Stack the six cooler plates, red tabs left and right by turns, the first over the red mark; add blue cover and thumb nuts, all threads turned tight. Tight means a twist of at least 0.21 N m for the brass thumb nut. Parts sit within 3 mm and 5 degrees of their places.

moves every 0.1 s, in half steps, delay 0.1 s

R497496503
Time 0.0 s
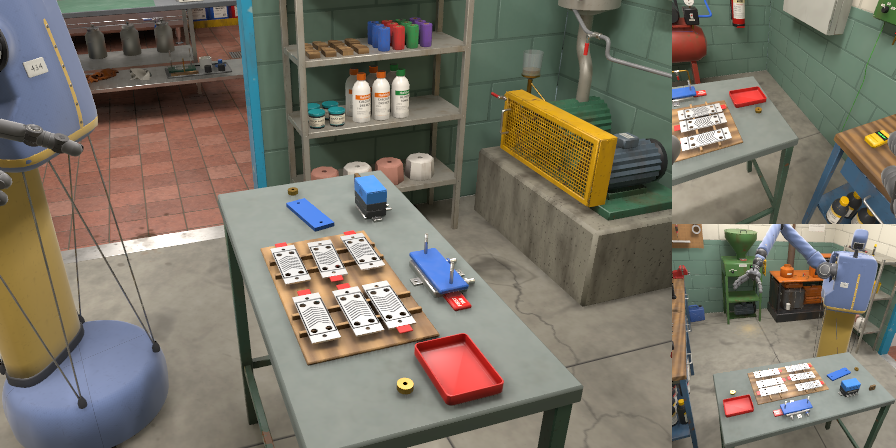C528 R385592476587544480481494402153t500408677i515590678m485590678e218503530

B500499500
B501497501
B503494503
B504490505
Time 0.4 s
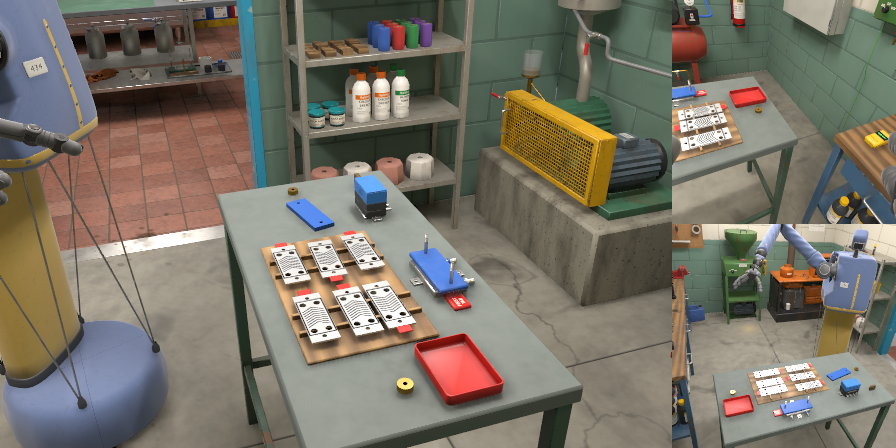C528 R386591475588544480481494402153t500408677i515590678m485590678e219503528

B505486506
B507483508
B509481509
B510478510
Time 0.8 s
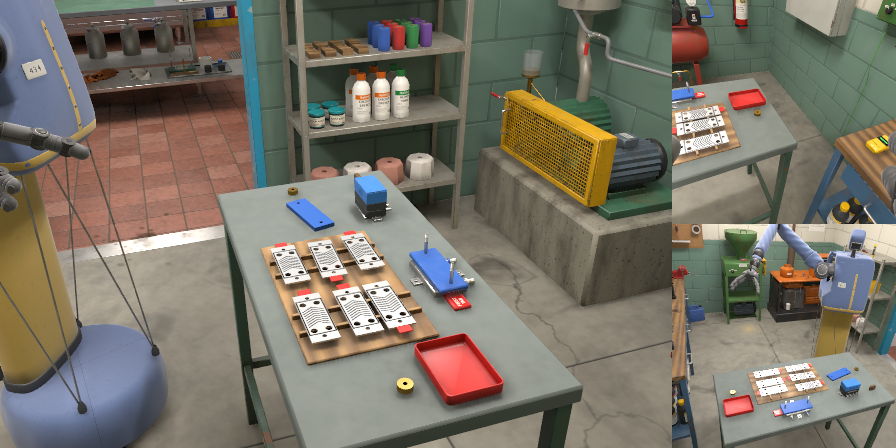C528 R392592470588544482483494402153t500408677i515590678m485590678e224503520

B510474512
B511472513
B513469514
B514467515
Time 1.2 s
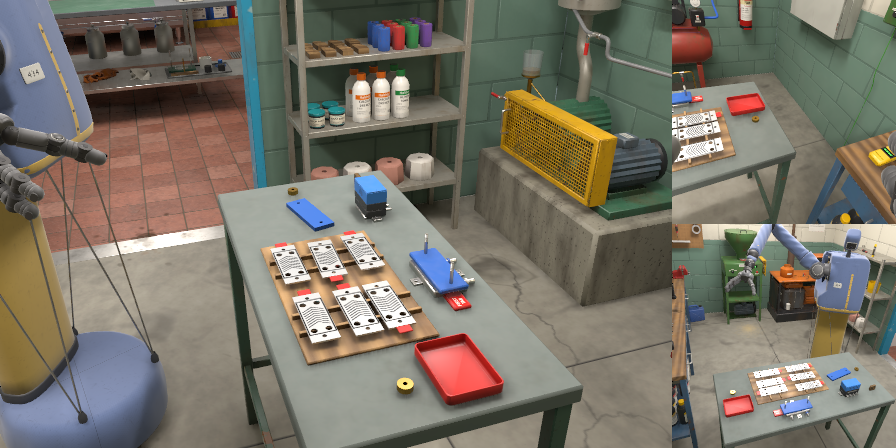C528 R402592463589544485487494401153t500408677i515590678m485590678e233503506

B515465517
B516463518
B517461518
B517459519
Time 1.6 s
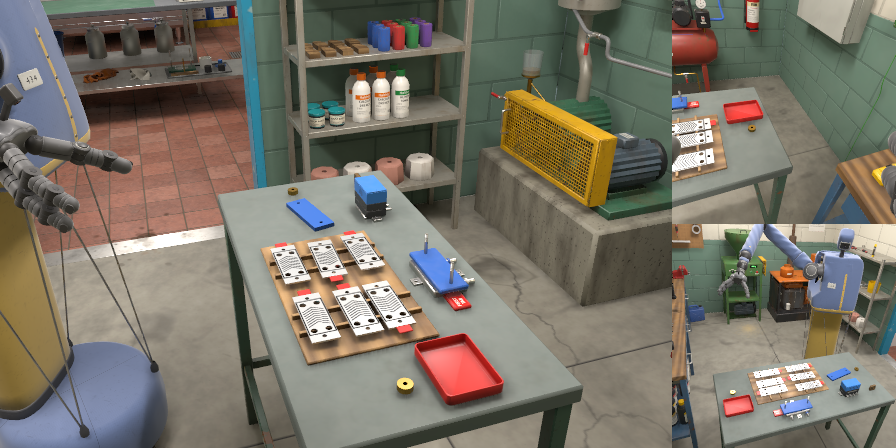C528 R420592452589544491493494400153t500408677i515590678m485590678e245503488

B518457520
B519457520
B519456520
B519455521
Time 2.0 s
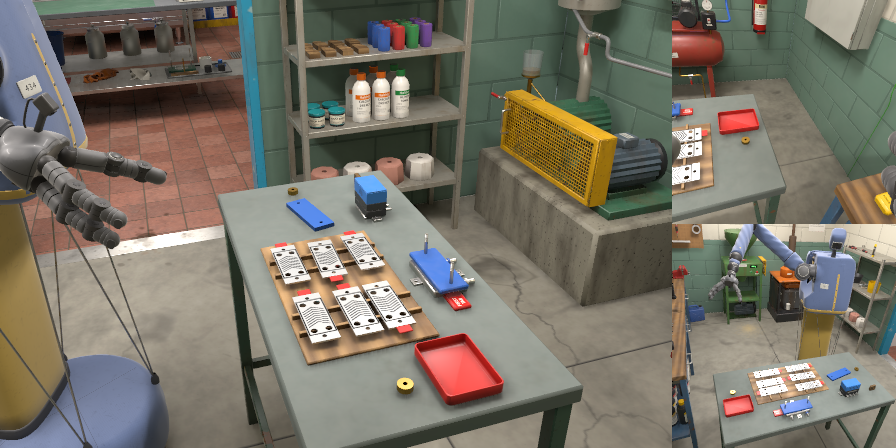C528 R435592443590544495498494400153t500408677i515590678m485590678e261503468

B519455521
B520454521
B520454521
B519455521
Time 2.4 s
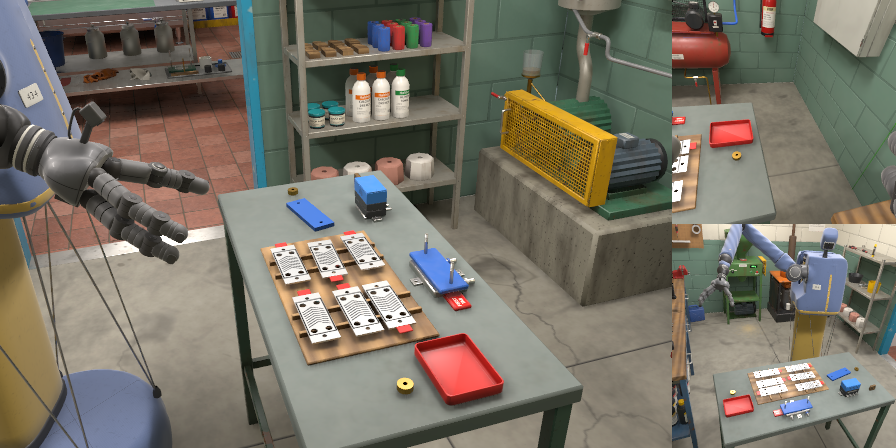C528 R455592433590544501504494400153t500408677i515590678m485590678e280503447

B519456521
B519456521
B518457520
B517459519
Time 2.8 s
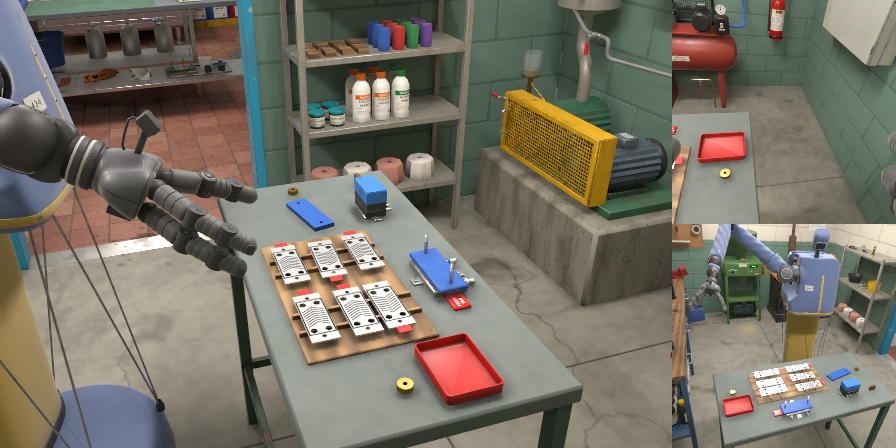C528 R474592426589544506510494401153t500408677i515590678m485590678e298503428

B517460519
B517461518
B516463517
B514466516
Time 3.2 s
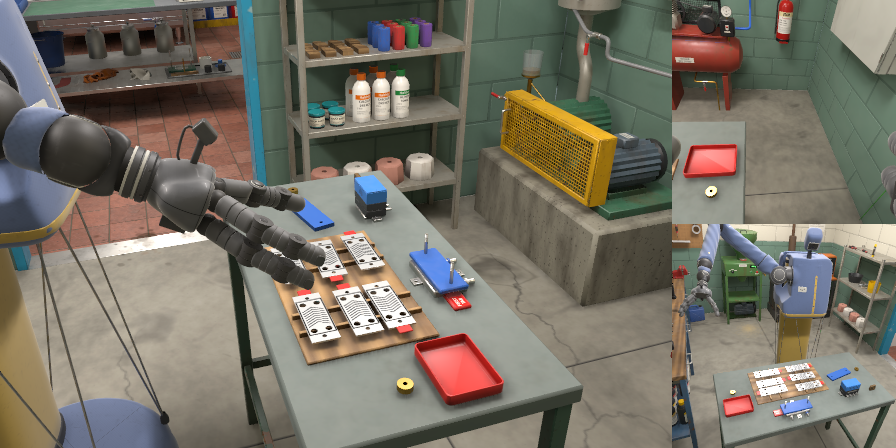C528 R491592419589544511516494401153t500408677i515590678m485590678e316503413

B513468515
B512471514
B511473512
B510476511
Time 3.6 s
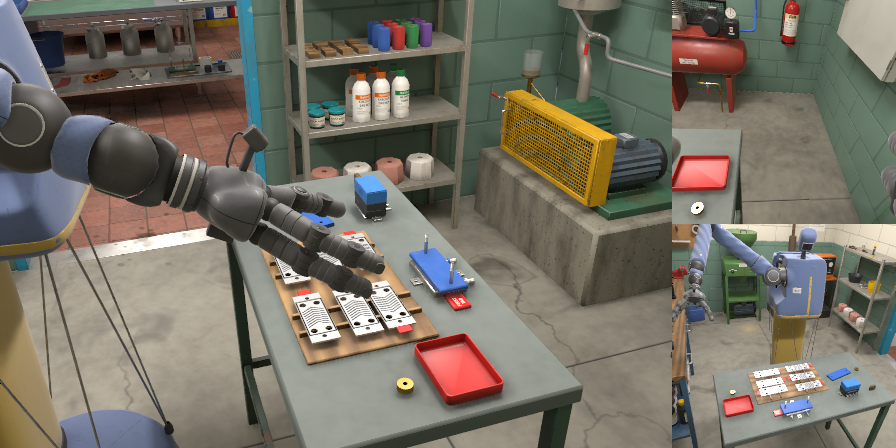C528 R505592415588544515520494402153t500408677i515590678m485590678e329503402

B509479510
B508482509
B506485507
B505489505
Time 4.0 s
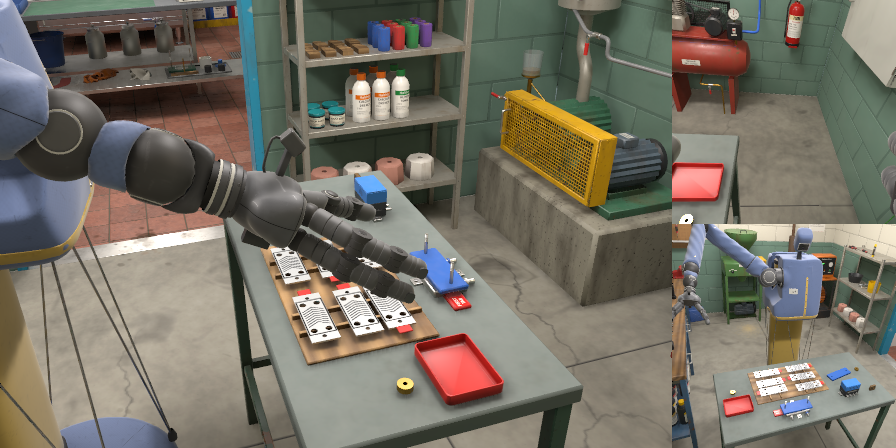C528 R514592413588544517522494403153t500408677i515590678m485590678e339503395

B503492504
B502495502
R497496503
hold
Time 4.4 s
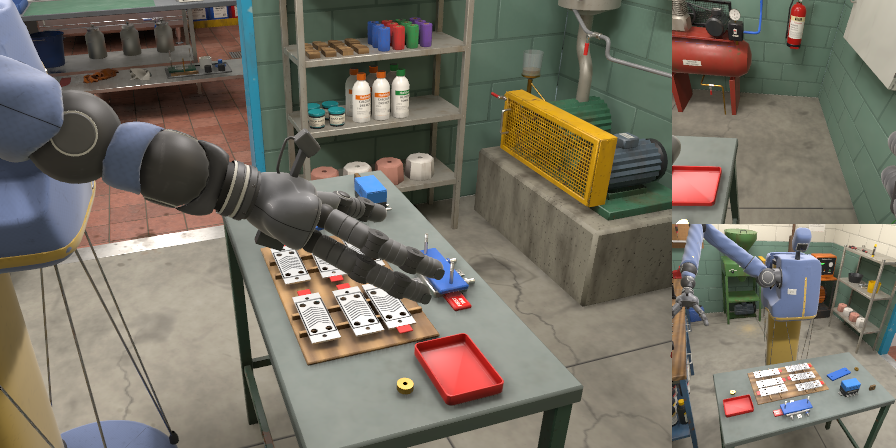C528 R516592413588544518523494403153t500408677i515590678m485590678e341503393

hold
hold
hold
hold
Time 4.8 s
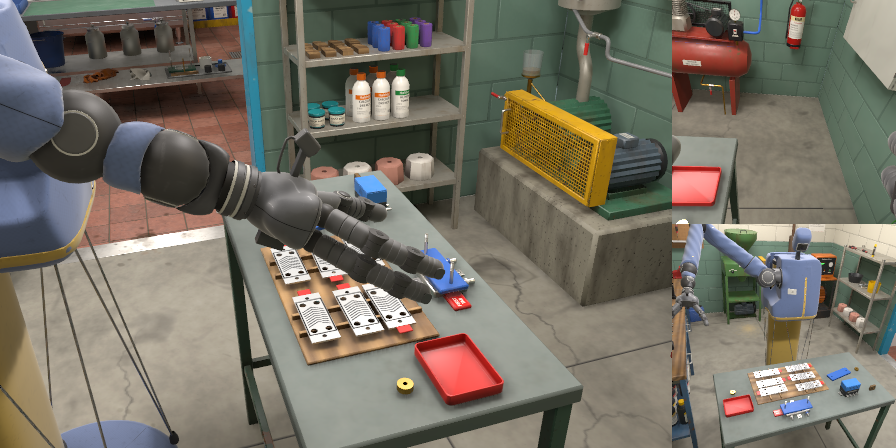C528 R516592413588544518523494403153t500408677i515590678m485590678e341503393

R496498502
R495502503501500501500
R495508506504502501500e502520486
R495514506507504501500e502528480
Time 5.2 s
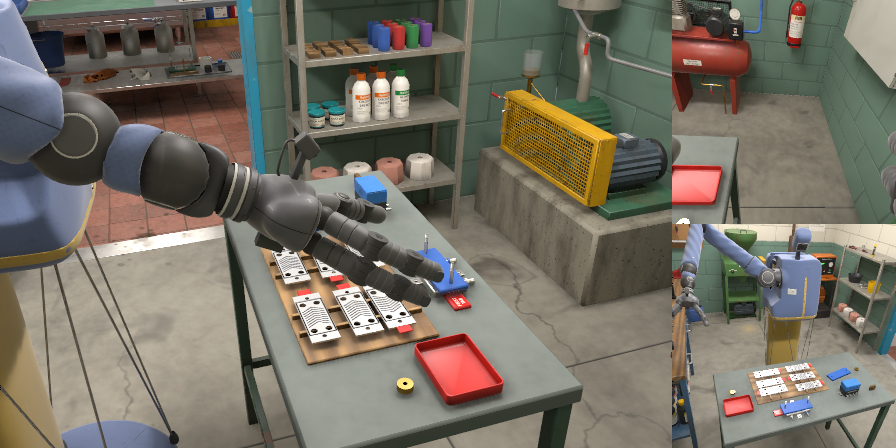C528 R516593413588544518522495403153t500408677i515590678m485590678e341504392

R493520507510504504500e500534479
R492528509512504505500e500538476
R492532512512504505500e500542473
R491536516513504506500e503546470
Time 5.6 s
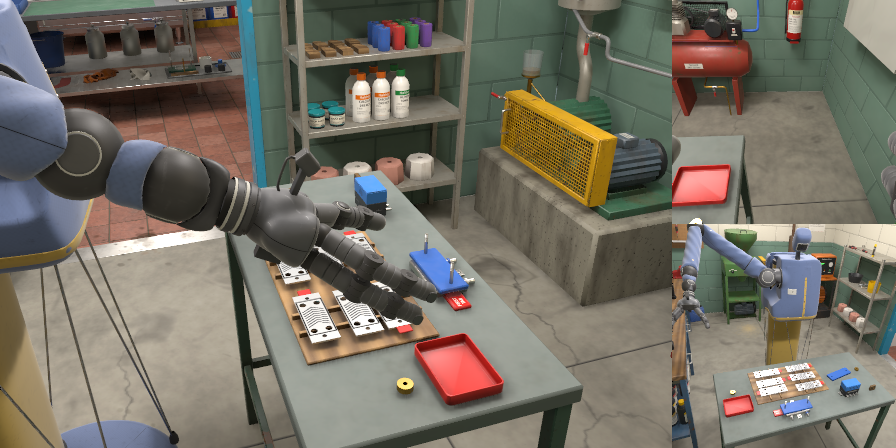C528 R514600415587546519519505402153t500408677i515590678m485590678e341511388

R490542520515504508500e503550470
R491544525517506508500e504558469
R493548529519506509500e505562467
R494552537520506510500e509568465
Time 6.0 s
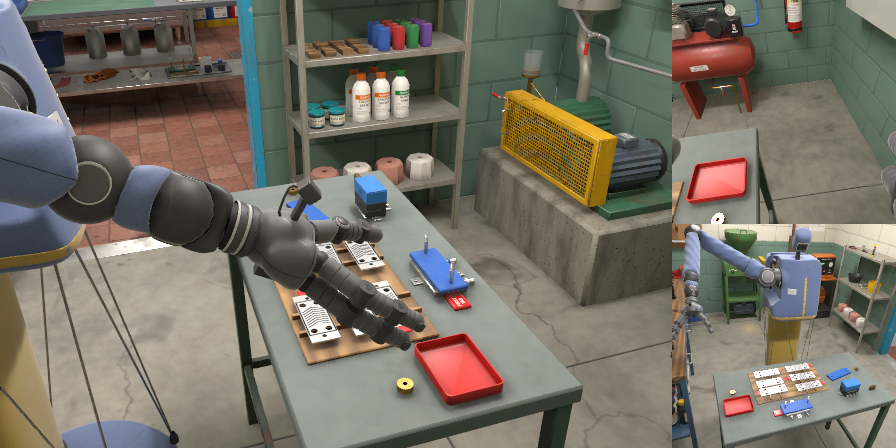C528 R513609419585548522515517403153t500408677i515590678m485590678e341522382

R493554544522504512500e514572467
R493556550522504512500e517574469
R495554557522504512500e521576470
R495554565522502514500e525578472
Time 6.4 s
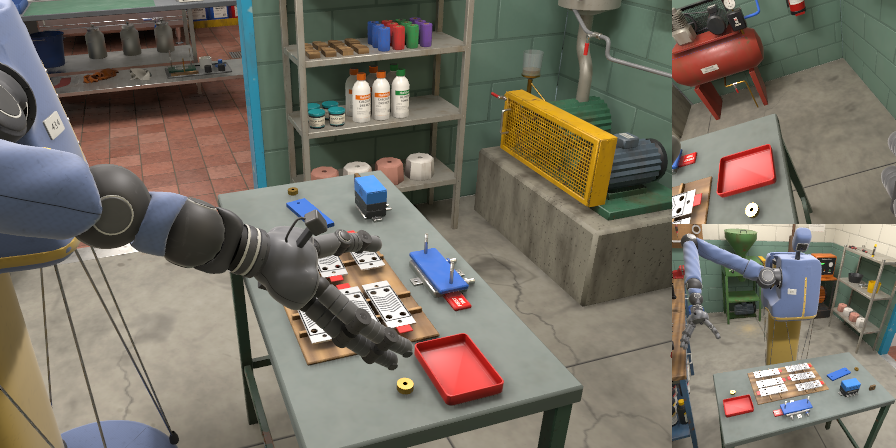C528 R512622429582551527510534407153t500408677i515590678m485590678e344537375

R496552574522502514500e528578474
R495550581522502514500e533580478
R495548587521500516500e539580481
R495544592519498514500e543576485
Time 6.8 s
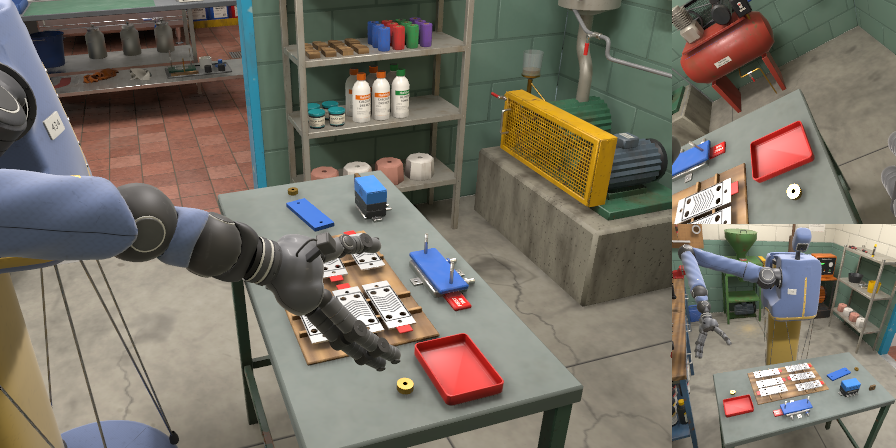C528 R512633445576554535504550413153t500408677i515590678m485590678e351554370

R494540597518498516500e546572487
R493534601518496516500e552572493
R493530604516496515500e556568497
R490526604514496515500e557562500
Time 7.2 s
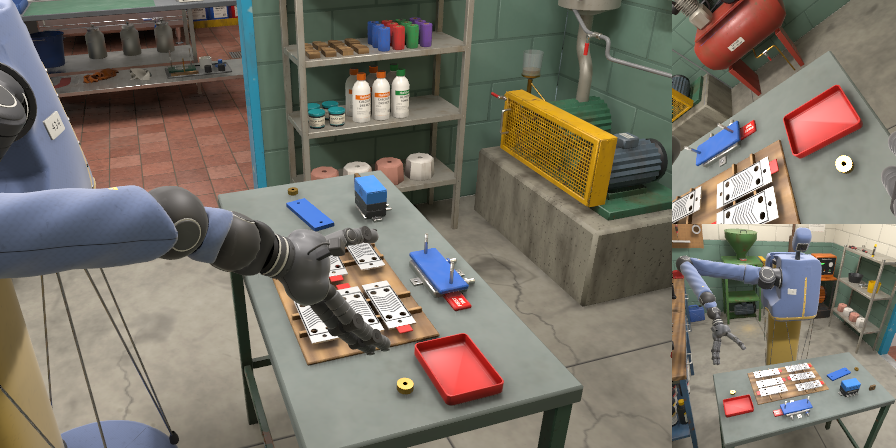C528 R511642466569557544500561421153t500408677i515590678m485590678e363569369

R487520604514494515500e558558504
R487514604511494515500e563556505
R486510603509494514500e563548511
R484508599508492512500
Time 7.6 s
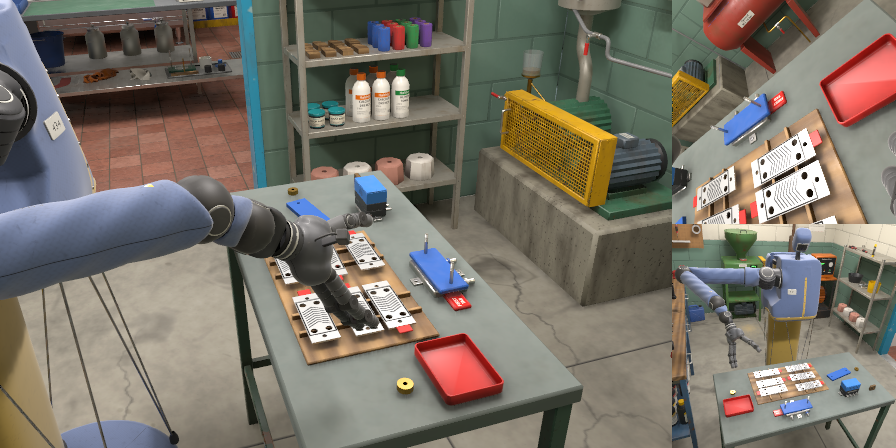C528 R508646488561560551496567426153t500408677i515590678m485590678e377581370

R481508593506492511500
R480502589505494512500
R481498585503494511500
R480496579502492510500e558518519
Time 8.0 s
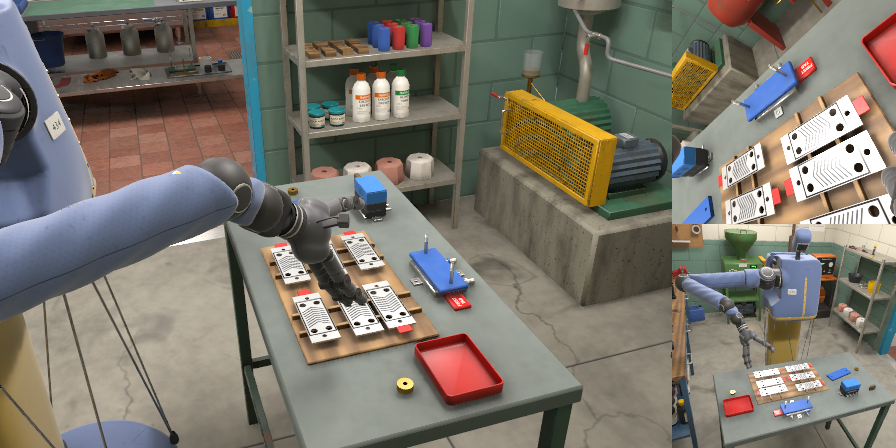C528 R504648507554563556493570429153t500408677i515590678m485590678e391589374

R480496573502492507500e554508521
R481494566500494506500e548506519
R479496562499494507500e546512517
R480490555499494507500e544508520
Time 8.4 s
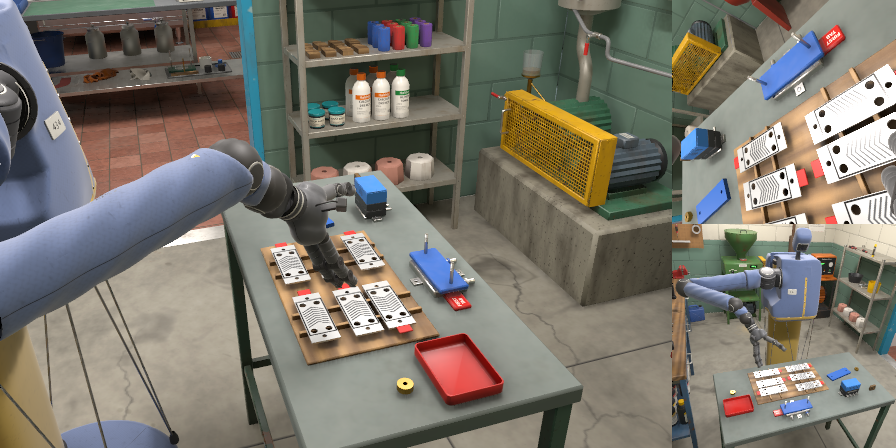C528 R501648522547565559493570429153t500408677i515590678m485590678e402592379

R483494546499496504500e535504518
R484494539499496504500
R486494533
R489494528499498501500
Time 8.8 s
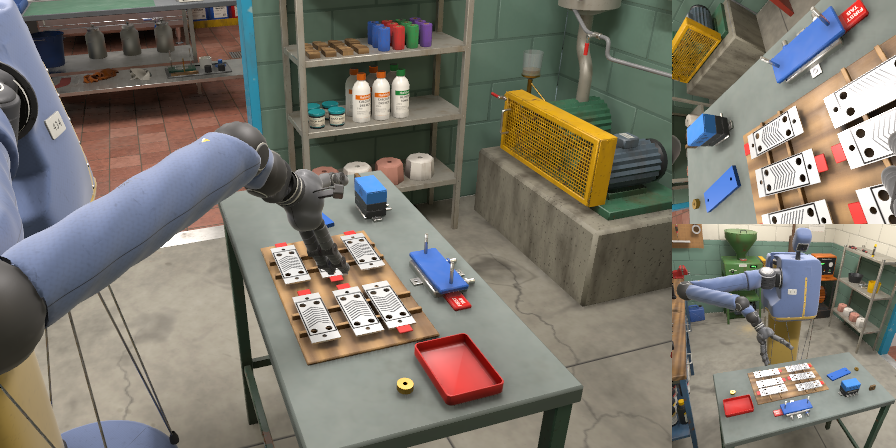C528 R497647530544567560492569428153t500408677i515590678m485590678e410593383

R491494522499498501500
R491494516499498501500
R494496510
hold
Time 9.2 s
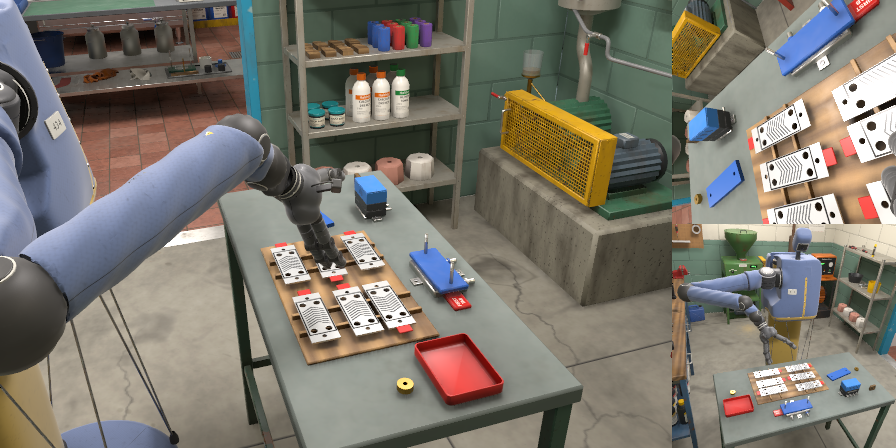C528 R496647533542568560493569428153t500408677i515590678m485590678e413593384

hold
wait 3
R496494504
hold
hold
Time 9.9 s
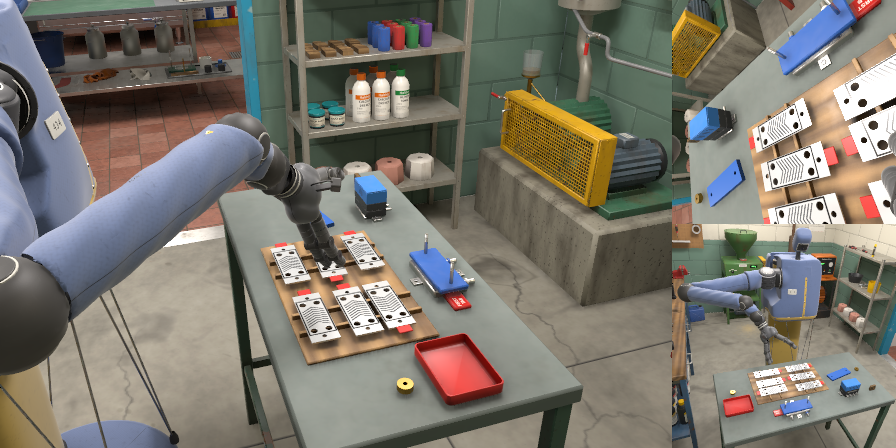C528 R496646533542568560493569428153t500408677i515590678m485590678e414593385

R496496502
hold
Rt500502500i500498500m500498500
R494502497497504503500t500511500i500489500m500489500
R490506491493508505500t500512500i500488500m500488500
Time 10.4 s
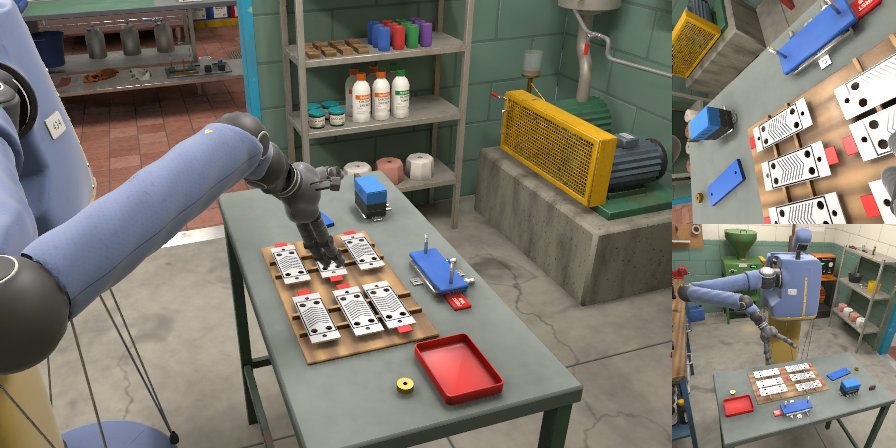C528 R496646533542568560492568427153t500410677i515589678m485589678e414593385

R485510487489516506500t500511499i500489499m500489499
R481512483486522509500t500508499i500490499m500490499e520490510
R479512481485524514500t500506500i500489500m500489500
R480512480484526515500t500506500i500488500m500488500
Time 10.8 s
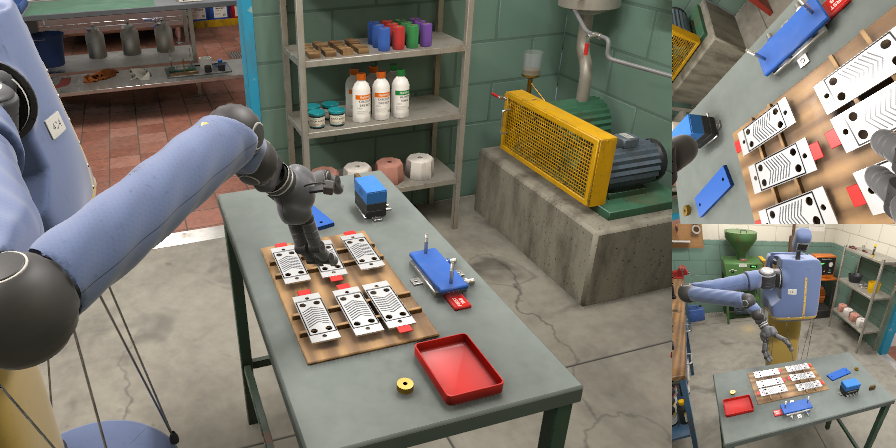C528 R492650529545576547477561424124t500425677i515571678m485571678e419592387

R482514481484526515500t500506500i500488500m500488500
R482512481485526516500t500507500i500488500m500488500
R480512480485526516500t500508500i500488500m500488500
R480512480485526516500t500508500i500488500m500488500e544478529
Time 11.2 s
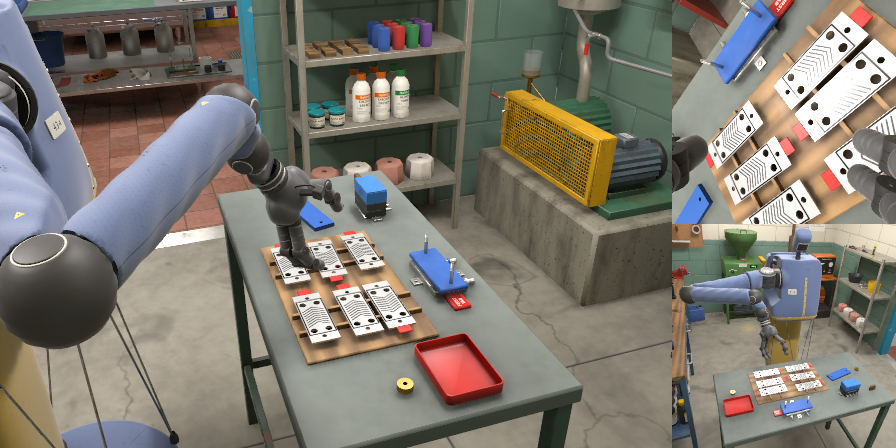C528 R489653524543584533459551425105t500432677i515559678m485559678e428590394

R480514480487526518500t500509500i500488500m500488500e540468527
R482512481487526518500t500509500i500490500m500490500
R482514478488526519500t500510500i500495500m500495500
R483514480491526519500t500510500i500497500m500497500
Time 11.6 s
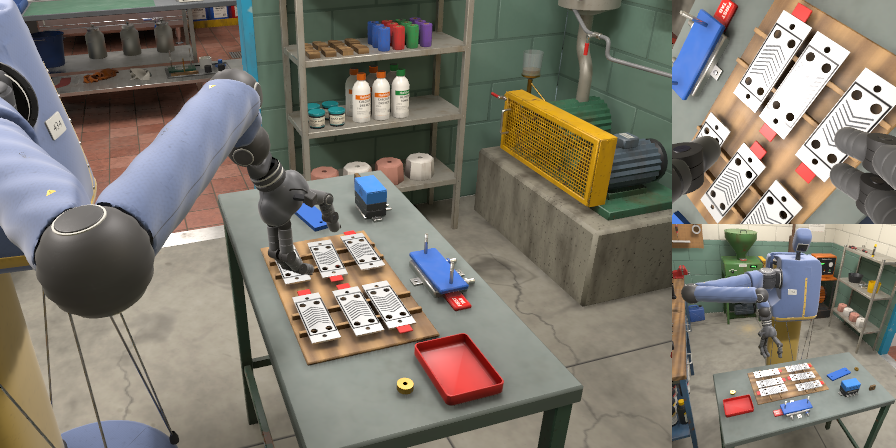C528 R485657519536592517437538432079t500444677i515545678m485545678e437585400

R482514478491526519500t500510500i500498500m500498500e518434519
R480512480491526519500t500501500i500498500m500498500e515422516
R482514478493526520500t500503500i500495500m500495500e511442515
R483516480493524520500t500504500i500499500m500499500e509462511
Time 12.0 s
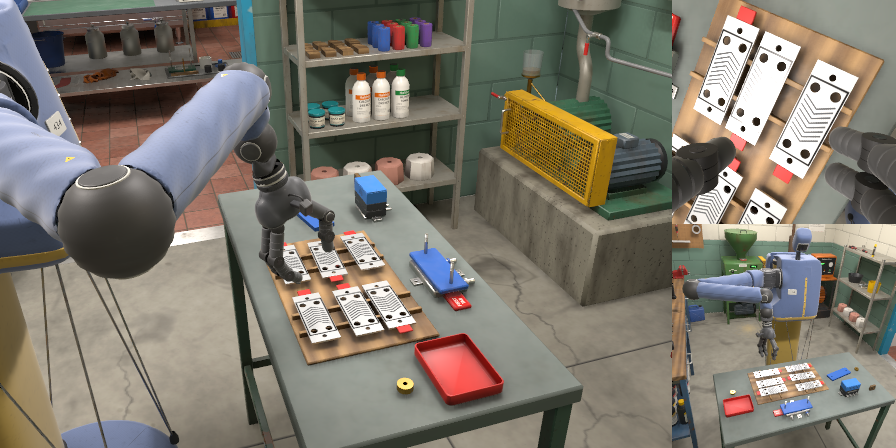C528 R482661514525597507421525444070t500450677i515543678m485543678e441572404

R485518481495524520500i500498500m500498500e506472511
R485520481497526521500i500502500m500502500e505478510
R483520483497526521500e503480505
R486522485498524520500e500476503
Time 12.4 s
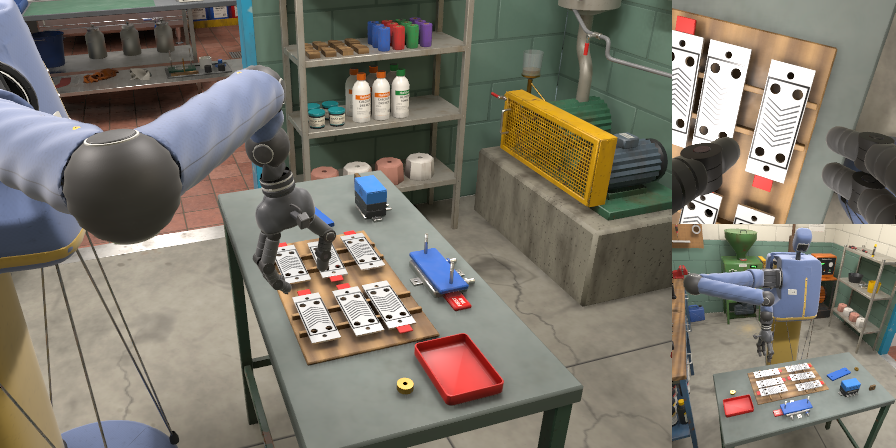C528 R479666509511599501409510459065t500455677i515542678m485542678e442566407

R488526487498522517500e499480499
R491526489501518514500e497482503
R493522493500512508500e497488500
R496516496e497492500
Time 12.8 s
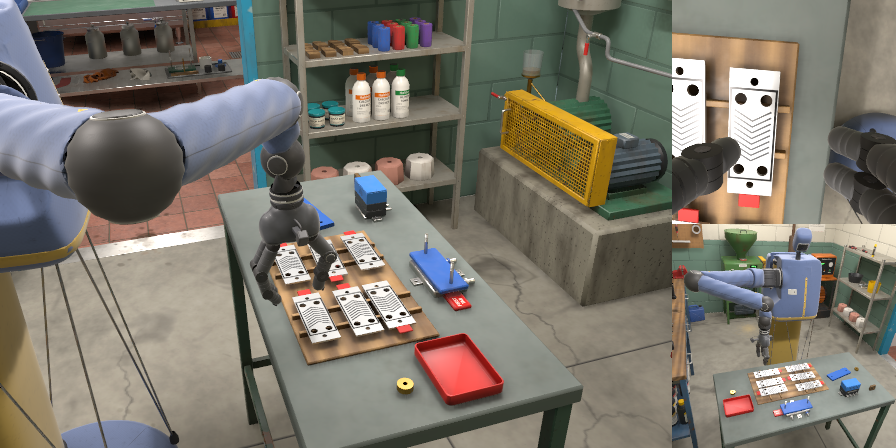C528 R477672507501600500404501471066t500455677i515543678m485543678e443562408

R497508500e497498497
R497502503500500500500
hold
hold
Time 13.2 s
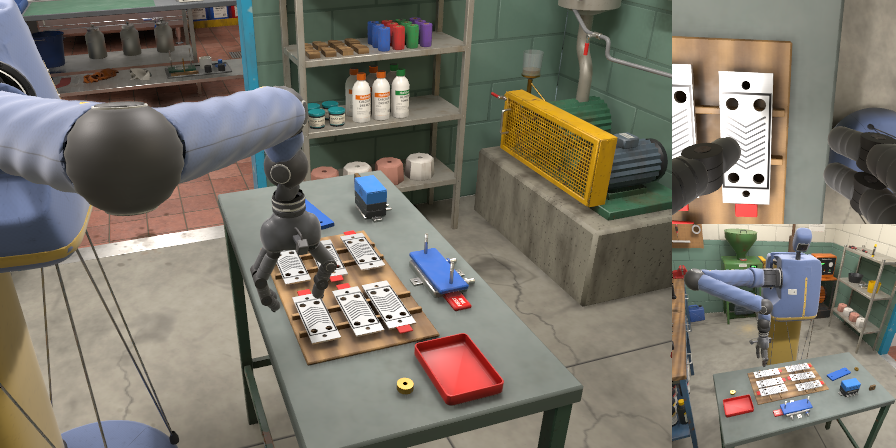C528 R477674506500600500404500472066t500455677i515543678m485543678e443561408

R503502505e500494500
R509508511e508488509
R521518519500498500500e518486522
R530526524e526492528
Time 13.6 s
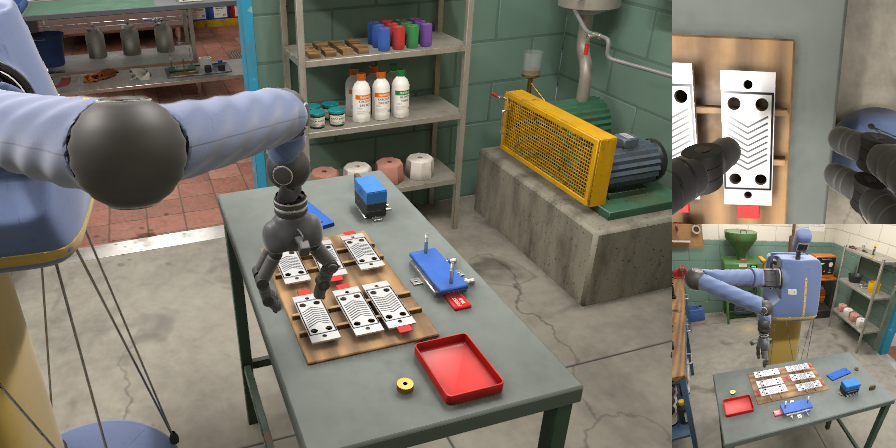C528 R478675508500600500404500472066t500455677i515543678m485543678e446558412

R533526524500498500500e527502530
R527522521500498500500e524514524
R516516515
R509508508
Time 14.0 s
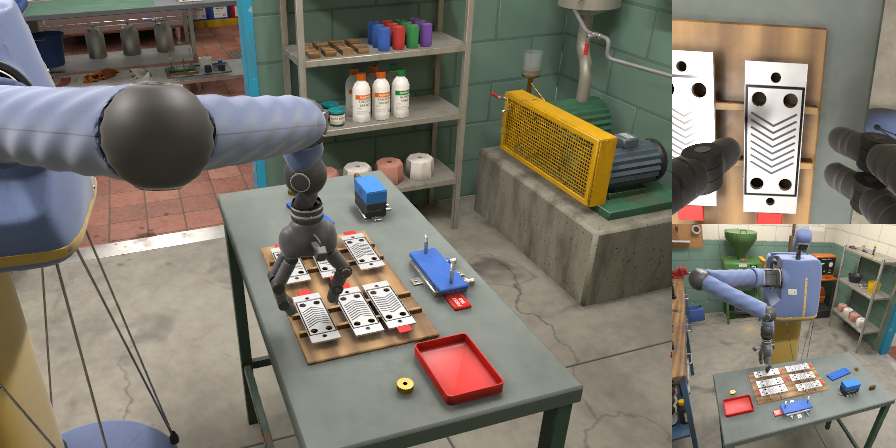C528 R485681512499600500405499470066t500455677i515543678m485543678e451559417

R503500505
R499498504
hold
hold
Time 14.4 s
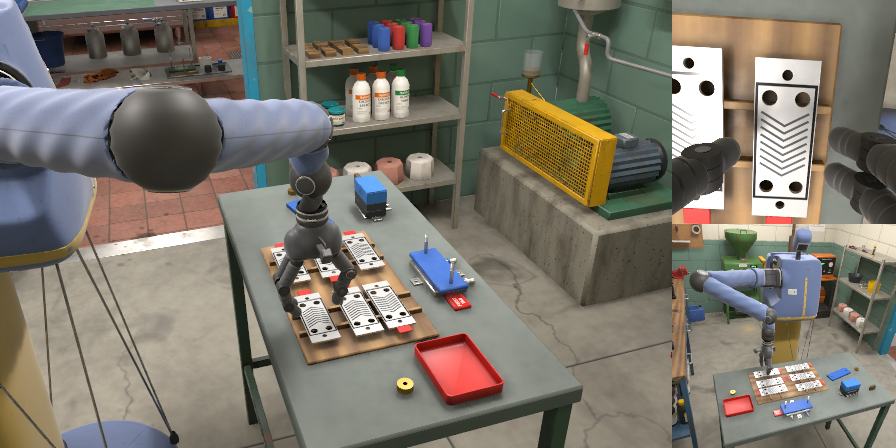C528 R486682513499600500405500470066t500455677i515543678m485543678e452560418

R497504503499498499500
R496512502
R496524502
R496534502
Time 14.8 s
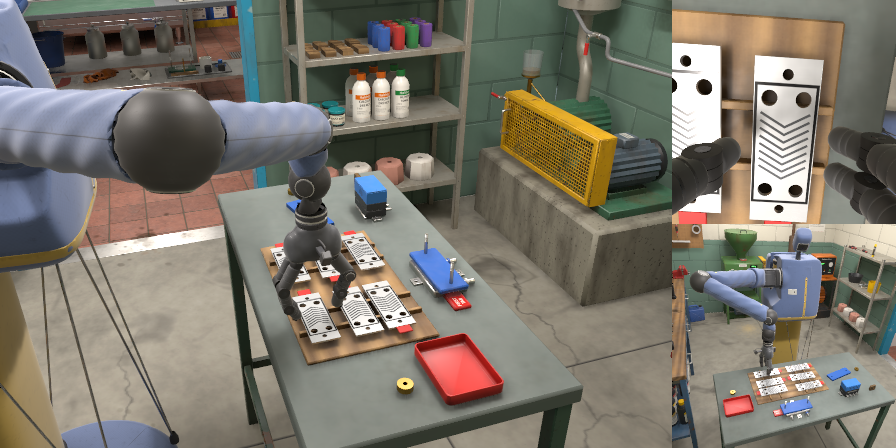C528 R486685513500600500405500469066t500455677i515543678m485543678e453561419

R496532502
R499524501t500504500i500496500m500496500
R499514501t500505500i500495500m500495500
R497506500t500505500i500495500m500495500
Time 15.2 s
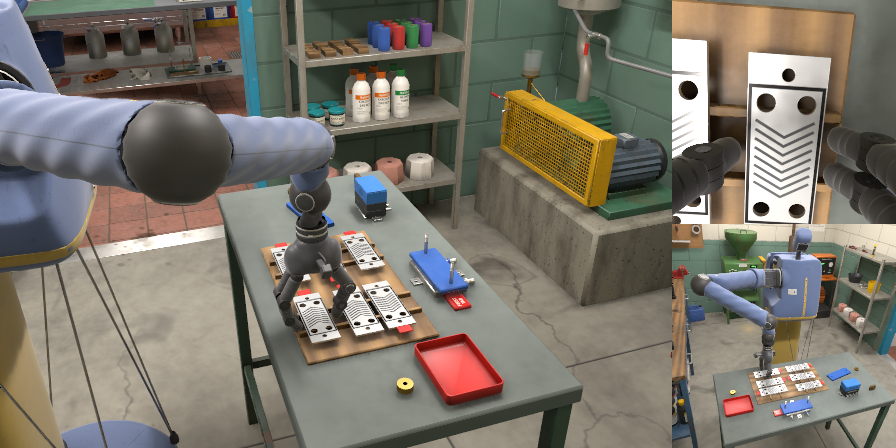C528 R486692513500600500405500469061t500458677i515541678m485541678e454565419

R496500502t500505500i500495500m500495500
R497500503t500502500i500499500m500499500
R499500501t500505499i500497499m500497499
Rt500508498i500494499m500494499
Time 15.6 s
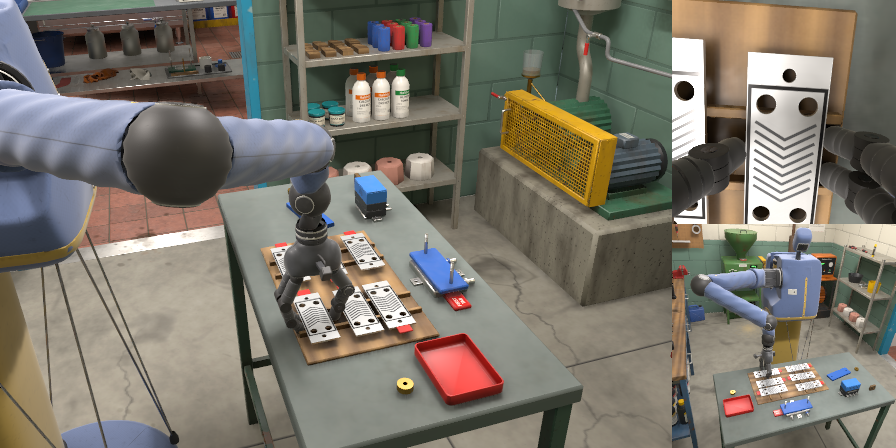C528 R486692513500600500405500469055t500461677i515538678m485538678e454565419

Rt500510498i500492499m500492499
Ri500493499
Rt500510498i500492499m500491499
R497488503e497492497
R497474503i500491499e494482497
R499448501
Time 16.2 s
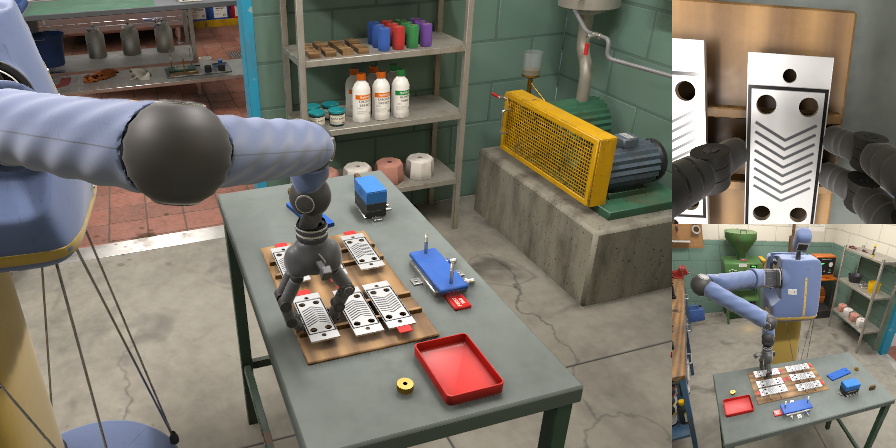C528 R486690513500600500405500469054t500462676i515537678m485537678e453563419

R499428501500506500500
R503420505500524500500
R511428515500546500500
R524442524500566500500e508476518
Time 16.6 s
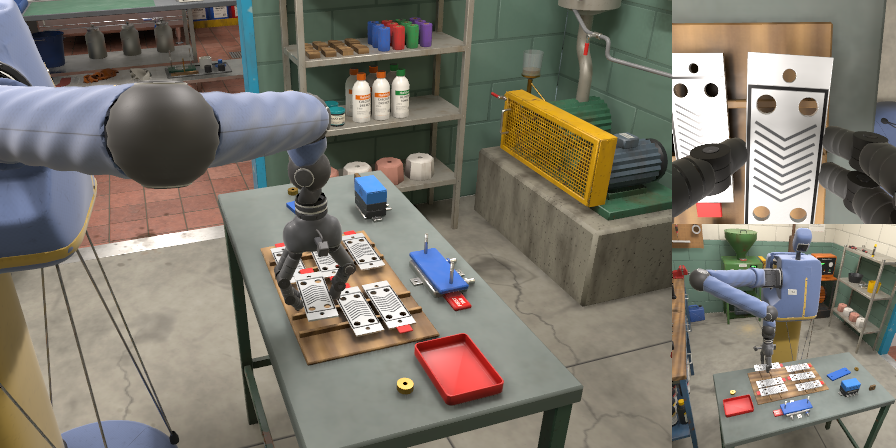C528 R488674515500600500400500493054t500462676i515537678m485537678e451557418

R536454532500578500500e516458533
R545466537500582500500e522456544
R546472541500584500500e527474545
R546482541500584500500e529496542
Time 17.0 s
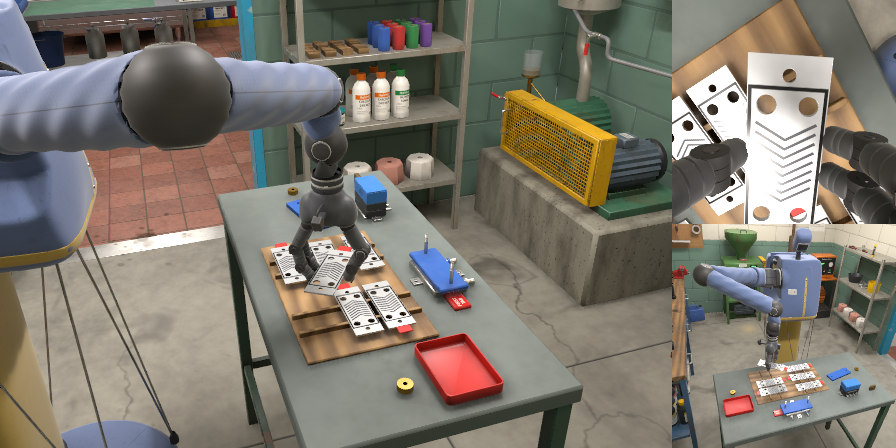C528 R496668522499600500410499544054t500462676i515537678m485537678e456549427

R548488540500582500500e528488547
R549492541501582499500e527478554
R551492542500584497500e528490549
R549494544500584497500e529508545
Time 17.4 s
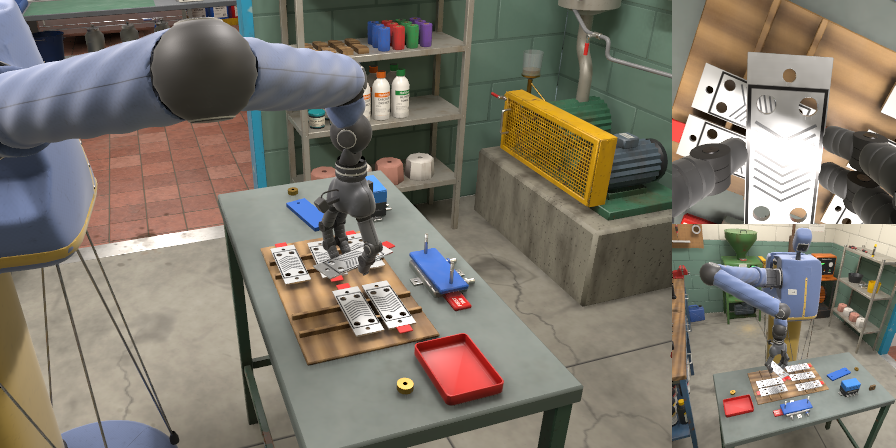C528 R508666531499600500459499591054t500462676i515537678m485537678e462545438

R548498543500584497500e529516542
R549496541500584497500e529520542
R549496541501584499500e528520541
R548496543501584499500e524498551
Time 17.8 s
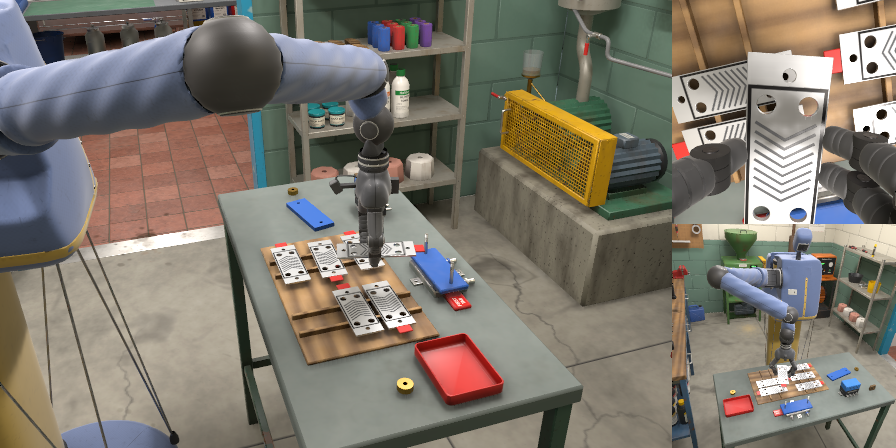C528 R518666539499600501513500599054t500462676i515537678m485537678e468548448

R548496543500584497500e523490558
R549494544500584497500e524504554
R549496544500582497500e525522547
R546500541500580497500e524516551
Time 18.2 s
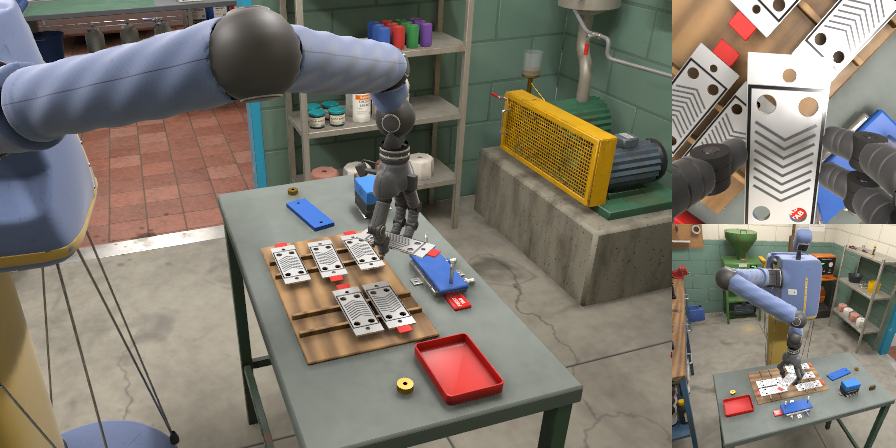C528 R529666548500600500568500573054t500462676i515537678m485537678e473548460

R543506536500574497500e519500554
R537508533500560497500e517504550
R529510528500544497500e516518539
R517514517500526497500e513522522
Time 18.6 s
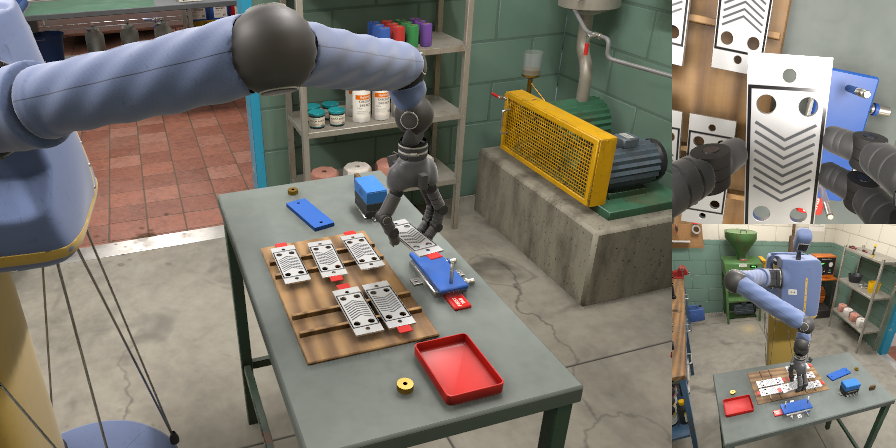C528 R538669555500600500593500536054t500462676i515537678m485537678e477549470

R506512508501512499500
R500506503501504499500
hold
hold
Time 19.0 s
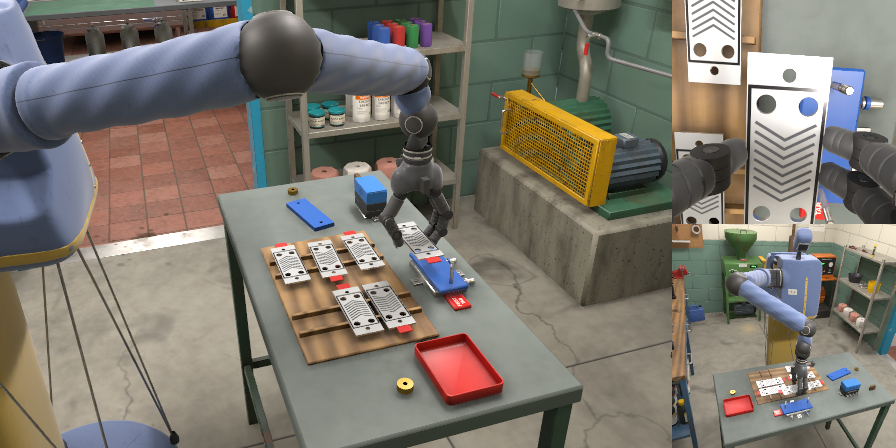C528 R539671556501600500595499531054t500462676i515537678m485537678e478551471

hold
R506498503
R519500503
R534502507
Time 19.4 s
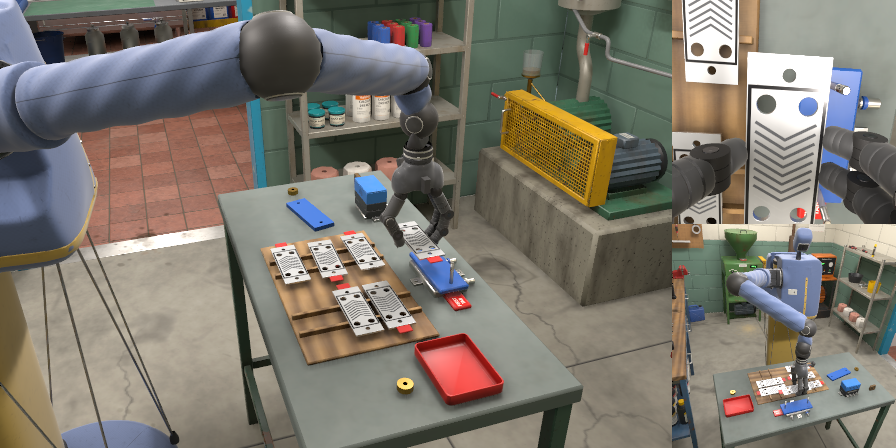C528 R542671556501600500595499531054t500462676i515537678m485537678e478551472

R546504509499502499500
R546510509
R539516508e512520535
R523514504500500497500e508514524
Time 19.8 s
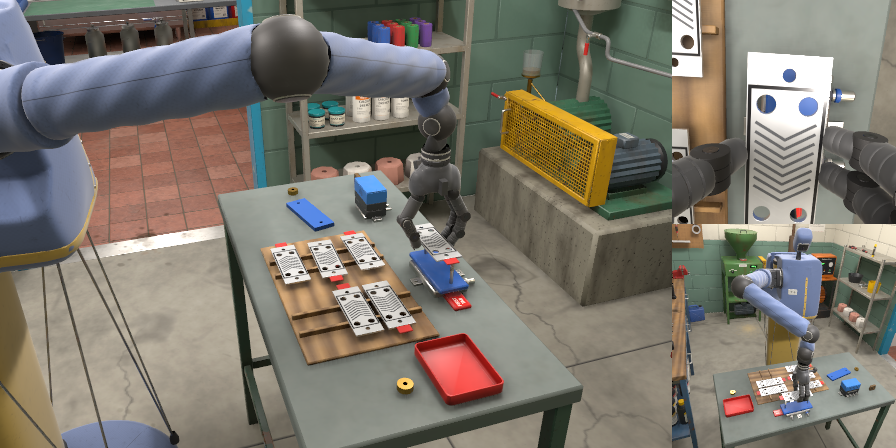C528 R552675558501600500595499530054t500462676i515537678m485537678e481554479

R509510502e505512512
R500504500e503510505
hold
hold
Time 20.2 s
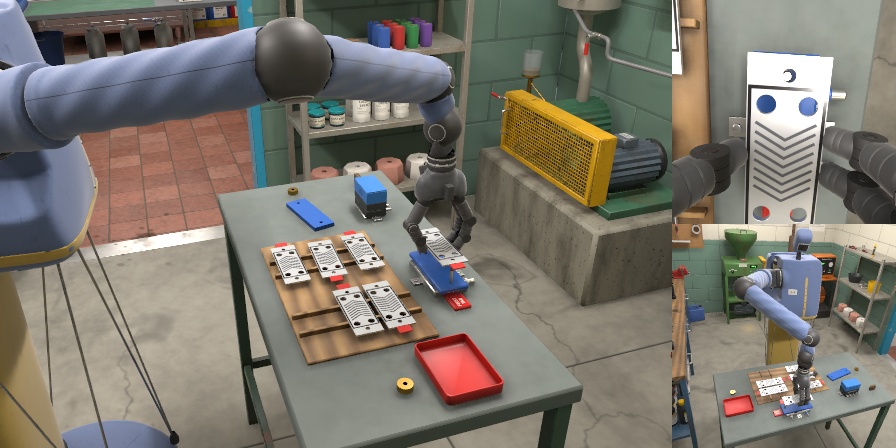C528 R552676557502600500595498530054t500462676i515537678m485537678e481555480

hold
R496498502
R494500500
hold
R497500500
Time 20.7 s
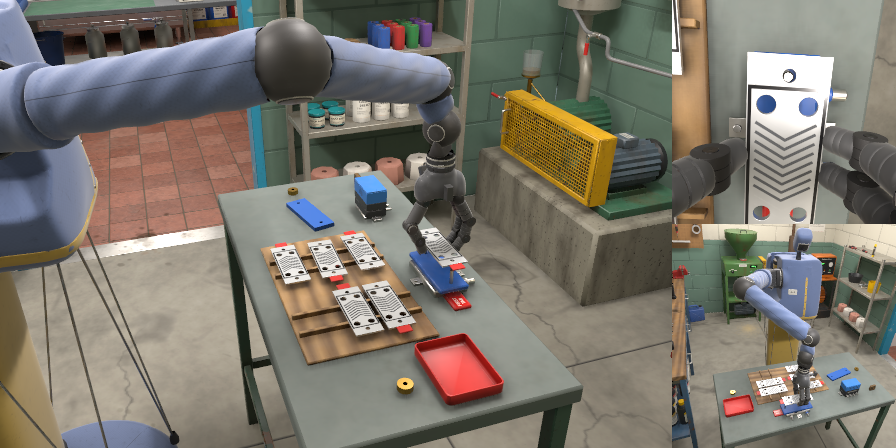C528 R552677557502600500595498530054t500462676i515537678m485537678e481555480

R499504501
R497510500
R496514502
R496516502
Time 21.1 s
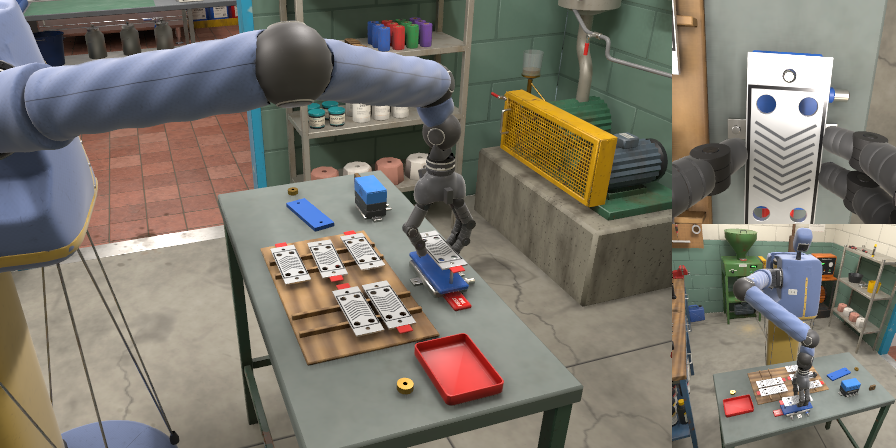C528 R552679557502600500595498530054t500462676i515537678m485537678e481557480

R499514501
R499510501
R497508500
R496506502
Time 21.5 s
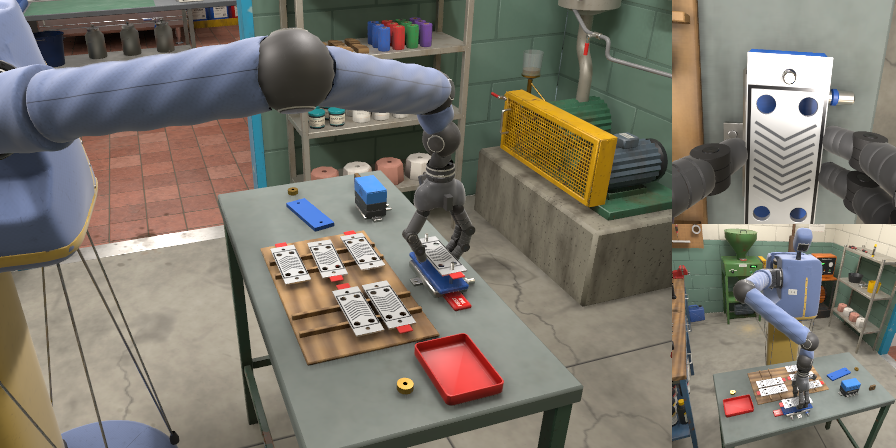C528 R552683557502600500595498530054t500462676i515537678m485537678e482559480

hold
hold
hold
R497502500
R497508500
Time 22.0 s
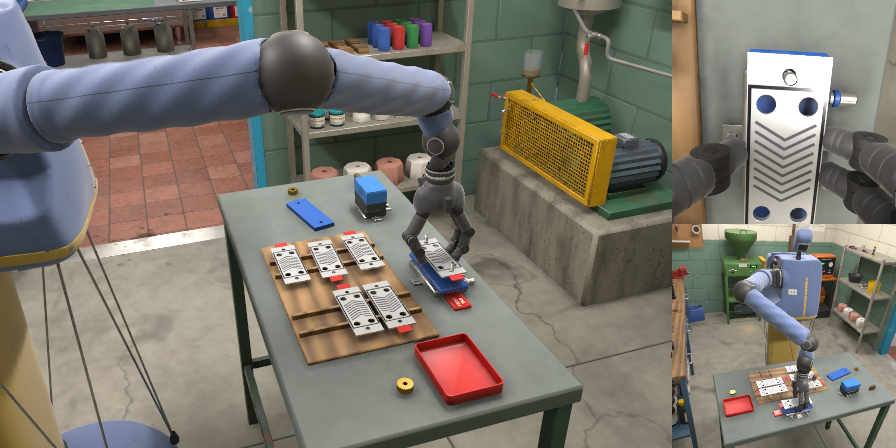C528 R552684557502600500595498530054t500462676i515537678m485537678e482560480

R499514501
R499518501t500507499i500493498m500494499
R496514502t500502500i500498500m500498500
R496506502t500499500i500501500m500501500
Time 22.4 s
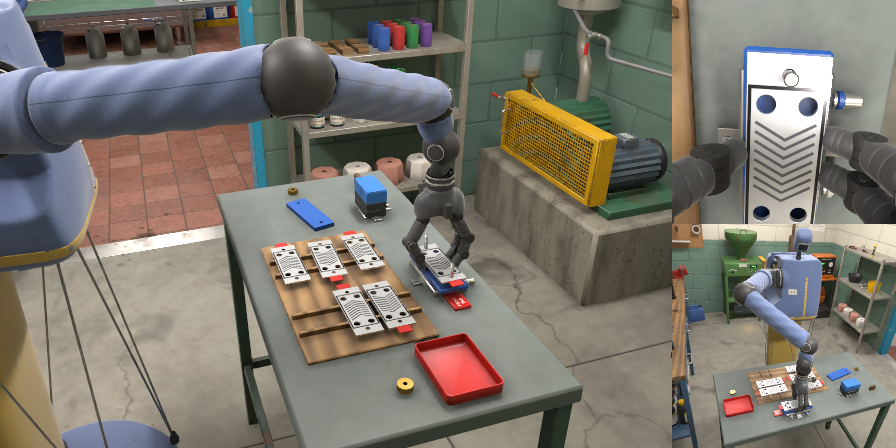C528 R552688557502600500595498530054t500461677i515537678m485537678e482562480

Rt500498500i500503501m500502500
Rt500497500i500504500m500504500
Rt500496500i500505500m500504500
Rm500504500
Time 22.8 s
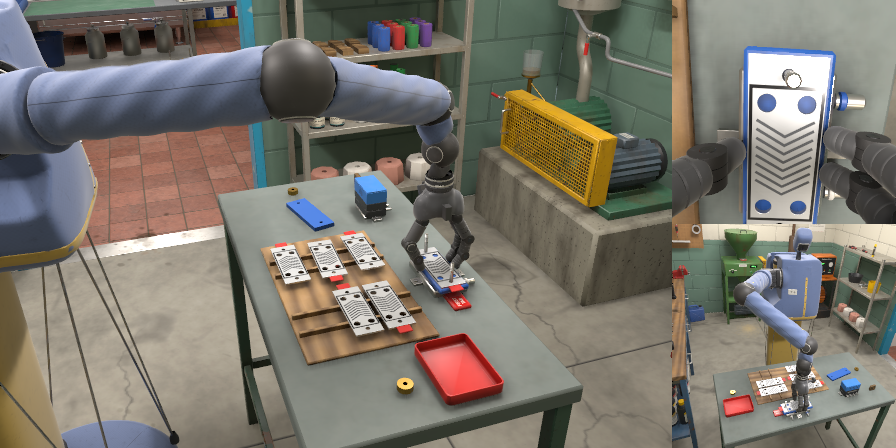C528 R552688557502600500595498530063t500457677i515542678m485541678e482562480

R499496501i500503500
R499484501e500492508
R496470502500498500500i500501500
R495448503500494500500i500499500
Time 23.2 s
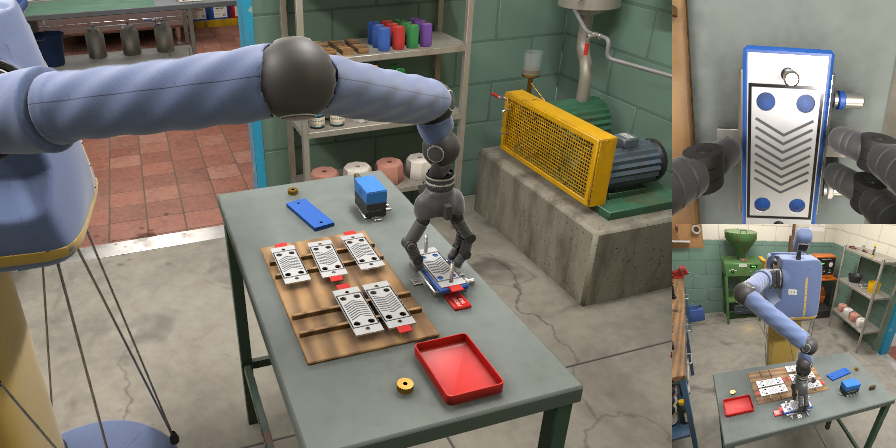C528 R552684557502600500595498531065t500456677i515544678m485543678e482560480

R492434503500486500500i500499500
R479430503500466500500
R459436504499444501500e485448490
R440450508499428501500e482446484
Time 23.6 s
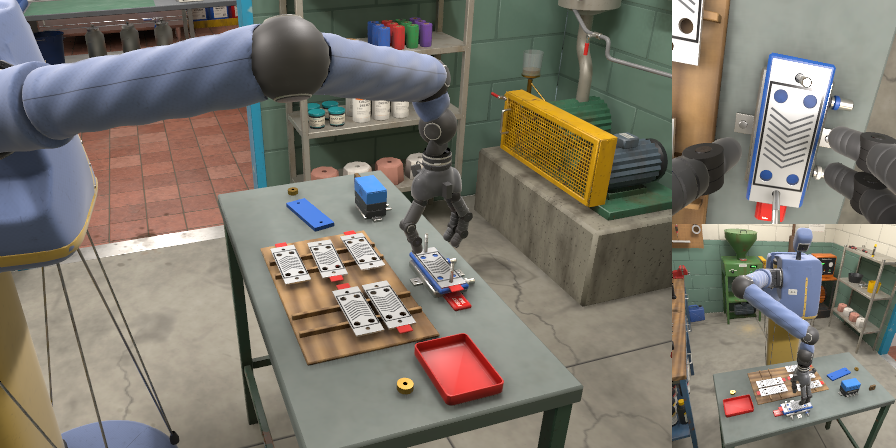C528 R548672557502600500585498552065t500456677i515543678m485543678e479550477

R427460510499420501500e482452481
R420476509499418501500e483460480
R417484509500418503500e483464483
R414492509500418503500
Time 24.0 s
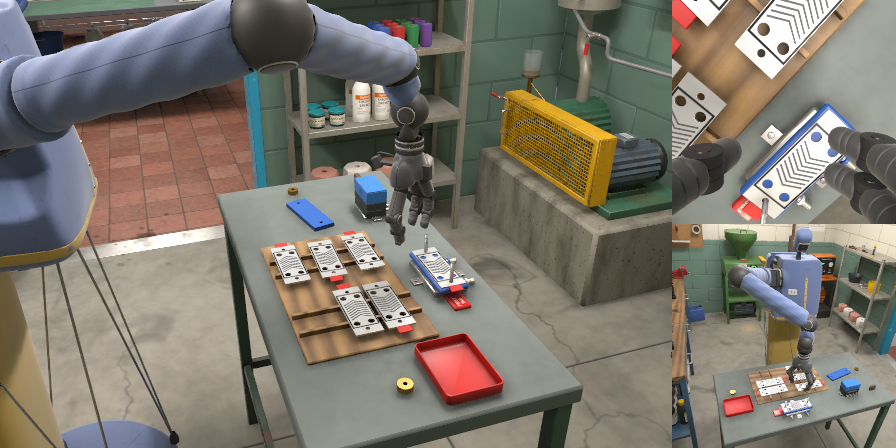C528 R531667559502600501540498591065t500456677i515543678m485543678e475540472

R416496510499418501500
R416498510497418503500e490476494
R414496512497418503500e489472498
R414496512500418503500e489474498
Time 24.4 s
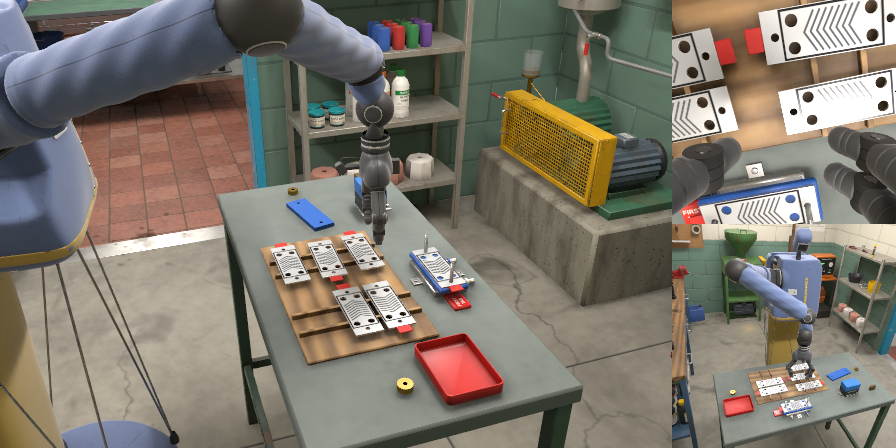C528 R511666561501600501473499596065t500456677i515543678m485543678e472533470

R413498511500416503500e494494489
R414498509499416501500e499510483
R417500509499418501500e499506489
R416498510499418501500e496490502
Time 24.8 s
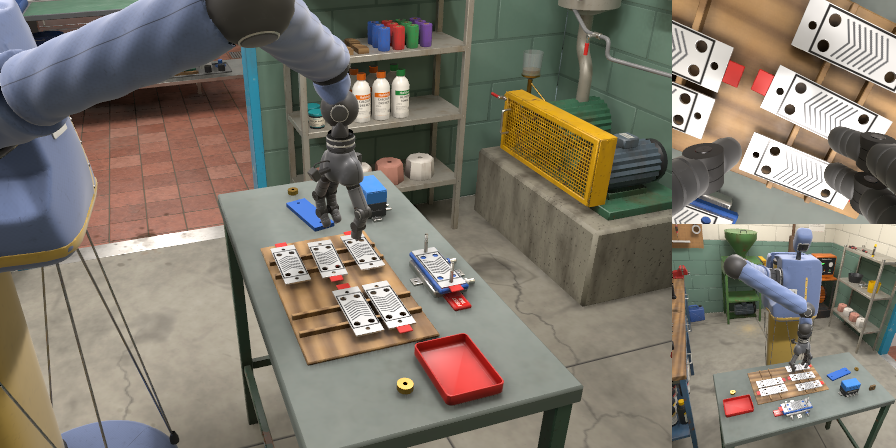C528 R496666563500600501427500569065t500456677i515543678m485543678e470531468

R414498512499418501500e495482509
R413500511499418501500e495484512
R418506510499420501500e498488511
R428520508499424501500e504500517
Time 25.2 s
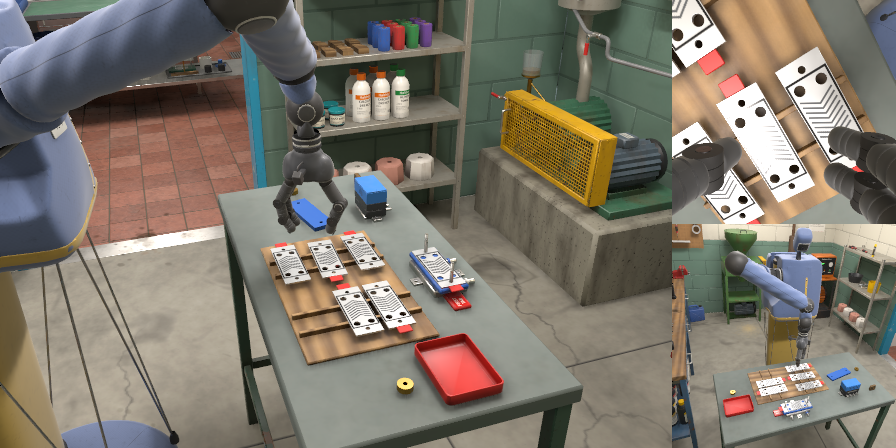C528 R476668565500600500400500508065t500456677i515543678m485543678e469527470

R441532506499430501500e510510519
R461540505499446501500e515520516
R476540503499462501500e516524512
R489532503500478500500e512522505
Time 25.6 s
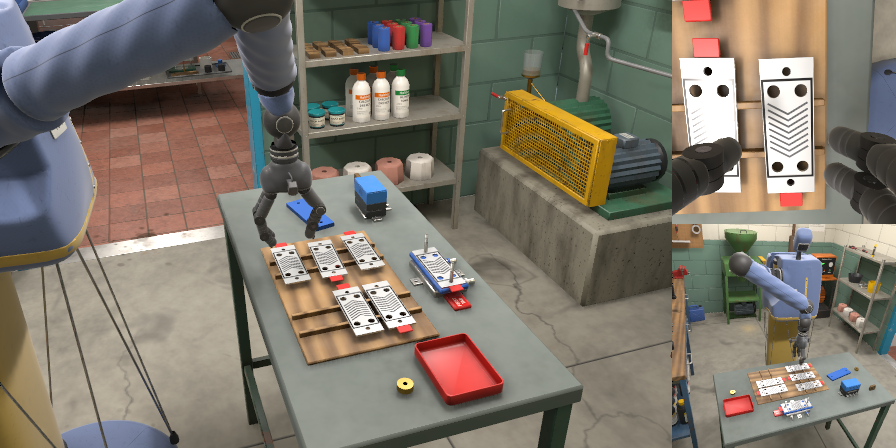C528 R469675565500600499403500474065t500456677i515543678m485543678e471529475

R495520503500490500500
R496508502
hold
hold
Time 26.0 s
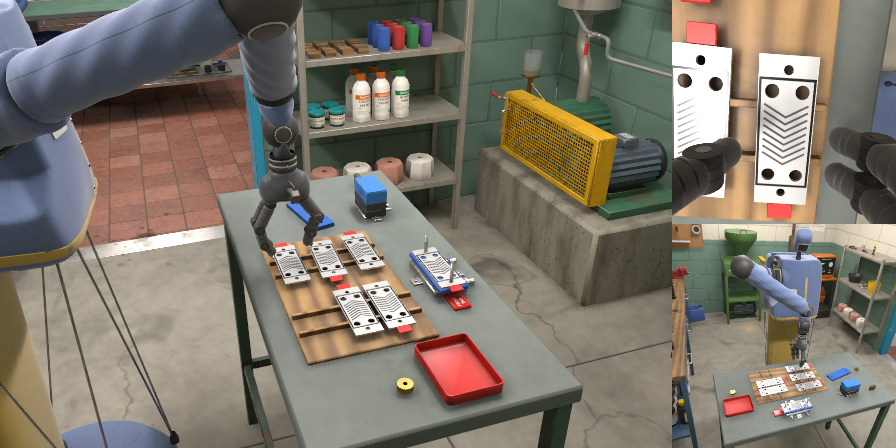C528 R469678565500600499405500469065t500456677i515543678m485543678e472531476

R497506503
R496518502
R496536502e518550489
R496546502e524576482
R496546502e522568485
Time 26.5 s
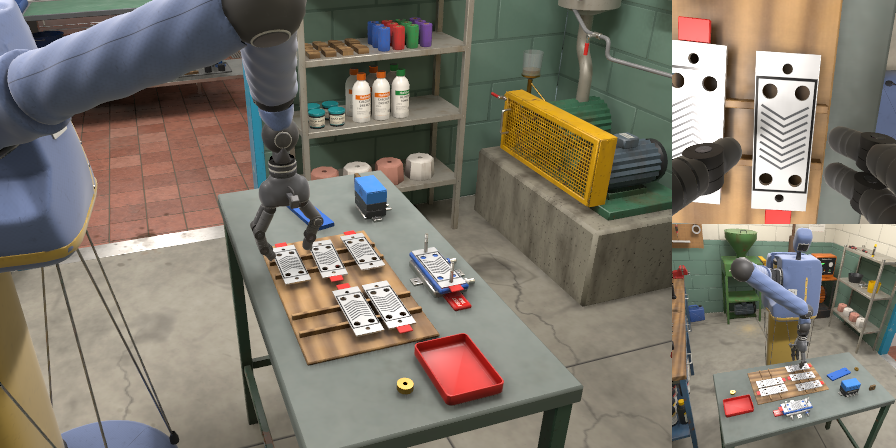C528 R468684565500600499405500470065t500456677i515543678m485543678e476540475

R496536502t500504500i500495500m500496500e513536498
R495522503t500505500m500495500
R496508504t500505500i500495500m500495500
R499504501t500501500i500495500m500495500
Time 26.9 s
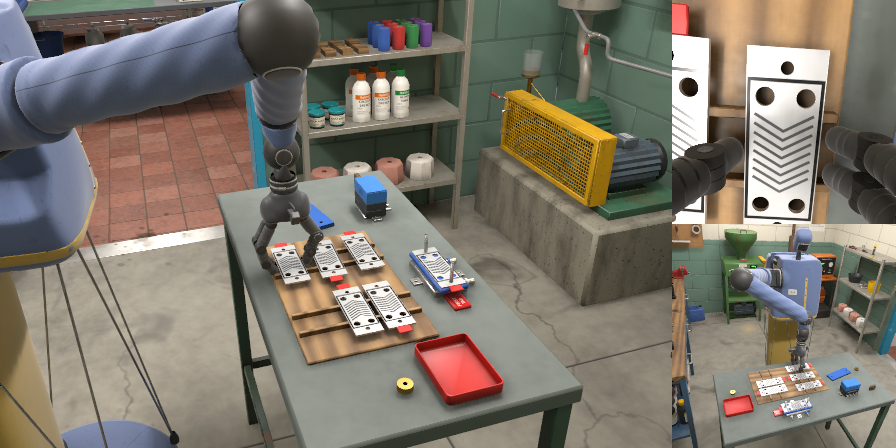C528 R468691566500600499405500470058t500459677i515539678m485540678e477545477

Rt500502500i500498500m500499500
R497502500t500505499i500496499m500497499
Rt500510498i500494499m500495499
Rt500511498m500493499
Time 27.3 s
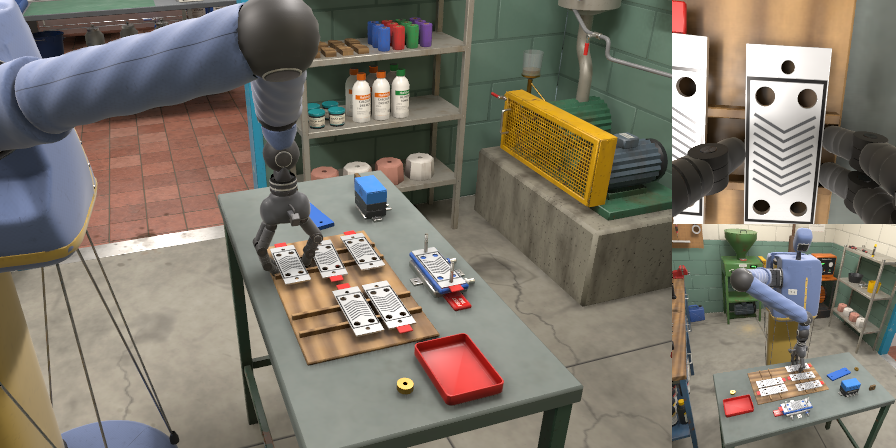C528 R468692565500600500405500470055t500460677i515537678m485538678e478546476

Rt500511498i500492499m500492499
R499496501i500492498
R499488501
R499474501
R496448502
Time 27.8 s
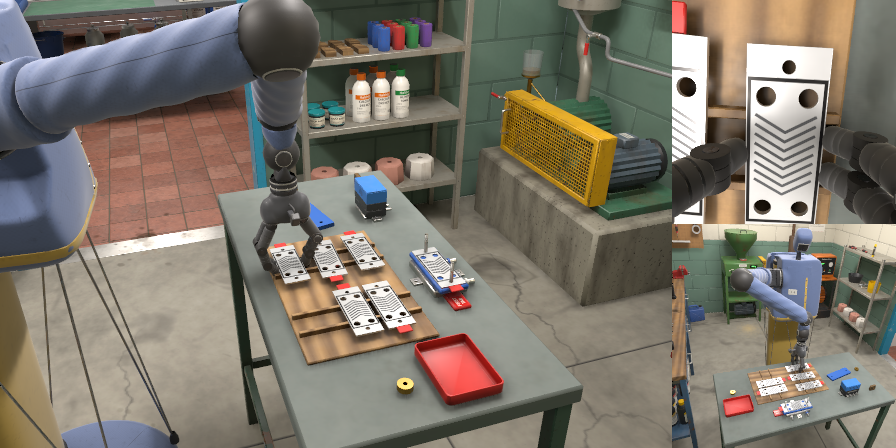C528 R468690565500600499405500470054t500461677i515537678m485537678e477544476

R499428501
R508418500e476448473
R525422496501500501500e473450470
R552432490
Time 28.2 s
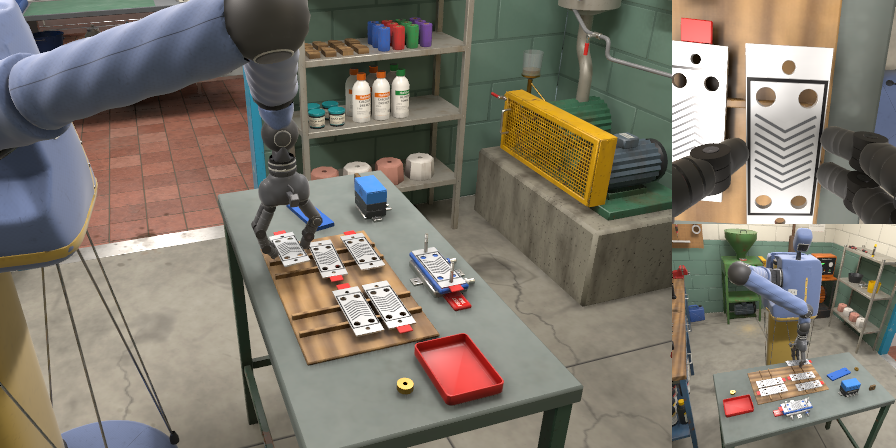C528 R470676565500600500405500470051t500463676i515537678m485534678e472534471

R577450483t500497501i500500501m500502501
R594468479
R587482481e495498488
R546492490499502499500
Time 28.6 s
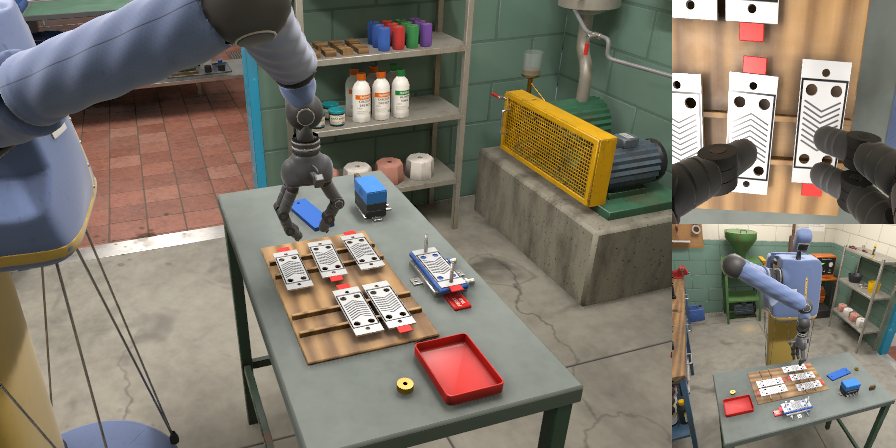C528 R487667561499600501405499470046t500465676i515533678m485533678e469531466

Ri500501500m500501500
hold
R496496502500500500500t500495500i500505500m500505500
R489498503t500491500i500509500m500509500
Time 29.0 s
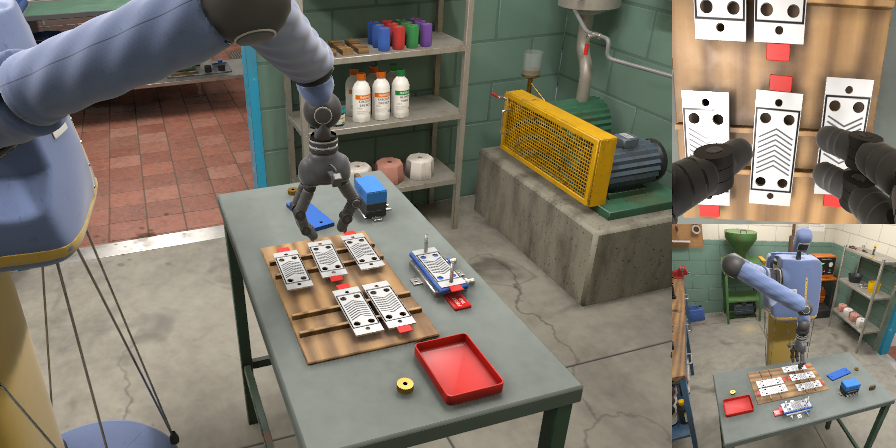C528 R490667560499600500405500470048t500464677i515534678m485534678e469530466

R476498506t500492500
R458498511
R441498515
R432504517499502499500e505502512
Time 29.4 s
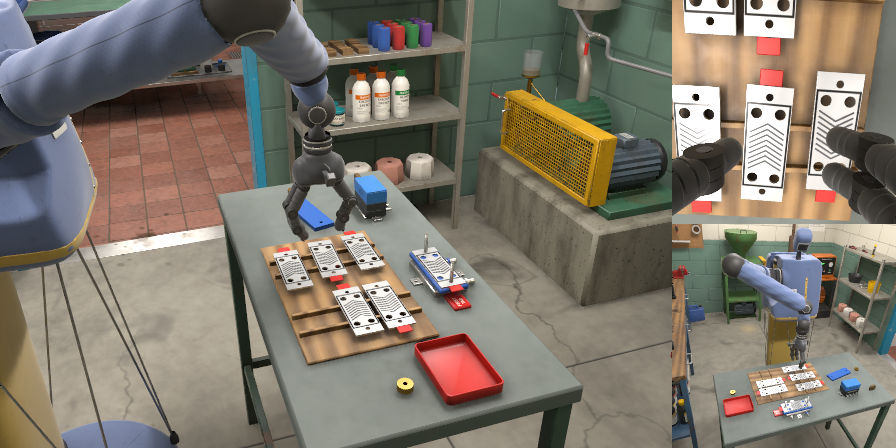C528 R485667562499600500404499470064t500456677i515542678m485542678e469530466

R430512518e508504515
R440524516e512516513
R455534511500500500500e513524512
R471540506e515528510
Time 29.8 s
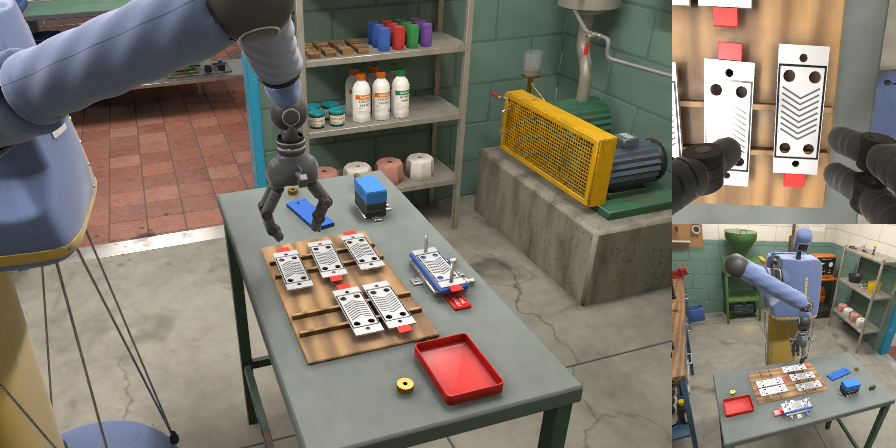C528 R471671565500600500404500471065t500456677i515543678m485543678e471532471

R483538504
R489528503
R493516502
R496504502
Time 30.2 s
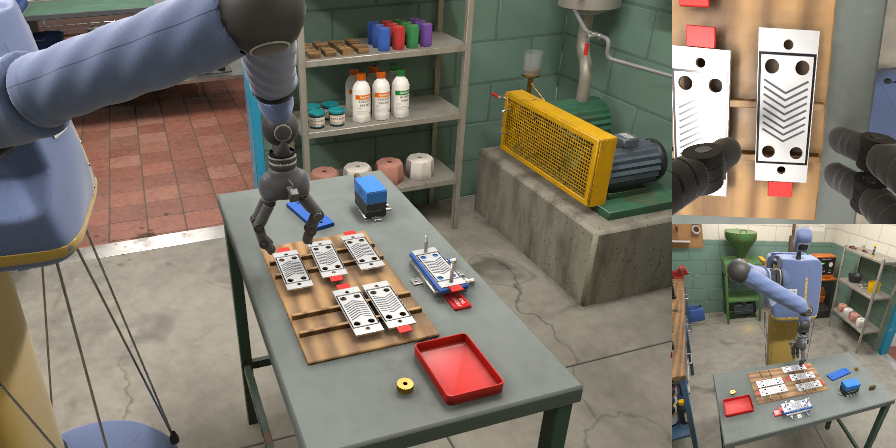C528 R468678565500600500404500471065t500456677i515543678m485543678e474536473

hold
hold
R499508501
R499518501
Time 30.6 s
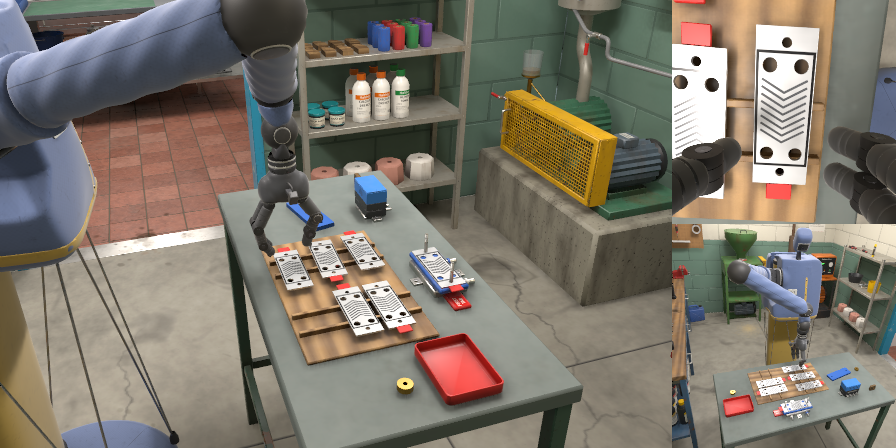C528 R468679565500600500404500471065t500456677i515543678m485543678e474537473

R499534501
R500546500
R499544499e512532505
R497534500t500504500i500496500m500496500
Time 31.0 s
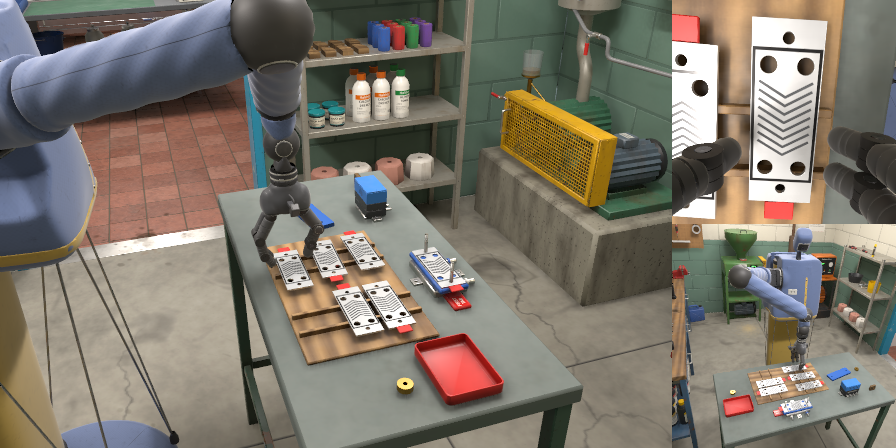C528 R469688565499600500404499471065t500456677i515543678m485543678e477543474

R496518502t500505500i500495500m500495500
R496510502t500505500i500495500m500495500
R497504503t500505500i500495500m500495500
R499504501t500502500i500499500m500499500
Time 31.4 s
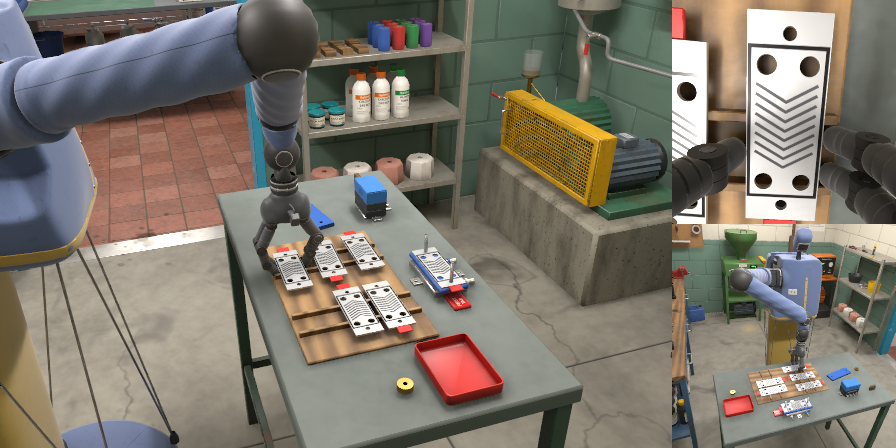C528 R468691565500600500404500471056t500460677i515538678m485538678e477546475

Rt500505499i500497499m500496499
R497500500t500508498i500494499m500494499
Rt500509498i500493499m500493499
Rt500510498i500492499m500492499
R499496501
R499488501
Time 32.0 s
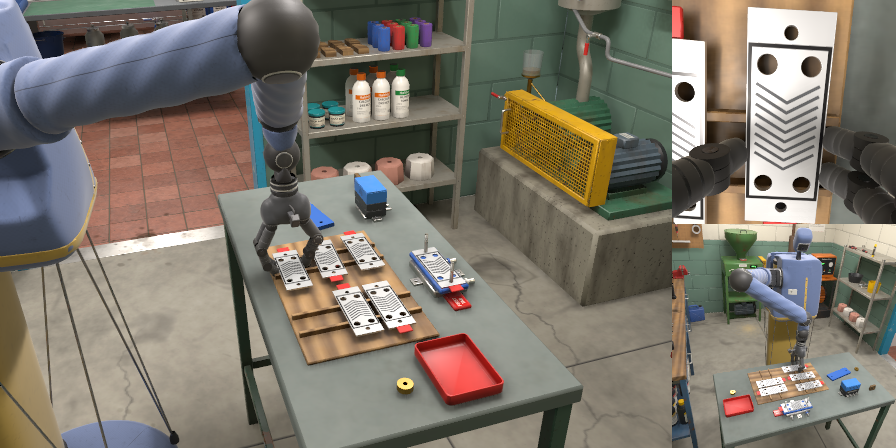C528 R468692565500600500404500471054t500461676i515537678m485537678e477546475

R499474501
R496448502
R499428501e481452483
R508418500e476446479
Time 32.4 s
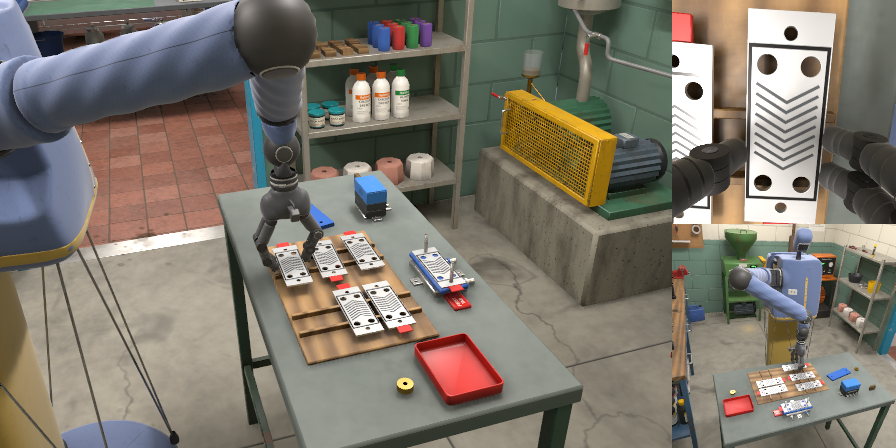C528 R469682565500600500404500471054t500461676i515537678m485537678e475539473

R525422496e474454475
R552436490500500500500e477468469
R578448484e481478470
R595466480e489490477
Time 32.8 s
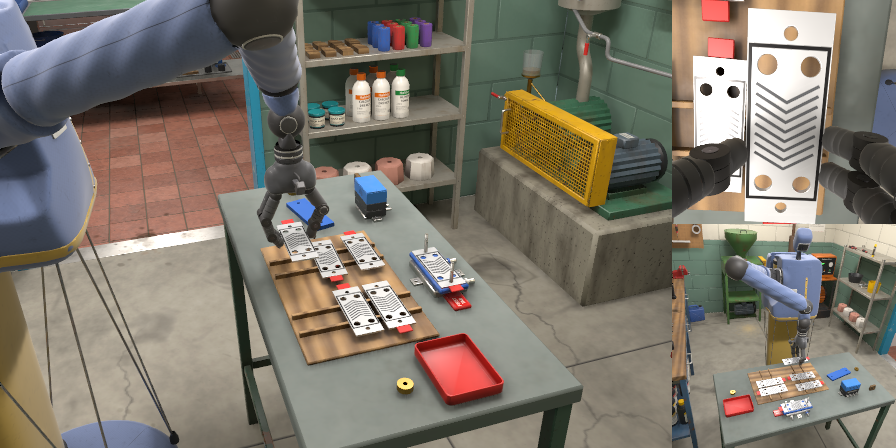C528 R477670563500600500404500471054t500461676i515537678m485537678e470531467

R602480479e495502485
R604490477e500508492
R606494477e503508497
R606496477e511530494
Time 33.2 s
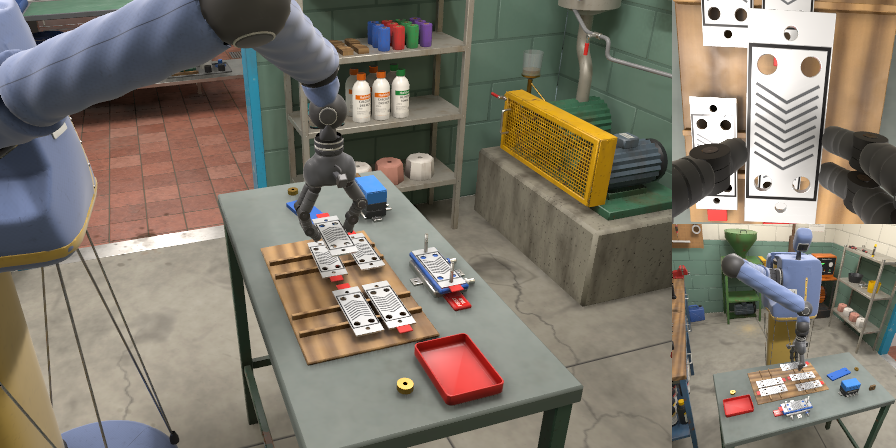C528 R499667558499600501404499471054t500461676i515537678m485537678e469531465

R605496476e516548491
R605498476501500499500e516540501
R604498477e514522518
R597500479e514516526
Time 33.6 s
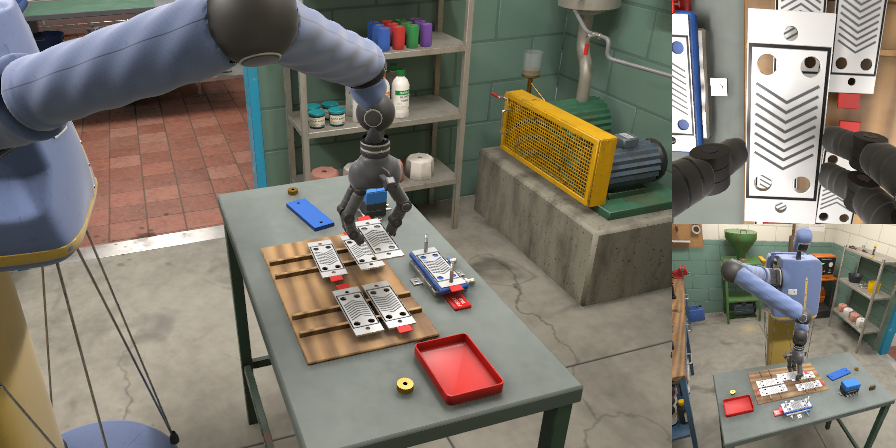C528 R522667553499600501404499471054t500461676i515537678m485537678e472538465

R587502484e516518527
R569510486e517522529
R549520490
R527520494
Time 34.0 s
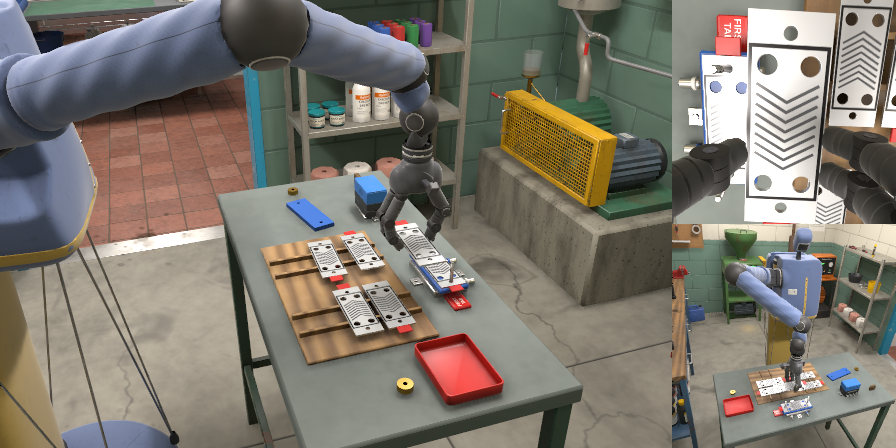C528 R540669549499600501404499471054t500461676i515537678m485537678e475541470

R510514501e510530504
R500506503e508526500
hold
hold
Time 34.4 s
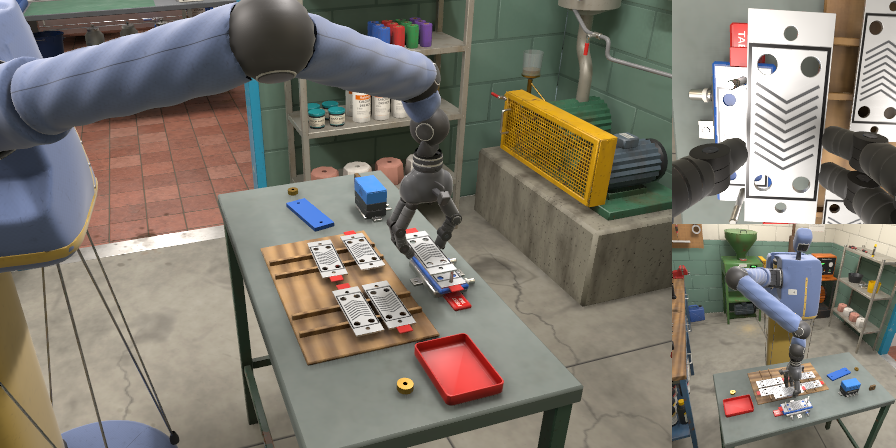C528 R543672548499600501404500471054t500461676i515537678m485537678e476544470

hold
R502496510
R510496519
R519498536497500500500
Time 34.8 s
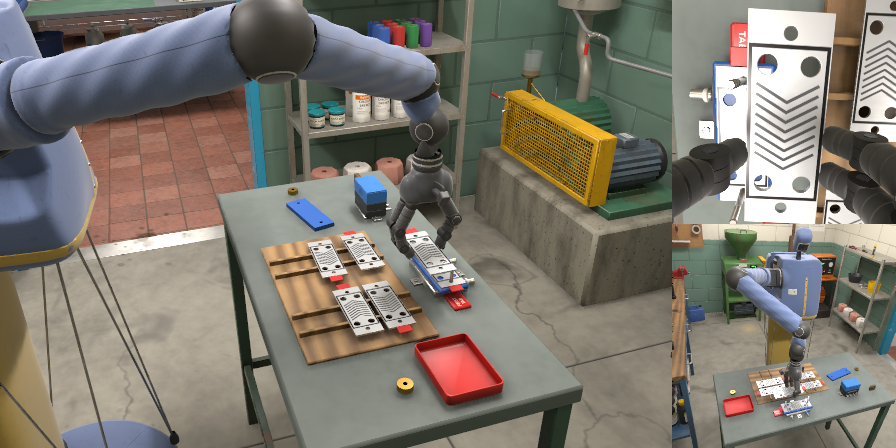C528 R544672550500600501404500471054t500461676i515537678m485537678e476545472

R525500550
R527506554497498500500
R524510543
R514512526
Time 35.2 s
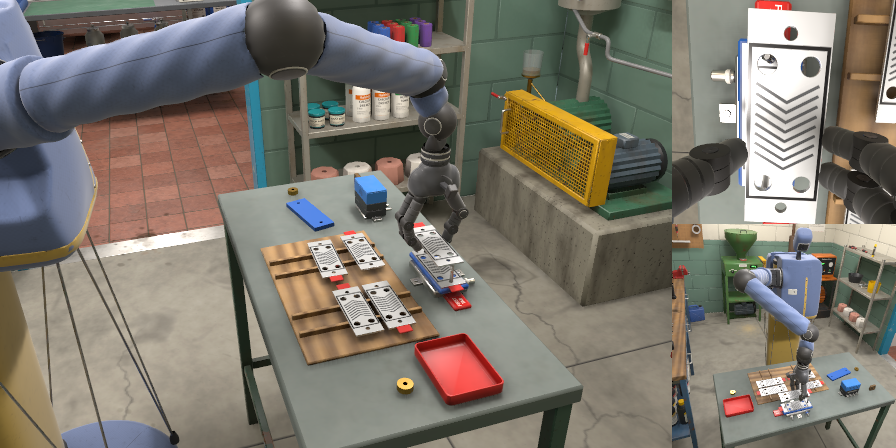C528 R550674560499600500405499470054t500461676i515537678m485537678e480547485

R503510511500500497500
hold
R496498502
hold
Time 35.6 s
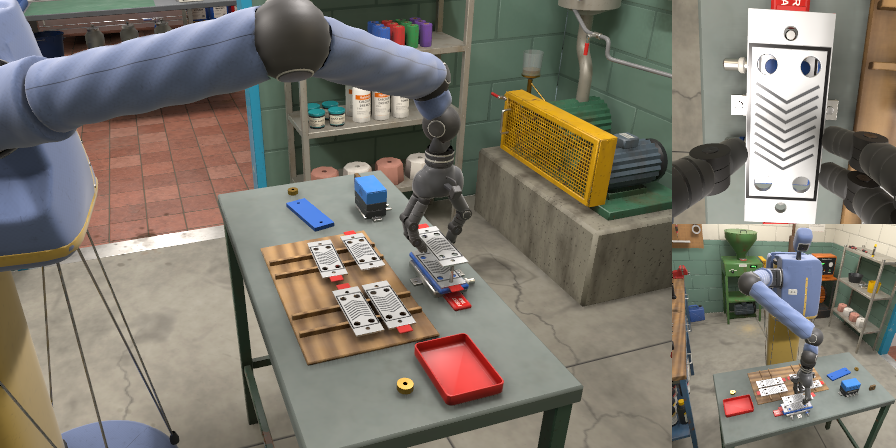C528 R551676561500600500405500470054t500461676i515537678m485537678e480548486

hold
R499500501
R500502500
R497502500
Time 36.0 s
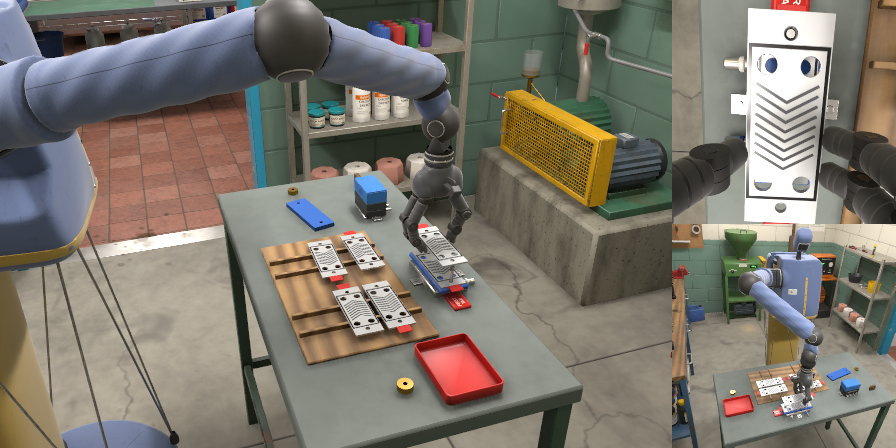C528 R551676561500600500405500470054t500461676i515537678m485537678e481549486

R497502500
R497502500
R499502501
R497500503
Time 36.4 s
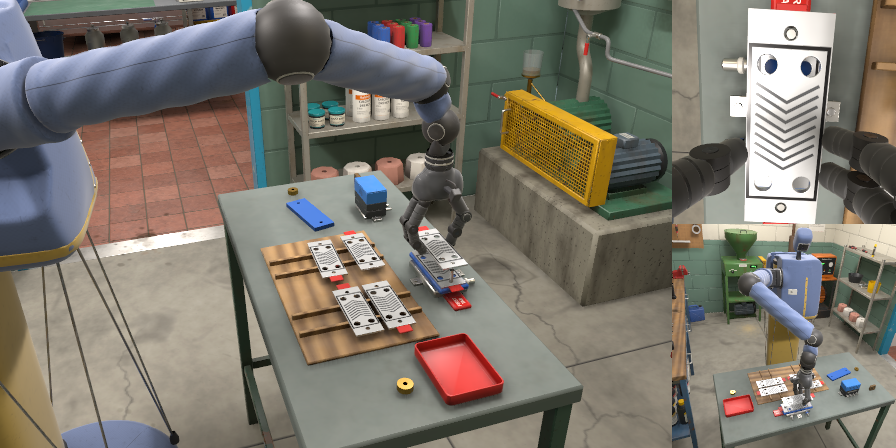C528 R551678561500600500405500470054t500461676i515537678m485537678e481550486

hold
hold
hold
R497500500
R497504500
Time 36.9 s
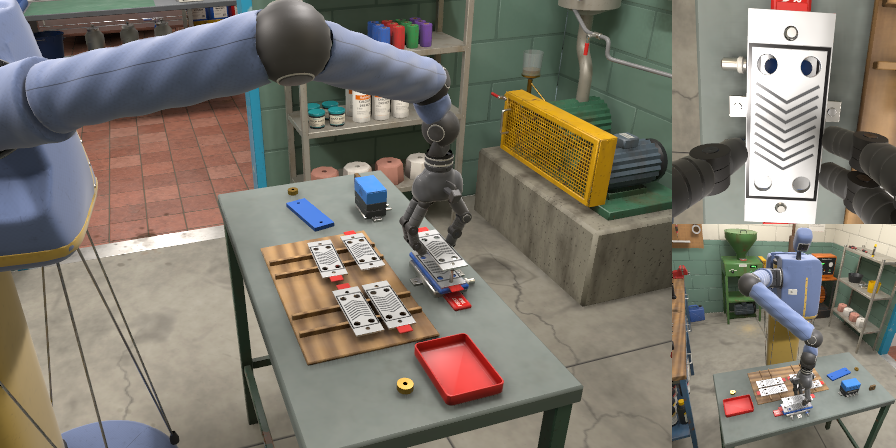C528 R551678561500600500405500470054t500461676i515537678m485537678e481550486

R499508501
R497510503
R496510502
R496508502
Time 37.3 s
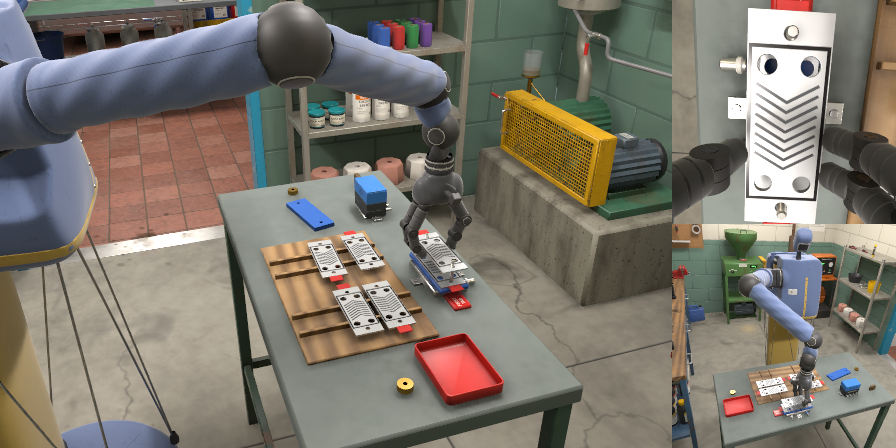C528 R551681561500600500405500470054t500461676i515537678m485537678e481552487

R497506500
R499506501
hold
hold
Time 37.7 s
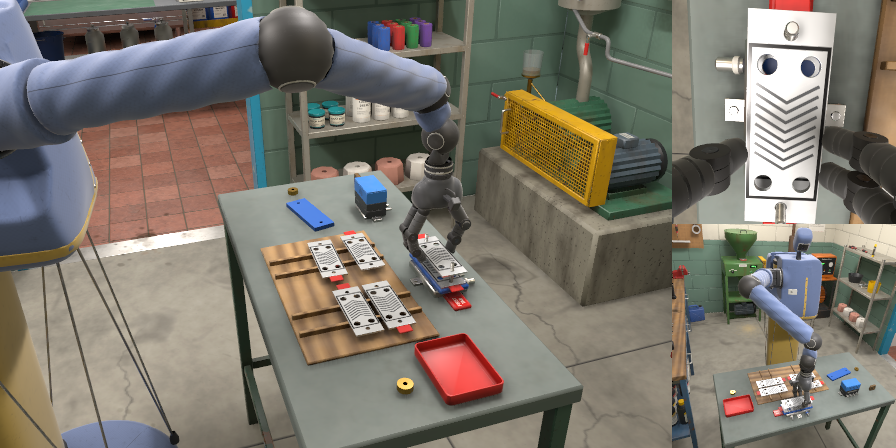C528 R551683561500600500405500470054t500461676i515537678m485537678e482553487

hold
R496502502
R496510502
R499516501501500501500
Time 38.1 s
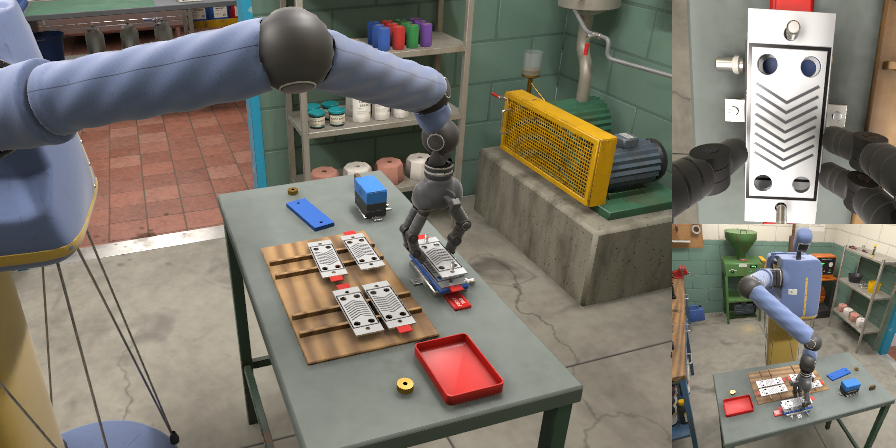C528 R551684561500600500405500470054t500461676i515537678m485537678e482554487

R499516501t500507499i500494499m500494499
R497512500t500502500i500498500m500498500
R496508502t500499500i500501500m500501500
Rt500498500i500502500m500502500
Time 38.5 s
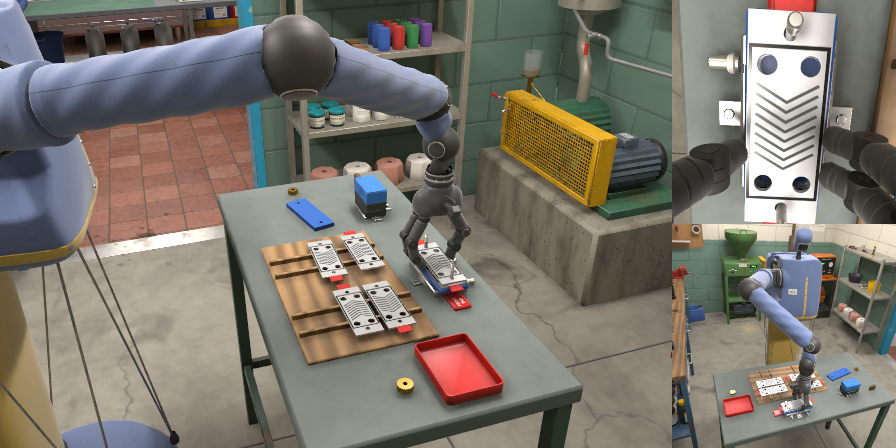C528 R551687561499600500405499470055t500461677i515538678m485538678e482556487

Rt500497500i500503500m500503500
Rt500496500i500504500m500504500
Rt500497500
hold
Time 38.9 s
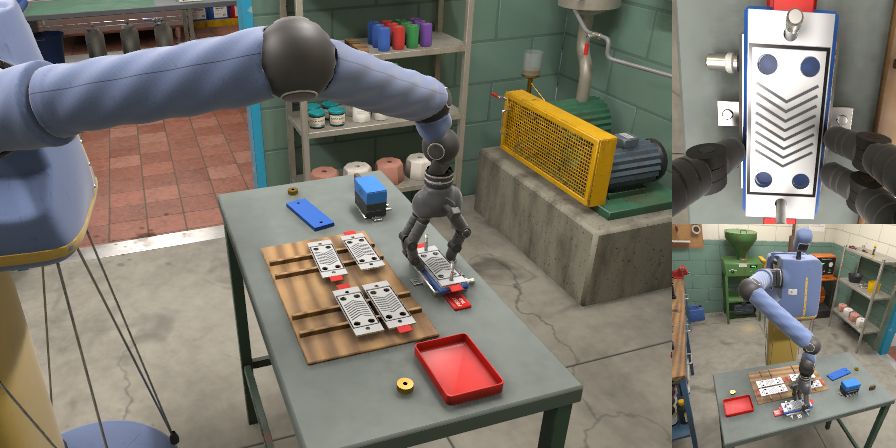C528 R551688561499600500405499470062t500457677i515541678m485541678e482556487

hold
R497486500i500501500e499492507
R497472500e497486506
R496450502
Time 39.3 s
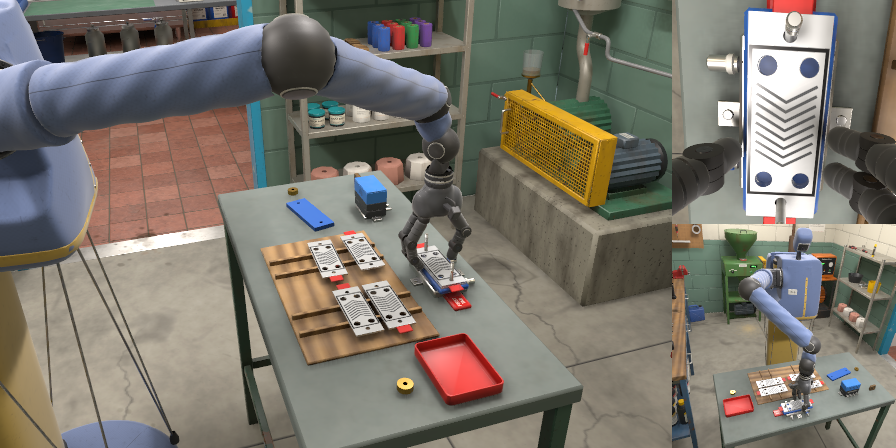C528 R551685561499600500405499470064t500456677i515542678m485542678e482554487

R492434503
R473428506
R450434511500502500500
R424448516
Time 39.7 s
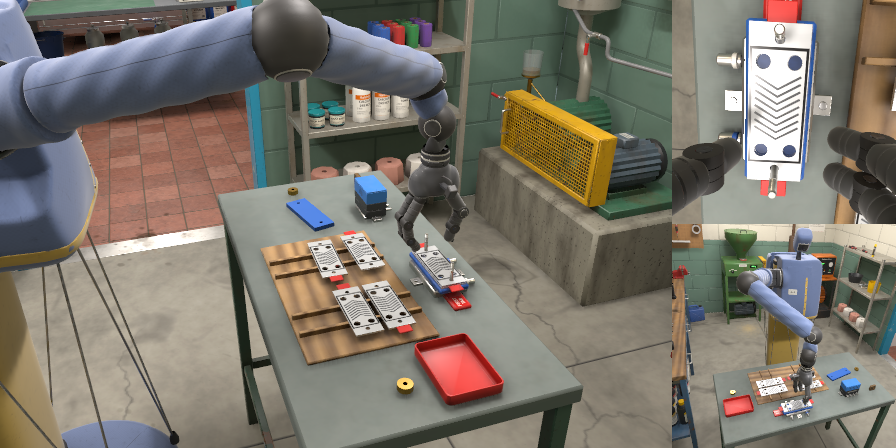C528 R545672562500600501404500471064t500456677i515543678m485542678e479546483

R406462518500502500500e486472471
R392478522
R389488522499502501500
R389496522499502501500
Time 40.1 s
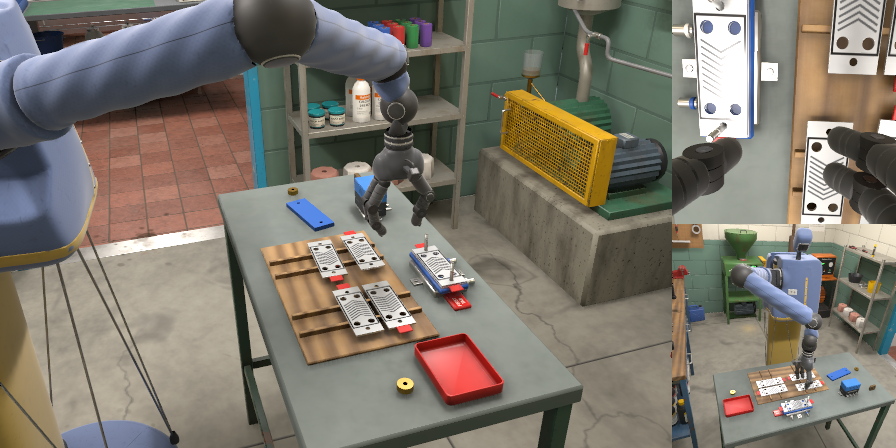C528 R524666566501600500404501472064t500456677i515543678m485542678e476540475

R389498522e495496485
R389502519500502503500e497498489
R391504520
R405518520
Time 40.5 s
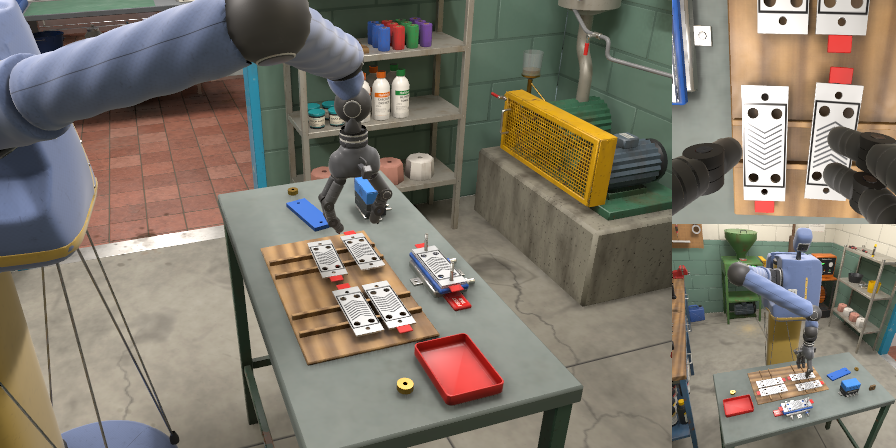C528 R501667570501600500404501473064t500456677i515543678m485542678e475539472

R422532516499502501500
R448544513
R469546507e512530508
R486534504e507520501
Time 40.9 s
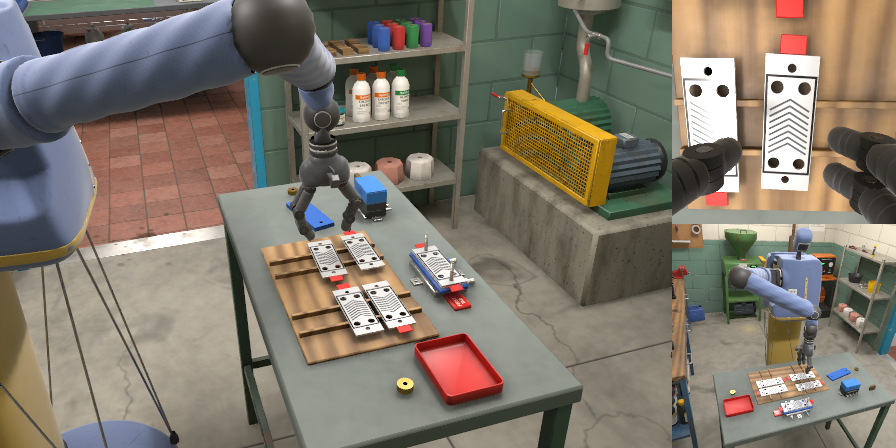C528 R490676572500600499403500474064t500456677i515543678m485542678e477544475

R493520502
hold
R497502500
hold
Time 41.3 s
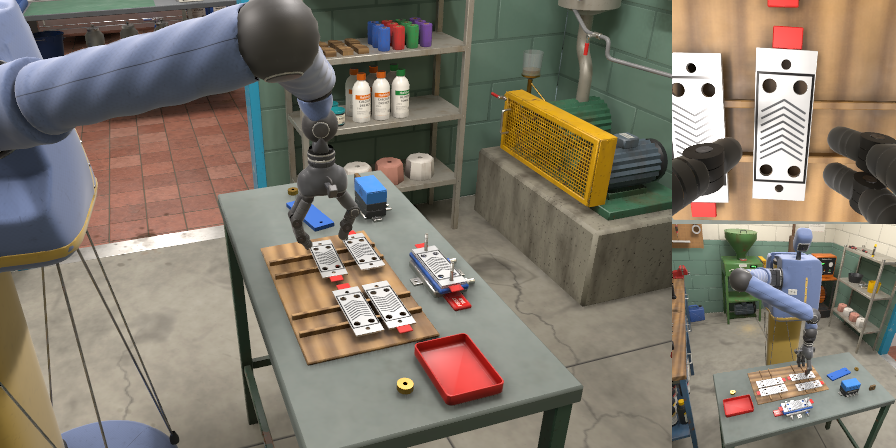C528 R489679572500600500403500474064t500456677i515543678m485542678e477546475

hold
R499506501
R499518501
R499534501
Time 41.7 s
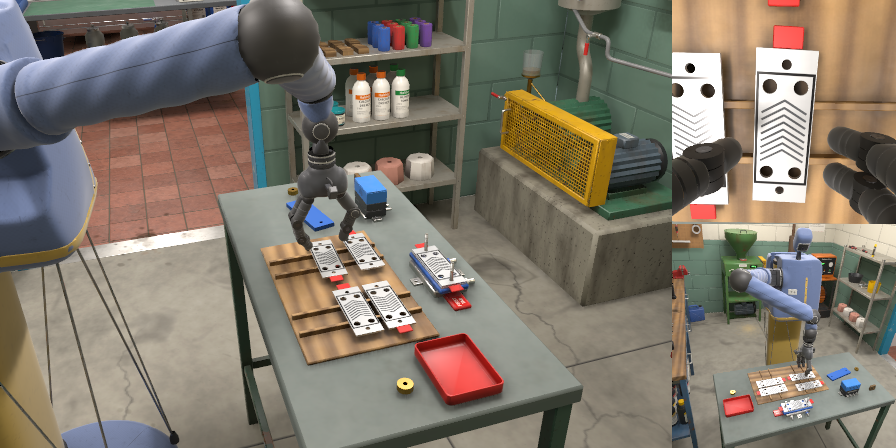C528 R489681572500600500403500474064t500456677i515543678m485542678e478547475

R500546500
R499546501
R499534501t500504500i500496500m500496500
R497520503t500505500i500495500m500495500
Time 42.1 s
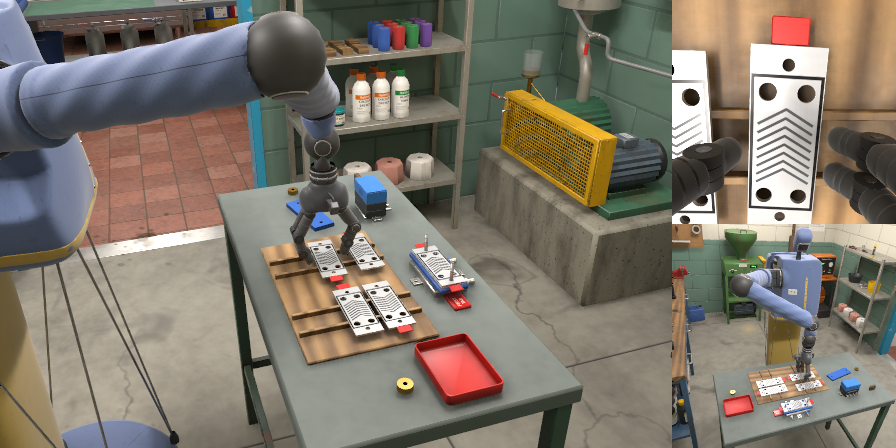C528 R490690572500600500403500474063t500457677i515542678m485542678e480554477

R496508502t500505500i500495500m500495500
R497502500t500505500i500495500m500495500
R497502500t500502500i500499500m500498500
Rt500506499i500496499m500496499
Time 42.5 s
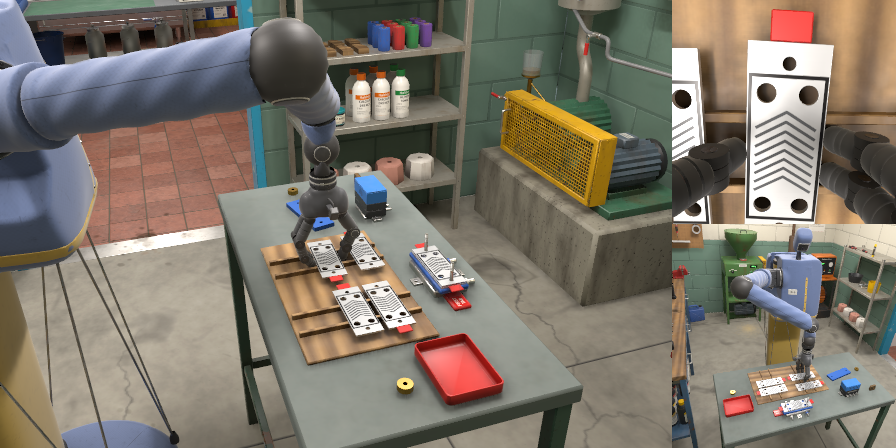C528 R489692572500600500403500474055t500460677i515538678m485538678e480555477

Rt500509498i500494499m500493499
Rt500510498i500493499
Rt500511498i500492499m500491499
R499498501
R499488501t500510498e499494499
R499474501e495482493
R497446503e491468489
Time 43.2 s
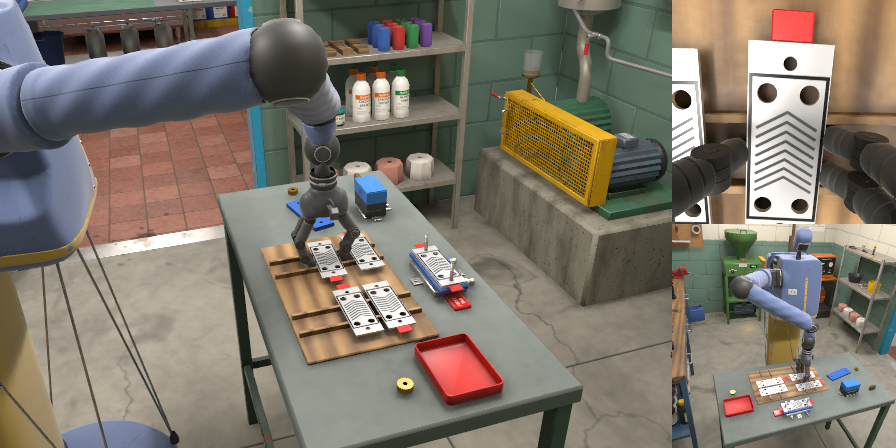C528 R490691572500600500403500474054t500462676i515538678m485538678e480553476

R499424501e486458482
R510416498e483454483
R527420494500498500500e482456481
R556434488e485466484
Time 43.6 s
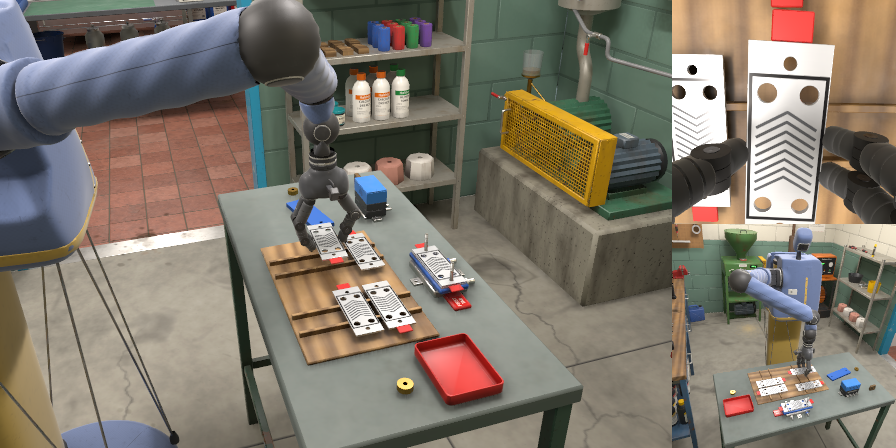C528 R491676571500600500403500474054t500462676i515538678m485538678e476543473

R583450483e491480489
R599468476499498501500e497492497
R606482474e501502501
R608490475e505506510
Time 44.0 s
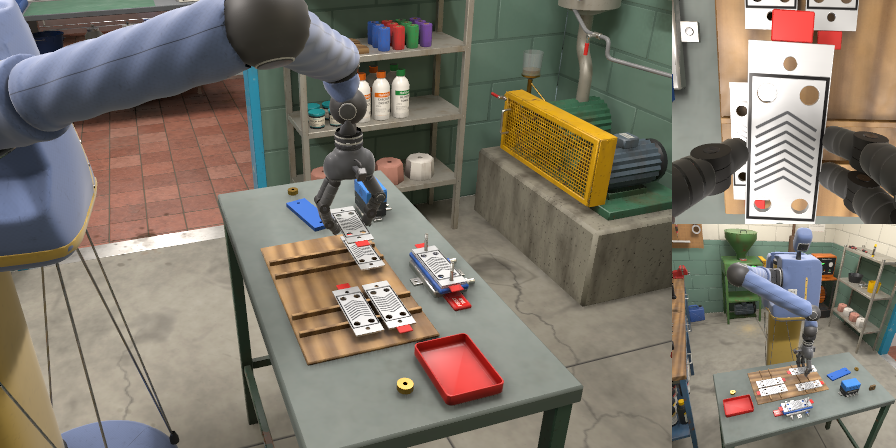C528 R510667567499600500404499472054t500462676i515538678m485538678e475540472

R608494475500498497500e507508517
R606496474e510512522
R605498473500498497500e512514529
R599506476
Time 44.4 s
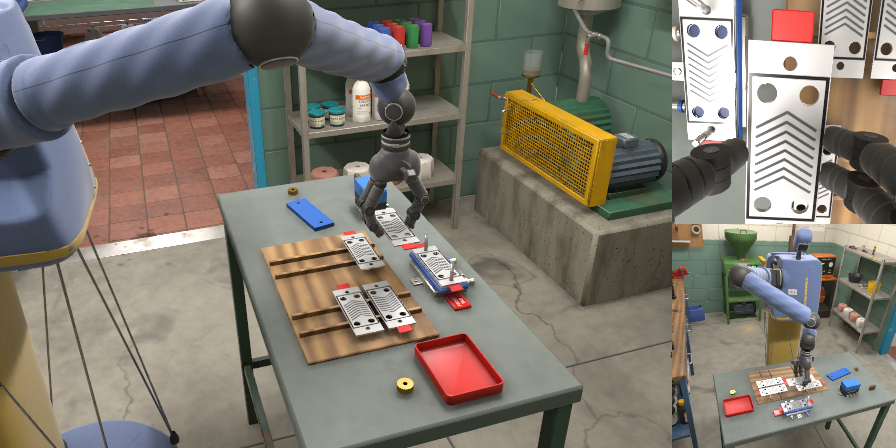C528 R533666561499600501404499471054t500462676i515538678m485538678e476541477

R588516479500498497500
R564528485
R541536491499498499500
R517532496
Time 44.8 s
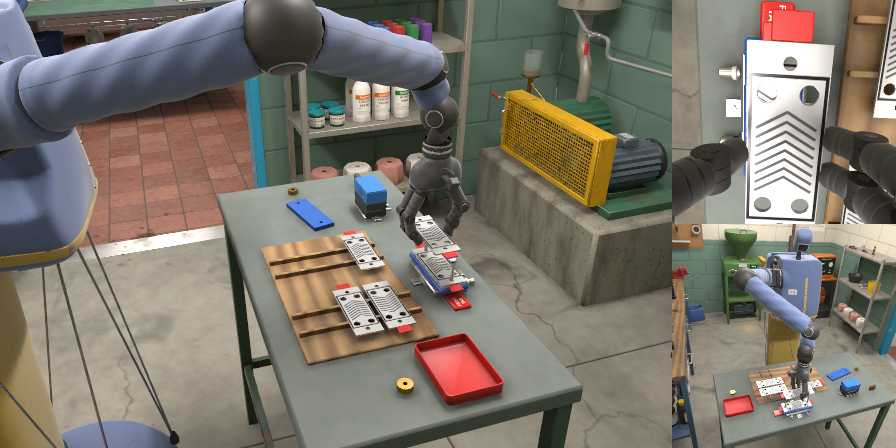C528 R551671557499600501405499470054t500462676i515538678m485538678e479547483

R504520501500500497500
R497508500
hold
hold
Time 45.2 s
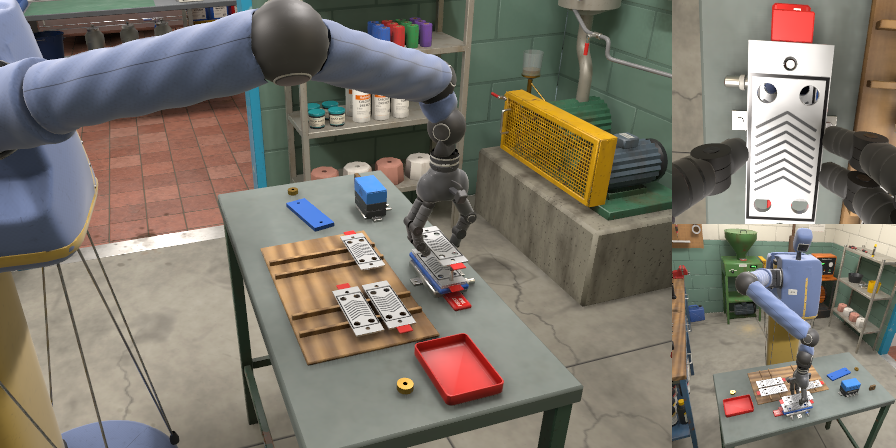C528 R552676556499600501405500470054t500462676i515538678m485538678e480549483

hold
R497500503
R497502503
R499506501501500501500
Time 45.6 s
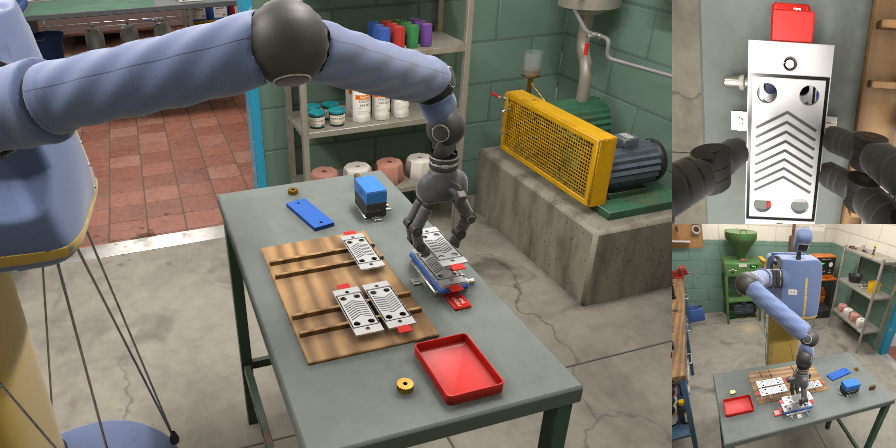C528 R552677557499600501405500470054t500462676i515538678m485538678e480549483

R499508501
R499512501
R497514503
R496514502
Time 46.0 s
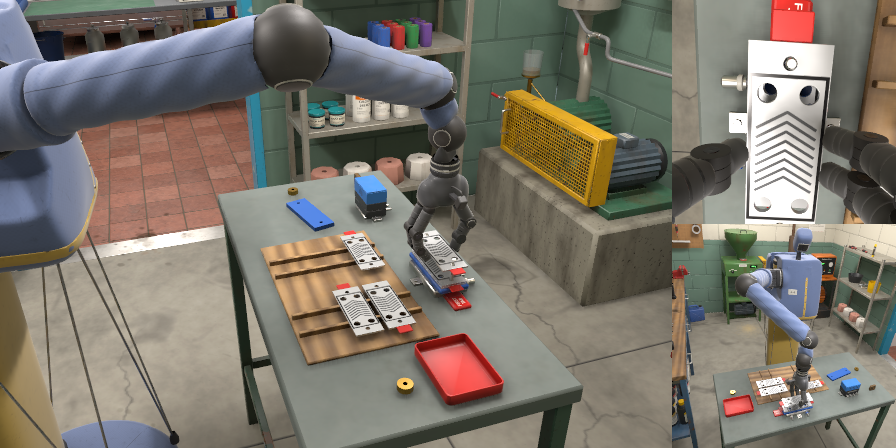C528 R552680557499600501405499470054t500462676i515538678m485538678e481552483

R496512502
R496508502
R499506501
hold
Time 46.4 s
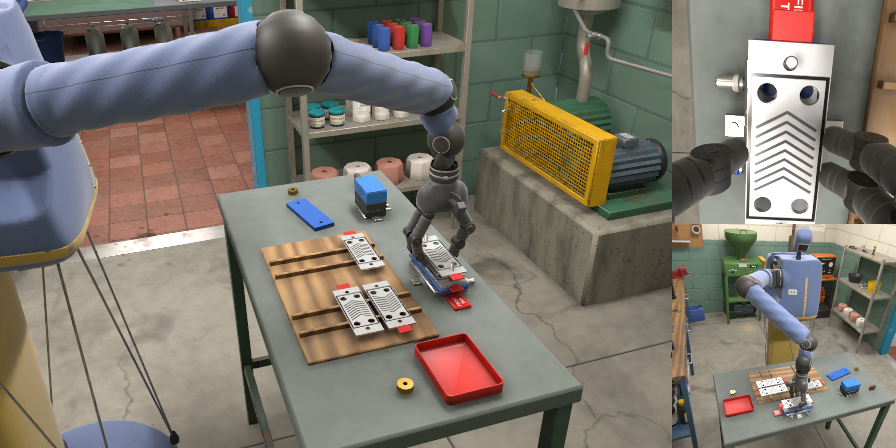C528 R552683556499600501405499470054t500462676i515538678m485538678e481553483

hold
R496496502
hold
hold
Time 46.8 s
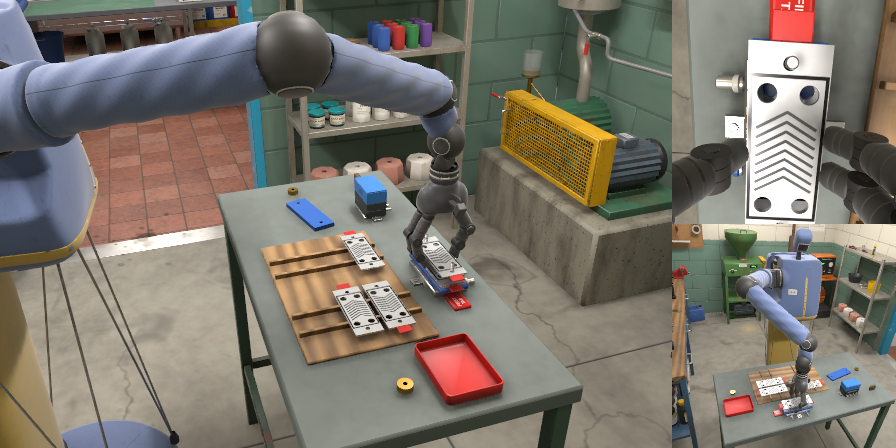C528 R552683557499600501405499470054t500462676i515538678m485538678e481553483

hold
R499502501
R499510501
R496516502
R496516502t500507499i500494499m500493499e505510512
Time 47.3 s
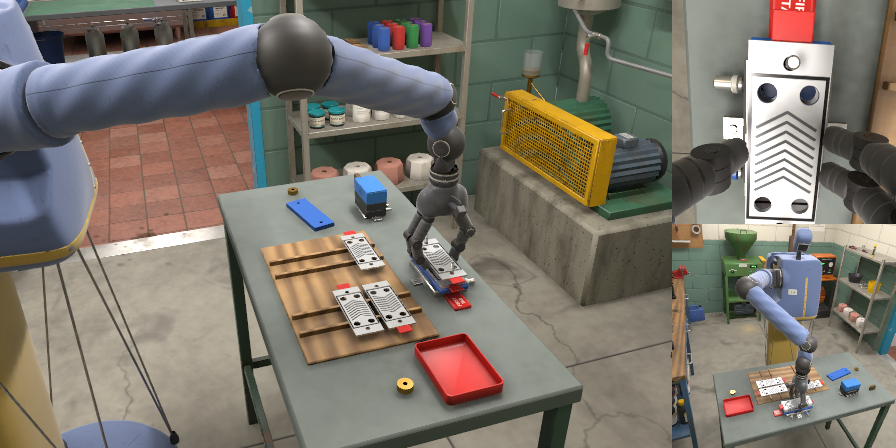C528 R552685557499600501405499470054t500462676i515538678m485538678e481555483

R497512500t500502500i500498500m500498500e505510512
R499506501t500499500i500501500m500501500
Rt500498500i500502500m500502500
Rt500497500i500504500m500503500
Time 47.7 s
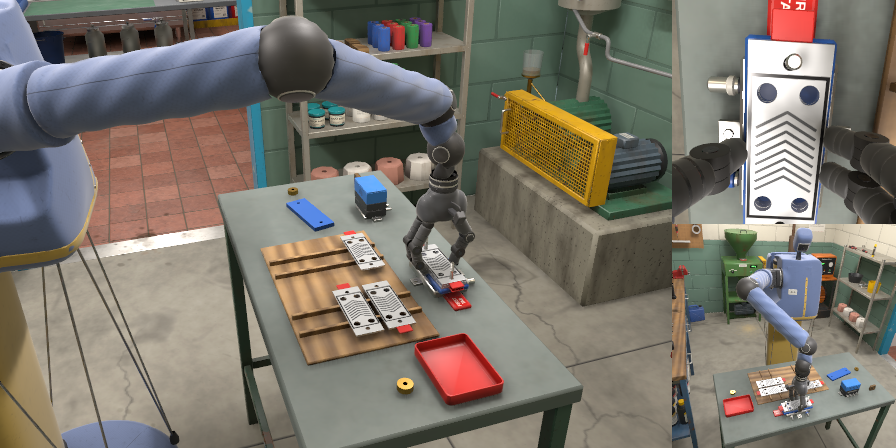C528 R552687557499600501405499470058t500460677i515539678m485540679e482555484

Rt500496500i500504500m500504500
Rt500496500i500504500
Ri500502500
R496496502
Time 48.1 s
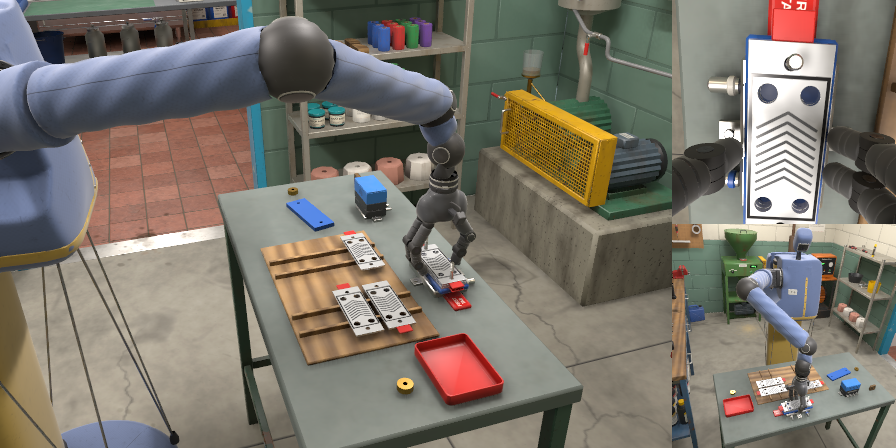C528 R552688557499600501405499470065t500456677i515543678m485543679e482555484

R496488502
R497474500
R496452502
R493434505
R479428511
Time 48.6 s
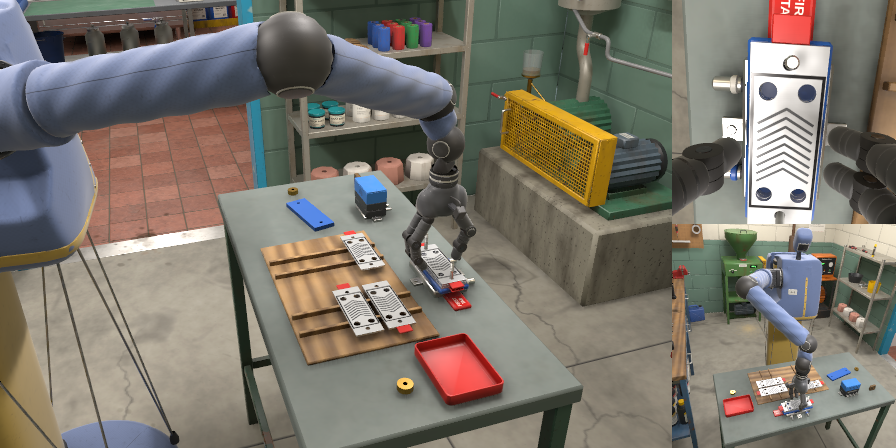C528 R552679557499600501405500470065t500456677i515543678m485543679e480550482

R463432521
R438446533497500500500
R420462544e492472500
R409478550e494482500
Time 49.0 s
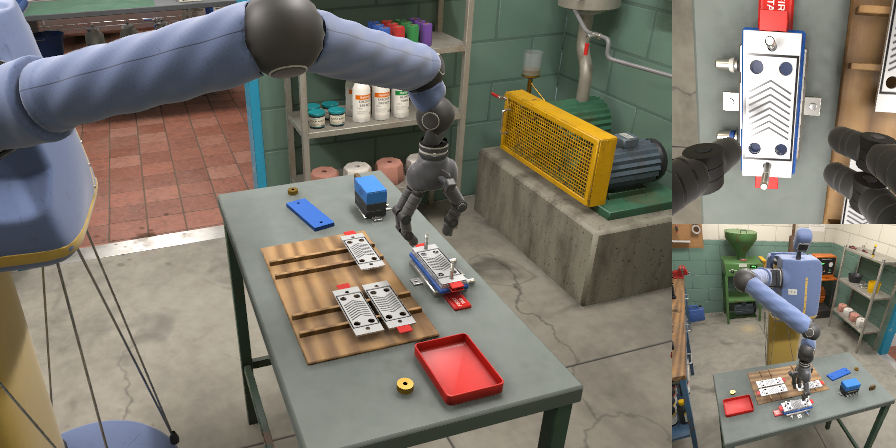C528 R543668562500600501405500470065t500456677i515543678m485543679e478543480

R405488552500500500500e497492500
R402498552e502502504
R407504551e503504511
R419520543
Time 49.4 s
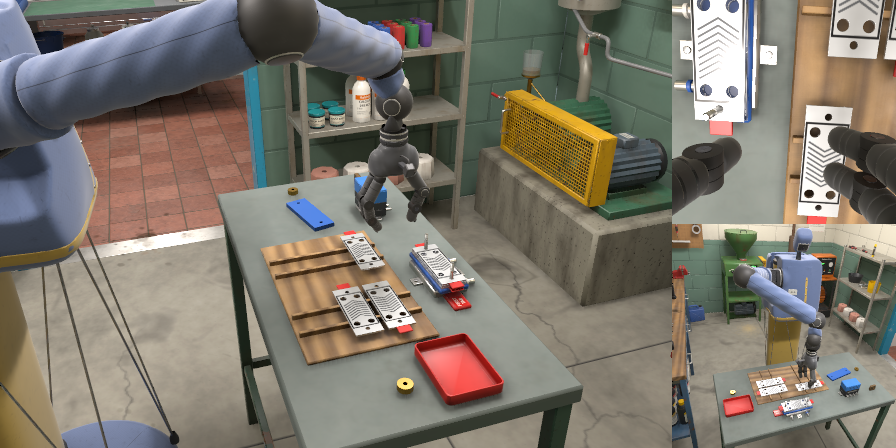C528 R523667572501600500405501470065t500456677i515543678m485543679e477540481

R435534536
R457542524500500500500
R477542514
R489534506
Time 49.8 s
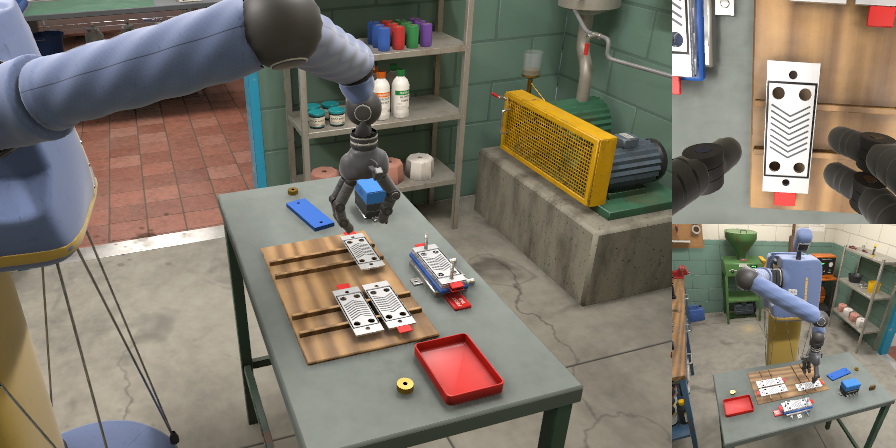C528 R511674578501600500405501470065t500456677i515543678m485543679e479545484

R495520503
hold
R497500500
hold
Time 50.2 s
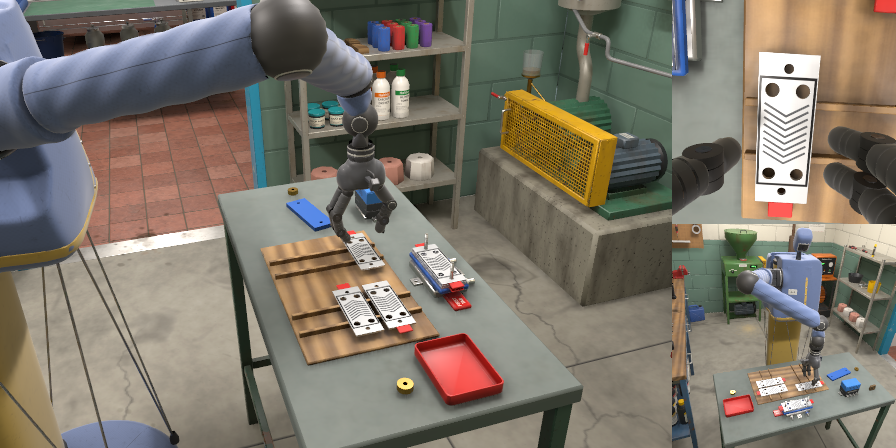C528 R511679579500600500405500470065t500456677i515543678m485543679e480547484

hold
R497506500
R496518502
R497536503
R499546501e509528514
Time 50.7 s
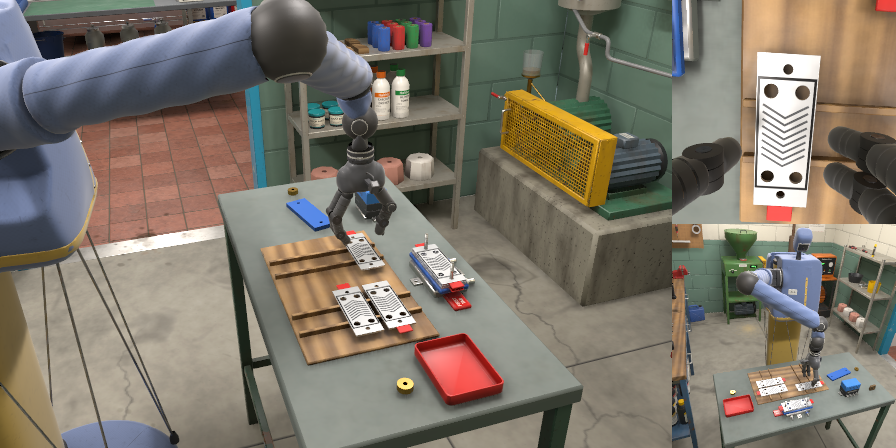C528 R510683579500600500405500470065t500456677i515543678m485543679e481550485

R499544501
R497532503500500500500t500504500i500495500m500495500
R496520502t500505500m500494500
R499508501t500505500i500495500
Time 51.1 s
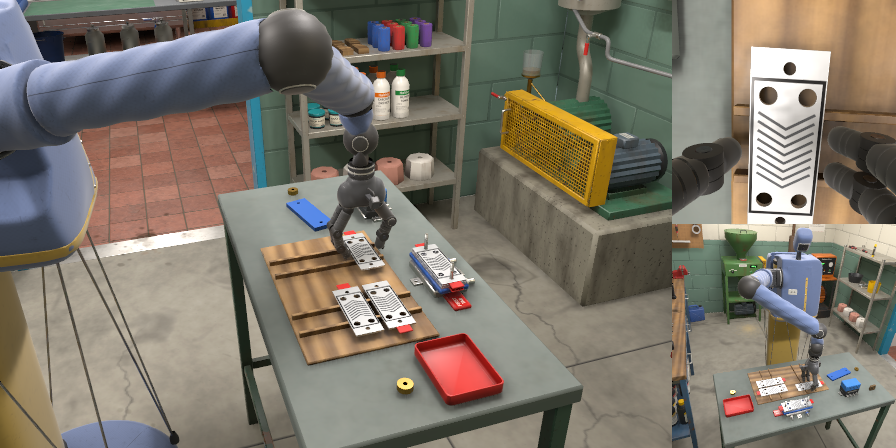C528 R511691579500600500405500470062t500457677i515541678m485541679e482554486

R499504501t500505500i500494500m500495500
R496502502t500502499i500498499m500497499
R496502502t500506499i500496499m500495499
Rt500510497i500494498m500493498
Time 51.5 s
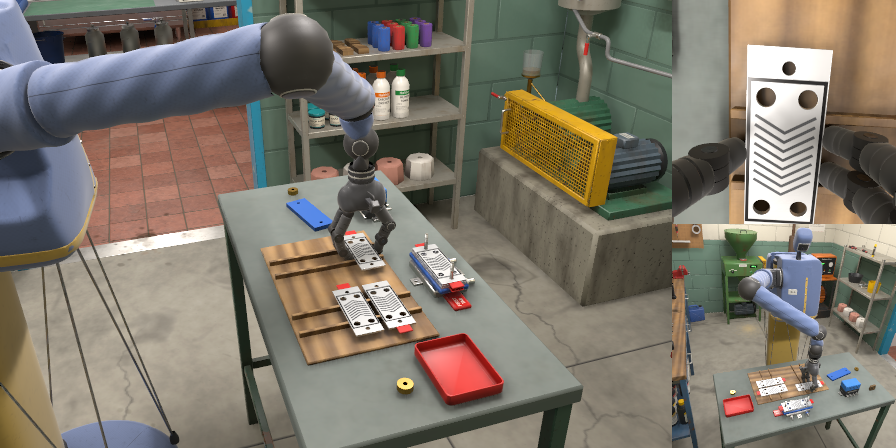C528 R511692579500600500405500470055t500460677i515538678m485537678e482555486

Rt500510498
Rt500511498i500492499m500492499
R499496501t500510498
R499488501
R496474502m500491498
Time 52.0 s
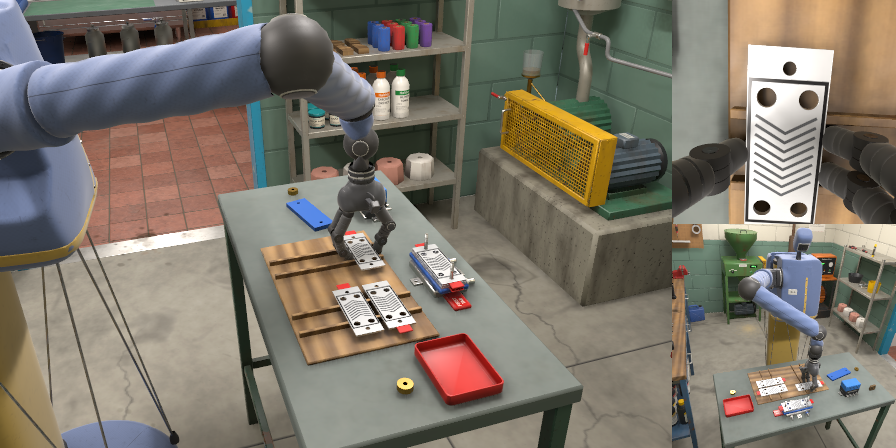C528 R511691579500600500405500470054t500461676i515537678m485537678e482555486

R496450502
R499428501
R508416497
R519418490e487458491
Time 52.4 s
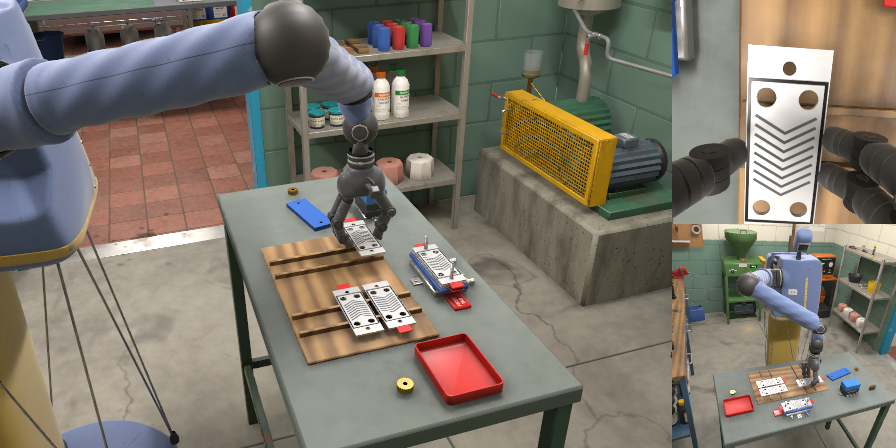C528 R511678578500600500405500470053t500461676i515537678m485537678e480548484

R543432476e487462488
R565448464e491478486
R581466454e495492488
R589480451e500502494
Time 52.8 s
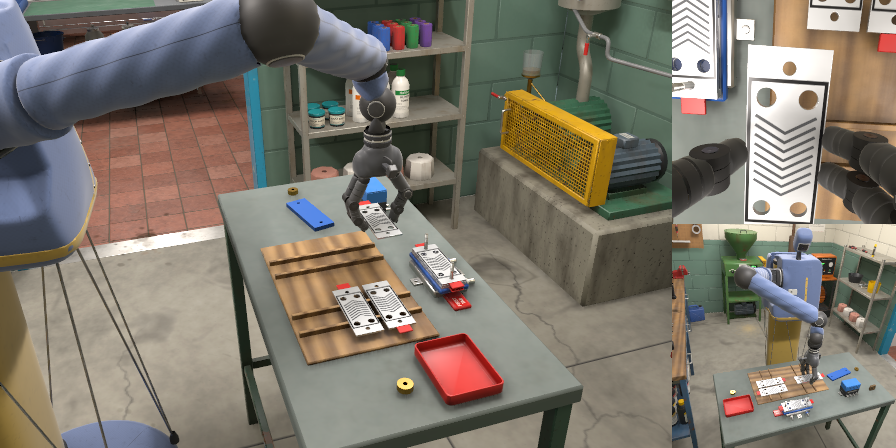C528 R524667571500600500405500470053t500461676i515537678m485537678e477541480

R592490448500498500500e501504501
R589496448
R582504453
R571516459
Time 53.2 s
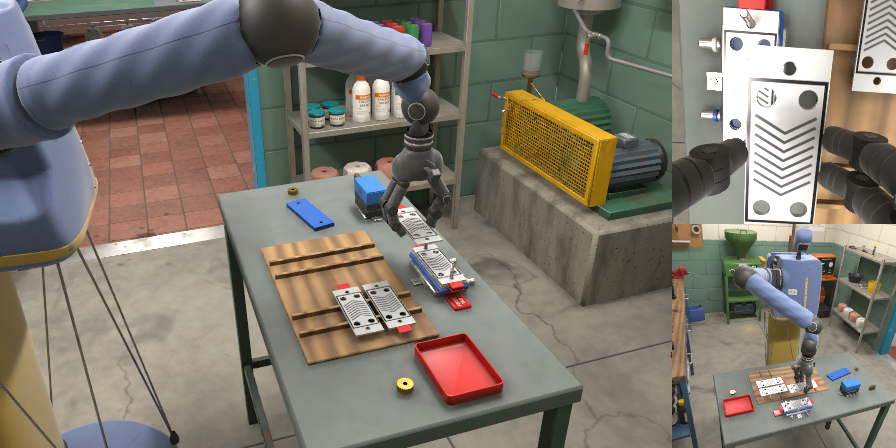C528 R546668559499600501405499469053t500461676i515537678m485537678e478543480

R552528472
R530536484
R512530495
R503518500
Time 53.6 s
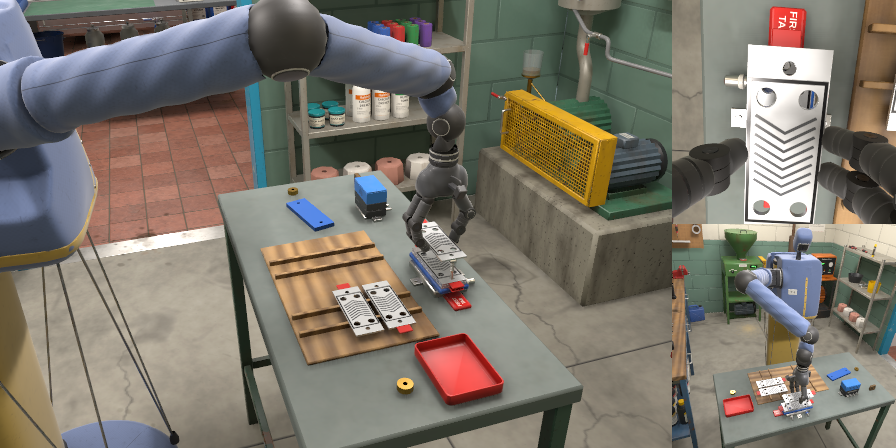C528 R552674556499600501405499469053t500461676i515537678m485537678e480548482

R497506500
hold
hold
hold
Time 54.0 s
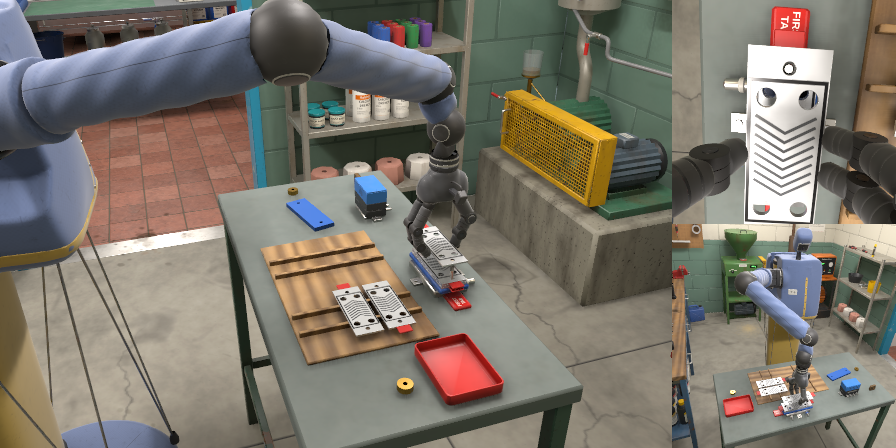C528 R552676556500600501405500469053t500461676i515537678m485537678e480549482

R499500501500500503500
R499502501500500506500
R499506501
R497510503
R496514502
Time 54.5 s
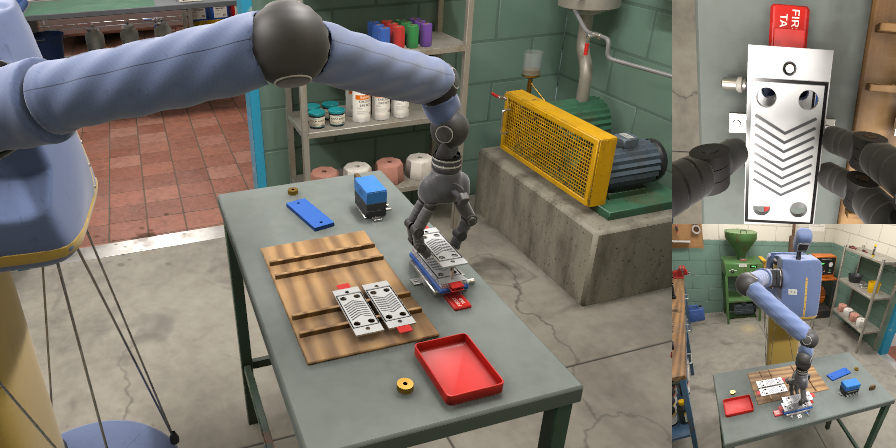C528 R552678556497600501405497469053t500461676i515537678m485537678e480550484

R497514500
R497514500
R499512501
R497508503
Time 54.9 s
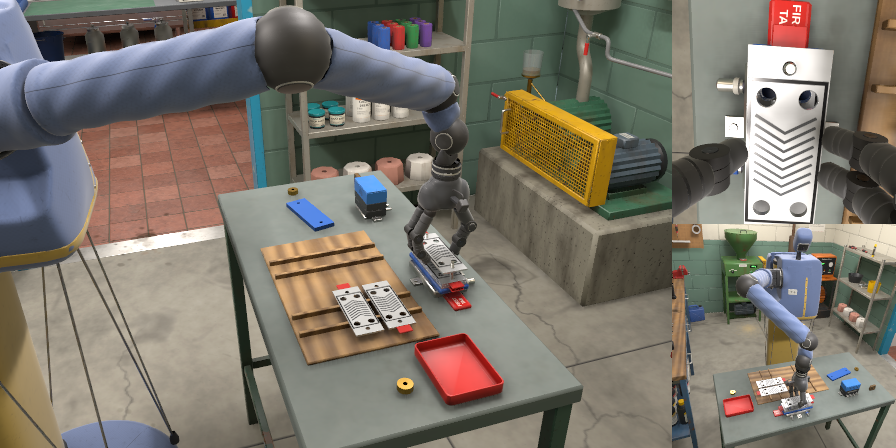C528 R552681556497600501405497469053t500461676i515537678m485537678e481553484

R497504503
hold
R497498500
hold
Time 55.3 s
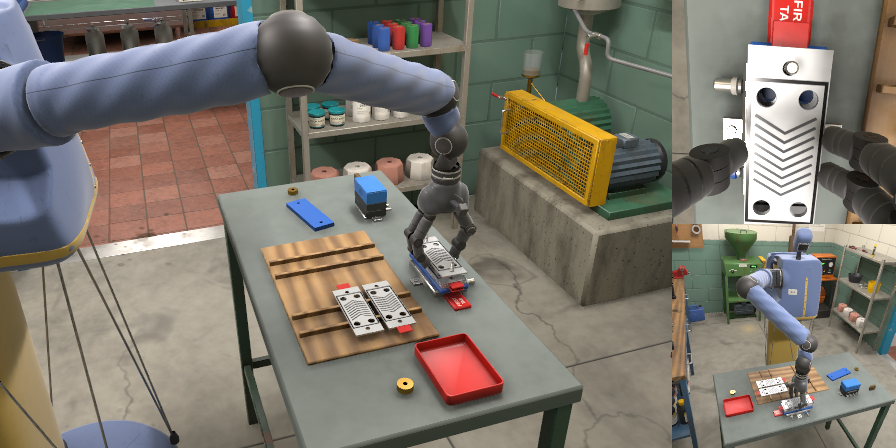C528 R552683556497600501405497469053t500461676i515537678m485537678e481553484

hold
R499500501
R497506503
R496512502500500497500
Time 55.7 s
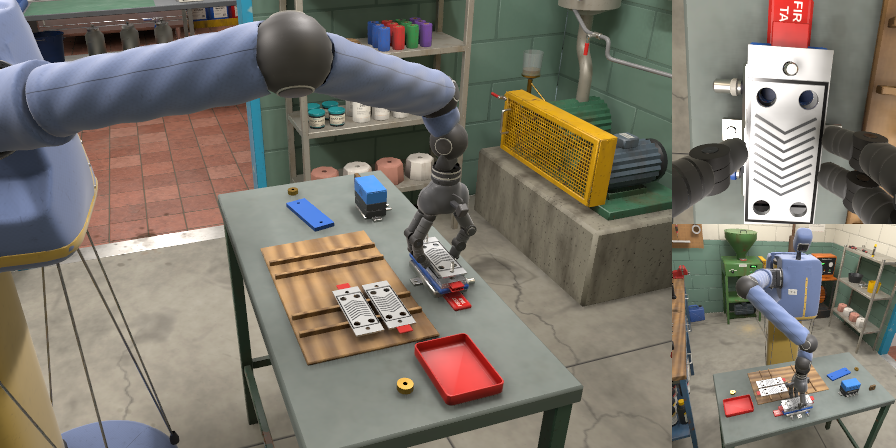C528 R552683556497600501405497469053t500461676i515537678m485537678e481554484

R497514500t500507499i500494499m500494499
R497510500500500497500t500502500i500498500m500498500
R497504500t500499500i500501500m500501500
R496500502501500499500t500498500i500502500m500502500
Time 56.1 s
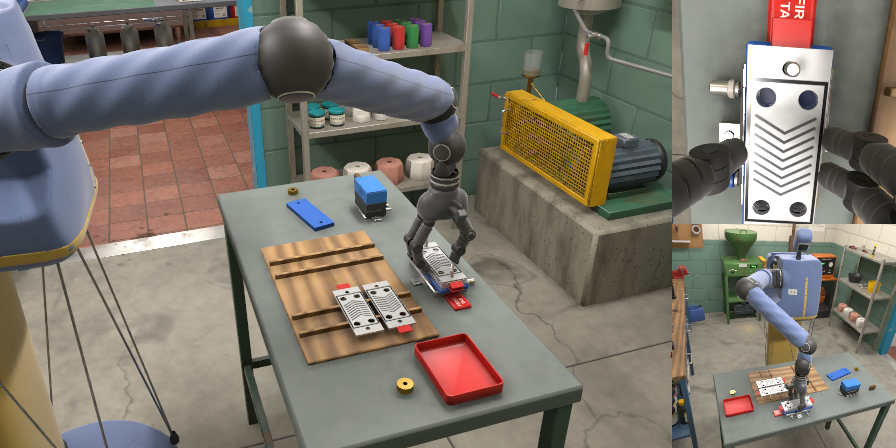C528 R552686556499600501405499469055t500460677i515538678m485538678e482555483

Rt500497500i500504500m500503500
Rt500496500i500504500m500504500
hold
R499496501t500498500m500503500
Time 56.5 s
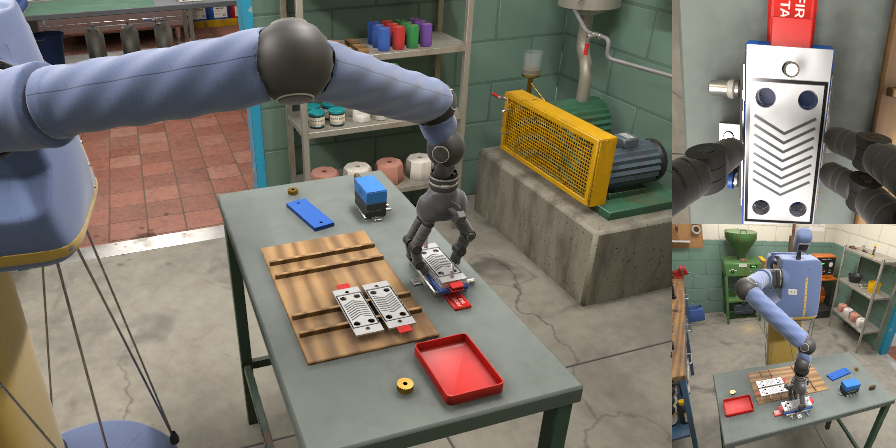C528 R552687556499600501405500469062t500457676i515541678m485541678e481556482

R499486501
R496472502i500501500e499486507
R494448500
R491430495
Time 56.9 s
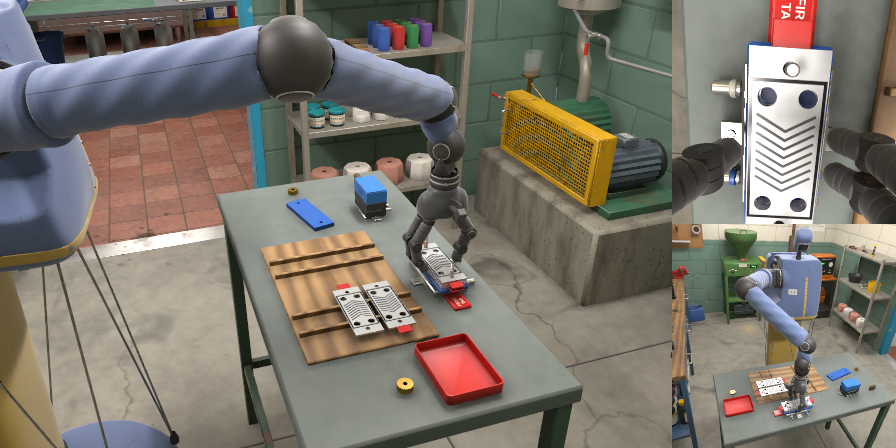C528 R552683556499600501405500469064t500456676i515542678m485543678e480551482

R478428480
R463434464
R446450444
R431468430497502500500e467476417
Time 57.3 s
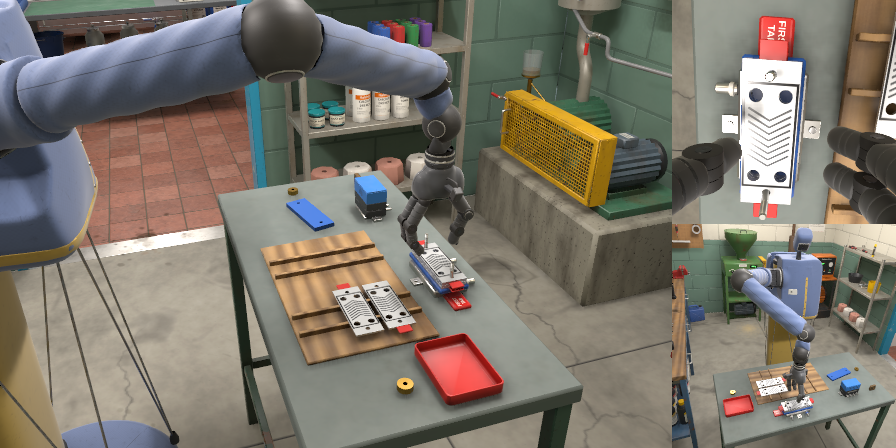C528 R545668548500600501405500469065t500456676i515543678m485543678e475543470

R423486424e464484411
R423498424499500501500e464496411
R432516432e470510422
R443532444e478520438
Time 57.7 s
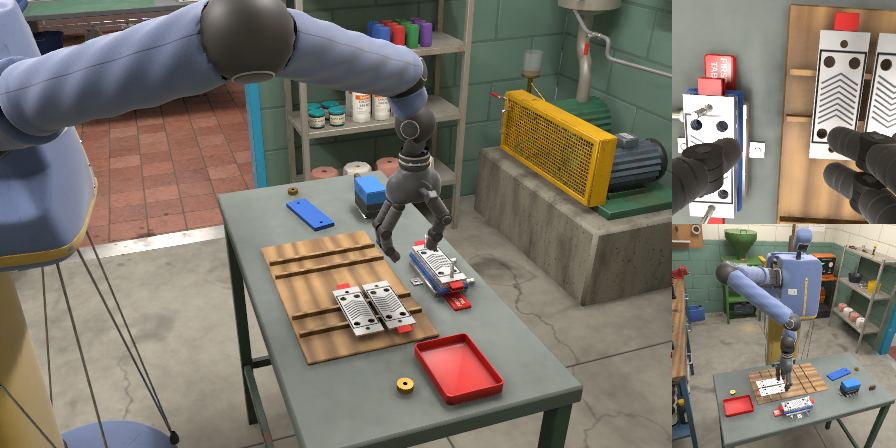C528 R532667533501600501405501470065t500456676i515543678m485543678e467541451

R461544463499500501500e491526462
R478546480
R488536495
R493522499e507532493
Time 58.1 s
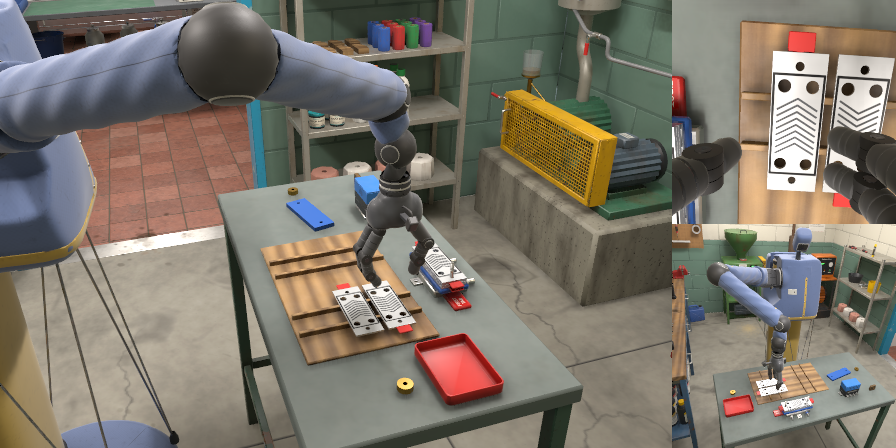C528 R525677526500600500405500469065t500456676i515543678m485543678e466545445

Re504526493
hold
hold
hold
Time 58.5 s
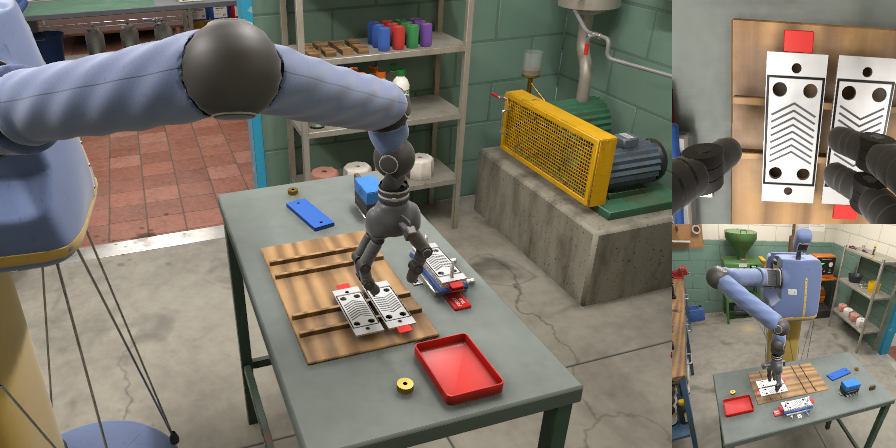C528 R524678526500600500405500470065t500456676i515543678m485543678e466548444

R500506503
R499514501
R499526501
R500534500
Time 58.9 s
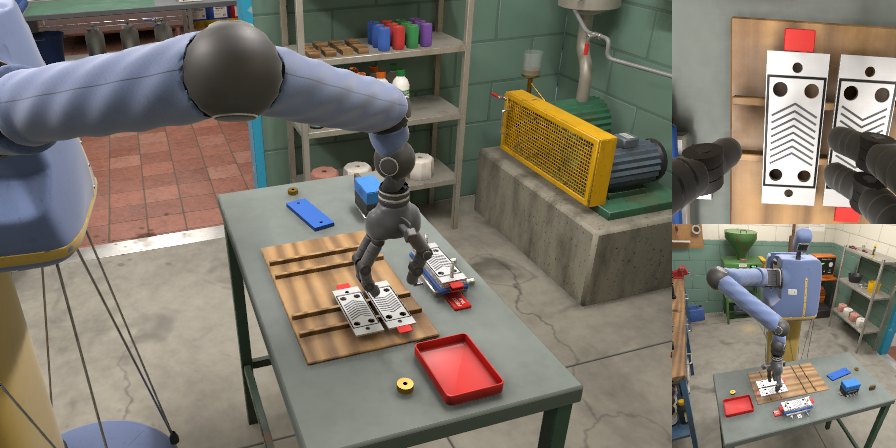C528 R525681526500600500405500470065t500456676i515543678m485543678e467550445

R497532500
R496524502
R497516503
R499508501
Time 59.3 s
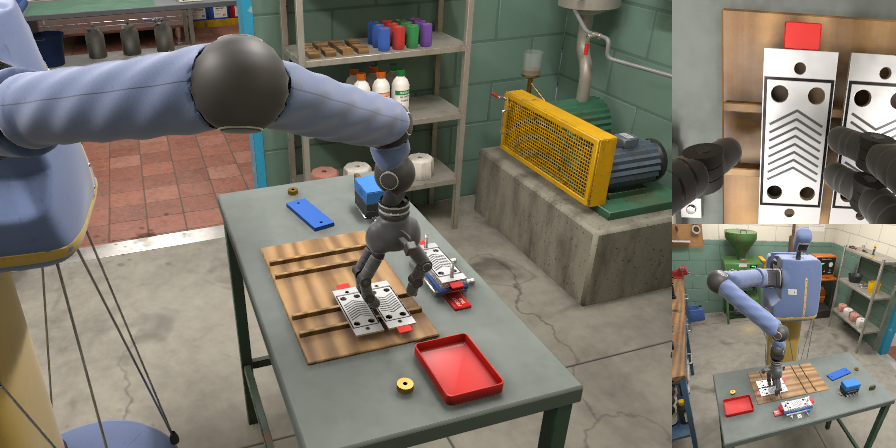C528 R525688526500600500405500470065t500456676i515543678m485543678e468554445

R503502503
R507500504
R513498506
R515498508
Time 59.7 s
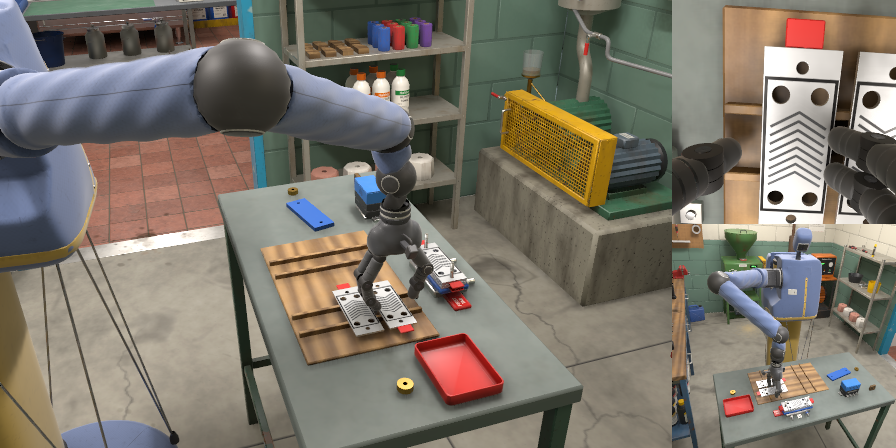C528 R526689526500600500405500470065t500456676i515543678m485543678e469554447

R515498508
R512498508
R509498505
R504498504
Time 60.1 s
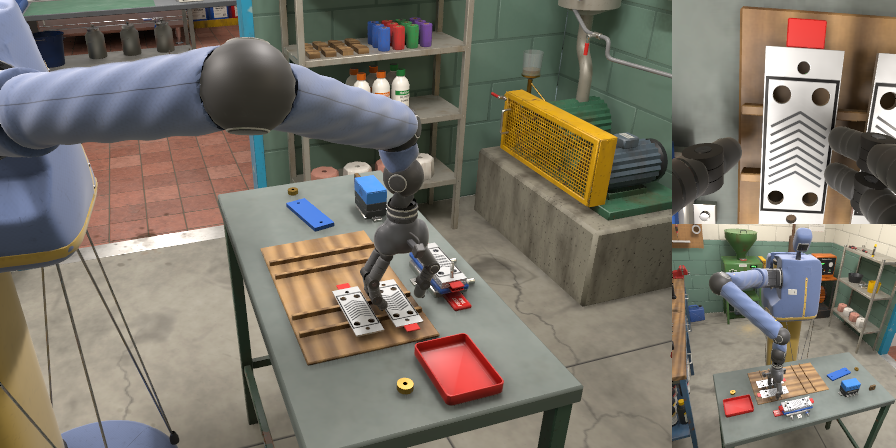C528 R529689527499600500405499470065t500456676i515543678m485543678e470555449

R501494501
R497490500
R487486499
R479486497e494490492
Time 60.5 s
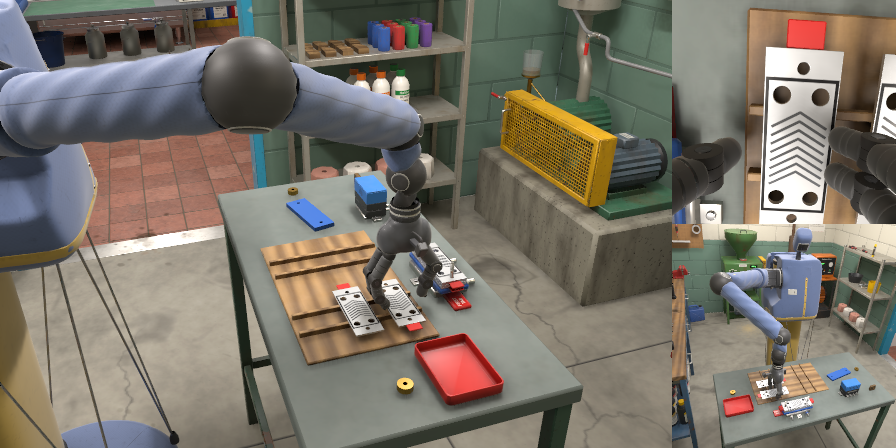C528 R530688527500600500405500470065t500456676i515543678m485543678e470554448

R481488497e495494493
hold
hold
hold
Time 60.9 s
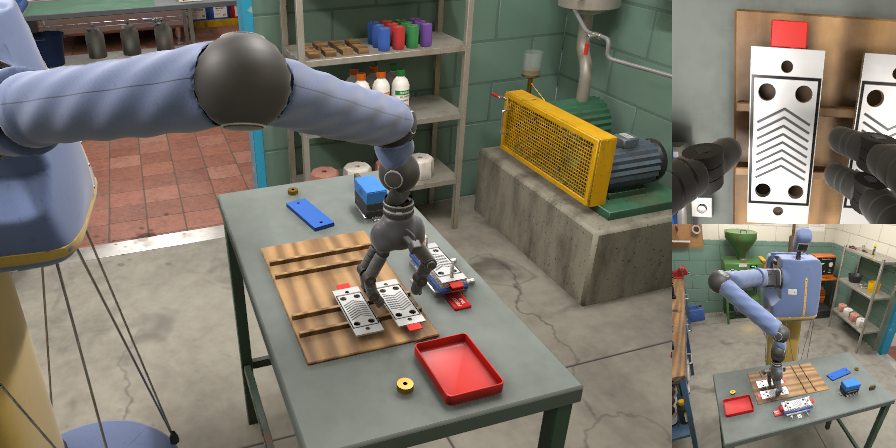C528 R527687527500600500405500470065t500456676i515543678m485543678e469553447

R499498501
hold
R499500501
R500506503
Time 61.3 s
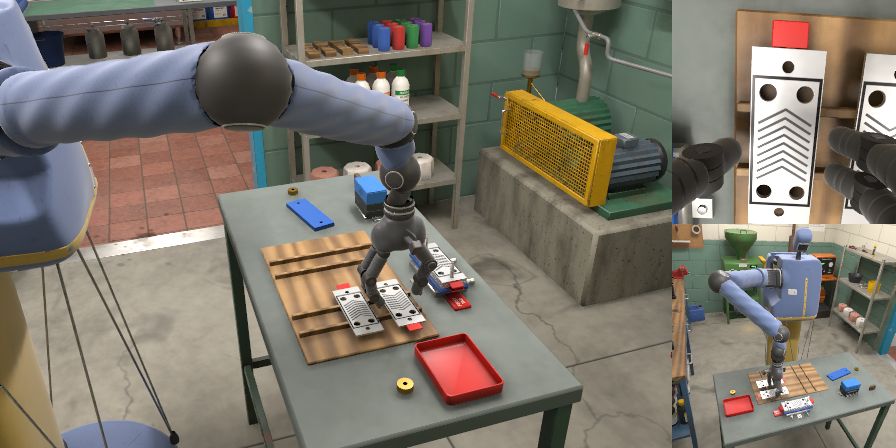C528 R528687527500600500405500470065t500456676i515543678m485543678e469553447

R500516503
R499522501t500504500i500496500m500496500
R497516500t500505500i500495500m500495500
R497508500t500505500i500495500m500495500
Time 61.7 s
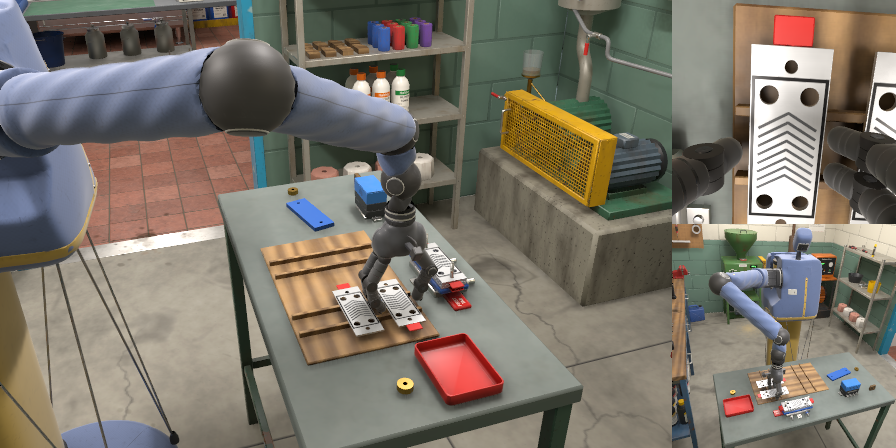C528 R528691527500600500405500470058t500459677i515540678m485540678e470555448

Rt500505500i500495500m500495500
R497500503t500501500i500499500m500499500
R497500503t500505499i500496499m500496499
Rt500509498i500494498m500494498
Rt500510498i500493499m500493499
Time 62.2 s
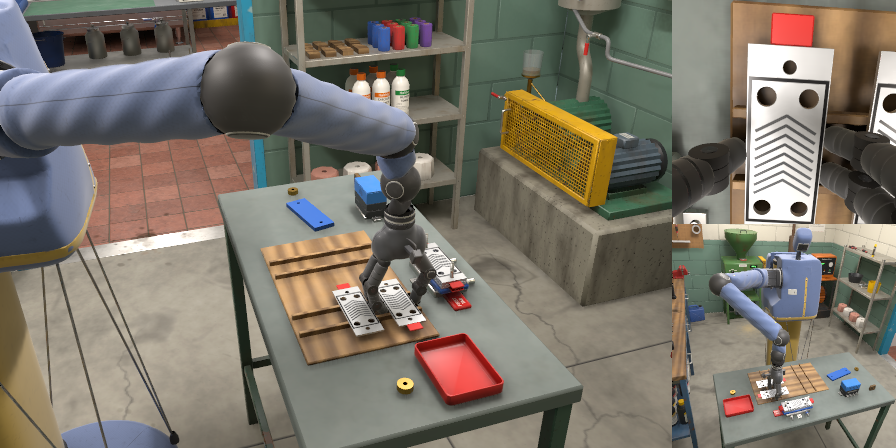C528 R528692527500600500405500470054t500462676i515538678m485538678e470556448

Rt500510498i500492499m500492499
R497496500
R497486500
R499472501
R497446503
R499424504e490462499
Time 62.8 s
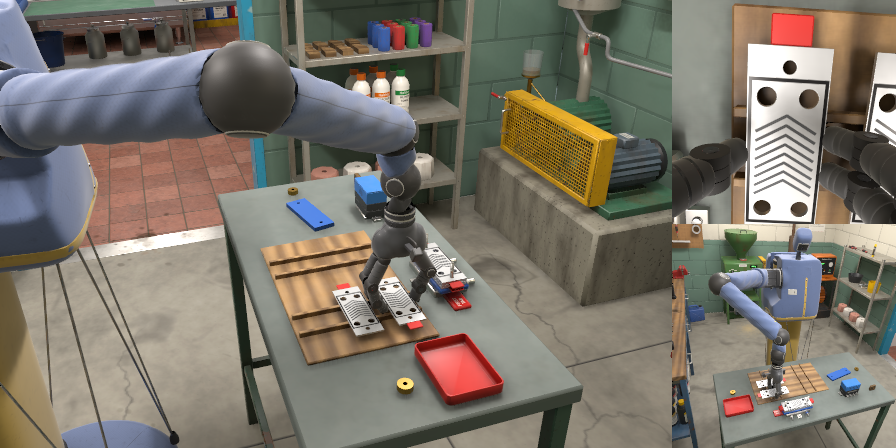C528 R528689527500600500405500470054t500462676i515537678m485537678e469553447

R505412512e492456509
R515414522e500460524
R532430542
R550448561
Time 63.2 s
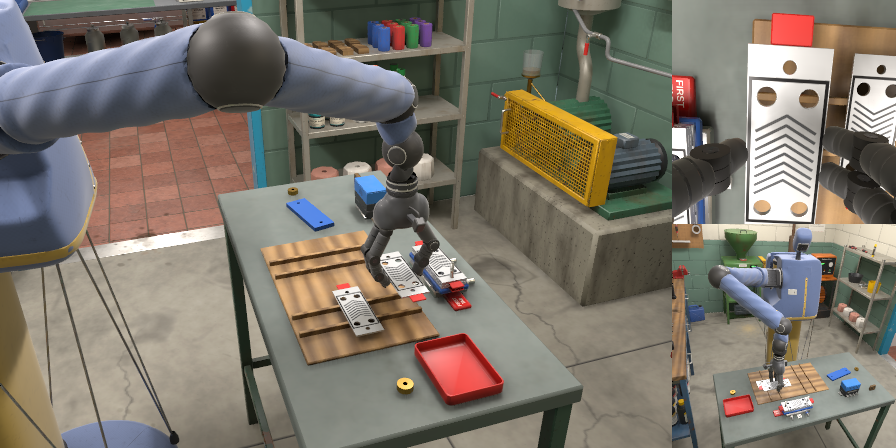C528 R530672530500600500405500470054t500462676i515537678m485538678e468544451

R562470577
R567488584
R564504581500500500500
R556514572e534524594
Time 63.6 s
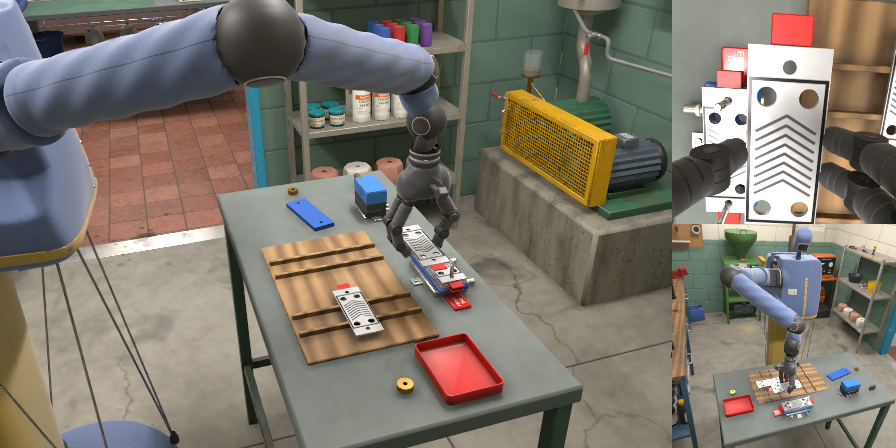C528 R546667548499600500405499470054t500462676i515537678m485537678e476545471

R540526552e527528575
R523536531e520532547
R509532514501500499500
R503520505
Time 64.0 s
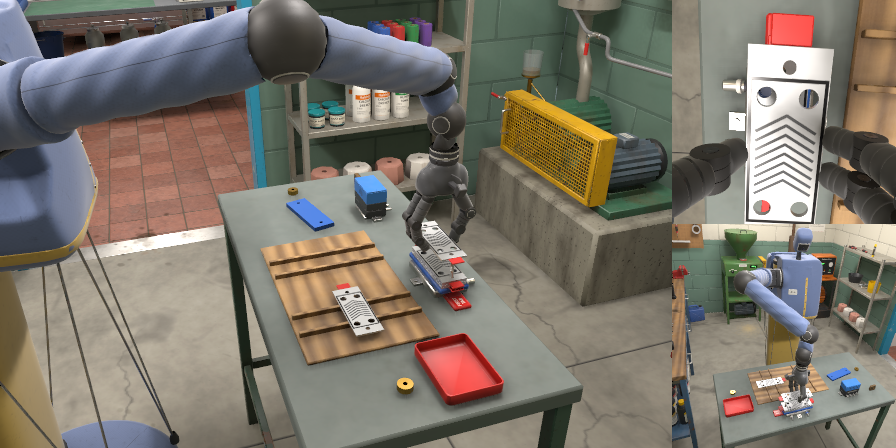C528 R552674556498600500405499470054t500462676i515537678m485537678e480549482

R499508501
hold
hold
R496498502
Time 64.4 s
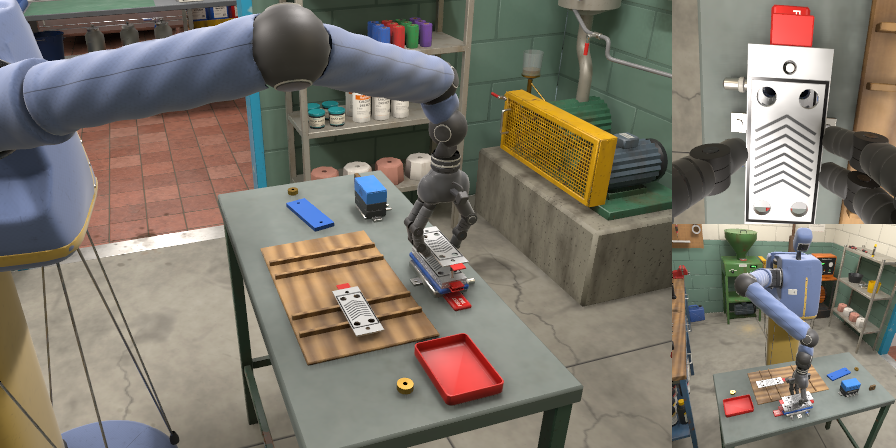C528 R552676556499600501405499470054t500462676i515537678m485537678e480550482

R496502502
R497506500
R499510501
R499514501
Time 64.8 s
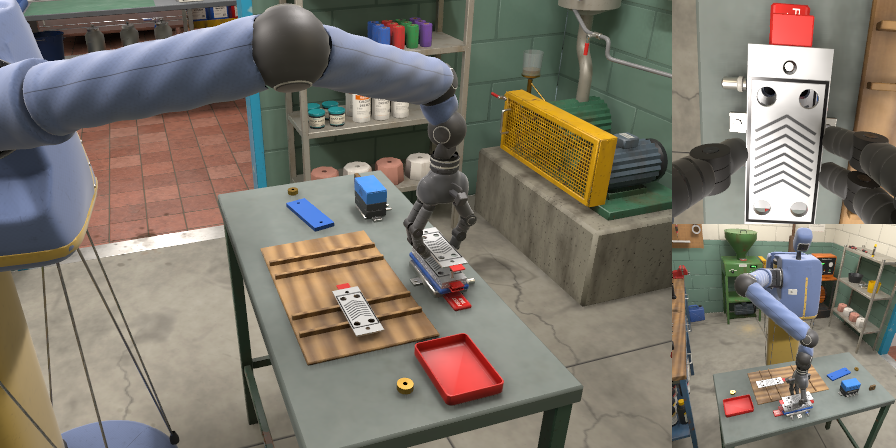C528 R552677556499600501405499470054t500462676i515537678m485537678e480552482

R497516503
R496514502
R496512502
R497508500
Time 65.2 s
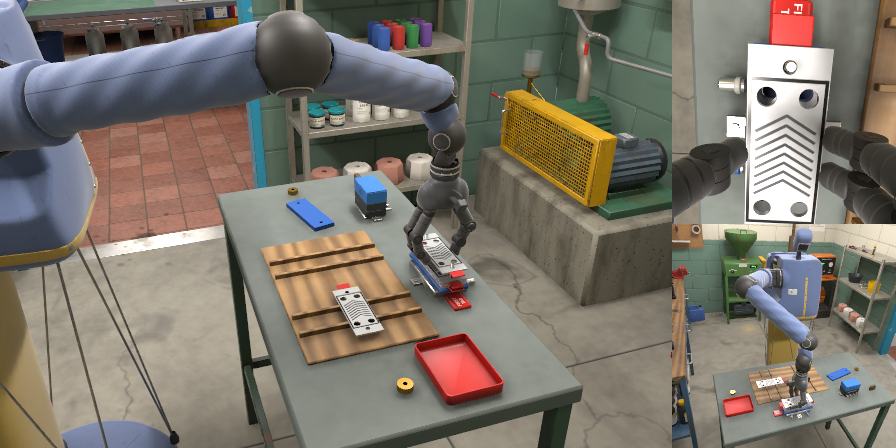C528 R552682556499600501405499470054t500462676i515537678m485537678e481554482

R497504500
hold
hold
hold
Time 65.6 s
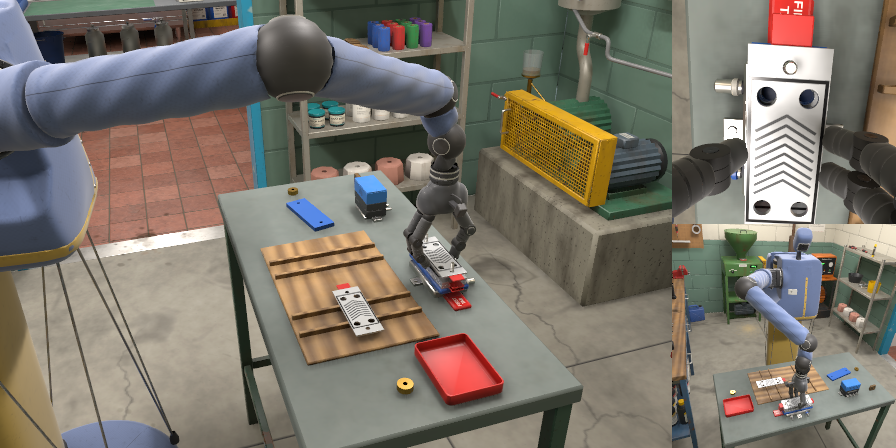C528 R552683556499600501405499470054t500462676i515537678m485537678e481555482

R497504503
R499510501
R499510501
R497506500t500507499i500494499m500494499
R496504502t500502500i500498500m500498500
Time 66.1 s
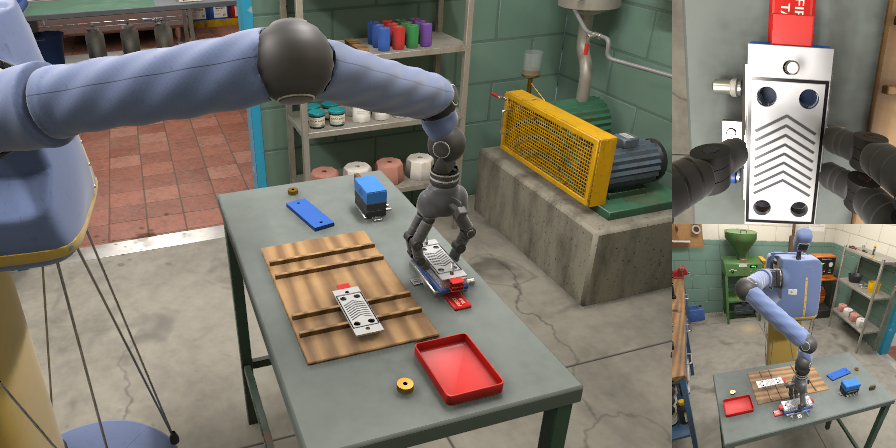C528 R552685556499600501405499470054t500462676i515537678m485537678e482556482

Rt500499500i500501500m500501500
Rt500498500i500502500m500502500
Rt500497500i500504500m500504500
Rt500496500i500504500m500504500
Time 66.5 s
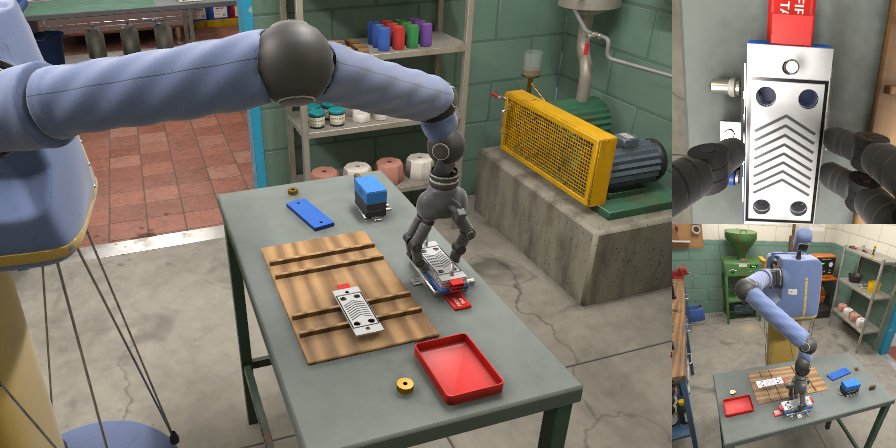C528 R552686556499600501405499470058t500459677i515539678m485539678e482556482

R499498501
R499496501i500502500m500502500
R497488500
R497476500
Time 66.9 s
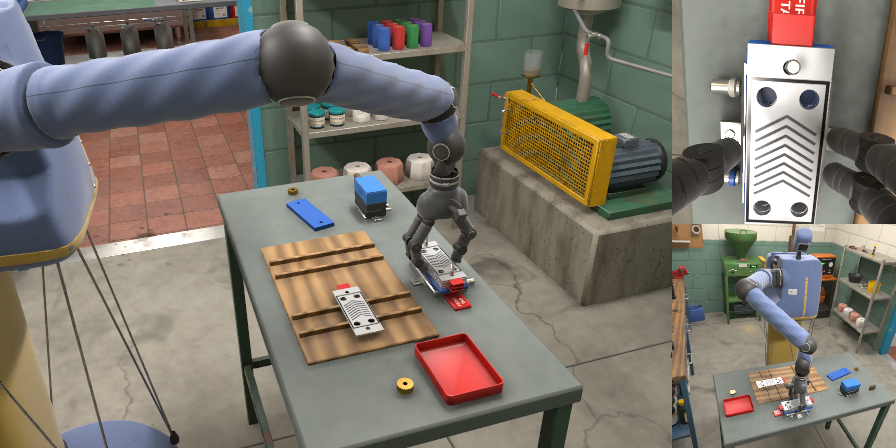C528 R552685556499600501405499470064t500456677i515542678m485542678e482556482

R494456500
R490440496
R475434486e486462477
R459438474
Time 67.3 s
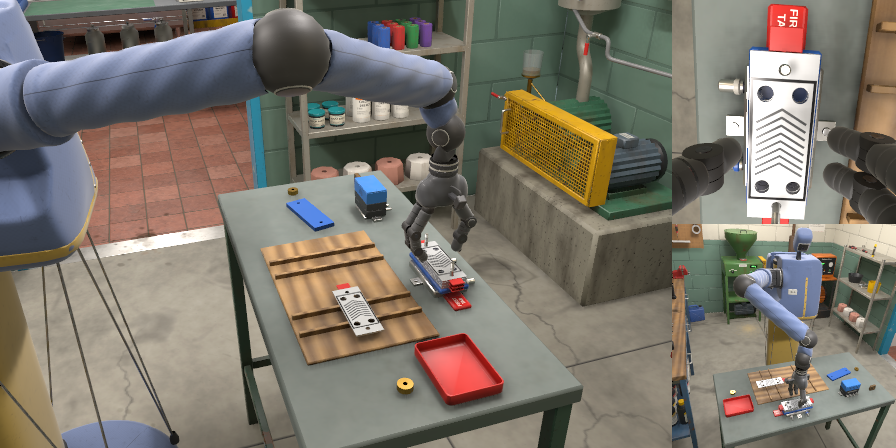C528 R550675554499600501405499470064t500456677i515542678m485542678e479549479

R439450457
R426464445
R420480439500500500500
R417488440e465490416
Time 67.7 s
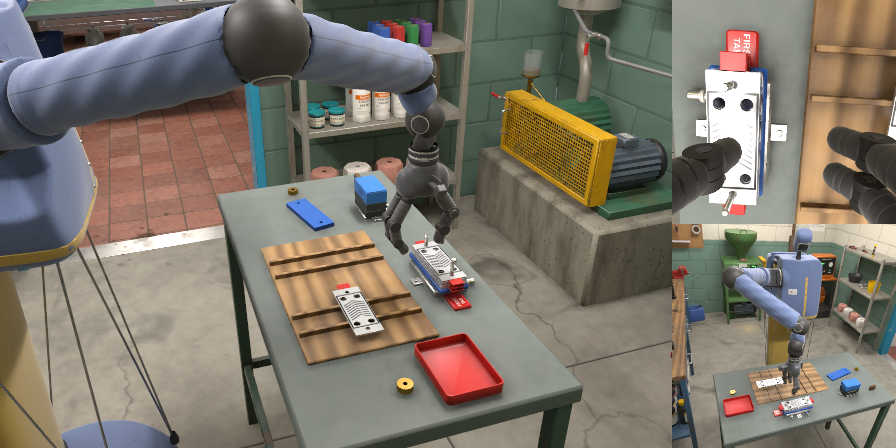C528 R534667541500600501405501470064t500456677i515542678m485542678e472543461

R416496438499500501500e464494420
R416498438e463500421
R417502440e463506424
R419506441e462510426
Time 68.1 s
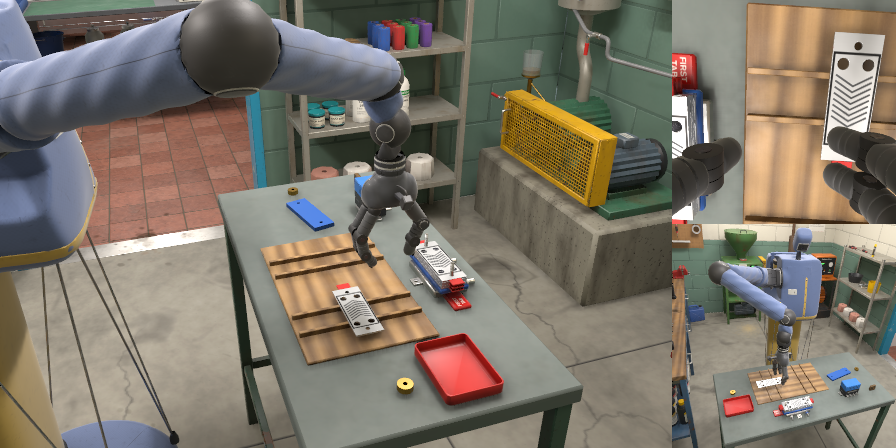C528 R519667530500600501405501470064t500456677i515542678m485542678e464542443

R431520449e470518438
R444536461499500501500
R465542477
R480542490
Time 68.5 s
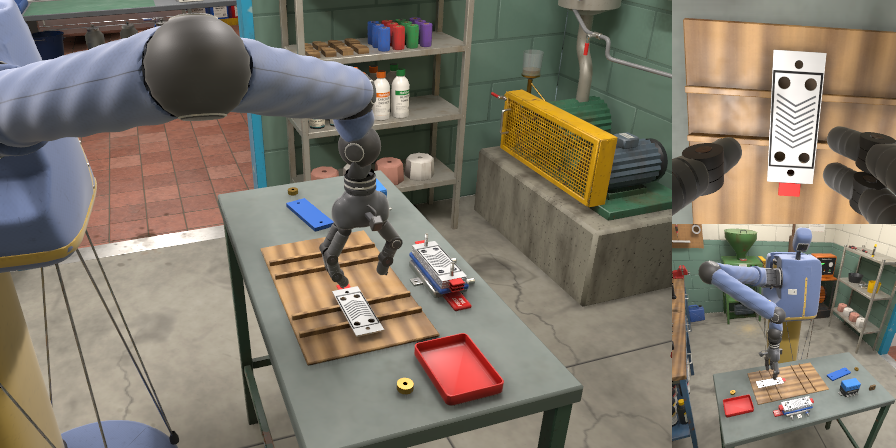C528 R507673521500600500405500470064t500456677i515542678m485543678e459546433

R491530498
R494518500
hold
hold
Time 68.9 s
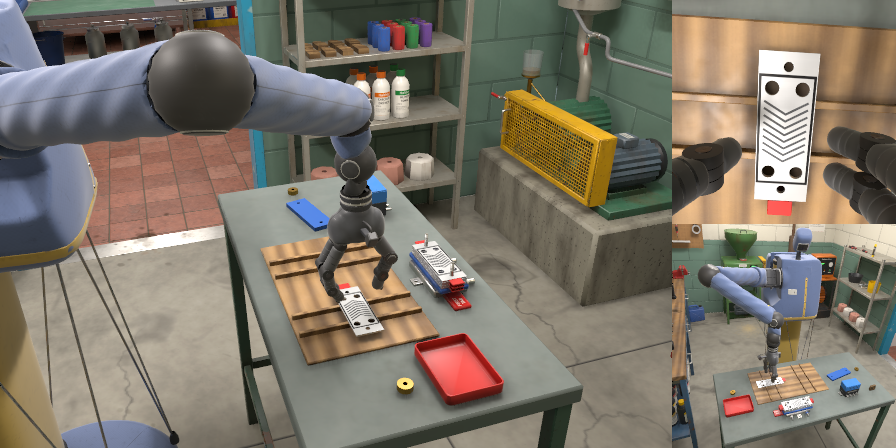C528 R506679520500600500405500470064t500456677i515542678m485543678e459549432

R499496501
hold
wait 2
R499506501
R499518501
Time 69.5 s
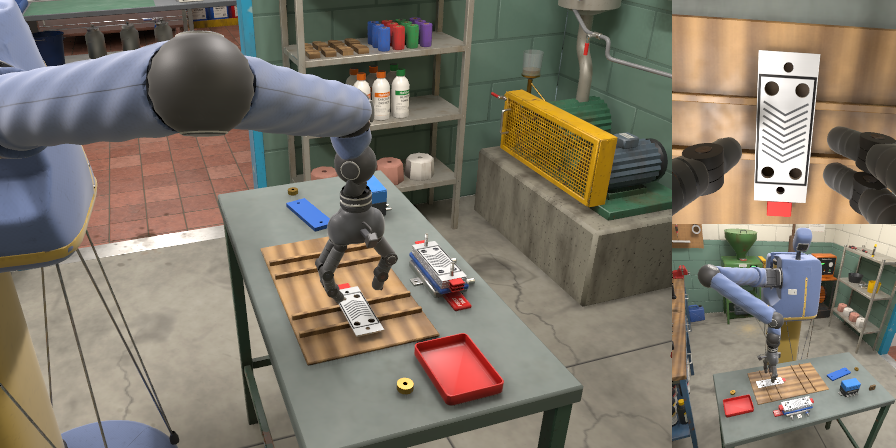C528 R507679520500600500405500470064t500456677i515542678m485543678e460549432

R497534500e509518505
R497546500
R497544503
R499534501t500504500i500496500m500496500
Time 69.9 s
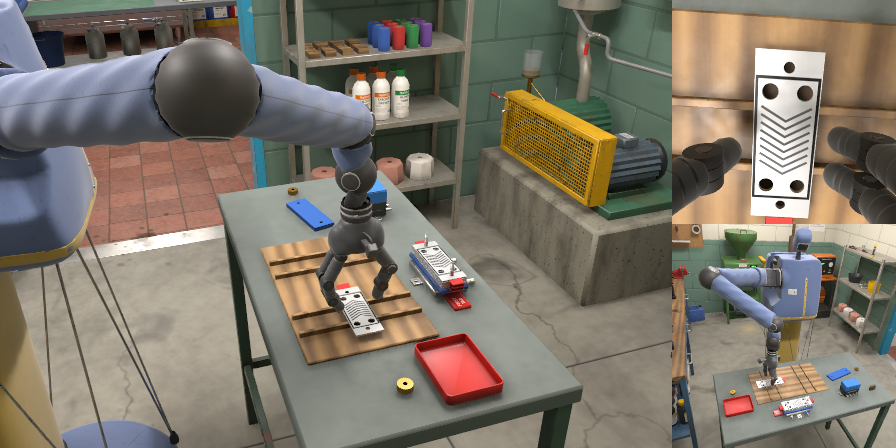C528 R507687520499600500405499470064t500456677i515542678m485543678e462554434

R499518501t500505500i500495500m500495500
R496510502t500505500i500495500m500495500
R496504502t500505500i500495500m500495500
Rt500502500i500499500m500499500e500522492
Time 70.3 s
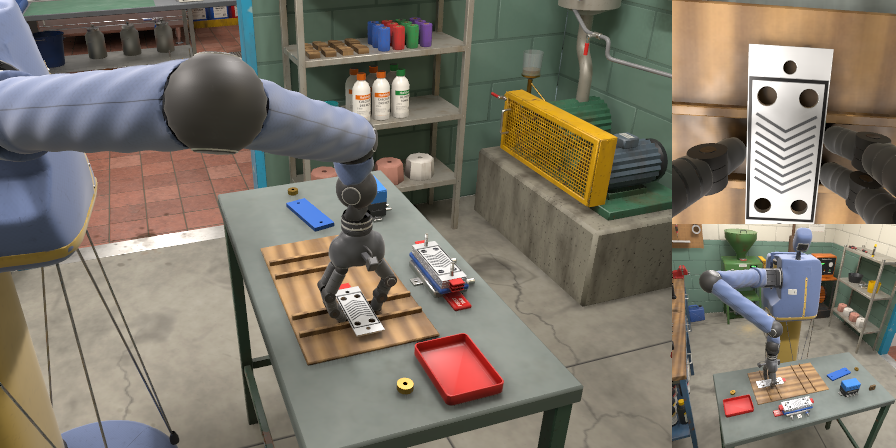C528 R507692520500600500405500470056t500460677i515538678m485539678e463556434

R499500501t500506499i500496499m500497499
Rt500509498i500494499m500494499
Rt500510498i500493499m500493499
Rt500510498i500492499m500491499
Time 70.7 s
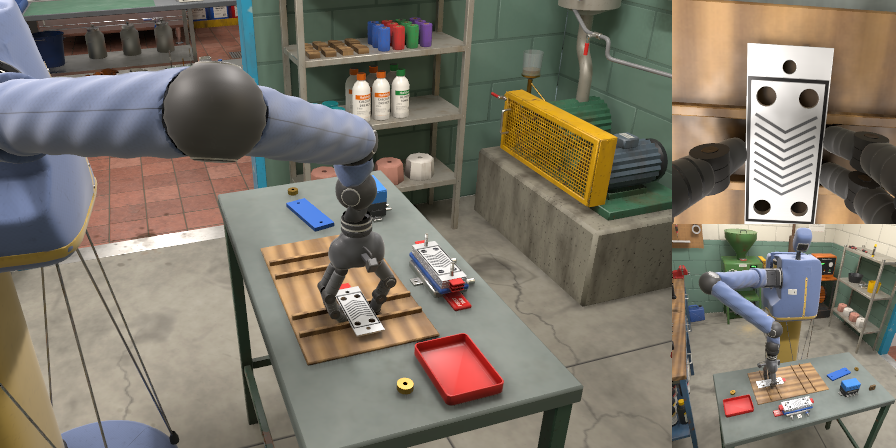C528 R507692520500600500405500470054t500462676i515538678m485538678e462558433

R497496503
R497488503i500491498
R497474500
R497450500
R497430503
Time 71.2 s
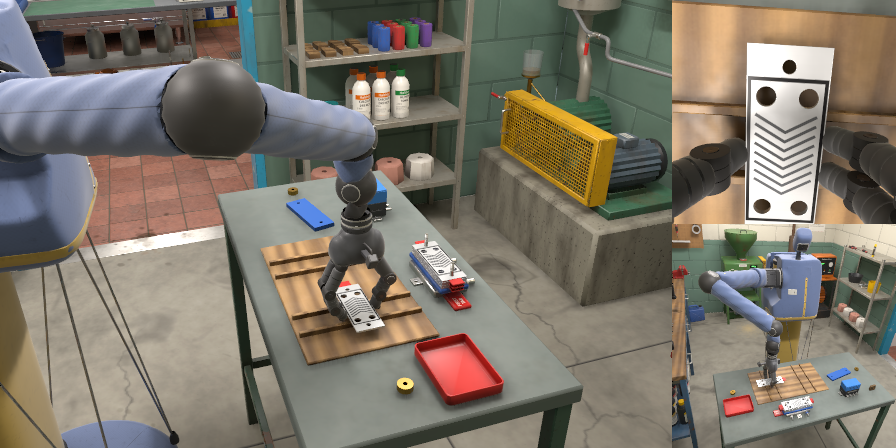C528 R507687520500600500405500470053t500462676i515537678m485537678e461555432

R505420510e492462503
R517422517e498460514
R539432535e512466535
R558446546e526476555
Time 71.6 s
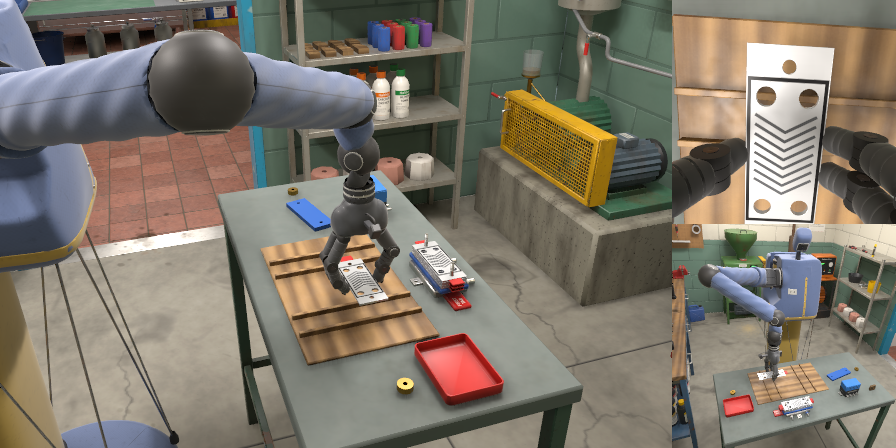C528 R513670525500600500405500470053t500461676i515537678m485537678e461547435

R571464558e537486570
R579476565e543494581
R582488568500500500500e545502588
R583492569e542506591
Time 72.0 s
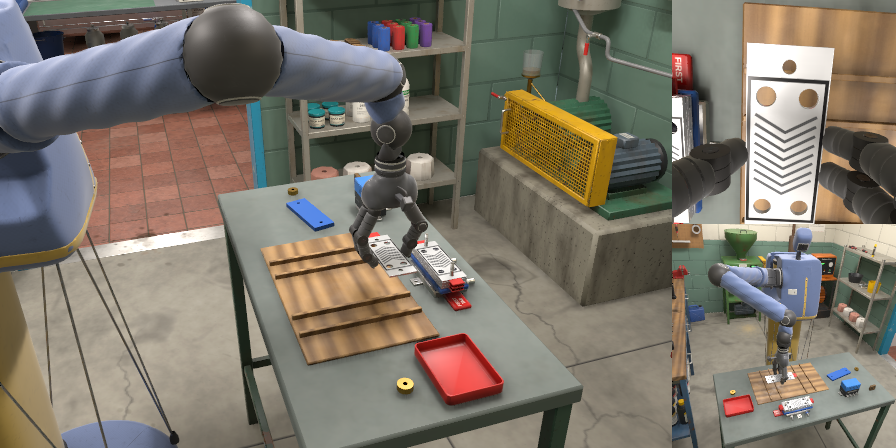C528 R528667536499600500405499470053t500461676i515537678m485537678e469544452

R582496568e541514593
R580498566e538514596
R574506561501500499500
R565516553
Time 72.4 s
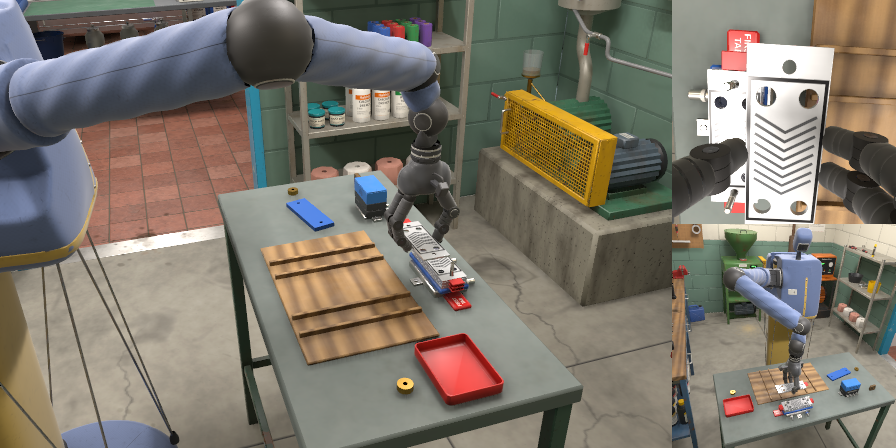C528 R545667550498600500405498470053t500461676i515537678m485537678e477546472

R545530537
R525534523
R510530509
R502518504
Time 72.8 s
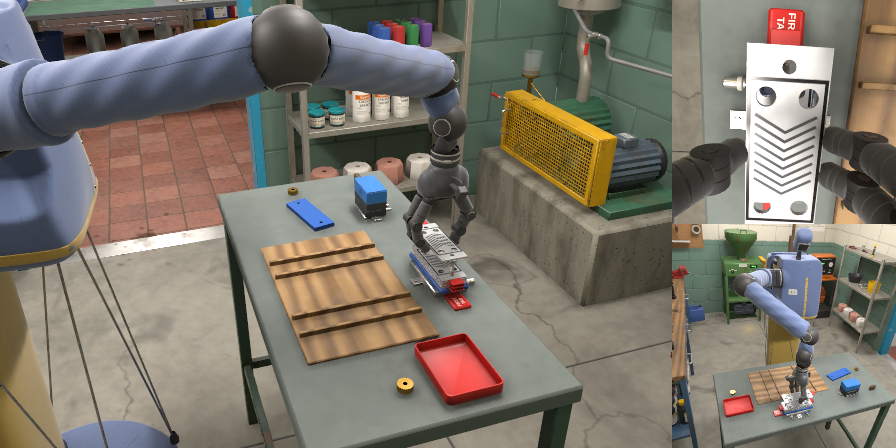C528 R553674556498600501405498470053t500461676i515537678m485537678e480552481

hold
R496500502
hold
hold
R499500501503500503500
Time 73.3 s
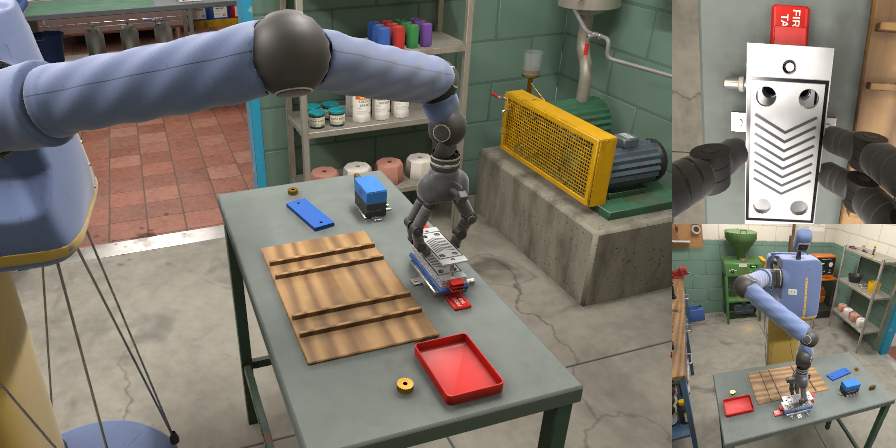C528 R552676556499600501405499470053t500461676i515537678m485537678e480553481

R497502500505500507500
R497506500
R499508501
R497512503
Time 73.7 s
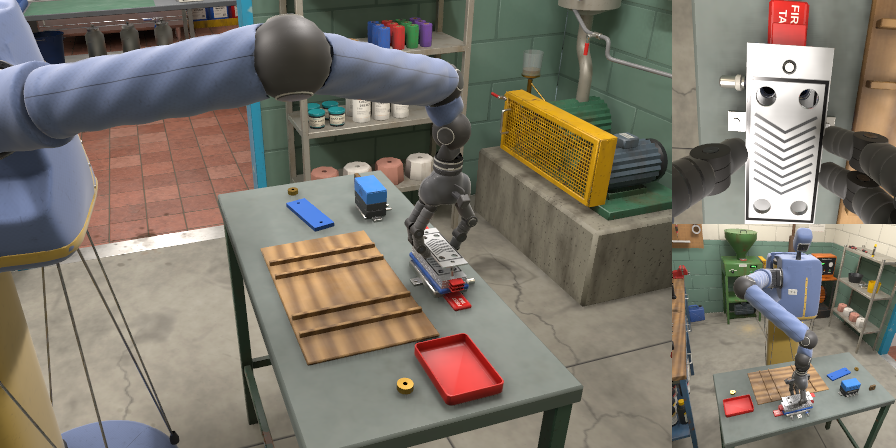C528 R552677556496600503405497469053t500461676i515537678m485537678e481555481

R496514502
R496514502
R497512500
R499510501
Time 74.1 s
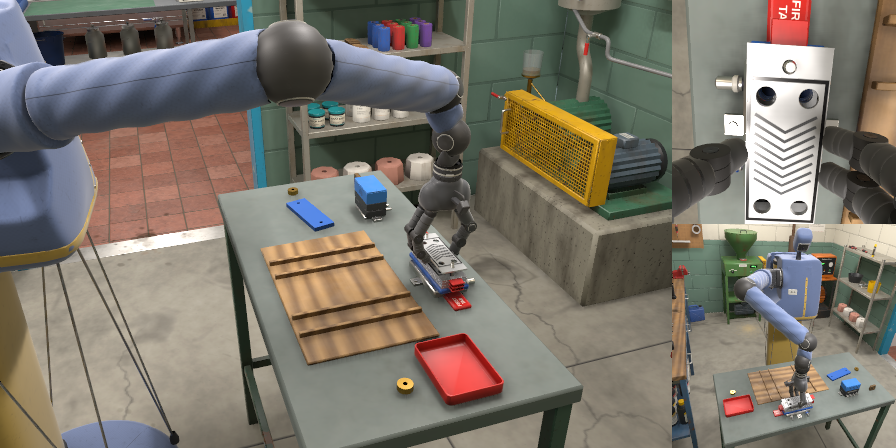C528 R552681556496600503405497470053t500461676i515537678m485537678e481557481

R499506501
hold
hold
hold
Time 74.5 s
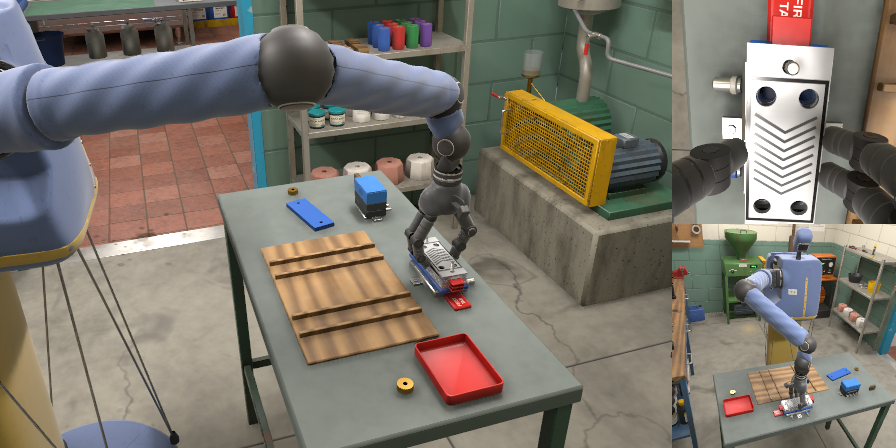C528 R553683556496600503405497470053t500461676i515537678m485537678e482558481

R496500502500500497500
R496506502t500508498i500494499m500494498
R497508500501500496500t500503500i500498500m500498500
R499504501t500499500i500501500m500501500
R497500500t500498500i500502500m500502500
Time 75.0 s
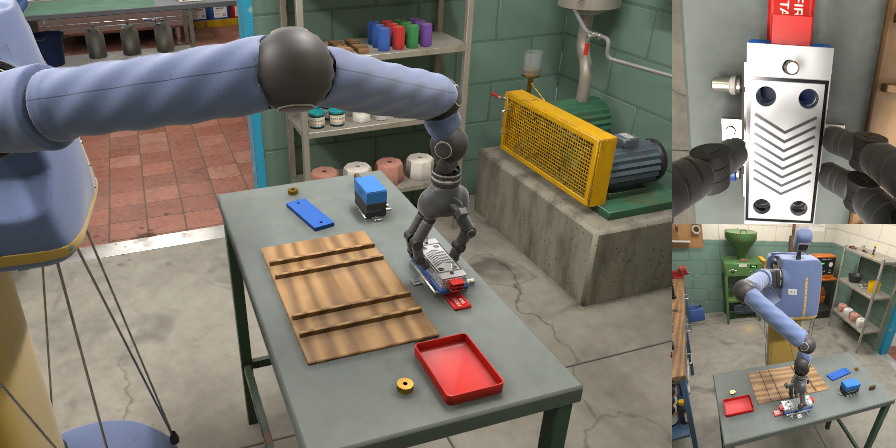C528 R552684556498600503405499470055t500461677i515538678m485538678e481559479

Rt500497500i500503500m500503500
Rt500496500i500504500m500504500
hold
Rm500503500
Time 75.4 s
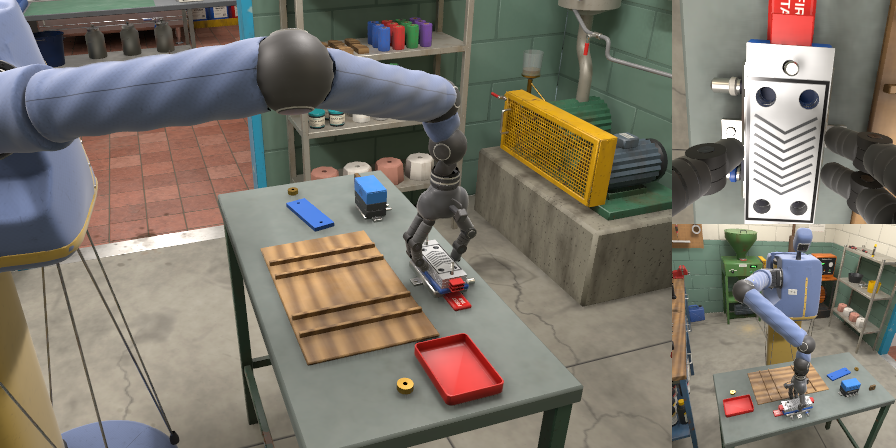C528 R552685556498600503405499470063t500457677i515542678m485542678e481559479

hold
R497486503i500501500m500501500
R497474503e499488507
R493454505e496476504
R488438511e495468506
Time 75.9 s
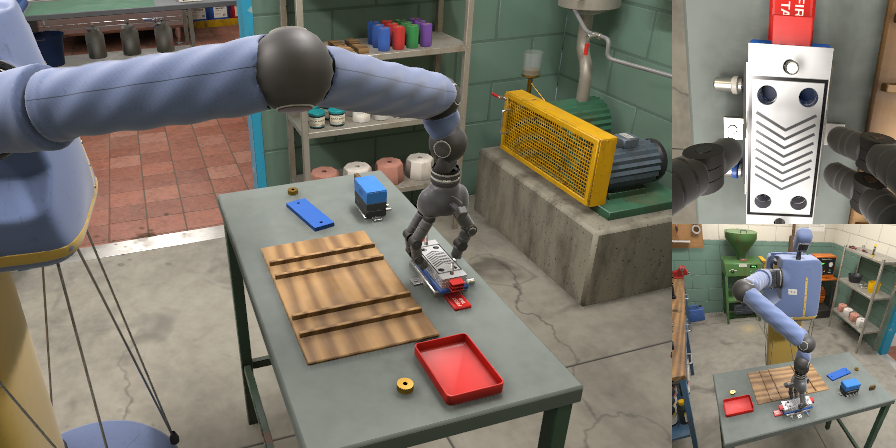C528 R553681556498600503405499470064t500456677i515543678m485543678e481555479

R473436527500498500500
R459442543499496499500
R441458560497494500500
R430470572499494501500
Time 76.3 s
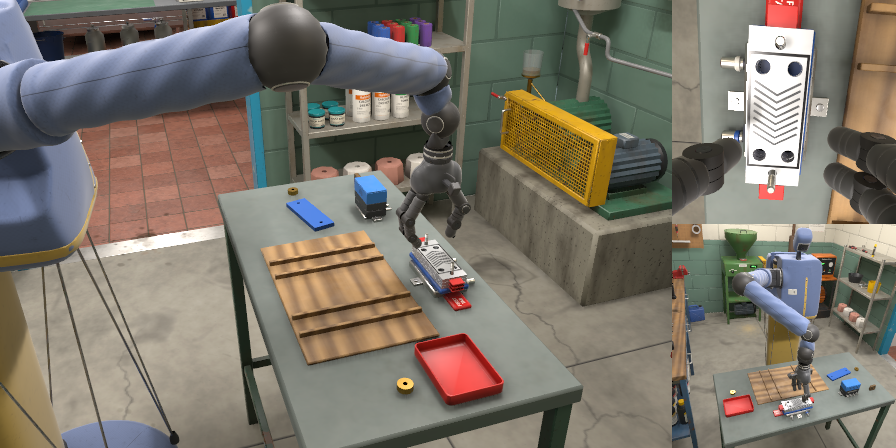C528 R546669562499600503405500468065t500456677i515543678m485543678e479548480

R424484579499494501500
R424492579500494500500
R424496579500494500500e507498541
R422498578500496500500e505496545
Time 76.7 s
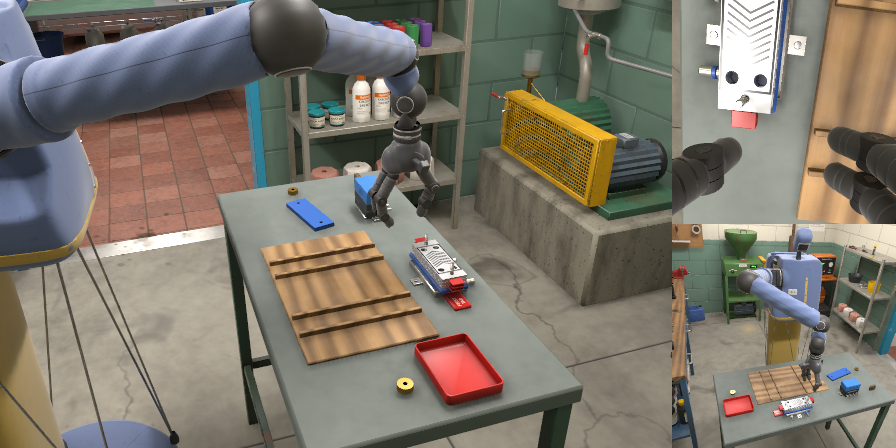C528 R531666578499600502407500464065t500456677i515543678m485543678e480546487

R422498581500494500500
R422498578499494501500
R422496578499494501500
R424498579500494500500
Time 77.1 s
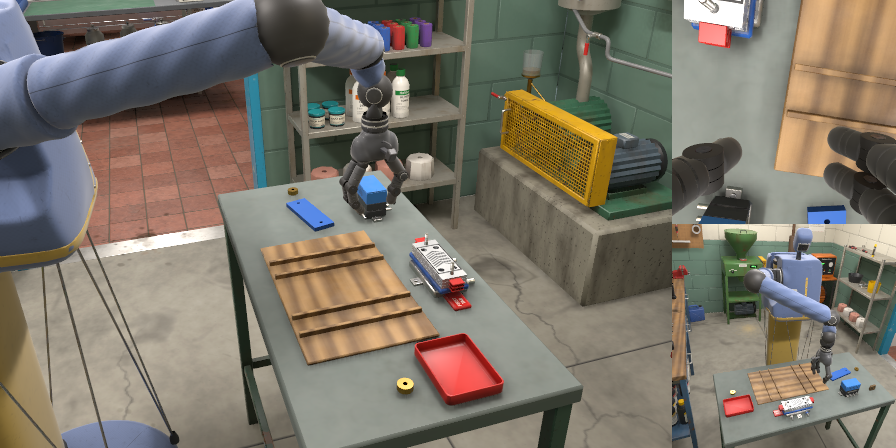C528 R514666595499600501408500460065t500456677i515543678m485543678e481545498

R424498579500494500500
R421498580500494500500e502502566
R424498579500494500500e500498569
R424498579499494499500
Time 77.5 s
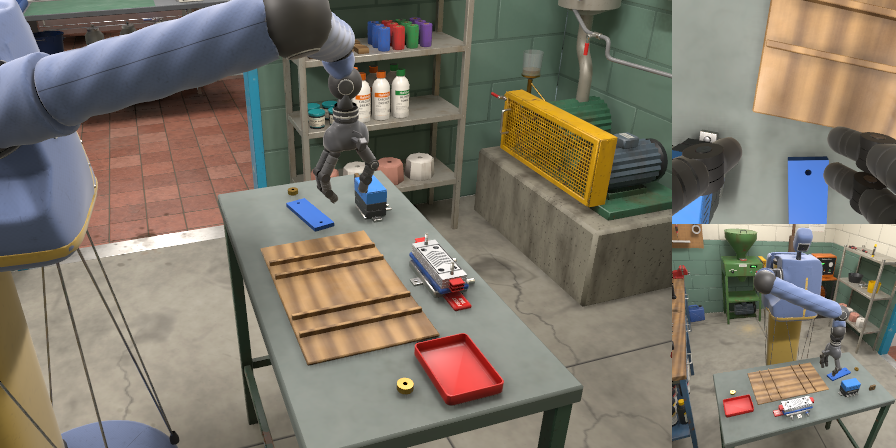C528 R498666611500600501410500456065t500456677i515543678m485543678e481544511

R426504576
R430512572500496500500
R442530559500494500500
R457546542500494500500
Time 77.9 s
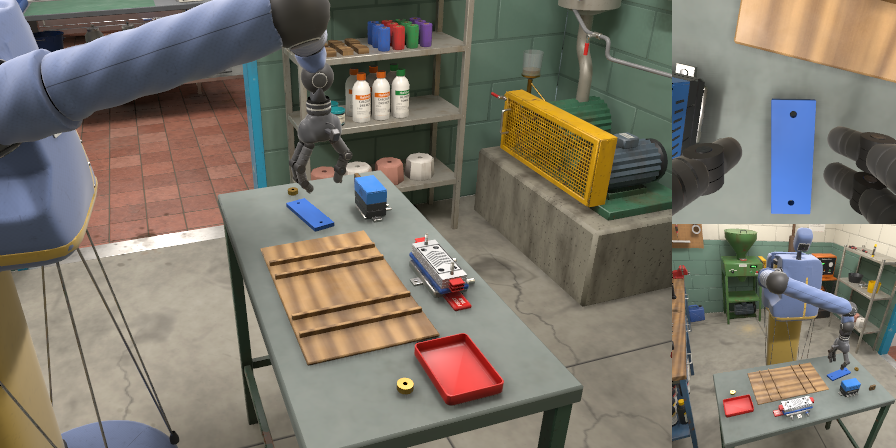C528 R482670628500600500412500452065t500456677i515543678m485543678e480547526

R475554526
R485550514500498500500
R492534506e503522511
R495520503e502514507
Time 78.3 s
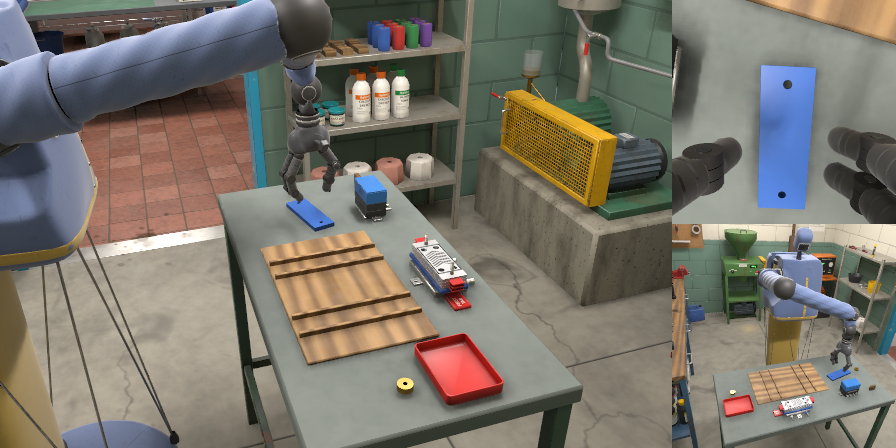C528 R479680632500600500413500451065t500456677i515543678m485543678e481554531

Re501508501
hold
R499498501
hold
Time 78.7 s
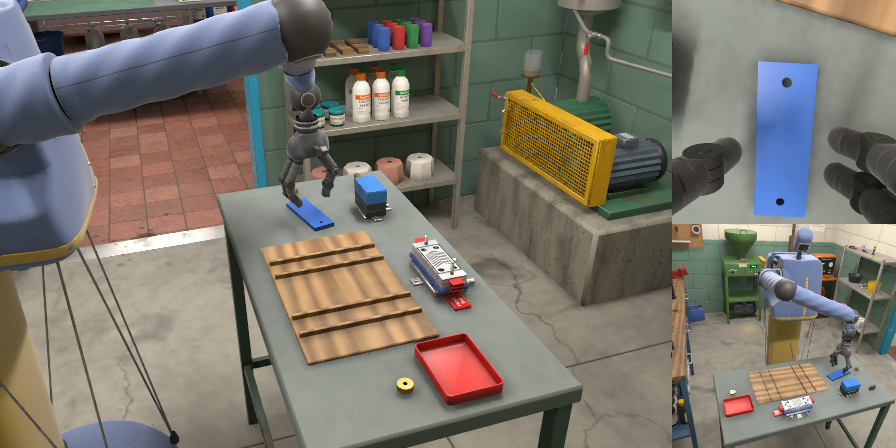C528 R478681632500600500413500451065t500456677i515543678m485543678e481554532

R499498501
hold
R497502503
R496512504
R493526507499500501500
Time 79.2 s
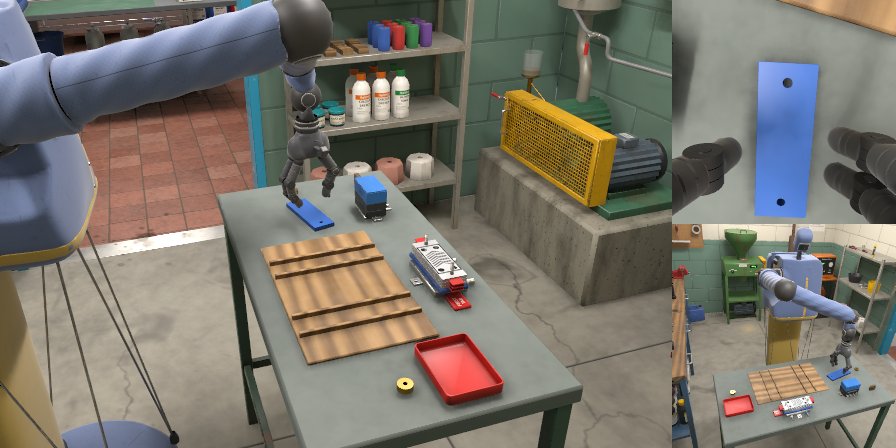C528 R478682632500600500413500451065t500456677i515543678m485543678e481555532

R494542510499498504500
R494548510
R495542506
R496526504t500505500i500495500m500495500
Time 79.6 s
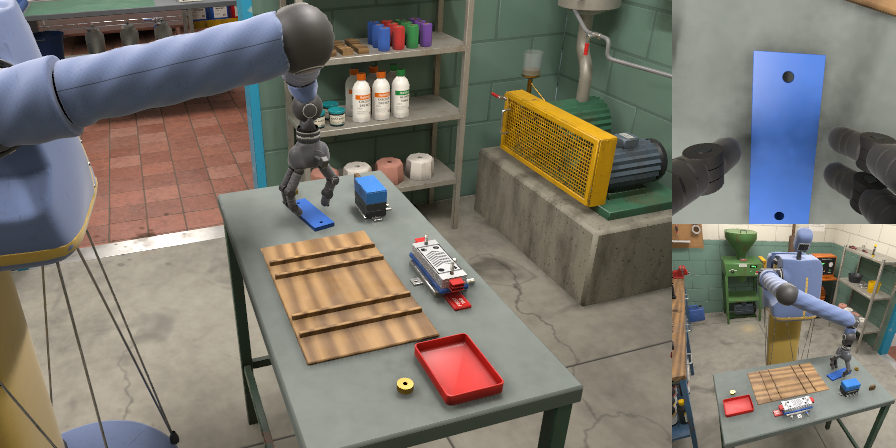C528 R478692634498600499413498450065t500456677i515543678m485543678e482562535

R496514502
R496506502t500505500i500495500m500495500
R497506500t500505500i500499500m500499500
R497506500t500505500i500501500
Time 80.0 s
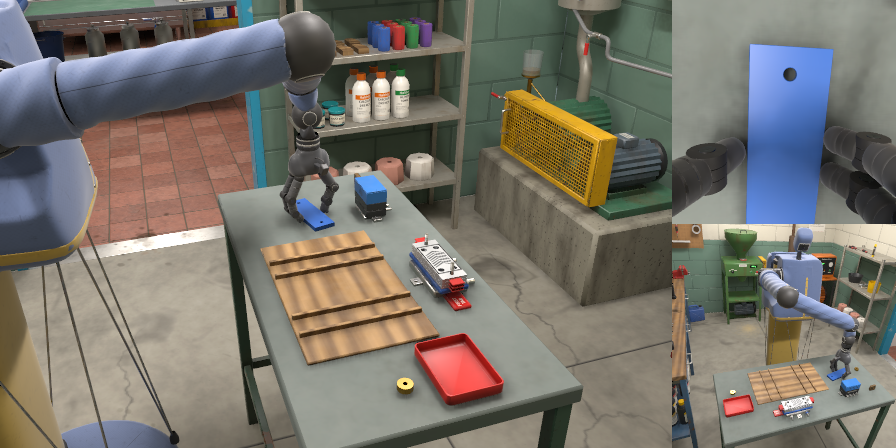C528 R478694634499600500413499450058t500459677i515539678m485539678e482563535

Rt500505500
Rt500501500i500499500m500499500
Rt500506499i500495499m500495499
Rt500512497i500490498m500490498
Rt500516497i500488498m500488498
R496500499
R496498499t500515497i500489498m500489498
hold
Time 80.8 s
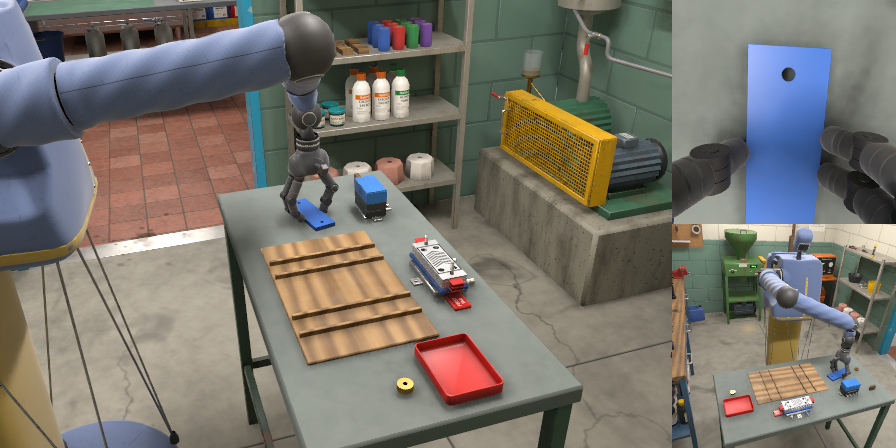C528 R478694634499600500413499450053t500462676i515537678m485537678e482563535

R496498502
hold
R496490502
R497480500e497488503
R499460501e495472503
R497436503
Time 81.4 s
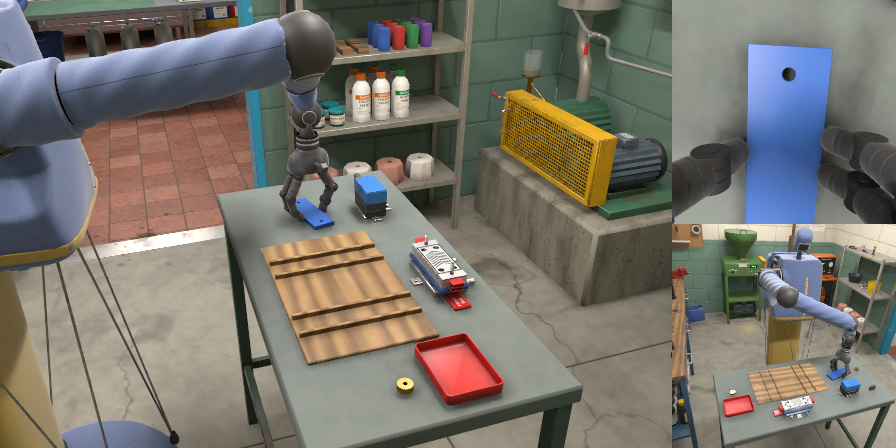C528 R478690634498600499413498450053t500462676i515537678m485537678e482560535

R500418500
R507410493500502500500
R520420478500504500500
R539434457500504500500
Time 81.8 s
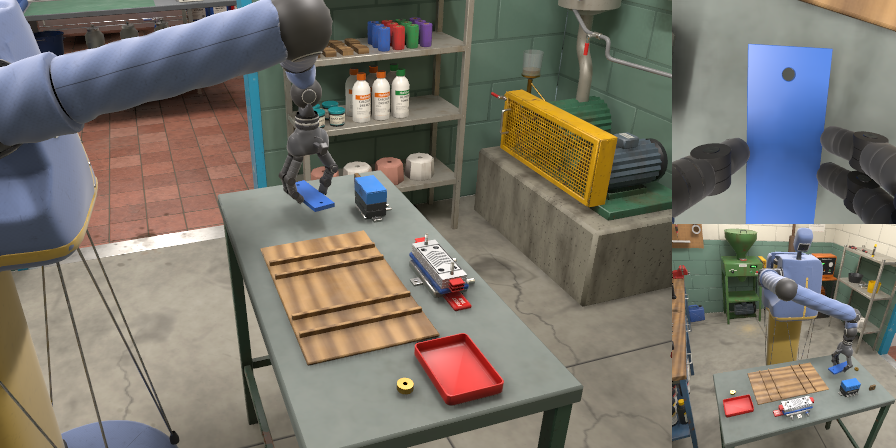C528 R479675633499600500413499451053t500462676i515537678m485537678e481550530

R556452440499506501500
R568468427499506501500e501480436
R572482422499506501500e502488435
R573490421499506499500e502496435
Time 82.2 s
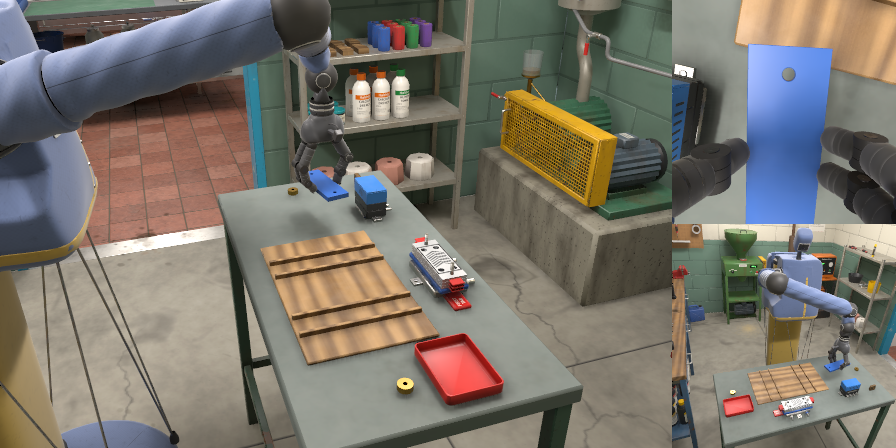C528 R492667619498600499411498454053t500462676i515537678m485537678e481545515

R573494421499506499500e502500435
R572496422499506499500e501504439
R575494422500506500500e501506442
R573496421500506500500e500506446
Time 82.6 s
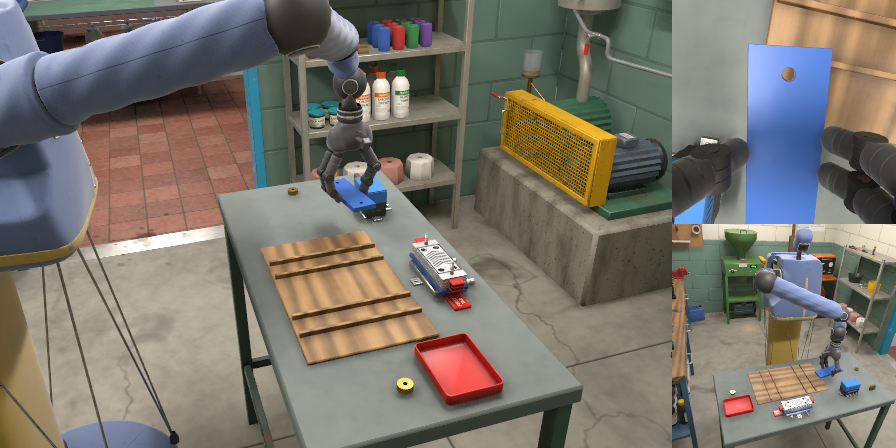C528 R510666600498600500409498458053t500462676i515537678m485537678e481545502

R573496421499506499500e499506451
R572496422500506497500e497506455
R573496421500508497500e498508458
R573494421499508499500e496506462
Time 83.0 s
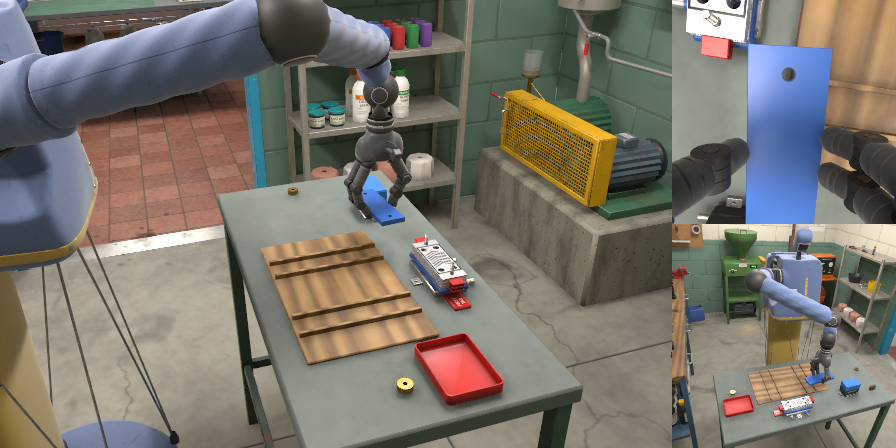C528 R525667585498600500407498462053t500462676i515537678m485537678e480545491

R571494421499506499500e497506468
R573494421499506499500e498510472
R571496424499506499500e499510477
R564500431500506500500e501512484
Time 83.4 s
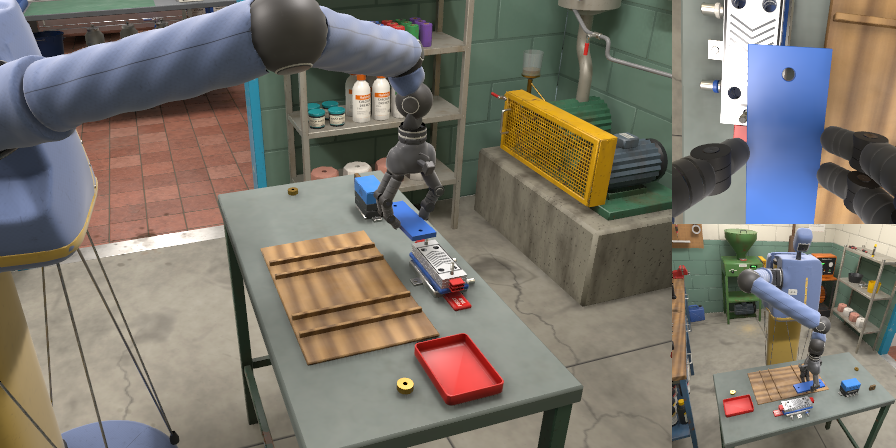C528 R543667565498600500406498467053t500462676i515537678m485537678e479546484

R553506443e502516491
R540516455500502497500
R524520473500502497500
R511516488
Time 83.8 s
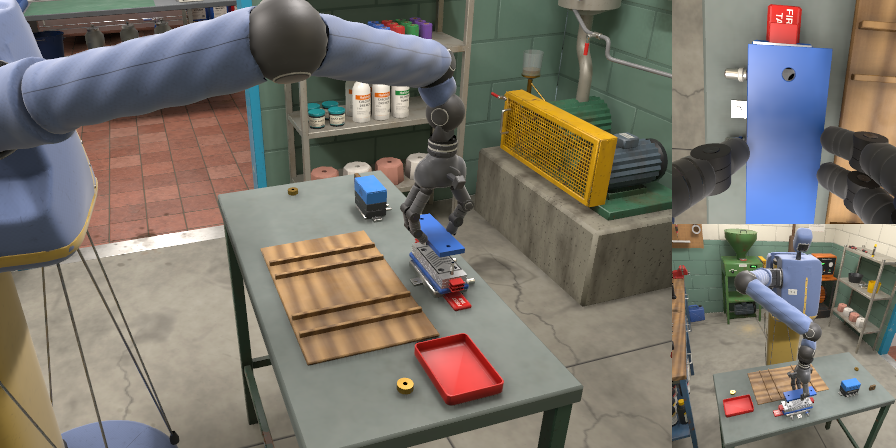C528 R552670556498600500405498469053t500462676i515537678m485537678e480549481

R501510499499500499500
hold
hold
hold
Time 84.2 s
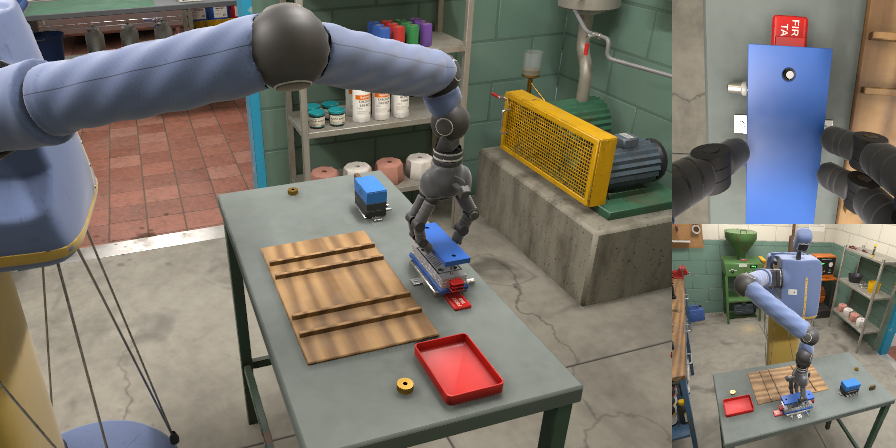C528 R553673555498600500405498470053t500462676i515537678m485537678e480550481

R496498502501502499500
R494500500504502498500
R494504500
R497508500
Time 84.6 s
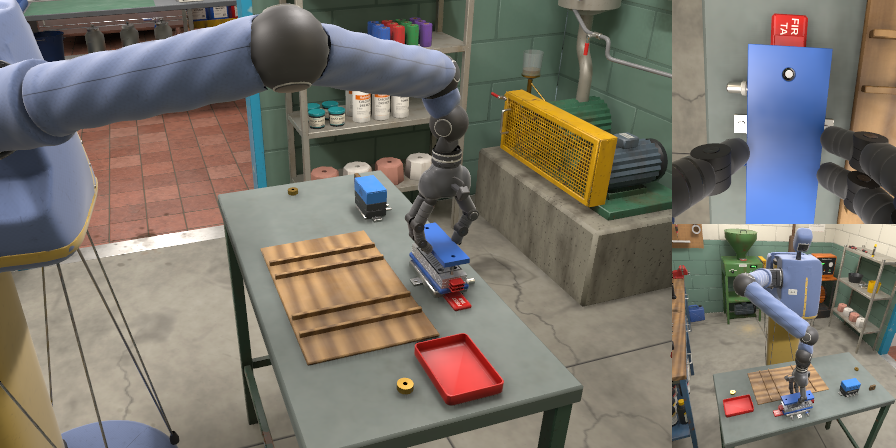C528 R553673554499600501404500470053t500462676i515537678m485537678e480551479

R497512503
R497514503
R496514502
R497510500
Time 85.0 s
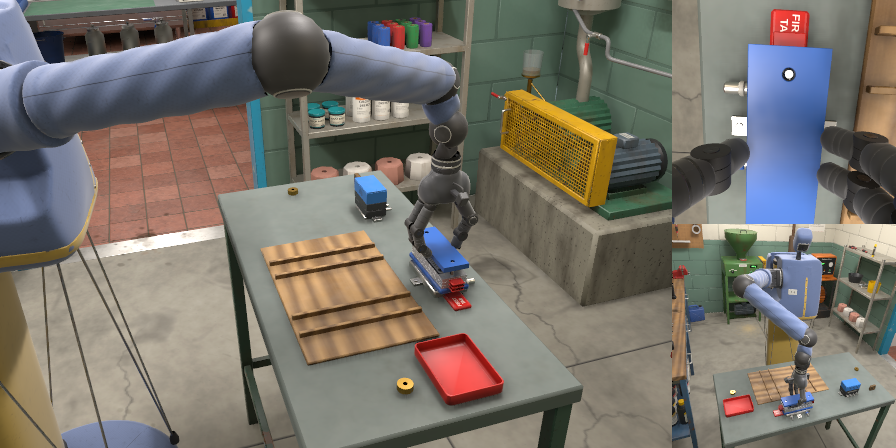C528 R553677555499600501404499470053t500462676i515537678m485537678e480554480

R497506500
R499502501
hold
R497496503
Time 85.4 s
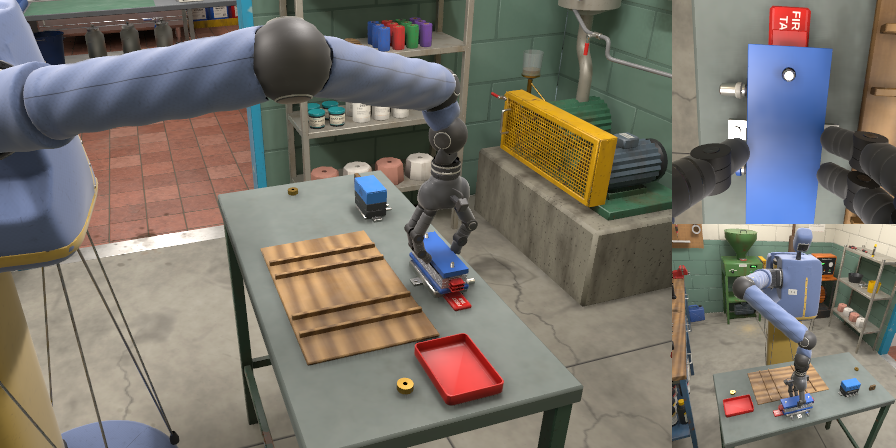C528 R553679555499600502404500470053t500462676i515537678m485537678e481555480

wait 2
R497496500
R497502500t500511498i500491499m500492499
Rt500504500i500497500m500497500
R497500503497500500500t500499500i500501500m500501500
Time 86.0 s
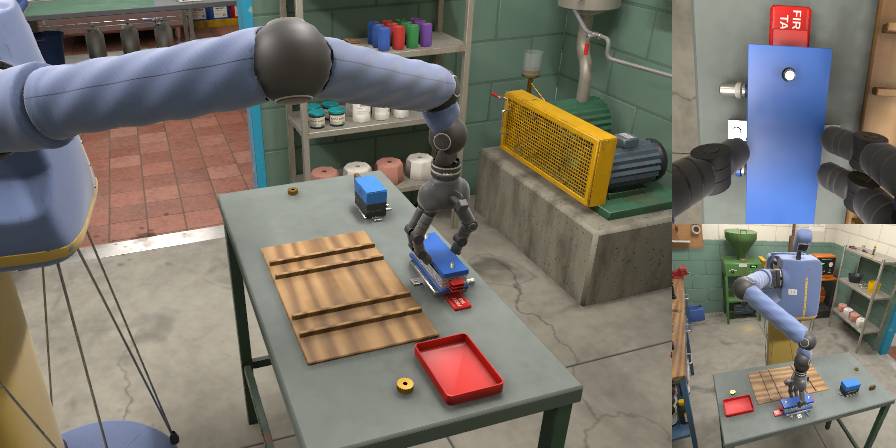C528 R553680555499600502404500470053t500462676i515537678m485538678e481555480

R497498503t500498500i500502500m500502500
Rt500497500i500503500m500503500
Rt500496500i500504500m500504500
hold
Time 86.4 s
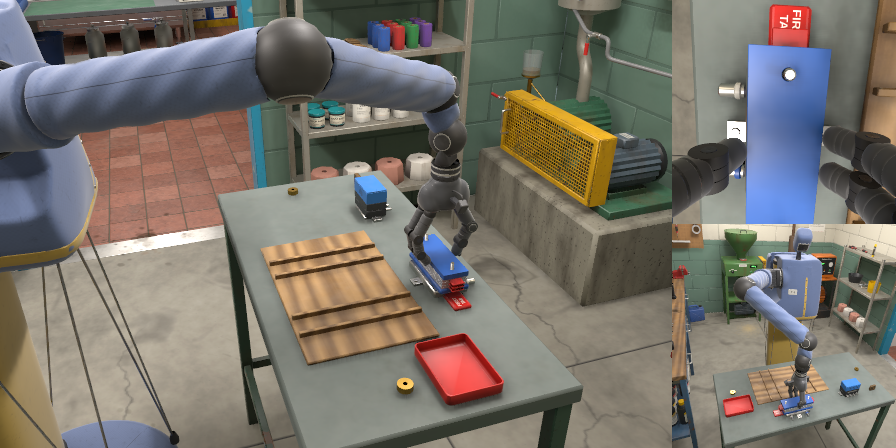C528 R553680555499600500404499470058t500459677i515540678m485540678e481555481

hold
R497486500500498500500
R497472500500496500500t500504500i500496500m500496500
R496454496500490500500t500512500i500488500m500488500
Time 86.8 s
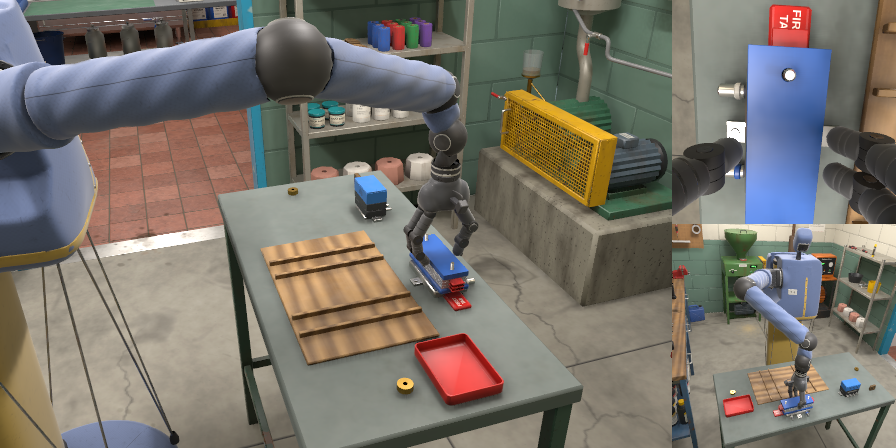C528 R553678554499600500405499469063t500457677i515542678m485542678e481554480

R492444488500484500500t500512500i500488500m500488500
R485446465500476500500t500502500i500498500m500498500e484462473
R478458440500470500500t500507498i500495499m500495499e479464452
R471472418500466500500t500502500i500498500m500499500e475472435
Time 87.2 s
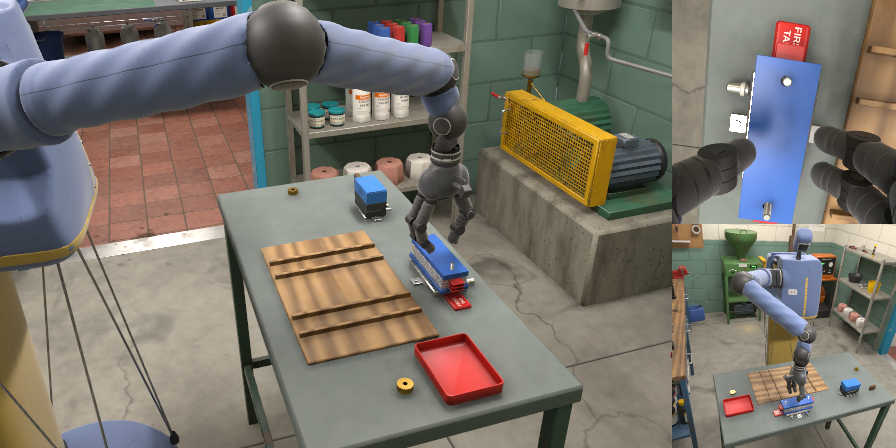C528 R551668547499600500411500454045t500466677i515533678m485533678e477545473

R469486408500464500500t500509498i500493499m500493499
R468494404499462501500t500511497i500491498m500491498
R468496404499460501500t500501500i500499500m500499500
R466496406499460501500t500495502i500502501e467506420
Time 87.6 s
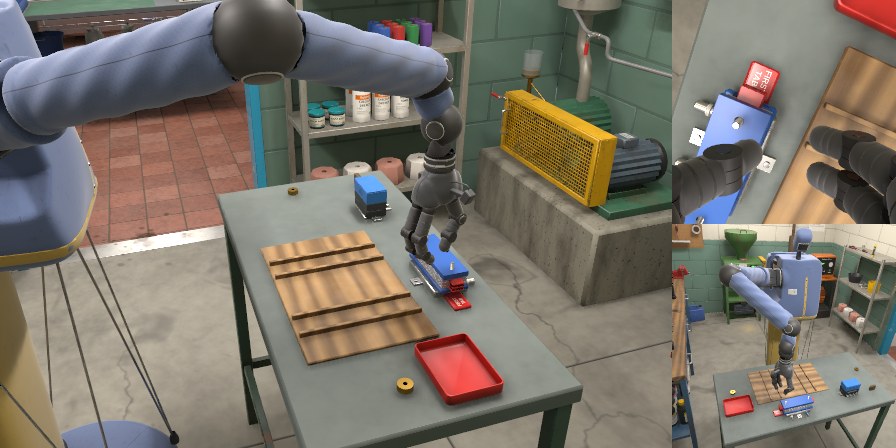C528 R545667529500600500425500434027t500476674i515525677m485526677e470541456

R466498406499462501500e465518416
R466498403500462500500
R468496404500462500500t500499500
R468496404499462501500
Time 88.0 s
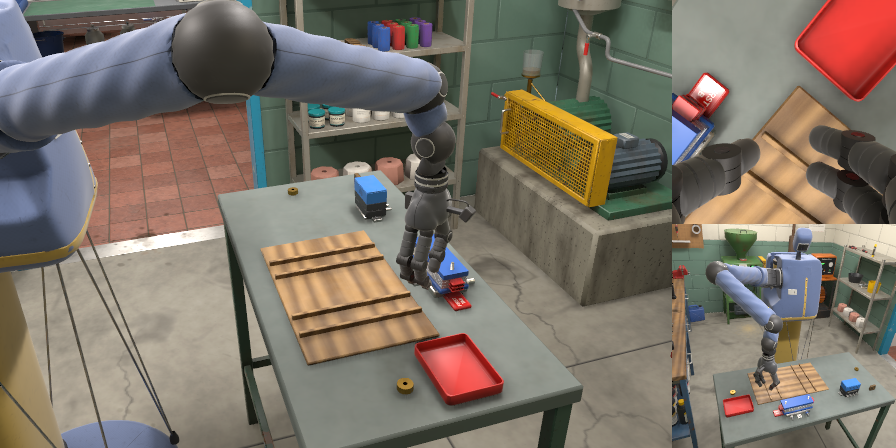C528 R539667508500600500447500415037t500470677i515528678m485529678e460542437

R468496407499462501500
R466498406499460501500e456524426
R468498404500460500500e453528426
R468506404500462500500e452524433
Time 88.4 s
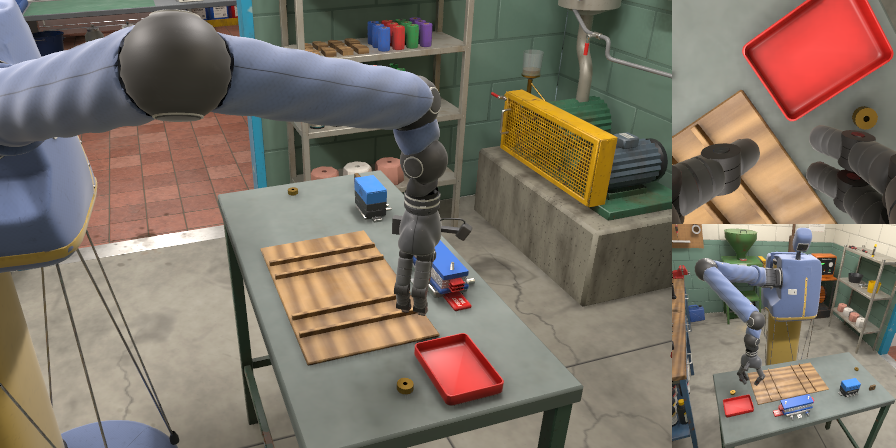C528 R532667488500600500474500403037t500470676i515529678m485529678e450545421

R469512411500464500500
R473530431499466501500
R482544451499470501500e485546468
R490550472497478500500e497552479
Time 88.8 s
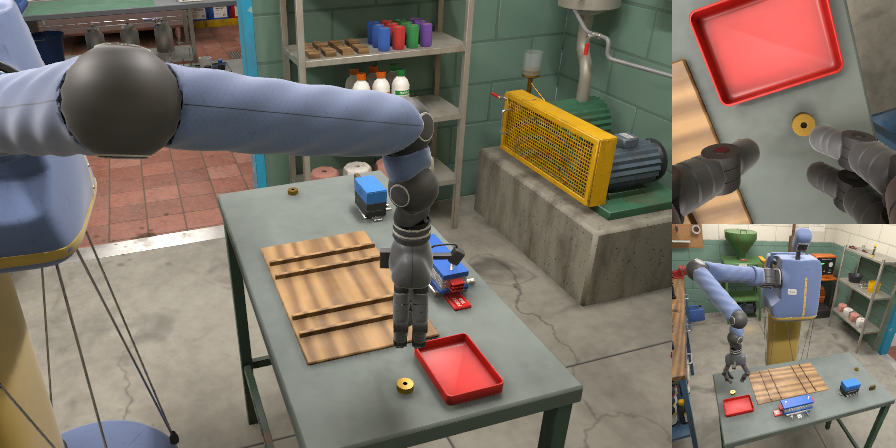C528 R527673469500600501503501400037t500470676i515529678m485529678e442550411

R492548485499484499500e501540487
R496532496e506520500
R496520499500496500500
hold
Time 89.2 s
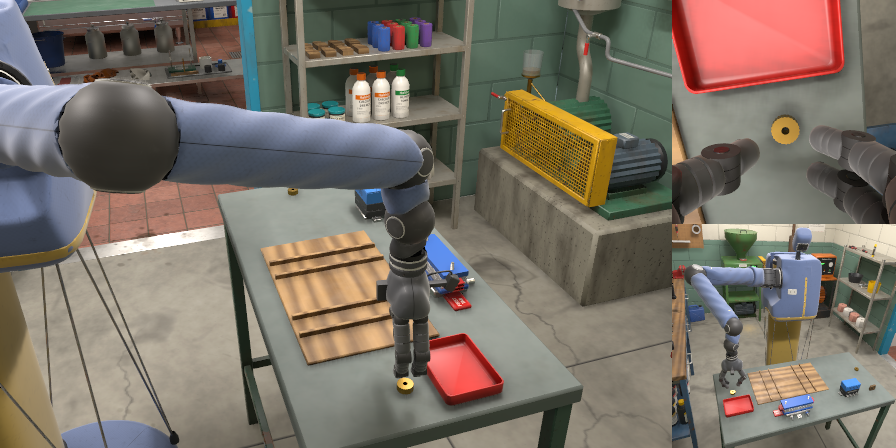C528 R526681467500600500511500401037t500470676i515529678m485529678e442555409

hold
hold
R499506501
R500518503
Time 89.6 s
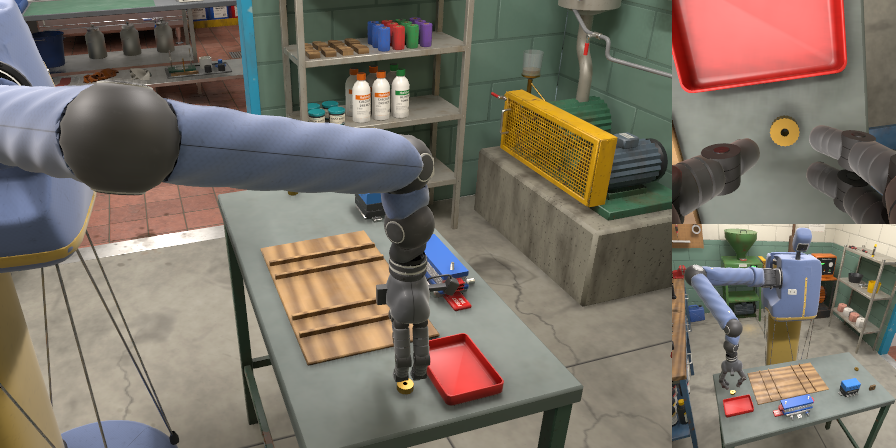C528 R526682467500600500511500401037t500470676i515529678m485529678e442556409

R500532503e510532501
R500540503e510546498
R499538501e508538500
R497528503t500504500i500496500m500497500
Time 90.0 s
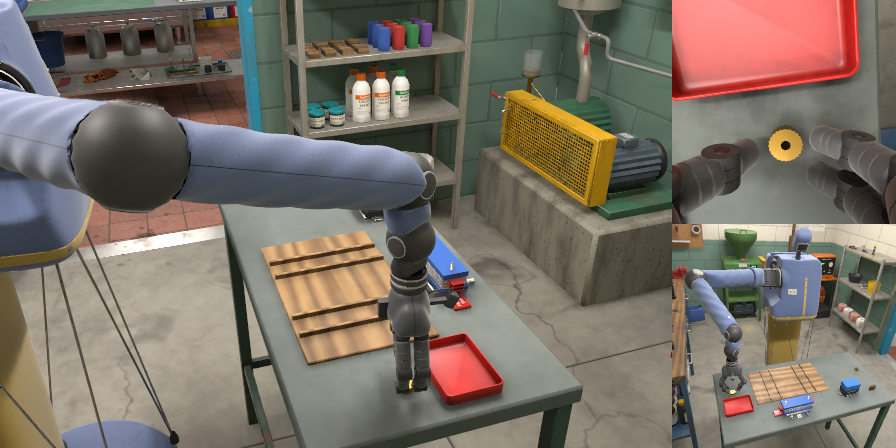C528 R527691467499600500511500401037t500470676i515529678m485529678e444562409

R497516503t500512500i500488500m500489500
R496508502
R497502500t500505500i500495500m500490500
R497500500t500499500i500500499m500496500
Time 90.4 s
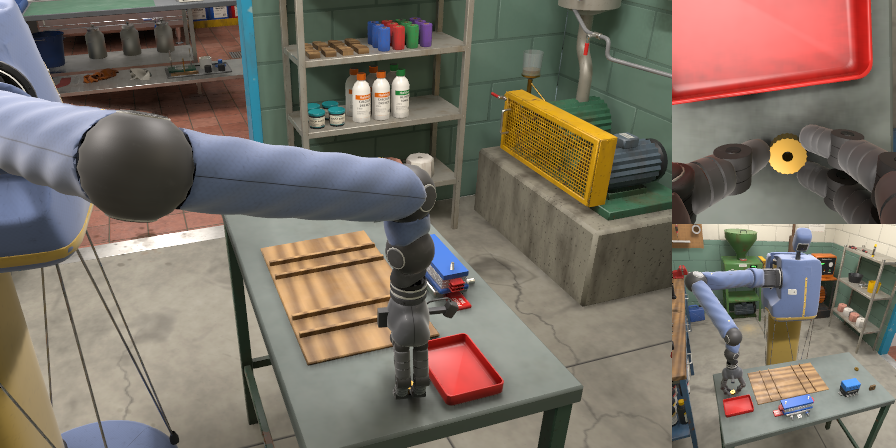C528 R527694467500600500511500401020t500478677i515521679m485520678e445564409

Rt500503499i500497499m500499500
R497500503t500508498i500494499m500499499
Rt500510497i500493498m500497498
Rm500495498
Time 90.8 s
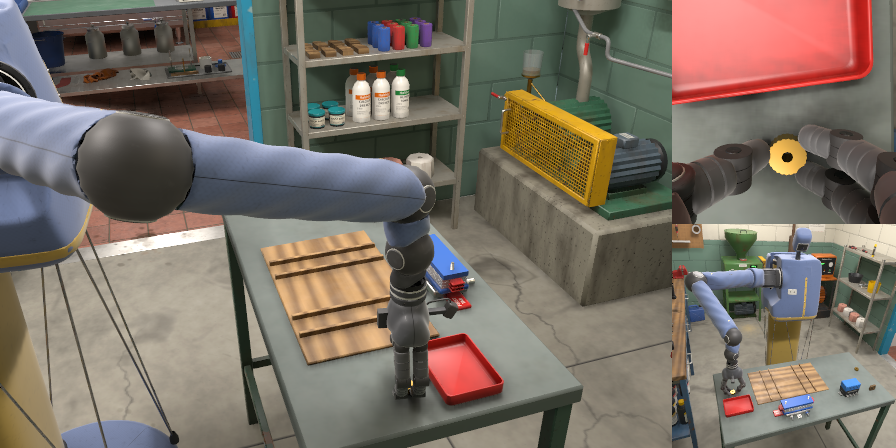C528 R527694467500600500511500401019t500479677i515520678m485520678e445564410

R497498500i500493498m500494498
R497488500t500508497
R497472500
R499444501
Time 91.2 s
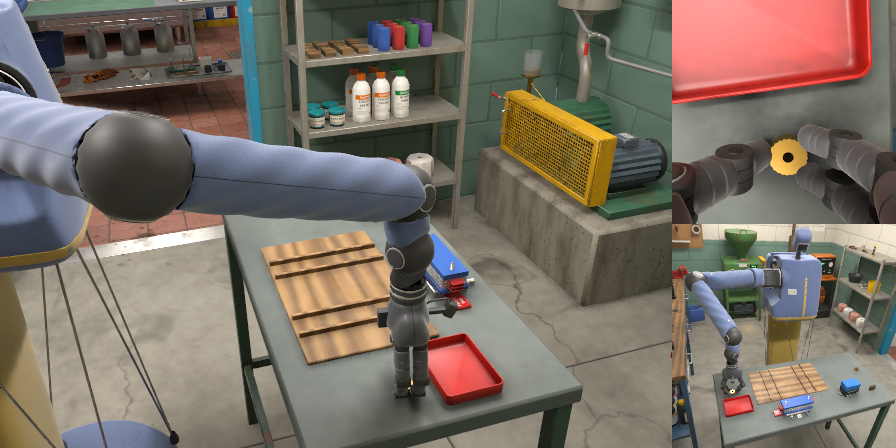C528 R527692467500600500511500401018t500480676i515520678m485520678e444563409

R499422504
R501412511500496500500
R504416522500490500500e507462517
R517430547499482501500e526462537
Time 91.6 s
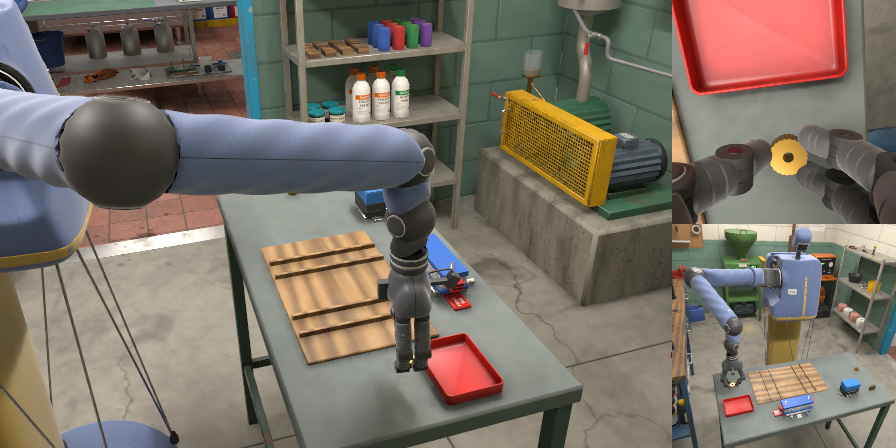C528 R527675469500600501514501401018t500480676i515520678m485520678e442556409

R527442572499476501500e544468556
R534460594499474501500e556476569
R537476603499472501500e564482581
R539488607499472501500e566488588
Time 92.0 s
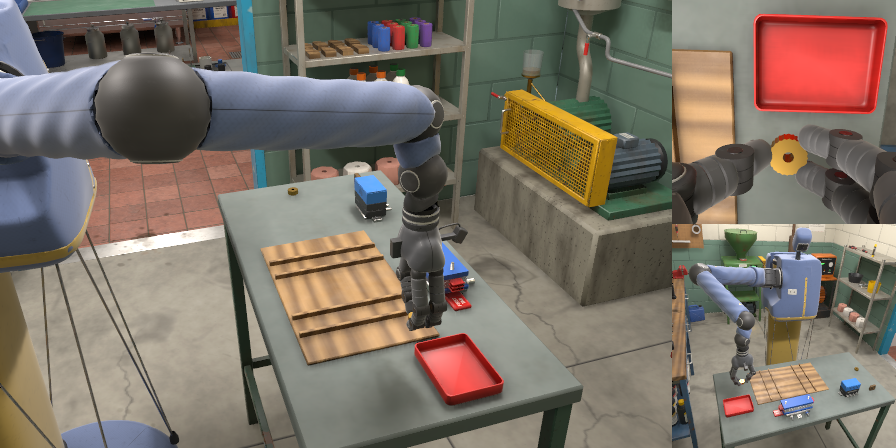C528 R534667487499600500532500405018t500480676i515520678m485520678e453550423

R539492607500472500500e562490590
R539494607500472500500e559492593
R539496607499472499500e555496595
R539496607499472499500e552500598
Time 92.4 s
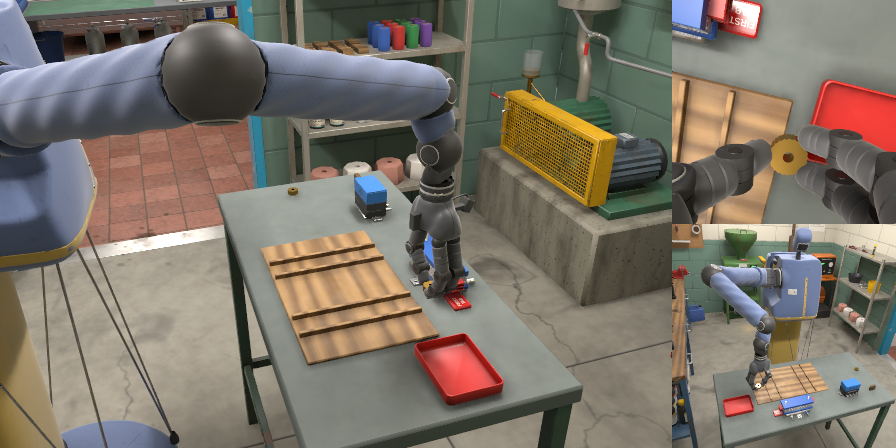C528 R543667510499600499551500414018t500480676i515520678m485520678e465547442

R537496606500472500500e548500599
R535498596500474500500e541502593
R530500586501478499500e535506584
R524506567500484497500
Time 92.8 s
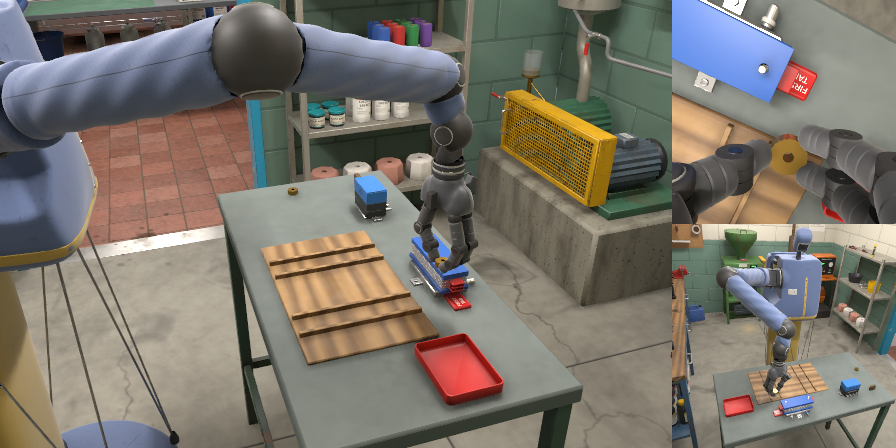C528 R551667530498600498567500425018t500480676i515520678m485520678e474546462

R517512550500488497500
R509516529
R502514515
R497506506
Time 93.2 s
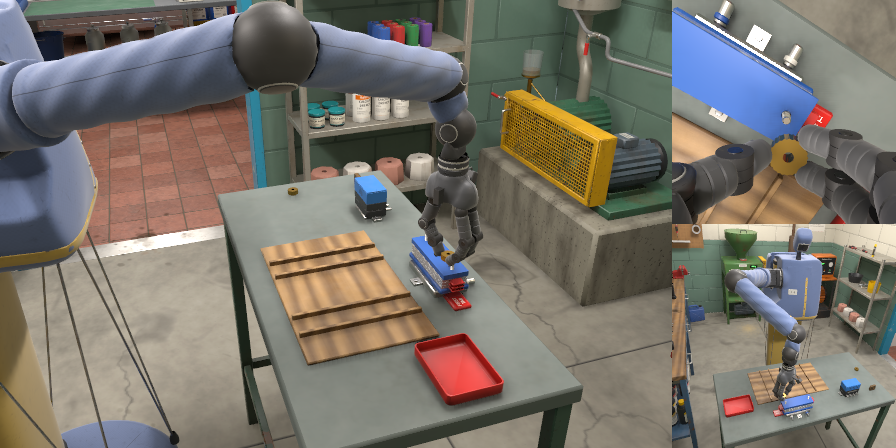C528 R554671538499600498570499429018t500480676i515520678m485520678e477548470

R497500503
hold
R499496501500498500500
hold
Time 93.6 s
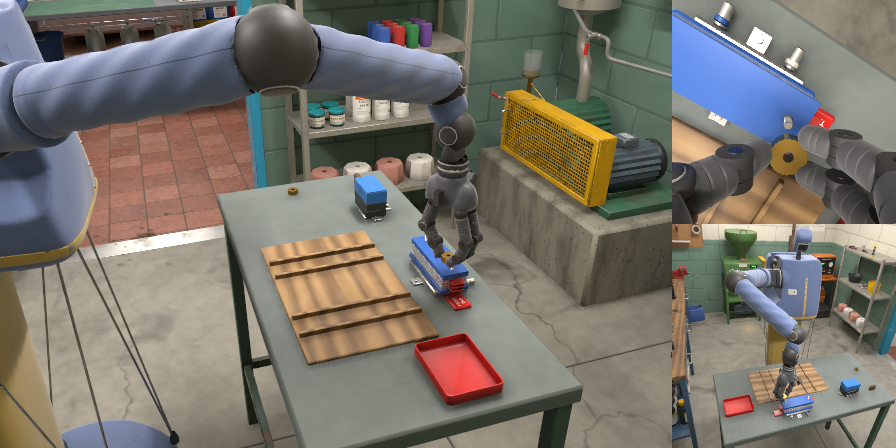C528 R554671538499600498571499430018t500480676i515520678m485520678e477549470

R496496502500500500500
R496496502
hold
R500498506500500497500
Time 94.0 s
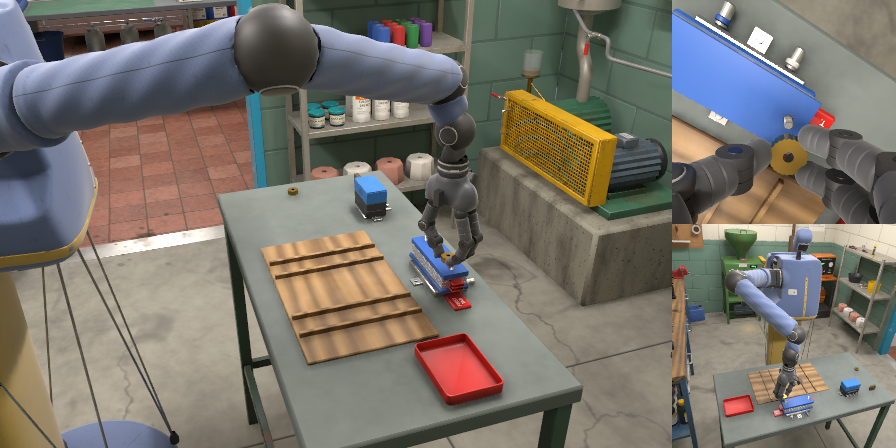C528 R554671538499600498571499429018t500480676i515520678m485520678e477549470

R503500508500500494500
R506502511
R509502514
R509504514
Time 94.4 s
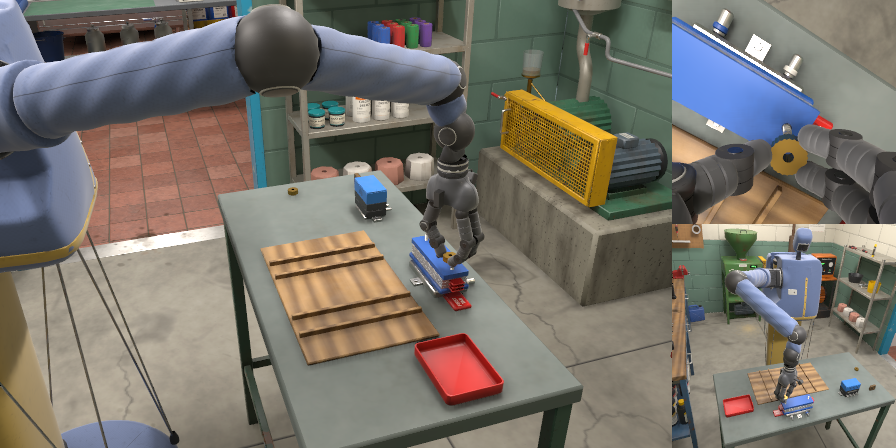C528 R556672540502600498571498429018t500480676i515520678m485520678e477549471

R506504511
R502502504
R497502503
R496502502
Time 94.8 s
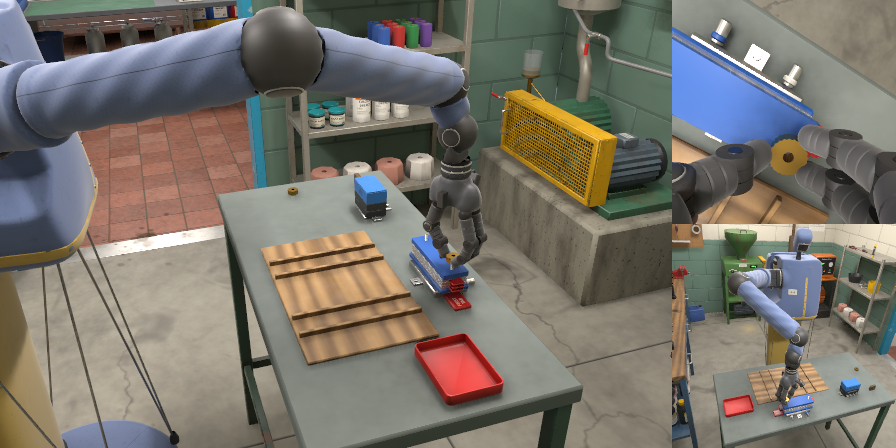C528 R557674541502600498571498429018t500480676i515520678m485520678e478550473

R496502502
R499502501
R499502501
hold
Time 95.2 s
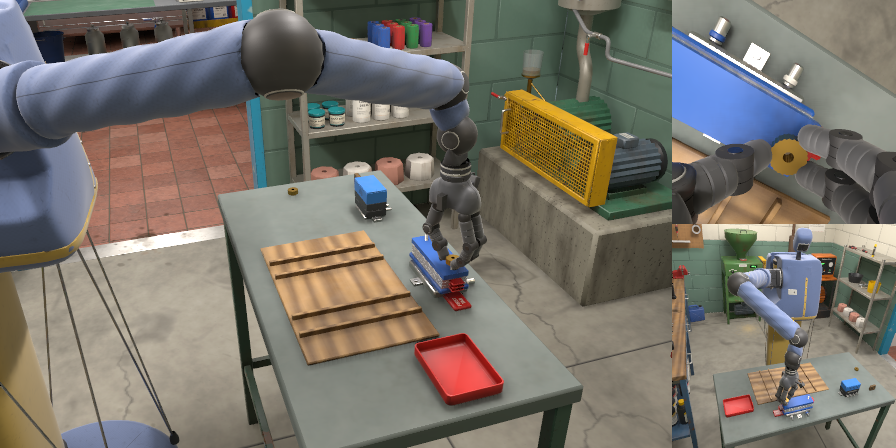C528 R557675541502600498571498429018t500480676i515520678m485520678e478551473

hold
hold
R496500502t500510496i500490496m500492497
R496506502t500511496m500491497
R497506503i500489496
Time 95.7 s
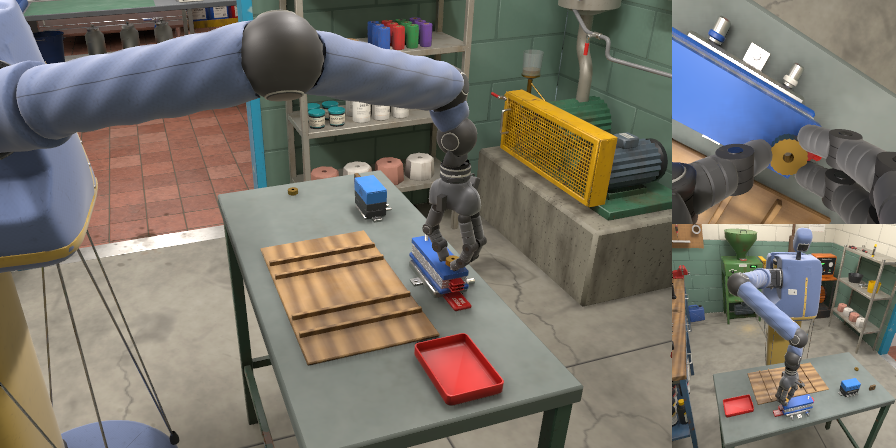C528 R557676541502600498571498429018t500480676i515519678m485520677e478552473

R499504501500504500500i500490497
R499500501500524500500
R499500501500548500500
R500500503499574499500
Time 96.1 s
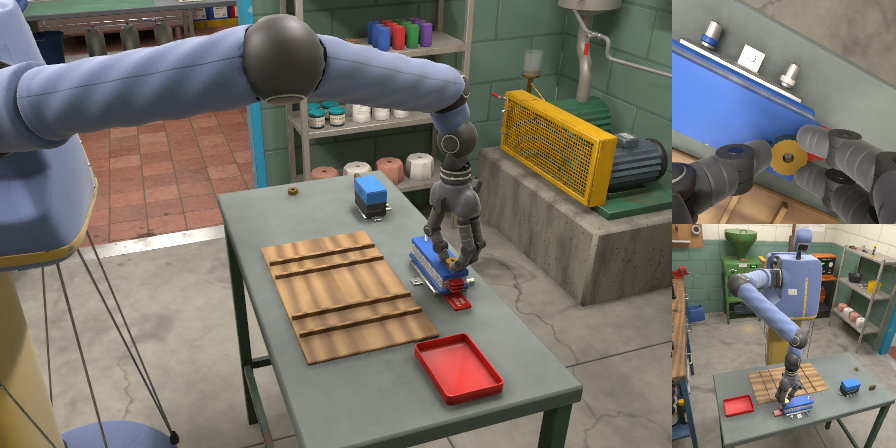C528 R557676541501600498557498418017t500480676i515519678m485520677e479554473

R500500503499594499500
R500500503500604500500
R500500500500606500500
R500500500499606499500
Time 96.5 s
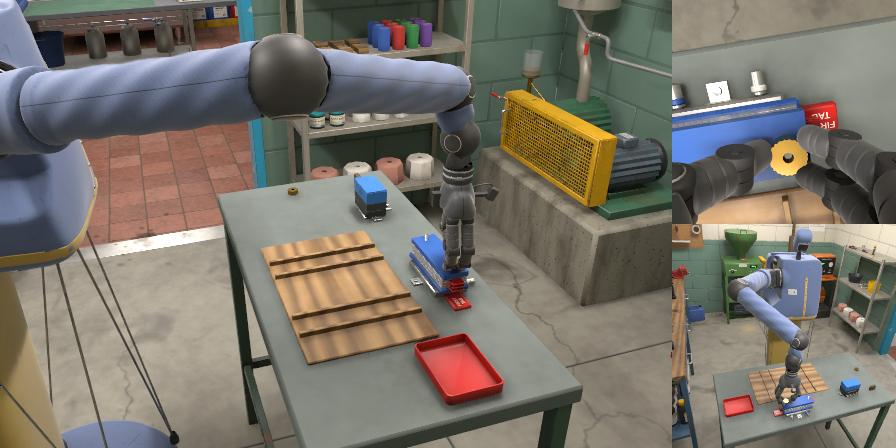C528 R558677541499600498489498401017t500480676i515519678m485520678e480561472

R500500500499606499500e506534503
R499500499501606499500
R499500499501606499500
R497500497500606500500
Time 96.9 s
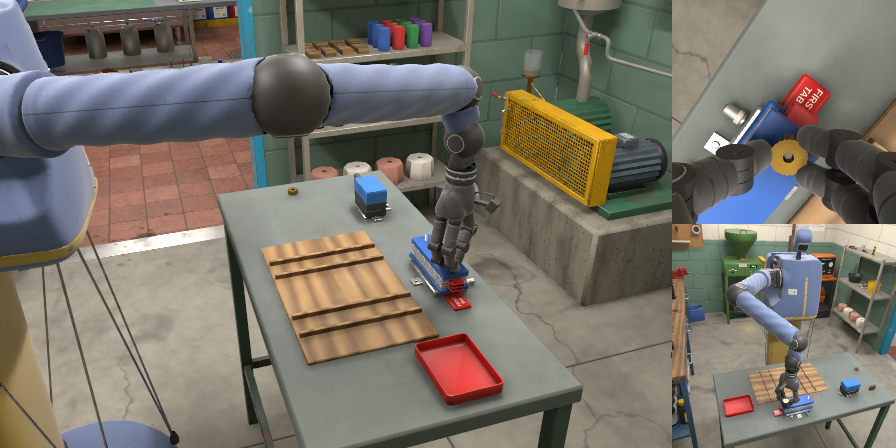C528 R558677540498600499423498436017t500480676i515519678m485520677e481567470

R497500497500604500500
R496500499499602499500e503524500
R496500499499602499500
R494500497500600500500
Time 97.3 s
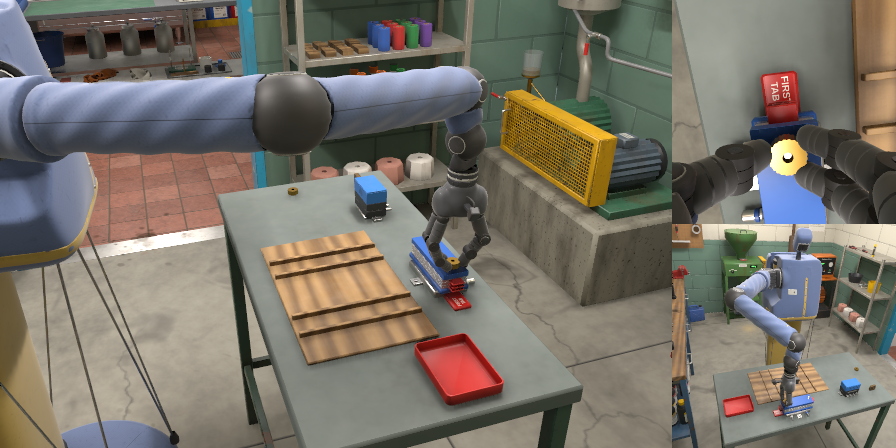C528 R558677540498600500400498506017t500480676i515519678m485519677e480571468

R494500497500600500500
R493500499500598500500
R493500499500596500500e500524494
R492500500500598500500
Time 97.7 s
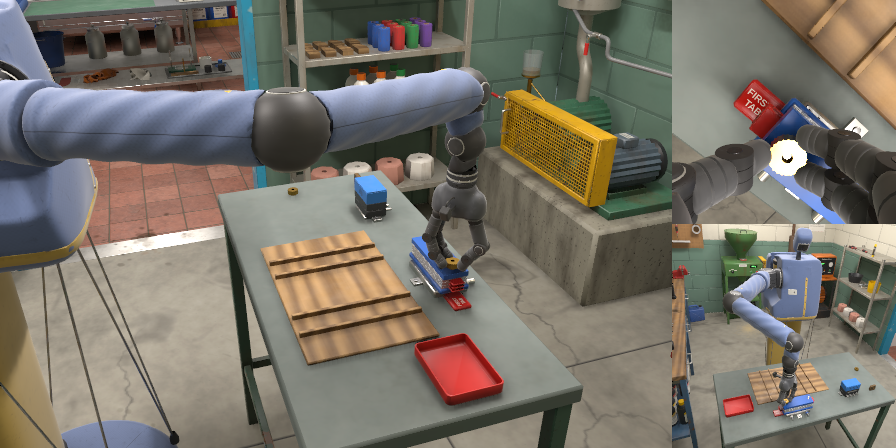C528 R558677539498600502428497570017t500479676i515518678m485519677e480576465

R492500500500598500500e500514497
R492502500500596500500
R492500503499596499500e500510497
R492500503501598499500e498508496
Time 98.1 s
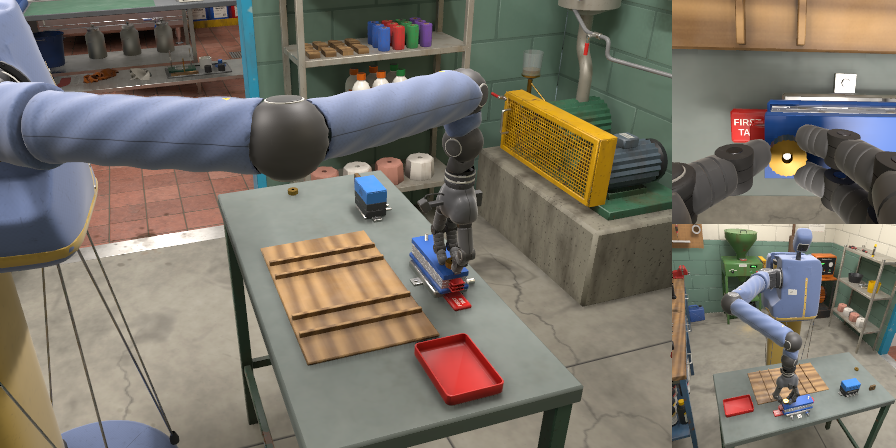C528 R557677539500600502500498600017t500479676i515518678m485519677e479578463

R492502503501596499500e500508497
R492500503500596500500e501512501
R493500505500596500500e503508508
R492500506500596500500e502506504
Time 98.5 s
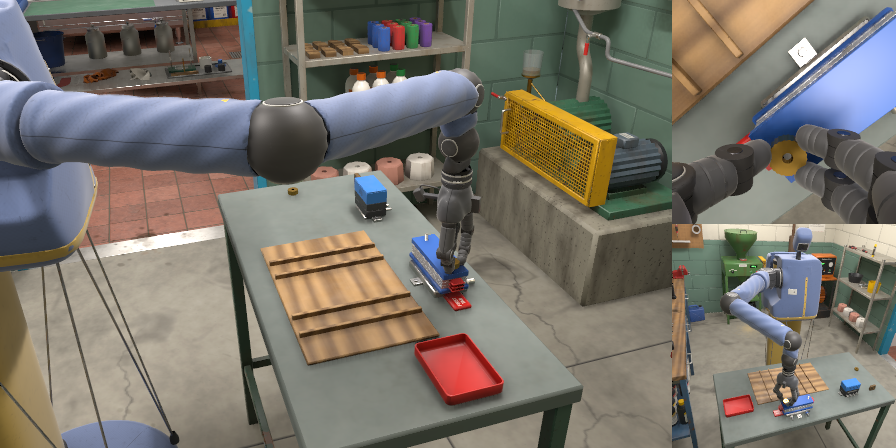C528 R557677539502600502558497581017t500479676i515518678m485519677e479578462

R493500505500596500500e502504504
R495500506500596500500e503506508
R495500506500596500500e503504508
R495500506499598499500e505500515
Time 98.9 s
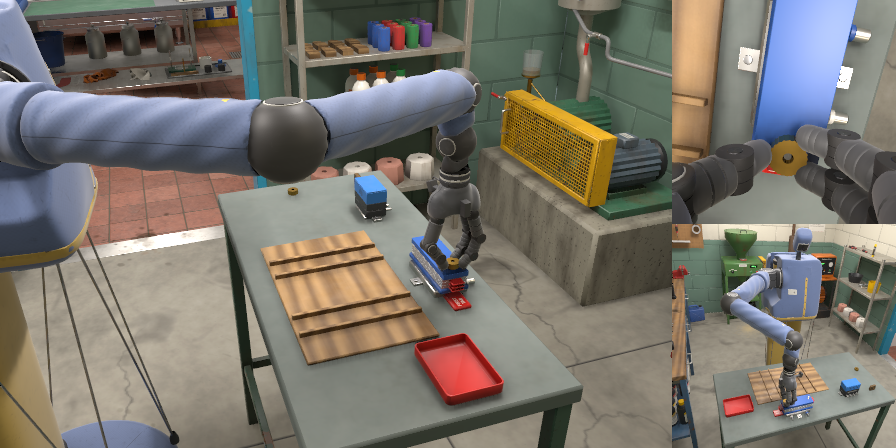C528 R557677540502600500599498516017t500480676i515518678m485520678e479578463

R496500507499596499500t500510497i500493498m500493498e505498515
R497500506501584499500t500504499i500497499m500497499e505484518
R497500506501566499500t500499500i500500499m500500499e502464515
R497500503500542500500t500498500i500502500m500502500e501466514
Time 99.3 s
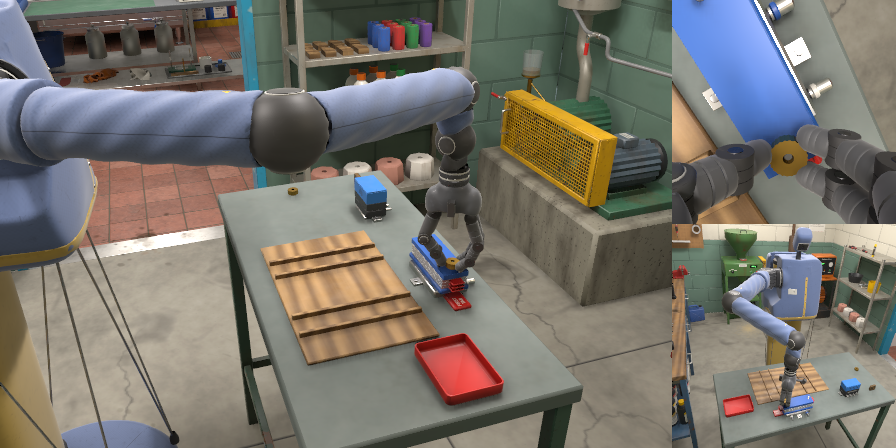C528 R557677540503600499594497465019t500480676i515520678m485521678e480573465

Rt500496500i500502500m500502500
R496500502500504500500t500496500i500504500m500503500
Rt500495500i500507500m500505500
Rt500496500i500507500m500505500
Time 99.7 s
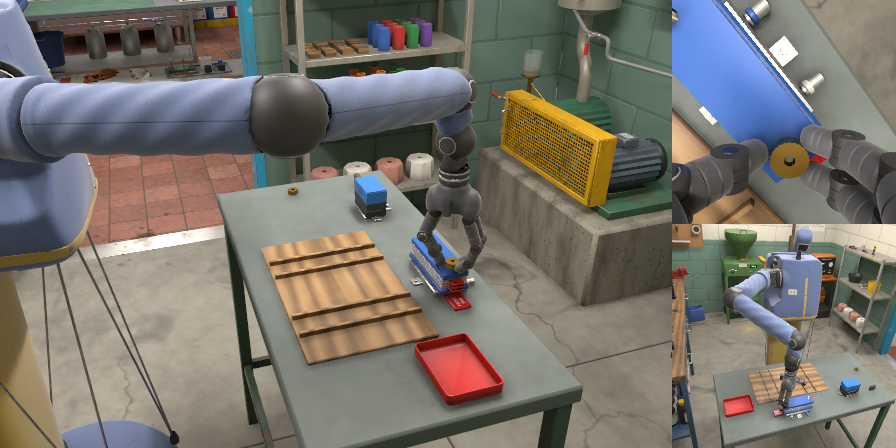C528 R557677541502600499590498458029t500474676i515525678m485526678e480570466

Rt500496500i500504500m500503500
Ri500501500m500500501
R499496501500490500500t500499500i500499500m500499500e503494511
R499496501500468500500e502486510
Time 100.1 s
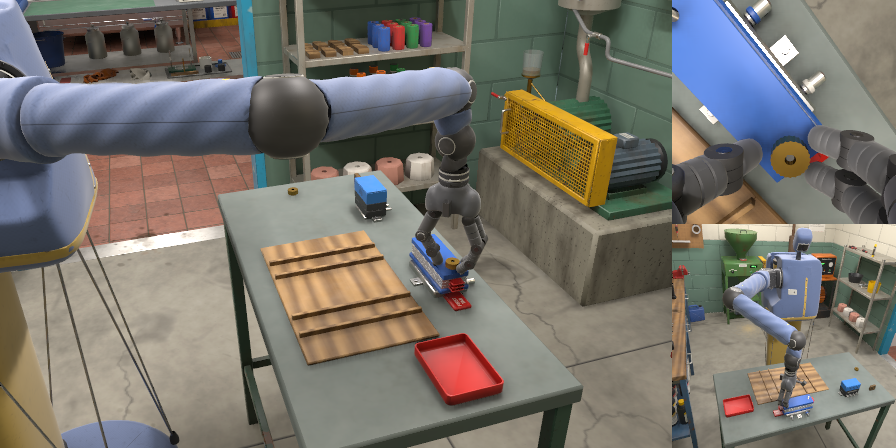C528 R557677541502600499592498460033t500472676i515527678m485527678e480569466

R497496500500444500500
R496496499500420500500e499484501
R496496496500406500500
R497496497500400500500e499480504
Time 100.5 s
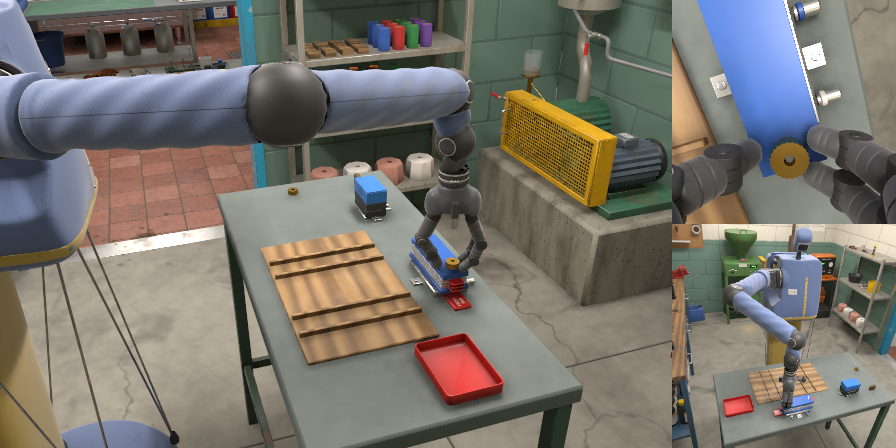C528 R556677540503600500598497522033t500472676i515527678m485526678e479565466

R497496497499400501500
R499496499499398501500e501478514
R501496499499398501500
R500496497499398501500e501478517
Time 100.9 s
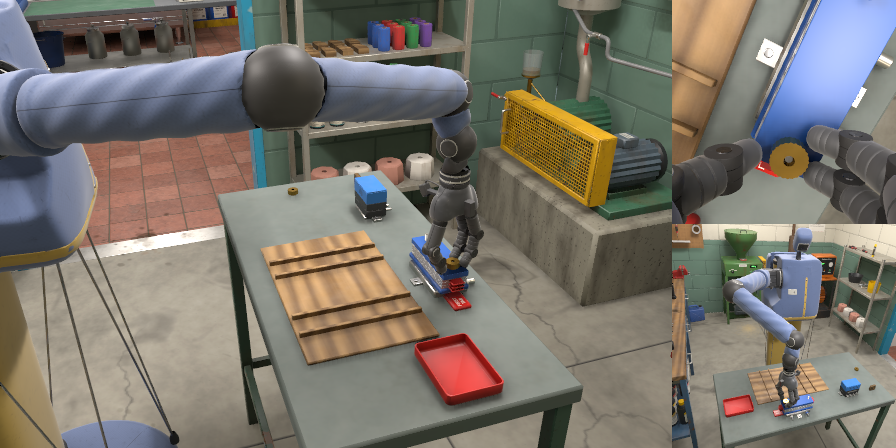C528 R557677540501600501564498577033t500472676i515527678m485526678e478559467

R499496499501400501500
R500494500500400500500e501474523
R500496500500400500500
R500494503499398501500
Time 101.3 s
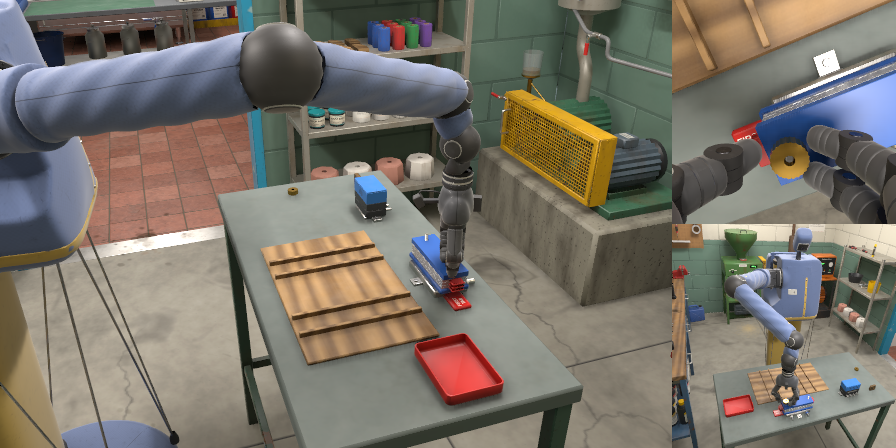C528 R557677539500600502495498600033t500472676i515527678m485526678e478553470

R500496500499398501500e502474531
R503496503500396500500
R500496503500394500500e501470535
R500496503499394499500
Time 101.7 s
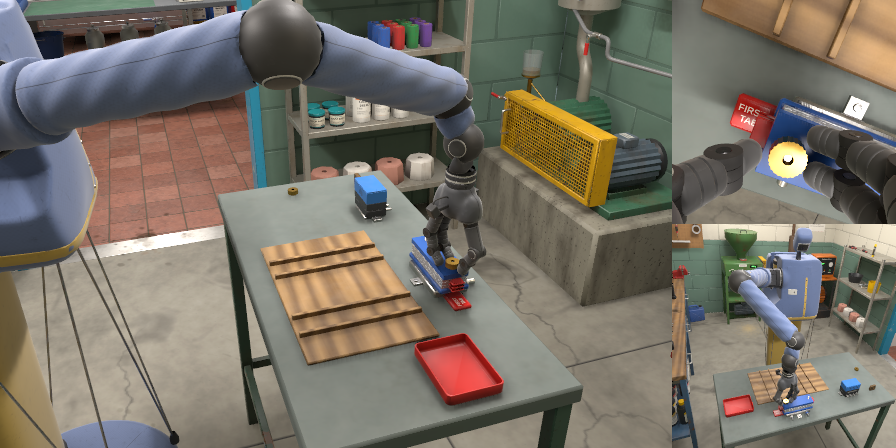C528 R558677539498600501427498568033t500472676i515527678m485526678e478546476

R499494504499392499500
R499496504500392500500e498468541
R497496503500392500500
R497494503500394500500
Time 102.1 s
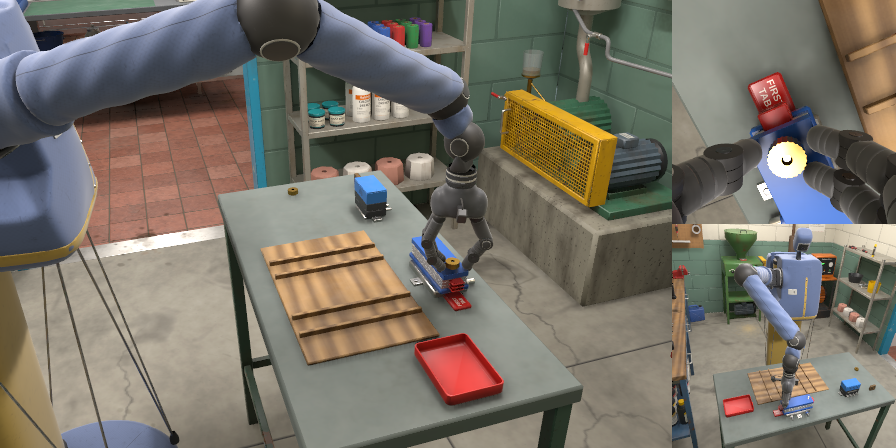C528 R558677540499600500400499495033t500472676i515527678m485526678e476537484

R497496503500398500500
R497496503500400500500e500492521
R495496503500402500500
R496496502500404500500
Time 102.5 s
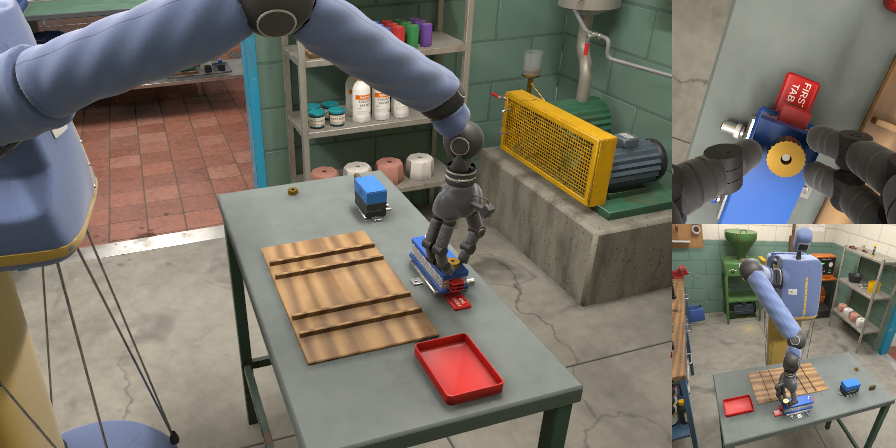C528 R558677540499600499430499429033t500472676i515527678m485526678e475532488

R496496502500404500500
R496498502500404500500
R496496502500402500500
R496496502500404500500
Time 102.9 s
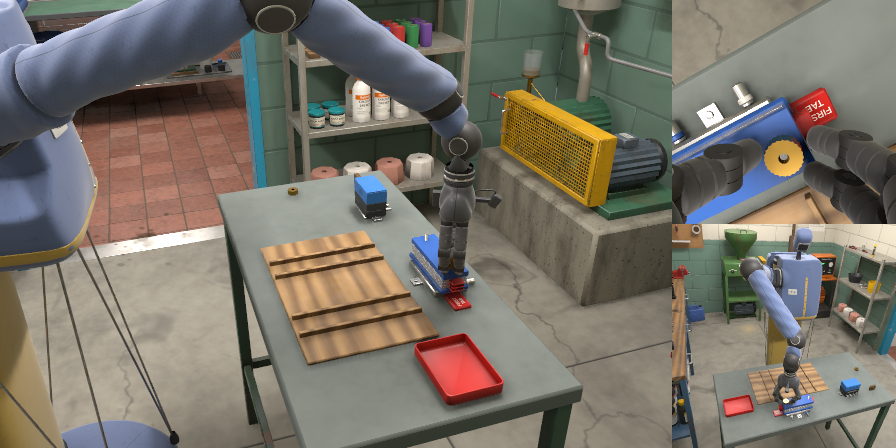C528 R557677540500600499494499400033t500472676i515527678m485526678e475532488

R496496502500402500500
R496496502501402501500
R497496500501410501500t500504500i500495500m500496500e506522490
R497496500500426500500e510534480
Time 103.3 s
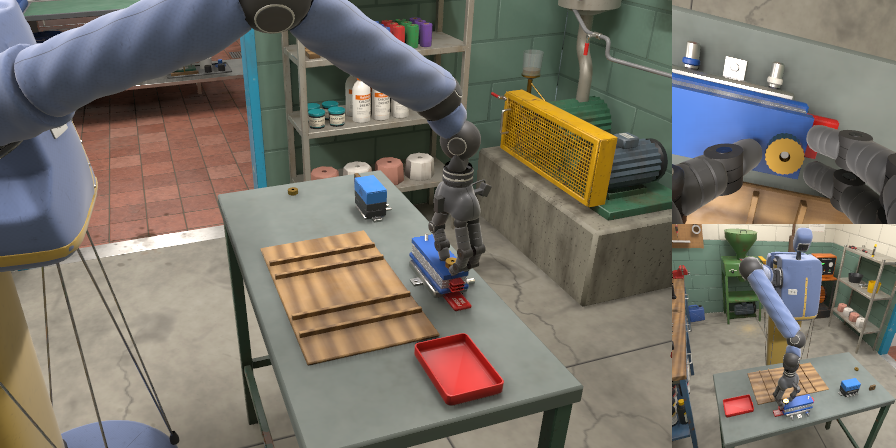C528 R557677540500600500560500420031t500472676i515526678m485526678e475532487

R497498500500450500500t500504500i500495500m500496500e510536480
R497496500500476500500t500499500i500496500m500496500
R496498502t500503499i500498499m500499499
Rt500508497i500496498m500496498
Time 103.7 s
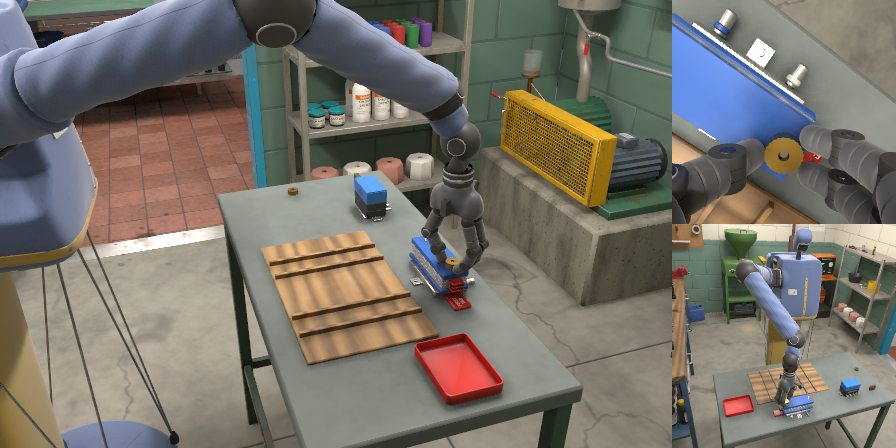C528 R557677540500600500577500436024t500475676i515520678m485521677e476535483

Rt500514495i500492497m500493497
R499496501500510500500t500513495i500492497m500492497e508524494
R499496501500532500500t500513496i500491497e510536485
R500496500500560500500i500491497m500493498
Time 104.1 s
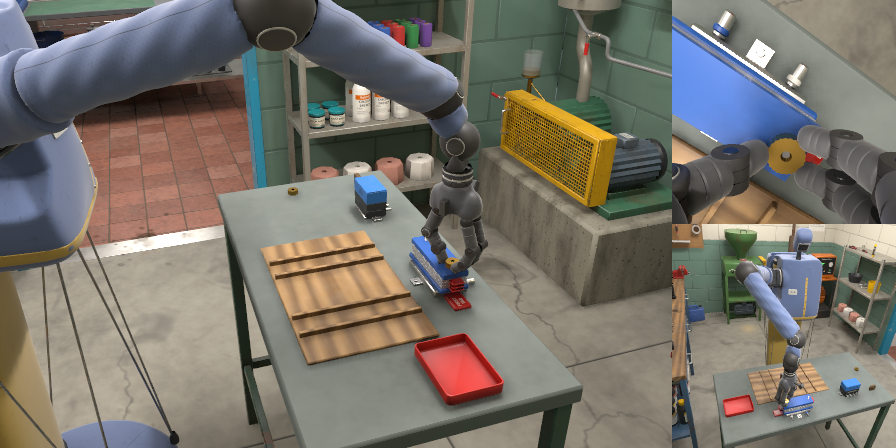C528 R557677540500600500566500425019t500477676i515519677m485518676e476538481

R500496500500586500500
R499496501499602499500
R500496500499606499500
R500496500500608497500
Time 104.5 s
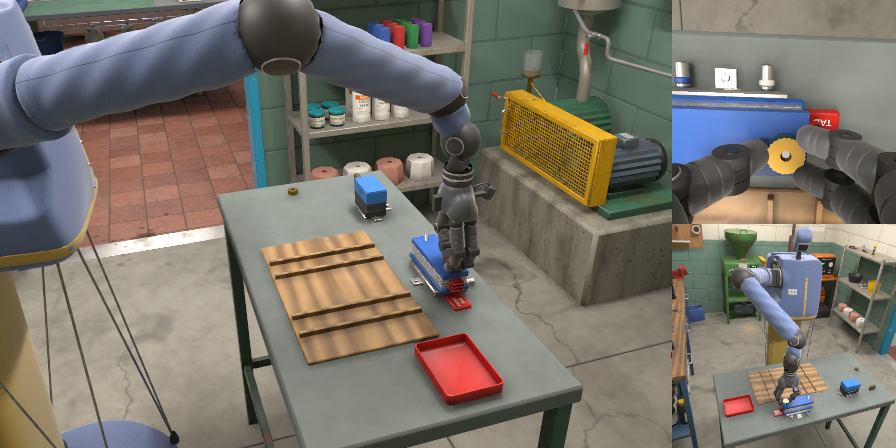C528 R557677540500600500499500400018t500478676i515518677m485518676e478545477

R500496500501608499500
R499496499500608500500t500513495i500492497m500493498
R497498500500606500500e508538494
R497498500499606499500
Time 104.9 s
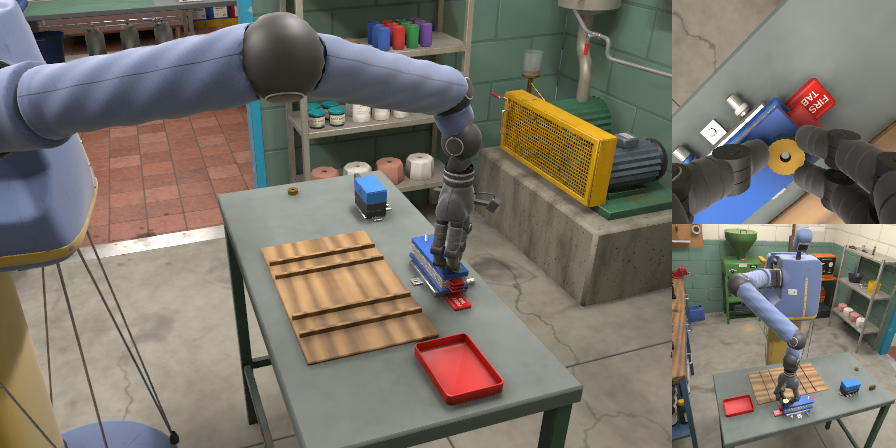C528 R558677540500600500436500423018t500478676i515518677m485518676e479553472

R497496500499606499500
R496496499499604499500
R496498499500602500500
R496496499500602500500e504534496
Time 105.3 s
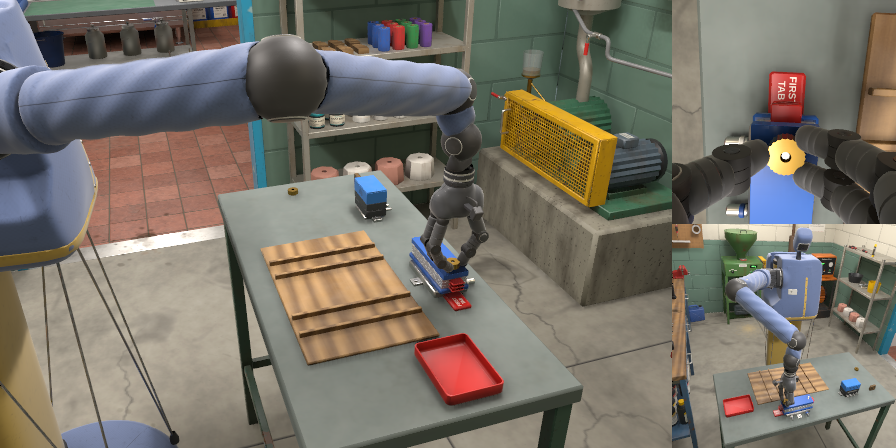C528 R558677540500600500401500489018t500478676i515518677m485518676e479560469

R496498499499600499500
R496498499499600499500
R494498500500602500500e503530497
R494498500500602500500
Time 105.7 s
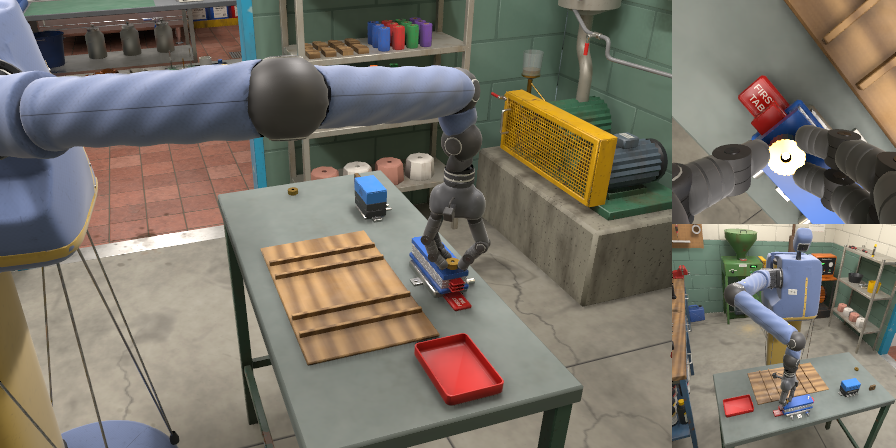C528 R558677540500600500420500560018t500478676i515518677m485518676e480566467

R494496500499600499500
R494498500499600499500
R496498502500602500500e503524503
R496498502500602500500
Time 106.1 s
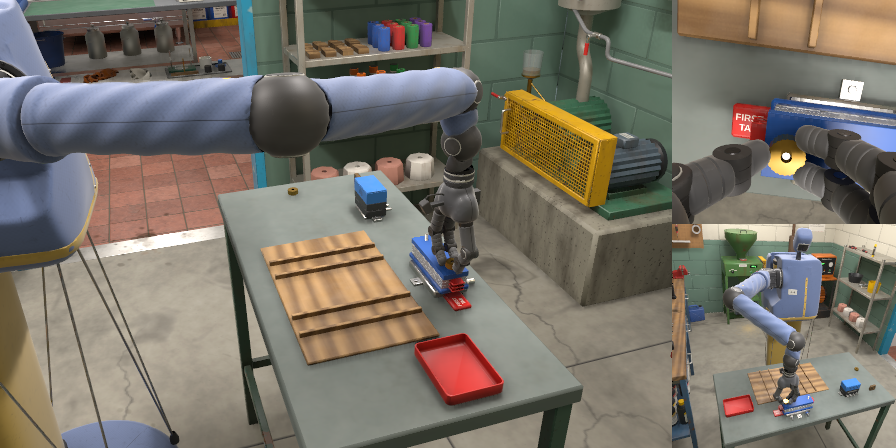C528 R558677539500600500482500598017t500479676i515518677m485519676e480571466

R495498503499600499500
R495498503499600499500
R495498503501600499500
R495496503501598499500e501514501
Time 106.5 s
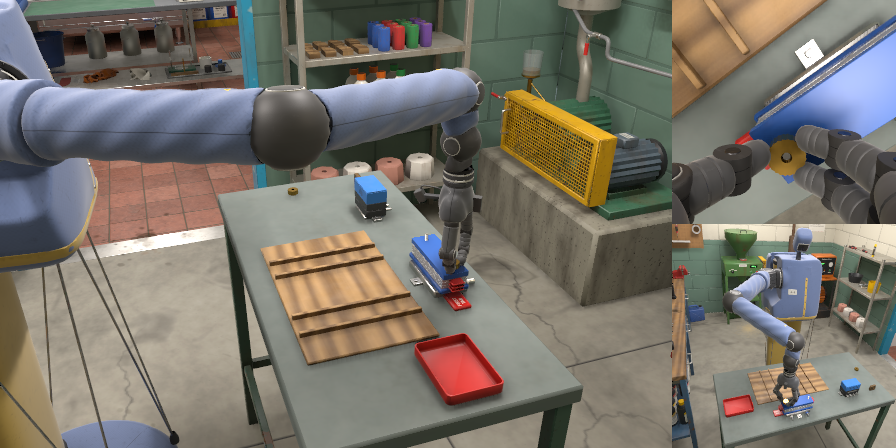C528 R557677539500600500553500585017t500479675i515518677m485519676e480576465

R496496502500596500500e503506508
R497496503500598500500e503500511
R497498503499598499500
R497496503499596499500e502504507
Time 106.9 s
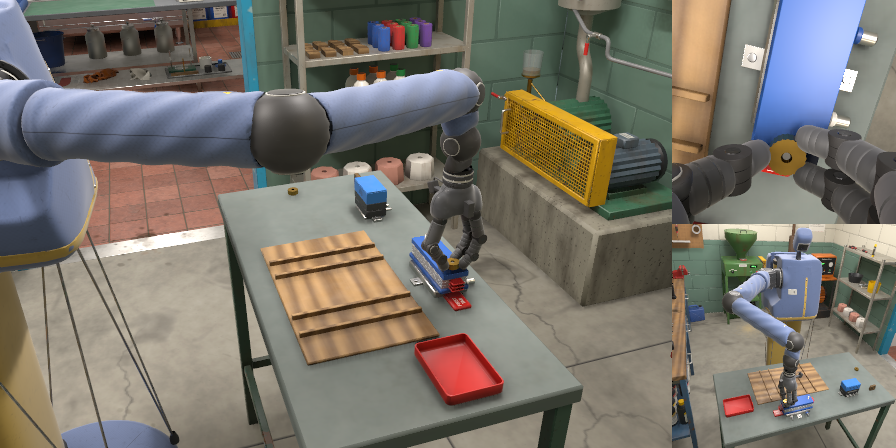C528 R557677540500600500596500529017t500479675i515518677m485519677e480576465

R497496503500596500500t500511496i500492498m500492498e503504508
R497496503501588499500t500506498i500496499m500496499e502488507
R497498503501572499500t500499500i500500499m500500499e502468513
R497496500500546500500t500498500i500502500m500502500e502468515
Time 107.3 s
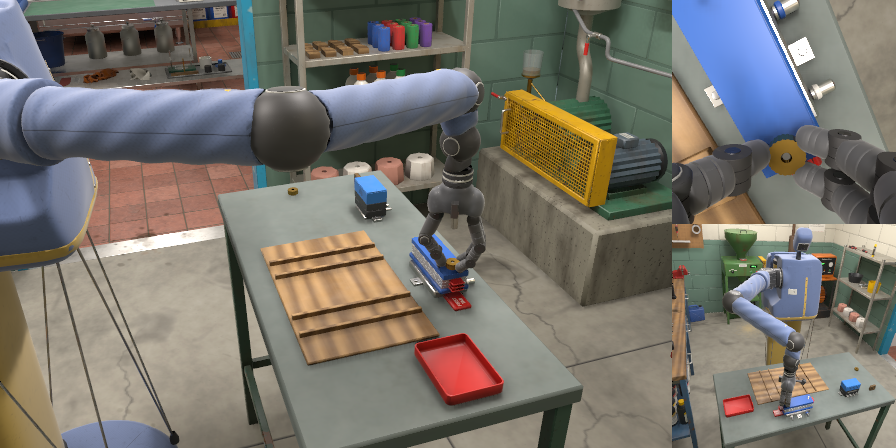C528 R557677540500600500594500467019t500478676i515518677m485519677e480572466

R497496500500520500500t500497500i500503500m500503500
Ri500503500m500503500
Rt500498500
Rt500499500i500503500m500502500
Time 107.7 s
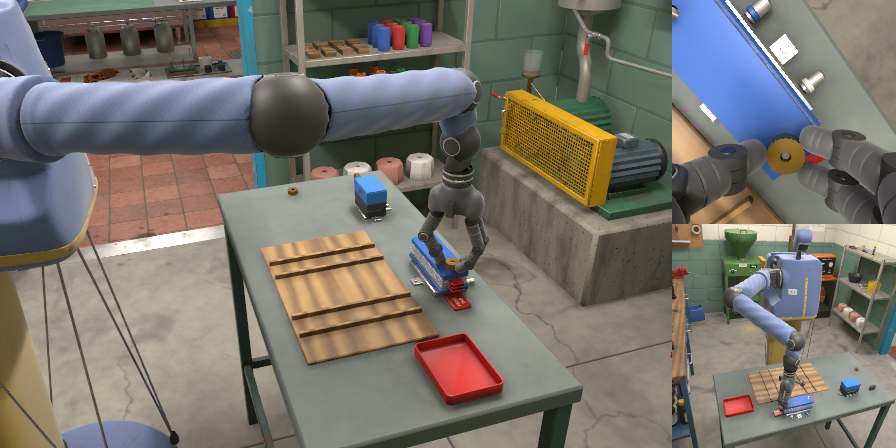C528 R557677540500600500591500459025t500475676i515522677m485522677e480570466

R497496503500486500500t500498501i500503501m500503501e504490514
R497496503500462500500i500503501m500503501
R496496502500436500500i500503501m500503501e501478511
R496498499500414500500t500499500
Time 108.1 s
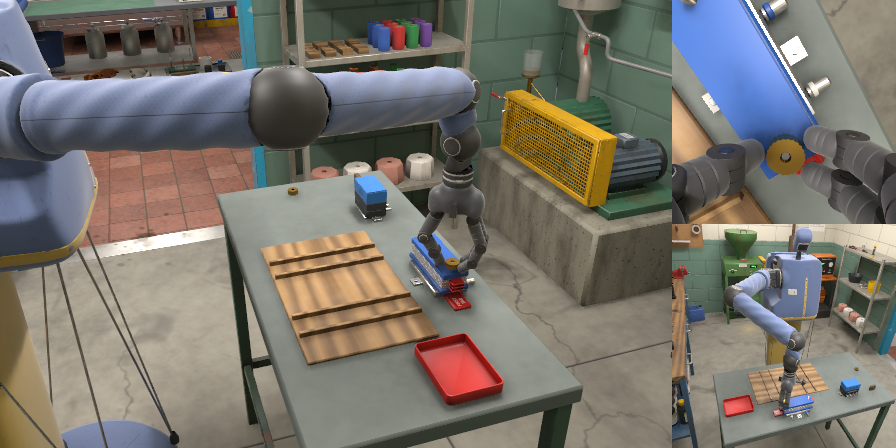C528 R557677540500600500600500492030t500473677i515525678m485525678e480566467

R499496499500402500500
R499496499500398500500t500499500e501478514
R497496500499398501500
R497494500500400500500
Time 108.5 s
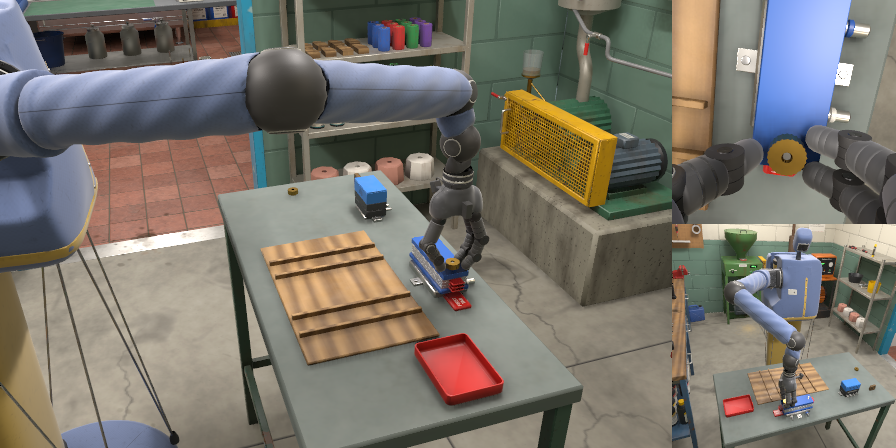C528 R557677539500600500584500554031t500472677i515526678m485526678e479560469

R499496501500400500500e501478517
R499498499500398500500
R499494501500398500500
R497496500499398501500e501474525
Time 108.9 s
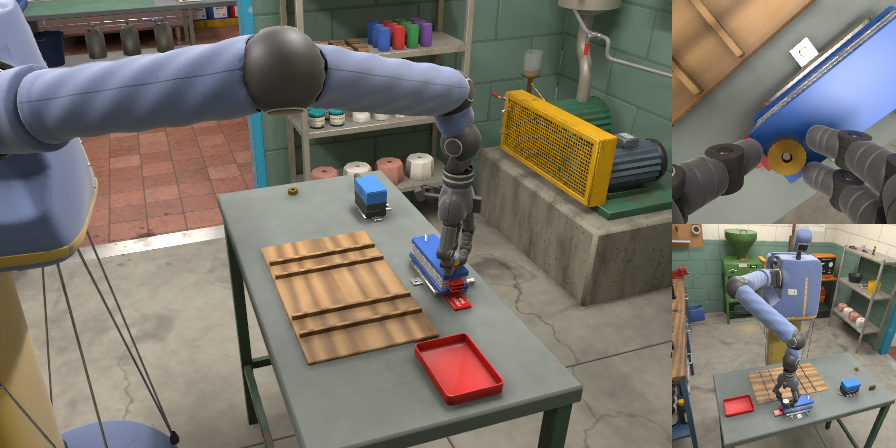C528 R557677539500600500525500597031t500472677i515526678m485526678e478555471

R500496500500396500500
R500496503500396500500e500470527
R499496501500396500500
R497494503500394500500
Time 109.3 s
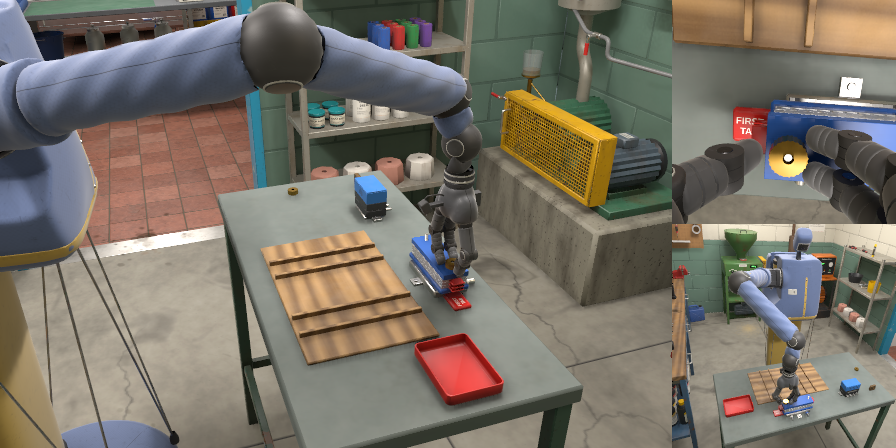C528 R558677540500600500451500587031t500472677i515526678m485526678e478547475

R499496501500394500500e499472531
R499496501500392500500
R499496504500392500500
R497496503500390500500e498470538
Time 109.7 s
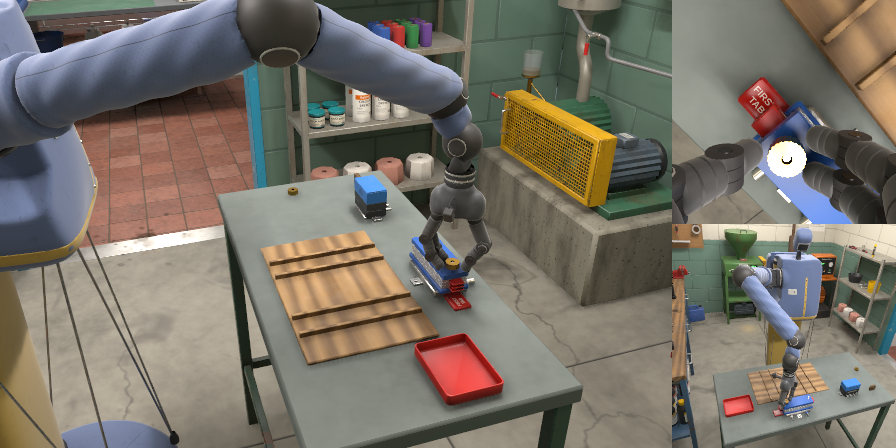C528 R558677540499600500403499526031t500472677i515526678m485526678e477539481

R499496501500394500500
R499496501500400500500
R497496503500402500500e500492521
R495496503500402500500
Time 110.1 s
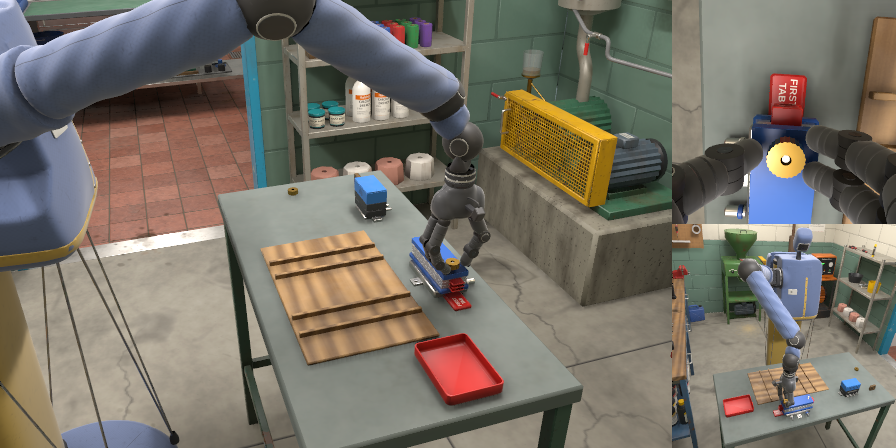C528 R558677540499600500412500452031t500472677i515526678m485526678e475533487

R496496502500404500500
R497496503500404500500
R497498500500402500500
R497498500500402500500
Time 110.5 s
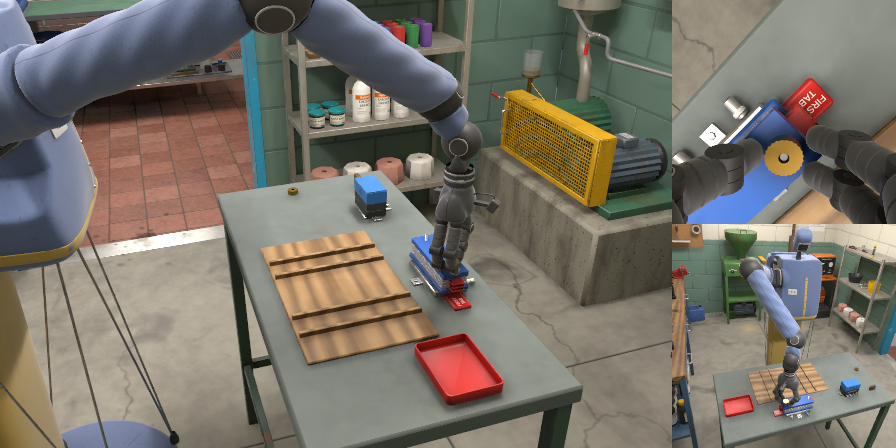C528 R557677540500600500474500403032t500472677i515526678m485526678e475532488

R496496502500404500500
R497496503500404500500
R496496502500402500500
R497496500500402500500t500502500i500499500m500499500e507516498
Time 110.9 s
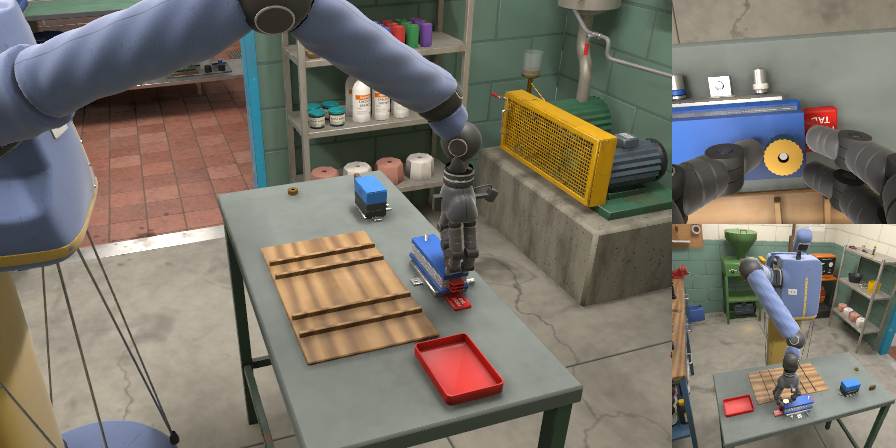C528 R557677540500600500535500406032t500472677i515526678m485526678e475532487

R497496500500414500500t500505500i500495500m500496500e508524491
R496498502500430500500e512536484
R496498502499458501500t500499500i500495500m500496500e509532487
R497496500500484500500t500501499i500500499m500501500
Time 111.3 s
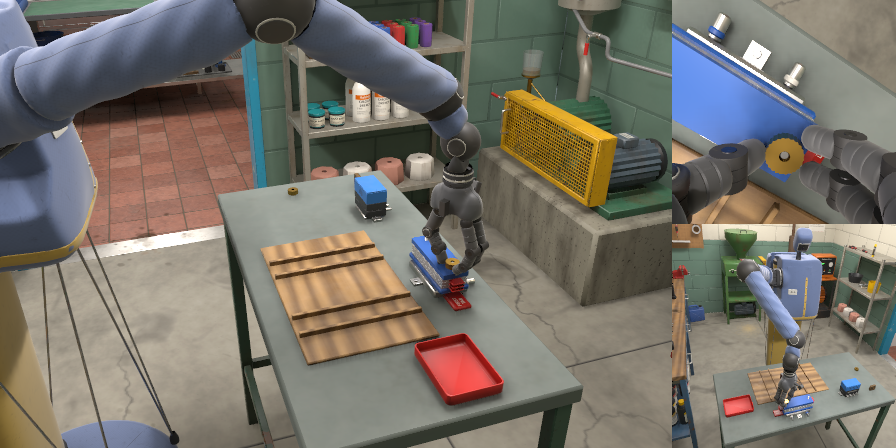C528 R557677540500600500577501436025t500474677i515521678m485522678e476535484

R499496501500496500500t500505498i500498499m500498499
R496496502t500512496i500494498m500494498
Rt500516495i500490497m500490497
R499496501499502499500
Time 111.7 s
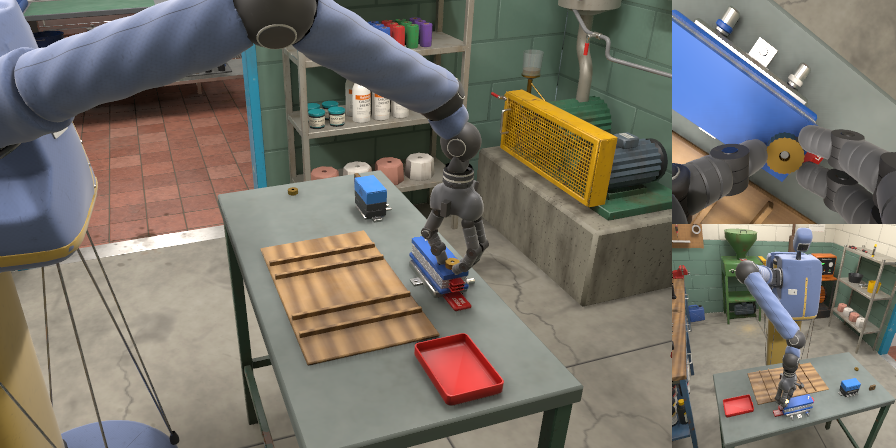C528 R557677540500600500578501437019t500478676i515520677m485518676e476536483

R500496500499518499500i500490497e508528491
R500496500500542500500t500513495
R500496500500568500500
R500496500500592500500
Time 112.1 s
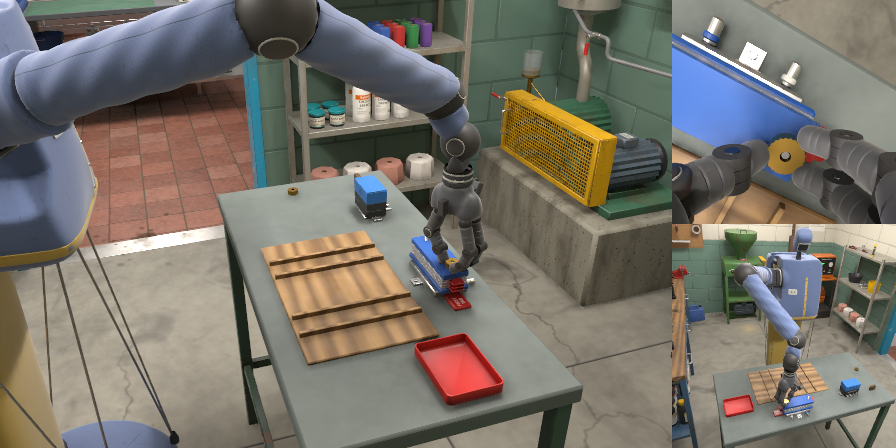C528 R557677540500600500557500418018t500478676i515519677m485517676e477540480

R500496500500604497500
R500496500500608497500
R500496500500608500500
R499496499500608500500
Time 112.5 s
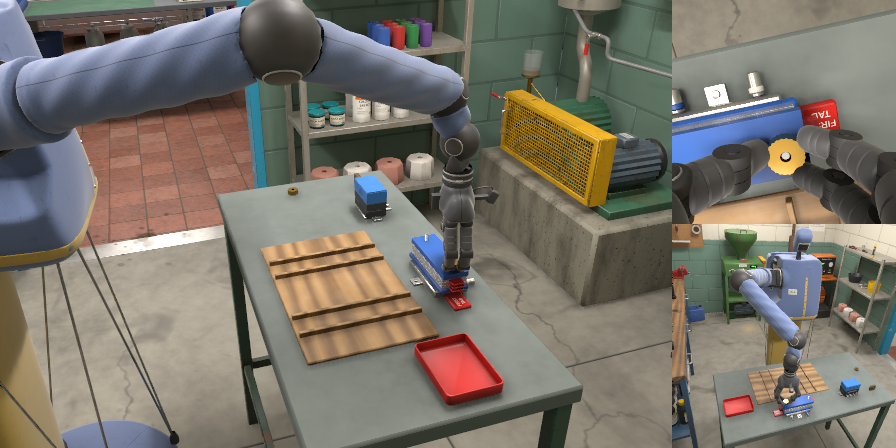C528 R557677540500600500485500401018t500478676i515519677m485517676e478549475

R499496499499608499500e506538490
R499496499499608499500
R499496499500608500500
R499498499501606499500
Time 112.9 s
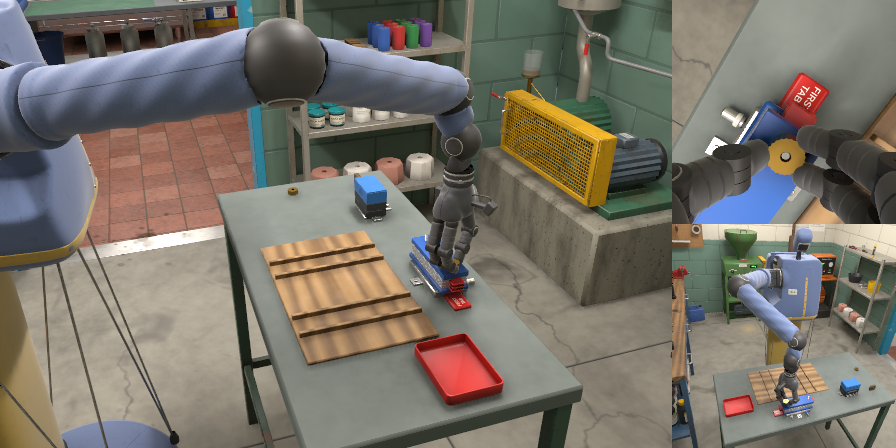C528 R558677540500600500420500441018t500478676i515519677m485517676e479556471

R497496497500604497500e507536495
R497496497499602499500
R496496499500604500500
R496496499500604500500
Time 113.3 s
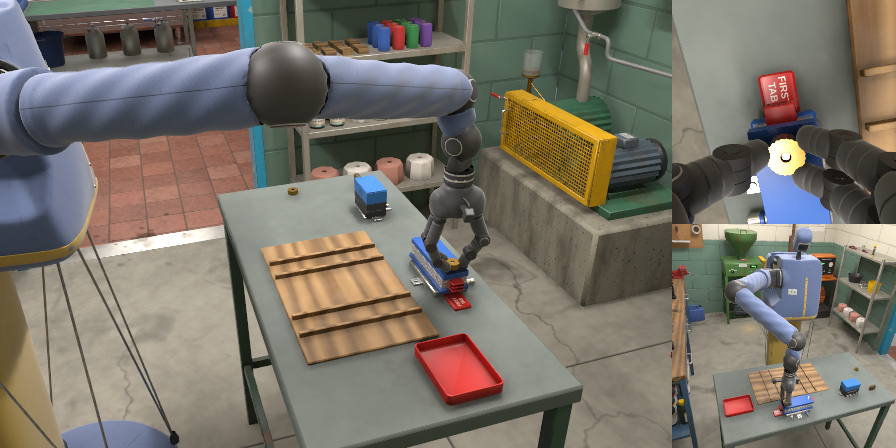C528 R558677540500600500401500512018t500478676i515519677m485517676e479562469

R496496499500602500500e503528497
R496496499499604499500
R496496499499604499500
R494498500499602499500
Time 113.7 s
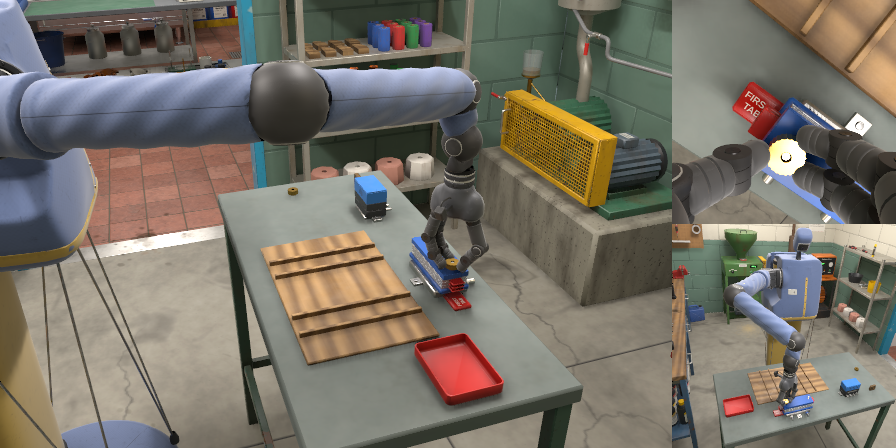C528 R558677540500600500436500577018t500479676i515519677m485518676e480568467

R494498500500602500500
R494496500500602500500e501526499
R494498500500602500500
R495496503499602499500
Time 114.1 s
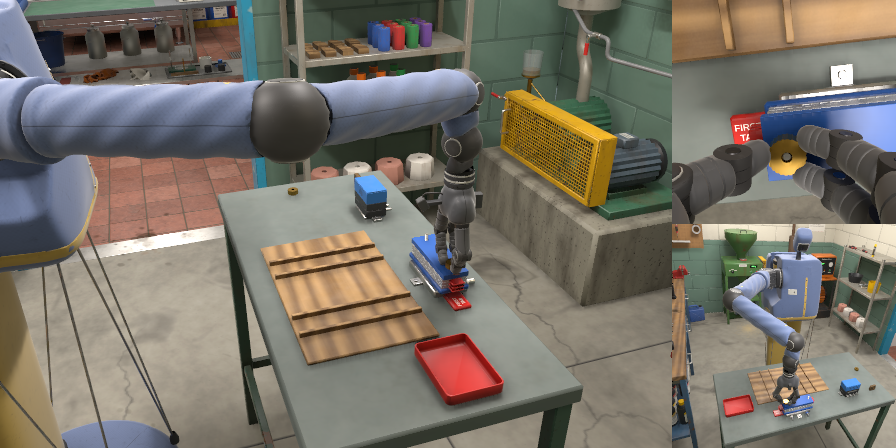C528 R558677539500600500505500600017t500479676i515519677m485518676e480573466

R495496503499602499500e501522501
R495498503499600499500
R496496502500598500500e503516505
R497496503500598500500e502506504
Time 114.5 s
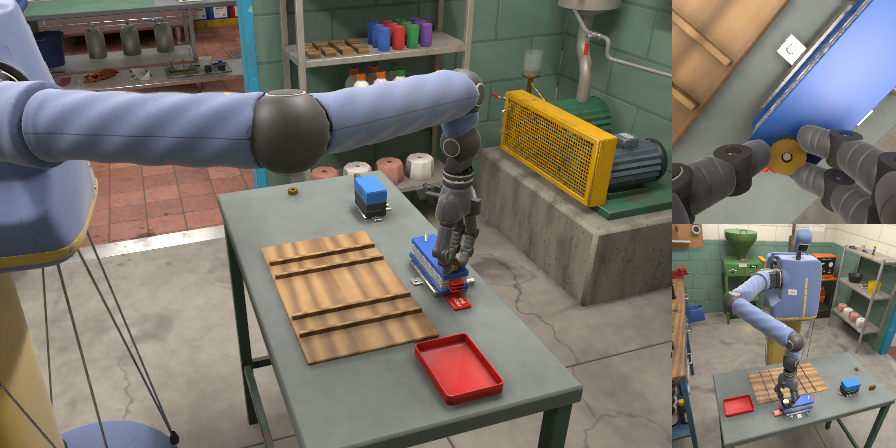C528 R557677539500600500571500571018t500479676i515519677m485518676e480576465

R497498503499598499500e502500507
R497496503499596499500e502504507
R497496503500596500500e502506504
R497496503501596499500t500510497i500493498e503506508
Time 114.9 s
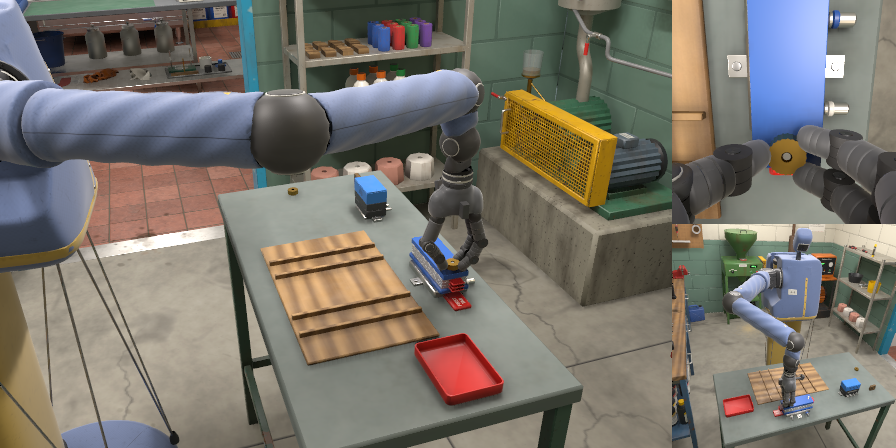C528 R557677540500600500600500507017t500479676i515519677m485518676e480576465

R497496503500584500500t500504499i500497499m500498499e502484510
R499496501500566500500t500499500i500501500m500501500e502466515
R499496501499538499500t500498500i500502500m500502500e501470511
R497496500499514499500t500497499i500503500m500504500
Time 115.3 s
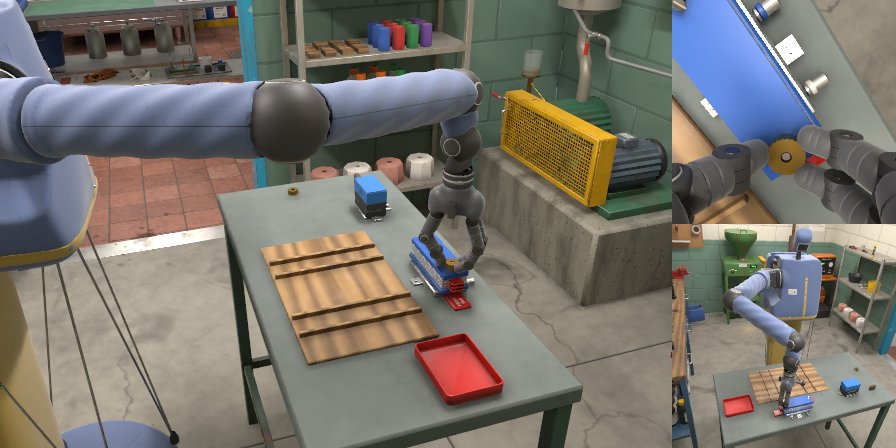C528 R557677540500600500592500460021t500476676i515520677m485519676e480570467

R497498500i500503500
hold
R496498502500496500500t500499500
R496496502500478500500i500501500e500484508
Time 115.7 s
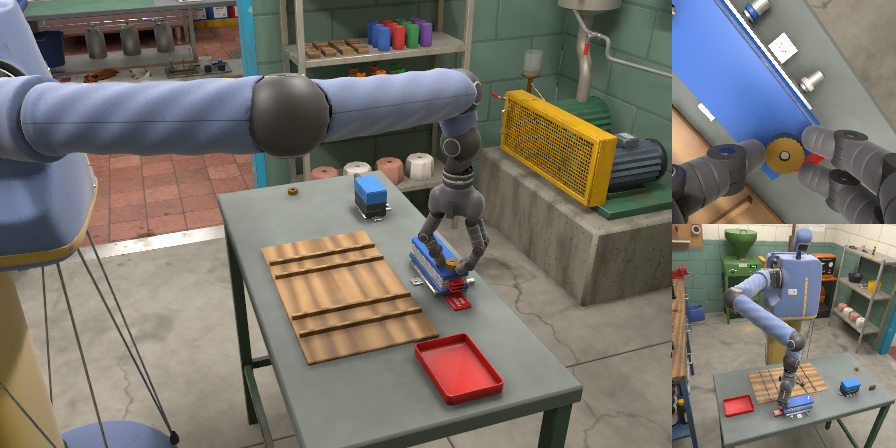C528 R557678540500600500592500461026t500475675i515523677m485522676e480570467

R496496502500454500500i500502500m500501500
R497494503500428500500t500499501m500502501
R497498500500410500500t500498501i500502501m500503501e502482513
R499498499500402500500i500502501
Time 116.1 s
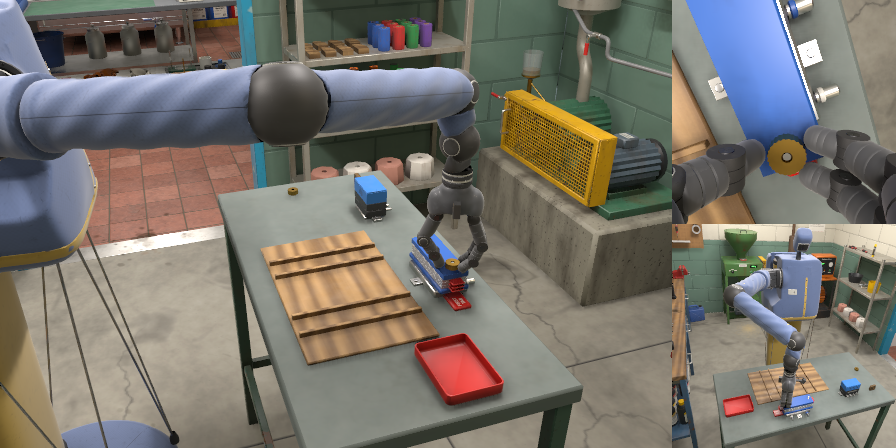C528 R557678540500600500599500516029t500473676i515525678m485524677e480565468

R499494499500400500500m500502501
R497496500499398501500m500502501e501478517
R497496500499398501500
R499496501499398501500e501474523
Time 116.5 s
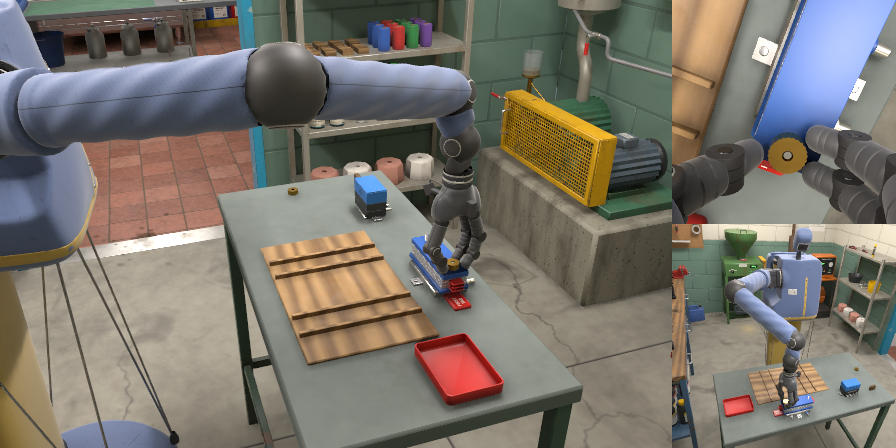C528 R557678539500600500562500579031t500473676i515526678m485526678e479559469

R499498501500400500500
R499498501500400500500e500476518
R499496499499398501500
R500496500499396501500e500472527
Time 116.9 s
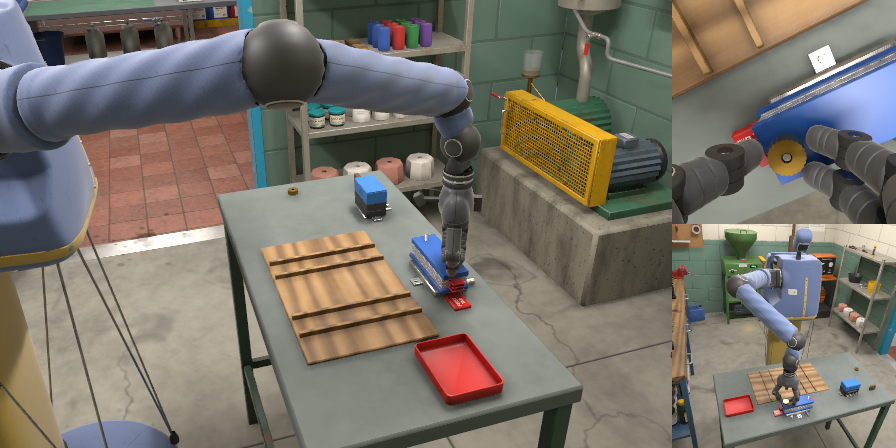C528 R557678539500600500491500600031t500473676i515526678m485526678e478552472

R499496501500394500500
R499496501500394500500
R499496501500394500500e500474530
R497496503500394500500
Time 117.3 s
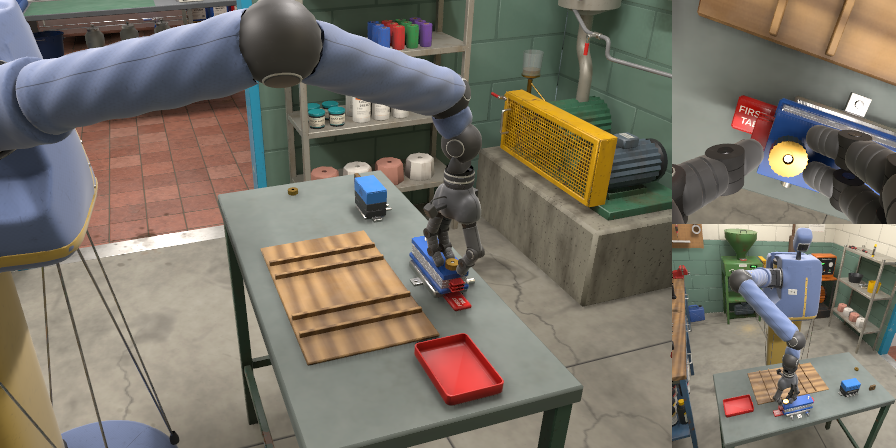C528 R558678539500600500430500572031t500473676i515526678m485526678e477545477

R497496503500392500500e498468536
R499496501500392500500
R499496501500392500500
R497496503500396500500e498472538
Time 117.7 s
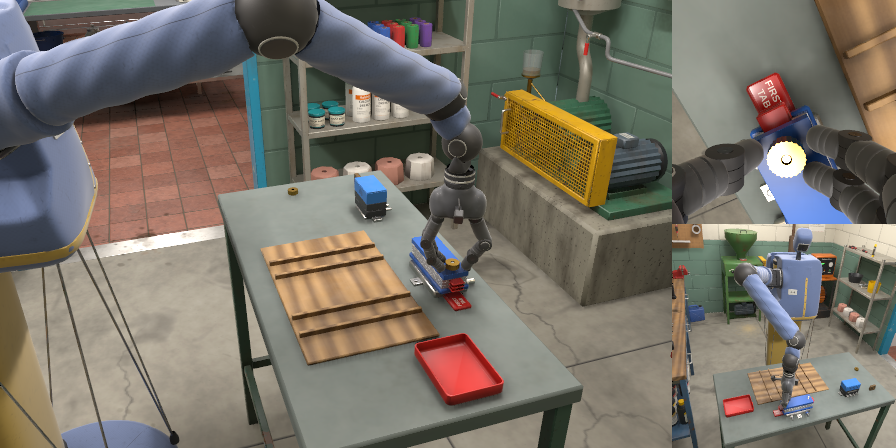C528 R558678540500600500400500500031t500473676i515526678m485526678e476537483

R497496503500400500500e499478537
R497496503499402499500
R496498502500402500500
R497496503500404500500
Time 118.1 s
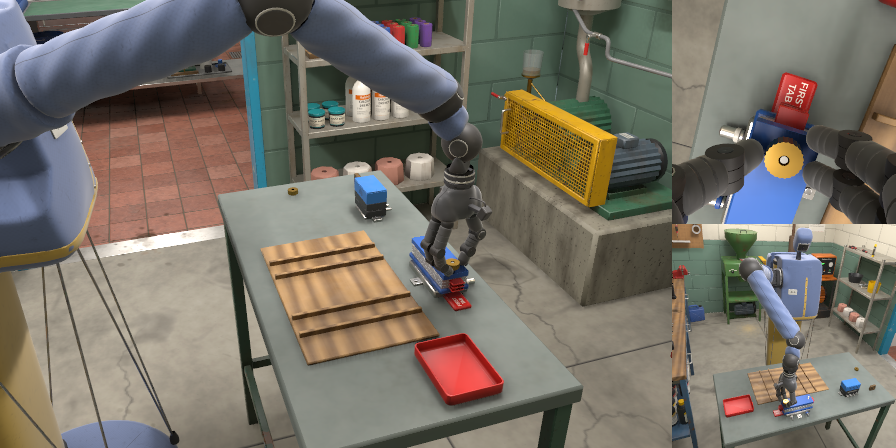C528 R558678540500600500432500427031t500473676i515526678m485526678e475532488

R497496500500404500500
R496496502500404500500
R496496502500402500500
R496496502500402500500
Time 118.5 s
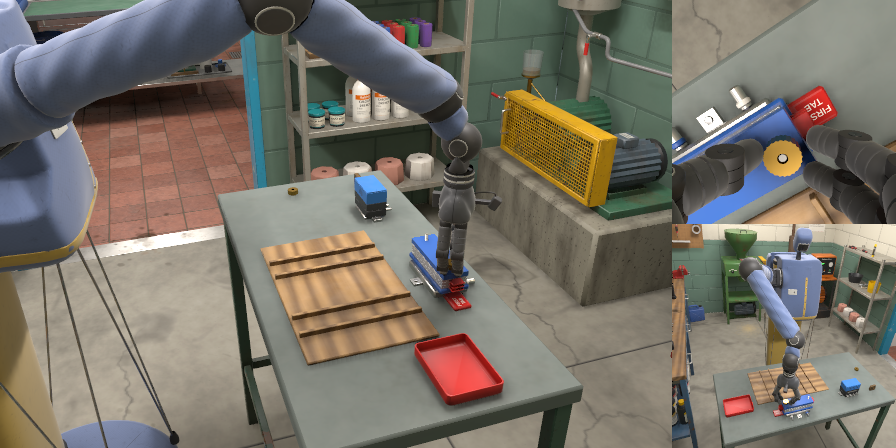C528 R557678540500600500488500401031t500473676i515526678m485526678e475532487

R497496500500404500500
R497496500499404501500
R496498502497406500500t500504500i500496500m500496500e507518501
R497498503500420500500i500495500m500495500e509528487
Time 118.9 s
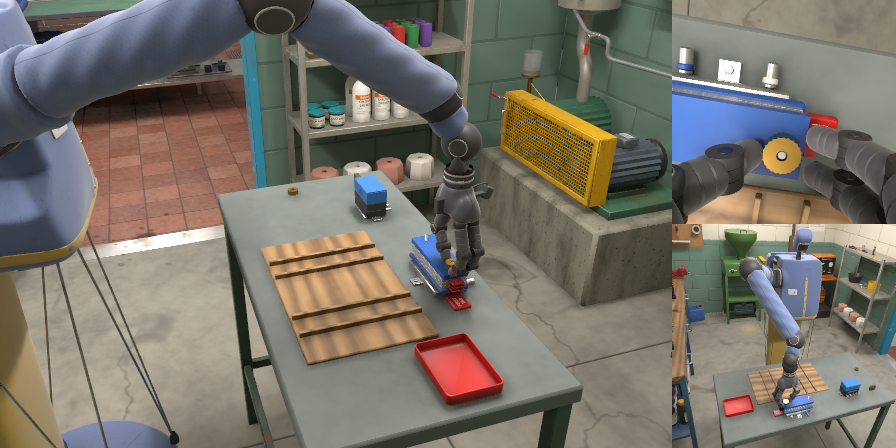C528 R557678540500600500555500417030t500473676i515526678m485526678e475532487

R496498502500438500500t500504500i500495500m500495500e510536480
R497496500500464500500t500501500i500499500m500499500
Rt500505498i500497499m500497499
Rt500510496i500494497m500494497
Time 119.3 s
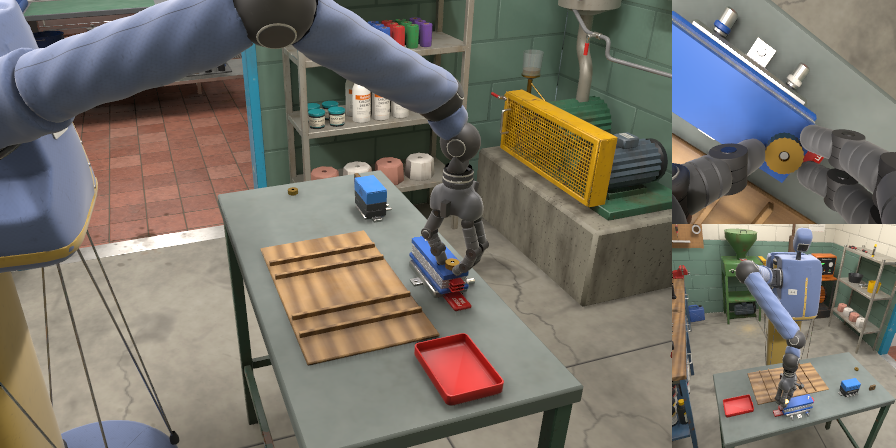C528 R557677540500600500578500437025t500474677i515521678m485522678e476535484

Rt500515494i500491496m500491496
R499496501500504500500e507518498
R500496500500524500500t500514495i500492497m500493498e509532487
R500496500500550500500i500492498
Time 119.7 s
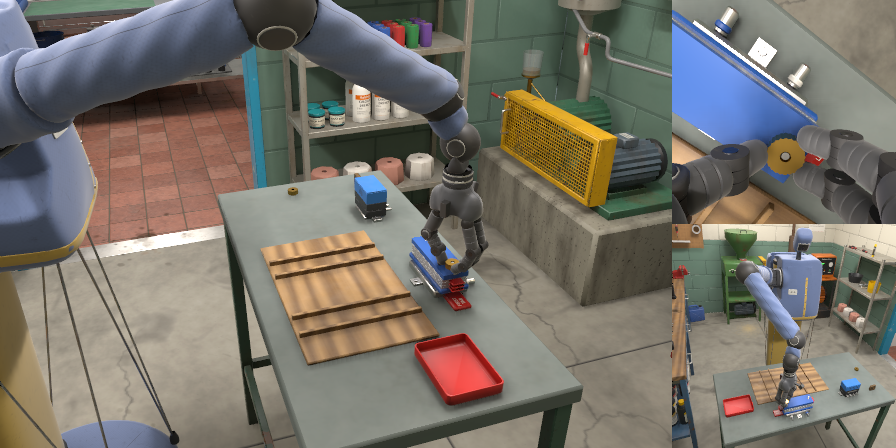C528 R557678540500600500573500432019t500477676i515519676m485518676e476538482

R500496500499578499500
R500496500499598499500i500493498
R500496500501606499500
R500496500501608499500
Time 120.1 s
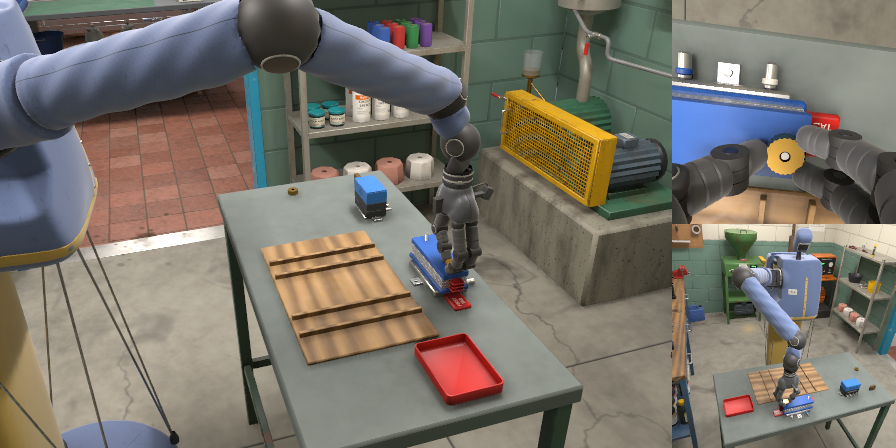C528 R557678540500600500518500402019t500477676i515518677m485518676e478545477

R501496499499608499500
R500496500499608499500
R500496500499608499500
R500496497501610499500e506538490
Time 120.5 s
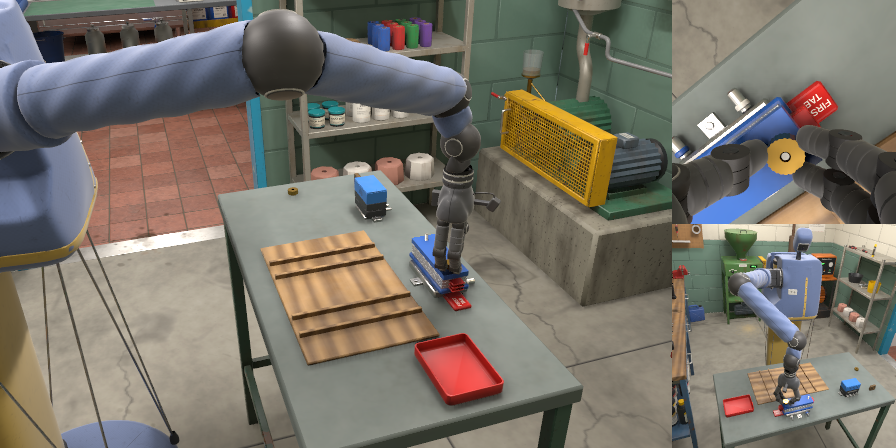C528 R558678540500600500436500424019t500477676i515518677m485518676e479553473

R500496497501608499500
R498496496499606499500
R497496497499604499500
R497496500500604500500
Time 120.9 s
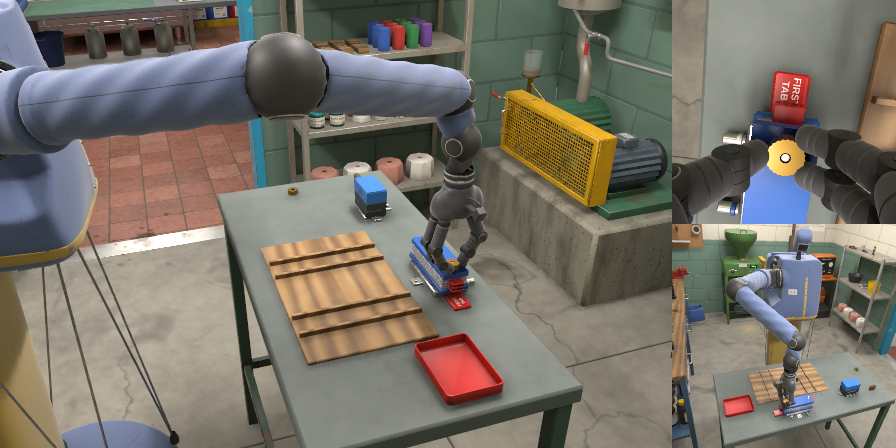C528 R558678540500600500401500489018t500478676i515518677m485519677e479560470

R497496497500604500500e506532500
R496496499499604499500
R496496499499604499500t500512496i500493498m500491497
R496498499501602499500
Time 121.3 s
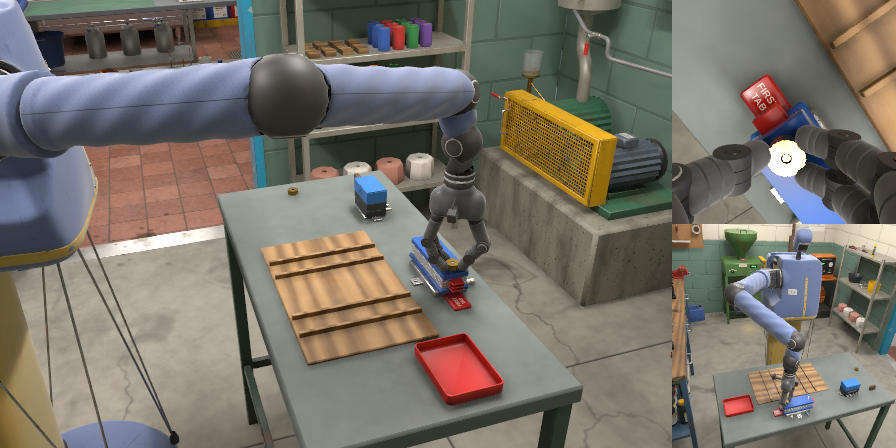C528 R558678539500600500420500560018t500479675i515518677m485519677e480566468

R494496500501602499500e504526501
R494496500499604499500
R496498502499602499500
R496496502500600500500
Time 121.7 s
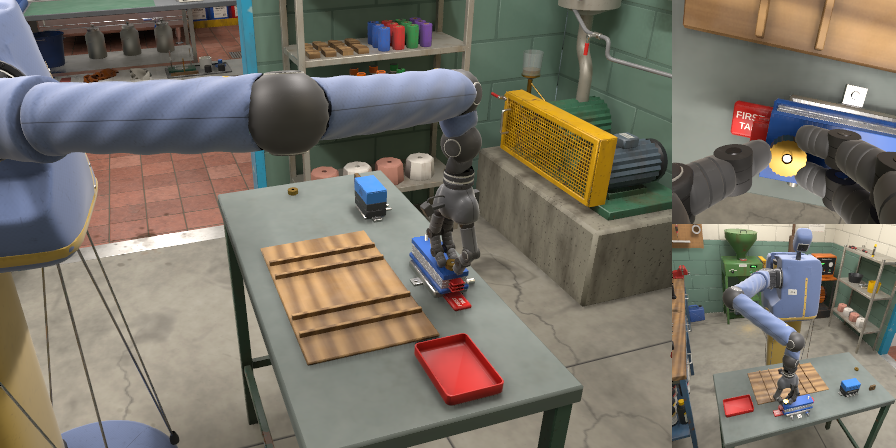C528 R558678539500600500474500597017t500479675i515518677m485520677e480571466

R496498502500600500500
R497498503500602500500e503522505
R497496503499602499500
R497496503499598499500
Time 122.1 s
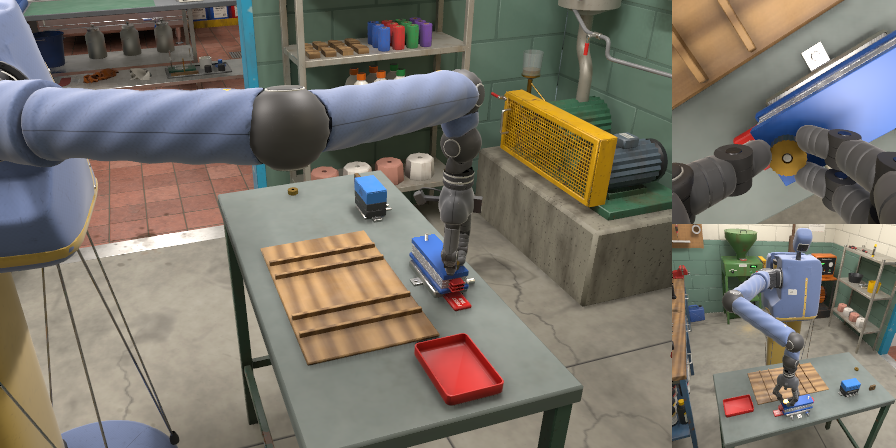C528 R557678539500600500547500588017t500479675i515518677m485519677e480575465

R497498503499596499500e501514501
R499496501501598499500e502502504
R499496501501598499500e502504504
R499496501500598500500e502506504
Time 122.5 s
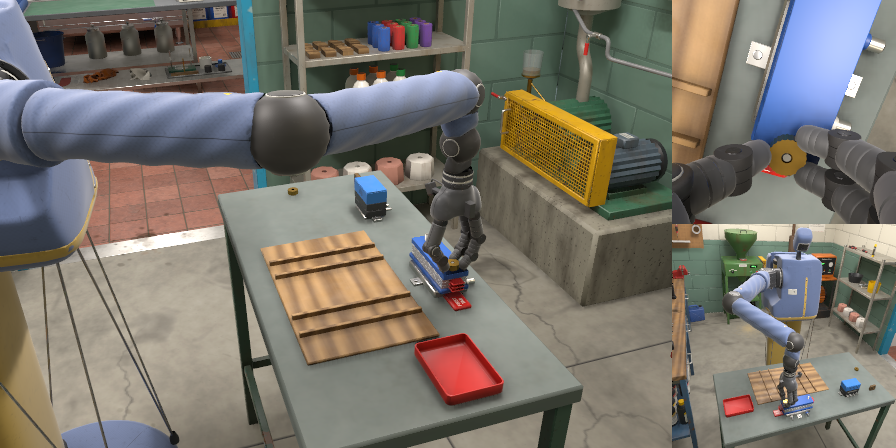C528 R557678540500600500596500528017t500479676i515518677m485519677e480577465

R499496501499598499500e503506508
R499496501499592499500t500508497i500495498m500494498e502498507
R499496501500578500500t500502500i500499500m500499500e500476508
R499496499500558500500t500499500i500501500m500501500e499460510
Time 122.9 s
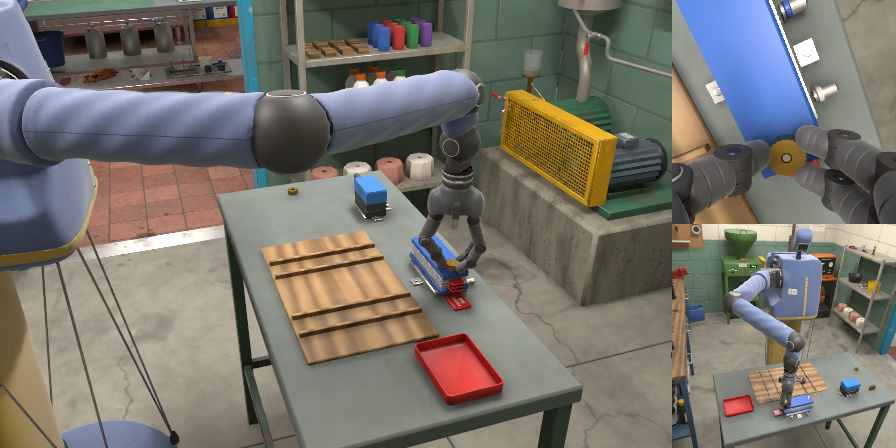C528 R557678540499600500596501471018t500479676i515518677m485519677e480574466

R499496499499530499500t500498500i500503500m500503500
Rt500497500i500504500m500504500
Rt500498499
Ri500502500
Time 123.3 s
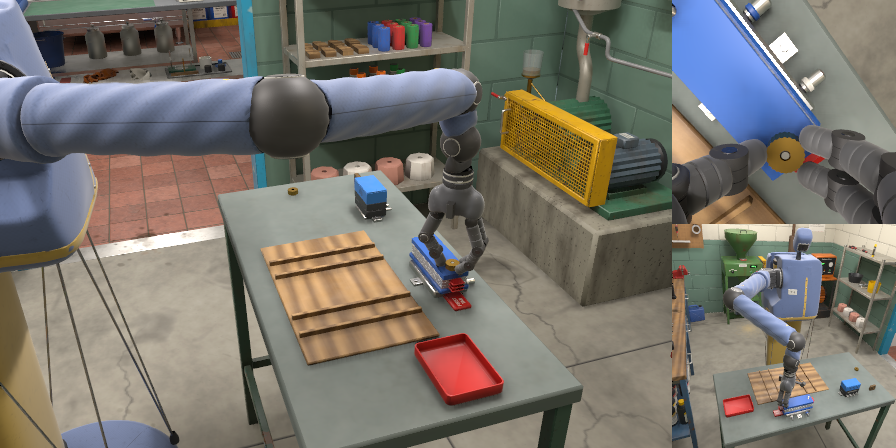C528 R557678540500600500591500459025t500475676i515522677m485523677e480571467

R497498503500494500500e500492506
R497496503500472500500e500484508
R496496502500446500500
R497496500500424500500i500502500m500501500e502482513
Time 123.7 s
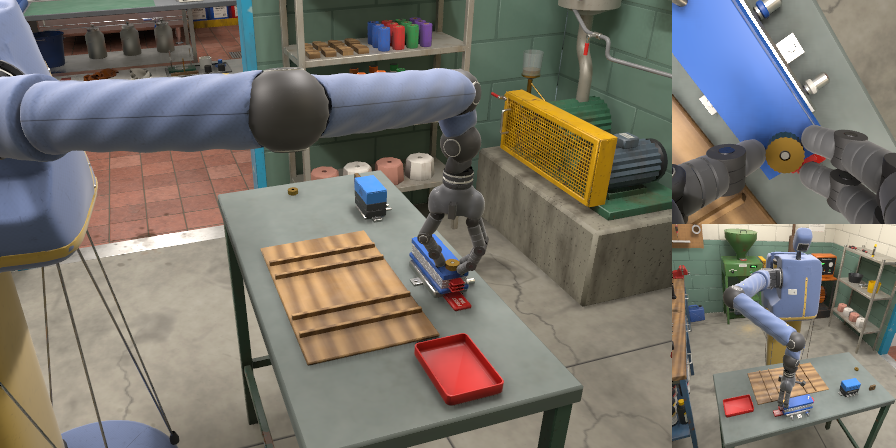C528 R557678540500600500598500478026t500474675i515523677m485523677e480568467

R497498500500408500500t500499501i500503501m500502501
R497496500500402500500t500498501
R499496499499402501500e499478513
R500498500499400501500i500502500m500501500
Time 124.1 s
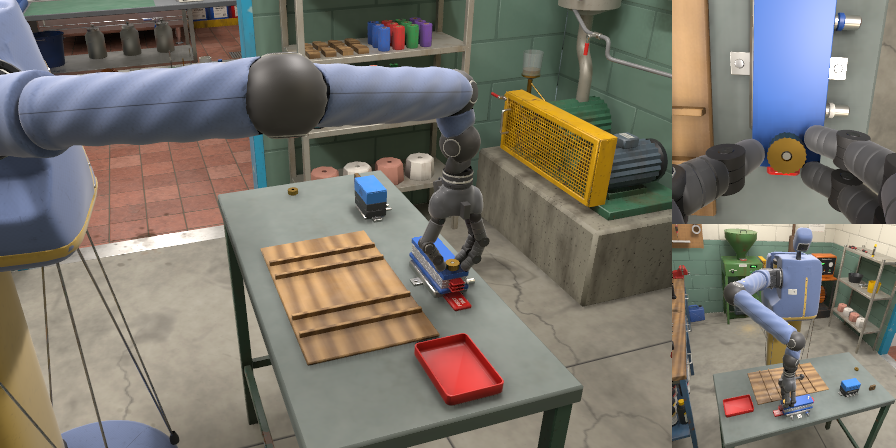C528 R557678539500600500589500546030t500473676i515525678m485525678e479562468

R499498501499398501500i500501500e501476520
R497498503500398500500
R497498500500396500500e500474518
R499498499499396501500
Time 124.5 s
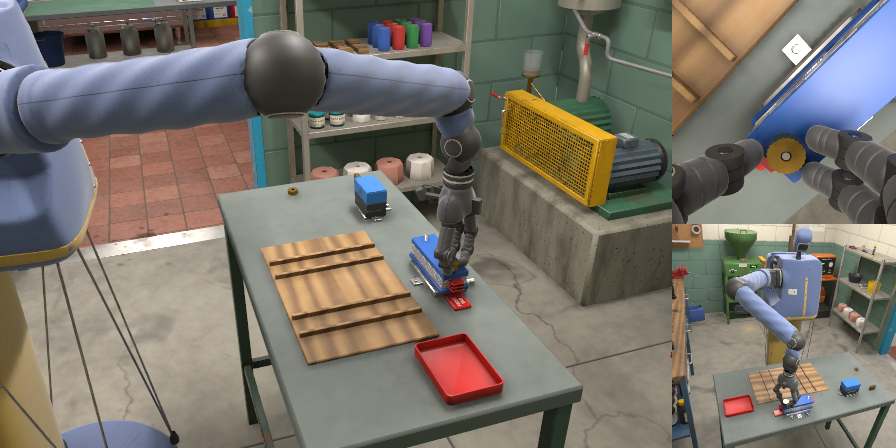C528 R558678539500600500533500594031t500473676i515526678m485525678e479555471

R497498500499398501500
R499498501500396500500m500501500e500474521
R499498501500396500500
R499496501499396501500
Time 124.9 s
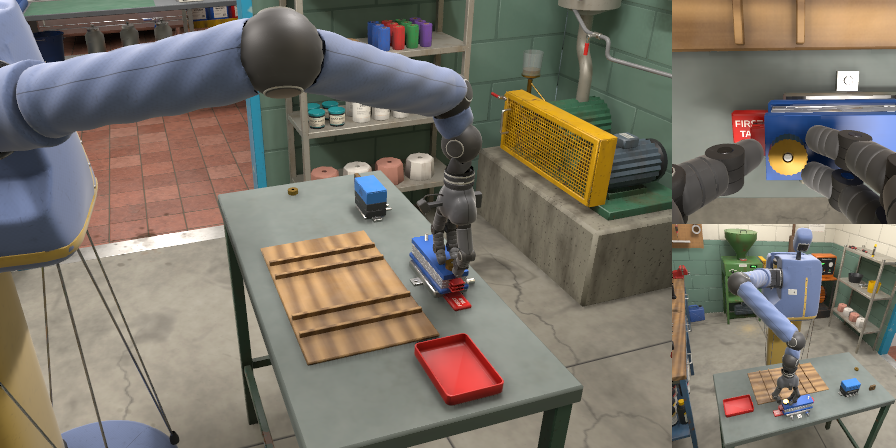C528 R558678539500600501459500591031t500473676i515526678m485525677e478548474

R497496503499394501500e499470534
R497496503500394500500
R497496503500392500500
R499496501500392500500e498470536
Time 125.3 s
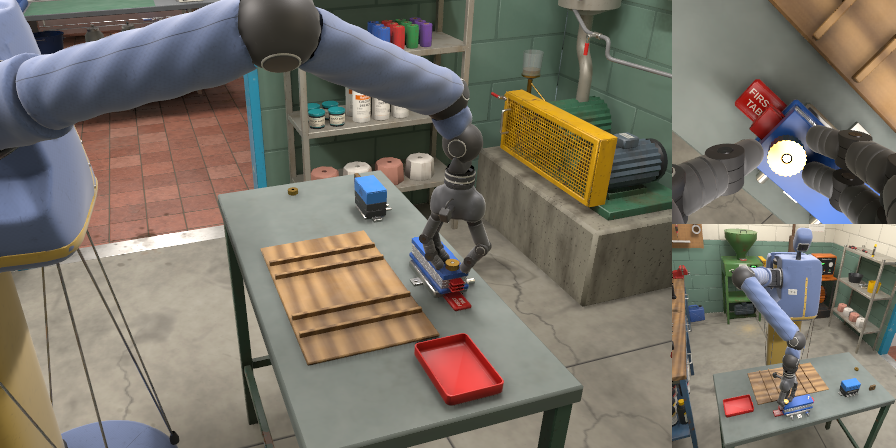C528 R558678540499600500406499535031t500472676i515526678m485526678e477541480

R497496503500394500500
R499496501500398500500
R497498503500400500500
R497496503500400500500e501496517
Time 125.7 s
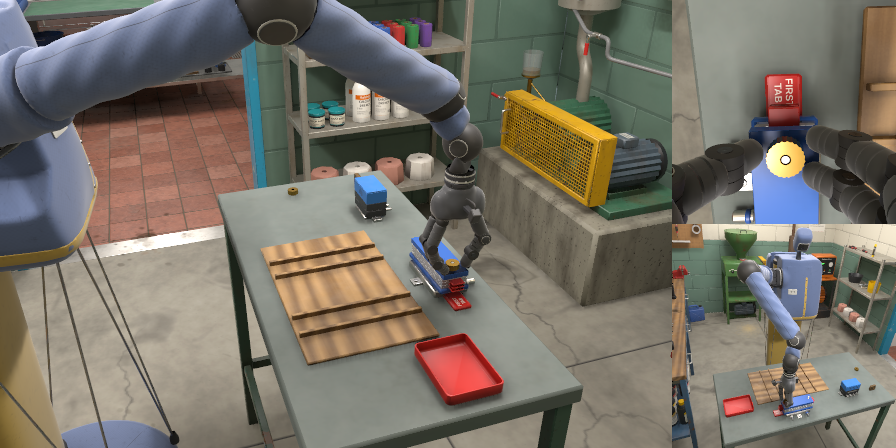C528 R558678540499600500408500461031t500472676i515526678m485526678e476533487

R496496502500402500500
R497496500500402500500
R496498502500400500500
R496498502500402500500
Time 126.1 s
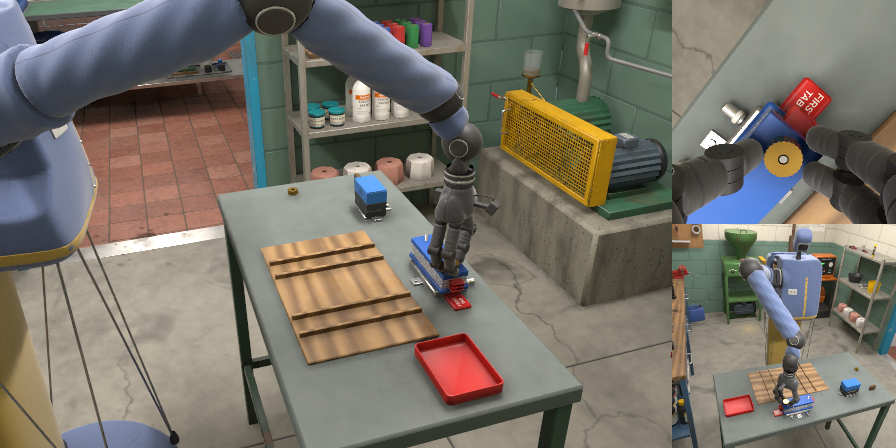C528 R558678540500600500458500409031t500472676i515526678m485526678e475532488

R496498502500402500500
R496498502500408500500t500504500i500496500m500496500e508522494
R496498502499424501500e510536482
R497498500499448501500t500504500i500496500e510536482
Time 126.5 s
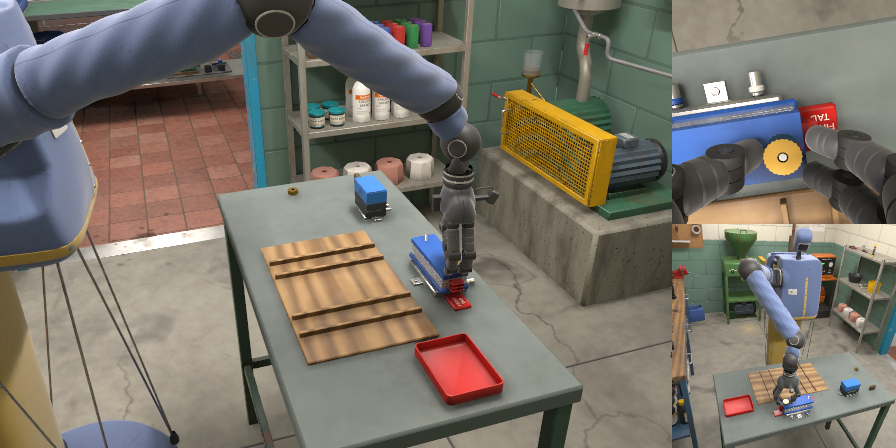C528 R557678540500600500522500402027t500474676i515524678m485523678e476534485

R499498501500476500500t500498500i500496500m500496500
Rt500498500i500496500
Ri500496500m500496500
Ri500496500m500496500
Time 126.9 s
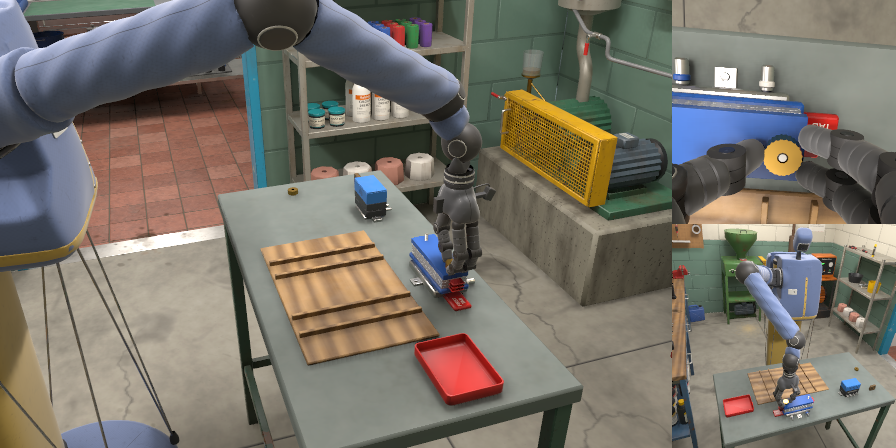C528 R558678540500600501532501405024t500474676i515519678m485520678e476536483

Ri500496500m500496500
Ri500496500m500496500
R496498502499510499500i500495500m500501500e507522495
R496498502499532499500t500504499i500497499m500497499
R497498503500558500500t500517494i500488495m500488495
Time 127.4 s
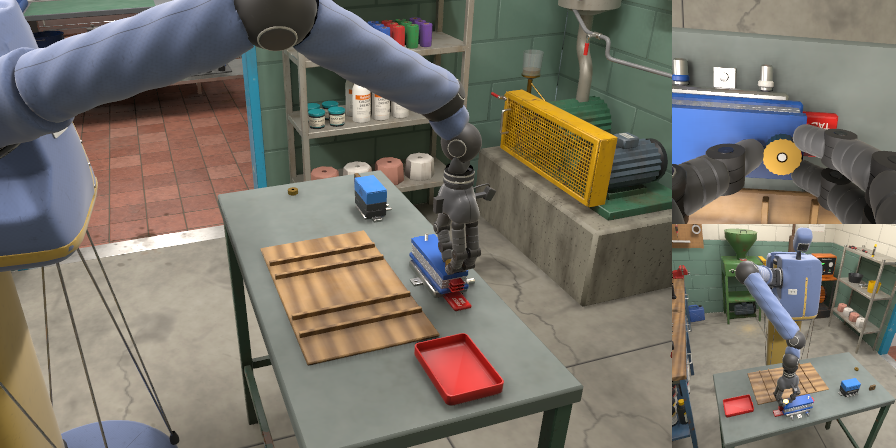C528 R557678540500600500527500404021t500473676i515516678m485517678e476538481

R497498503500584500500t500528488i500480490m500479491
R499498501500600500500t500528487i500478489m500478490
R499496501500606500500t500528487i500477489m500478490
R499496501500606497500m500478490
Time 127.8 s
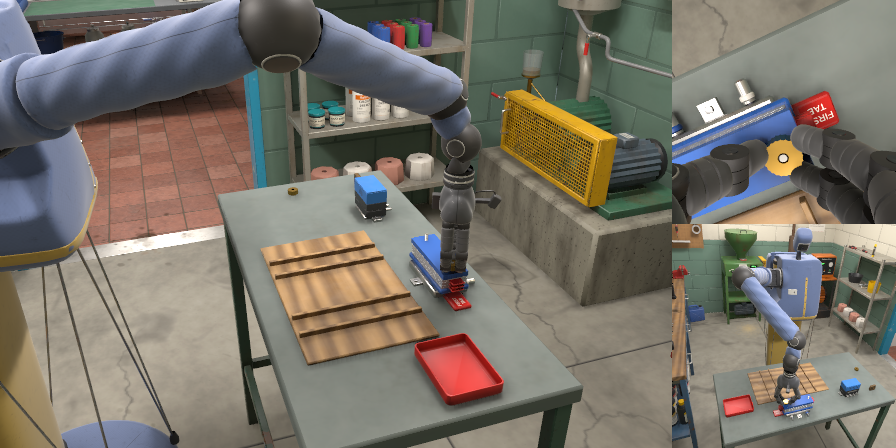C528 R558678540500600500465500406015t500477675i515514677m485515677e478546477

R499496501500606497500
R500496500500604500500
R500496500500606500500e507540493
R500496500500606497500
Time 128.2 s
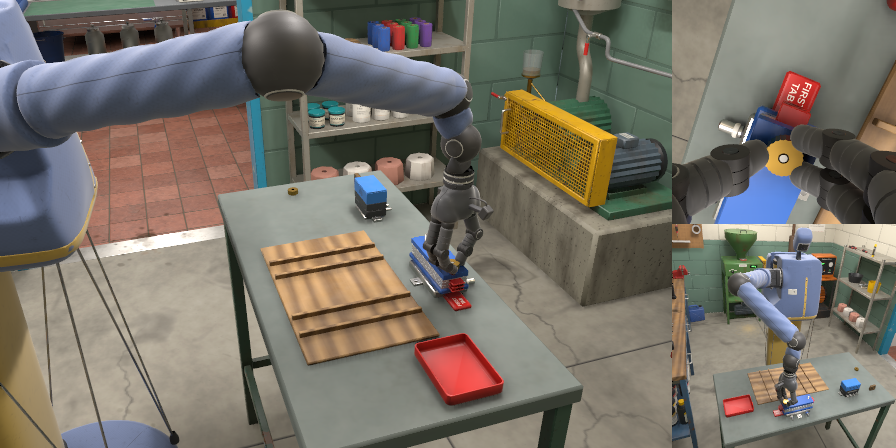C528 R558678540499600500409499458015t500477675i515514677m485516677e479554472

R500496500500604497500
R500496500499602499500
R499496499499602499500e505534497
R500496500500602497500
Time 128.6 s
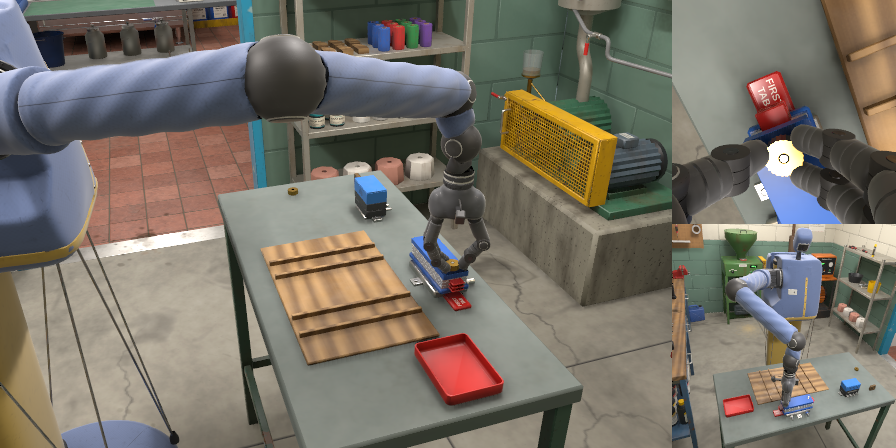C528 R557678540499600500409500541015t500477675i515514677m485516677e479561470

R499496499500602497500e504530496
R499496499499602499500
R499496499499602499500
R499496499499602499500e503526500
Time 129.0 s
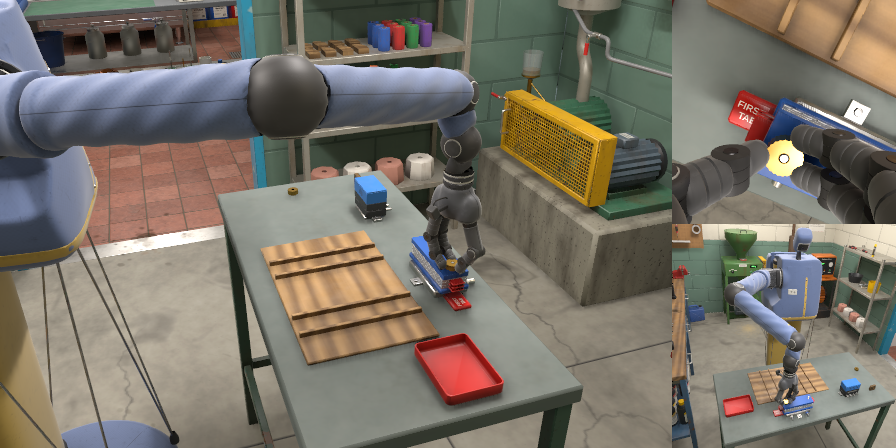C528 R557678540499600500452500588015t500477675i515514677m485516677e480567467

R497496497499602499500
R497496497499604499500
R497496497499604499500
R497498497499602499500m500476489e503526503
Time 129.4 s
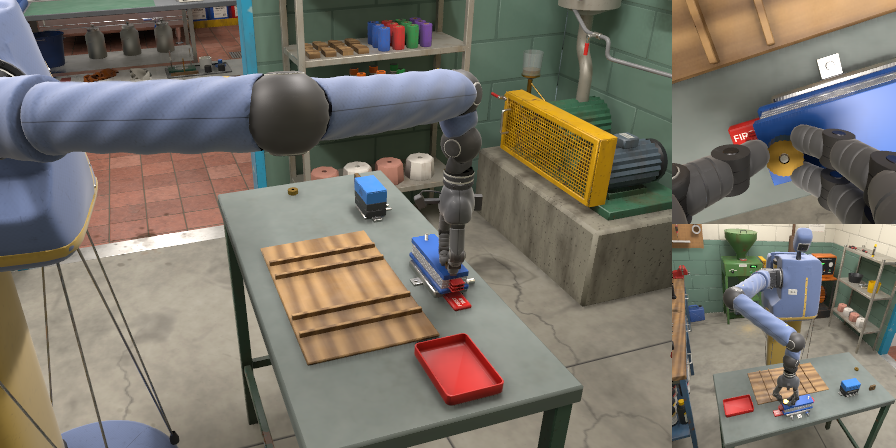C528 R557678540500600500533500594016t500478675i515514677m485517677e480572466

R499498499499602499500
R497496500499590499500e502502507
R497496497499570499500e502478513
R498496496499544499500i500479490m500474488
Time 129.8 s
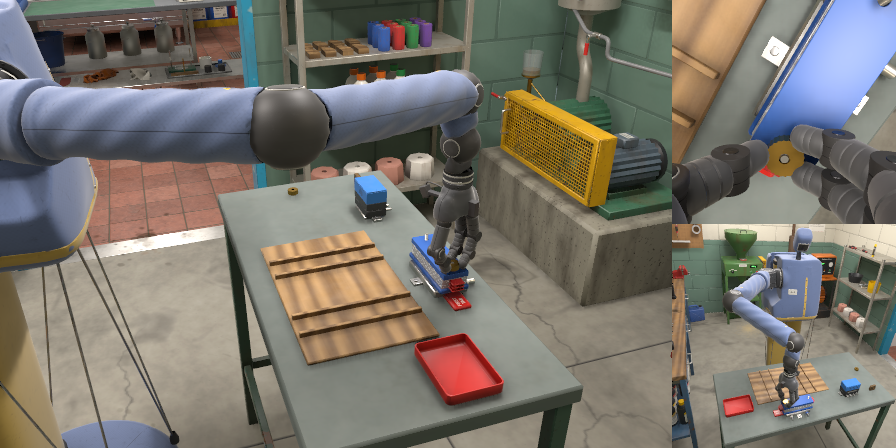C528 R557678540500600501579500562016t500478675i515513677m485518677e480571466

R500498494t500527487i500481491m500471487
hold
hold
R500496492499498501500t500517493i500490495m500482493e504490514
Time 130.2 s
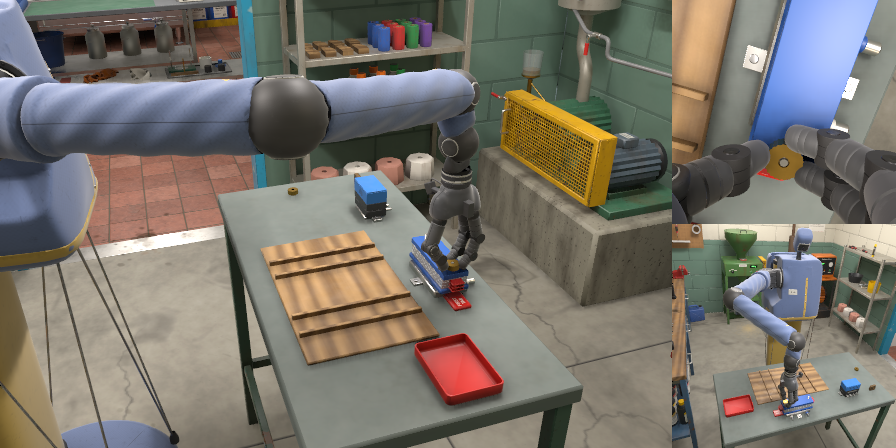C528 R557678541501600500586499551014t500478675i515510676m485519678e480571466

R500496492499496501500t500503499i500498499m500496499e502482513
Rt500499500i500501500m500501500e502484513
R500494492t500497500i500502500m500502500e502484513
R501484493500498500500t500497500i500502499m500503500e501478511
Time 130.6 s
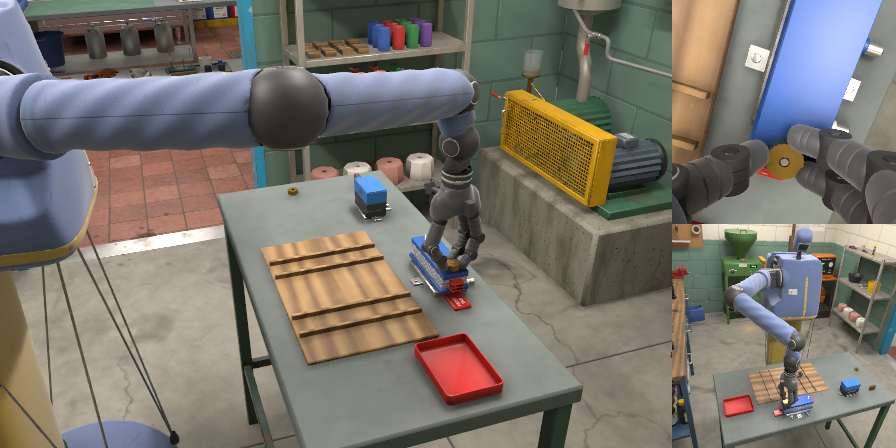C528 R557678541500600500585500553018t500476675i515513677m485521678e480567467

R501472493500492500500t500493501i500508500m500506500e499472510
R499454499499484499500i500515500m500507500e496454513
R488446511500476500500t500497501i500515500m500505500e495440520
R472452537500466500500i500509500e496438529
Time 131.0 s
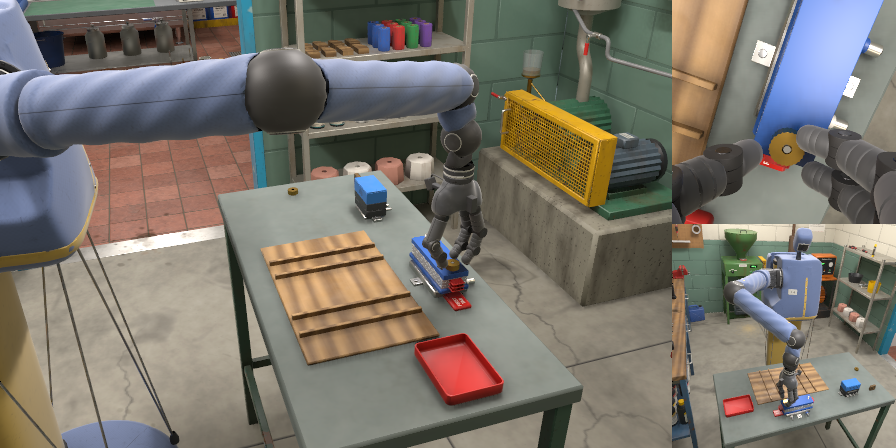C528 R557672540500600500580500559033t500470676i515524677m485528678e478556468

R458468559500456500500t500500501i500503500e499454534
R446484578500446500500
R438494587499440501500t500499500
R433498590499436501500
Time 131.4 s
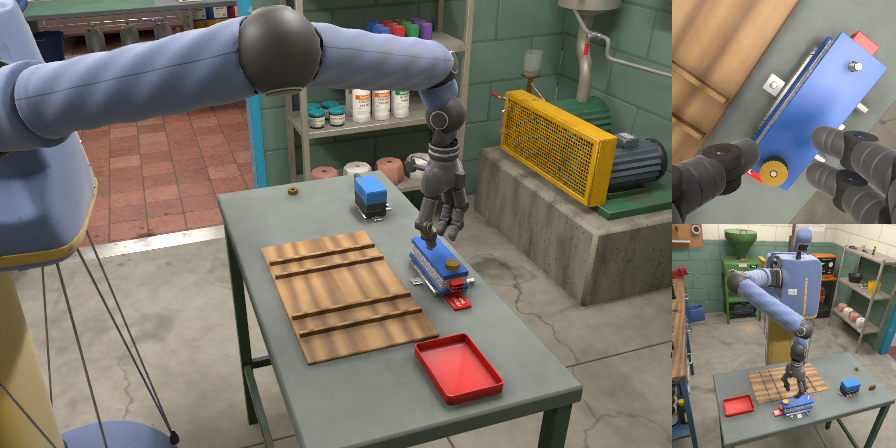C528 R546666555500600500550500586037t500470677i515530677m485529678e478548475

R432496592500436500500e507484549
R432496592500436500500e506482553
R433496593501436501500e506482559
R432498595501436501500e505484561
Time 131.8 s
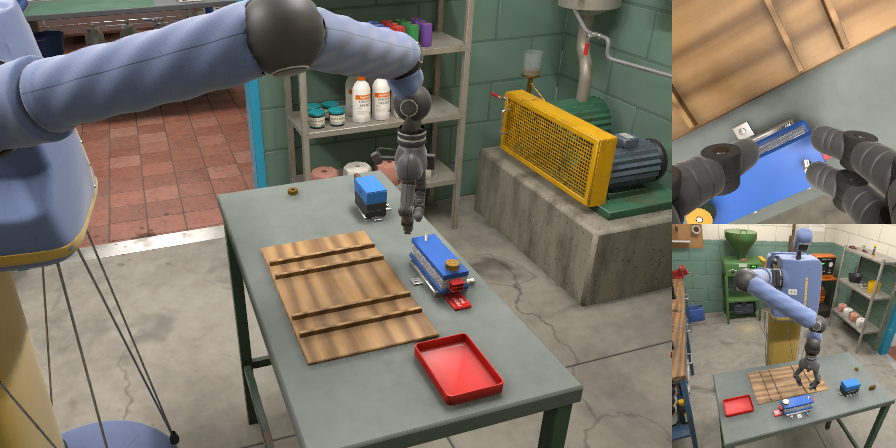C528 R534666572501600500511500599038t500469676i515530677m485529678e479543486

R433498593499438501500e505490563
R433498593499438501500e508504560
R433496593501436501500e505500561
R433498590501436501500e501492568
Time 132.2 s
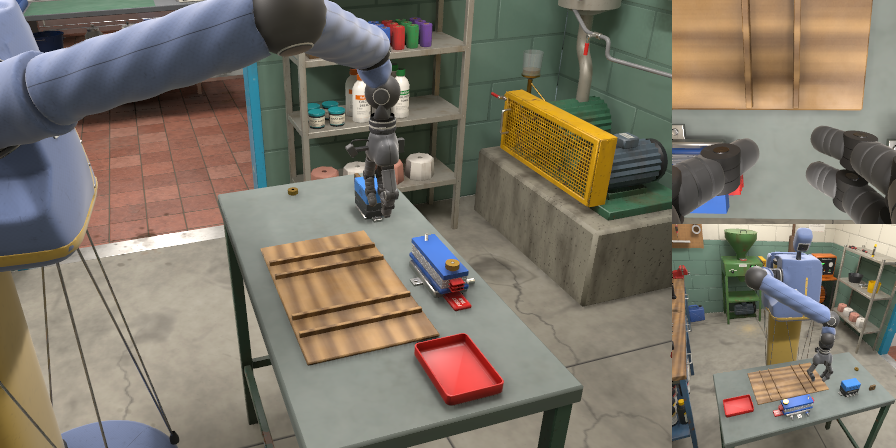C528 R519666592500600499464501593038t500469676i515530677m485529678e480541499

R434496592500438500500e497486575
R433496593500438500500e496488580
R432496595501436501500e493488580
R433496593500436503500e491488583
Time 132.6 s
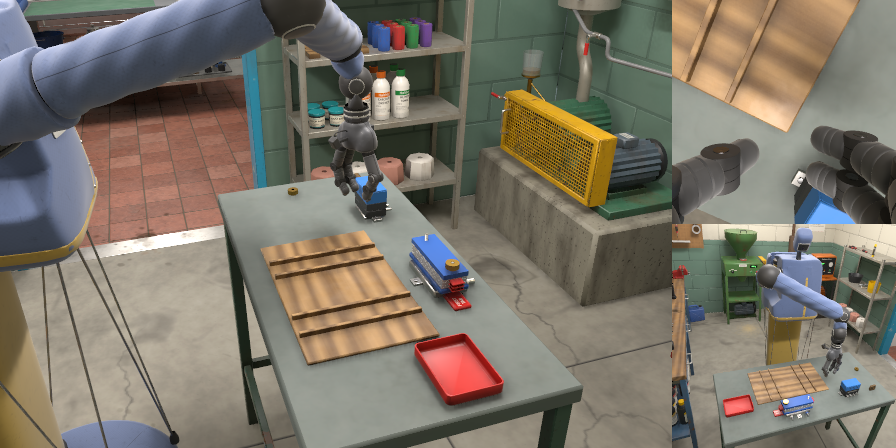C528 R505666611500600500426501567038t500469676i515530677m485529678e478537516

R433498593500436500500e487488587
R433498593500438500500e482488589
R432498592500436500500e480490589
R433496593500436500500e475488588
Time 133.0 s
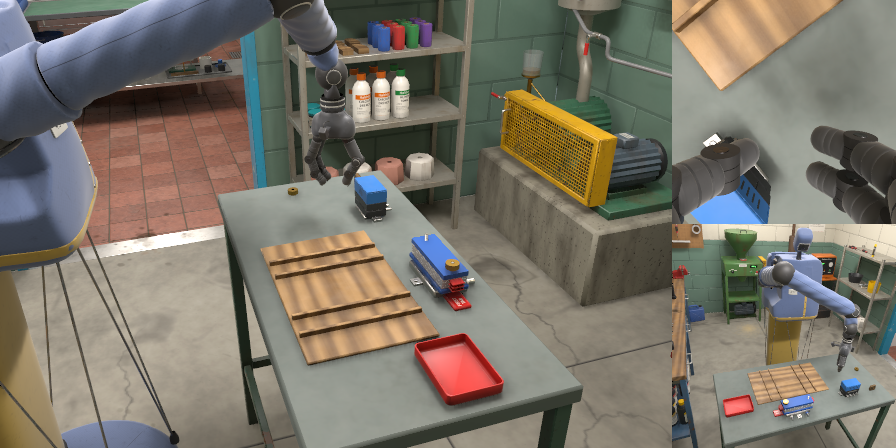C528 R491666631500600500403500525038t500469676i515530677m485529678e474533535

R433498593501436501500e471488589
R433498593501436501500
R433498590500438500500
R436502590500438500500
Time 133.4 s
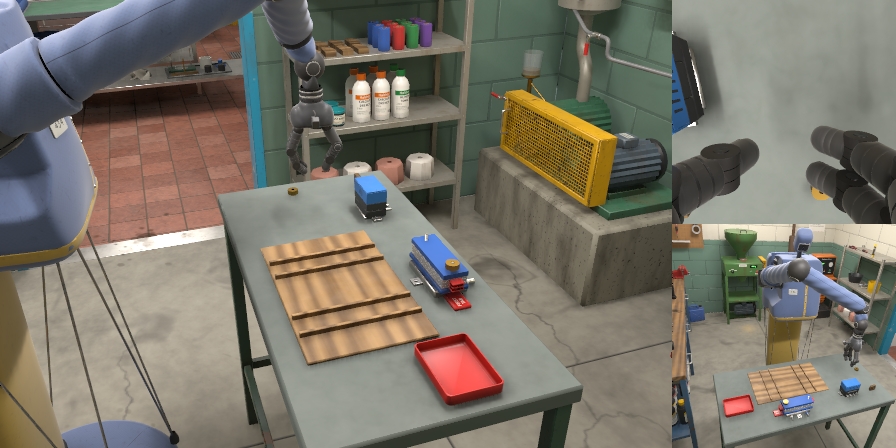C528 R477666650500600500403500478038t500469676i515530677m485529678e467529555

R438512584500440500500
R449532569500446500500e469512577
R462548552500456500500
R476552530501466501500e501544535
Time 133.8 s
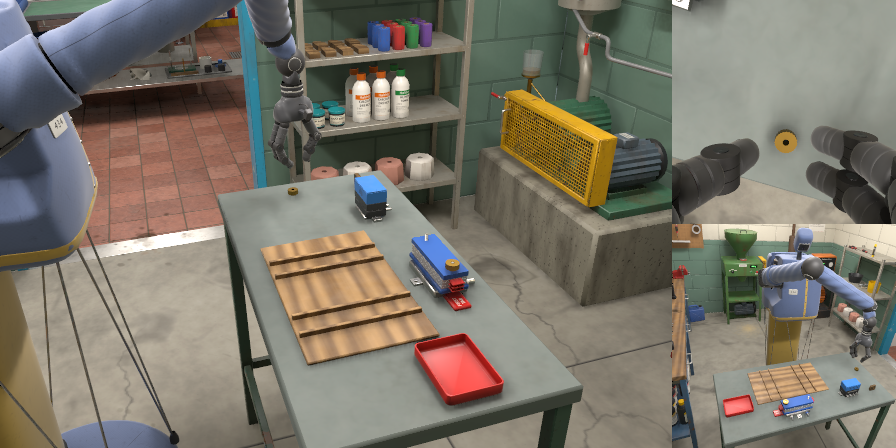C528 R466671667500600499420499440038t500469676i515530677m485529678e459531572

R488550513503476500500e518556510
R496536502503488500500e518546500
R497522497500494500500
R497506500
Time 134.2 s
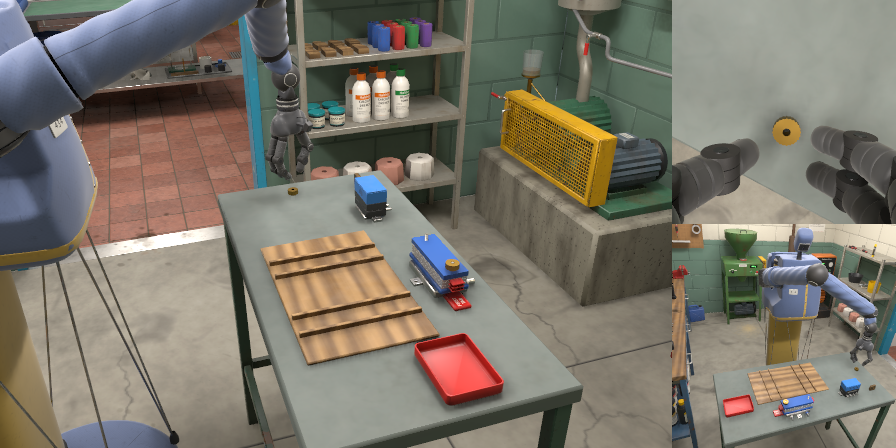C528 R464681670500600500431499428038t500469676i515530677m485529678e462539574

R496500502
hold
hold
hold
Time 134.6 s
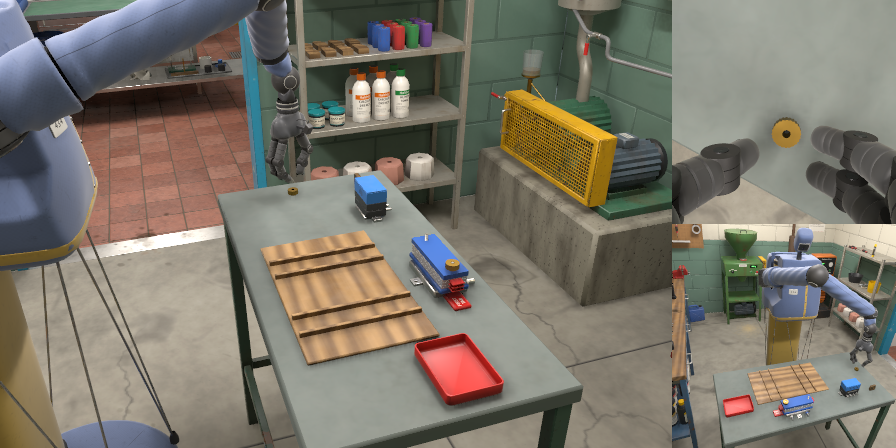C528 R463682670500600500431499428038t500469676i515530677m485529678e461539574

hold
R499498499
R498498496
hold
R499498499
hold
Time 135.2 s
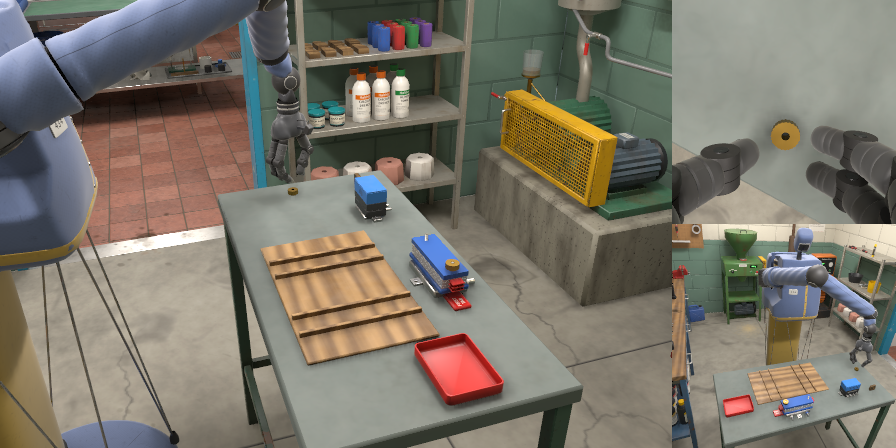C528 R463682669500600500431500428038t500469676i515530677m485529678e462539574

hold
R497506500
R497518500
R497532500e517546499
R497540500e524562494
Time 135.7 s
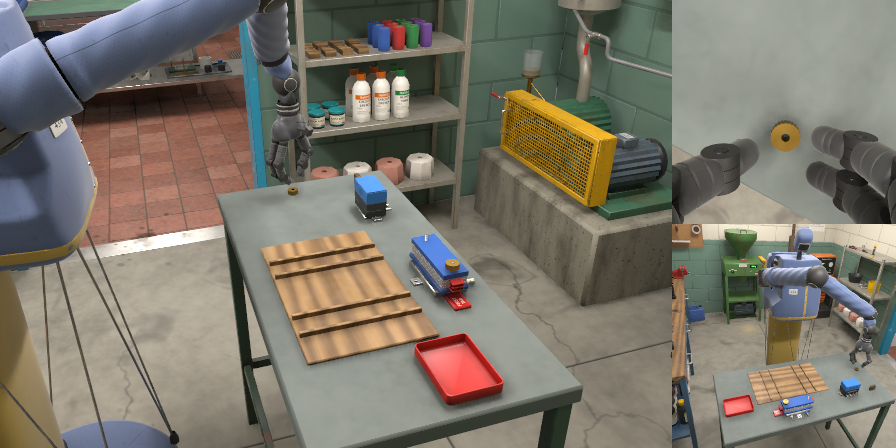C528 R463685670500600499431499428038t500469676i515530677m485529678e463543574

R497540500e518554498
R497530500t500504500i500497501m500496500
R497516500501500499500t500512500i500489501m500488500
R497510500i500489500
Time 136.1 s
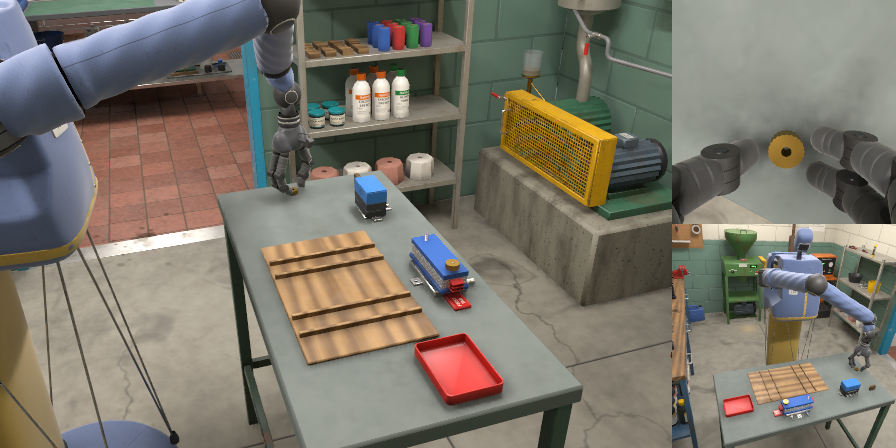C528 R463692670500600500431499428034t500471676i515528678m485527678e465551574

R497504500t500501500i500498500m500499500
R497502500t500502499i500499499m500498499
Rt500505497i500498498m500496497
R500500500t500507497i500495498m500495498
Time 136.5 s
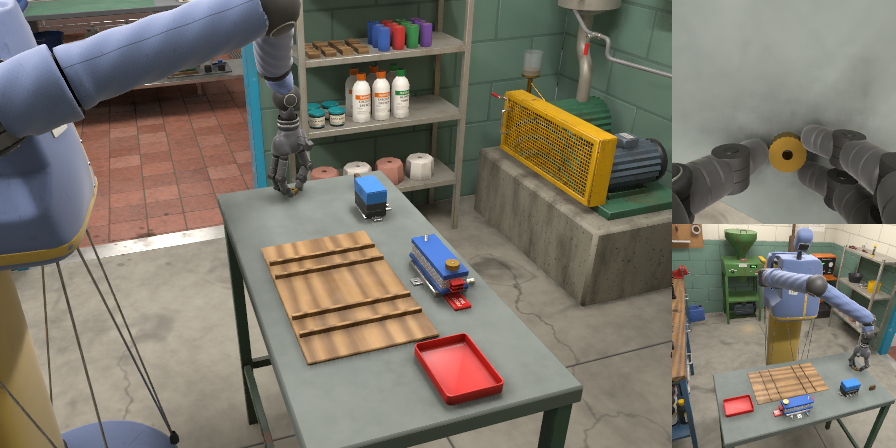C528 R463694670500600500431500428023t500477676i515522678m485521678e466552574

Rt500507498i500495499m500494499
Ri500495499
R497496500t500504499i500497499m500497499
R497488500i500497499m500497499
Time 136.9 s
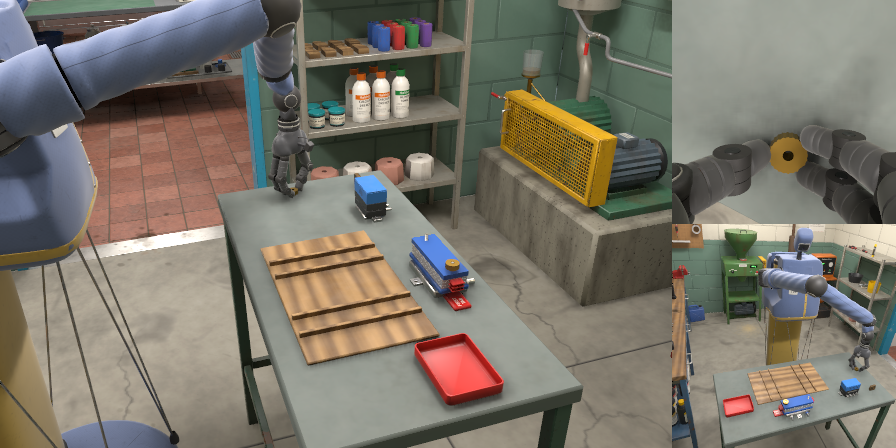C528 R463694670500600500431500428020t500478676i515521678m485520678e466552574

R497474500
R499450499
R499428499500498500500
R501418493500494500500i500496499m500496499
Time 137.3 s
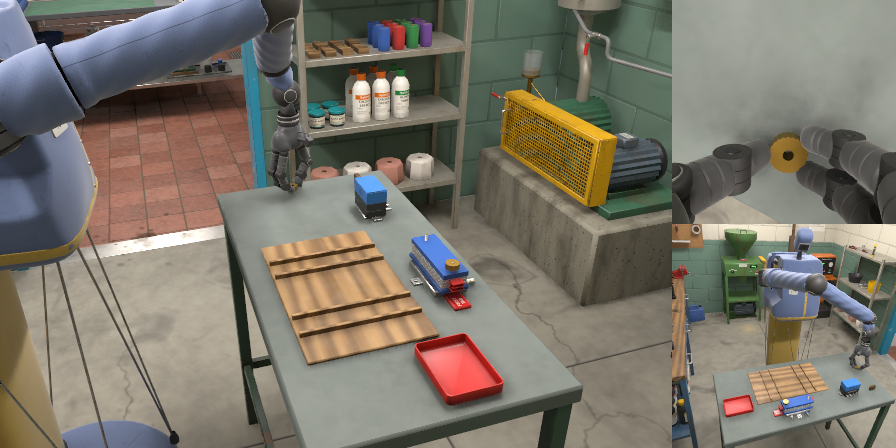C528 R463687670500600500431500428021t500478676i515522678m485521678e465546572

R508418485500488500500t500505499m500495499
R524430467499478501500t500506498i500495498m500495498e494444471
R538444451499470501500
R550460435499466501500t500507498i500494499m500494498
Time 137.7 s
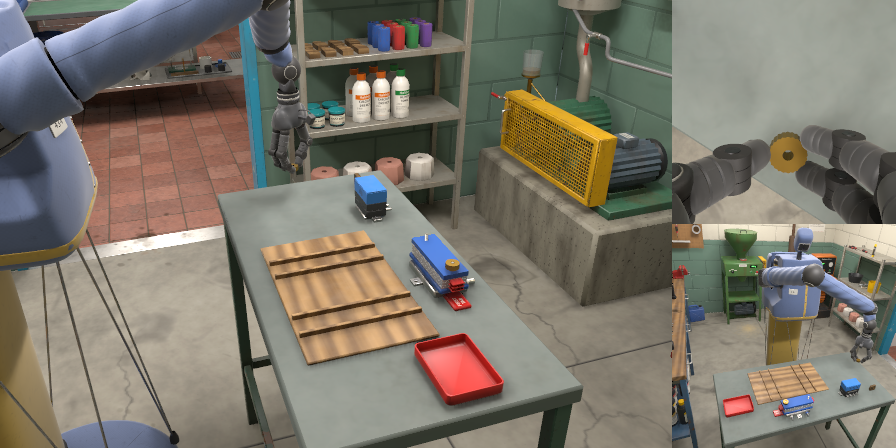C528 R468670663500600500443500418020t500478676i515521677m485520678e464533564

R557474425499464501500i500495499
R561484420500462500500
R561492420500462500500
R559496422499464501500e507476447
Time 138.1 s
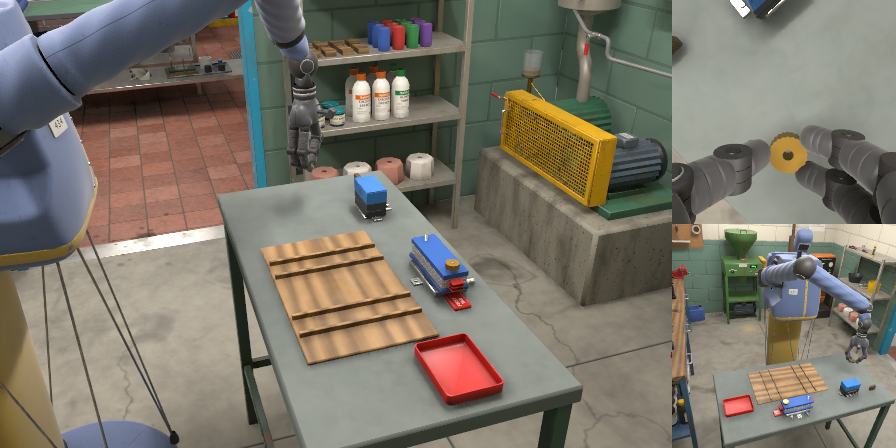C528 R481667647500600501467501405020t500478676i515521678m485520678e467526550

R561496423497464500500
R558496423499462499500
R558496423500462500500
R561496423499462501500e520510435
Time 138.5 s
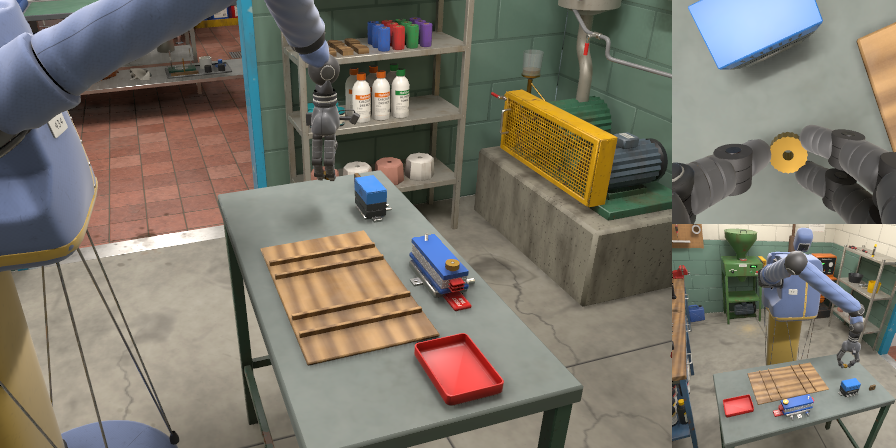C528 R495666630500600500495500400020t500478676i515521678m485520678e468521539

R561498423497462500500e530530427
R561500423499464499500e527530430
R559498422499462499500e522524431
R557496425499462501500e520528432
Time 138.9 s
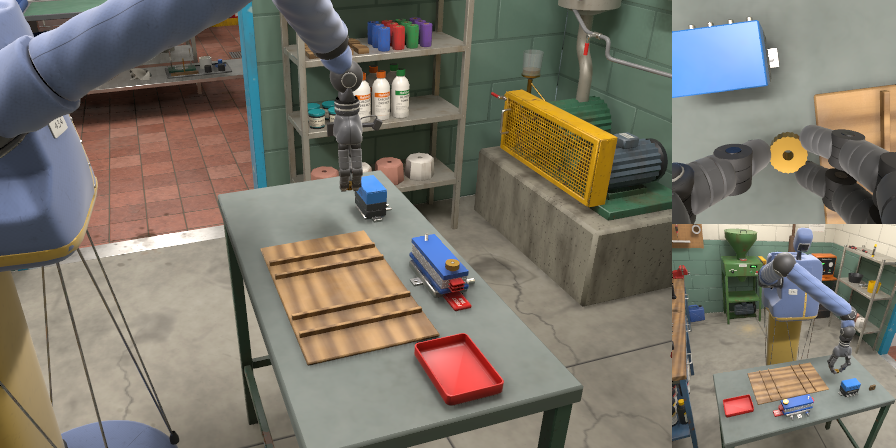C528 R507667615500600500519500402020t500478676i515521678m485520678e473525523

R558496423499462501500e523538429
R561496423499462499500e516530437
R561498423499462499500e514532440
R557498425499462499500e508522449
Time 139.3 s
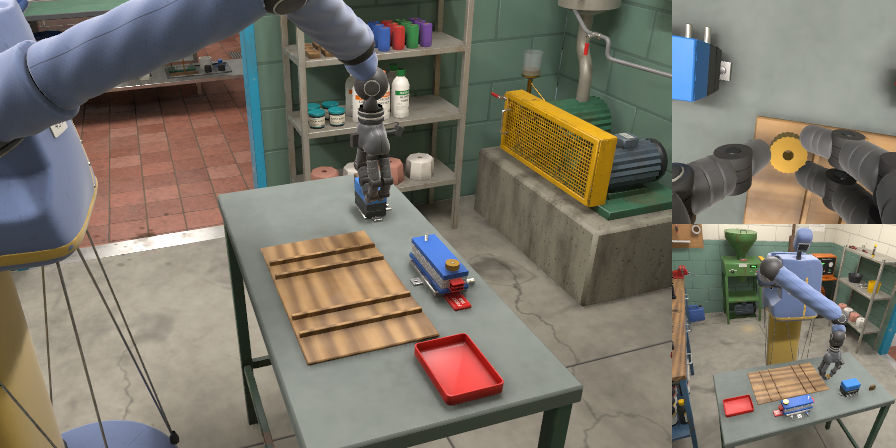C528 R522666596500600500549500413020t500478676i515521678m485520678e476531508

R557496425499462499500e509522451
R557494425497464500500e506522454
R557498425499464501500
R551502433500468500500
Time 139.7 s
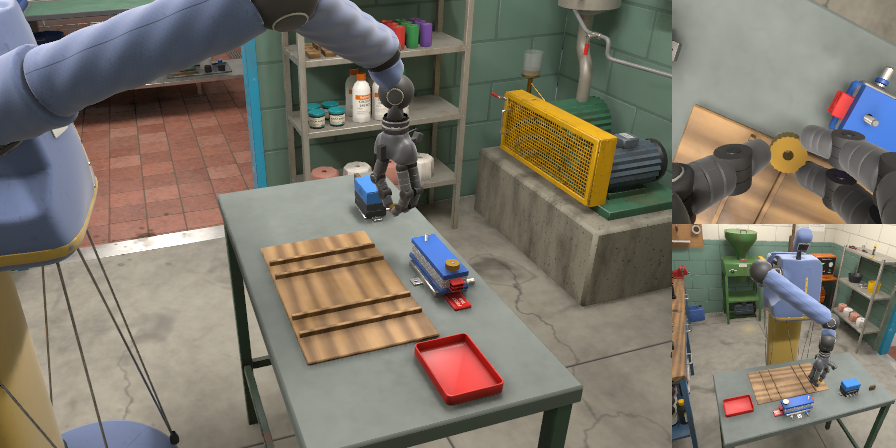C528 R533667582499600500568500427020t500478676i515521678m485520678e477534497

R545502444499472499500
R534508456499480499500
R526512465499486499500
R514516478499492499500
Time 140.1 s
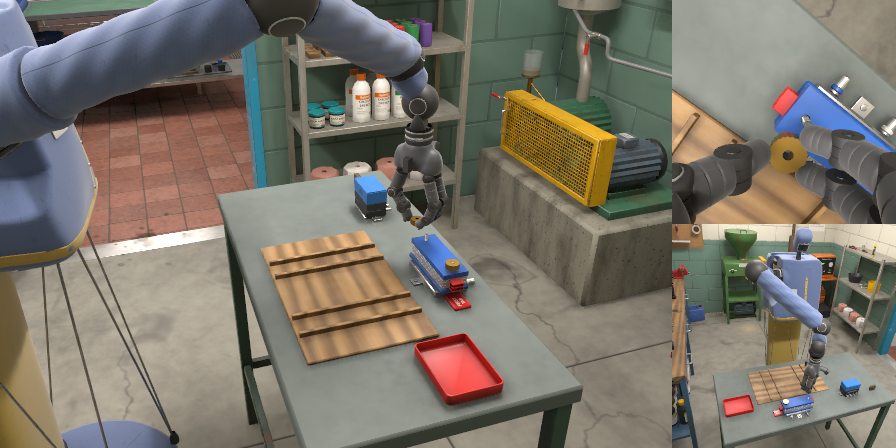C528 R543669569499600499581500442020t500479676i515521678m485520678e477535494

R507512493
R500506500
hold
hold
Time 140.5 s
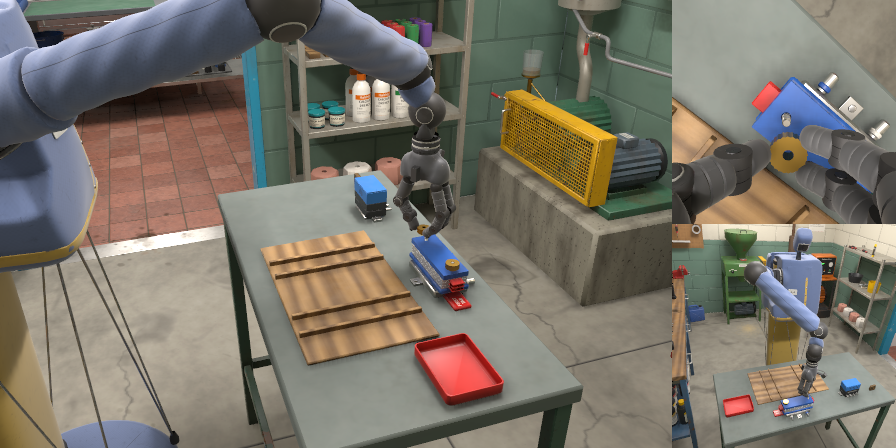C528 R544671568500600499582500443020t500479676i515521678m485520678e477536494

hold
hold
hold
R497496503500498500500
R496496504
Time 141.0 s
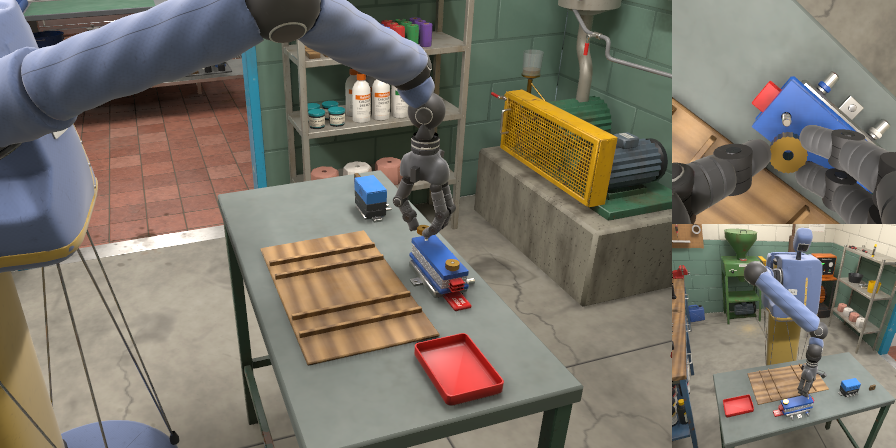C528 R544671568500600499582500443020t500479676i515521678m485520678e477536494

hold
hold
hold
R500496506501500499500
R503496511
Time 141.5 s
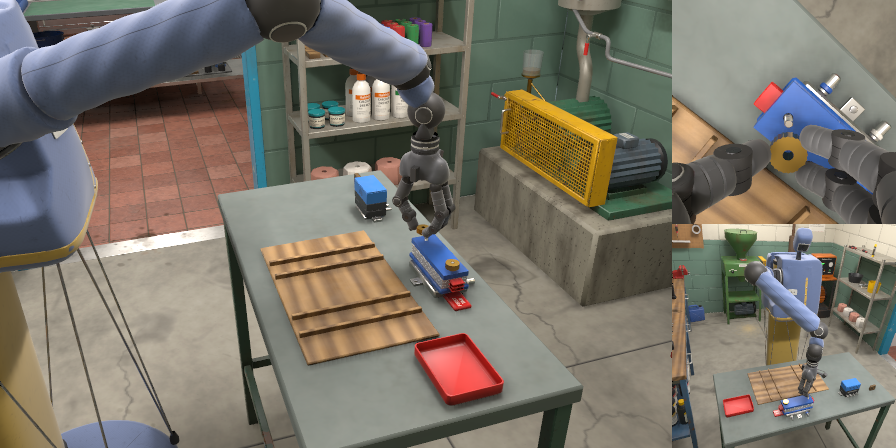C528 R544671568500600499582500443020t500479676i515521678m485520678e477536494

R505498515
R505500518
R505504515
R505504510
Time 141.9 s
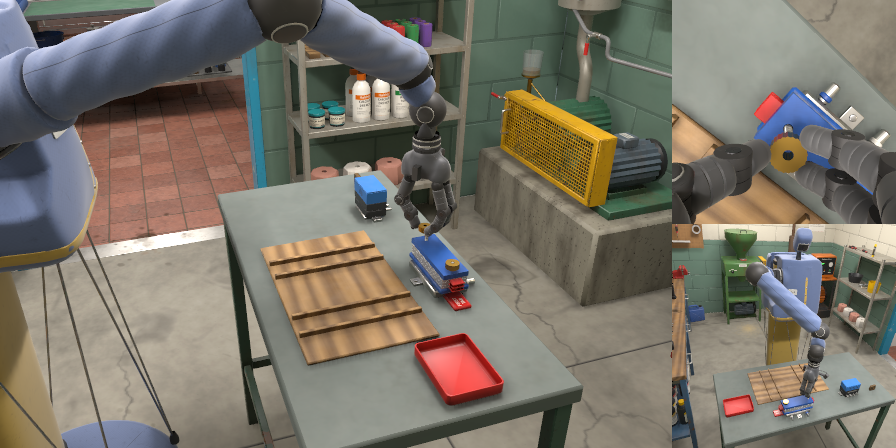C528 R546672571500600500582500443020t500479676i515521678m485520678e478537497

R502502504501500499500
R497500503
R496500502
R497502503
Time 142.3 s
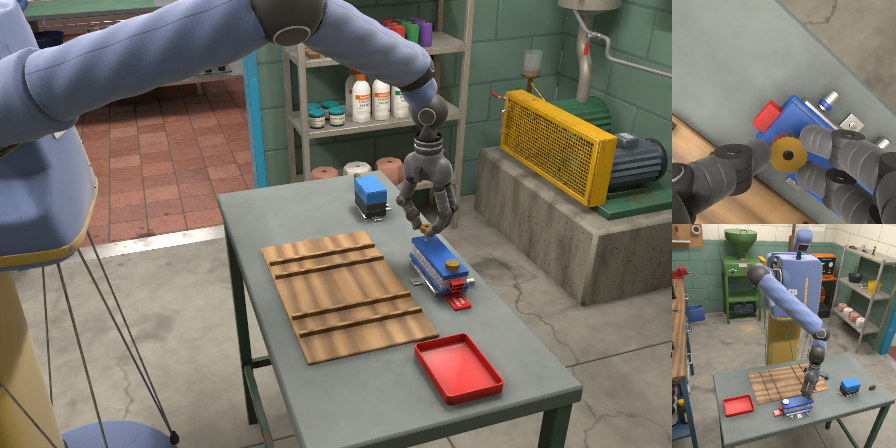C528 R546673572501600500582500443020t500479676i515521678m485520678e478538497

R497502503
R497502503
hold
hold
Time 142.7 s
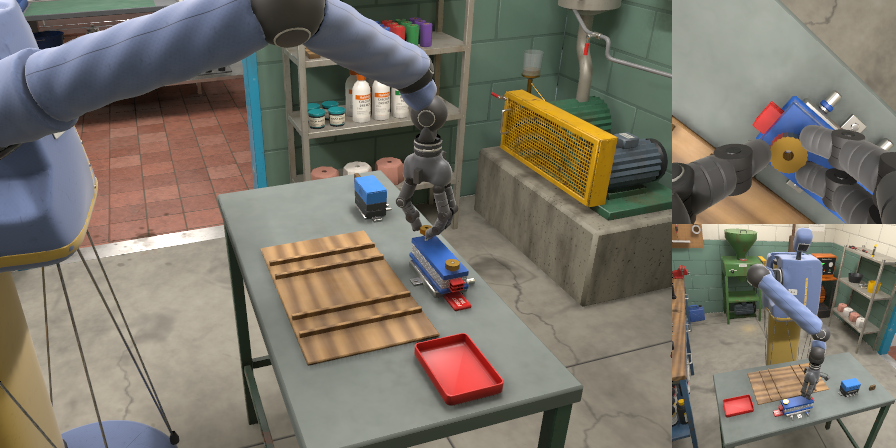C528 R546674572501600500582500443020t500479676i515521678m485520678e479538497

hold
R499502501501500499500t500508497i500493497
R499506501503500500500t500510496i500491497m500492498
R497508500503500500500
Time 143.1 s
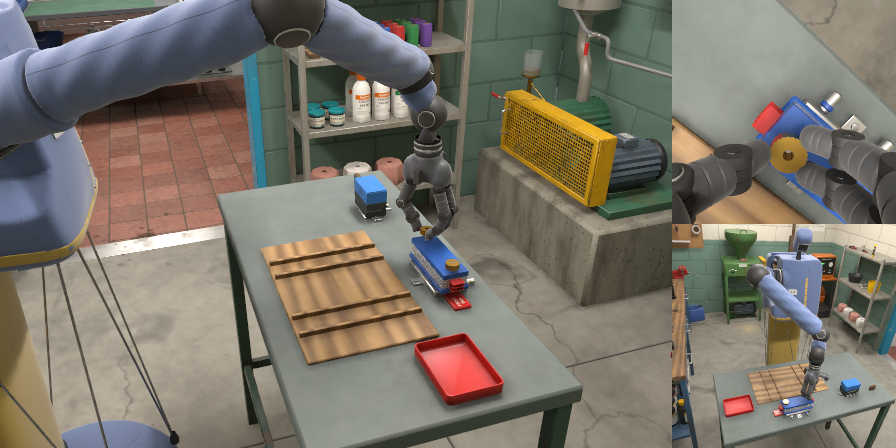C528 R546675572501600501582500443019t500479676i515521678m485520678e479539496

R497504503501504499500t500510496
R497502503501524499500i500491497
R497498503500548500500
R499498504500576500500
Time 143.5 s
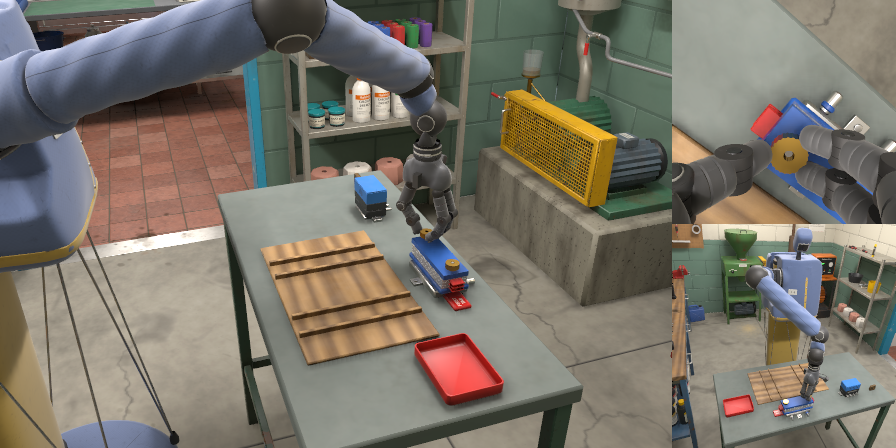C528 R546676572501600502575500434019t500479676i515521678m485520678e480542494

R499496504501594499500
R499496504501604499500
R499496504500606500500t500509497m500491497
R497496503500606500500e511540502
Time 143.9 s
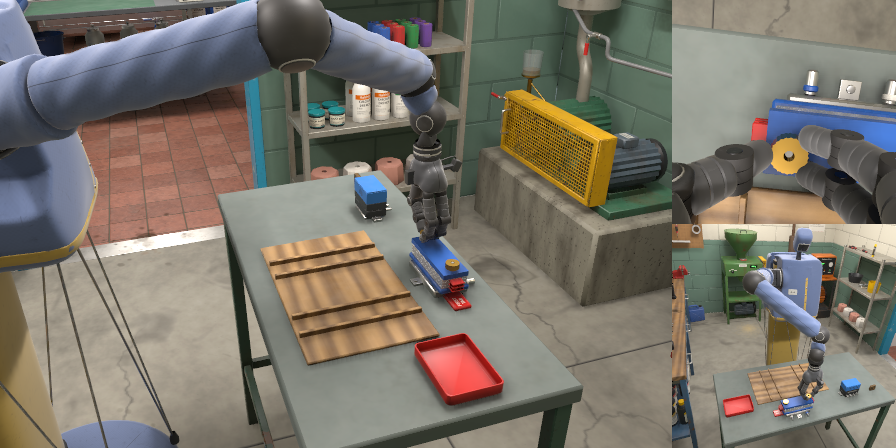C528 R547676573502600501507501400018t500480675i515520677m485520678e481550491

R497496503499606499500
R497496503500606497500
R499496501501604499500
R497496500500604500500
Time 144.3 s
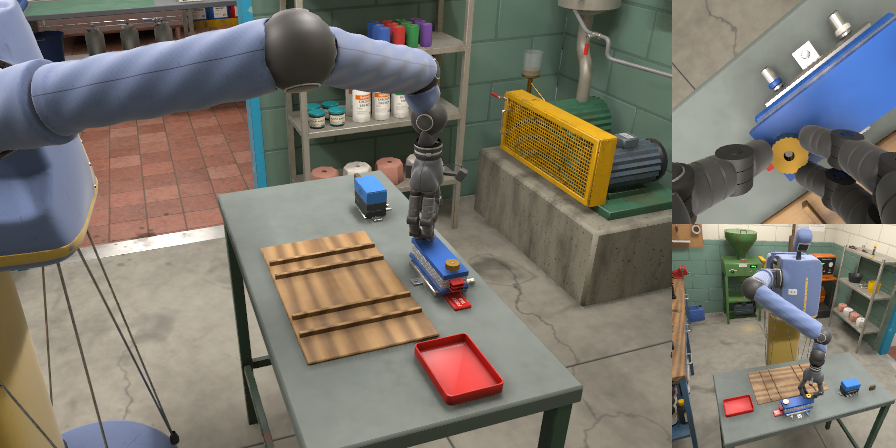C528 R548676572502600499443501418018t500480676i515520677m485520678e483557490

R497496500500606500500e507536507
R496498502500606500500
R496496502499606499500
R494496500499606499500
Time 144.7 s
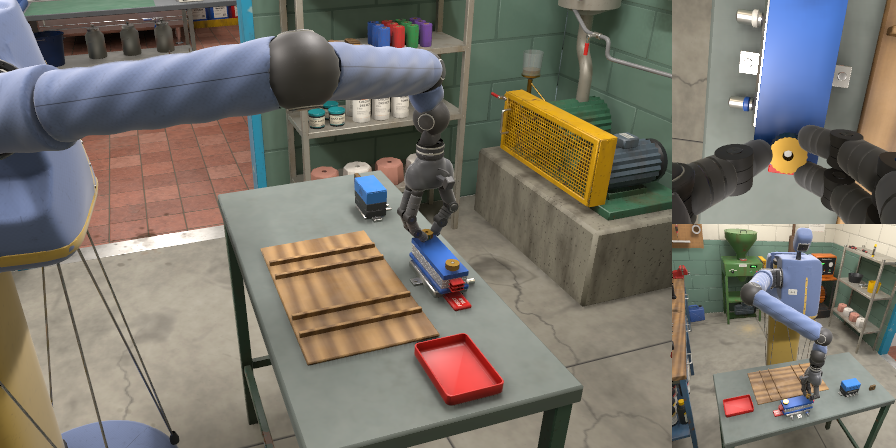C528 R548676572501600498402500481018t500479676i515520677m485519678e484564489

R494498500500604500500e504532501
R494498500500602500500
R494496500500600500500
R493498502500600500500
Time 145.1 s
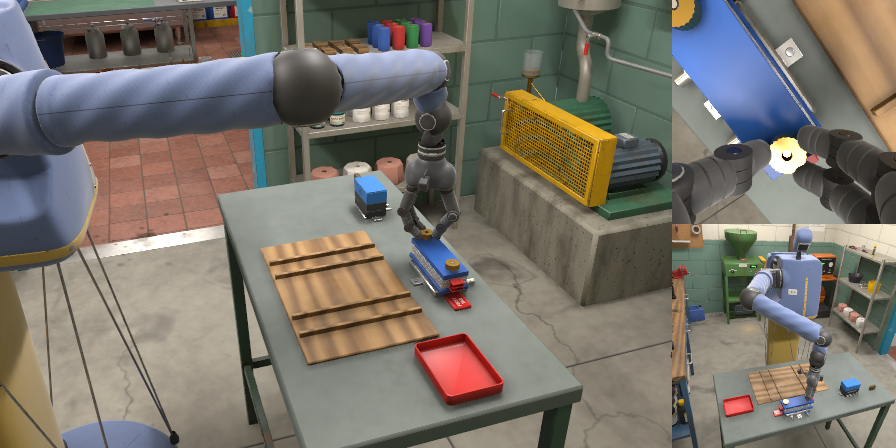C528 R548676571499600498415500553018t500478676i515519677m485518677e485569488

R493498502500600500500
R493496502500600500500e501522499
R493496502500598500500
R492498503500598500500e501514501
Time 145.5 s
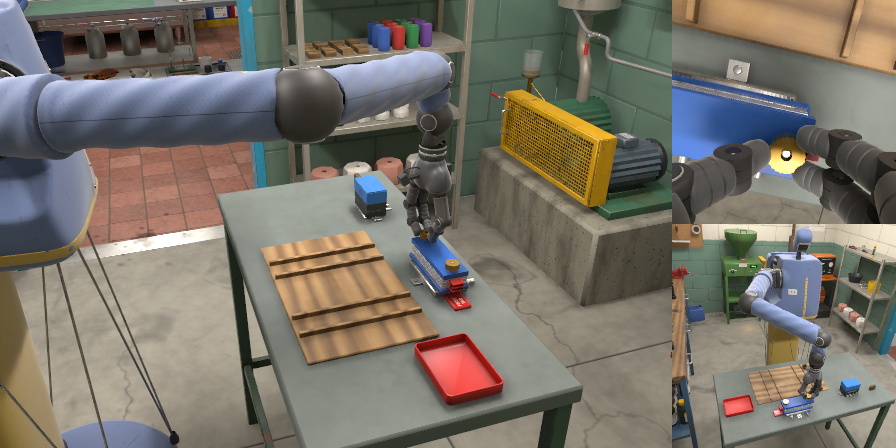C528 R548676571498600500481500598018t500478676i515519677m485518677e485574486

R492498503500596500500e500508497
R492496503501596499500e500510494
R492496503501596499500t500511496i500495498m500494498e500514494
R492496503500596500500e501512501
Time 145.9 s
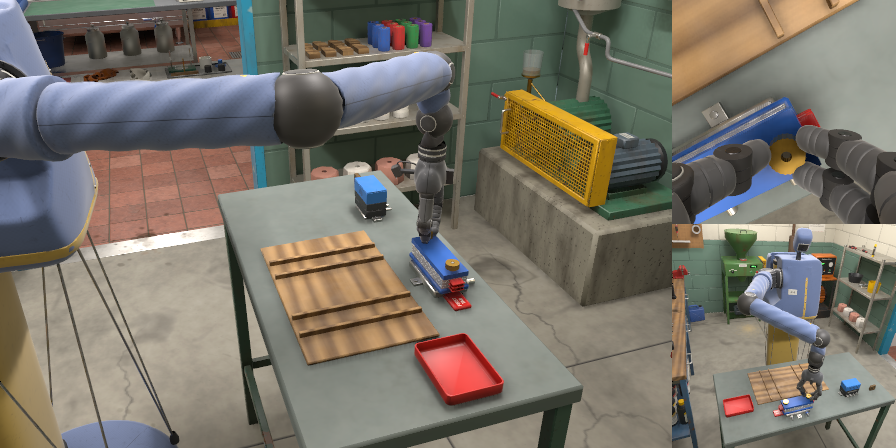C528 R547676571498600501541500591017t500479676i515518677m485518678e484575484

R492496506500598500500e501514501
R492498506500598500500e501514501
R492498506501596499500e500510497
R495498506501596499500e500506500
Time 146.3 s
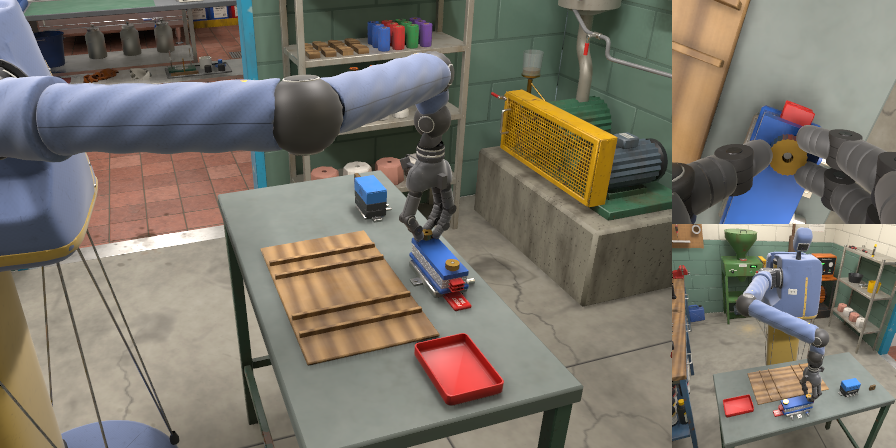C528 R547676571499600502591500542017t500480676i515519677m485520678e484576483

R495498506500592500500t500506498i500496499m500494498e500500503
R495496506500576500500t500501500i500499500m500499500e501478511
R495496506500556500500t500499500i500501500m500501500e499464510
R496498504500530500500t500497500i500502500m500502500e499476507
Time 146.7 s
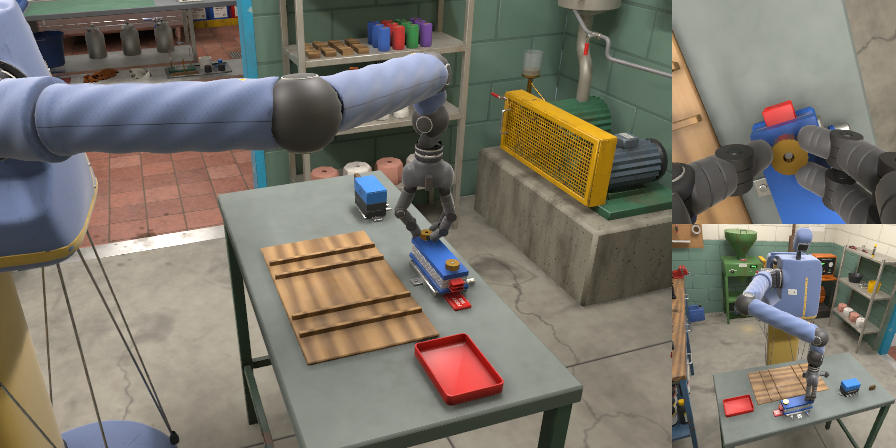C528 R547676572500600502599500483019t500480676i515520677m485521678e484572484

R496498502500510500500t500496500i500504500m500502500
Rt500495500i500504500m500502500
Rt500497500i500504500
Rm500502499
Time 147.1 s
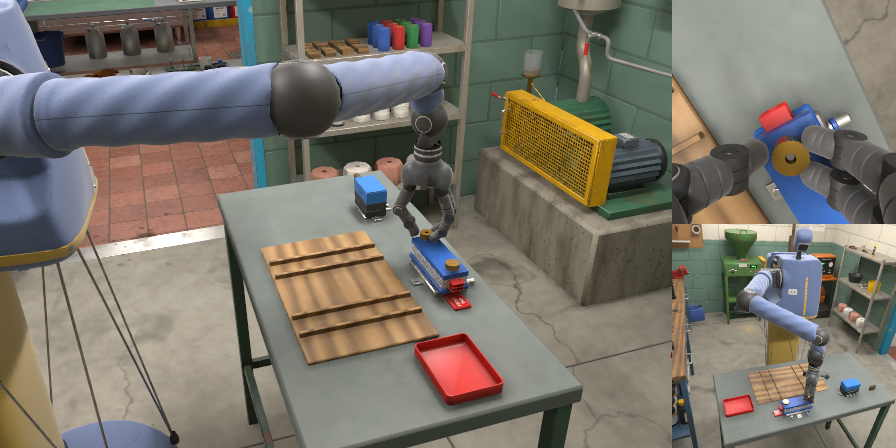C528 R546676572500600502597500475027t500475676i515524677m485525679e484570484

Ri500500499m500501499
R499496501500484500500t500499500i500500501e499484507
R497496500500460500500t500498500m500501500
R497496500500432500500t500498501i500501501
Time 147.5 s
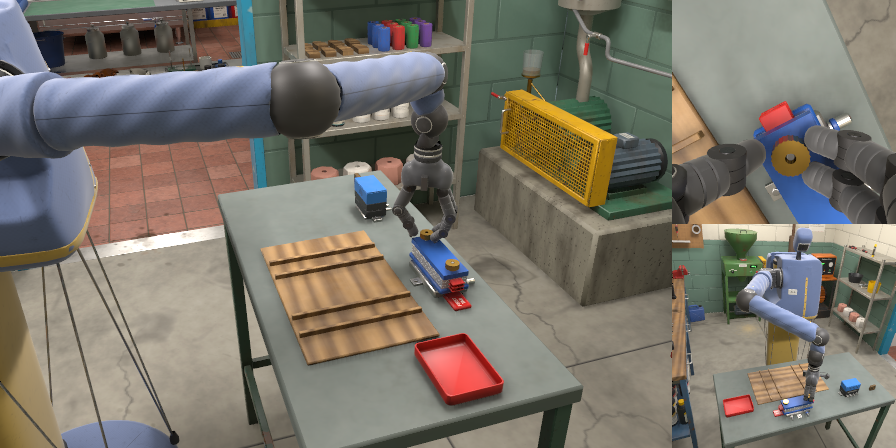C528 R546677572500600502599500483029t500474676i515525678m485526678e484567484

R497496497500412500500i500501500e499480510
R499496499500402500500
R499496499499400501500
R499498499499398501500e498474520
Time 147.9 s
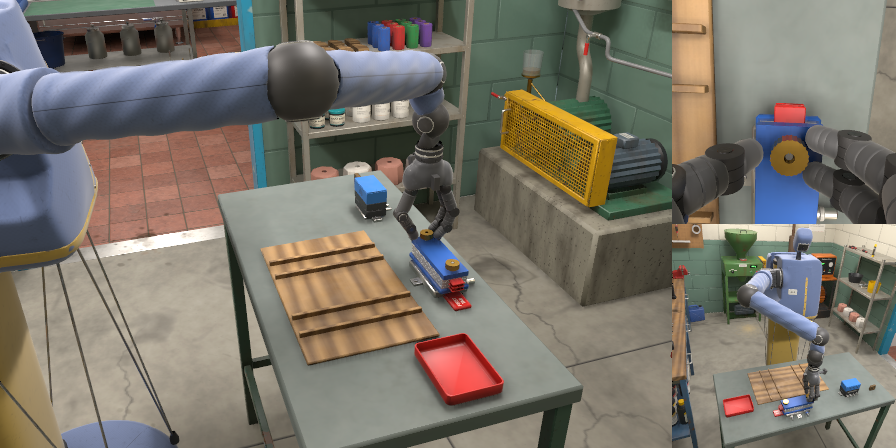C528 R546677571499600502589500545032t500472677i515526678m485526678e483562486

R500498500500398500500
R500496500500398500500e497470521
R499496499500398500500
R500496500500400500500
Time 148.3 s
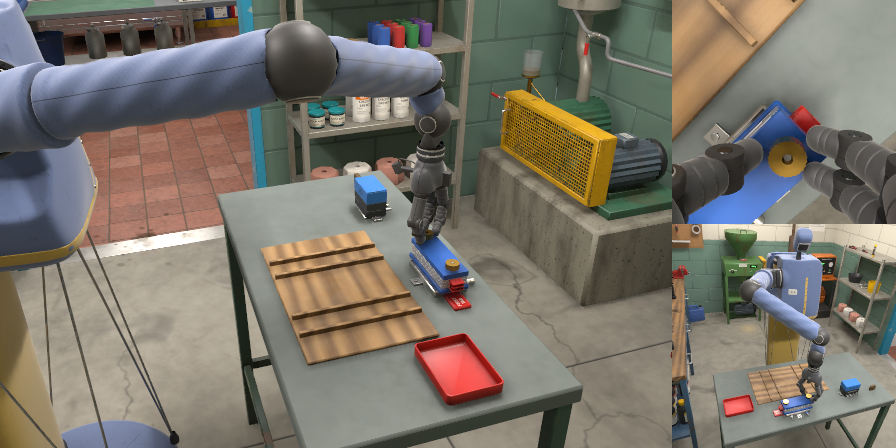C528 R547677571498600501534500594032t500472677i515526678m485526678e482555490

R501498501500400500500e497472527
R501496501499396499500
R500494503499394499500
R500496503500394500500e493466532
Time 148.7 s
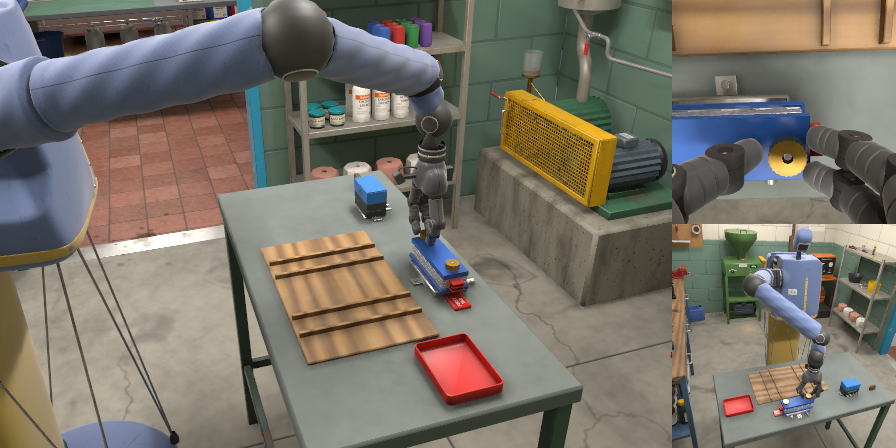C528 R547677571499600499451500587032t500472677i515526678m485526678e481547494

R500496503500394500500
R500496503500392500500
R497498503500390500500
R497496503500388500500e491466537
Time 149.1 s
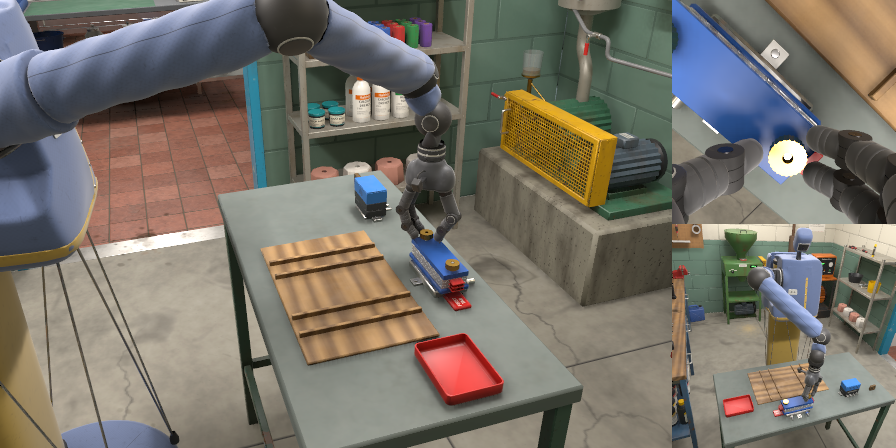C528 R548677571499600499407500536032t500472677i515526678m485526678e479539500

R497496503500390500500
R497494506500390500500
R496498502500390500500e489470539
R496496502500394500500
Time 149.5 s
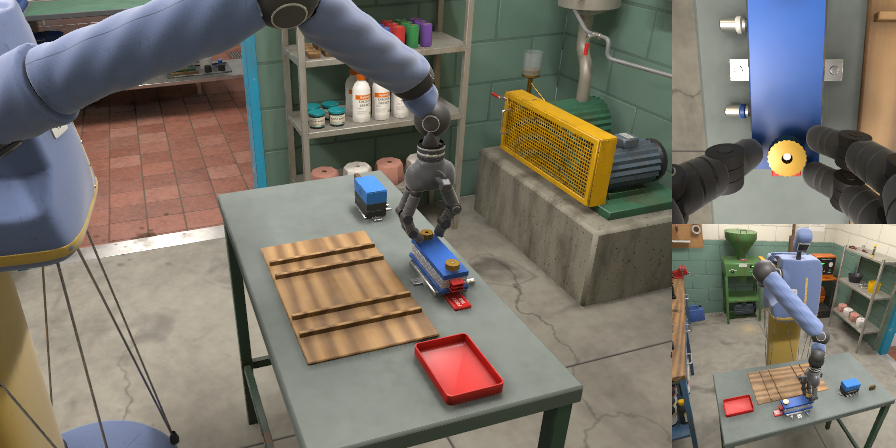C528 R548677572500600499410500456032t500472677i515526678m485526678e476530507

R496496502500398500500e495490520
R497496503500402500500e503506505
R497500500499404501500e506514500
R496498502499404501500e504510501
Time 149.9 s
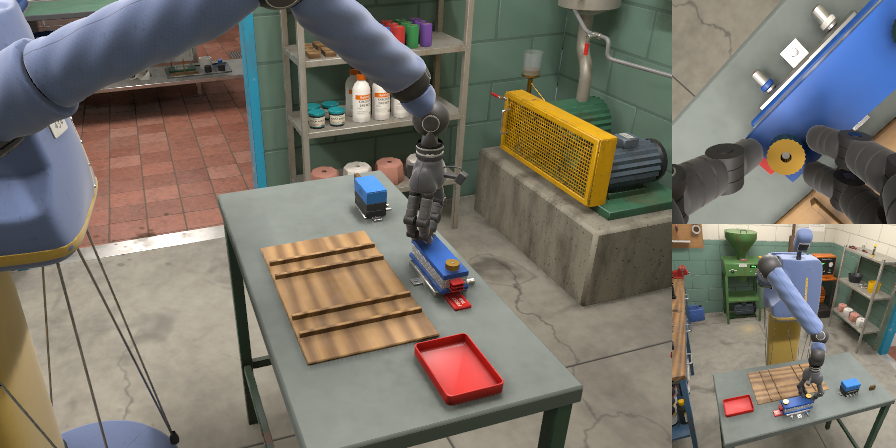C528 R548677572501600500464500407032t500472677i515526678m485526678e475527509

R495498503499404501500e504512501
R496496502500404500500e504508501
R494498500500404500500e504508501
R496496499499402501500e503508503
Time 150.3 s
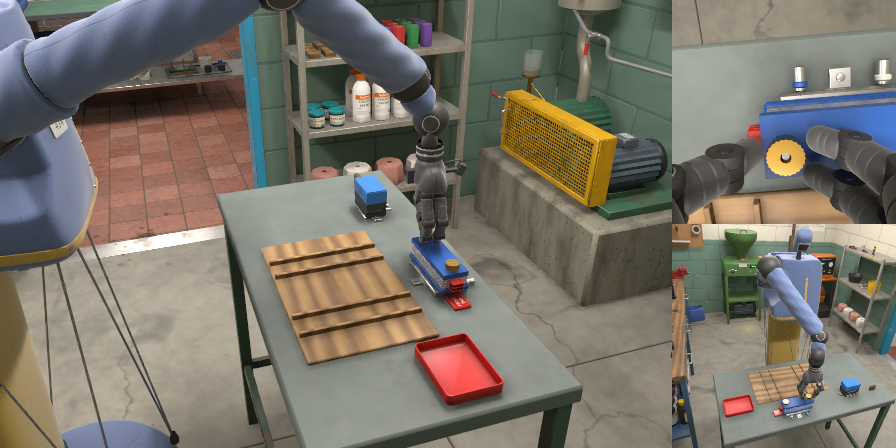C528 R547677572501600500542500409032t500472677i515526678m485526678e475527509

R497496500499406501500t500505500i500495500m500496500e506516500
R499498501499422501500e511526488
R497498500500444500500t500506500i500495500m500496500e514532481
R497498500500470500500t500500499i500496500m500496500
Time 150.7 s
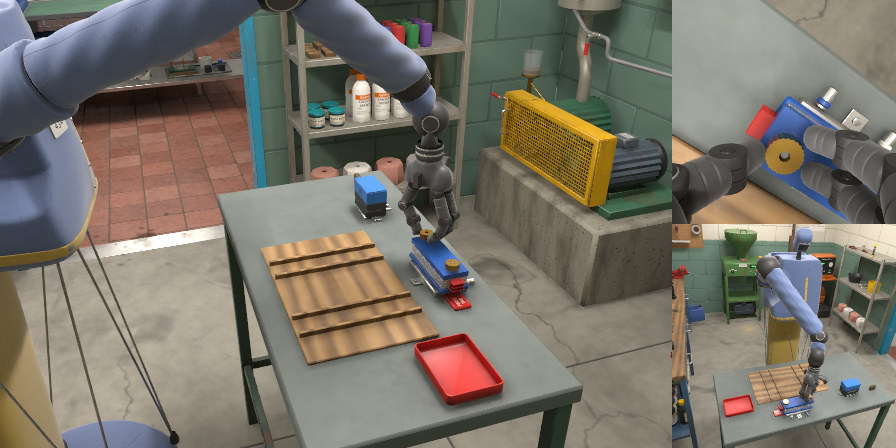C528 R547677572500600500585500447024t500476677i515522678m485523678e476530506

R497496500500490500500t500504499i500499500m500499500
Rt500509496i500496498m500496498
Rt500515495i500492497m500493497
R499496501500508500500t500515494i500490496m500492497e508522494
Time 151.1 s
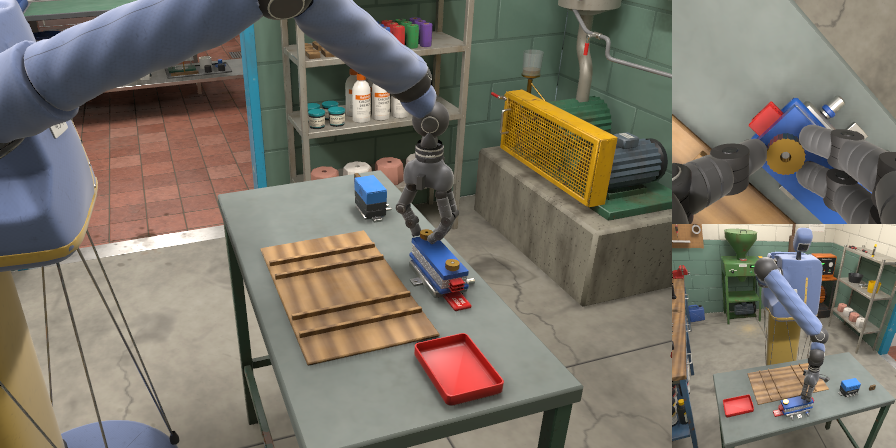C528 R547677572500600500587500451021t500477676i515521678m485520677e476530506

R500496500500528500500t500514495i500490497m500492498e513534485
R500496500500554500500i500489496
R499496501500584500500t500514495
R499496501499602499500
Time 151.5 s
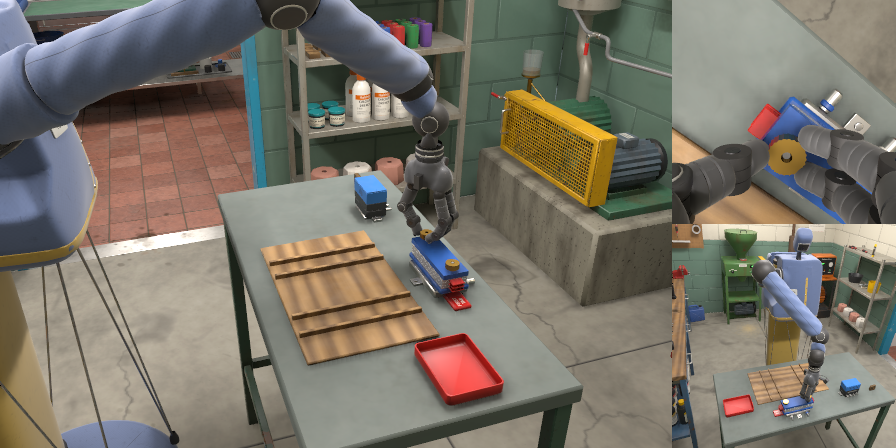C528 R547677572500600500570500429019t500478676i515520677m485519677e478536501

R499496501499608499500
R500496500501608499500
R500496500501606499500
R499496499499606499500
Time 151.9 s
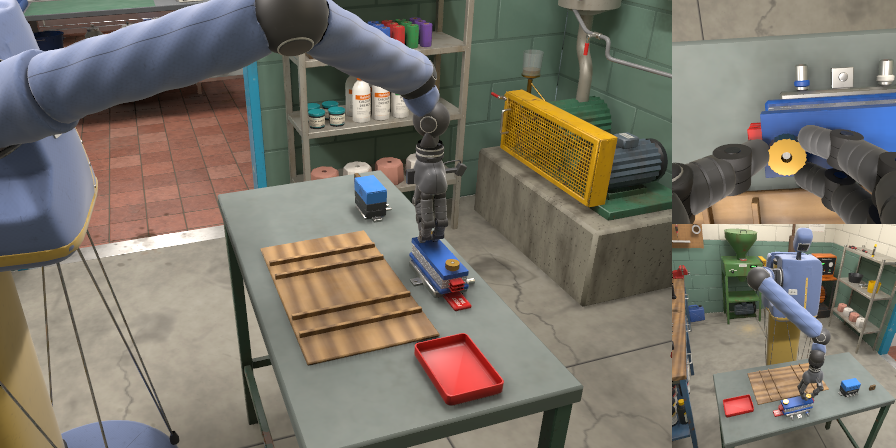C528 R547677572500600501499501400019t500478676i515520677m485519677e481545495

R497498500499606499500
R497498500500604500500e509542490
R497496500501604499500
R497498500499606499500
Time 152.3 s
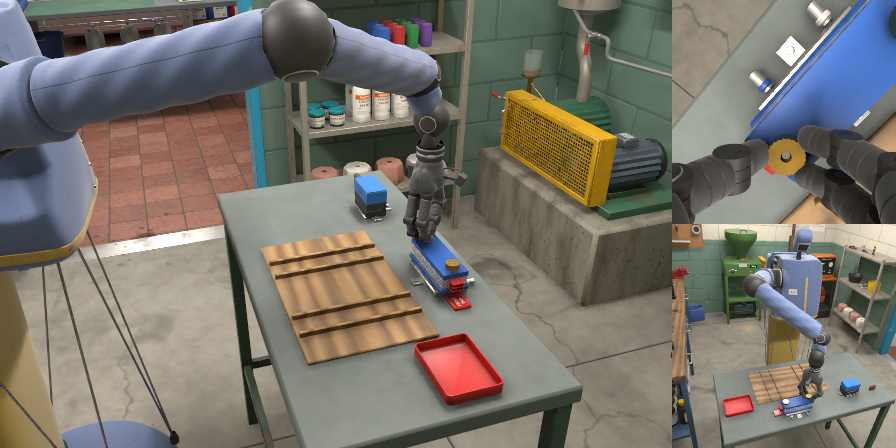C528 R548677572500600500429500429019t500478676i515519677m485519677e482553491

R496498499499606499500
R494498500500602500500e507536495
R494498500500600500500
R494498500500600500500
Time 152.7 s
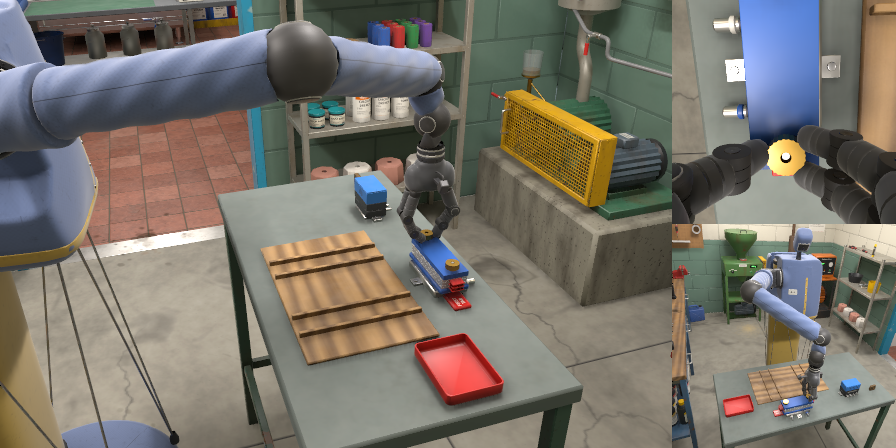C528 R548677572500600500400500498019t500478676i515519677m485519677e483560488

R494498500499600499500
R494498500499602499500
R493498502500600500500e503528497
R493498502501600499500
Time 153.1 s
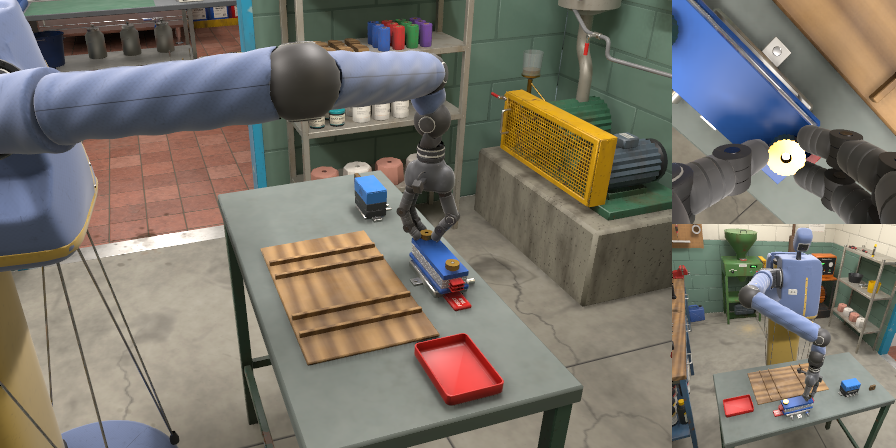C528 R548677571500600500425500566019t500478676i515519677m485519677e484566486

R493498502499600499500
R495498503500600500500i500491497
R495498503500600500500
R495498503500600500500e503526505
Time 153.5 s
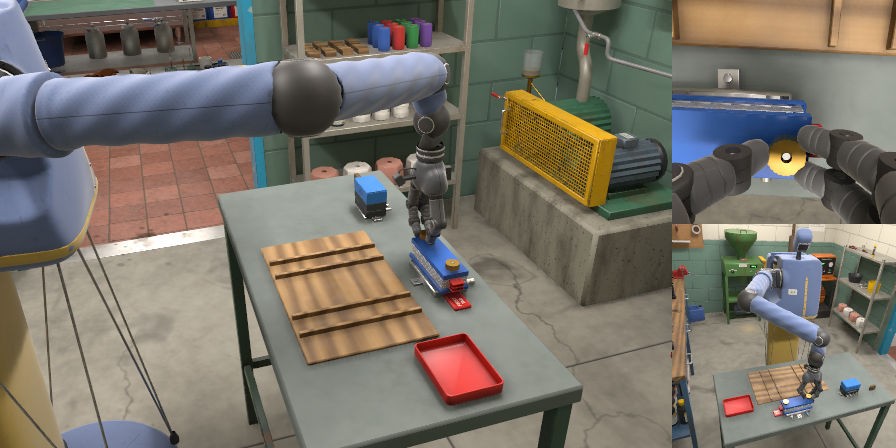C528 R548677571500600500499500600019t500478676i515519677m485519677e484572485

R495498503499598499500
R495498506499598499500
R496498504501598499500e502516504
R496498504501596499500
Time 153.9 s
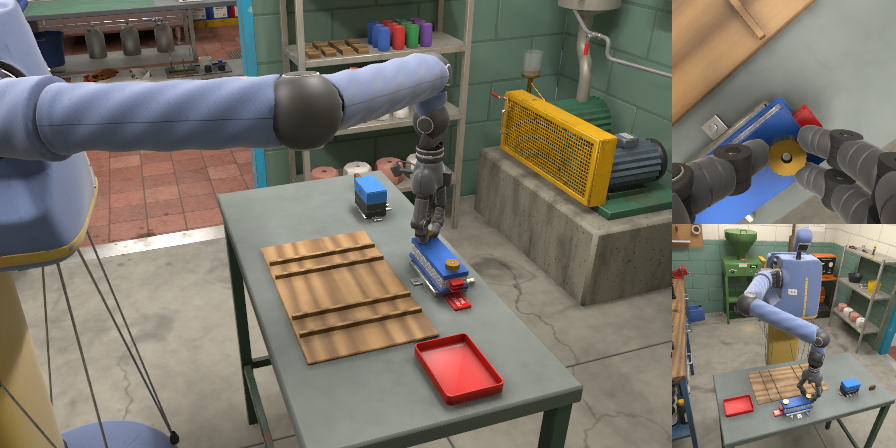C528 R547677571500600500565500576019t500478676i515519677m485519677e484576484

R496498504500596500500e502508507
R496498504500596500500e502502510
R496498504500596500500t500513495i500491497e502500510
R497498503501586499500t500506498i500496499m500496499e500488506
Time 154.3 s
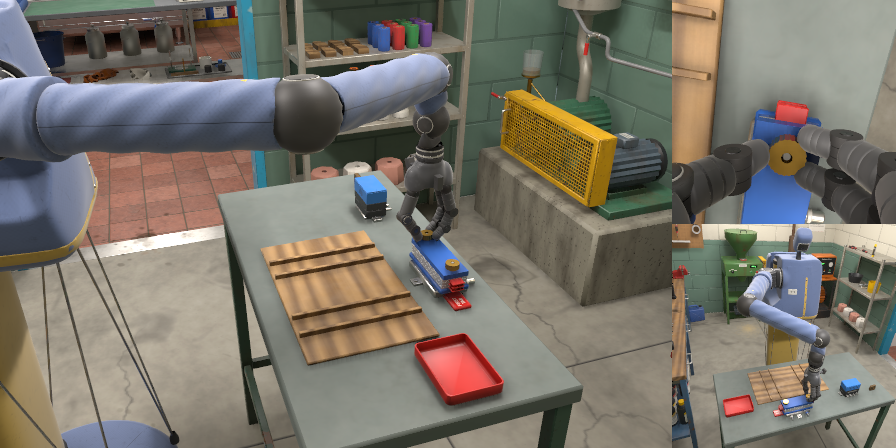C528 R547677571500600500597500524019t500478676i515520677m485519677e485576485

R497498503500570497500t500499500i500500501m500499500e499466510
R497496503499546499500t500498500i500502500m500502500e498464511
R497498503500520500500t500497500i500503500m500503500
Rt500497500i500504500m500504500
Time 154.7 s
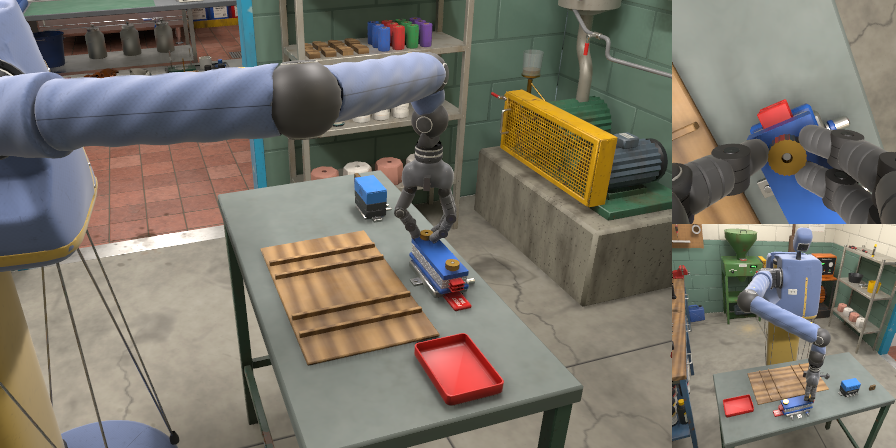C528 R547677572500600500598500480023t500476676i515521678m485521678e484569486

Rt500497500i500503500
hold
R497496500500500500500i500502500m500502500
Rt500499500
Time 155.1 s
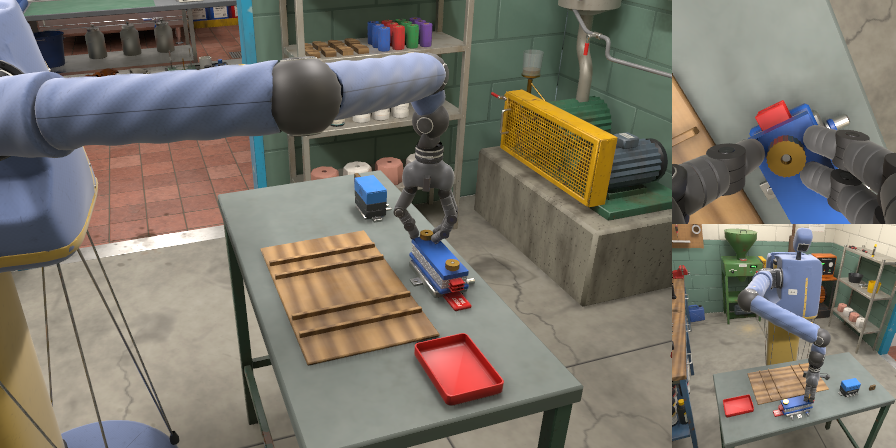C528 R547677572500600500598500479029t500473677i515525678m485525678e484570486

R497496500m500502500
Ri500501500
R497496500
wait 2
R496496502500476500500e499482507
R497496500500450500500
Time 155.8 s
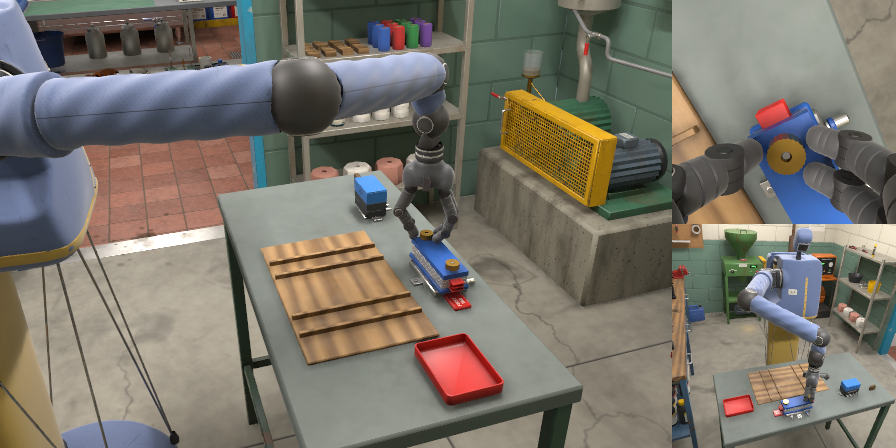C528 R547677571500600500599500486032t500472677i515526678m485526678e484568486

R497494500500426500500
R497498500499408501500e498478511
R500498500500400500500
R499496501500398500500e498472514
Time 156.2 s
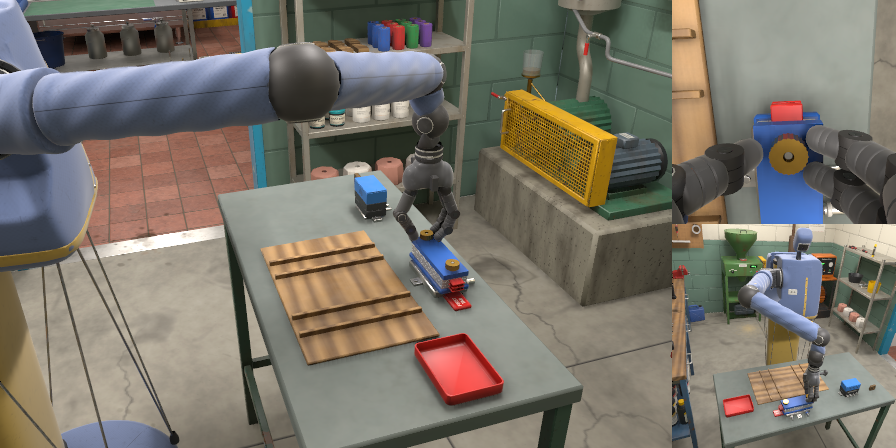C528 R547677571500600500589500546032t500472677i515526678m485526678e483562487

R497496500499398501500
R497494500499398501500
R499496499500400500500e497474516
R500496500500400500500
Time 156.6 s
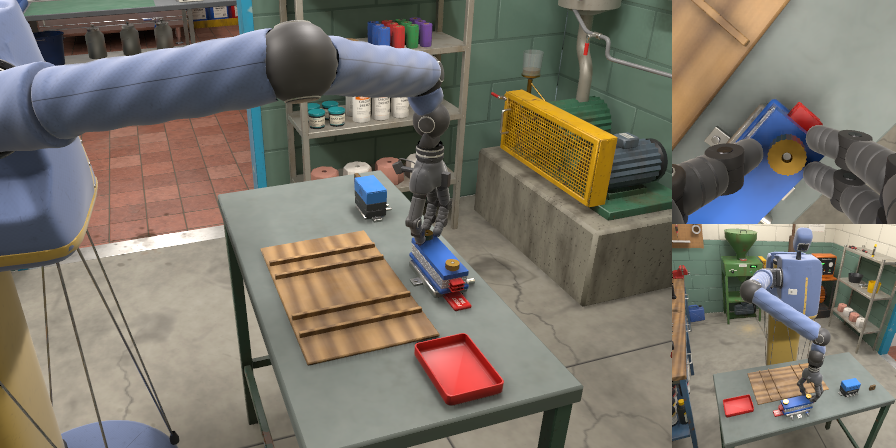C528 R547677571500600500541500591032t500472677i515526678m485526678e482555489

R500494500500398500500e495470520
R499496501500396500500
R499496501500396500500e496470526
R499498501499396501500
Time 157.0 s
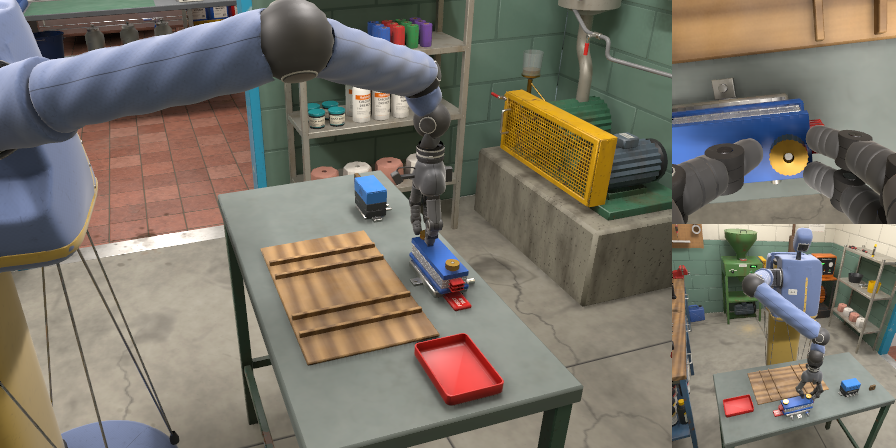C528 R547677571500600500468500595032t500472677i515526678m485526678e481547493

R500496503499394501500
R499496504500394500500e493468532
R497494503500394500500
R496494502500394500500
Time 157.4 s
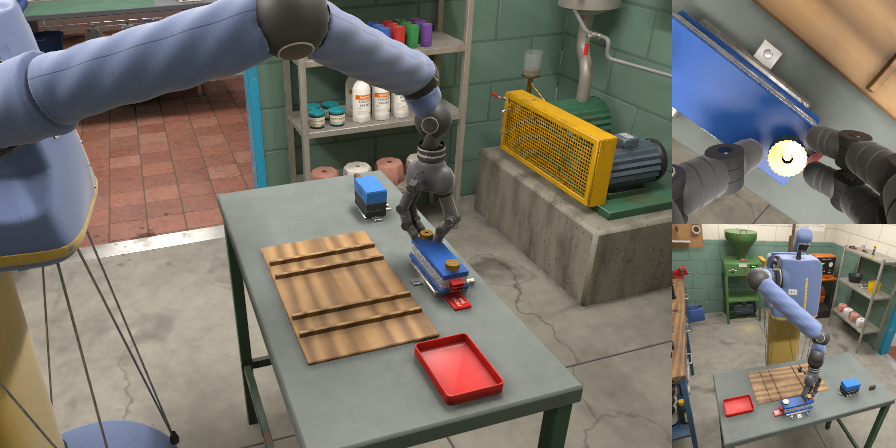C528 R548677571500600500410500544032t500472677i515526678m485526678e479539499

R499496501500392500500e491470535
R499496501500392500500
R497496503500390500500e488466543
R497496503500390500500
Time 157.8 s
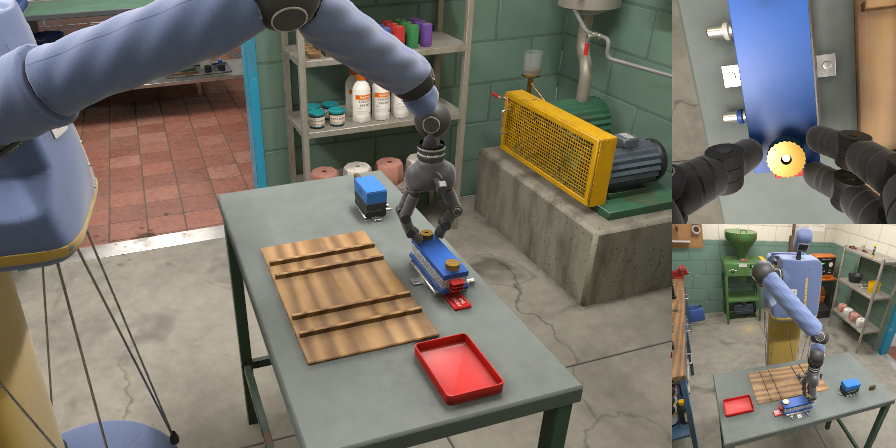C528 R548677571500600500410500457032t500472677i515526678m485526678e476531506

R497496503500394500500e494486527
R496496502500400500500e502504510
R497498500500404500500e504510501
R497498500500404500500e504510501
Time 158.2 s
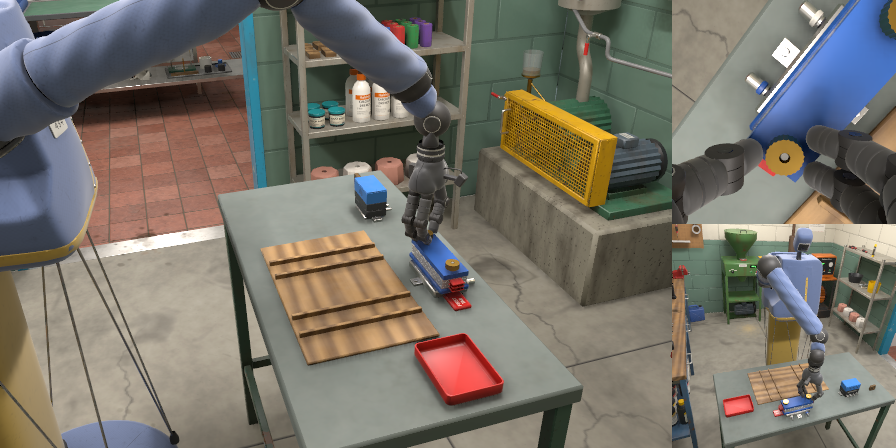C528 R547677571500600500456500410032t500472677i515526678m485526678e475527509

R496498502500404500500e504510504
R495496503499404501500e504510504
R496496502499402501500e504510504
R496496502500402500500e504510501
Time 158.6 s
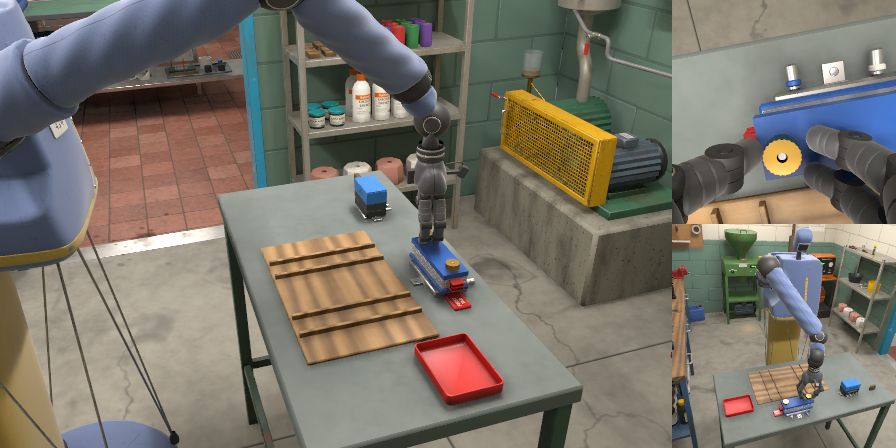C528 R547677572500600500525500403032t500472677i515526678m485526678e475527509

R497498500500404500500e504510501
R497496500500412500500t500505500i500496500m500496500e503508503
R497496500500426500500e504510504
R496496502500448500500t500505500i500496500e504512504
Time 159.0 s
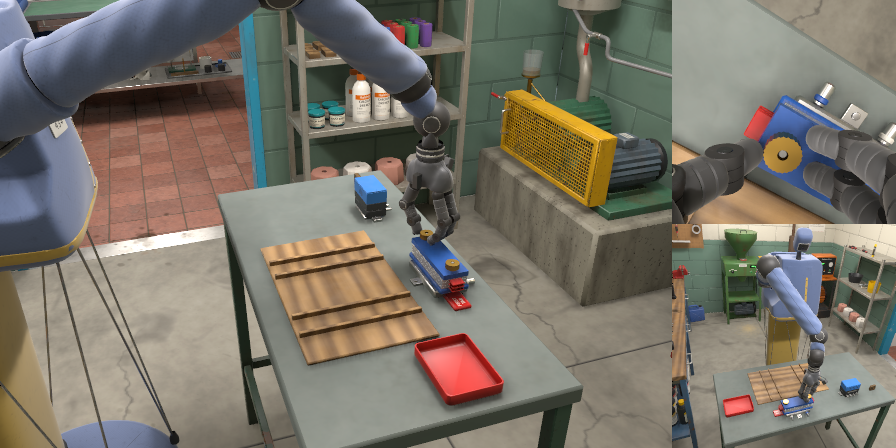C528 R547677571500600500583500445027t500475677i515524678m485524678e475527509

R497496500499474499500t500499500i500496500m500496500
R497498500t500502499i500499500m500499500
R499498501500500500500t500507498i500497499m500497499
Rt500513496i500494498m500494498
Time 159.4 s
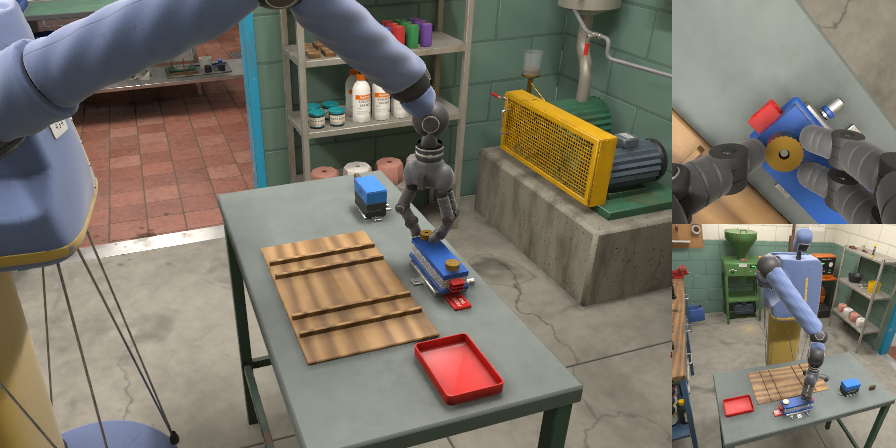C528 R547677571500600500589500455023t500476677i515521678m485521677e475527509

Rt500515495i500492497m500492497
R500496500500512500500e511524488
R500496500500534500500t500515494i500491497m500494498e522552461
R500496500500560500500e527568449
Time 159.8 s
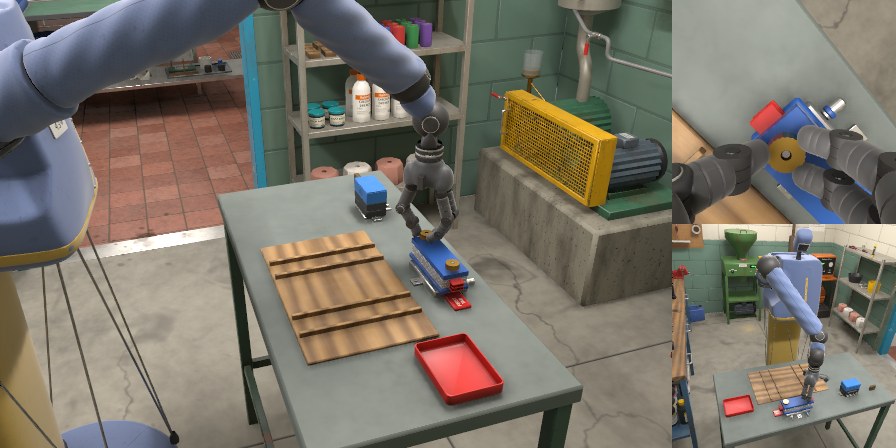C528 R547677572500600500586500449018t500478676i515519677m485518676e476531505

R500496500499588499500t500514495
R500496500499604499500
R500496500500608497500m500495499
R500496500501608499500
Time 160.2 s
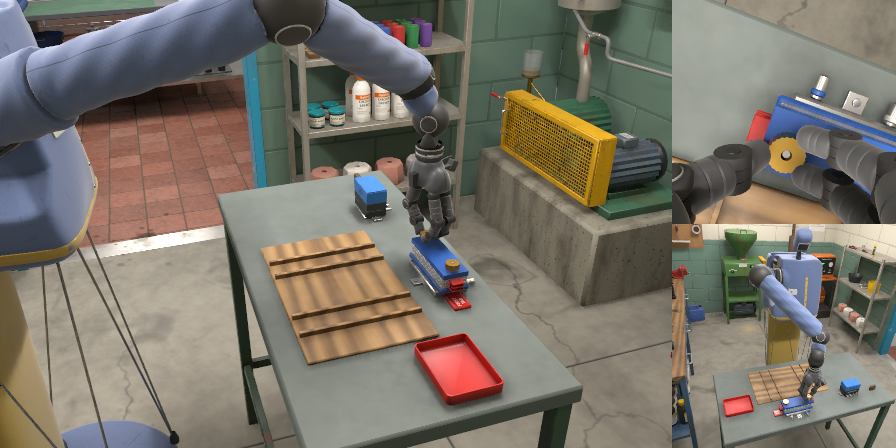C528 R547677572500600500539500408017t500478676i515519677m485517676e480541497

R501496499500610500500
R500498497500608500500
R500498497499608499500
R500498497499608499500
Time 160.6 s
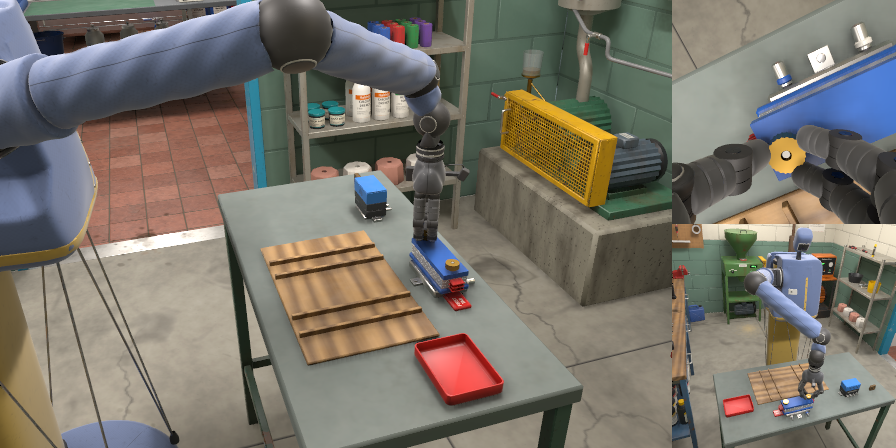C528 R547677572500600501463500407017t500478676i515519677m485517676e482550492

R498498496499602499500e505528497
R498498496500594500500
R497498497500590500500e506526500
R497498497499594499500t500513496i500493498m500496499
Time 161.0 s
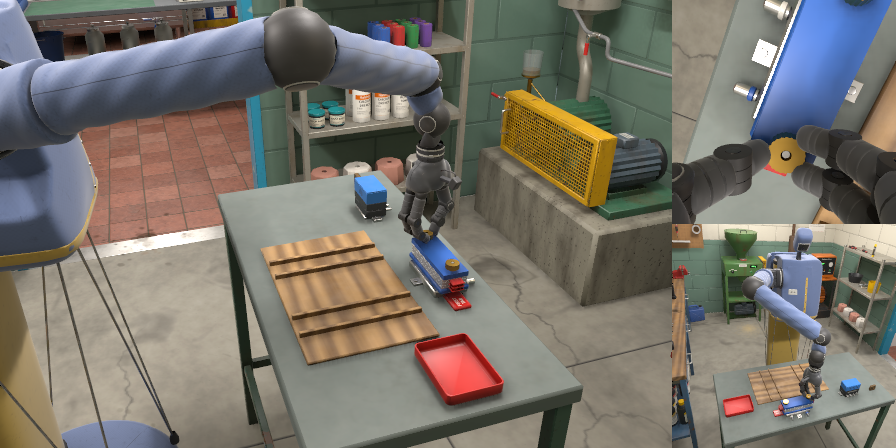C528 R548677572500600501411500454017t500478676i515519677m485517676e483555490

R496498496499600499500
R496498496499602499500
R496498496500602500500t500512496i500494498m500497499
R494498497500604500500t500510496i500495498m500498499e504532496
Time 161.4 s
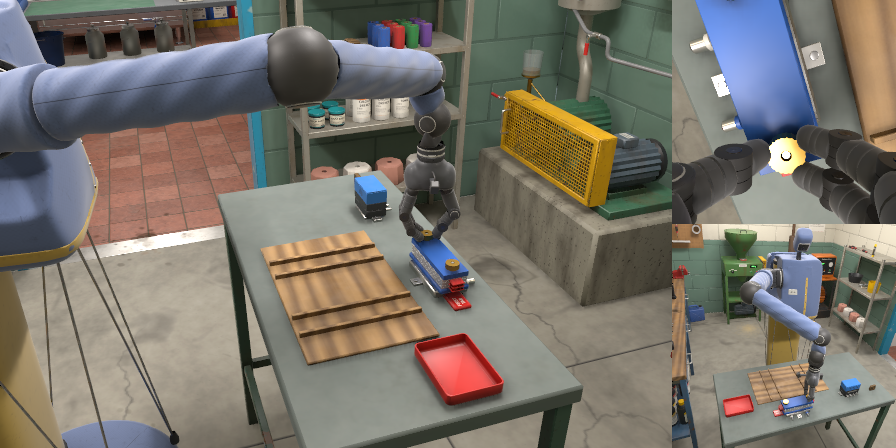C528 R548677572500600500403500524017t500479677i515519677m485517677e484562487

R494498497499602499500t500508497i500496499
R493498499499602499500t500507497m500498500
R493498499500604500500
R494500500500602500500t500508497m500497499e503532497
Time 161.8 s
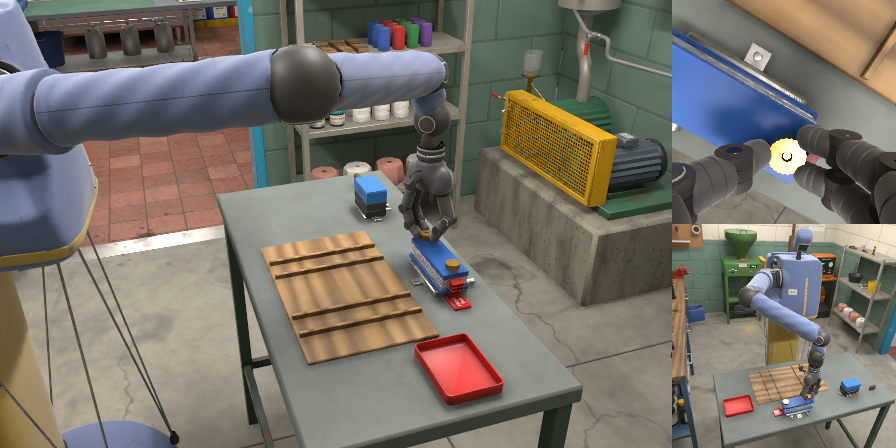C528 R548677571500600500453500588018t500479676i515519677m485519677e484568485

R494500500500602500500m500496498
R493498502500602500500i500495498m500495498
R495498503500602500500t500509497
R495498503499602499500t500510496i500493497m500493498e503524508
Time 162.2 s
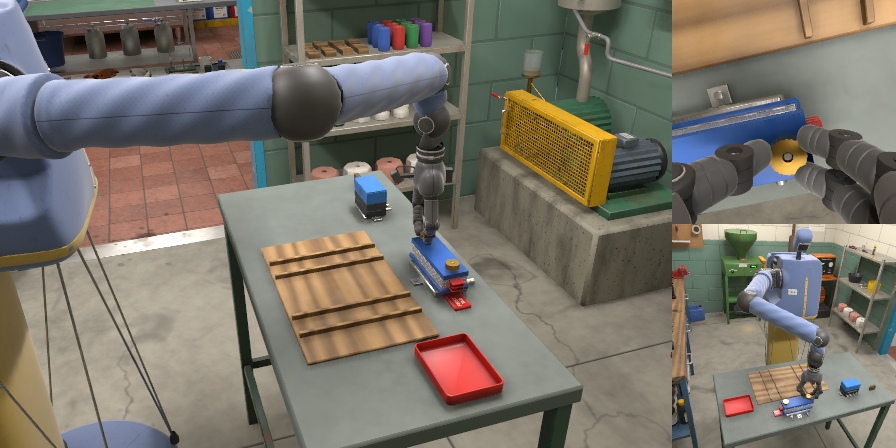C528 R547677571500600500516500599018t500479676i515519677m485519677e484574484

R495498503499602499500t500511496
R496498504499600499500i500492498m500492498e502516504
R497498503501598499500t500512495i500492497e502506507
R497498503501596499500e500502503
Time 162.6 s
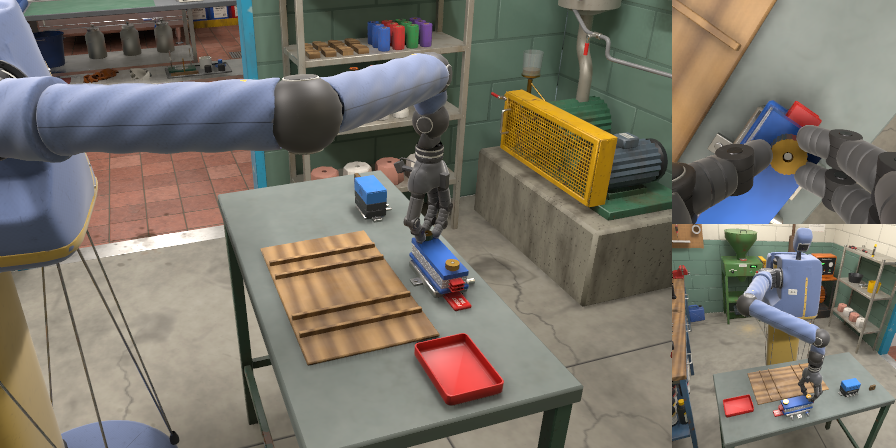C528 R547677571500600500578500562017t500480676i515519677m485519677e484576484

R497498503500596500500t500511496e500506503
R499498501500590500500t500506498i500496499m500496499e500494506
R499498501500576500500t500501500i500499500m500499500e499466510
R499498501499552499500t500499500i500501500m500501500e499462516
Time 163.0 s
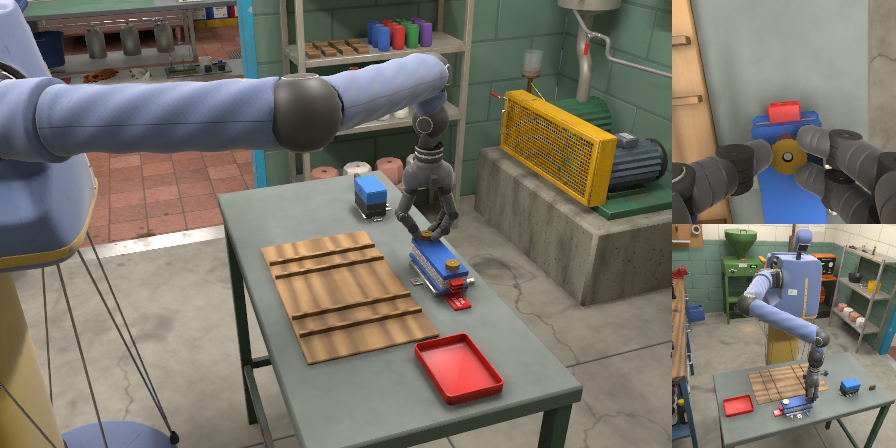C528 R547677571500600500600500500017t500479676i515519677m485519677e484572485

R497498500499524499500t500498500i500503500m500503500
Rt500497500i500504500m500504500
Rt500496500i500504500m500504500
Ri500504500
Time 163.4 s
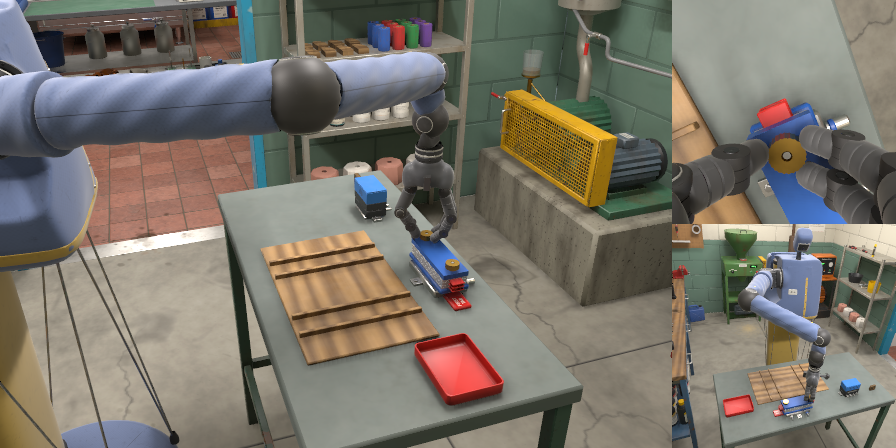C528 R547677571500600500599500483024t500476677i515522677m485522677e484570486

hold
R497496503500490500500t500498500m500502501e500492508
R497496500500468500500i500501501e499478510
R497496500500442500500i500501501m500502501
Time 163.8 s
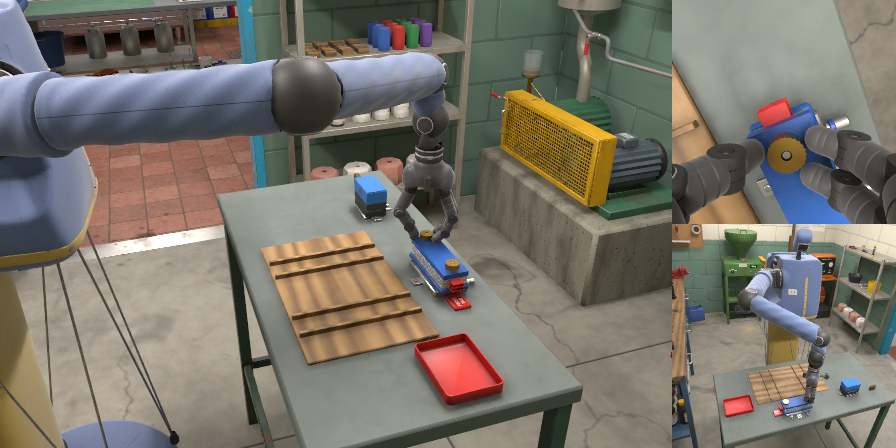C528 R547677571500600500599500489030t500473677i515525677m485525678e484567486

R497496500500418500500
R497498500501404501500m500501500e499480510
R500496500500400500500
R499496501500398500500e498472517
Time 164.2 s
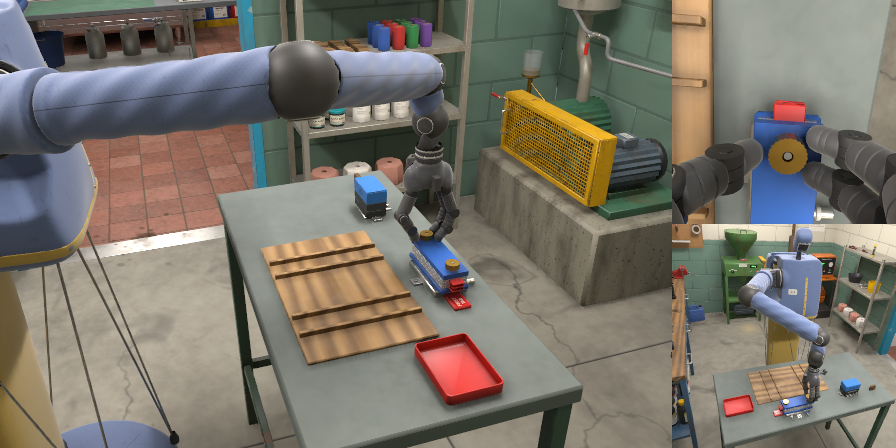C528 R547677571500600500588500548032t500472677i515526678m485526678e483561487

R497498500499398501500
R497494500499398501500
R500496500500398500500e498474520
R500496500500400500500
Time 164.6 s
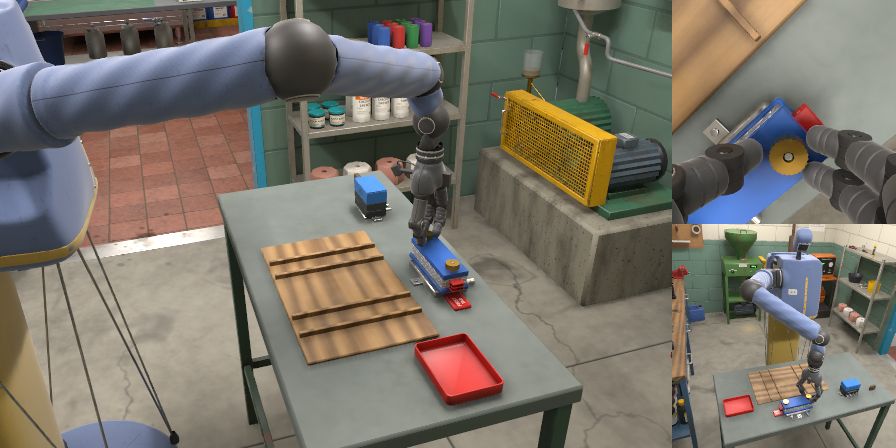C528 R547677571500600500530500595032t500472677i515526678m485526678e482554490

R499496501500400500500e496468523
R499496501500398500500
R499496501499396501500
R499498501499394501500e495472530
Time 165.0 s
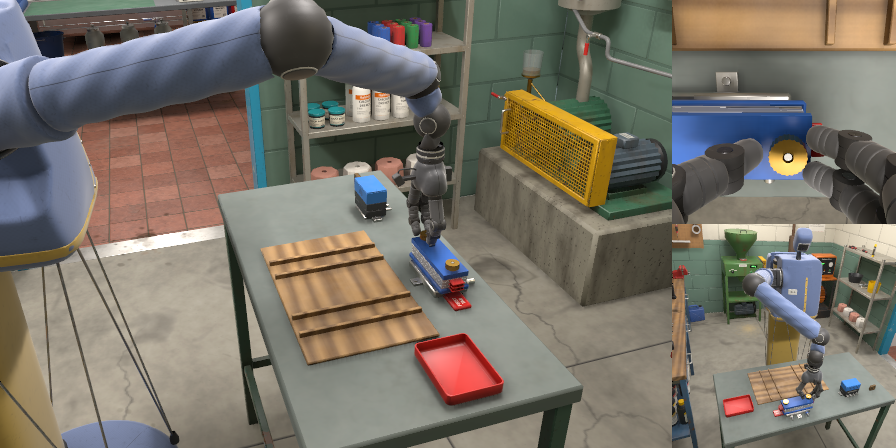C528 R548677571500600500449500586032t500472677i515526678m485526678e481547494

R499498501500394500500
R499494501500394500500
R499496501500394500500e492468533
R499496504500394500500
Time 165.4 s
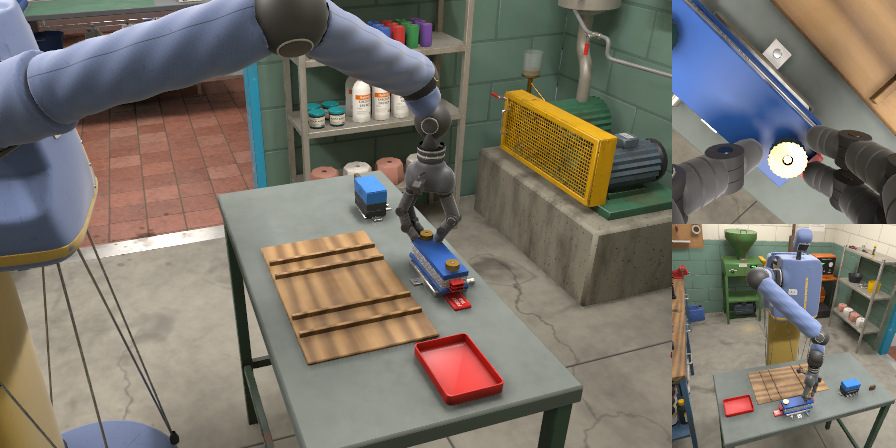C528 R548677571500600500403500525032t500472677i515526678m485526678e479539499

R497496503500390500500
R497496503500388500500e488466540
R496496502500390500500
R497496503500392500500
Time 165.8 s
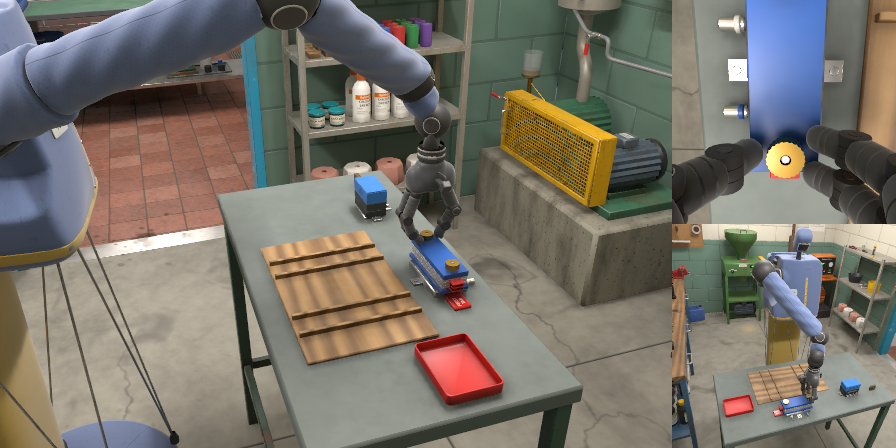C528 R548677571500600500411500455032t500472677i515526678m485526678e476530507

R497496500500398500500e498494520
R497496503500402500500e504508504
R497498500500402500500e506512500
R497498500500402500500e503508503
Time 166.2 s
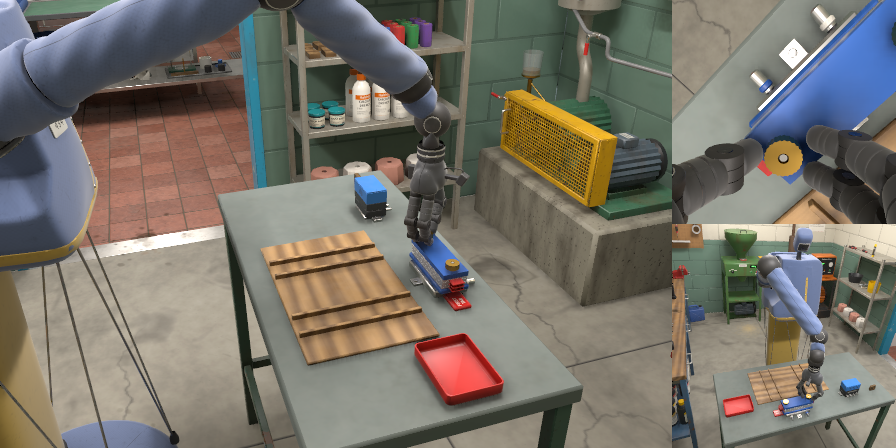C528 R547677571500600500466500406032t500472677i515526678m485526678e475528509

R496496502500404500500e503508503
R495496503500404500500e504510501
R496498502499404501500e504512501
R496498502499404501500e504512504
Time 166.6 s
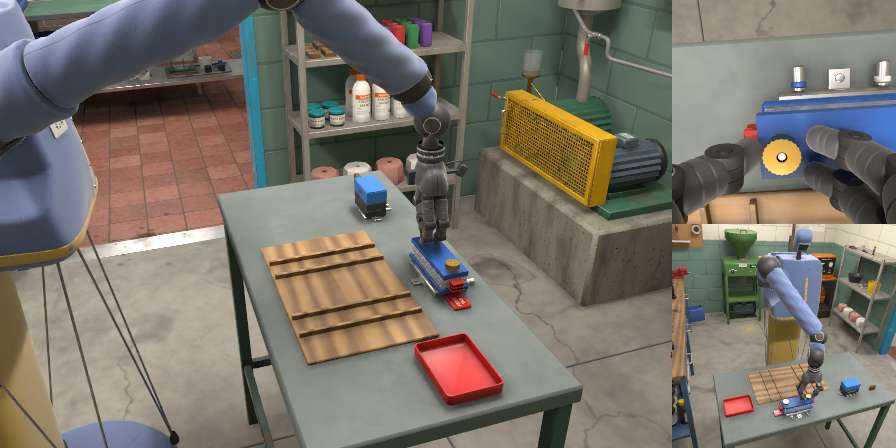C528 R547677571500600500544500410032t500472677i515526678m485526678e475528509

R496498502500404500500t500503500i500497500m500497500e504510504
R497496500500414500500t500505500i500495500m500495500e503508503
R497496500500432500500t500505500i500495500m500495500e506512503
R497496500500460500500t500501500i500499500m500499500
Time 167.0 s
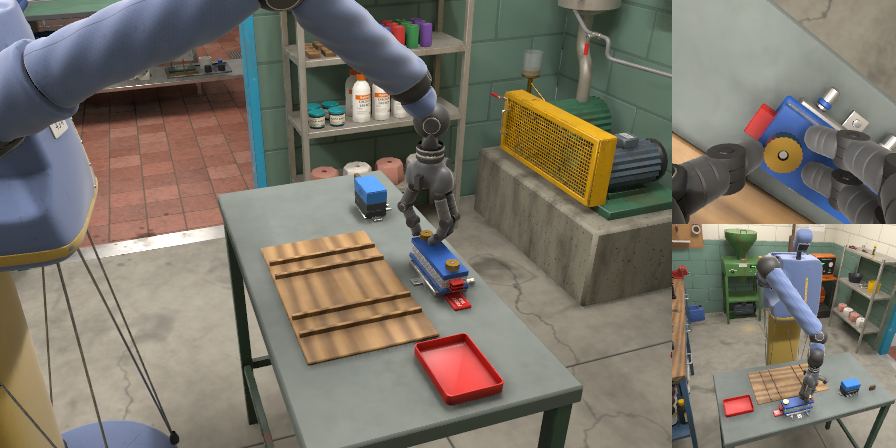C528 R547677571500600500585500448027t500474677i515523678m485523678e475528509

R497498500499484499500t500505498i500498499m500498499
Rt500509496i500494497m500495497
Rt500514494i500491496m500491496
R500496500500504500500t500513495
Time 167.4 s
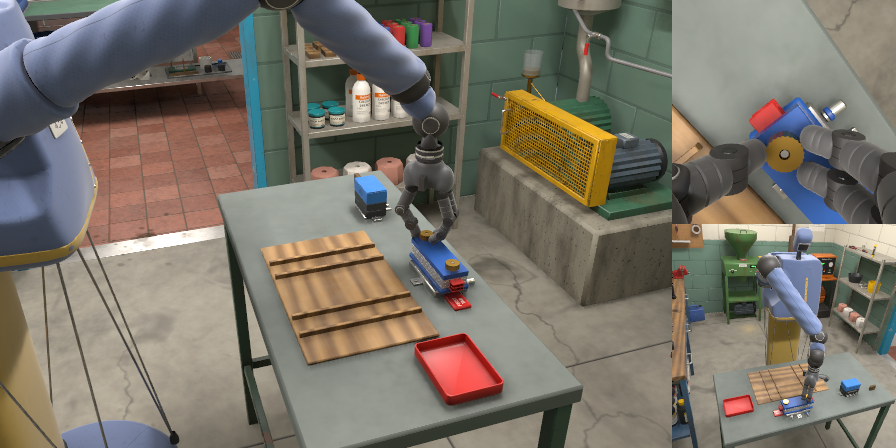C528 R547678571500600500591500459021t500477676i515521677m485519676e475527509

R500496500500520500500t500513496i500491498m500494499e514536475
R500496503500544500500e524564449
R500496500501574499500e525570448
R501496501501598499500i500491497
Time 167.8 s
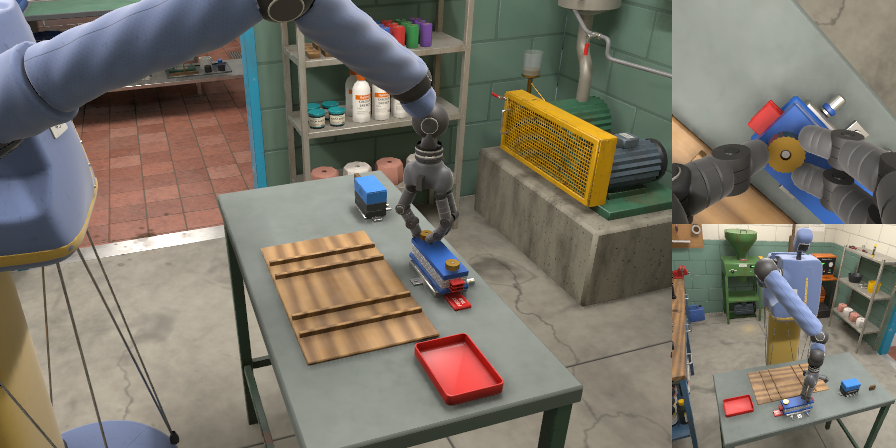C528 R547678571500600500580500440019t500477676i515520677m485517676e478536501

R500498503500608500500t500513495
R501496501500610500500
R501498501499610499500
R503498500499608499500
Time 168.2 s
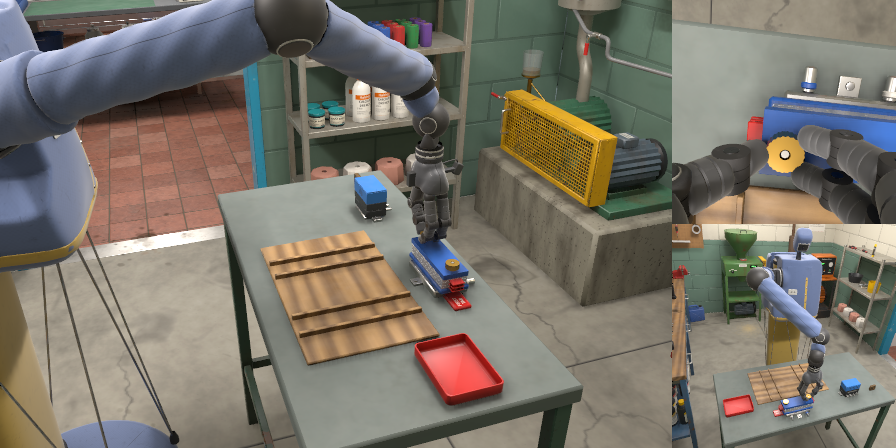C528 R547677572500600500516500401019t500477676i515520677m485517676e481545495

R501496499501608499500
R501498499501608499500
R503498497499606499500e507532495
R501498496499600499500e504518501
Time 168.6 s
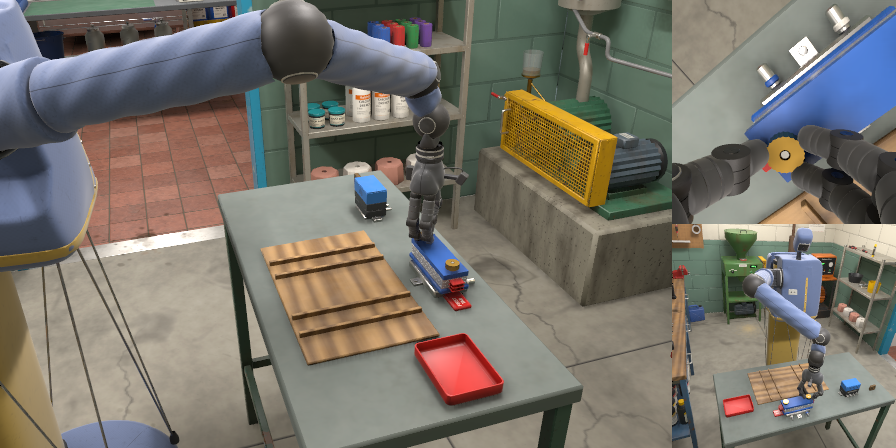C528 R547677572500600500435500424019t500477676i515520677m485517676e482553491

R500496497499594499500
R500496494499594499500
R500498494501596499500
R498498496500602497500
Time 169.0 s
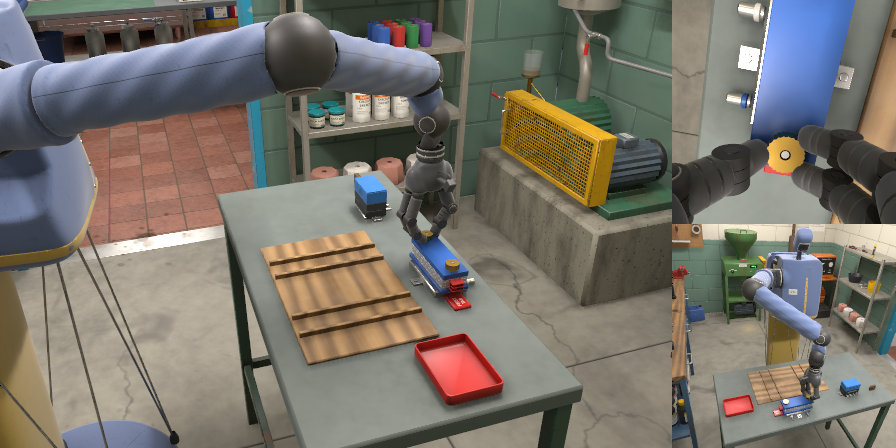C528 R548677572500600500403500474019t500477676i515520677m485517676e483558489

R497498495499604499500e505534497
R497496495500604500500
R496498496500604500500
R494498495499602499500
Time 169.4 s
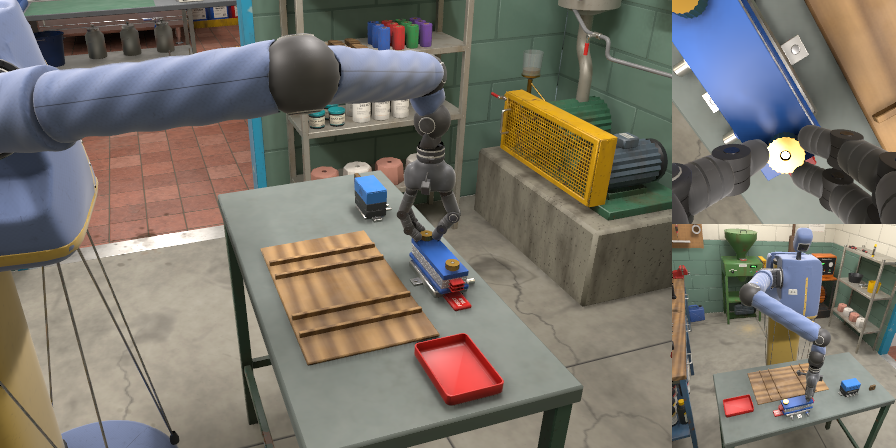C528 R548677572500600501416500555019t500478676i515520677m485517676e484565486

R494498495499602499500e504532501
R494498497500604500500e503528500
R494496497500604500500
R493498499500604500500
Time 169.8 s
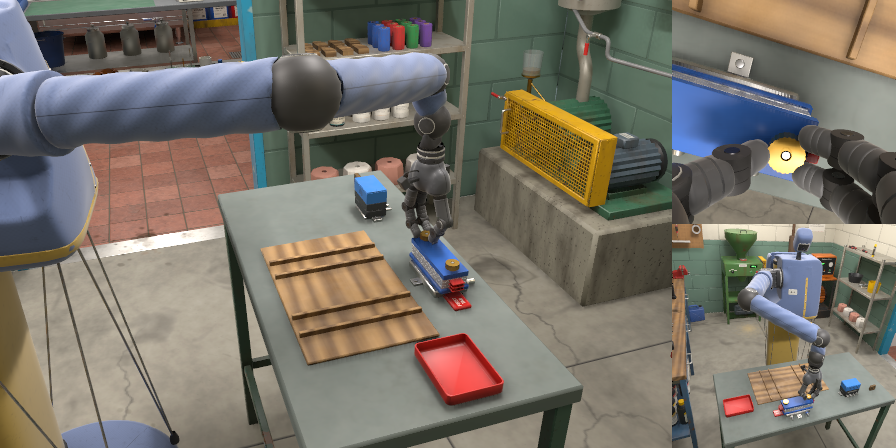C528 R548677571500600501466499594019t500478676i515520677m485517676e484570485

R493498499499604499500
R493498499499602499500e503526505
R492498500500600500500t500511496m500493498
R493496502500598500500e502518504
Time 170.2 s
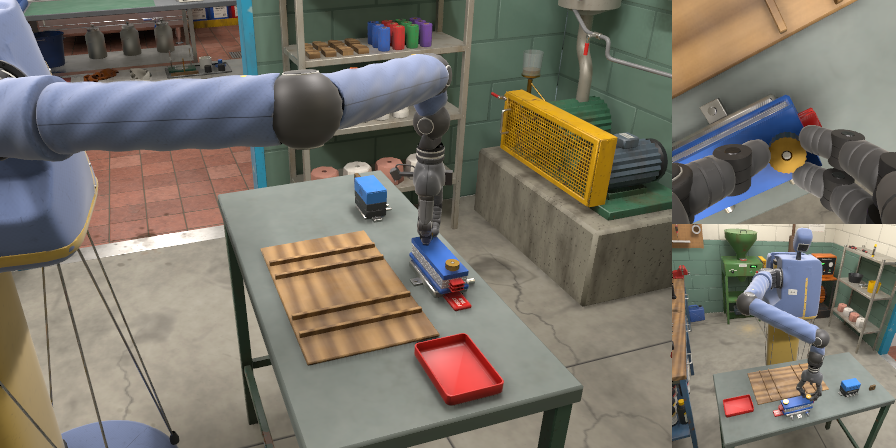C528 R548678571500600500547499588019t500479676i515521677m485518677e484575484

R493498502500600500500e502508510
R495498503500600500500
R495496503500598500500e502508507
R495498503500598500500t500510496i500491497e502500510
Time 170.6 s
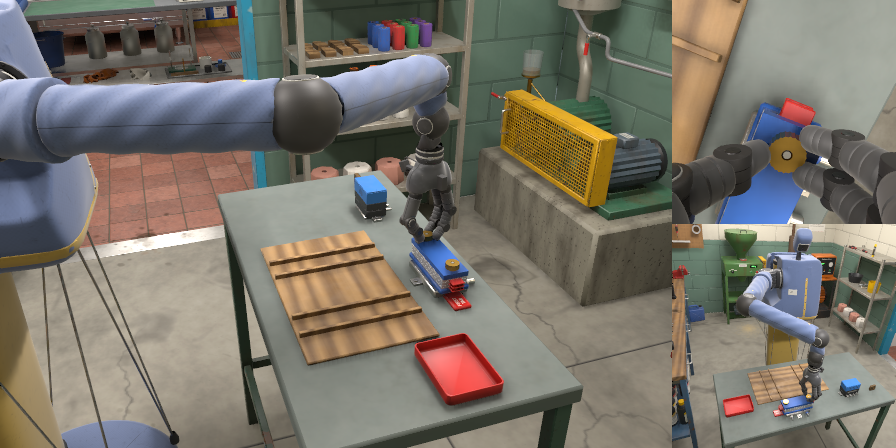C528 R547678571500600500590500544019t500479676i515521677m485518677e484577484

R496498504500588500500t500504499i500496499m500497499e501480511
R497496503500572500500t500499500i500501500m500501500e499464513
R497496503500544500500t500498500i500502500m500502500e499468513
R499498501500518500500t500498500i500503500m500503500
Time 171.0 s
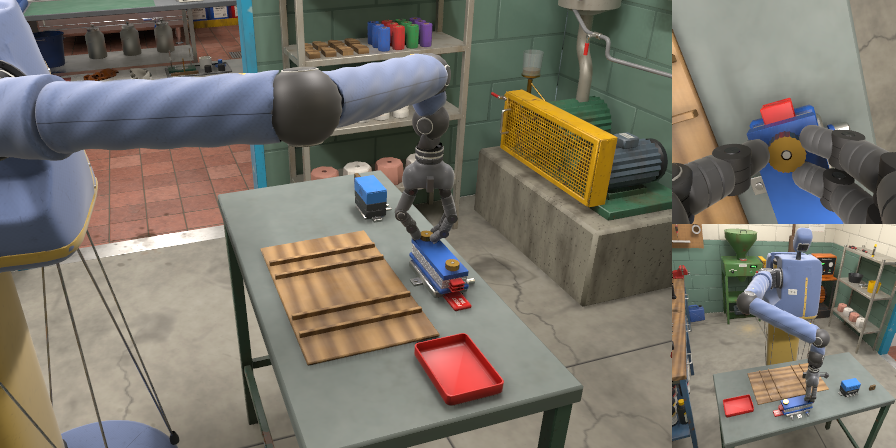C528 R547677571500600500599500487021t500477676i515522678m485519677e484570485

R499498501t500497500i500503500m500503500
hold
hold
hold
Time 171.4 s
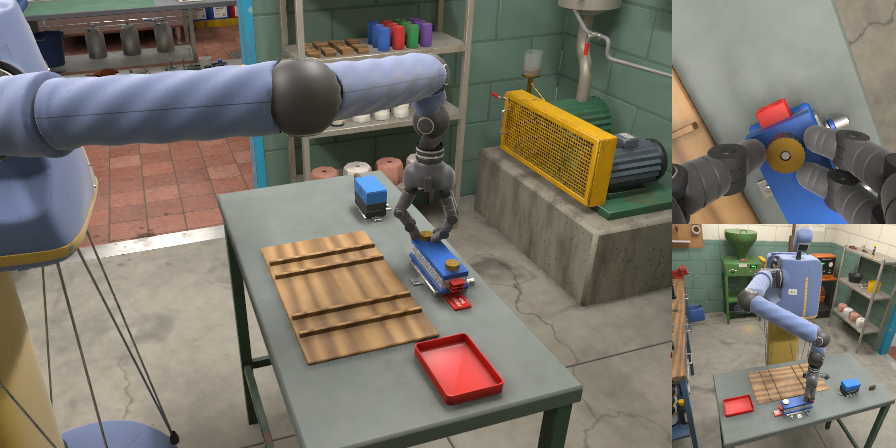C528 R547678571500600500599500483027t500474676i515525678m485522677e484570485

hold
R496498502
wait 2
R497498500500476500500t500499500e501486511
R497498500500448500500
R499498501500424500500e499478513
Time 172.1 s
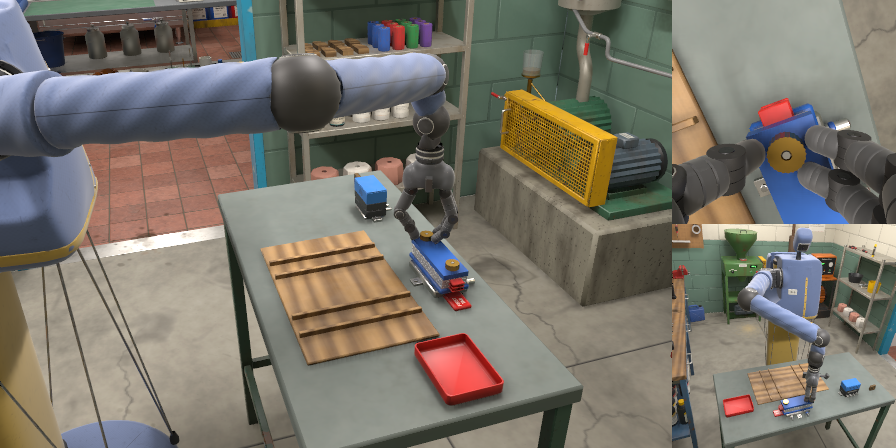C528 R547678571500600500600500508028t500474676i515525677m485522677e484567486

R499498501500408500500
R499498501500398500500t500501500e500474518
R497498500499396501500
R497498500499396501500
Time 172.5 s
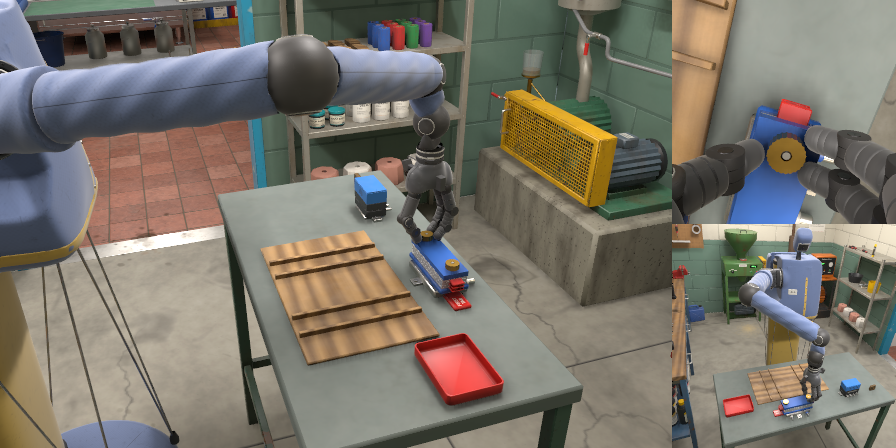C528 R547678571500600500575500566027t500474676i515525677m485522677e483560488

R499498501500398500500e498472520
R499498501500398500500
R497496500500398500500
R499496501500398500500e495472520
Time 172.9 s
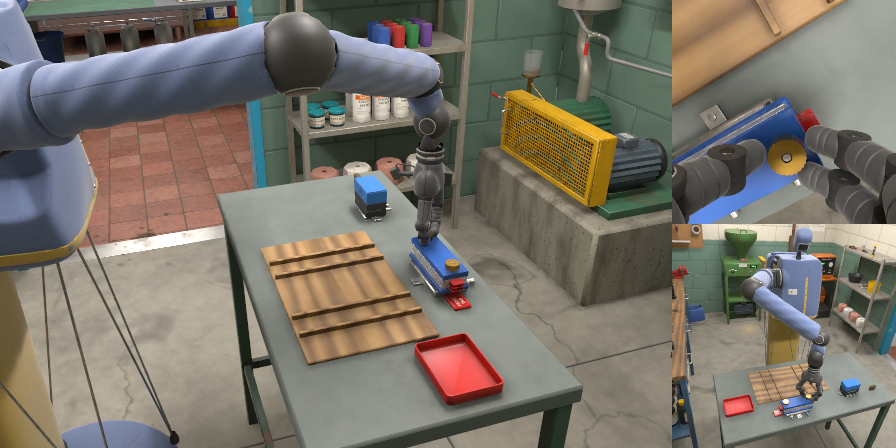C528 R547678571500600500509500600027t500475676i515525678m485522677e482554490

R499496501500398500500
R499496501500398500500
R499496501500396500500t500499500m500502500e494468527
R499496501500394500500m500502500
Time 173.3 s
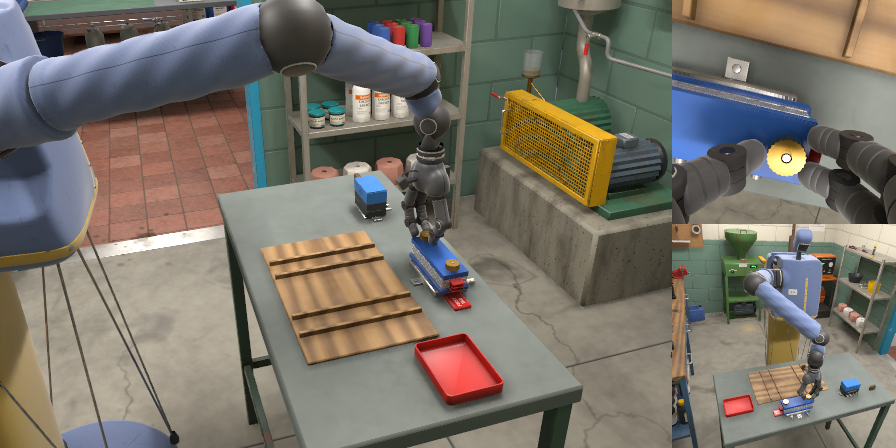C528 R547678571500600501438499578030t500474676i515530679m485522677e481546494

R499496499499392499500
R500498497499392499500i500491498e493468534
R500496500500392500500i500490497
R499496504500390500500i500492497
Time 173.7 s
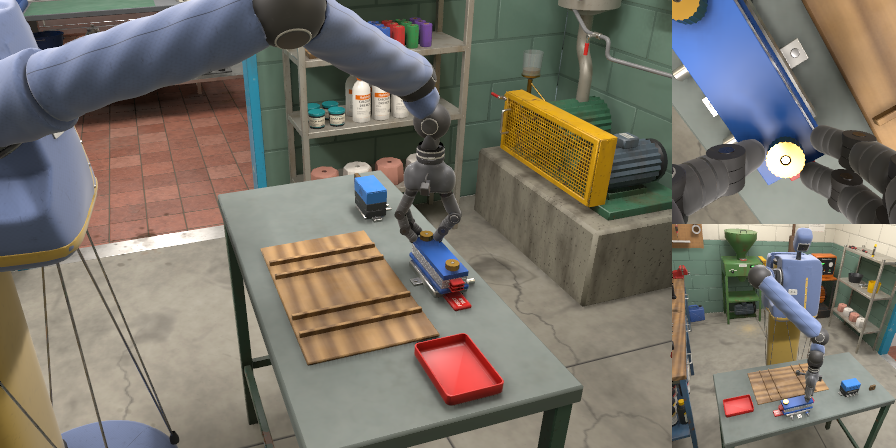C528 R547678571500600500401500510030t500474676i515528678m485524677e478537500

R499496504500390500500i500492498e490468542
R499496504499394499500
R499496501499398499500i500490497
R501496501500400500500i500486496e494488524
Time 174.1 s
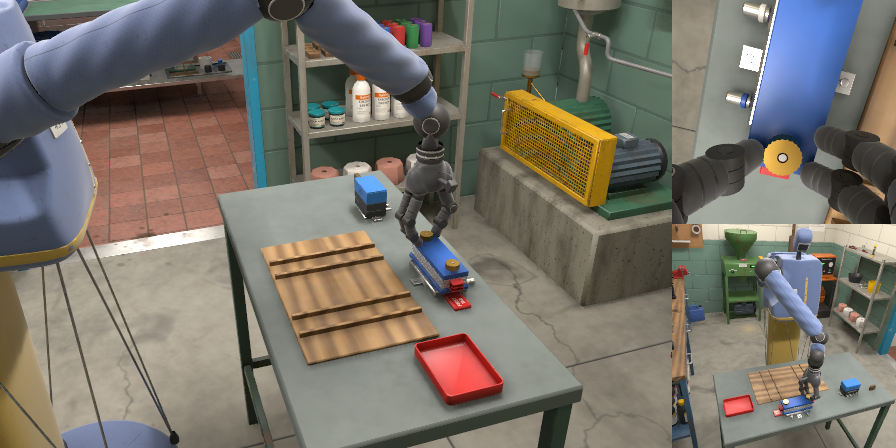C528 R546678571499600500428499431036t500472676i515538680m485524677e476529508

R504496501500400500500i500488497m500501501e501502511
R507498501501400499500t500508498i500482496m500496500e503506503
R511498499500398497500t500518494i500469493m500488497e503506503
R518496500501394496500t500528488i500455488m500480492e502504504
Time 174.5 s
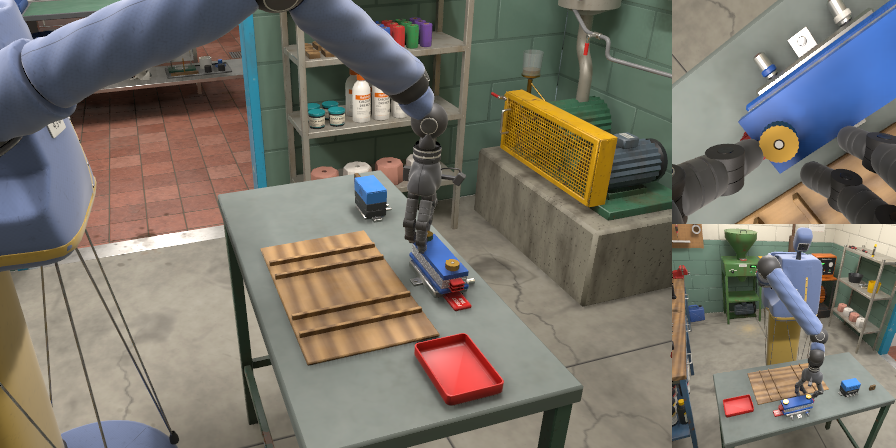C528 R541678571496600499487498401030t500482673i515552681m485517676e475529509

R534494501504390493500t500526488i500451487m500481492e500502503
R506504505500504500500t500514493m500488495
Rt500505498i500455487m500495498
Rt500503499i500458488
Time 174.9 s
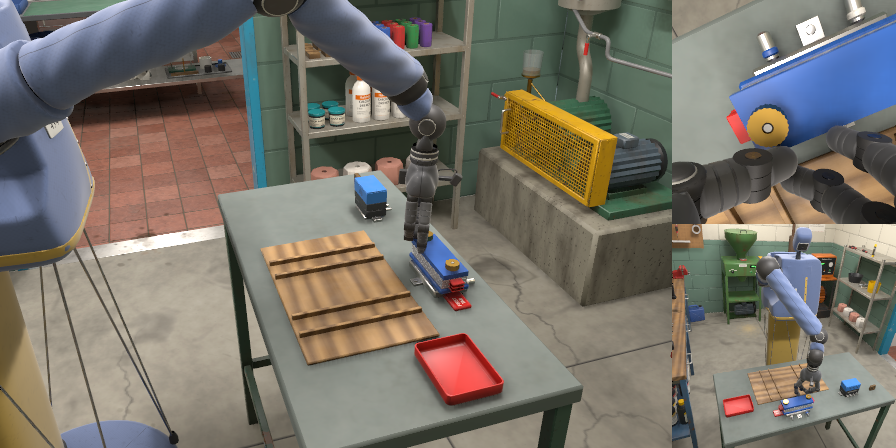C528 R540679569492600497483496401002t500498666i515537679m485508671e476530509

hold
Ri500463489
R509496511
R508496509
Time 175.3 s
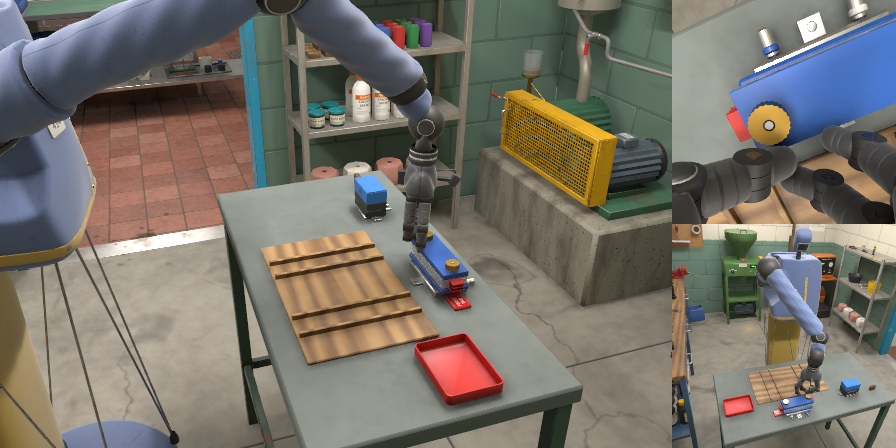C528 R540679570493600497486496401003t500498667i515538680m485508671e476530509

Rt500503498
R506496511m500496499
R505494510
R505494510
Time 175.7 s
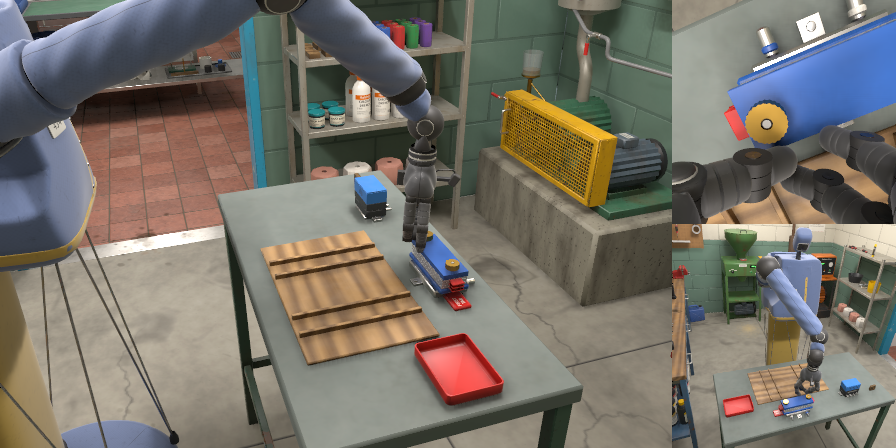C528 R540679569494600497487496401001t500498667i515535680m485508672e475529509

R505496510t500502498m500496498
R502496510
R502494510
R503494508
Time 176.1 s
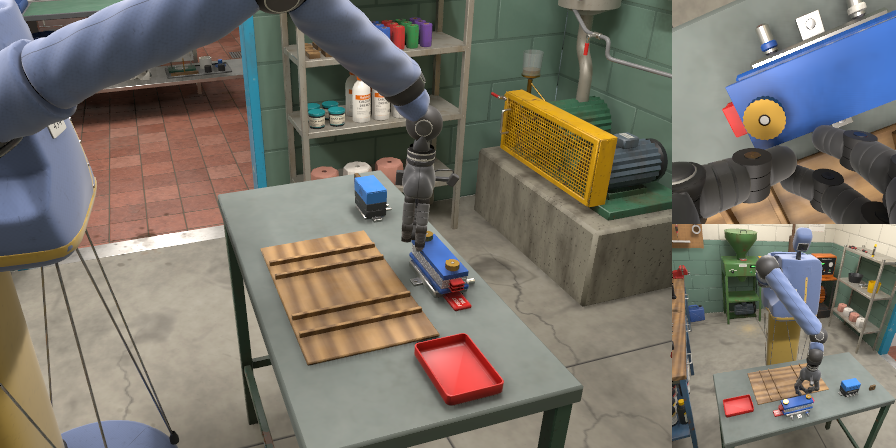C528 R539679569494600497487496401000t500497666i515529679m485508672e475528508

Rt500473510i500496499m500520507
hold
Rt500477508
Rt500487504i500494498
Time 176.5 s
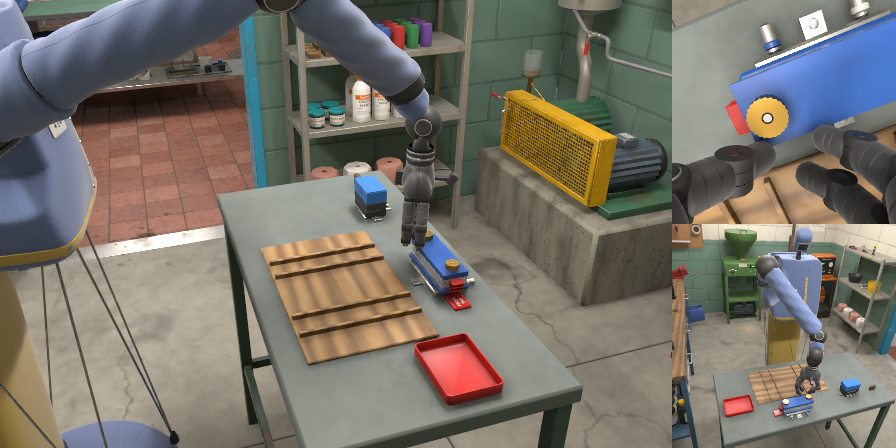C528 R539678570494600498488497401033t500474675i515533680m485526678e475528507

R504496504t500490503i500493497m500504500
R504492504t500497501i500492497e505512494
R504486504t500500501i500491496e505512488
R503476503t500501500e502506486
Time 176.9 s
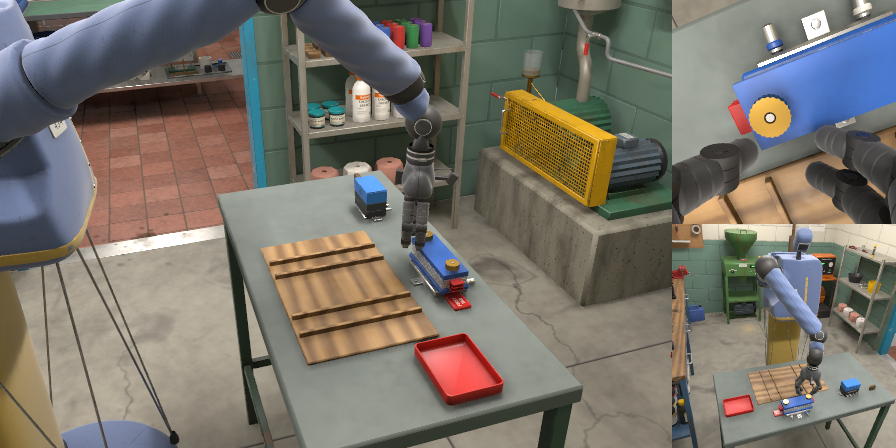C528 R539678570494600498488498401040t500469677i515533679m485529678e475529505

R503464503500494497500i500489496e501502484
R499458504500490497500i500496499e502504480
R502464504500484497500i500503502e503510479
R509474505501478496500m500499500e506516484
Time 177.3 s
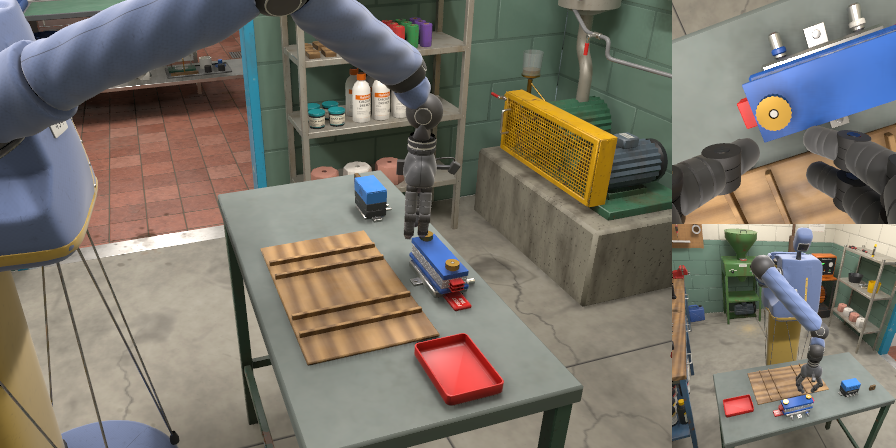C528 R541670570496600499495498400035t500470677i515525676m485529678e475528500

R515486508501472496500e509524492
R519494509501472496500e512532495
R522498509503474497500i500501500e512534495
R522498509503474497500e514536494
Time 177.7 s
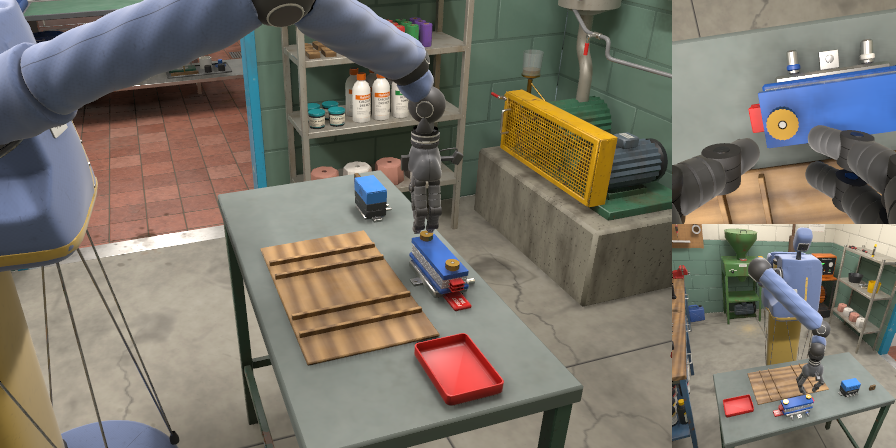C528 R545669571499600500515500401036t500470677i515528678m485528678e477533498

R516498506503480497500e512532495
R510498504501488499500e508526497
R503498503500494497500e507520501
hold
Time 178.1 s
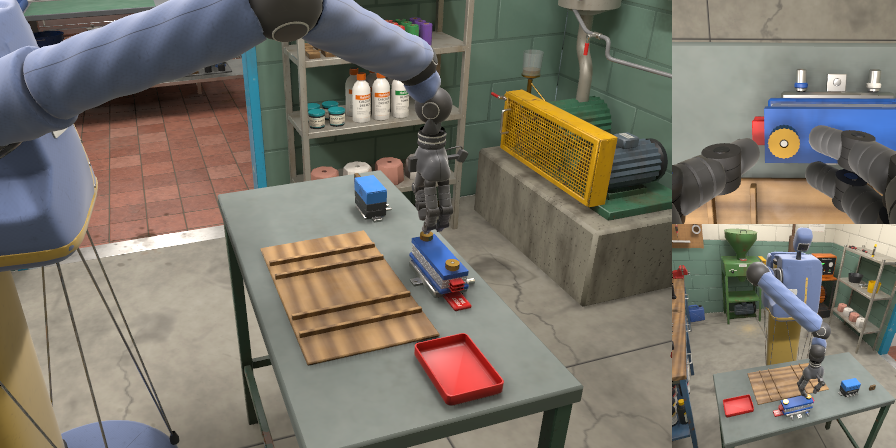C528 R548669572500600501526501403036t500470677i515528678m485528678e478537496

R497496503
R496498502500500500500
hold
R496506502
R492516503499502501500e510532498
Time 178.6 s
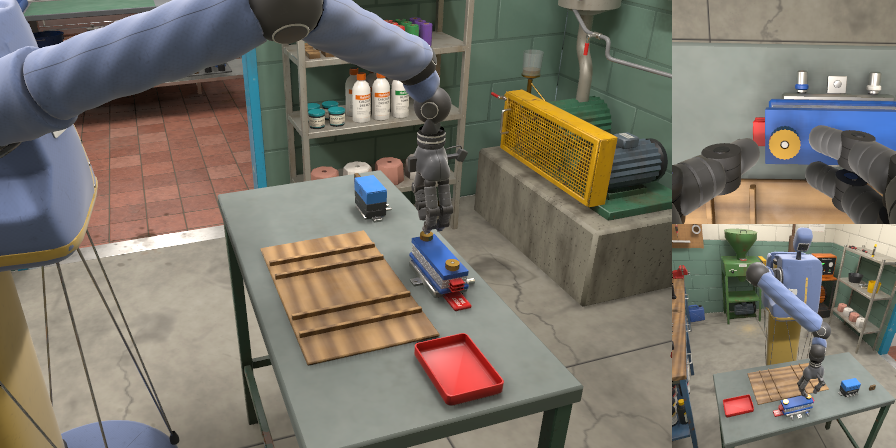C528 R548669572501600501526501403036t500470677i515528678m485528678e478537496

R490526502e515550495
R493532502499502501500e517558493
R497528500e515552498
R496516502t500503500i500498500m500497500e511538499
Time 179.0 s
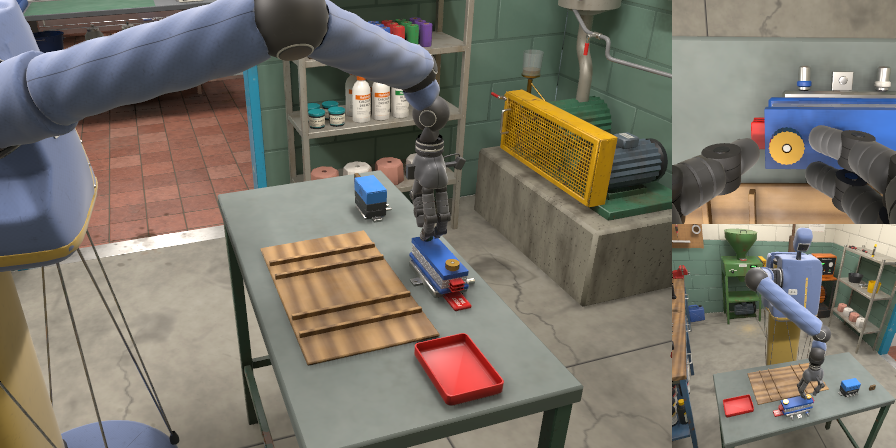C528 R547676572500600500525500403036t500470677i515528678m485528678e481546494

R497506503t500506500i500495500m500495500e507526501
R496504502m500495500
Rt500506500i500496500m500495500
Rt500506500i500495500m500495500
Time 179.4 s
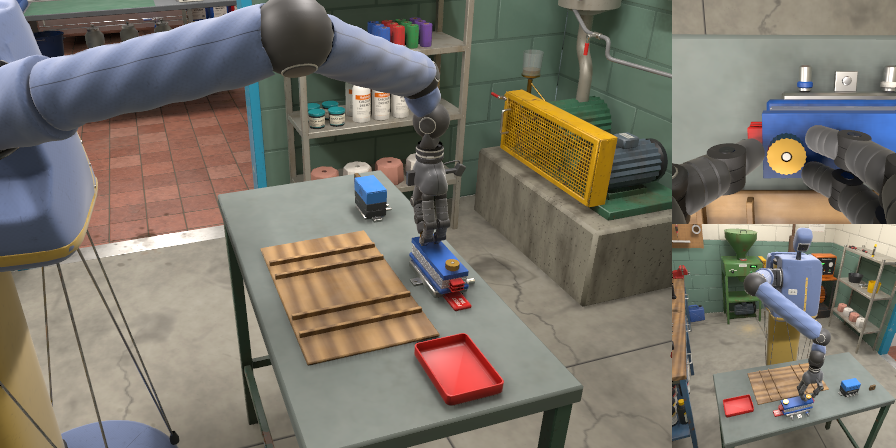C528 R547678572500600500525500403027t500475677i515524678m485524678e481549494

Rt500506500m500495500
Rt500501499i500496500m500495500
R496498502500502500500t500500499i500500501m500495500
R496498502500520500500t500506498i500498499m500498499
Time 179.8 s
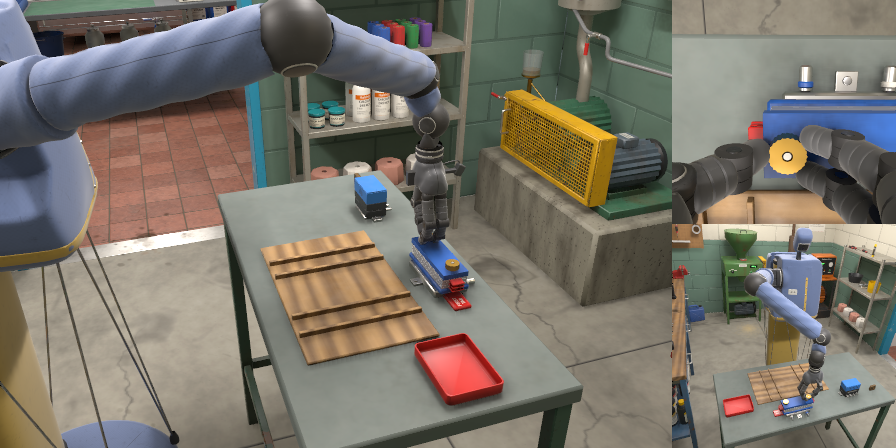C528 R547678572500600500525500403021t500478677i515521678m485520678e481549494

R497500503500544500500t500519493i500489496m500490496
R499500501500572500500t500529487i500480492m500481492
R497498500500592500500t500532484i500475490m500477490
R499498499501600499500m500477490
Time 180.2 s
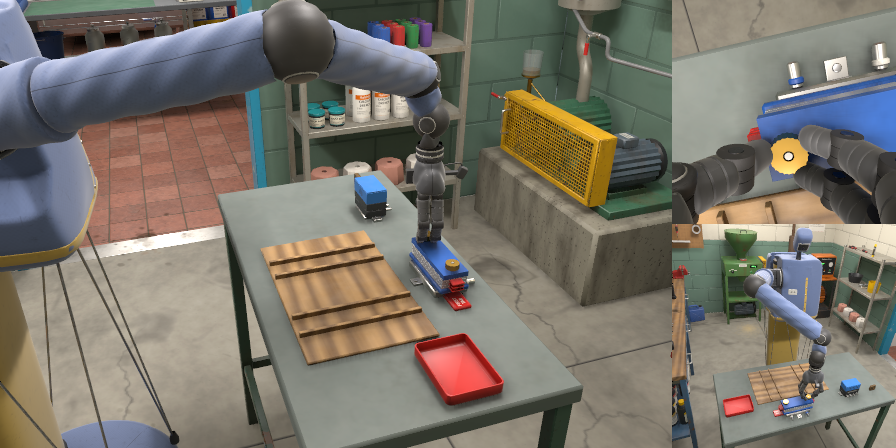C528 R547678572499600500486500401016t500481676i515520678m485518677e483554492

R499498499500604497500
R503500494499606499500t500532483
R509500490499606499500i500472489m500496498e505534494
R513500482497608497500t500533483i500471489m500499501e504532490
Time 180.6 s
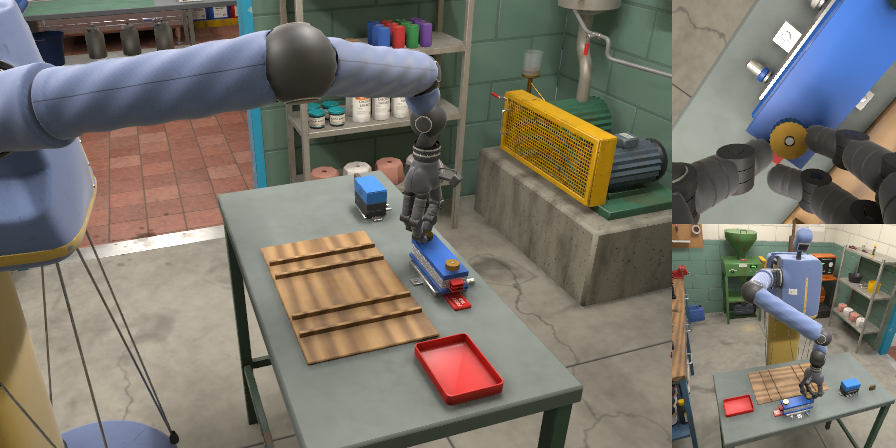C528 R545678575498600501425500434007t500481677i515524678m485497668e484561490

R514500475497610497500e504534487
R512498468497610497500e502530486
R510498468496608496500t500523487i500473490m500496499
R504498466494606497500t500523487m500495498
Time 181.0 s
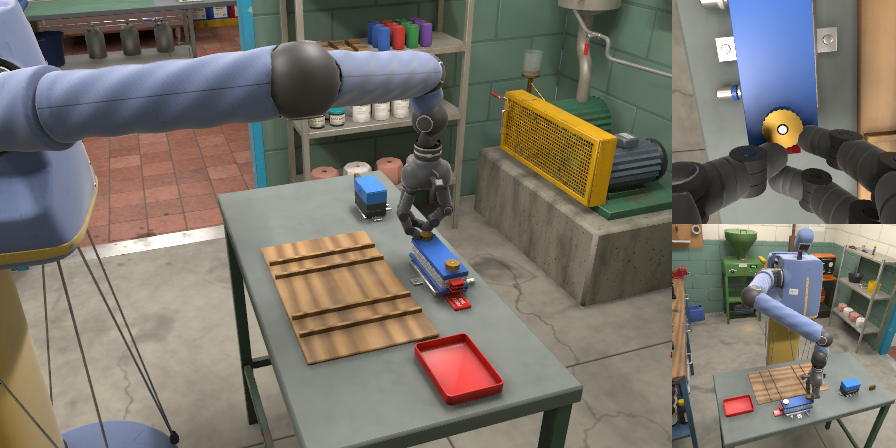C528 R547678577499600502400499503000t500492673i515517677m485499670e484567488

R498496463496608499500t500523487m500494498
R495496461497606500500t500522487i500478491m500493498
R491498459497604500500t500521487m500491497e501528487
R486500458497604500500t500520488m500489497e501526490
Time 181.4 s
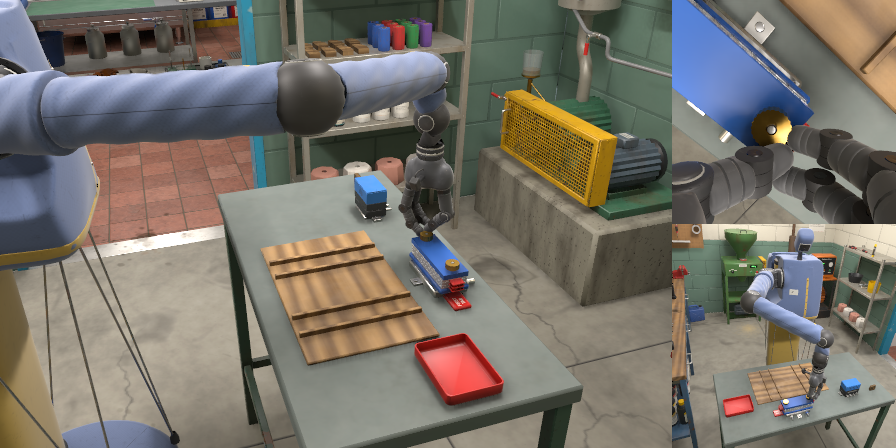C528 R549678577501600502429499571000t500497672i515509675m485503671e485573487

R493494496500484500500i500482492
R491494498500474500500t500517489m500486496
Ri500482492m500483494
Rt500514491
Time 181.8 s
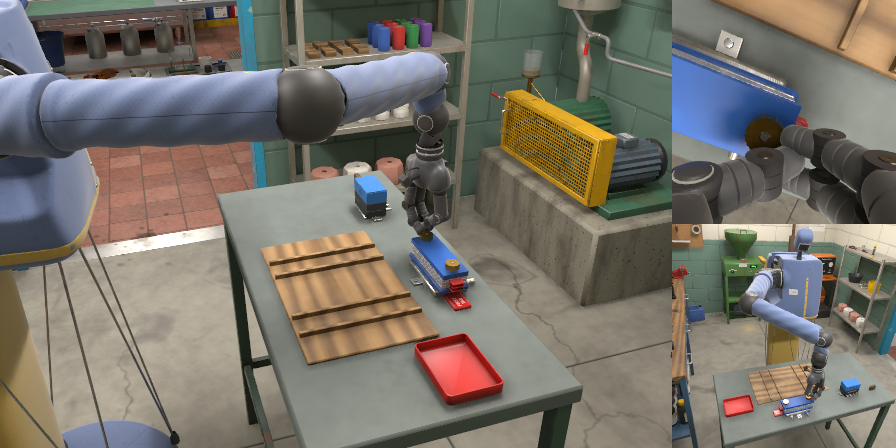C528 R548677577501600504442498582000t500504670i515506675m485505673e484574486

Rm500483493
R505498494i500482491m500483493
R503498497t500515490i500482491
R499496499t500515489i500483491
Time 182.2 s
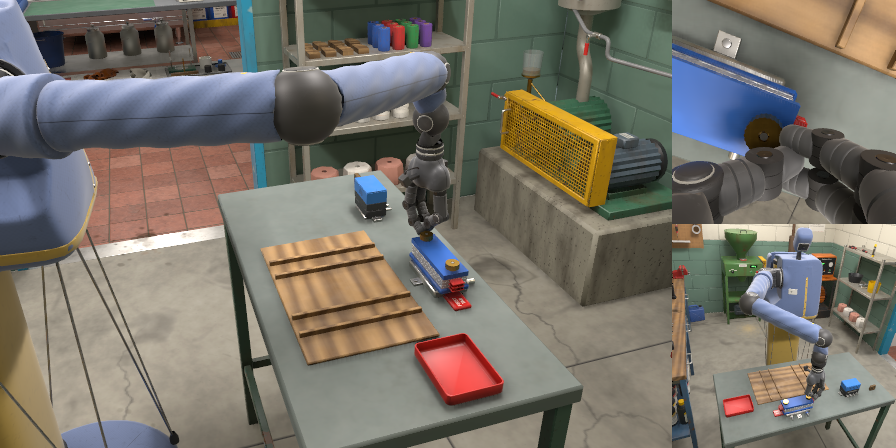C528 R548677577501600503443498582000t500503670i515506675m485505674e485574488

R499496499t500515489
R499496501t500514489i500485492m500485494
Rt500514488
R497496503t500513489i500487493m500486494
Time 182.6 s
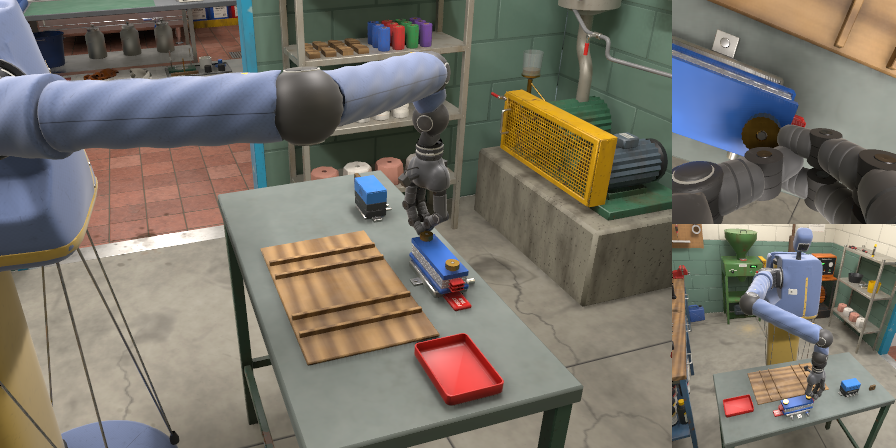C528 R548677577501600503443498582000t500502670i515504675m485504674e485574488

Rt500508492i500492495m500491496
Rt500503496i500497498m500496499
Rt500498499i500502501m500501502
Rt500493502i500507503m500506504
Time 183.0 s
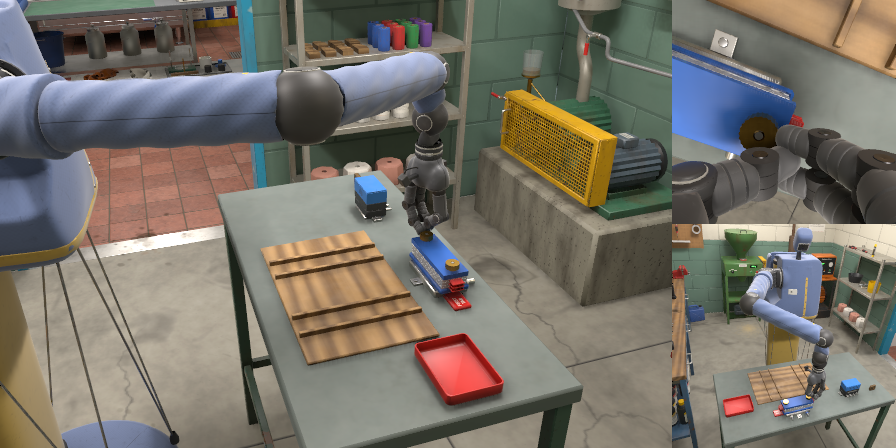C528 R548677578501600503442498582000t500499670i515504675m485503673e485574488

Rt500484506i500511505m500513507
R499496499t500489506i500510504m500508506
Ri500506502m500507505
Ri500501500m500499501
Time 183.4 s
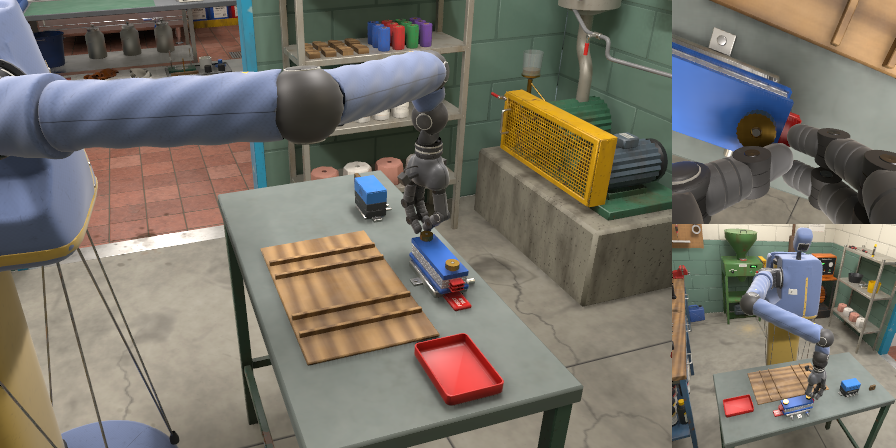C528 R548677578501600503442498582000t500495672i515513679m485511679e485574489

Rt500494504
Rt500495504m500498500
Rt500495504i500499500m500498500
Rt500495502i500495498m500495498
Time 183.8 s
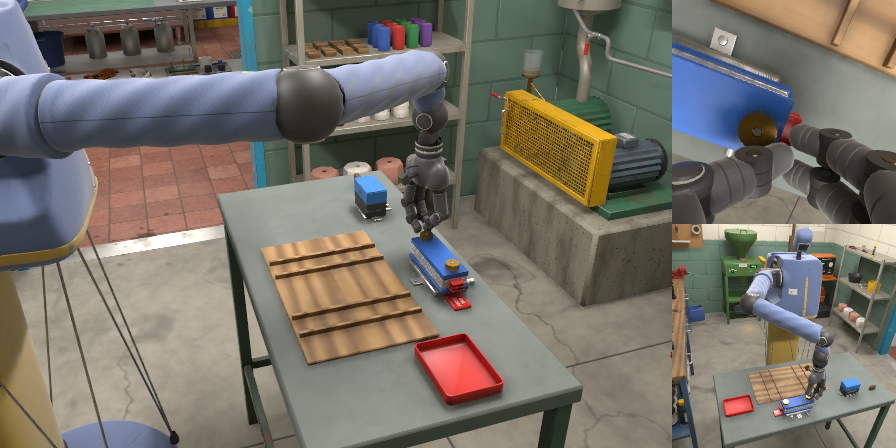C528 R548677578501600503442498582000t500496673i515513679m485509679e485574488

Rt500507496i500485494m500485493
Rt500517489i500478489m500477488
Rt500520488i500478489m500476487
Rt500518490i500482491m500479489
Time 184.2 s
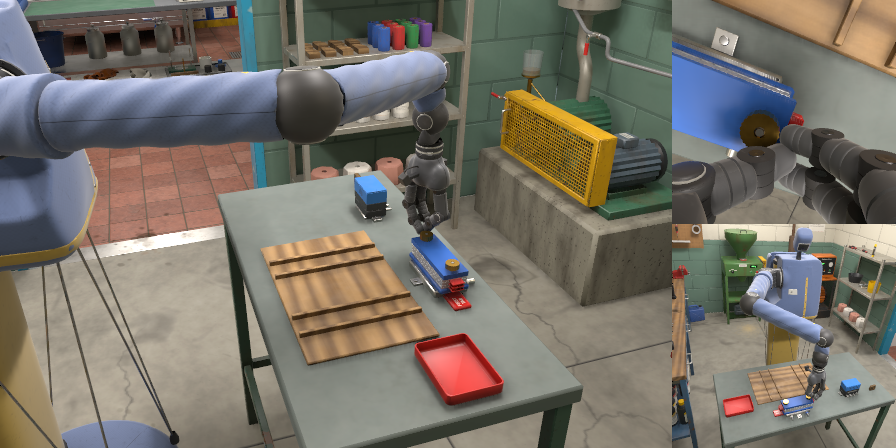C528 R548677578501600503442498582000t500498671i515505676m485504677e485574488

Rt500517490
Rt500518489i500481490m500479488
Rt500519489m500478488
hold
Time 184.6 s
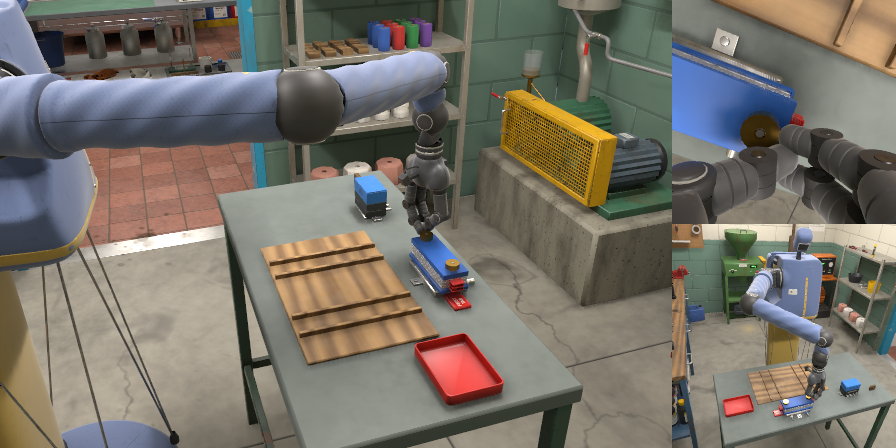C528 R548677578501600503442498582000t500499671i515505676m485504677e485574488

hold
hold
hold
hold
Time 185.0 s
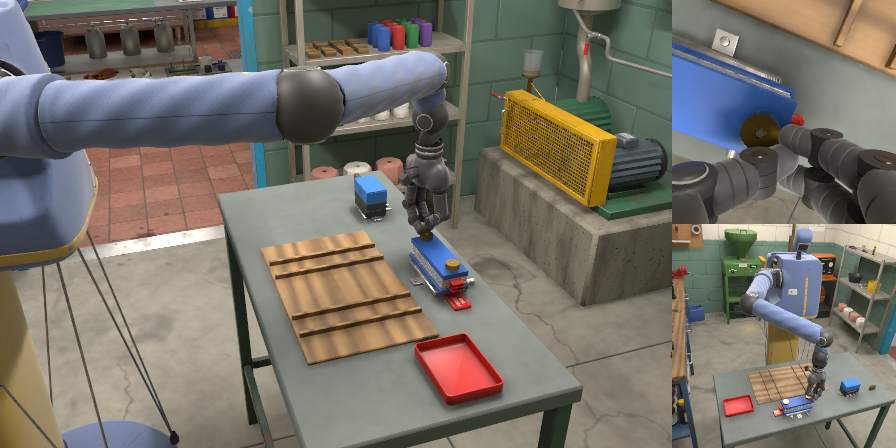C528 R548677578501600503442498582000t500499671i515505676m485504677e485574488

hold
hold
hold
hold
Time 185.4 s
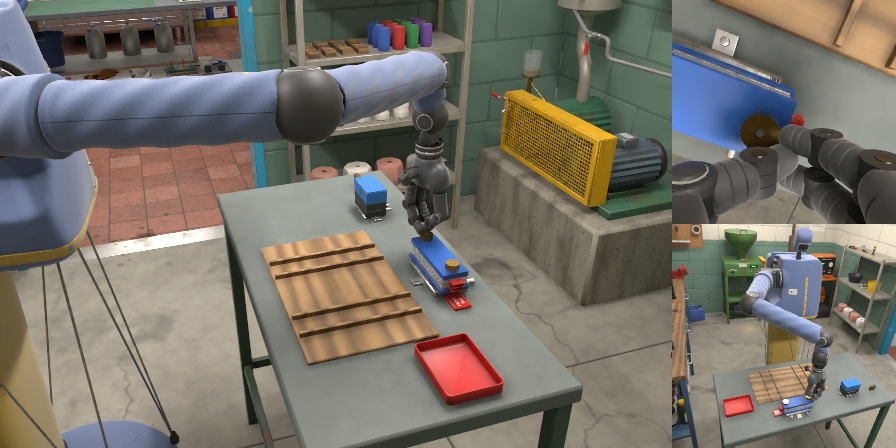C528 R548677578501600503442498582000t500499671i515505676m485504677e485574488

hold
hold
hold
hold
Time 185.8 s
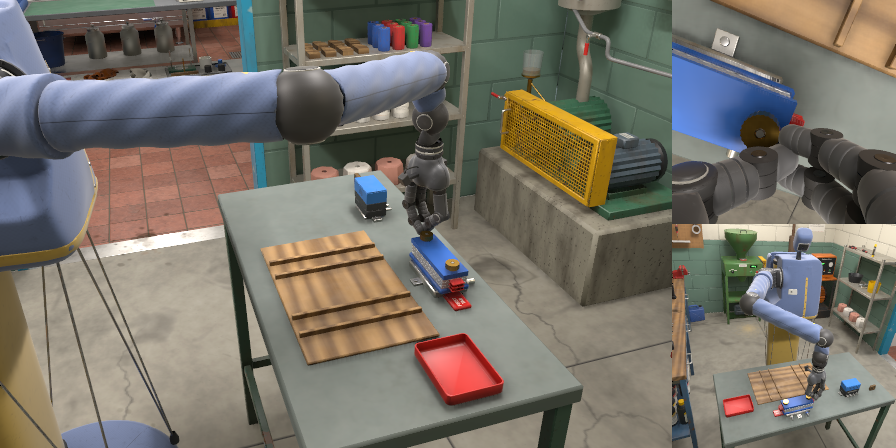C528 R548677578501600503442498582000t500499671i515505676m485504677e485574488

hold
hold
hold
hold
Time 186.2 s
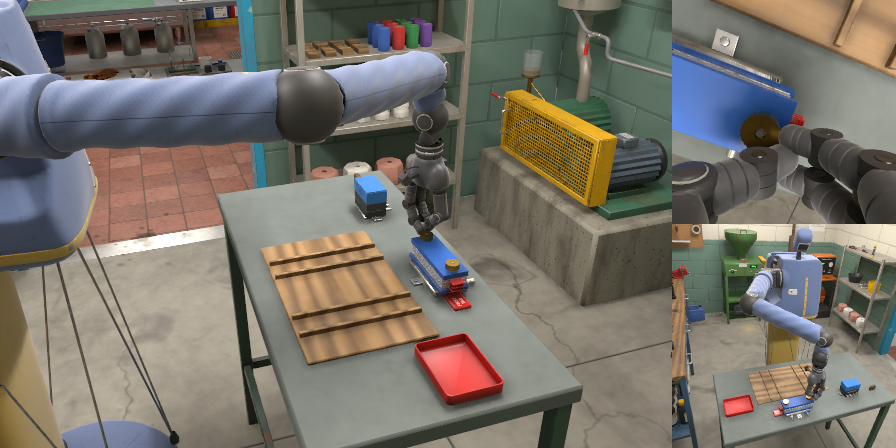C528 R548677578501600503442498582000t500499671i515505676m485504677e485574488

hold
hold
hold
hold
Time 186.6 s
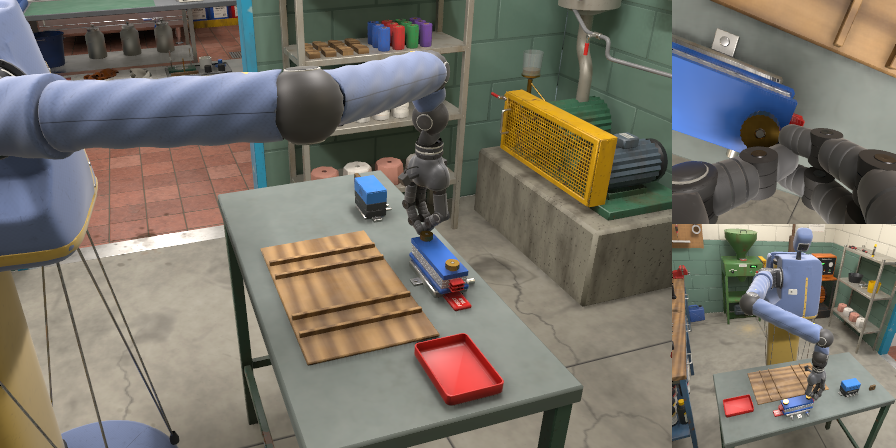C528 R548677578501600503442498582000t500499671i515505676m485504677e485574488

hold
hold
hold
hold
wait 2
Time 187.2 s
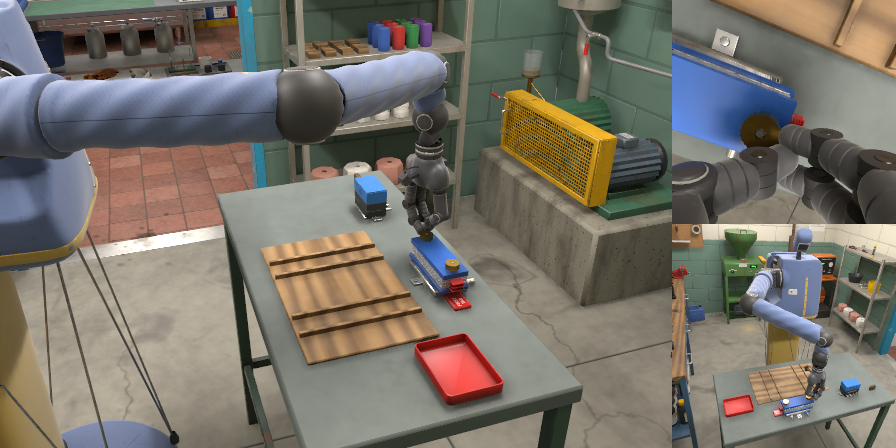C528 R548677578501600503442498582000t500499671i515505676m485504677e485574488

hold
hold
hold
hold
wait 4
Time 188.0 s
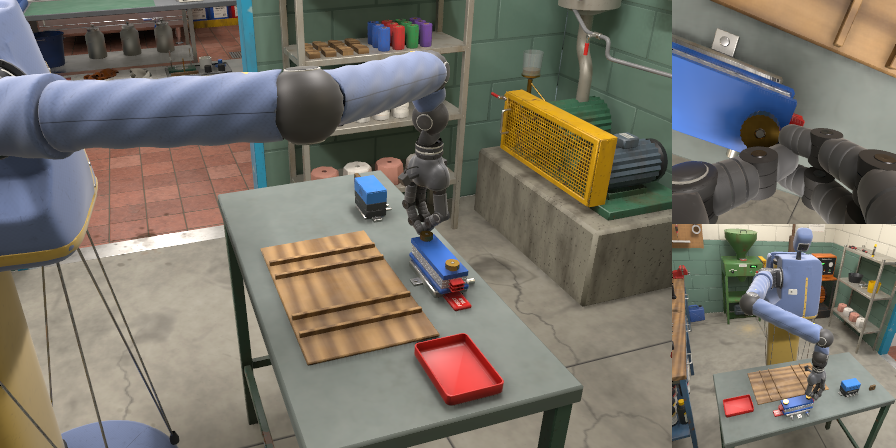C528 R548677578501600503442498582000t500499671i515505676m485504677e485574488

hold
hold
hold
hold
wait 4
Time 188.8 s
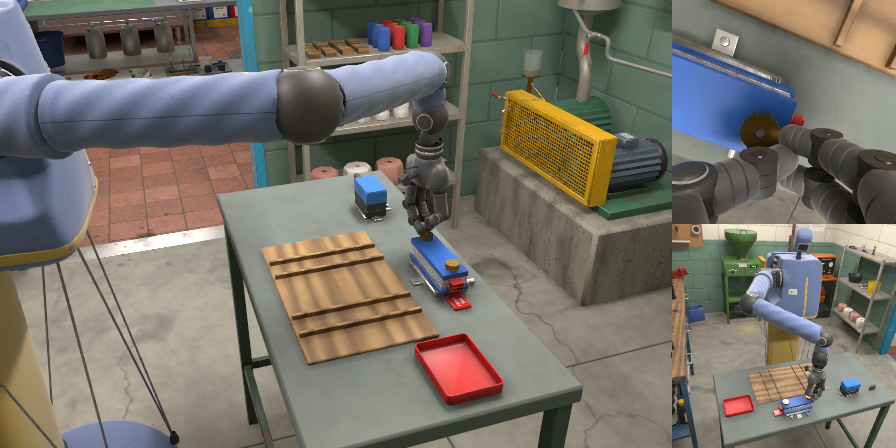C528 R548677578501600503442498582000t500499671i515505676m485504677e485574488

hold
hold
hold
hold
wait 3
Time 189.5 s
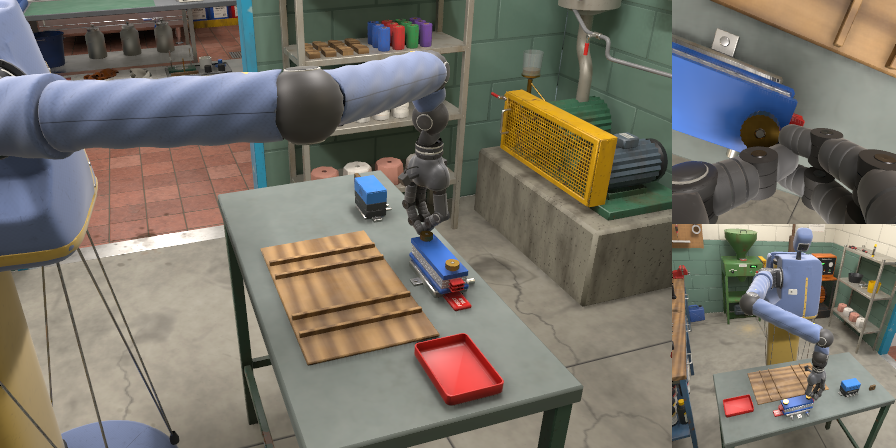C528 R548677578501600503442498582000t500499671i515505676m485504677e485574488

hold
hold
hold
hold
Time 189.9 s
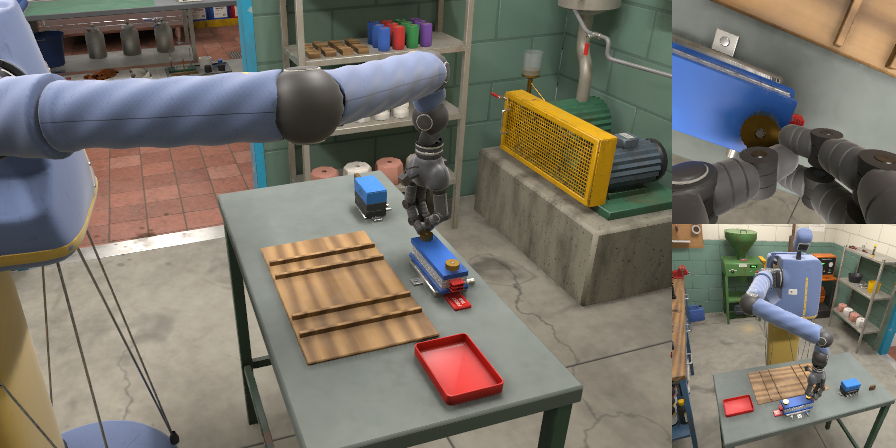C528 R548677578501600503442498582000t500499671i515505676m485504677e485574488

hold
hold
hold
hold
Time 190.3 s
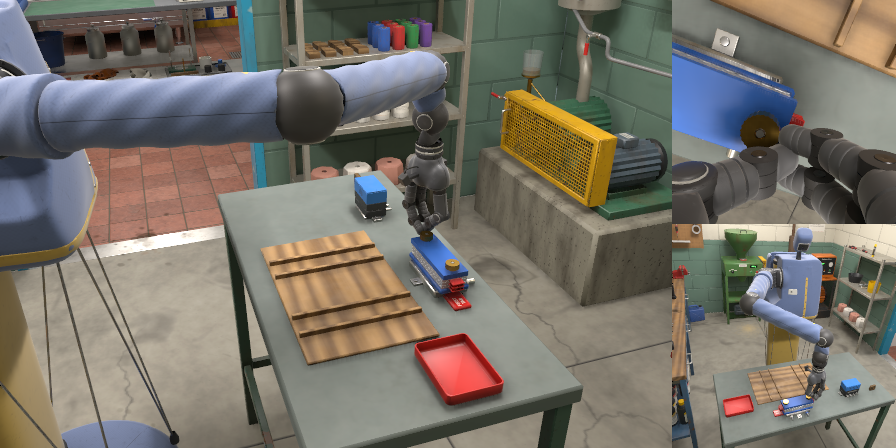C528 R548677578501600503442498582000t500499671i515505676m485504677e485574488

hold
hold
hold
hold
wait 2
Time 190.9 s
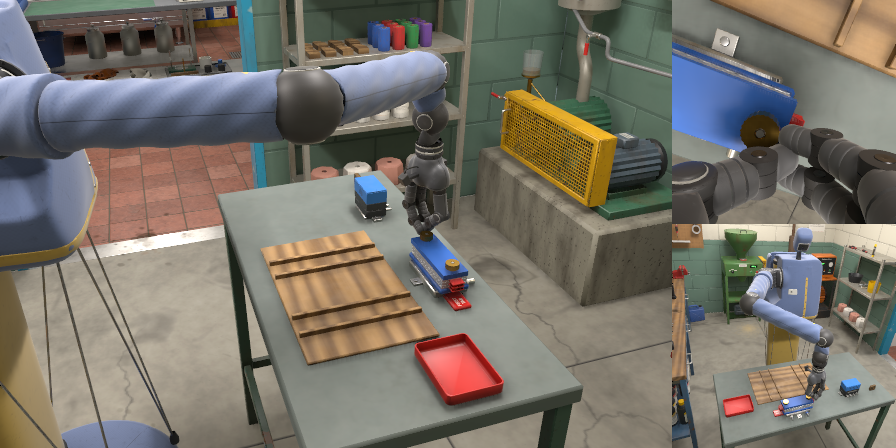C528 R548677578501600503442498582000t500499671i515505676m485504677e485574488

hold
hold
hold
hold
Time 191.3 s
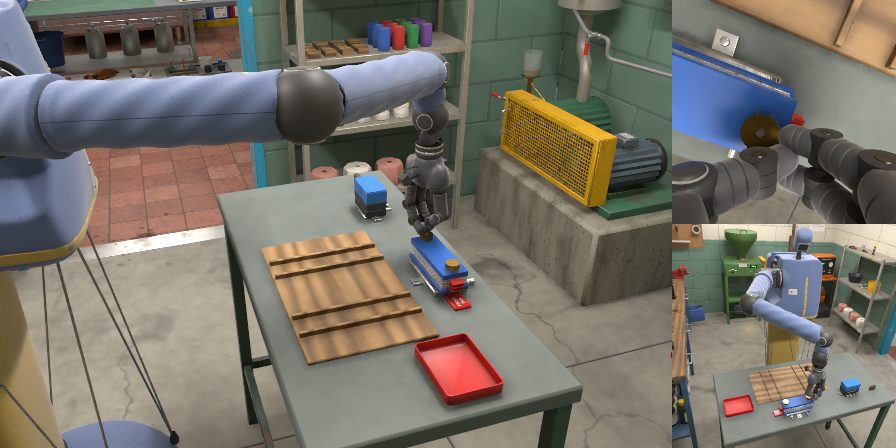C528 R548677578501600503442498582000t500499671i515505676m485504677e485574488

hold
hold
hold
hold
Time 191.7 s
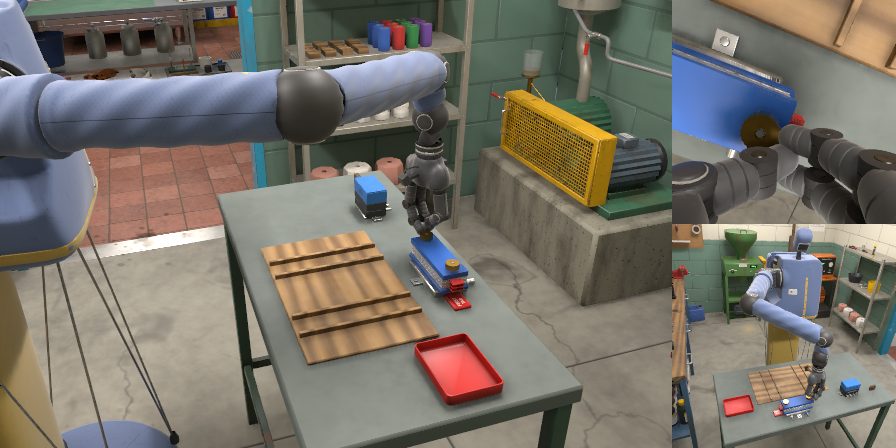C528 R548677578501600503442498582000t500499671i515505676m485504677e485574488

hold
hold
hold
hold
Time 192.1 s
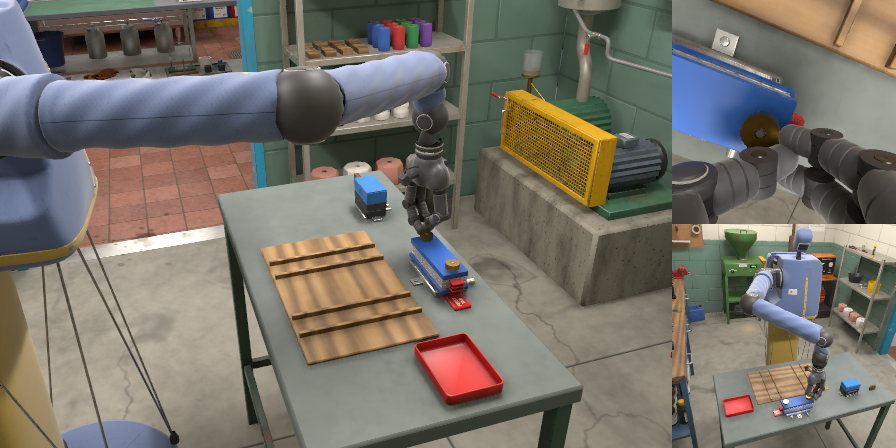C528 R548677578501600503442498582000t500499671i515505676m485504677e485574488

hold
hold
hold
hold
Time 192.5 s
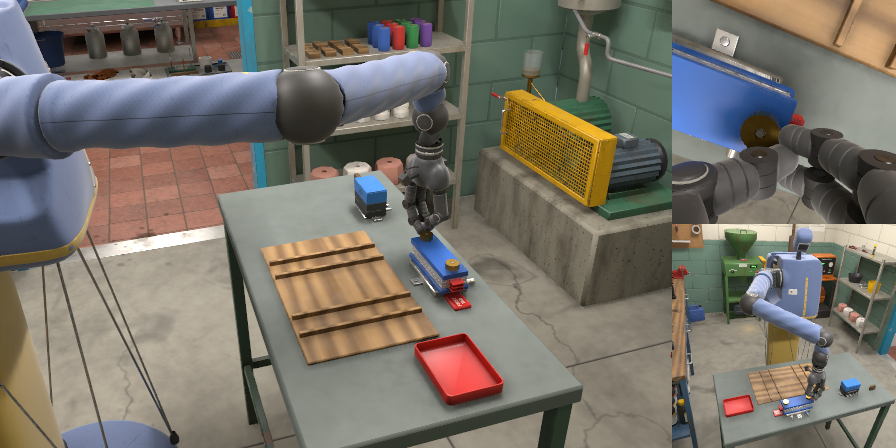C528 R548677578501600503442498582000t500499671i515505676m485504677e485574488

hold
hold
hold
hold
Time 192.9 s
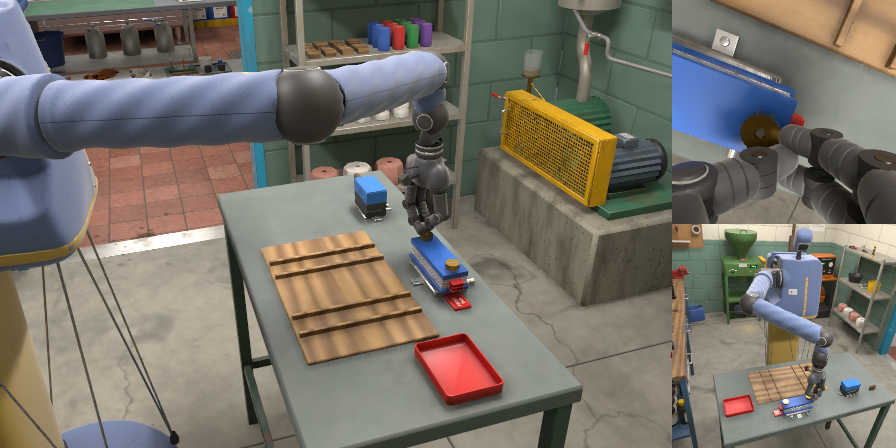C528 R548677578501600503442498582000t500499671i515505676m485504677e485574488

hold
hold
R496488502t500517490i500482491m500480489e500490508
R497478503t500514493i500485493m500482491e499474510
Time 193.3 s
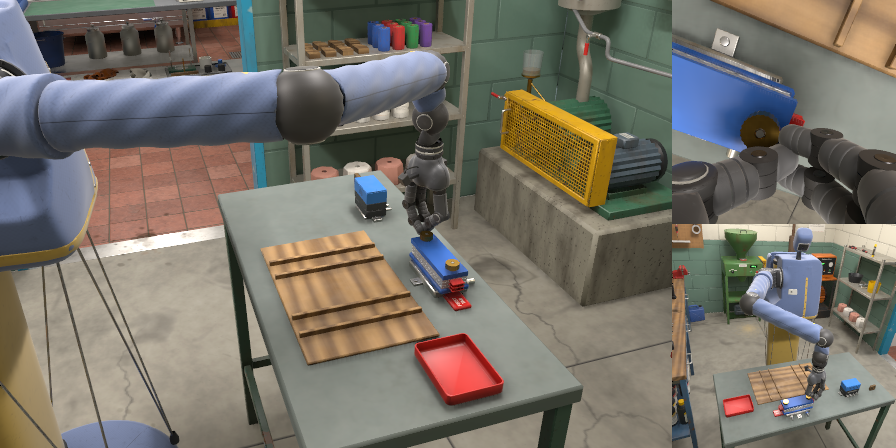C528 R548677578501600503442498582000t500499671i515505676m485504677e485573488

R497472503500490500500t500504497i500494496m500492495e498458514
R497474503499480499500t500486502i500510500m500510499e497452516
R497480503499472499500t500475504i500520501m500518500e497452521
R499484501499468501500t500473505i500521502m500520501e494452519
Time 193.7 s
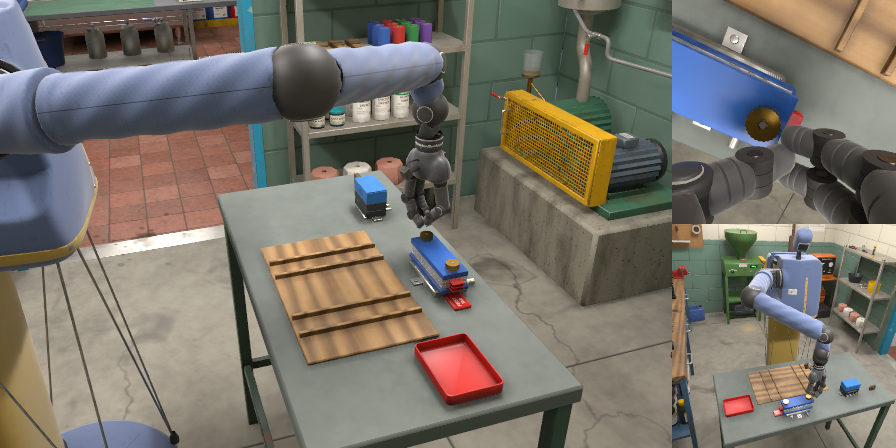C528 R548672578501600502430499572012t500482674i515517676m485515676e484562490

R499486501499464501500i500516502m500517502e493452520
R497486500500464500500m500510501e493452520
R497488497500464500500
R498490493500464500500
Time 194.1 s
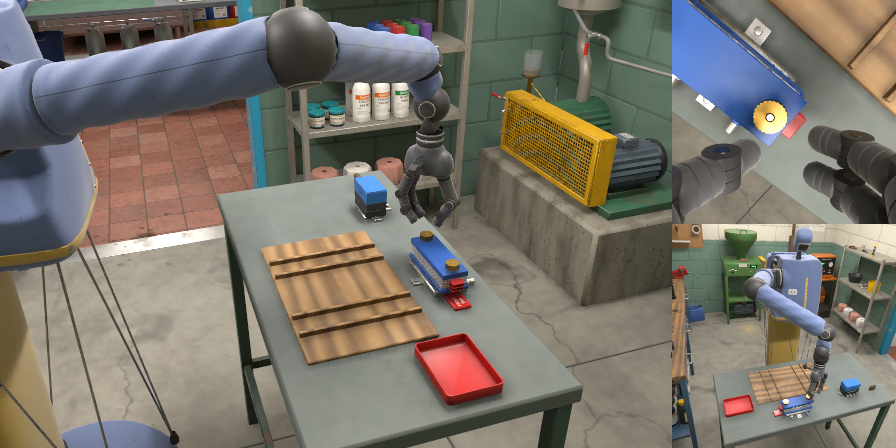C528 R548670578500600502415499553036t500470676i515528678m485528678e482552493

R498494490497466500500
R498494490499466499500
R497496492500464500500
R495496490499464501500
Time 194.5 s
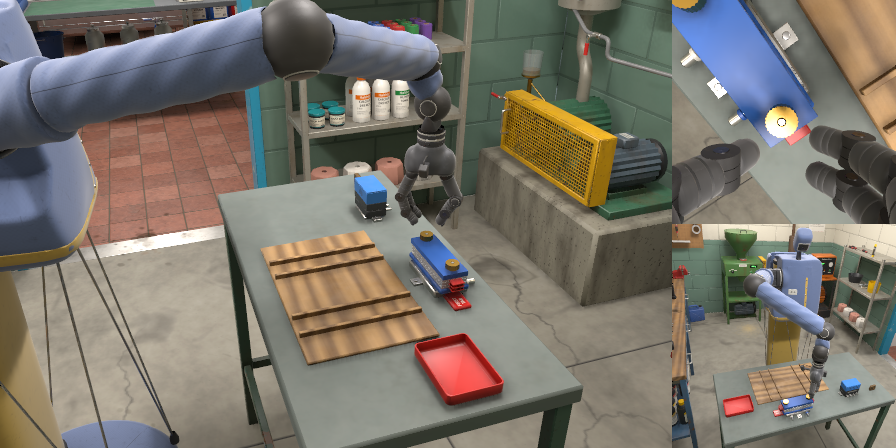C528 R548670575500600502404500530036t500470676i515528678m485528678e482549493

R495496490497466500500
R497496492499466499500
R495498490499464499500
R495498490499466499500
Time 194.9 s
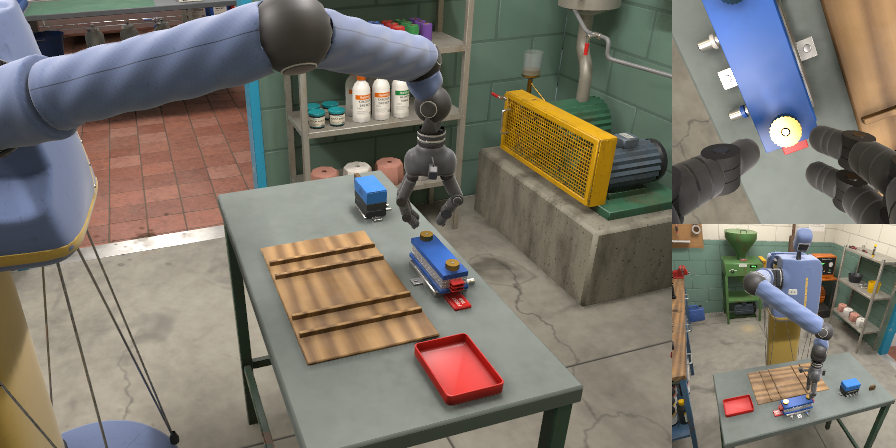C528 R548670573500600500400500500036t500470676i515528678m485528678e481547492

R497498495500474500500
R497498495500482500500
hold
R497496500500498500500
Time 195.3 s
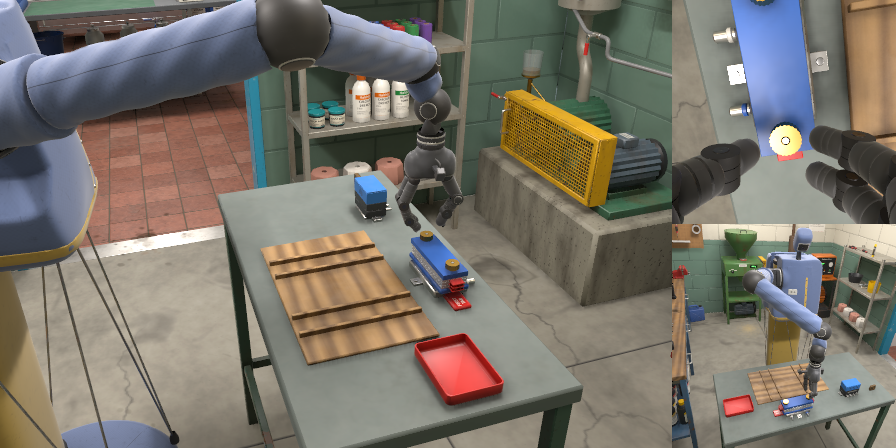C528 R548670572500600500401500489036t500470676i515528678m485528678e480546492

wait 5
R497498503
hold
hold
R499496501
hold
R499502501
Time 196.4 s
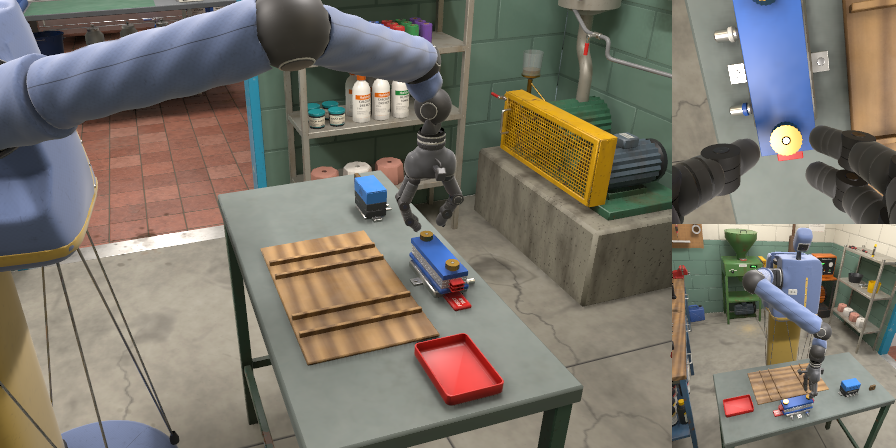C528 R548670572500600501401500489036t500470676i515528678m485528678e480546492

R497512500
R496522502
R496528502
R499526501499500499500
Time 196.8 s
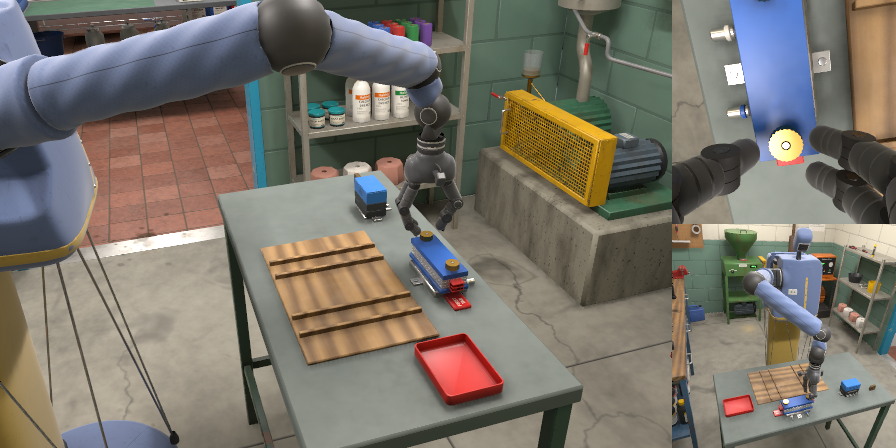C528 R548674572500600500401500489036t500470676i515528678m485528678e481549492

R499516501
R497508503t500504500i500496500m500496500
R496504502
Ri500496500m500496500
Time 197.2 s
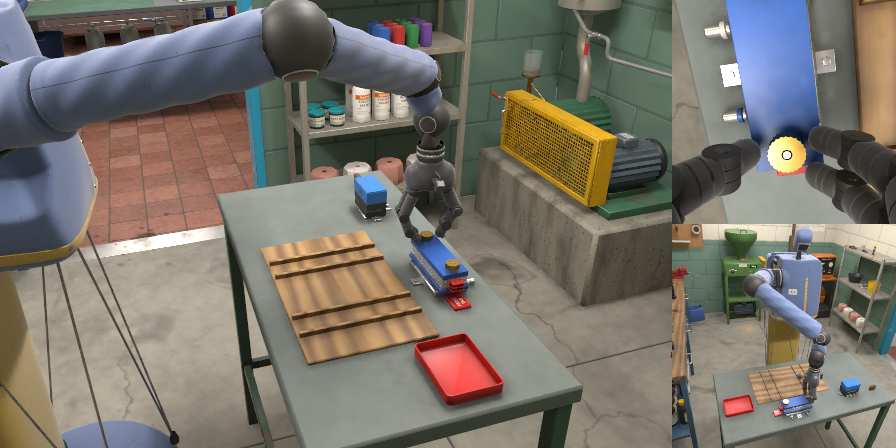C528 R548677572501600500401500489031t500473676i515526678m485526678e482550493

Rt500504500i500496500m500496500
Rt500504500i500496500m500496500
Ri500496500m500496500
Rt500501500i500496500m500496500
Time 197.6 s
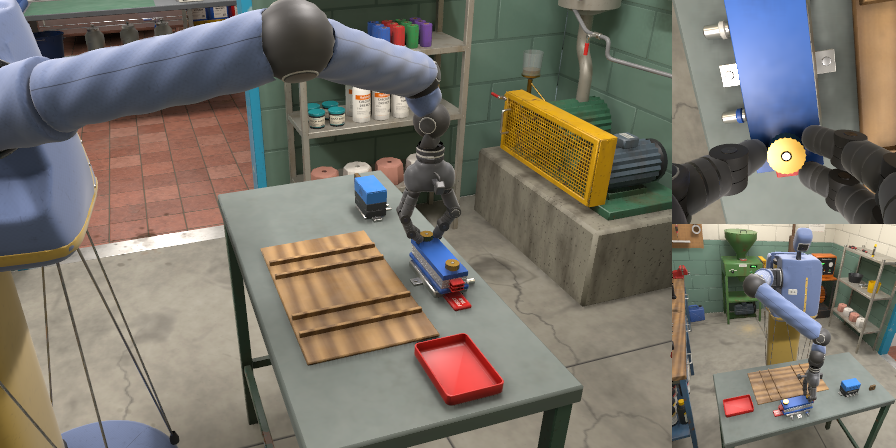C528 R548678572501600500401501489023t500476676i515522678m485522678e482551493

Rt500499500i500496500m500496500
R499498501500504500500i500501500m500501500
R499498501500510500500t500512496i500492497m500492497
R499498501500520500500t500524490i500483493m500483493
R497498500500530500500t500531485i500476490m500476490
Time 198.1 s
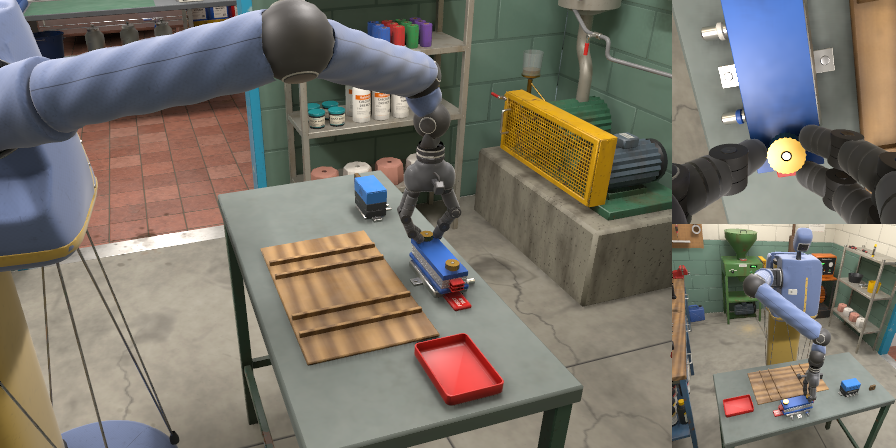C528 R548678572500600500400500495019t500478676i515520677m485519677e482552492

R496496502500536500500m500479491
R496496502500538500500i500477490m500479491
R496496502499538499500
R496496502499538499500
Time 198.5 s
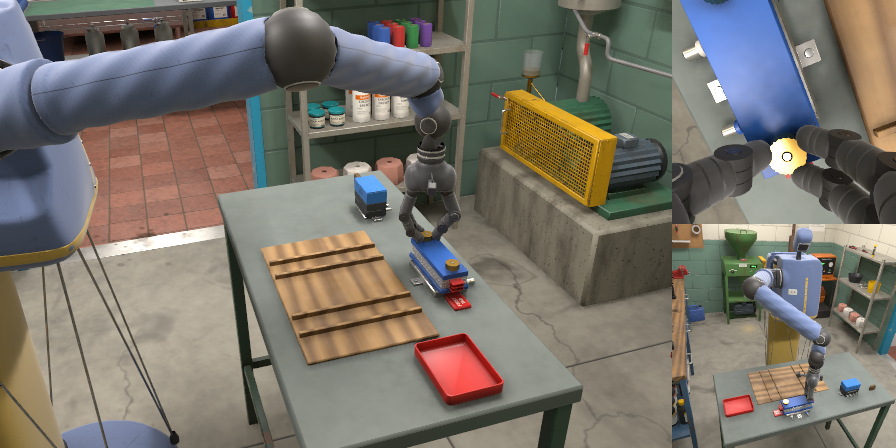C528 R548678572500600500402500521016t500480675i515518677m485517677e483555491

R496496502500538500500
R496496502500538500500
R496496502500538500500
R496496502500538500500
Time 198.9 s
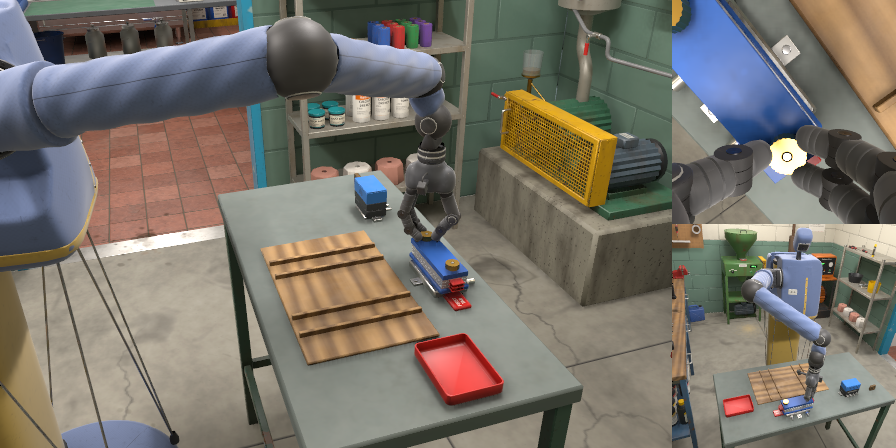C528 R548678571500600500412500547016t500480675i515518677m485517677e483558490

R495496503500538497500
R495496503500538497500e502504504
R496496502500538500500e499488513
R496496502500538500500
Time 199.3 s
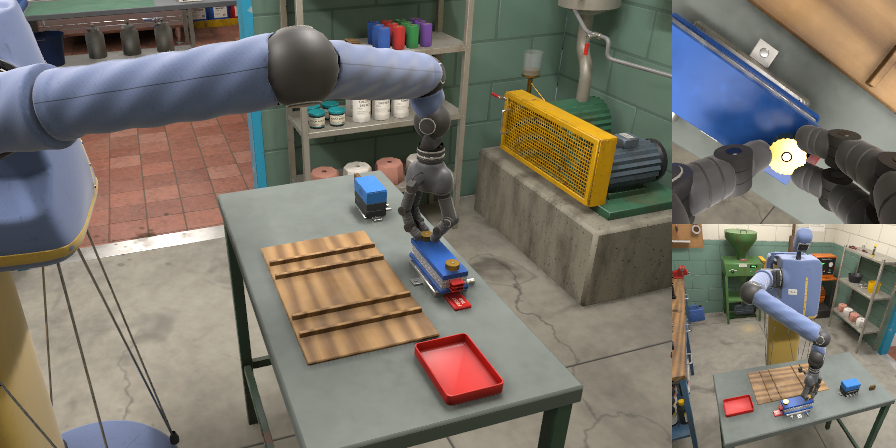C528 R548678571500600500431500572015t500480675i515518677m485517676e483558490

R496494504500538500500
R496496504500538500500e503512505
R496496504500538500500
R496496504499538499500
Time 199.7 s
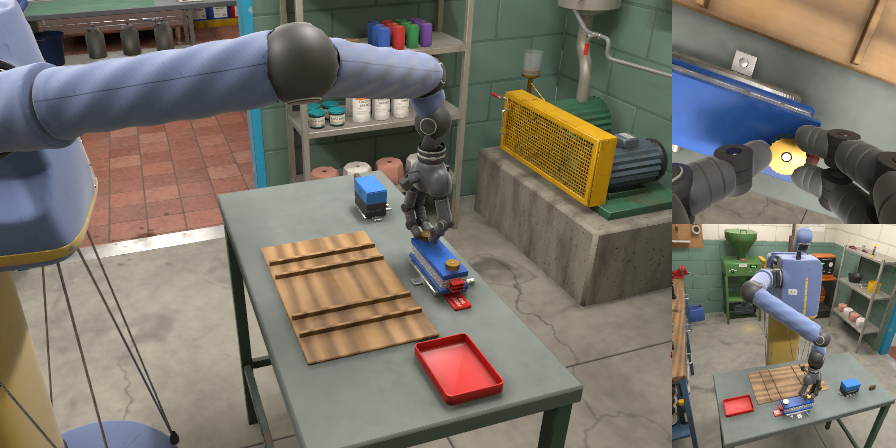C528 R548678571499600500453500588015t500479675i515517677m485517676e483559489

R496496504499538499500e499496507
R497494503501538499500e499488510
R497494503501540499500
R497494503500540500500
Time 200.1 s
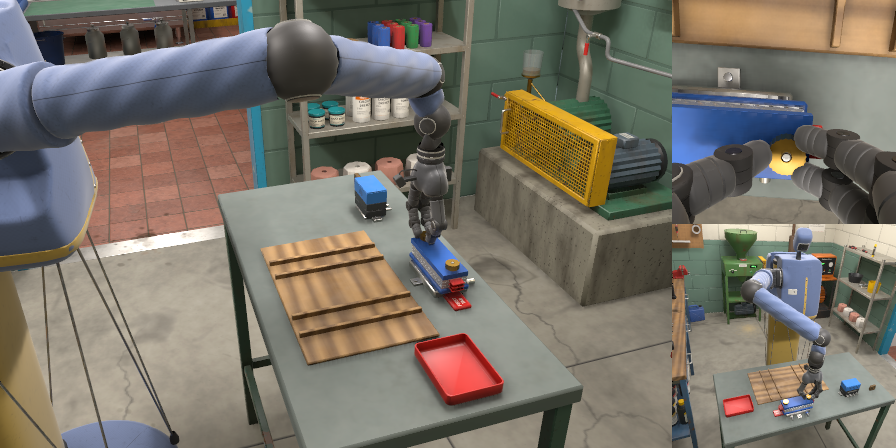C528 R548678571500600500476500597015t500479675i515517677m485517677e483557489

R497496503500538500500
R497496506500538500500e503510508
R499494504500540500500e501492514
R499494504499540499500
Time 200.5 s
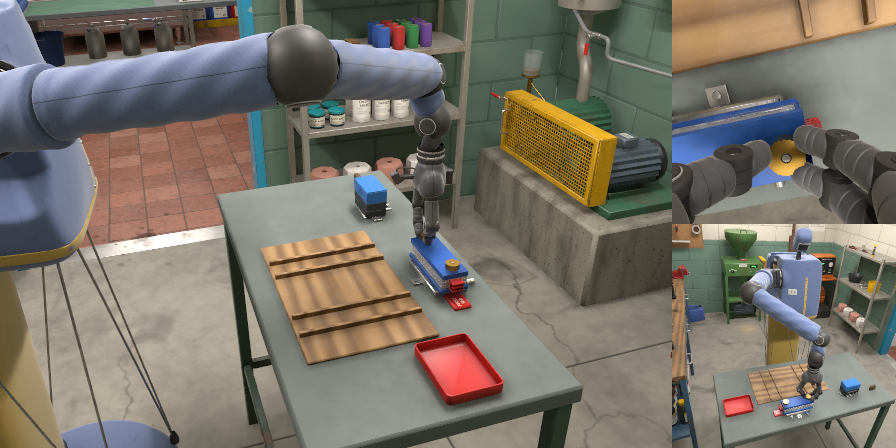C528 R547678571499600500504500600015t500479675i515516676m485517677e483558490

R499494504500540497500e502506504
R499494504501540499500t500529486i500481492
R499494504501540499500
R499496504500540500500e503510508
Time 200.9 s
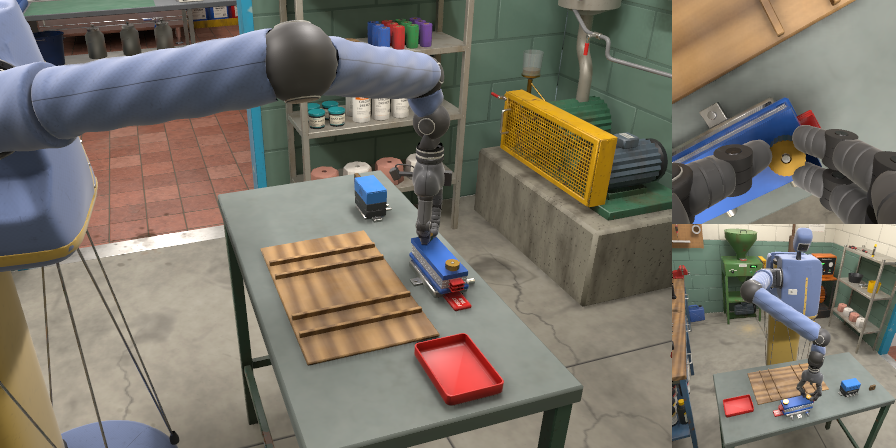C528 R547678571500600500531500595015t500479675i515515676m485518677e483559489

R500496503500540500500e501492514
R502494504500542500500
R502494504501542499500e502506504
R500496503501540499500
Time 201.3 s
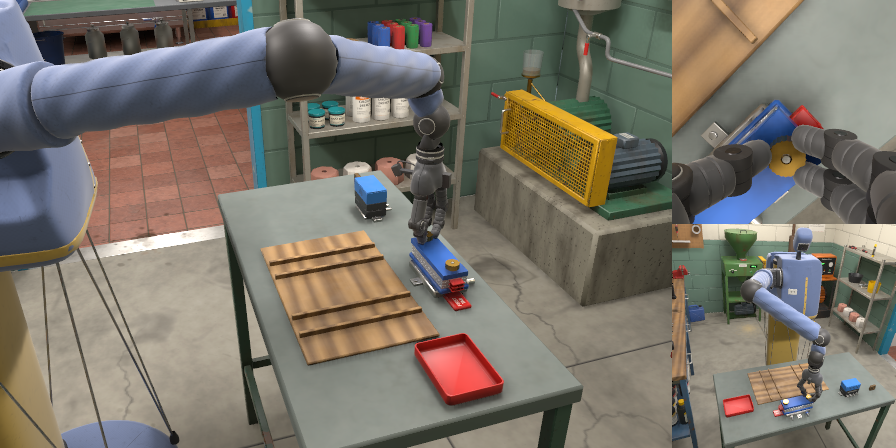C528 R547678571499600500559500581015t500479675i515515676m485518677e483558489

R500496503499536499500
R503496503499532499500
R502496504500522500500
hold
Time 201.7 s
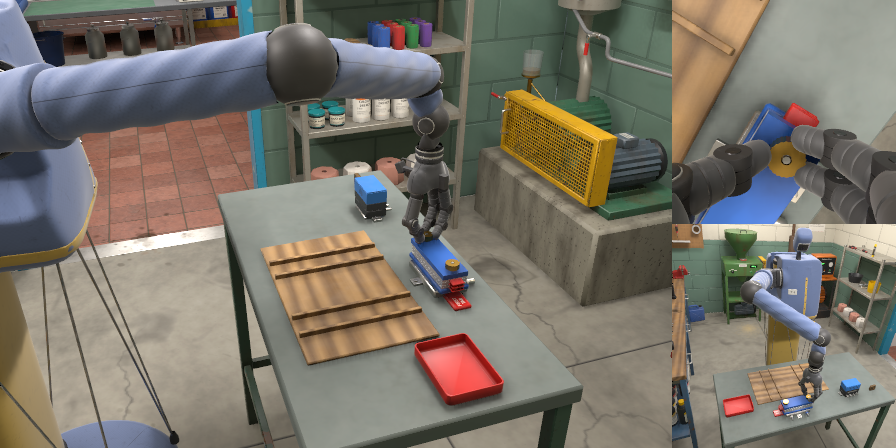C528 R547678572499600500573501569015t500479675i515514676m485519677e483559489

hold
R501494501501500499500t500523490i500487495m500482493
R501494501501496499500t500508497i500496498m500494498
Rt500499500i500501500m500501500
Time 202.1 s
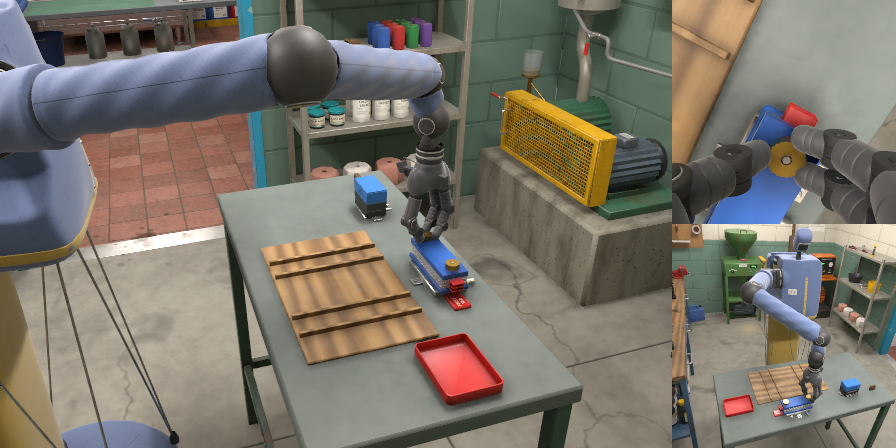C528 R547678571499600501574500568016t500479675i515515677m485519677e483560488

R501492501t500498500i500502500m500502500
R500484503t500498500i500503500m500504500
R499472501t500497500i500504500m500505500e499486507
R497450500t500488500i500517501m500513501e494454513
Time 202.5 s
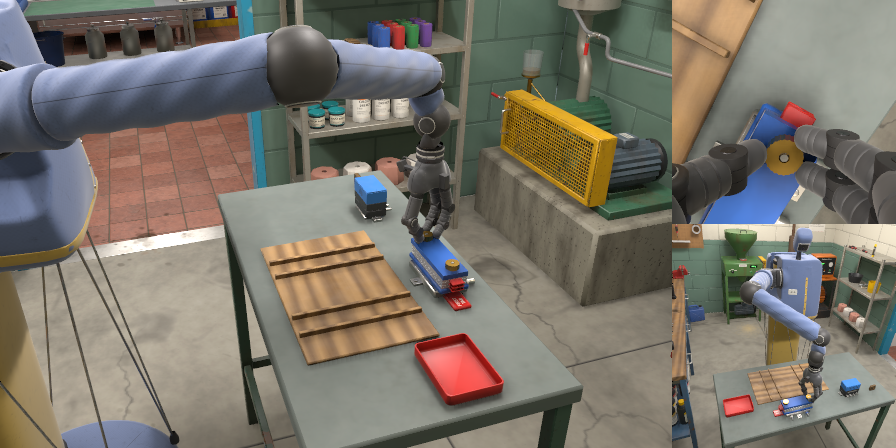C528 R547676572499600501573500568023t500475676i515518677m485521677e483558488

R494434500499500499500t500482500i500522501m500518501e489442512
R487424499501500493500t500486500e487450488
R476426494502498489500t500493500e481456459
R454428486505496480500
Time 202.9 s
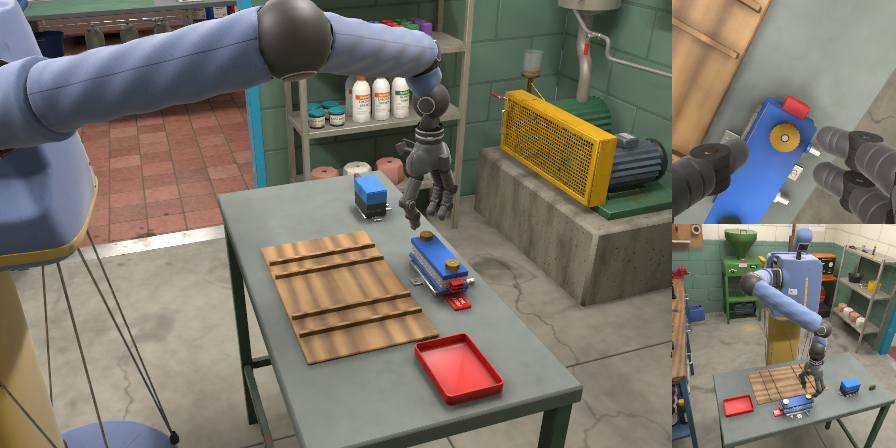C528 R546663571503600501573497568057t500459676i515538678m485538678e479545484

R434432481507494474500
R417440476508494470500
R414448477508496470500e459474399
R419460479507496474500e463480416
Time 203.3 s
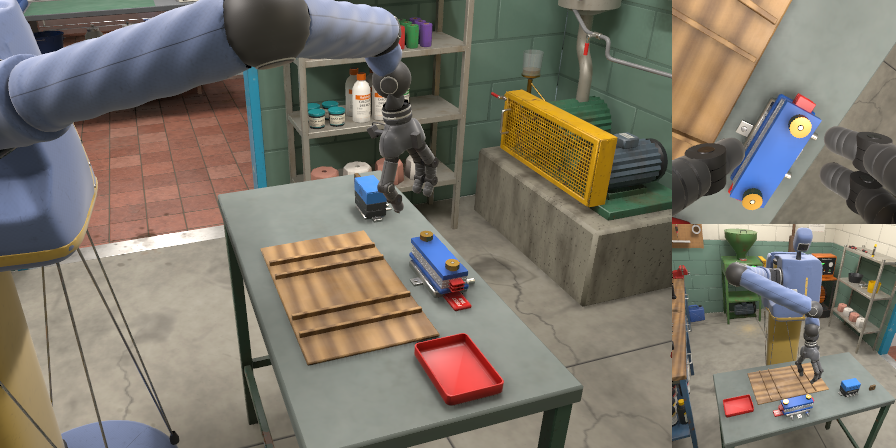C528 R532650567523597506568479570060t500458676i515540678m485540678e471537462

R431470484507496480500e468490431
R444478488506496484500e474498445
R456484490504496487500e481500459
R468486493501498493500
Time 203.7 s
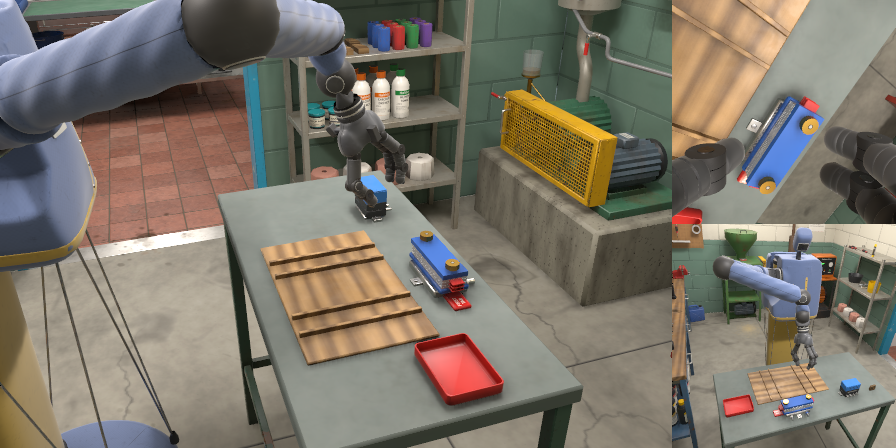C528 R519644563538592512562465571060t500458676i515540678m485540678e465534451

R479492497500500497500
R490494499
R494496500500500500500
R497498500
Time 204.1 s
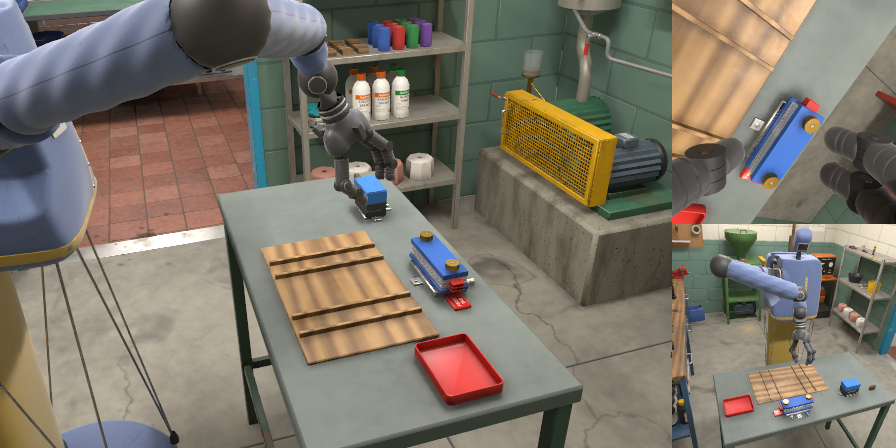C528 R516642562540591513561464571060t500458676i515540678m485540678e464534449

hold
hold
hold
hold
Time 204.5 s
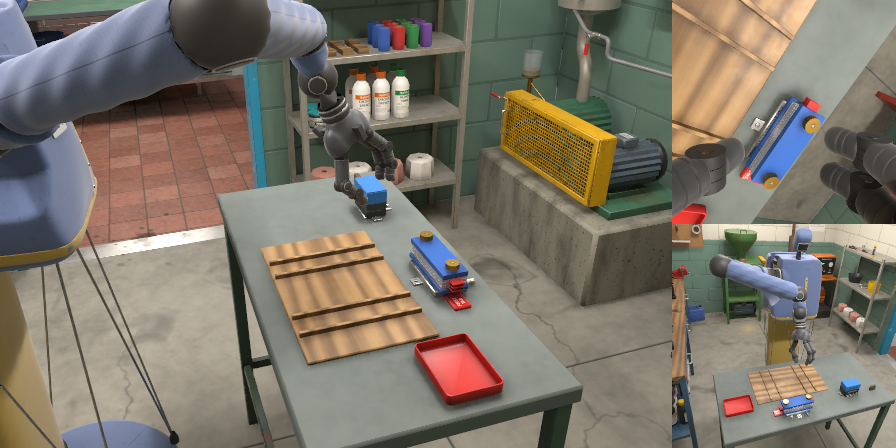C528 R516643562540591513561464571060t500458676i515540678m485540678e464534449

hold
hold
hold
hold
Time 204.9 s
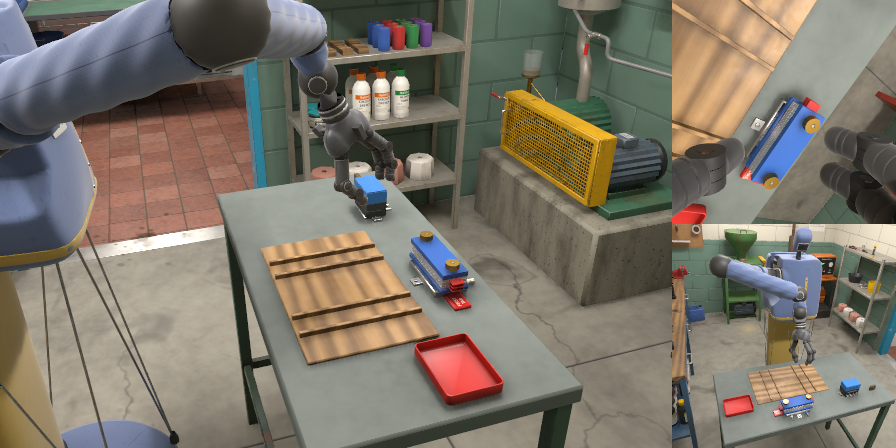C528 R516643562540591513561464571060t500458676i515540678m485540678e464534449

hold
hold
hold
hold
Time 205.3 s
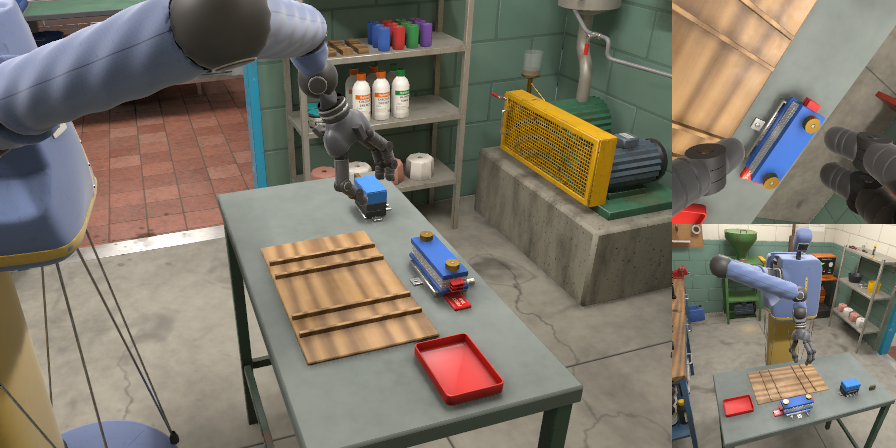C528 R516643562540591513561464571060t500458676i515540678m485540678e464534449

done
